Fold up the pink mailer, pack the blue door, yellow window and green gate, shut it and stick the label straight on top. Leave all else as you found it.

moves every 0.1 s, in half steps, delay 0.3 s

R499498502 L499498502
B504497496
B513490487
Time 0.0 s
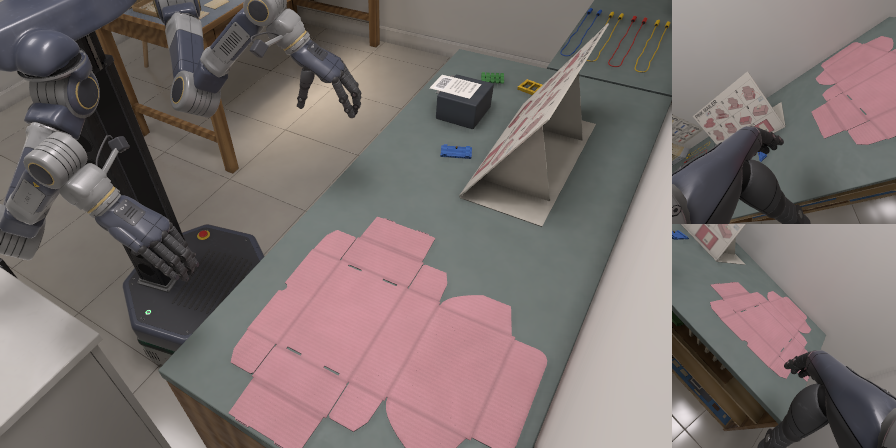C546 R408673408500600500594500465096t515488623i521606624m504606625r487607622l472604602e329675431 L481658495500600500406500535096t515512623i521394624m504394625r487393622l472396602e405661521

B525481475
B535474465
B541468458
B543466456
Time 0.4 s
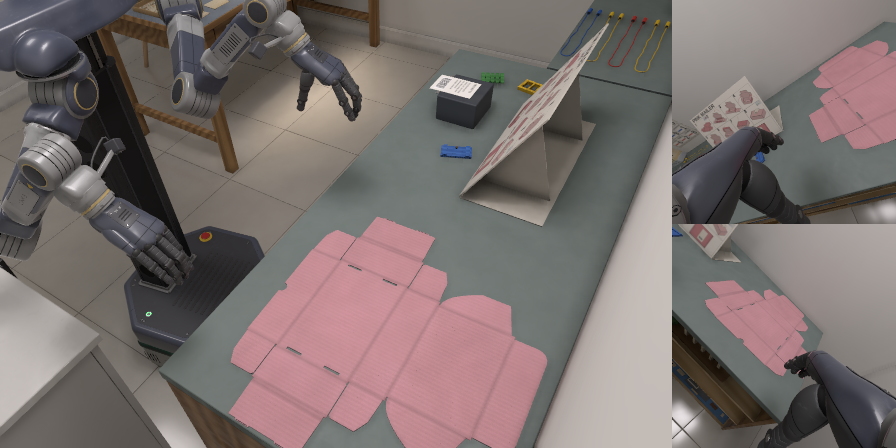C546 R406672404500600500593500462096t515488623i521606624m504606625r487607622l472604602e329675428 L482657488500600500407500538096t515512623i521394624m504394625r487393622l472396602e406660517

B541468458
B535473463
B526480473
B514490486
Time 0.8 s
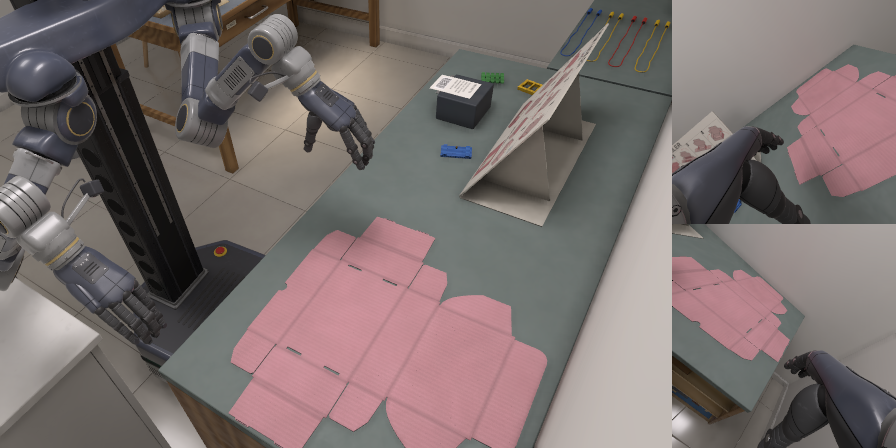C546 R400674376500600501587500451096t515488623i521606624m504606625r487607622l472604602e326675413 L485659450500600501413499549096t515512623i521394624m504394625r487393622l472396602e413660492

hold
hold
hold
hold
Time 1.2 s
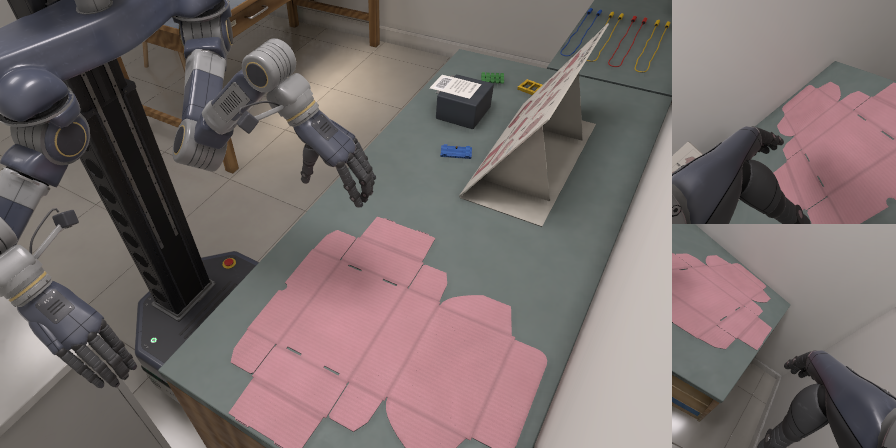C546 R394674362500600501583500445096t515488623i521606624m504606625r487607622l472604602e322675403 L484658431500600501417499555096t515512623i521394624m504394625r487393622l472396602e416661474

hold
hold
hold
hold
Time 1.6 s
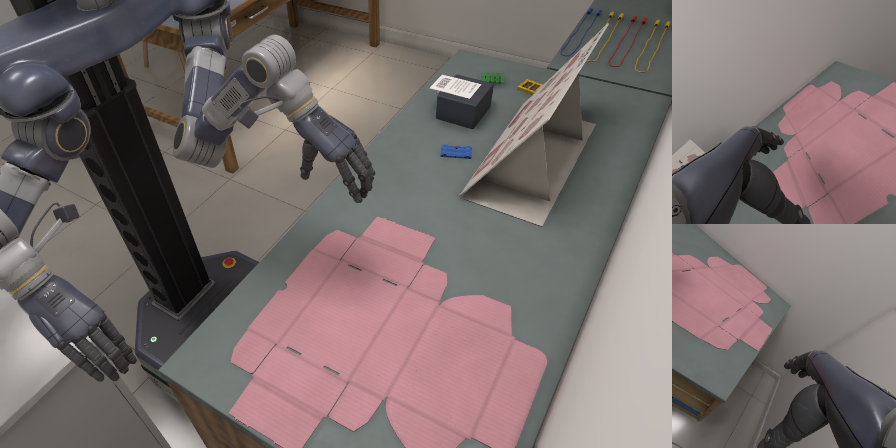C546 R394673364500600500583500445096t515488623i521606624m504606625r487607622l472604602e322674403 L484658432500600500417500555096t515512623i521394624m504394625r487393622l472396602e416660474

hold
hold
hold
Li501500500r500508501l500501501
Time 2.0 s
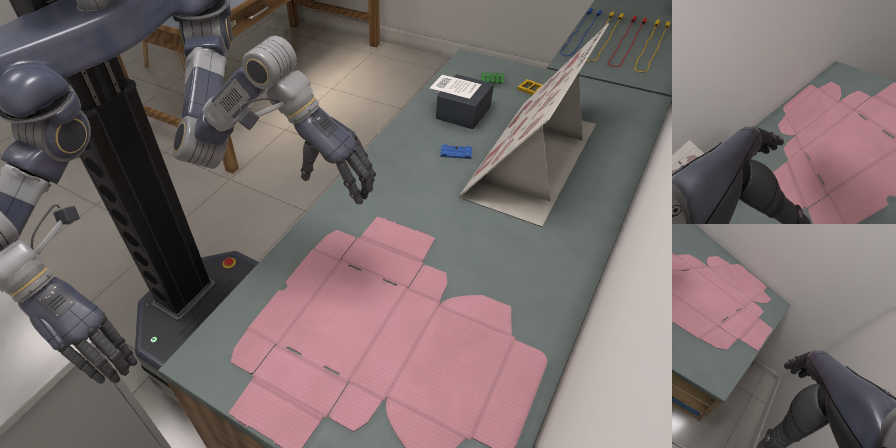C546 R394673364500600500583500445096t515488623i521606624m504606625r487607622l472604602e322675403 L484658432500600500417500555096t515512623i521394624m504394625r487393622l472396602e416660474

Li502500500m501500500r500538496l502520507
Li502500500m502500500r502563471l505552498
Lr502554450l507563471
Lr502527451l505542452
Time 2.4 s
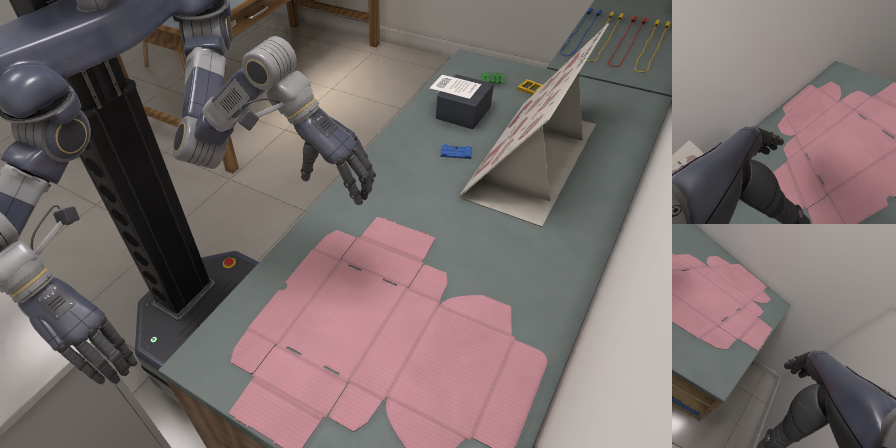C546 R394673364500600500583500445096t515488623i521606624m504606625r487607622l472604602e322675403 L484658432500600500417500555096t515512623i522394624m504394625r488398622l472397603e416660474

Lr501505473l502513461
Ll500499482
Lr501500498
Lr500500498l501500498
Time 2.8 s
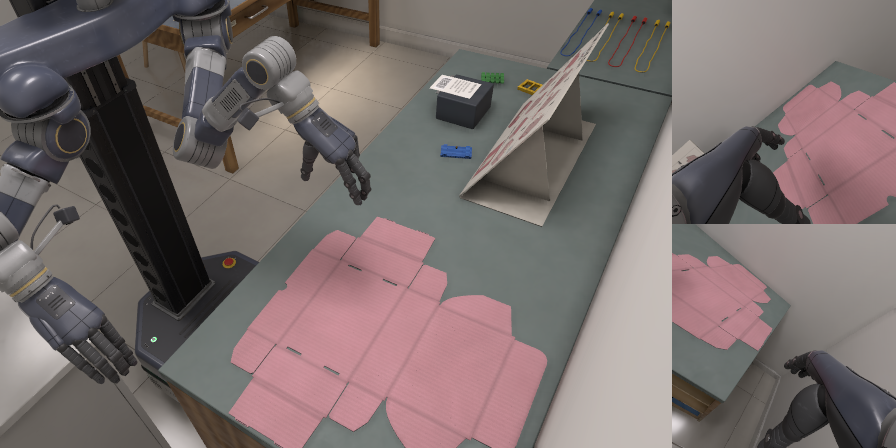C546 R394673364500600500583500445096t515488623i521606624m504606625r487607622l472604602e322675403 L484658432500600500417500555096t515512623i523394624m506394625r489460571l479463570e416660474

Ri501500500r500492501l500499501
Ri502500500m501500500r500462496l502480507
Ri502500500m502500500r502437471l505448498
Rm502500500r502446450l507437471
Rr502473451l505458452
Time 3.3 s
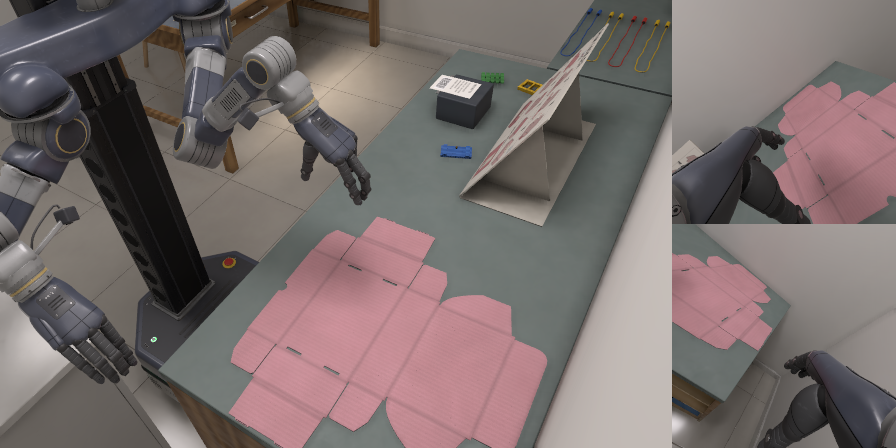C546 R394673364500600500583500445096t515488623i521606624m504606625r487605622l472604602e322675403 L484658432500600500417500555096t515512623i523394624m506394625r490460566l479461560e416660474

Rr501495473l502486464
Rl500500482
Rr500501497l500501495
R522506498t500508501i501489501m500492500l501501496 L516516506501500502500t500492501i501511501m500508500
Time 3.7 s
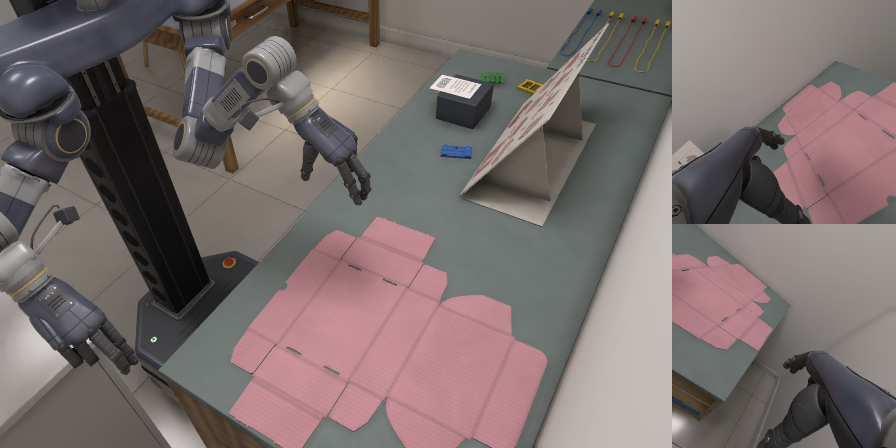C546 R394673364500600500583500445096t515488623i523606624m506606625r489540576l479538578e322675403 L484658432500600500417500555096t515512623i523394624m506394625r490460566l479461560e416660474

R564520491501500502500t500512501i501485501m500488500 L546548510501498504500t500488501i501515501m500512500
R593532485503498503500t500512501i500487500m500488500 L570570512503498505500t500488501i500513500m500512500
R601534483502498506500t500512500i500489500m500488500 L576576513503498505500t500488500i500511500m500512500
R597534484501498504500t500513500i500489500m500488500e561484467 L572574514501498504500t500487500i500511500m500512500
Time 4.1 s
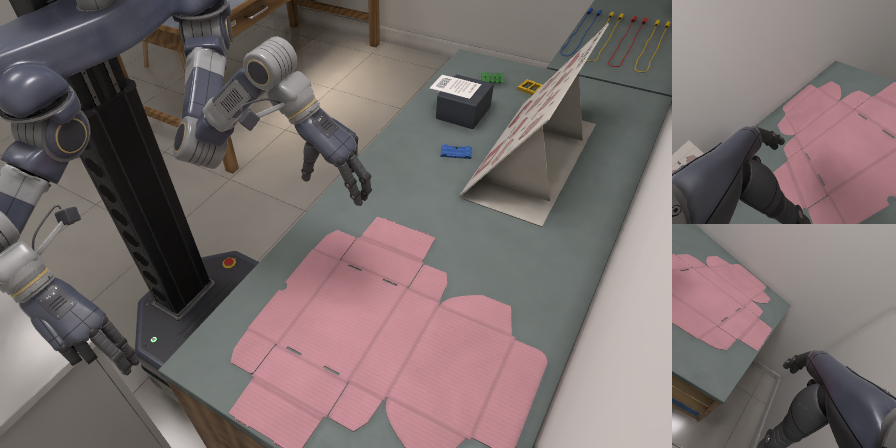C546 R396674363500600500583500445096t515489623i523603625m506605625r490540567l478539561e323675402 L486659432500600501417499555096t515511623i523397625m506395625r490460566l479461560e417661474

R595532483501500502500t500512500i500494500m500488500e563482471 L568574515501498504500t500488500i500506500m500512500
R595530483501500502500t500505500i500495500m500495500 L568572515501498504500t500495500i500505500m500505500
R597532484501498502500t500499500i500499500m501500500 L572574514503498503500t500501500i500501500m501500500
R599532484501498502500t500507500i500495500m500497500r500500499l500500499 L574574513503498505500t500494500i500505500m500503500r500499499l500500499
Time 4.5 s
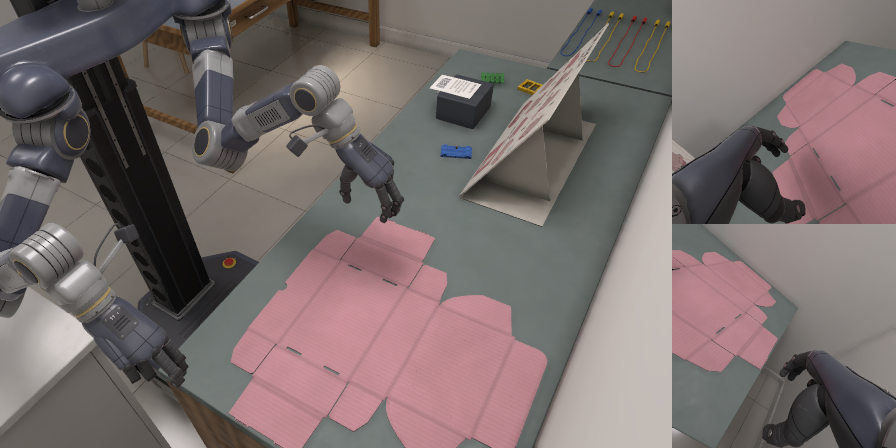C546 R417681359496600503584505446066t515506624i524585625m506588625r490541566l479539560e337672395 L502676435495600503416494554066t515494624i524415625m506412625r490460566l479461560e426666477

R599532484501500504500t500502500i500499500m500498500r500499500l500499500 L572574512502498506500t500498500i500501500m500502500r500499500l499500500
R597532482t500508499i500496499m500495499r500500499l500500499e582474490 L553556511t500492500i500504500m500505500r500500499l500500499e540494512
R597532482501498502500t500498500i500501500m500499500r500500501l500500501 L523524508500500500500t500501500i500499500m500501500r500500501l500500501
R595532483501498502500t500498500 L503500503l501500500
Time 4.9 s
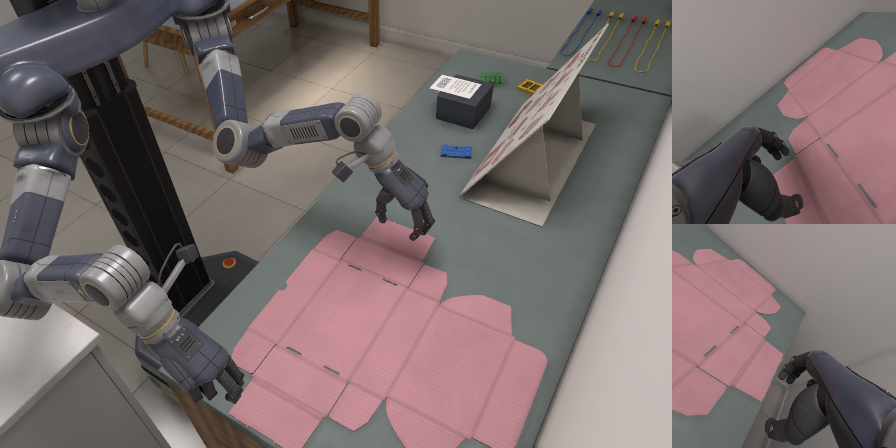C546 R439689355494600505585508447055t515511624i524580625m506583625r490541566l479539559e353669390 L517693437491599506416489552055t515489624i524420625m506417625r490460566l479461559e437668481

R595532483501500502500 Li500498500m500499500
R574524488i500501500m500501500 Lm500499500
R536508496
R506498500498500499500
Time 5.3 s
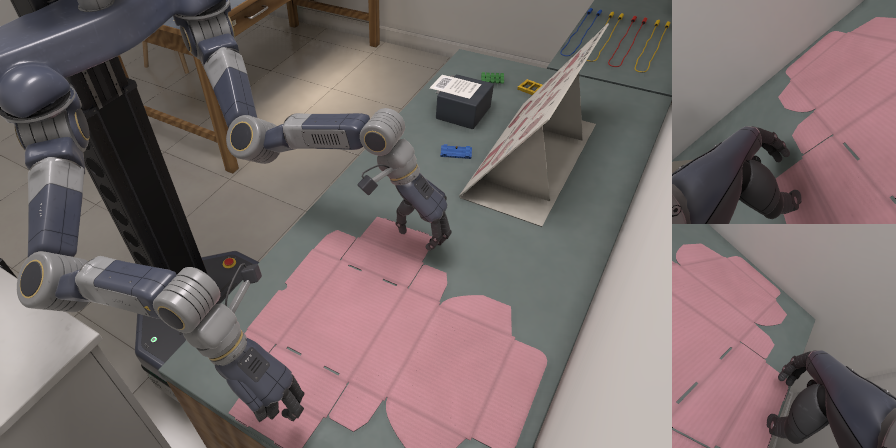C546 R460697351490599506585512448050t515515624i524579625m506580625r490540566l478539560e373663390 L525700438489599507416487552049t515485624i524421625m506421625r490460566l479461560e442667483

hold
hold
hold
hold
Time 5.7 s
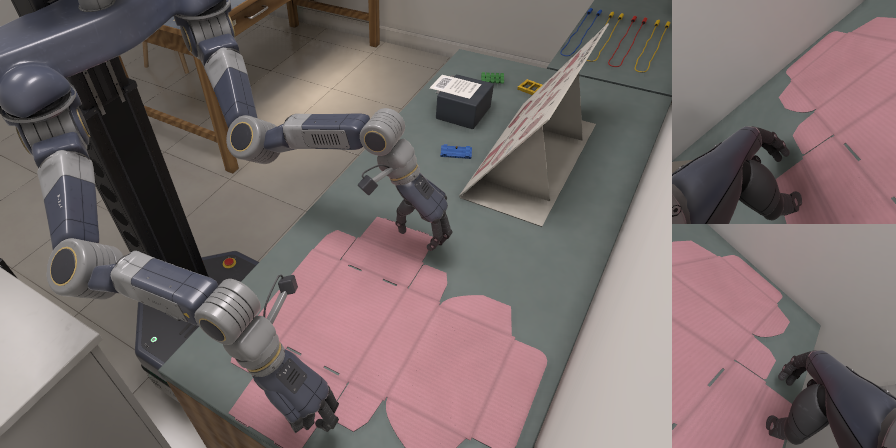C546 R470700349489599507584513448052t515514624i524580625m506580625r490540566l478539560e383659392 L525700438489599506415488552051t515486624i524420625m506420625r490460566l479461559e442667483

R501496504 L501498504
hold
L499498504
hold
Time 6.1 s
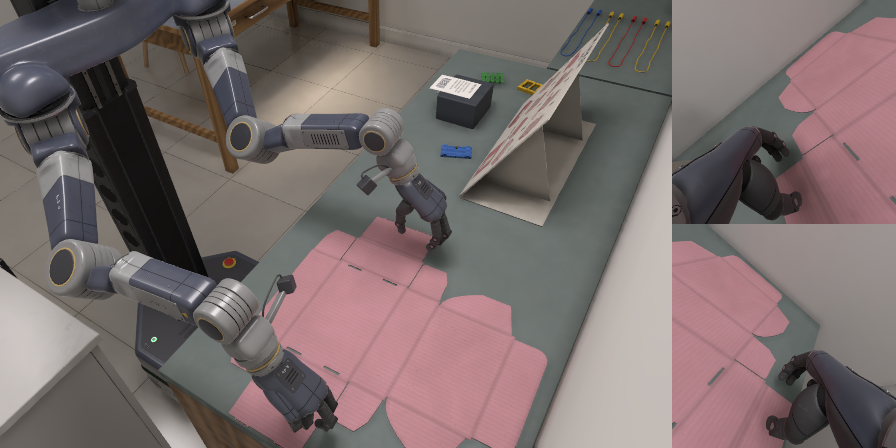C546 R470700349490599506584512448052t515514624i524580625m506581625r490540566l478539560e383659392 L525700438489599506415488552051t515486624i524420625m506420625r490460566l479461559e442667483

hold
R501522502 L502522499
R502544499 L505544497
R502546499 L504546499
R500536500 L500538500
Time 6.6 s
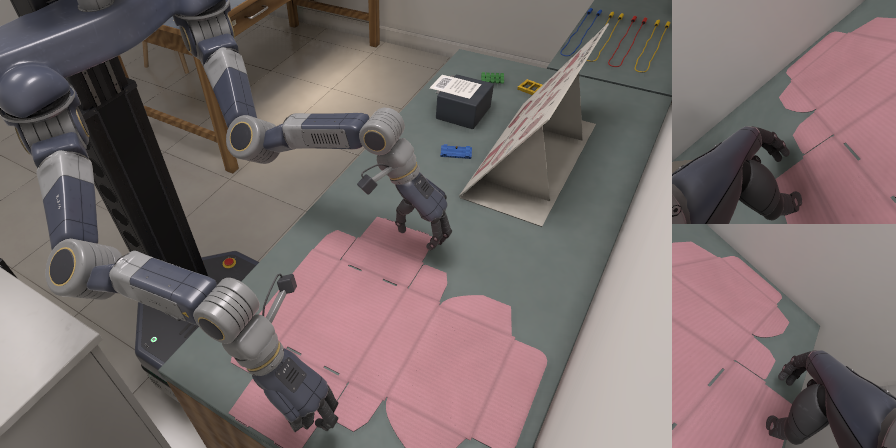C546 R470700349490599506584512448052t515514624i524580625m506581625r490540566l478539560e383659392 L525700439489599506415488552051t515486624i524420625m506420625r490460566l479461559e442667483

R497522503 L499526502
R495514505 L497514505
R497514503 L497516505
R499514502 Li500499500
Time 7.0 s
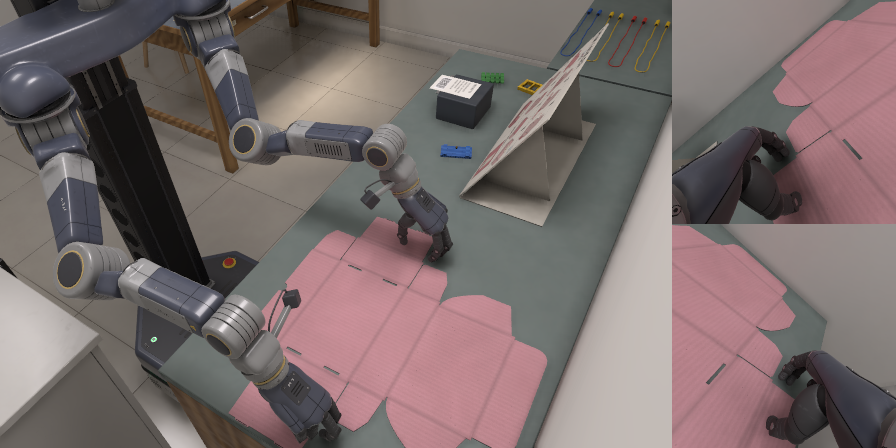C546 R471709348490599506585512448051t515513624i524580625m506580625r490540567l478539560e384663393 L526709437489599506415487552051t515486624i524420625m506420625r490460566l479461559e442670485

hold
R497514503i500501501
R495512505 L495512503i500498501m500498501
R492506515i500502501m500501501 L486508504i500497501
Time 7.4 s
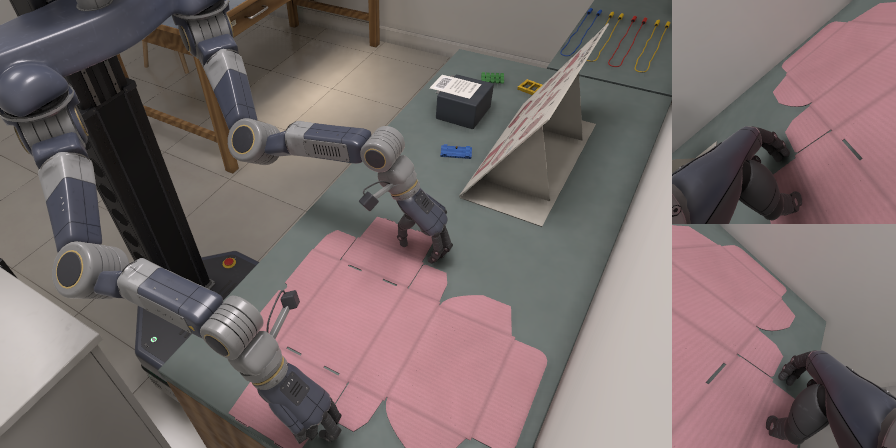C546 R471710348491599505585510448051t515513624i524579625m506580625r490540567l478539560e384664394 L526710437491599505415490552051t515487624i524421625m506420625r490460566l479461559e442671485

R489502522e486502495 L478502504
R488502526 L475502509
R485502529 L480502520
R484502531 L483502528i500502500
R482502534i501497500 L484504533m500501500
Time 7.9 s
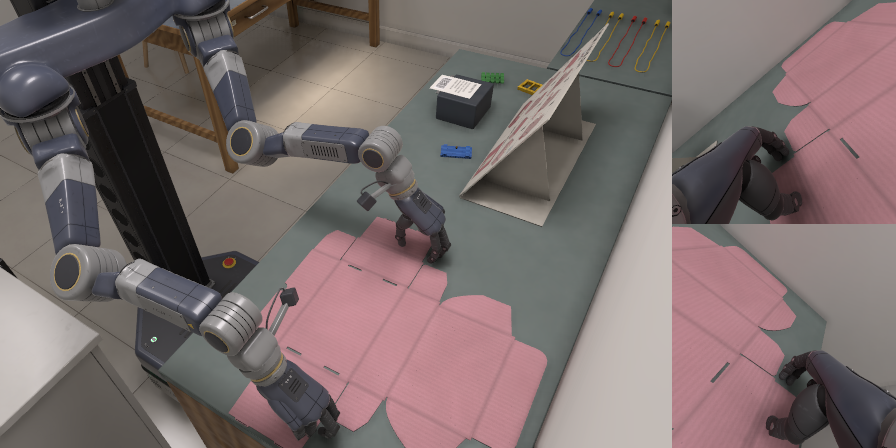C546 R470709350491599505585510448053t515513624i523582626m506581626r490540566l478539560e382664393 L524709438491599505415489552053t515487624i523418626m506419626r490460566l479461559e440672485

R481502538 L481504536i500503500
R480502543 L478502541
R476502548i500497499 L476502548m500502500e477520506
R473502553m500500499 L473502553i499502499e473522509
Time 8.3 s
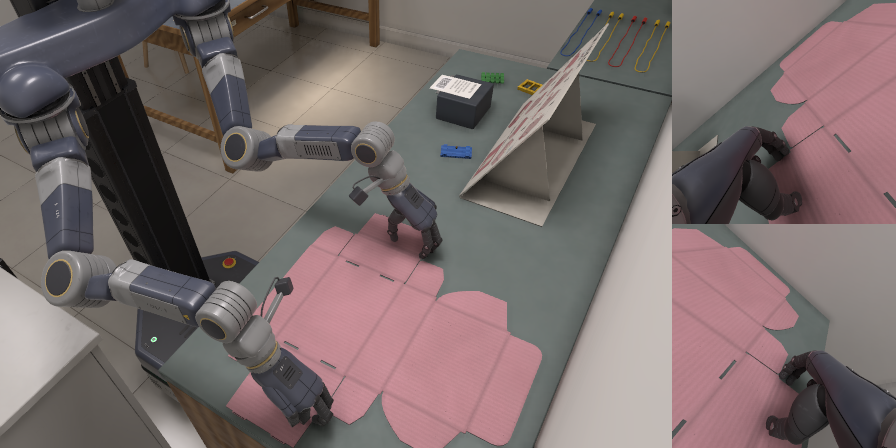C546 R467709356491599506584511448053t515513624i524583626m506581626r490540567l478539560e377668393 L521709442490599506415489552054t515487624i524418626m506418626r490460566l479461559e436675486

R470502558 L470502558i499502499e475526513
R469502562 L469502562e476528517
R468502565 L470502564e476528519
R468502565 L468502565i500499501e479526520
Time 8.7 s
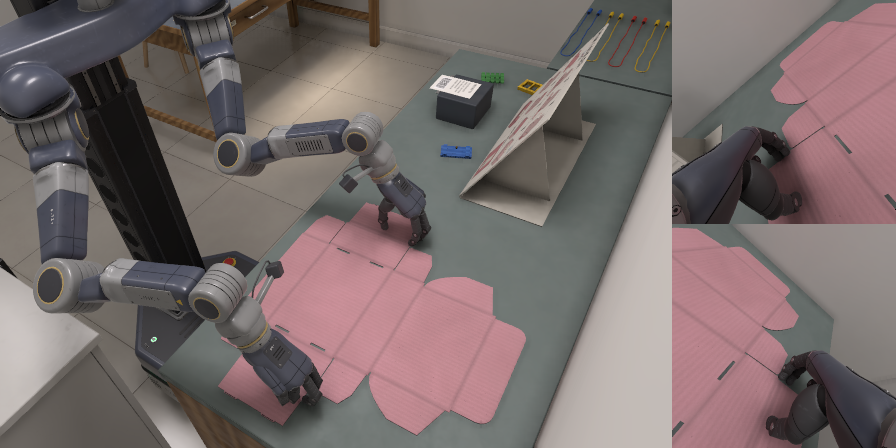C546 R463709365491599506585511448052t515513624i524580625m506581625r490540567l478539560e371673394 L516709451490599506415489552052t515487624i524420626m506420626r490460566l479461559e431681487

R468502565 L467502563e479526520
R467500563i500500501 L469502562e481524522
R471500560 L470502558i501500500e483522521
R473500555e482514509 L471502555m500500499e485520521
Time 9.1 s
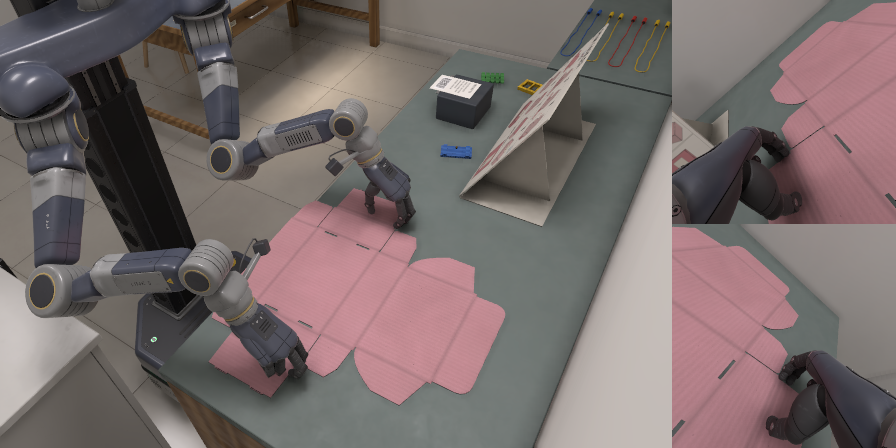C546 R456709378491599506585511448052t515513624i524579625m506580625r490540567l478539560e364678396 L509709465490599506415489552051t515487624i523420625m506420625r490460566l479461559e425687492

R474502550e484512509 L474502549e486518518
R477502544 L477502544m500499500
R479502539 L479502539
R482502534i501500500 L482502534i499502500
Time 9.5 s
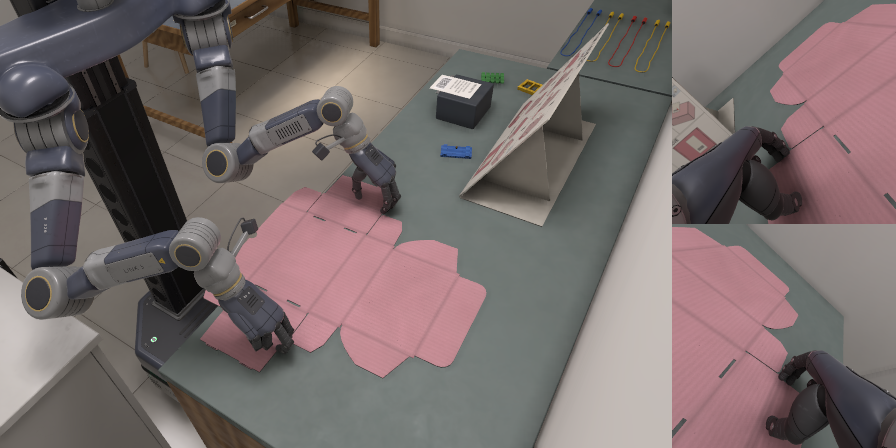C546 R449709391491599506585511448052t515513624i523580626m506581625r490540567l478539560e358683399 L503709477490599506415489552052t515487624i524419626m506420625r490460566l479461559e420693497

R485502529 L485502529i499502499
R488500524 L488500524
R498490509m500500501 L504490514
R508476492 L517476502
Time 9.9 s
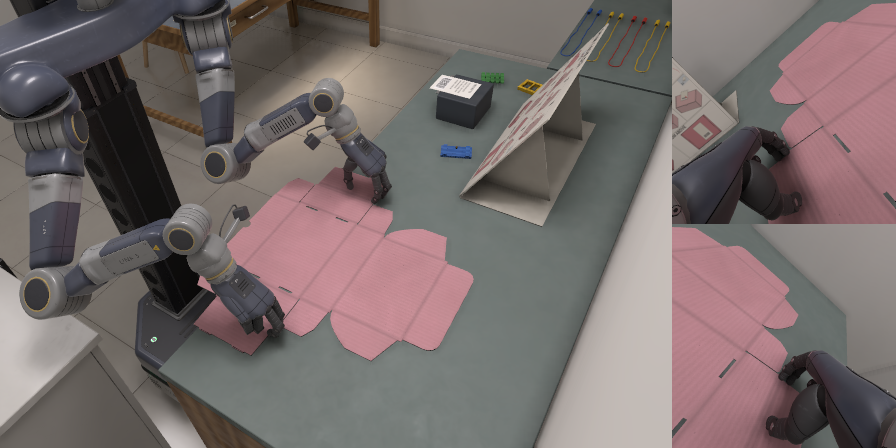C546 R445709399491599506585511448052t515513624i524580626m506581625r490540567l478539560e356686402 L498709485490599506415488552053t515487624i524419626m506419625r490460566l479461559e418696501

R511452487 L518452497i500500501
R506438490i499500500e523462469 L513438501i500499501
R501456496 L505456505
hold
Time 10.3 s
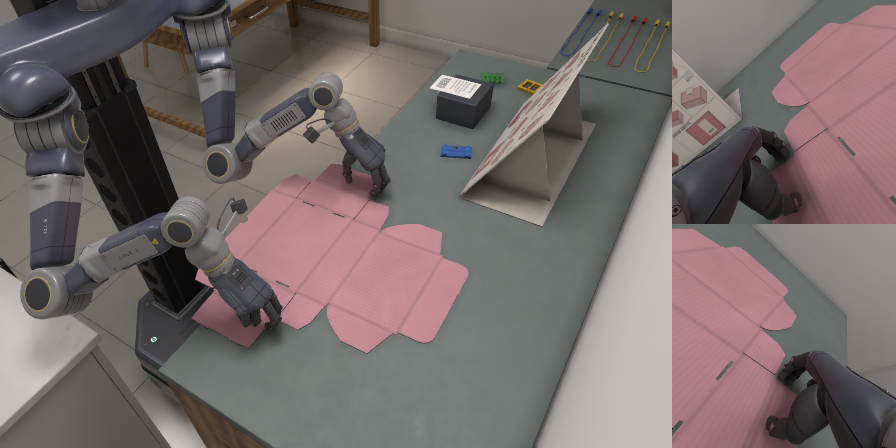C546 R445707400490599506585512448052t515513624i524580626m506581626r490540567l478539560e357685401 L499707488489599506415488552052t515487624i523421625m506419625r490460566l479461559e420695500

hold
hold
hold
hold
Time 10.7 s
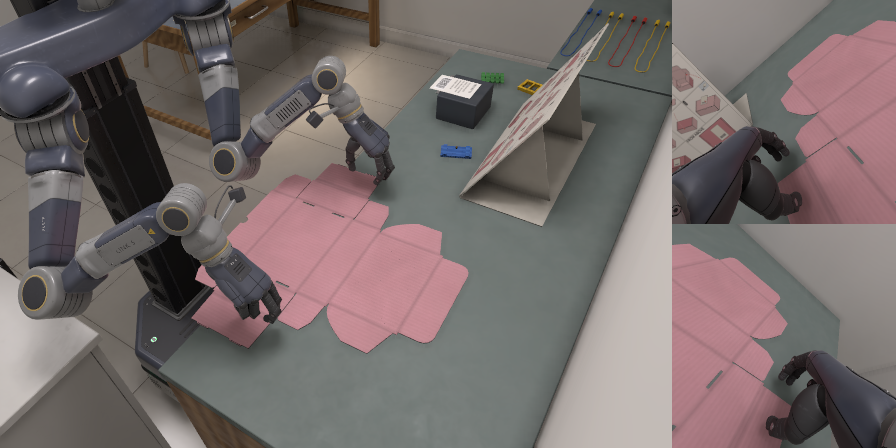C546 R445699399490599506585512448052t515513624i523580626m506581626r490540567l478539560e360680397 L500698488489599506415488552052t515487624i523420626m506419625r490460566l479461559e425690495

L498500501
L498500499
hold
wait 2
B496501500
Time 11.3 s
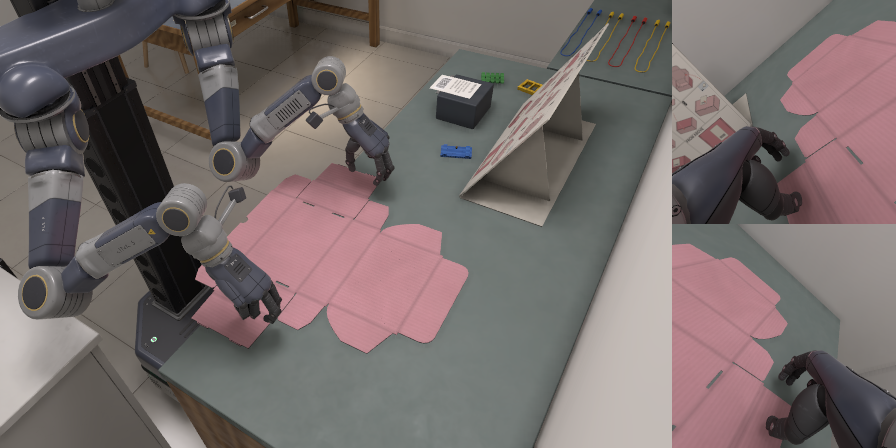C546 R445699399490599506585512448052t515513624i523580626m506581626r490540567l478539560e360680397 L500699488489599506415488552052t515487624i523420626m506419625r490460566l479461559e425690495

B484503500
B468505499
B456506499
R490492509 B452507499
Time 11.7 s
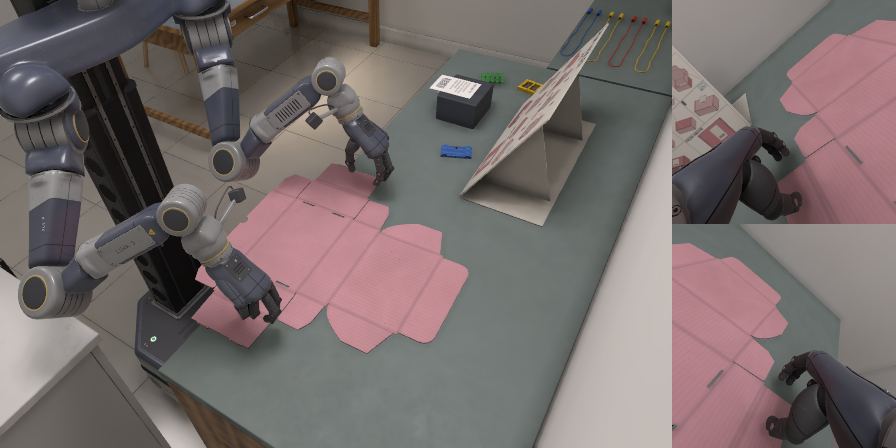C546 R445699399489599507584512448052t515513624i523580626m506581626r490540567l478539560e359680398 L500699488489599507415487552052t515487624i523420626m506419625r490460566l479461559e424690496

B456507499
B468506499
B484503500
hold
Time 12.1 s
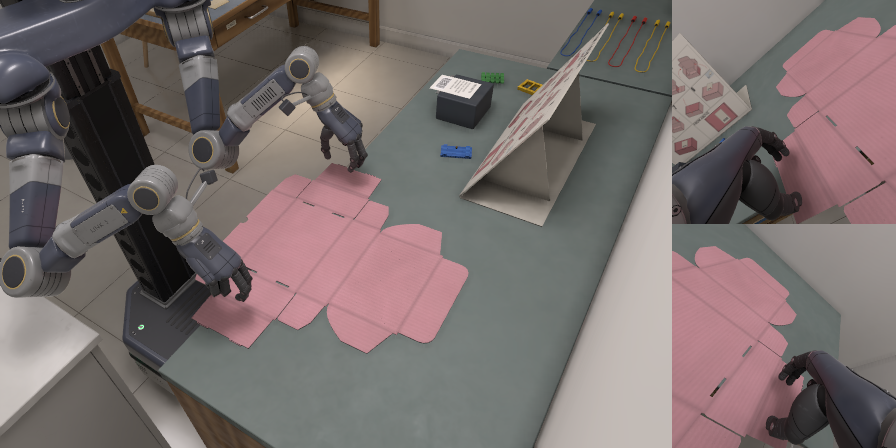C546 R429698413490599506584512448052t515513624i523580626m506581626r490540567l478539560e346680409 L484698502490599506416488552052t515487624i523420626m506419625r490460566l479461559e411691507

hold
hold
hold
hold
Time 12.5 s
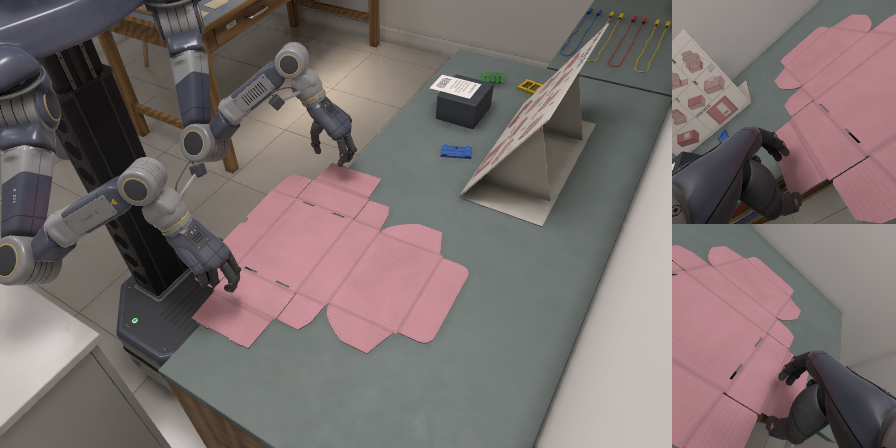C546 R425699417490599506584512448052t515513624i523580626m506581626r490540567l478539560e339680416 L480699505489599506416488552052t515487624i523420626m506419625r490460566l479461559e405690513

hold
hold
hold
hold
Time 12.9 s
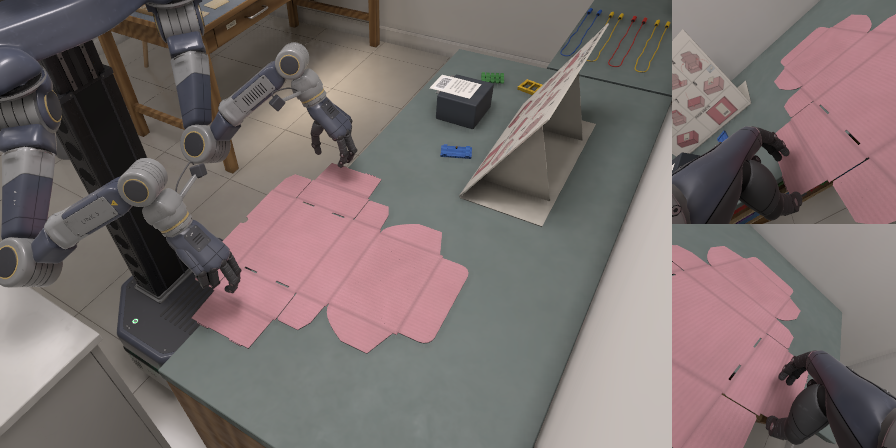C546 R425698417490599506584512448052t515513624i523580626m506581626r490540567l478539560e339680415 L480698505489599506416488552052t515487624i523420626m506419625r490460566l479461559e405691513

hold
Le508510514
Le520526534
Le527530545
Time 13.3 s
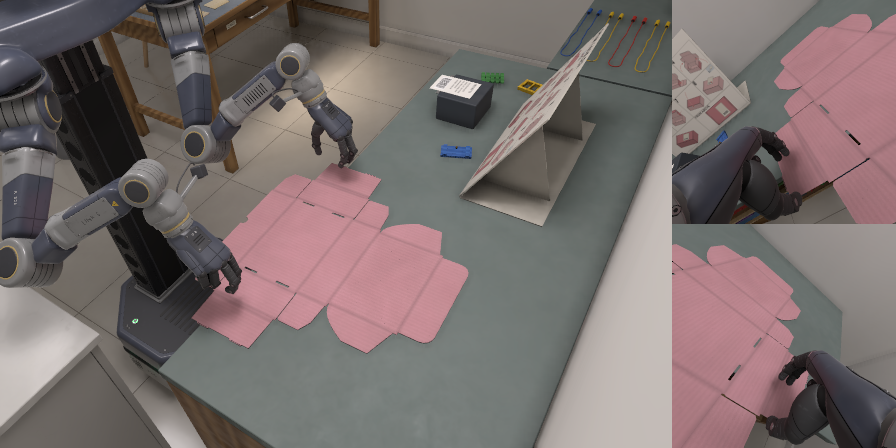C546 R425699417490599506584512448052t515513624i523580626m506581626r490540567l478539560e339680415 L480699505489599507416487552052t515487624i523420626m506419625r490460566l479461559e405691513

Le527528547
Le527524547
Le527520545
Le526516543
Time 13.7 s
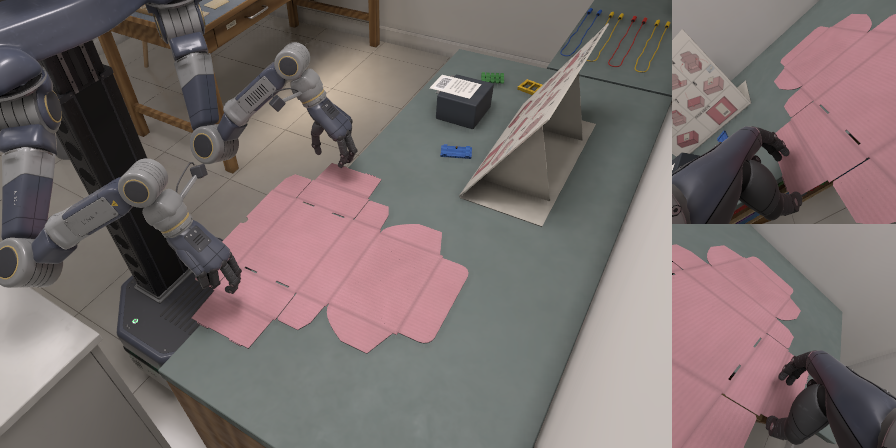C546 R425699417490599506584512448052t515513624i523580626m506581626r490540567l478539560e339680415 L480699505490599507416488552052t515487624i523420626m506419625r490460566l479461559e408695519

Le526514541
Le525510539
Le523508539
Le519506530
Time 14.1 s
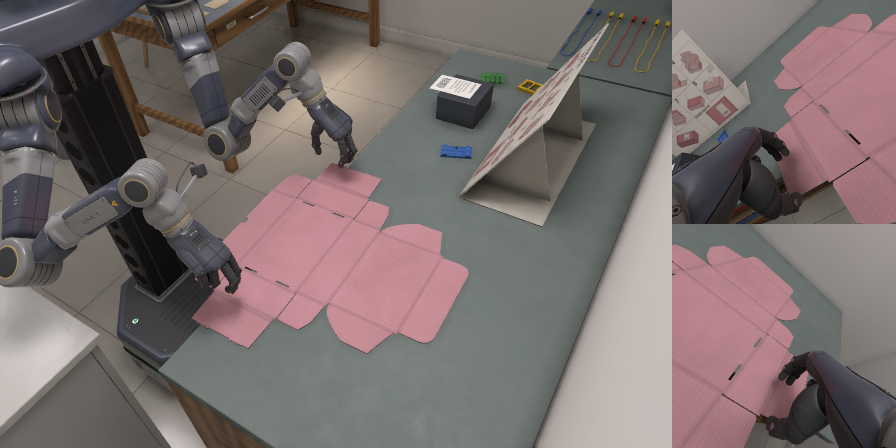C546 R425699417490599506584512448052t515513624i523580626m506581626r490540567l478539560e339680415 L480699505489599507416488552052t515487624i523420626m506419625r490460566l479461559e414700530

hold
hold
R501498504498498501500t500499500i500501500 L500498500498500501500t500501500i500499500
R511498518489490499500t500491500i500509500m500509500 L512496497493500506500t500509500i500491500m500491500
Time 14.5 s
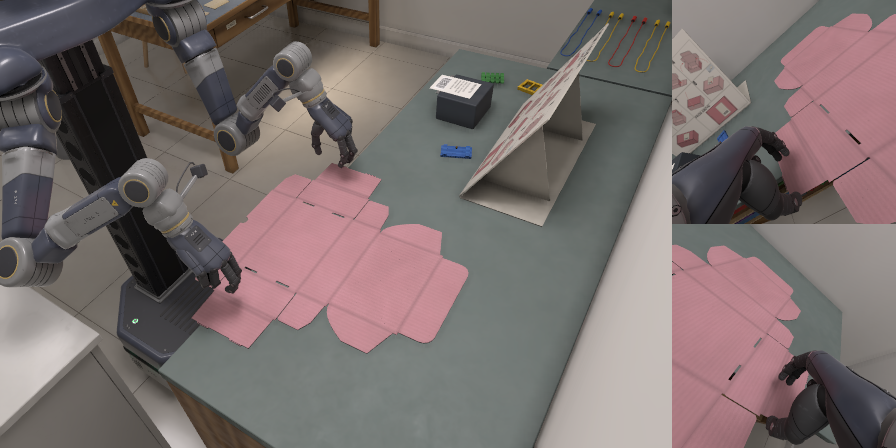C546 R425699417490599506584512448052t515513624i523580626m506581626r490540567l478539560e339680416 L480699505489599507416487552052t515487624i523420626m506419625r490460566l479461559e419702538

R522500534481480499500t500483500i500518500m500517500 L527494493489502511500t500510500i500490500m500490500
R527500540479476499500t500482500m500518499 L533496491485502514500
R530500542479474497500i500511499 L530496490485500514500t500504500
R527500540479474497500 L530494490485500514500
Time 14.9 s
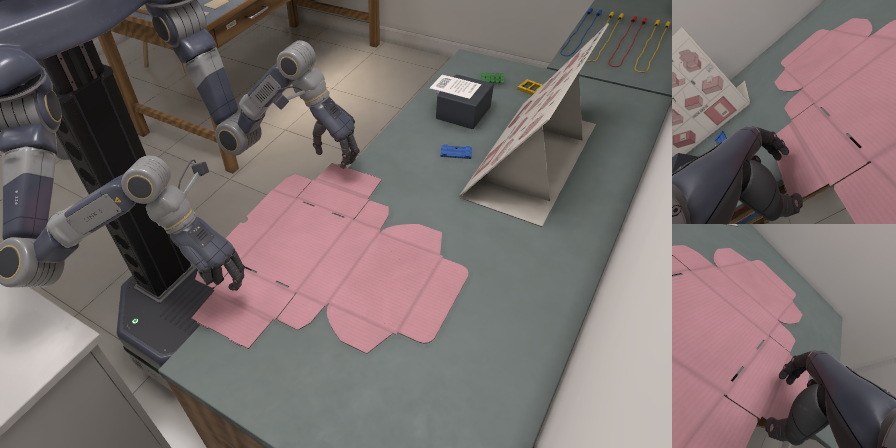C546 R427699419490599500587509452061t515509624i523585626m506585626r490540567l478539560e340680415 L482698504486599503416487553061t515491625i523415626m506415625r490460566l479461559e420701537

R526500541477474498500 L530492490485502514500
R527500540477474498500i500501500e526486495 L528494490487502514500
R527502538479476497500e528484495 L528496490487500514500
R525500539479476497500 L530496490485500514500
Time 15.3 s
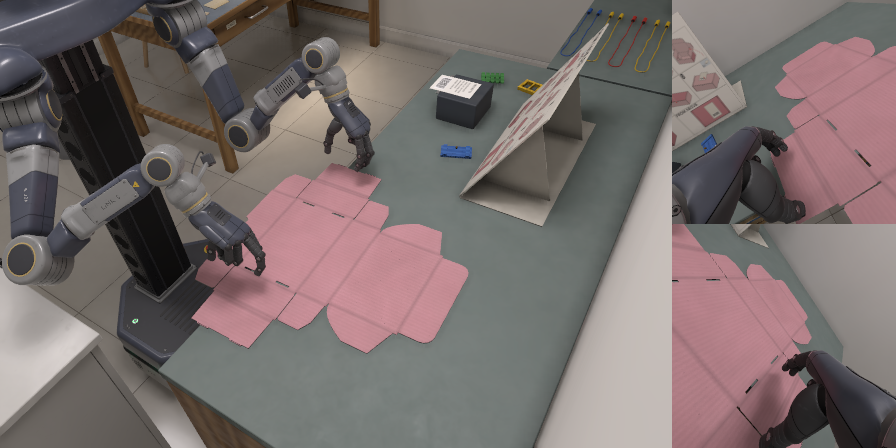C546 R434699427493598482595502469091t515493624i524600625m506600625r490540567l478539560e345679415 L489697501475596493419483555073t515497625i523410626m506409625r490460566l479461559e427697534

R525500539479476497500 L530494490485500514500
R527500538479474497500 L530494490485502514500
R525502539477474498500 L530496490485502514500
R525504539477476498500 L528496488487500514500
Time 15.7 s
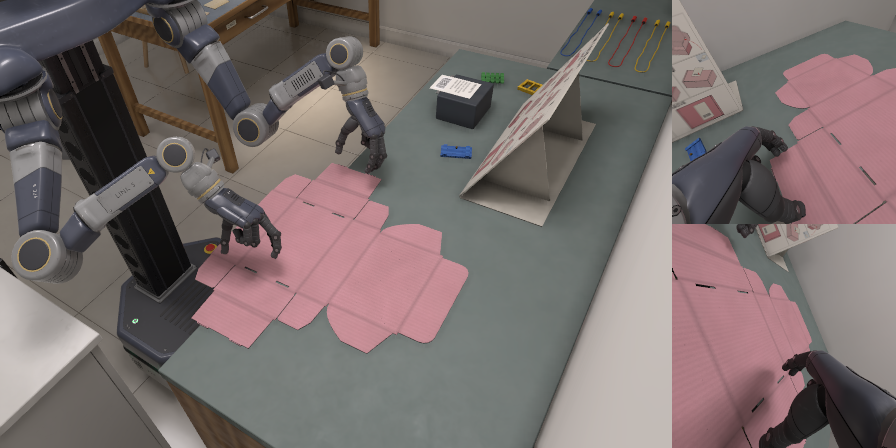C546 R440699435499594465599496488092t515493624i524600625m506600625r490540567l478539560e351676414 L496696498463592483421479558073t515497625i523410626m506409625r490460566l479461559e434691532

R524510537479476499500 L526496489487500514500
R519534530483480498500e514500505 L524498489485500514500
R512556522489486497500e500512508 L522502490487498514500
R505550511496492499500 L518504489487500514500
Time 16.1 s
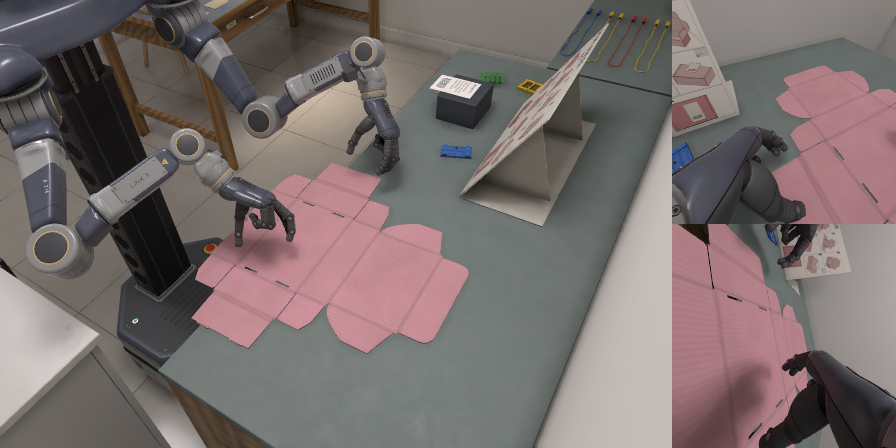C546 R446700443509586449600495508092t515493624i524600625m506600625r490540567l478539560e358674415 L502695495453584474425476561073t515497625i523410626m506409625r490460566l479461559e440685531

R499530502498498499500 L516506491488500516500
R496516501490500486500 L512510491490498517500
R493510504483500476500 L510512491490498517500
R490508503482500472500 L508514492490500517500
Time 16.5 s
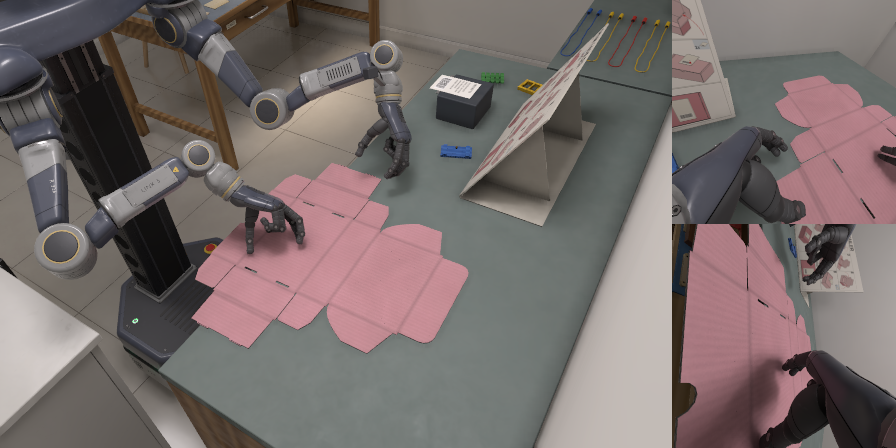C546 R449709446514582444598495518092t515493624i524600625m506600625r490540567l478539560e360675416 L507696492443575466428474564073t515497625i523410626m506409625r490460566l479461559e446680531

R492508500481500470500t505502501 L504518491492500517500
R492508500481500468500 L504518491492498517500
R492508500481500470500t507502501i502499500e475518509 L501518489492498517500
R496508499489500482500 L489510476
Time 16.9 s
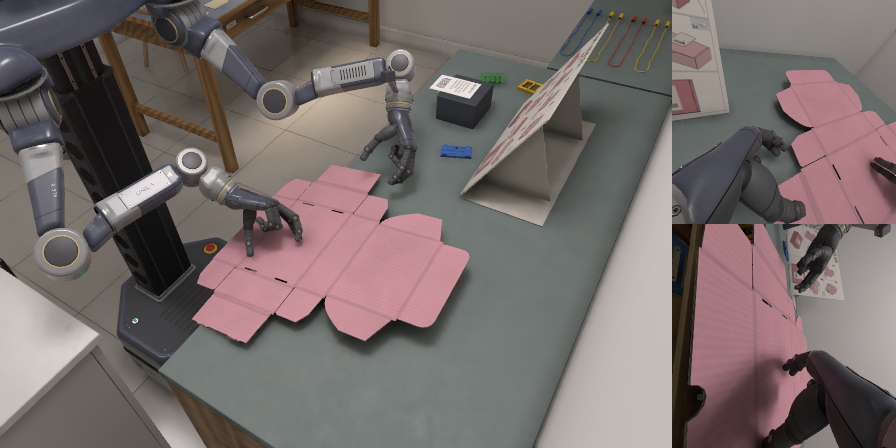C546 R449710447528571435596480519093t511492624i523601625m506600625r490540567l478539560e355680419 L509699490434564461432469566073t515497625i523410626m506409625r490460566l479461559e450675533

Rt508502501 L477502461499498502500
Rt509503501i502499501 L465500447
L460498438
Rt510503501i502498501 L457500433
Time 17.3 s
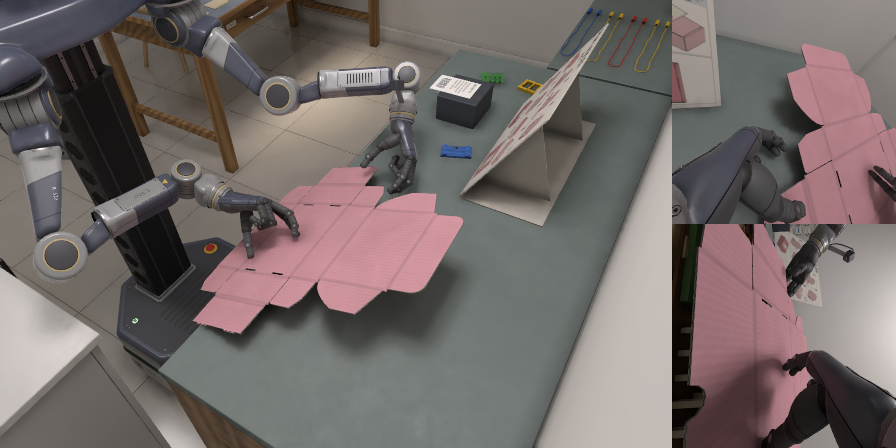C546 R448710447538558428592467522093t511492624i523601625m506600625r490540567l478539560e351684421 L507701486428555458434466567073t515497625i523410626m506409625r490460566l479461559e452673534

Rt510503501 L459498434
Rt511503501 L465500445
Rt511503501 L472498456
R503506495505500505500t512504501i502498500 L483498476
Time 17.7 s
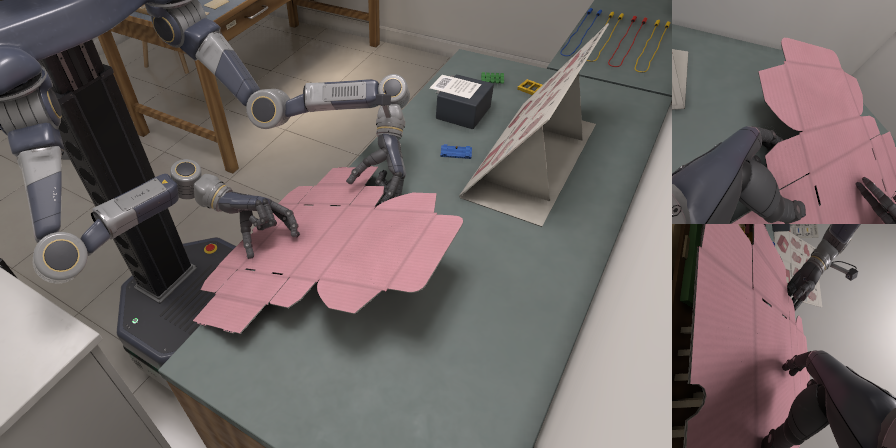C546 R448709447538558428592467522093t512493624i523601625m506600625r490540567l478539560e351684421 L499701472428555457434466567073t515497625i523410626m506409625r490460566l479461559e445677527

R505506495511500511500 L491500490
R505506497512500515500t512506502
R505506497513500517500t512507502i502499500
R505506495513500517500t512508502 Lr500500502
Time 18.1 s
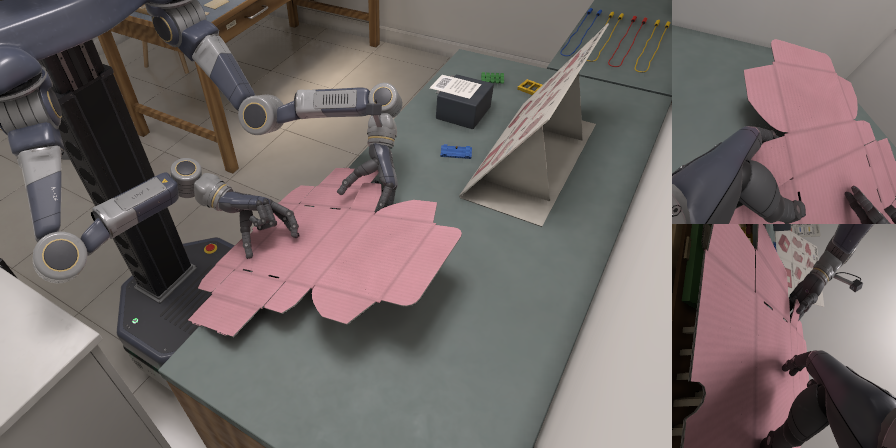C546 R448709447536560429593469521094t513490623i523599626m506600625r490540567l478539560e351684420 L495701465429555457433466566073t515497625i523409626m506409625r490459564l479461559e441679523

R505508495513500517500 Li501501500r500500502
R505508495513502519500t508507502i503500501
R505510495514502521500i504500501 Lr500500502
R505512495510502522500t503504501 Li502502500
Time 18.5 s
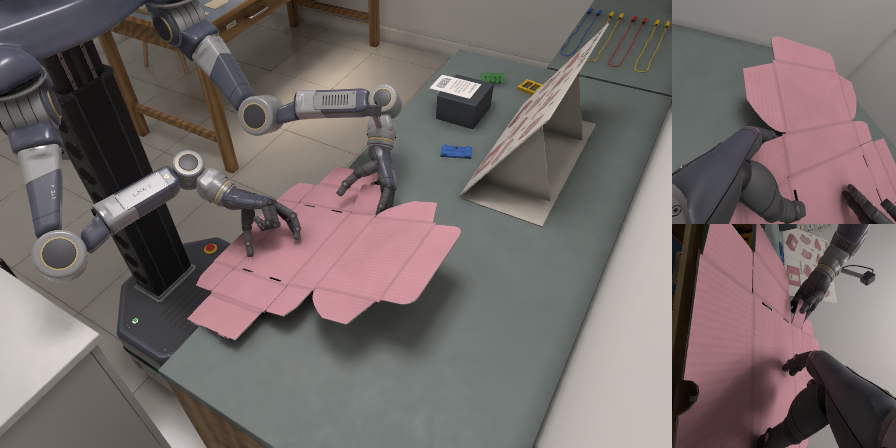C546 R449709447529570435596479520092t518493624i523599625m506600625r490540567l478539560e353682419 L494701464428555457434465566073t515497625i523408625m506409625r490460565l479461559e441679523

R507514494507504525500t501503501i505501500e536476496 Li502503500
R507514494504504530500t497500500i506501500 Lr500500499
R507516494503502532500t493496499i505502499m500499500 L500494500497502497500t500497500i502503501m500502500r500500499
R508516492499494534500t493501500i503501500m500496501r500500499l501500499 L497488505487500489500t500493500i501507501m500504500r500500498
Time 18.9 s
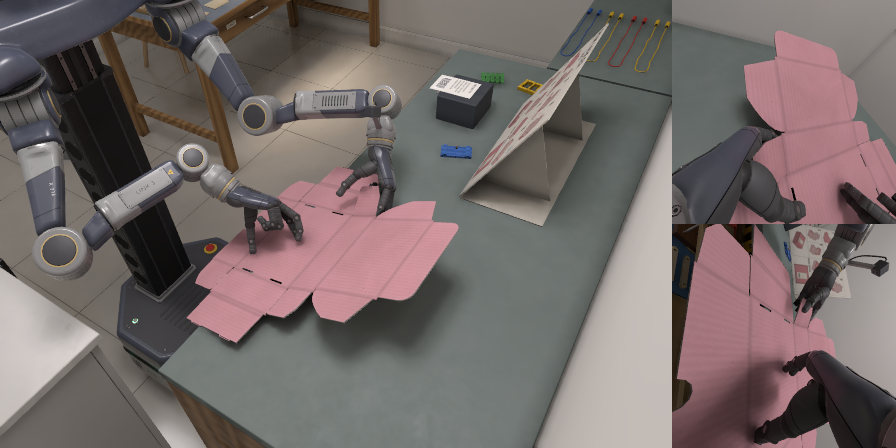C546 R449709447520578441598489519086t523498626i521598626m506600625r490540567l478539560e356679418 L494702464428555457434465566074t515497625i523407625m506409625r490460567l479461559e440679523

R507516488494484533500t495509501i503497501m500493501r500500497l501500497 L492480508476496482500t501483500i500512501m500508499r500500497l500500498
R505518486497476526500t498521502i504492502m500488501 L487472512474494480500t502471497i500519500m500514498l500500497
R505520482501472518500t500522501i504492501m500488500r500500497l501500497 L481468513474496482500t502470495i500521500m500514498r500500497l501500497
R505520480502470514500t501530497i504486500m500485498r500500497l501500497 L473470516475498484500t502476494i501519499m500511498r500500497l501499497
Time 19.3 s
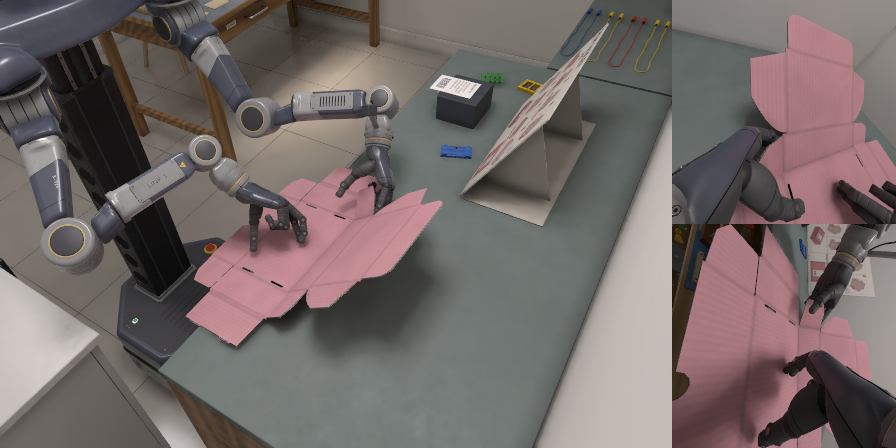C546 R451708446509581442597505523085t517497626i519596627m506598625r490540566l479539560e364673417 L493701465431556454432472568069t515493625i522406625m506412625r490460566l479461559e439680523

R503518481501468512500t501523495i503486500m500488498r500500497 L468476519477498485500t498517502i502503500m500497502r500500502l500500502
R503518481503468510500t501514495i503485499r500500497l500500498 L466486520482500486500t498524504m500493502r500500502l500500502
R503520479502468508500t499481499i504492498m500501501r500501504l500501504e481478482 L466492520484502488500m500492502
R501520481503472505500t498469501i505502498m500512501l500501504 L471498514487502491500i501501500r500500502l500500502
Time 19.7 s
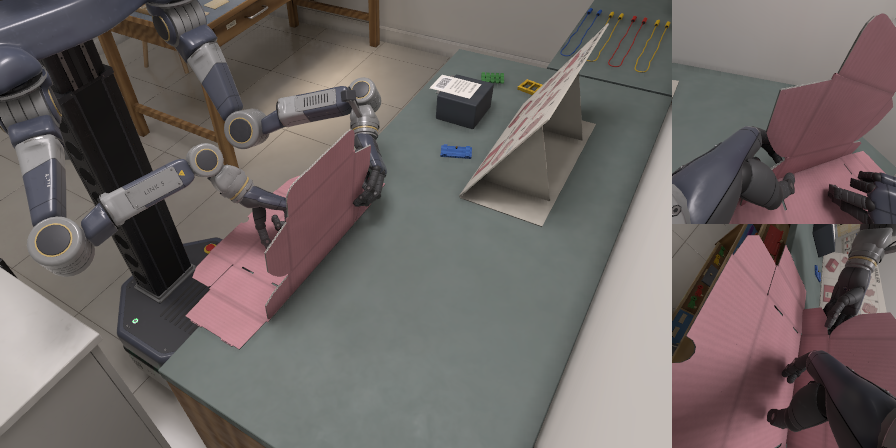C546 R454708445518582445588511546044t516527626i519589627m506582625r490540562l479539556e361669414 L489695467440555441427494568021t517461620i522423625m506426623r490460562l479460555e430688523

R500522484505478505500t498471501i506507498m500513501 L478504510493500496500
R500522485505482503500i506510499r500500502l500500501 L482504509495502497500i501505500m500501500r500500501e482508503
R501522487506482500500t500498500i506505500m500499500l500499501 L480506510497502497500i500506500e482508503
R501526489512480499500t500498500i506510501m500501500 L475510513495502495500i500507500m501503500
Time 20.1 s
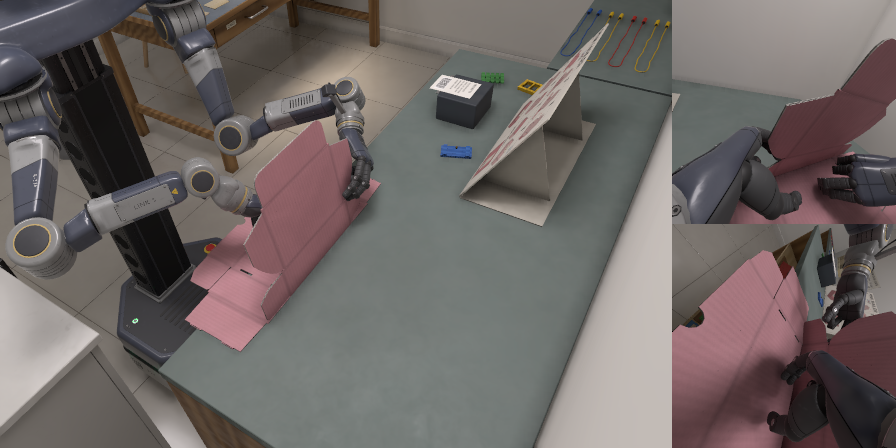C546 R456708442530584454575508565056t515513624i520583624m506585625r490541565l479540558e355666410 L483693471445553435427508568055t515486625i524415626m506417626r490460566l479461559e422695526

R501528489516480498500i507511501 L475514515497502495500i500508499m501504500
R500528492510486499500 L504512499504502501500i500508499
Ri508513501 L538510481512502507500i499508499m500506499
Rt502499500i508512501 L560510476517502508500i499507499m499505499
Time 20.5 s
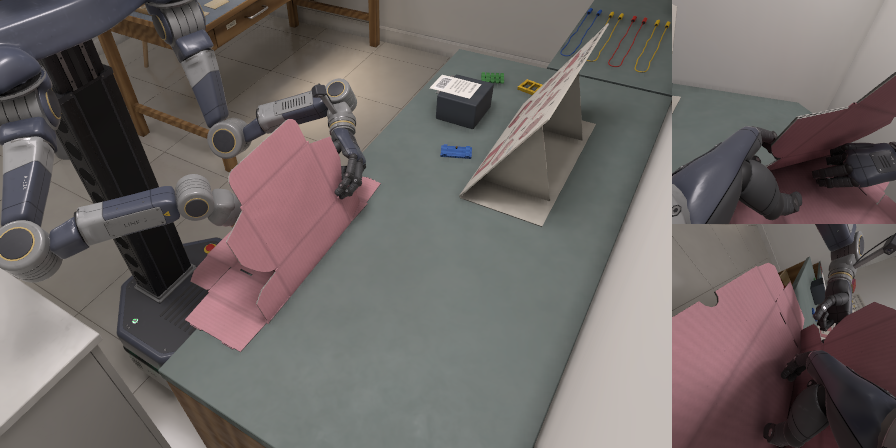C546 R457709441541585468564497576067t515504624i521584623m506589625r490541566l479539560e350665408 L479694473448553433427513567056t515487624i525416626m507415626r490460566l479461559e417698528

Rt503499500i508512500 L563514479519500507500i498506500m499504500
Ri508513499 L560520492520498505500i498506500m499501500
R501524504498500507500t503499501 L557530505523496500500m500499500
Rt504498501i507514499 L550538516524496496500i499501500m500498500
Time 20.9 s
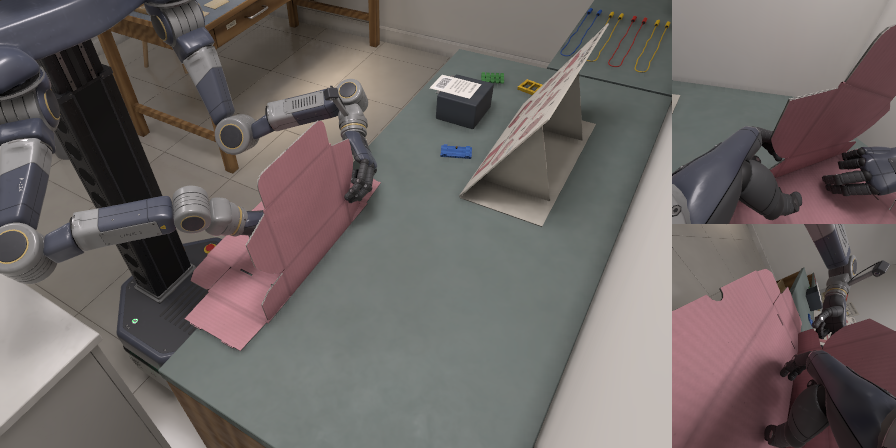C546 R457709440544586473561493579070t513504624i523587626m506591625r490541566l479539560e347667408 L487696469445556438428506569051t515487625i525421625m507421625r490460566l479461559e423694525

L544542523523496494500i500499500
L533534530524496489500i500498500
Rt503505501i500499500m500497500 L523524533523498485500i501496500
Rt503517500i498491500m500492499r500500497l500500498 L512512522516500490500
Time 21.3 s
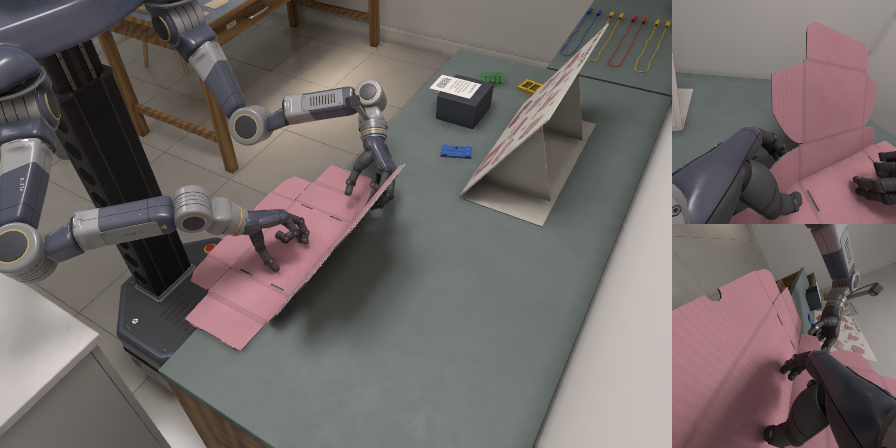C546 R457709440544586473562493578075t513503625i525595626m506591625r490541566l479539560e347667408 L498703471447566447426495567049t515487625i523424625m506420625r490460566l479461559e433687525

Rt504529498i498484501m500487498l501500497
Rt505534497i499481501m500487498r500500497
Rt506521498i500480501m500494500r500500497l501501497
Rt504500500i501486500m500503501r500500497
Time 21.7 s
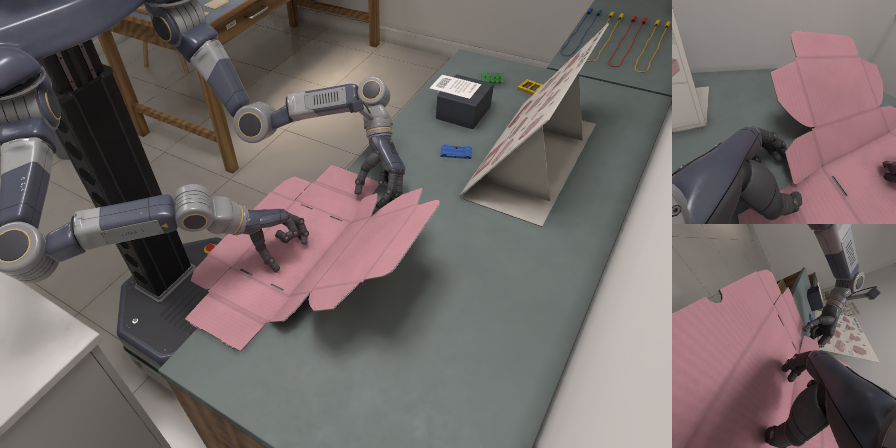C546 R457710440543586473562494579071t510505625i523598625m506585625r490541565l478539559e348666408 L503707477453576456425491566051t515487625i524421625m506420625r490460566l479461559e435687528

Rt502487502i501490500m500508501r500500497l500500498
Rt502483502i501492500m500508501r500500497l500500498 L499500498
Rt502482503i502495501m500506501l500500498 L499502496
Rt503482502i502496501m500504501r500501498l500501498
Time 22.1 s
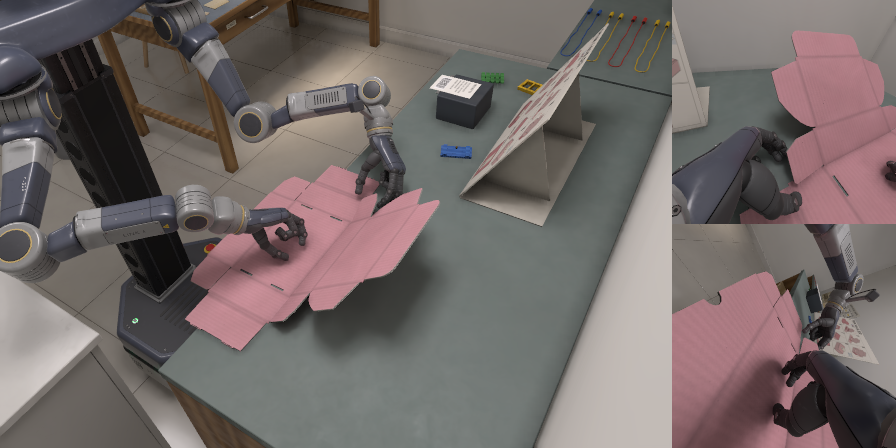C546 R457710441544586474561493579041t513530622i522592625m506579624r490540561l479540555e348667409 L503707477453576456425491566051t515487625i524420625m506420625r490460566l479461559e436687528

Rt503484501m500503500l500501499
Rt504486501i501496501m500503500r500501501l500500501
Rt504488501r500500502l500500502
Rr500500503l500499503 L490490501503506495500
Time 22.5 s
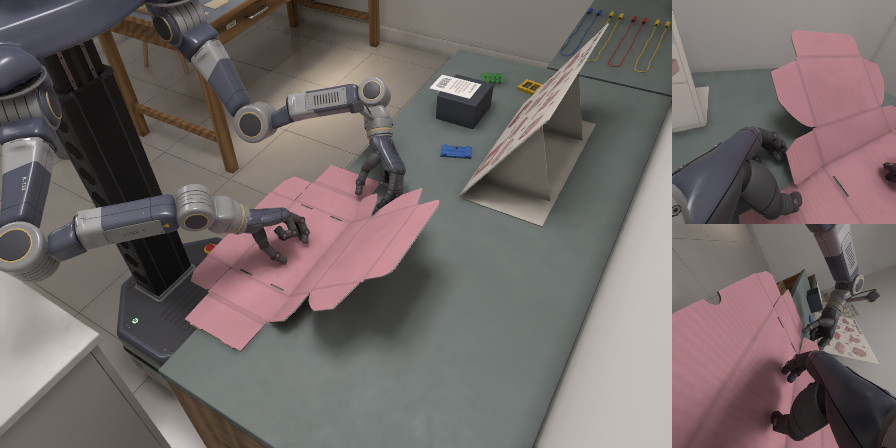C546 R457710441544586474561493579055t511520624i522593625m506587625r490541558l479540553e348667409 L503708477453576456425491566051t515487625i524420625m506420625r490460566l479461559e435687528

Rt505491500i502496500r500500503l501499503 L473472501509518489500
Rm500501500r500500503 L462466504511526489500
Rt505492500l500500502 L457470510507528494500
Rr500499502 L455478508502528499500i500500501
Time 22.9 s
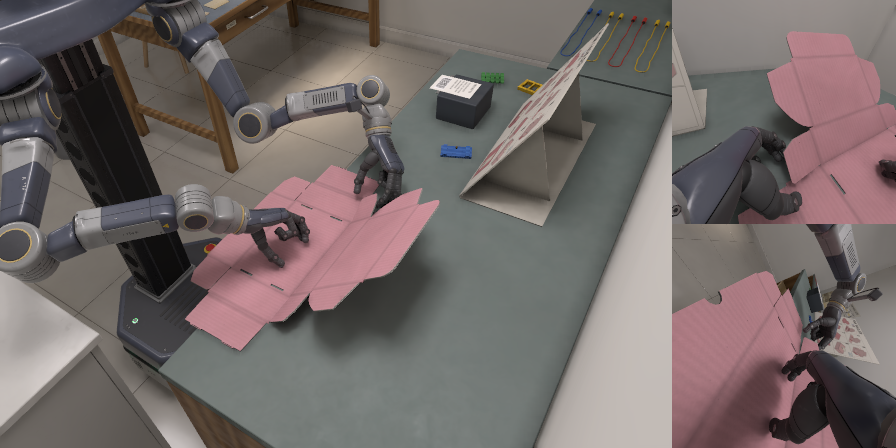C546 R457710441544586474561493579064t510513624i522594625m506589625r490541561l478540555e348667408 L501706477453578459427492568051t515487625i524420625m506420625r490460566l479461559e435687527

Rl500500501 L454484498501526502500
L455490485501526502500
L458498474500528500500
L465502462500528500500
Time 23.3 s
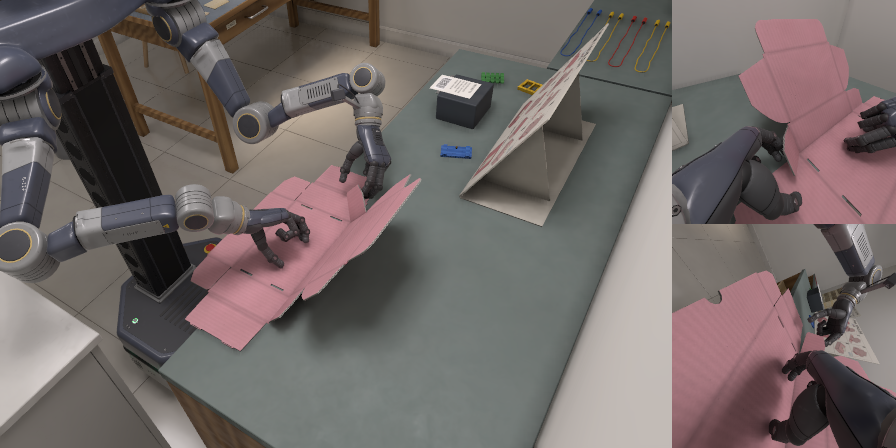C546 R457710441544586473561494579066t510511624i522594624m506590625r491540564l478540557e348667408 L492700479450582473442492581052t515487625i524419625m506420625r490460566l479461559e435687527

Rl500500501 L474504451501526502500
L485510446500524500500
L496518445500522500500i501500499
Rr500500501 L508508477497508497500i500500499
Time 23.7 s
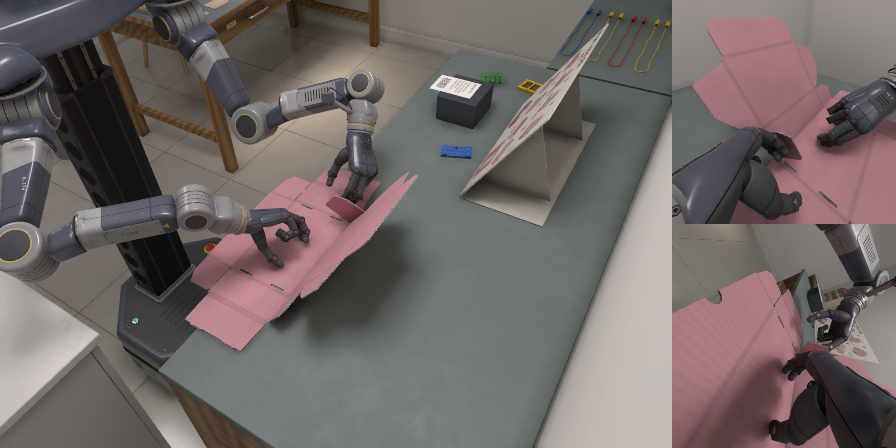C546 R457710441544586473561494579066t510511624i522594624m506590625r491540564l479539558e348667408 L483700473445582484460491591051t515487625i523420626m506420625r490460566l479461559e435686525

L524482537495486489500m500499500e491516506
L526468572493472481500i500499500
L509470570490470480500
R498520494501502510500 L483480552492474477500
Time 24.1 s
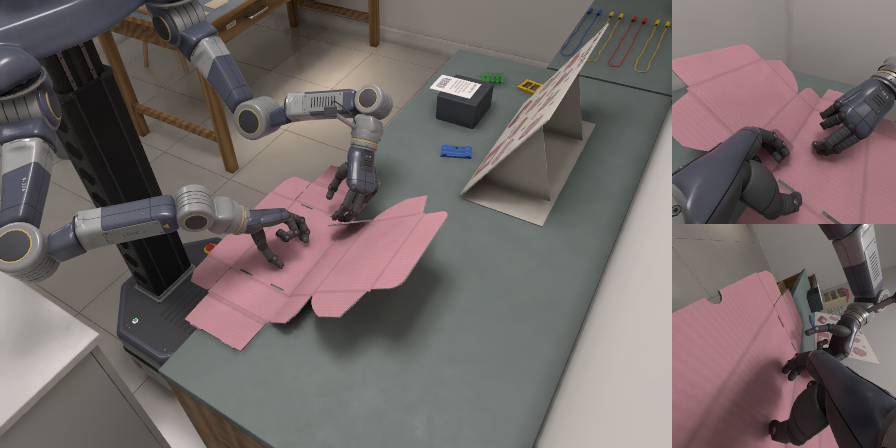C546 R457710441544586474561494579066t510511624i522594624m506590625r491540565l478539559e348667408 L484701466445583489470493595051t515487625i524420625m506420625r490460566l479461559e438680522

R502518493507500519500 L457492534494476477500
R505518495511500526500 L440500522493478475500
R505518497514500527500 L432504516493478473500
R505518497514500527500 L429506515493478473500
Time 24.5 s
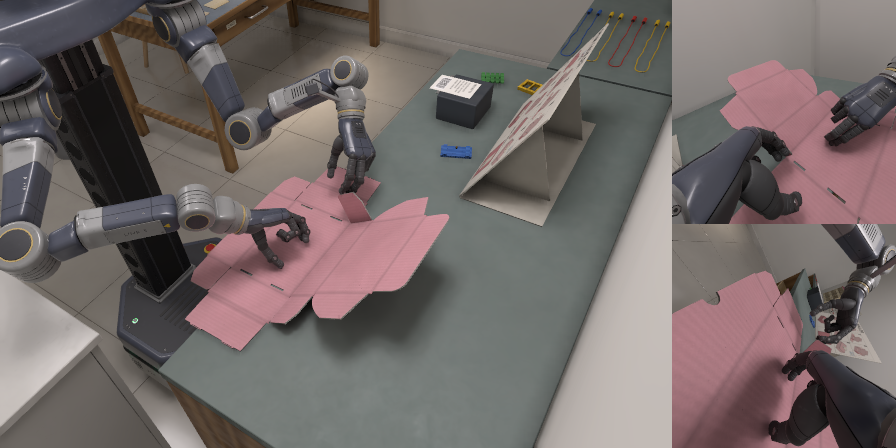C546 R457710441541588475561494579067t509510624i522594624m506590625r491540565l478539559e349666408 L484696479464589473450506586052t515487625i524420625m506420625r490460566l479461559e430691526

R506518498514500527500e543484507 L429506515493480473500
R504520501514500527500 L429506515493480473500
R505520503513498525500 L431506514493480473500
R505520503513498525500 L431506514493480473500
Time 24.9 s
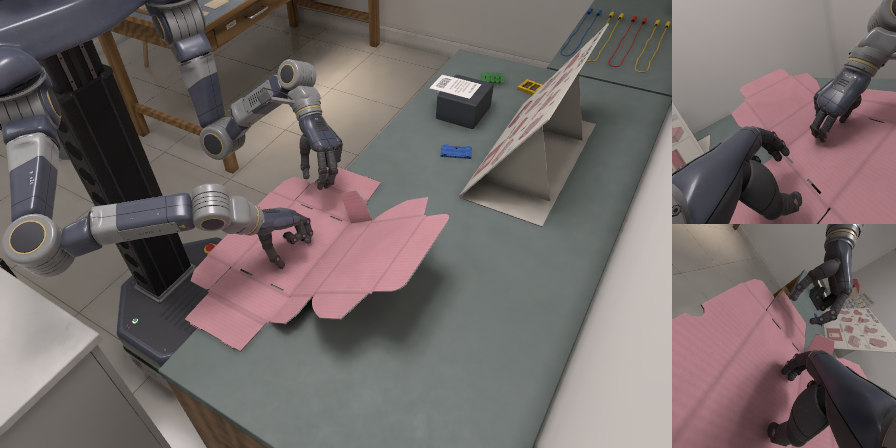C546 R459710441525596485562496579068t510507624i523591625m506590625r491540565l478539559e357663409 L470696483489593464438522575052t515487625i524420625m506420625r490460566l479461559e409705537

R505520503516498527500 L432506516493478473500
R502520506512500522500 L433508514493480475500
L441510510494482477500
R495518505 L448516506494482479500
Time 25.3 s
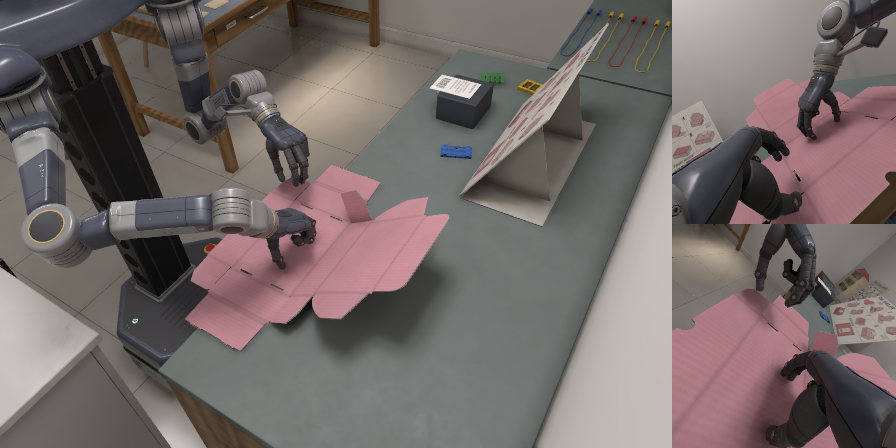C546 R460710441507600496561498579070t511504624i523588625m506590625r491540565l478539559e366660411 L455697486515590459434540563052t515487625i524420625m506420625r490460566l479461559e391711564

L456532497497480480500
L464550491499478480500
L491550475500480484500
L524542460501484487500
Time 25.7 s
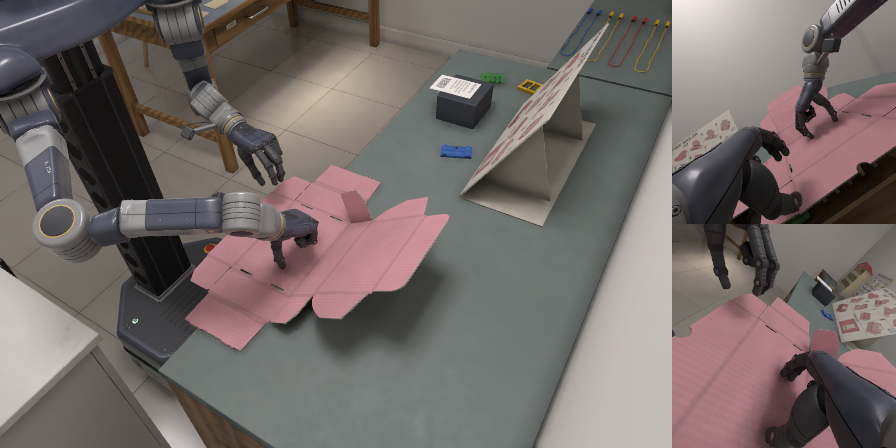C546 R460710442501600500562499579070t511502624i523587625m506589625r491540565l478539559e370659413 L443700487537584459434554552052t515487625i524420625m506420625r490460566l479461559e388706590

L534516466502488493500
L519480485
L509454495
L511446495
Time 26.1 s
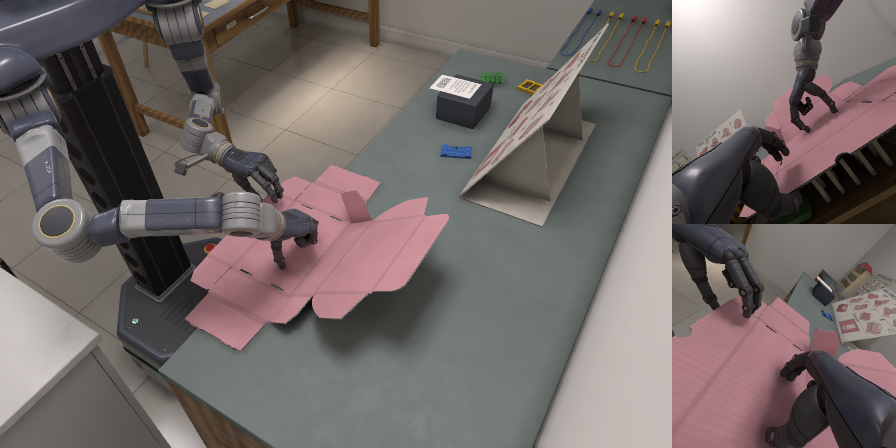C546 R460710442502600500562499579070t511502624i523587625m506589625r491540565l478539559e370659413 L444710481551579466434562543052t515487625i524420625m506420625r490460566l479461559e389707587

L522446490503500505500t501494500
L532452481508500514500
L541462474513500519500t500492499
L546472471515500523500t500490499
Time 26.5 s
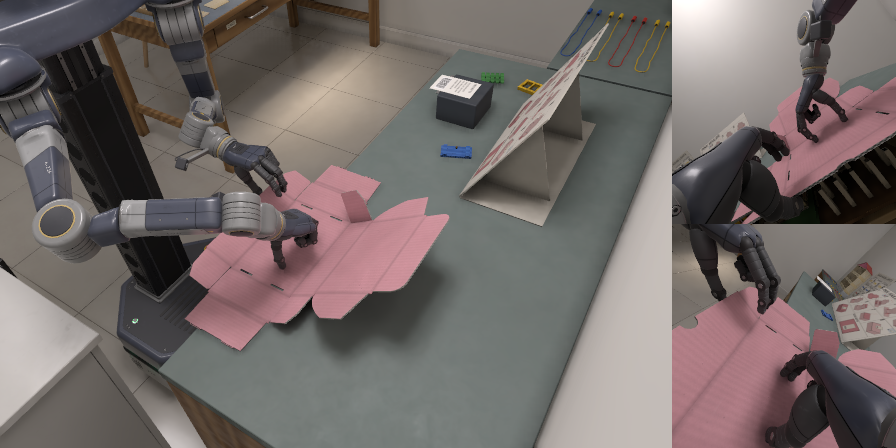C546 R460710442502600500562499579070t511502624i523587625m506589625r491540565l478539559e370659413 L447701479551579467433561543057t515492625i524420625m506420625r490460566l479461559e391709580

L549484468515500523500t500489499
L551494467514500521500t500488499
L548504470514500521500t501488499
L545512473512500520500t501487500
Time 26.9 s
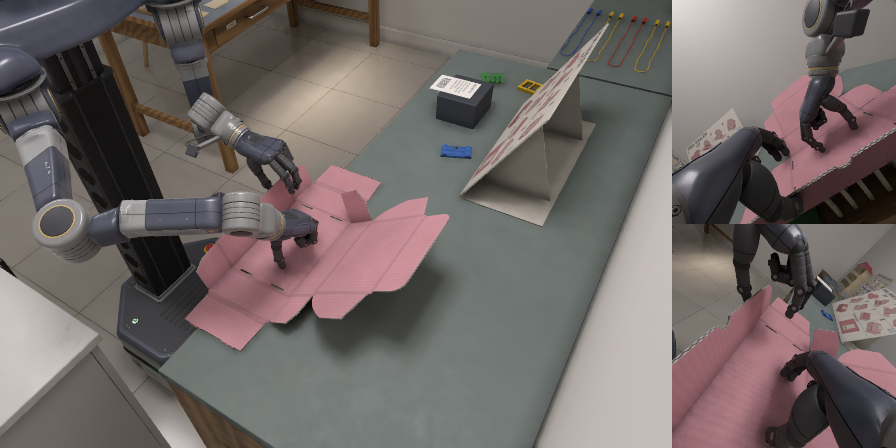C546 R460710442502600500562499579070t511502624i523587625m506589625r491540565l478539559e370659413 L455694474538589475425546548057t515492624i524420625m506420625r490460566l479461559e395711560

L538516479508500514500
L531520483504500507500t501488500
L504510501499500496500
L469492523490500486500i500501500m500501500
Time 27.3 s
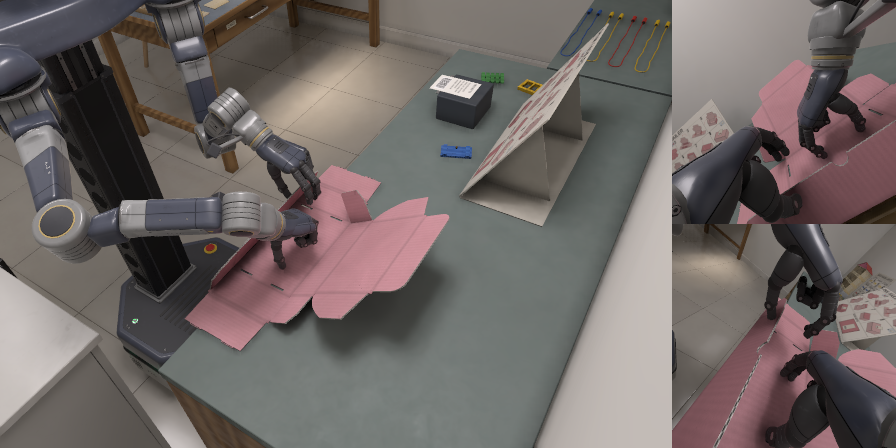C546 R460710442502600500562499579070t511503624i523587625m506589625r491540565l478539559e370659413 L465696468524596484420529552053t515488624i524420625m506420625r490460566l479461559e403707542

L451488540486502479500t500500499i500505500m500505500
L452498552484506478500t500504500
L464514557484512479500i500505500m500505500
L475528561485516481500t500495500i499500500m500501500
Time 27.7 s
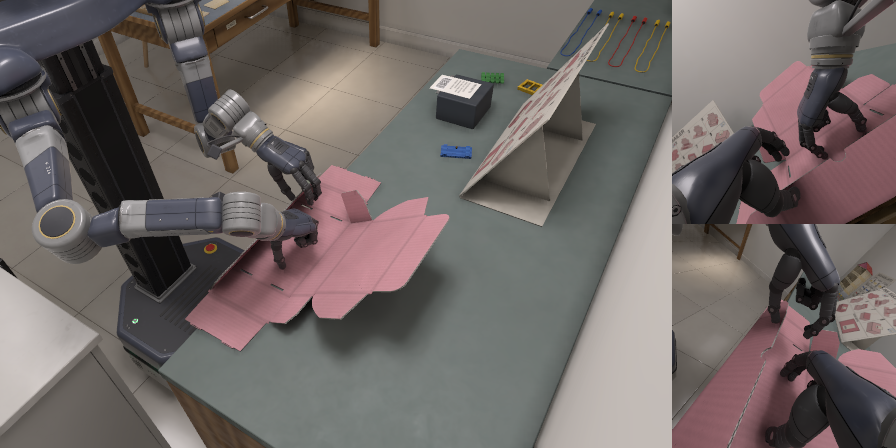C546 R460710442501600500562499579070t511503624i523587625m506589625r491540565l478539559e370659413 L463696469529594481422535551045t515480624i524420625m506420625r490460566l479461559e402708543

L490536563488518485500t500490499i499501500m500501499r500500498l500500499
L505536563491520488500t500489499i499502500m500502499r500500497l500500498
L521534563494520491500t500491499i500504500m500503500e459472588
L531532560495518495500t499499501i501504500m500503501r500500501l501500501
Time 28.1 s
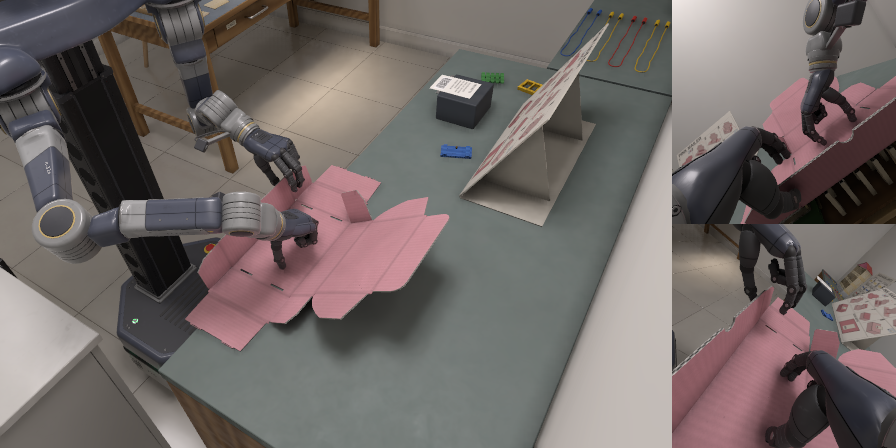C546 R460710442502600500562499579070t511503624i523587625m506589625r491540565l478539559e370659413 L456699481540585467434552553041t516481624i523425625m506425625r490460566l479461559e391710569

L527522545495512497500t499501501i501504500m500503501
L512510522498506499500i500504500m500504500r500500502
L501502504t501492498i499504499m500504498
Lt502477492i499511497m500511496r500499498l500500498
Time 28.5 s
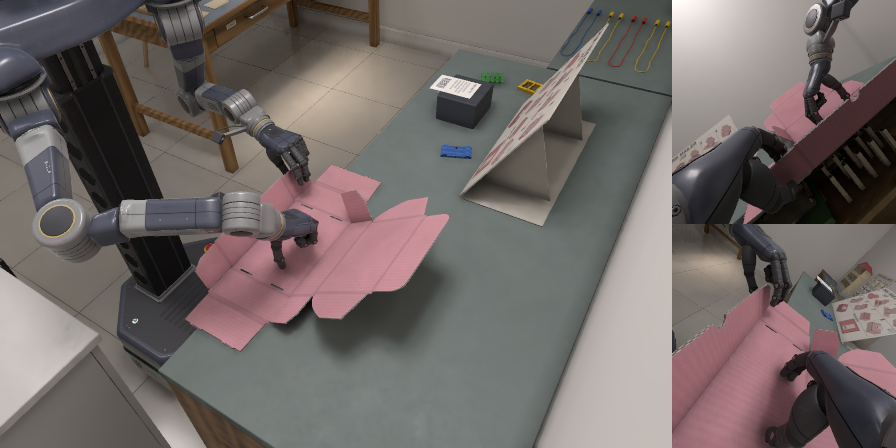C546 R460710442502600500562499579070t511503624i523587625m506589625r491540565l478539559e370659413 L461706494540581457445559559029t515473624i524429625m506428625r490460565l479461558e382705589

Lt500496499i500502500m500502500r500499500l499500500
Lt501492498i500504499m500504499r500500498l500500498
Lt499515505i501495502m500496503r500500501l500500501
L501500502t499511503m500497502
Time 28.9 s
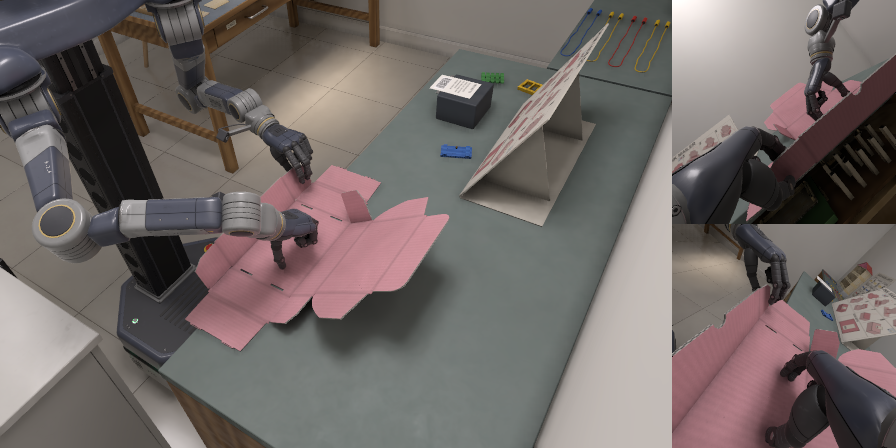C546 R460710442502600500562499579070t511502624i523587625m506589625r491540565l478539559e370659413 L461706495540581456446559560009t516460620i523437623m506436623r490460565l479461558e382704592

Lr500500502
hold
hold
L513500501
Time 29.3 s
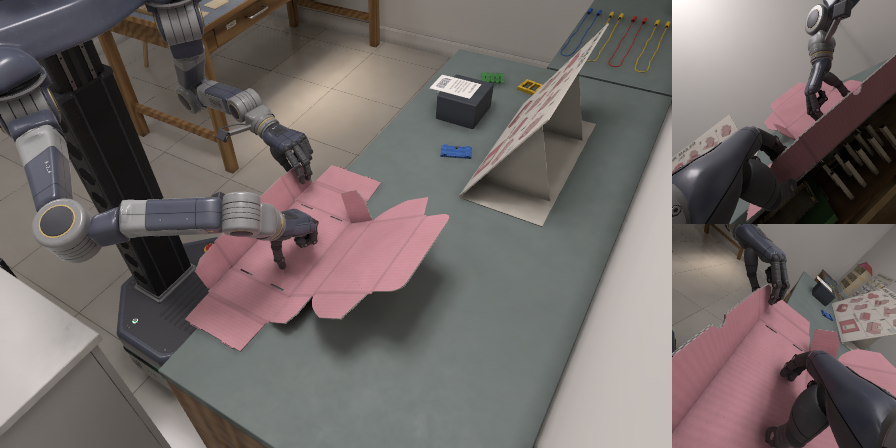C546 R460710442502600500562499579070t511502624i523587625m506589625r491540565l478539559e370659413 L462706495540581456446559560023t515471624i524433625m506433625r490459565l479461559e382704592

L526496497
L535488484505508503500
L538482473508518506500
L533478460508524506500
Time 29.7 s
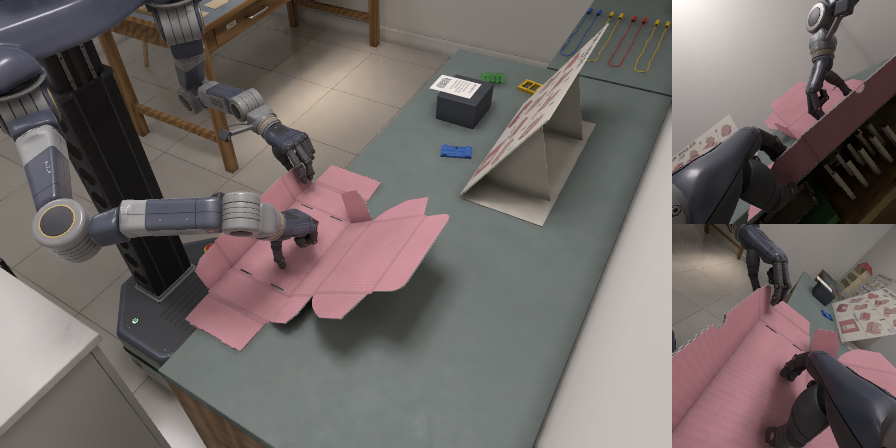C546 R460710442502600500562499579070t511502624i523587625m506589625r491540565l478539559e370659413 L463706495540581456446559560025t515473624i524433625m506433625r490460566l479461559e383704592

L524480452508524506500
L513482447507524504500t500499500
L502484446509524504500
L492488446509524504500
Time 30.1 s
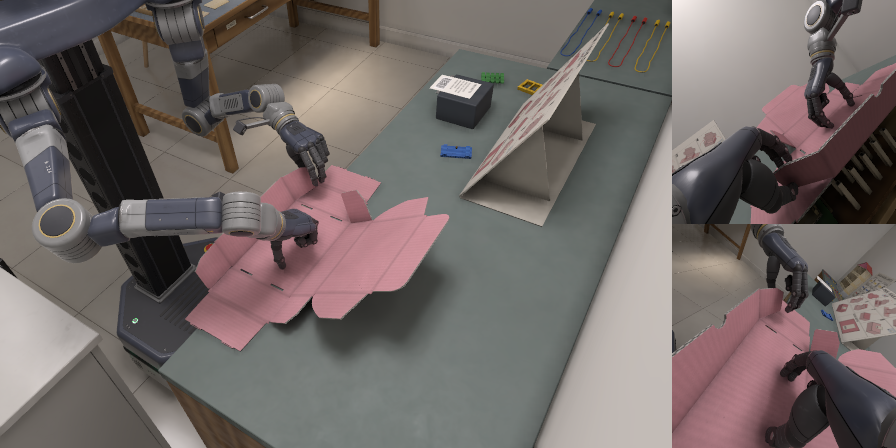C546 R460710442502600500562499579070t511502624i523587625m506589625r491540565l478539559e370659413 L471702488530585456452553570027t515475625i524433625m506433625r490460566l479461559e389710573

L482494447509524504500t501497500
L470500452509522504500t501497499
L462504460507518504500t501497499
L459508472
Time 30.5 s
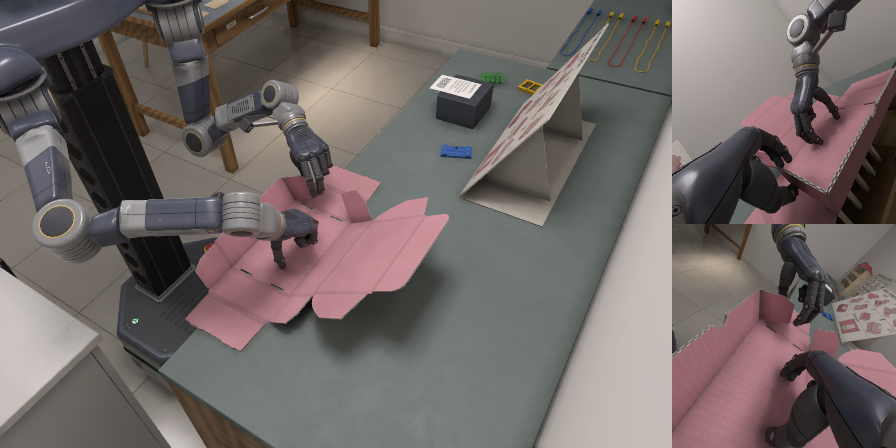C546 R460710442502600500562499579070t511502624i523587625m506589625r491540565l478539559e370659413 L470700476519588457465547581028t515476625i524433625m506433625r490460566l479461559e394709547

L465508485t501498500
L507498517502498499500
L553486550504496501500t501502500i500497500m500497500e521488463
L565480563509504504500
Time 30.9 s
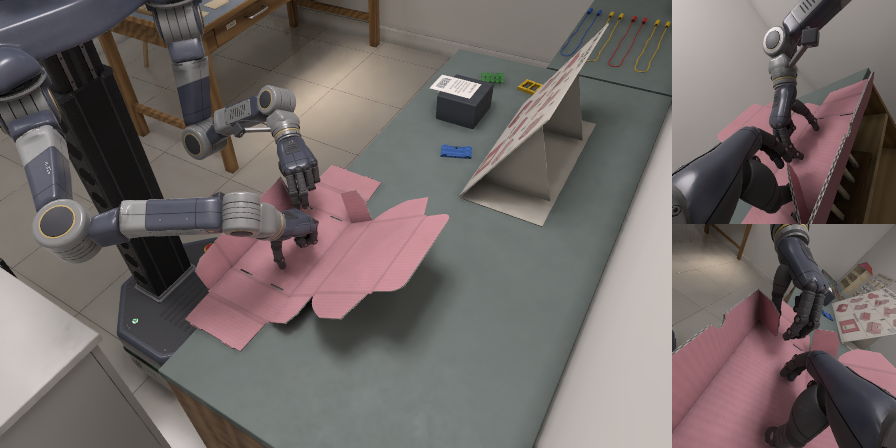C546 R460710442501600500562499579070t511502624i523587625m506589625r491540565l478539559e370659413 L461701468512591459473542586025t515473624i524433625m506433625r490460566l479461559e395708542

L552478561516516504500t500505500i500497500m500497500
L534470543519524501500t499507500i500494500m500494500
R494512502 L519460518520528499500
R485478490 L509452494521528494500
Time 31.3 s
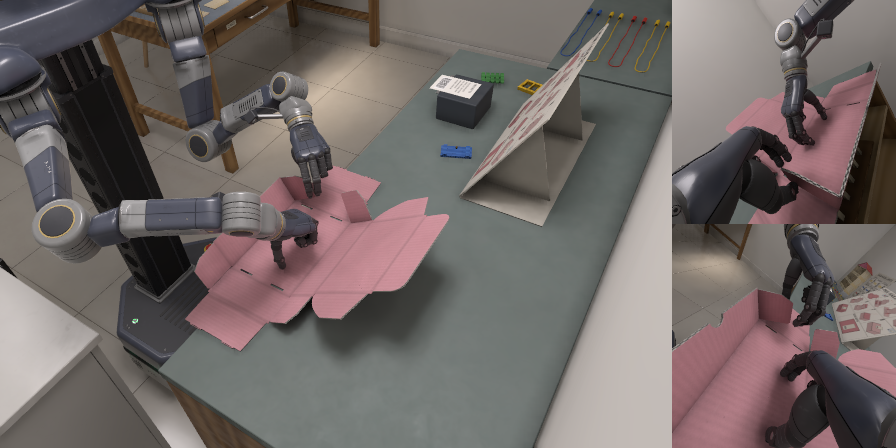C546 R460710442502600500562499579070t511503624i523587625m506589625r491540565l478539559e370659413 L471698478510593464474537589029t516475624i524430625m506430625r490460566l479461559e400705537

R477440475501502504500t504515500i500492500m500489500e485468481 L501450475520526490500t500503500i500497500m500497500
R474422459507510504500t502528497i499484499m500482498r499501498l500500499e482460478 L490460461517528485500t500511500i500490500m500490500
R474434449513520509500t503540492i499477498m500477496r500500497l501500497 L479476454512530484500m500490500
R478458448515526510500t500498500i500499500m500500501r500500502l500500501 L473492447510530483500
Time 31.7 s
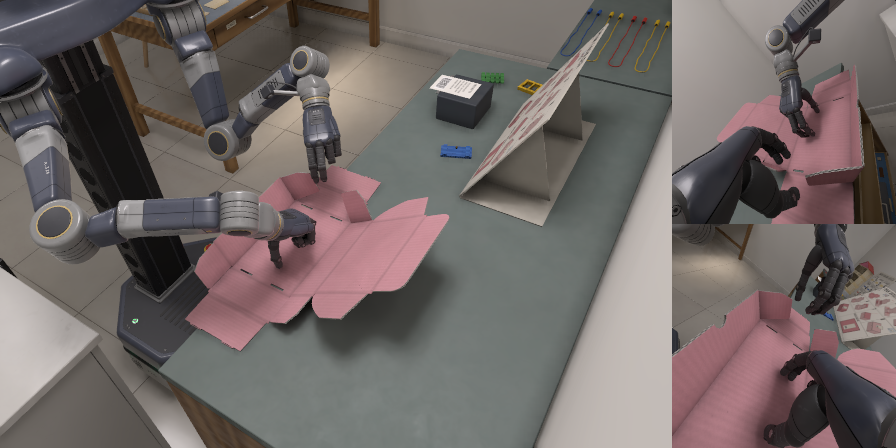C546 R459707440500600500562500579070t514504624i524589625m506590625r491540565l478539559e369658412 L475689481507597477494523597041t515481624i524425625m506425626r490460566l479461559e415697525

R483478453516528512500t499484502r500500502 L472502443508530483500
R486490456516528512500t499478504r500500502l500500502 L472504443504528484500
R491494475510518508500r500500501 L480502466501518489500
R497498495
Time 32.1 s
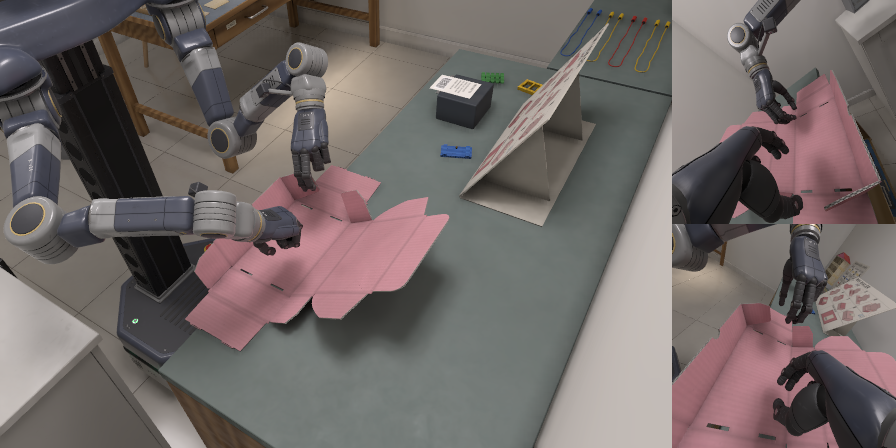C546 R453695429495599510574497568029t516529622i523574625m506573624r490540564l479539558e363652408 L471685470515598485519513597060t515491624i524416625m506415625r490460566l479461559e420691519

L499500502
hold
hold
R493498483507512504500 L486506479502512493500t500501500i500499500m500499500
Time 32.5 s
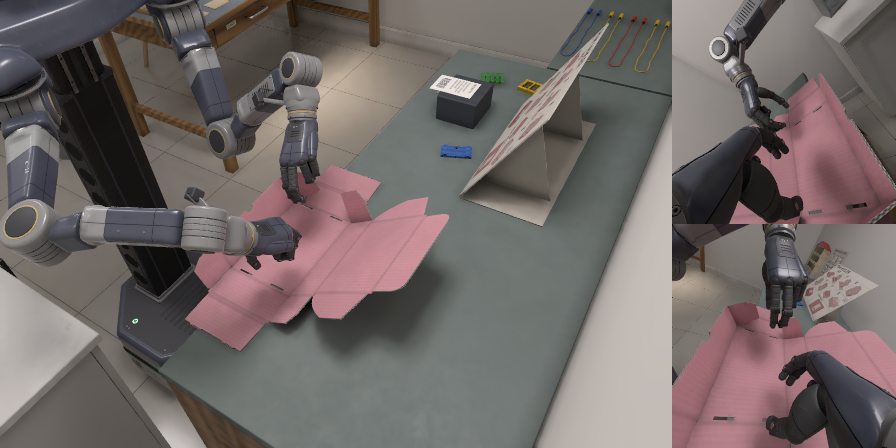C546 R452694424491598517581497559051t515513624i523580625m506580626r490540566l479539559e361652407 L468685463519597484530509595061t515491624i524415625m506415625r490460566l479461559e420690518

R488496464513524509500 L476516459504522484500t500503500i500496500m500497500
R484496457516528512500 L477542461502520485500t500505500i500494500m500495500
R485496459516528512500 L482568472499514488500
R487496460515526510500 L488584485498508492500
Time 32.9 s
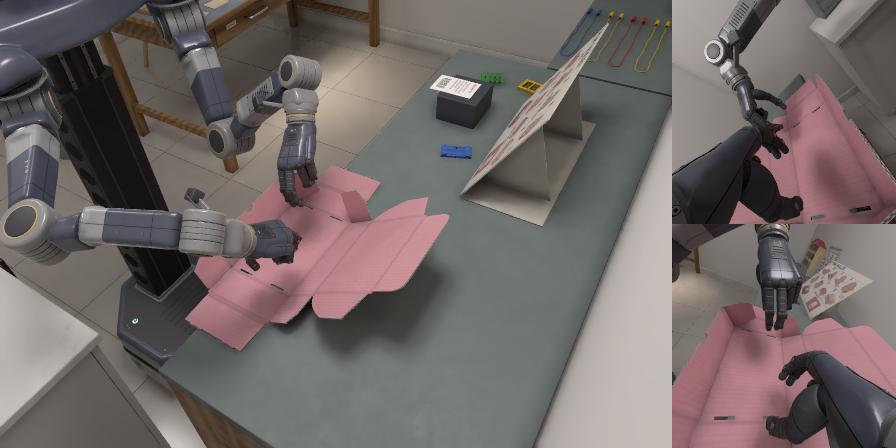C546 R451693422490597521584497554051t515513625i523580625m506580626r490540566l479539559e361652407 L466687460522596484537507593062t515492624i524415625m506414625r490460566l479461559e420690518

R485496461515526510500 L493584496498502494500
R485496461516528512500e493490496 L496564501497500497500
R485496461516528512500 L499540502
R485496459515526510500 L499528502
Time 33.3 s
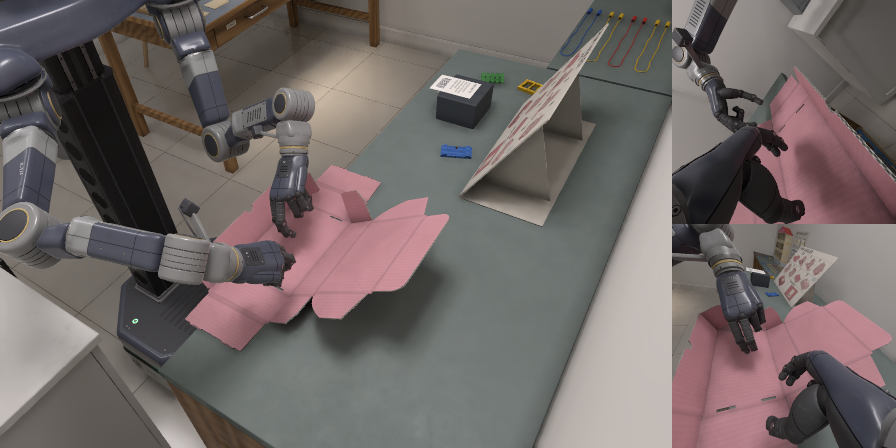C546 R448693412488593535594499535051t515513625i523580625m506580626r490540566l479539559e358653406 L463702454528594483545503589071t515496624i524409625m506410625r490460566l479461559e415695522

R485496461515526510500 L499522502
R487498460516528512500 L501522504
R489500459516528512500 Lt502500501
R491502459515528510500 Lt503500501
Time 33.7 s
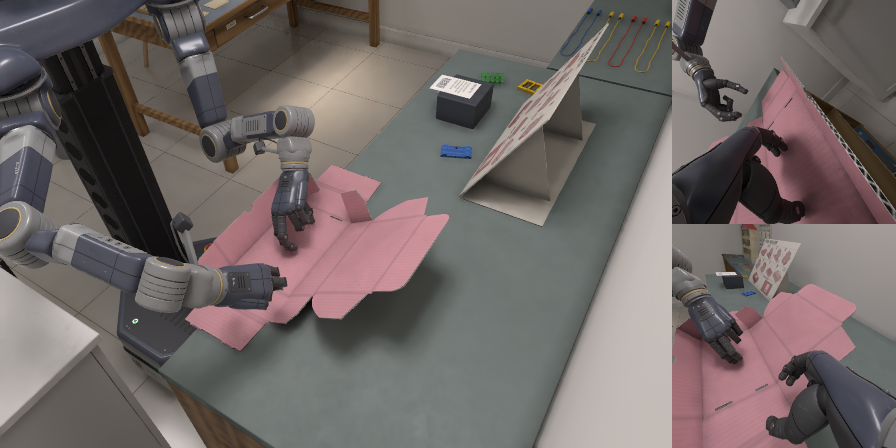C546 R445692403489586549599505515051t515513625i523580625m506580626r490540566l479539559e356651405 L463710454529594481545504589072t514497624i523410625m506410625r490460566l479461559e412699527

R494508462515528510500
R499518467515526508500 Lt504499501
R505528472516526506500
R515540477518528504500 Li502498500
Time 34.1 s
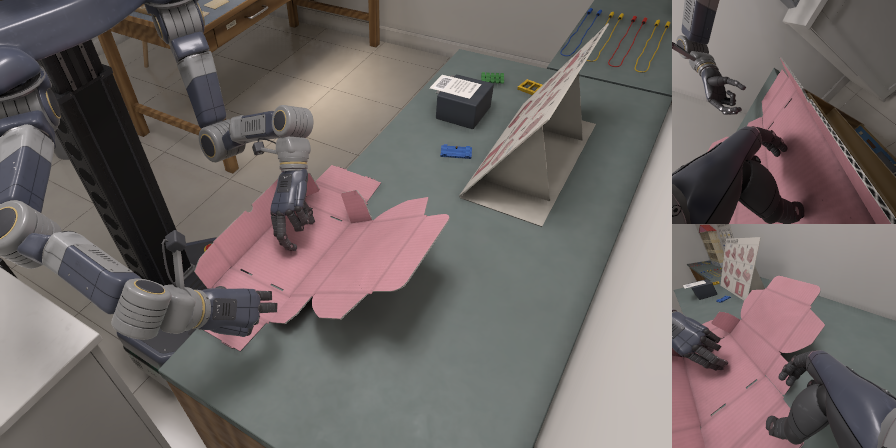C546 R442691394494579562599513494051t515513625i523580625m506580626r490540566l479539559e356651405 L463710454530594481545504589072t513497624i523410625m506410625r490460566l479461559e412699527

R522550482516530500500 Lt504499500
R524556483515530500500 Lt505499500
R524554489514526498500
R526534514503516497500e491522505
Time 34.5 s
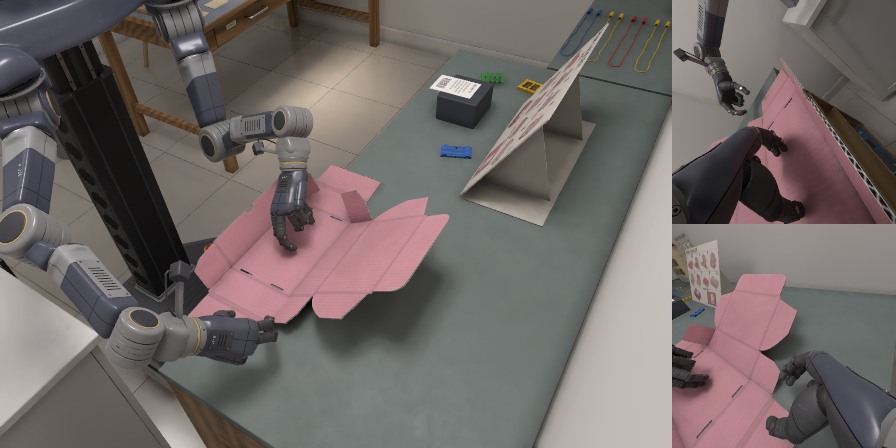C546 R445698389505569572595519475051t515513625i523580625m506580626r490540566l479539559e358654406 L463709454530593481545504589072t514497625i523410625m506410625r490460566l479461559e412699527

R528512536491504496500
R527500547486498495500 Lt505499500i501498500
R523498548484498496500
R505492540479498497500
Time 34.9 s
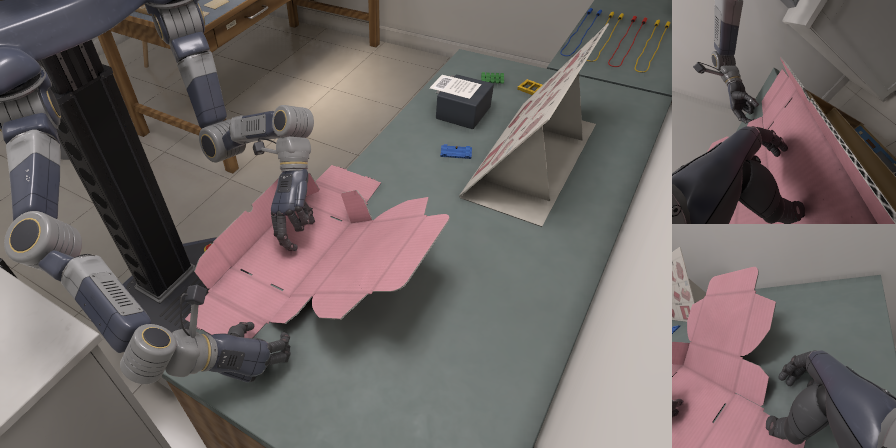C546 R451708389517565574591519462051t515513625i523580625m506580626r490540566l479539559e359660409 L463709454530594481545504589072t514497624i524410625m506410625r490460566l479461559e412699527

R486482533473496499500
R475476523475490500500e458480484
R472474518483480505500e478472487 Lt506499501
R471476522491476505500e490484492
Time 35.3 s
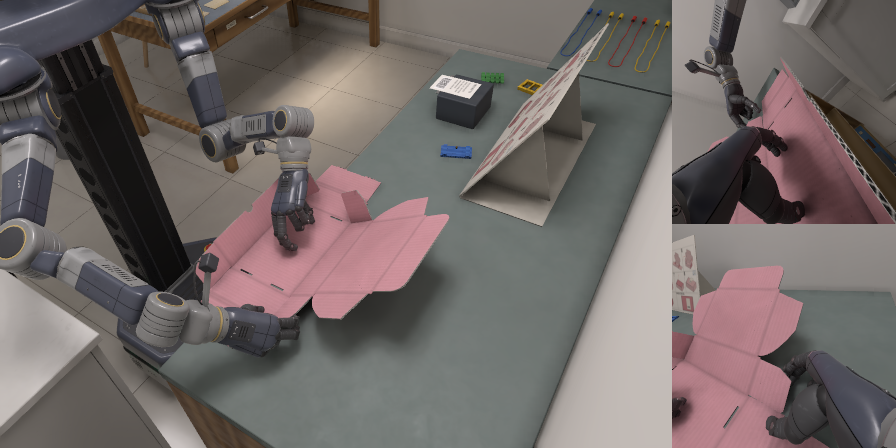C546 R453707398518575564592511462052t515513625i523580625m506580626r490540566l479539559e351663408 L463709454530594481545504589072t514497624i524410625m506410625r490460566l479461559e412699527

R471478531498474501500i501499501e490490494 Lt506498501i501498501
R477482539500472500500e495492497
R488488547500472500500
R501492549500474500500i500497500 Li501497500
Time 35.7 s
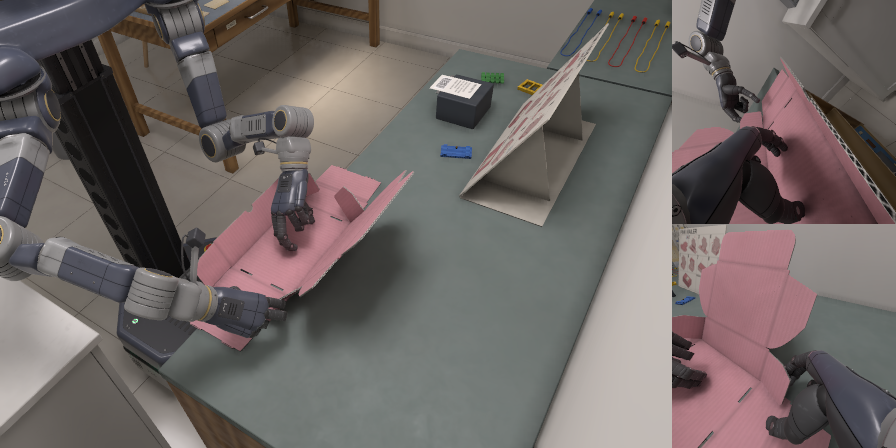C546 R447702402508582557596509474052t515513625i523582625m506580626r490540566l479539559e344659405 L463709454530593481545504589072t514497624i524410625m506410625r490460566l479461559e412699527

R514498550501474502500
R529502546501472502500 Lt506498501i501497499
R542506540500472500500
R548514533500476500500 Li501497499
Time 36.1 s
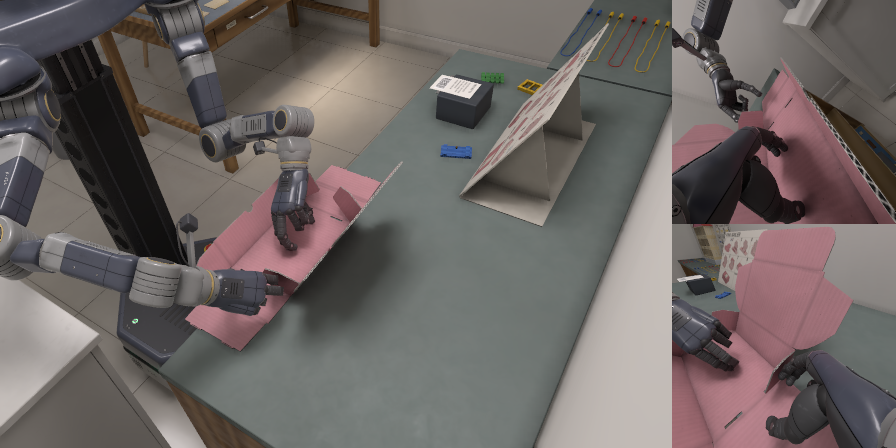C546 R444699412497582557599508494051t515513625i524580626m506580626r490540566l479539559e345658405 L463709454530593480546504589072t514497624i524410626m506410625r490460566l479461559e412699527

R541516522500484500500t500504500i500496500m500496500
R503498497499504496500t500505500e491496496 Lt507499500
R464478474497524495500t500501500i500498500m501499500 Lt507499500i501497500
R454472469493532489500t500508499i500495499m500496499r500500499
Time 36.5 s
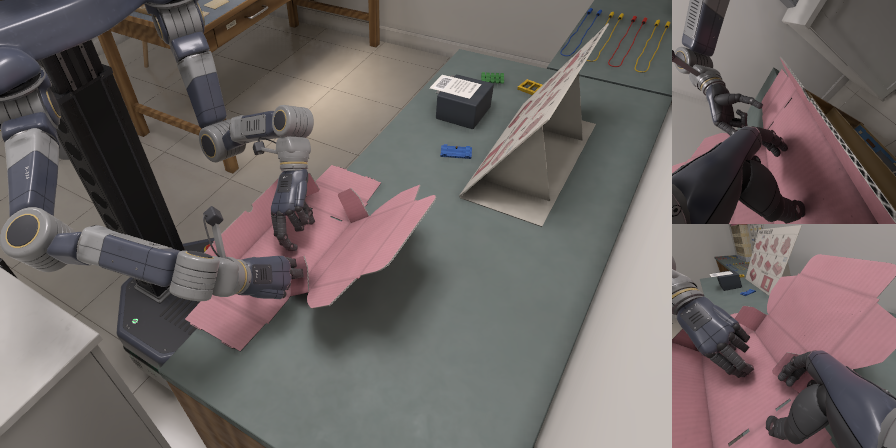C546 R452701420485582556599509513050t515513625i524579626m506579626r490540566l479539559e359658408 L463709454530593481545503589072t514497625i524410625m506410625r490460566l479461559e412699527

R467476478492528486500t500502500i500500499m500499500r499500500
R485486490495516491500
Ri500502500m500501500r500500501
hold
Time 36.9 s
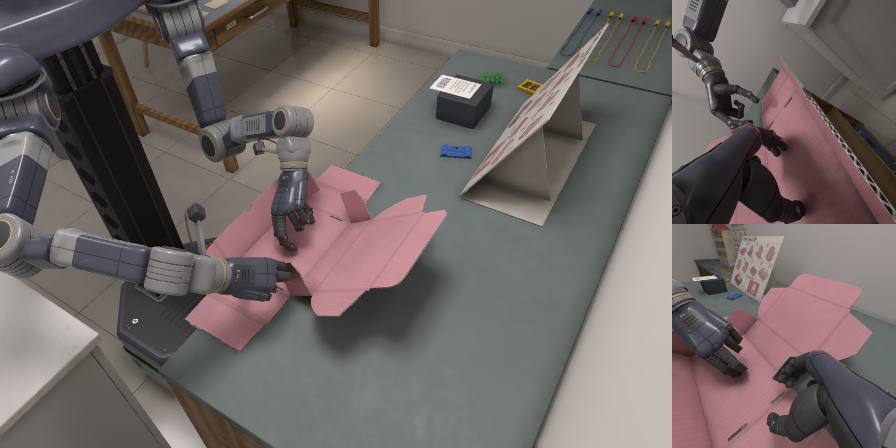C546 R447697415500584554600503497040t515519624i524573625m506574625r490540566l479539559e349658405 L463709454530593481545504589072t515497624i524410625m506410625r490460566l479461559e412699527

R501500502500500500500
hold
hold
R486492495494512493500
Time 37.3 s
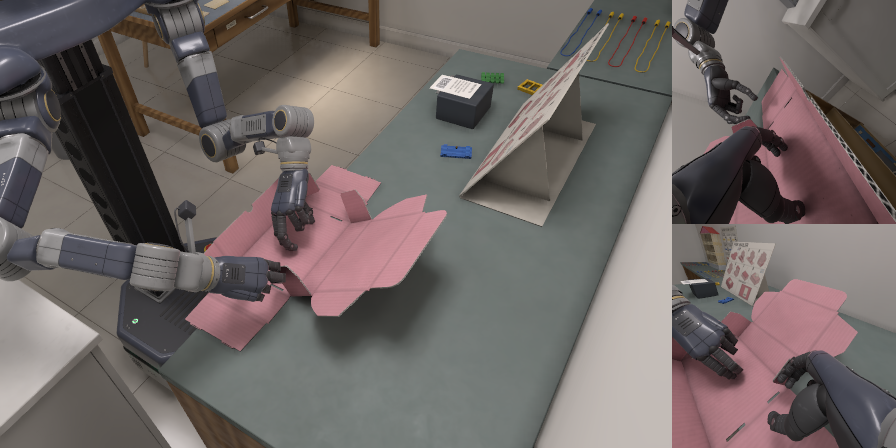C546 R446696414504585553600500492041t515519625i524575625m506575625r490540566l479539559e343659405 L463709454530593481545504589072t515497624i524409625m506410625r490460566l479461559e412699527

R471484491488522487500t500505500i500497500m500496500 Lt507499500
R458484499481524484500t500506500i500496500m500495500
R451488511477520483500i500496500e407496509 Li500498500
R446490523475516484500t500504500i500496500m500496500
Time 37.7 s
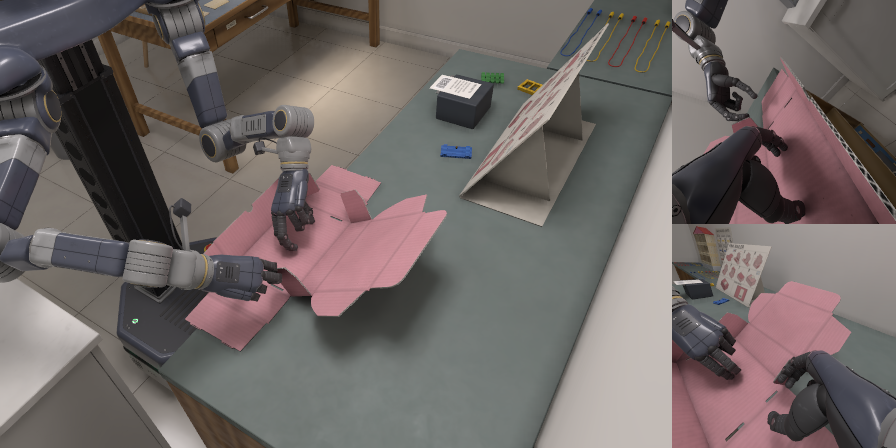C546 R444695413511586549599496486041t515519625i524575625m506575625r490540566l479539559e339660405 L463709454530593481545504589072t515497624i524409625m506410625r490460566l479461559e412699527

R443494528471514485500i500496500
R442496532472512487500t500507498i500498499m500497499r500500499
R441498535472510487500t500501500i500498500m500499500 Lt508499501
R441498535470510487500t500506499i500498500m500497500
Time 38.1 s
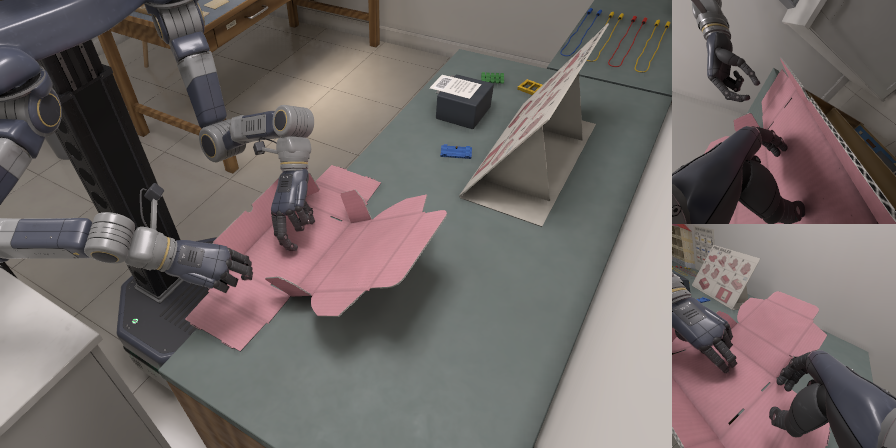C546 R433693415528591530594480474029t515525625i524570625m506569625r490540566l479539559e319659407 L463709454530593481546504589072t515497624i524409625m506410625r490460566l479461559e412699527

R440500533470510487500t501511497i499495499m500495498r500500497l500500498
R442502532472512487500t500498500i500500501m500501500r500500501l500500501
R450506530472512487500m500502501r500500501
R471518522478508487500t499491502e458544582
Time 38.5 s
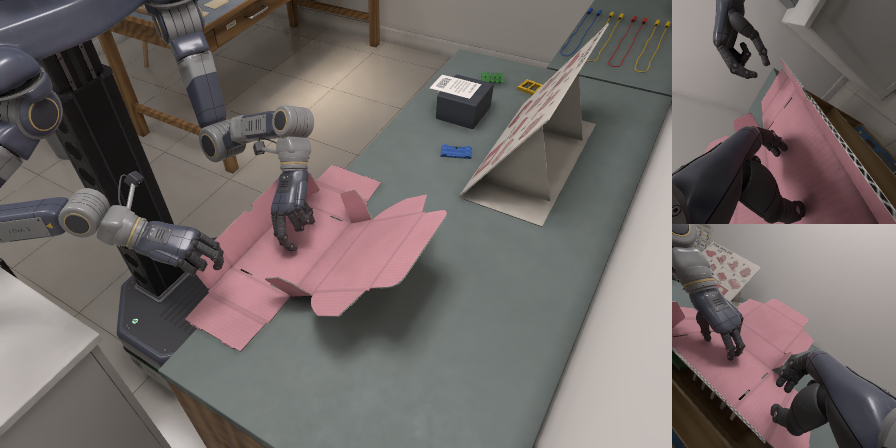C546 R420692422540592506589463472021t515530624i524567625m506566625r490540566l479539559e301664416 L463709454530593481546504589072t515497624i524410625m506410625r490460566l479461559e412699527

R490532515487504489500e473520553
R498538509491502490500e481502528 Li501498500
R504540507491502490500e487484499
R529544492494500491500e517500479
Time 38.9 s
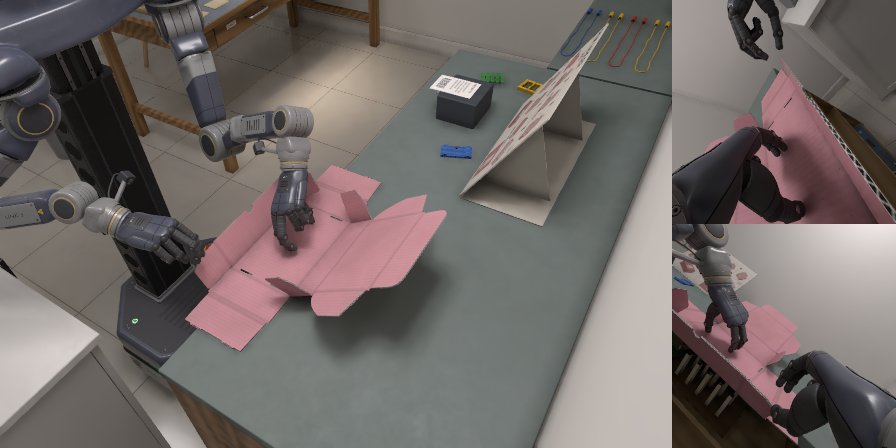C546 R411695426549586487582449473025t515527624i524567626m506567625r490540566l478539560e288678436 L463709454530593481546503589072t515497625i523409625m506410625r490460566l479461559e412699527

R556542477
R559520472501490502500
R551492476502480508500
R554476483503476510500 Li501498500
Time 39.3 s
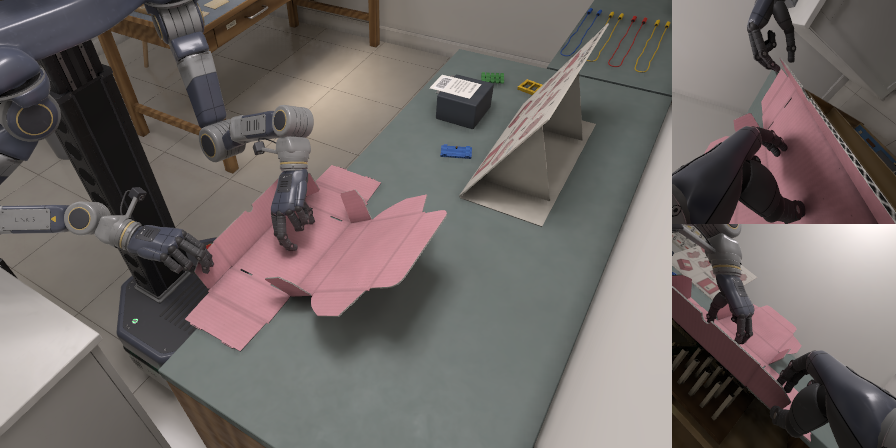C546 R415704426555581482578442475026t515526624i524567626m506567625r490540566l478539560e287678438 L463709454530593481546504589072t515497625i523409625m506410625r490460566l479461559e412699527

R557476495500478508500 Lt509499500
R556480510500478508500t500502500
R553484521501476510500
R550488532501476510500t500503500
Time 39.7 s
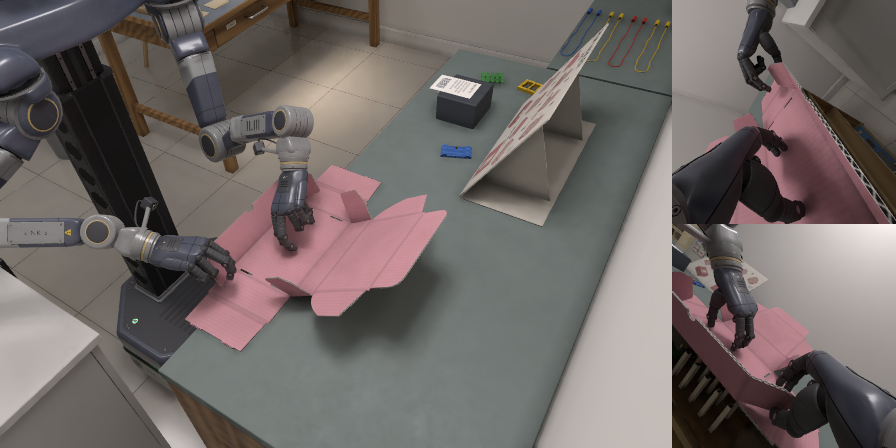C546 R427702422552585492584447486027t515525625i524567626m506567625r490540566l478539560e300668418 L463709454530593481546504589072t515497625i524410625m506410625r490460566l479461559e412699527

R543494542500478508500
R531498547498480509500
R522504552498482509500t500503500
R514510550499490504500t501503499
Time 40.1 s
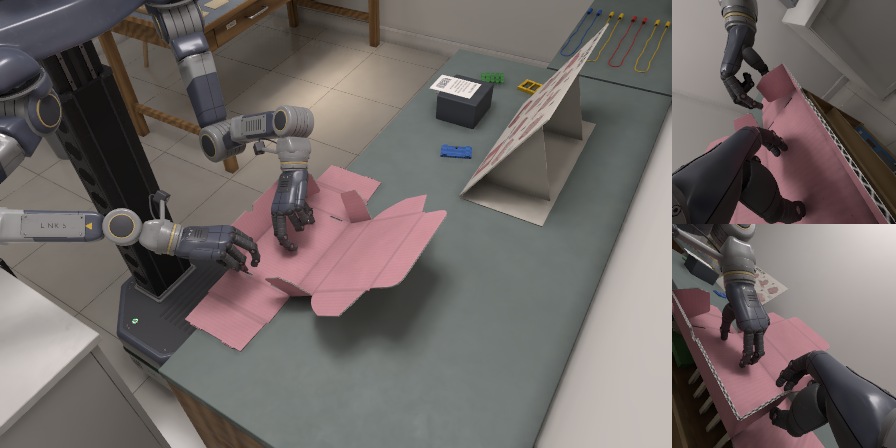C546 R438700427546589501589454502027t515525625i524567626m506567625r490540566l478539560e318648404 L463709454530593481546504589072t515497624i524410625m506410625r490460566l479461559e412699527

R502508539t501499499i500503500m500503500 Lt508498501
R490496486501508496500t501492500i500508500m500508500
R478484433505518495500t501490500
R460472428512524497500t501490500
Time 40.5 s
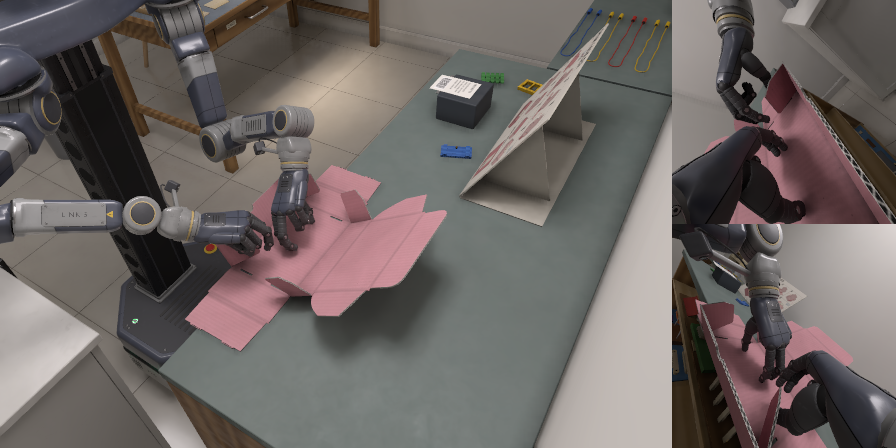C546 R442701438542591505590458511024t514528624i524567626m506567625r490540566l478539560e330642401 L463709454530593481546504589072t515497624i524409625m506410625r490460566l479461559e412699527

R451464449516526500500t500496500
R468476473513516501500e458490511
Rt500501501e481516507 Lt508498500
Rt500501500e489536507
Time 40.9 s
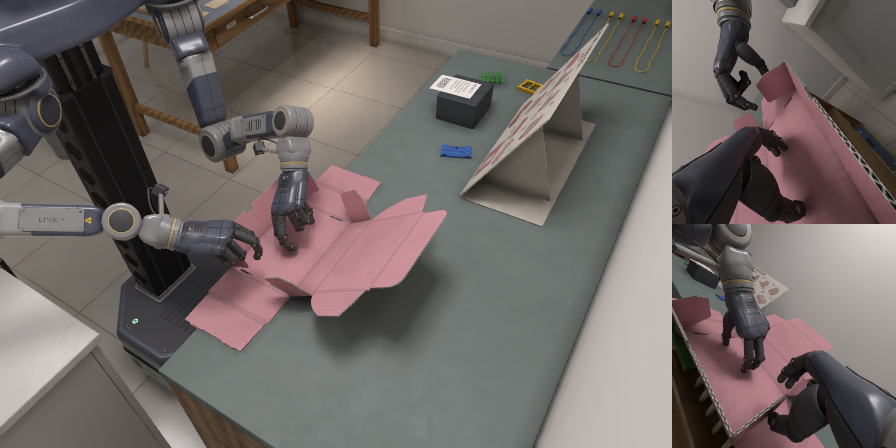C546 R436696427545589504589455496042t515517624i524575626m506575625r490540566l478539560e320642403 L463709454530593481546503589072t515497625i524409625m506410625r490460566l479461559e412699527

Rt500501500e488544509
Re489550513
Re490552515
Re491560519 Li500499500
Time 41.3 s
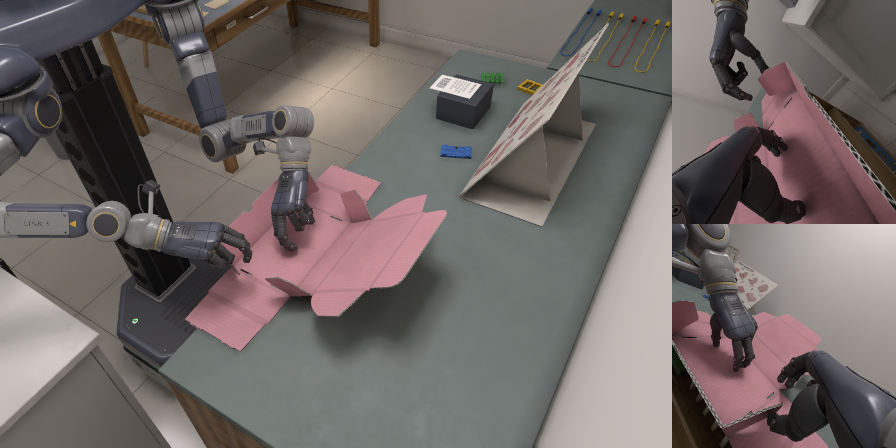C546 R433695424545589506589456490042t515518625i524575626m506575625r490540566l478539560e313645405 L463709454530593481546504589072t515497624i524409625m506410625r490460566l479461559e412699527

R501500502e492568525
Re496572530
Re502576537
Re507578542
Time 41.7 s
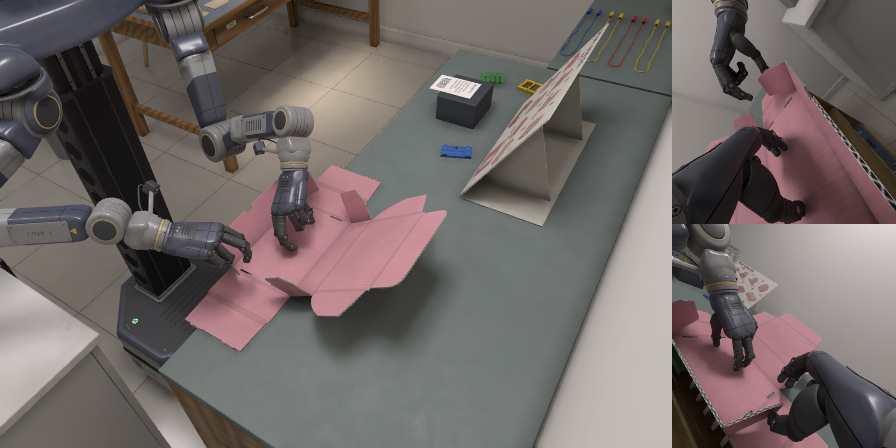C546 R433695424545589506589456490042t515518624i524575626m506575625r490540566l478539560e310657408 L463709454530593481546504589072t515497624i524409625m506410625r490460566l479461559e412699527

Re512576544
Re517574547
Re522570552
Re529566554
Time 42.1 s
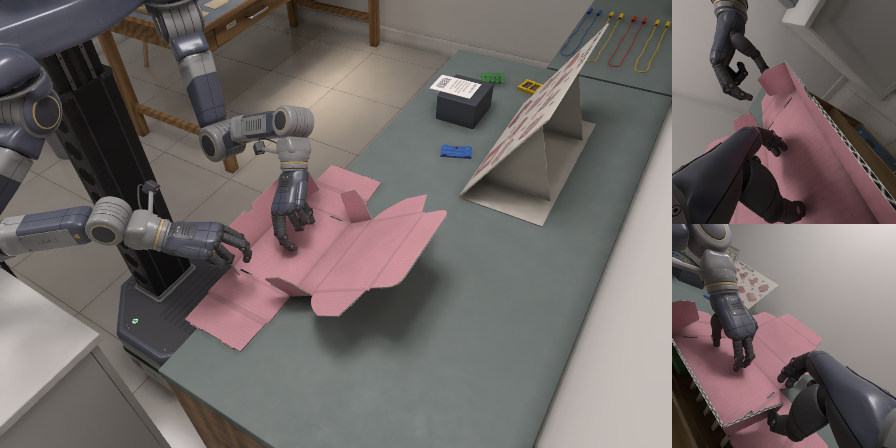C546 R433694424545589506589456490042t515518624i524575626m506575625r490540566l478539560e310673416 L463709454530593481546504589072t515497624i524409625m506410625r490460566l479461559e412699527

Re534562555
R501500502e536556557
Re540548556
Re541542553
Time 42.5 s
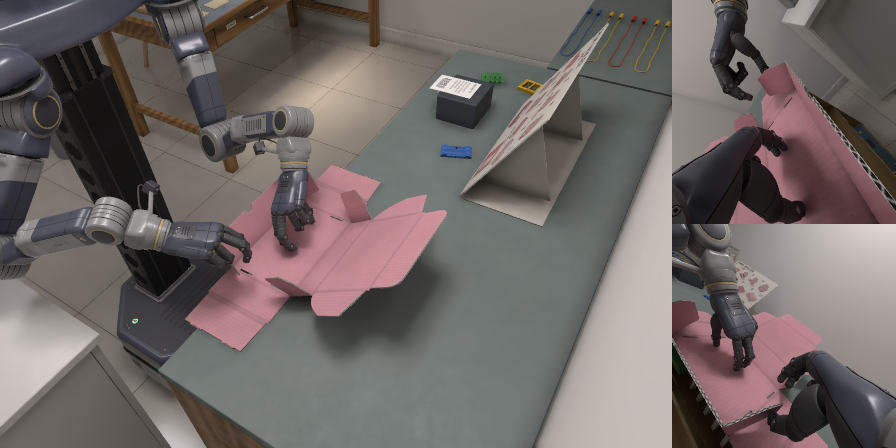C546 R433694424545589506589456490042t515518624i524575626m506575625r490540566l478539560e315689428 L463709454530593481546504589072t515497624i524409625m506410625r490460566l479461559e412699527

R485494492507506502500t500495500i500505500m500505500e526528543
R455484473518516504500 Li501499500
R432484456526520503500
R420494451533518506500
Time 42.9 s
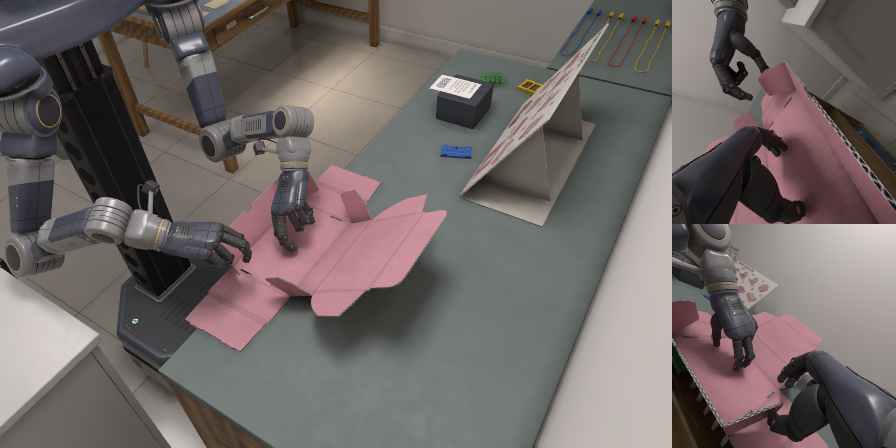C546 R433694424545589506589456489042t515518624i524575626m506575625r490540566l478539560e323701440 L463709454530593481546504589072t515497624i524409625m506410625r490460566l479461559e412699527

R419504452535514505500
R419510452535514505500
R422524451535512505500t500495500i500505500m500506500
R432542448534510503500e479498508
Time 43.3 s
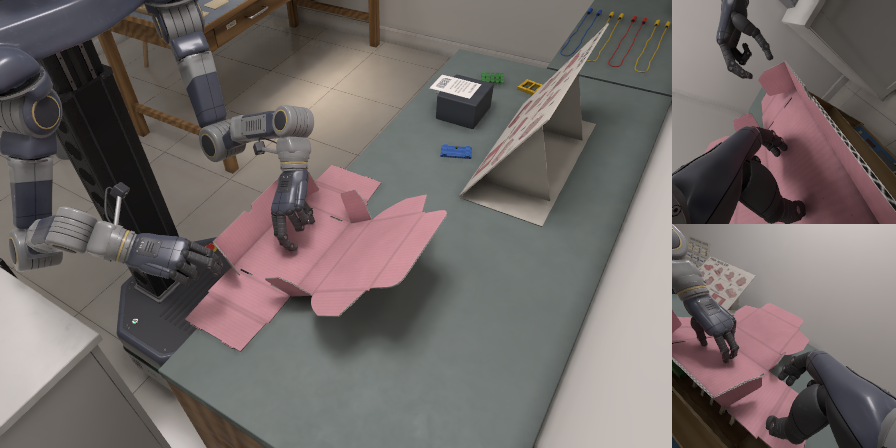C546 R417692415544588519588463469051t515513624i524580626m506580626r490540566l478539560e321703446 L463709454530593481546504589072t515497624i524409625m506410625r490460566l479461559e412699527

R445562449534510501500e485498506
R457578449532508502500
R473566462523506500500 Li501500500
R490532484510504499500
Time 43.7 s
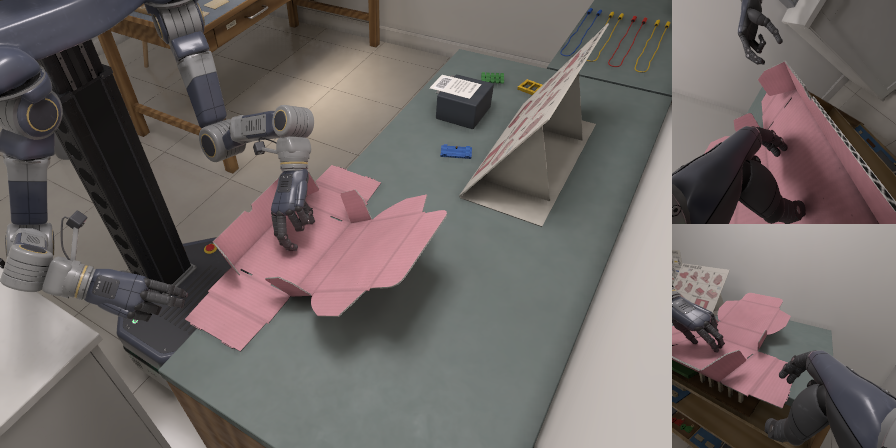C546 R401699404544581537585475453060t515509625i524584626m506585626r490540566l478539560e316703449 L463709454530593481546504589072t515497624i524409625m506410625r490460566l479461559e412699527

Li500499500
R501500502
hold
R501516504 Li500500501
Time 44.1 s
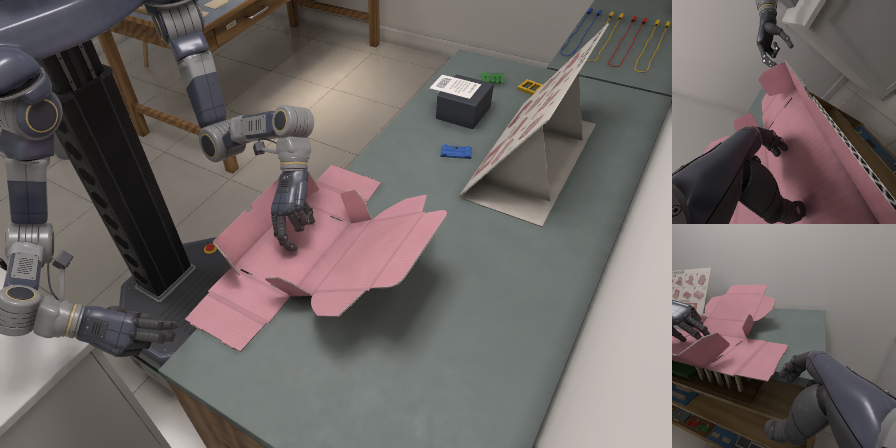C546 R396710398547575547583482446061t515509624i524585626m506586625r490540566l478539560e316703450 L463709454530593481546504589073t515497624i524410625m506410625r490460566l479461559e412699527

R501544510502500499500
R506552515504500499500
R515536517503498497500
R522518521 Li501499500
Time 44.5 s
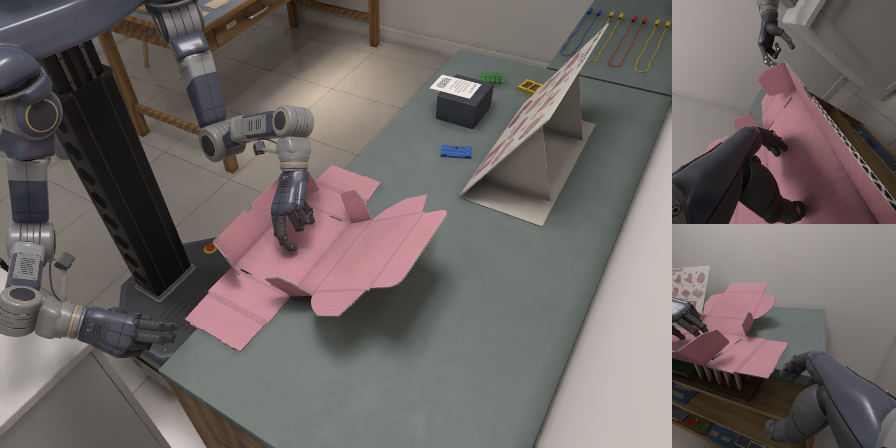C546 R396713399546575547583482446061t515509624i524585626m506586625r490540566l478539560e316704451 L463709454530593481546504589072t515497624i524410626m506410625r490460566l479461559e412699527

R527504530502500499500 Li501499499
R525482531499502502500t500497500i500503500m500502500
R515454525493502506500e497500503
R516434521486506504500t500495500i500506500m500505500e497500503
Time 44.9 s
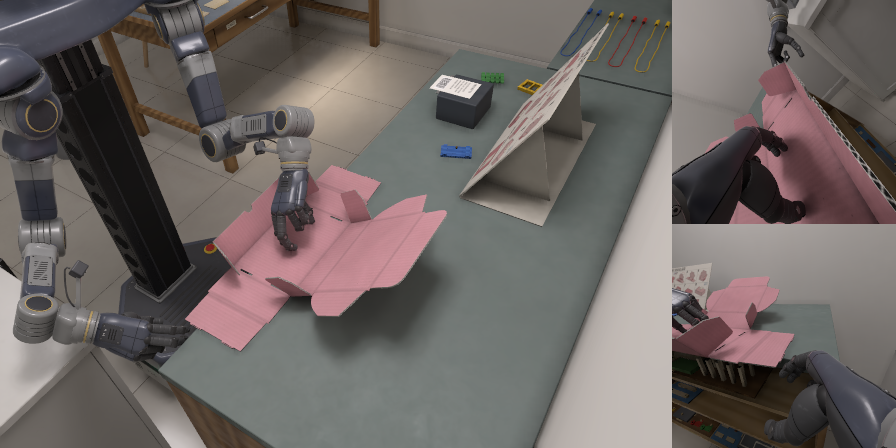C546 R399720403547573549583482447062t515509624i524585626m506586625r490540566l478539560e319706456 L463709454530593480546504589072t515497624i524410626m506410625r490460566l479461559e412699527

R528432519481514497500i501505499e510506520 Lt508497501
R540438526477520490500t500495500i501508499m500505500
R547444535478526487500t500496500i501507499
R551452542480526489500t500495500i501509499m500505500
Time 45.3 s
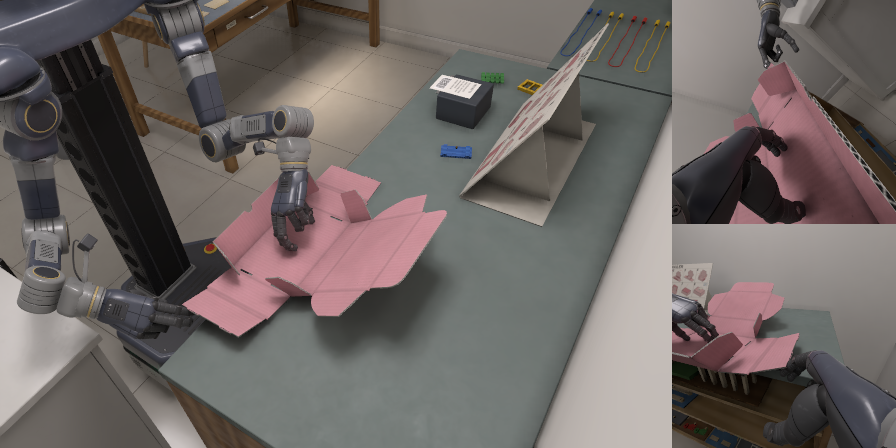C546 R403709407548577541580480444069t515505625i523588626m506589626r490540566l478539560e320707459 L463709454530593481546503589073t515497624i524410625m506410625r490460566l479461559e412699527

R551462544484524488500t500496500
R547470545487522489500t500495500i500507500m500505500
R544476546485518492500i500505500e548490595 Lt508497500i500500501
R537486546488516495500t500495500i500505500m500505500e537482590
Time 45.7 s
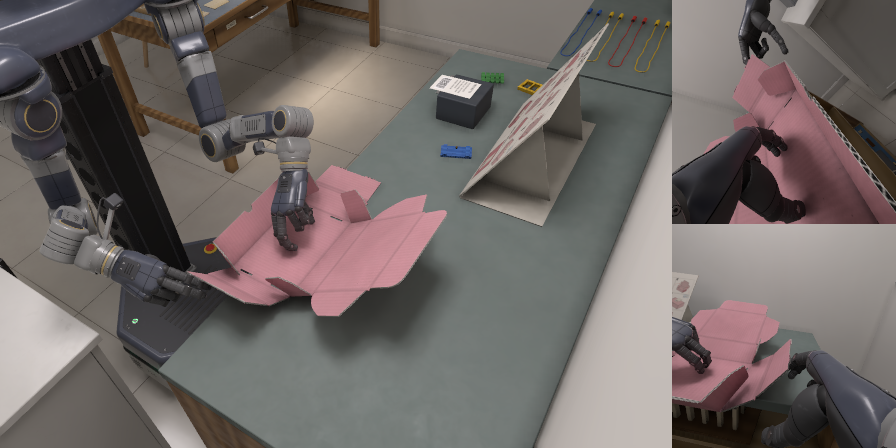C546 R414697414561577519566464435082t515499625i524598625m506594626r490540566l478539560e329710473 L463709454530593481545503589072t515497625i524409625m506410625r490460566l479461559e412699527

R530494542492518500500e531474591
R520498530494514502500i501501500e513480563
R508500514e485498512 Li500501500
Ri501497501e470510479 Lt507498501
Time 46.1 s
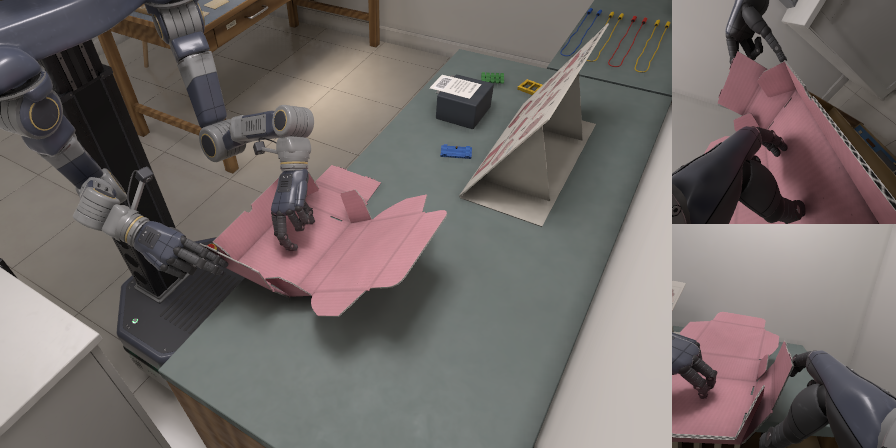C546 R423693423566575502554454429094t515493624i523605624m506600626r490540566l478539560e340708494 L463709454530593481546504589072t515497624i524409626m506410625r490460566l479461559e412699527

R501502498500500500500i501496501e467510472
Ri501495501e472510472
Ri501495501e475508476 Li501501500
Re478506479
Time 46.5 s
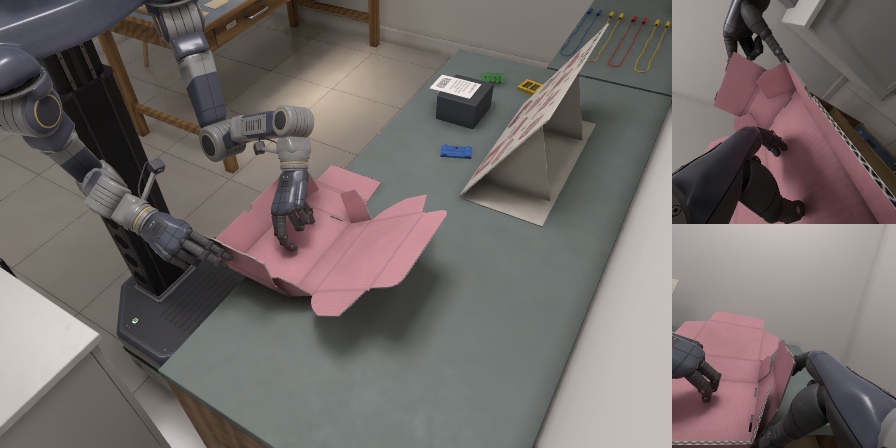C546 R424693426566575497550453428096t515492624i524606624m506601626r490540566l478539560e339706500 L463709454530593481546504589072t515497624i523409626m506410625r490460566l479461559e412699527

Ri500496501e482504480
R499500502t500497499i500500501m500504500e484502488 Lt507497500
R491502513504502499500t500495499i500502500m500505500e488494516
R483506523508506498500i501503500e492486548
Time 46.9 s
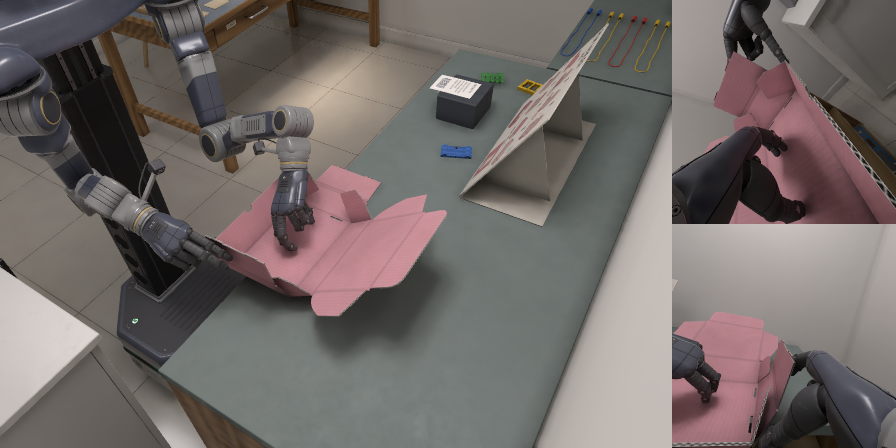C546 R424693426566575497550453427094t515492624i524602625m506601626r490540566l478539560e333708495 L463709454530593481546503589072t515497625i524409625m506410625r490460566l479461559e412699527

R495504528506518500500
R517498524503528503500i501500500
R536492511499510502500 Li501501500
R548494495494482502500
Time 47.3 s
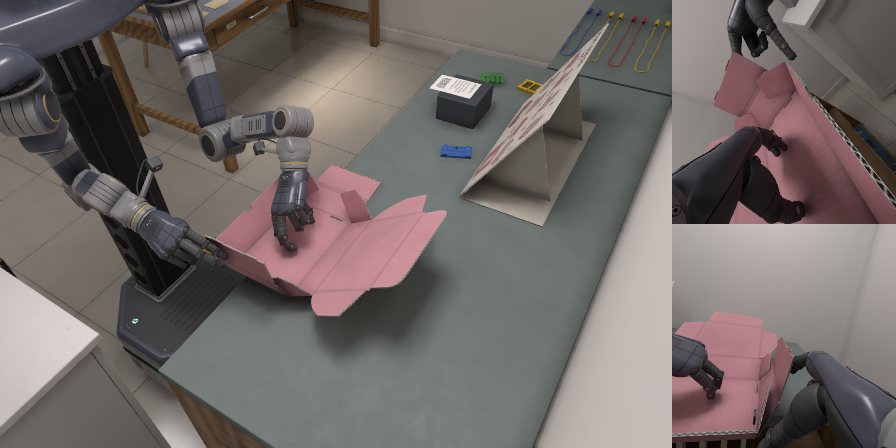C546 R422694429567574497547455424096t515488623i524605624m506606626r490540566l478539560e330707499 L463709454530593481546504589072t515497624i524409625m506410625r490460566l479461559e412699527

R548496485494476502500i500502499
R539500483497484503500t501501501
R527500493498486501500t501502501
R515498502496482499500i501503499
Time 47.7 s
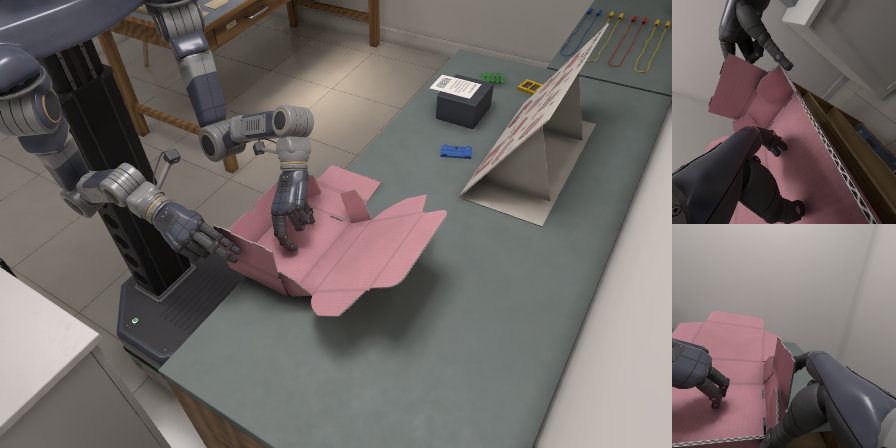C546 R430692430566575496547455424096t514487622i524605625m506606626r490540566l478539560e331708494 L463709454530593481545503589072t515497624i524409625m506410625r490460566l479461559e412699527

R510498506494480500500t501503501i501505499
R510498506494480500500 Li501502501
R510498508492480502500t501504501i501504499
R510500508491482506500
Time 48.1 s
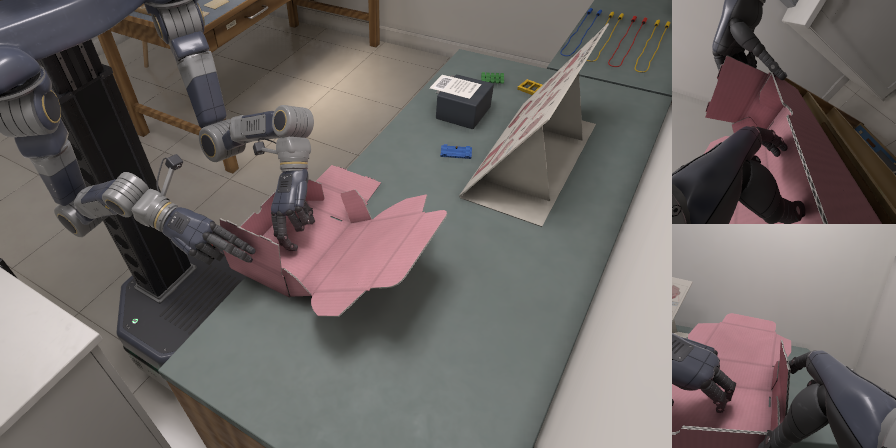C546 R434692429565576502557453432096t515486622i523604625m506606626r490540566l478539560e332710480 L463709454530593481545504589073t515497624i524409625m506410625r490460566l479461559e412699527

R510500508492484510500i502501500
R511500509492484510500i502499500
R511502509491486513500i503500500
R513502511490488515500t501504501i503499500
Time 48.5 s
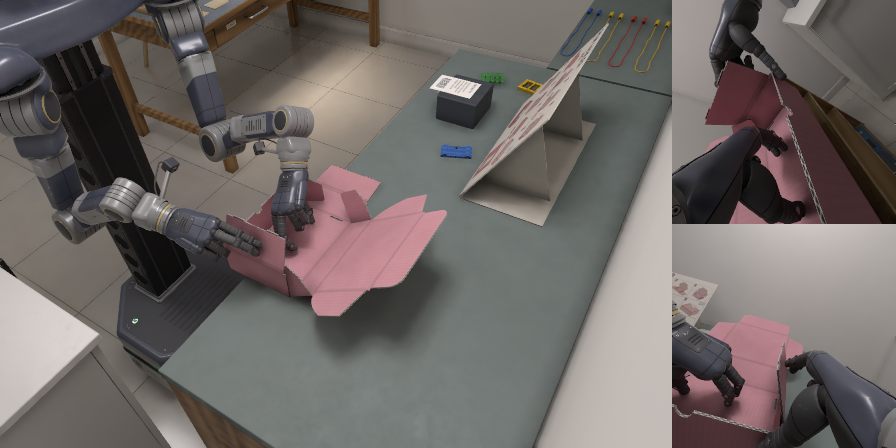C546 R436692430562578507567452443096t515487622i523608623m506606626r490540566l478539560e332710474 L463709454530593481545504589072t515497624i524410626m506410625r490460566l479461559e412699527

R513502511490488517500t500504502
R513504511491490519500 Lt507496501
R513506509490494525500 Li501501500
R511508503490498532500i503499501
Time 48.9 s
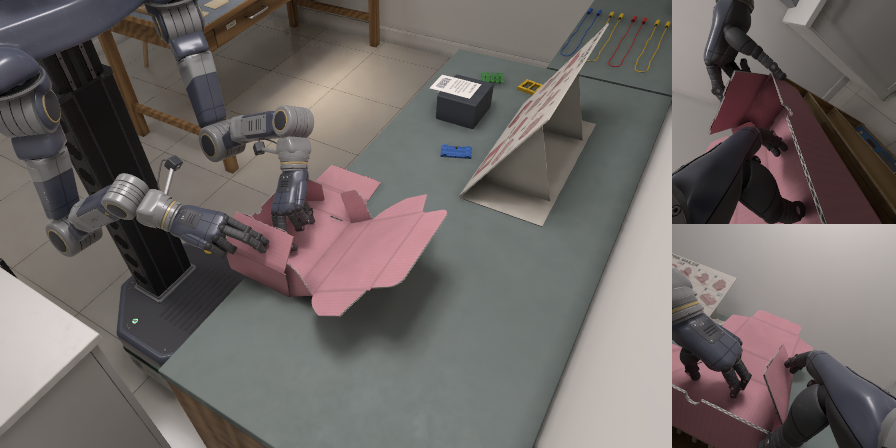C546 R437692432553584507576456453096t516487622i523607623m506606626r490540566l478539560e333710464 L463709454530593481545504589073t515497624i524410626m506410625r490460566l479461559e412699527

R511510501489500534500
R511512503488502532500t500505502i502498501
R502508506494500522500i500497501 Lt506496501
R489506507499496511500
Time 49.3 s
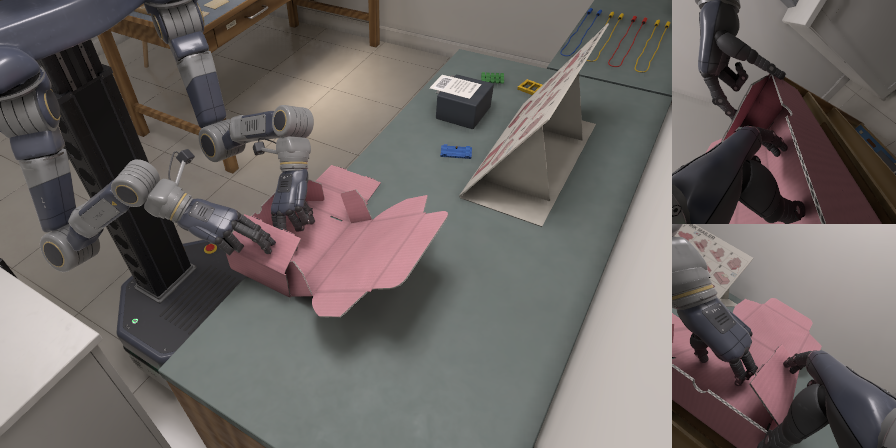C546 R438694432535593502586468459096t515487623i525607624m506606626r490540566l478539560e338706449 L463709454530593481545504589072t515497624i524410626m506410625r490460566l479461559e412699527

R489506507i499497500
Rt500499500i499496501 L502520506t504496501i501503500m500502500
Rt500497499i498496501m500496501 L510486508506502509500t501490500i500511500m500511500
Rt500496499i498495502m501495501 L521444509514504513500i500512500m500512500e541456452
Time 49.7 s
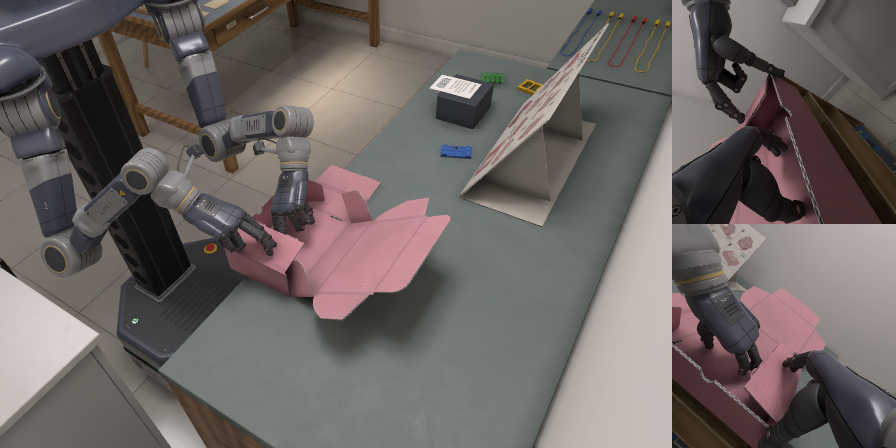C546 R437694433524597497589477462096t515491624i526607624m506609625r490540566l478539560e343702441 L463709454530593481545503589072t515497625i524409625m506410625r490460566l479461559e412699527

Ri498494502m501495501 L535410515508506508500t499493499i500510500m500505500e550444449
Ri498493502m501495501 L543406530502506501500t499498500i500505500m500505500e553448465
L556418539499506496500t499498500i500503500
Ri498493502m501495501 L567434540497506495500t499497500
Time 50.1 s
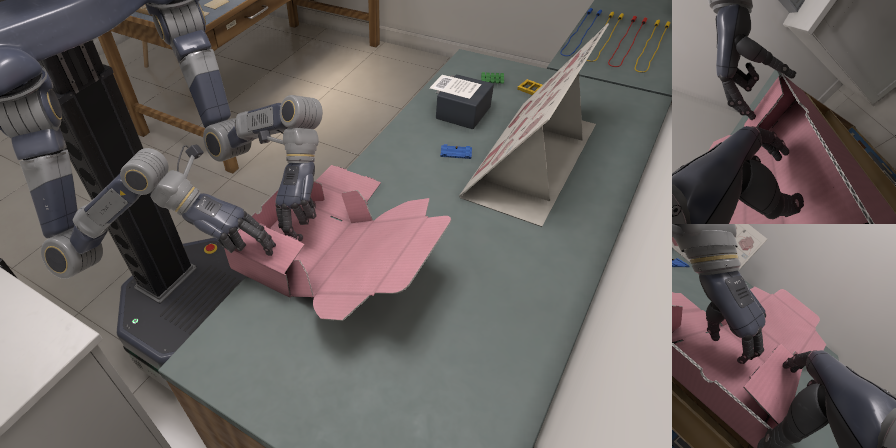C546 R438695433524597497589477462096t515488623i524604625m506608625r490540566l478539560e342702441 L466702455525596487547500588053t516488625i524420625m506420626r490460566l479461559e416694522

L582462534497508495500t500500499
Ri499494501 L592488527496508493500t500492499i500505499m500504499r500500499l500500499
Ri500494501 L565500518497506495500t500498500i500501500m500501500r499500500l501500500
Rm500496500 L523500508497502497500i500499500m500499500
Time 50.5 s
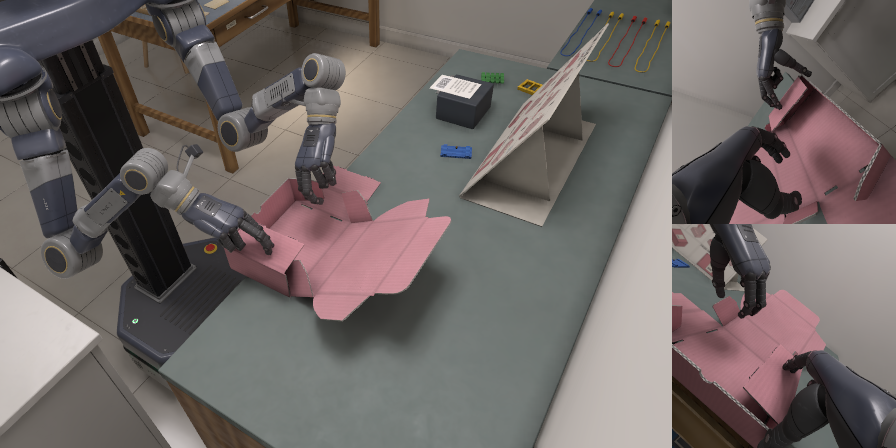C546 R438695433524597497589477462096t515488623i523602625m507607625r490540566l478539560e342702441 L480685463526595484551500586047t515485625i524423625m506423626r490460566l479461559e429684517

Ll500500501
Ri500494501 Lm500499500
Ri500494502m499498501
Ri500493502m499499501 Lr501500500
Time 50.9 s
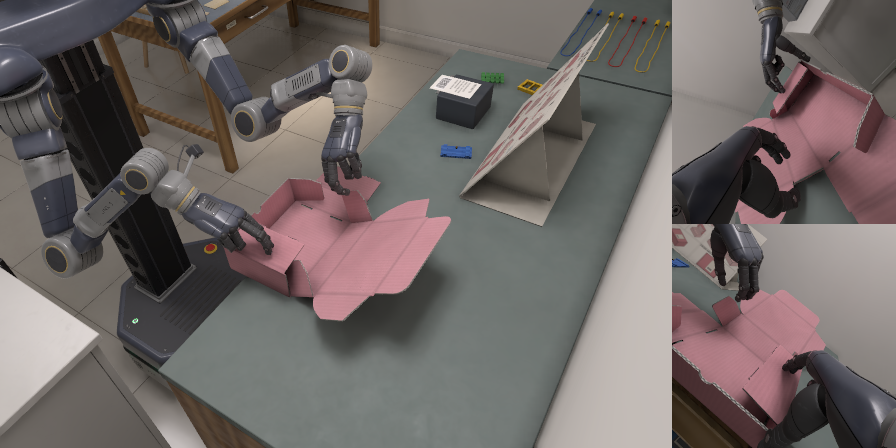C546 R438695433524597497589477462096t515488623i523600626m507605625r490540566l478539560e342702441 L491685466529594481554500584043t515482624i524424625m506424625r490460566l479461559e437678519

L498510501t500498500i500501500m500501500
Ri500494501m499500500 L498532499t501492499i500504500m500504499r500500499l501500499
Ri500495501 L499548496t500495500i500505500m500505500r499500500l501500500
Rm500501500 L498548499t500495500i500502500m500503500r500500499
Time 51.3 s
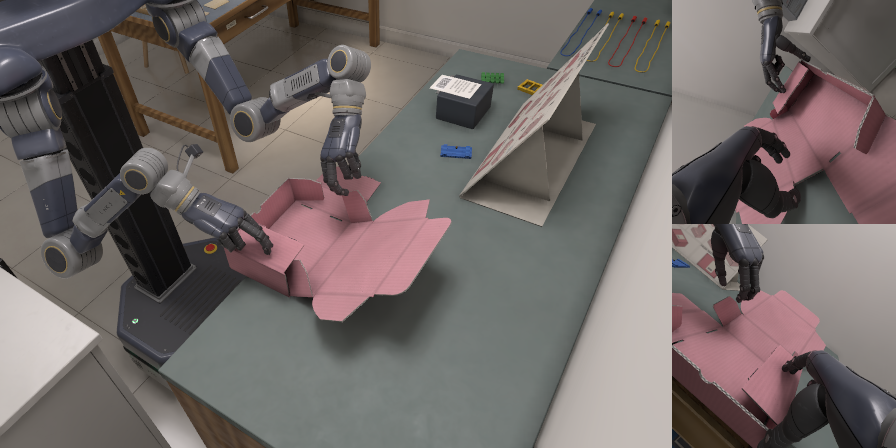C546 R437694434524597497589477462096t515488623i523599626m506604626r490540566l478539560e342702441 L491685465529594481554500584044t515483625i524424625m506424625r490460566l478461560e437679519

Ri500496501 L495538497t501486497i499507499m500507498r500500498l500500498
Rm500501500 L494518493t500498500i500504500m500503500r501500500l500500501
Rm500501500 L494504493t500492498i500506499m500505499r500500499l500500499
Rm500501500 L495500495t501482494i499510497m499510497r500499498l500499498
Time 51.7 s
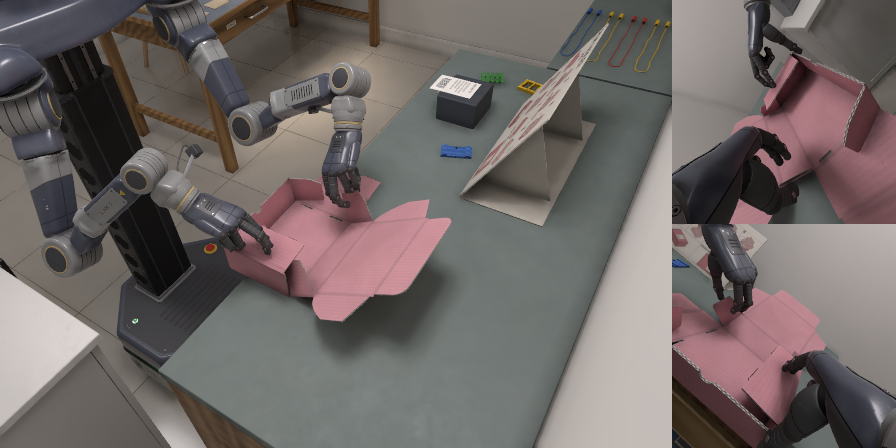C546 R438695433524597497589477462096t515488623i523599626m506605625r490540566l478539560e342702441 L491695465529594481554500584033t515476624i524428625m506428625r490460566l479461559e434683521

Ri500496501m500501500 Lt503468487i498517495m499516494r500500497l501500497
Rm500501500 L498498499t503476490i498513497r500500497l501499497
Rm500501500 Lt502486494i499509498m500508498r500500497
Ri500497500 Lt503480489i499513495m500512495r500500497l500500498
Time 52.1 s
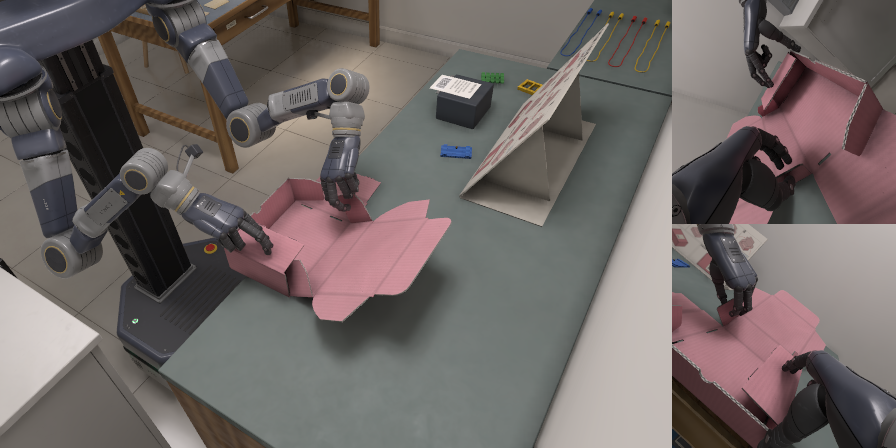C546 R437695433524597497589477462096t515488623i523599626m506606625r490540566l478539560e342702441 L490697463529594481554500584007t516460620i523438623m506438622r490459564l479460557e433684521

L499498502500498500500r500500497l500500498
Lt503476487i498516494m499515494l500500498
Ri500496501 Lr500499497l500499498
Lt503475486i497517494m498516493l500499498
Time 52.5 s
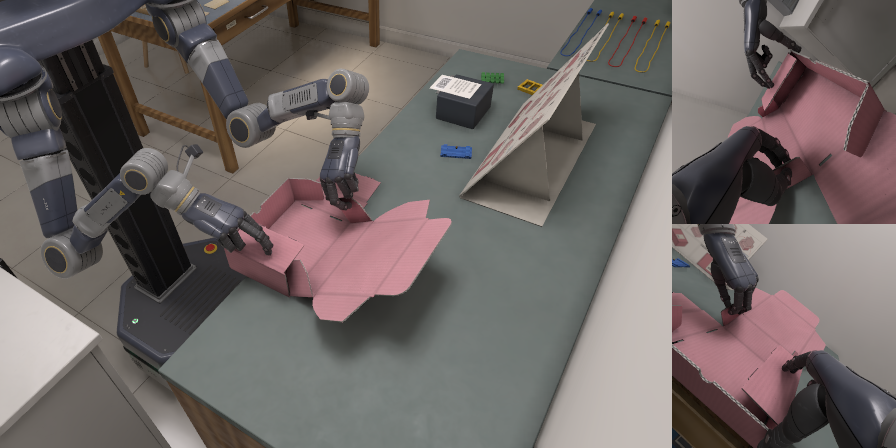C546 R437695433524597498590477462096t515488623i523600626m506607625r490540566l478539560e342702441 L490696463529594481554500584000t517454619i523442623m506442622r490460560l479460555e433684521

Ri499495501m500499500 Lt503473485i497518493m499517492
Ri499494502 Lt504472484r499499499l500499499
hold
hold
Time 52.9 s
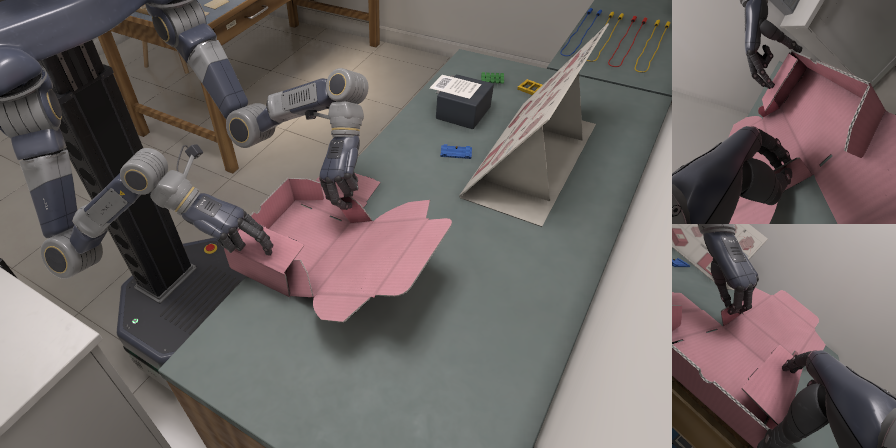C546 R437695433524597498590477462096t515488623i524600626m506607625r490540566l478539560e342702441 L490696463529594481554500584000t516455620i523443624m503443623r491459557l478459552e433684521

L491506506t505470482r500499499
Ri500496501 L482512509
Ri500497500 L476514513
Ri500498500 L478516516
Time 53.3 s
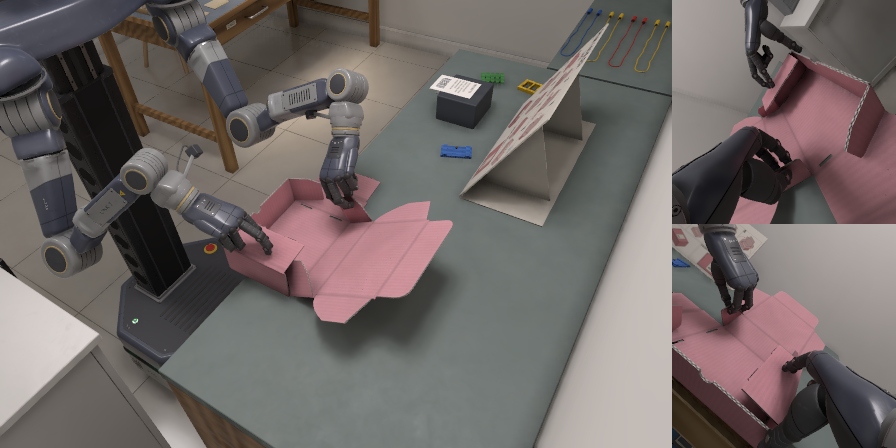C546 R437695434524597498590477462096t515488623i523599626m506606625r490540566l478539560e342702441 L490696463529594481554500584000t515455621i523444624m501444623r490458556l478458551e433684521

Ri500498500 L479518516
Ri500498500 L479520516
L479524516e481516505
L479524516i497518491
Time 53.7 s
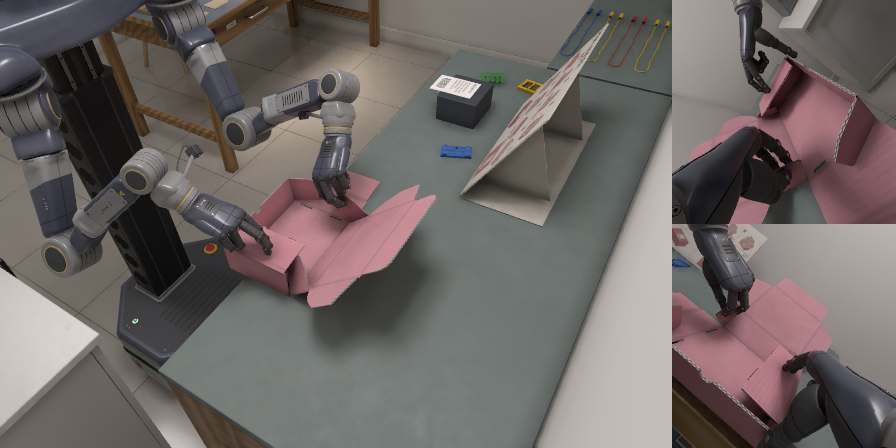C546 R437695434524597498590477462096t515488623i523600626m506606625r490540566l478539560e342702441 L485697465530593480554500584000t515455621i523444624m501444622r490457556l478458551e430687522

Ri500496501 L481526515
L483528515
Ri499494502 L485530512i490517491
L486528510i490518490
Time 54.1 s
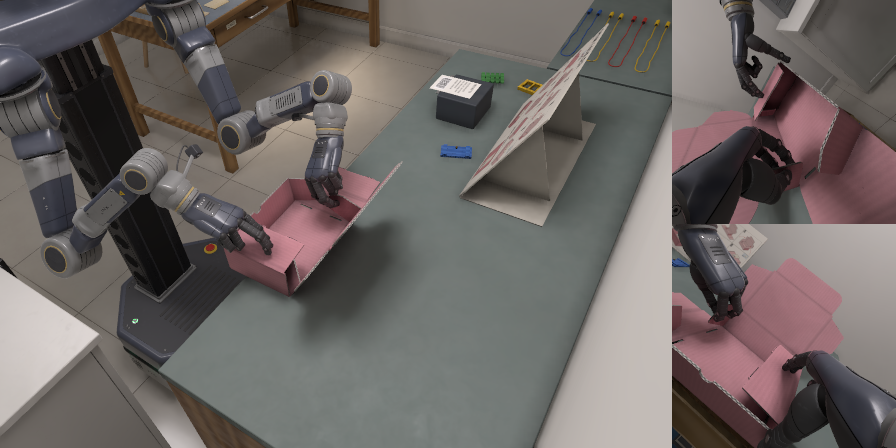C546 R437695434524597498590477462096t515488623i523600625m506606625r490540566l478539560e342702441 L481699468530593480554500584000t515456621i528445624m501445622r490457556l478458551e426691524

Ri499493501 L491522506
Ri500493501 Lt506468480
Li498517492
hold
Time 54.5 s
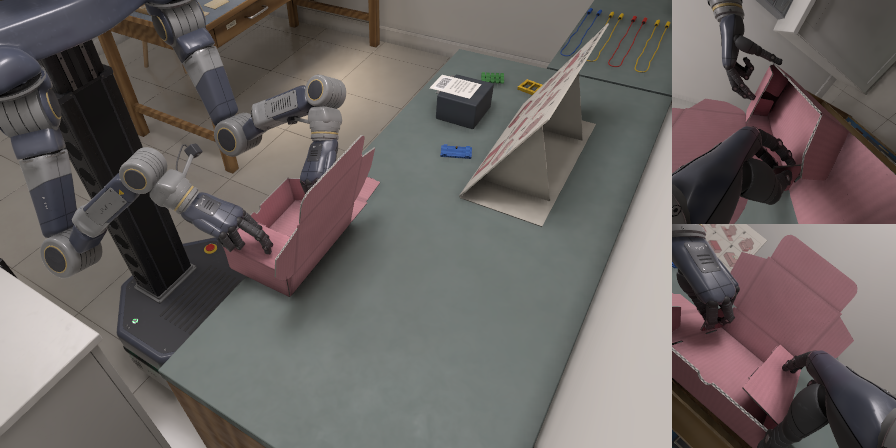C546 R437694434524597497589477462096t515488623i523600626m506606625r490540566l478539560e342702441 L478703470530593480554500584000t515456621i524444624m501446622r490457556l478458551e423694526

R501504502499500504500i500496501 L503510503
R501506504489498513500 L502512506i502516493m504515493
R501510504481496522500 L500514506
R503510503477496523500i500495501 L500512506m503514493
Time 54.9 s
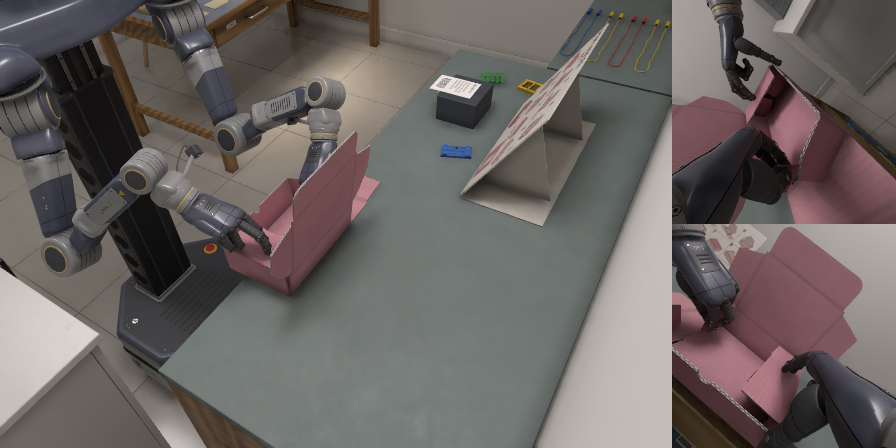C546 R437695433524597497590477462096t515488623i523597626m506606625r490540566l478539560e342702441 L478704469530594481554500584000t514456621i518444624m501445622r490457556l478458551e423694526

R504510499479494520500 Lt504468480i496519490m500511495
R501508496487488514500i500497501m500500501 Lm500510496
R495508491496482507500
R493506489499480504500i500499500e482496488 Li499517492m500512496
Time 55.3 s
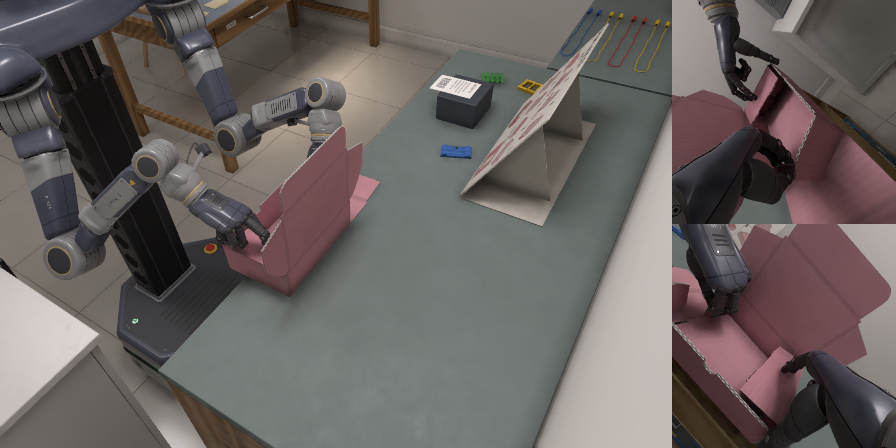C546 R437696433512598484593484468096t515488623i523595627m506606625r490540566l478539560e347698436 L478705470530594481554500584000t517456621i525444624m506445622r490457556l478458551e422695527

R493504489501480502500t499501500i501500500e480494489 Lm498511495
R494502491502478501500i500501499
R495502491502478501500m501499500
R497502490502480501500 Lm500513494
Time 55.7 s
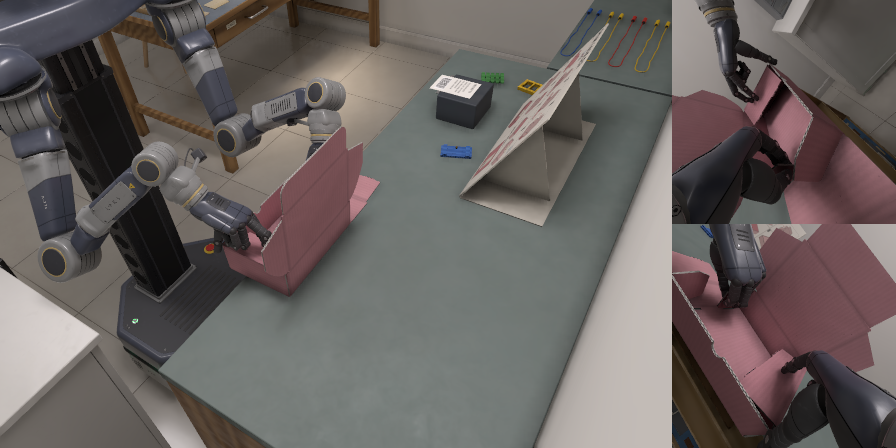C546 R437696432510598481597486482096t516487623i523595627m506607625r490540566l478539560e346697433 L478705470529594481554500584000t516456621i521444624m507444623r490457556l478458551e422695527

R497504490502478501500t500502501i500497501m501495500
R499504490504476501500i500495502
R501504487506476500500m500495500 Lm499512495
R503504489506474500500i501495501m500496500
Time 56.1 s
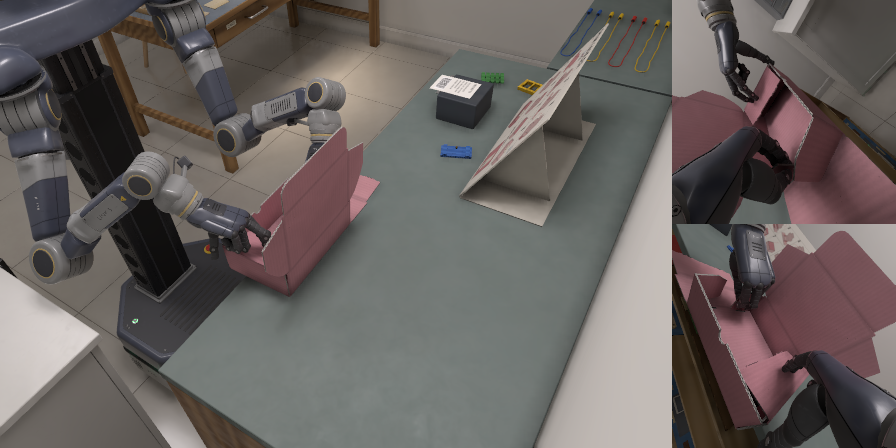C546 R436696430513598484599486498096t515488623i523598626m507607625r490540566l478539560e343696432 L478705470529594481554500584000t515455621i521443624m506444623r490457556l478458551e422695527

R503504489504474499500t500503501i501499500m500496500
R503504489504470499500t500507502i501503500l501500499
R506506490503466497500t500514503i500501500m499495501r500500498l501500498
R506506490501466498500t500524503i500493501m499490501r500500497l501500497
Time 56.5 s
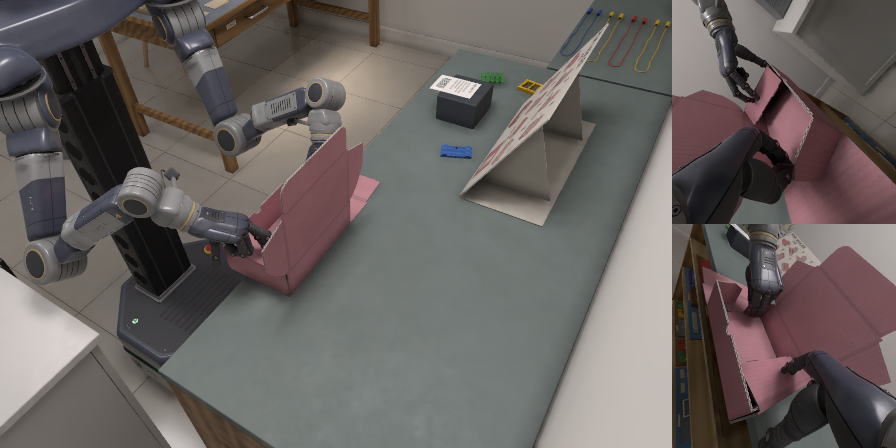C546 R437697427516598491597485517093t515490624i523595627m507602625r490540566l478539560e341694429 L478705470529594481554500584000t516455621i521443624m507444623r490457556l478458551e422695527

R506504492501466498500t501526501i499490501m500488500r500500497
R509504494503466497500t501532498i499486501m500484500r500500497l500500497
R509504494503466497500t501525496i500487500m500486499r500500497
R507506494501466498500t501514496i500487498m500485499r500500497l500500498
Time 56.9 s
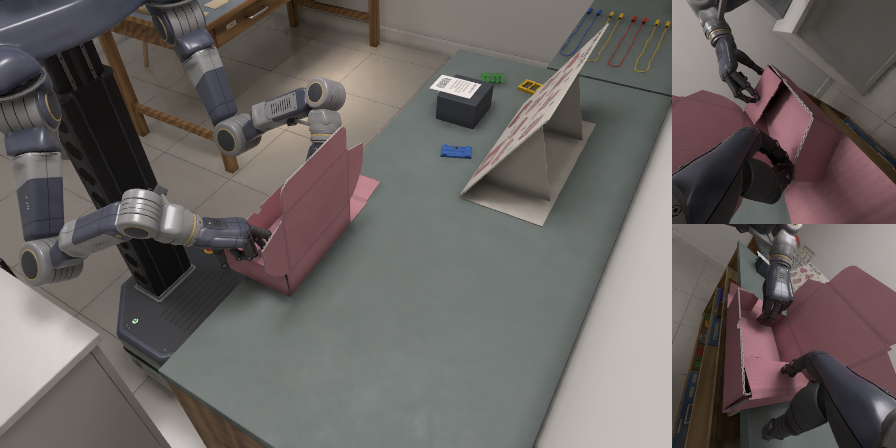C546 R439697425521598497590482540070t515509627i523592628m506596626r490540564l479539558e341692426 L478705470529594481554500584000t516455621i521443624m507444623r490457556l478458551e422695527

R505506497501466498500t499479499i502500496m500497500r500501504l500500502
R506506498504468499500t499466499i502509495m500508500e523474479
R506506498504470499500t499475500i502507494m500504500
R507504502504474499500i501506497m501505500r500500502l500500502
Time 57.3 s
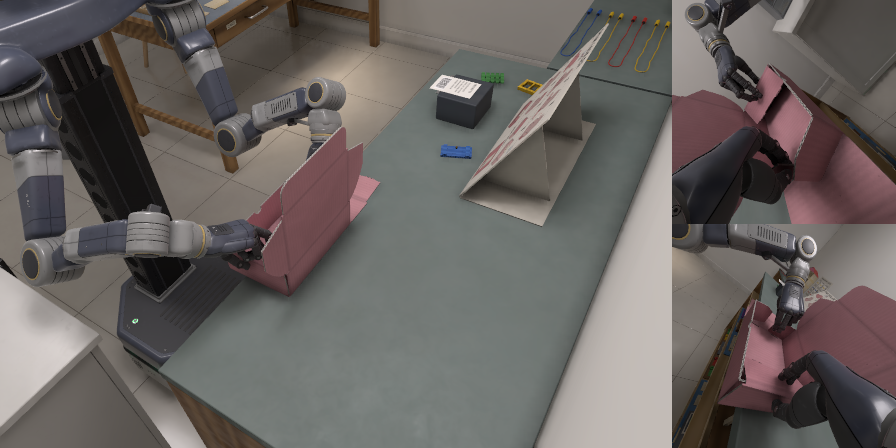C546 R441697425524597505575478562030t517534624i523580629m506580625r490540561l479539555e345688423 L478705470529594481554500584000t516455621i521443624m507444623r490457556l478458551e422695527

R507502504504478499500t499500500i500500501
Rt500501500
Rt500501500i499498502l500500501
hold
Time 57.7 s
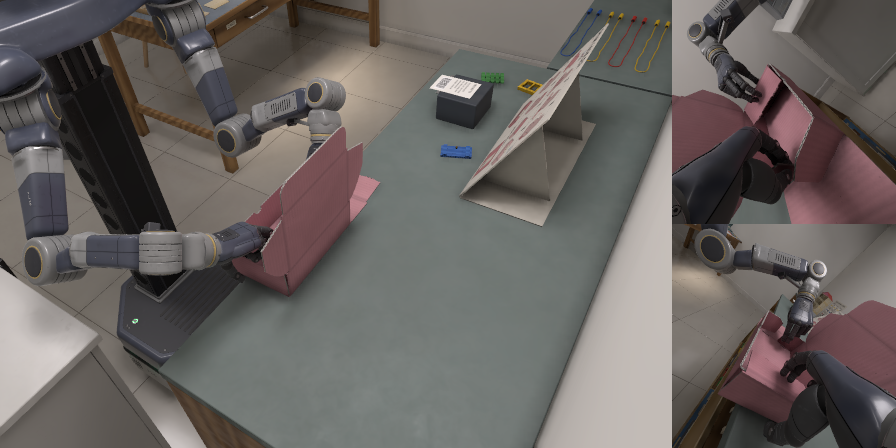C546 R442698425523596514560475576066t515506624i525587623m506587625r490540566l479539558e350683419 L478705470529594481554500584000t516455621i521443624m507444623r490457556l478458551e422695527

R501500502
R501502504498498501500t500505500m499501500
R509510512493494504500t500509500i500495500m499496500r500500499l501500499
R518520520488492509500r500500498l501500498
R515520519481496515500t500506500i500495500m500495500
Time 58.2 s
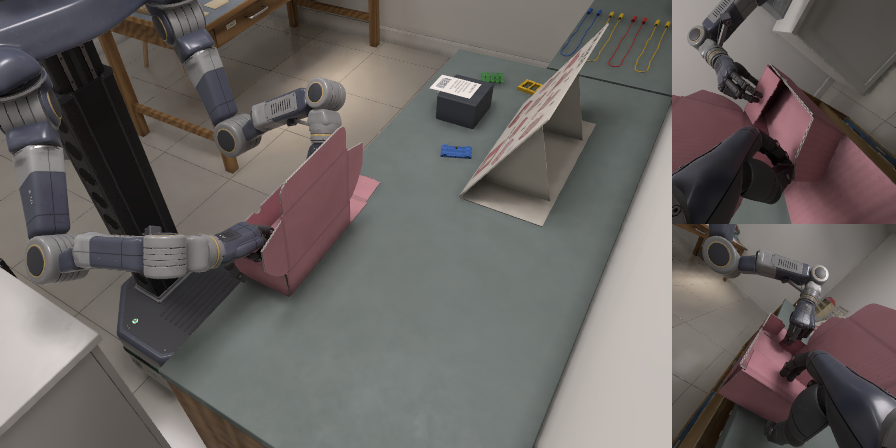C546 R443698425523596515558474577065t515507624i524587625m507588625r490540566l478539560e352682419 L478705470529594481554500584000t516455621i521443624m507444623r490457556l478458551e422695527

R507514511476500517500t500505500i500495500m500495500r500500498
R502510506470500519500t500505500i500495500m500495500l500500499
R501510504468500521500t500505499i500495500m500495499
R501510504471500522500t500505499i500496500m500496499
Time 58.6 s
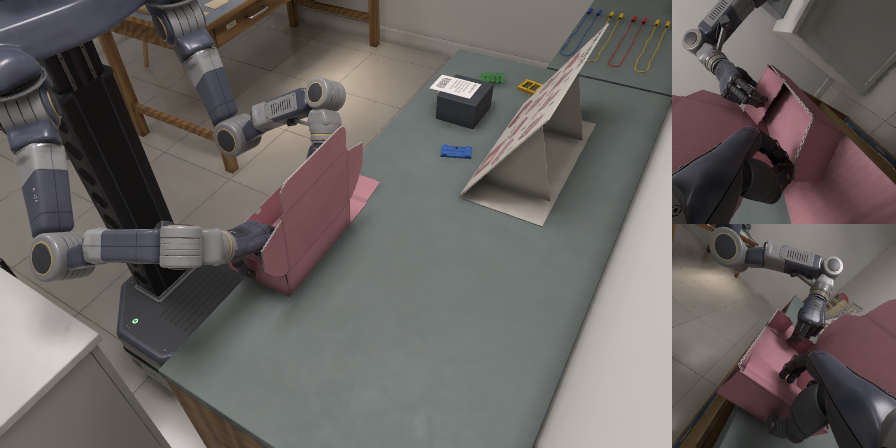C546 R445701428516598508556485582053t515516624i524583625m506584625r491540564l479539558e356680418 L478705470529594481554500584000t516455621i521443624m507444623r490457556l478458551e422695527

R501508504470500520500t500505499i500496500m500496499
R501508502472500518500i500497500m500497500e525468493 Lt506469480m498513494
R500506500475500515500t500504500i500497500m500497500
R498504501484500510500t500505500i500497500
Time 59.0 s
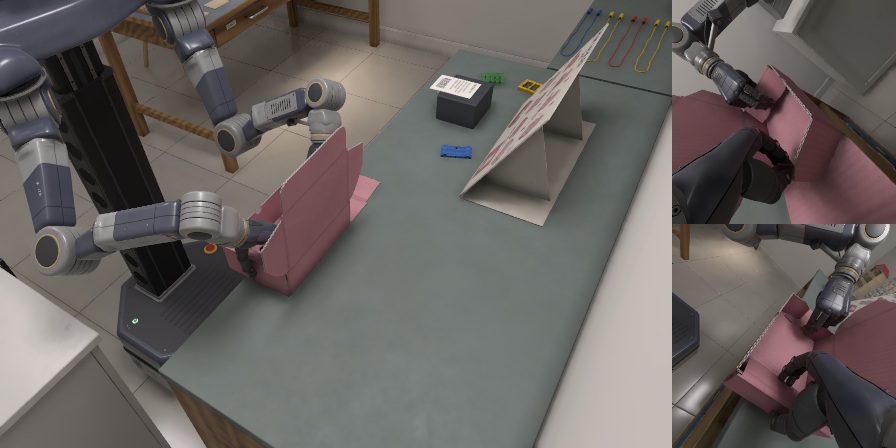C546 R445703427500599486556512582042t515521624i524577625m506578624r491540563l479539557e361674416 L478705470529594481554500584000t516455621i521443624m507444623r490457556l478458551e422695527

R499504504491500506500m500498500
R499504504t501505499i500497500m500497500
Rt501507499i500496500m500496500r499501499
R499502502t501508499l500500499
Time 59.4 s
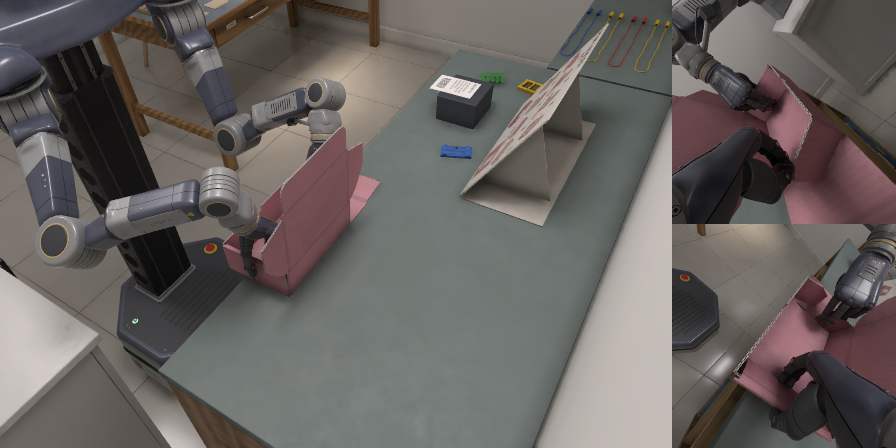C546 R445705427489594468554532578035t515523624i524574625m506575624r491540563l479539557e366668415 L478705470529594481554500584000t516455621i521443624m506444623r490457556l478458551e422695527

Rt501509499i500496500m500496500
Rt501510498i499495499m500496499r500500499
R499500502t501511498i499493499m500494499
R498500501t501512497i499493498r500500499
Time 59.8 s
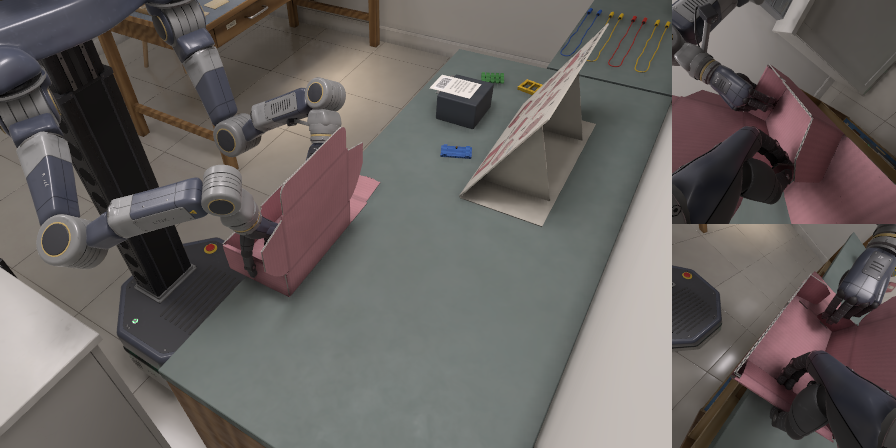C546 R444705427488594467553534577031t515525623i524571625m506572624r490541563l479539557e367668415 L478705470529594481554500584000t516455621i521443624m505444623r490457556l478458551e422695527

R498500499t502513497m500494498l500501499
Rt502514497i500492499m500492498
Rt502514496r500500499
Rt502515496i499491498m500491497
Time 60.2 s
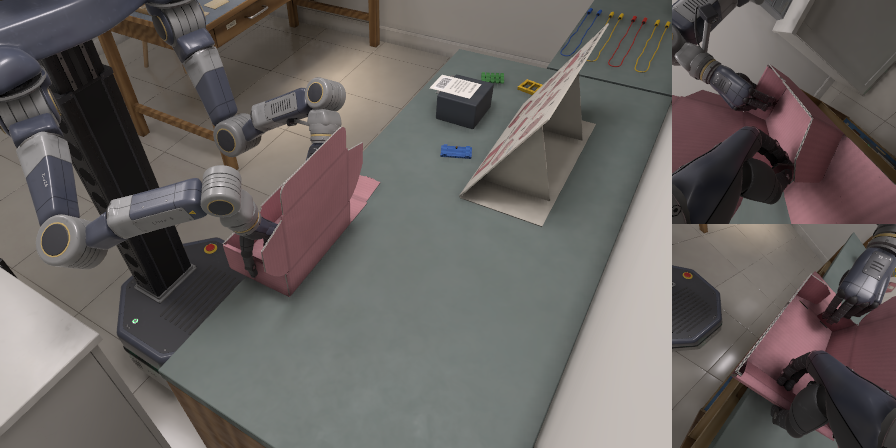C546 R444705426488594467553534577027t515528623i523569625m506570625r490541562l479539556e366668415 L478705470529594481554500584000t516455621i521443624m505444623r490457556l478458551e422695527

Rt502517495i499490497m500489496l501500499
hold
Rt502519494i499490497r500501499
Rt502520494i499490498m499490497
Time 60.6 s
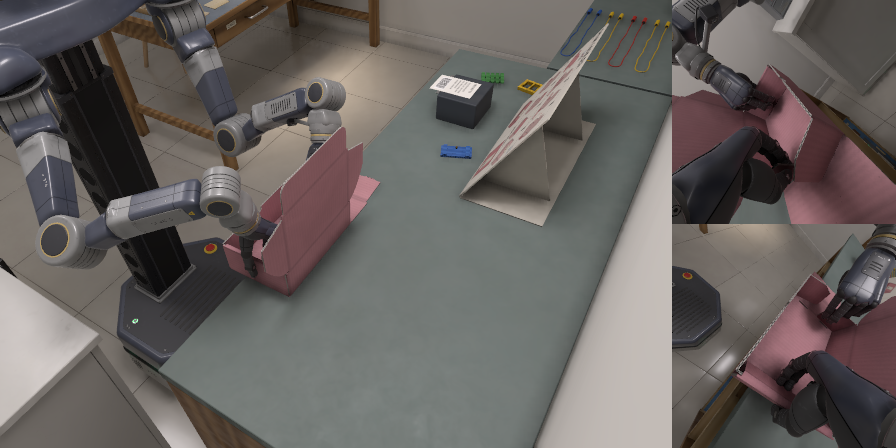C546 R444705426488594467553534578025t515529623i524569625m506570625r490541561l478540555e366668415 L478705470529594481554500584000t516455621i521443624m505444623r490457556l478458551e422695527

hold
Rt502521493i499490498m499490497r500500499l500500499
Rt503523492i499489497m500489496
Rt503524491i498488496m500489496
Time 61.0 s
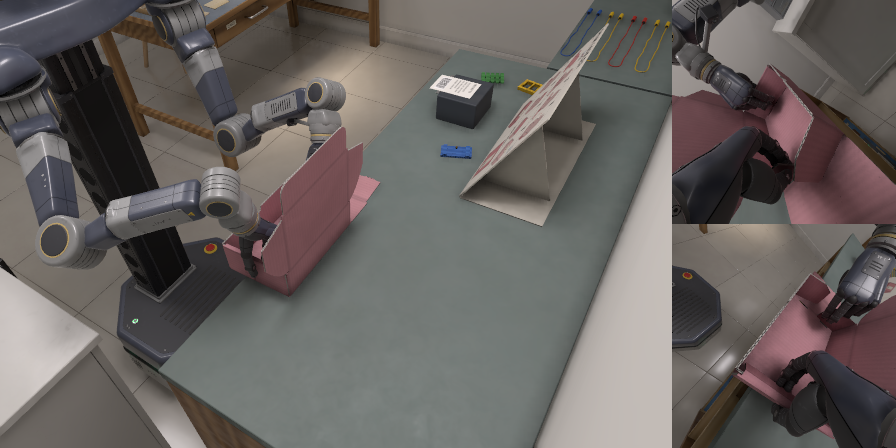C546 R444705426488594467553534578021t515531623i524566624m506567624r490541560l479540554e366668415 L478705470529594481554500584000t516455621i521443624m505444623r490457556l478458551e422695527

Rt503524491i498488496m500489496r500501499
Rt502521492i498489497m500491497 L499504502
Rt502521491m500491497l500501499
Rt502523490i499489497m500491497r500500499
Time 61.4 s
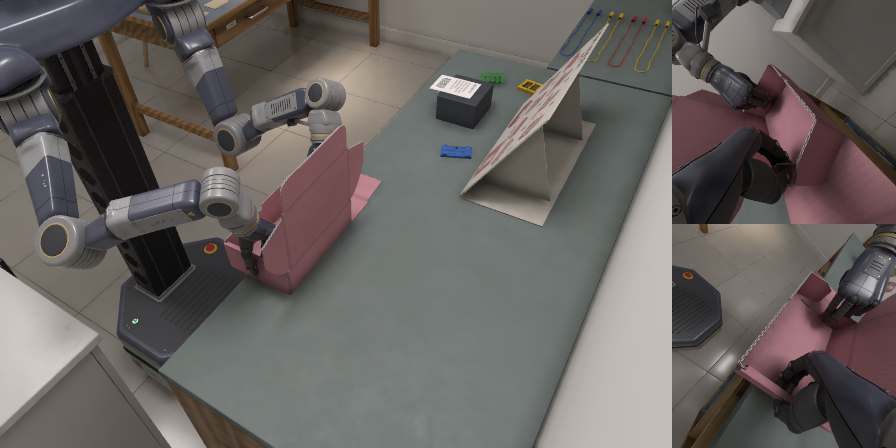C546 R444705426488594467553534577009t516537622i523561624m506561622r490541559l479540554e366668415 L478705470529594481554500584000t516455621i521443624m505445623r490457556l478458551e422695527

Rt503525489i499488496m499489496
R499500502505500497500r500500499
R498500499514500490500t502521492i499491497m499492497r499501498l500500499
R497498497521500484500t501515495i499494498m500495498
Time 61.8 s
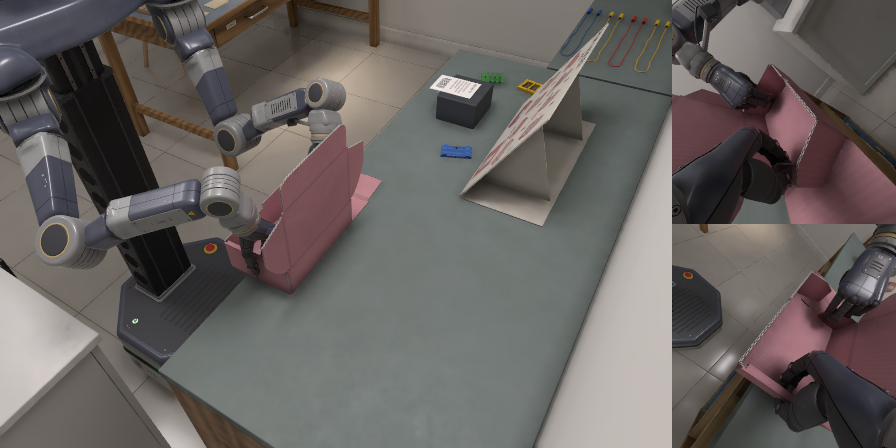C546 R444705426488594467553534577006t516538622i523558624m506559623r490542558l478541553e366668415 L478705470529594481554500584000t516455621i521443624m505445623r490457556l478458551e422695527

R495498495524500483500t500511497i499495499m500496499
R495500495526500483500t500508498i499496499m500497499r500500499l500501499
R494500493526500483500t500507498i500497499m500498499
R494504491521500486500t500506497i500499499m500499499
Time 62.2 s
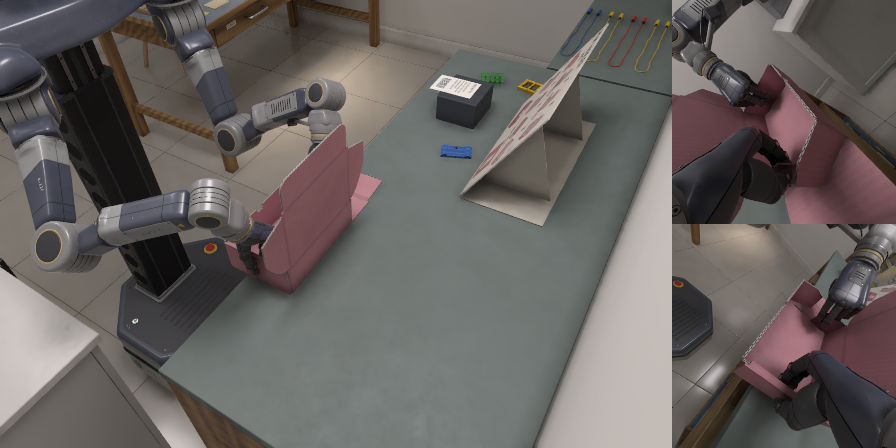C546 R444705426496598478556520581005t516538623i523559624m506559624r489543556l478541552e362671415 L478705470529594481554500584000t516455621i521443624m505445623r490457556l478458551e422695527

R497512495t500506498m500501500
R498520499t500508498i500498500m500498500
R498528499t500507498
R498534499502502501500t501508498i500498500
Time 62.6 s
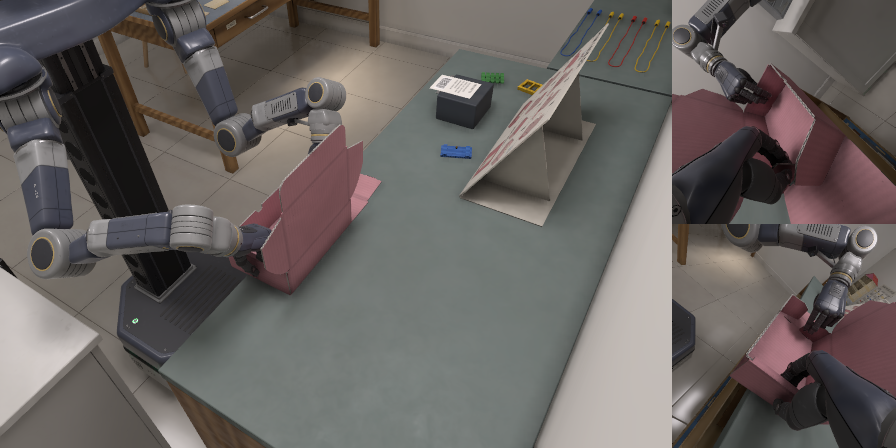C546 R444704425507600494556501583007t515536623i523558624m506559623r490544556l478542551e357677417 L478705470529594481554500584000t516455621i521443624m505445623r490457556l478458551e422695527

R498538499
R498540499
R496540499
R495540497m500501500
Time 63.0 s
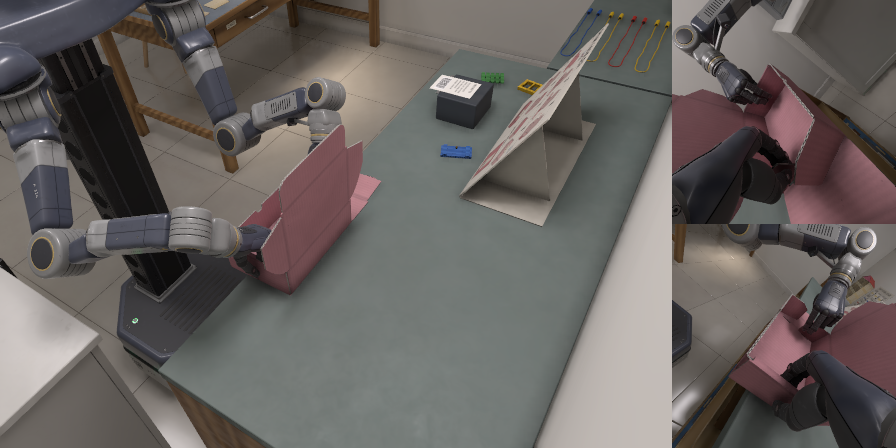C546 R444705426509599493556500583007t515534624i523556624m506557623r490543554l478542551e357678417 L478705471529594481554500584000t516455621i521443624m505444623r490457556l478458551e422695527

hold
hold
hold
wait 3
Rt500510497
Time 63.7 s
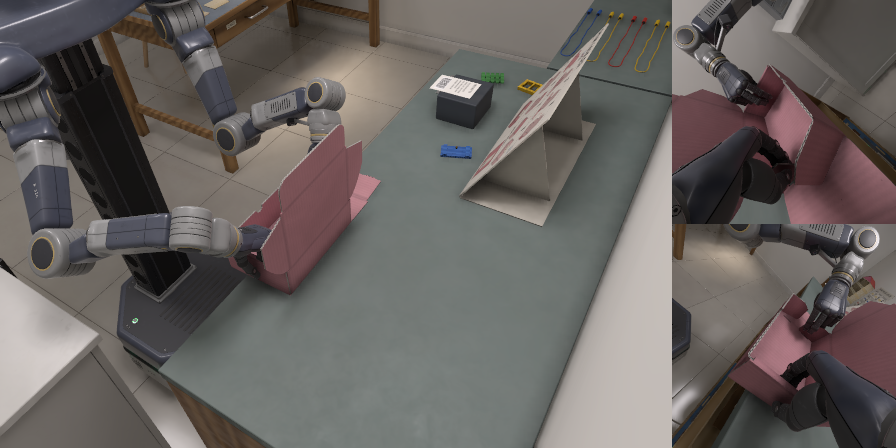C546 R444705426510599492556501583008t515533624i523556624m506558623r490543553l477542551e357678418 L478705471529594481554500584000t516455621i521443624m505444623r490457556l478458551e422695527

hold
R495534495t500509497i500501500l500499501 Lt503480490i500511496m500508497
R493522496t500502499i500506501m500505501r500499504l501498502e495500497 Lt500496499i500502500m500502500
R492512494t500494500i500512501m500511502r500498508l501497506 Lt500501500i500499500m500499500
R494510493t500489500i500513501m500513501r500497511l501498507 Lt500502500i499498500m500498500
R495508495m500509501r500498511l501499506 L500486500t500503500i499496500m500496500
R497508497i500505500r500499511 L500446500t500509500i500493500m500493500r500501501l500501501
R499506498r500500509l501500502 L501414502501498502500t499512501i501492500m500492500r500502503l500500502
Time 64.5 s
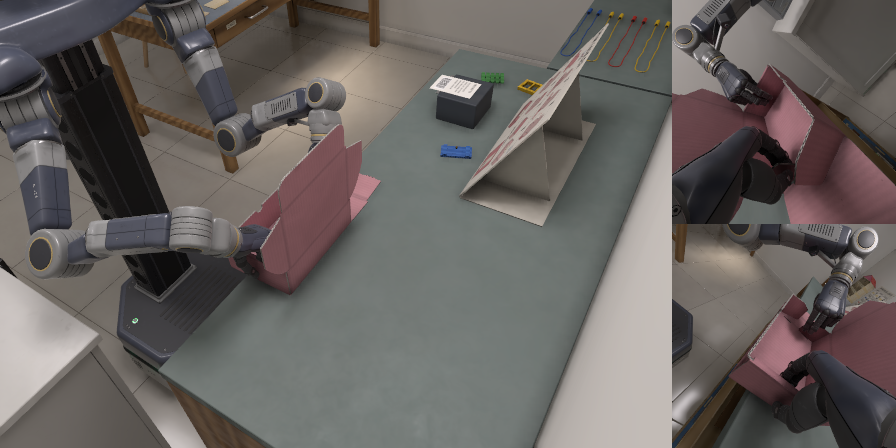C546 R444705426509599493556501583019t515531624i523564625m506565625r490542556l478539554e357677417 L478705471529594481554500584000t516457621i521441625m506443624r490457556l478458551e422695527

R500498500r500500509 L503408510500496506500t499519502i502485500m500485501r500502506l501502505
R501482502t500498500i500501500m500501500 L506426521499492511500t499518503i502487501m500486502r500500505l500501503
R501458502r500501505 L508462537497484519500m501490501r500500503l501503504
R502436508502502501500t500498500i500502500m500502500r501500500 L510490551497478526500t500507501i501497500r500500502l501502503
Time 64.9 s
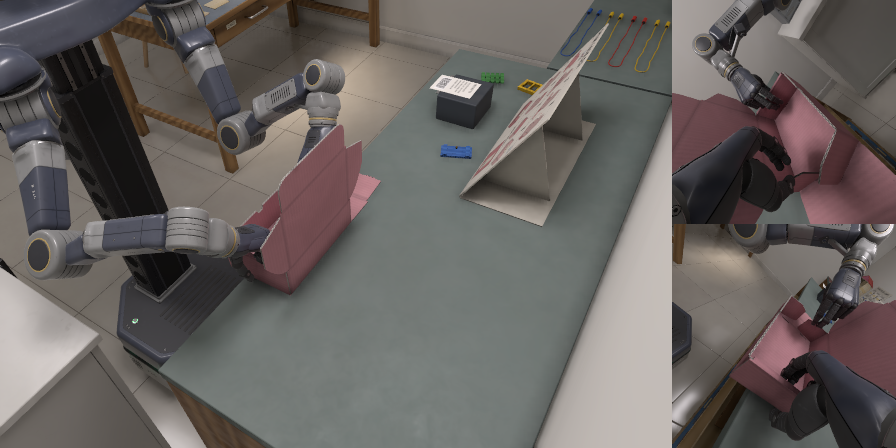C546 R443703425509599494557500582034t515523624i523571625m506571625r490539565l478539559e356677416 L478692471528594482553501585018t515467622i521434625m506435624r490459558l478459553e426691524

R510426520503506505500m500502500r500501497 L511500555497478526500r500500502l501501503e522510535
R525438539504508507500 L510502553497478526500m500499500r500500502e532518558
R543472561506512509500r500500498 L512504553497478528500r500500502e531516560
R549510567506512507500r500500498 L512504553497478528500r500500502l500499501e525514555
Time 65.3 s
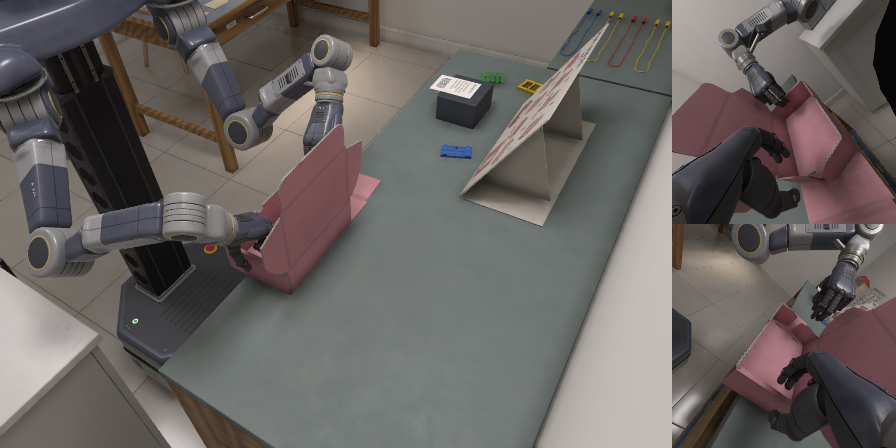C546 R444693426507600496558500582037t515521624i523573625m506573625r490540570l479539560e358673415 L480685479515597483541510591045t515483624i523423625m506423625r490459563l479462558e431687522

R538552548503510505500 L512502553495478528500e520512552
R523582525502508501500r500500499 L510502551495476528500e516512550
R513596509500506500500 L509504549497476528500e511510547
R507588502499504498500 L509506549497478526500e505510540
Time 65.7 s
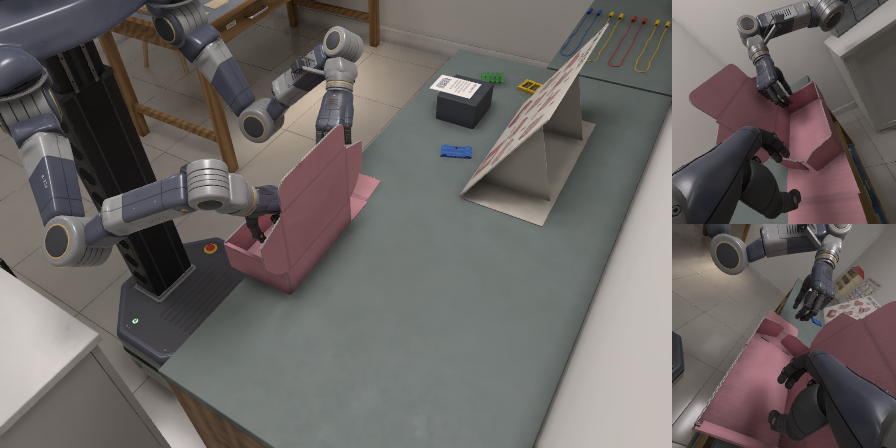C546 R453690438501600499564500577038t515520624i523573625m506574625r490540567l479539560e368668416 L482686491498598481521519596046t515483624i523423625m506422625r490459565l479461559e437690534

R502562501499502498500 L507508548494478524500e499510534
R498536501 L506510546494476524500t500503500i500497500m500497500e494514531
R496522501 L505516542494474524500e488518532
Rt500500501 L506520536492474523500e482522534
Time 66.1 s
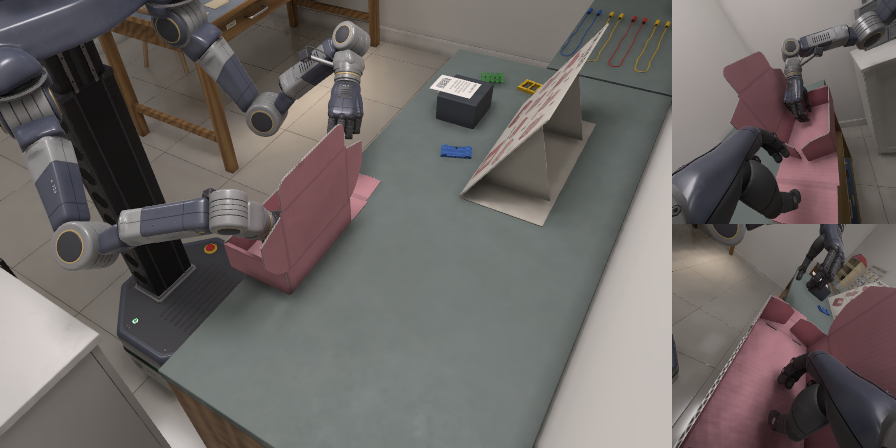C546 R456709440500600500567500574038t515520624i523573625m506574625r490540566l479539560e367676421 L484686502482595476499524597046t515484624i523423625m506422625r490459566l479461559e439693545

Ri501501501 L504522532491474521500e476524533
Ri501502501 L503524532491474519500e469524529
Rt500501501m501502501 L498526532489474520500
L497528528489472520500
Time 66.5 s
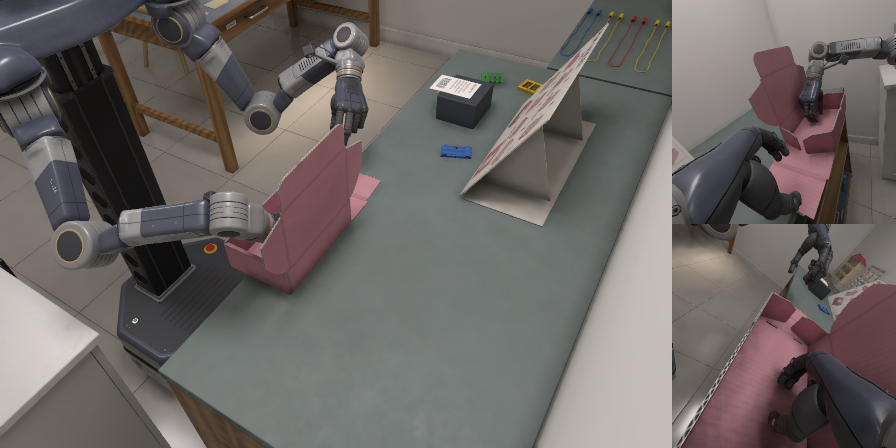C546 R456710440501600500567500574038t515519624i523573625m506573625r490540566l479539560e367677422 L484690510471589466476528593051t515486624i523420625m506420625r490459566l479461559e436697552

Ri501503501 L497530526488472518500
L497530526488472518500
L496532524488472518500
L496532522488472518500
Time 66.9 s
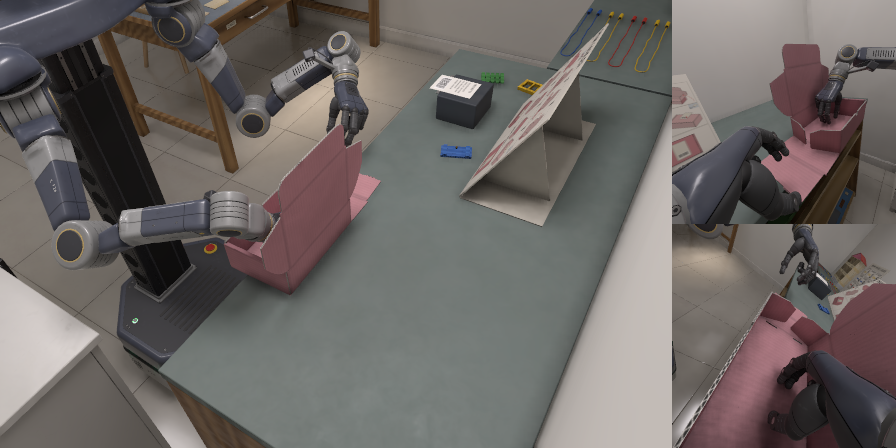C546 R456710440501600499568500574038t515520625i524573625m507574625r490540566l479539560e367677422 L484695516467581451453530583052t515486624i523420625m506420625r490459566l479461559e428702557

Ri500504500 L494532522488472516500
Rm500502500 L494532522488472516500
L494532522488472518500
Rt499500500m499502500 L495526520492476515500
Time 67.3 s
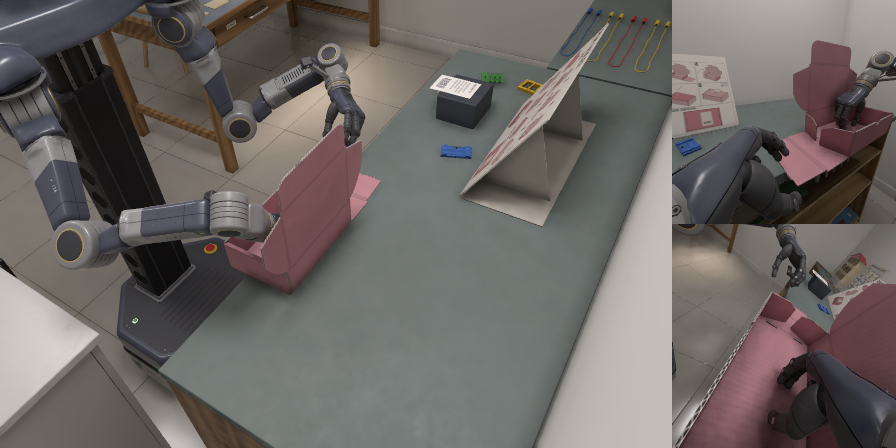C546 R456710440501600499568500574038t516520625i524573625m507574625r490540566l479539560e367677421 L483702521469571437432530567052t515486624i523420625m506419625r490459566l479461559e417707558

Ri500503501 L497514511496488507500
hold
Rt499500500m500500501
hold
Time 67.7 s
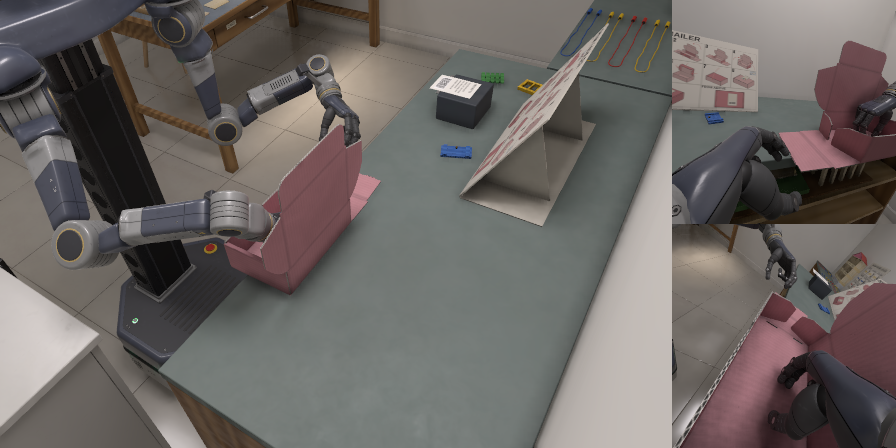C546 R456710440500600499568501574039t515520625i524574625m506575625r490540566l479539560e367677421 L482708526474562426418526550052t515486624i523420625m506419625r490459566l479461559e406710560

Ri501504501
hold
Rt499501500 L501500496
Rm501499500
hold
Rt499502500
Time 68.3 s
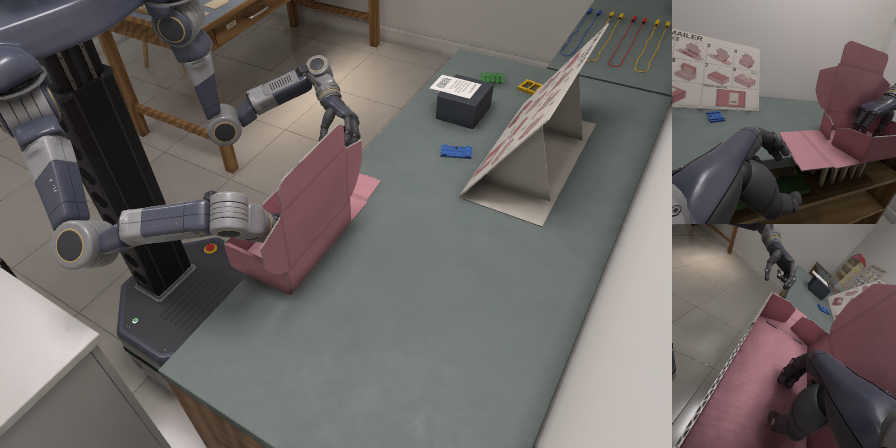C546 R456710440501600500567500574039t515519624i524573625m506575625r490540566l479539560e367677422 L482708526474562426418526550052t515486624i523420625m506419625r490459566l479461559e405710560

Ri501505501m500499500
L500502500
L497524497498496501500
L492550494496492501500
Rt498502500 L485554483497492503500
Ri500505500 L480544470497494503500
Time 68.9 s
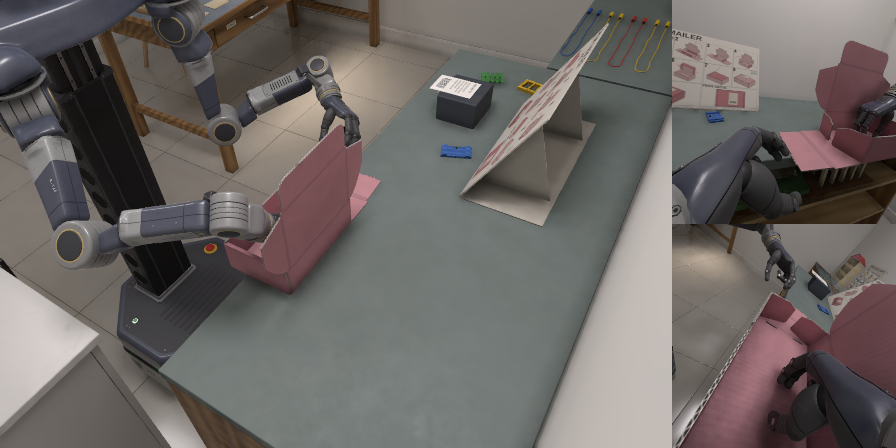C546 R456710440501600500568500574039t515519624i524573626m507574625r490540566l479539560e367677422 L482708525474562426418526550052t515486624i523420625m506419625r490459566l479461559e405710560

L472526458
L466510451
L465502445
L464500443i501500500
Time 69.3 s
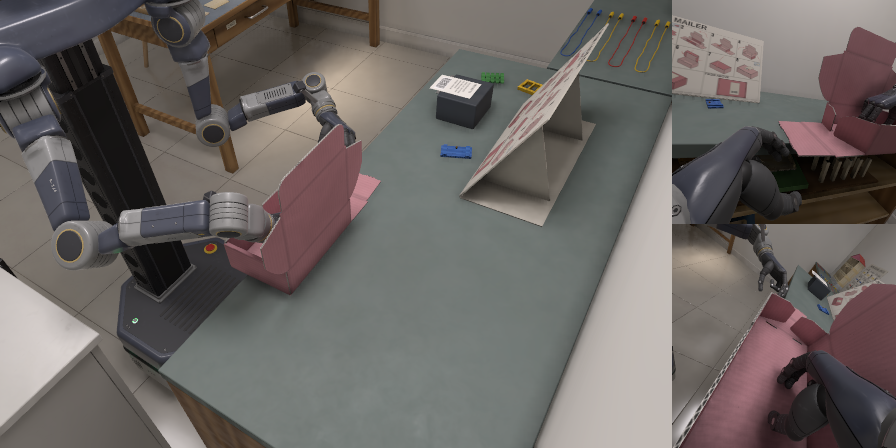C546 R456710440501600500568499574039t515520624i524573625m507574625r490540566l479539560e367677422 L479718521477560423415526546052t515486624i523420625m506419625r490459566l479461559e396710561

L463500442
L464498443
Ri501504501 L479486462500508492500
L498472486501520481500
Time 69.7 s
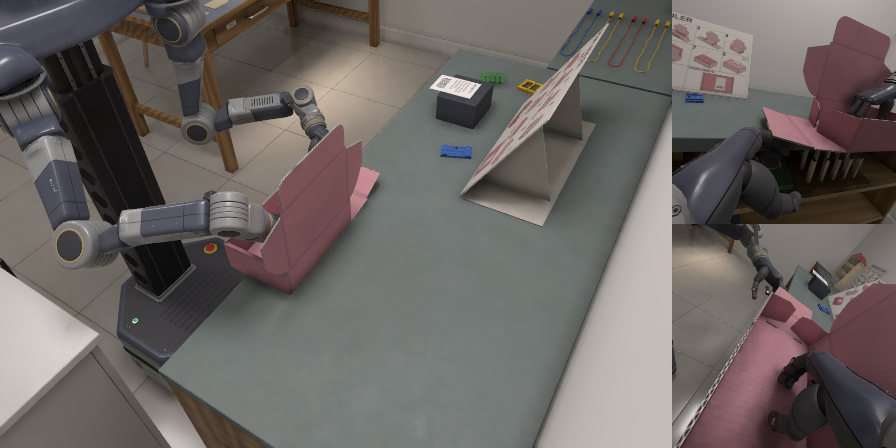C546 R456710440501600499568500574039t515520624i524574625m506574625r490540566l479539560e367677422 L472720510477560423414525545052t515486624i523420625m506419625r490459566l479461559e387710564

L511466493502526477500i500500501
Rm499499500 L514466490503528474500
L517464485503530474500
Rm500501501 L517462479501530475500i502495500
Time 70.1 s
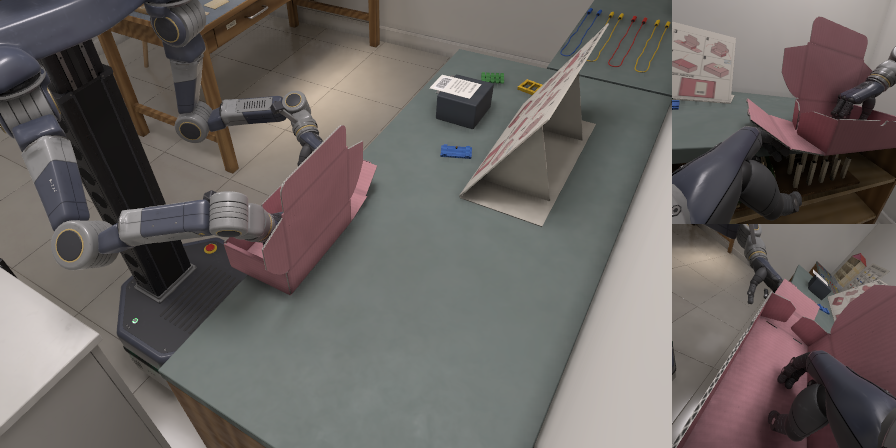C546 R456710440501600499568500574039t515520624i524574625m506574625r490540566l479539560e367677422 L467717502476561425420531551051t515486624i523420625m506419625r490459566l479461559e385710565

Rm500501500 L514464474501528475500i503494500
Ri500501501 L513470472504528476500i502495499
Rt500502500 L513474470504528476500
L510474468504528476500i501496499
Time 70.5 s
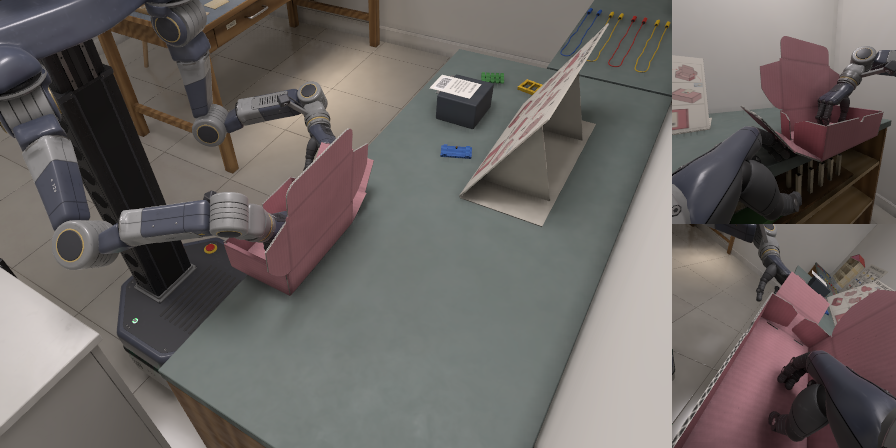C546 R457710440501600500568499574040t514519624i524576626m506573625r490540566l479539560e367677422 L471710499472567431439543567051t515486624i523422626m506419625r490459566l479461559e398710560

Ri500500501 L508470469502526477500
Rt501502500i501500500 L508464469502526477500
Ri500499500 L506458469502528477500
Rt501503500 L504454470502528477500i500497501
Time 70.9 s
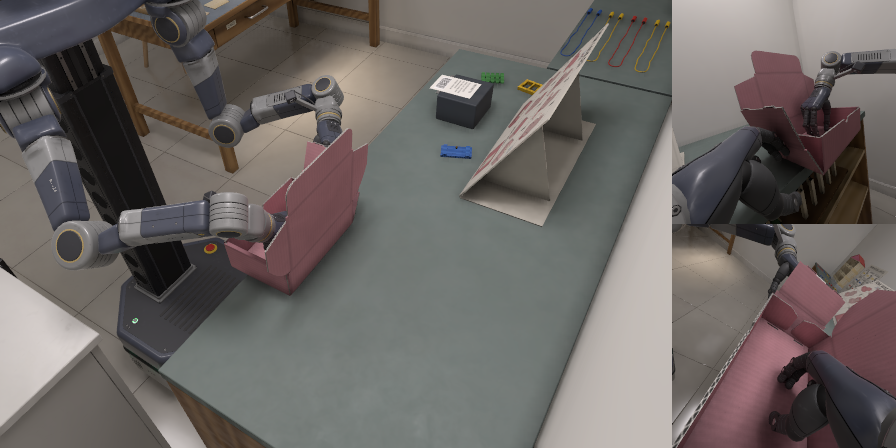C546 R457710440501600500568499574040t514519624i524576626m506574625r490540566l479539560e367677422 L473704493471574439463550579052t515487624i524420625m506419625r490459566l479461559e411708556

Ri500499500 L502458470502526477500
Rt502503500 L499464467502526477500
Ri500498499 L494478464502526477500
L489496459502526477500
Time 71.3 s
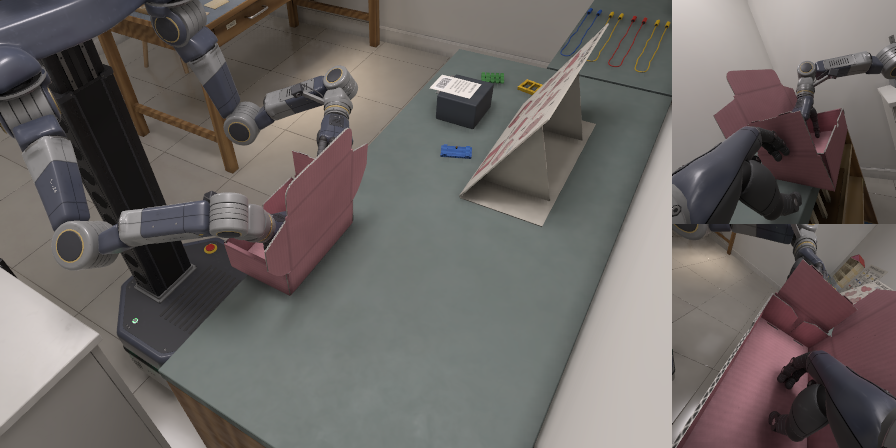C546 R457710440501600500568499574040t514519624i524575626m506574625r490540566l479539560e367677422 L475695487473580446490553584052t515487624i525419625m506419625r490459566l479461559e423704551

L486512456504528476500
Rt502502500i499500500 L486522456504528476500t500502500i500492500m500498500
Rt502505500i499498500m500498500r500500499 L491526465509522479500t500504500i500490500m500497500
Rt502509499i499496500m500496499r500500497l500500498 L496526476513516480500i500492500m500497500
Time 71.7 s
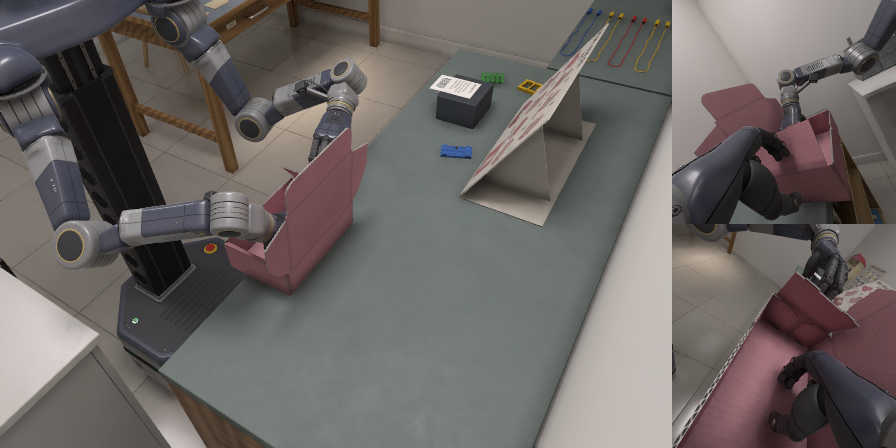C546 R457710440501600500567500574040t514519624i524576625m506574625r490540566l479539560e367677422 L474691480478585453517551584051t515486624i524422625m506419625r490459566l479461559e432699547

Rt502513498i499494500m500494499l501500497 L500524484515514479500i500499500
Rr500500497 L500522485517514479500t501498500m500500501
Rt502510499m500499500r500500497l501501497 L499522488520508482500i500504500
Rt501502500i500495500m500502500r500500497 L497520490523502485500t500496500i500507500m500500501
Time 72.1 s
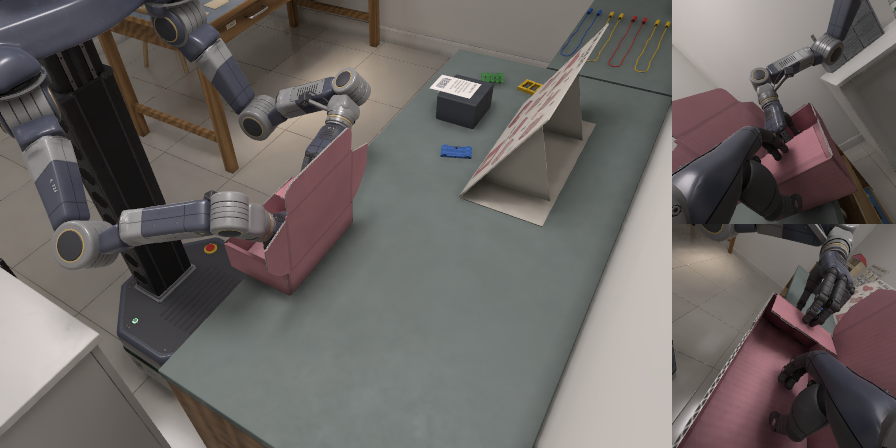C546 R456710440501600499567500574039t514520624i524576625m506572625r490540565l479539559e367677422 L473695473485591462540541582059t514489624i524412626m506418625r490459566l479461559e436695544

Rt500496501i500497500r500500497l500500498 L496518493525500485500t500495500i500505500
Rt500495501m501503501l500500498 L497516495528500482500i500499500
Rt500494501i500498500r499501499l500501499 L497514497530500481500t500496500i500498500m500500499
Rt500493501r499501500l500501500 L497512497532500481500t500496500i500498500
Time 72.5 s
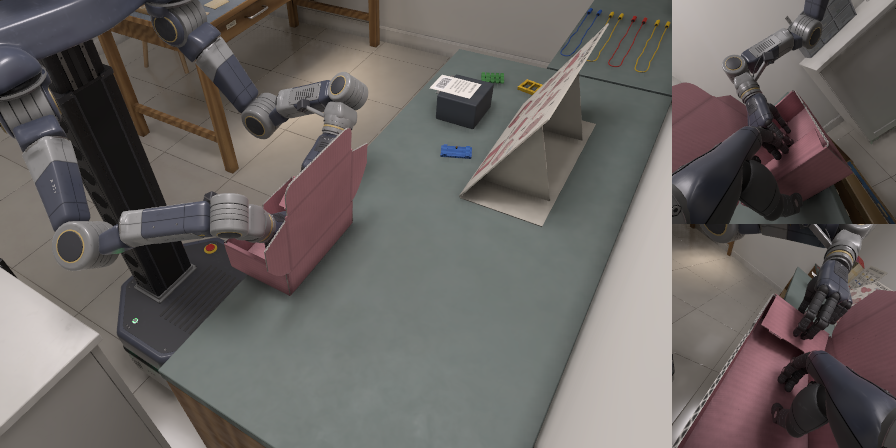C546 R457710441502600501567498574027t515530623i523574625m506569624r490540561l479540555e367678422 L473700471496597476550523584056t515488624i524416626m506416626r490459566l479461559e438693542

Rm500502500r500501502l500500502 L497510497532500481500
Rt500493502i500499501 L499508498530500481500t500497500
Rr500500503l500499502 L500508500529500484500t500497500
Rt500493502l500499502 L501508502525500485500t500497500
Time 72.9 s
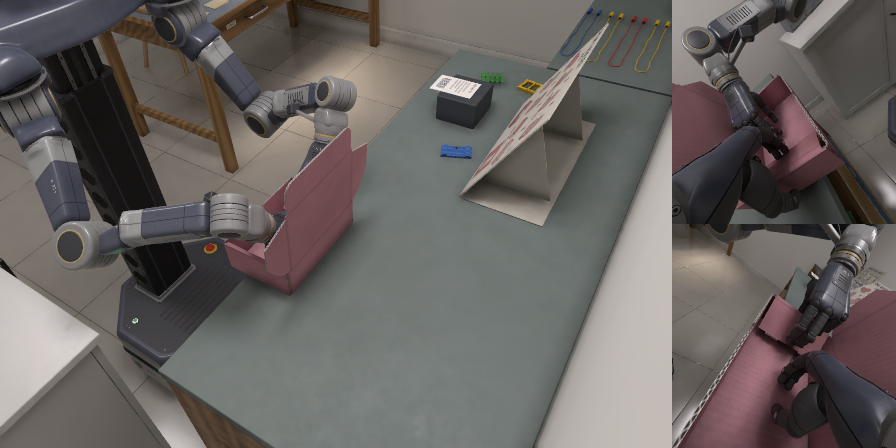C546 R457710441502600501567498574028t515529623i523574625m506571625r490541560l479541554e367678422 L473703471510600499551496586052t515483624i524416625m506416625r490459566l479461559e440690539

L500506500518500489500t500497500
R493522496t500492501r500500501 L498504499511500493500t500497500
Rl501500501 L498504499505500497500t500497500
Rr500500501 Lt500497500
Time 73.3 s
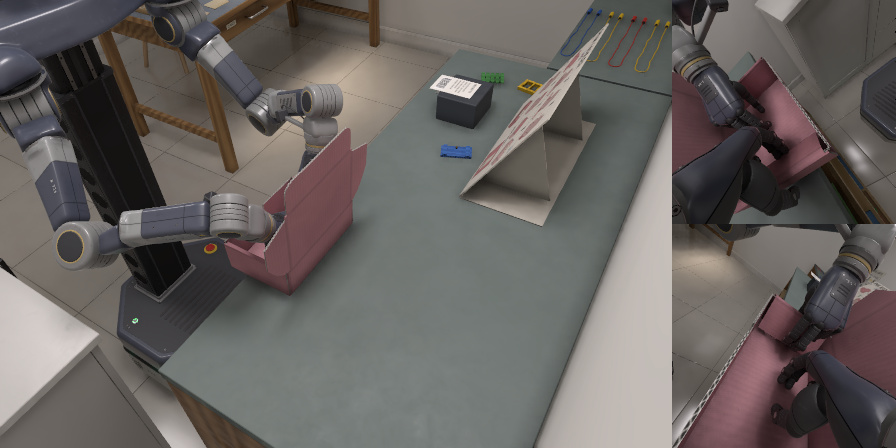C546 R457710441502600501567498574029t515529623i523573625m506573625r490541563l478540556e367678422 L473704471522596520549472582048t515479624i524416625m506416625r490459566l479461559e443686536

L501502502t500497500
Lt500497499i500503500m500502500
L501500502t500495499i500505500m500505500r500500499l500500499
L501500502t500494499i500506500m500506500r500500498l500500498
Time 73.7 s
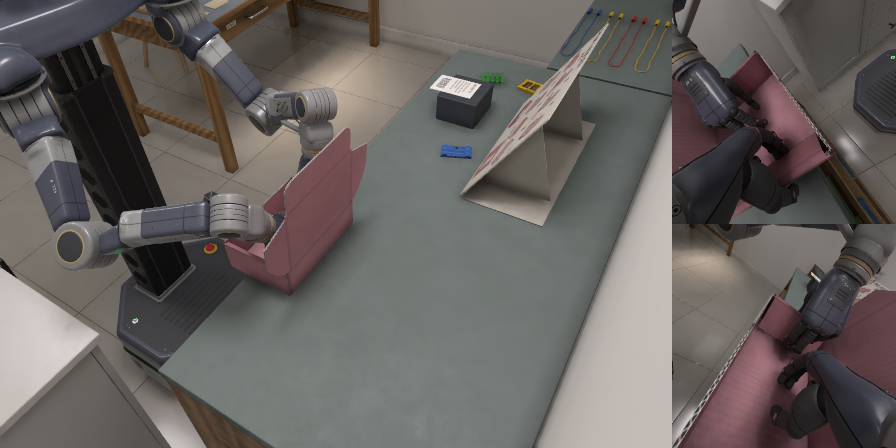C546 R457710441502600501567498574031t516527623i523573625m506573625r490541564l479539558e367678422 L473705471525594525548466581045t515476625i524416625m506416625r490459566l479461559e443685534

L501500504t500494499i499506500m500507499r500500497
L501500504t500493498i499507499m500508498l500500498
Rr500499501 Lt501493498i499507499m500509498r500500498
L501498502t501493498i500508499m500509498l501500498
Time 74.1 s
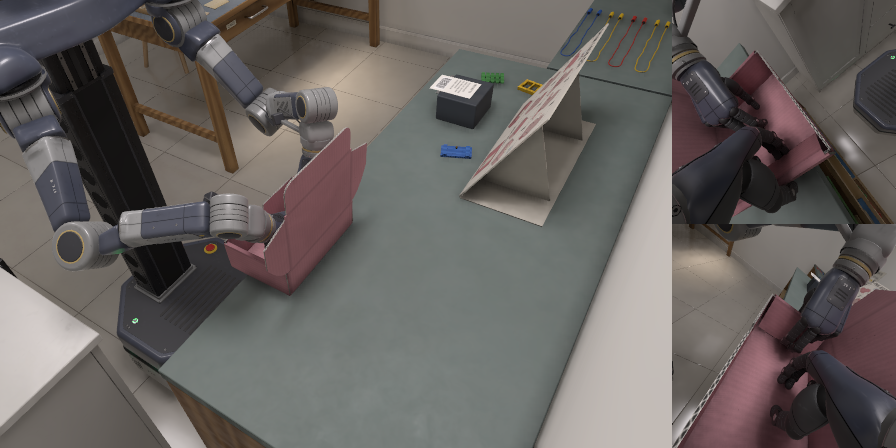C546 R457710441502600501567498574031t516527623i523573625m506573625r490541564l479539558e367678422 L473705472525594525548466581041t515473624i524417625m506417625r490459565l478461559e443685535

Lt501492498i500507500m500509498
Lt501489498i500506500m500506499r500500499
Lt501488497i500506500m500506499l500499499
Lt501487496i500507499m500506499r500499499
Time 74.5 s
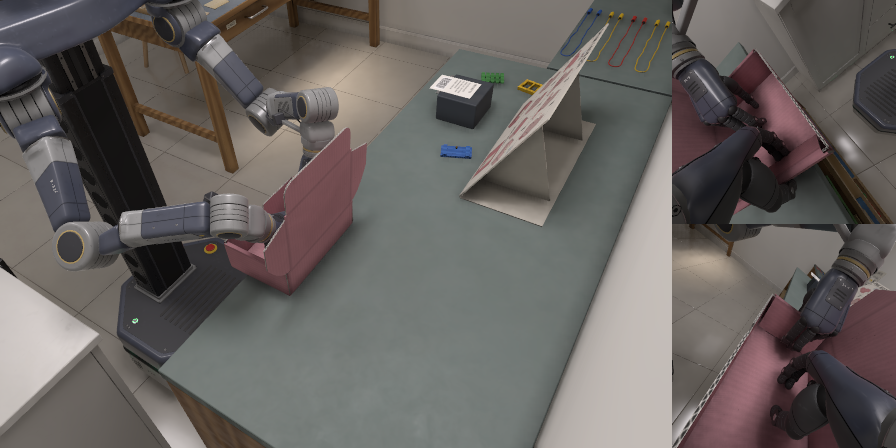C546 R457710441502600501567498574031t516526623i524573625m506573625r490540565l479539558e367678422 L474705472525594525548466581033t515470623i523422625m506422624r490459562l478461556e443685535

Lt501485496i500507499m500507499
Lt501484495i499507499r500499499
Lt502482494i499508498m499508498
Lt502481494i499508499m499509498l500500499
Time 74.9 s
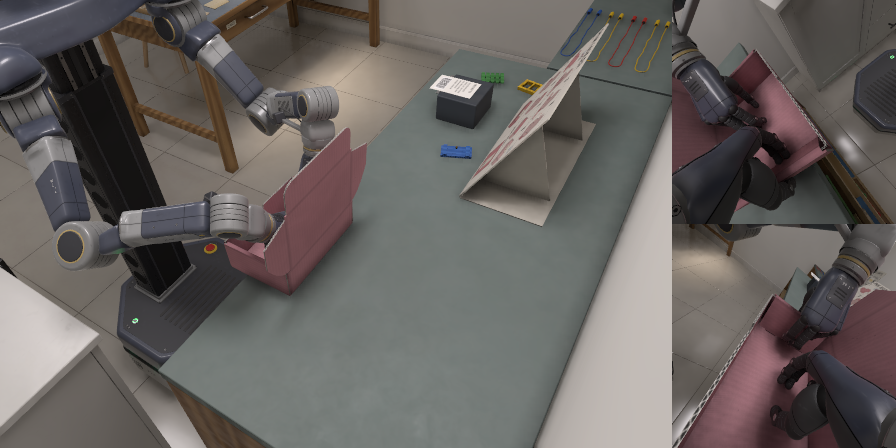C546 R457710441502600501567498574032t516526623i523573625m506573625r490540565l479539558e367678422 L474705473525594524548466581026t515467623i524426625m506426624r490459561l479460555e443685535

Lt502480493i499509498m500510497
Lt502479492r499500499
Lt502478492i499510498m500511497
Lt502477491m499511497
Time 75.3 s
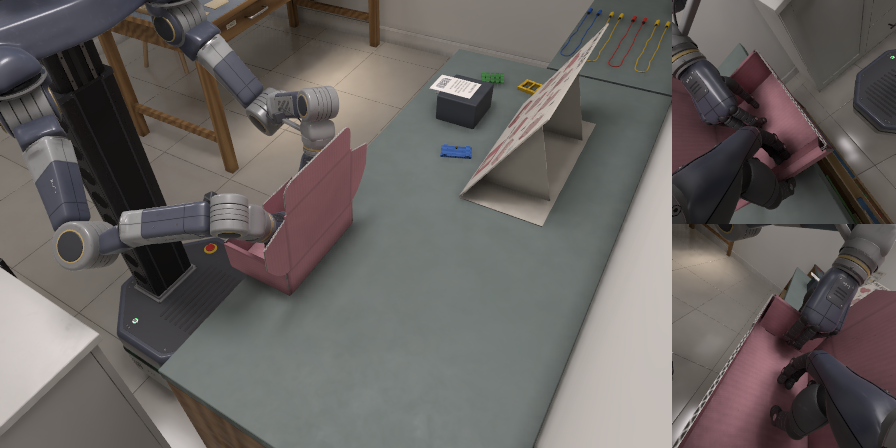C546 R457710441502600501567498574032t516526623i523573625m506573625r490540565l479539558e367678422 L474705473525594524548466581025t515466623i523427625m506426624r490458560l478460554e443685535

Lt503476490i499510498m499512497r500500499
Lt503475490i499510498l500500499
Lt503474489i499510498m500511497
Lt503473488i499510497m500511496r500499499
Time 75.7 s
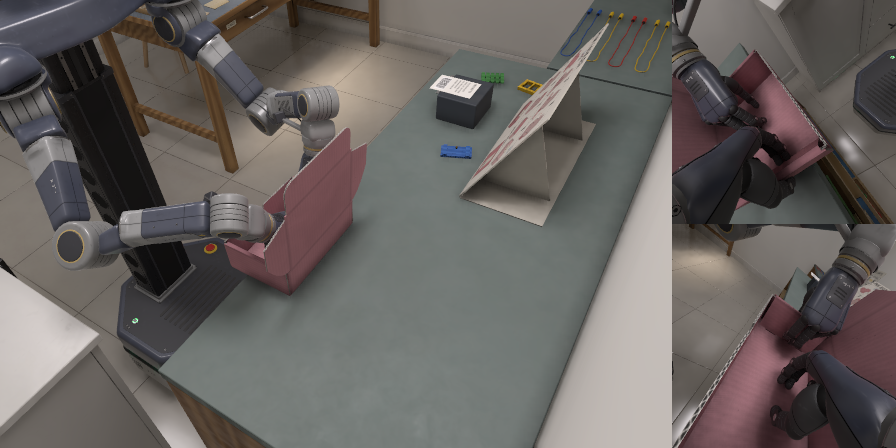C546 R457710441502600501567498574032t516526623i523573625m506573625r490540565l479539558e367678422 L474705473525594524548466581021t515465623i523429625m506428624r490458560l478460554e443685535

Lt503472487i500510497m500511496l501499499
Lt503471487i500510497m500511496
Li499510498r500500499
Lt503472486i499510497m500510496
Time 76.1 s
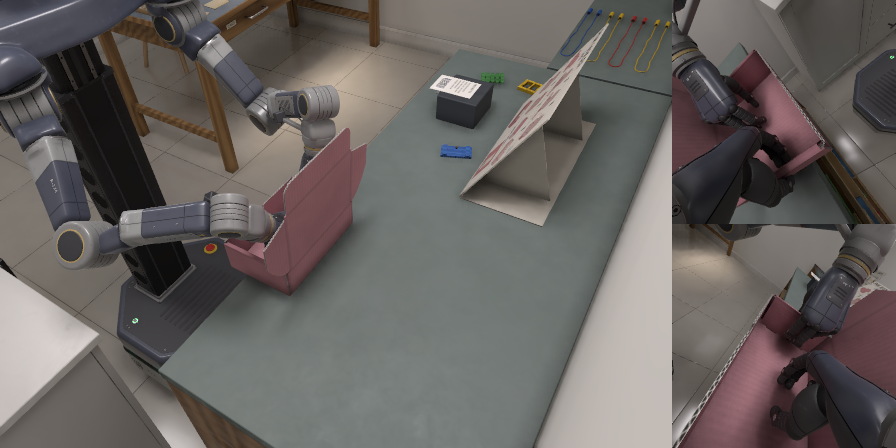C546 R457710441502600501567498574032t515525623i523572625m506573625r490540565l479539558e367678422 L474705473525594524548466581015t515462623i523433624m506432623r490458559l478460553e443685535

Lt504471485i499510498m499510497
Lt504470484i499509497
L497502497499500502500t504470485r500500499l500500499
L499500498488500508500t502477490i499505499m500505499
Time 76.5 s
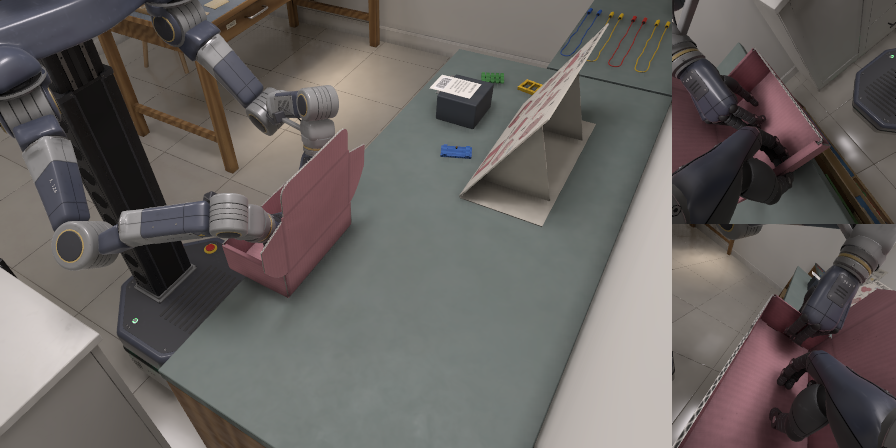C546 R457710440501600500567499574033t515523623i523570625m506573625r490540565l479539558e367677422 L474705473525594525548466581006t515459622i523438623m506438622r490457557l479459552e443685535

L502500501478498512500t502483493i500502500m500503500
L503500503475498515500t501487495i500501500m500501500r500500499
L503500505474500517500t500489496i500499500m500499500
L506502507472500518500t500491497i500497500m500498500
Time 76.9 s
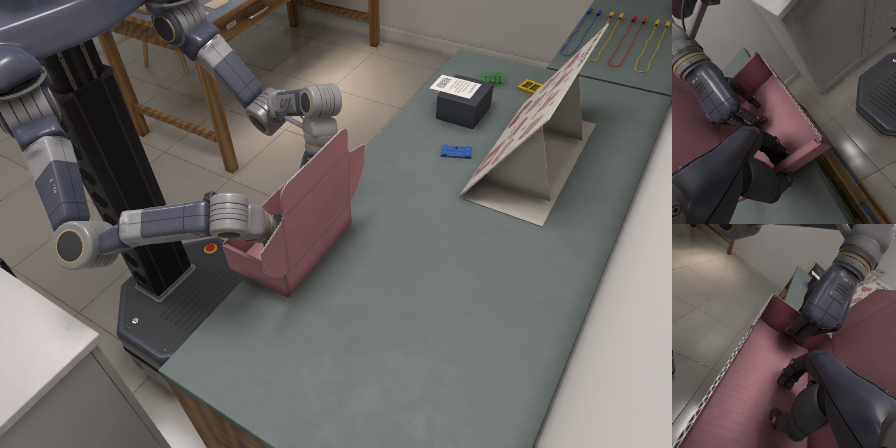C546 R457710440501600500567499574033t515523623i523570625m506573625r490540565l479539558e367677422 L474705473522596519549472583006t515459623i523438624m506438623r490457556l478459551e443686536

L506504507475498515500t500492497m500498500
L505512505486498510500t501491497i500499500
L503520503t501492497
L503526503t500492497i500500501
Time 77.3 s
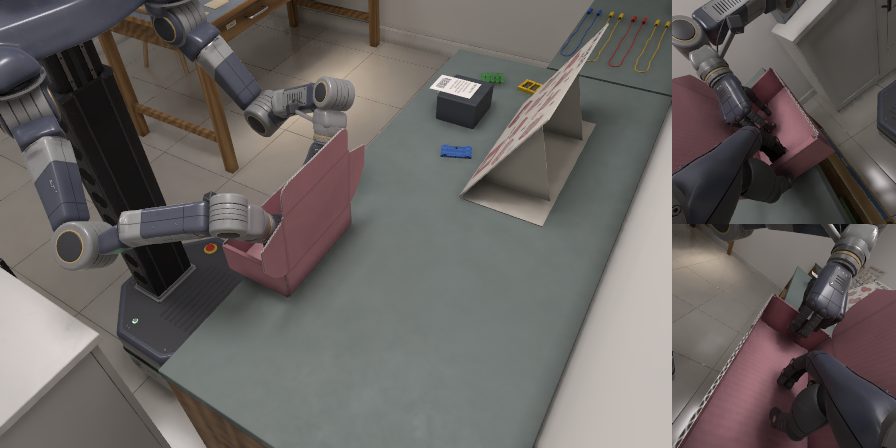C546 R456710440501600500567499574033t515524623i523571625m506573625r490540565l479539558e367677422 L474704473511599500552495585009t515461624i523436624m506437623r490456556l478459551e441690540

L503534503m500499500
L503538503t500492497i500499500l500499500
L501542504m500499501
L502542506
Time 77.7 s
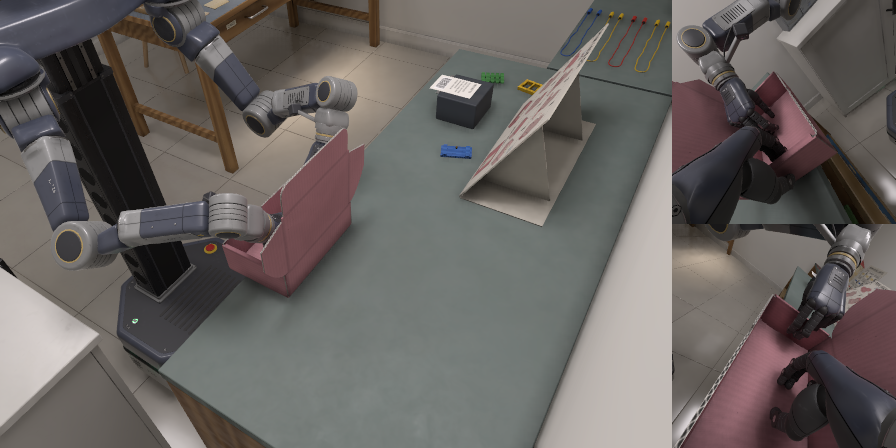C546 R456710440502600500567499574033t515524623i523571625m506573625r490540565l479539558e367677422 L474704472510599495552499585012t516462624i523436624m506436623r490456556l478459551e440691541

hold
Lt500491498
L502540508
hold
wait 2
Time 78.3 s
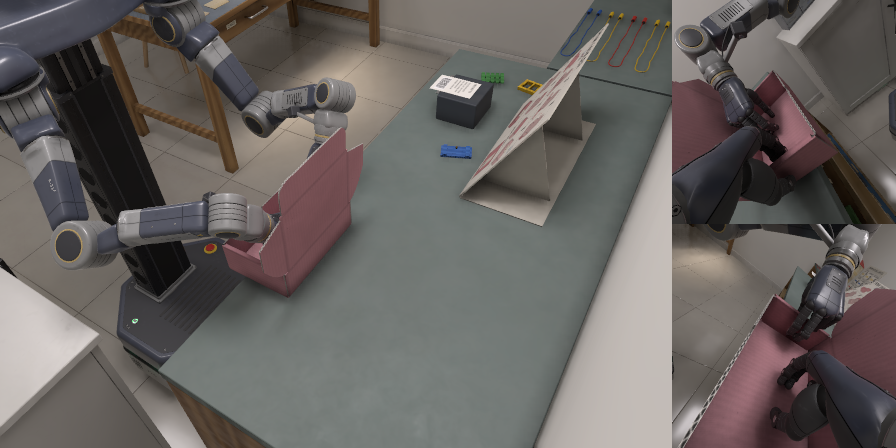C546 R456710440502600500568499574033t515524623i523571625m506573625r490540565l479539558e367677422 L474705472511599494552500585015t516465624i523435624m506434624r490456555l478458551e439692541

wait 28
R497506497499502504500 L502530501t500488496i500501500m500501499l501501500
R498494492499504502500i501502500 L503520495505500509500t501481493i500504499m500504498r500501502l501501501
R505488488491502490500t500498501l500500501 L503512495t502478492i500506499m500506498
R509488487484500479500r500500501 L501506498t502478492r500500502
R507490488483500474500i500501500l500500501 L500502500t501480492i499504499m500503499l500499500
R507492488482500472500t500499500l500500501e469518500 L499498502i499506498m500503499
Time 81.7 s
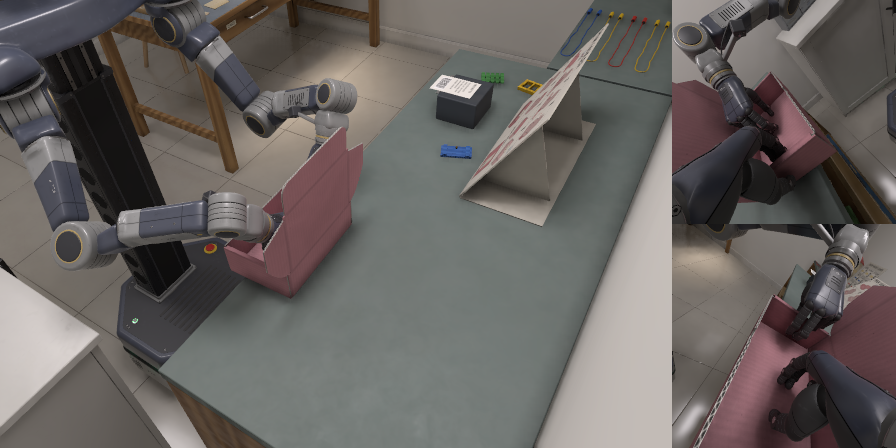C546 R456709439502600499569499573036t515521624i524572625m506573625r490540565l479539558e367677421 L474705471510599495553499585010t516462624i523437624m506437623r490457555l478459551e440691541

R509492489483500474500m500501501e471514500 Li499507498m500504499
R509492489483500474500
R509494487483500474500
R511496489483500476500 L501502502i499507498
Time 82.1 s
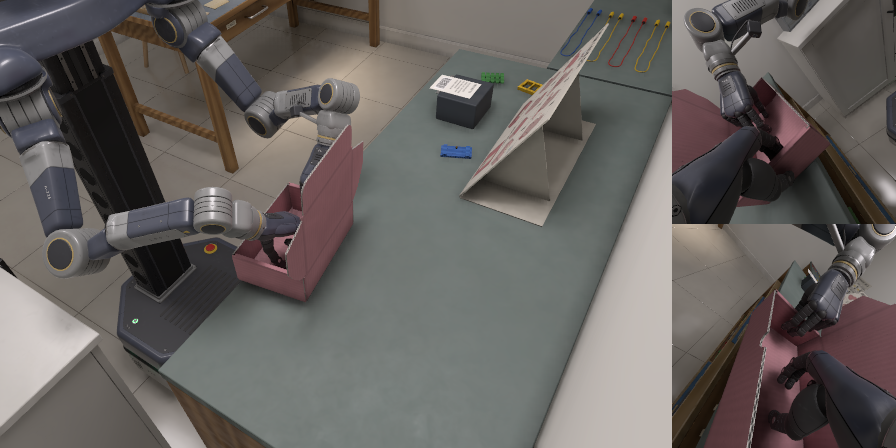C546 R459707435521597486568495573038t515520624i524573625m506573625r490540566l479539559e361681421 L474704471508600496553499585005t517458623i523437624m506439623r490456556l478458551e440690540

R525496493490500484500 L512502505
R541498497 L529502507
R555502504 L548502510
R563502510 L561502512
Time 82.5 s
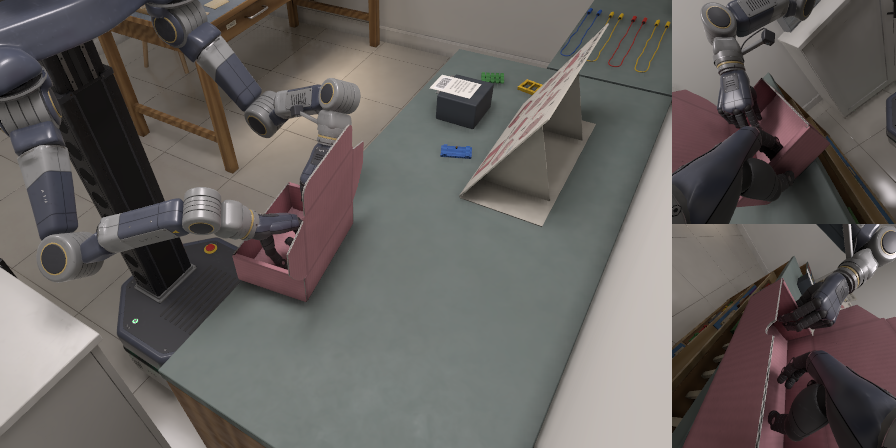C546 R463705432538589475567492573039t515520624i524573625m506574626r490540566l479539560e355685423 L475704471508600496553500585005t517458623i523438624m506439623r490456556l478458551e441690540

R571500516 L573502516
R577498516 L577502516
R579498516 L579502518
R579498516 L581502517
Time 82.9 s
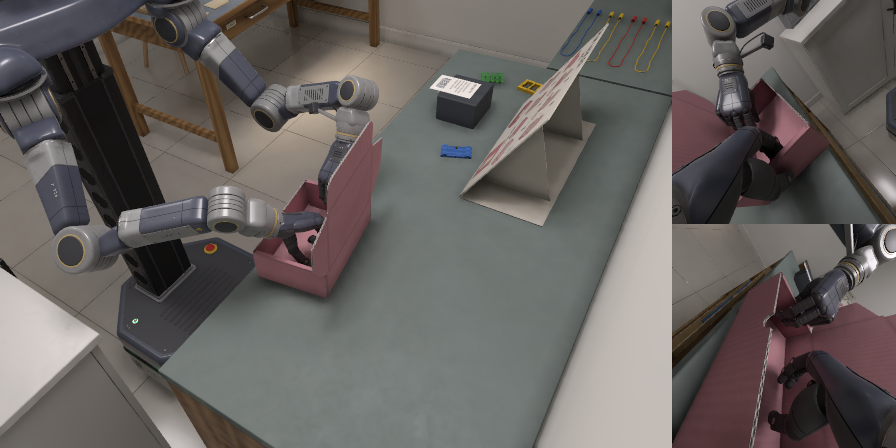C546 R476705433539588474567492574039t515520624i524573625m506574626r490540566l479539560e364681423 L486704473507600496553500585005t516458623i523438624m506439623r490456556l478458551e445685540

R573500516 L575502515
R562500514 L561502512t500487495i500506499
R536498509 L534502510t500495499i500502500m500501500
Lt500501500i500499500m500499500
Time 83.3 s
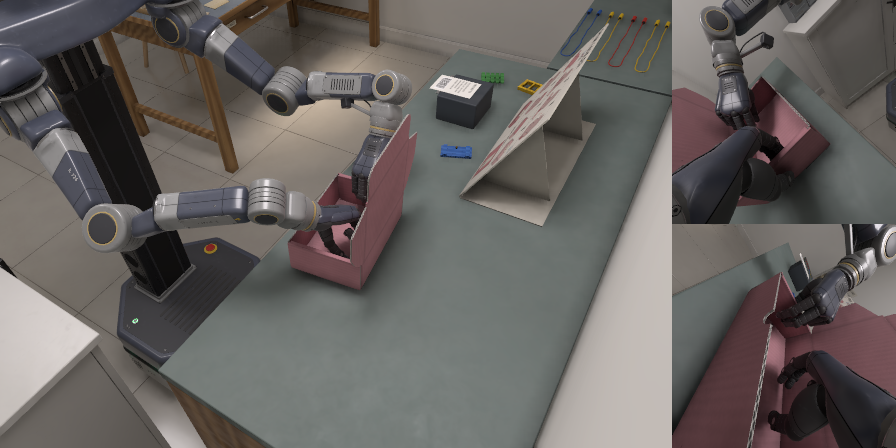C546 R494705436539589474567492574039t515520624i524573625m506574626r490540566l479539560e380673428 L504704476507600495553500585005t516458623i523438624m506439623r490456555l478458551e454673539

L496500501t500501500i500497500m500497500
Lt500502499i500496500m500496500
Lt500503499i500495500m500495500
Lt500517500i500489501m500490502r500500503l501502503
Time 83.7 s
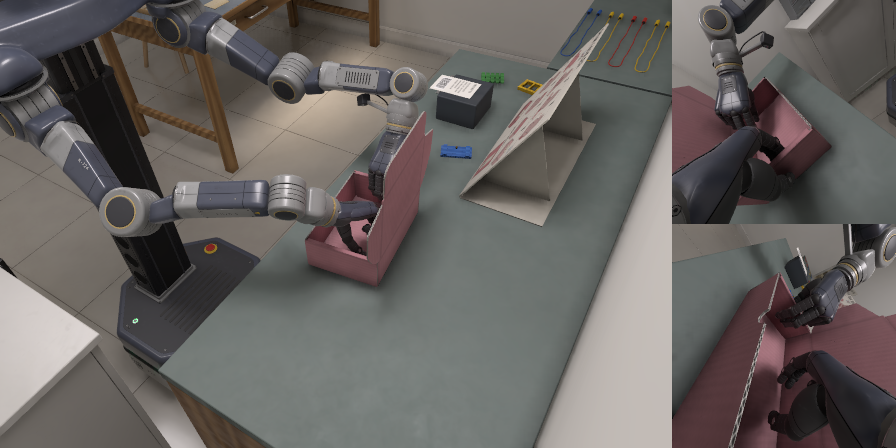C546 R501705438539588474567492573039t515520624i524573625m506574626r490540566l479539560e389668433 L511704478508600495552500585008t516461624i523437624m506439623r490456556l478458551e459664537

Lt499518501i500492501r500503507l500501503
Lt499513501i501496501m500495502r500504508l500501504
Li501501500r500502509
Lr500500508l501502504
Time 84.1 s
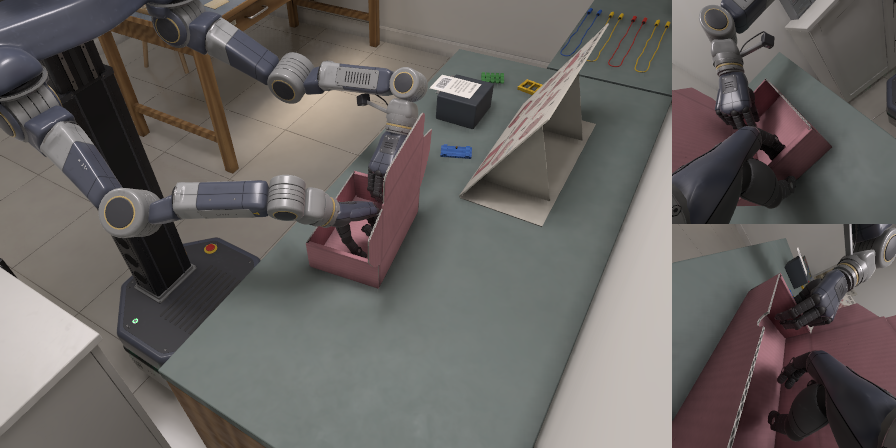C546 R501705438539588474567492573039t515520624i524573625m506574626r490540566l479539560e388668433 L511704478507600496552500585026t516470624i523429625m506430624r490457557l478459553e459664537

Lr500499509
Ll501501503
hold
Lr499499505
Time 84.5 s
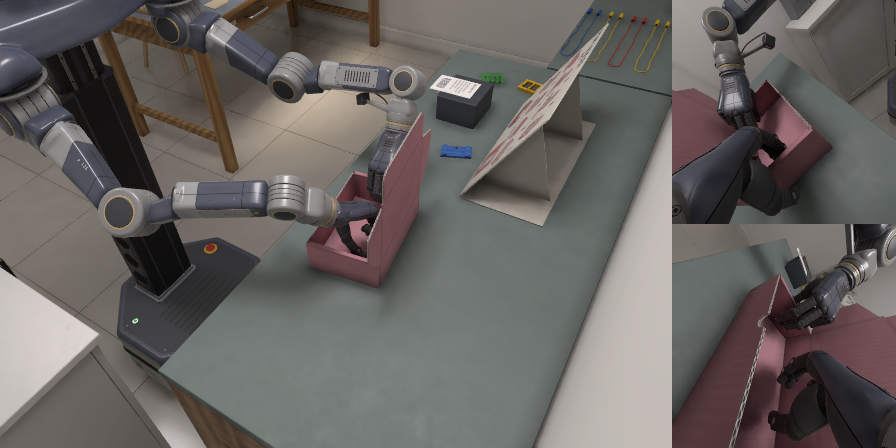C546 R501705438539588474567492573039t515520624i524573625m506574626r490540566l479539560e388668433 L511703478508600495552500585037t515479625i524428625m506428626r490460565l478460557e459664538

hold
Lr499499504
R498500499 L496510499
R497500497 Lr500499503
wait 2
Lr500499502
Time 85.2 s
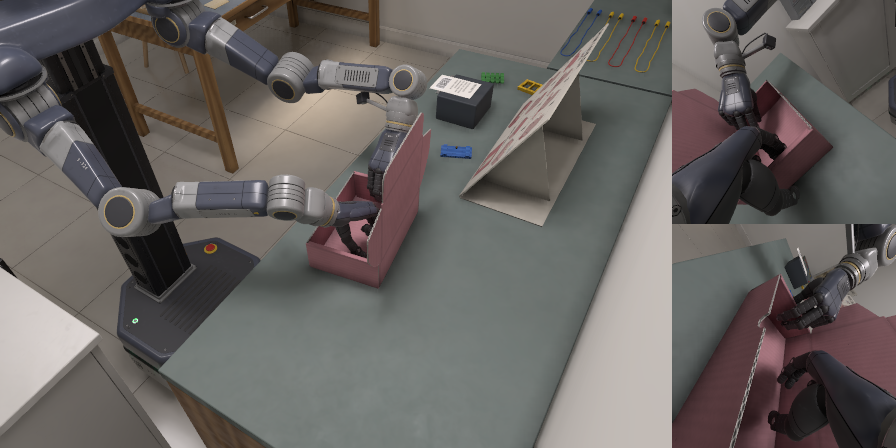C546 R501705438539588474567492574039t515520624i524573625m506574626r490540566l479539560e388668433 L511703478508600495552501585037t515479625i524428625m506428626r490461567l479461559e459664538

hold
R488482508 L496492499
R470446520e480494472 L496462499r500499502
R456422528 L496432499r500499500
R449416533 L494418502r500500498
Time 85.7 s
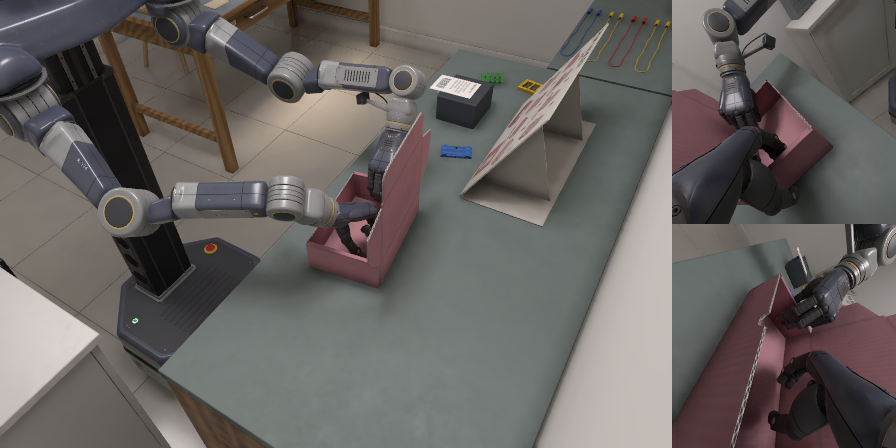C546 R500705437539588474567492573039t515520624i524573625m506574626r490540566l479539560e388668433 L511703478508600495552500585037t515479625i524428625m506428626r490460567l479461559e459664538

R447422525503502503500t500492500i500509500m500508500 L494422510500496500500t500508500i500492500m500492500
R449430510508508506500t500486500i500515500m500514500 L499432519499486502500t500515500i500484500m500484500r500500498
R452448492513514511500i500513500 L502450529497478505500r500500499
R456470477519520516500 L502470539497472505500
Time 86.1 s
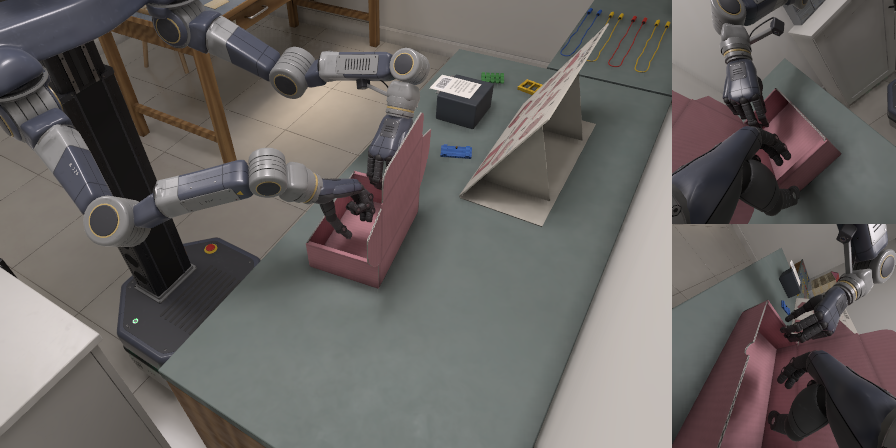C546 R492691443540588474567491573039t515520624i524573625m506574626r490540566l479539560e383667426 L511691477507600496552500585036t515479625i524428625m506428626r490459568l479461559e461659537

R460484467523524517500 L503486543497470505500
R461488463523524517500e483492484 L503490543498468507500
R459488463523522517500e483490482 L503490543498468507500
R459488463523522515500e483492484 L503488543500468506500
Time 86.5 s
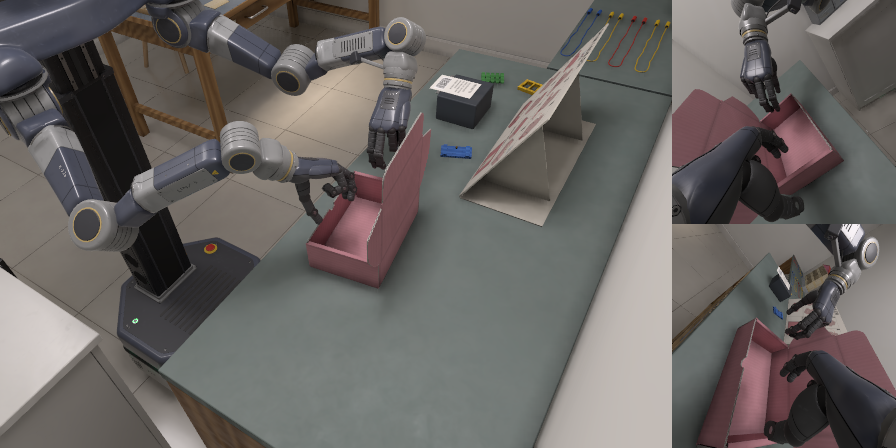C546 R482680442530593479575490565066t515507624i524588625m506587626r490540566l479539560e379665422 L512680483506600495539503592066t515493625i524412625m506412626r490460567l479461559e461661540

R461490463521524515500 L503488543500468506500
R461490463521524517500 L503490543497470505500
R468492473518518514500 L501494535497476505500
R484496488
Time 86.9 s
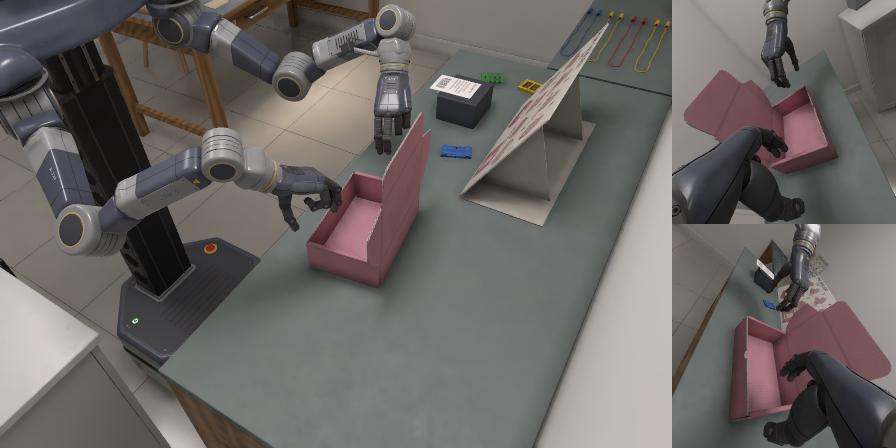C546 R472678434516598492587490549067t515506624i524588625m506588626r490540566l479539560e374664418 L513678493502600494514505599067t515494625i524412625m506412626r490460567l479461559e460668546

L499498502
hold
hold
hold
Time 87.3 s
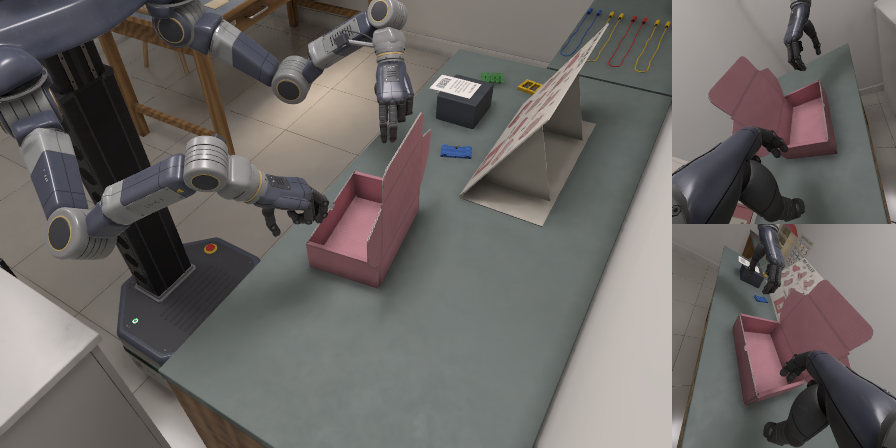C546 R466676429507600503593493536067t515506624i524588625m506588626r490540566l479539560e372663416 L513676500500600493497507600067t515494625i524412625m506412626r490460567l479461559e458672549

hold
R497498503 L497498503
hold
hold
hold
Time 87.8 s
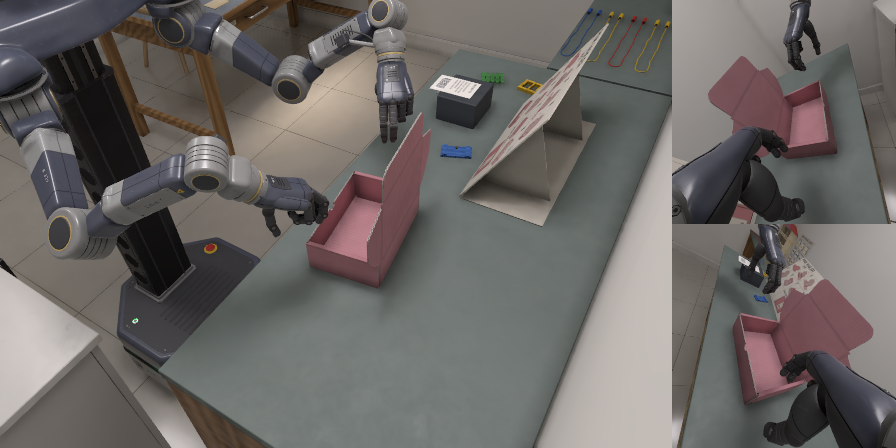C546 R466676428506600502593493537067t515506624i524588625m506588626r490540566l479539560e372663416 L513676499500600493497507600067t515494625i524412625m506412626r490460567l479461559e459672549

L496498501t500501500i499499500m500501500
R499498502 Lt500504500i498495501m499513496
Lt500511500i495488500m499534480
R498498501 Lt500515499i494486499m500540462
Lt500513498i493489498m501529459
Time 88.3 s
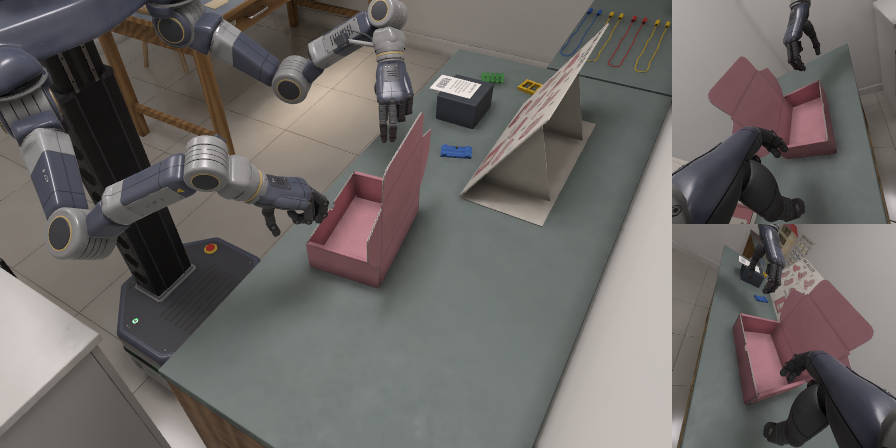C546 R466676429506600502593493537067t515506624i524588625m506588626r490540566l479539560e372663416 L513676500500600493498507600068t515495625i523411625m506413625r490460567l479461559e458672549

hold
hold
Lm500501494
Lt500501500m500500495
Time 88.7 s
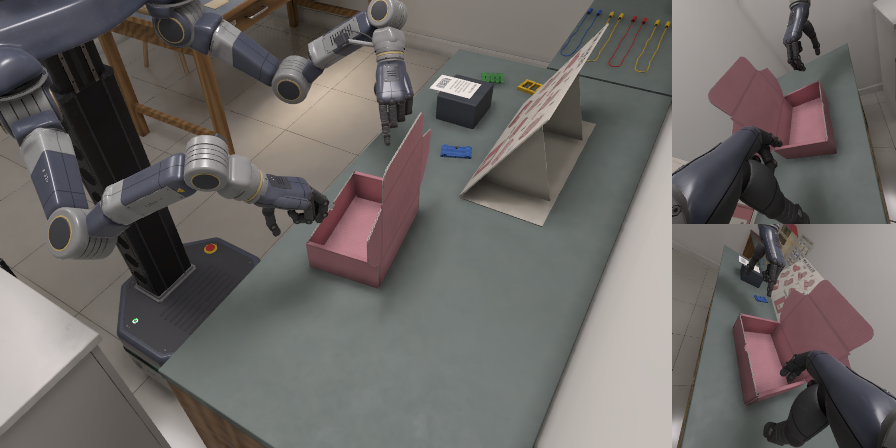C546 R466676429506600502593493537067t515506624i524588625m506588626r490540566l479539560e372663416 L513676500500600493498507600070t515510624i516395624m506455584r490460567l479461559e458672549

hold
hold
hold
R463496479502504499500t500496500i500504500m500504500 L467498486504508499500t500495501i500505501
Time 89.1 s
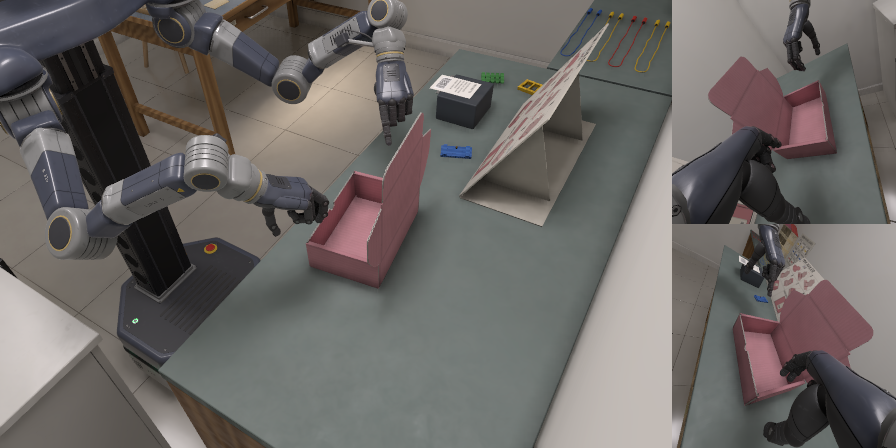C546 R466676429506600502593493537067t515506624i524588625m506588626r490540566l479539560e372663416 L513676500500600493498507600071t515512623i515396624m506457575r490460567l479461559e458672549

R430494455504506499500t500487500i500512500m500513500 L436496472506514498500t500488501i500512501
R416494444505506497500t500482499i500516500m500518500 L423492467506518498500t500488501i500512500
R416494444505506497500e436518484 L423492467506518500500t500489499e489512489
R419494445504508499500i500506499 L427494468506518500500t500489493i500509488e494508500
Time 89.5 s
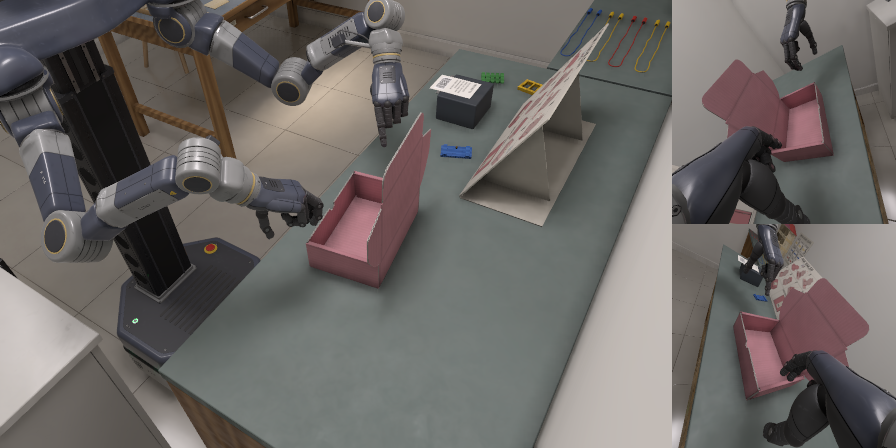C546 R461676425507600503594493535071t515504624i524590625m506590626r490540566l479539560e369664415 L509676498500600495502505600066t515510624i515400626m506457574r490460567l479461559e458673549

R420494449504508501500 L434496472504516501500t500487486i500511485e500504506
R422492449504506499500 L458498484502510501500t501488493i500507497r500500499e502502506
R421492447504506499500 Lt501485497i502512498m500500497r500500497l500500498
R421494447504506499500 Lt500500495i500500496m500499500r500500499l500500501
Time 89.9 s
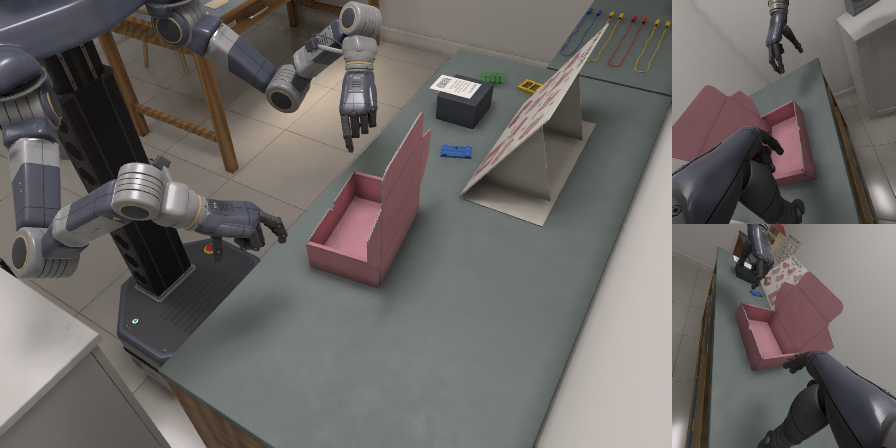C546 R443675413509599506595489529096t515488623i524605624m507606626r490540566l479539560e354670411 L492675490501600499515501599042t515493621i515416620m506457574r490460567l479461559e455676546

R420494449504506499500 Lt500495495i501506496m500500499r500500499l501500500
R419494447504508501500 Lt501487493i502511496m500500498r500500498l500500498
R421492447504508499500 Lt500503500i500498499m500500501r500500501l500500501
R422494449504506499500e454496500 Lt500498500i500503497m500500499r500500499l500500499
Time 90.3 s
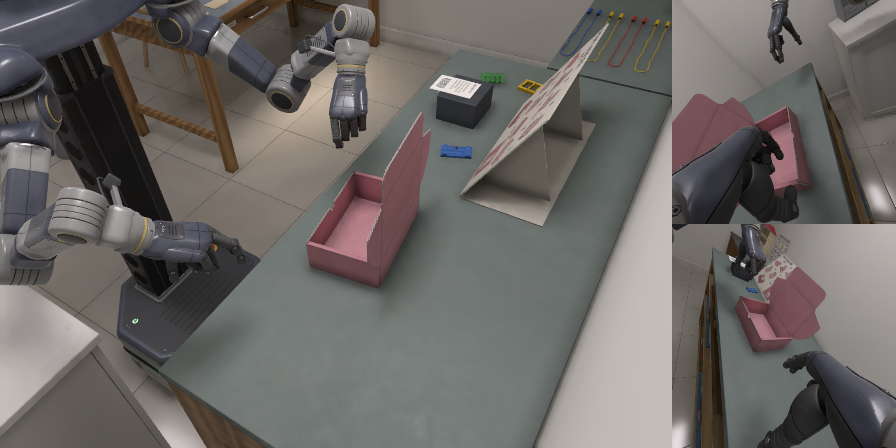C546 R426673401511599508596487524096t515488623i524606624m507606626r490540566l479539560e342673411 L489675489500600500518500598026t516482612i516424612m506456573r490460565l479461559e455677547

R420494449504506499500 Lt499512500i498489499m500500502r500500502l500500502
R419492447504506499500 Li499493499
R421492447504508499500
R422494449504508499500 Lm500500501
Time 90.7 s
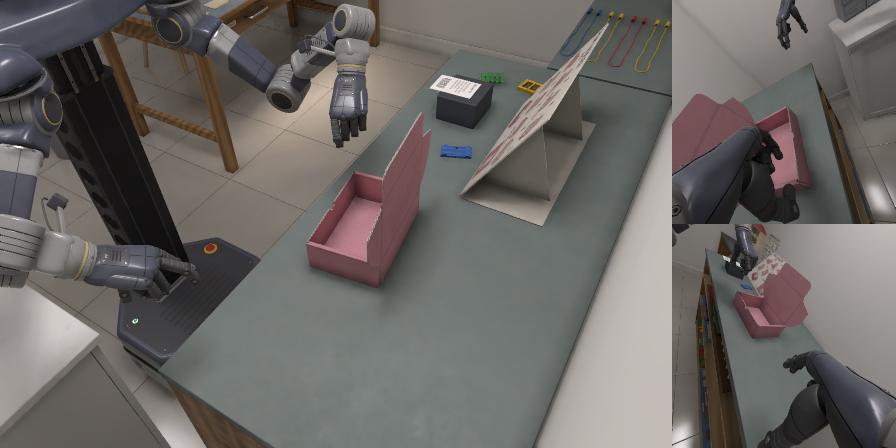C546 R408672389513599511597485518096t515488623i524606624m507606626r490540566l479539560e331674411 L489675489500600500518500598021t516479610i516428610m506456573r490460565l479461558e455677547

R422494449504506499500
R420492449504506499500e467476494
R425492452504506499500e469474494
R455496473
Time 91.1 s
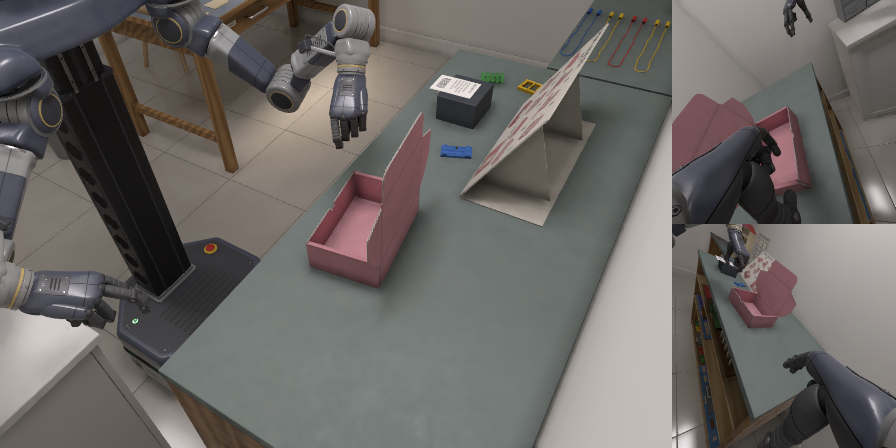C546 R391671377515598514598483512096t515488623i524606624m507606626r490540566l479539560e323673412 L489675489500600500518500598032t515486609i515420610m506456574r490460566l478461560e455677547

R486498493
hold
hold
hold
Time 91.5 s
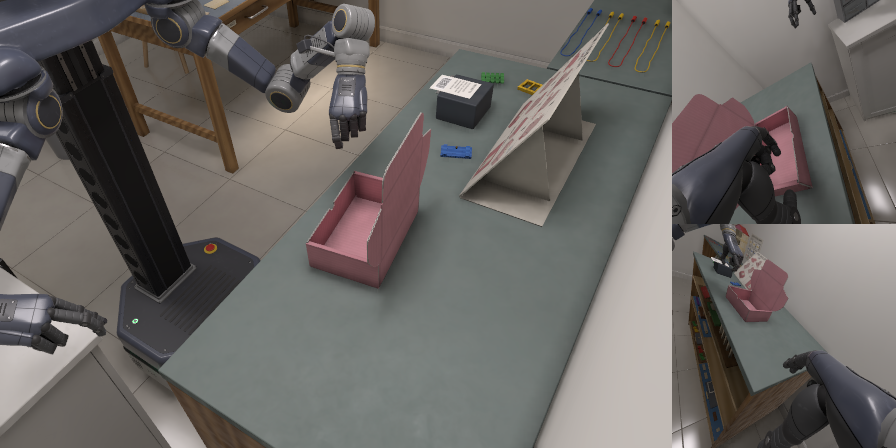C546 R378670368517597516598482508096t515488623i524606624m507606626r490540566l479539560e317668411 L489675489500600500518500598033t515486609i515420610m506456574r490460566l478461560e455677547

hold
R501498504500502500500
hold
hold
hold
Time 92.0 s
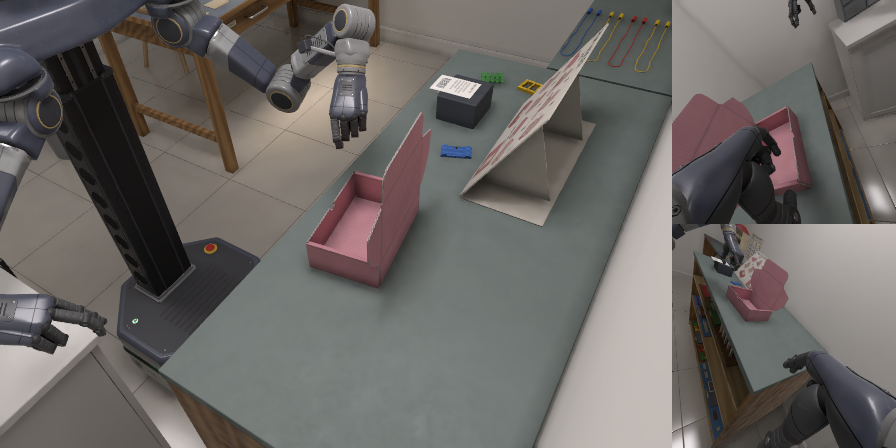C546 R378670368516597515598482509096t515488623i524606624m507606626r490540566l479539560e317668411 L489675489500600500518500598033t515486609i515420610m506456574r490460566l478461560e455677547

hold
B500501500
B504506500
B510515500
B516524500
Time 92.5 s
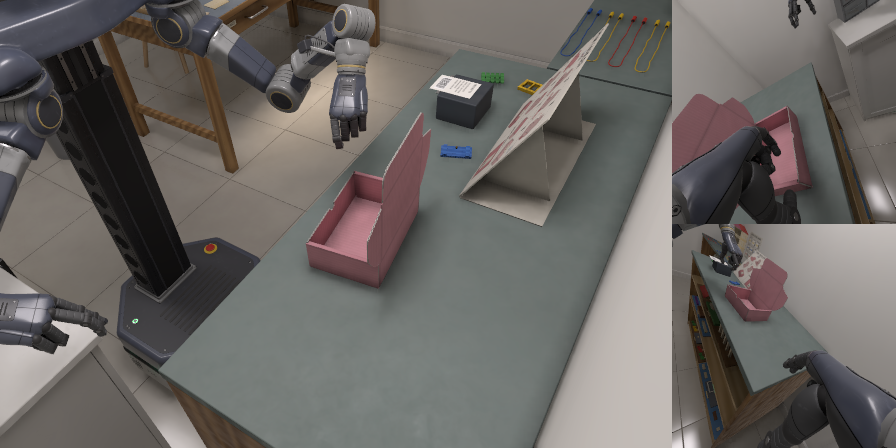C546 R379670368516597515598482508096t515488623i524606624m507606626r490540566l479539560e317668411 L489675489500600500518500598033t515486609i515420610m506456574r490460566l478461560e455677547

B521533500
B526541501
B530547501
B532551500
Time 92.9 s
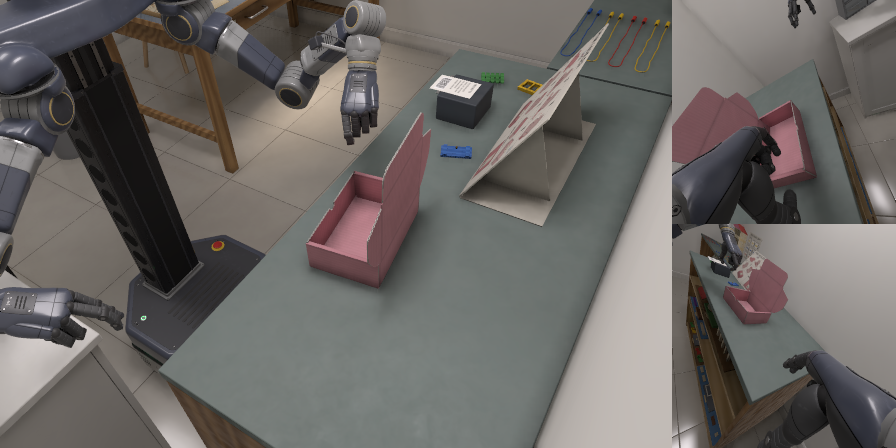C546 R387670372516597516598482508096t515488623i524606624m507606626r490540566l479539560e324668414 L497675492500600500518500598033t515486609i515420610m506456574r490460566l478461560e462677550

B533554500
B534554501
B534552501
B531549500
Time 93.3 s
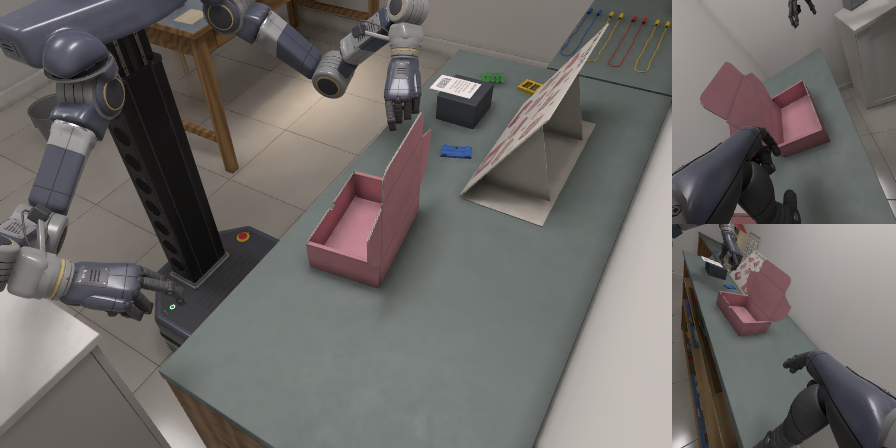C546 R411670382516597515598482508096t515488623i524606624m507606626r490540566l479539560e346668423 L521675503500600500518500598033t515486609i515420610m506456574r490460566l478461560e484677560

B528545500
B524538500
B519530501
B514521501
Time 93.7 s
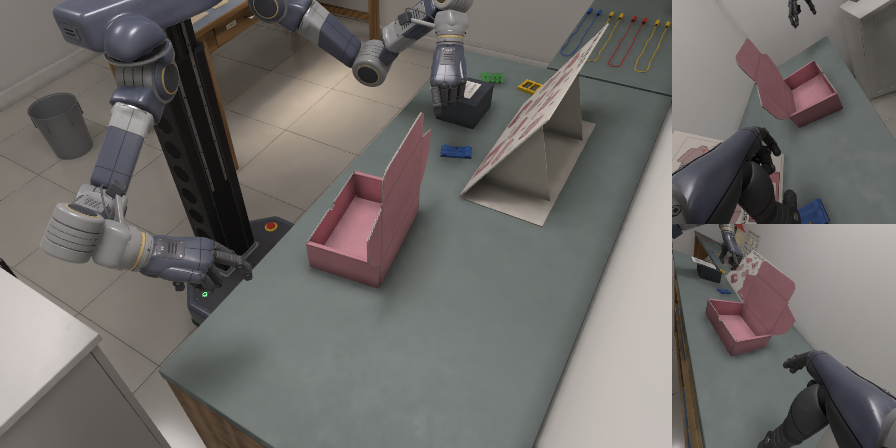C546 R436670393516598515598483508096t515488623i524606624m507606626r490540566l479539560e371668435 L546675514500600500517500598033t515486609i515420610m506456574r490460566l478461560e509677571

B508512500
hold
hold
hold
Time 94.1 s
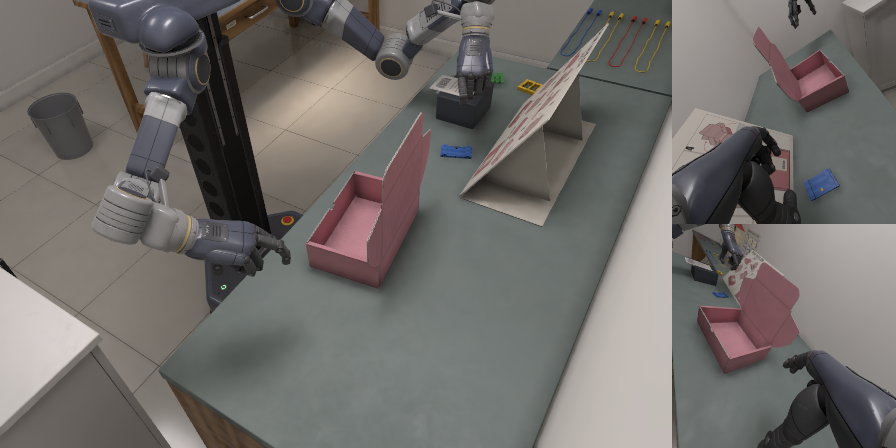C546 R450670400516598515598483508096t515488623i524606624m507606626r490540566l479539560e387669441 L560675521500600500517500599033t515486609i515420610m506456574r490460566l478461560e524677578

L501500502
hold
hold
hold
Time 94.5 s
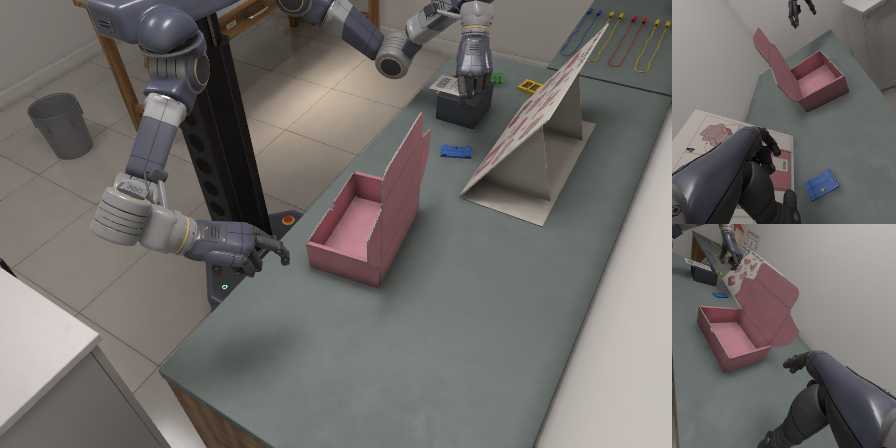C546 R448670399516597516598482508096t515488623i524606624m507606626r490540566l479539560e387669442 L559675520500600500517500598033t515486609i515420610m506456574r490460566l478461560e525677579

hold
hold
hold
hold
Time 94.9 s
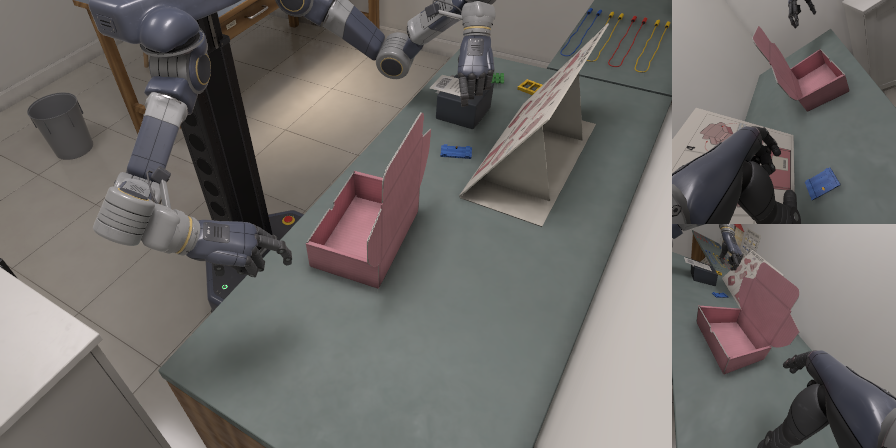C546 R449670399516597515598482508096t515488623i524606624m507606626r490540566l479539560e388668442 L559675521500600500517500598033t515486609i515420610m506456574r490460566l478461560e525677579

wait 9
L503528503e497510519
L507558502e489524530
L507570504
L505562503500502500500
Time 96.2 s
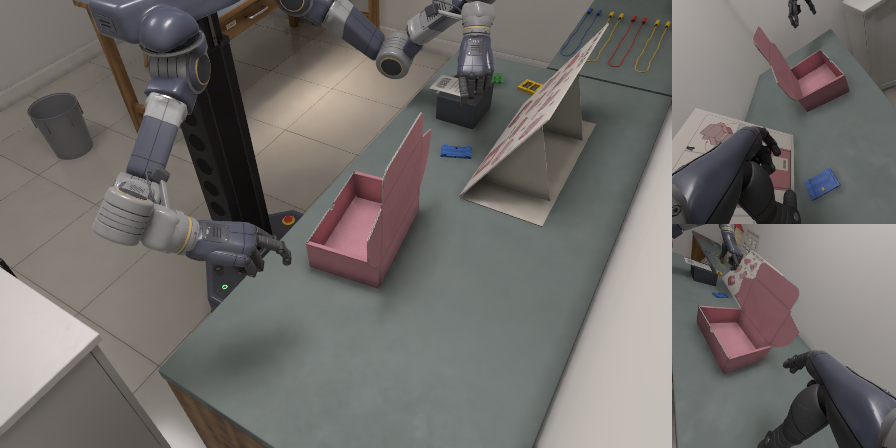C546 R449670399516597516598482508096t515488623i524606624m507606626r490540566l479539560e388668442 L559675520500600500517500598033t515486609i515420610m506456574r490460566l478461560e525677579

L502538501
hold
hold
hold
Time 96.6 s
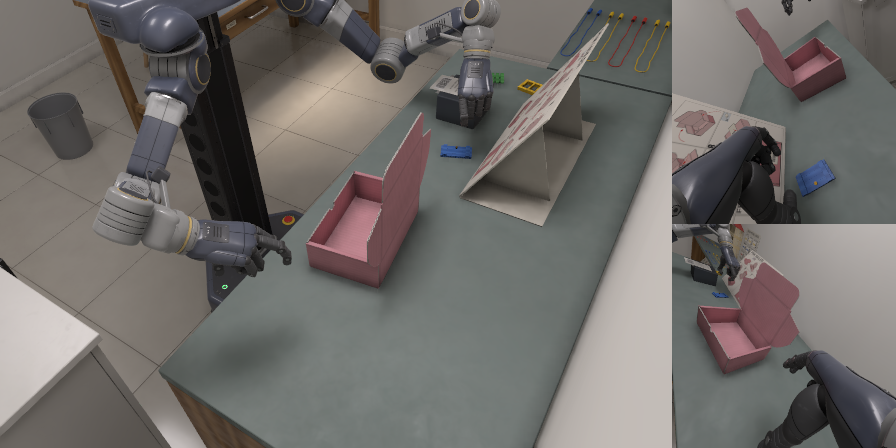C546 R449670399516597515598482508096t515488623i524606624m507606626r490540566l479539560e388668442 L561690521500600500518500598033t515486609i515420610m506456574r490460566l478461560e521683583

hold
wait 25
L496542499498502501500
L492584494498506501500
L492600494500506500500
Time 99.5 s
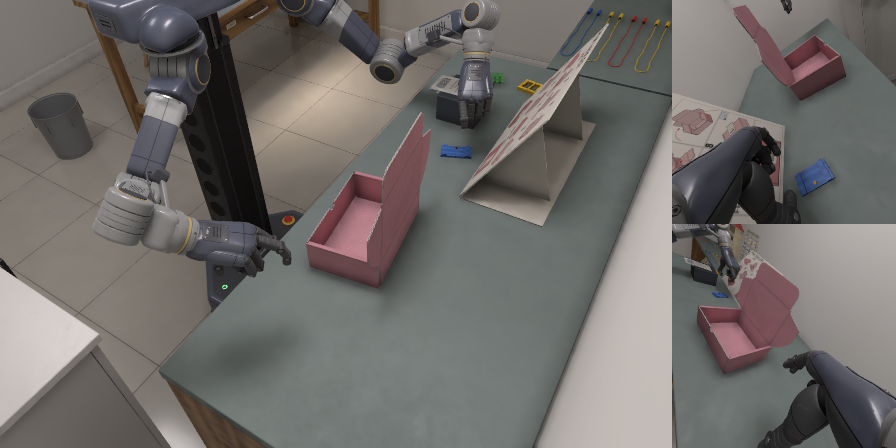C546 R449670399516597515598482508096t515488623i524606624m507606626r490540566l479539560e388668442 L561690521500600500518500598033t515486609i515420610m506456574r490460566l478461560e521683584

L495592497
L496566501
L497538503
L499516504
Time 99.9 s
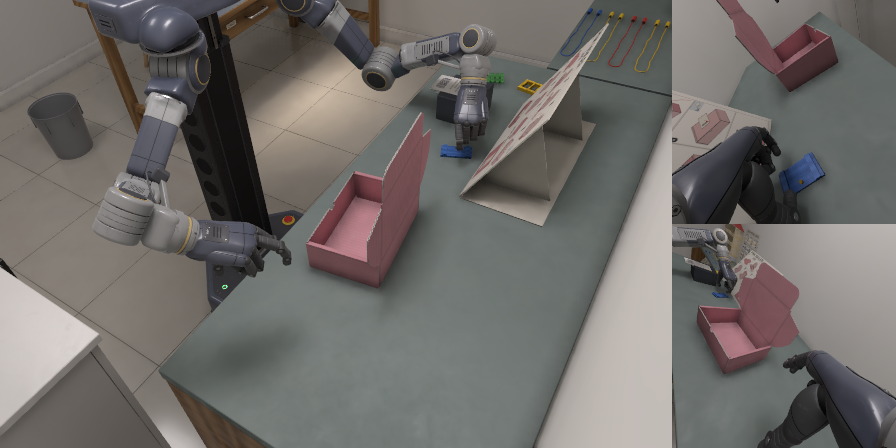C546 R449670399516597515598482508096t515488623i524606624m507606626r490540566l479539560e388668442 L560708519499600500522500598033t515486609i515420610m506456574r490460566l478461560e516689585

hold
hold
Lt501496498i501505498
Lt501495498
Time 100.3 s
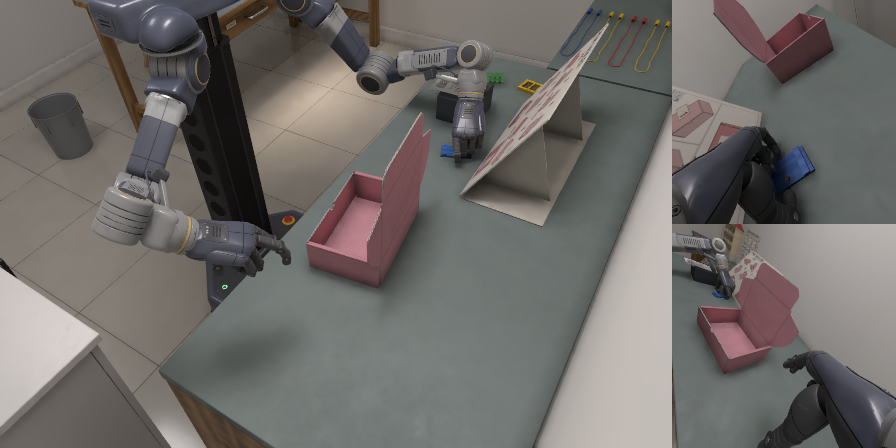C546 R449670399516597515598482508096t515488623i524606624m507606626r490540566l479539560e388668442 L559714519500600500522500598033t515486609i515420609m506456574r490460566l478461560e512693586

hold
Lt501495499i501505500
Lt501496500
Li501505500
Lt500502500i500501500
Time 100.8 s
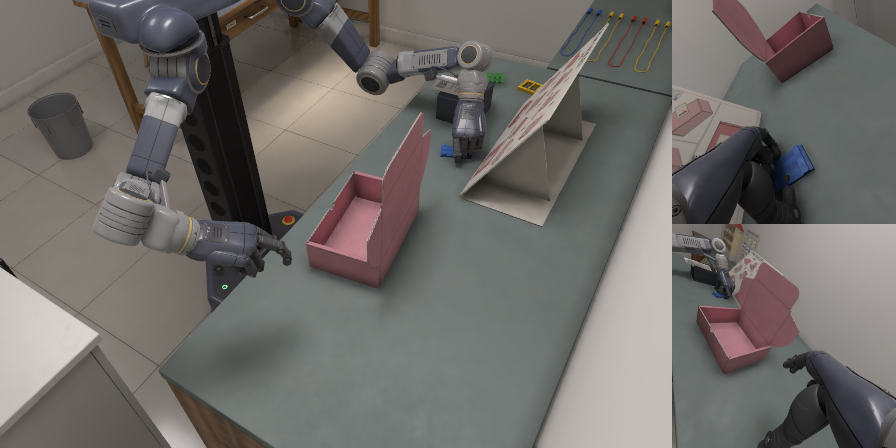C546 R449670399516597516598482508096t515488623i524606624m507606626r490540566l479539560e388668442 L560715519500600500521500598026t516482607i516424607m506456574r490460566l478461560e512693586

Lt500499499i500502499m500500499r500500499l501500499
Lt500498499i500503499m500500497r500500497l501500497
Lt500496499i500504499
Lt500496499m500500497r500500497
Li501504499m500500497r500500497l501500498
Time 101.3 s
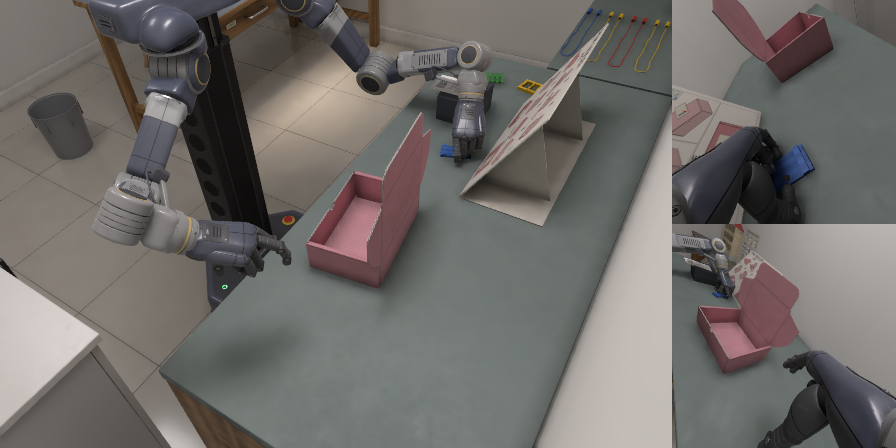C546 R449670399516597515598482508096t515488623i524606624m507606626r490540566l479539560e388668442 L559715519500600500521500598023t517480606i517428607m506456574r490460565l479461559e512693586

Lm500500497l501500498
Lm500500497r500500497l500500498
Lm500500497l500500498
hold
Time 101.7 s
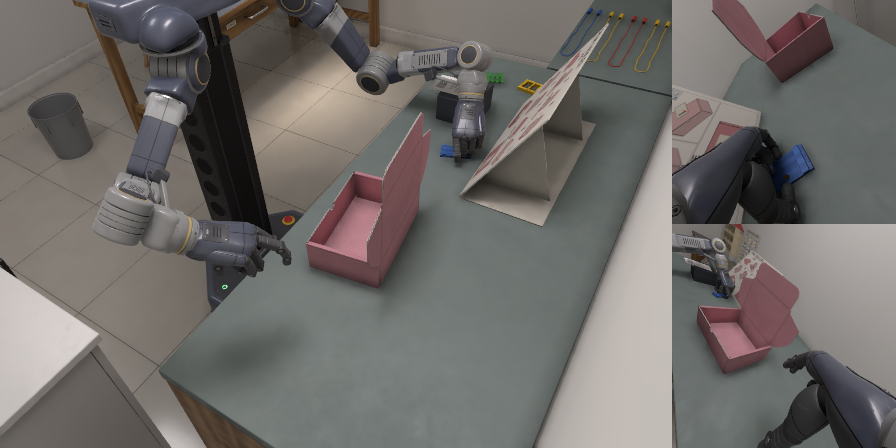C546 R449670399516597515598482508096t515488623i524606624m507606626r490540566l479539560e388668442 L559715519500600500521500598022t517479606i517428607m506456570r490460562l479461556e512693586

L501500502m500500497r500499498l500499498
hold
hold
Lm500499499r500498499l500499499
hold
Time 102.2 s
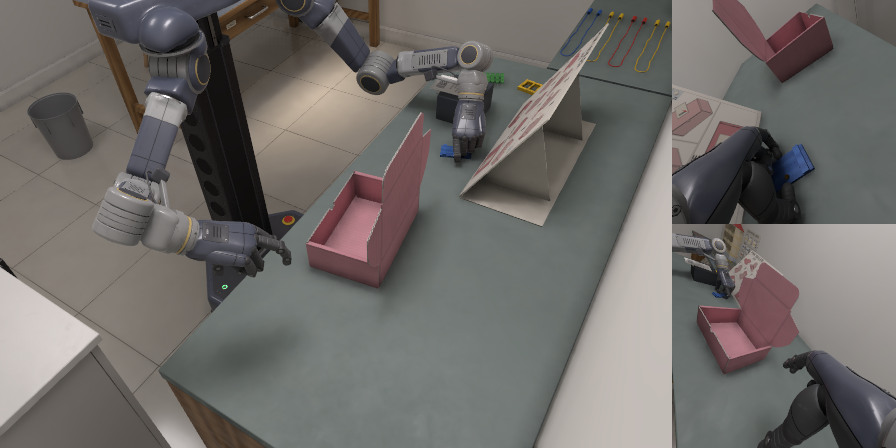C546 R449670399516597515598482508096t515488623i524606624m507606626r490540566l479539560e388668442 L560715519500600500521500598021t517479606i517428607m506456565r490460558l479460553e512693586

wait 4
L501492502
L501484502
L498480501
L499480502
L499474502
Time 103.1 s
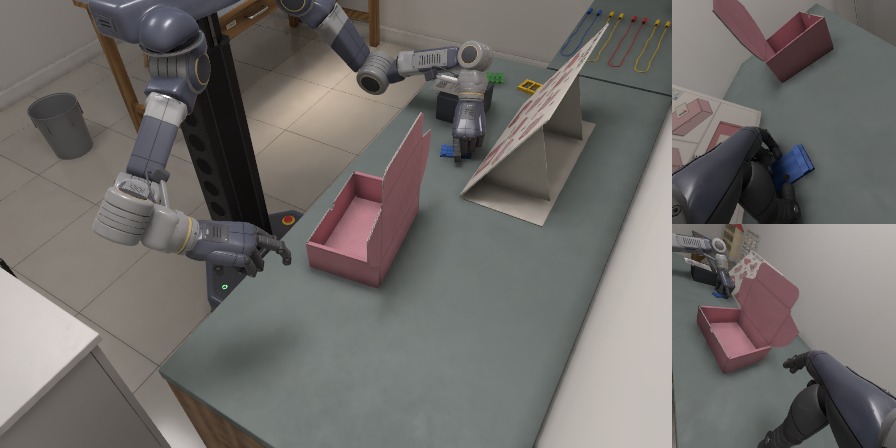C546 R449670399516597515598482508096t515488623i524606624m507606626r490540566l479539560e388668442 L560715519500600500521500598022t517479606i517428607m506455564r490458557l478459552e512692586

L499466502
L501452502
L496442501500498500500
L477452490500486500500
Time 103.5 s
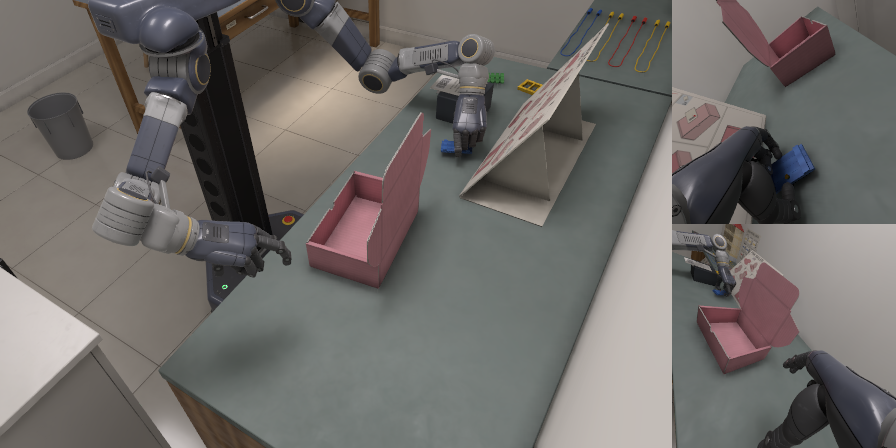C546 R449670399516597515598482508096t515488623i524606624m507606626r490540566l479539560e388668442 L560710519500600500521500598022t517479606i517428607m506455564r490458557l478459552e514691585

L454468477500472500500
L443476472500466500500
L445476471500464500500
L445476471500466500500
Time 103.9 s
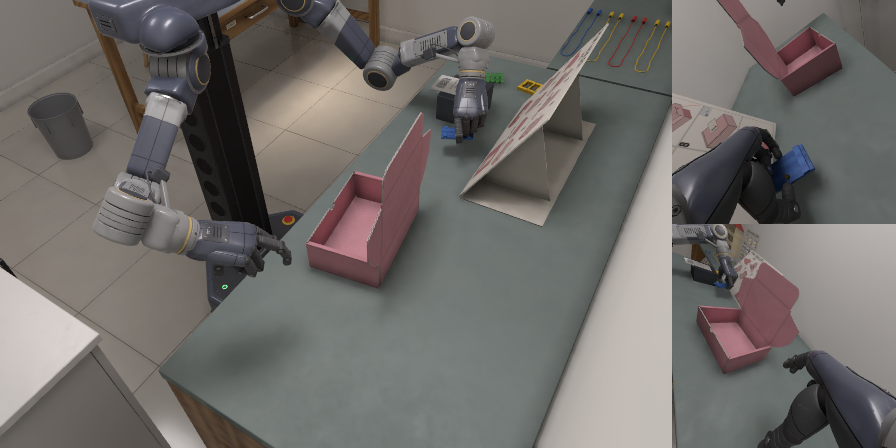C546 R449670399516597515598482508096t515488623i524606624m507606626r490540566l479539560e388668442 L558699518500600500517500599022t517479606i517428607m506455564r490458557l478459552e516689584

L445476471500466500500
L445478471501464502500
L445478471500464500500
L445476471500466500500
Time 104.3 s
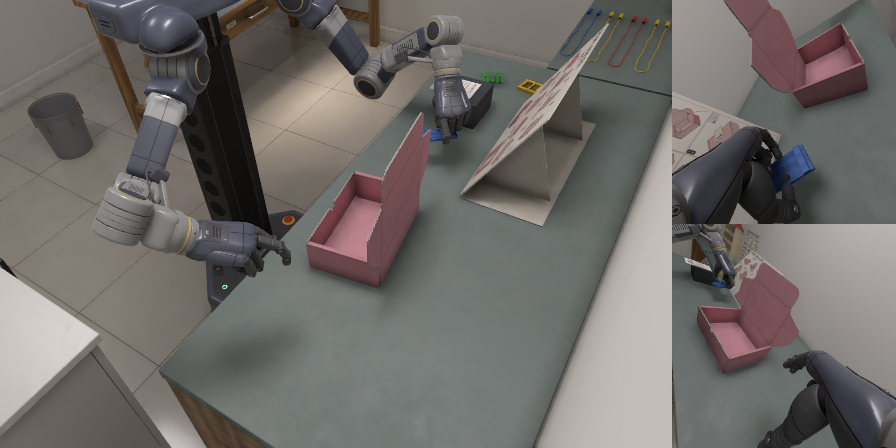C546 R449670399516597516598482508096t515488623i524606624m507606626r490540566l479539560e388668442 L545694511500600500490500600022t517479606i517428607m506455564r490458557l478459552e510694581

L446476469498466501500
L444478463500464500500e497490466
L442482455500464500500
L442484447500466500500
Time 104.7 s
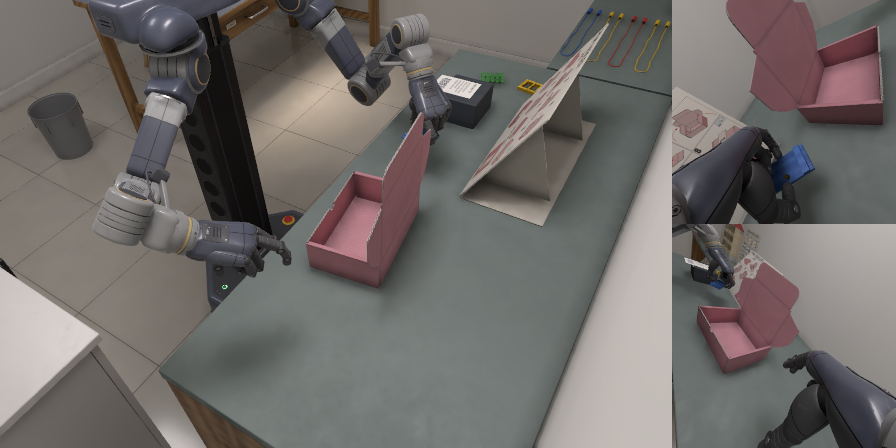C546 R449670399516597515598482508096t515488623i524606624m507606626r490540566l479539560e388668442 L533689504500600500464500593022t517479606i517428607m506455564r490458557l478459552e506695576

L442488437500466500500
L445494426500468500500
L449500418500472500500
L454504415500478500500
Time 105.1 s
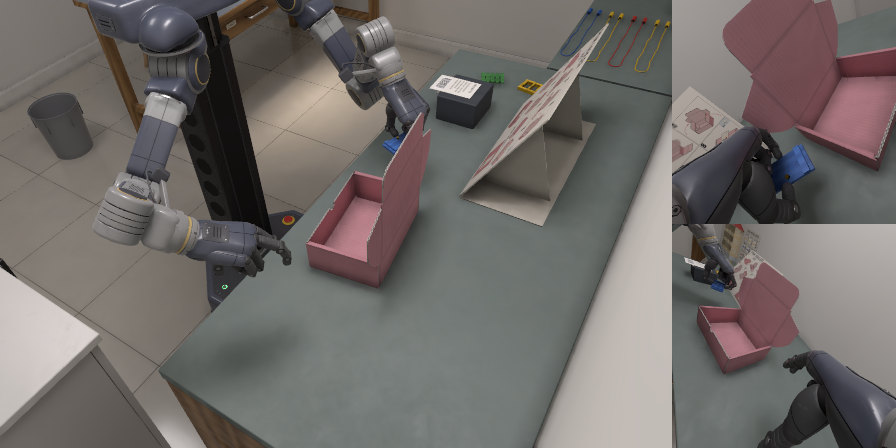C546 R449670399516597515598482508096t515488623i524606624m507606626r490540566l479539560e388668442 L521685494500600500440500580022t517479606i517428607m506455564r490458557l478459552e505692566

L458506412498480501500
L461508411498480501500
L461508411498482501500
L461510411498482499500
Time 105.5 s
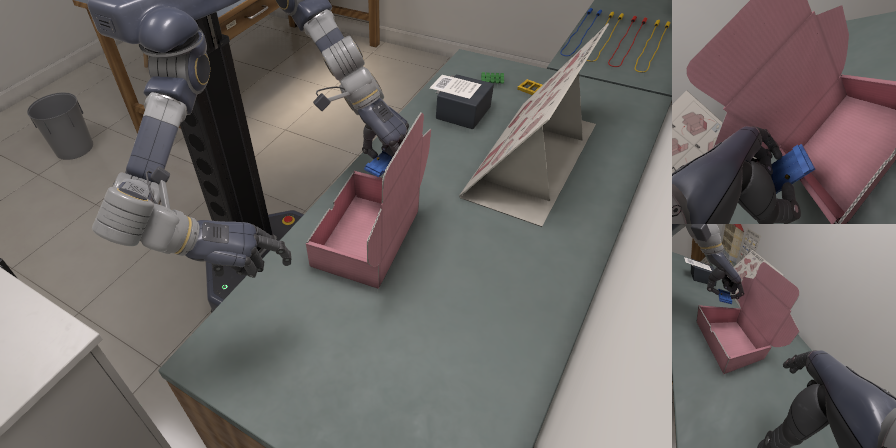C546 R449670399516597515598482508096t515488623i524606624m507606626r490540566l479539560e388668442 L509685475500600501424499565022t517479606i517428607m506455564r490458557l478459552e500685550

L462510413498482499500
L465508418498484501500
L469506423498484501500
L478504448498488501500
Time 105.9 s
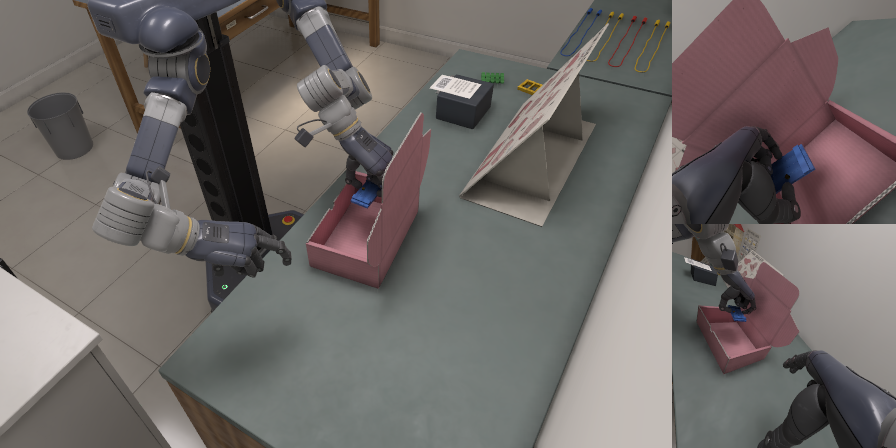C546 R449670399516597515598482508096t515488623i524606624m507606626r490540566l479539560e388668442 L501687455500600501415500553022t517479606i517428607m506455564r490458557l478459552e491674536

L490502480
L500500500
hold
hold
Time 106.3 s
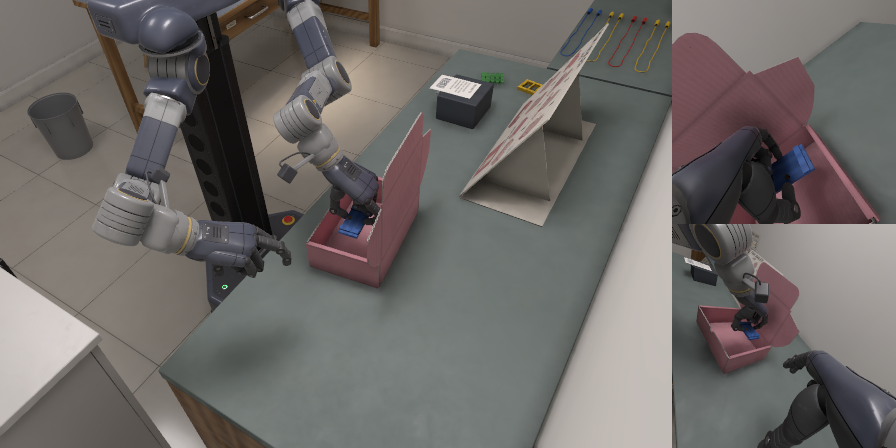C546 R449670399516597515598482508096t515488623i524606624m507606626r490540566l479539560e388668442 L494689438500600501410500543022t517479606i517428607m506455564r490458557l478459552e480660525

hold
hold
hold
hold
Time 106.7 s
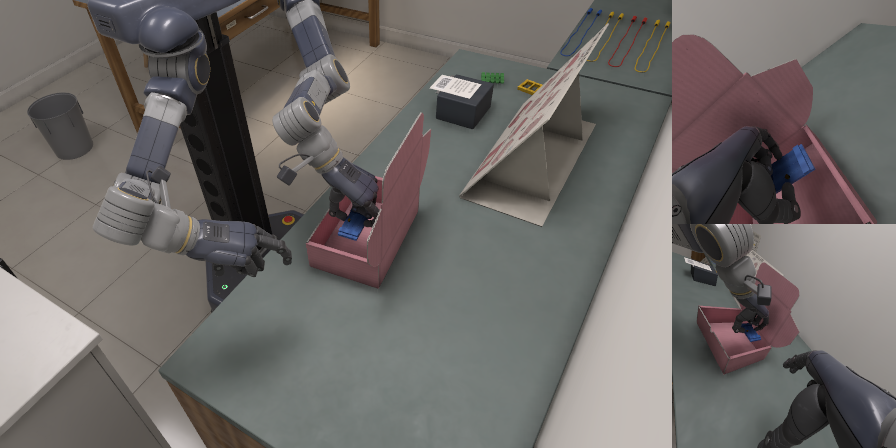C546 R449670399516597515598482508096t515488623i524606624m507606626r490540566l479539560e388668442 L494689438500600500410500543022t517479606i517428607m506455564r490458557l478459552e480660525

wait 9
L496540501
L492584502
L495602503
L497592503
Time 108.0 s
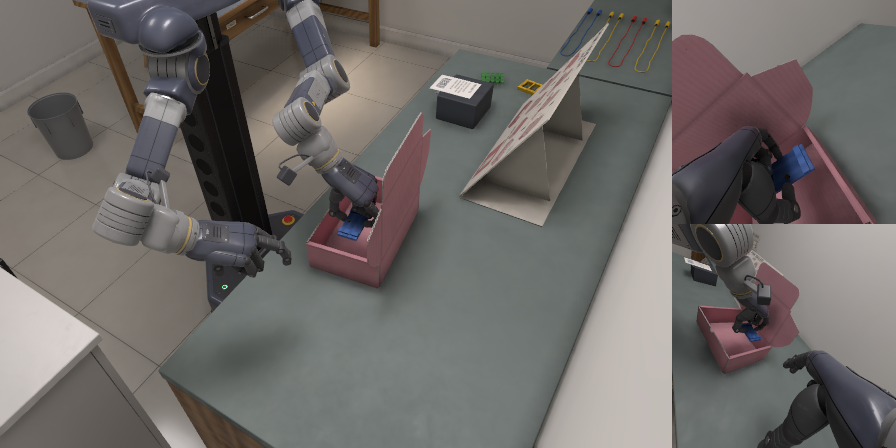C546 R449670399516597515598482508096t515488623i524606624m507606626r490540566l479539560e388668442 L494689438500600500410500543022t517479606i517428607m506455564r490458557l478459552e480660525

L499566504
L499536504
L499512504
L501502502t500498499i500503499
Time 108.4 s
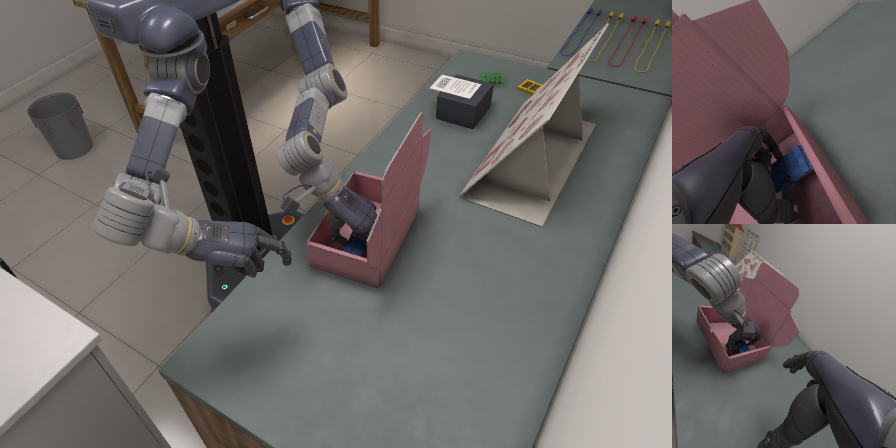C546 R449670399516597516598482508096t515488623i524606624m507606626r490540566l479539560e388668442 L493709437500600500410499543022t517479606i517428607m506455564r490458557l478459552e478667528

Lt500499500i500501500
L499498504t500501500i500499500
L499498504t500503500i500498500
Lt499504500i500497500
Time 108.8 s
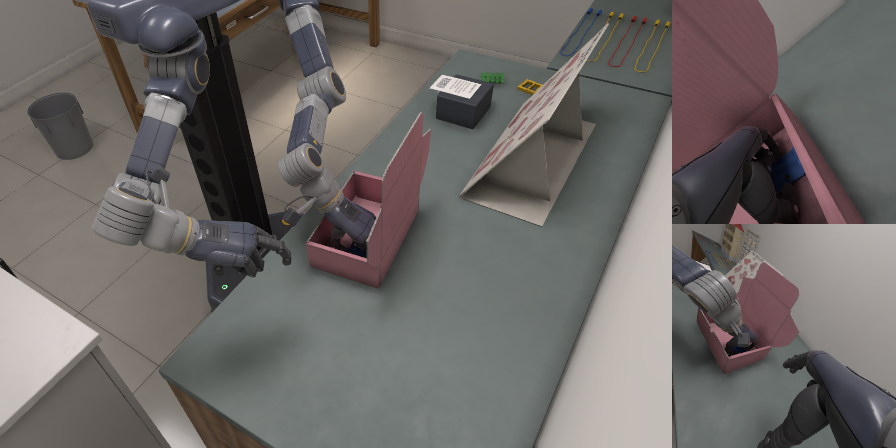C546 R449670399516597515598482508096t515488623i524606624m507606626r490540566l479539560e388668442 L493714437500600500410500543022t517479606i517428607m506455564r490458557l478459552e477668528

Lt499505501i499496500
Lt499505502i499494502m500501505r500501504l500500502
Lm500501507l500501503
Lt500502502m500501507
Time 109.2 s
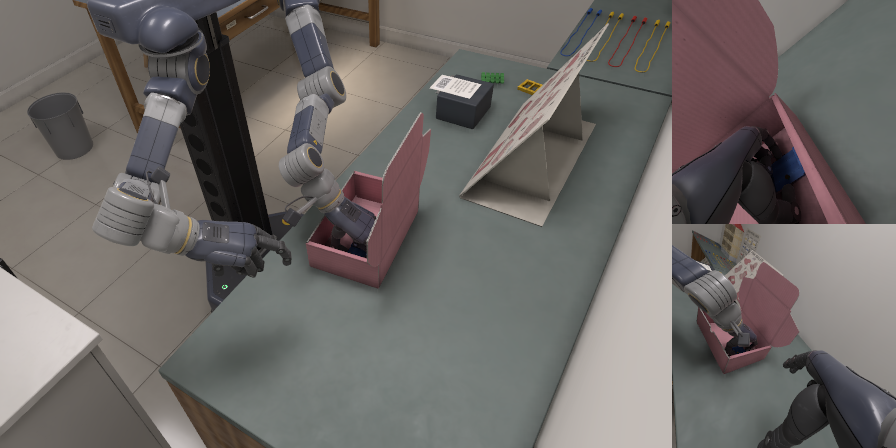C546 R449670399516597516598482508096t515488623i524606624m507606626r490540566l479539560e388668442 L493714437500600500410500543025t517481606i517426607m506455564r490458557l478459552e477668528

Lt500501501i499497502m500500505r500500502l501502504
Lm500500503r500500502
Lm500500502l501501503
Lr499500502
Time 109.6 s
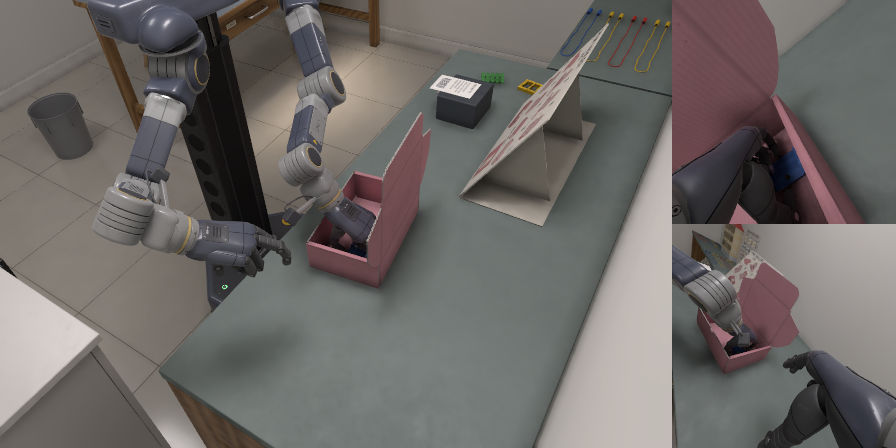C546 R449670399516597515598482508096t515488623i524606624m507606626r490540566l479539560e388668442 L493714437500600500410500543032t516486608i516422609m506457570r490459561l478460554e477668528

Li499497501m500500501r499500502l500500502
hold
Lr500500501
Lr500501501
hold
L501498504r500501501
L501476504
L501450504500500500500
L499424502i500501500e511472489
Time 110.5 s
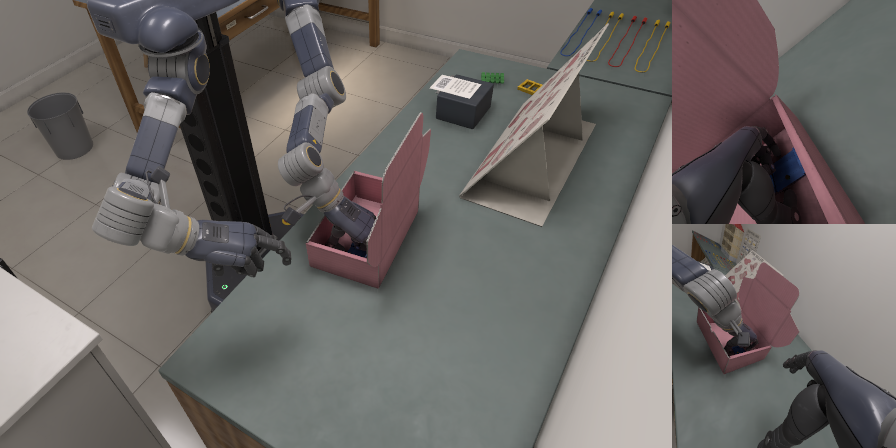C546 R449670399516597515598482508096t515488623i524606624m507606626r490540566l479539560e388668442 L493714437500600500410500543033t516486609i515420610m506457574r490459565l479461559e477668528

L499414504i500502499
L499414504
L499426502
L499458502
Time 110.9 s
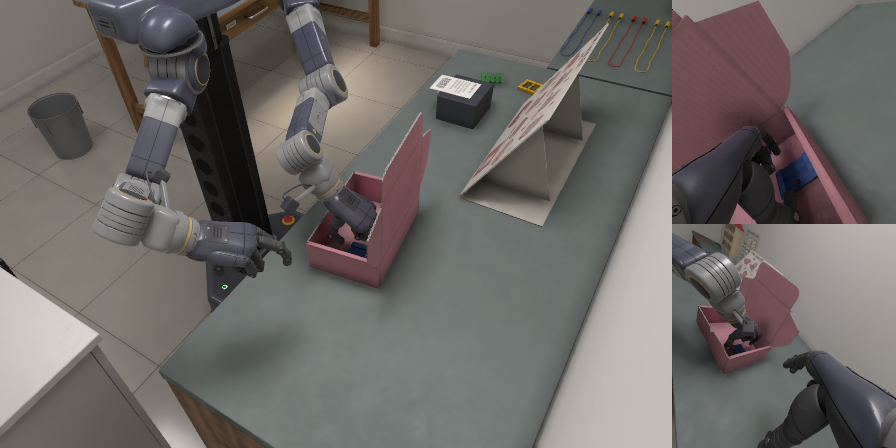C546 R449670399516597516598482508096t515488623i524606624m507606626r490540566l479539560e388669442 L493704437500600500410500543034t516486609i515418611m506457574r490460566l479461559e479666527

L499486504
hold
hold
hold
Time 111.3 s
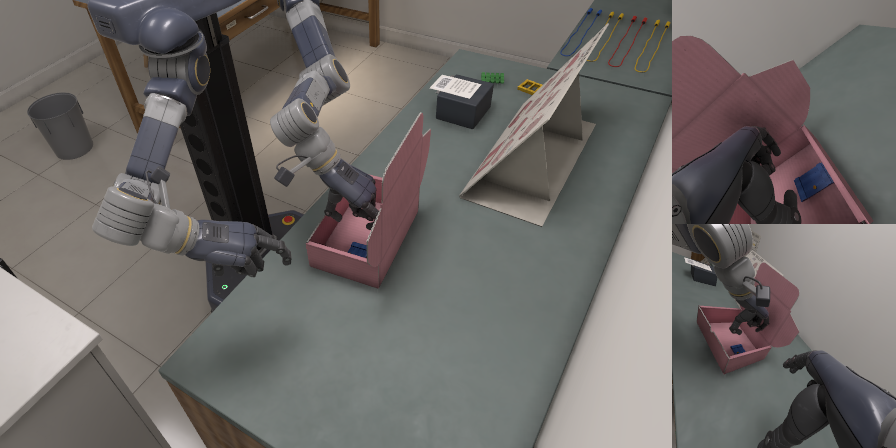C546 R449670399516597515598482508096t515488623i524606624m507606626r490540566l479539560e388669442 L493689437500600500410500543033t516486609i515420610m506457574r490460566l479461559e480659525

hold
Lt500501502i500498503m500500502
Lt502506509i501491511m499497518
Lt503515514i504482515m499481539
Lt497522511i508479510m500448546
Lt500519505i507486503m501446532
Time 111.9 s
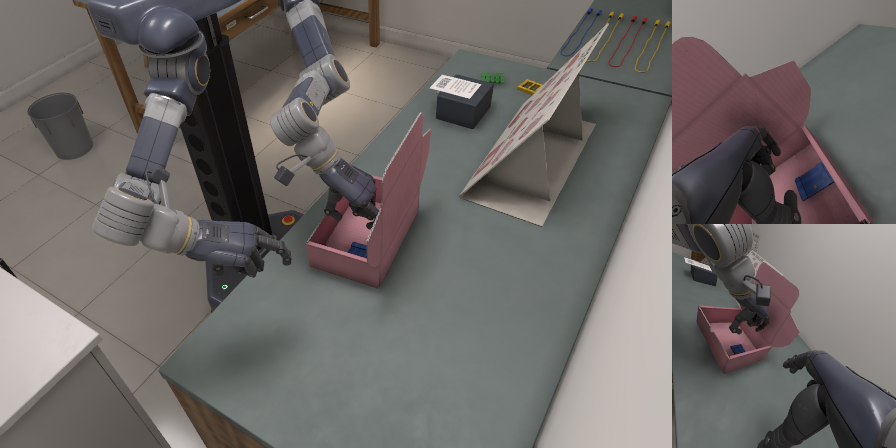C546 R449670399516597515598482508096t515488623i524606624m507606626r490540566l479539560e388669442 L493689437500600500410500543034t516487610i515418612m506457576r490460566l479461559e480659525

Lt499511501i505494500m501463512
Lt500504500i502498500m501480501
Lt499501500
hold
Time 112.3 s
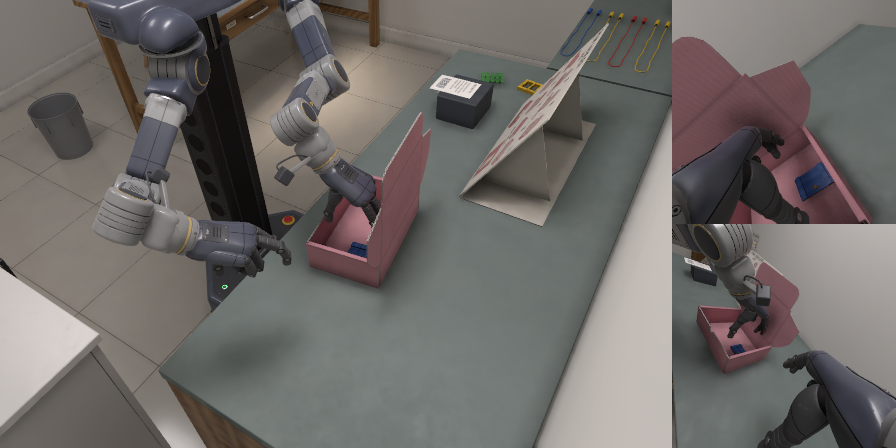C546 R449670399516597515598482508096t515488623i524606624m507606626r490540566l479539560e388669442 L493689437500600500410500543094t516510623i523395624m506407626r490460566l479461559e480659525

hold
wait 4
L517498539500502500500t500497501i500503501m500503500
L535498577500506500500t500489501i500512501m500511499
L545498596500506500500t500488501m500511500
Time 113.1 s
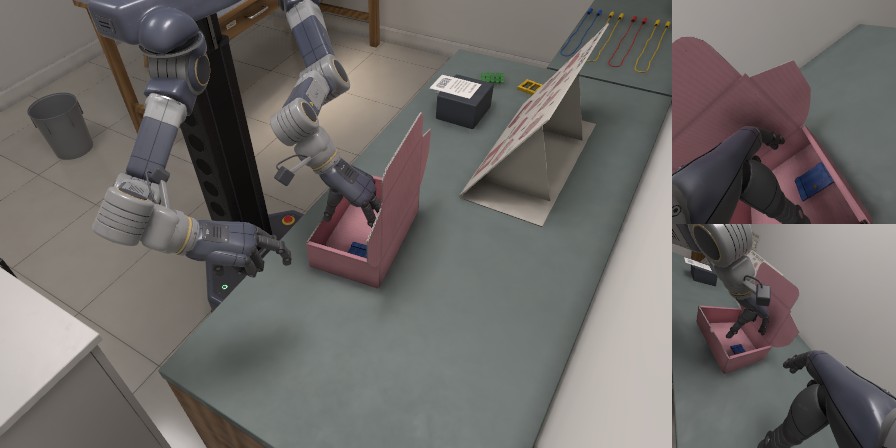C546 R449670399516597515598482508096t515488623i524606624m507606626r490540566l479539560e388669442 L493689437500600500410500543096t515512623i524394624m506394626r490460566l479461559e480659525

L545498598500506500500t500496501i500502500m500501500
L545498598502506499500t500495501i500503500m500503500r500500499l500499499
L545498598502506499500t499500500i500501500m500500499r500500501l501500500e544546563
L550498594502506499500t500494500i500504500m500504500r500500499
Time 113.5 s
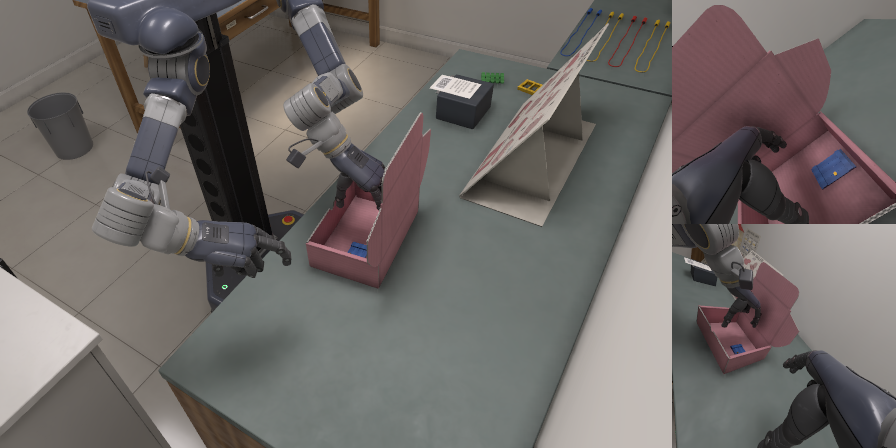C546 R449670399516597516598482508096t515488623i524606624m507606626r490540566l479539560e388669442 L499689450500600499411500546084t516503625i524405626m506403625r490460566l479461559e489672533

L554498593502506501500t500494500i500502500m500503500r500500497l500500497
L559498590501506502500l500500497
L565496586500506500500t500502499i500499500m500501500r500500501l500500501
L568498581502504499500i500499500r500500502l500500502
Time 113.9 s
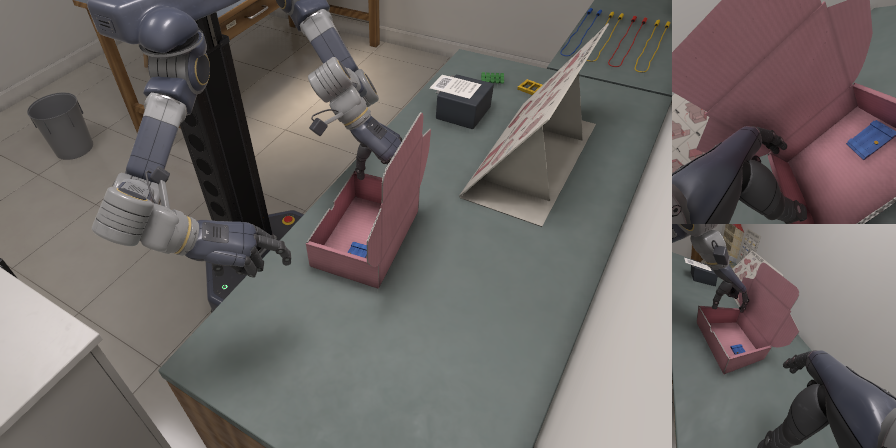C546 R449670399516597516598482508096t515488623i524606624m507606626r490540566l479539560e388668442 L510688471501600499413501550079t515500625i524406626m506404625r490460566l479461559e498683547

L570498576502504499500
L574498575502504499500t500502500r500500501l500500501
L576498575500504500500
L576498575500504500500e519508549
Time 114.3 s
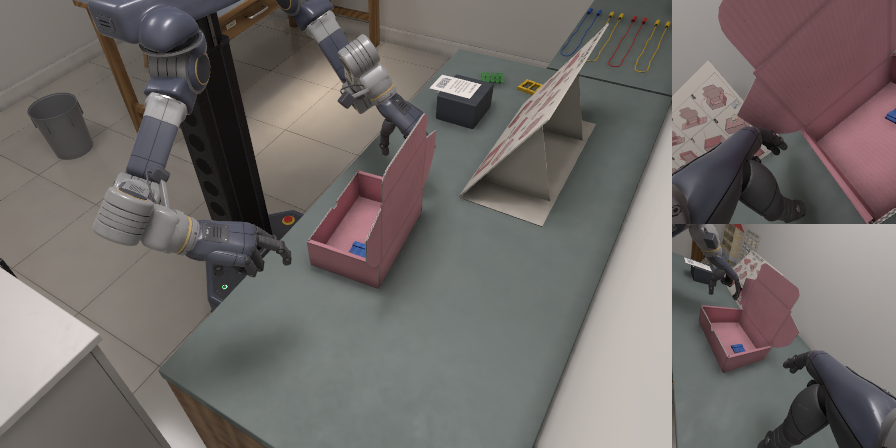C546 R449670399516597516598482508096t515488623i524606624m507606626r490540566l479539560e388668442 L524688490500600499416500554076t515498625i524407626m506407625r490460565l479461559e503690561

L574498573500504500500e519504547
L576496573500504500500
L576496573500504500500
L574498573500504500500
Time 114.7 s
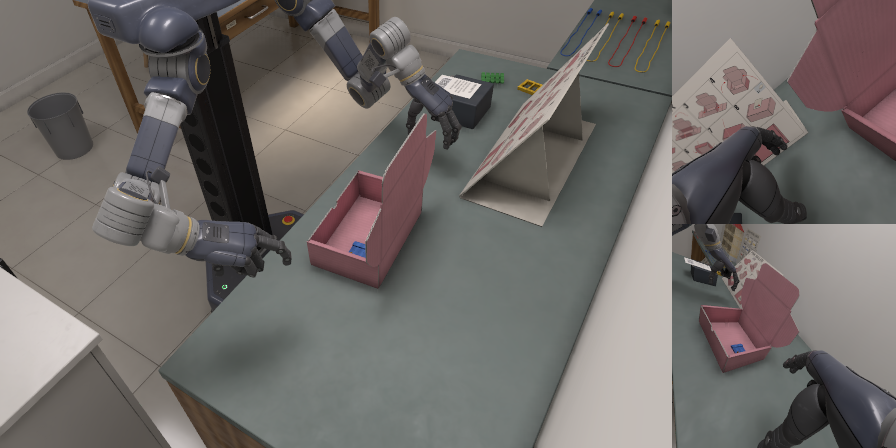C546 R449670399516597515598482508096t515488623i524606624m507606626r490540566l479539560e388668442 L540688506500600500417500556078t515500624i524407626m506407625r490460566l478461559e506694573

L574498573500504500500
L576498575500504500500
L576498575499504498500
L574498573499504498500
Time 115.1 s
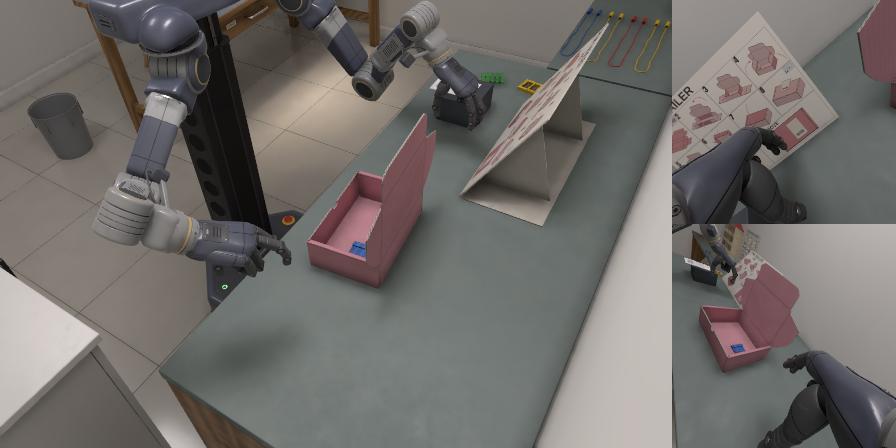C546 R449670399516597515598482508096t515488623i524606624m507606626r490540566l479539560e388668442 L557687522500600500419500559078t515500625i524407626m506407625r490460566l478461559e510694581

L574496573500504500500
L574498573500504500500
L576498573499504498500
L576498575499504498500
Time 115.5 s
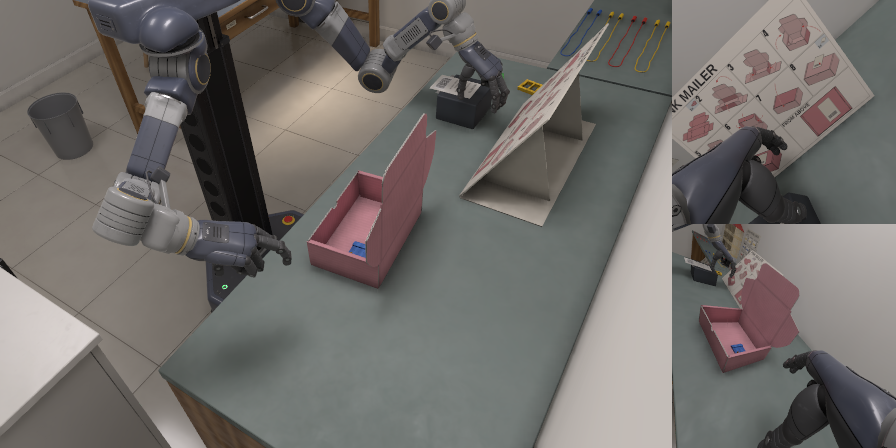C546 R449670399516597516598482508096t515488623i524606624m507606626r490540566l479539560e388668442 L574687538500600500421500562078t515500625i524407626m506407625r490460566l478461559e514692588

L574498575500504500500
L574498573500504500500
L573498571499504498500
L574496573499504498500
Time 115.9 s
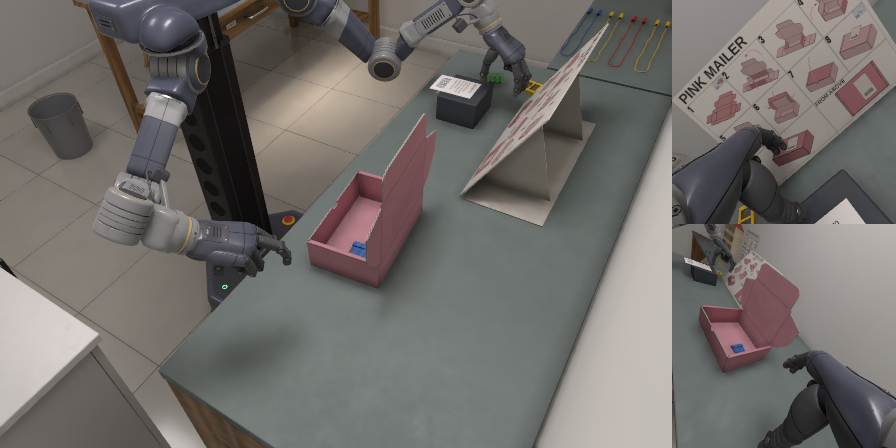C546 R449670399516597515598482508096t515488623i524606624m507606626r490540566l479539560e388668442 L591687554500600500424500565078t515500625i524407626m506407625r490460566l478461559e520686594

L574496573499504498500
L573498571499504498500
L571498570499504498500
L548496549
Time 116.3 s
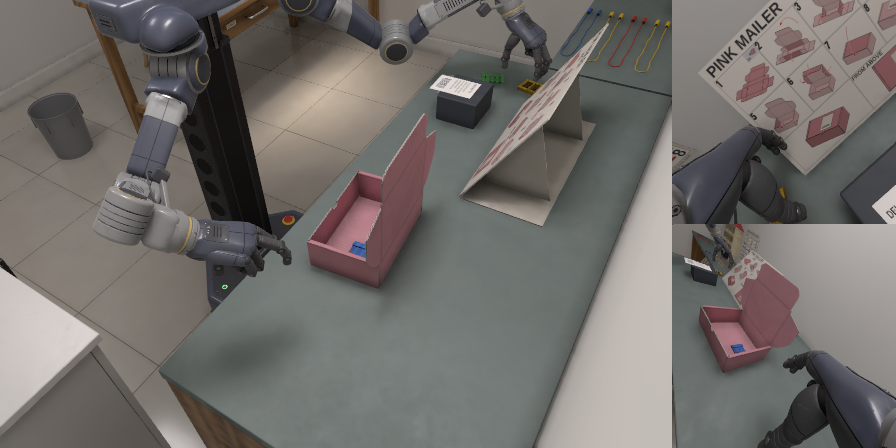C546 R449670399516597515598482508096t515488623i524606624m507606626r490540566l479539560e388668442 L608687570499600500426500567078t515500625i524407626m506407625r490460566l478461559e527676600

L517498518
hold
L498498501502500499500
L498498501
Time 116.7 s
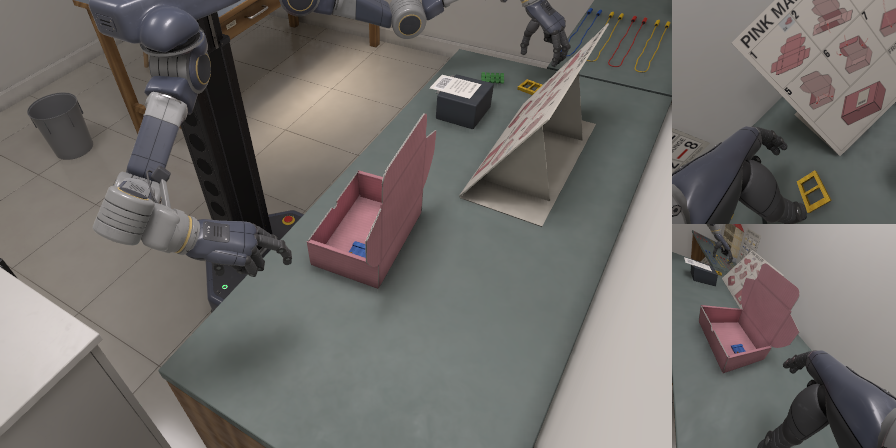C546 R449670400516597515598482508096t515488623i524606624m507606626r490540566l479539560e388668442 L622686584499600499428500570078t515500625i524407626m506407625r490460566l478461559e534661604

hold
hold
hold
hold
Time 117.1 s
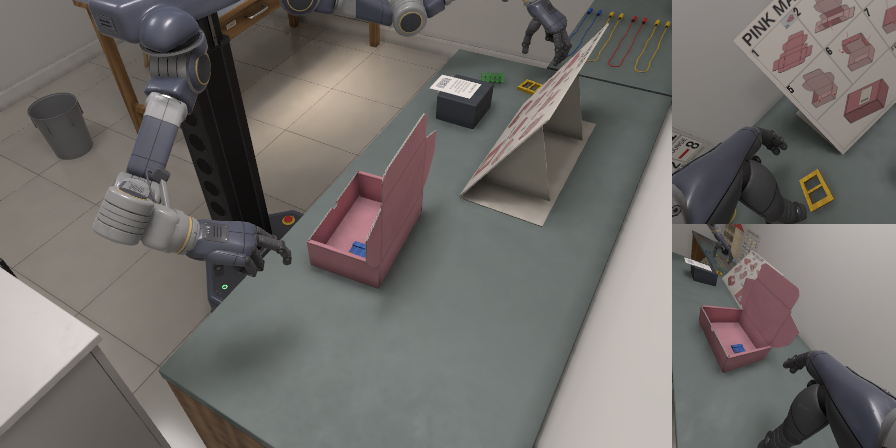C546 R449670399516597515598482508096t515488623i524606624m507606626r490540566l479539560e388668442 L623686584500600500428500570078t515500625i524407626m506407625r490460566l478461559e534660604

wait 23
L494542510
L492584517500502500500
L493600514
L496592509
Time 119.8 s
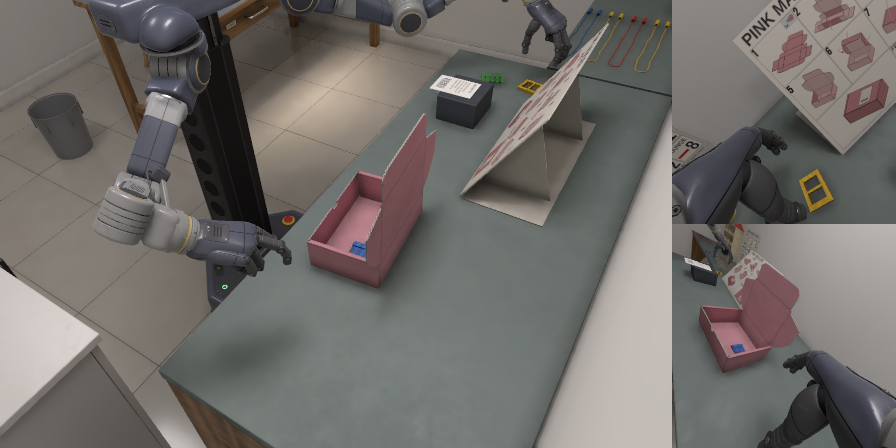C546 R449670399516597515598482508096t515488623i524606624m507606626r490540566l479539560e388668442 L623687584500600500428500570078t515500625i524407626m506407625r490460566l478461559e534661604

L497568505
L498536501
L498514499
L496506501
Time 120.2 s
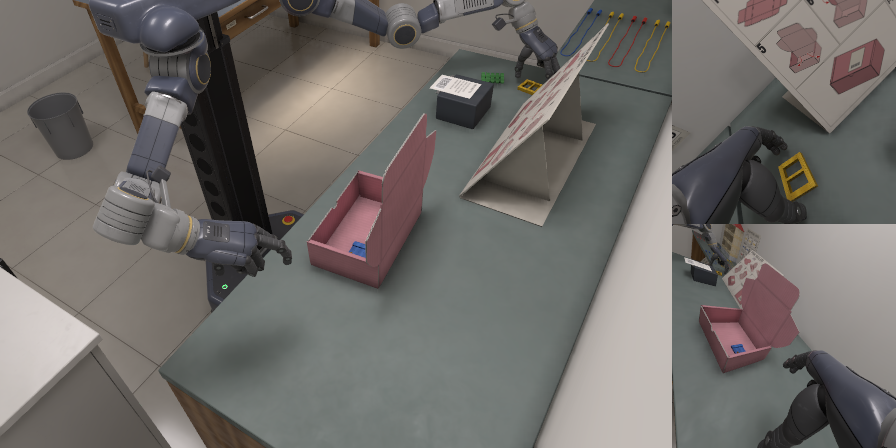C546 R449670400516597515598483508096t515488623i524606624m507606626r490540566l479539560e388668442 L622708587499600500429499570078t515500625i524407626m506407625r490460566l478461559e531669604

hold
hold
Lt500496500i500503500m500504501
Lt500489500i500510500m500512501
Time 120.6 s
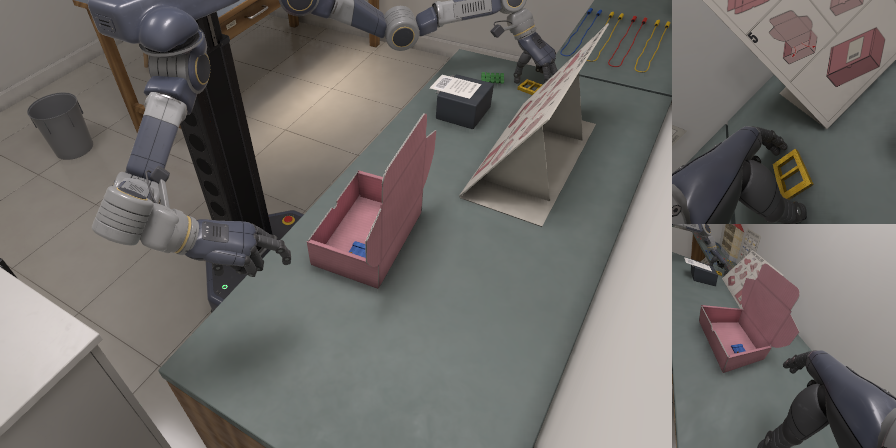C546 R449670399516597515598482508096t515488623i524606624m507606626r490540566l479539560e388668442 L622711587501600500429501570078t515500625i524407626m506407625r490460566l478461559e530671604

Lt500489500i500511500
Lt500489500i500510500m500512500
Lt500494500i500505500
Li500501500m500502500
Lt500491499i500504499m500503499r500500497l501499498
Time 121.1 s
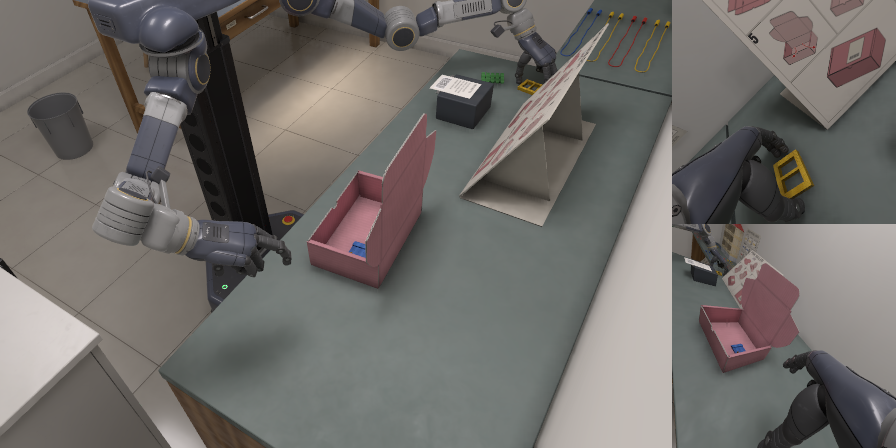C546 R449670399516597515598482508096t515488623i524606624m507606626r490540566l479539560e388668442 L622710586501600500429501570063t515493625i524415626m506414626r490460566l478461559e530671604

Lt501487499i499506499m500505499
Lr500500497l501499497
Lt501488499i499506500m500506499r500500497
Lt501488499i500506500l500500498
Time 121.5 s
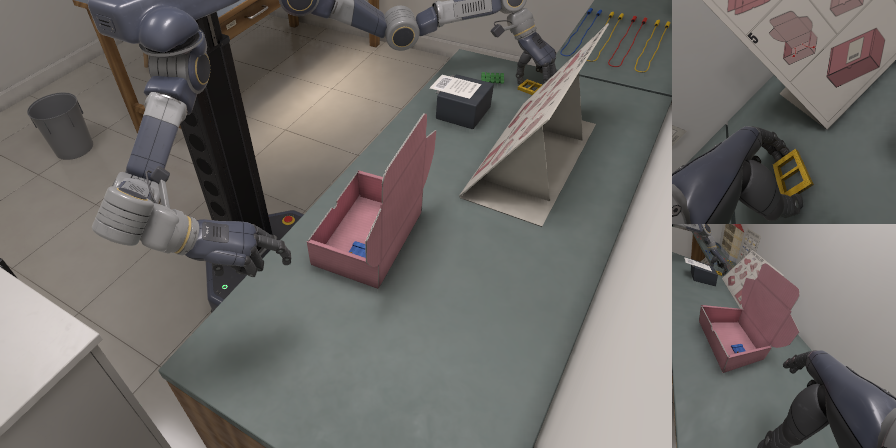C546 R449670399516597515598482508096t515488623i524606624m507606626r490540566l479539560e388668442 L622710587500600500429500570054t515489624i524419626m506419625r490460565l479461559e530670604

Lr500500497l500500498
Lt500487499l500500498
Lr500499497l500499498
hold
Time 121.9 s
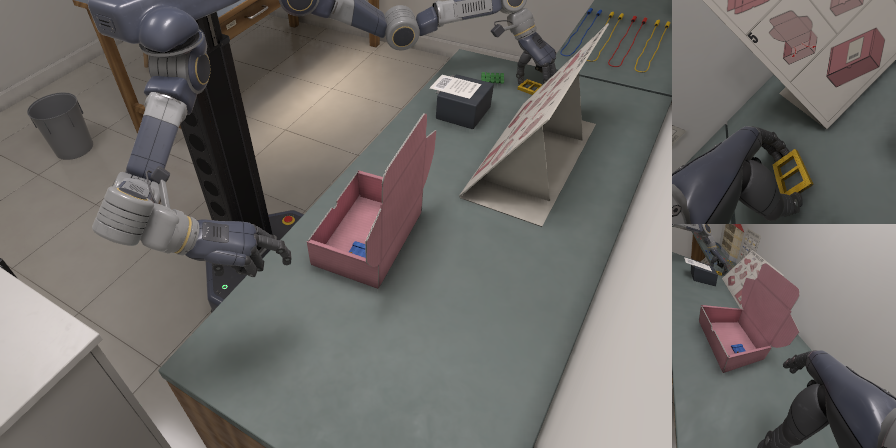C546 R449670399516597515598482508096t515488623i524606624m507606626r490540566l479539560e388668442 L622710587500600500429500570052t515488624i524421625m506421625r490460561l479460556e530670604

Lr500499498l500499498
hold
hold
Lr500499499l500499499
hold
hold
Lr500499499
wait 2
L496498501
L496490501
L499478502
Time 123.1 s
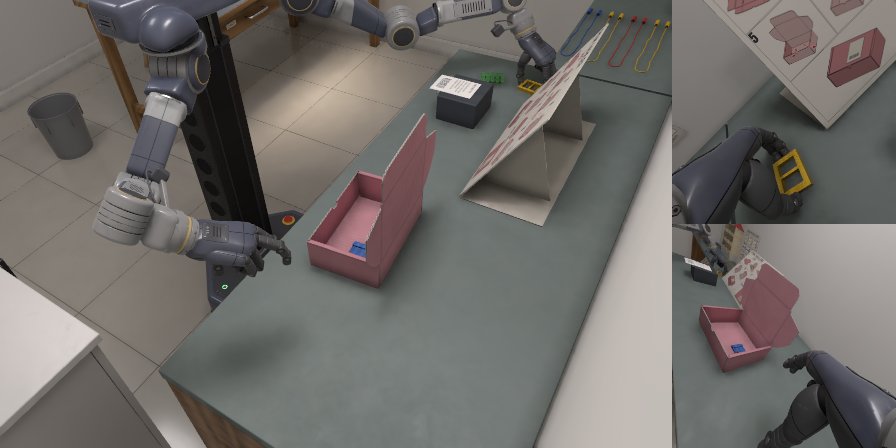C546 R449670399516597515598482508096t515488623i524606624m507606626r490540566l479539560e388668442 L622710587500600500429500570052t515487624i524421625m506421625r490457556l478458551e530670604

L499468502
L498458501e506484509
L498446501
L499436502
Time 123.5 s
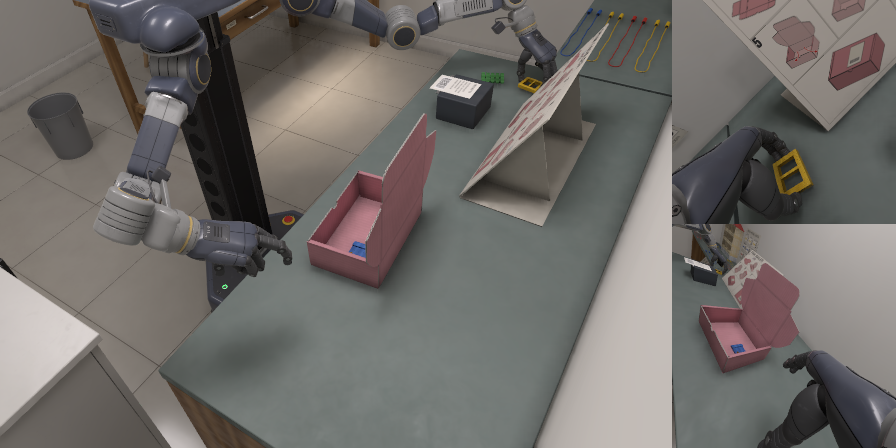C546 R449670399516597515598483508096t515488623i524606624m507606626r490540566l479539560e388668442 L622708587500600500429500570052t515487624i524421626m506420625r490457556l478458551e530670604

L493436498
L464452481
L430470463
L413476455
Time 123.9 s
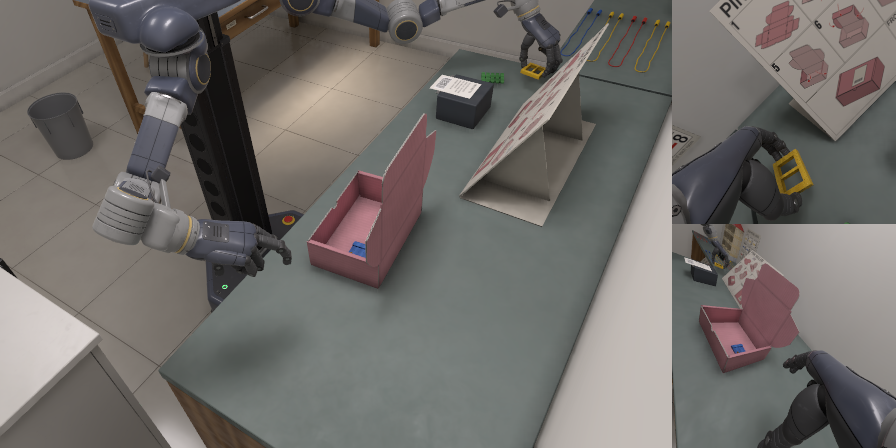C546 R449670400516597515598482508096t515488623i524606624m507606626r490540566l479539560e388668442 L622696587500600500429500570052t515487624i524421626m506420625r490457556l478458551e532666606

L413476453498498501500
L412478451
L410478452501498502500
L411476454
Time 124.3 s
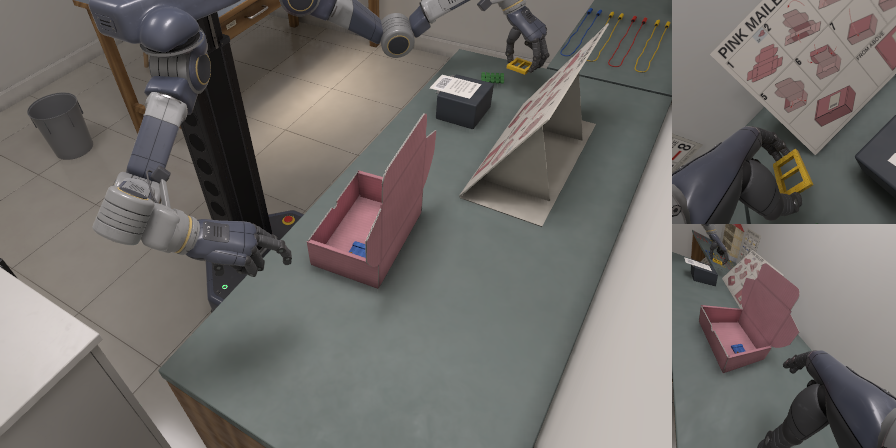C546 R449670399516597515598483508096t515488623i524606624m507606626r490540566l479539560e388668442 L607688579501600500428500570051t515487624i524421626m506420625r490457556l478458551e527676605

L413476453
L413476453499500502500
L412476451499498502500
L412476451
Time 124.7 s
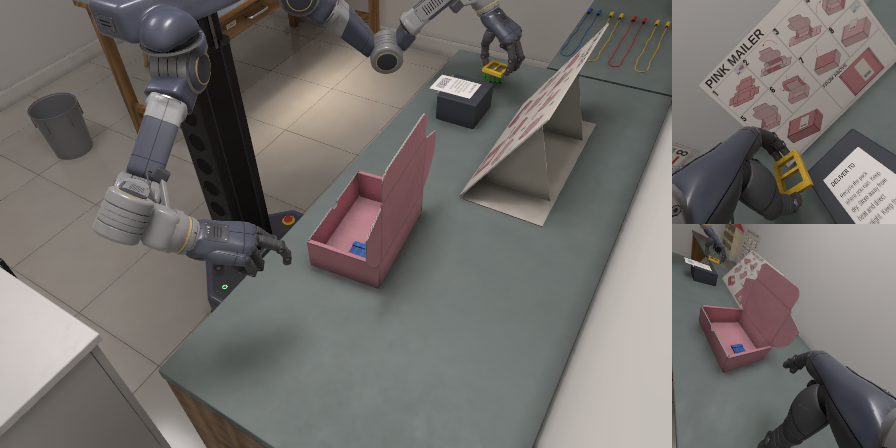C546 R449670399516597515598483508096t515488623i524606624m507606626r490540566l479539560e388668442 L588683568501600500427501569052t515487624i524421626m506420625r490457556l478458551e520686601

L413476453t502488498
L414478451501498502500
L415480446e500500484
L420484441501496502500e512490505
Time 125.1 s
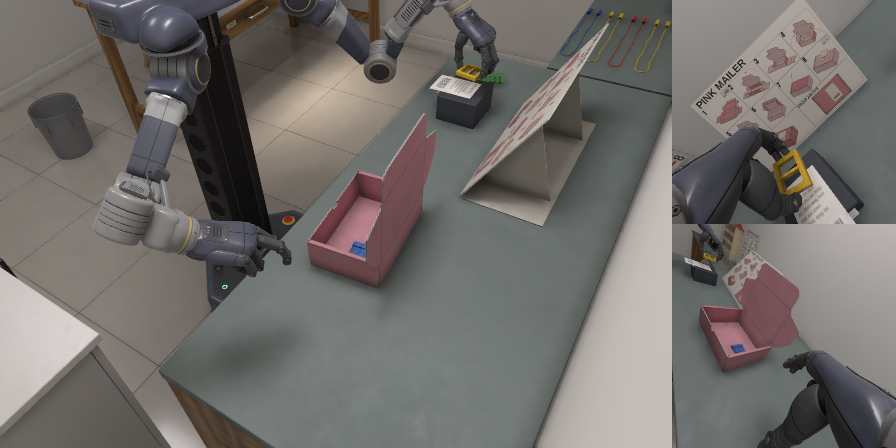C546 R449670399516597515598482508096t515488623i524606624m507606626r490540566l479539560e388668442 L569677557501600500427501568052t515487624i524421626m506420625r490457556l478458551e516690596

L425488437e522480513
L431494430499496502500e523476500
L436500424499494502500e522476482
L443506418498494501500e514482461
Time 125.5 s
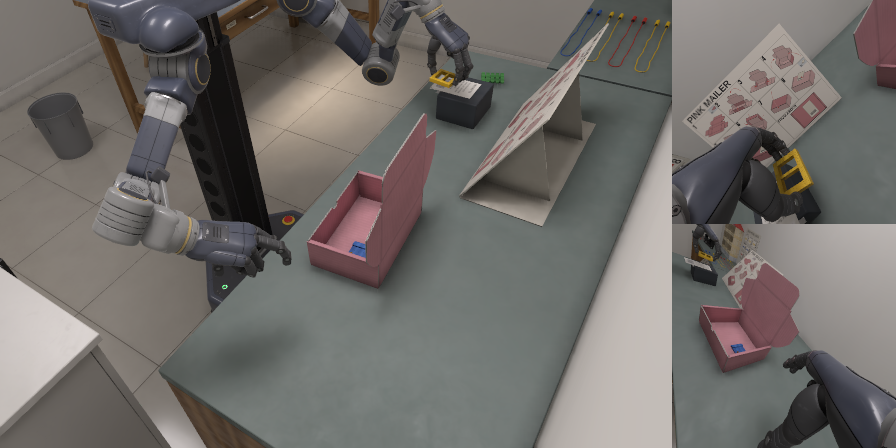C546 R449670399516597515598482508096t515488623i524606624m507606626r490540566l479539560e388668442 L551673544501600500425500566051t516487624i524420626m506420625r490457556l478458551e516690594

L450508414498492501500e508486444
L452510414500492500500e504486437
L452512416500492500500t500488499
L454512415498492501500
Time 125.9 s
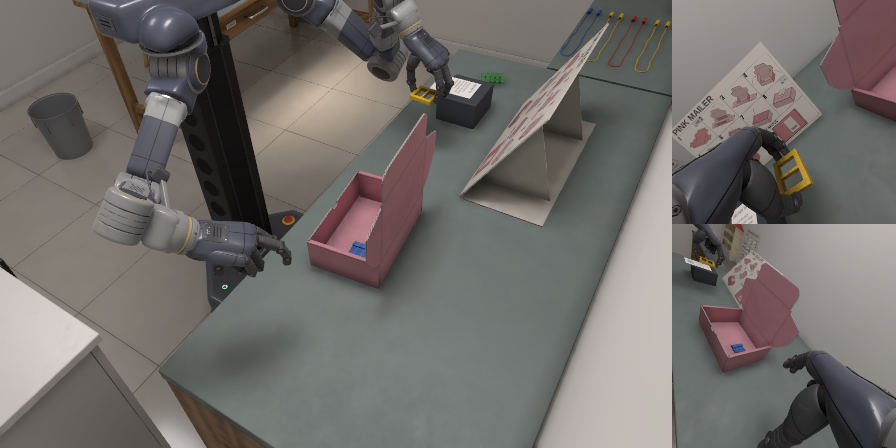C546 R449670399516597515598482508096t515488623i524606624m507606626r490540566l479539560e388668442 L537674526500600500422500563051t516487624i524420626m506420625r490457556l478458551e520685590

L454510415498492501500
L454512413500492500500
L454512413500494500500
L454512415498494501500e480476435
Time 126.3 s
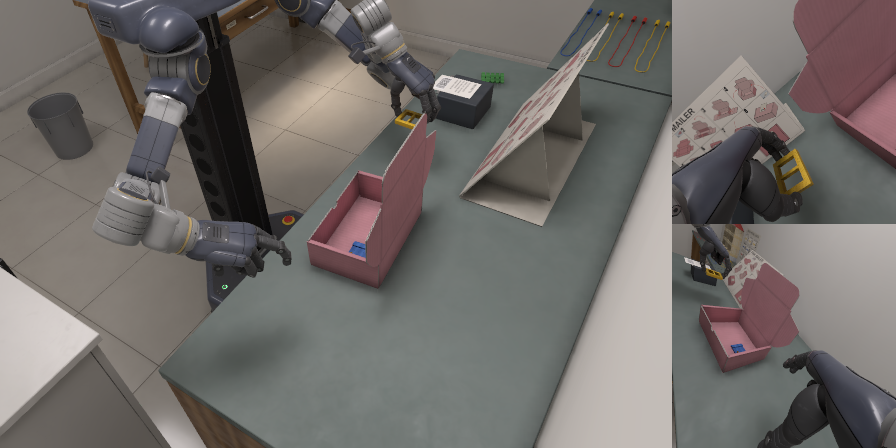C546 R449670399516597515598482508096t515488623i524606624m507606626r490540566l479539560e388668442 L527677506500600500418500557052t516487624i524420626m506420625r490457556l478458551e520682575

L454510415498492499500e476474436
L454510415498492499500e470472434
L454512415498492501500
L454512413498492501500
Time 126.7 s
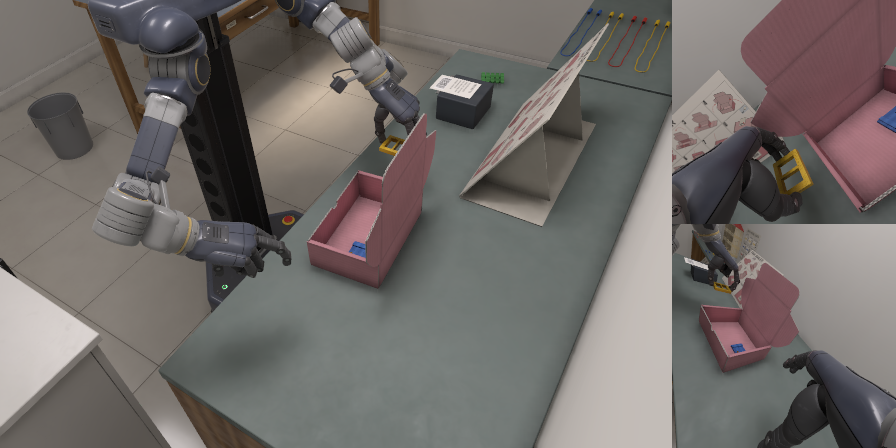C546 R449670399516597515598482508096t515488623i524606624m507606626r490540566l479539560e388669442 L517680486500600501415499552052t516487624i524420626m506420625r490457556l478458551e516678559

L454510413498492499500
L454510415498492499500
L456510421498494501500
L472506450498496501500
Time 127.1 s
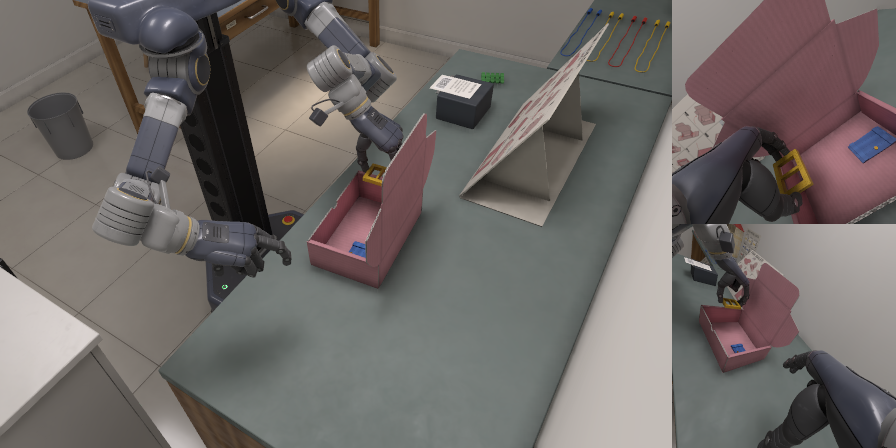C546 R449670399516597515598482508096t515488623i524606624m507606626r490540566l479539560e388669442 L507682466500600501412500547052t515487624i524420626m506420625r490457556l478458551e508671544

hold
L501498504
hold
hold
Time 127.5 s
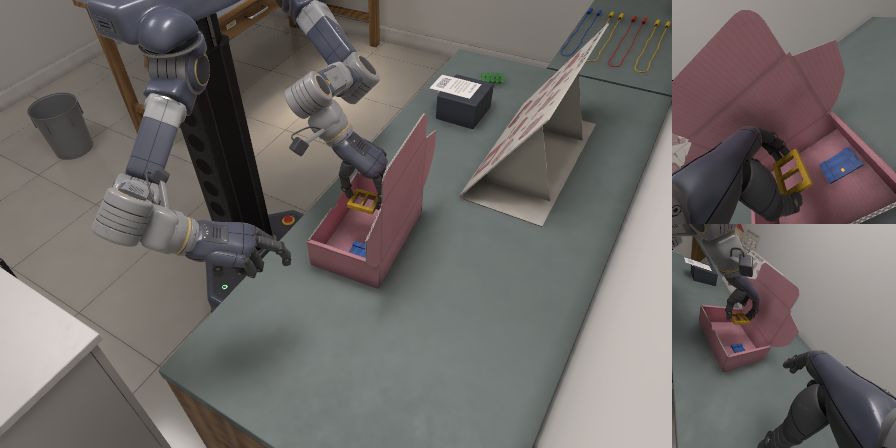C546 R449670399516597516598482508096t515488623i524606624m507606626r490540566l479539560e388669442 L499684451500600500410500543052t516487624i524420626m506420625r490457556l478458551e497664533

hold
hold
hold
hold
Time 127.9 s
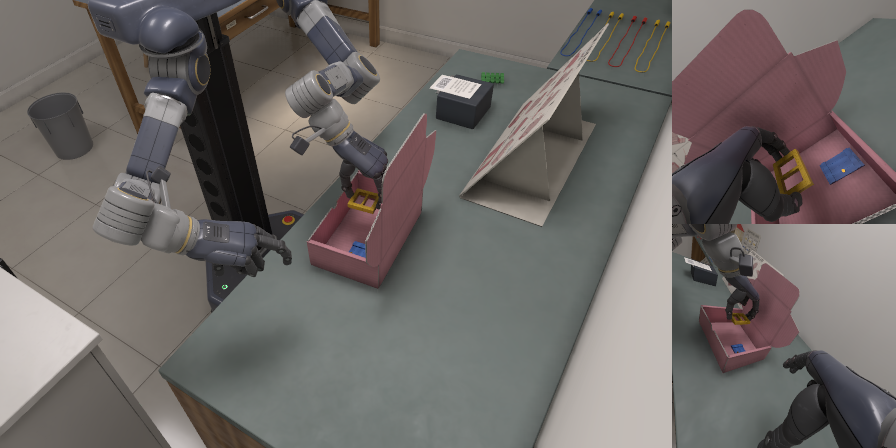C546 R449670399516597515598482508096t515488623i524606624m507606626r490540566l479539560e388669442 L499684452500600500410500543052t516487624i524420626m506420625r490457556l478458551e497664533

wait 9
L507540502500504500500
L511584503500506500500t499488499e509538525
L509600504
L503592503
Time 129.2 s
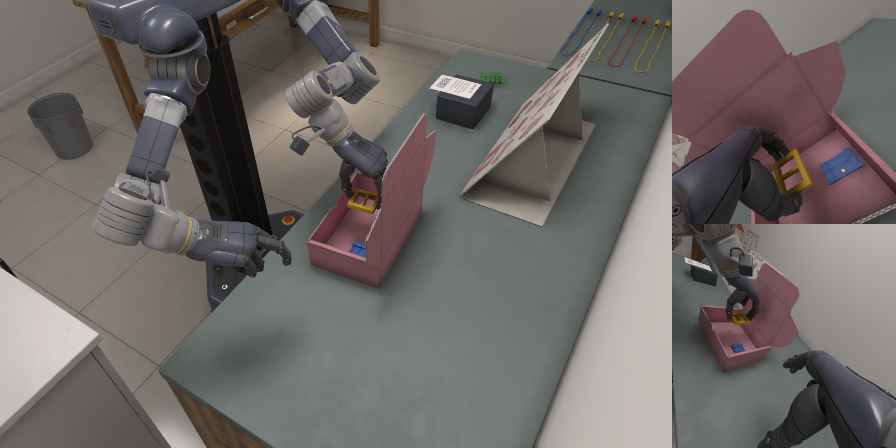C546 R449670399516597515598482508096t515488623i524606624m507606626r490540566l479539560e388669442 L499684452500600500410500543052t516487624i524420626m506420625r490457556l478458551e497664533

L499566504
L499536504
L499514502
Lt501491500i500505500m500504500
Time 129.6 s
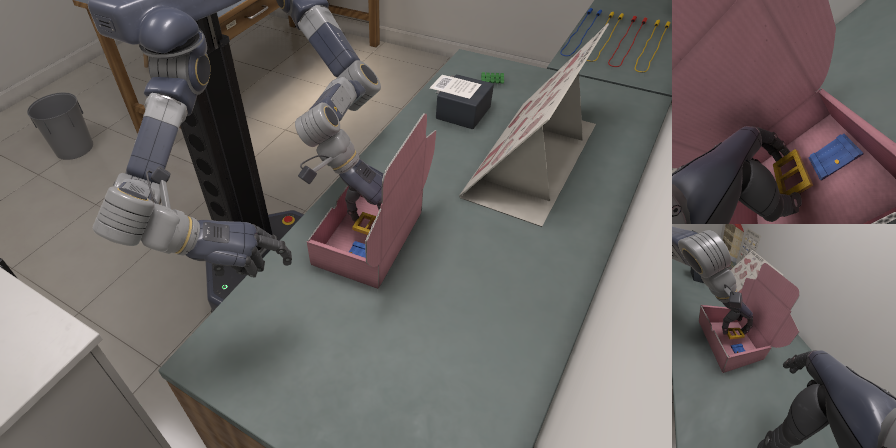C546 R449670399516597515598482508096t515488623i524606624m507606626r490540566l479539560e388669442 L501704452500600500411500546052t514487624i524421626m506420625r490457556l478458551e497673538

L501498502t500497500i500502500m500501500
Lt500501500i500499500m500499500
Lt500502500i500497500m500498500
Lt500503500i500496500m500497500
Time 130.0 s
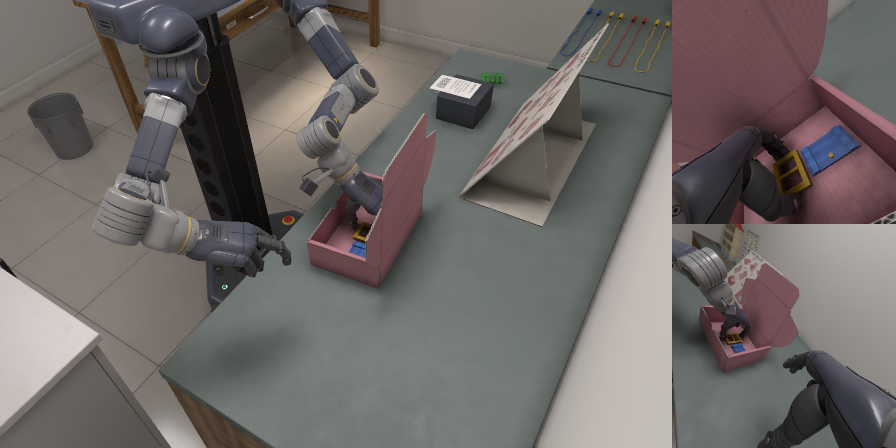C546 R449670399516597515598482508096t515488623i524606624m507606626r490540566l479539560e388669442 L501710452500600500411500546052t514487624i524421626m506420625r490457556l478458551e496675539

Lt500504500i500496500m500496500
Lt500504500i500495500m500494500r500500503l501502503
Lt501503500m500496500r500501504l500501503
Lr500502507l500501504
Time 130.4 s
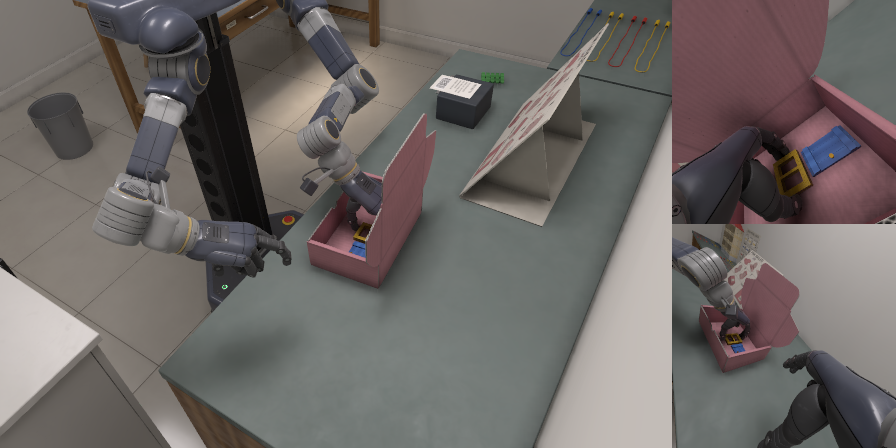C546 R449670399516597516598482508096t515488623i524606624m507606626r490540566l479539560e388669442 L501710452500600500411500546058t514490624i524417626m506418625r490457556l478458551e497675540

Lr500501504
Lr499500504l501502504
Lr500500502
Lr500500502l501501503
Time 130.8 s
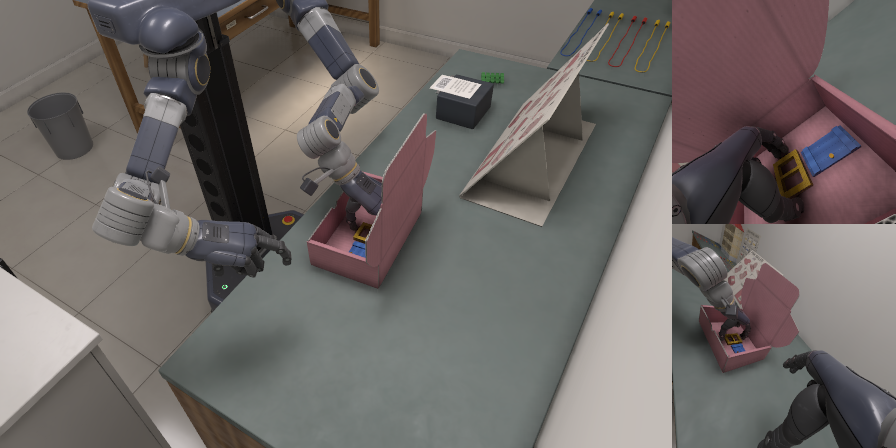C546 R449670399516597515598482508096t515488623i524606624m507606626r490540566l479539560e388669442 L501709452500600500411500546065t515493624i524413626m507413625r490459562l478459555e497675540

Lr500500502
Lr500500502
Lr500501501
hold
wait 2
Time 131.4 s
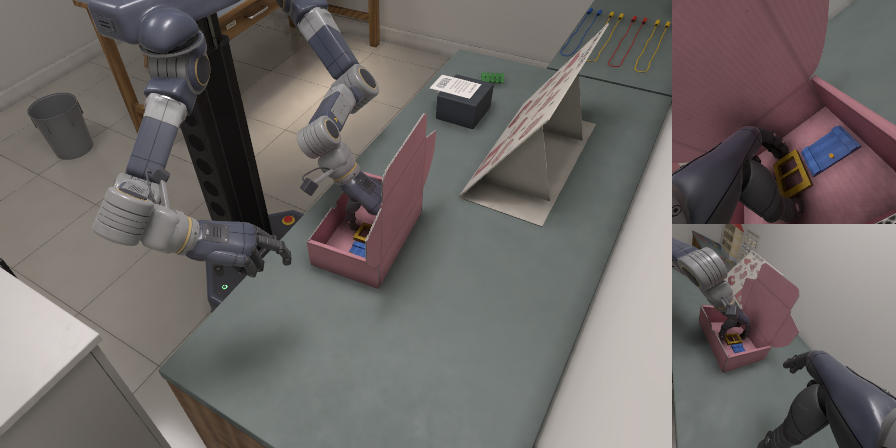C546 R449670399516597515598482508096t515488623i524606624m507606626r490540566l479539560e388669442 L501709452500600500411500546065t515494624i524413626m507413625r490459566l479461559e497675540

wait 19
L499474502
L499448502
L499426502
L499416504
L499414504e509454479
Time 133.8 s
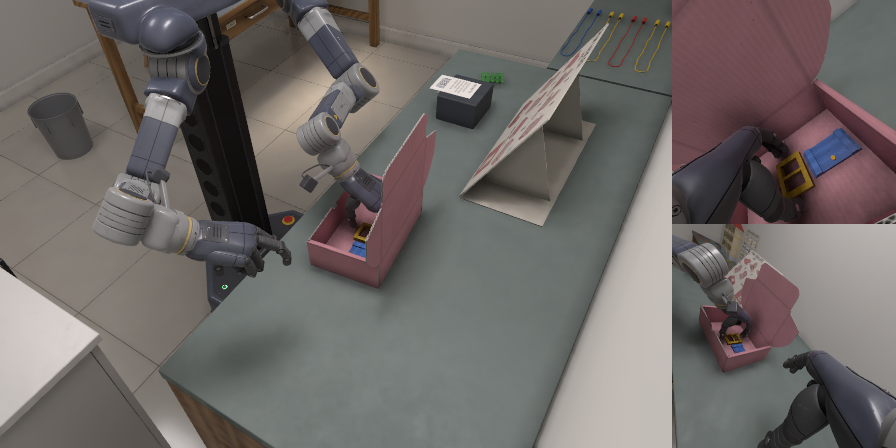C546 R449670399516597516598482508096t515488623i524606624m507606626r490540566l479539560e388669442 L501706452500600500411500546065t515494624i524413626m507413625r490460566l479461559e497675539

L503424510t500504500i500495500m500495500
L518454543t500510500i500490500m500490500
L532486578
L538500595
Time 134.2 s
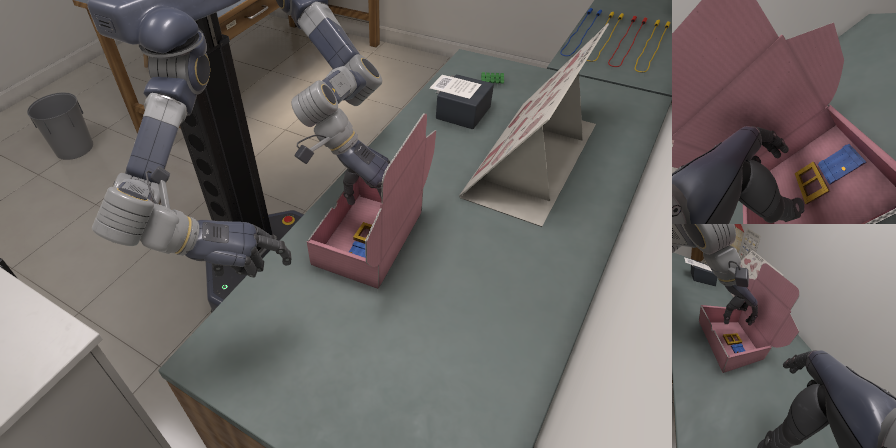C546 R449670399516597516598482508096t515488623i524606624m507606626r490540566l479539560e388668442 L501688452500600500411500546066t515494624i524413626m507413625r490460566l479461559e498667535

L539500599500498500500
L539500597502498499500e538536562
L538502595502498499500e534532563
L538502595e527532567
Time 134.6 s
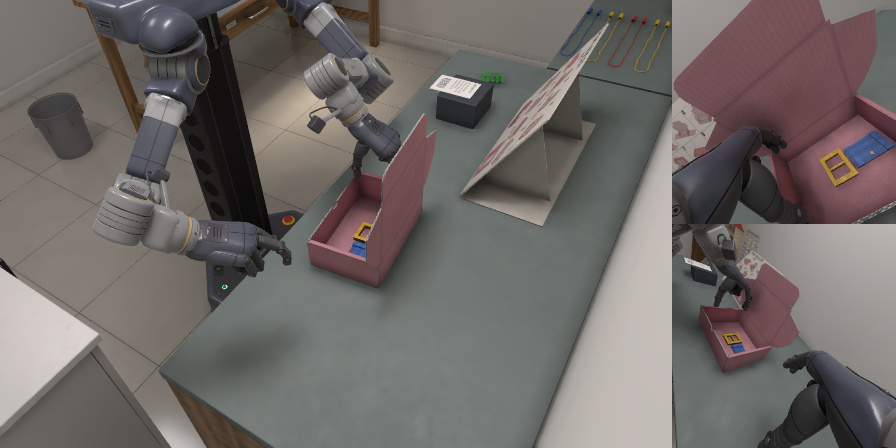C546 R449670399516597516598482508096t515488623i524606624m507606626r490540566l479539560e388668442 L508684468500600499411500545085t515504624i524404626m507403625r490460566l479461559e506672543

L539500597e521532569
L539500597502498499500e533516576
L538502595e546498585
L540500595501498502500e539498589
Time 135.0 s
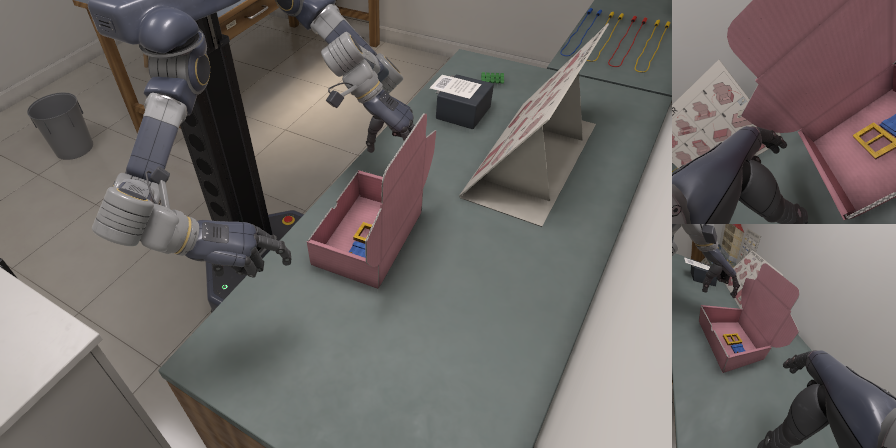C546 R449670399516597516598482508096t515488623i524606624m507606626r490540566l479539560e388668442 L517684489500600499410501544085t515504624i524403626m507403625r490460566l479461559e513680558

L540500595501498502500e519508586
L543500592e504516582
L547500589502496499500e494518578
L553500587e487518576
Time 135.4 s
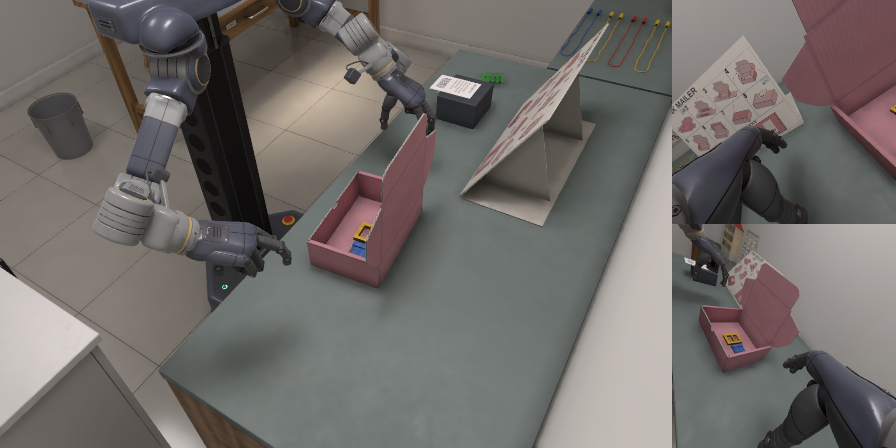C546 R449670399516597516598482508096t515488623i524606624m507606626r490540566l479539560e388669442 L526685510500600499410500543085t515504624i524403626m507403625r490460566l479461559e521682577

L556500586500496500500e482516573
L560500583500494500500e481514567
L561502581500492500500e481510559
L565502580500494500500
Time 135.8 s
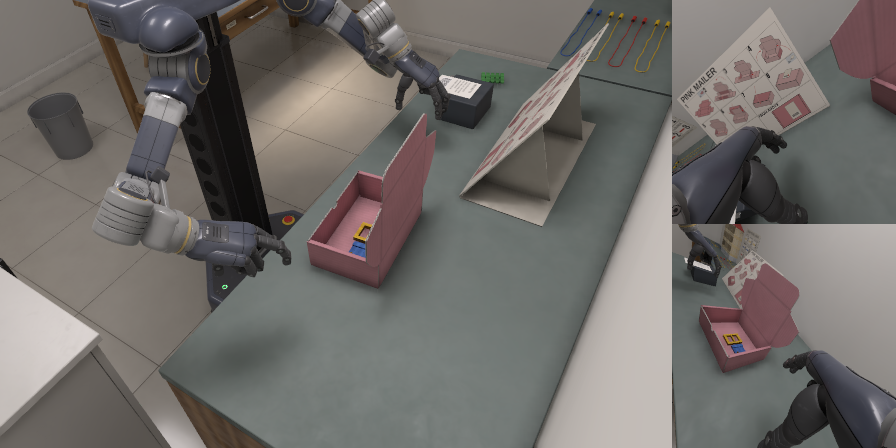C546 R449670399516597516598482508096t515488623i524606624m507606626r490540566l479539560e388668442 L537685530500600500409500541085t515504624i524403626m507403625r490460566l479461559e520686595

L565500580500494500500
L565500578500494500500
L565502578500492500500
L565500578500492500500e488494539
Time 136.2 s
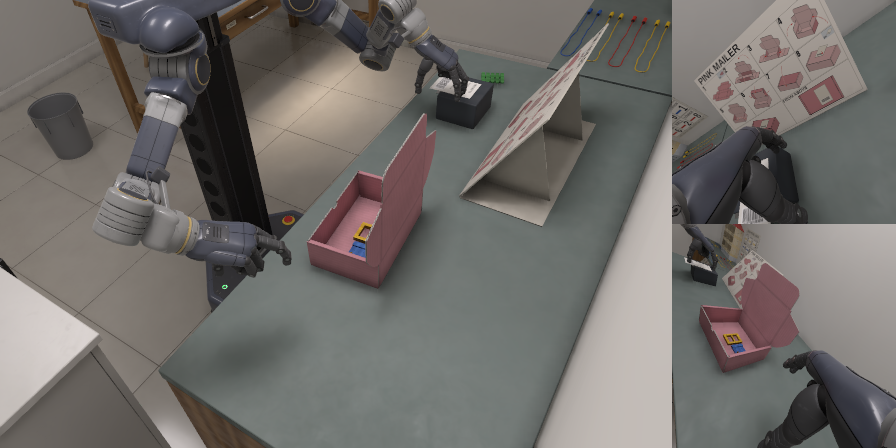C546 R449670399516597516598482508096t515488623i524606624m507606626r490540566l479539560e388669442 L551685547500600500407500537085t515504624i524403626m507403625r490460566l479461559e515689610

L565500578501494498500e491490538
L565500580501494498500e492490531
L565502578500494500500e497490526
L565500578500494500500e500486525
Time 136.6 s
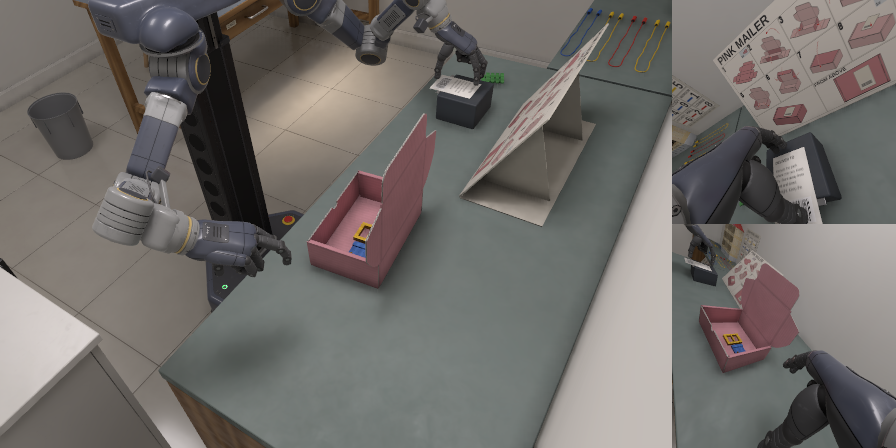C546 R449670399516597516598482508096t515488623i524606624m507606626r490540566l479539560e388668442 L565685564500600500405500532085t515504624i524403626m507403625r490460566l479461559e511689618

L565500578499494498500e502484522
L565500578499492498500e506482521
L565502578500492500500e509480518
L565500578499494498500e513476517
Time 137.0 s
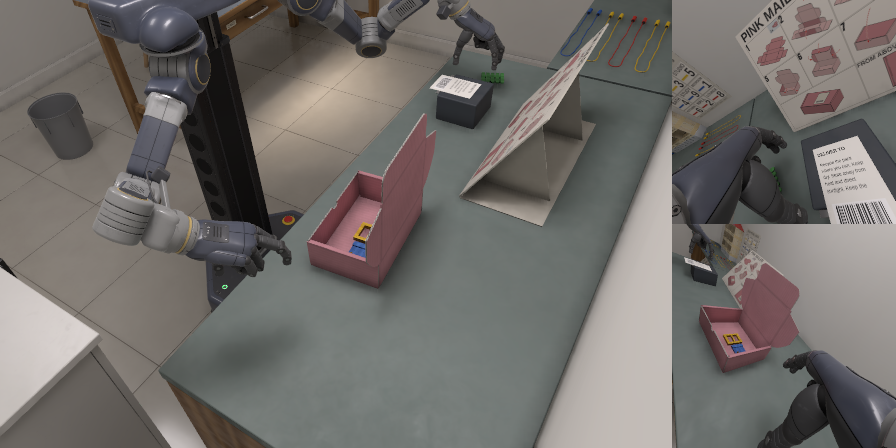C546 R449670399516597515598482508096t515488623i524606624m507606626r490540566l479539560e388668442 L580686582500600500404500527085t515504624i524403626m507403625r490460566l479461559e510687625

L559500573499494498500e512476515
L535500544
L510498514
hold
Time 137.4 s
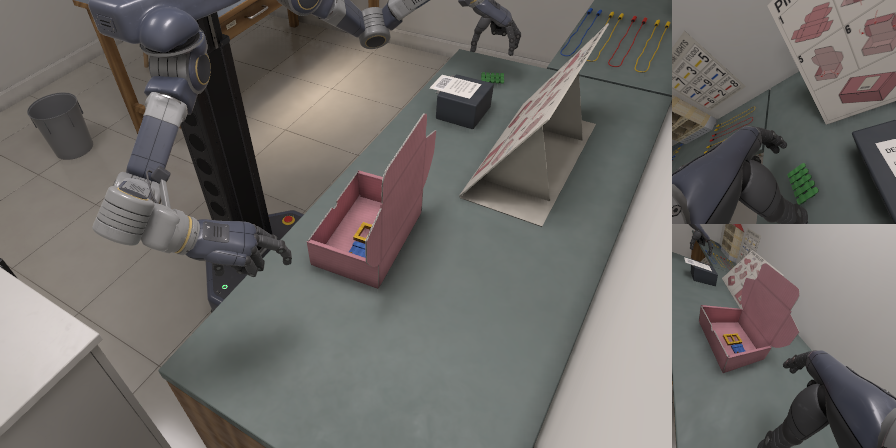C546 R449670399516597515598482508096t515488623i524606624m507606626r490540566l479539560e388668442 L595686599500600500403500523085t515504624i524403626m507403625r490460566l479461559e512682629

hold
hold
hold
L498500501
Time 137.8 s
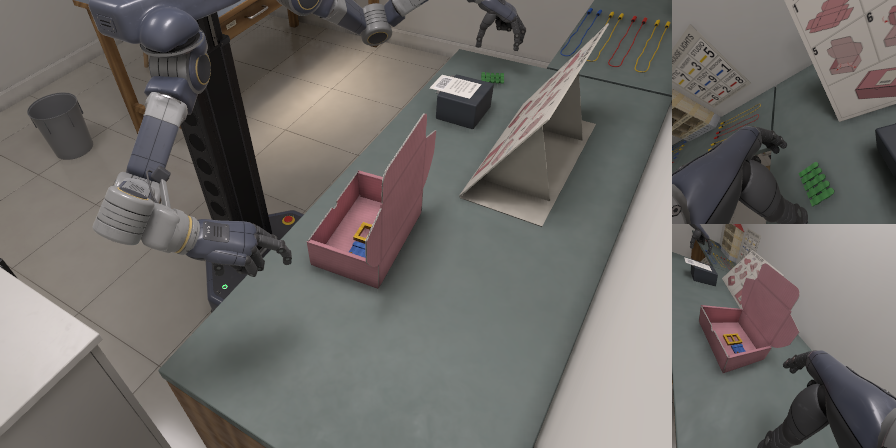C546 R449670399516597515598482508096t515488623i524606624m507606626r490540566l479539560e388668442 L598686602500600500402500522085t515504624i524403626m507403625r490460566l479461559e513680631

hold
hold
hold
L498500501
hold
hold
L498498501
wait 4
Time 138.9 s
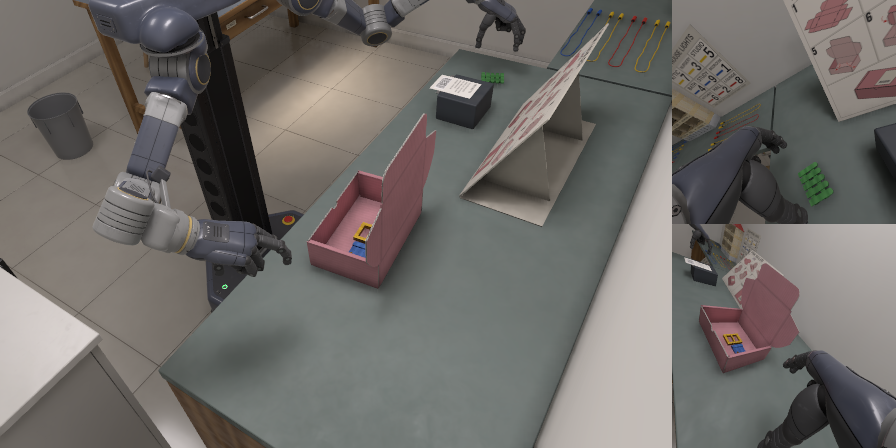C546 R449670399516597515598482508096t515488623i524606624m507606626r490540566l479539560e388668442 L597686602500600500402500522085t515504624i524403626m507403625r490460566l479461559e513680630

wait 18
L500542500500498500500
L499584498500496500500
L498600501
L498594501
L498568501e475524492
L498536501
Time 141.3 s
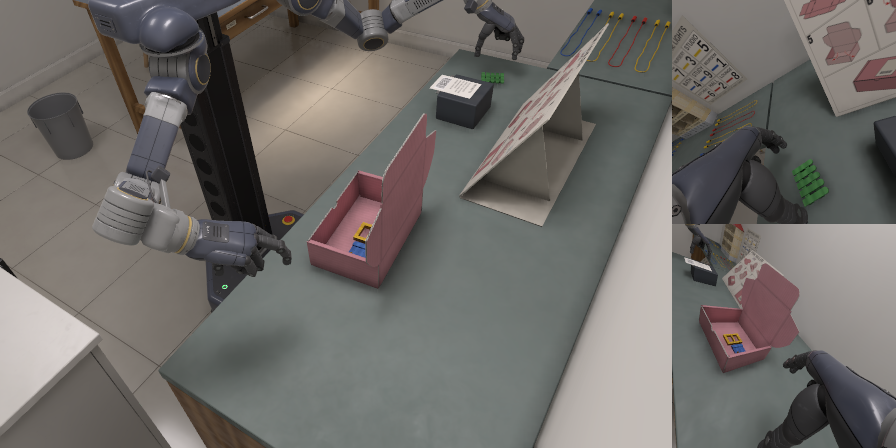C546 R449670399516597515598482508096t515487623i524606624m507606626r490540566l479539560e388669442 L598696602500600500402500520085t515504624i524403626m507403625r490460566l479461559e510685629

L499514502
hold
hold
Lt500495500i499503499m500505500
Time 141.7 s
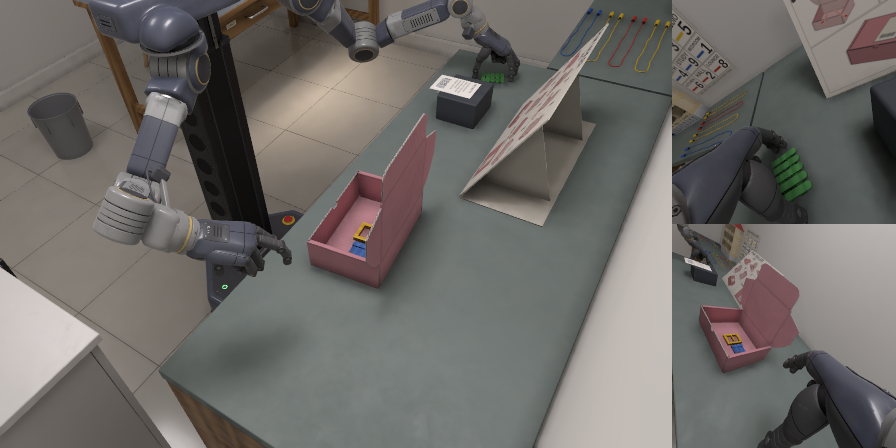C546 R449670399516597515598482508096t515487623i524606624m507606626r490540566l479539560e388668442 L598710602500600500402500520085t515504624i524403626m507404625r490460566l479461559e504691627

Lt500488500i499510499m500513500
Lt500488500i500511500
Lt500487500i500512500m500513500
L498506501t500494500i500506500m500505500
Lt500495500i500505500m500504500
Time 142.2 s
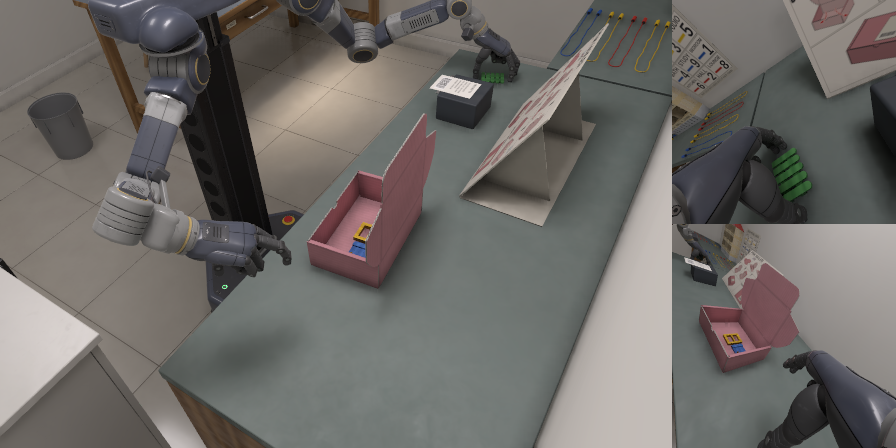C546 R449670399516597515598482508096t515487623i524606624m507606626r490540566l479539560e388668442 L598711602501600500402501520078t515501624i523408625m507406625r490460566l479461559e504691626

Lt500496500i500501500m500501500
Lt501492500i500502500m500503500r500500498l500500499
Lt501487500i500504500m500505500r500500497l500500497
Li500505500
Lt501486500i500506500m500507500r500500497l501500497
Lr500500497l501499498
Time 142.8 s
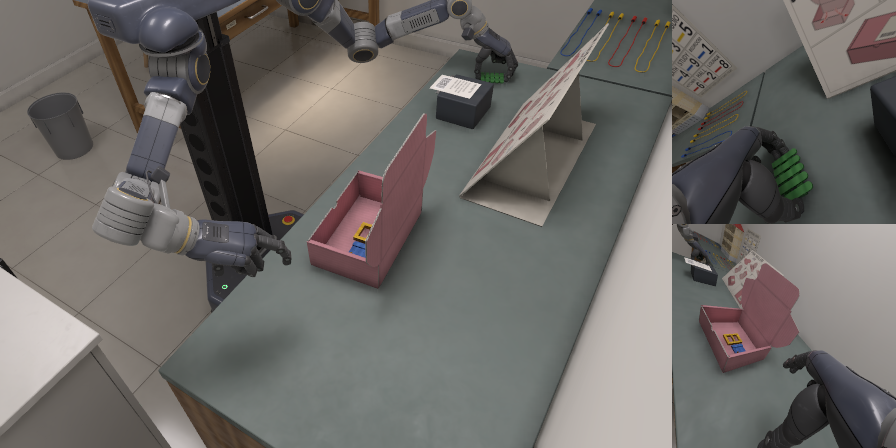C546 R449670399516597515598482508096t515487623i524606624m507606626r490540566l479539560e388668442 L598711602500600500402501520062t515494624i524417625m507417625r490460566l479461559e504691626

Ll501499498
Li499506500r500500497l500500498
hold
Lr500499497l500500498
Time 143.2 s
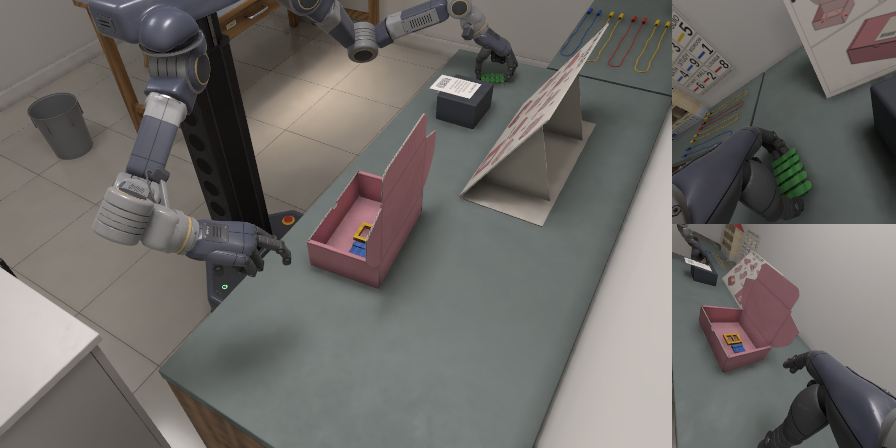C546 R449670399516597515598482508096t515487623i524606624m507606626r490540566l479539560e388668442 L598710602501600500402501520060t515492624i524417625m507417625r490460562l479460555e504691626

hold
hold
Lr499499499l500499499
hold
hold
Lr500499499l500499499
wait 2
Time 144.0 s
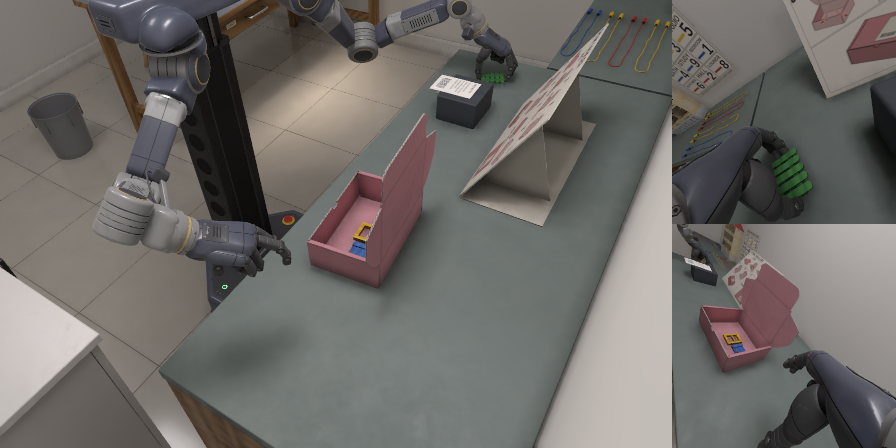C546 R449670399516597515598482508096t515487623i524606624m507606626r490540566l479539560e388668442 L598710602501600500402501520060t515492624i524418626m507417625r490458557l478459551e504691626

L498502501
L498494501
L498484501
L498474501
L499462502
L499450502
L498440501
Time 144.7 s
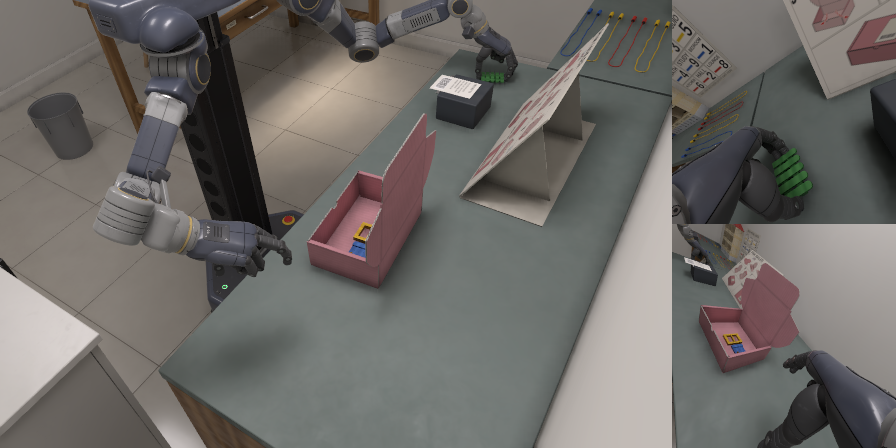C546 R449670399516597515598483508096t515487623i524606624m507606626r490540566l479539560e388668442 L598709602500600500402500520059t515492625i524417626m507417626r490458556l478458551e504690627

L498436501
L479444485500502500500
L449460458500504500500e498500501
L430472440500506500500e489512497
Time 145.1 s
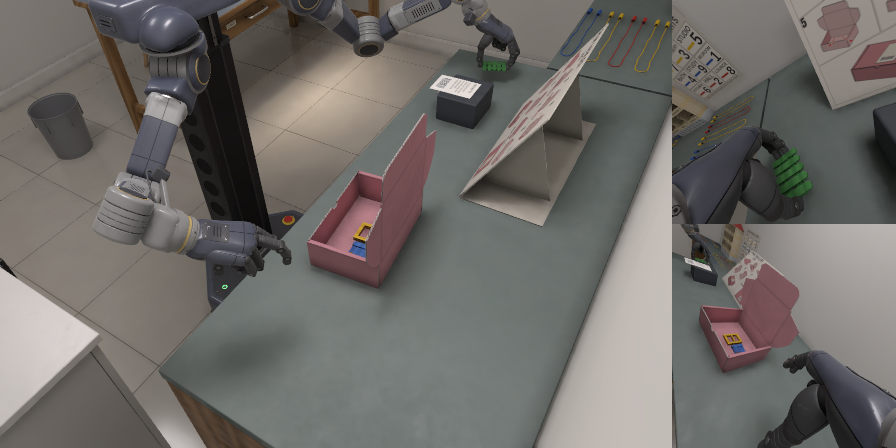C546 R449670399516597515598482508096t515487623i524606624m507606626r490540566l479539560e388668442 L598699602500600500402500520059t515492625i524417626m507417626r490458556l478458551e508686628

L423474438500508500500e492514492
L423474438501508502500e497512488
L425476435501508502500e502508485
L426476435499508502500e506504484
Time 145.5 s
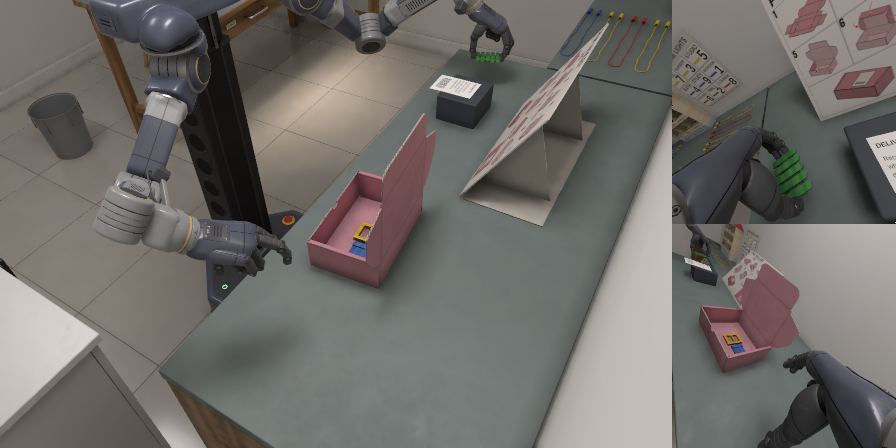C546 R449670400516597515598483508096t515487623i524606624m507606626r490540566l479539560e388668442 L588689594501600500403501522059t515492625i524417626m507417626r490458556l478458551e509686628

L426478435499508502500e511502480
L428480432501506502500e516500475
L431484430500506500500e521496471
L438488424500506500500
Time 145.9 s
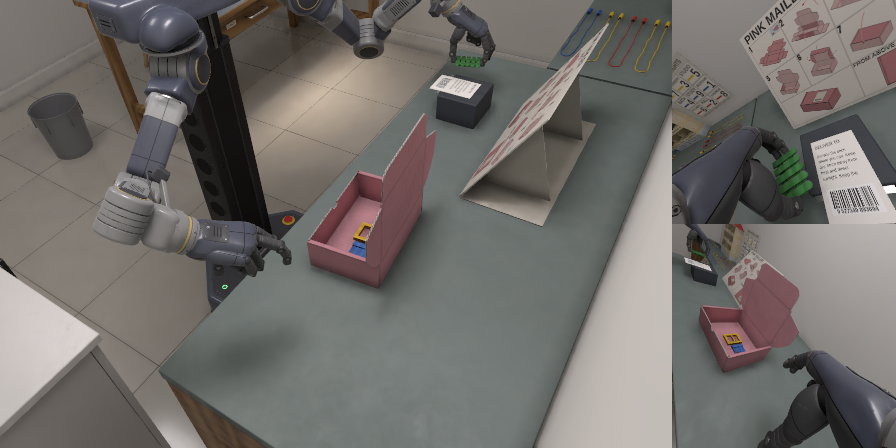C546 R449670399516597515598482508096t515487623i524606624m507606626r490540566l479539560e388668442 L572684579501600500404500528059t515492625i524417626m507417626r490458556l478458551e508688625

L441492421499506502500
L447494417499506502500
L450500414
L454502413500504500500e530486442
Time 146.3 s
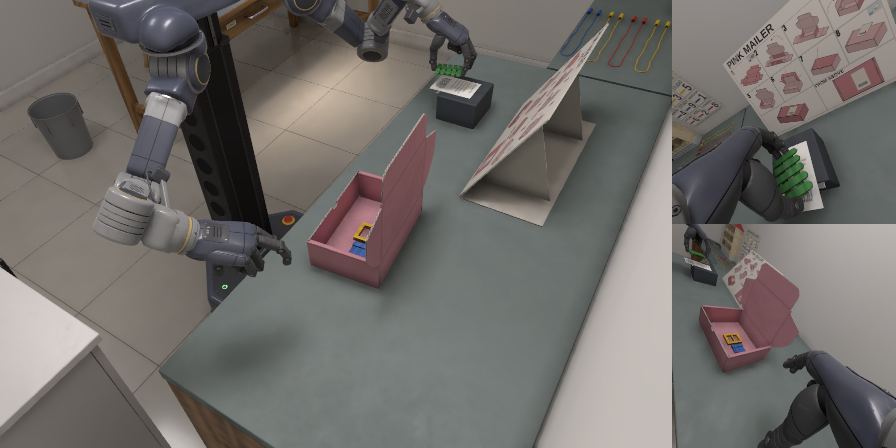C546 R449670399516597515598482508096t515487623i524606624m507606626r490540566l479539560e388668442 L557680563501600500405501533059t515492625i524417626m507417626r490458556l478458551e513687619

L454504413500504500500e527484441
L456504413500504500500t500487499m499507498r500499499e523484434
L456504413498504501500e516486429
L456504413498504501500e511484427
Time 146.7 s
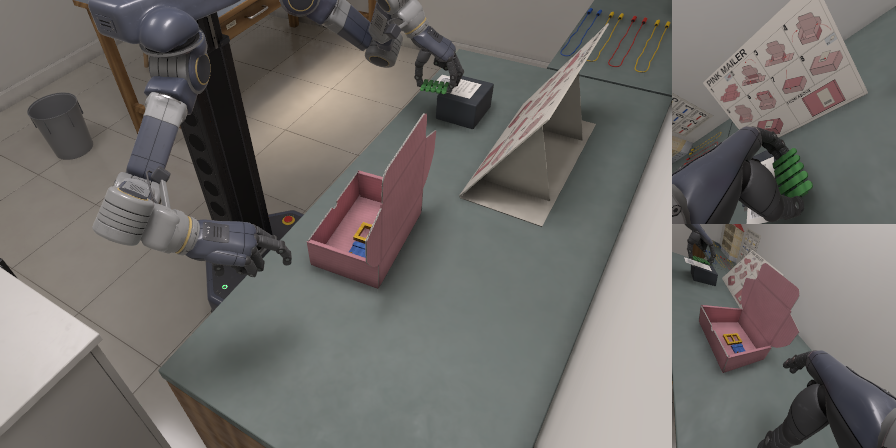C546 R449670399516597515598482508096t515487623i524606624m507606626r490540566l479539560e388668442 L546680543500600500407500536059t515492625i524417626m507417626r490458556l478458551e519685607

L456506413500504500500e509482425
L456506413500504500500e504482424
L456504413498504501500e499480426
L456502414498504501500
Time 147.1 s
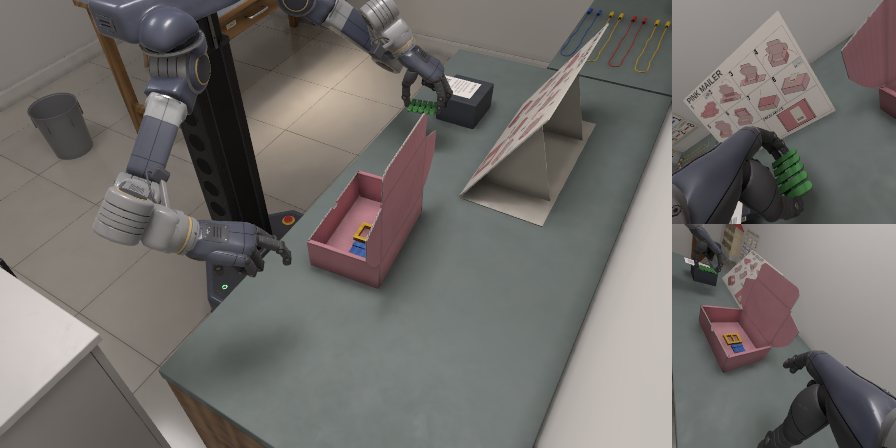C546 R449670399516597515598482508096t515487623i524606624m507606626r490540566l479539560e388668442 L536681523500600500408500538059t515492624i523417626m506418625r490457556l478458551e524681591

L456504414
L456504413498504499500
L454504413
L456504414498504501500e475472430
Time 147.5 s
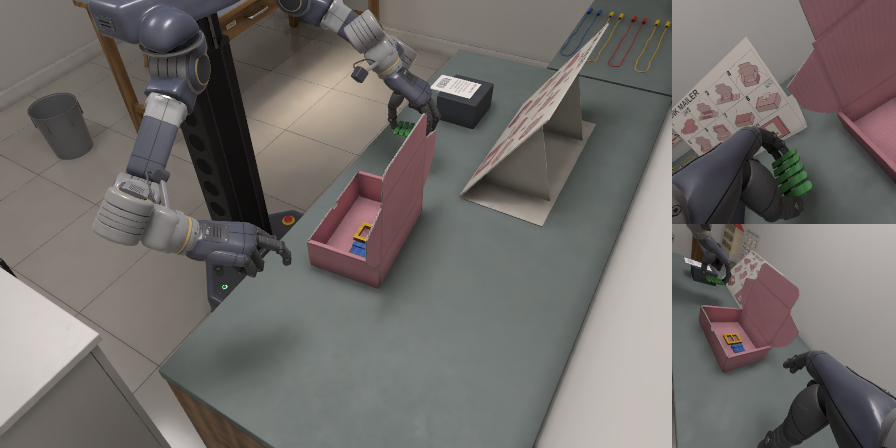C546 R449670399516597515598482508096t515487623i524606624m507606626r490540566l479539560e388668442 L526682503500600501409499541059t515492624i523417626m506418625r490457556l478458551e524676574

L456504414498504501500e473470433
L456504414498504501500e465470433
L456504414498504501500e459470434
L467500439
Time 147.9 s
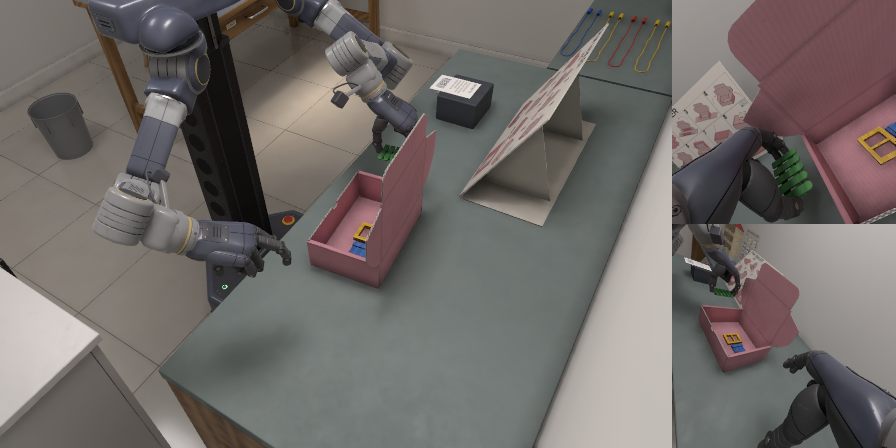C546 R449670399516597515598482508096t515487623i524606624m507606626r490540566l479539560e388668442 L517683483500600500410500543059t515492624i523417626m506418625r490457556l478458551e518671557

L485500475498502499500t499487499
hold
hold
hold
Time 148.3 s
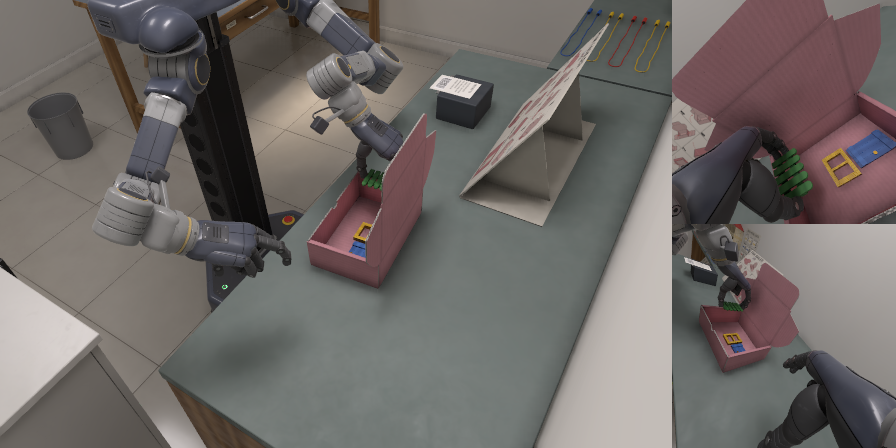C546 R449670399516597515598482508096t515487623i524606624m507606626r490540566l479539560e388668442 L508684465499600501411499546059t515492624i523417626m506418625r490457556l478458551e511665544

hold
hold
L501498504
hold
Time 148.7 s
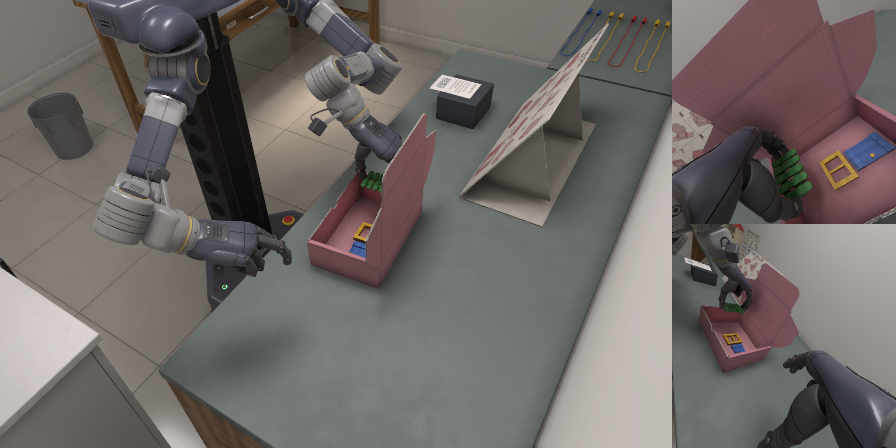C546 R449670399516597515598482508096t515487623i524606624m507606626r490540566l479539560e388668442 L508685464500600500411500546059t514492624i523418626m506418625r490457556l478458551e511665544

hold
hold
hold
hold
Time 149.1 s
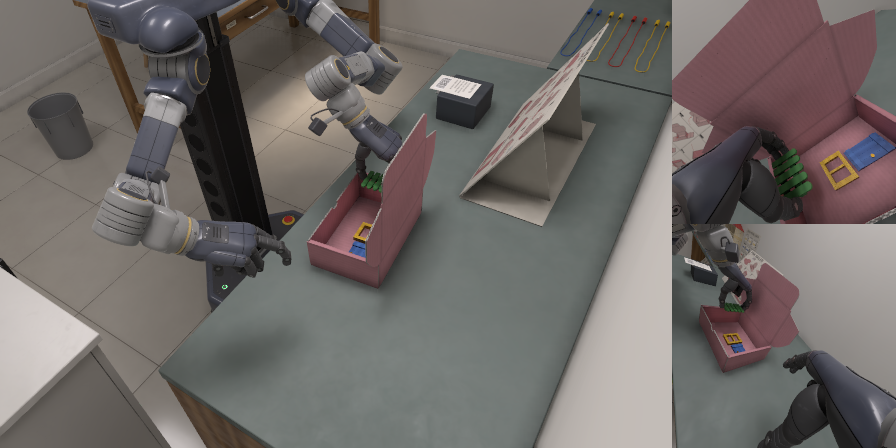C546 R449670399516597516598482508096t515487623i524606624m507606626r490540566l479539560e388668442 L508684464500600500411500546059t514492624i523418626m506418625r490457556l478458551e511665544

Lt501487500
hold
hold
hold
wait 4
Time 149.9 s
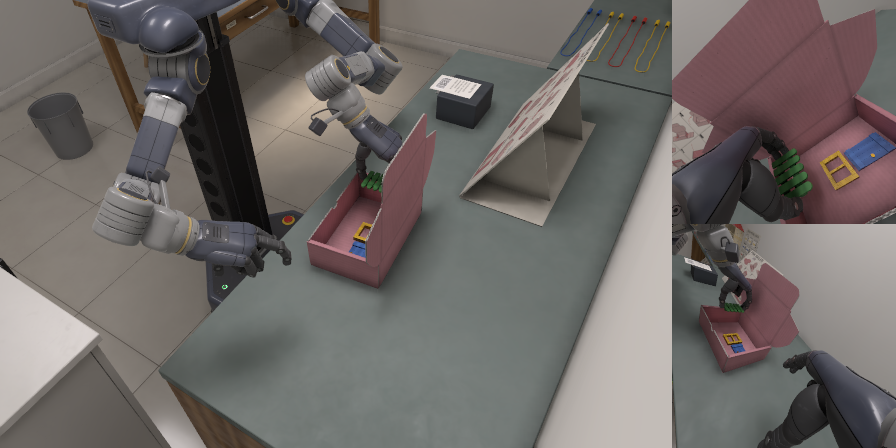C546 R449670399516597515598482508096t515487623i524606624m507606626r490540566l479539560e388668442 L508684464500600500411500546059t514492625i523418626m506418625r490457556l478458551e511665544

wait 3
L499540502
L498584501t502487499
L499600502
L499592502500500500500e491538521
L499566504
L499536504
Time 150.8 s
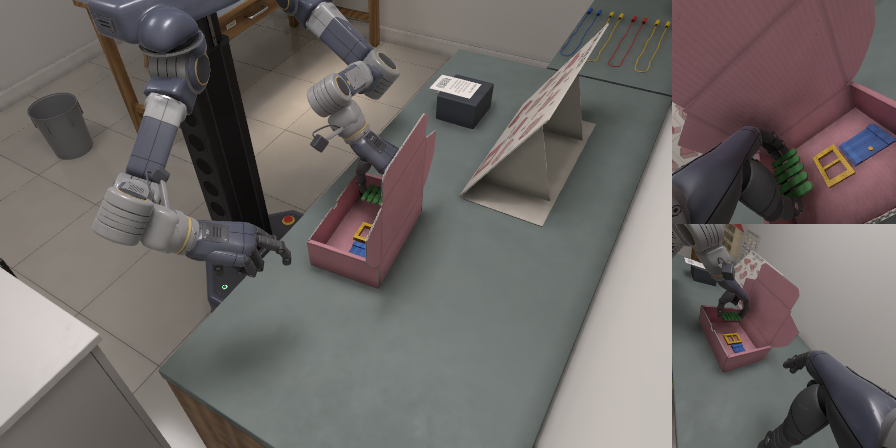C546 R449670399516597515598482508096t515487623i524606624m507606626r490540566l479539560e388668442 L507697464500600500411500546059t514492625i523418626m506418625r490457556l478458551e510670546

L499514502
L499502502t500490500i500505500m500505500
Lt500497500i500502500m500502500
Lt500501500i500499500m500499500
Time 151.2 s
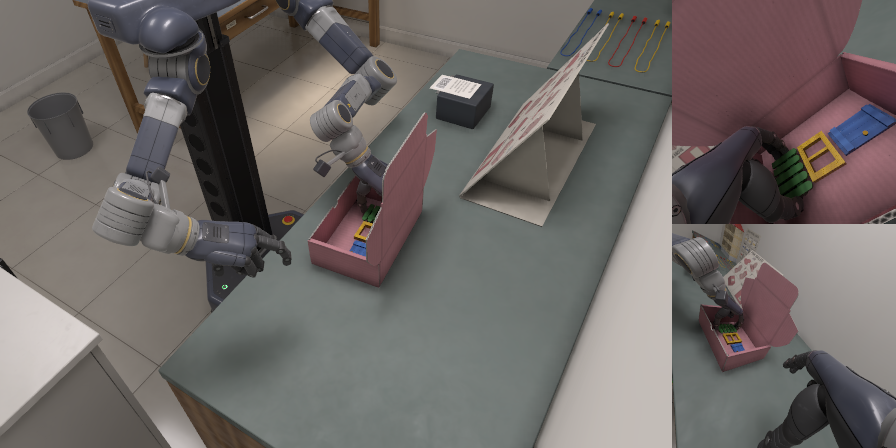C546 R449670399516597516598482508096t515487623i524606624m507606626r490540566l479539560e388668442 L507709464500600500411500546059t515492624i523418626m506418625r490457556l478458551e508677550

Lt500502500i500498500m500498500
Lt500503500i500496500m500497500
Lt500504500i500495500m500496500
Lt500504500i500494500m500494500r500502504l500502504
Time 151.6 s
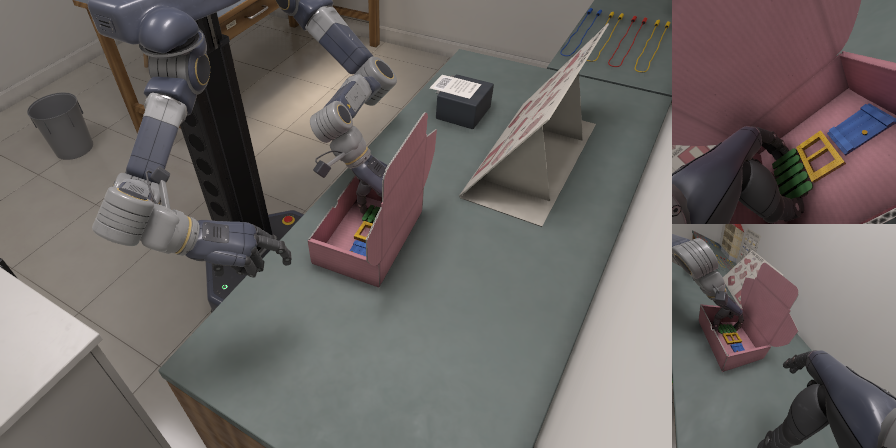C546 R449670399516597515598482508096t515487623i524606624m507606626r490540566l479539560e388668442 L507709464500600500411500546062t515494624i524417626m506417625r490457556l478458551e508677550

Lt500502500m500495500r500501503l500501503
Lr500502507l501502506
Lr500501504l500500503
Lm500499500l500500503
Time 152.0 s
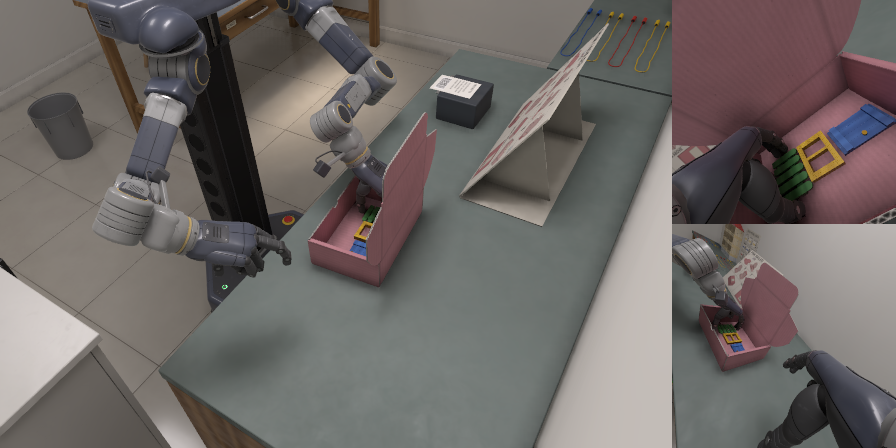C546 R449670399516597515598482508096t515487623i524606624m507606626r490540566l479539560e388668442 L507709464500600500411500546072t515498624i524411626m506411625r490458558l478459553e508677550

Lr500500502l500500503
Lr500500502
Lr500500502l501500503
Lr500500502l501501503
hold
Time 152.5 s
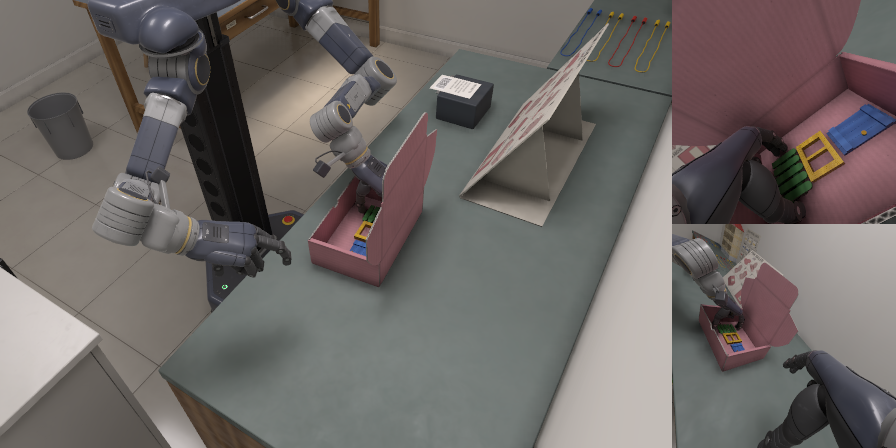C546 R449670399516597515598482508096t515487623i524606624m507606626r490540566l479539560e388668442 L507709464500600500411500546074t515498624i524409626m506409625r490460563l478460558e508677550

hold
hold
hold
hold
hold
Ll500500499
hold
hold
Ll500500499
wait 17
L501474502
L501448502
L499428502
L499416502
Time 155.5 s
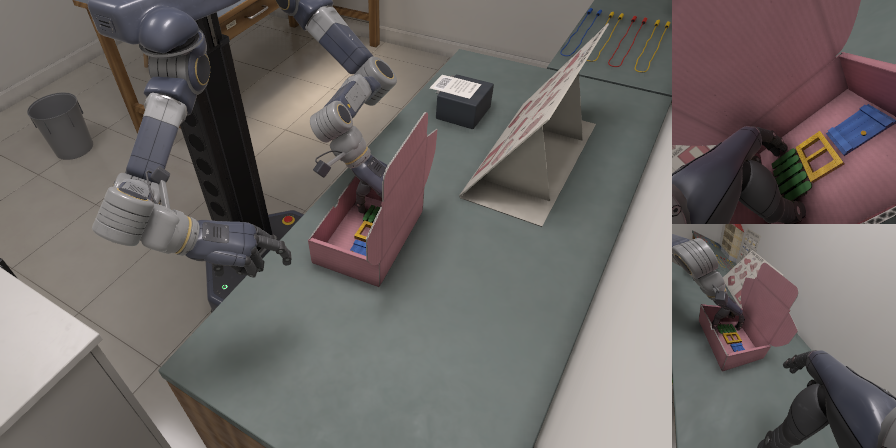C546 R449670399516597515598482508096t515487623i524606624m507606626r490540566l479539560e388668442 L507709464500600500411500546074t515498624i524409626m506409625r490460566l479461560e508677550

L499414502e510454477
L499424504500502500500t500497500i500503500m500503500e511456480
L495454503501516498500t500492500i500502500m500504500l500500499
L490484503501530498500t500497500m500502500l500499500
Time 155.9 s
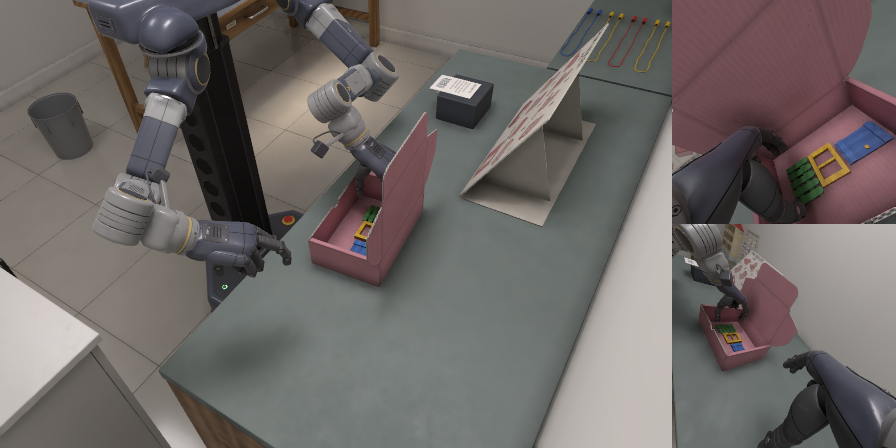C546 R449670399516597515598482508096t515487623i524606624m507606626r490540566l479539560e388668442 L507695464500600500411500546074t515498624i524409626m506409625r490460566l479461560e509671546

L490498503500534500500t500491500i500504500m500505500r500500499l500500499
L488500501500536500500t500502500i500501500m501500500r500500501l500500501
L488498501499536498500m500499500
L486498502499536498500r500500501
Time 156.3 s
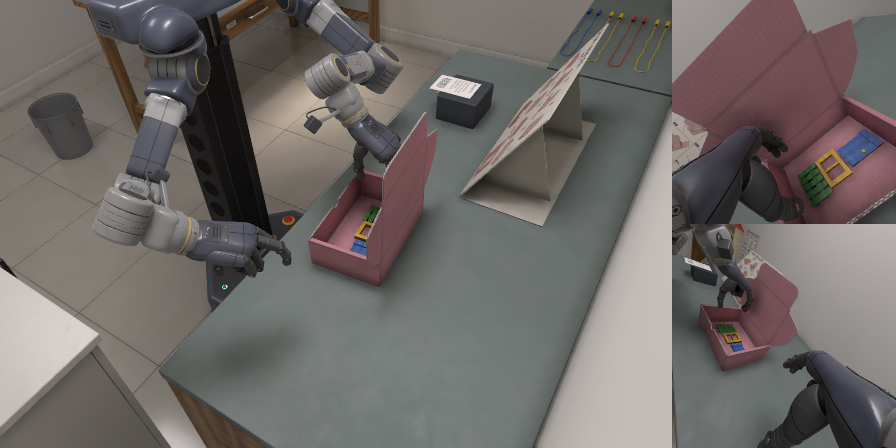C546 R449670399516597516598482508096t515487623i524606624m507606626r490540566l479539560e388669442 L506684464501600500417501556066t515493624i524411626m506412625r490460566l479461559e512666545

L486500502499536498500
L488500501499536498500l500500499
L488498503499536498500e512498515
L488498503500536500500
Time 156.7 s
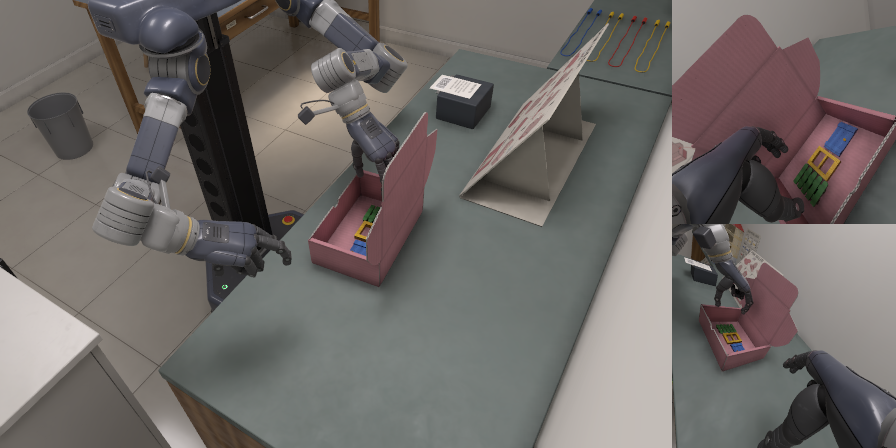C546 R449670399516597515598482508096t515487623i524606624m507606626r490540566l479539560e388669442 L504684464502600500436501577067t515494624i524413626m506412625r490460567l479461560e515668549

L488498501500536500500
L488498501499536498500
L488498501499534498500
L486498504500534500500
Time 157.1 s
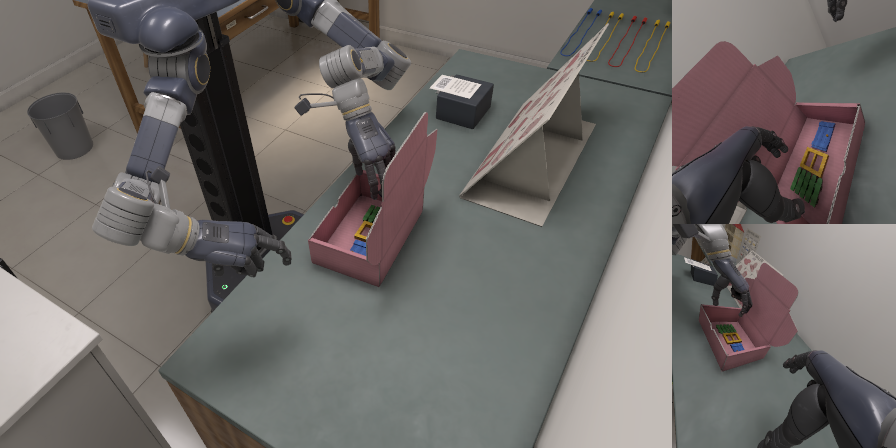C546 R449670399516597516598482508096t515487623i524606624m507606626r490540566l479539560e388668442 L501684464504600500460502592067t515495624i524413626m506412625r490460567l478461559e517668553

L488498503502536499500
L488498501499536498500
L488498501499536498500
L488498503500536500500
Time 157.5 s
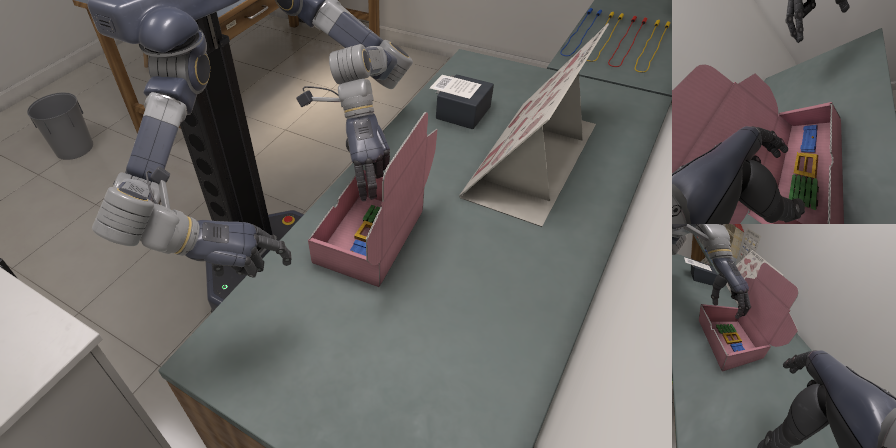C546 R449670399516597516598482508096t515487623i524606624m507606626r490540566l479539560e388668442 L498684464505600499486502599067t515495624i524413626m506412625r490460567l478461559e518669555

L488498503500536500500
L488498501499536498500e505490497
L486498502499536498500
L488498503501532498500
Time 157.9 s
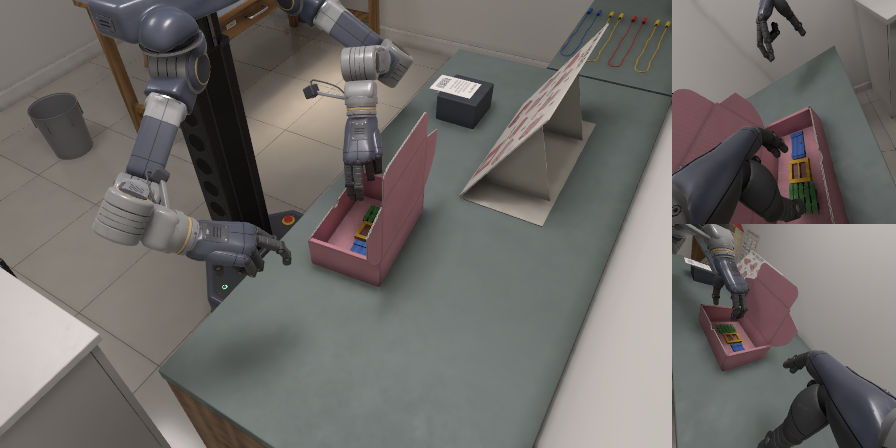C546 R449670399516597515598482508096t515487623i524606624m507606626r490540566l479539560e388668442 L496684463505600498514501599067t515495624i524413626m506412625r490460567l478461559e519669556

L492498502500520500500
hold
L501500504500500500500
hold
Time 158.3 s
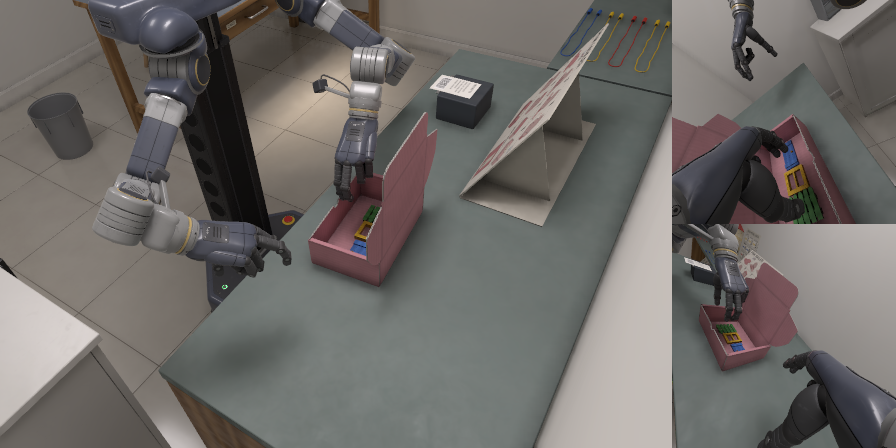C546 R449670399516597515598482508096t515487623i524606624m507606626r490540566l479539560e388669442 L493684463506600497540500592067t515495624i524413626m506412625r490460567l478461559e520667555

hold
L499498502
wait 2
R501498504 L501498504
R502498506 L502498506 B500498500
R502498508 L502498508 B500497501
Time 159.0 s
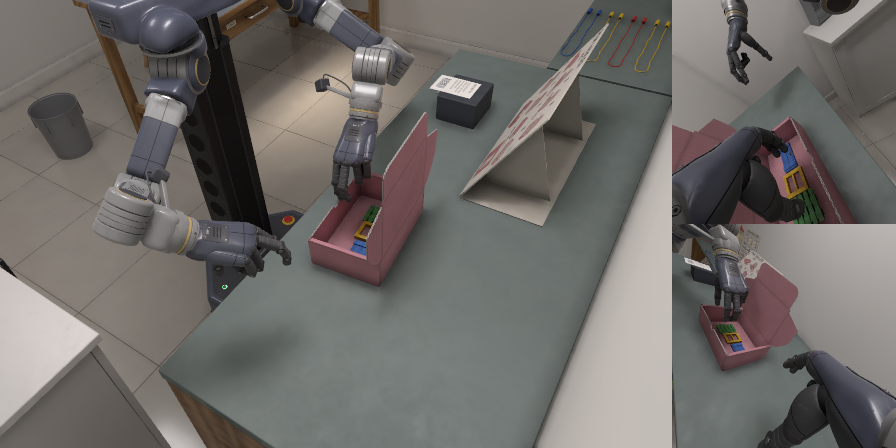C546 R449670399516597515598482508096t515487623i524606624m507606626r490540566l479539560e388669442 L493684463506600497543500590067t515495624i524413626m506412625r490460567l478461559e519667554

R500498508 L502500508 B500496501
R503498510 L502500508 B499495501
R503498512 L505498509 B499494502
R504498514 L505498511500502500500 B499494502
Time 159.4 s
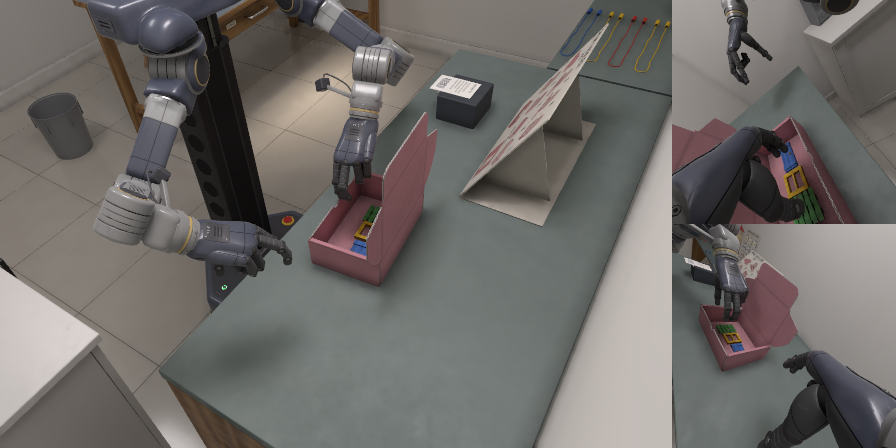C546 R449670399516597515598482508096t515487623i524606624m507606626r490540566l479539560e387669441 L493684463506600497543500590067t515495624i524413626m506412625r490460567l478461559e519667554

R504498514500502500500 L508498512 B499493502
R506498515 L508500514 B499491502
R507498517 L509500516 B500490502
R507500517 L509500516 B499490502
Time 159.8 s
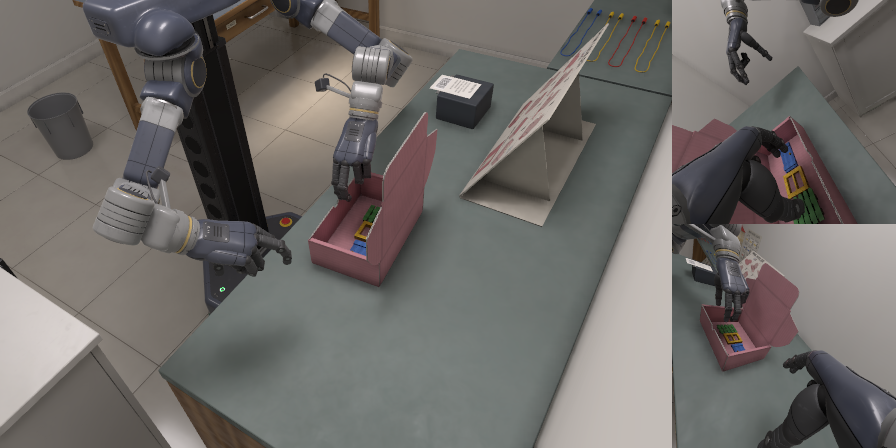C546 R449670400516597515598482509096t515487623i524606624m507606626r490540566l479539560e386670440 L493684463506600497543500590067t515495624i524413626m506412625r490460567l478461559e518668554

R507500519500502500500 L509498516500502500500 B499489503
R508496521 L510498520 B499488503
R508496521 L512498520 B499488503
R510498522 L513498517500502500500 B499487503
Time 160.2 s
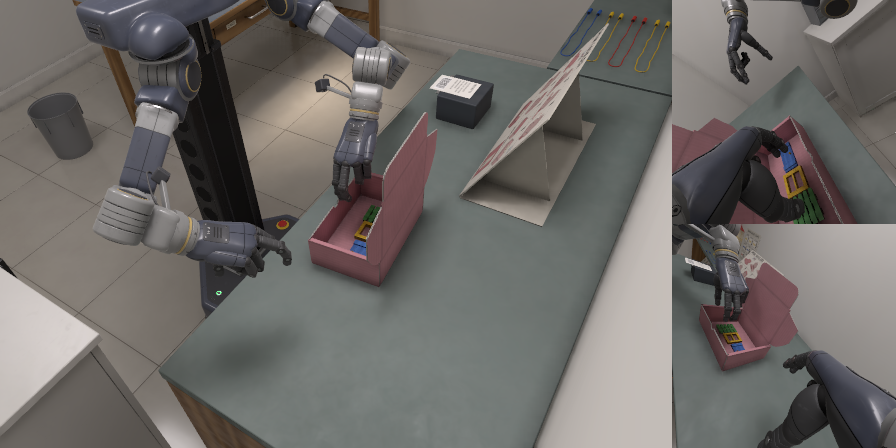C546 R449670399516597516598483508096t515487623i524606624m507606626r490540566l479539560e385672437 L493684463506600497543500590067t515495624i524413626m506412625r490460567l478461559e517669554

R511498524500502500500 L512498520 B499486503
R510500522 L512500522 B498486504
R508500523 L513500524500502500500 B498486504
R509496527500502500500 L513498524 B499485504
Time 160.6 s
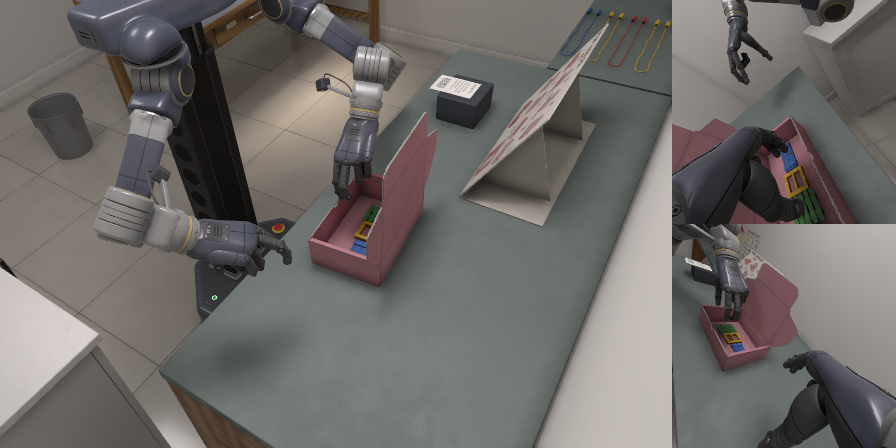C546 R449670400516598515598483508096t515487623i524606624m507606626r490540566l479539560e383674434 L493684463506600497543500590067t515495624i524413626m506412625r490460567l478461559e514670554

R511496526 L515498523e509498518 B499484504
R513500525 L516500522500502500500 B498484504
R511500526500502500500 L515498523 B498484504
R510498528e498508507 L513498525500502500500 B499483504
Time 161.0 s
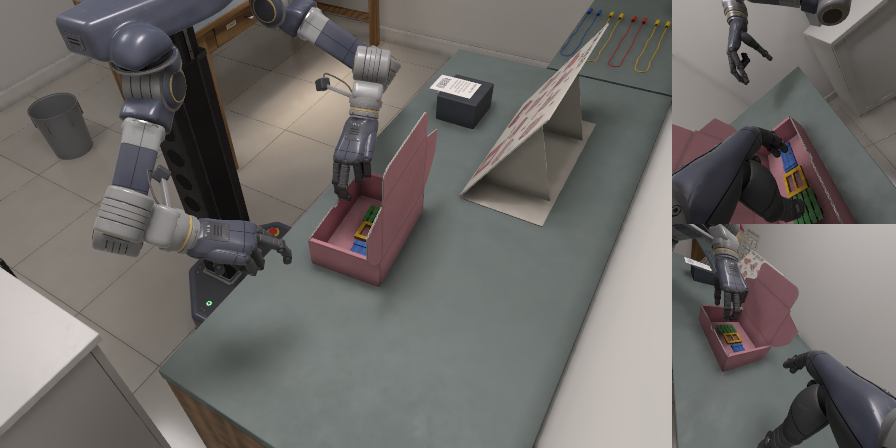C546 R449670400516598515598483508096t515487623i524606624m507606626r490540566l479539560e381677430 L493684464506600497543501590067t515495624i524413626m506412625r490460567l478461559e511672554

R510498528 L515500525 B499483504
R511498526 L515500523 B498483504
R513498525500502500500 L515498525500502500500 B498484504
R512498528 L515498525 B499484504
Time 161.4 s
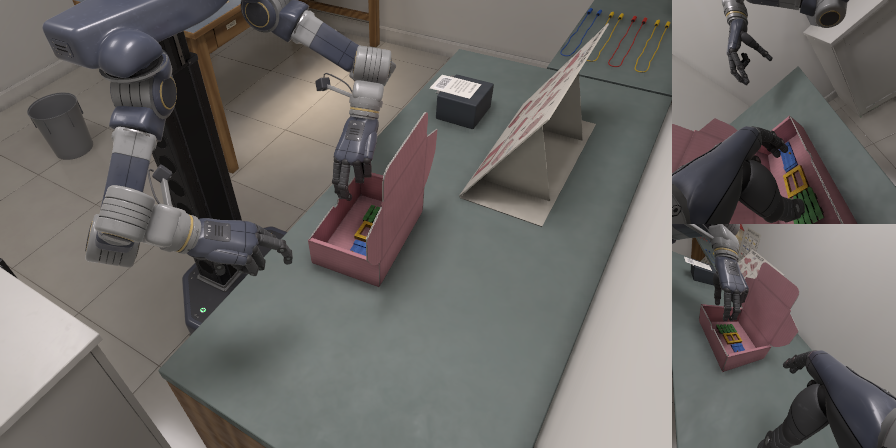C546 R449670400516598515598483508096t515487623i524606624m507606626r490540566l479539560e378679425 L493684464506600497543500590067t515495624i524413626m506412625r490460567l478461559e508672554

R512498528499502498500 L515498525500502500500 B499483504
R511498526 L515500523 B498483504
R509498525500502500500 L515500523 B498484504
R509498527 L513498524500502500500 B499484504
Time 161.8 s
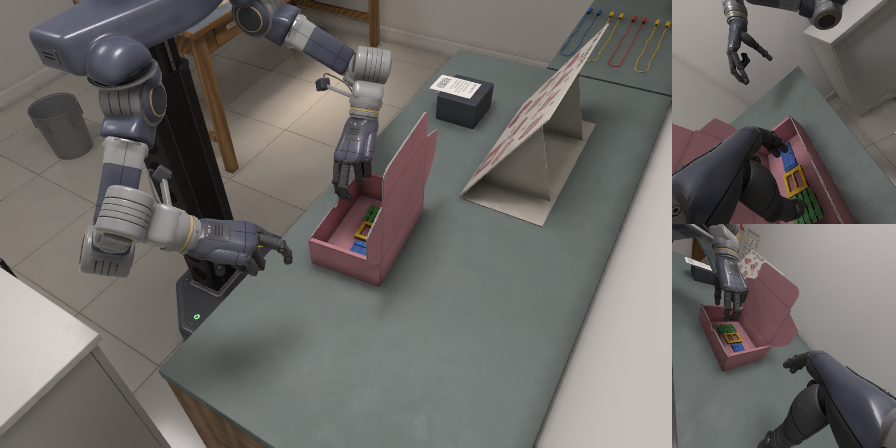C546 R450670400516598515598483508096t515487623i524606624m507606626r490540566l479539560e376680420 L493684464506600497543500590067t515495624i524413626m506412625r490460567l478461559e504673553

R512498528 L515498525 B499484504
R513498525500502500500 L516500522500502500500 B498485504
R511498524 L514500521 B498485504
R508498523 L512498522 B499486503
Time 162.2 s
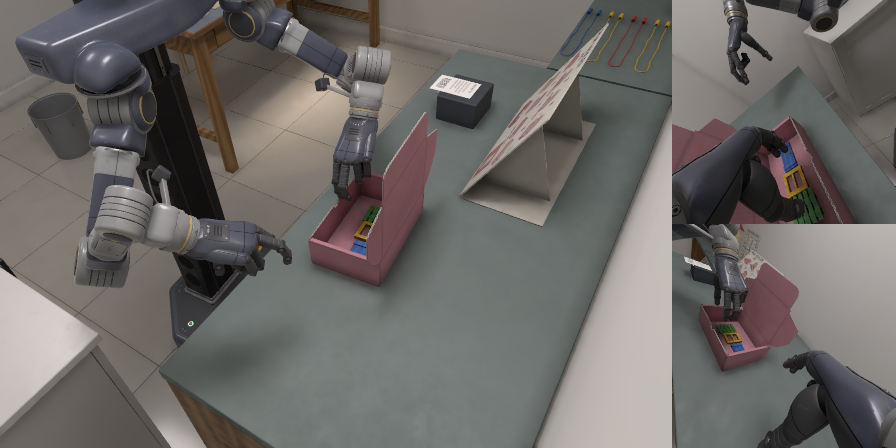C546 R449670400516598515598483508096t515487623i524606624m507606626r490540566l479539560e374682415 L493684464506600497543500590067t515495624i524413626m506412625r490460567l478461559e500675552

R508498521 L510498520500502500500 B499486503
R510500522500502500500 L512498520 B499487503
R508500523e500502500 L511498518 B499487503
R506498521 L511498518 B499488503
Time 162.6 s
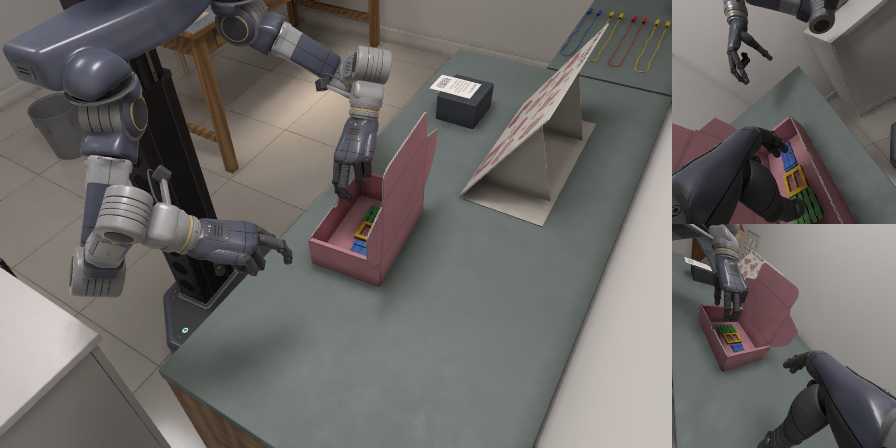C546 R449670400516598515598482508096t515487623i524606624m507606626r490540566l479539560e373684410 L493684464506600497543500590067t515495624i524413626m506412625r490460567l478461559e496675551

R507496517 L509498518500502500500 B499489503
R507498517 L509500516 B499490503
R507498517500502500500 L508500514 B499491502
R506498515 L508500512 B499492502
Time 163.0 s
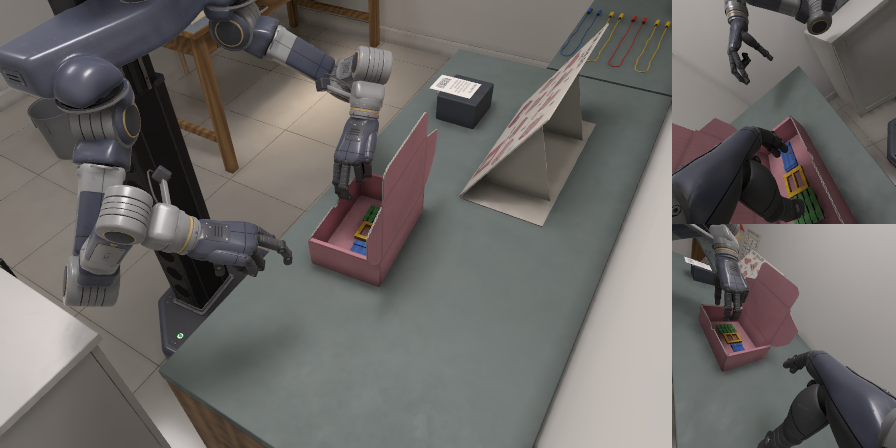C546 R449670400516598515598483508096t515487623i524606624m507606626r490540566l479539560e371684406 L493684464506600497543500591067t515495624i524413626m506412625r490460567l478461559e492676550

R504498514 L506498513 B499492502
R504498514 L506498513e504492507 B499493502
R503500512 L503500510502502499500 B499494501
R503500510 L504500507 B500495501
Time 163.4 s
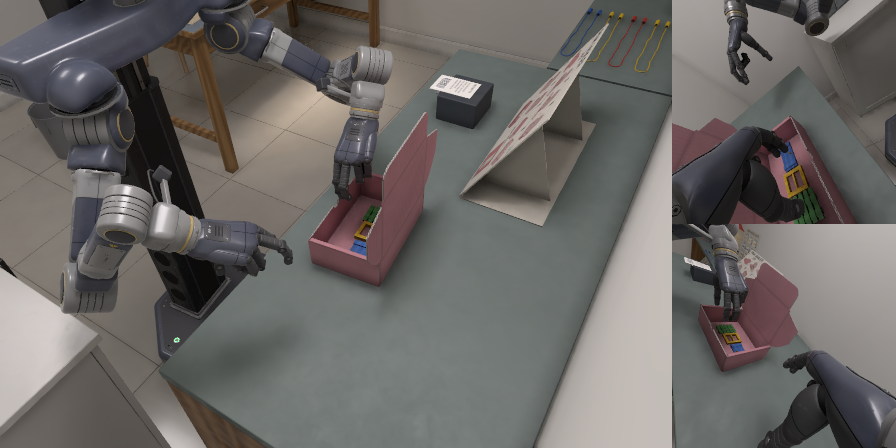C546 R450670400516598515598483508096t515487623i524606624m507606626r490540566l479539560e371685402 L493684464506600497542501591067t515495624i524413626m506412625r490460567l478461559e489676549

R502498508 L504498507 B500496501
R502498506 L504498507 B500497501
R500498506
hold
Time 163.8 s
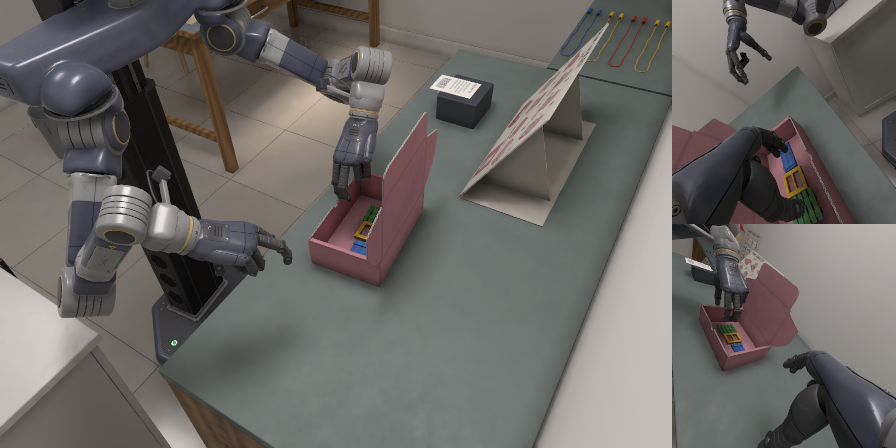C546 R449670400516597516598483509096t515487623i524606624m507606626r490540566l479539560e370685400 L493684463506600497543500590067t515495624i524413626m506412625r490460567l478461559e488675548

hold
hold
hold
hold
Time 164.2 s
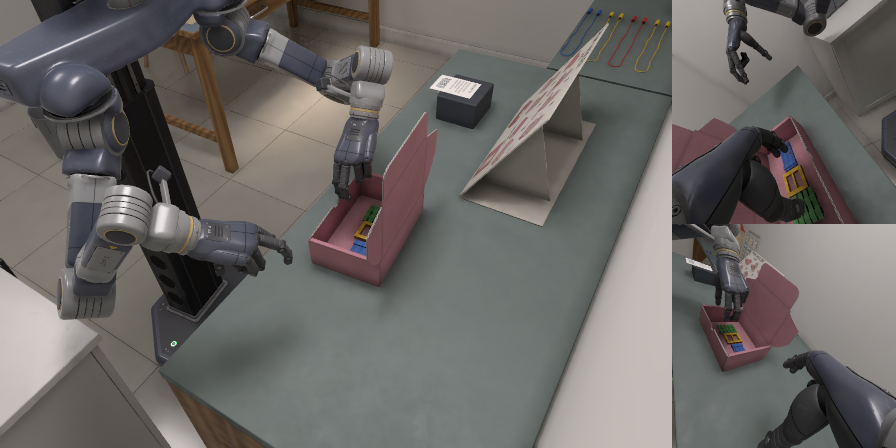C546 R450670400516597515598483509096t515487623i524606624m507606626r490540566l479539560e370685400 L493684464506600498543500590067t515495624i524413626m506412625r490460567l478461559e488675548

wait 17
R502500501502500499500
R521504492514504498500
R540508481527508499500
R550510476532510497500
R550510476532510497500
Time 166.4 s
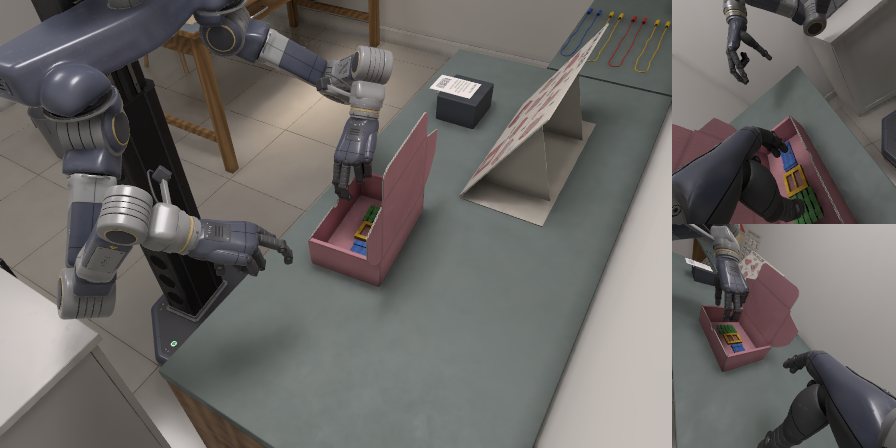C546 R450670400516597516598482509096t515487623i524606624m507606626r490540566l479539560e371685400 L493684464506600497543500590067t515495624i524413626m506412625r490460567l478461559e488675548

R548510477532510497500
R548508477530510496500
R548510479530512496500
R550510478532512497500
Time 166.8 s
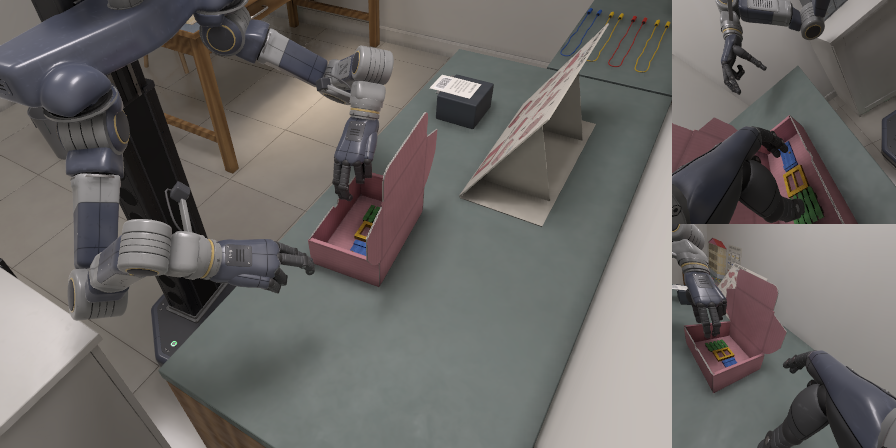C546 R460672395519591537598481498096t515487623i524606624m507606626r490540566l479539560e376685400 L493684464506600498543500590067t515495624i524413626m506412625r490460567l478461559e488675548

R550512478532510497500
R544510480528510497500e524492498
R526506489518506497500e512494497
hold
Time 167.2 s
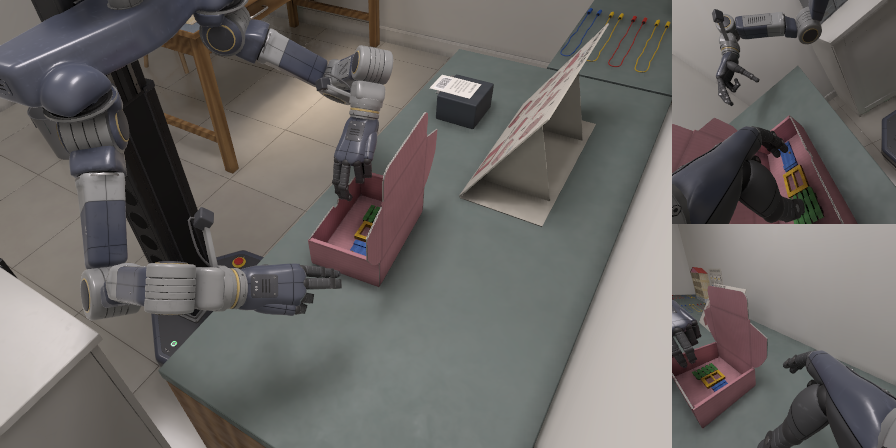C546 R472674391524579557597481485096t515487623i524606624m507606626r490540566l479539560e383685400 L493684464506600497543500590067t515495624i524413626m506412625r490460567l478461559e488675548

R499498502500502500500
hold
hold
hold
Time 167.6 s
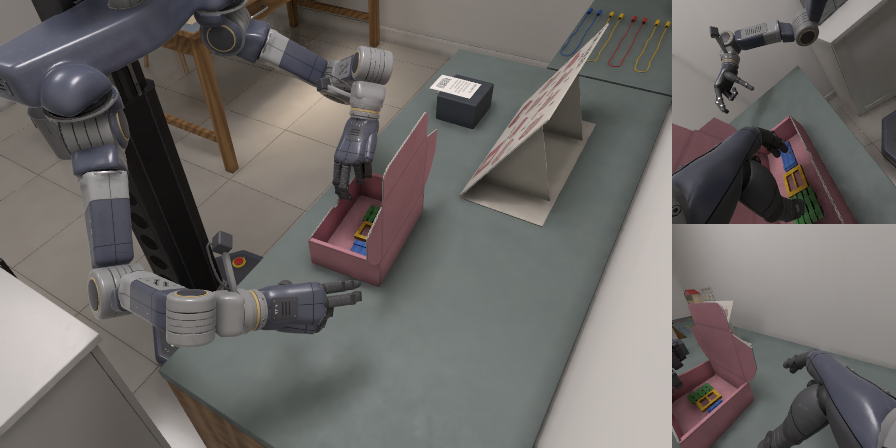C546 R478676388527569567596483479096t515487623i524606624m507606626r490540566l479539560e386684399 L493684464506600498543500590067t515495624i524413626m506412625r490460567l478461559e488676548

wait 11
L499502502
R500498506 L499522504
R503498510 L500544506500502500500
R504498514 L500554506498504501500
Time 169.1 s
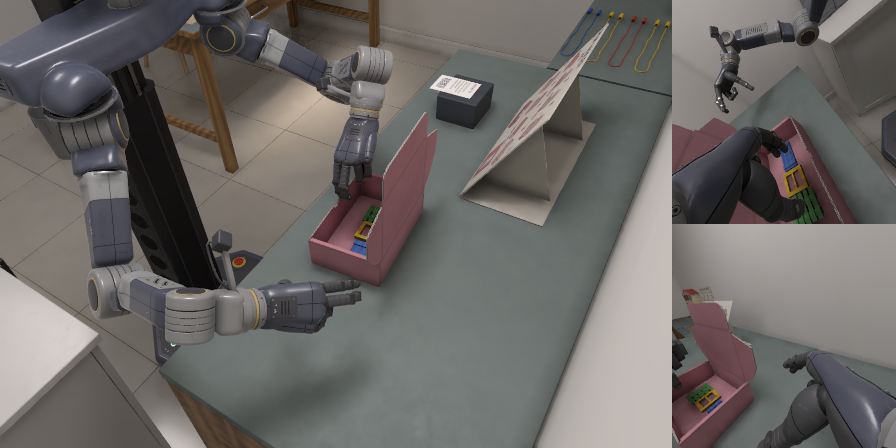C546 R478676388528569566596483478096t515487623i524606624m507606626r490540566l479539560e386684399 L493684464506600497543500590067t515495624i524413626m506412625r490460567l478461559e488675548

R504498514 L500558506
R505498517 L500570506
R506498521500502500500 L499578502
R506498523 L499566502
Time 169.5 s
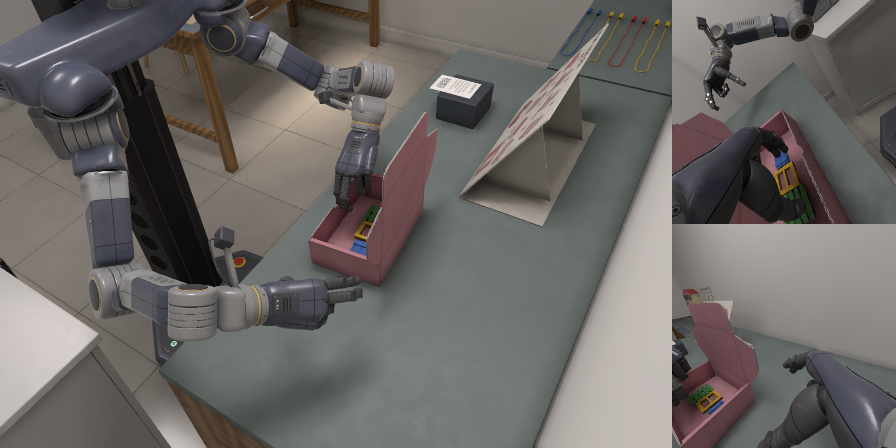C546 R479676390528570566596483478096t515487623i524606624m507606626r490540566l479539560e386685400 L494694464506600497544500590067t515495624i524413626m506412625r490460567l478461559e485680550

R509500525 L499544502
R514502538 L499524502
R522504552 L499512502i500499500
R528504559 L499516502e501500504
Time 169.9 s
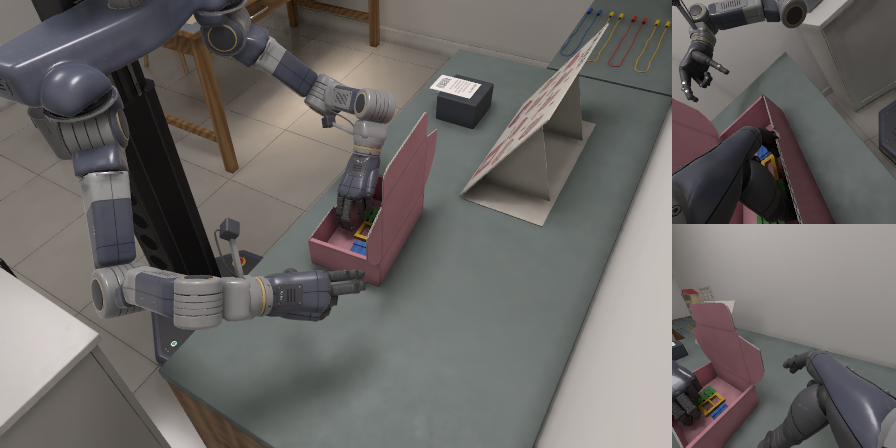C546 R481675394528570566596483477096t515487623i524606624m507606626r490540566l479539560e386686401 L494709465506600497545500590067t515495624i524413626m506412625r490460567l478461559e478688552

R520506559 L501518502
R482506555 Lt501499500
R443506551 Li500498500
R444506553e460534536 Li500498500
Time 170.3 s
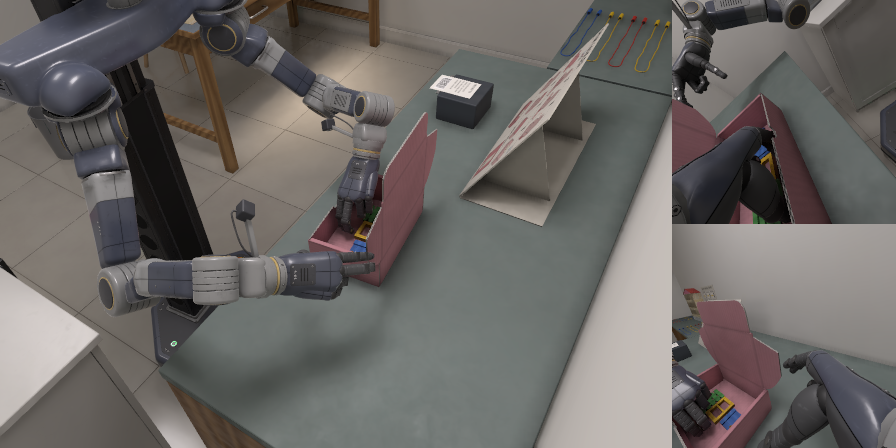C546 R485676405528570566596483477096t515487623i524606624m507606626r490540566l479539560e388689404 L493710465506600496544501590068t514495624i523413625m506412625r490460567l478461559e477689553

R465504555500498500500
R487504551500488500500
R504502546500478500500i502497501
R517500539500470500500i503496501
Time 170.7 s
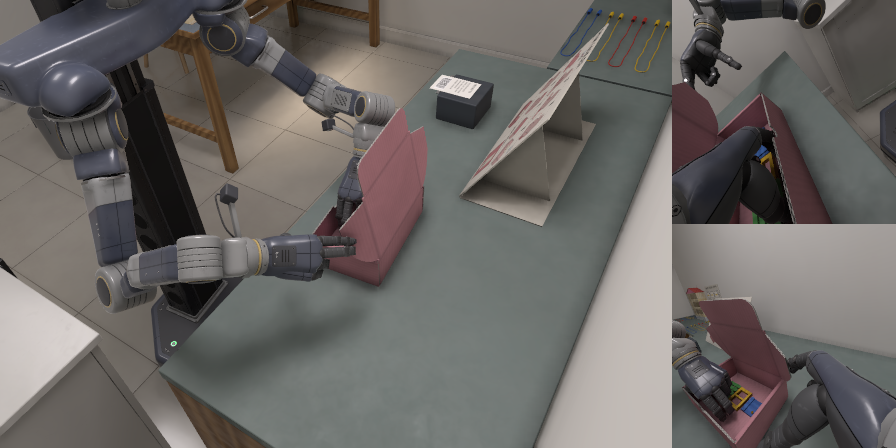C546 R476678416529569566595482476096t515487623i522608623m507606626r490540566l479539560e382696412 L493710465506600496544501590068t515495624i524413625m506412625r490460567l478461559e477688553

R525500531500464500500 L499518502t501499501
R532500520500462500500i503497501 Li500497500
R538498510500464500500
R538496504500468500500
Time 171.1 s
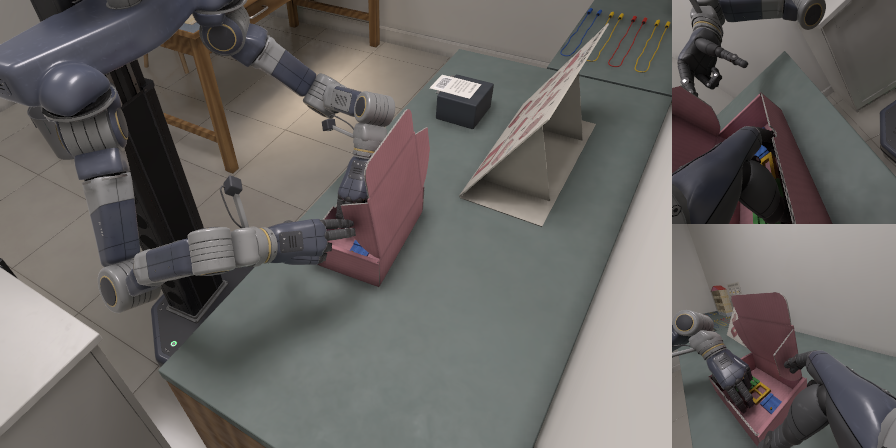C546 R477679425518569570598483493096t515487623i523605624m507606626r490540566l479539560e383696412 L493710465506600496544501590068t515495624i524413625m506412625r490460567l478461559e477688553

R529496498500476500500
R491498488500500500500i499502499
R455498473500524500500m500502499 L499512502
R451496449500536500500i499502500e436528509 L500476506i500497500
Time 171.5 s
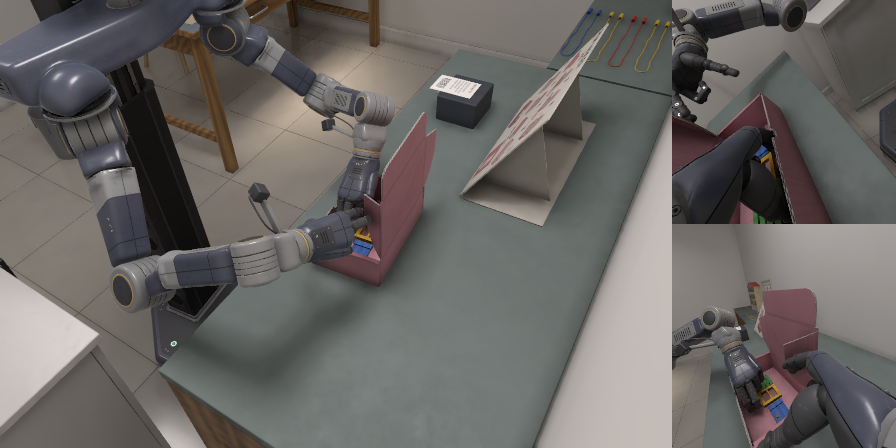C546 R484678427499569572597483518096t515487623i525603625m506605626r490540566l479539560e395688405 L494710465506600496544501590067t515494625i524412625m506412625r490460567l478461559e478688553

R461494434498532501500t500503501i499500501m500498500 L502432508
R451492455490508501500m500497500 L505402509i500501500
R437492488479484499500t500509501i500492501m500496500 L504400514500498500500t500506499i500496500m500494500
R442496509475474500500t500508501i500495501m500495500 L512420528500490506500t499511499i500492500m500490500
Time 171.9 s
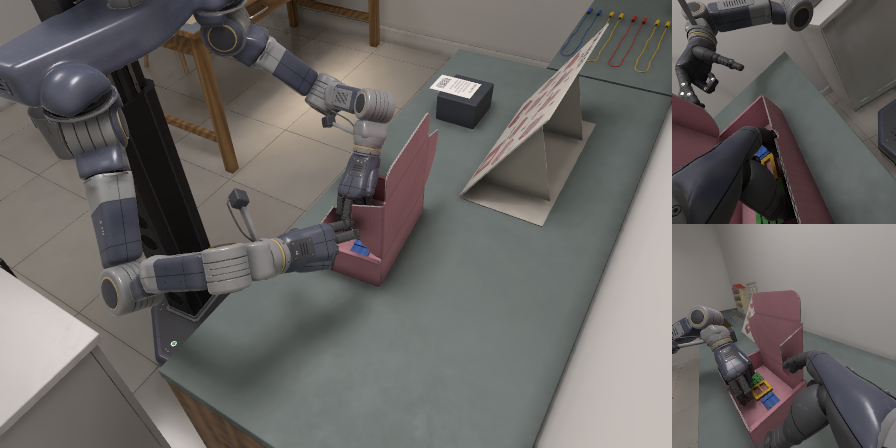C546 R477678419511569571598483501096t515487623i524606624m506607625r490540566l479539560e388691406 L494706465506600497544500590068t515494625i524410625m506412625r490460567l478461559e478688553

R460498519475472500500i500498499m500495500 L524442541499480513500
R490502532475472499500i500503498m500495500 L531466547498474517500
R516504543474474497500m500495500 L530482550499472519500t500502500e495502535
R526506549474474497500m500499500 L530490550499470519500
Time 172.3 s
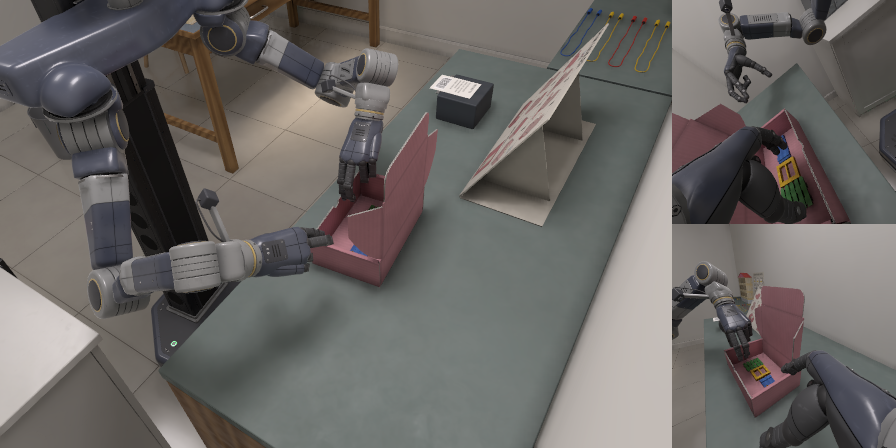C546 R465677415505579561598483514087t515496624i523596627m506601625r490540566l479539560e382690404 L496687470503600497539502592082t515501624i524404625m506404625r490460567l478461559e485680552

R528506550476474496500t500506501i500498501m500497501r500500499l500500499 L530490550499470519500
R529508552476474496500t500501500i500497500m500499500r500501500l501500500 L530492550499470519500
R531508552476474496500t500504501i500497501m500497500e541474489 L530492550498470517500t500503500i500496500m500496500
R528508550476474494500t500507501i500496501m500496500r500501498l500500498 L532492549496472518500t500507499i500495500m500492500
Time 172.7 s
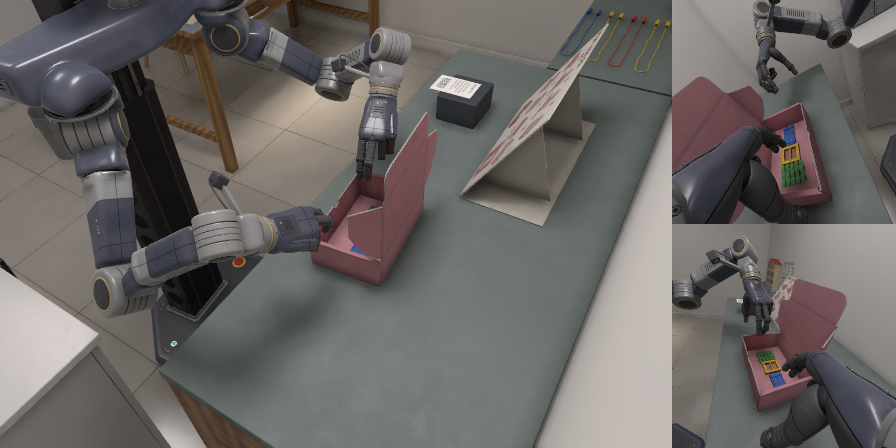C546 R468679424496590544592486537085t515497624i524599625m506597625r490540566l479539560e387686401 L503682480490599495517507598088t515505624i524402625m506402625r490460567l478461559e484680559

R527508547475474492500t500502500i500497500r500499500l500500501 L532492549495472520500i500494499
R525508545478474489500i500492499m500495500r500499501l500500501 L531492547493472521500
R524510543480474489500t500498499m500496500 L533492547493474519500
R523512539480472489500t500500499i500498499 L535494544490474517500
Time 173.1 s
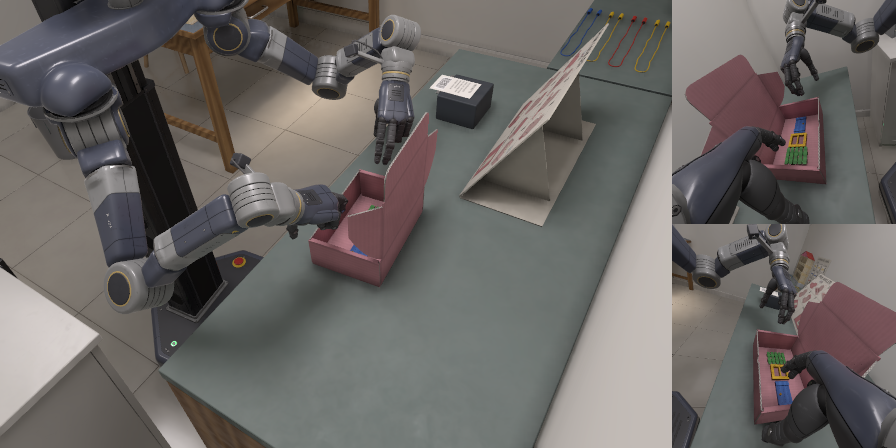C546 R474681434492596525582492557075t515504626i523595626m506593626r490541565l479539558e396681399 L510681491477597488493510599096t515510624i524397625m506396625r490460567l478461559e481682565

R521512538482472488500t500502500i500499500 L536494542488474518500i500497499e487504522
R520512536484472486500t500499500 L536494542489474520500
R520518534484472486500t500505500i500496500m500496499r500501499l500500499 L535496544489474520500
R517542531487478489500t500502500i501500500m500499500r500501500 L534496541486474518500
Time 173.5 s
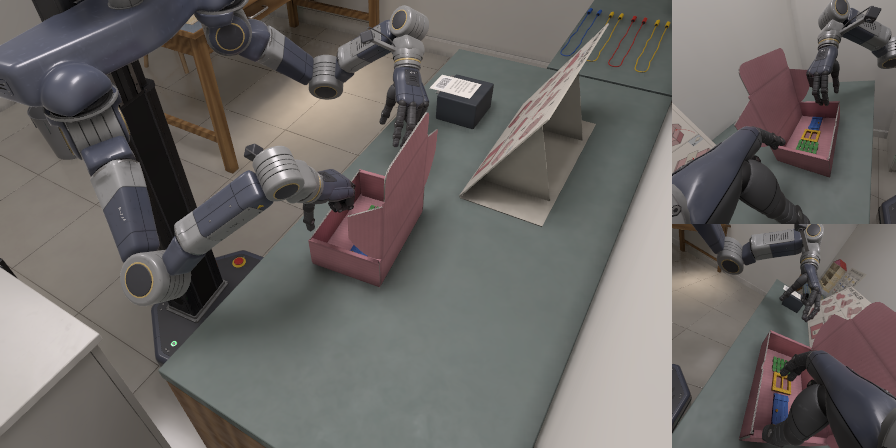C546 R480684443496600508567496574071t515503625i523589625m506589626r490540566l479539560e405677400 L517679501467591476471515595096t515512623i524397625m506394625r490460567l478461559e478684569

R513570525492486492500t500506500i500498500m500497500r500500499e496524516 L536494532486474518500
R507590519t500499500i500502500m500502500r500500501 L539494514488474518500
R505594511499498498500t500499500 L544492492488474518500
R502572506l500500501 L547492460488474516500
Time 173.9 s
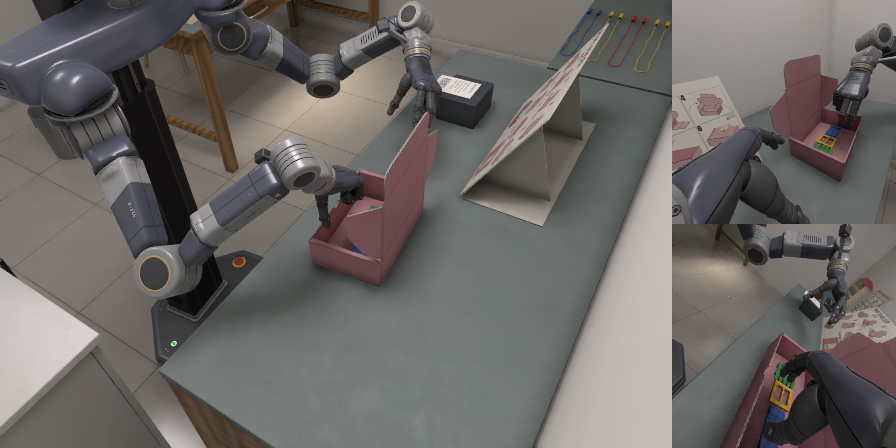C546 R485691450505600498552500585066t515506625i524587625m506587625r490541566l479539559e410677403 L525678509460582459450518585096t515512623i524394624m506394625r490460567l478461559e475685573

R498546501 L546492440487474514500
R498526499 L527494455492484508500
R496518499r500500499
hold
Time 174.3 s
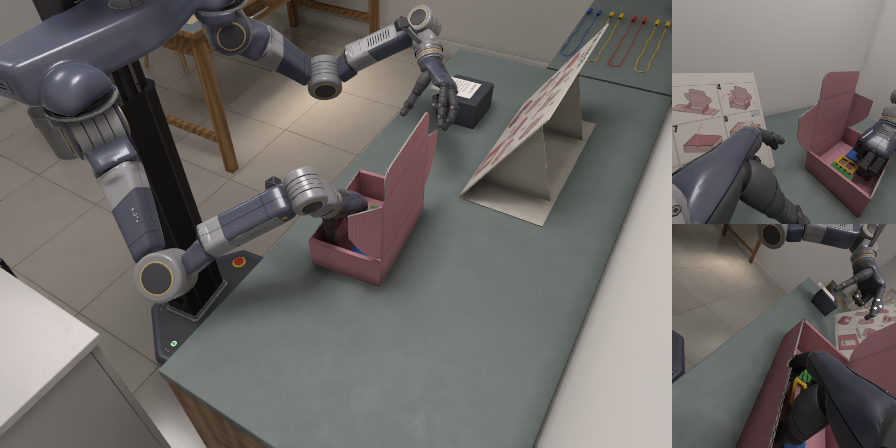C546 R487709452506600497551500586067t515506625i524588625m506588625r490540567l479539560e406685408 L536676504459572444432518571096t515512623i524394624m506394625r490460567l478461559e476685571

hold
R497520497t501500500
hold
Ri501501501 L499500498
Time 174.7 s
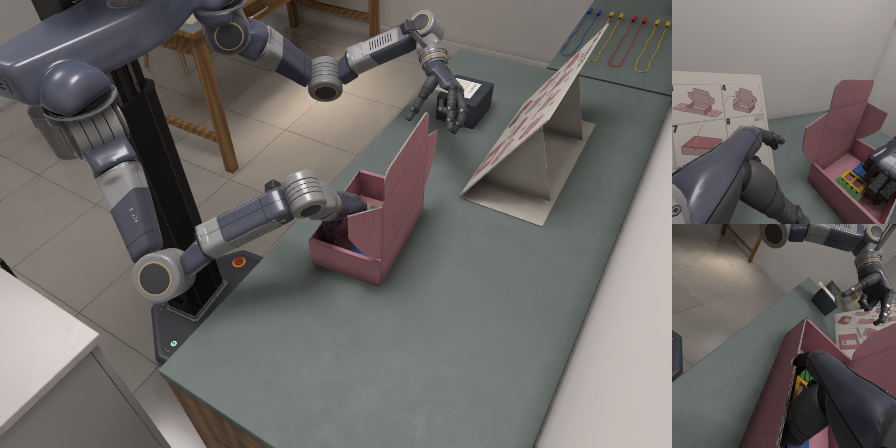C546 R487710452507600497551499586068t514505625i523587625m506588625r490540566l478539560e405686408 L538675501460569440429518568096t515512623i524394624m506394625r490460567l478461559e477685568

Rt501500500
L490500486
Rt501500500 L474502466500498500500
Ri501501500 L464504452500496500500e483520492
L461504448500496500500
L450506470
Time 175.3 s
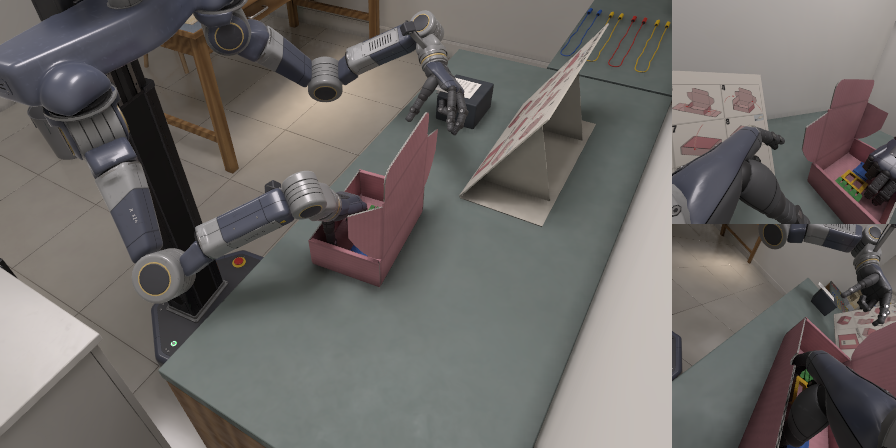C546 R487710452507600498551499586067t515505624i524588626m506588625r490540566l478539560e404686408 L537676499460570440429518568096t515512623i524394624m506394625r490460567l478461559e477685568

Ri501501500 L431506506
Rt501500500 L423506521
L428506509
L441504489500506500500
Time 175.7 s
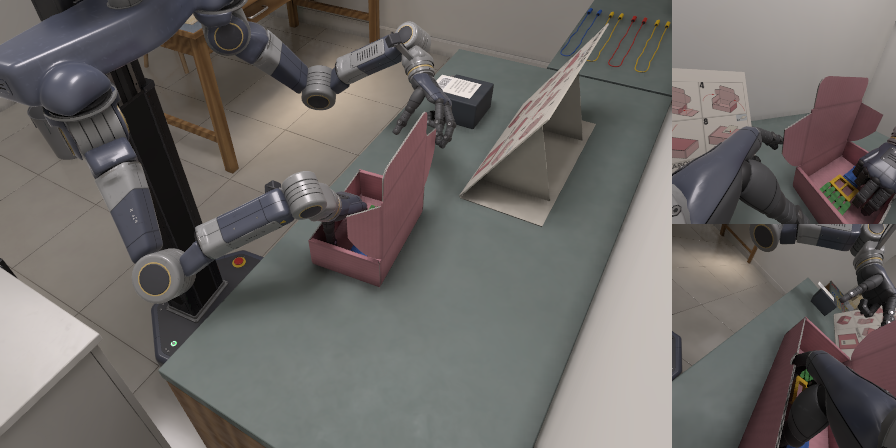C546 R487710452507600497551499586067t515506624i524588625m506588625r490540566l478539560e404686408 L528677490462570439427518566096t515512623i524394624m506394625r490460567l478461559e472691566

L458502474500516500500i502503501
Rt501500501 L473502468502526499500i503503501
Ri500501501 L484502465502534499500i503503501
L496500462500538500500
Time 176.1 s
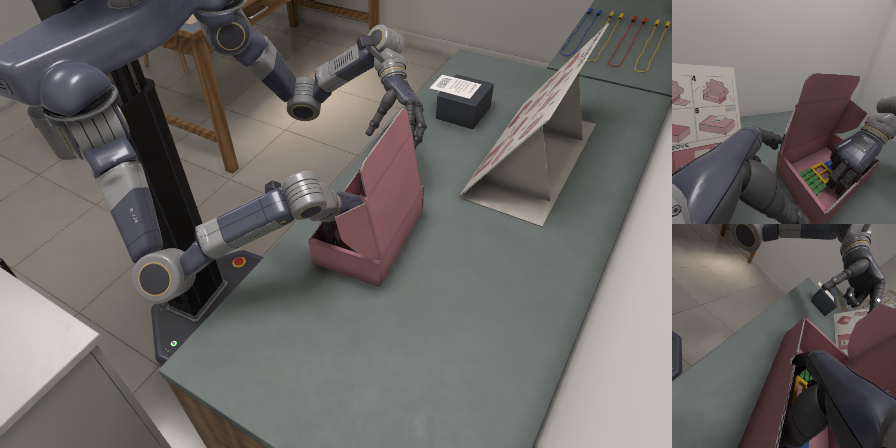C546 R487710452507600498551499586068t515505624i524588625m506588625r490540566l478539560e404686408 L514678492462569439427518566096t515512623i522392623m506394625r490460567l478461559e462698566

L508498461500538500500e558458486
R498520499i500502500 L515498465500534500500i502496499
L519498470500530500500i502495498
Rt502500500 L512498492500512500500i501494498
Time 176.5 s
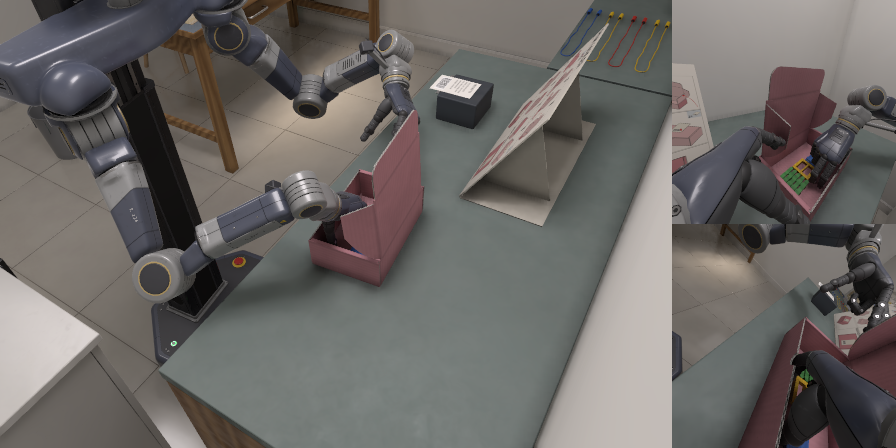C546 R487710452507600497551499586067t515505625i524587626m506588625r490540566l478539560e404686408 L510679485449570450445518581096t515512623i524398626m506394625r490460567l478461559e469694564

L499498534500486500500i499497499m501498500
R495496497 L503496564500468500500
R493456496498498501500i500502500e512476484 L528494571500464500500i498498499
R495414497t499500500e524458475 L540488557500468506500
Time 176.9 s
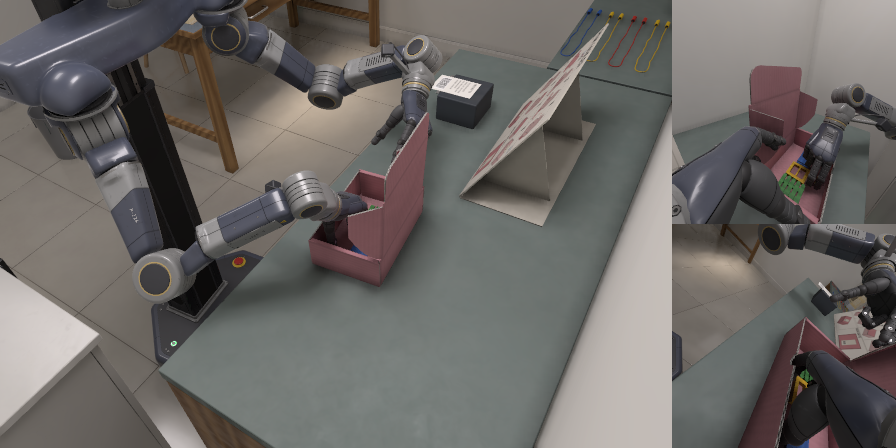C546 R487710452507600497551499586067t515505625i524587626m506588625r490540566l478539560e405686408 L513678481440570461462517591096t515512623i525397625m506395626r490460567l478461559e479686560

R493396496500498500500i500499500 L534480534496474516500
R484408488503502503500t499491500i500508500m500509500 L527476515492478523500
R475430469508512506500t499490500i500509500m500510500 L525476510490480525500
R470454456513522509500 L523476502490480525500i501497499
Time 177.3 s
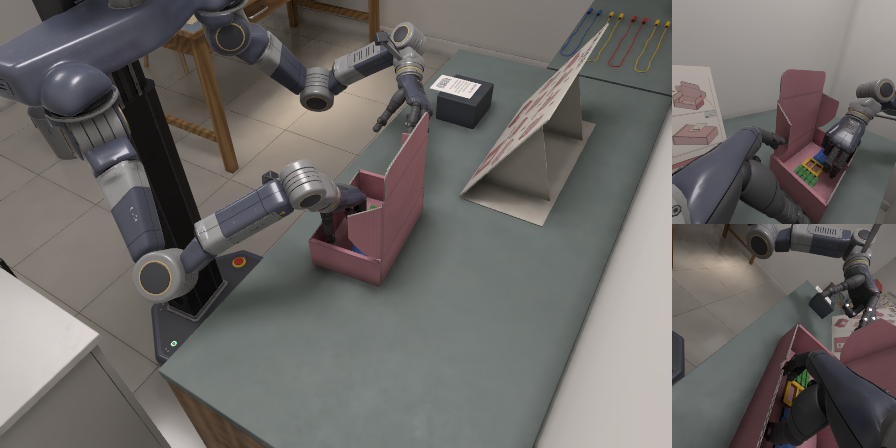C546 R486700451506600497550500587068t516505625i524590626m506588625r490540566l478539560e407681405 L518677494450568447440517578096t515512623i523396625m507393626r490460567l478461559e471691568

R466474451516526512500 L520476490490480523500
R463486448516528512500t500499500 L517478479487478522500
R463490448516528512500e457510487 L514482469485478521500
R463490448516528512500e458508489 L510482462484478519500
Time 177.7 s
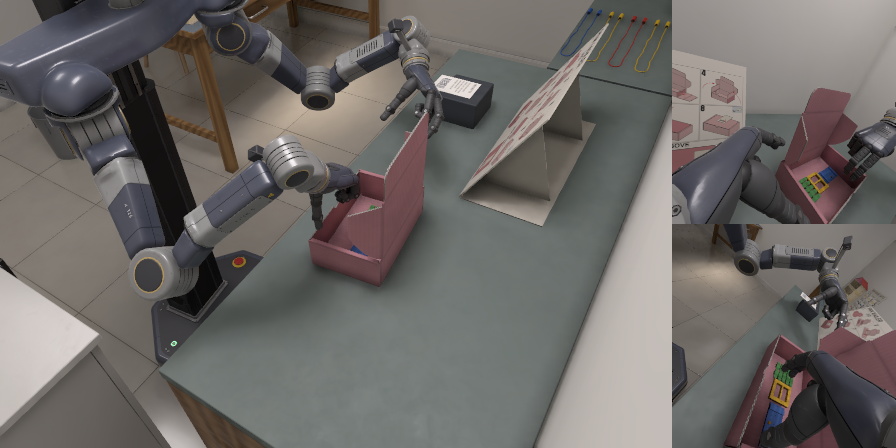C546 R482684445502600502557497582086t515496625i524598626m506598625r490540566l478539560e408676401 L524671496448555434426509567096t515512623i523397625m507393626r490460567l478461559e472691568

R463488448516528512500e461508492 L510482460484476517500
R466488449518528512500e465508495 L509486471487482514500
R472488452518528512500e470508496 L503494487
R477488454518526512500t500493499i500507499m500508500e474506497 L499498498498498501500
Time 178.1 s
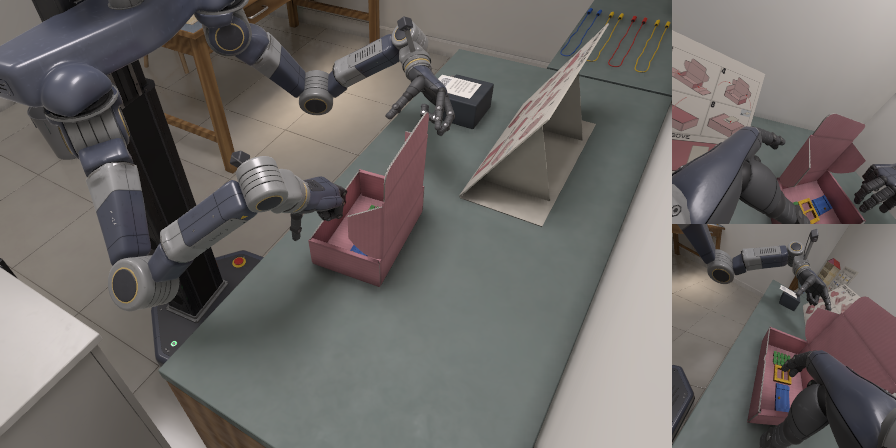C546 R474682434495599515574494567088t515495625i524598626m506598625r490540566l478539560e398679398 L528666489452539421415503553096t515512623i524396625m507393626r490460567l478461559e470693565

R482488457519526509500e477504498
R485488459521526509500t500494499
R489488459523526508500
R491486461523526508500
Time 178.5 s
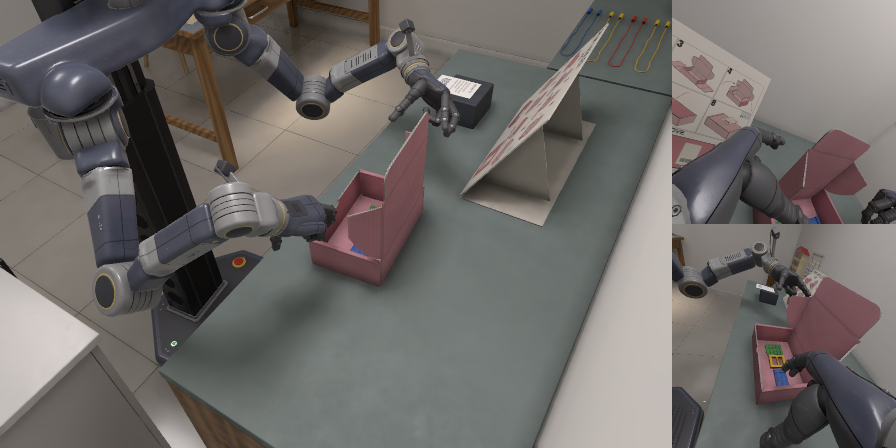C546 R467679424491595530587493549091t515494624i524600625m506600625r490540566l478539560e391680398 L530664484457531415411500546096t515512623i524396625m507393626r490460567l478461559e469695563

R494486462522524506500
R496486464522524506500
R496486464522524506500
R499486465522524506500
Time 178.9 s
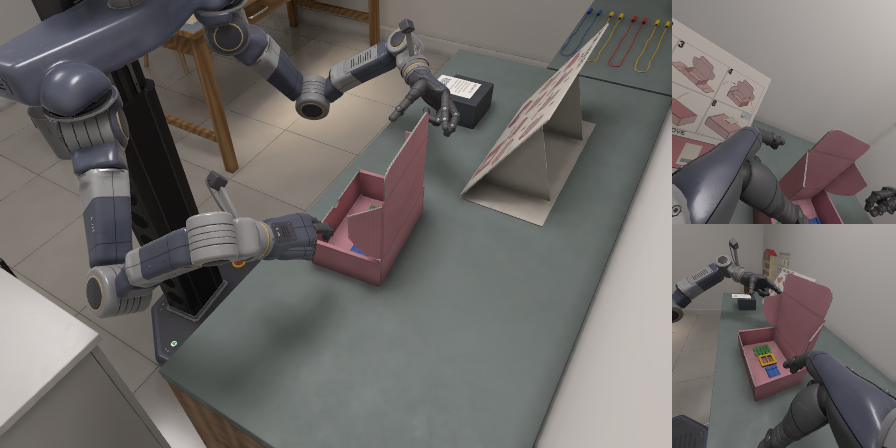C546 R465676415493588548596492529096t515488623i524605624m506606625r490540566l478539560e387681398 L530664484457531415411500545096t515512623i524396625m507393626r490460567l478461559e469694563

R500486469522526506500
R503488472524526506500
R508488475524524504500
R516488483523524502500
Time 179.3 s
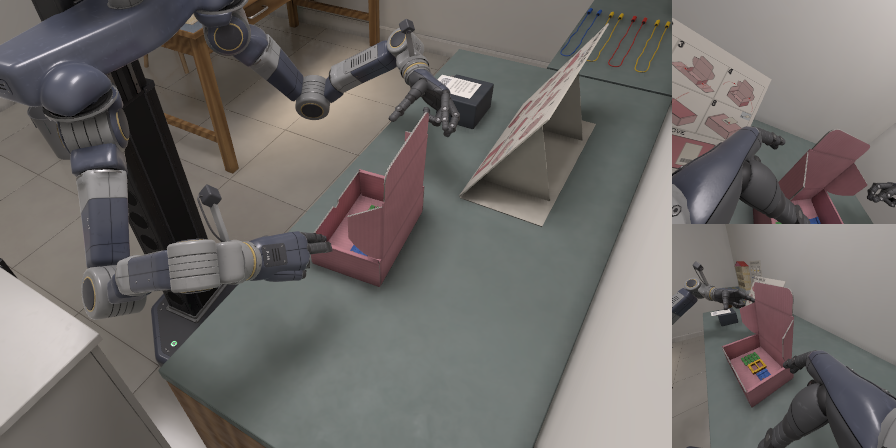C546 R465672407499577563599494509096t515488623i524605624m506606625r490540566l478539560e385682398 L530664484457531415411500545096t515512623i524396625m507393626r490460567l478461559e469694563

R525488491525524500500
R534490503524524498500e503514512
R545490513524524496500
R553490521525524493500
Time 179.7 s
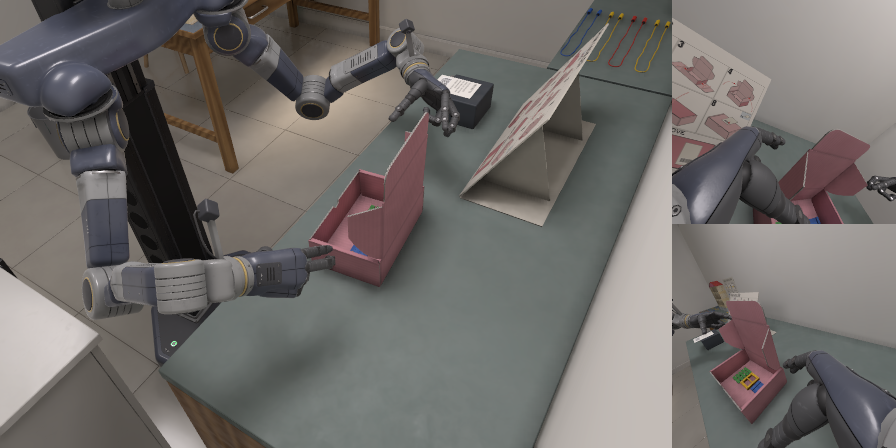C546 R468669402510564576599497489096t515488623i524605624m506606625r490540566l478539560e384684399 L530664484457531415411500545096t515512623i524396625m507393626r490460567l478461559e469694563

R559490526525524491500
R559490527525524491500
R559492526525524491500
R543494521519518493500
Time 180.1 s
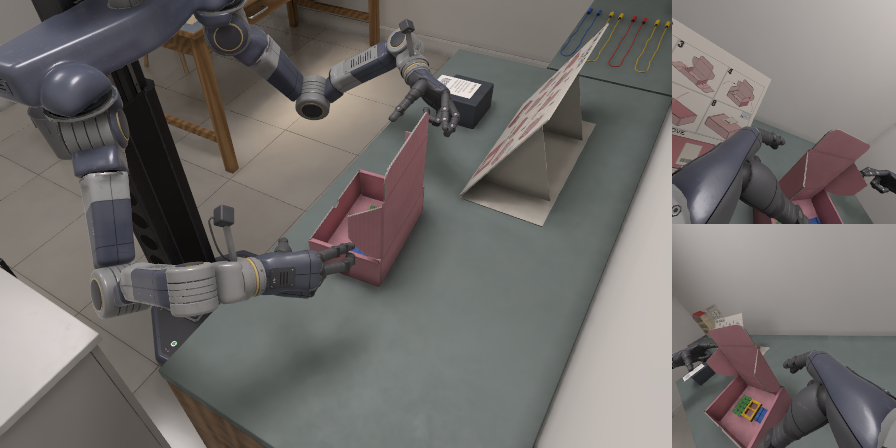C546 R478666404526548584596499471096t515488623i524605624m506606625r490540566l478539560e386688403 L530664484457531415411500545096t515512623i524396625m507393626r490460567l478461559e469695563

R518496512
hold
hold
hold
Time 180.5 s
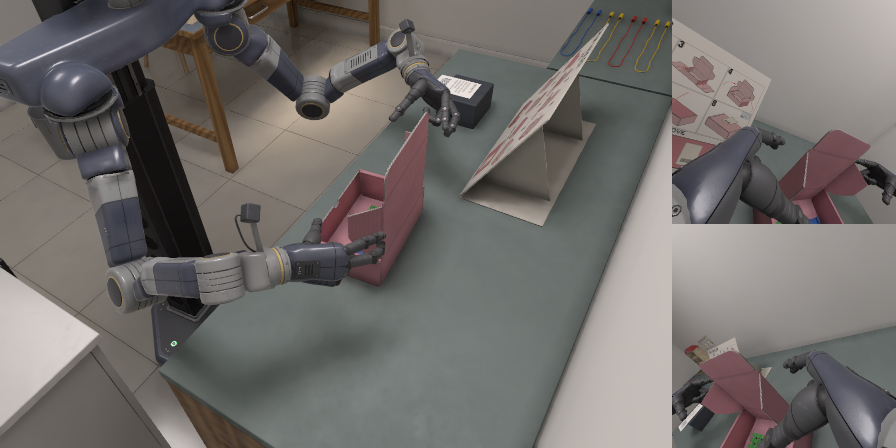C546 R491664410542531585590500456096t515488623i524605624m506606625r490540566l478539560e389693409 L530664484457531415411500545096t515512623i524396625m507393626r490460567l478461559e469695563

hold
R498500501 L498500499
hold
hold
hold
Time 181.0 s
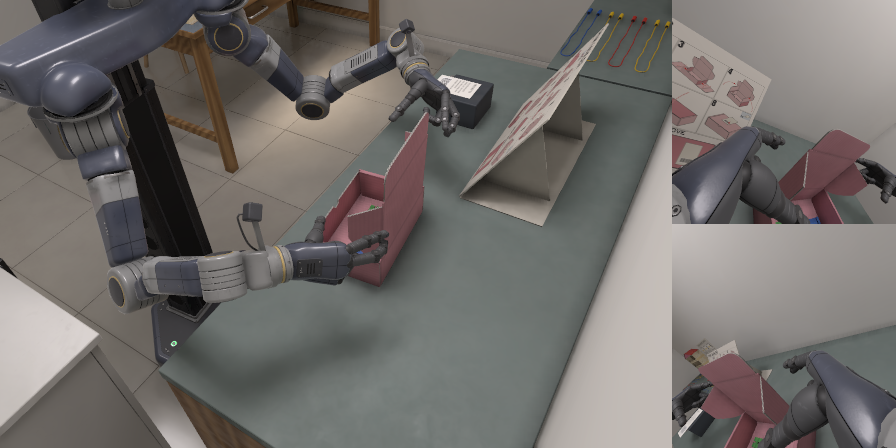C546 R492664410543531585589500455096t515488623i524605624m506606625r490540566l478539560e389693409 L530664484457531415411500545096t515512623i524396625m507393626r490460567l478461559e469695563

R512500538500502500500 L479498468e499502496
R524500574500504500500 L459498434500502500500
R529498583 L453500428
R525498576e509506512 L452498436
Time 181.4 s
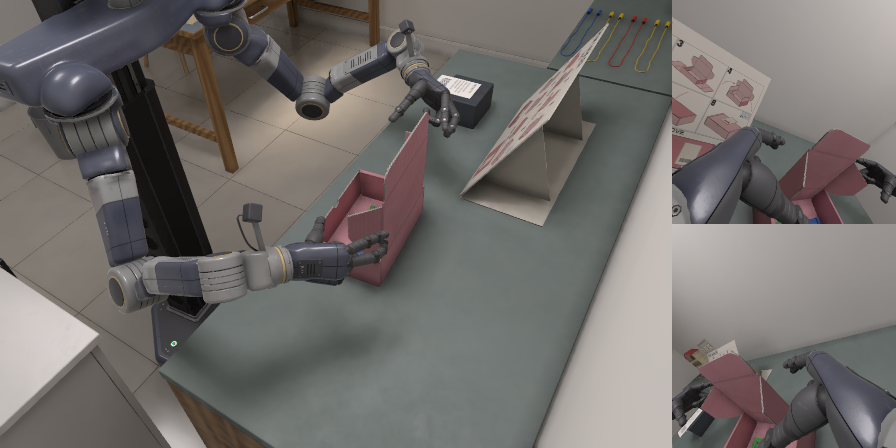C546 R492664410543531585589500454096t515488623i524605624m506606625r490540566l478539560e389693410 L529664483457531415411500545096t515512623i524396625m507393626r490460567l478461559e469695563

R503498572 L440498456
R477500568 L430500480
R463508556 L434508499
R460518542r499500501 L442520509i500498499
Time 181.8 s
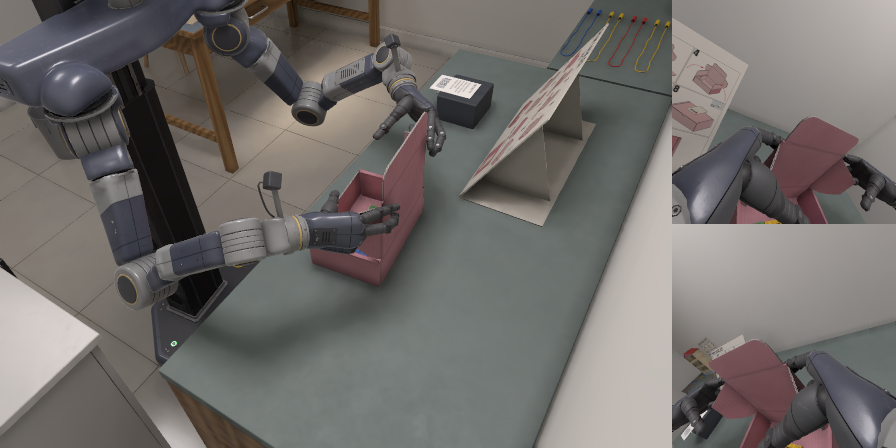C546 R498664428544531584589500453096t515488623i524605624m506606625r490540566l478539560e391696414 L519664468456531416411500546096t515512623i524396625m507393626r490460566l478461559e467697559

R465532539 L450532507
R471538531499496498500 L460536505499504498500
R485526521499496498500i499500500 L475526500r499500500
L489512499i500496499
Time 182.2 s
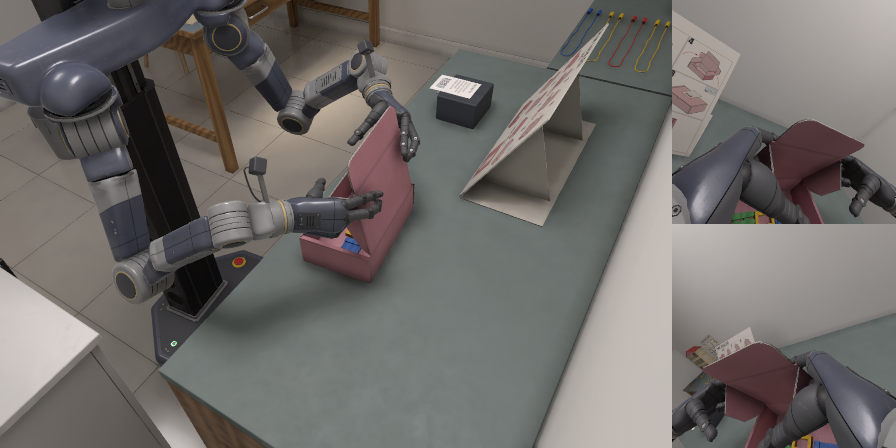C546 R490667438546531583588499452096t515488623i524606624m506606625r490540566l478539560e386702421 L506667469457531415411501545096t515512623i524396625m507393626r490460566l478461559e457703558

L495504497i500495498
L497502497498502501500i500495498
R500504506r501500501 Li500498500r500499500
Li500501501
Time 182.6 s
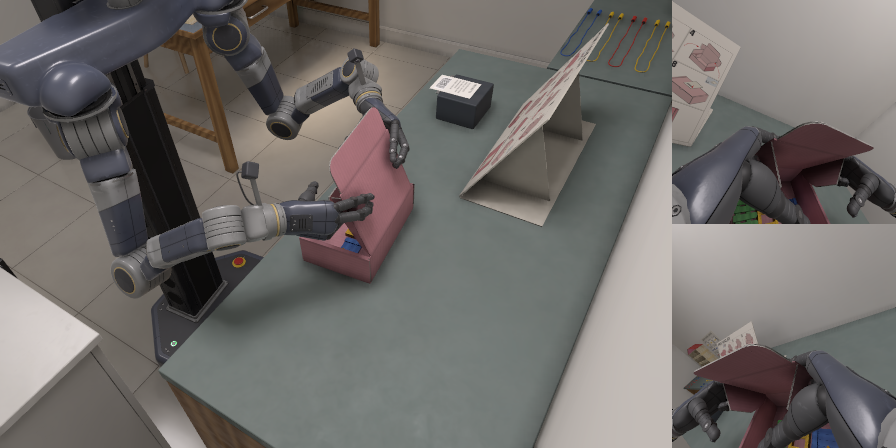C546 R487671441546531583588498453096t515488623i524606624m506606625r490540566l478539560e382705428 L503671470457532415411502546096t515512623i524395625m507393626r490460566l478461559e450706558

hold
hold
R487504512500496500500 L481500505500500500500
R474506519500494500500i500498501 L466502513500498500500r501500500
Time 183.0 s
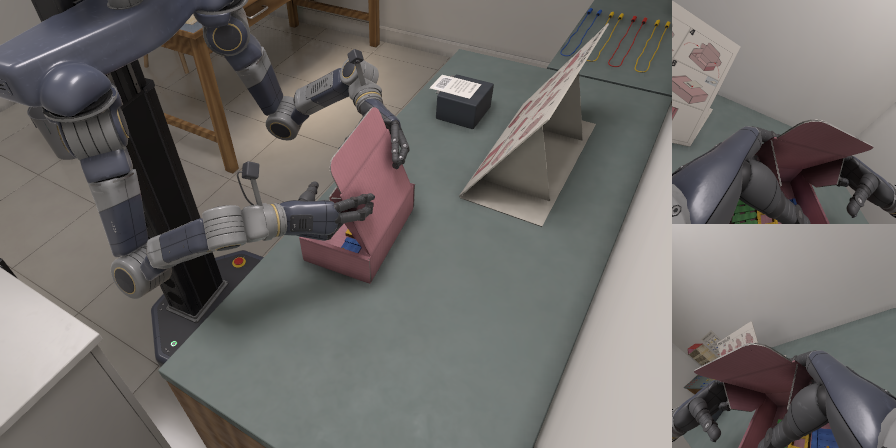C546 R487671441545531583588498453096t515488623i524607624m506606625r490540566l478539560e382705428 L502671470457531415411502545096t515512623i524393624m507393626r490460566l478461559e449706557

R474512519499494496500 L466510513499498496500
R479524516498496494500r499501500 L473522509496500493500
R483530513498498492500 L479528508496502493500
R484532510495498491500 L483530507496502493500
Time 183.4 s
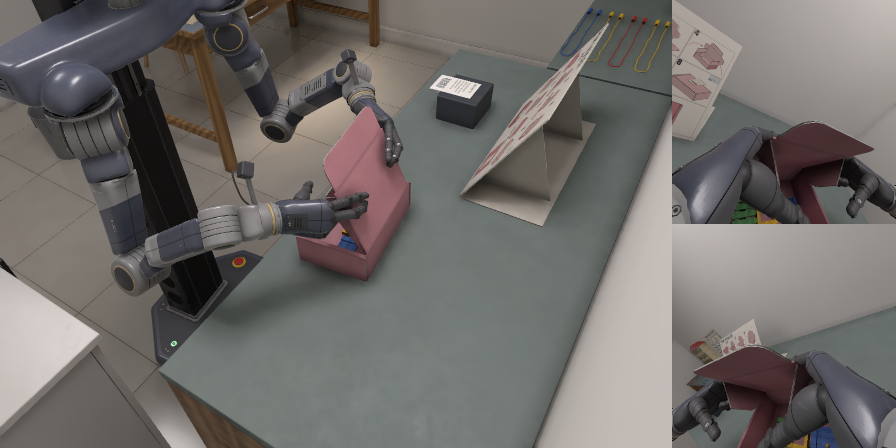C546 R484671442544531584589497454096t515488623i524606624m506606625r491540567l478539560e381706431 L499671471459531414410502544096t515512623i524394624m507393626r490460566l478461559e445707557

R486532508492498492500 L485532506499502488500r499500501
R485534506488498493500 L488534508502502485500
R484532502485496498500 L489530513507506486500
R482528496484490502500 L492526517511510489500m499501500
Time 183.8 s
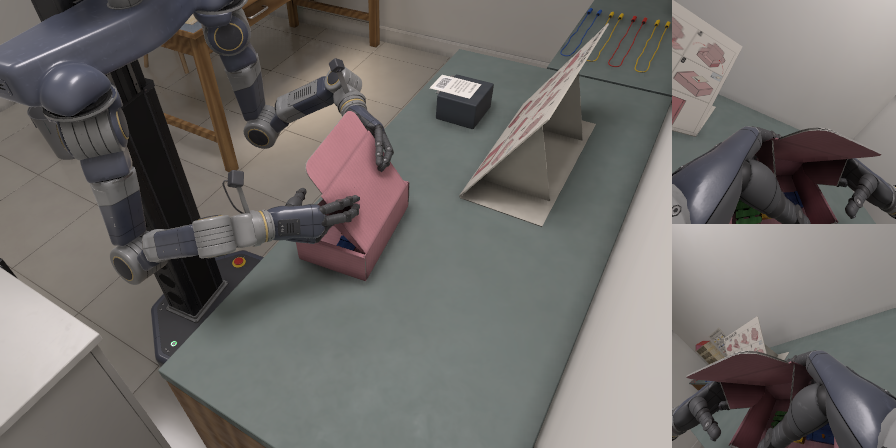C546 R480677445545531583589490455096t515488623i524605624m506606625r490540566l478539560e376709441 L495677473461531413410509543096t515512623i524394624m507393626r491460566l478461559e434710555

R486520493485486506500i500501500 L498518515514512492500
R491512490488486509500m497497501 L501510512515514494500m497504500
R494506491489486511500m497496501 L503506512514514496500
R492504492489486511500 L503504512514514498500m496504500
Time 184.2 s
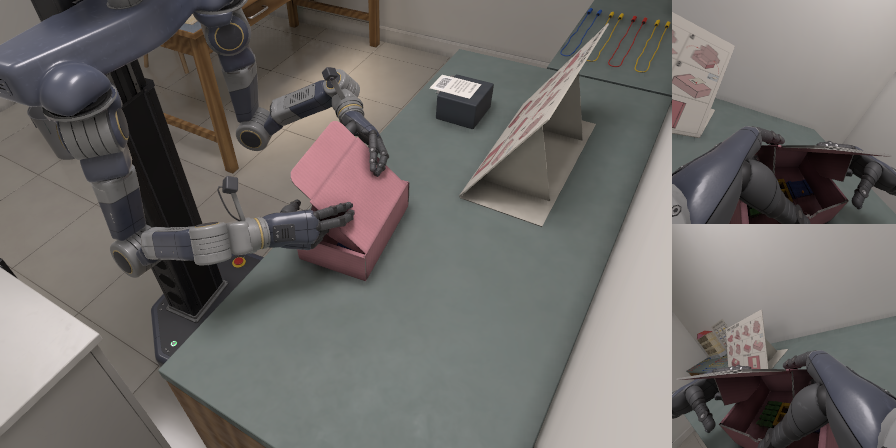C546 R477683445542540581591484461096t515488623i524605625m508609625r490540566l478539560e374710447 L492683476461540417414515548096t515512623i524394624m508391625r490460566l478461559e428710553

R494502493488484509500m497496501 L503502510516516498500m497504501
R495502491488484509500m497496501e511482441 L502500508515516496500e554486523
R495500491489484511500m497496501 L504500507515516496500
R495500491489484511500 L504500507514516498500
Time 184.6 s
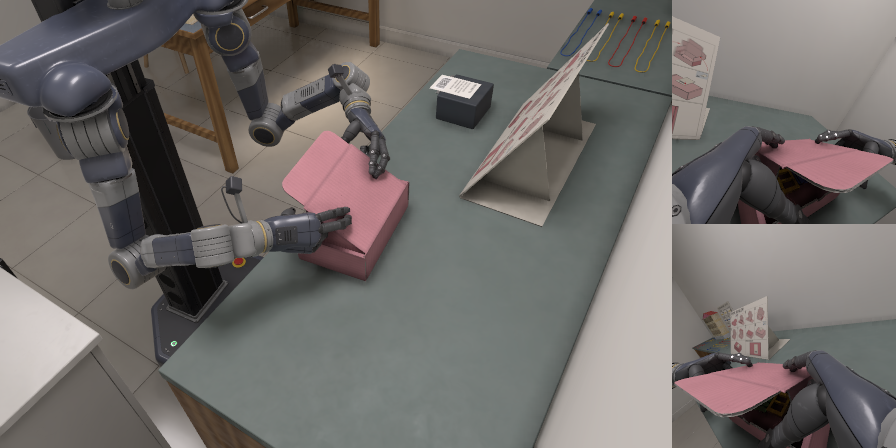C546 R475685443530550581595488473096t515488623i524604625m507608625r490541566l478539560e377708437 L493685479453550427420512559096t515512623i524394624m506393625r490460566l478461559e437709556

R497500495488484509500 L504498507516518498500
R498500492488484509500m498496500 L504498507515518496500
R500498492489482511500 L505498505515516496500
R500498492487482512500 L505498503515516496500
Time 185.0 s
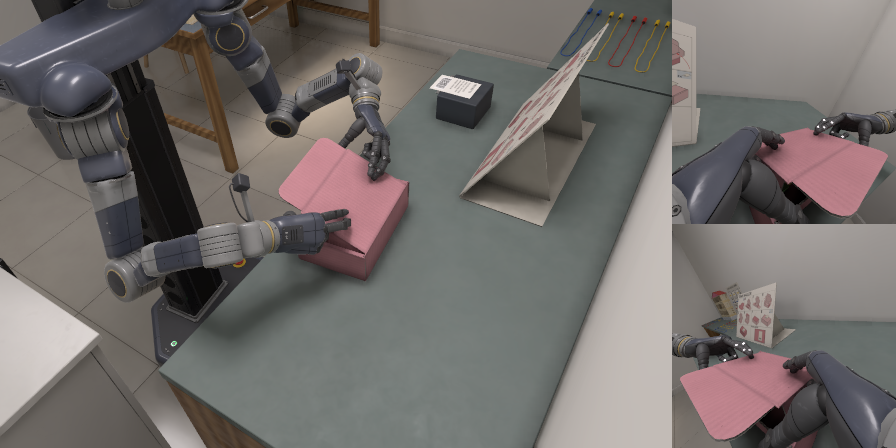C546 R474686441515559579599493486096t515488623i524604625m506607626r490541566l478539560e380704425 L494686481446559440429507570096t515512623i524394624m506394625r490460566l478461559e448706560

R498498494486484510500 L505498503515516494500
R499498496486484510500m499497501 L503498503515516494500
R501498496486484510500 L503498503517516493500
R501498496486484508500 L505498503517516493500
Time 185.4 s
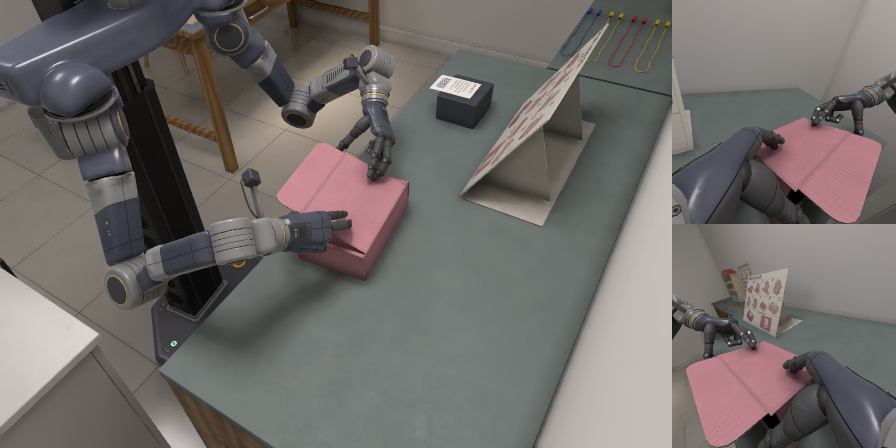C546 R474686438500567574600500500096t515488623i524604625m506606625r490541566l478539560e385698415 L495686482441567455439500579096t515512623i524394624m506395625r490460566l478461559e459701562

R499500496486486508500 L504498501515514494500m500501500
R499500498484490509500 L502500501514512492500
R500500500481490507500 L500500500516510490500
R500500500481490507500 L498498501518508489500
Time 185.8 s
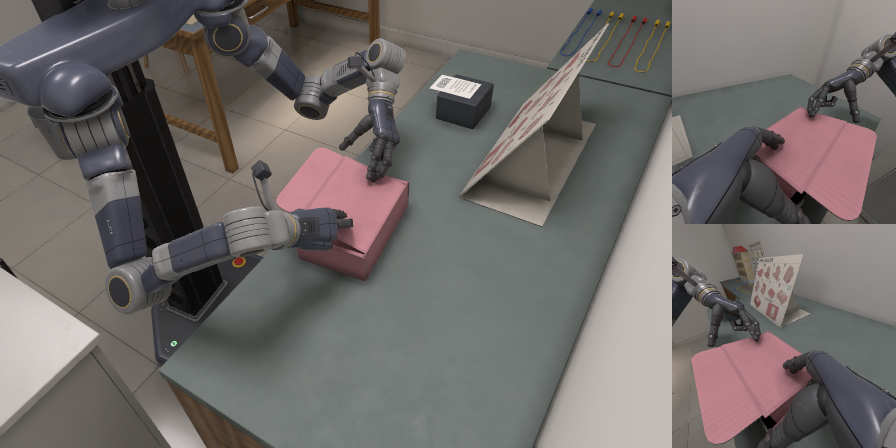C546 R474686437487575565599506512096t515488623i524604625m506606626r490541566l478539560e390691408 L497686483440575471449493586096t515512623i524394624m506394625r490460566l478461559e469695563

R499500502476496511500 L496498499524504487500m499500500
R496500507472502512500m499498500 L493498498525500485500
R496500507481502507500 L493498498516498490500
hold
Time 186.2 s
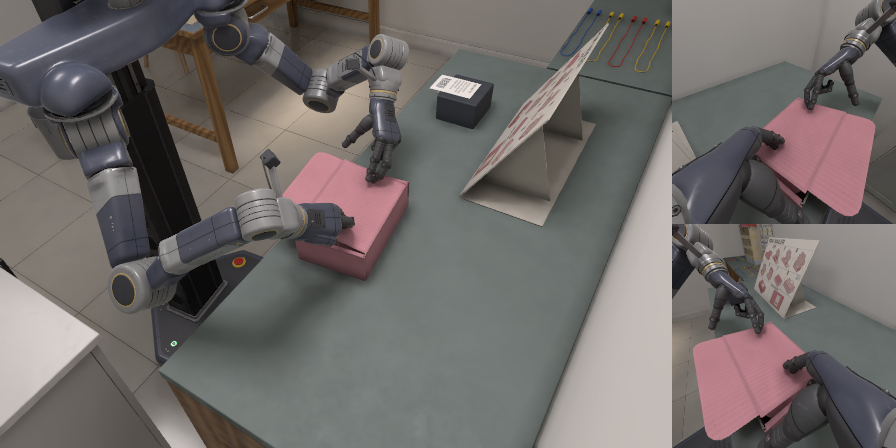C546 R474686436478582553597514518096t515488623i524604625m506605626r490541566l478539560e395686403 L497686484445582485455485588096t515512623i524394624m506394625r490460566l478461559e475689562

L498500501501500498500
R498500501 Lm500500501
L498500501500500500500
R497500503499502502500e498494494 L499498502
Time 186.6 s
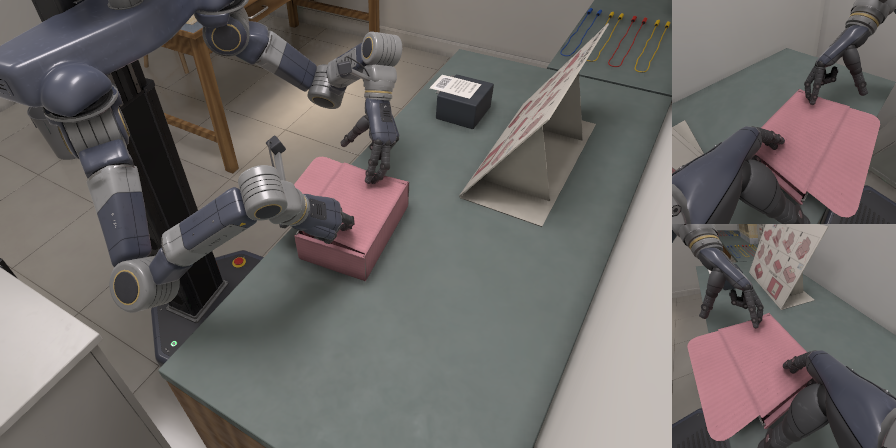C546 R473686437476587544597520515096t515488623i524604625m506606625r490541566l478539560e398682401 L497686483450586493453480586096t515512623i524394624m506394625r490460566l478461559e479686561

R489502511494508502500 L503490505499506498500m501500500
R481502522490514501500m499499501 L510480506500514494500
R478504527488516503500 L512474507500516492500m501500499
R480504526486514504500 L512474507500516492500
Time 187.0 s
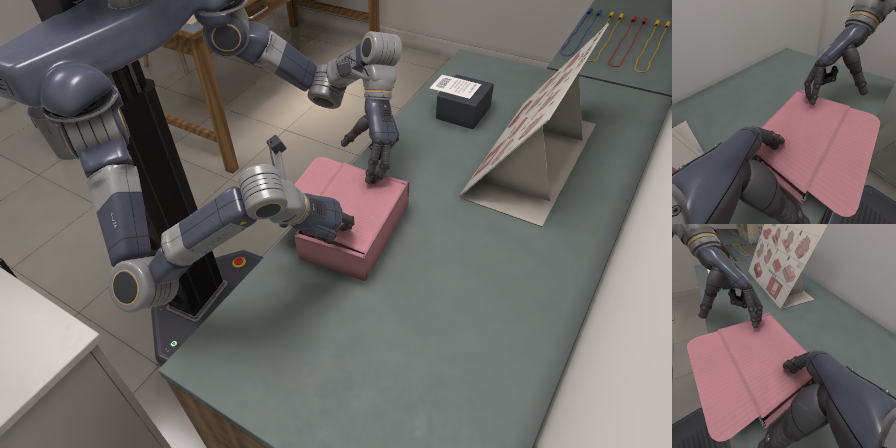C546 R473686437476587543597520513096t515488623i524604625m506606625r490541566l478539560e398681401 L497686484451587494453480586096t515512623i524394624m506394626r490460566l478461559e479686561

R488504526486514504500 L512482499498514492500
R496502524486514502500 L512488491497514490500e515478496
R500500523484514502500m500497500 L513492488497516490500
R502500522484514502500 L513492488497516490500
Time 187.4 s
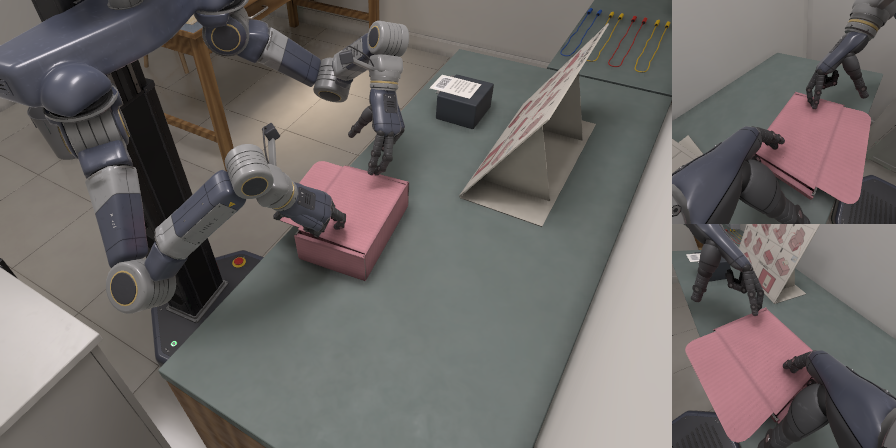C546 R470687442480591537598522500096t515488623i524604625m506607625r490541566l478539560e396683401 L500681485456590499463483591096t515512623i524394624m507394625r490460566l478461559e483681560

R504502522486514502500 L510496485495514491500
R504502522488514501500m501500500 L509500481496514493500
R502502522488514501500 L511500478498514492500
R502502524488514501500 L511500478497514490500
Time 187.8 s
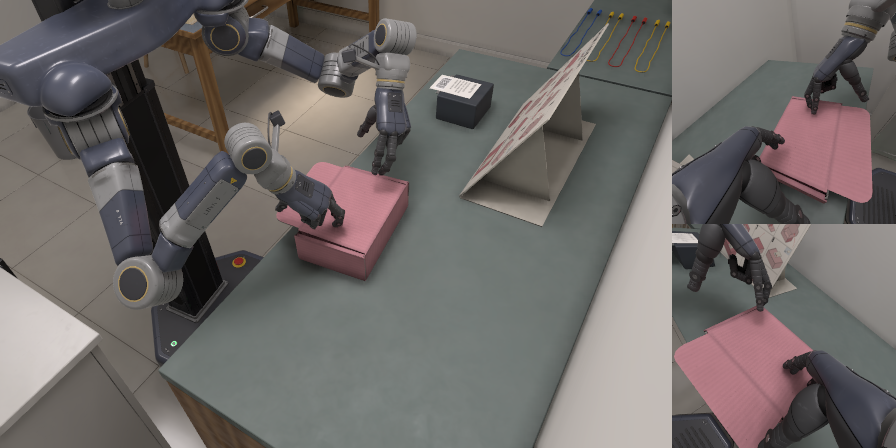C546 R470687446483594528597522486096t515488623i524604625m505604625r490541566l478539560e400680401 L504679482462593502473487595096t515512623i524394624m507394625r490460566l478461559e486677559

R504504524487514499500m501501500 L511500478495514491500
R504506522486514495500 L511502480495514491500
R504508522486514495500m501502500e526486505 L511500480495514491500
R504510524486514495500e531474500 L511500478495516491500
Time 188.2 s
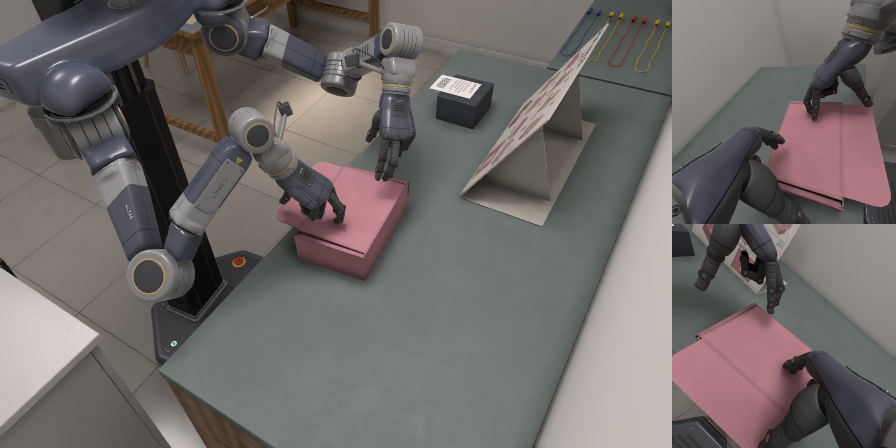C546 R472688450485597520594520473096t515488623i524604625m506605625r490541566l478539560e407678402 L507680477468595504483490598096t515512623i524394624m507394625r490460566l478461559e488674555

R511514534482514495500e545466506 L515502471494522487500
R518518543479514493500m501501501e556470522 L521502461493526483500
R515512531486508495500 L524502458493528483500
L524502458493530483500
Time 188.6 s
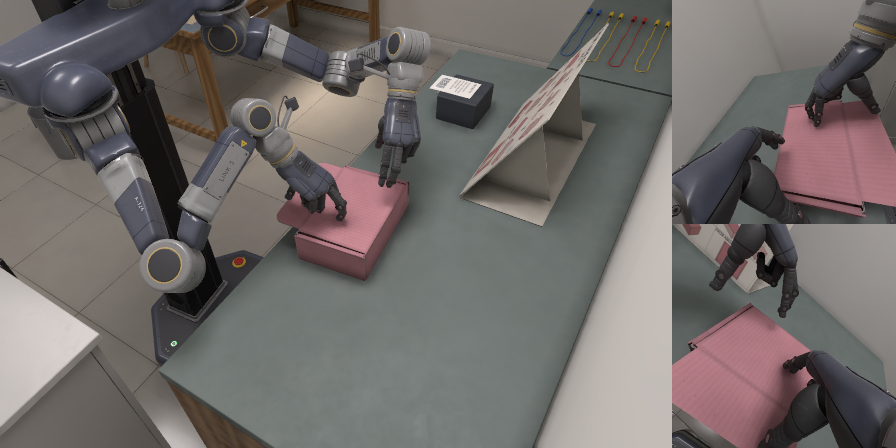C546 R473689455491599510591512460096t515488623i524604625m506606625r490541566l478539560e413674403 L510680472475597504495494600096t515512623i524394624m507394625r490460566l478461559e490672552

L524502458493530481500
R496506501502498499500m502499500 L523502456491528482500
R492512502495498489500 L521508457491528482500
R489520505489498476500 L517518456493528483500
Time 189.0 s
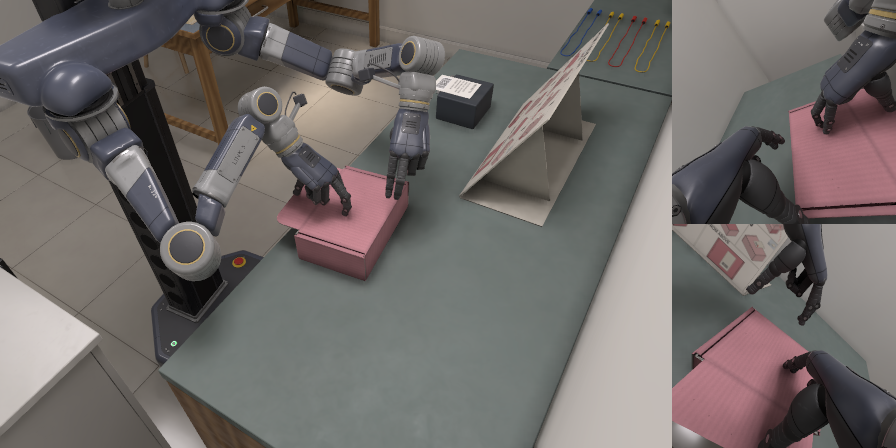C546 R476691459495600502589505454096t515488623i524604625m506607626r490541566l478539560e421669407 L516681463489599504517498598096t515512623i524394624m507394625r490460566l478461559e492667544

R488520508486500473500 L503542456494522487500
R486520508487500475500 L485564459495514491500
R488522508487498476500t501500500m501498501 L476566473e486528493
R487524506487498476500 L474552486
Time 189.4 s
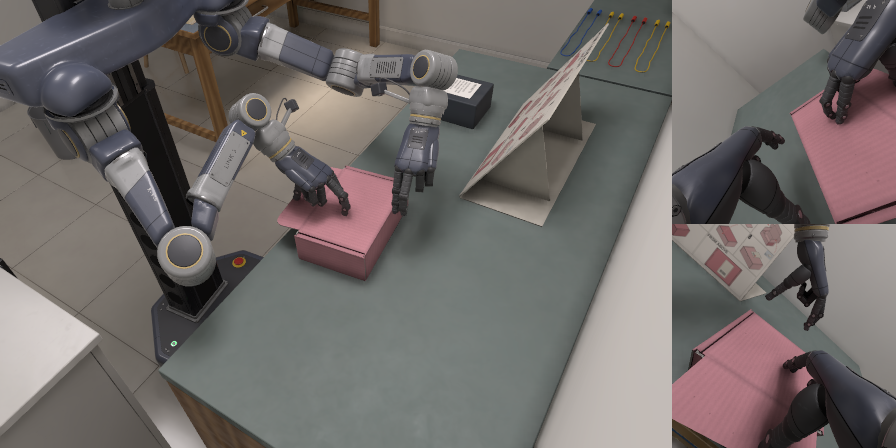C546 R475693460508600496589490455096t514488623i524604625m507608625r490541566l478539560e419671406 L521684453502600499538500593096t515512623i524394624m507394625r490460566l478461559e493662535

R486526508487498476500 L475532500
R484526509487500476500t501499500m500496501e486520504 L477518508
R486526508486500473500i500501500m500494501e491516505
R489524507484498473500e499506502
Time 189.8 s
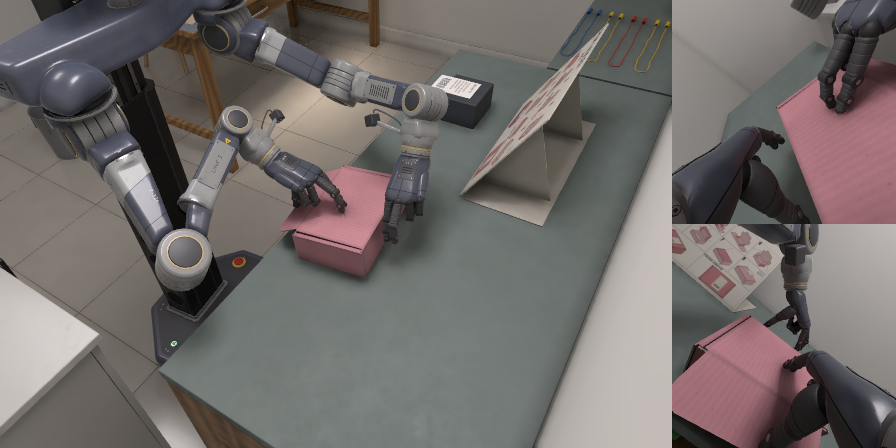C546 R473696460528595486585469457096t515488623i524605624m507609625r490541566l478539560e417673406 L516697447504600498542500591096t515512623i524394624m507394625r490460566l478461559e490667533

R496510501492498486500t502500500m500491501e500500500 L498498501
R505490497500500500500t502500500i500497501m500490501e501496496
R512476492503500510500m500491501
R516466491506500515500t501503501i500498501m499497500
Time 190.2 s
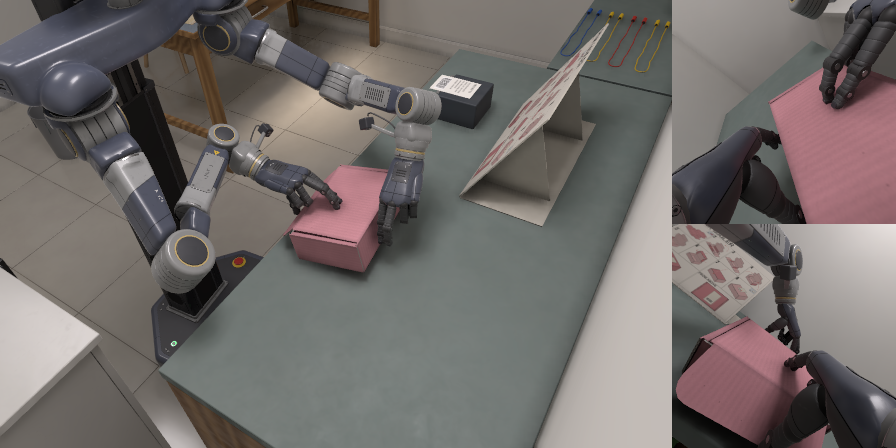C546 R472698461547585477576448461096t515487623i523608623m507611625r490541566l478539560e416675407 L514699448505600498541500591096t515512623i524394624m507394625r490460566l478461559e489670535

R514464492508500512500t500505502m499502500
R514466492505500511500t500508503i500497501m500501500
R514470492505500509500t500507502
R515476494504500507500t499504501i500497501m500497500
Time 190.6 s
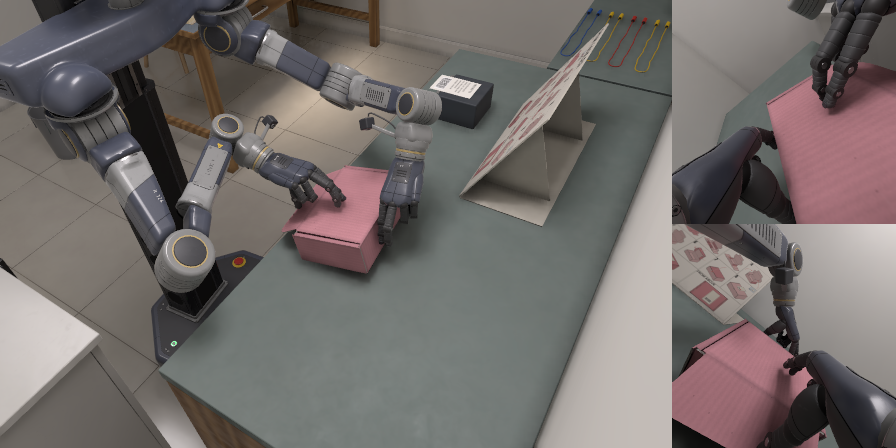C546 R475693460540590480580456459096t516486622i524605624m506601625r490541566l478539560e417674406 L514699448505600498541500591096t515512623i523394624m507394625r490460566l478461559e489671535

R515482494503500505500t499504501m500499500r500500499l501500499
R516486491503500505500t499512502i500494501m500495500r500500498l501500498e502486493 Li501500500
R516492490502500506500t500526503i500488503m500489501r500500497l501500497
R516498491503500505500t501530501i499486502m500486500r500500497
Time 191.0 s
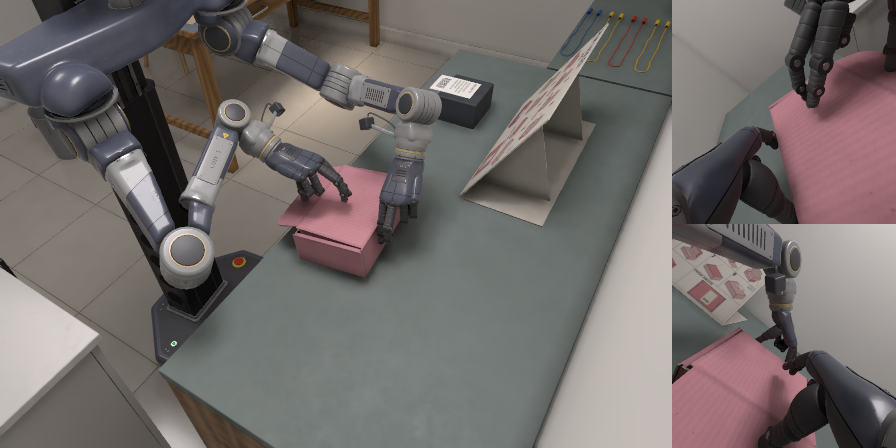C546 R478687458533593483583463458094t516493624i523602625m506601626r490541566l478539560e419672406 L514699448505600498541500591096t515512623i523394624m507394625r490460566l478461559e489671535

R516500491503500505500t502536496i499482501m500482499r500500497l501500497 Li501500500
R514502492502500506500t502526494i499486499m500487498r500500497
R511502495501500504500t499487498i501499498m500495500r500500502l500500502
R508502498t498472500i501503498m500502501r500500504
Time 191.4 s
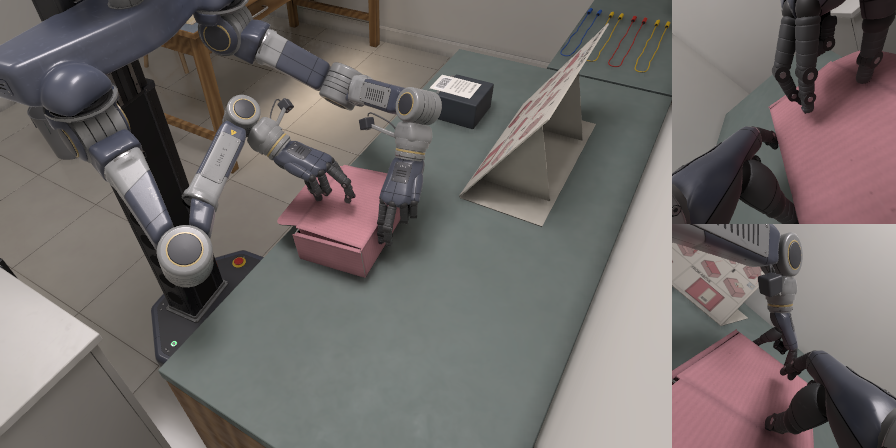C546 R482686456529595486584468457054t516519627i523588628m506589626r490540563l479539557e419670405 L514699448504600498541500591096t515512623i524394624m507394625r490460566l478461559e489670535

R502500499499500496500t498459499i501510498m500510500 Li499500500
R500500500497500495500t498475498i501501499m500502500l500500502
R498500501497500495500t499480497i500504500m500504500
R496500501498500494500t500490498i500501500
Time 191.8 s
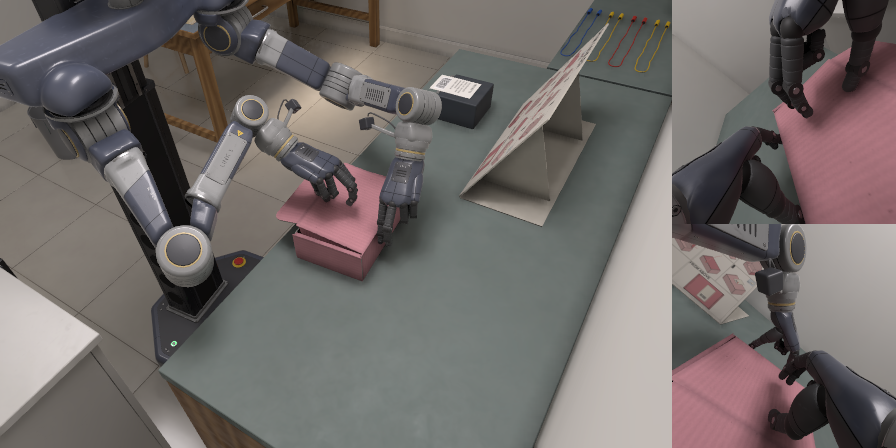C546 R484686455527595486585470457051t515516624i523583626m506582626r490540565l479539558e419670405 L514699448504600498541500591096t515512623i524394624m507394625r490460566l478461559e489670535

Rt500495499
Rt500501500
Rt500506501
Rt501509501
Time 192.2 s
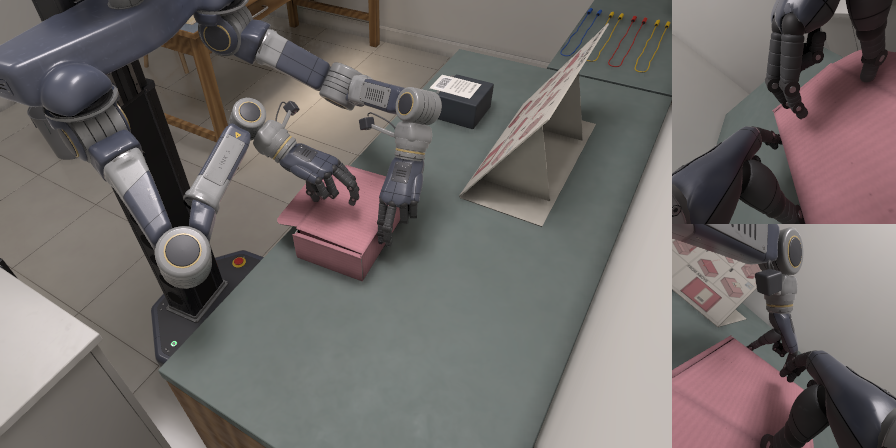C546 R484686455530594485584466457079t514492622i524587626m506587626r490540566l479539560e418670405 L514699448504600498542500591096t515512623i524394624m507394625r490460566l478461559e489671535

Rt500508501
Rt500499500i500507500m500507500
R500492500502502506500t500487500i500516500m500515500 L498496501500502500500
R495488503506504513500t501483499i500517499m500518500 L496494501
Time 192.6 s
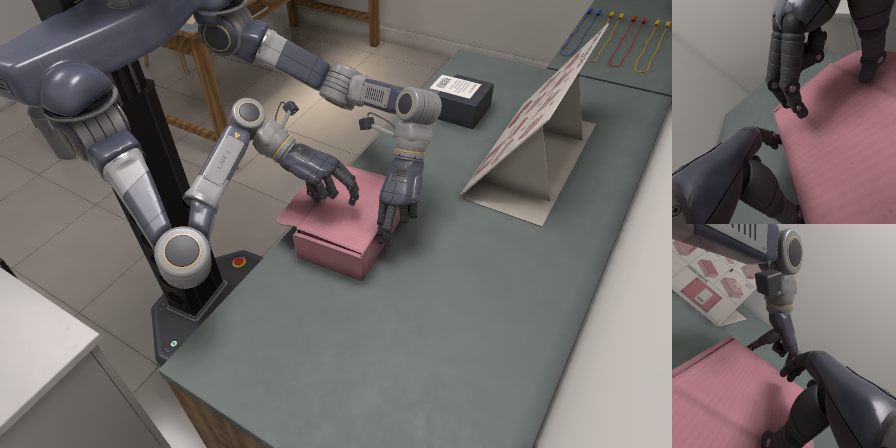C546 R484686455530594485584466457073t515499622i524587626m506587626r490540566l479539560e418670405 L514699448504600498542500591096t515512623i523394624m507394625r490460566l478461559e489670535

R480494512509502516500i500511498 L496494499
R467506517509502516500t501496499e508502508 L494494502500502500500
R463516518508500514500 L494494502
R469520517505500511500t500501500 L496494499
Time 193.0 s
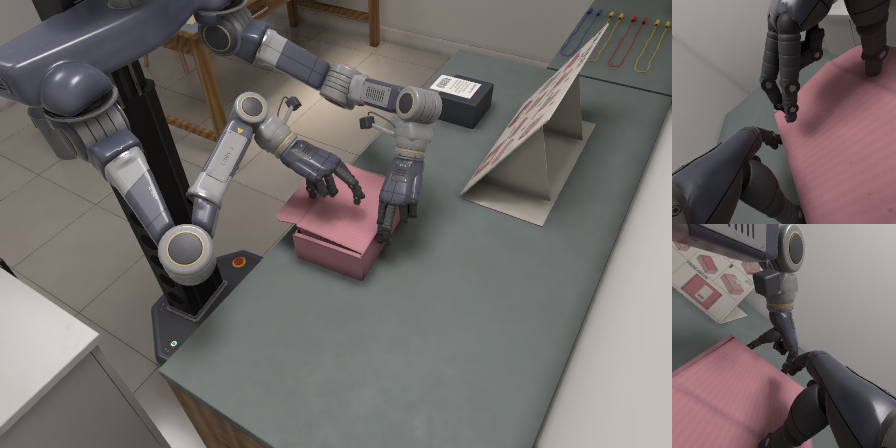C546 R483685456524596487585473455096t515486622i524604625m507604626r490540566l479539560e420670406 L514698448504600498542500591096t515512623i523394624m507394625r490460566l478461559e489670535

R475524513t500502500
R480526512499500496500t500502501 L498498501
R484526509492500486500t501502501
R486522508487500476500t500502501
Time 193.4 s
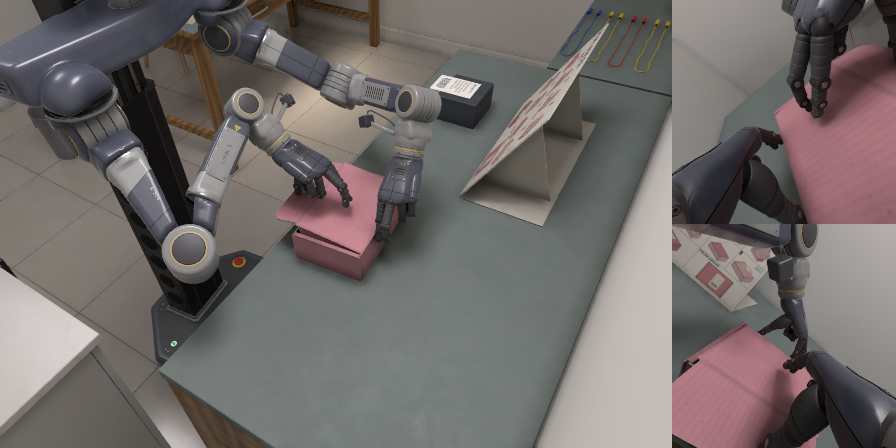C546 R476689459514599492587484454096t516486622i524604625m507607626r490540566l479539560e421672408 L513697448504600497543500590096t515512623i523394624m507394625r490460566l478461559e489670534

R486518508484500473500t500502500 L498498501499502498500
R484516509484500471500t499502500e499498496
R484516509484500471500 L499498502500500500500
R486516508484500471500
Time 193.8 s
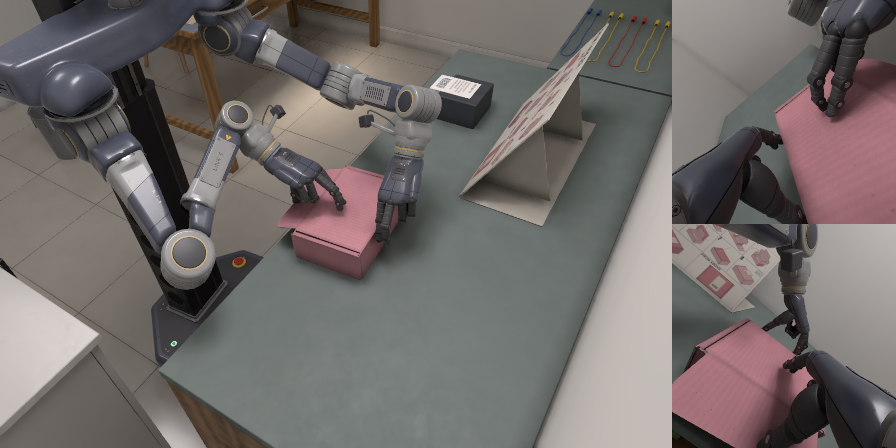C546 R473694461527595486584470455096t516488623i524604625m507607626r490540566l479539560e418675408 L513697448504600497543500590096t515512623i523394624m507394625r490460566l478461559e489670534

R488518508486500473500 L498500501
R491518505486500473500t501501500e498510509
R498512501487500476500m500498500e493514506
R504506499490500484500e493512504
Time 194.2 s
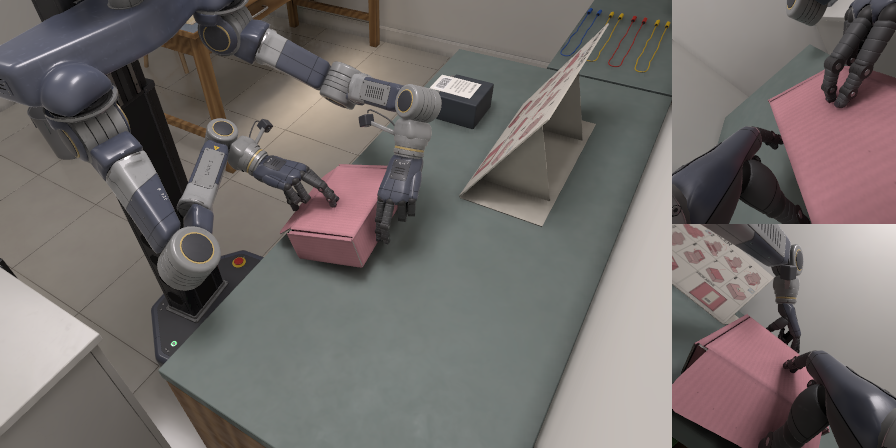C546 R471696462547585475575447460096t515490623i524605625m506607625r490540566l479539560e418675408 L513697448505600497544500590096t515512623i523394624m507394625r490460566l478461559e489670534

R503502497494500491500t501501500
Rm500498500
Rt501502500 Li501500500
hold
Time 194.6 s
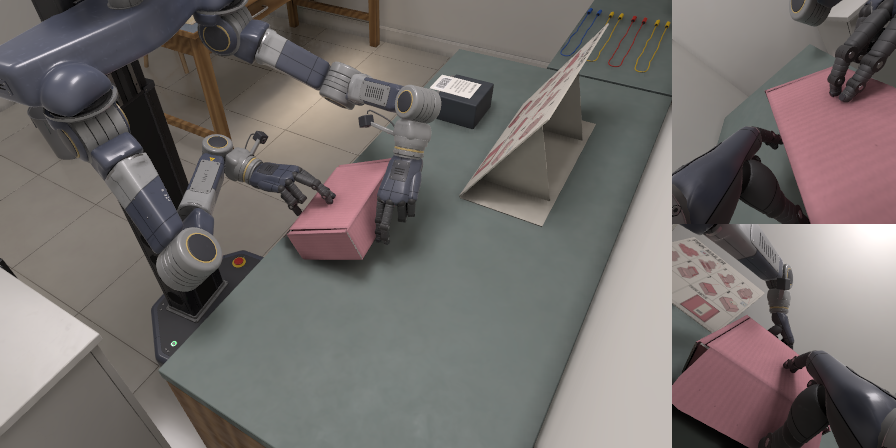C546 R471698462559575469566434465096t515490623i524605625m506607625r490540566l479539560e418678410 L513697448505600497544500590096t515512623i523394624m507394625r490460566l478461559e489670534

Rt500502501m500500501
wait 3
Rt500502500m500500499
hold
hold
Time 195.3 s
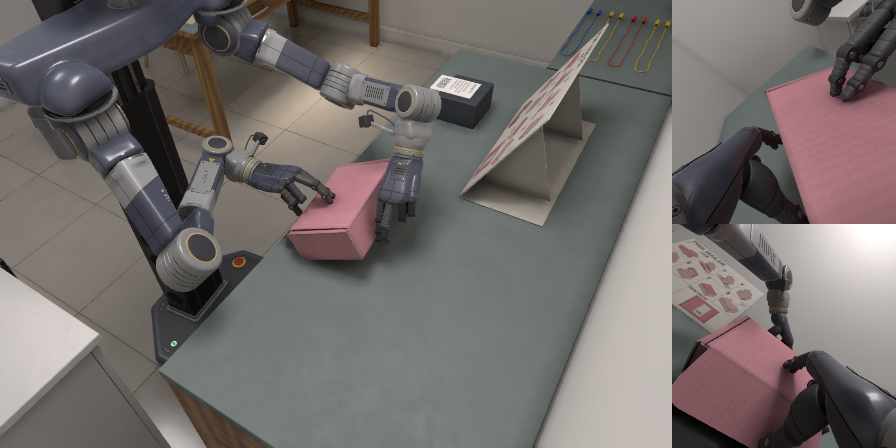C546 R470697462559574469566433465096t516490623i524605625m506606626r490540566l479539560e418678410 L513697448505600497543500590096t515512623i523394624m507394625r490460566l478461559e489670534

Li502500500
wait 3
Ri500502499
Rt499502500 Li501501500
R503500497501502502500 L500498500i501502500
R507498496504502507500i500503499e486510495 L506498498500498500500i501502500
R511496495506500513500e474518495 L508498498i501503501
R512496492509500518500i501503499m500499501e474516495 L506498498i501503501
R514496492510500520500 L504498499i501504501
R516496491510500520500i500499500 L503496497i501505501
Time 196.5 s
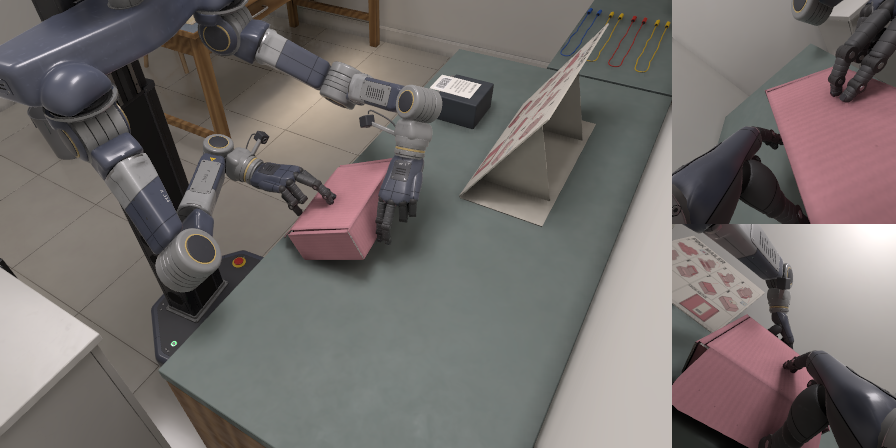C546 R471697462557576470567435464096t515491622i524605625m507607625r490540566l479539560e417679410 L514697448505600497543500590096t515512623i524396624m507394625r490460566l478461559e490669534

R516498490512500520500m499497501 L505494497i501504501
R514498490512500520500t501501500 L507494496i500503501
R512500492510500520500 L508488498i500496500
R513502494509500518500m500497500 L506480498i500492499
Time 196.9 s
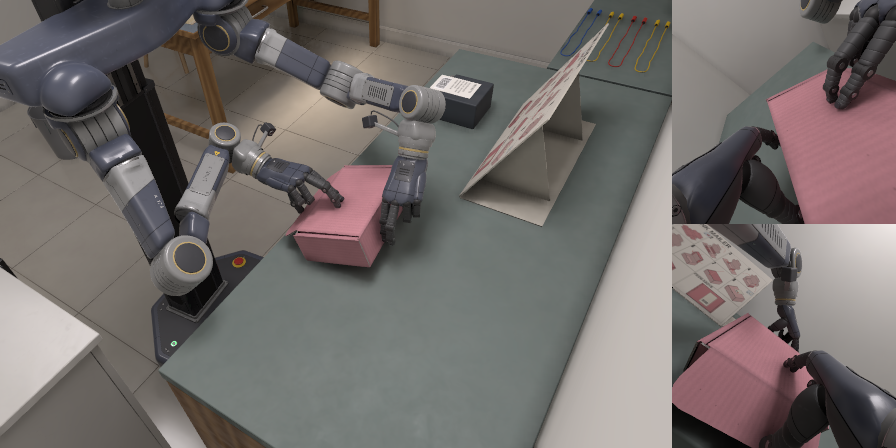C546 R474697461545586476576449460096t515491622i524607624m507608625r490540566l479539560e413681409 L516697447505600498542500591096t515512623i524401625m507394625r490460566l478461559e490668533

R511502495508500514500 L502474499i500493498
R509502495506500513500m500496500 L498470501
R505502497505500509500m500496501 L496474501i500497499
hold
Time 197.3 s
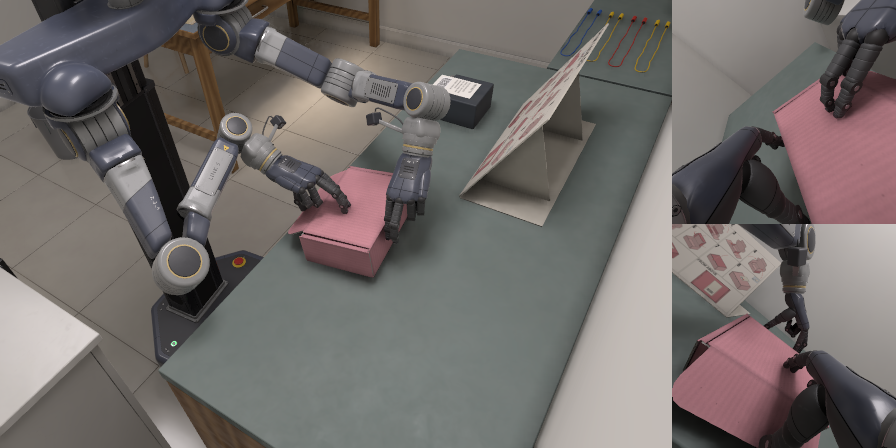C546 R476696459532593483583464457096t515492622i524606624m506608625r490540566l479539560e413681409 L518694446505600497543500590096t515512623i524398626m507394625r490460566l478461559e491666531

L498498501
hold
hold
hold
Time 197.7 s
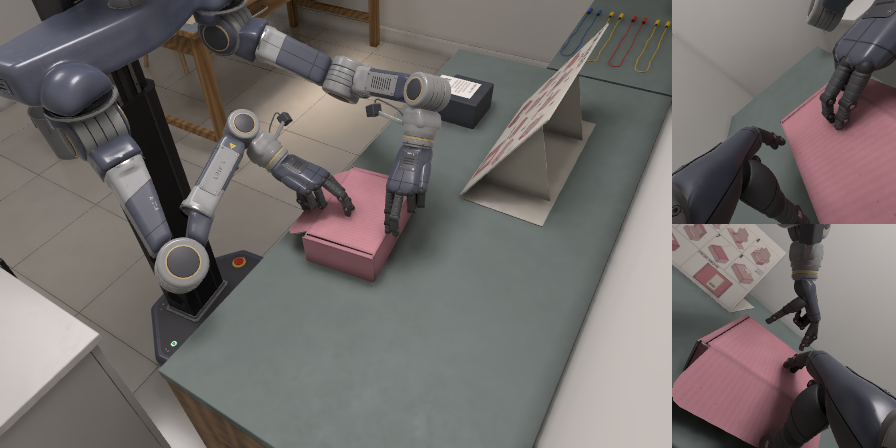C546 R478696459526596486585471456096t515492622i524606624m506607625r490540566l479539560e413681409 L517690446505600497543500590096t515512623i524396625m507394625r490460566l478461559e491664531

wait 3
Rt501500500m500496500
hold
Rm500496501
hold
Rm500497501
hold
hold
L498500501500498500500
L495504503500494500500
Rm500498500 L491508505500492500500
L493512504498494501500
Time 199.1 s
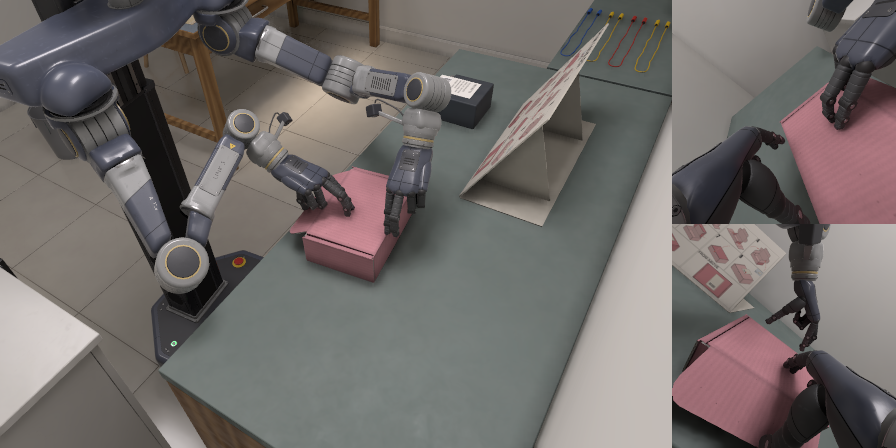C546 R478696459526596486585470456096t516492622i524606624m506606625r490540566l479539560e413681409 L518690446505600497542500591096t515512623i524394624m507394625r490460566l478461559e491664531

L499514502
L501512502
Rm500498501 L498510501
R497502503497498495500
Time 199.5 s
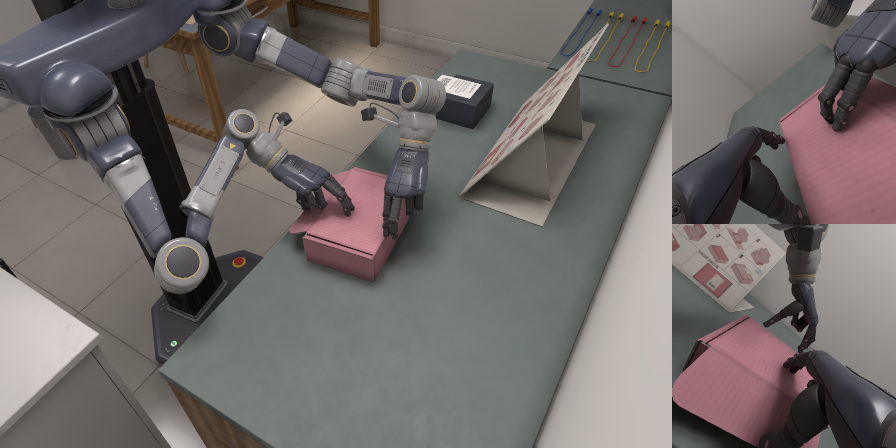C546 R478696459526596486585470456096t516492622i524606624m506606625r490540566l479539560e413681409 L516692447504600497538501592096t515512623i524394624m507394625r490460566l478461559e491667533

R495504505495496489500 Lt501500500
R491506506491498484500m500501500e494498493
R488508508490500480500m500502499 Lt502500500
R489510507487500476500
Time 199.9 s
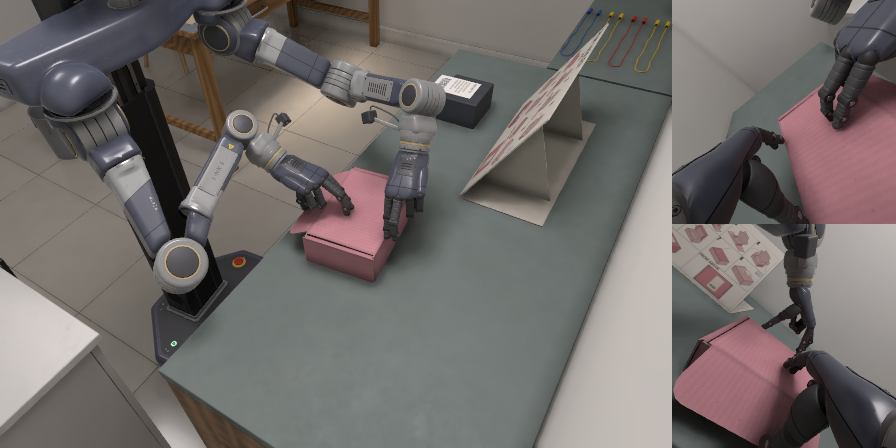C546 R477696459529595485584468457096t516493622i524606624m506604626r490540566l479539560e413681409 L517693447504600497538501592096t514513623i524394624m507394625r490460566l478461559e490668533

R491510506486500473500
R495510503486500471500 Lt502499501
R496506501486500473500t500499501 Li500501500
R496502501491500484500t499496501 Lt502498501
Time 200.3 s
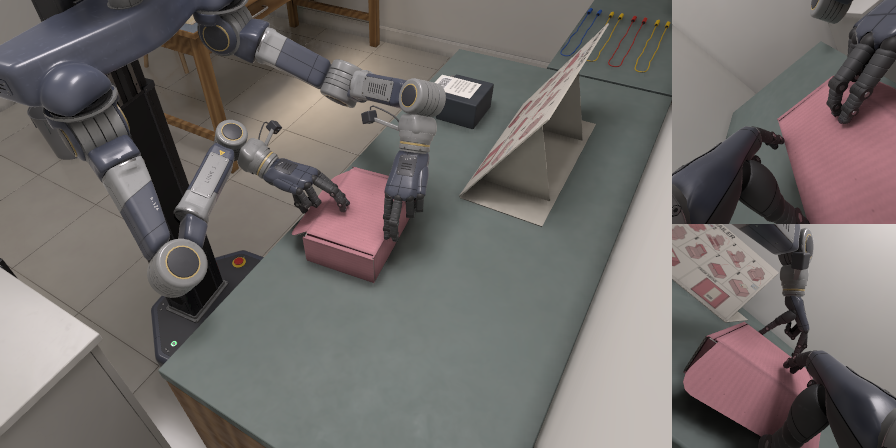C546 R476697460543588478578452461096t516492622i524606624m506606625r490540566l479539560e411681408 L517693447505600497538501592096t514513623i524394624m507394625r490460566l478461559e490668533

R499500502497500495500
Lt503498501
Li501498499
R498500501 Li501497499
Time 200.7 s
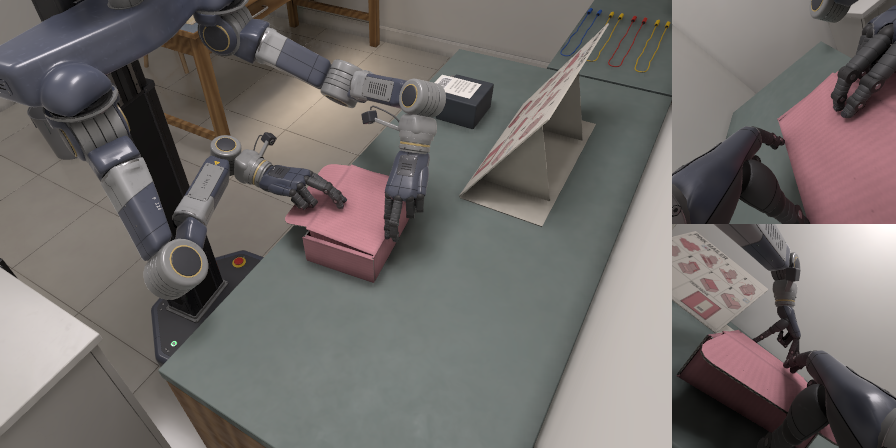C546 R476698460556578472569437465096t516489623i524606624m506606625r490540566l479539560e411681408 L517694446504600497538501592096t514513623i523396625m507394625r490460566l478461559e490668533

R498498501
R497488503501500502500e506494498 L497506503i501496499
R493474504501500504500e510492499 L497508503
R493464504504500507500e511494501 Lt503498501
R496464501505500509500 L497508503
R505472497504500507500
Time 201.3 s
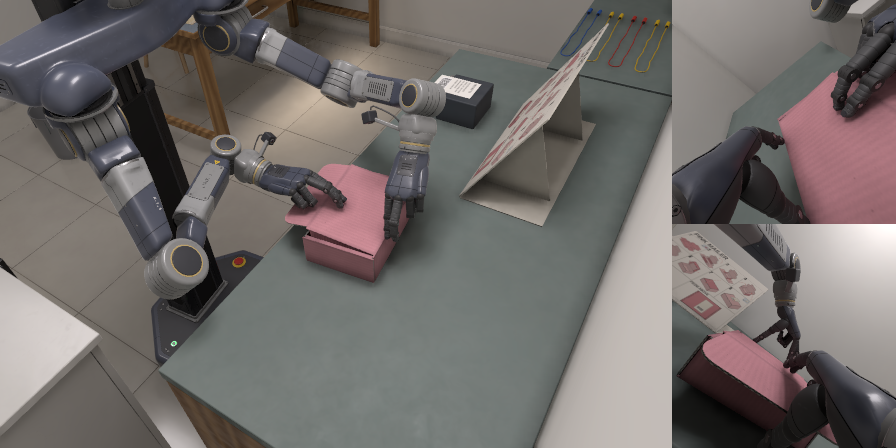C546 R475697460556578472570438465096t515488623i524606624m506606625r490540566l479539560e412681408 L517694446505600497538501592096t515513623i523395624m507394625r490460566l478461559e490667533

R513478494503500505500
R516484491503500505500 Li501500500
R518488491504500507500
R520492490505500509500
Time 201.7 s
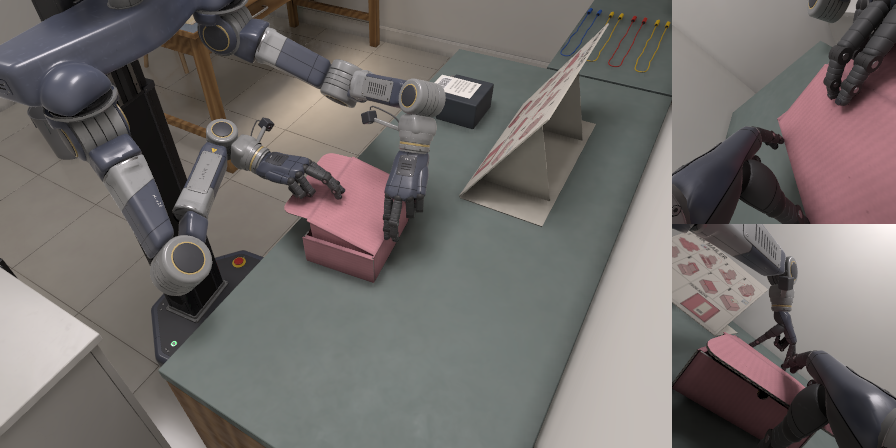C546 R475690460551582474573443463096t515488623i524606624m506606625r490540566l479539560e413680408 L517694447505600497538501592096t515512623i523393624m507394625r490460566l478461559e490667533

R522496490505500509500 Lt504498501
R516500491 Lt506498501i503501500
R509504495501502504500t500504501 L494508502501500502500
Rt500505502r500500503 Lt509498501
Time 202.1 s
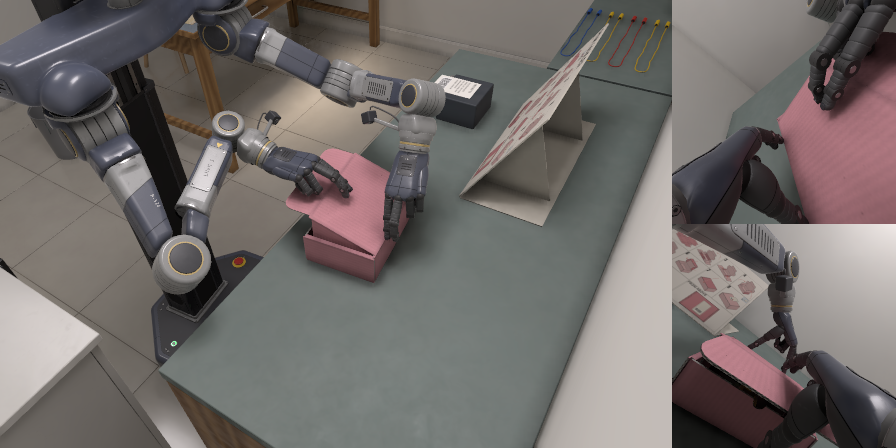C546 R479687459546586477577449462096t515486622i524606624m506606625r490540565l479539560e414679408 L517694447505600497538501592096t513512623i522393624m507394625r490460566l478461559e490667533

R505504497t500506502 L493508504i505502501
Lt510498501
Rt500506502r500499503 Li505503501
Rt500507502r500499504 Lt511498501i506503501
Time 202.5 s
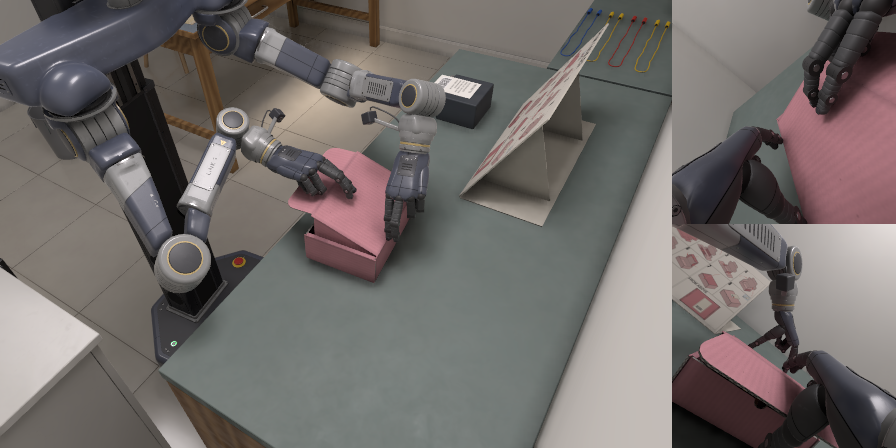C546 R480687458543587478578451461096t515485622i524606624m506606625r490541564l479539560e415679408 L517694446505600497538501593096t512512623i522393623m507394625r490460566l478461559e490667533

Lt512498501
Rt500507502 Li506504501
Rr500500504 Lt512498501
Lt512498501i505505501
Li505507502
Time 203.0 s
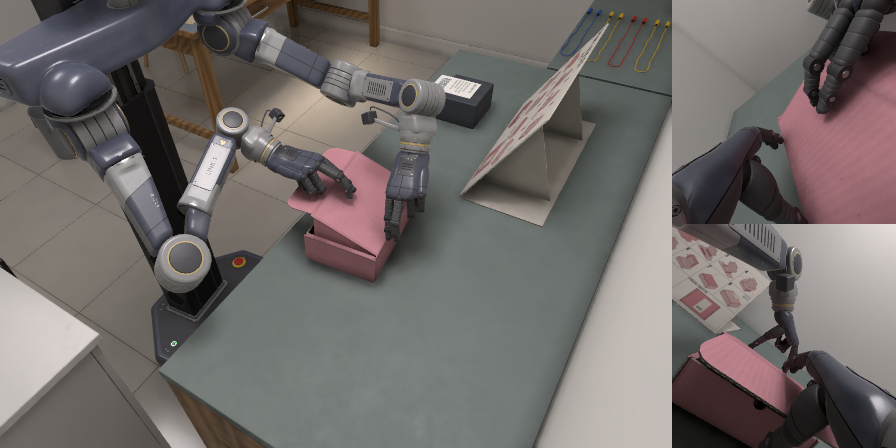C546 R480687458544587478578451461096t515488623i524606624m506606625r490540565l479539560e415679408 L517694446506600497537501593096t513512623i523393623m507394625r490460566l478461559e490667533

Rt501505501 Lt512498501i504510503
Rr500500505 Li504512504
Lt512497501i504513504
Rt500502500 Lt512497501i503513503
Li503514503
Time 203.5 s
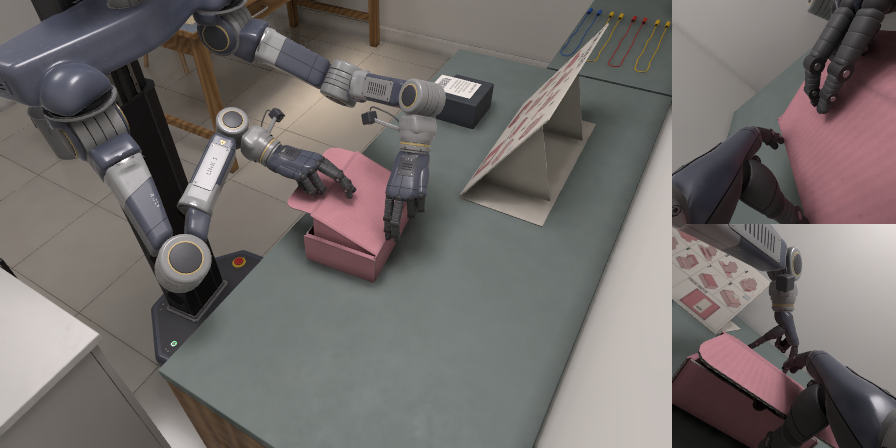C546 R480687458544587478578451461096t515489623i524606624m506606625r490540565l479539560e415679408 L517694446505600497538501593096t514513623i524394624m507394625r490460566l478461559e490667533

R498506499 Lt512496501
R485506506503500503500
R480496510507500511500t500501500
R484482509512502520500e520498513
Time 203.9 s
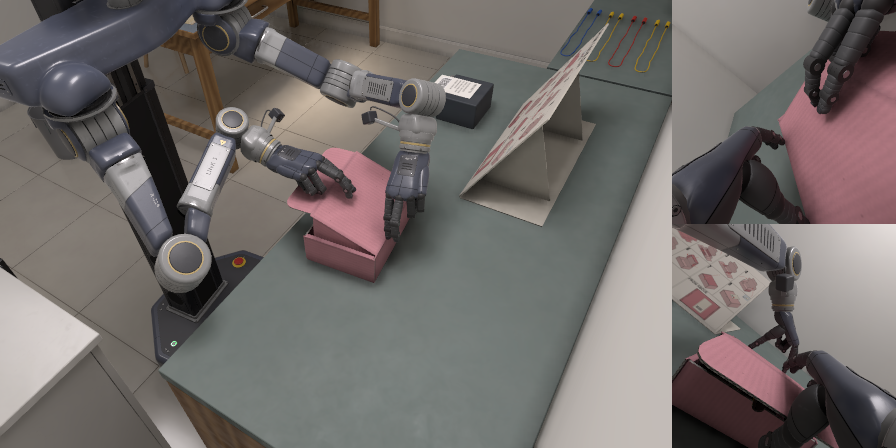C546 R480687458544587477578451461096t516492623i524606624m506606625r490540566l479539560e415679408 L517693446505600496538502593096t515513623i524397625m507394625r490460566l478461559e490668533

R493472504513502525500t500498500r500500499e529490515 Li499510502
R502470499513500525500t500496500r500501497e528486513 Lt504495501
R504476499512498520500 Lt503495501i498510502
Rt500498500r500500498 Lt501494501
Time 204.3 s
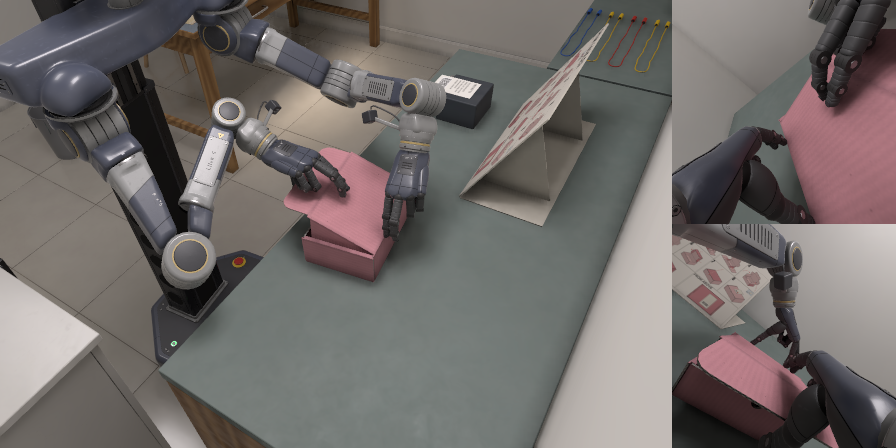C546 R476685460534592482582462458096t516492623i524606624m506606625r490540570l479539560e417679410 L517693446504600495538503592096t521514623i527399625m507394625r490460566l478461559e490668533

Lt501494502i497510502
Lt500494501
Lt499495501i497509502
Lt499495501
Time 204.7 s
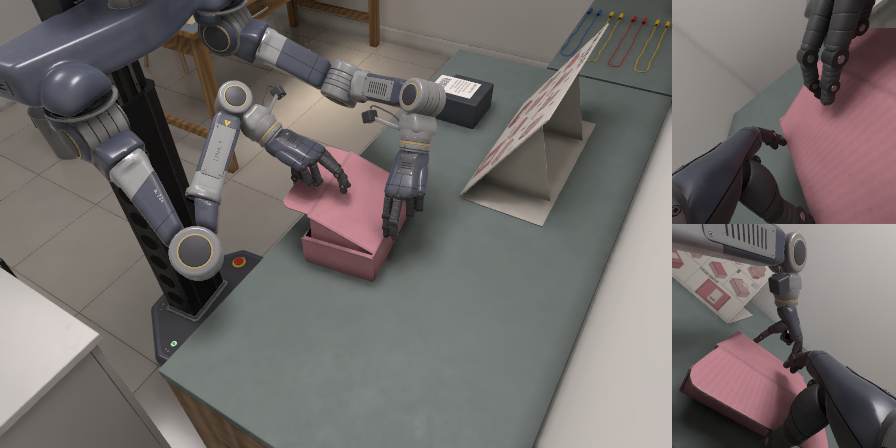C546 R476681460523597489586474457096t515488623i524606624m506606625r490540567l479539560e421677412 L516693447504600496538503592096t520513622i526399625m507394625r490460566l478461559e490668533

hold
Lt500496500i498509502
R499500498 Lt501497500i498509502
hold
R500500500 Lt502498500
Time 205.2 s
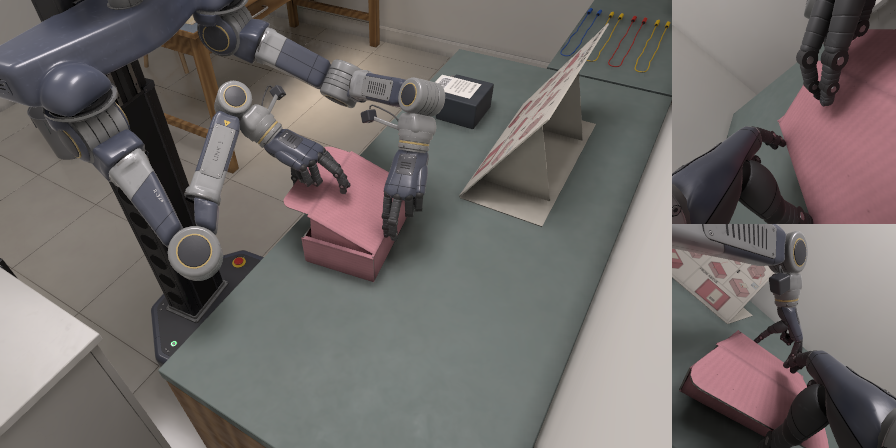C546 R476681460524596489586474457096t515488623i524606624m506606625r490540567l479539560e421677412 L516693447504600496538502592096t519511623i524400626m507394625r490460566l478461559e490668533

hold
Li498508501
Lt501497500
Lt500497500
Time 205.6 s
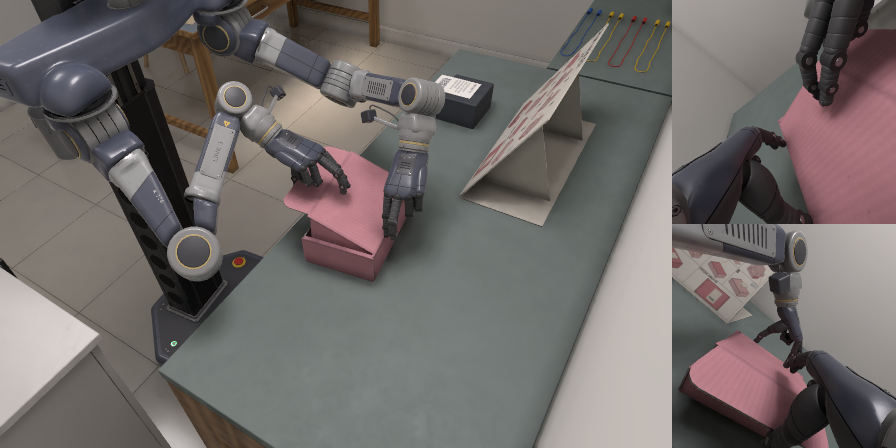C546 R476681460524596489586474457096t515488623i524606624m506606625r490540567l479539560e421677412 L516693447504600496538502592096t519511622i524400626m507394625r490460566l478461559e490668533

hold
Lt499497501i498509502
hold
hold
Li500507501
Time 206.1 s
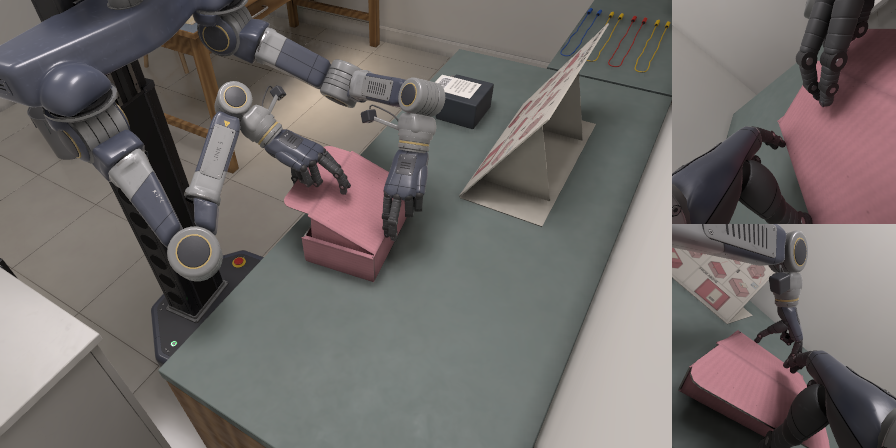C546 R476681460524596489586474457096t515488623i524606624m506606625r490540567l479539560e421677412 L516693447504600496538502592096t519511622i523400626m507394625r490460566l478461559e490668533

hold
Lt499497500
Li500508502
Li500509502
Li500508502
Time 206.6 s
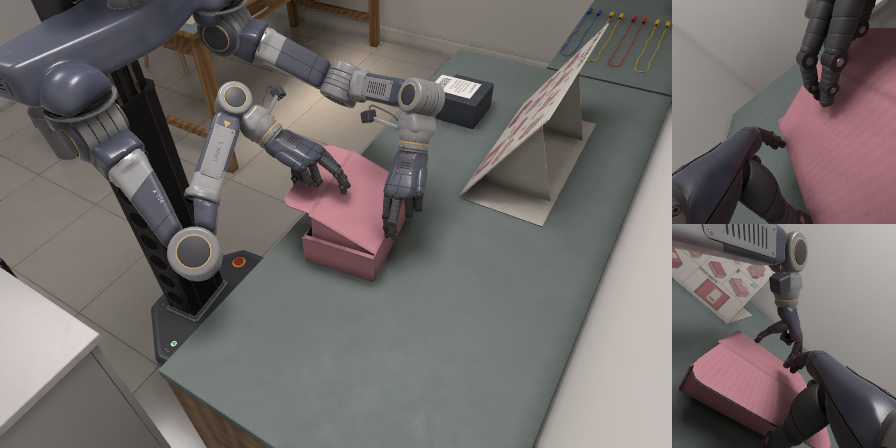C546 R476681460524596489586474457096t515488623i524606624m506606625r490540567l479539560e421677412 L516693446504600496538502592096t518511622i522401626m507394625r490460566l478461559e490668533

R499494498501498504500
R500486494502494508500
R506490492 Lt498498501
R514500492
R516510491 Li500507501
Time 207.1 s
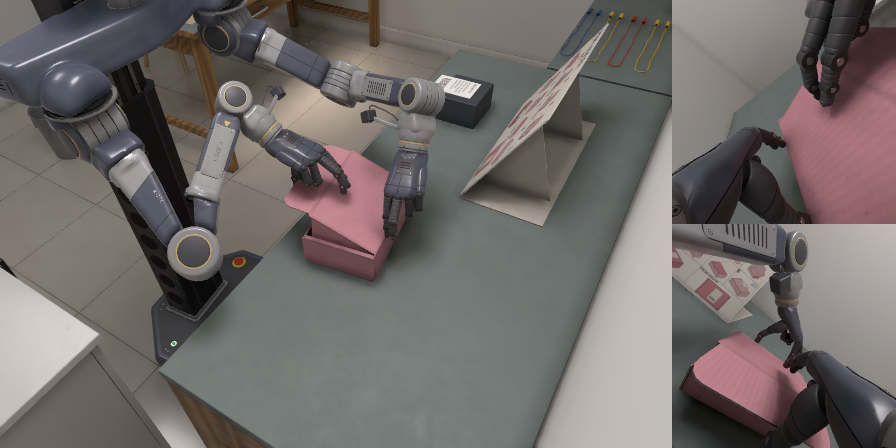C546 R476681459523597489587475457096t515488623i524606624m506606625r490540567l479539560e421677412 L516693447504600496538502593096t518510622i523401626m507394625r490460566l478461559e490668533

R515518494499500496500 Li501507501
R513520494498500492500 Lt499497500i502506501
R512520492498500492500t500506502
R514518492495500491500t500508502 Li503507501
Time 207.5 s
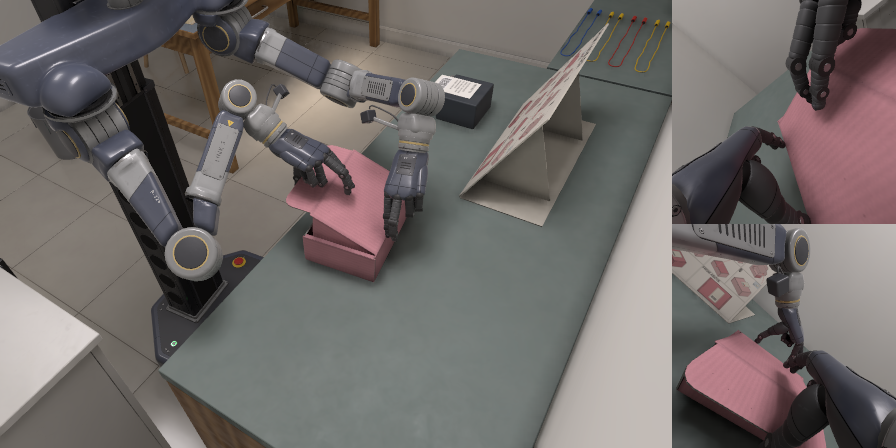C546 R478680458520597490588477459096t515485622i524606624m506606625r490540567l479539560e420676411 L516693446504600496538502593096t516511622i522401626m507394625r490460566l478461559e490668533

R518516491495500491500t500509503 Li504507502
R518514491496500493500t499509503 Lt502498501i504508502
R518512491497502495500t499508502 Li504509502
R522510488499502498500t499511503 Li505508502
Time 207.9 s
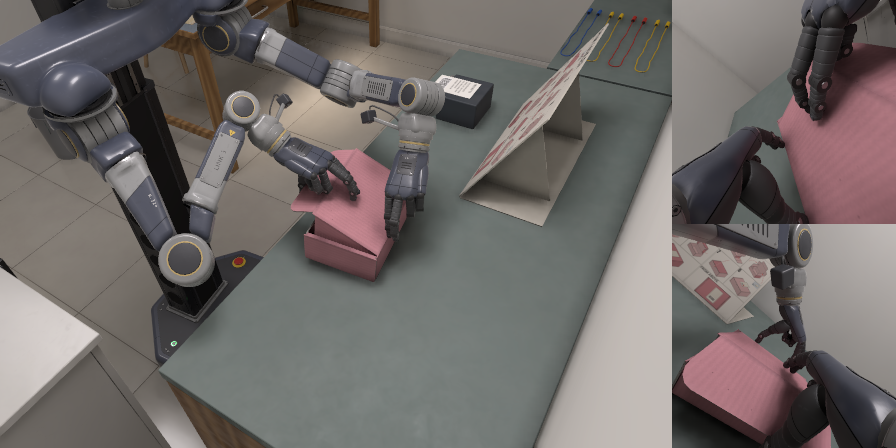C546 R481684457525596488587472460096t516483621i524606624m506606625r490540567l479539560e417679410 L517693446505600496537502593096t514510622i521400626m507394625r490460566l478461559e490668533

R524508487503500503500t500513504 Lt505499501i505508502
R520506490t499512503e498494494 Lt507499501i509508502
Rt499513503e497496495 Lt509500501
Rt499513503 Lt511500501i511508502
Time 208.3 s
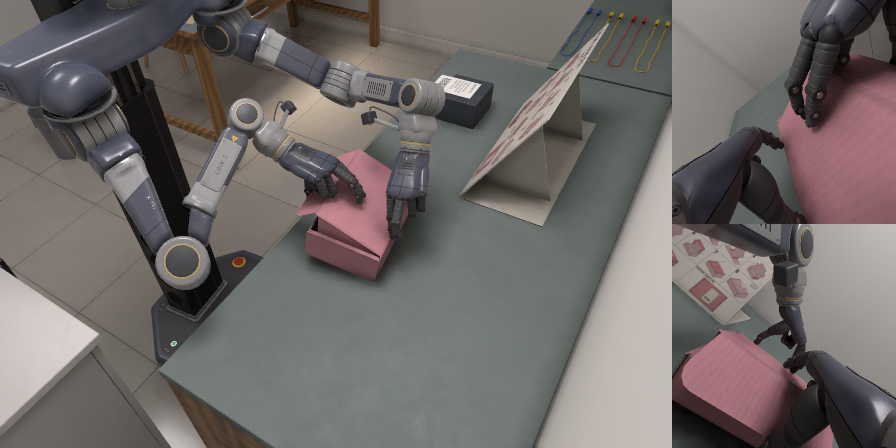C546 R484686455529595486586468461096t515484621i524606624m506606625r490540565l479539560e415680409 L518693446506600496536502593096t511509622i518401626m507394625r490460566l478461559e490668533

R509510495t499511502r499501504
Rt498510502 Li512508502
R511510495505502503500t498508501r499501504 Lt511500500i513508501
Rt497506501r500501505
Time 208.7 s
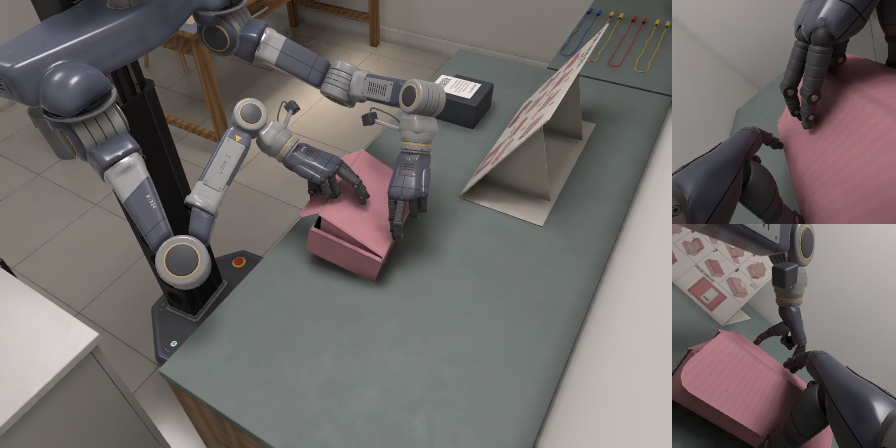C546 R485686455528595486587469461096t516485622i524606624m506606625r490540564l479539560e416678409 L518694446506600496535502593096t509509622i518401626m506394625r490460566l478461559e490668533

Lt511500500i514508501
Rr500501506 Lt510499501i513510502
R509508494 Li513511503
Lt509499501i512512503
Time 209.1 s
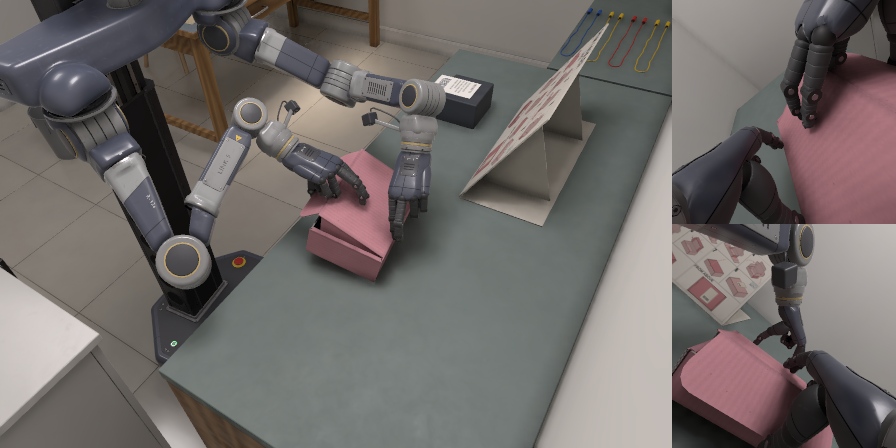C546 R485686455528595486587469460096t515486622i524606624m506606625r490540564l479539560e416678409 L518694446506600496535502594096t510509622i519400625m507394625r490460566l478461559e490668533

Rr499502506 Li513510502
Rr499502507
Li514510502
Rr500502507
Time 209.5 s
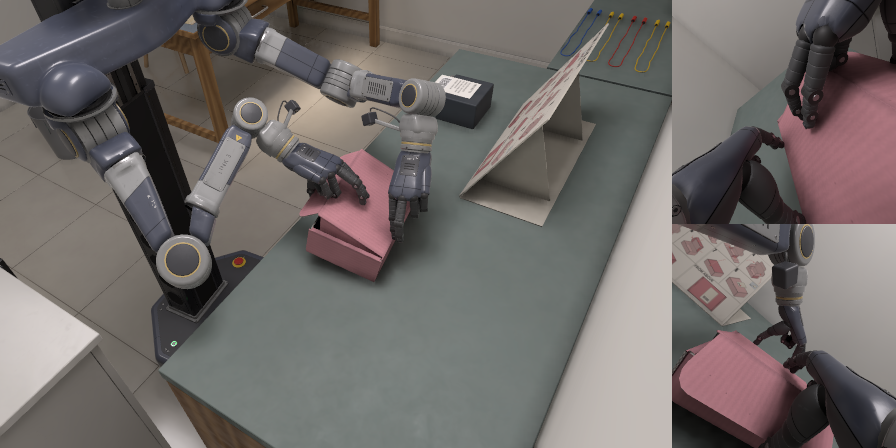C546 R485686455528595487586469460096t515485621i524606624m506606625r490540565l479539560e416678409 L519693446506600496535502594096t511508623i520400626m507394625r490460566l478461559e490668533

Li514510501
Li515510501
R511510493
Rr500502506 Li516510501
hold
Li516512502
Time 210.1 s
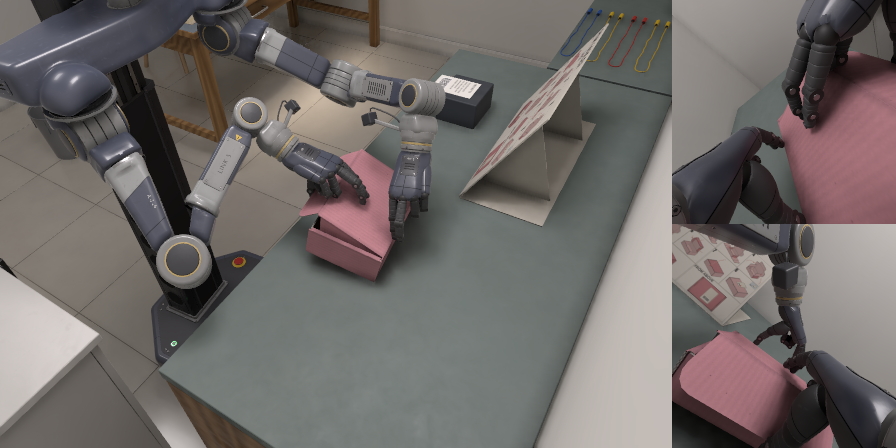C546 R485686455528595486586469460096t515485621i524606624m506606625r490540565l479539560e416678409 L519693446507600496534502594096t511508623i521400625m507394625r490460566l478461559e490668533

hold
Li516513502
Li516512501
hold
hold
Lt509500500i516512502
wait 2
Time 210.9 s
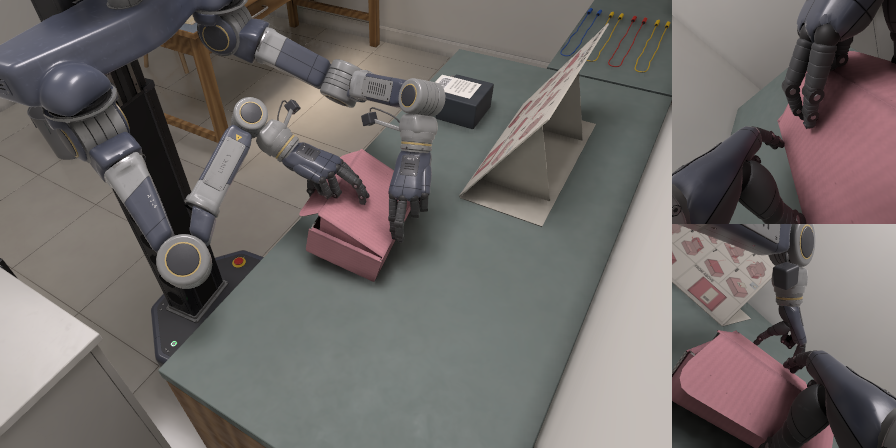C546 R485686455528595486586469460096t514485621i524606624m506606625r490540566l479539560e416678409 L519693446507600496534502594096t511508623i521400625m507394625r490460566l478461559e490668533

Rr499502506
hold
hold
hold
Rt499508501
hold
Rt499507502
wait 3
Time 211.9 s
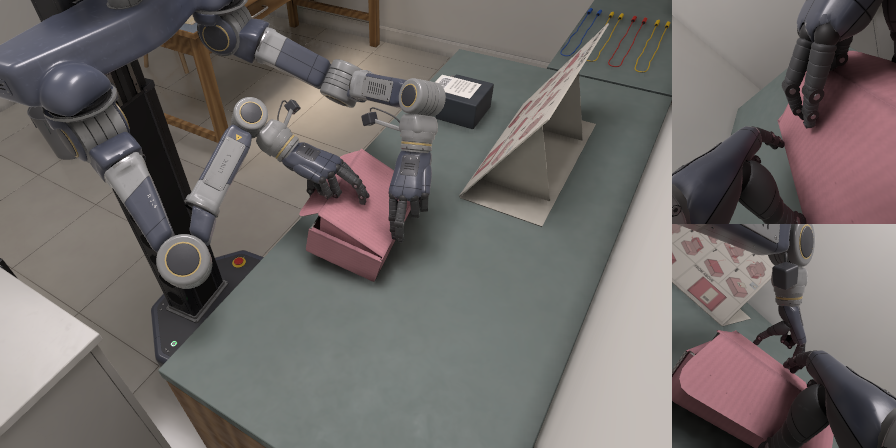C546 R485686455528595486586469460096t515486621i524606624m506606625r490540566l479539560e416678409 L519693446507600496534502594096t511508622i521400626m507394625r490460566l478461559e490668533

Rt499511503
hold
R505506495498500492500r500501506
R499502496493500481500
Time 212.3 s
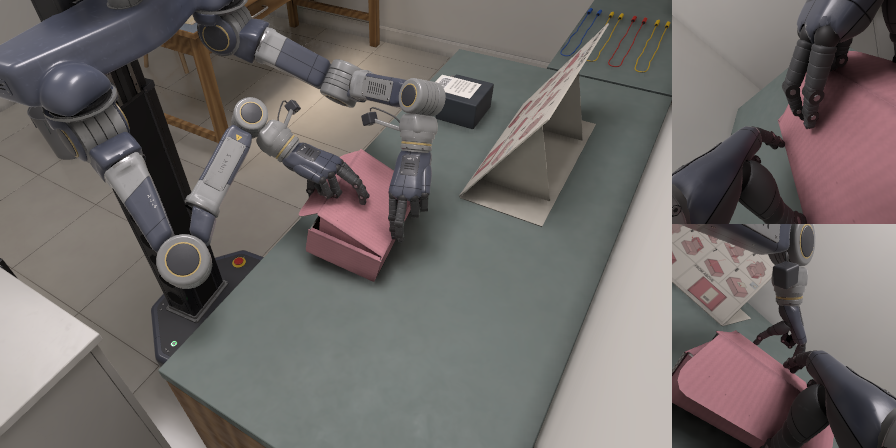C546 R485686455527595486587469460096t515483621i524606624m506606625r490540566l479539560e416678409 L519693446506600496534502594096t512509622i522400626m507394625r490460566l478461559e490668533

R496498499491500475500
R494496500490500472500t499508502e476508488
R494496500490500472500
R494496500490500472500 Lt500498500i509510501
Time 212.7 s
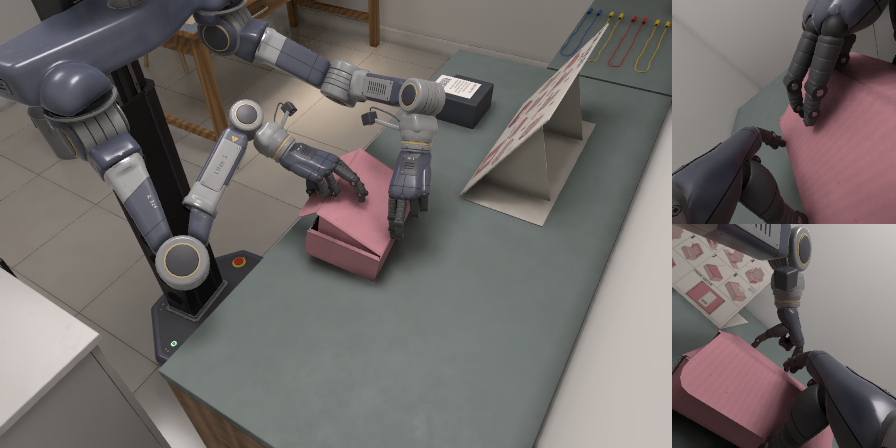C546 R485685455534592483584462462096t515485621i524606624m506606625r490541568l479539560e415679409 L518693446506600496534502594096t515509622i525400626m507394625r490460566l478461559e490668533

R494496500491500475500r500499500 Lt497498500i507510501
R492496500492500479500r500499498 Lt495498500i505509501
R494496502496500486500r500498497 Li503509501
Rr500499497 Lt497502501i501508501
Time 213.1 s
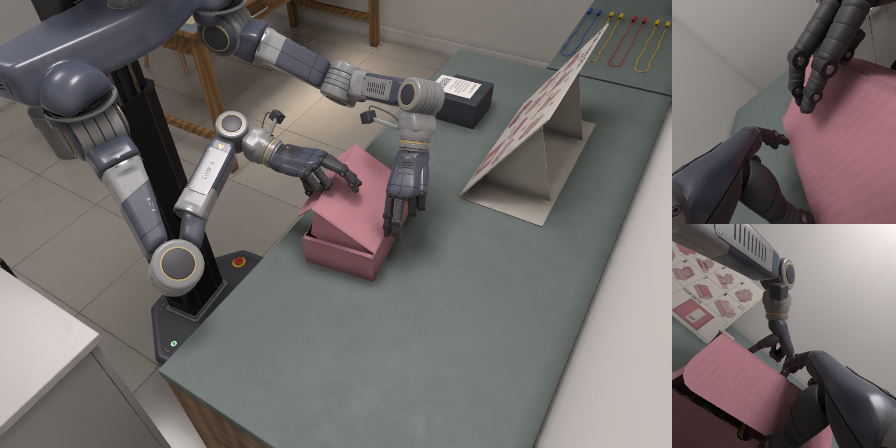C546 R483683456553581475574441467096t515488622i524606624m506606625r490541571l479539560e411681407 L517693446505600496535502594096t522510622i531401626m507394625r490460566l478461559e490668533

R498498501499500498500t498503500r500500498 Lt498503501i500508502
Rr500500498 Lt498503500i499508502
R500500500 Lt499501500i498507502
Rt499502501r500501499 Li498506501
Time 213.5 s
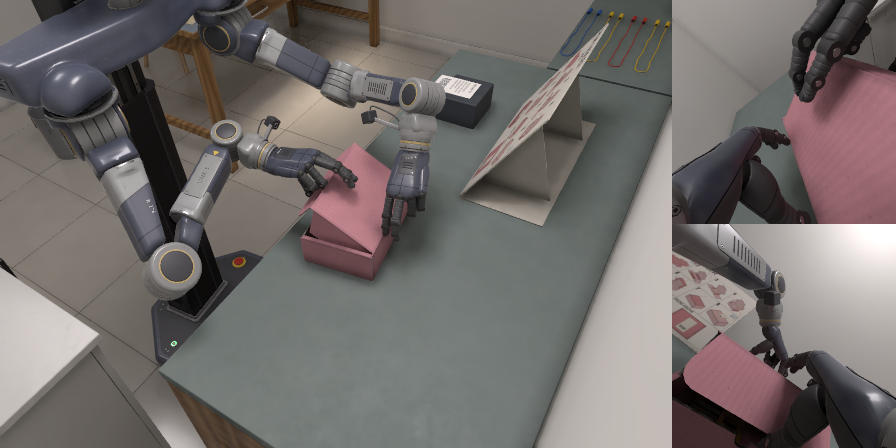C546 R482682456561575472568433469096t515490623i524606624m506606625r490539569l479539560e409681406 L517693446504600495536503593096t517509623i532403626m507394625r490460566l478461559e490668533

Rr500501499 Li498506501
Rt500503501 Li498505501
Li498504501
Rt501502500 Li497504501
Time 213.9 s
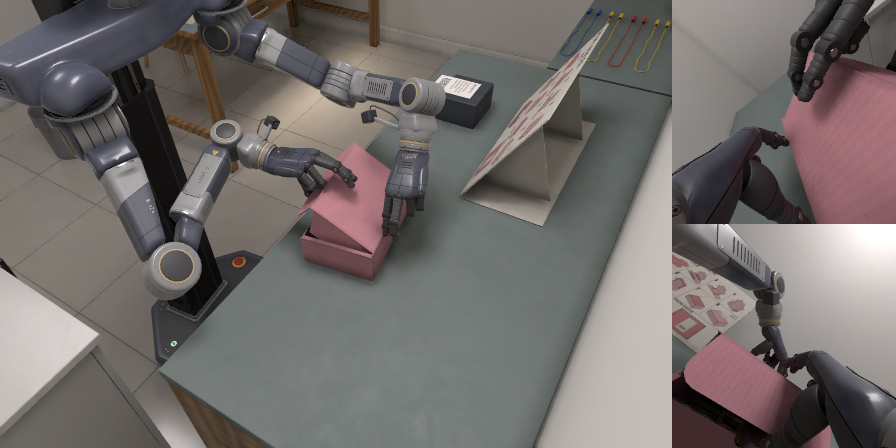C546 R482682456561574472567433469096t514491622i524606624m506606625r490540567l479539560e409681406 L516693446504600495537503593096t515512623i530403627m507394625r490460566l478461559e490668534

Li497503500
Li497503500
Li496502500
Li496503501
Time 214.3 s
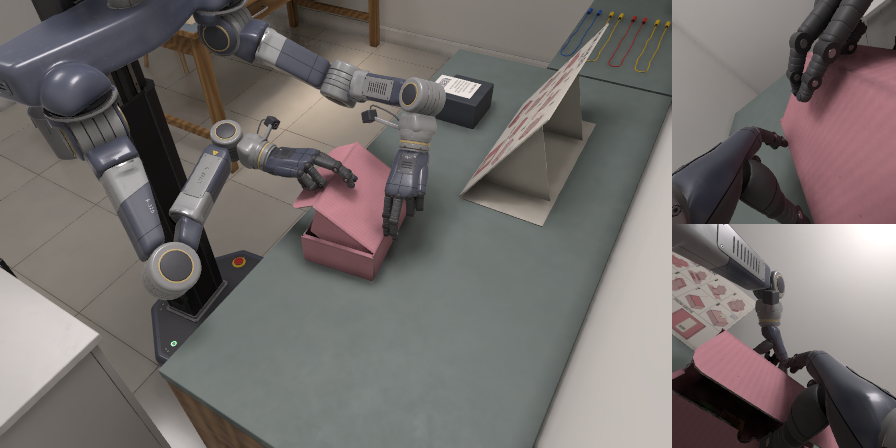C546 R482682456561574472567433469096t514492623i524606624m506606625r490540566l479539560e409681406 L516693447503600495538504593096t515512623i527402627m507394625r490460566l478461559e490668533

Rt501501500 Li497504501
Li498504501
Li499503500
Rt501500501
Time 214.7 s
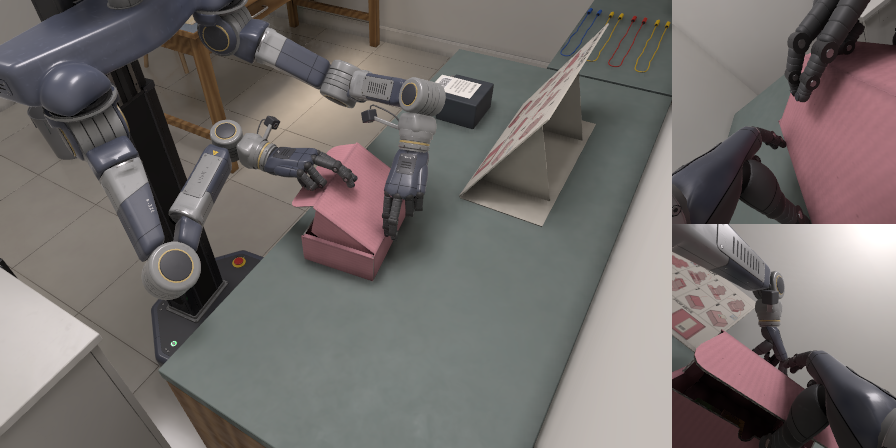C546 R482682456561574472567433469096t515492623i524606624m506606625r490540566l479539560e409681406 L516693447503600495538503592096t515512623i523402626m507394625r490460566l478461559e490668533

hold
hold
Rr500499500 Li500504501
hold
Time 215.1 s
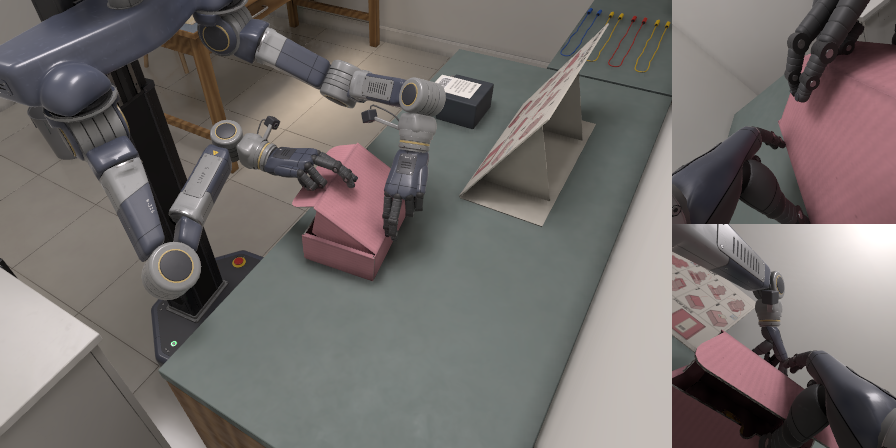C546 R482682456561574472567433469096t516492623i524606624m506606625r490540566l479539560e409681406 L516693447503600495538503592096t515512623i522402626m507394625r490460566l478461559e490668533

Rt500500499 Li500505501
hold
Li500506501
hold
Rr500501500 Li500506502
Rt499500500 Li500506502
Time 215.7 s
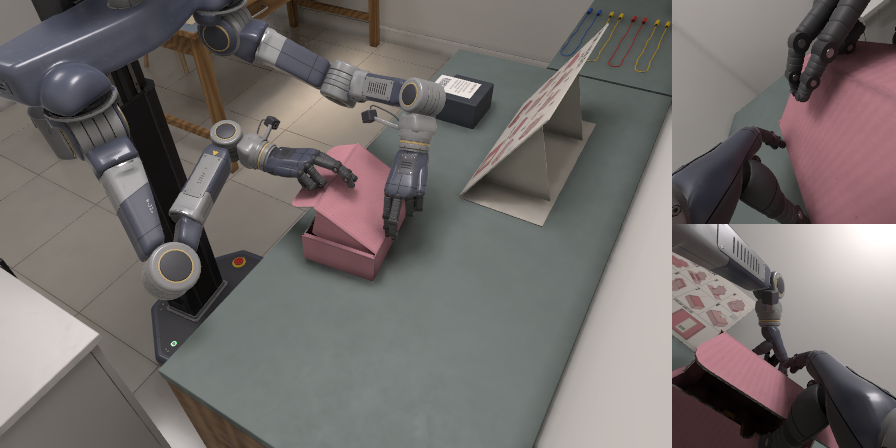C546 R482682456561574472567433469096t516492623i524606624m506606625r490540566l479539560e409681406 L516693447503600495538503592096t515512623i523402626m507394625r490460566l478461559e490668533

Li500507502
Li500506501
Li500505500
Li501503500
hold
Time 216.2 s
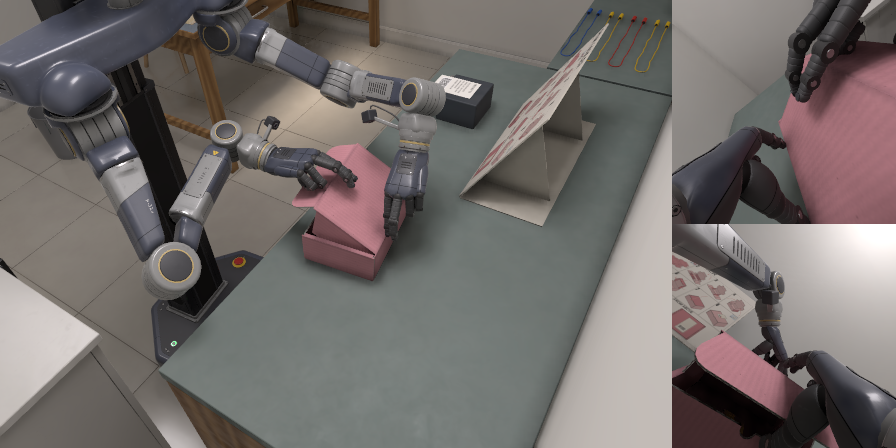C546 R482682456561574472567433469096t515492623i524606624m506606625r490540566l479539560e409681406 L516693447503600495538504592096t515512623i523403627m507394625r490460566l478461559e490668533

Li501504501
Li500505501
hold
Rt501500500
hold
Li500506501
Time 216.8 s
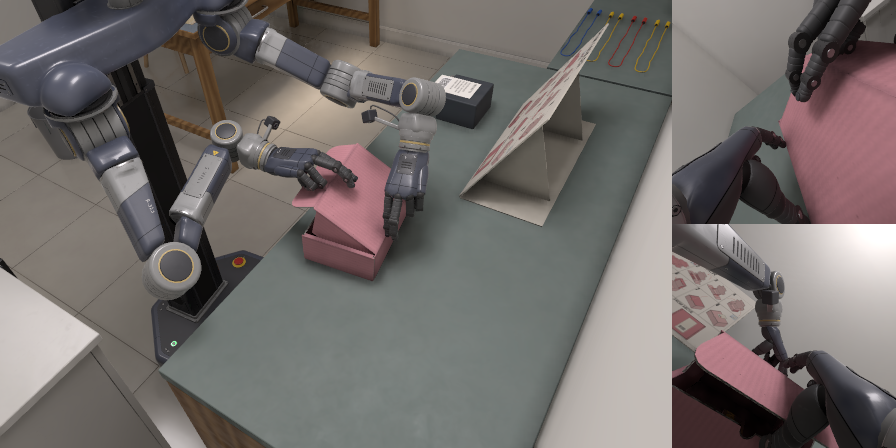C546 R482682456561574472567433469096t515492623i524606624m506606625r490540566l479539560e409681406 L516693447504600495538503592096t515512623i523402626m507394625r490460566l478461559e490668533

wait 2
Li500507502
hold
Li500506501
Li500505501
Rt499500500
Li500504501
hold
Li500503500
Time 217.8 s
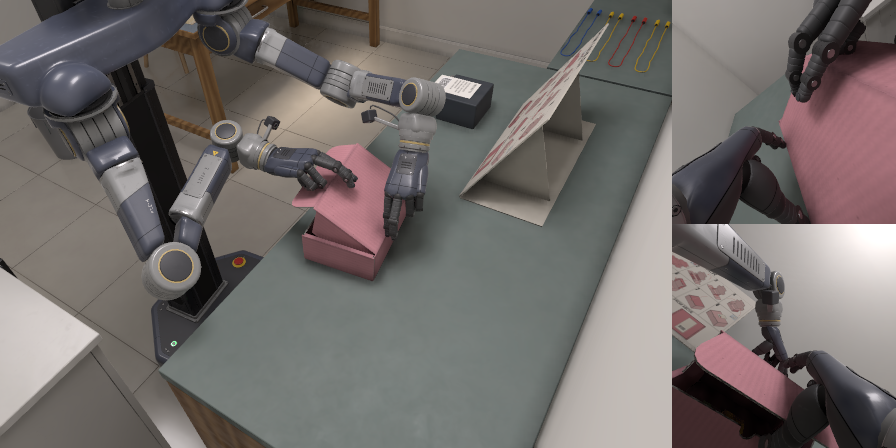C546 R482682456561574472567433469096t516492622i524606624m506606625r490540566l479539560e409681406 L516693447504600495538504592096t515512623i523402627m507394625r490460566l478461559e490668533

hold
Li501502500
Li501503501
hold
Li500504501
Rt501500500
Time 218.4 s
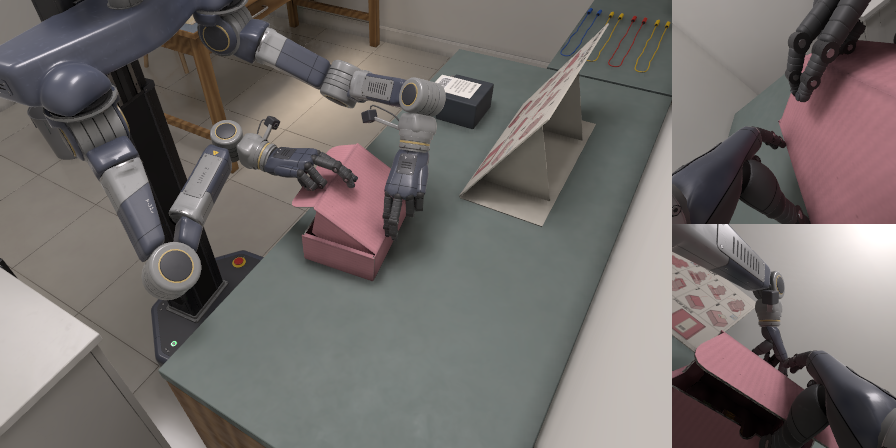C546 R482682456561574472567433469096t515492622i524606624m506606625r490540566l479539560e409681406 L516693447504600495538503592096t515512623i523401626m507394625r490460566l478461559e490668533

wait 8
R488496508505500509500e510498506
R475488513509500518500
R473476514511500524500t500498501
R476466513512500528500t499497500 L499510502
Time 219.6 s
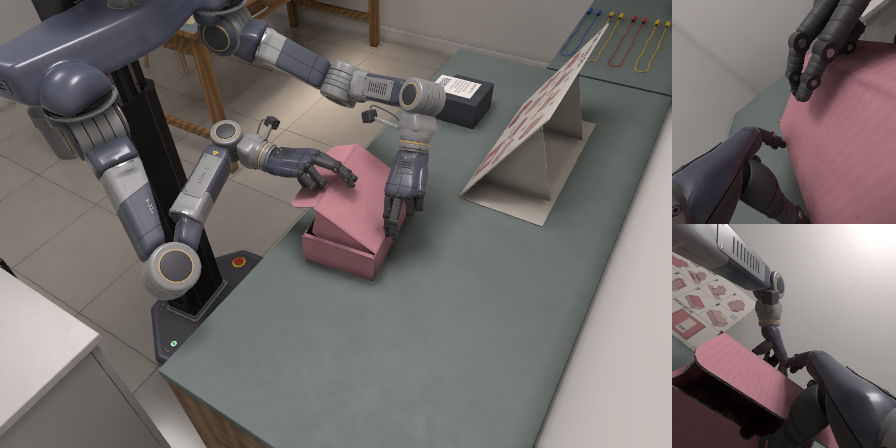C546 R482682456561574472567433469096t516492622i524606624m506606625r490540566l479539560e409681406 L516693447504600495538503592096t515512623i523402626m507394625r490460566l478461559e490668533

R488454508512500528500t499497500 L503500503505496497500
R498448501512500528500e559462519 L509490504505492497500
R512448497511500526500e559410480 L516492500i499498500
R519452493510500520500e542384457 L519504495502498499500i500491498
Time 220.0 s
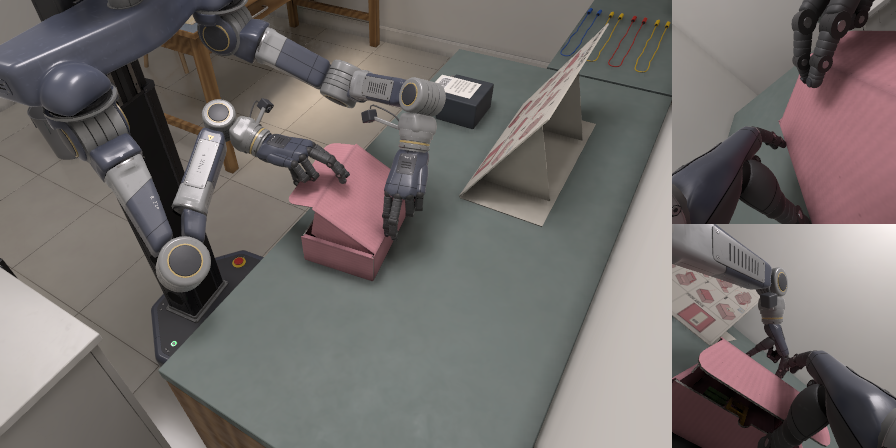C546 R477677459547586478578448464096t516490623i524606624m506606625r490540566l479539560e415681411 L516693447503600495538503592096t515512623i524402626m507394625r490460566l478461559e490668533

R520470488508500514500e516424467 L509522495i500491498
R520490488507500511500e501464479 L498534499i501494498
R512500492e495486489 L494524502
R504500499
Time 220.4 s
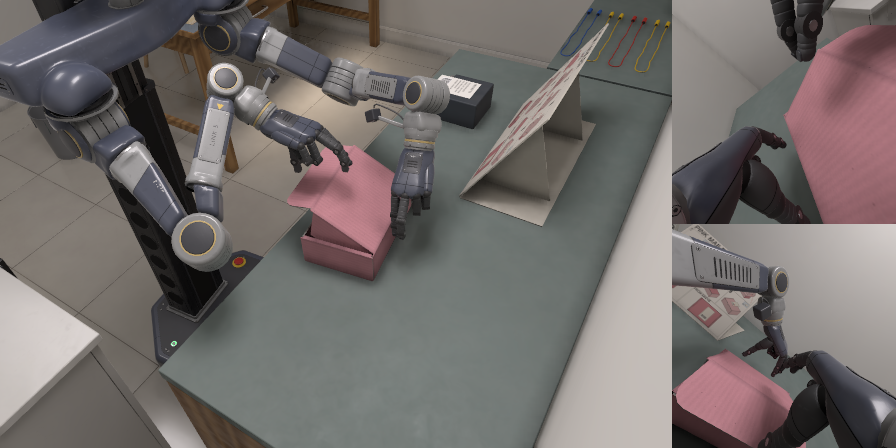C546 R478667458530594486586467461096t515488623i524606624m506606625r490540566l479539560e427664409 L520693447504600497535501594096t515512623i523400626m507394625r490460566l478461559e491666532

L499500502
hold
hold
hold
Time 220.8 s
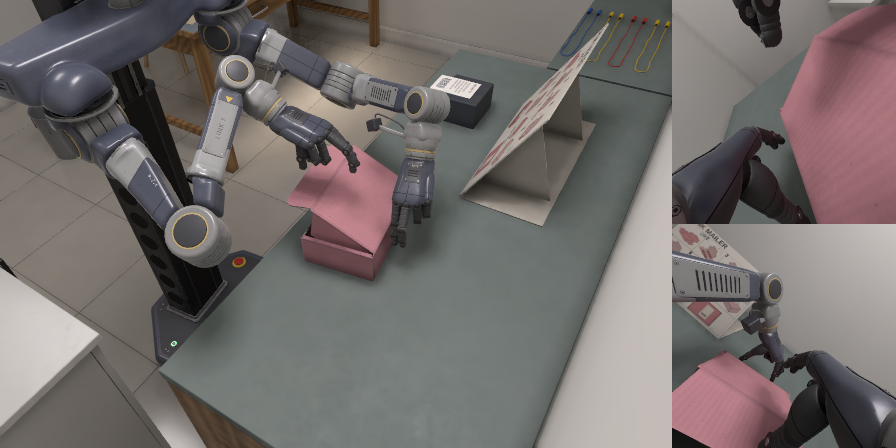C546 R481666457525596489587472460096t515488623i524606624m506606625r490540566l479539560e427660407 L520698446505600498535501594096t515512623i524394624m507394625r490460566l478461559e490668533

hold
R497500503
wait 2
R498498501
hold
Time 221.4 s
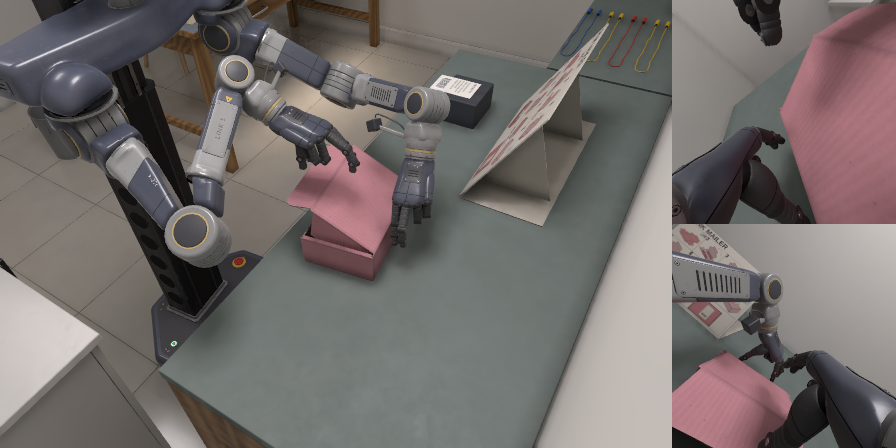C546 R481666457525596489587472460096t515488623i524606624m506606625r490540566l479539560e427660407 L520698446505600498535501594096t515512623i524394624m507394625r490460566l478461559e490668533

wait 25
R498520501501500502500 L487500506
R499540498501500504500 L480502510
R501546498 L482502509
R505544497t500502501i500498501m500498500 L489500505
R507538496499498496500e476518488 L494500502
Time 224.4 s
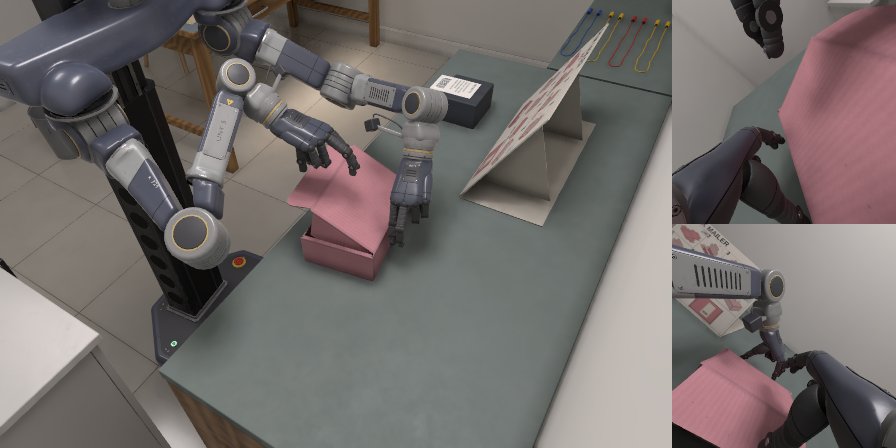C546 R481669457524596489588474460096t515488623i524606624m506606625r490540566l479539560e427661407 L518698447505600498535501594096t515512623i524394624m507394625r490460566l478461559e489669533

R509532495496500493500t500506502i500495501m500495500
R509528495495500491500t500509502i500495501m500498500l500500499 L496498501
R509522495497500490500t500515503i500494502m500496501r500500498l500500498
R509516495495500491500t501526503i500490502m500491501r500500497l501500497
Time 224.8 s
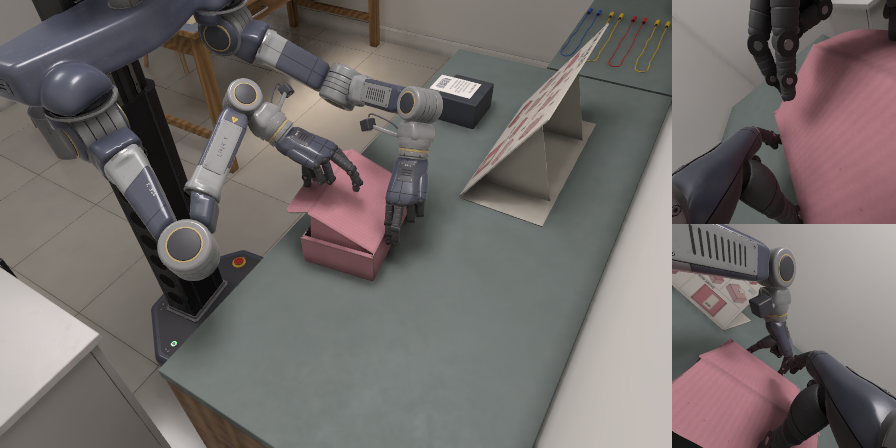C546 R483678456525596489588472460096t515487623i524604625m506604625r490540566l479539560e422666405 L517698448505600498535501594096t515512623i524394624m507394625r490460566l478461559e489671535

R511514495495500491500t501530502i499487502m500488501r500500497
R511510495498500492500t502539498i499483501m500484500r500500497l501501497 Lt502501500
R507508496498500494500t502533494i499484499m500485498r500500497
R502508499t499487498i501498497m500495499r500500502l500500502 Lt501500500
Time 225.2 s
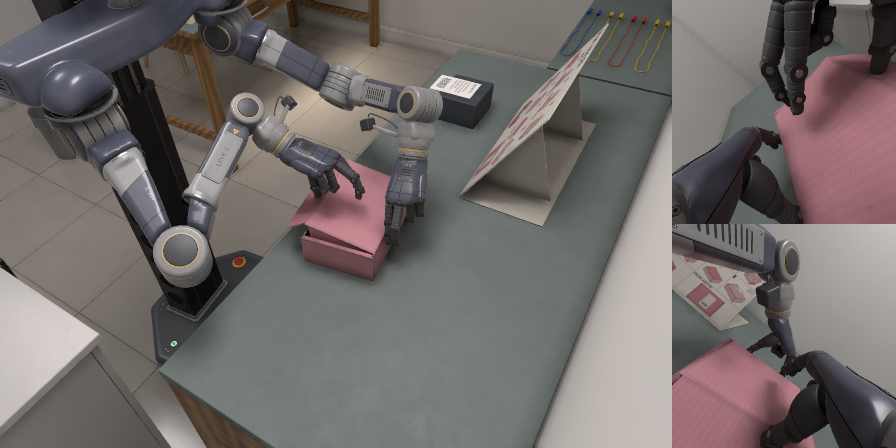C546 R485683455531594486586466461079t515501626i524594627m506597626r490540564l479539558e419669404 L517698448505600498535501594096t514512623i523394624m507394625r490460566l478461559e489671535

R500506500t498474500i501503498m500499500r500499503l500498503
R499506502501500502500t498463501i501511499m500508501
R499506502501500504500t499481499i500501500m500499500r500500502l500500502
R498504501501500504500t500484498i500503500m500503500
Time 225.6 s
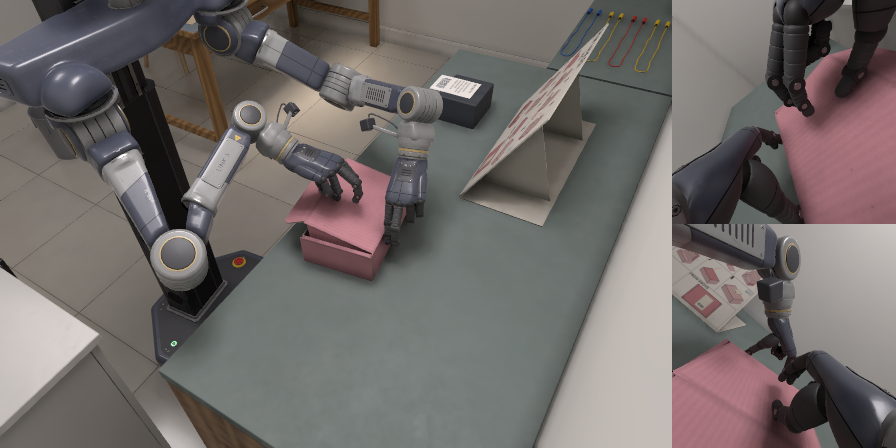C546 R487685454534593485584463461040t516526624i523580626m506583625r490540563l479540557e417670403 L517698448505600498535501594096t516513623i524394624m507394625r490460566l478461559e489671535

R500504500501500504500 Lt499500500
Rt500494499
Rt500499500
Rt500502500
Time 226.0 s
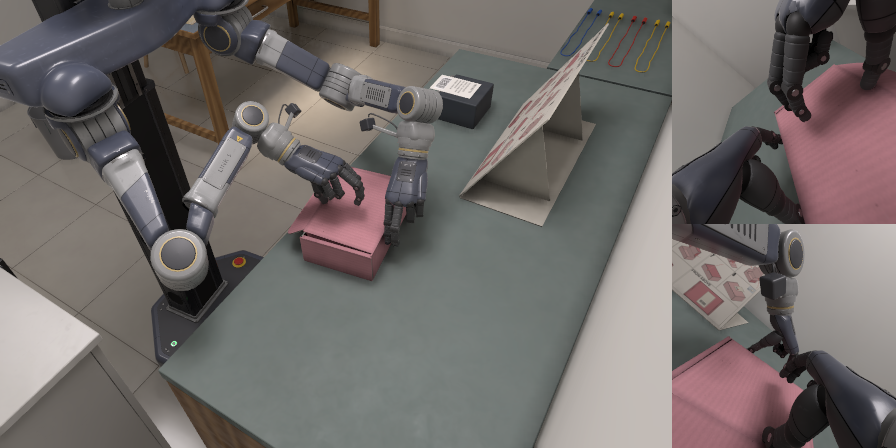C546 R487686454532594486585465461072t515499623i524586626m506586625r490540566l479539559e417671404 L517698448505600498535501594096t516512623i524394624m507394625r490460566l478461559e489671535

Rt500504501
Rt500509502
Rt500506502i500503500m500501500r500500501
Rt500498501i499509500m499506500r500499514l501499504
Rt500489500i498515500m499512501r498511539l501500525
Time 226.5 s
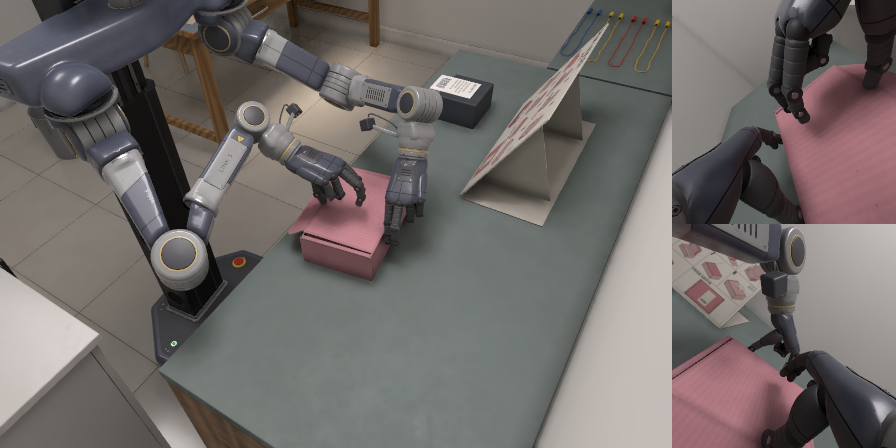C546 R487686454531594486586466461073t515499623i524587626m506588625r490540566l479539560e417671404 L517698448505600498535501594096t515512623i524394624m507394625r490460566l478461559e489671535

Rt500485498i498514499m498516500r497539553l497523546
Rt500488498i498509498m498513499r496564540l491557540
Rm499507499r499550518l492560518
Rt501496499r501531500l495540498
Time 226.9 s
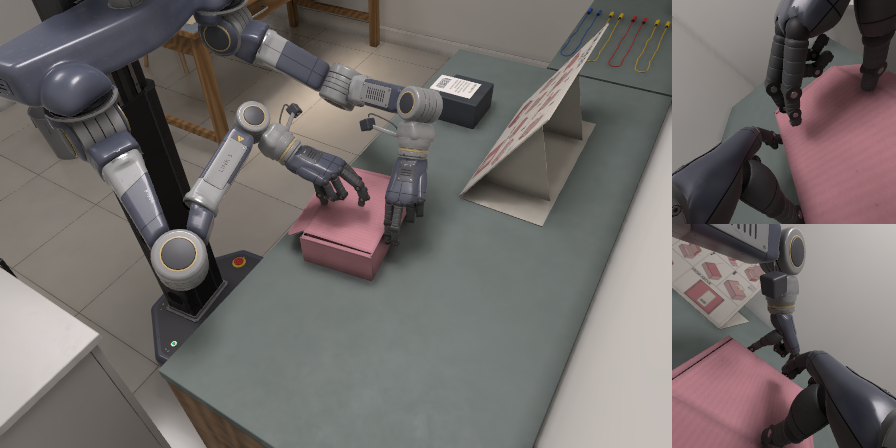C546 R487686454531594486586466461087t515497625i522601626m505596626r489542594l480536576e417671404 L517698448505600498535501594096t515512623i524394624m507394625r490460566l478461559e489671535

Rr501512498l500518493
R493500504
R471502514499500496500e498502499
R447506525496500493500e497508503
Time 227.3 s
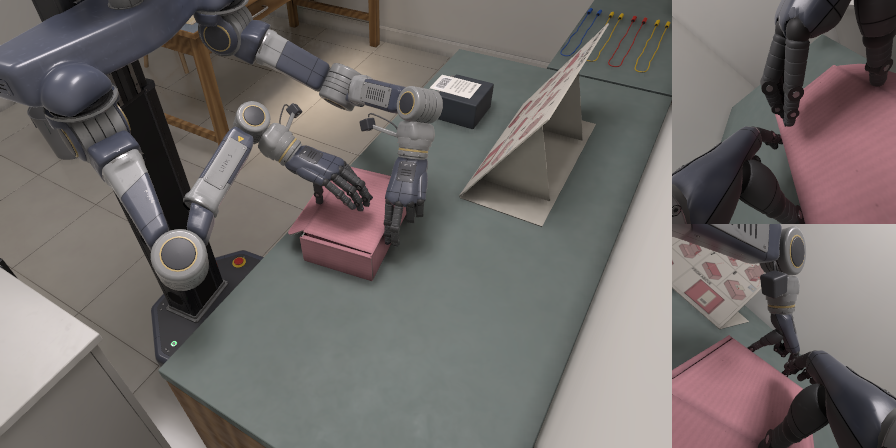C546 R487686454531594486586466461096t515488623i521605625m504606625r488602623l471599605e417671404 L517698448505600498535501594096t515512623i524394624m507394625r490460566l478461559e489671535

R435520528494502487500e491520506
R437536529494500485500t500501500e488524508 Le503494503
R458548520494500487500e482522503
R484554509495500491500e481516499
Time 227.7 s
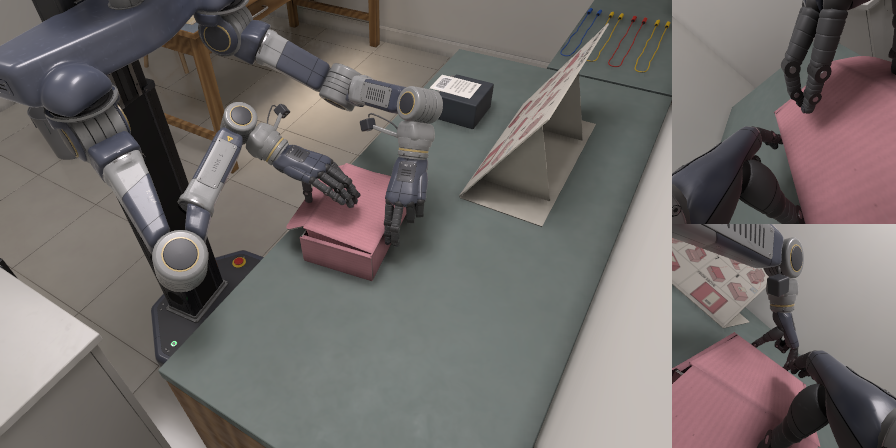C546 R480688457535592484584461462096t515487623i521605625m504606625r488606622l472604602e416672404 L517698448505600498535501594096t515512623i524394624m507394625r490460566l478461559e489671535

R506540498
R518514491
R518492491502500506500
R513478494502500508500
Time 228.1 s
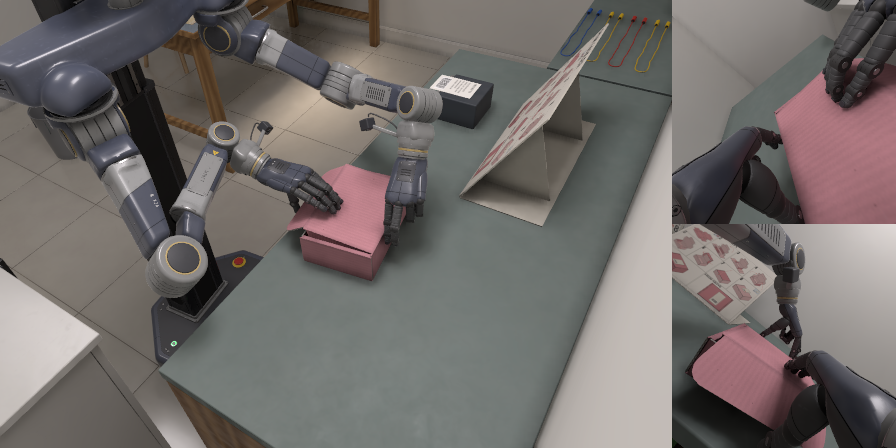C546 R473698461543588481580453463096t515488623i521605624m504607625r488606622l472604602e413676405 L517698448505600498535501594096t515512623i524394624m507394625r490460566l478461559e489670535

R511470495505500509500 Lt501500500
R511470495505500511500
R516470491506500513500t500503501
R520474490506500513500e514482496
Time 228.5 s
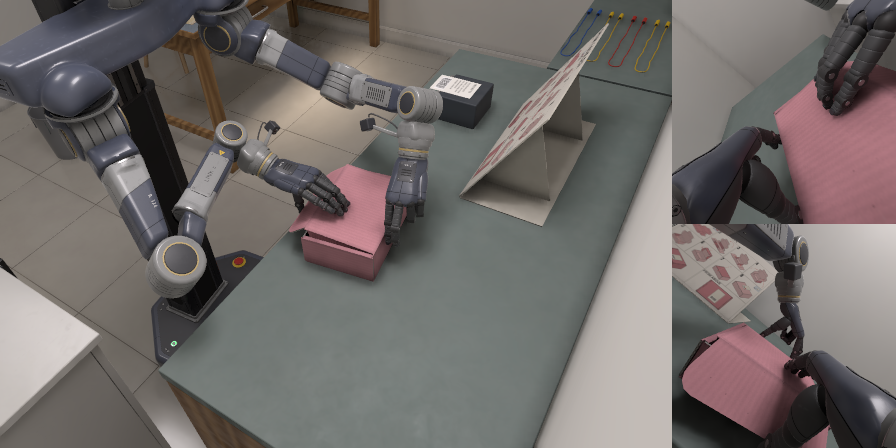C546 R477696459540590482582456463096t515486622i521605624m504606625r488606622l472604602e413676404 L517698448505600498535501594096t514512623i524394624m507394625r490460566l478461559e489670535

R522480490505500511500t500505502e512482497
R524484489505500511500e507488496 Lt502499500
R522492490504500507500t500507502e504492499
R518498491503500503500t500508502e499496496
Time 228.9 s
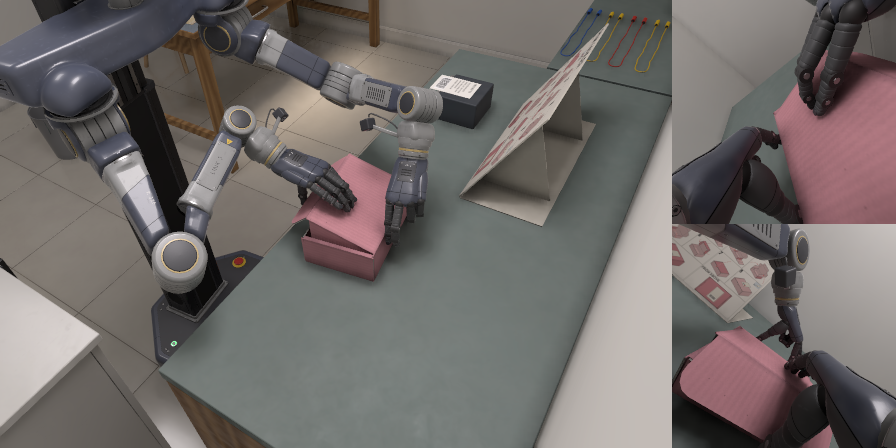C546 R480690457531594486586466461096t515484622i521605624m504606625r488606622l472604602e416673404 L517698448505600498535501594096t514513623i523394624m507394625r490460566l478461559e489670535

R512500492t500509502i501502499
R505500497 Lt503498501
Rt500508502
hold
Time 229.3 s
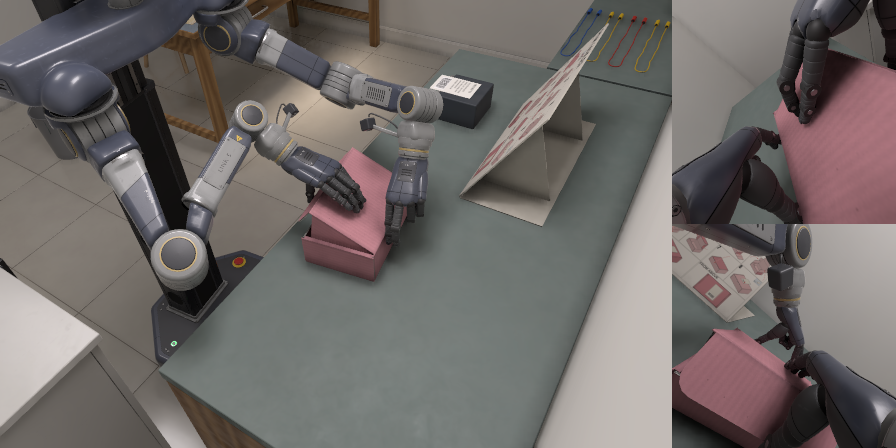C546 R484689456526596489587472460096t515485622i521605624m504606625r488606622l472604602e417671404 L517698448505600498534501594096t514513622i523394624m507394625r490460566l478461559e489670535

Rt500505501 Li502501500
Rt500504500 Lt503498500
Lt503500500
Ri500503499 Lt503501499
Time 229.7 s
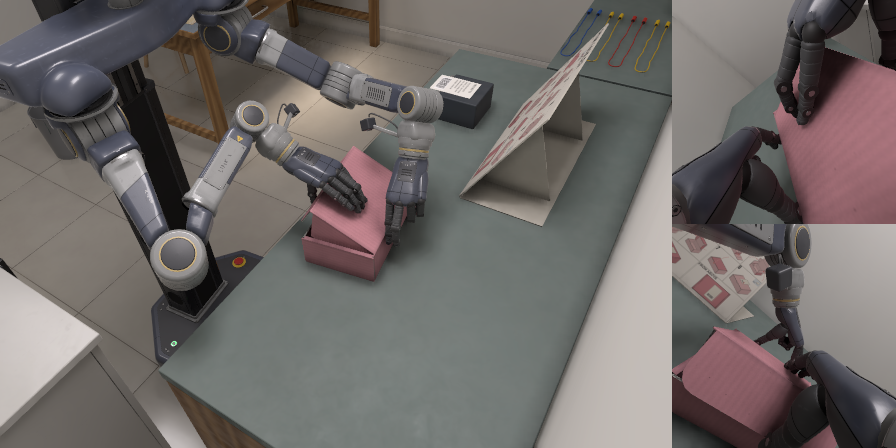C546 R485688455526596489587471460096t515489623i521605624m504606625r488606622l472604602e417671404 L517698448505600498535501594096t515512623i523394624m507394625r490460566l478461559e489670535

Rt500503501 Lt502503498i502501500
Lt502503499i501503501
Ri500501500 Lt502502499i501503501
Rt501504501i500499500 Lt502502500i501505502
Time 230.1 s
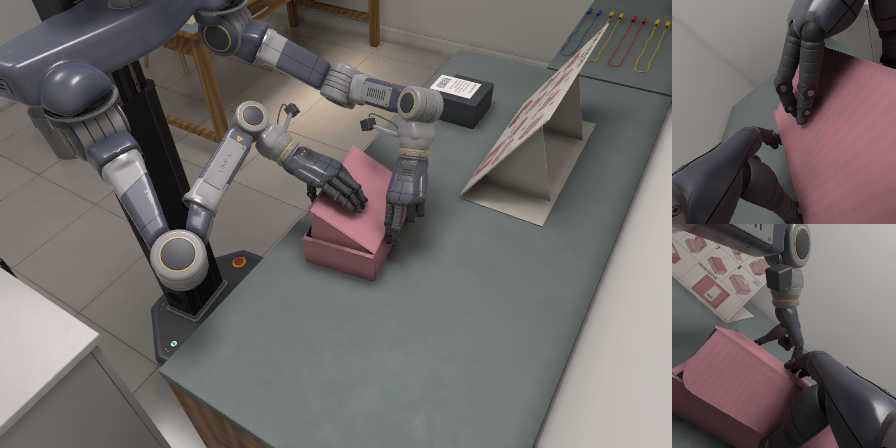C546 R485688455526596489587471460096t515490622i521606624m504607625r488606622l472604602e417671404 L517698448505600498535501594096t515513622i524395624m507394625r490460566l478461559e489670535

Ri500498501m499499501
Rt501504501 Li501505501
Lt502500500
Li501504501
Rm500498500 Li501504501
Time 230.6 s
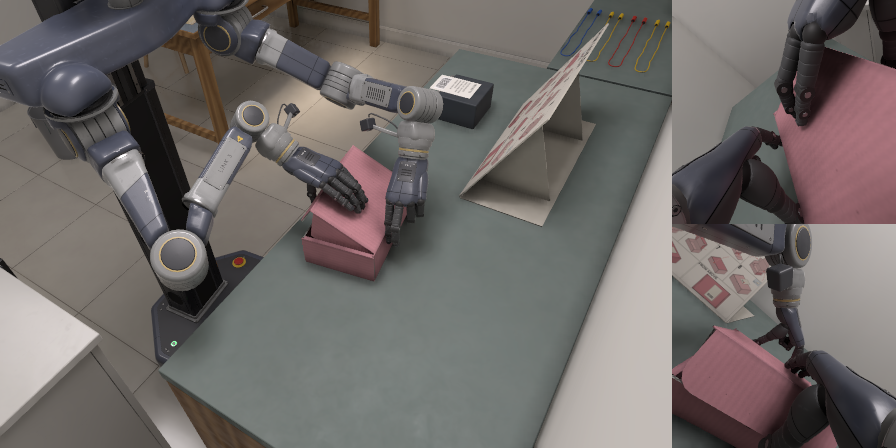C546 R485688455526596489587472461096t515490623i521607624m504607625r488606622l472604602e417671404 L517698448505600497534501594096t515516621i523399626m507394625r490460566l478461559e489670535

hold
Lt501500500
hold
Li501503501
Rm500498500
hold
Li501502500
Lt501499500i501501500
Lt500499500i501500500
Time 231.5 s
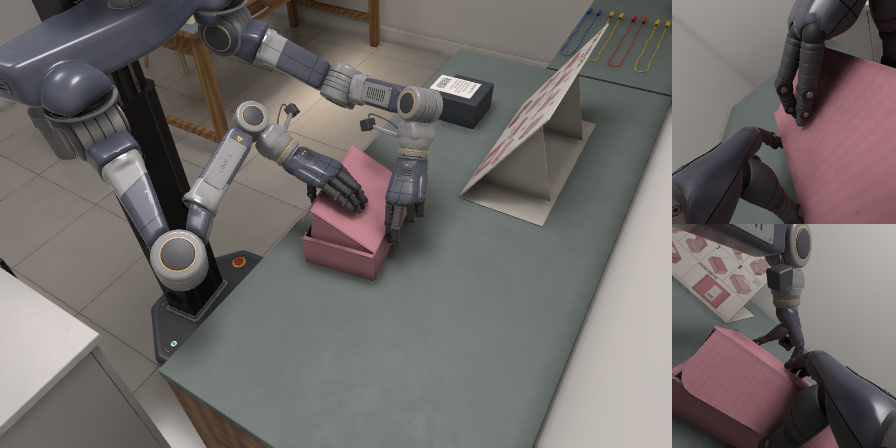C546 R485688455526596489587472461096t515489623i521606624m504607625r488606622l472604602e417671404 L517698448504600497534501594096t515517620i523403627m507394625r490460566l478461559e489670535

Ri499499500m500498501 Li501501500
Li501501500
hold
Li501500500
hold
R500502500501502502500
R509504495502502506500m500497500
R520504490505500511500i500499500
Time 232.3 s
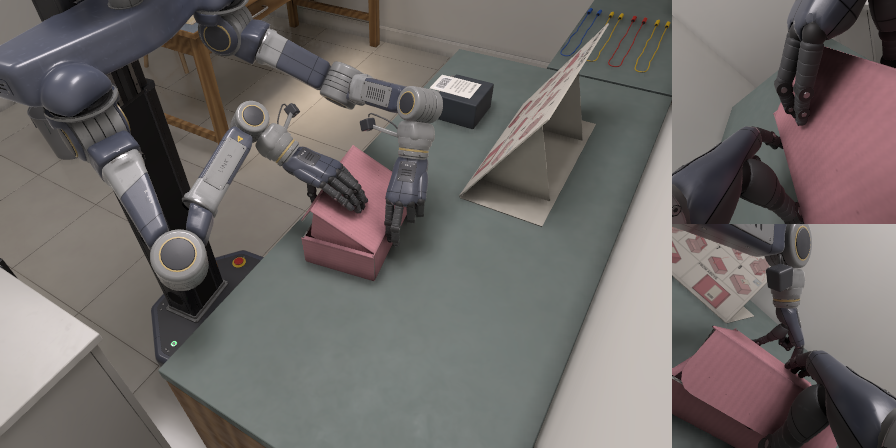C546 R485688455526596489587472461096t515489623i521606624m504607625r488606622l472604602e417671404 L517698448505600498534501594096t515516620i523404626m507394625r490460566l478461559e489670535

R522502490507500517500 Li501501500
R516500491510500520500i501498501 Lt501501500
R509498495509500518500i501496501 Lt501500500
R505498497506500515500t499506502i501491503m500494502r500497500l500498501 Li501501501
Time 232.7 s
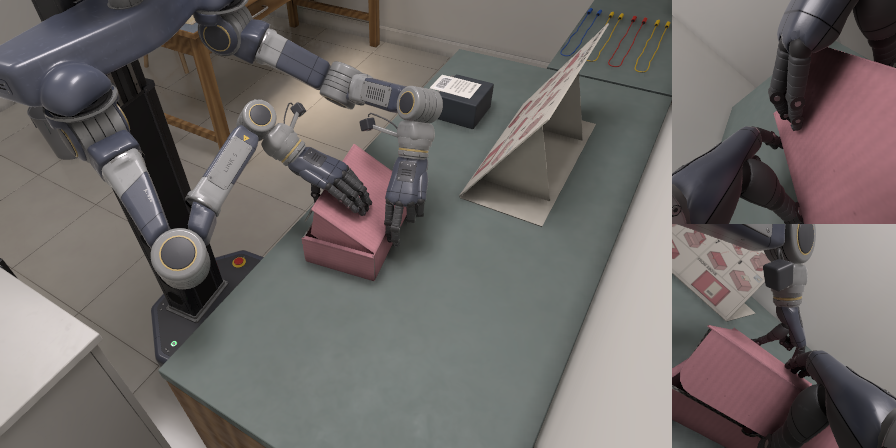C546 R487689454521597491589477460096t516489622i520606624m504606625r488606622l472604602e417670404 L517698448505600498534501594096t514516620i523403626m507394625r490460566l478461559e489670535

R502502499i500490503r500498500
R498504501t499509503i500487504m500491501r500495500l500497502 Li501502501
R496504501500500500500i500487504m500490501
R496504501499500498500t499513504i500490503m500496501r500498500l500500501 Li501502500
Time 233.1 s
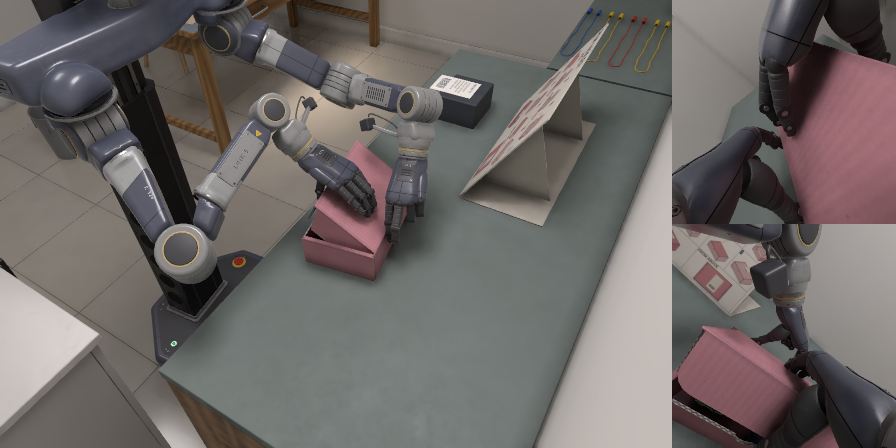C546 R489687453511599495591488459096t516488622i521605624m504606625r488605622l472603603e420668405 L517698448505600498534501594096t514516620i523403626m507394625r490460566l478461559e489670535

R494504502499500498500t500514503i500494502m500499501r500496500l500496502 Lt500498502
R495504503498500499500t500511502i500497500m500501500 Lt500497503i500497499
R497502503497500495500t500507501m500499500e499496498
R495502503496500493500i500496501r500499500 Lt500498501
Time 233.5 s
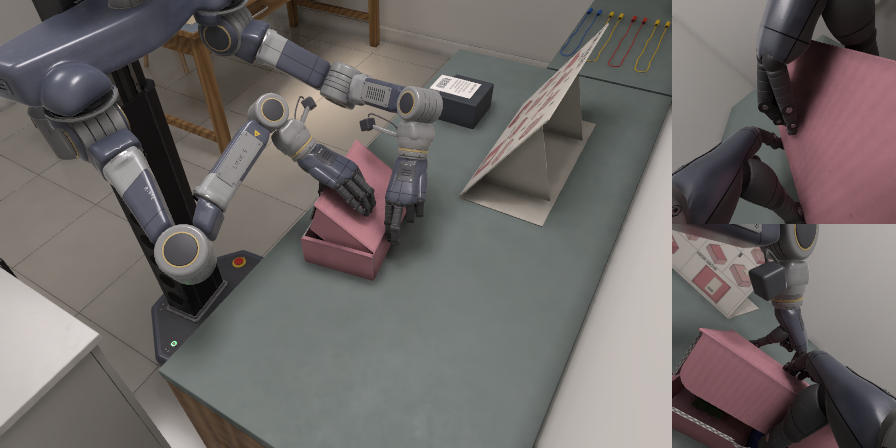C546 R489687453514599494590485459094t515492624i521600626m504602626r488601622l472601604e420668405 L517698448504600498535501594096t515516620i524405627m507394625r490460566l478461559e489670535

R494500502498500492500m500501500 Li500493498
R494498502498500492500m500501500 Li500492498
R492498502495500489500t500505501
R489498505491500484500t500506501i499497500
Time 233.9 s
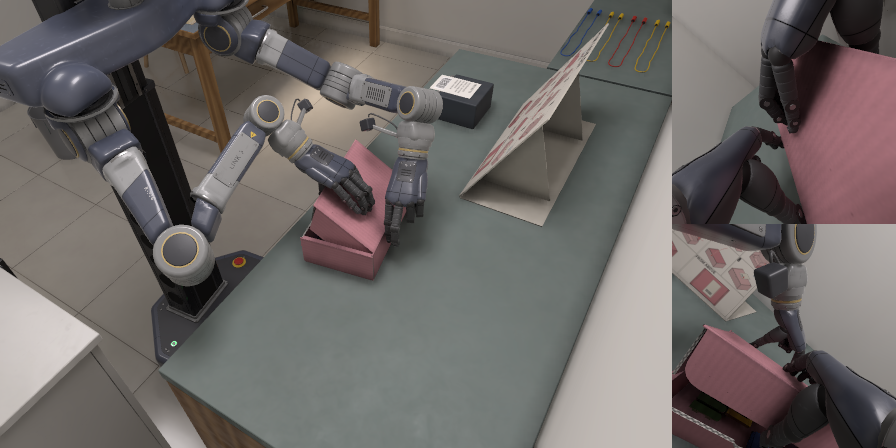C546 R489687453519598492589479460089t515497625i521599626m504602626r488598622l472596606e419668404 L517698448504600498535501594096t515513623i524402626m507394625r490460566l478461559e489670535

R493498504492500488500t500507501m500499500 Li500499500
Rt500507501i500498500
R498500501t500508501m500498500
Rt500509501i500498500
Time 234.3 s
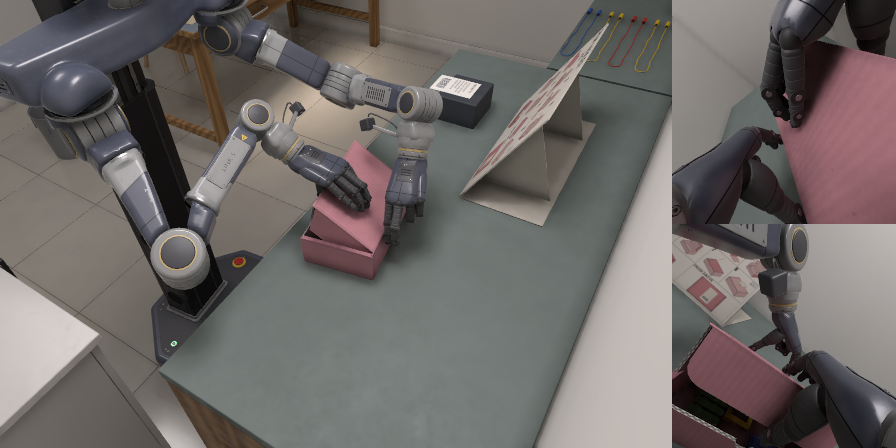C546 R488686454528595487587469461085t515499625i521596627m504603626r488598622l472596606e417670403 L517698448505600498535501594096t515512623i524394624m507394625r490460566l478461559e489670535

R498500501t500510501
Rt500510501i500496500m500499500
Rt500511500i500495500m500498500
Ri500494500r500499500
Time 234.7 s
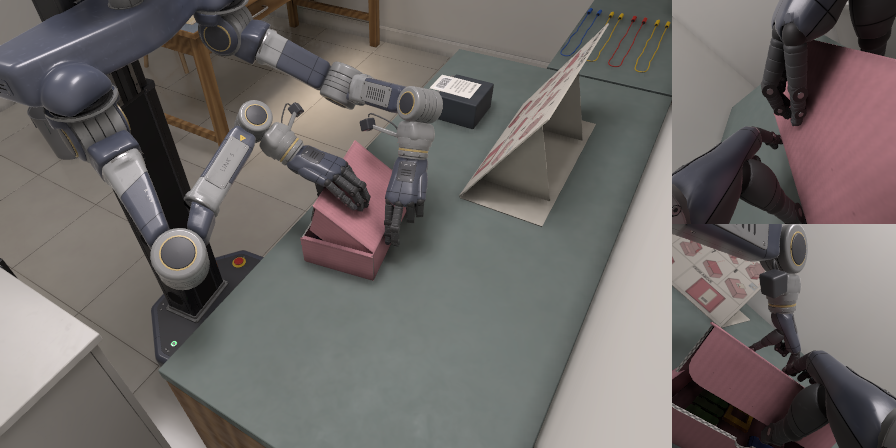C546 R488686454529595487586468461082t515501626i521595627m504601626r488598622l472596606e417670403 L517698448505600498535501594096t515512623i524394624m507394625r490460566l478461559e489670535

Rt500511500i500493500m500498500
Rt500511500i500490500m500497500r500498500l500501500
R498502501503500505500t500512500i500489500m500497500r500498500l500499500
R500506500506498515500t500512499i500487500m500497500r500498500
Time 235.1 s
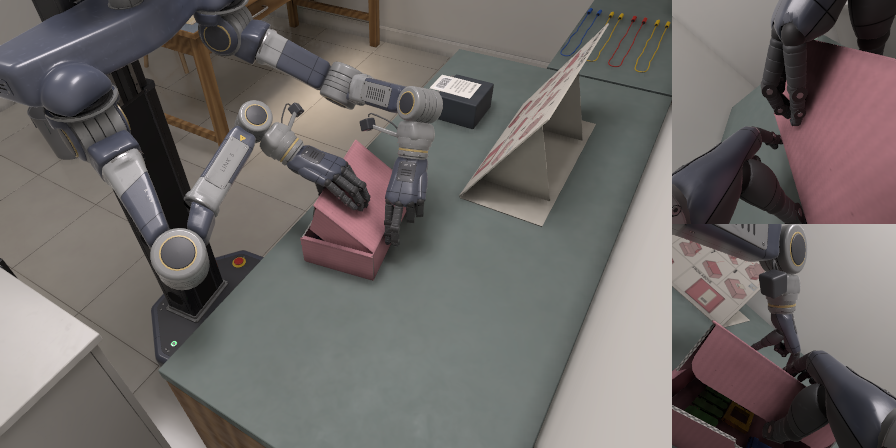C546 R488686454529595487586468461076t516506626i521595627m504599626r488598622l472596606e417670403 L517698448505600498535501594096t515512623i524394624m507394625r490460566l478461559e489670535

R502510499508498521500t500514499i500483500m500495500r500497500l500498501
R500512500509500518500t500515498i500481500m500494500r500497500
R496514501509500516500t500515498i500481500m500494500e502496499
R494510502i500483499m500493500r500493500l500493502
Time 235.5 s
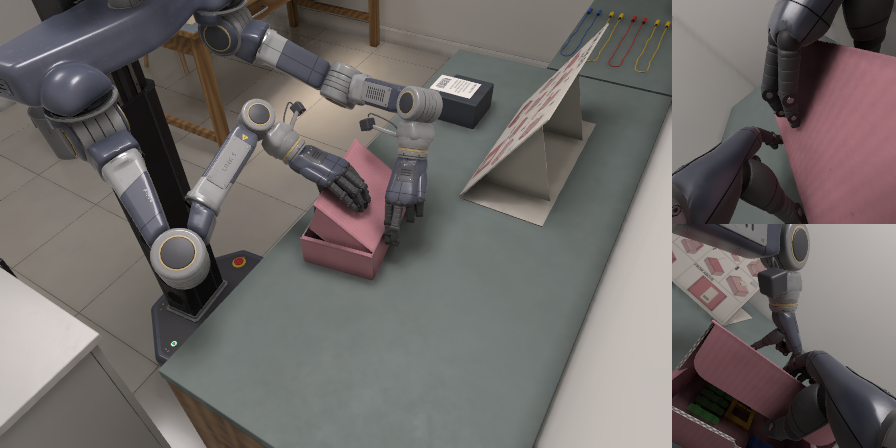C546 R488686454525596489588473461071t516510626i521596626m504597625r488596622l472595607e417670404 L517698448505600498535501594096t515512623i524394624m507394625r490460566l478461559e489670535

R493510504t500507498i500490499r500491500l500492502
R491512505502500508500t500500499i500494500m500498500
R489512505t500497500i500496500m500499500
Rm500497500r500501500
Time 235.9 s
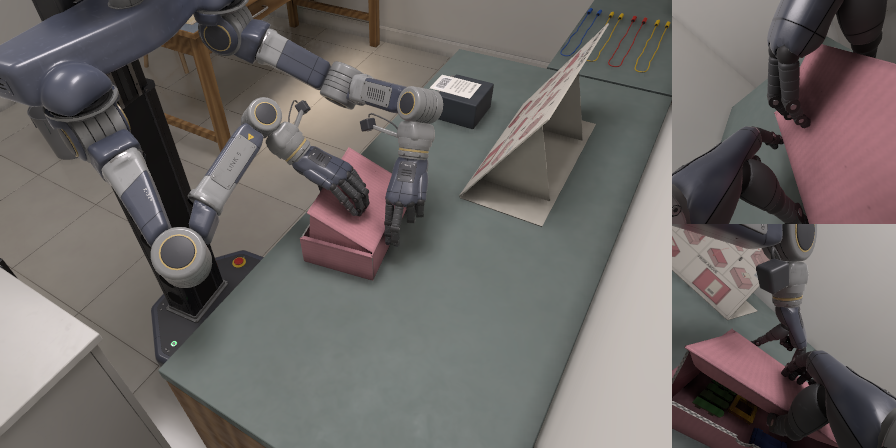C546 R488688454518598493589480460057t516518625i521588626m504592625r488590622l472590609e418669404 L517699448504600498535501594096t515512623i524394624m507394625r490460566l478461559e489670535

Rr500501500
Rr500502500
Rt500503499m500496500
Ri500495500m500498500r500499500
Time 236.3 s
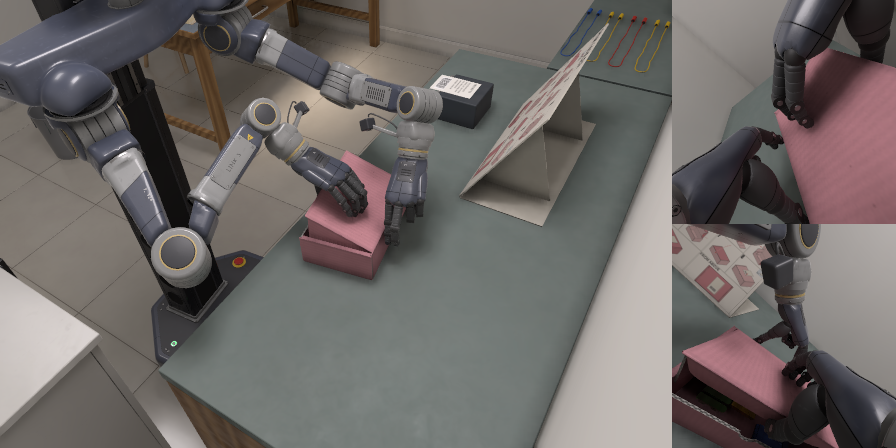C546 R487689454517598493590482460067t515510625i521590625m504594625r488588622l472587609e418670404 L517698448505600498535501594096t515512623i524394624m507394625r490460566l478461559e489670535

Rr500499500
R494504502501498504500t500504500
R489504505502496506500t500503501i500495501
R482506509505498509500i500495501r500501500
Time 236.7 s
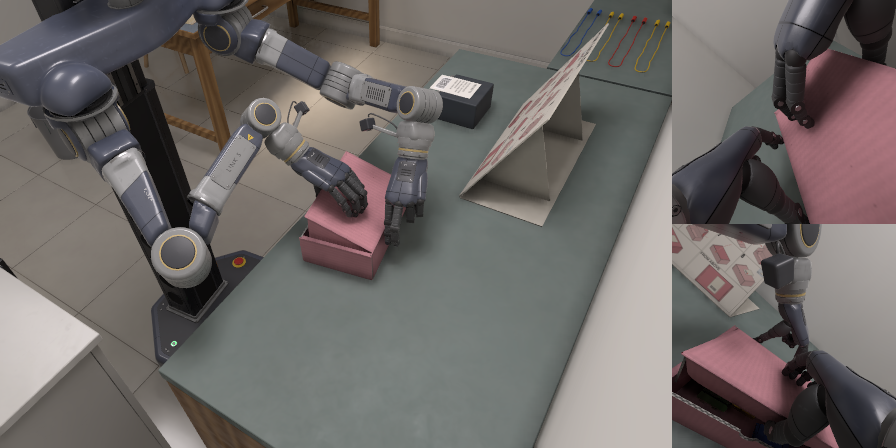C546 R487689454516598493590482460069t515508624i521591625m504594625r488589622l472587609e418670404 L517698448505600498535501594096t515512623i524394624m507394625r490460566l478461559e489670535

R478506510508500512500t500504500m500496500r500499500
R480510510507500517500t500511500i500492501m500494501
R484512509507498519500t500513499i500490500
R487516506510500520500t500515499i500489500
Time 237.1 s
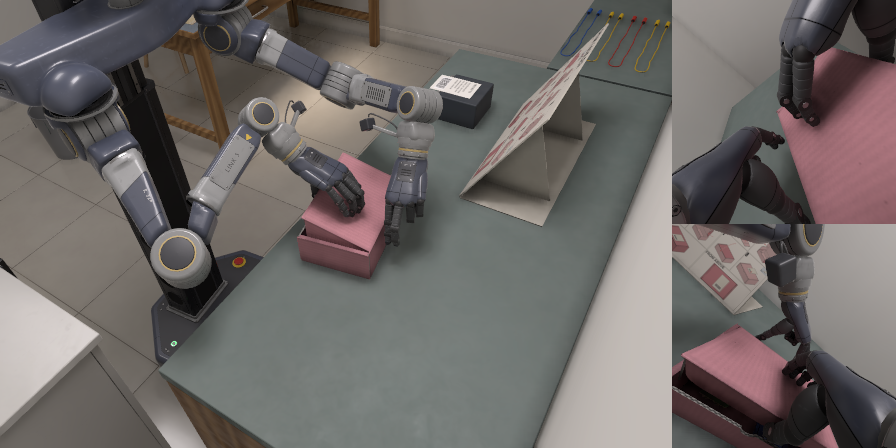C546 R484690455513599495591486461074t515505625i521592625m504596625r488589622l472587609e418670404 L517698448505600498535501594096t515512623i524394624m507394625r490460566l478461559e489670535

R487518506510500520500t500515499i500487500m500490500r500498500
R487522506508500521500t500516499m500488501r500498500
R489524505508500521500t500517499i500485501m500486501
R491520505507500519500t500519499i500483501
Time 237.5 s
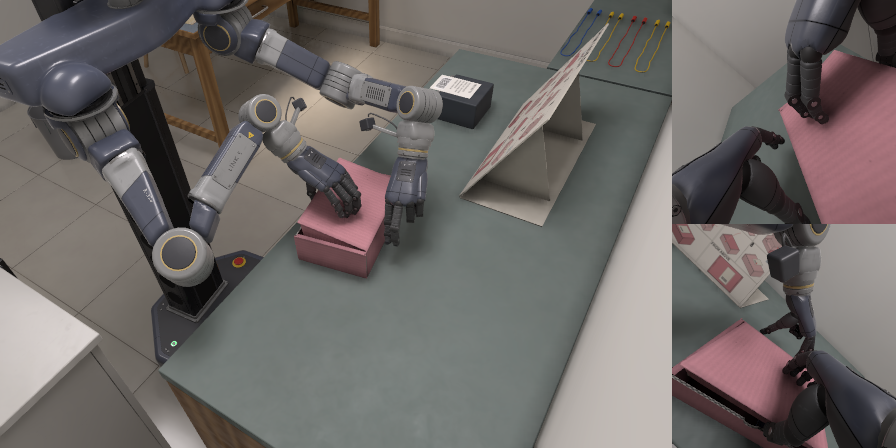C546 R482690456505600499592495460076t515506624i521595624m504601624r488589621l472587609e418670405 L517698448505600498535501594096t515512623i524394624m507394625r490460566l478461559e489670535

R494518502t501520498m500483501r500498500
Rt501512498i500489500m500490500r500498500l500503500
Rt501514498i500489500m500490500r500498500l500498500
Rt501510499i500491500m500493501r500498500
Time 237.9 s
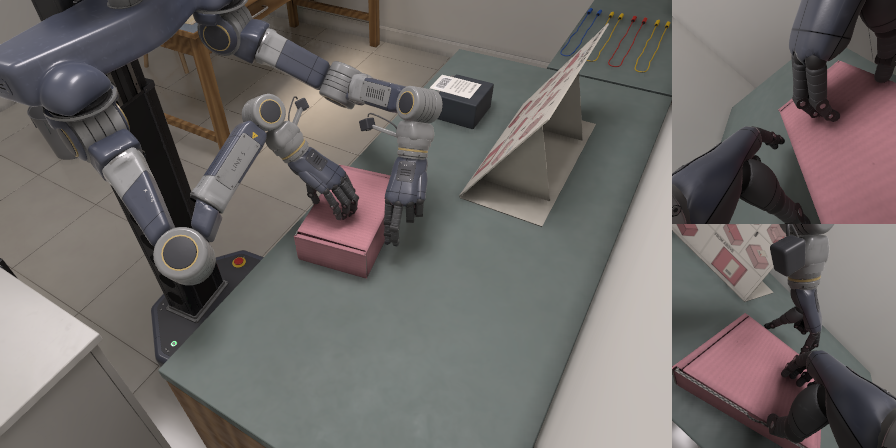C546 R480691457498600501592502460060t515516624i521587625m504594625r488587622l472587609e419671406 L516698448505600498535501594096t515512623i524394624m507394625r490460566l478461559e489670535

Rt500505500i500493501m500497501
R494506502t500502500i500495501m500499501 L500488500
R494484502t500500499i500496500m500500501e514482498 L504462499
R497458503t500493500i500499500m500498500r500504500l500502500e523462494 L505436497
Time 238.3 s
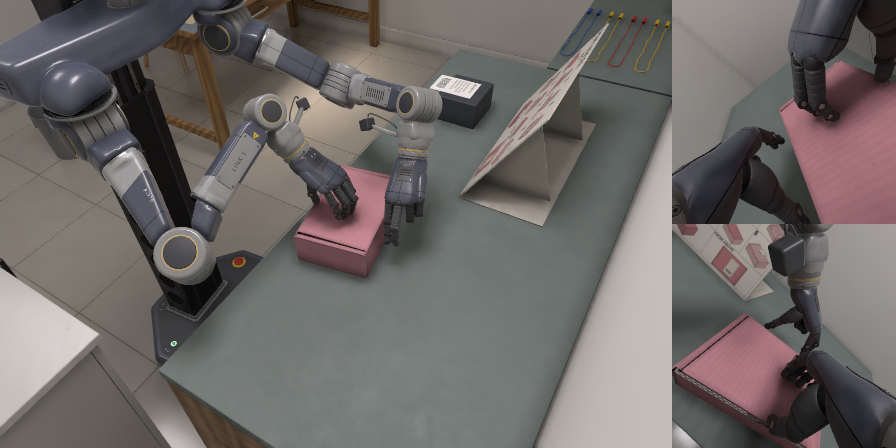C546 R480691457498600502592503460057t515515624i521587625m504588624r488585622l472585609e419671406 L516698448505600498535501594096t515512623i524394624m507394625r490460566l478461559e489670535

R498430501t500488500i500504500m500501500l500506499e527434486 L500418500
R494432487502496501500t500503500i500495500m500493500r500493500l500495500e506422467 L500424515496496499500t500490501i500507501m500508500
R488462449506486498500t500505500i500488500m500488500r500488500e447448436 L507462548486486495500t500485501i500512501m500513500
R483488415507478496500t500505500i500489500m500488500r500488500e402494429 L513494577480478495500t500486501i500513500m500513500
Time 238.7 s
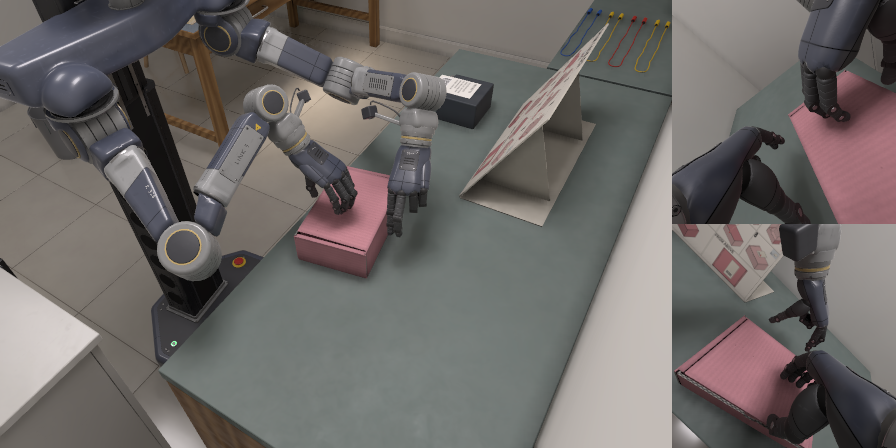C546 R480685457494600503592506461057t515513624i521585625m504587625r488586622l472586609e422667405 L518689447505600498535501594096t515512623i524394624m507394625r490460566l478461559e491666534

R483496405509474495500t500504500m500495500r500495500l500495500e390526445 L513506586476476494500i500511500m500513500
R483496405509474495500i500498500m500497500r500498500e392534461 L513504586476474494500t500492500i500512500m500512500
R483496405509476494500m500498500e400532475 L513504586476474494500t500492498i500513500m500512500
R483496405509476494500t500501500i500498500m500499500 L513504586478476494500t500500498i500512500m500512500
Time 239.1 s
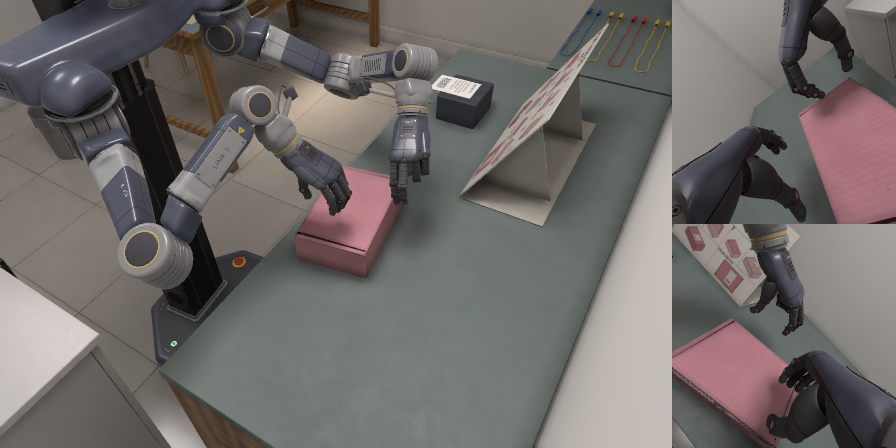C546 R478678444495600506596506472045t515515624i521575626m504576625r488575622l472580609e413656394 L520681459509599487523511597076t515499624i524408625m507407625r490460566l478461559e491669544

R483496405509474494500t500507499i500495499m500498500 L513506586478476494500t500494500i500512500m500512500
R483496405509474494500t500501500i500499500m500499500 L514506583478476494500t500489500i500510500m500511500
R483498407507476496500t500501500i500502500 L514508583478476494500i500505500m500505500
R483498407507476496500 L515506585476476494500t500489500i500503500m500503500
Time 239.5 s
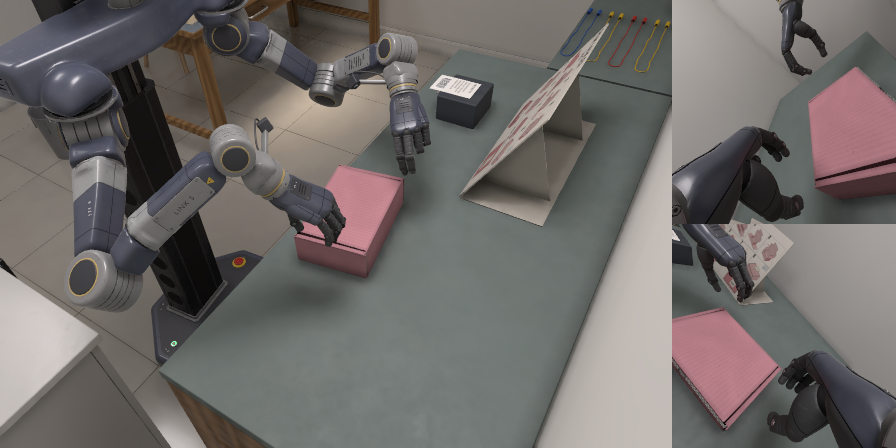C546 R474677423498599513600503492040t515518624i521573626m504574625r488575622l472577609e391663388 L523682477518594471505528596054t515491624i524423625m507422625r490460566l478461559e480685561

R483496407507474494500e481496497 L512506584476476494500t500495499i500504499m500504499r500500499
R483496407509474494500e492486494 L512506584478476494500t499500500i500501500m500501500
R483496405509474494500e504482493 L512506584478476496500t500497500i500502500m500501500
R483498407507474494500e516476491 L514506583478474494500t501483496i499507498m499506498r500500498l501500498
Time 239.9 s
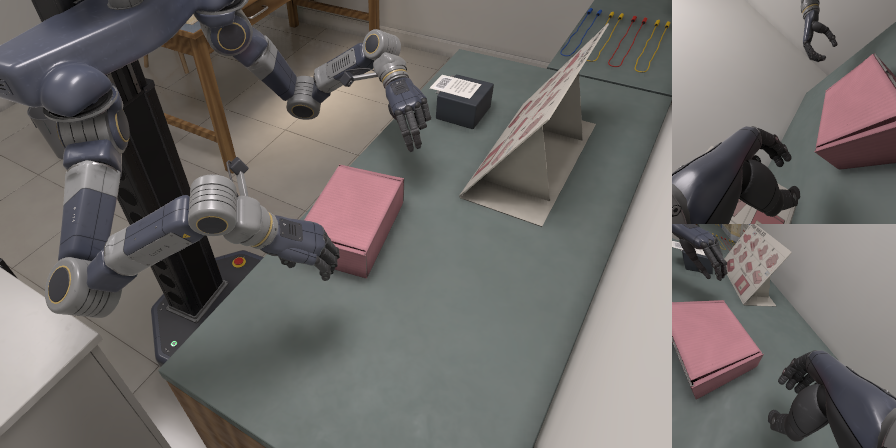C546 R471676402499598519599499511038t515520624i521574625m504573625r488575622l472577609e381667388 L527683496529586458489546588033t515479625i524430625m507430625r490460566l478461559e462698568

R484498409507476496500e528466488 L514506583478474494500t500499500i500499500m499500500r500500501l501500500
R485496423505480497500e530464490 L514506583478476494500t500502501m500498501r500500501
R491496461501488498500 L514506583476476494500t499507502
L512508584476476494500l500500501
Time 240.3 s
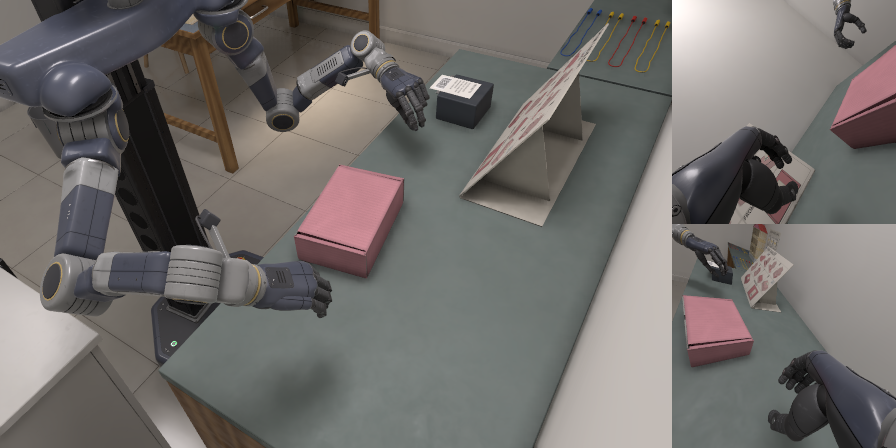C546 R468676381499597526595493530038t515520624i521574625m504573625r488575622l472577609e381663386 L531684514542576451476562575019t516469623i523436624m506435624r490460565l479461558e446705566

L512508584478476494500
L514506581478476494500
R500500500 L514506581476474494500
L514508581476474494500
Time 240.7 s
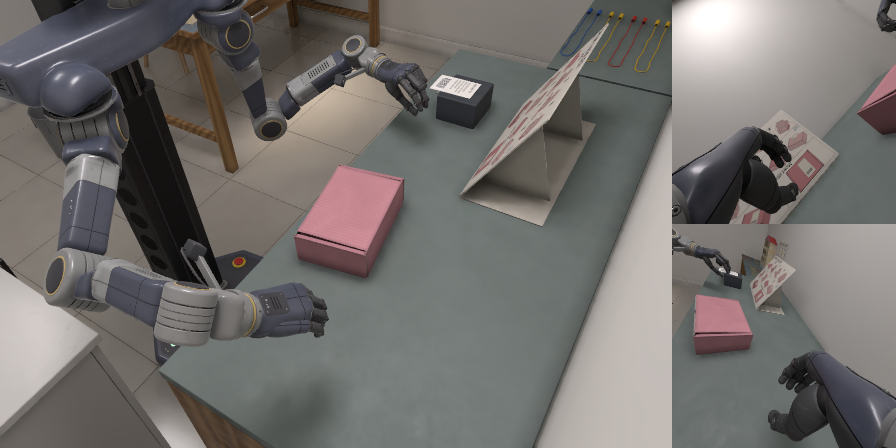C546 R466675374498596527592491537038t515520624i521574625m504573625r488575622l472577609e385658385 L534685532556564447467575557029t515475624i524431625m506431625r490460566l479461559e436709562

L514508581478476494500
L510506568480480495500
L506502536489488497500
L501500510
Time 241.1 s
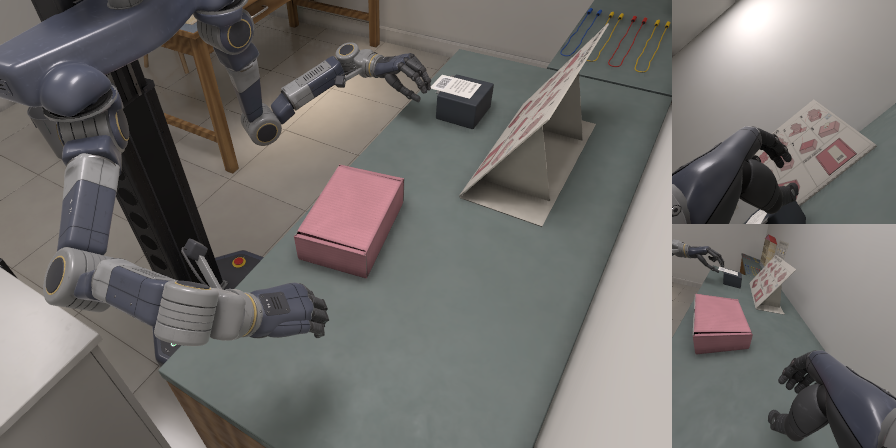C546 R467676373498596527593491537038t515520624i521574625m504573625r488575622l472577609e385658385 L538687550568552449462586535029t515475624i524431625m506431625r490460566l479461560e431710558

hold
hold
B498502500
B492510500
B482521500
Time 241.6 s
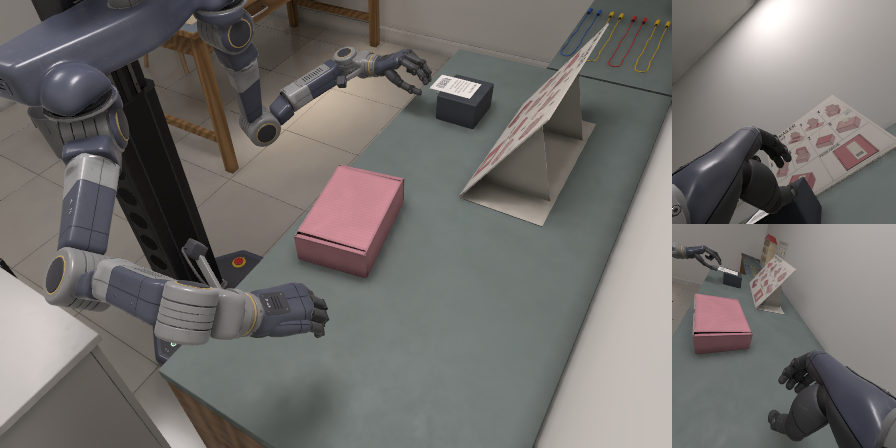C546 R467675373498596527593491537038t515520624i521574625m504573625r488575622l472577609e385658385 L540687557573547450461588526029t515475624i524431625m506431625r490460566l479461560e430710557

B472531500
B466538500
B465540500
B469536500
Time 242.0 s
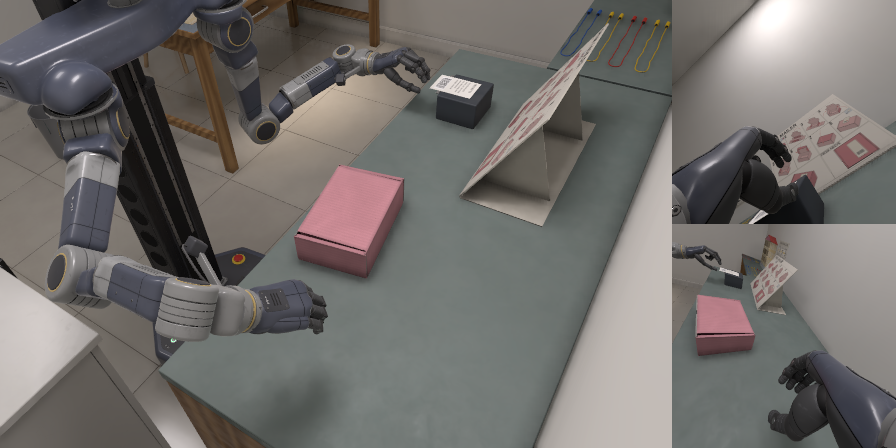C546 R465676378498596528593491537038t515520624i521574625m504573625r488575622l472577609e383658391 L538687561573547451461588527029t515475624i524431625m506431625r490460566l479461560e429710563

B476528500
R502506493502500499500 B486516500
hold
hold
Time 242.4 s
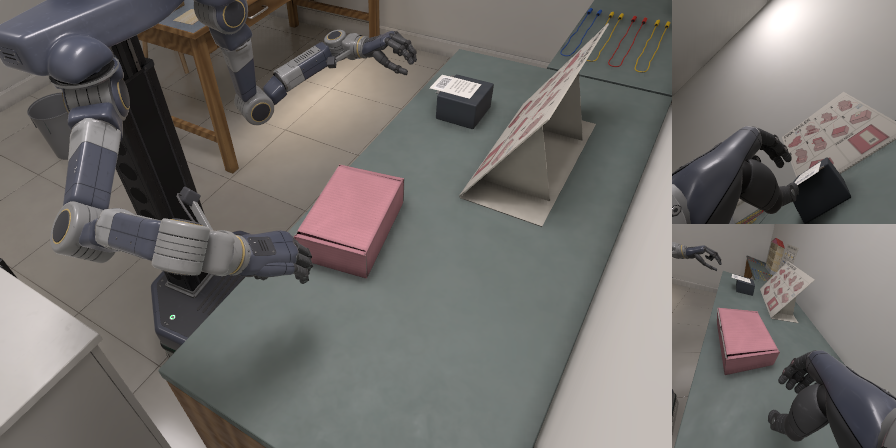C546 R459675402498596527593491537038t515520624i521574625m504573625r488575622l472577609e378658412 L532687586573546450461589526029t515475624i524431625m506431625r490460566l479461560e424710585

R498502492
hold
hold
hold
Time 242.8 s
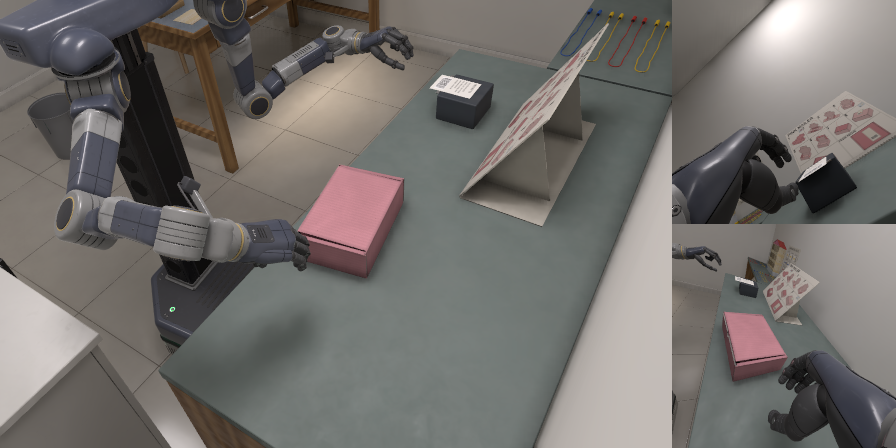C546 R459676406499596527593491537038t515520624i521574625m504573625r488575622l472577609e377658418 L532687589573547450461588526029t515475624i524431625m506431625r490460566l479461560e422710590

hold
hold
hold
hold
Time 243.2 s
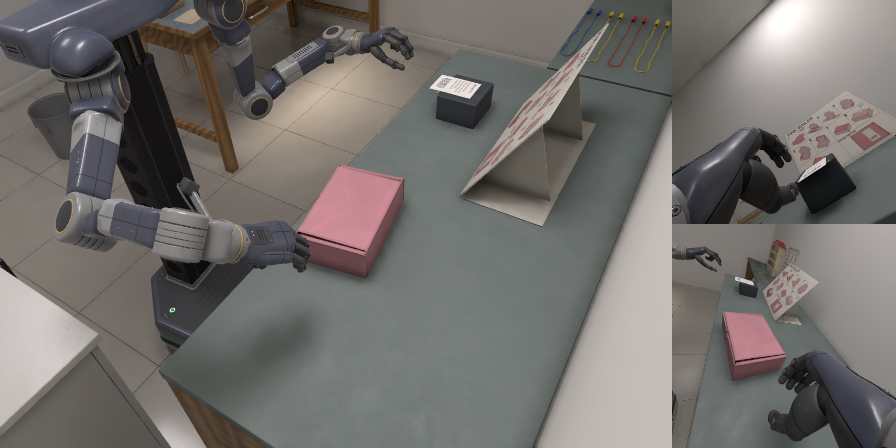C546 R458675406499596527593491537038t515520624i521574625m504573625r488575622l472577609e377658417 L531687590573547450461588526029t515475624i524431625m506431625r490460566l479461560e422710590

L488504462499502511500t500507500i500494500m500493500
L478508419497504521500t500515500i500485500m500485500
L476510403497504526500t500522500i500478500m500478500
R500502500502502499500t500495500i500504500m500505500r500504500l500504500 L476510403497506526500t500526500i500475500m500475500
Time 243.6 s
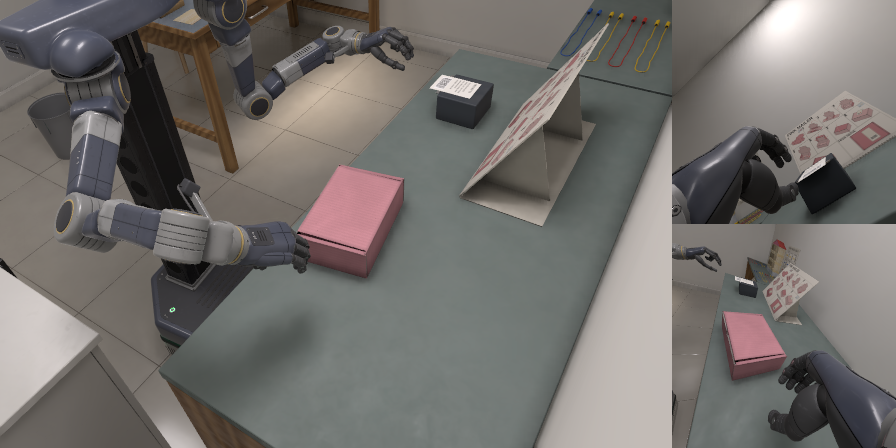C546 R459675406499596528593491537038t515520624i521574625m504573625r488575622l472577609e377658417 L532687589573547450461588526029t515475624i524431625m506431625r490460566l479461560e422710590

R507512511505512497500t500487500i500512500m500513500r500513500l500512500 L476510405497506526500t500521499i500483500m500480499
R516524521511522493500t500479500i500520500m500521500r500518501l500518497 L477510407497504526500m500488499
R520532521512528491500t500475500i500521500m500524500r500520500l500520494 L477510407497504526500i500495500
R520532521512528492500r500515499 L477512407497506526500
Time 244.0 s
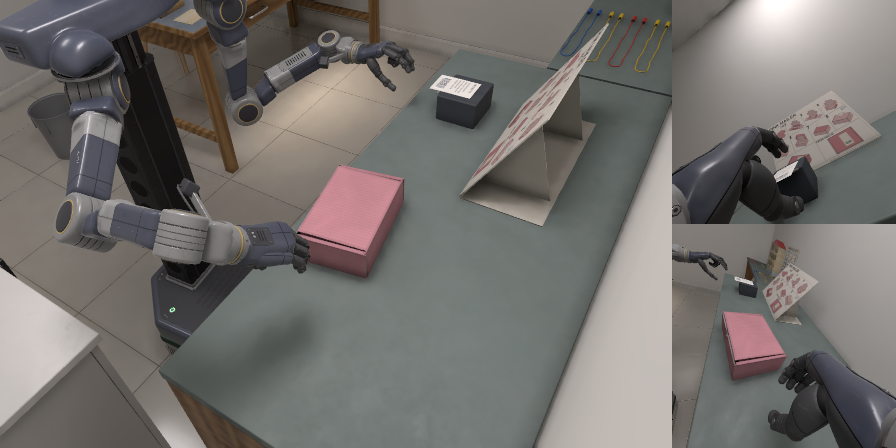C546 R459676406499596528593491536040t515520624i521575625m504574625r488575622l472578609e377659418 L526690569562558447447580526073t515497625i524408626m506409626r490460566l479461560e416711583

R521530523512528492500r500511499 L477512407497506526500
R520532521512528491500i500504500m500503500 L477512407497504526500
R518532522512528491500 L477510407497504526500
R519530524512528492500i500502500 L477510407497506526500
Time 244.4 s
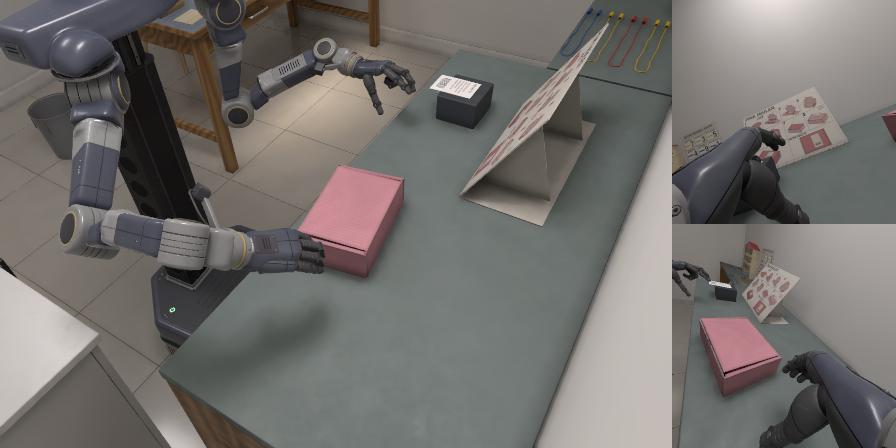C546 R463682410510593536597483517091t515493624i521598626m504600626r488598622l472600604e373669421 L521693548547568443432569527096t515509624i524397625m507397625r490460566l479461560e412711582

R521530523514528492500e484542531 L477512407497506528500
R521532523514526490500 L479512406497504528500
R519532524512526491500 L479512406497504526500
R521532525512528492500 L477512407497504526500e567490509
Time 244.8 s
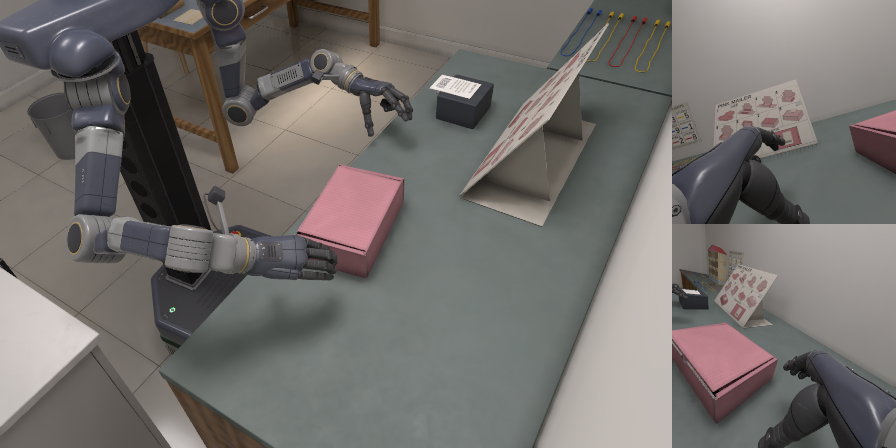C546 R469689415524588541597476493096t515491624i521603625m504603626r488603622l472602604e369681428 L516696526530574440421555528096t515509624i524397625m507397625r490460566l479461560e416711584

R521532523512528492500 L477512407497504526500
R518530522510526491500 L479512415496504524500
R510518514507516494500 L486506448498504515500
hold
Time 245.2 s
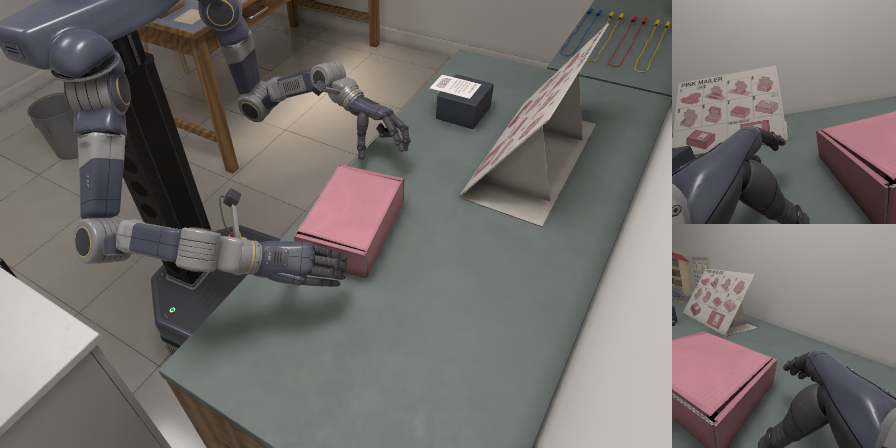C546 R474696420539582543591472471096t515491624i521602625m504603626r488603622l472602604e366690437 L510699504512578438413538530096t515509624i524397625m507397625r490460566l479461560e429709587

L499498502
hold
hold
hold
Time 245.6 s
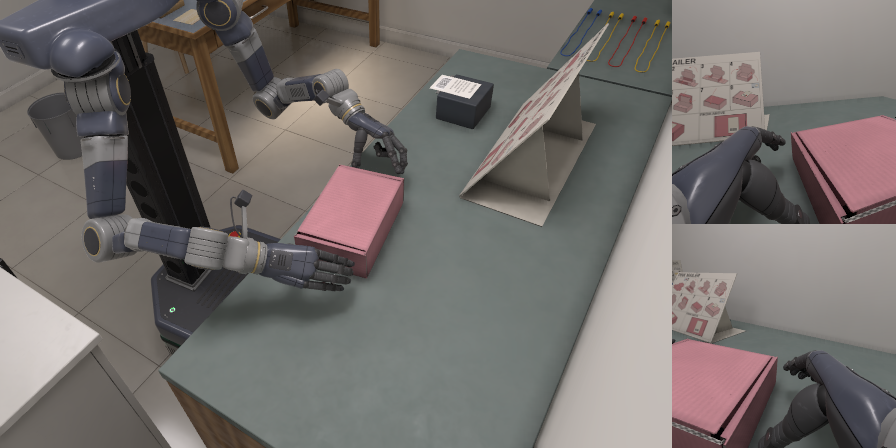C546 R477700423547577542586471458096t515491624i521602625m504603626r488603622l472602604e365696444 L507701492502578437410528532096t515509624i524397625m507397625r490460566l479461560e438707585

R501498504
L501498504
hold
hold
hold
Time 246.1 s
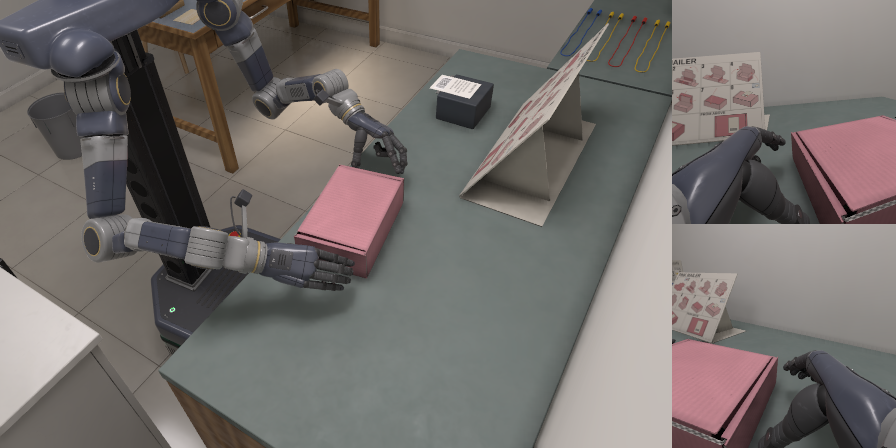C546 R477700423547577542586471458096t515491624i521602625m504603626r488603622l472602604e365696444 L507701492502578437410528532096t515509624i524397625m507397625r490460566l479461560e438707585

R502510516 L494510491
R507520527 L489520482
R510514528 L486516479
R508502523 L489504482
L494498491
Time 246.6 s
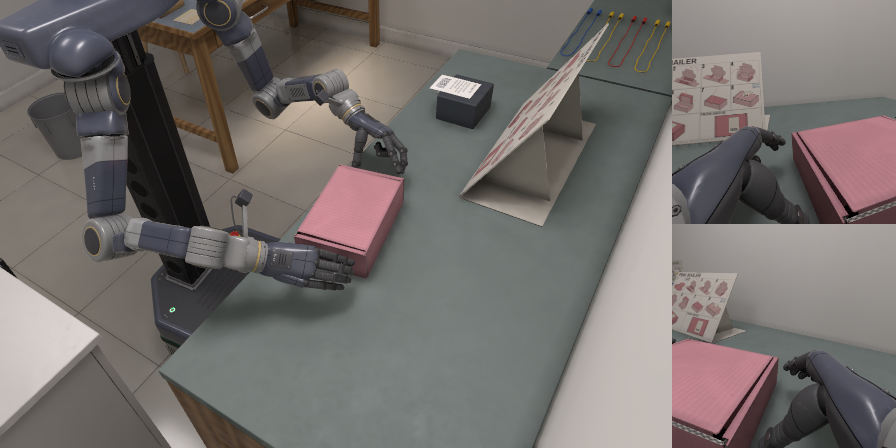C546 R478701424547577542586471458096t515491624i521602625m504603626r488603622l472602604e365696445 L507701492502578437410528532096t515509624i524397625m507397625r490460566l479461560e437707585

R502498508501500502500 L497498497501500502500
R503494505504500507500 L501494496502500508500t502500500
R507490502506498515500 L505488495506500515500t503500500i501501500
R514484498510498522500t503500500i501500500e525458446 L509484494510500522500
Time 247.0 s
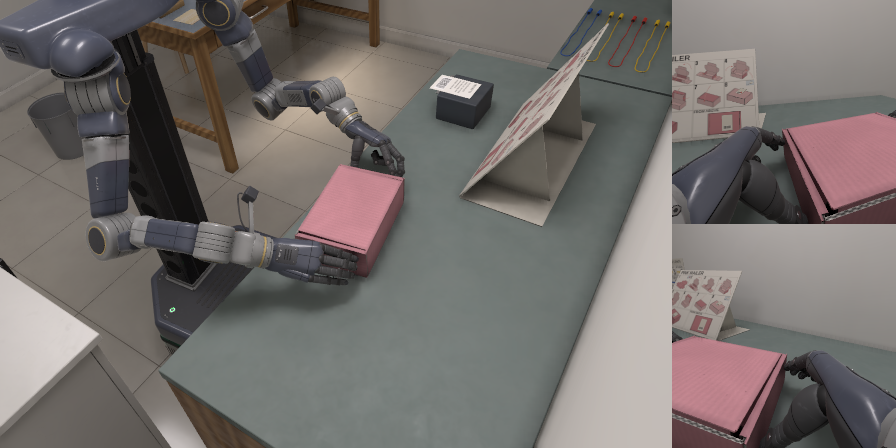C546 R479703428547578542586470458096t514491624i521603625m504603626r488603622l472602604e366698447 L505704488502578437409528532096t513509624i523397625m507397625r490460566l479461560e437707584

R518480497512500528500 L512480492512500528500t505500500
R518478497513500532500t503500500 L516478491513502532500t505499501i502501501
R520478497515500533500t504500501 L516478491513502532500
R522480496515500531500i502501500 L516478490513500532500
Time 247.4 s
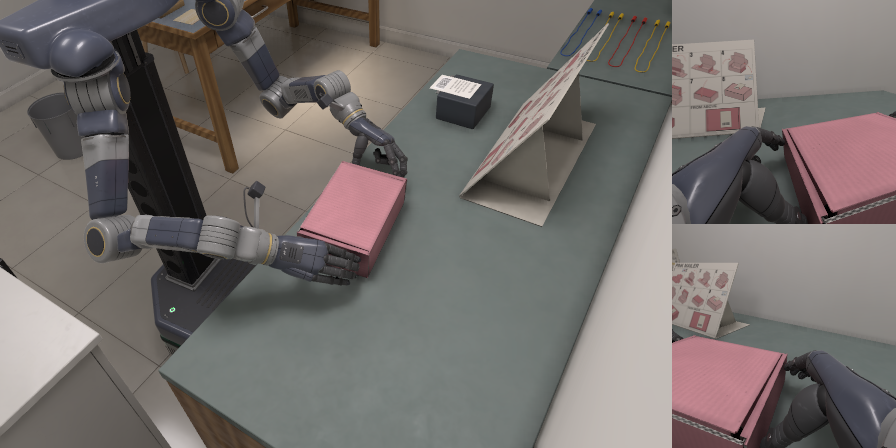C546 R481701427539580546588481457096t513491624i520603625m504603626r488603622l472602604e369693440 L507702487494580441407517532096t513510623i523397625m507397625r490460566l479461560e445705583

R522480496515500531500 L518480489513500532500t505499500
R522482496512498530500 L518482489512500530500
R520484499511498526500t505500501 L514484490511500526500
R511490503506500515500 L507488494507500517500
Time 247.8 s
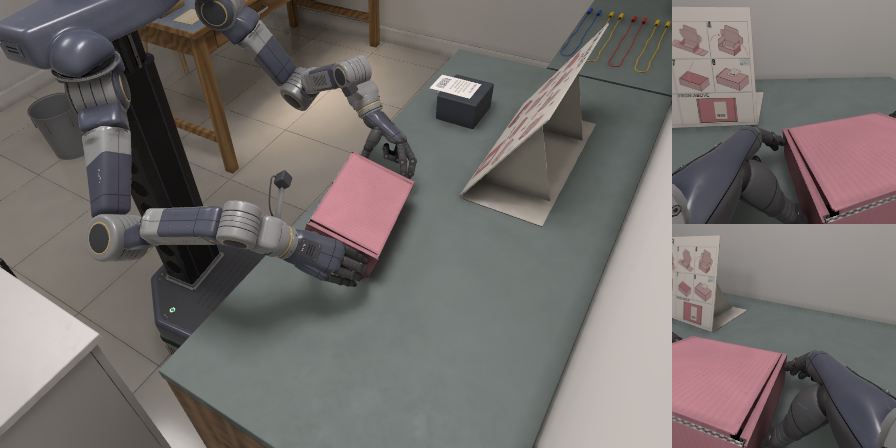C546 R484697426520582554589507456096t514490624i520602625m504603626r488603622l472602604e379680429 L510698486475582448406491533096t514509624i524397625m507397625r490460566l479461560e461695577

R504494507503500505500t505499500 Lt505498500
Rt505499500 Lt506498500
Lt506496501
Ri501499500
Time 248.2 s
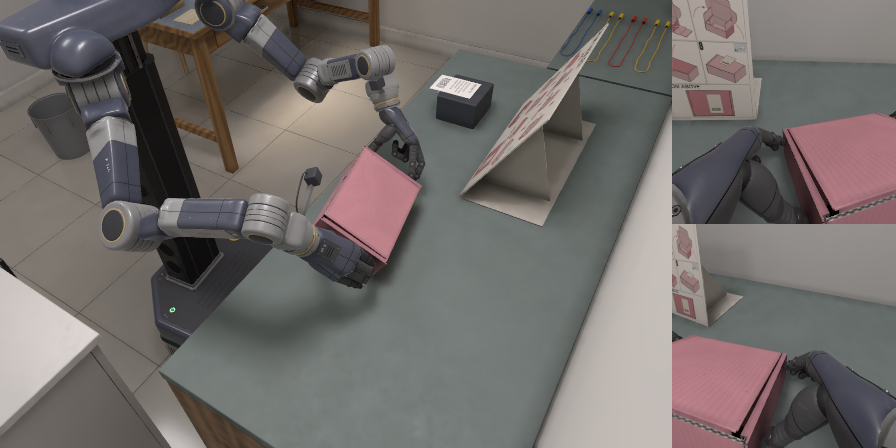C546 R488695424505580560586527458096t514491624i521604625m504603626r488603622l472602604e390670425 L514695484460580455409472531096t514509623i524397625m507397625r490460566l479461560e470687572

Rt506499500 L498498499500500500500t507496501
hold
Rt506499500
Ri502498501
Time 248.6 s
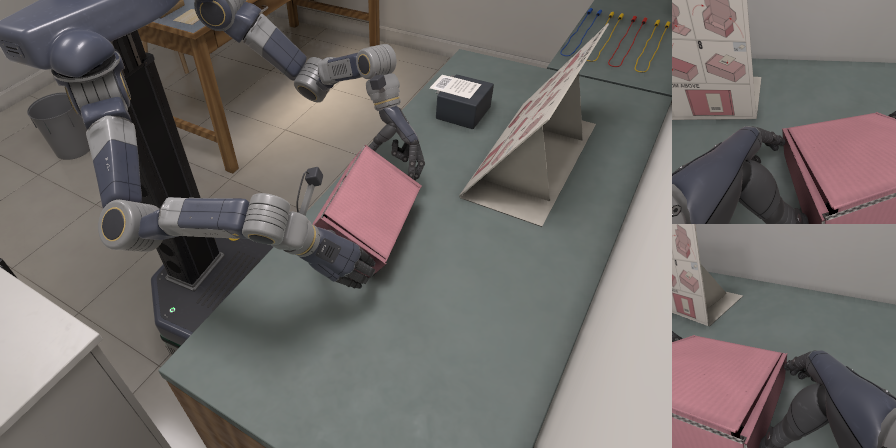C546 R487694424504579561586528458096t514491624i521604625m504603626r488603622l472602604e390670425 L513695485459580455410471531096t514509623i524397625m507397625r490460566l479461560e470686572

R500496508 Lt508498501
Rt506498500
hold
Li500501500
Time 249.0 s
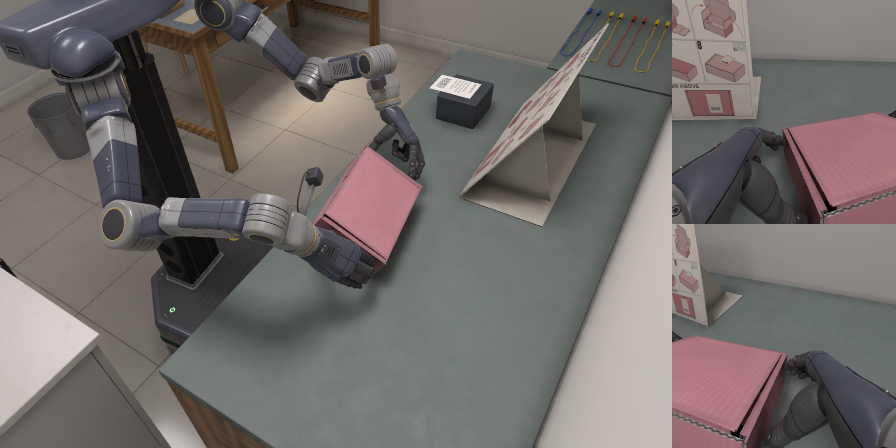C546 R487694424504579561586528458096t515491624i521604625m504603626r488603622l472602604e390670425 L514695485459580456410471532095t514507623i524397625m507397625r490460566l479461560e471686572

Rt505499500 Lt509497500
R506496507502500506500 L501498496502500506500
R515492502507500517500 L510494491507500517500
R517490502510500520500 L514492490508498521500t509498501e531458477
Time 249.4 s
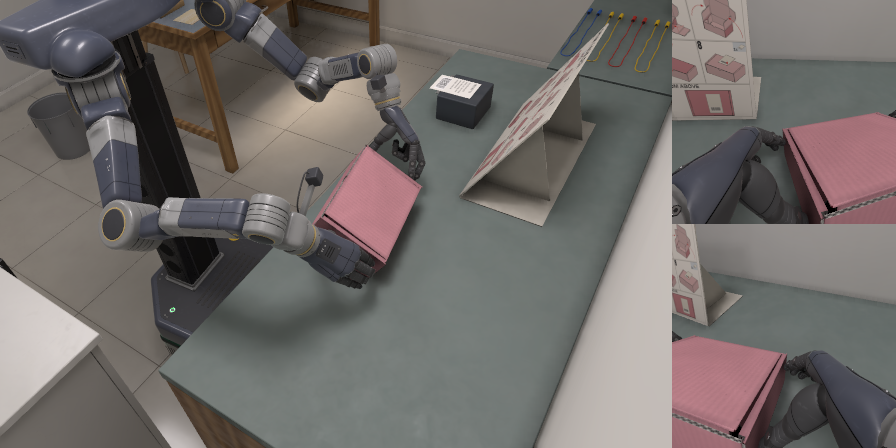C546 R487694424504579561586528458096t515490624i521603625m504603626r488603622l472602604e390670425 L514695485459580456410471532096t514508623i524398625m507397625r490460566l479461560e471686572

R512492505 L506494492505498511500
R499498511499498496500 L492498500499498496500
R484502517492498479500e456534497 L477504506490498480500
R474508519488500470500 L471508508486498471500i500499500
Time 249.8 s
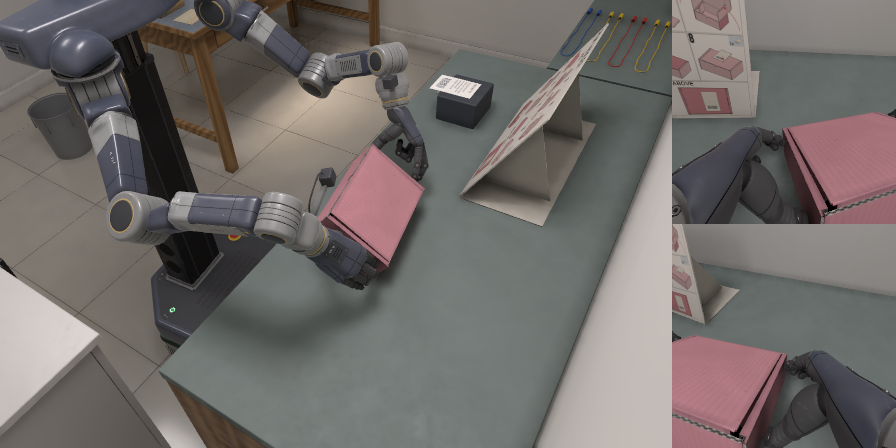C546 R489694423497577563583538459096t515491624i521603625m504603626r488603622l472602604e397664425 L516694484451577459413461531095t515508623i524398625m507397625r490460566l479461560e475681569

R472510520487500466500 L469510508485498467500
R474512519487500466500 L471514508485498467500
R477516521487500466500 L473518507485498467500t508497500
R479518520486498464500t505500500 L473518507485498467500
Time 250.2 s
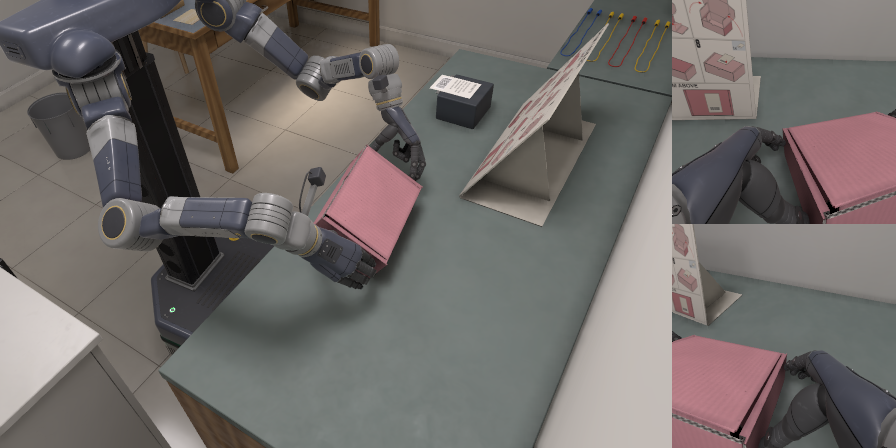C546 R487695424506580559587526457096t515490624i521603625m504603626r488603622l472602604e389670425 L513695485460580455409473532096t515508624i524398625m507397625r490460566l479461560e470687573

R480520518486498464500 L473518507485498467500t507497500
R482518517487500468500 L477518506485498469500
R484518517489500474500 L481518505486498473500t507498500
R489514513492498477500e474532540 L484514502488500478500t506498501
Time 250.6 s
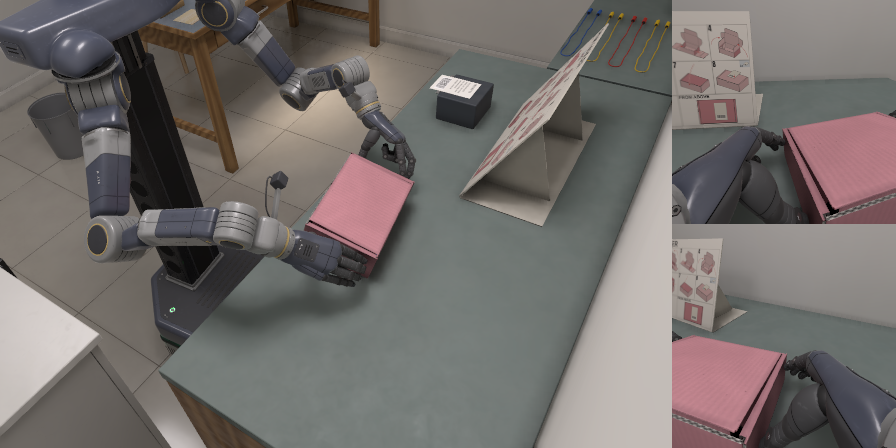C546 R483698426527582550590498456096t515491624i521603625m504603626r488603622l472602604e375685432 L509699487481582446406501534096t515508623i524397625m507397625r490460566l479461560e457699580

R493510512493498483500 L488510501491500484500t506498501
R493508506495500491500i502498501 L493506504495498489500
R492504494 L500502515
R489486482 L506486523t505498500
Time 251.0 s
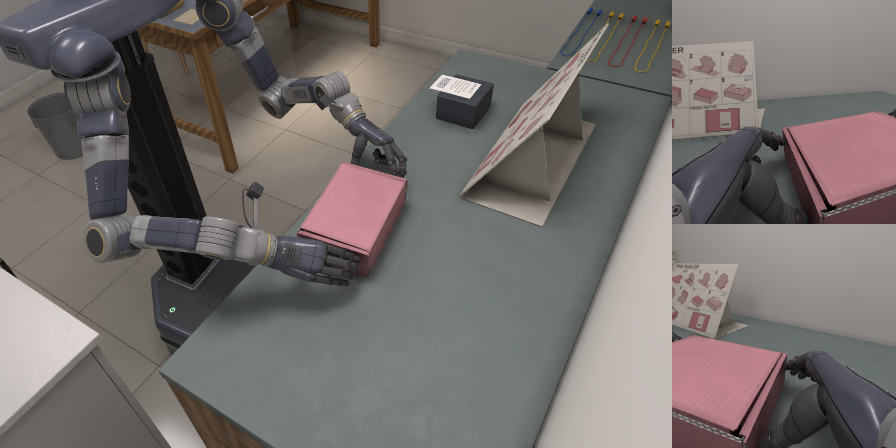C546 R480702427544579543587475457096t515491624i521603625m504603626r488603622l472602604e366695443 L506703488498579439409523533095t514507623i523397625m507397625r490460566l479461560e441706584

R487456475496502501500t500501500i500499500 L512458528504496499500t501500500
R490434486489498505500t497501500i498501499 L514436536507496496500t497503500
R499422513482490509500t496500500i498503499 L517430547509496495500t496504500e548482510
R510426539478484512500 L516444545510496497500
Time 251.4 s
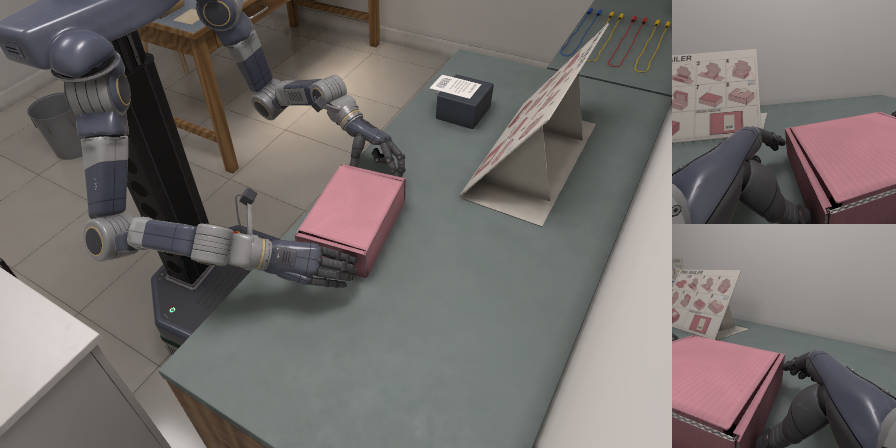C546 R478702426547578542586471458096t519490624i523601626m504603626r488603622l472602604e365697445 L506702491502578437410528532093t519505624i524397625m507397625r490460566l479461560e437708585

R520440559478482512500t498500500e530448450 L509472527
R526460574478484512500e537456461
R531480583480486510500e545468475
R533498582481488507500e545480490
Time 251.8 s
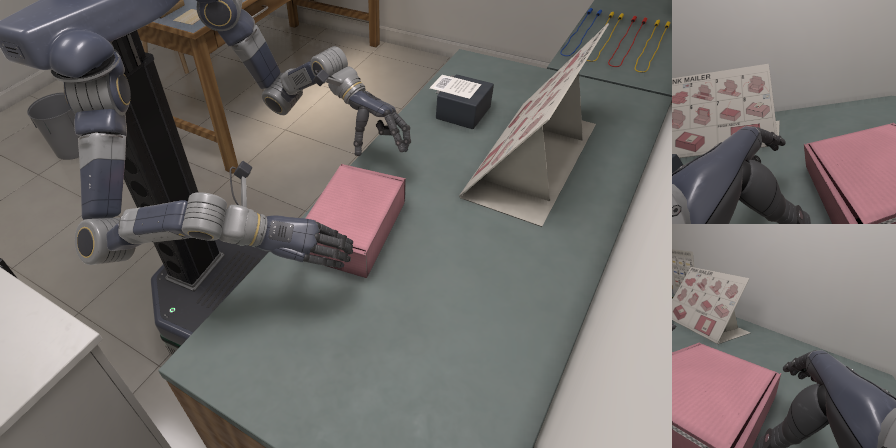C546 R478687427540585534590471467096t516490624i521601626m504603626r488603622l472602604e368688435 L510689499506582442409529531096t516509624i524397625m507397625r490460566l479461560e446705586

R529518571483490507500e539492500
R520530551489494505500e526502505
R509528525
R500520506
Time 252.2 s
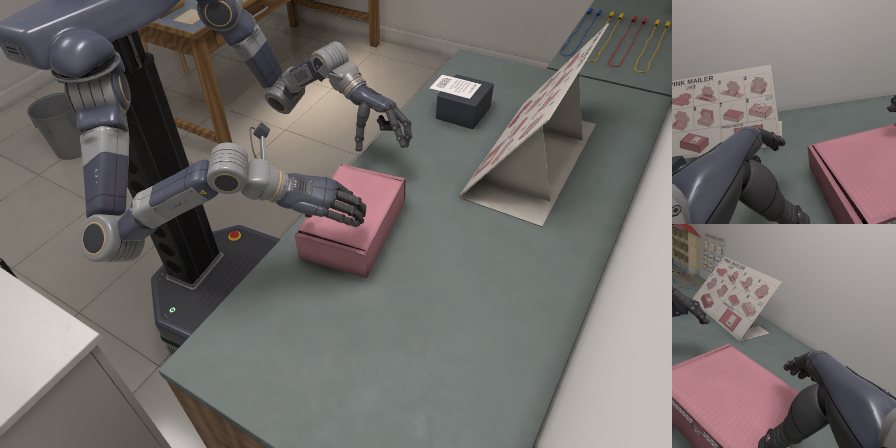C546 R484683444529592524595475481096t515491624i521603625m504603626r488603622l472602604e377681429 L510688500506582443409528531096t515509624i524397625m507397625r490460566l479461560e446704587

R498516501499498498500
R498512501
R498506501500500500500
hold
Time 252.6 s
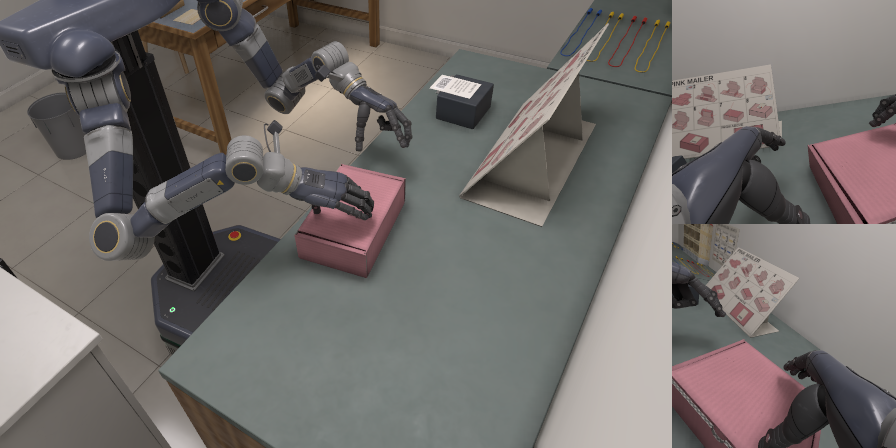C546 R487688450527594520596476485096t515491624i521603625m504603626r488603622l472602604e379682431 L510689500506582443409528531096t515509624i524397625m507397625r490460566l479461560e446704587

Rt499499500
hold
hold
hold
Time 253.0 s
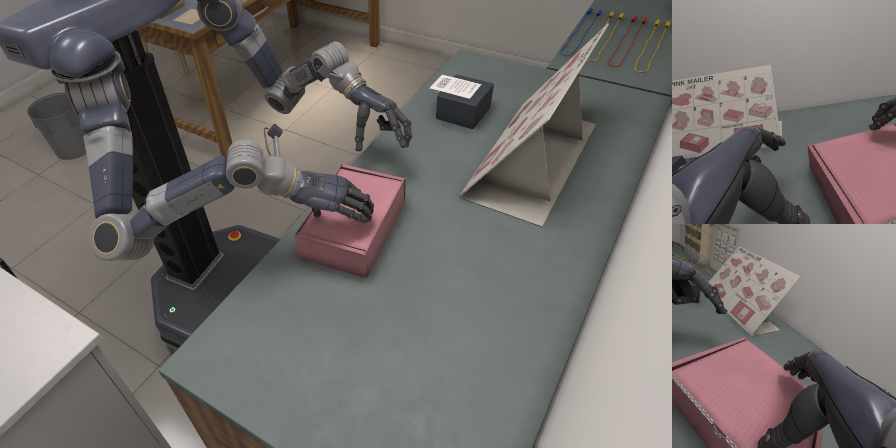C546 R487690450526594521596476486096t516491624i521603625m504603626r488603622l472602604e379683431 L510689500506582443409528531096t515509624i524397625m507397625r490460566l479461560e446704587

L498498501
hold
Rt499499499 L498498501
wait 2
R499466502t498500500 L506498544501498487500t500495501i500503500m500504500
R500436500498498501500t499508502i500497500m500496500r500496500l500498501 L513498588501498475500t500485500i500511500m500513500
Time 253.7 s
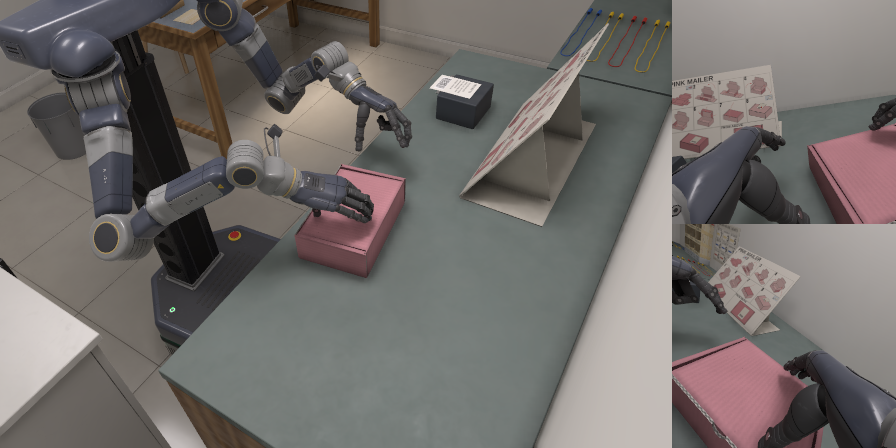C546 R487690450526594521596476486096t515491624i521603625m504603626r488603622l472602604e379683431 L510688500506582443409528531096t515509624i524397625m507397625r490460566l479461560e447704587

R500446492496486501500t500516501i500489500m500489499r500488500l501492504 L515496602500496471500t500486501i500512500
R499474480493474504500t501514501m500489500r500488500 L517496601500496471500t499489500i500511500m500513501
R499488473491468505500t501509500i500493499m500488500r500488500l501493503 L516498599503496472500t499488500i500511500m500512501
R501490473491466505500t500510499i500492499m500488500r500488500l500490503e514464482 L516500599503496472500t500488500i500511500m500512500
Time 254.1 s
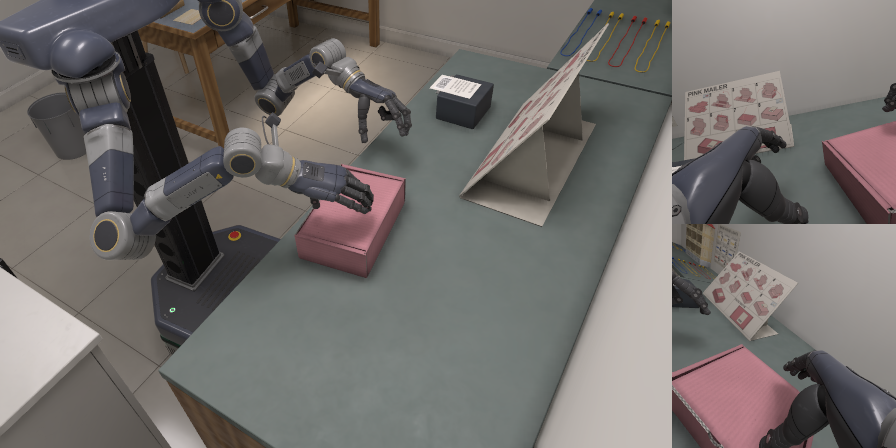C546 R487682450526595520596476488091t514494624i521600626m504601625r488601622l472601604e381679429 L513688512517581444413539530079t516500625i523405626m506405625r490460566l479461560e439707589

R499488473491468505500t500511500i500489500m500488500r500488500l500490502e516462483 L516500599502496470500t500489500i500511500m500512500
R497488474491468505500t500511500i500489500m500488500r500488500l500486501 L517500601502496470500t500490500i500512500m500513500
R498488476491468506500t500504500i500489500m500495500r500495500l500490500 L517500601502496470500t500491500i500511500m500505500
R500488475491468506500t500502500i500495500m500495500r500495500l500497500 L516502599501496473500t500497500i500506500m500505500
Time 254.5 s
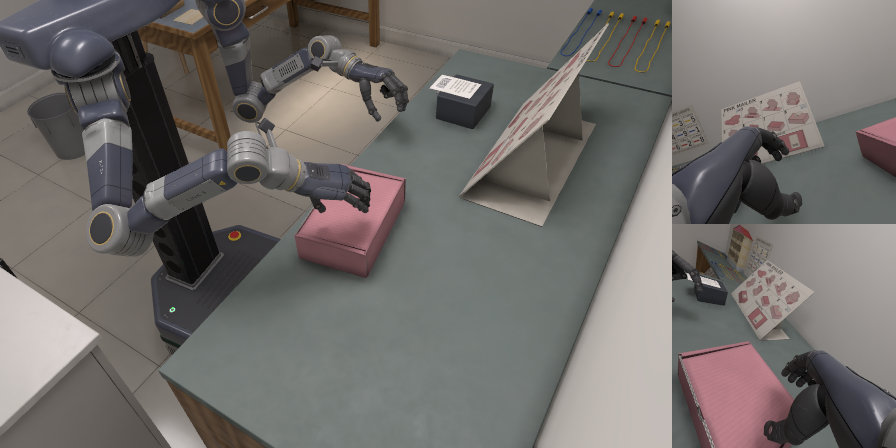C546 R487679443517597519597480513061t515510624i521587625m504585625r488584622l473589609e384672425 L517688534536576445423557528051t515485625i523419626m506420626r490460566l479461560e421710587

R500488475491468505500t500502500i500495500m500497500l500498500 L516502599501496473500t500497500i500503500
R500488475491468505500t500503500 L516500599502496470500t500495499i500503499m500505499r500500499l500500499
R499488473491468505500t500507499i500495500 L516500599502496470500t500498500i500501500m500501500r500500499l501500500
R500490475491468505500t500502500i500499500 L519500601503496472500r501500500l501500500
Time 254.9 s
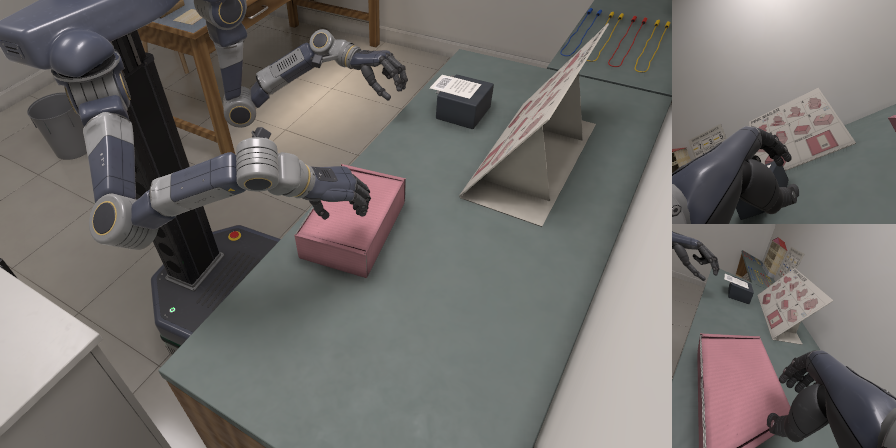C546 R486677437508598516591486538044t515517625i521576626m504576625r488576622l473579609e389664422 L522687557553566447436572526032t515477625i523430626m506429626r490460566l479461560e413711583

R500488475491468505500 L519500601503496472500m500499500r500500501
R498488476491468506500 L517500593501496473500
R498488476491468506500 L509500556500498484500
R498490478491470505500
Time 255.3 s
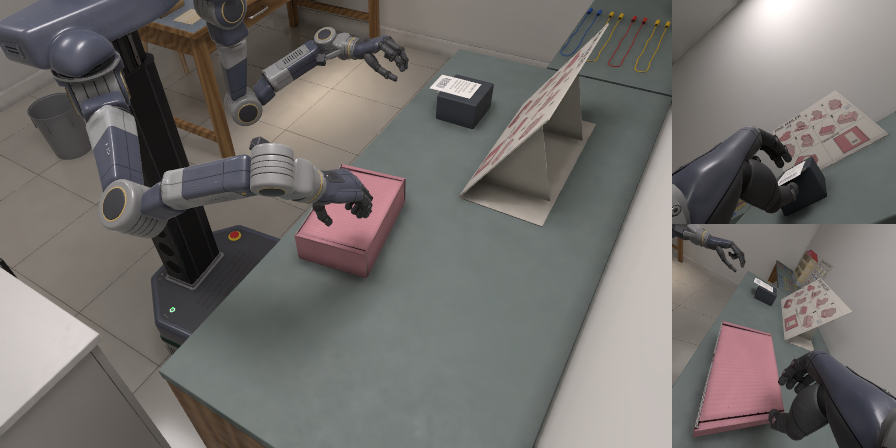C546 R486675431502599510579492560037t515521624i521572626m504574625r488574622l473577609e397656422 L526687579568554451452584526028t515475625i523431626m506431626r490460566l479461559e416711584

R496494486494482502500 L498498501
hold
R498498499498500501500
R498498501
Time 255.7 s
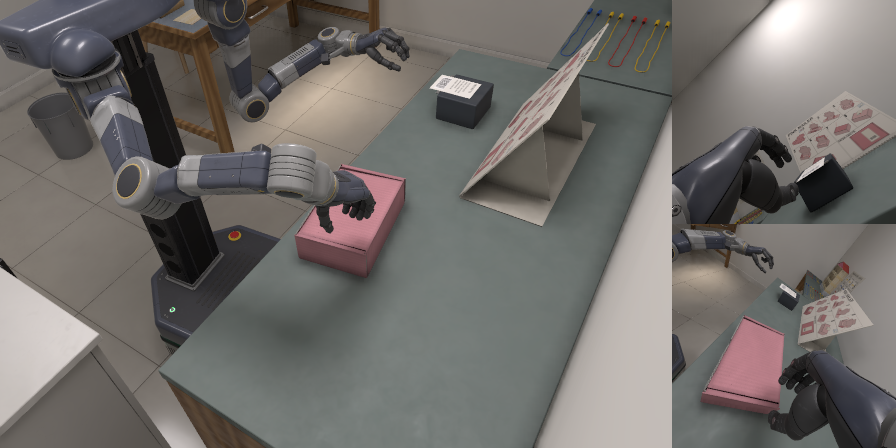C546 R486672426496600504564499577038t515520625i521573626m504574625r488574622l473577609e405647424 L529687589574547452461588525029t515475625i523431626m506431625r490460567l479461560e420710587

L503502497
L528512482
L554522469
L564528462500502500500e529494530
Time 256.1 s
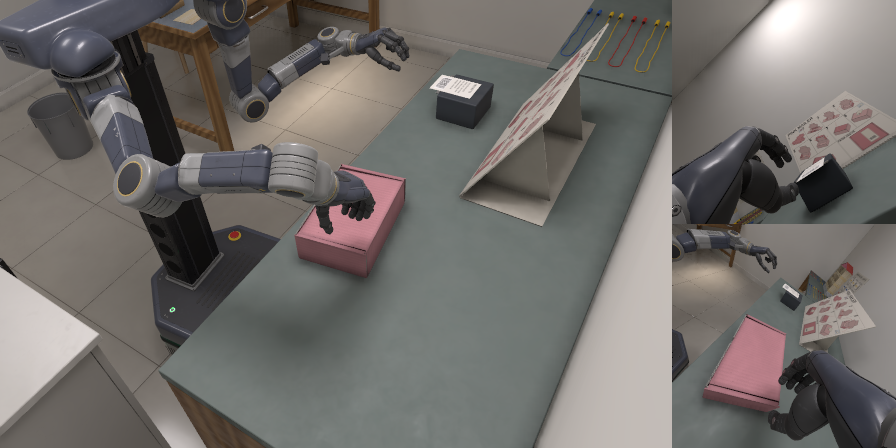C546 R486672426496600503563500578038t515520625i521573626m504574625r488574622l473577609e406646425 L529687589574547452461588525029t515475625i523431626m506431625r490460567l479461560e419710587

L566526459e536492532
L566520461
L563512458
L547506469
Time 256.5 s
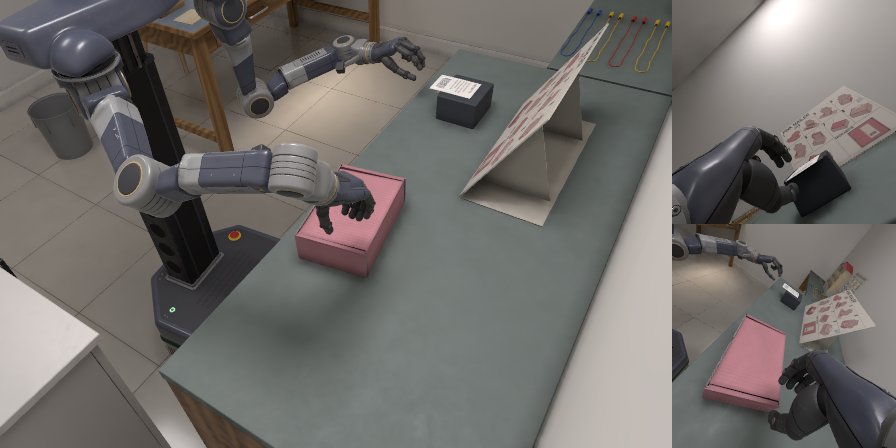C546 R486672425496600503563500578038t515520625i521573626m504574625r488574622l473577609e406646425 L541692582573547451461588526029t515475625i523431626m506431625r490460567l479461560e424710591

L526500481
L510498491
hold
hold
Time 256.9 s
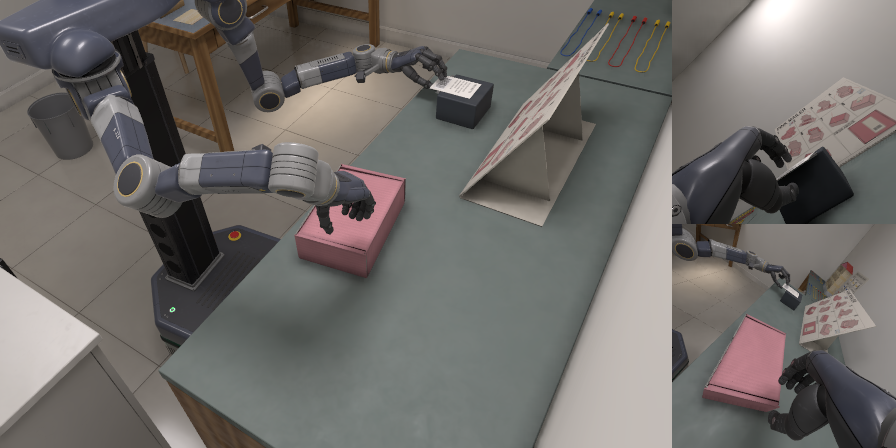C546 R486672425496600503563500577038t515520625i521573626m504574625r488574622l473577609e406646425 L553695574573547451461588526029t515475625i523431626m506431625r490460567l479461560e432708595

hold
Lt500494500i500506500m500505500
hold
Lt500494500i500506500m500505500
Lt500495500i500506500m500505500
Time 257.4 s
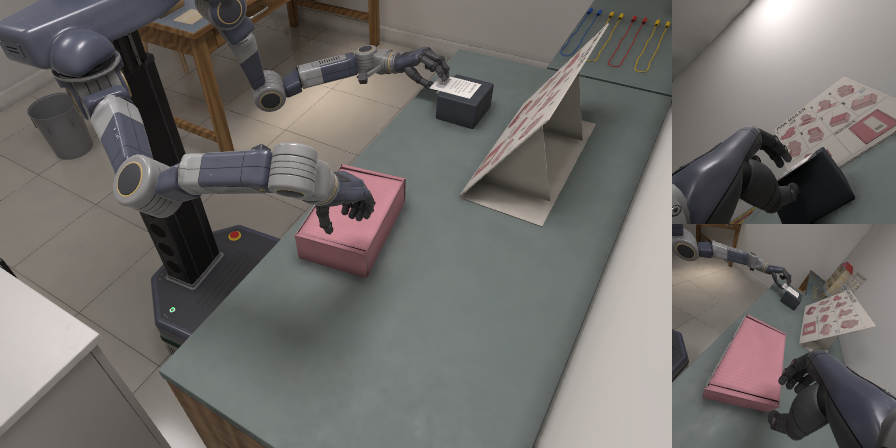C546 R486672425496600503563500577038t515520625i521573626m504574625r488574622l473577609e406646425 L554695573573547451461588526029t515475625i523431626m506431625r490460567l479461560e433707596

Lt500495500i500506500m500505500
Lt500495500i500506500m500505500
Lt500494500i500507500m500505500
Lt500494500i500507500m500505500
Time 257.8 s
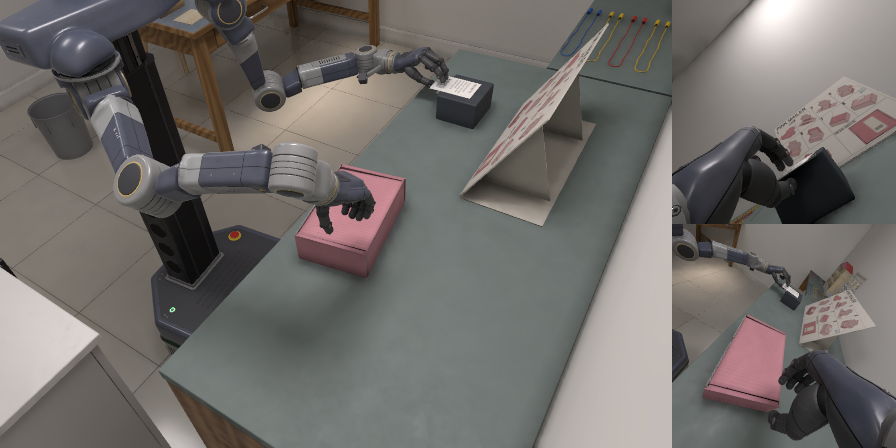C546 R486672425496600503563500577038t515520625i521573626m504574625r488574622l473577609e406646425 L554695573573547451461588526014t515468625i524440626m506438625r490460567l479461560e433707596

Lt500494500i500502499m500505500
Lm500505500
Lt500494498i499507498m500501499r500500499
Lt501490496i498510497m499504497r500500498l500500498
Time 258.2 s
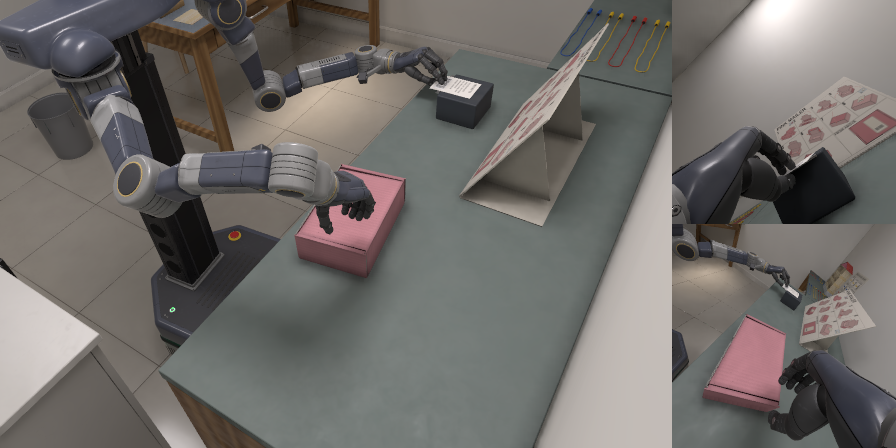C546 R486672425496600503563500578038t515520625i521573626m504574625r488574622l473577609e406646425 L554695573573547451461588526002t515462625i524445627m506444625r490460567l479461560e433707596

Lt501485494i497512497m499507496r500500497l500500497
Lt501485494r500500497
Li497512496r500500497l501500497
Li498511496r500500497
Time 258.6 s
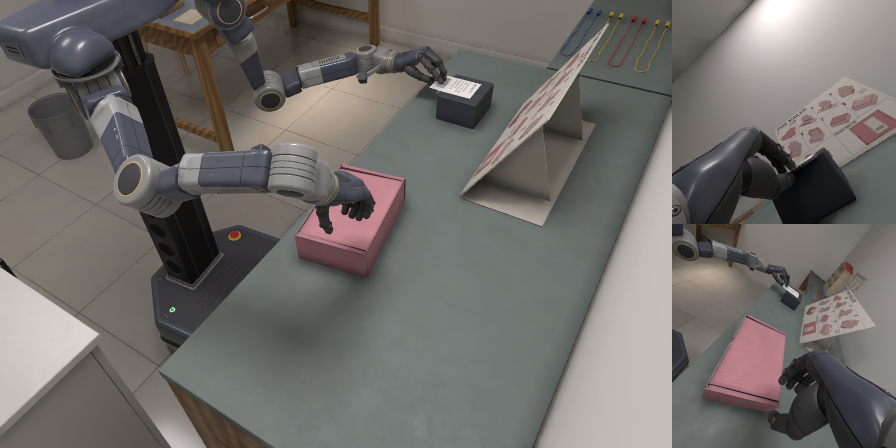C546 R486672425496600503563500578038t515520625i521573626m504574625r488574622l473577609e406646425 L554694573574547451461589525000t515459624i524446626m506445625r490460565l479461559e433707596

Lr500500497l501499498
Lr500500497l500500498
hold
L498496501r500499497l500500498
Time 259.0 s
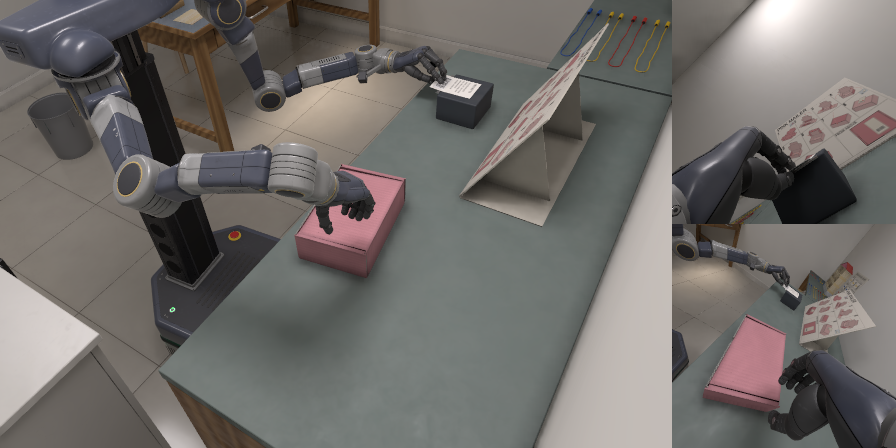C546 R486672425496600503563500577038t515520625i521573626m504574625r488574622l473577609e406646425 L554694573574546451461589525000t515459624i525447627m506446625r490460561l479461555e433707596

L498482501
L491466506
L477448515i497511496r500499499l500499499
L466432522
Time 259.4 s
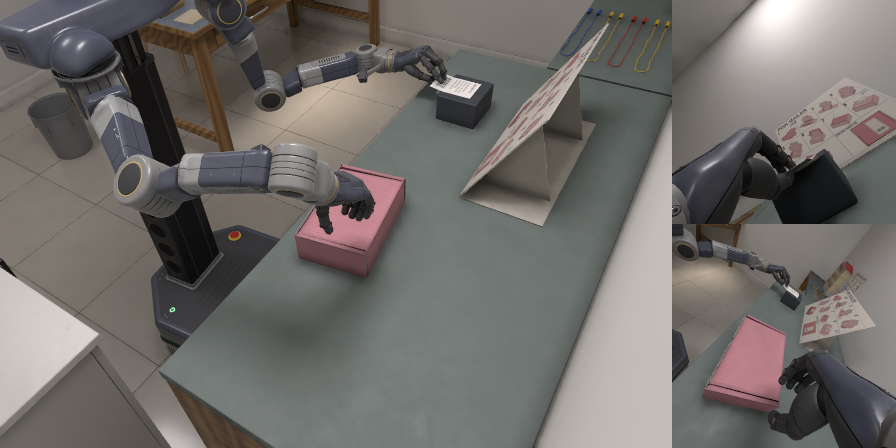C546 R486672425496600503563500577038t515520625i521573626m504574625r488574622l473577609e406646425 L554693573574547451461588525000t515459624i525447626m506447625r490460558l479461553e434707596

L470418519
L475414515i497508497r499499499l500499499e511490526
L479418514
L485438512
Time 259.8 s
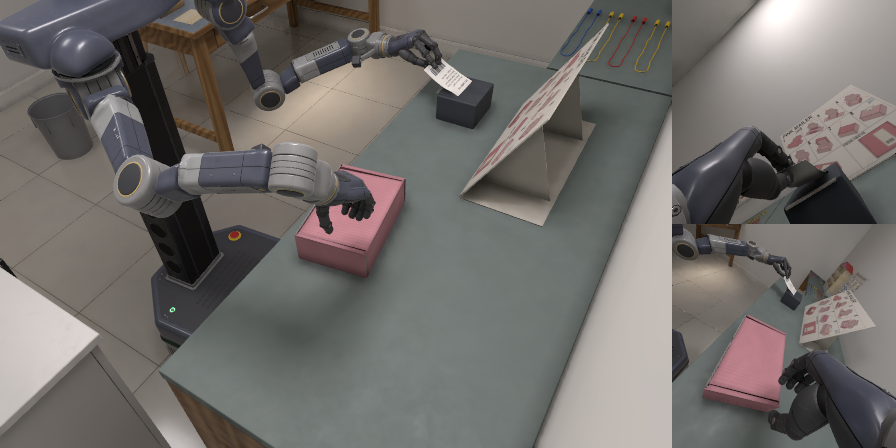C546 R486672426496600503563500577038t515520625i521573626m504574625r488574622l473577609e406646425 L549681577574547451461588526000t515458624i525450626m506446625r490459557l479460552e433707597

L491470505t502487495m500506496r500499499l500499500
hold
hold
hold
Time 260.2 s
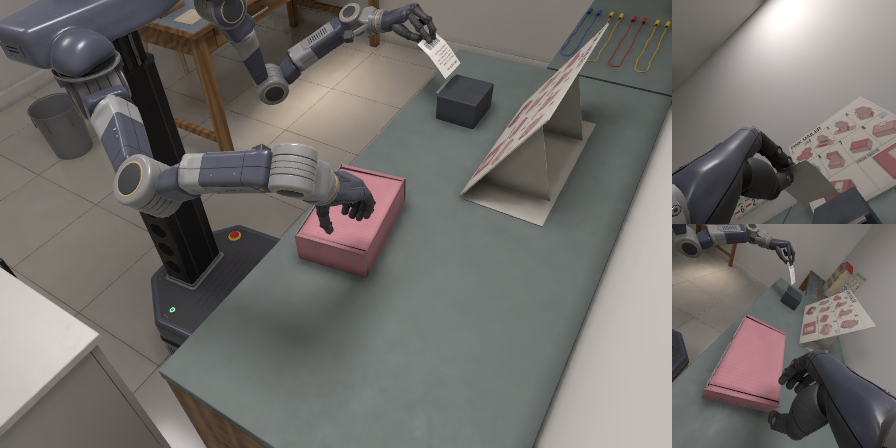C546 R486672426496600503563500578038t515520625i521573626m504574625r488574622l473577609e406646425 L546666579573547451461588526000t515458624i525449626m506446625r490458556l478459551e435705602

L479498462
L461496424500498500500
L455496409499496498500
L455496409499496498500
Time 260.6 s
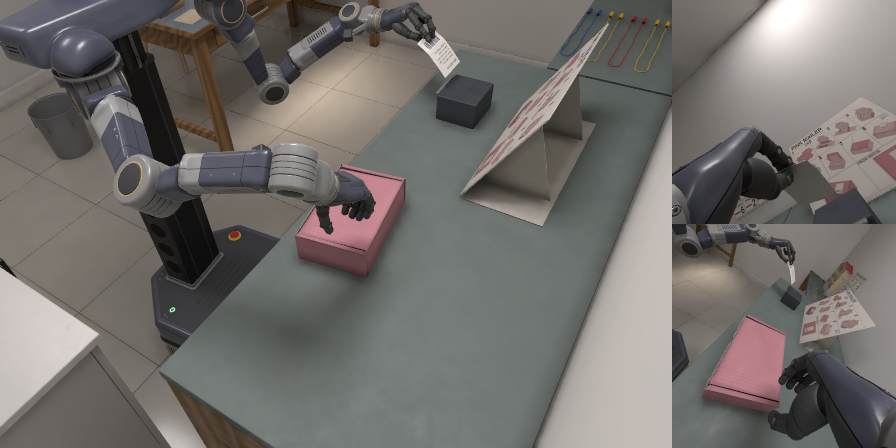C546 R486672426496600503563500577038t515520625i521573626m504574625r488574622l473577609e406646425 L545666578574547451461588526000t515458624i525449626m507446624r490457556l478458551e435705602

L455498411500496500500
L456498413t503487495
L456498413500498500500
L456498413500496500500
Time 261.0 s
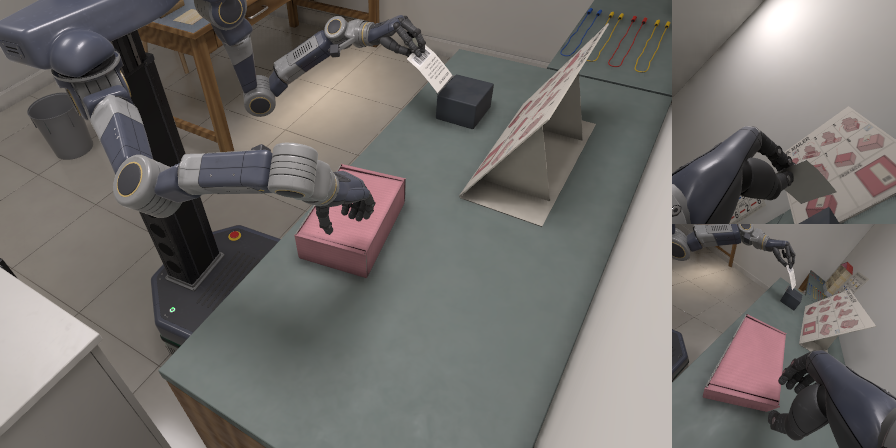C546 R486672425496600503563500577038t515520625i521573626m504574625r488574622l473577609e406646425 L536665558575547453460588525000t515458624i525449626m507446624r490457556l478458551e427709593

L456498413500496500500
L456498413
L458498420500498500500
L461498426500496500500
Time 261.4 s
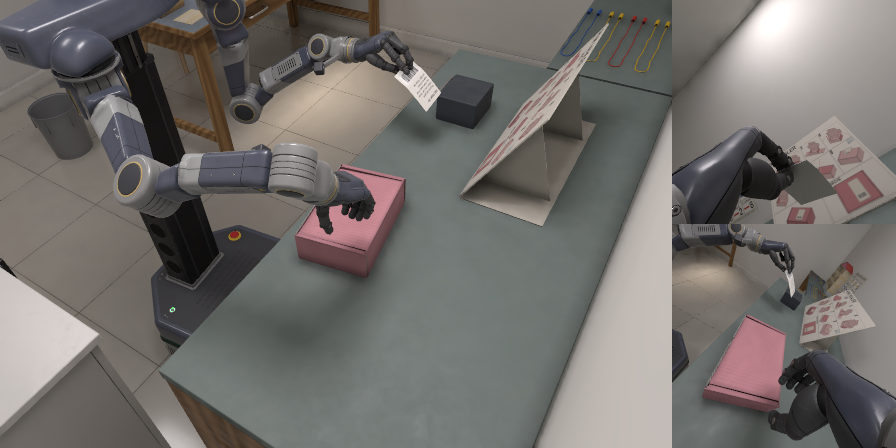C546 R486672425496600503563500578038t515520625i521573626m504574625r488574622l473577609e406646425 L526665538576547455459588523000t515458624i525449626m507446624r490457556l478458551e419710586

L463500425500496500500
L463498423
L460498422500496500500
L459496418t504487495i496509496
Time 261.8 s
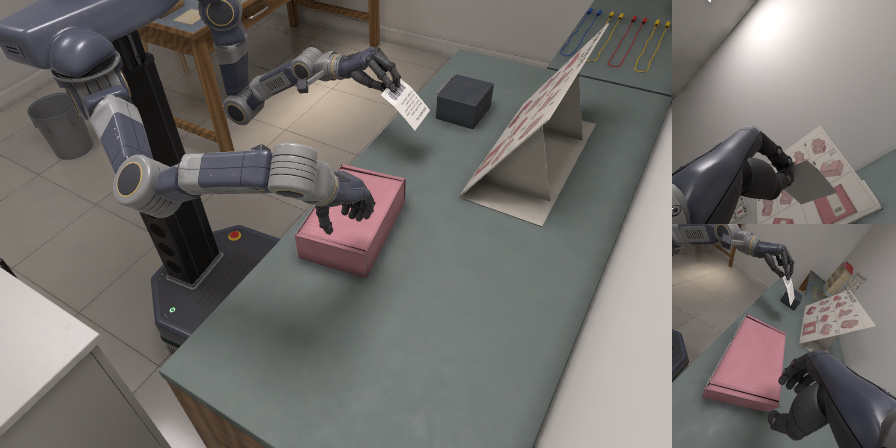C546 R486672425496600503563500578038t515520625i521573626m504574625r488574622l473577609e406646425 L517665520577547457459588523000t515458624i525449626m507446624r490457556l478458551e416711585

L459496416500496500500
L457496416500494500500
L456496414e554488454
L456496414499496498500
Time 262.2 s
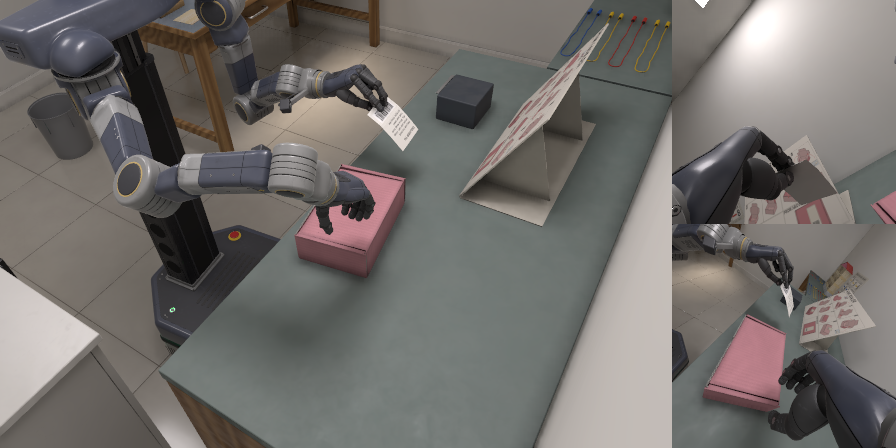C546 R486672425496600503563500577038t515520625i521573626m504574625r488574622l473577609e406646425 L509665501578547458458588522000t515458624i524449626m507446624r490457556l478458551e423710584

L456498413
L456498413500496500500
L456496414
L456496414500498500500
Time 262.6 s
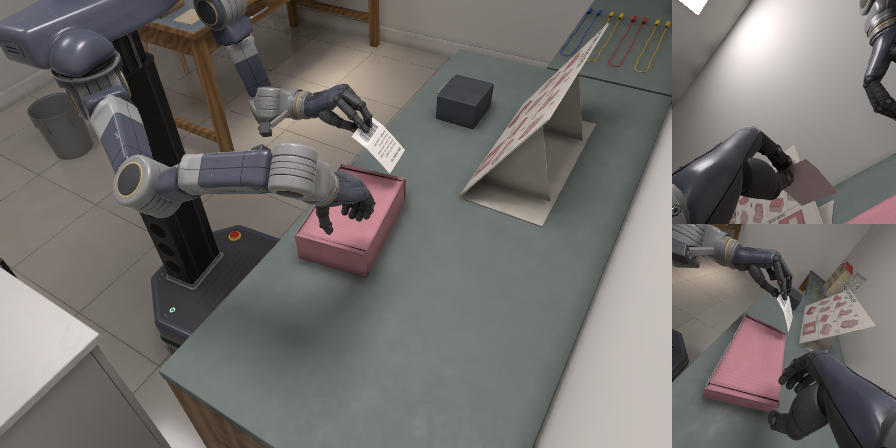C546 R486672425496600503563500577038t515520625i521573626m504574625r488574622l473577609e406646425 L499664481580547461458589520000t515458624i523449626m507446624r490457556l478458551e435708574

L463498433500498500500
L481498468
hold
hold
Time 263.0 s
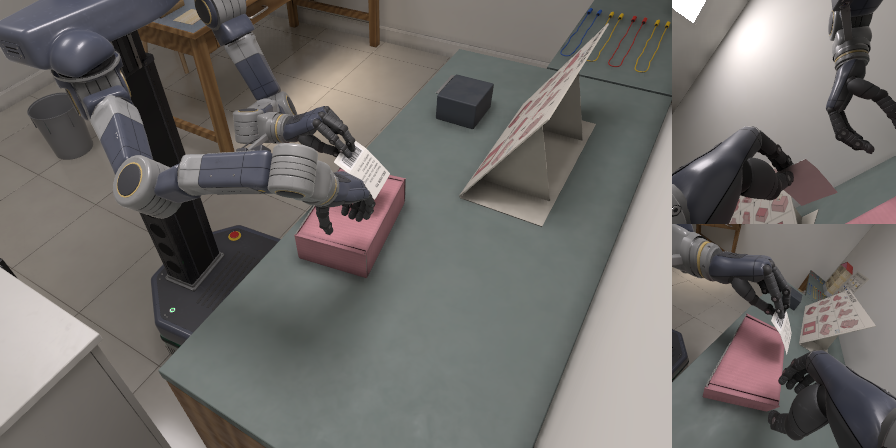C546 R486673425496600503563500577038t515520625i521573626m504574625r488574622l473577609e406646425 L490664462581546463458589519000t515458624i523449626m507446624r490457556l478458551e443701558

hold
hold
R507502519499496498500 L497508503493496504500
R518504535497492497500e515500508 L497518503487492506500
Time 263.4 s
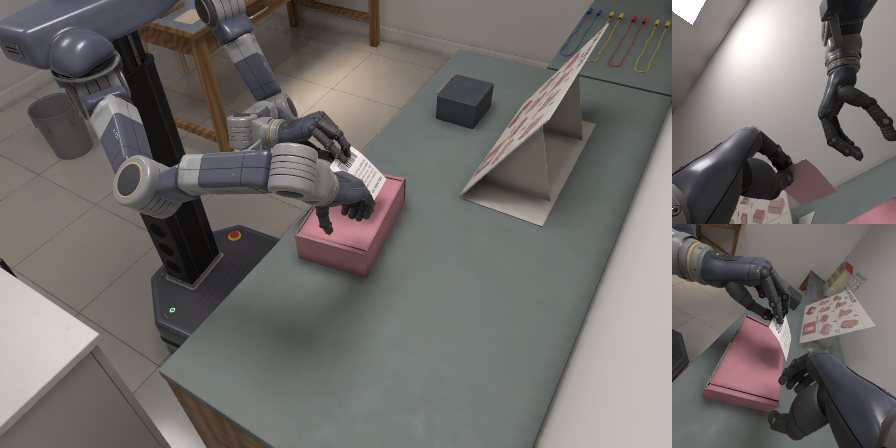C546 R486672425496600503563500578038t515520625i521573626m504574625r488574622l473577609e406646425 L489664460581547463457588519000t515458624i523449626m507446624r490457556l478458551e444699554

R522504542497492495500e515502508 L497520503485490506500
R522504542497492495500e515504510 L497522505485492506500
R519506540497492495500e517504510 L497530503491494505500t504488496i498509497m499507497
R519506540497490495500 L497540503
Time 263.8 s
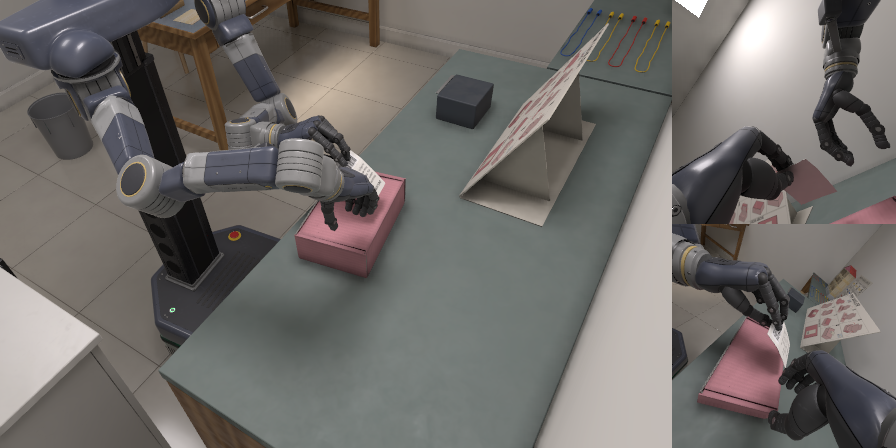C546 R489673430498600502560500580038t515520625i521573626m504574625r488574622l473577609e407646425 L488667460581547464454588512000t515458624i523449626m507446624r490457556l478458551e443700554

R521504540497490497500 L499536502
R521504540497492497500 L499528504
R521506540498492494500 L495526505
R519508540498492494500 L489526507
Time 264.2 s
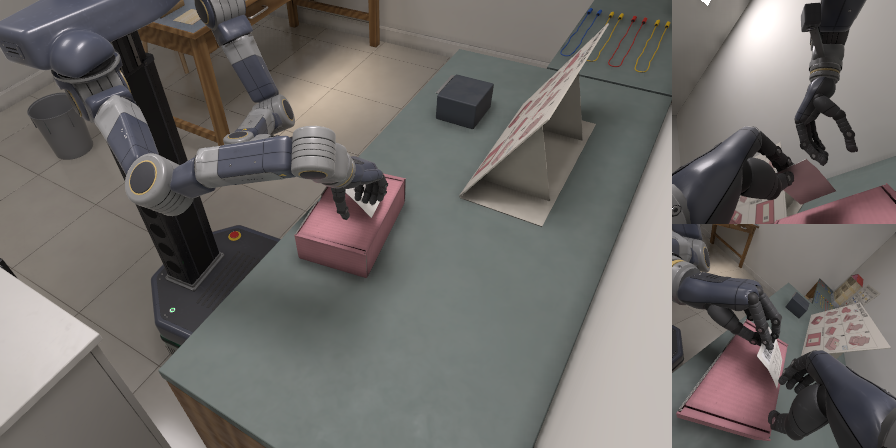C546 R494675438501600499554500584038t515520625i521573626m504574625r488574622l473577609e410647427 L488674460581547464452587505000t515459624i524449626m507447624r490457556l478458551e442701554

R519506540497492495500 L486526508
R519508538497492495500 L486526508
R513518532497494497500 L486524508
R508528523498496499500 L486524508
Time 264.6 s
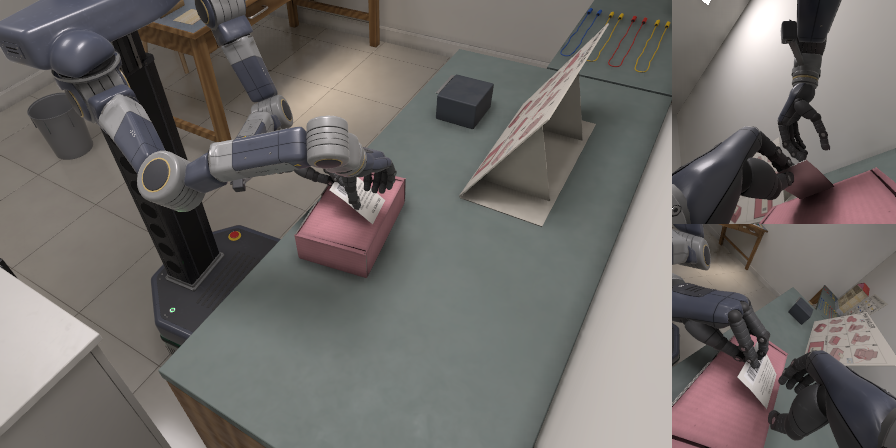C546 R499677446505600498549500587038t515520625i521573626m504574625r488574622l473577609e414649431 L487680461581547464452587505000t515459624i524449626m507447624r490457556l478458551e440702556

R505534519499496498500e499512504 L488526508
R502536516499496498500e499514504 L487524506
R501538510499498498500 L491514505
R500542506 Lt503486495i498507497
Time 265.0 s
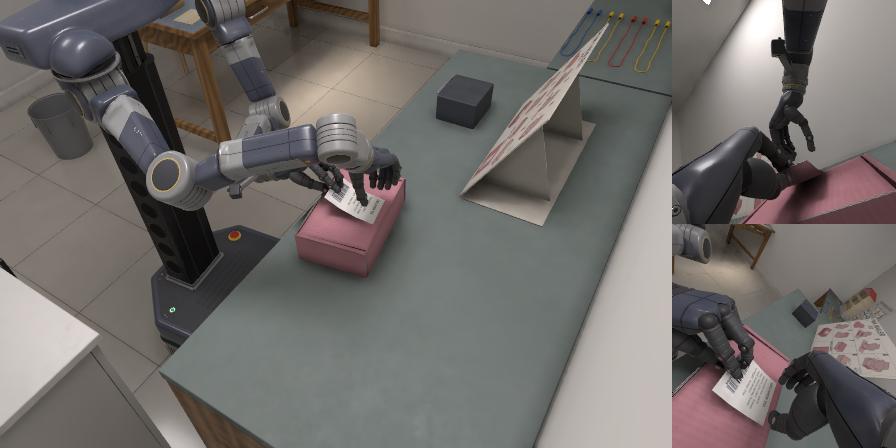C546 R502682452507600496545500589038t515520625i521573626m504574625r488574622l473577609e417651433 L484686462581547464452587505000t515459624i524449626m507447624r490457556l478458551e438704558

R499534502
R497522503 Lt503490497i499505498m499505498
R497510503 Lt501496499i500501500m500501499
Lt501500500i500498501m500499500
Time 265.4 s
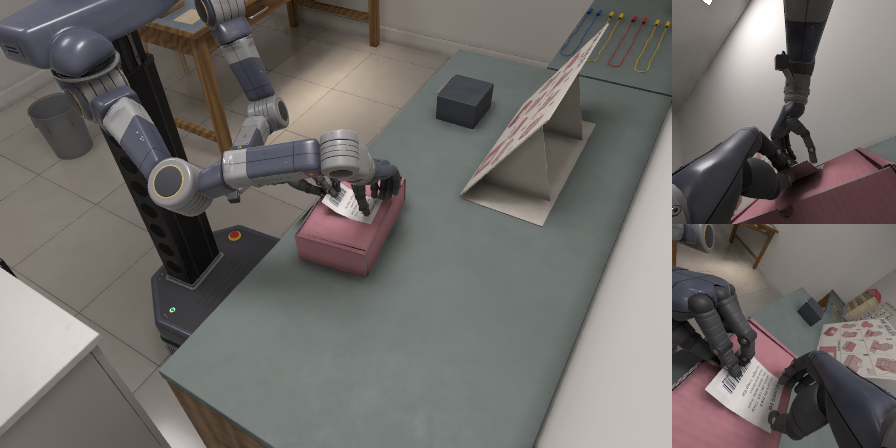C546 R502691454508600496544500590038t515520625i521573626m504574625r488574622l473577609e416655434 L482689462581547464452587506000t515459624i524450626m507447624r490457556l478458551e437704560

Ri501501500 Lt500501500i500496501m500497500
Lt500503500i500494501m500496500
Ri501502500 Lt500504500m500495500
Rt500499500 Lt500513499i500484500m500488500r500500503l501502503
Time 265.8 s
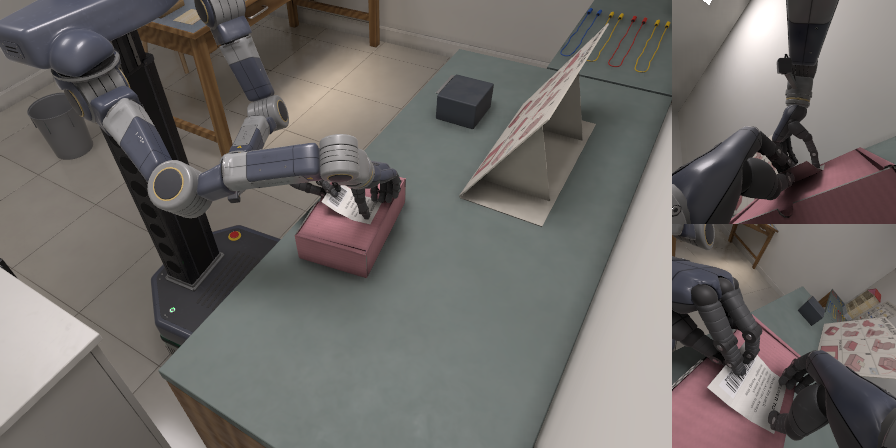C546 R502692454508600496544500590038t515520625i520573625m504574625r488574622l473577609e415657434 L482689462581547464452587505000t515460625i524449626m507446625r490457556l478458551e437704560

Lt501519499i500481500m500487501r500501504l500501503
Lt501519499r500502507l500501504
Lt501514499i500493499r500501504l500501502
Ri500502501 Lt501510499r500499504l501502504
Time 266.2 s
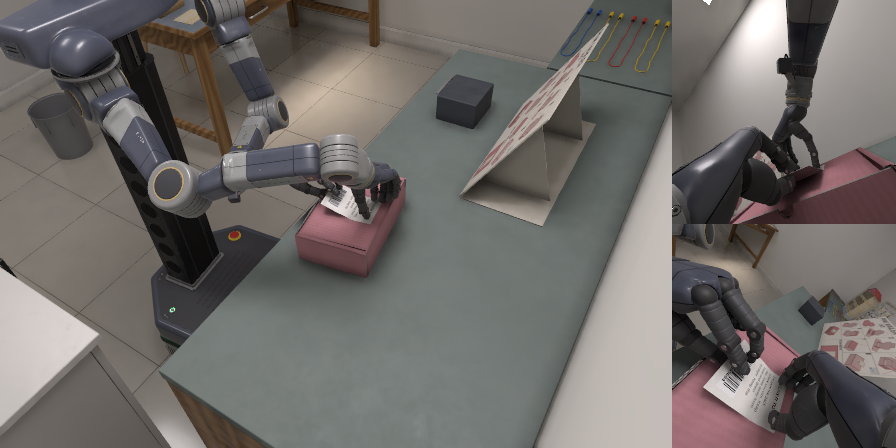C546 R502692454508600496544500590038t515520624i521573625m504574625r488574622l473577609e415657434 L482689462581547464452587505014t514468624i523441627m507437624r490458557l478459552e437704560

Lm499500500r500500502
Lr500500502l501501504
Lt500507501l500500502
Lr500501501
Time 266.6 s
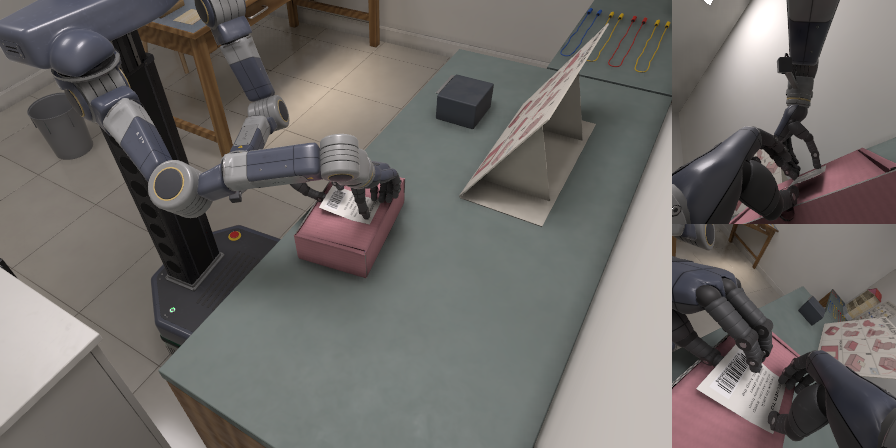C546 R502692454508600496544500590039t515519624i521574625m504574625r488574622l473577609e415657434 L483688463581546464452588505034t515479623i523430626m507430625r490458563l478461557e437704560

Lt500506502r500501501
Lt501505502
Lr500500501
L491500505t501505502
Ri500502500 L482496509
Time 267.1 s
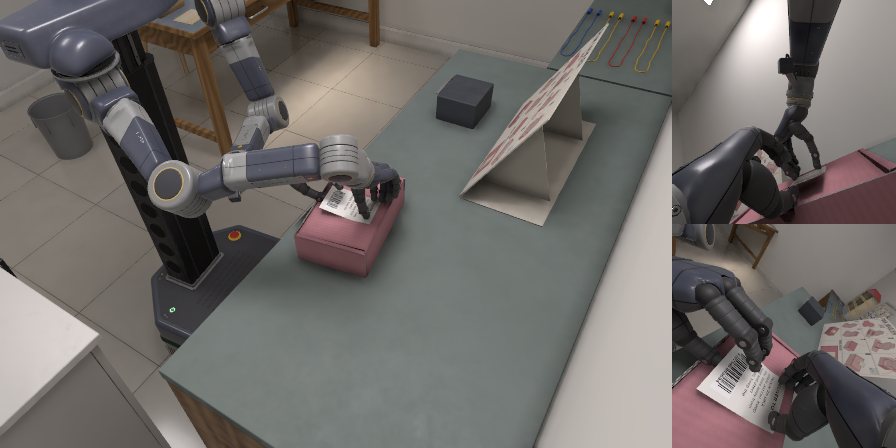C546 R502692454508600497544499590039t515520624i521574625m504574625r488574622l473577609e415657434 L483688463581547464452588505034t515479623i523430626m506430625r490460565l478461559e437704560

L463492516t500504501
Ri499502500 L442486524t500503500
L434476530t499498500
L432468531t499494499
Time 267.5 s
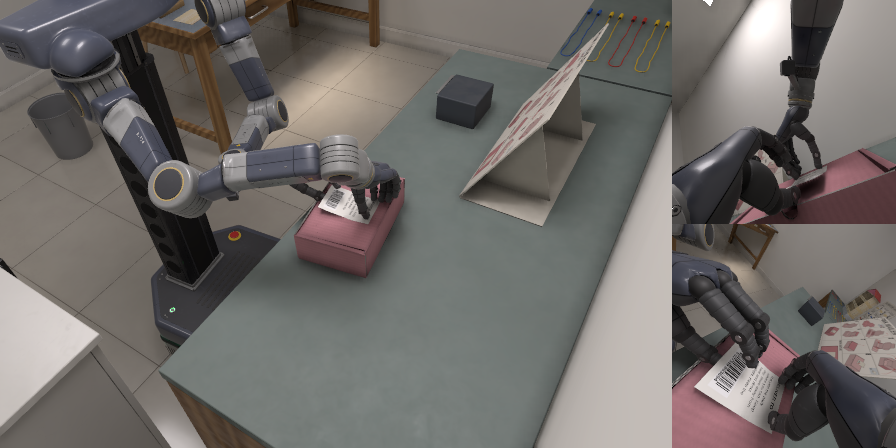C546 R502692454508600497544499590039t515519624i521574625m504574625r488574622l473577609e415657434 L481688464581547464452587505036t516481625i523430626m506430625r490460566l478461559e437704560

L434458530
R497506503 L441446528t500496499
R487506506i500500501 L456438522
R474506511t501500500 L473438514
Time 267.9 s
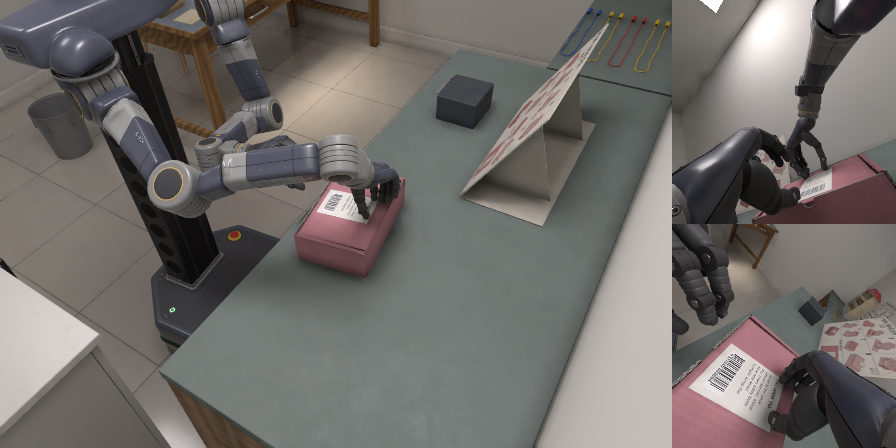C546 R502692454508600497544499590039t515520624i521574625m504574625r488574622l473577609e415657434 L466682470581547464452587506034t515479625i523430626m506430625r490460566l478461559e433706562

R460506519 L488462508
R449506524e461524479 L497488503
R443506526
R443506526i501500500
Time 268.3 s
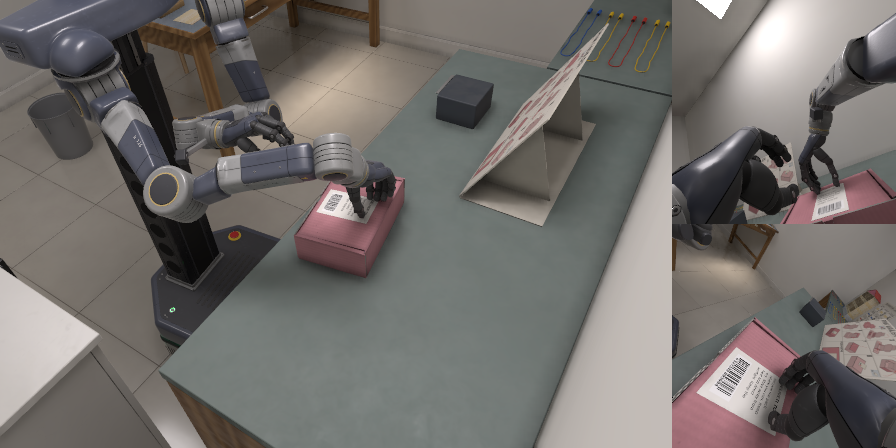C546 R499692456509600497544499590039t515520624i520574626m504574625r488574622l473577609e413659433 L457669474581547464452587505032t515477624i523430626m506430625r490460566l478461559e432705558

R447504525
R452504523i502500499
R471502514
R489502505
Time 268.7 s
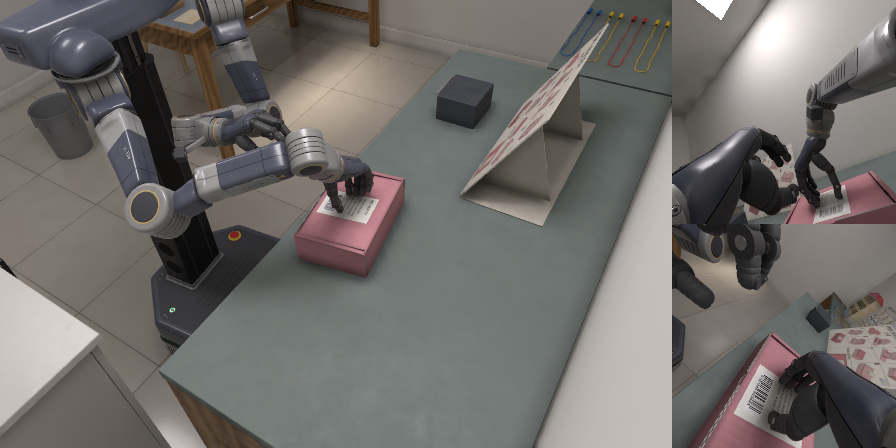C546 R487692461509600496544499590039t515520624i520574626m504574625r488574622l473577609e404665429 L457669474581547464452587505032t515477624i523430626m506430625r490460566l478461559e432705557

hold
Ri499500500
R499494502 L500496508t500504500i501496500m500496500
R496460499i499500501 L503484532t500513500i501487500m500487500
R494426491502504499500t500495500i500505500m500504500r500505500l500504500e506458484 L504472561t500520500i500480500m500480500
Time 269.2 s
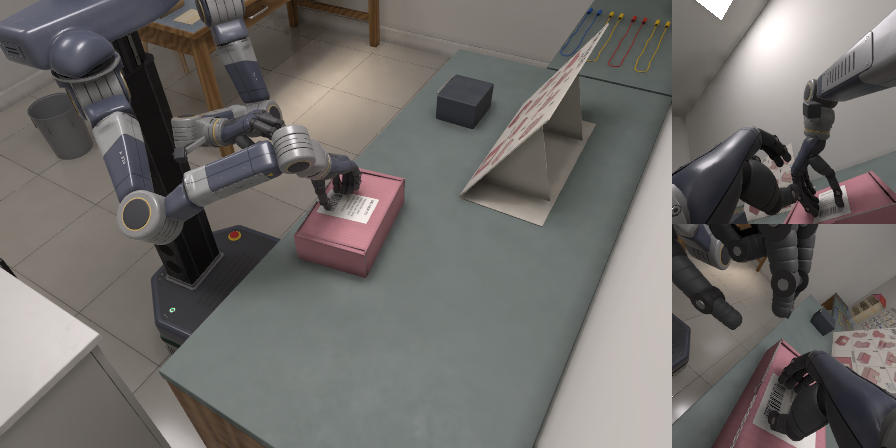C546 R482693463508600496544500590039t515520624i522574625m504574625r488574622l473577609e399668428 L457669474581547464452587505032t515477624i523430626m506430625r490460566l478461559e432705557

R479426468506514500500t500487500i500513500m500513500r500513500l500513500 L505464573t500525500i500475500m500475500
R462446444509522502500t500479500i500520500m500521500r500518501l500519497 L504466569t500524499i500476499m500476500
R454464430511526501500t500476500i500521501m500525500r500522500l500520493 L503480541t500517498
R452474424513528501500t500480499i500519499m500520500r500521499l500511495
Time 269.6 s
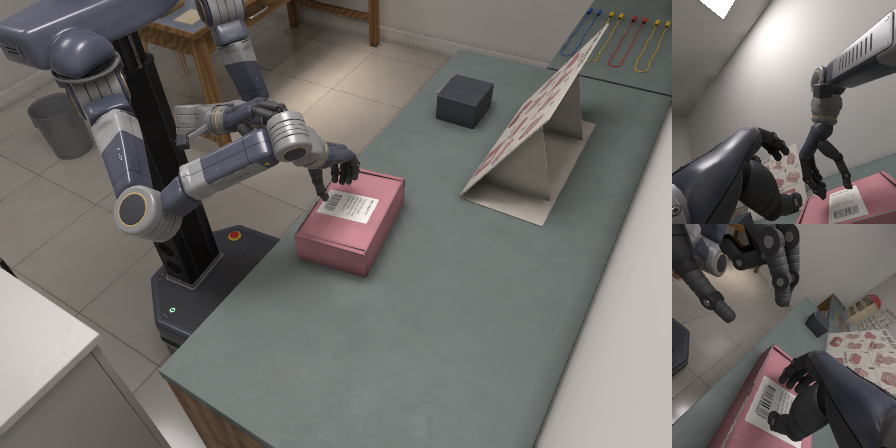C546 R481682461508600497546499589044t515518624i521576625m504576625r488577622l473579610e400663426 L458665482581547464451587506062t515492625i524414626m506414626r490460566l478461559e431706562

R452478422513528501500t500488498i500511498l500508496e440508485 L501500502
R452478422513528501500l499507497e441504487
R451476424513528501500e445502490
R451476424513530501500e450500493
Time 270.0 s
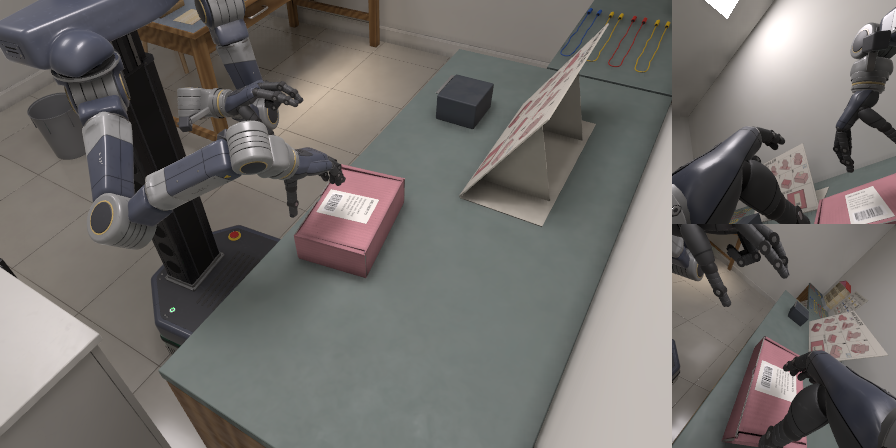C546 R471675445508600505563491577096t515491624i521603625m504604626r488603622l473598605e389663422 L459661489581547464452587506096t515512623i524395624m506394626r490460566l478461559e429708568

R451476424513530501500e455498494
R454478430511526501500e461494494
R472486458506516500500
hold
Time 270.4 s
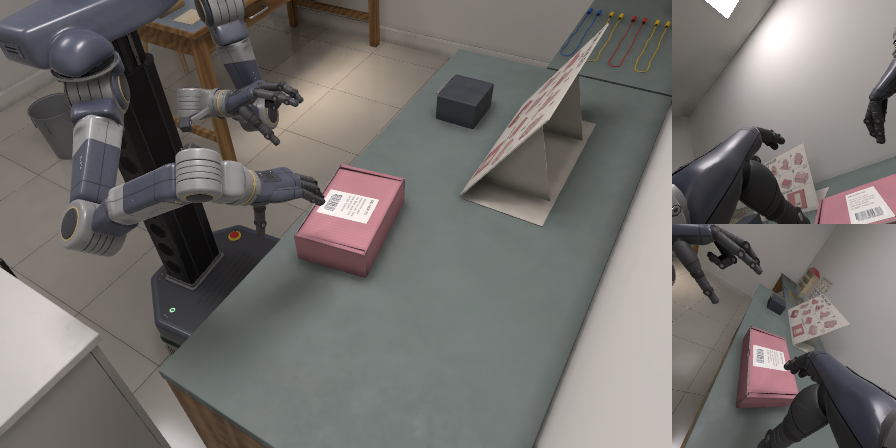C546 R461670427510599513579484559096t515488623i521604625m504606626r488607621l472603603e376664419 L459661489581547464452587505096t515513623i524395624m506394626r490460566l478461559e429708568

hold
hold
hold
hold
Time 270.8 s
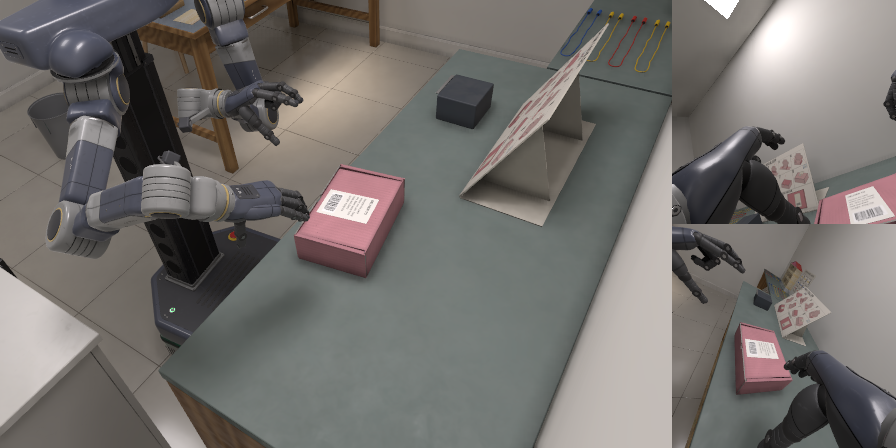C546 R456668419511598517585482550096t515488623i521604625m504606626r488607621l472603603e370664419 L459661489581547464452587505096t515513623i524395624m506394626r490460566l478461559e429708568

hold
R499498502
hold
hold
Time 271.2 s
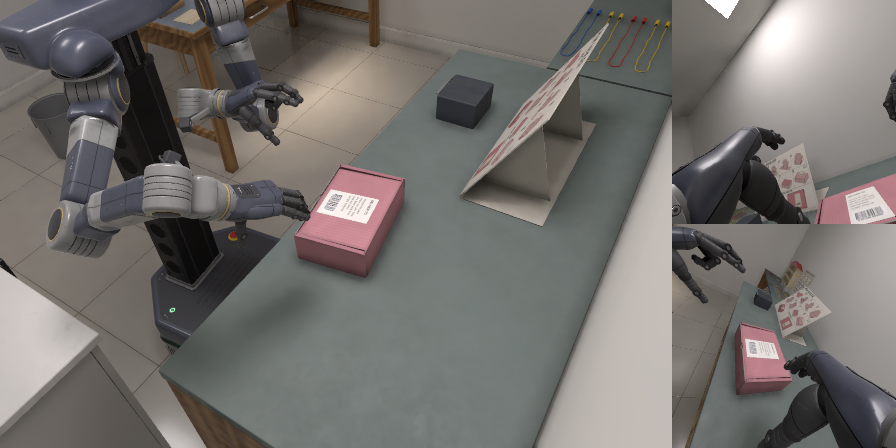C546 R456668420511598516584482551096t515488623i521604625m504606626r488607621l472603603e370663419 L459661489581547464452587505096t515513623i524395624m506394626r490460566l478461559e429708568

hold
hold
hold
hold
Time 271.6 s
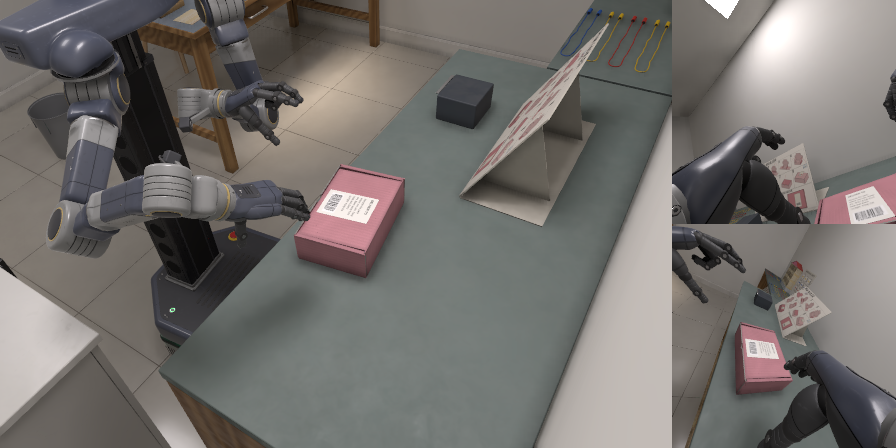C546 R456667420511598516584482551096t515488623i521604625m504606626r488607621l472603603e370663419 L459661489581547464452587505096t515513623i524395624m506394626r490460566l478461559e429708568

hold
hold
hold
hold
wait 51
done
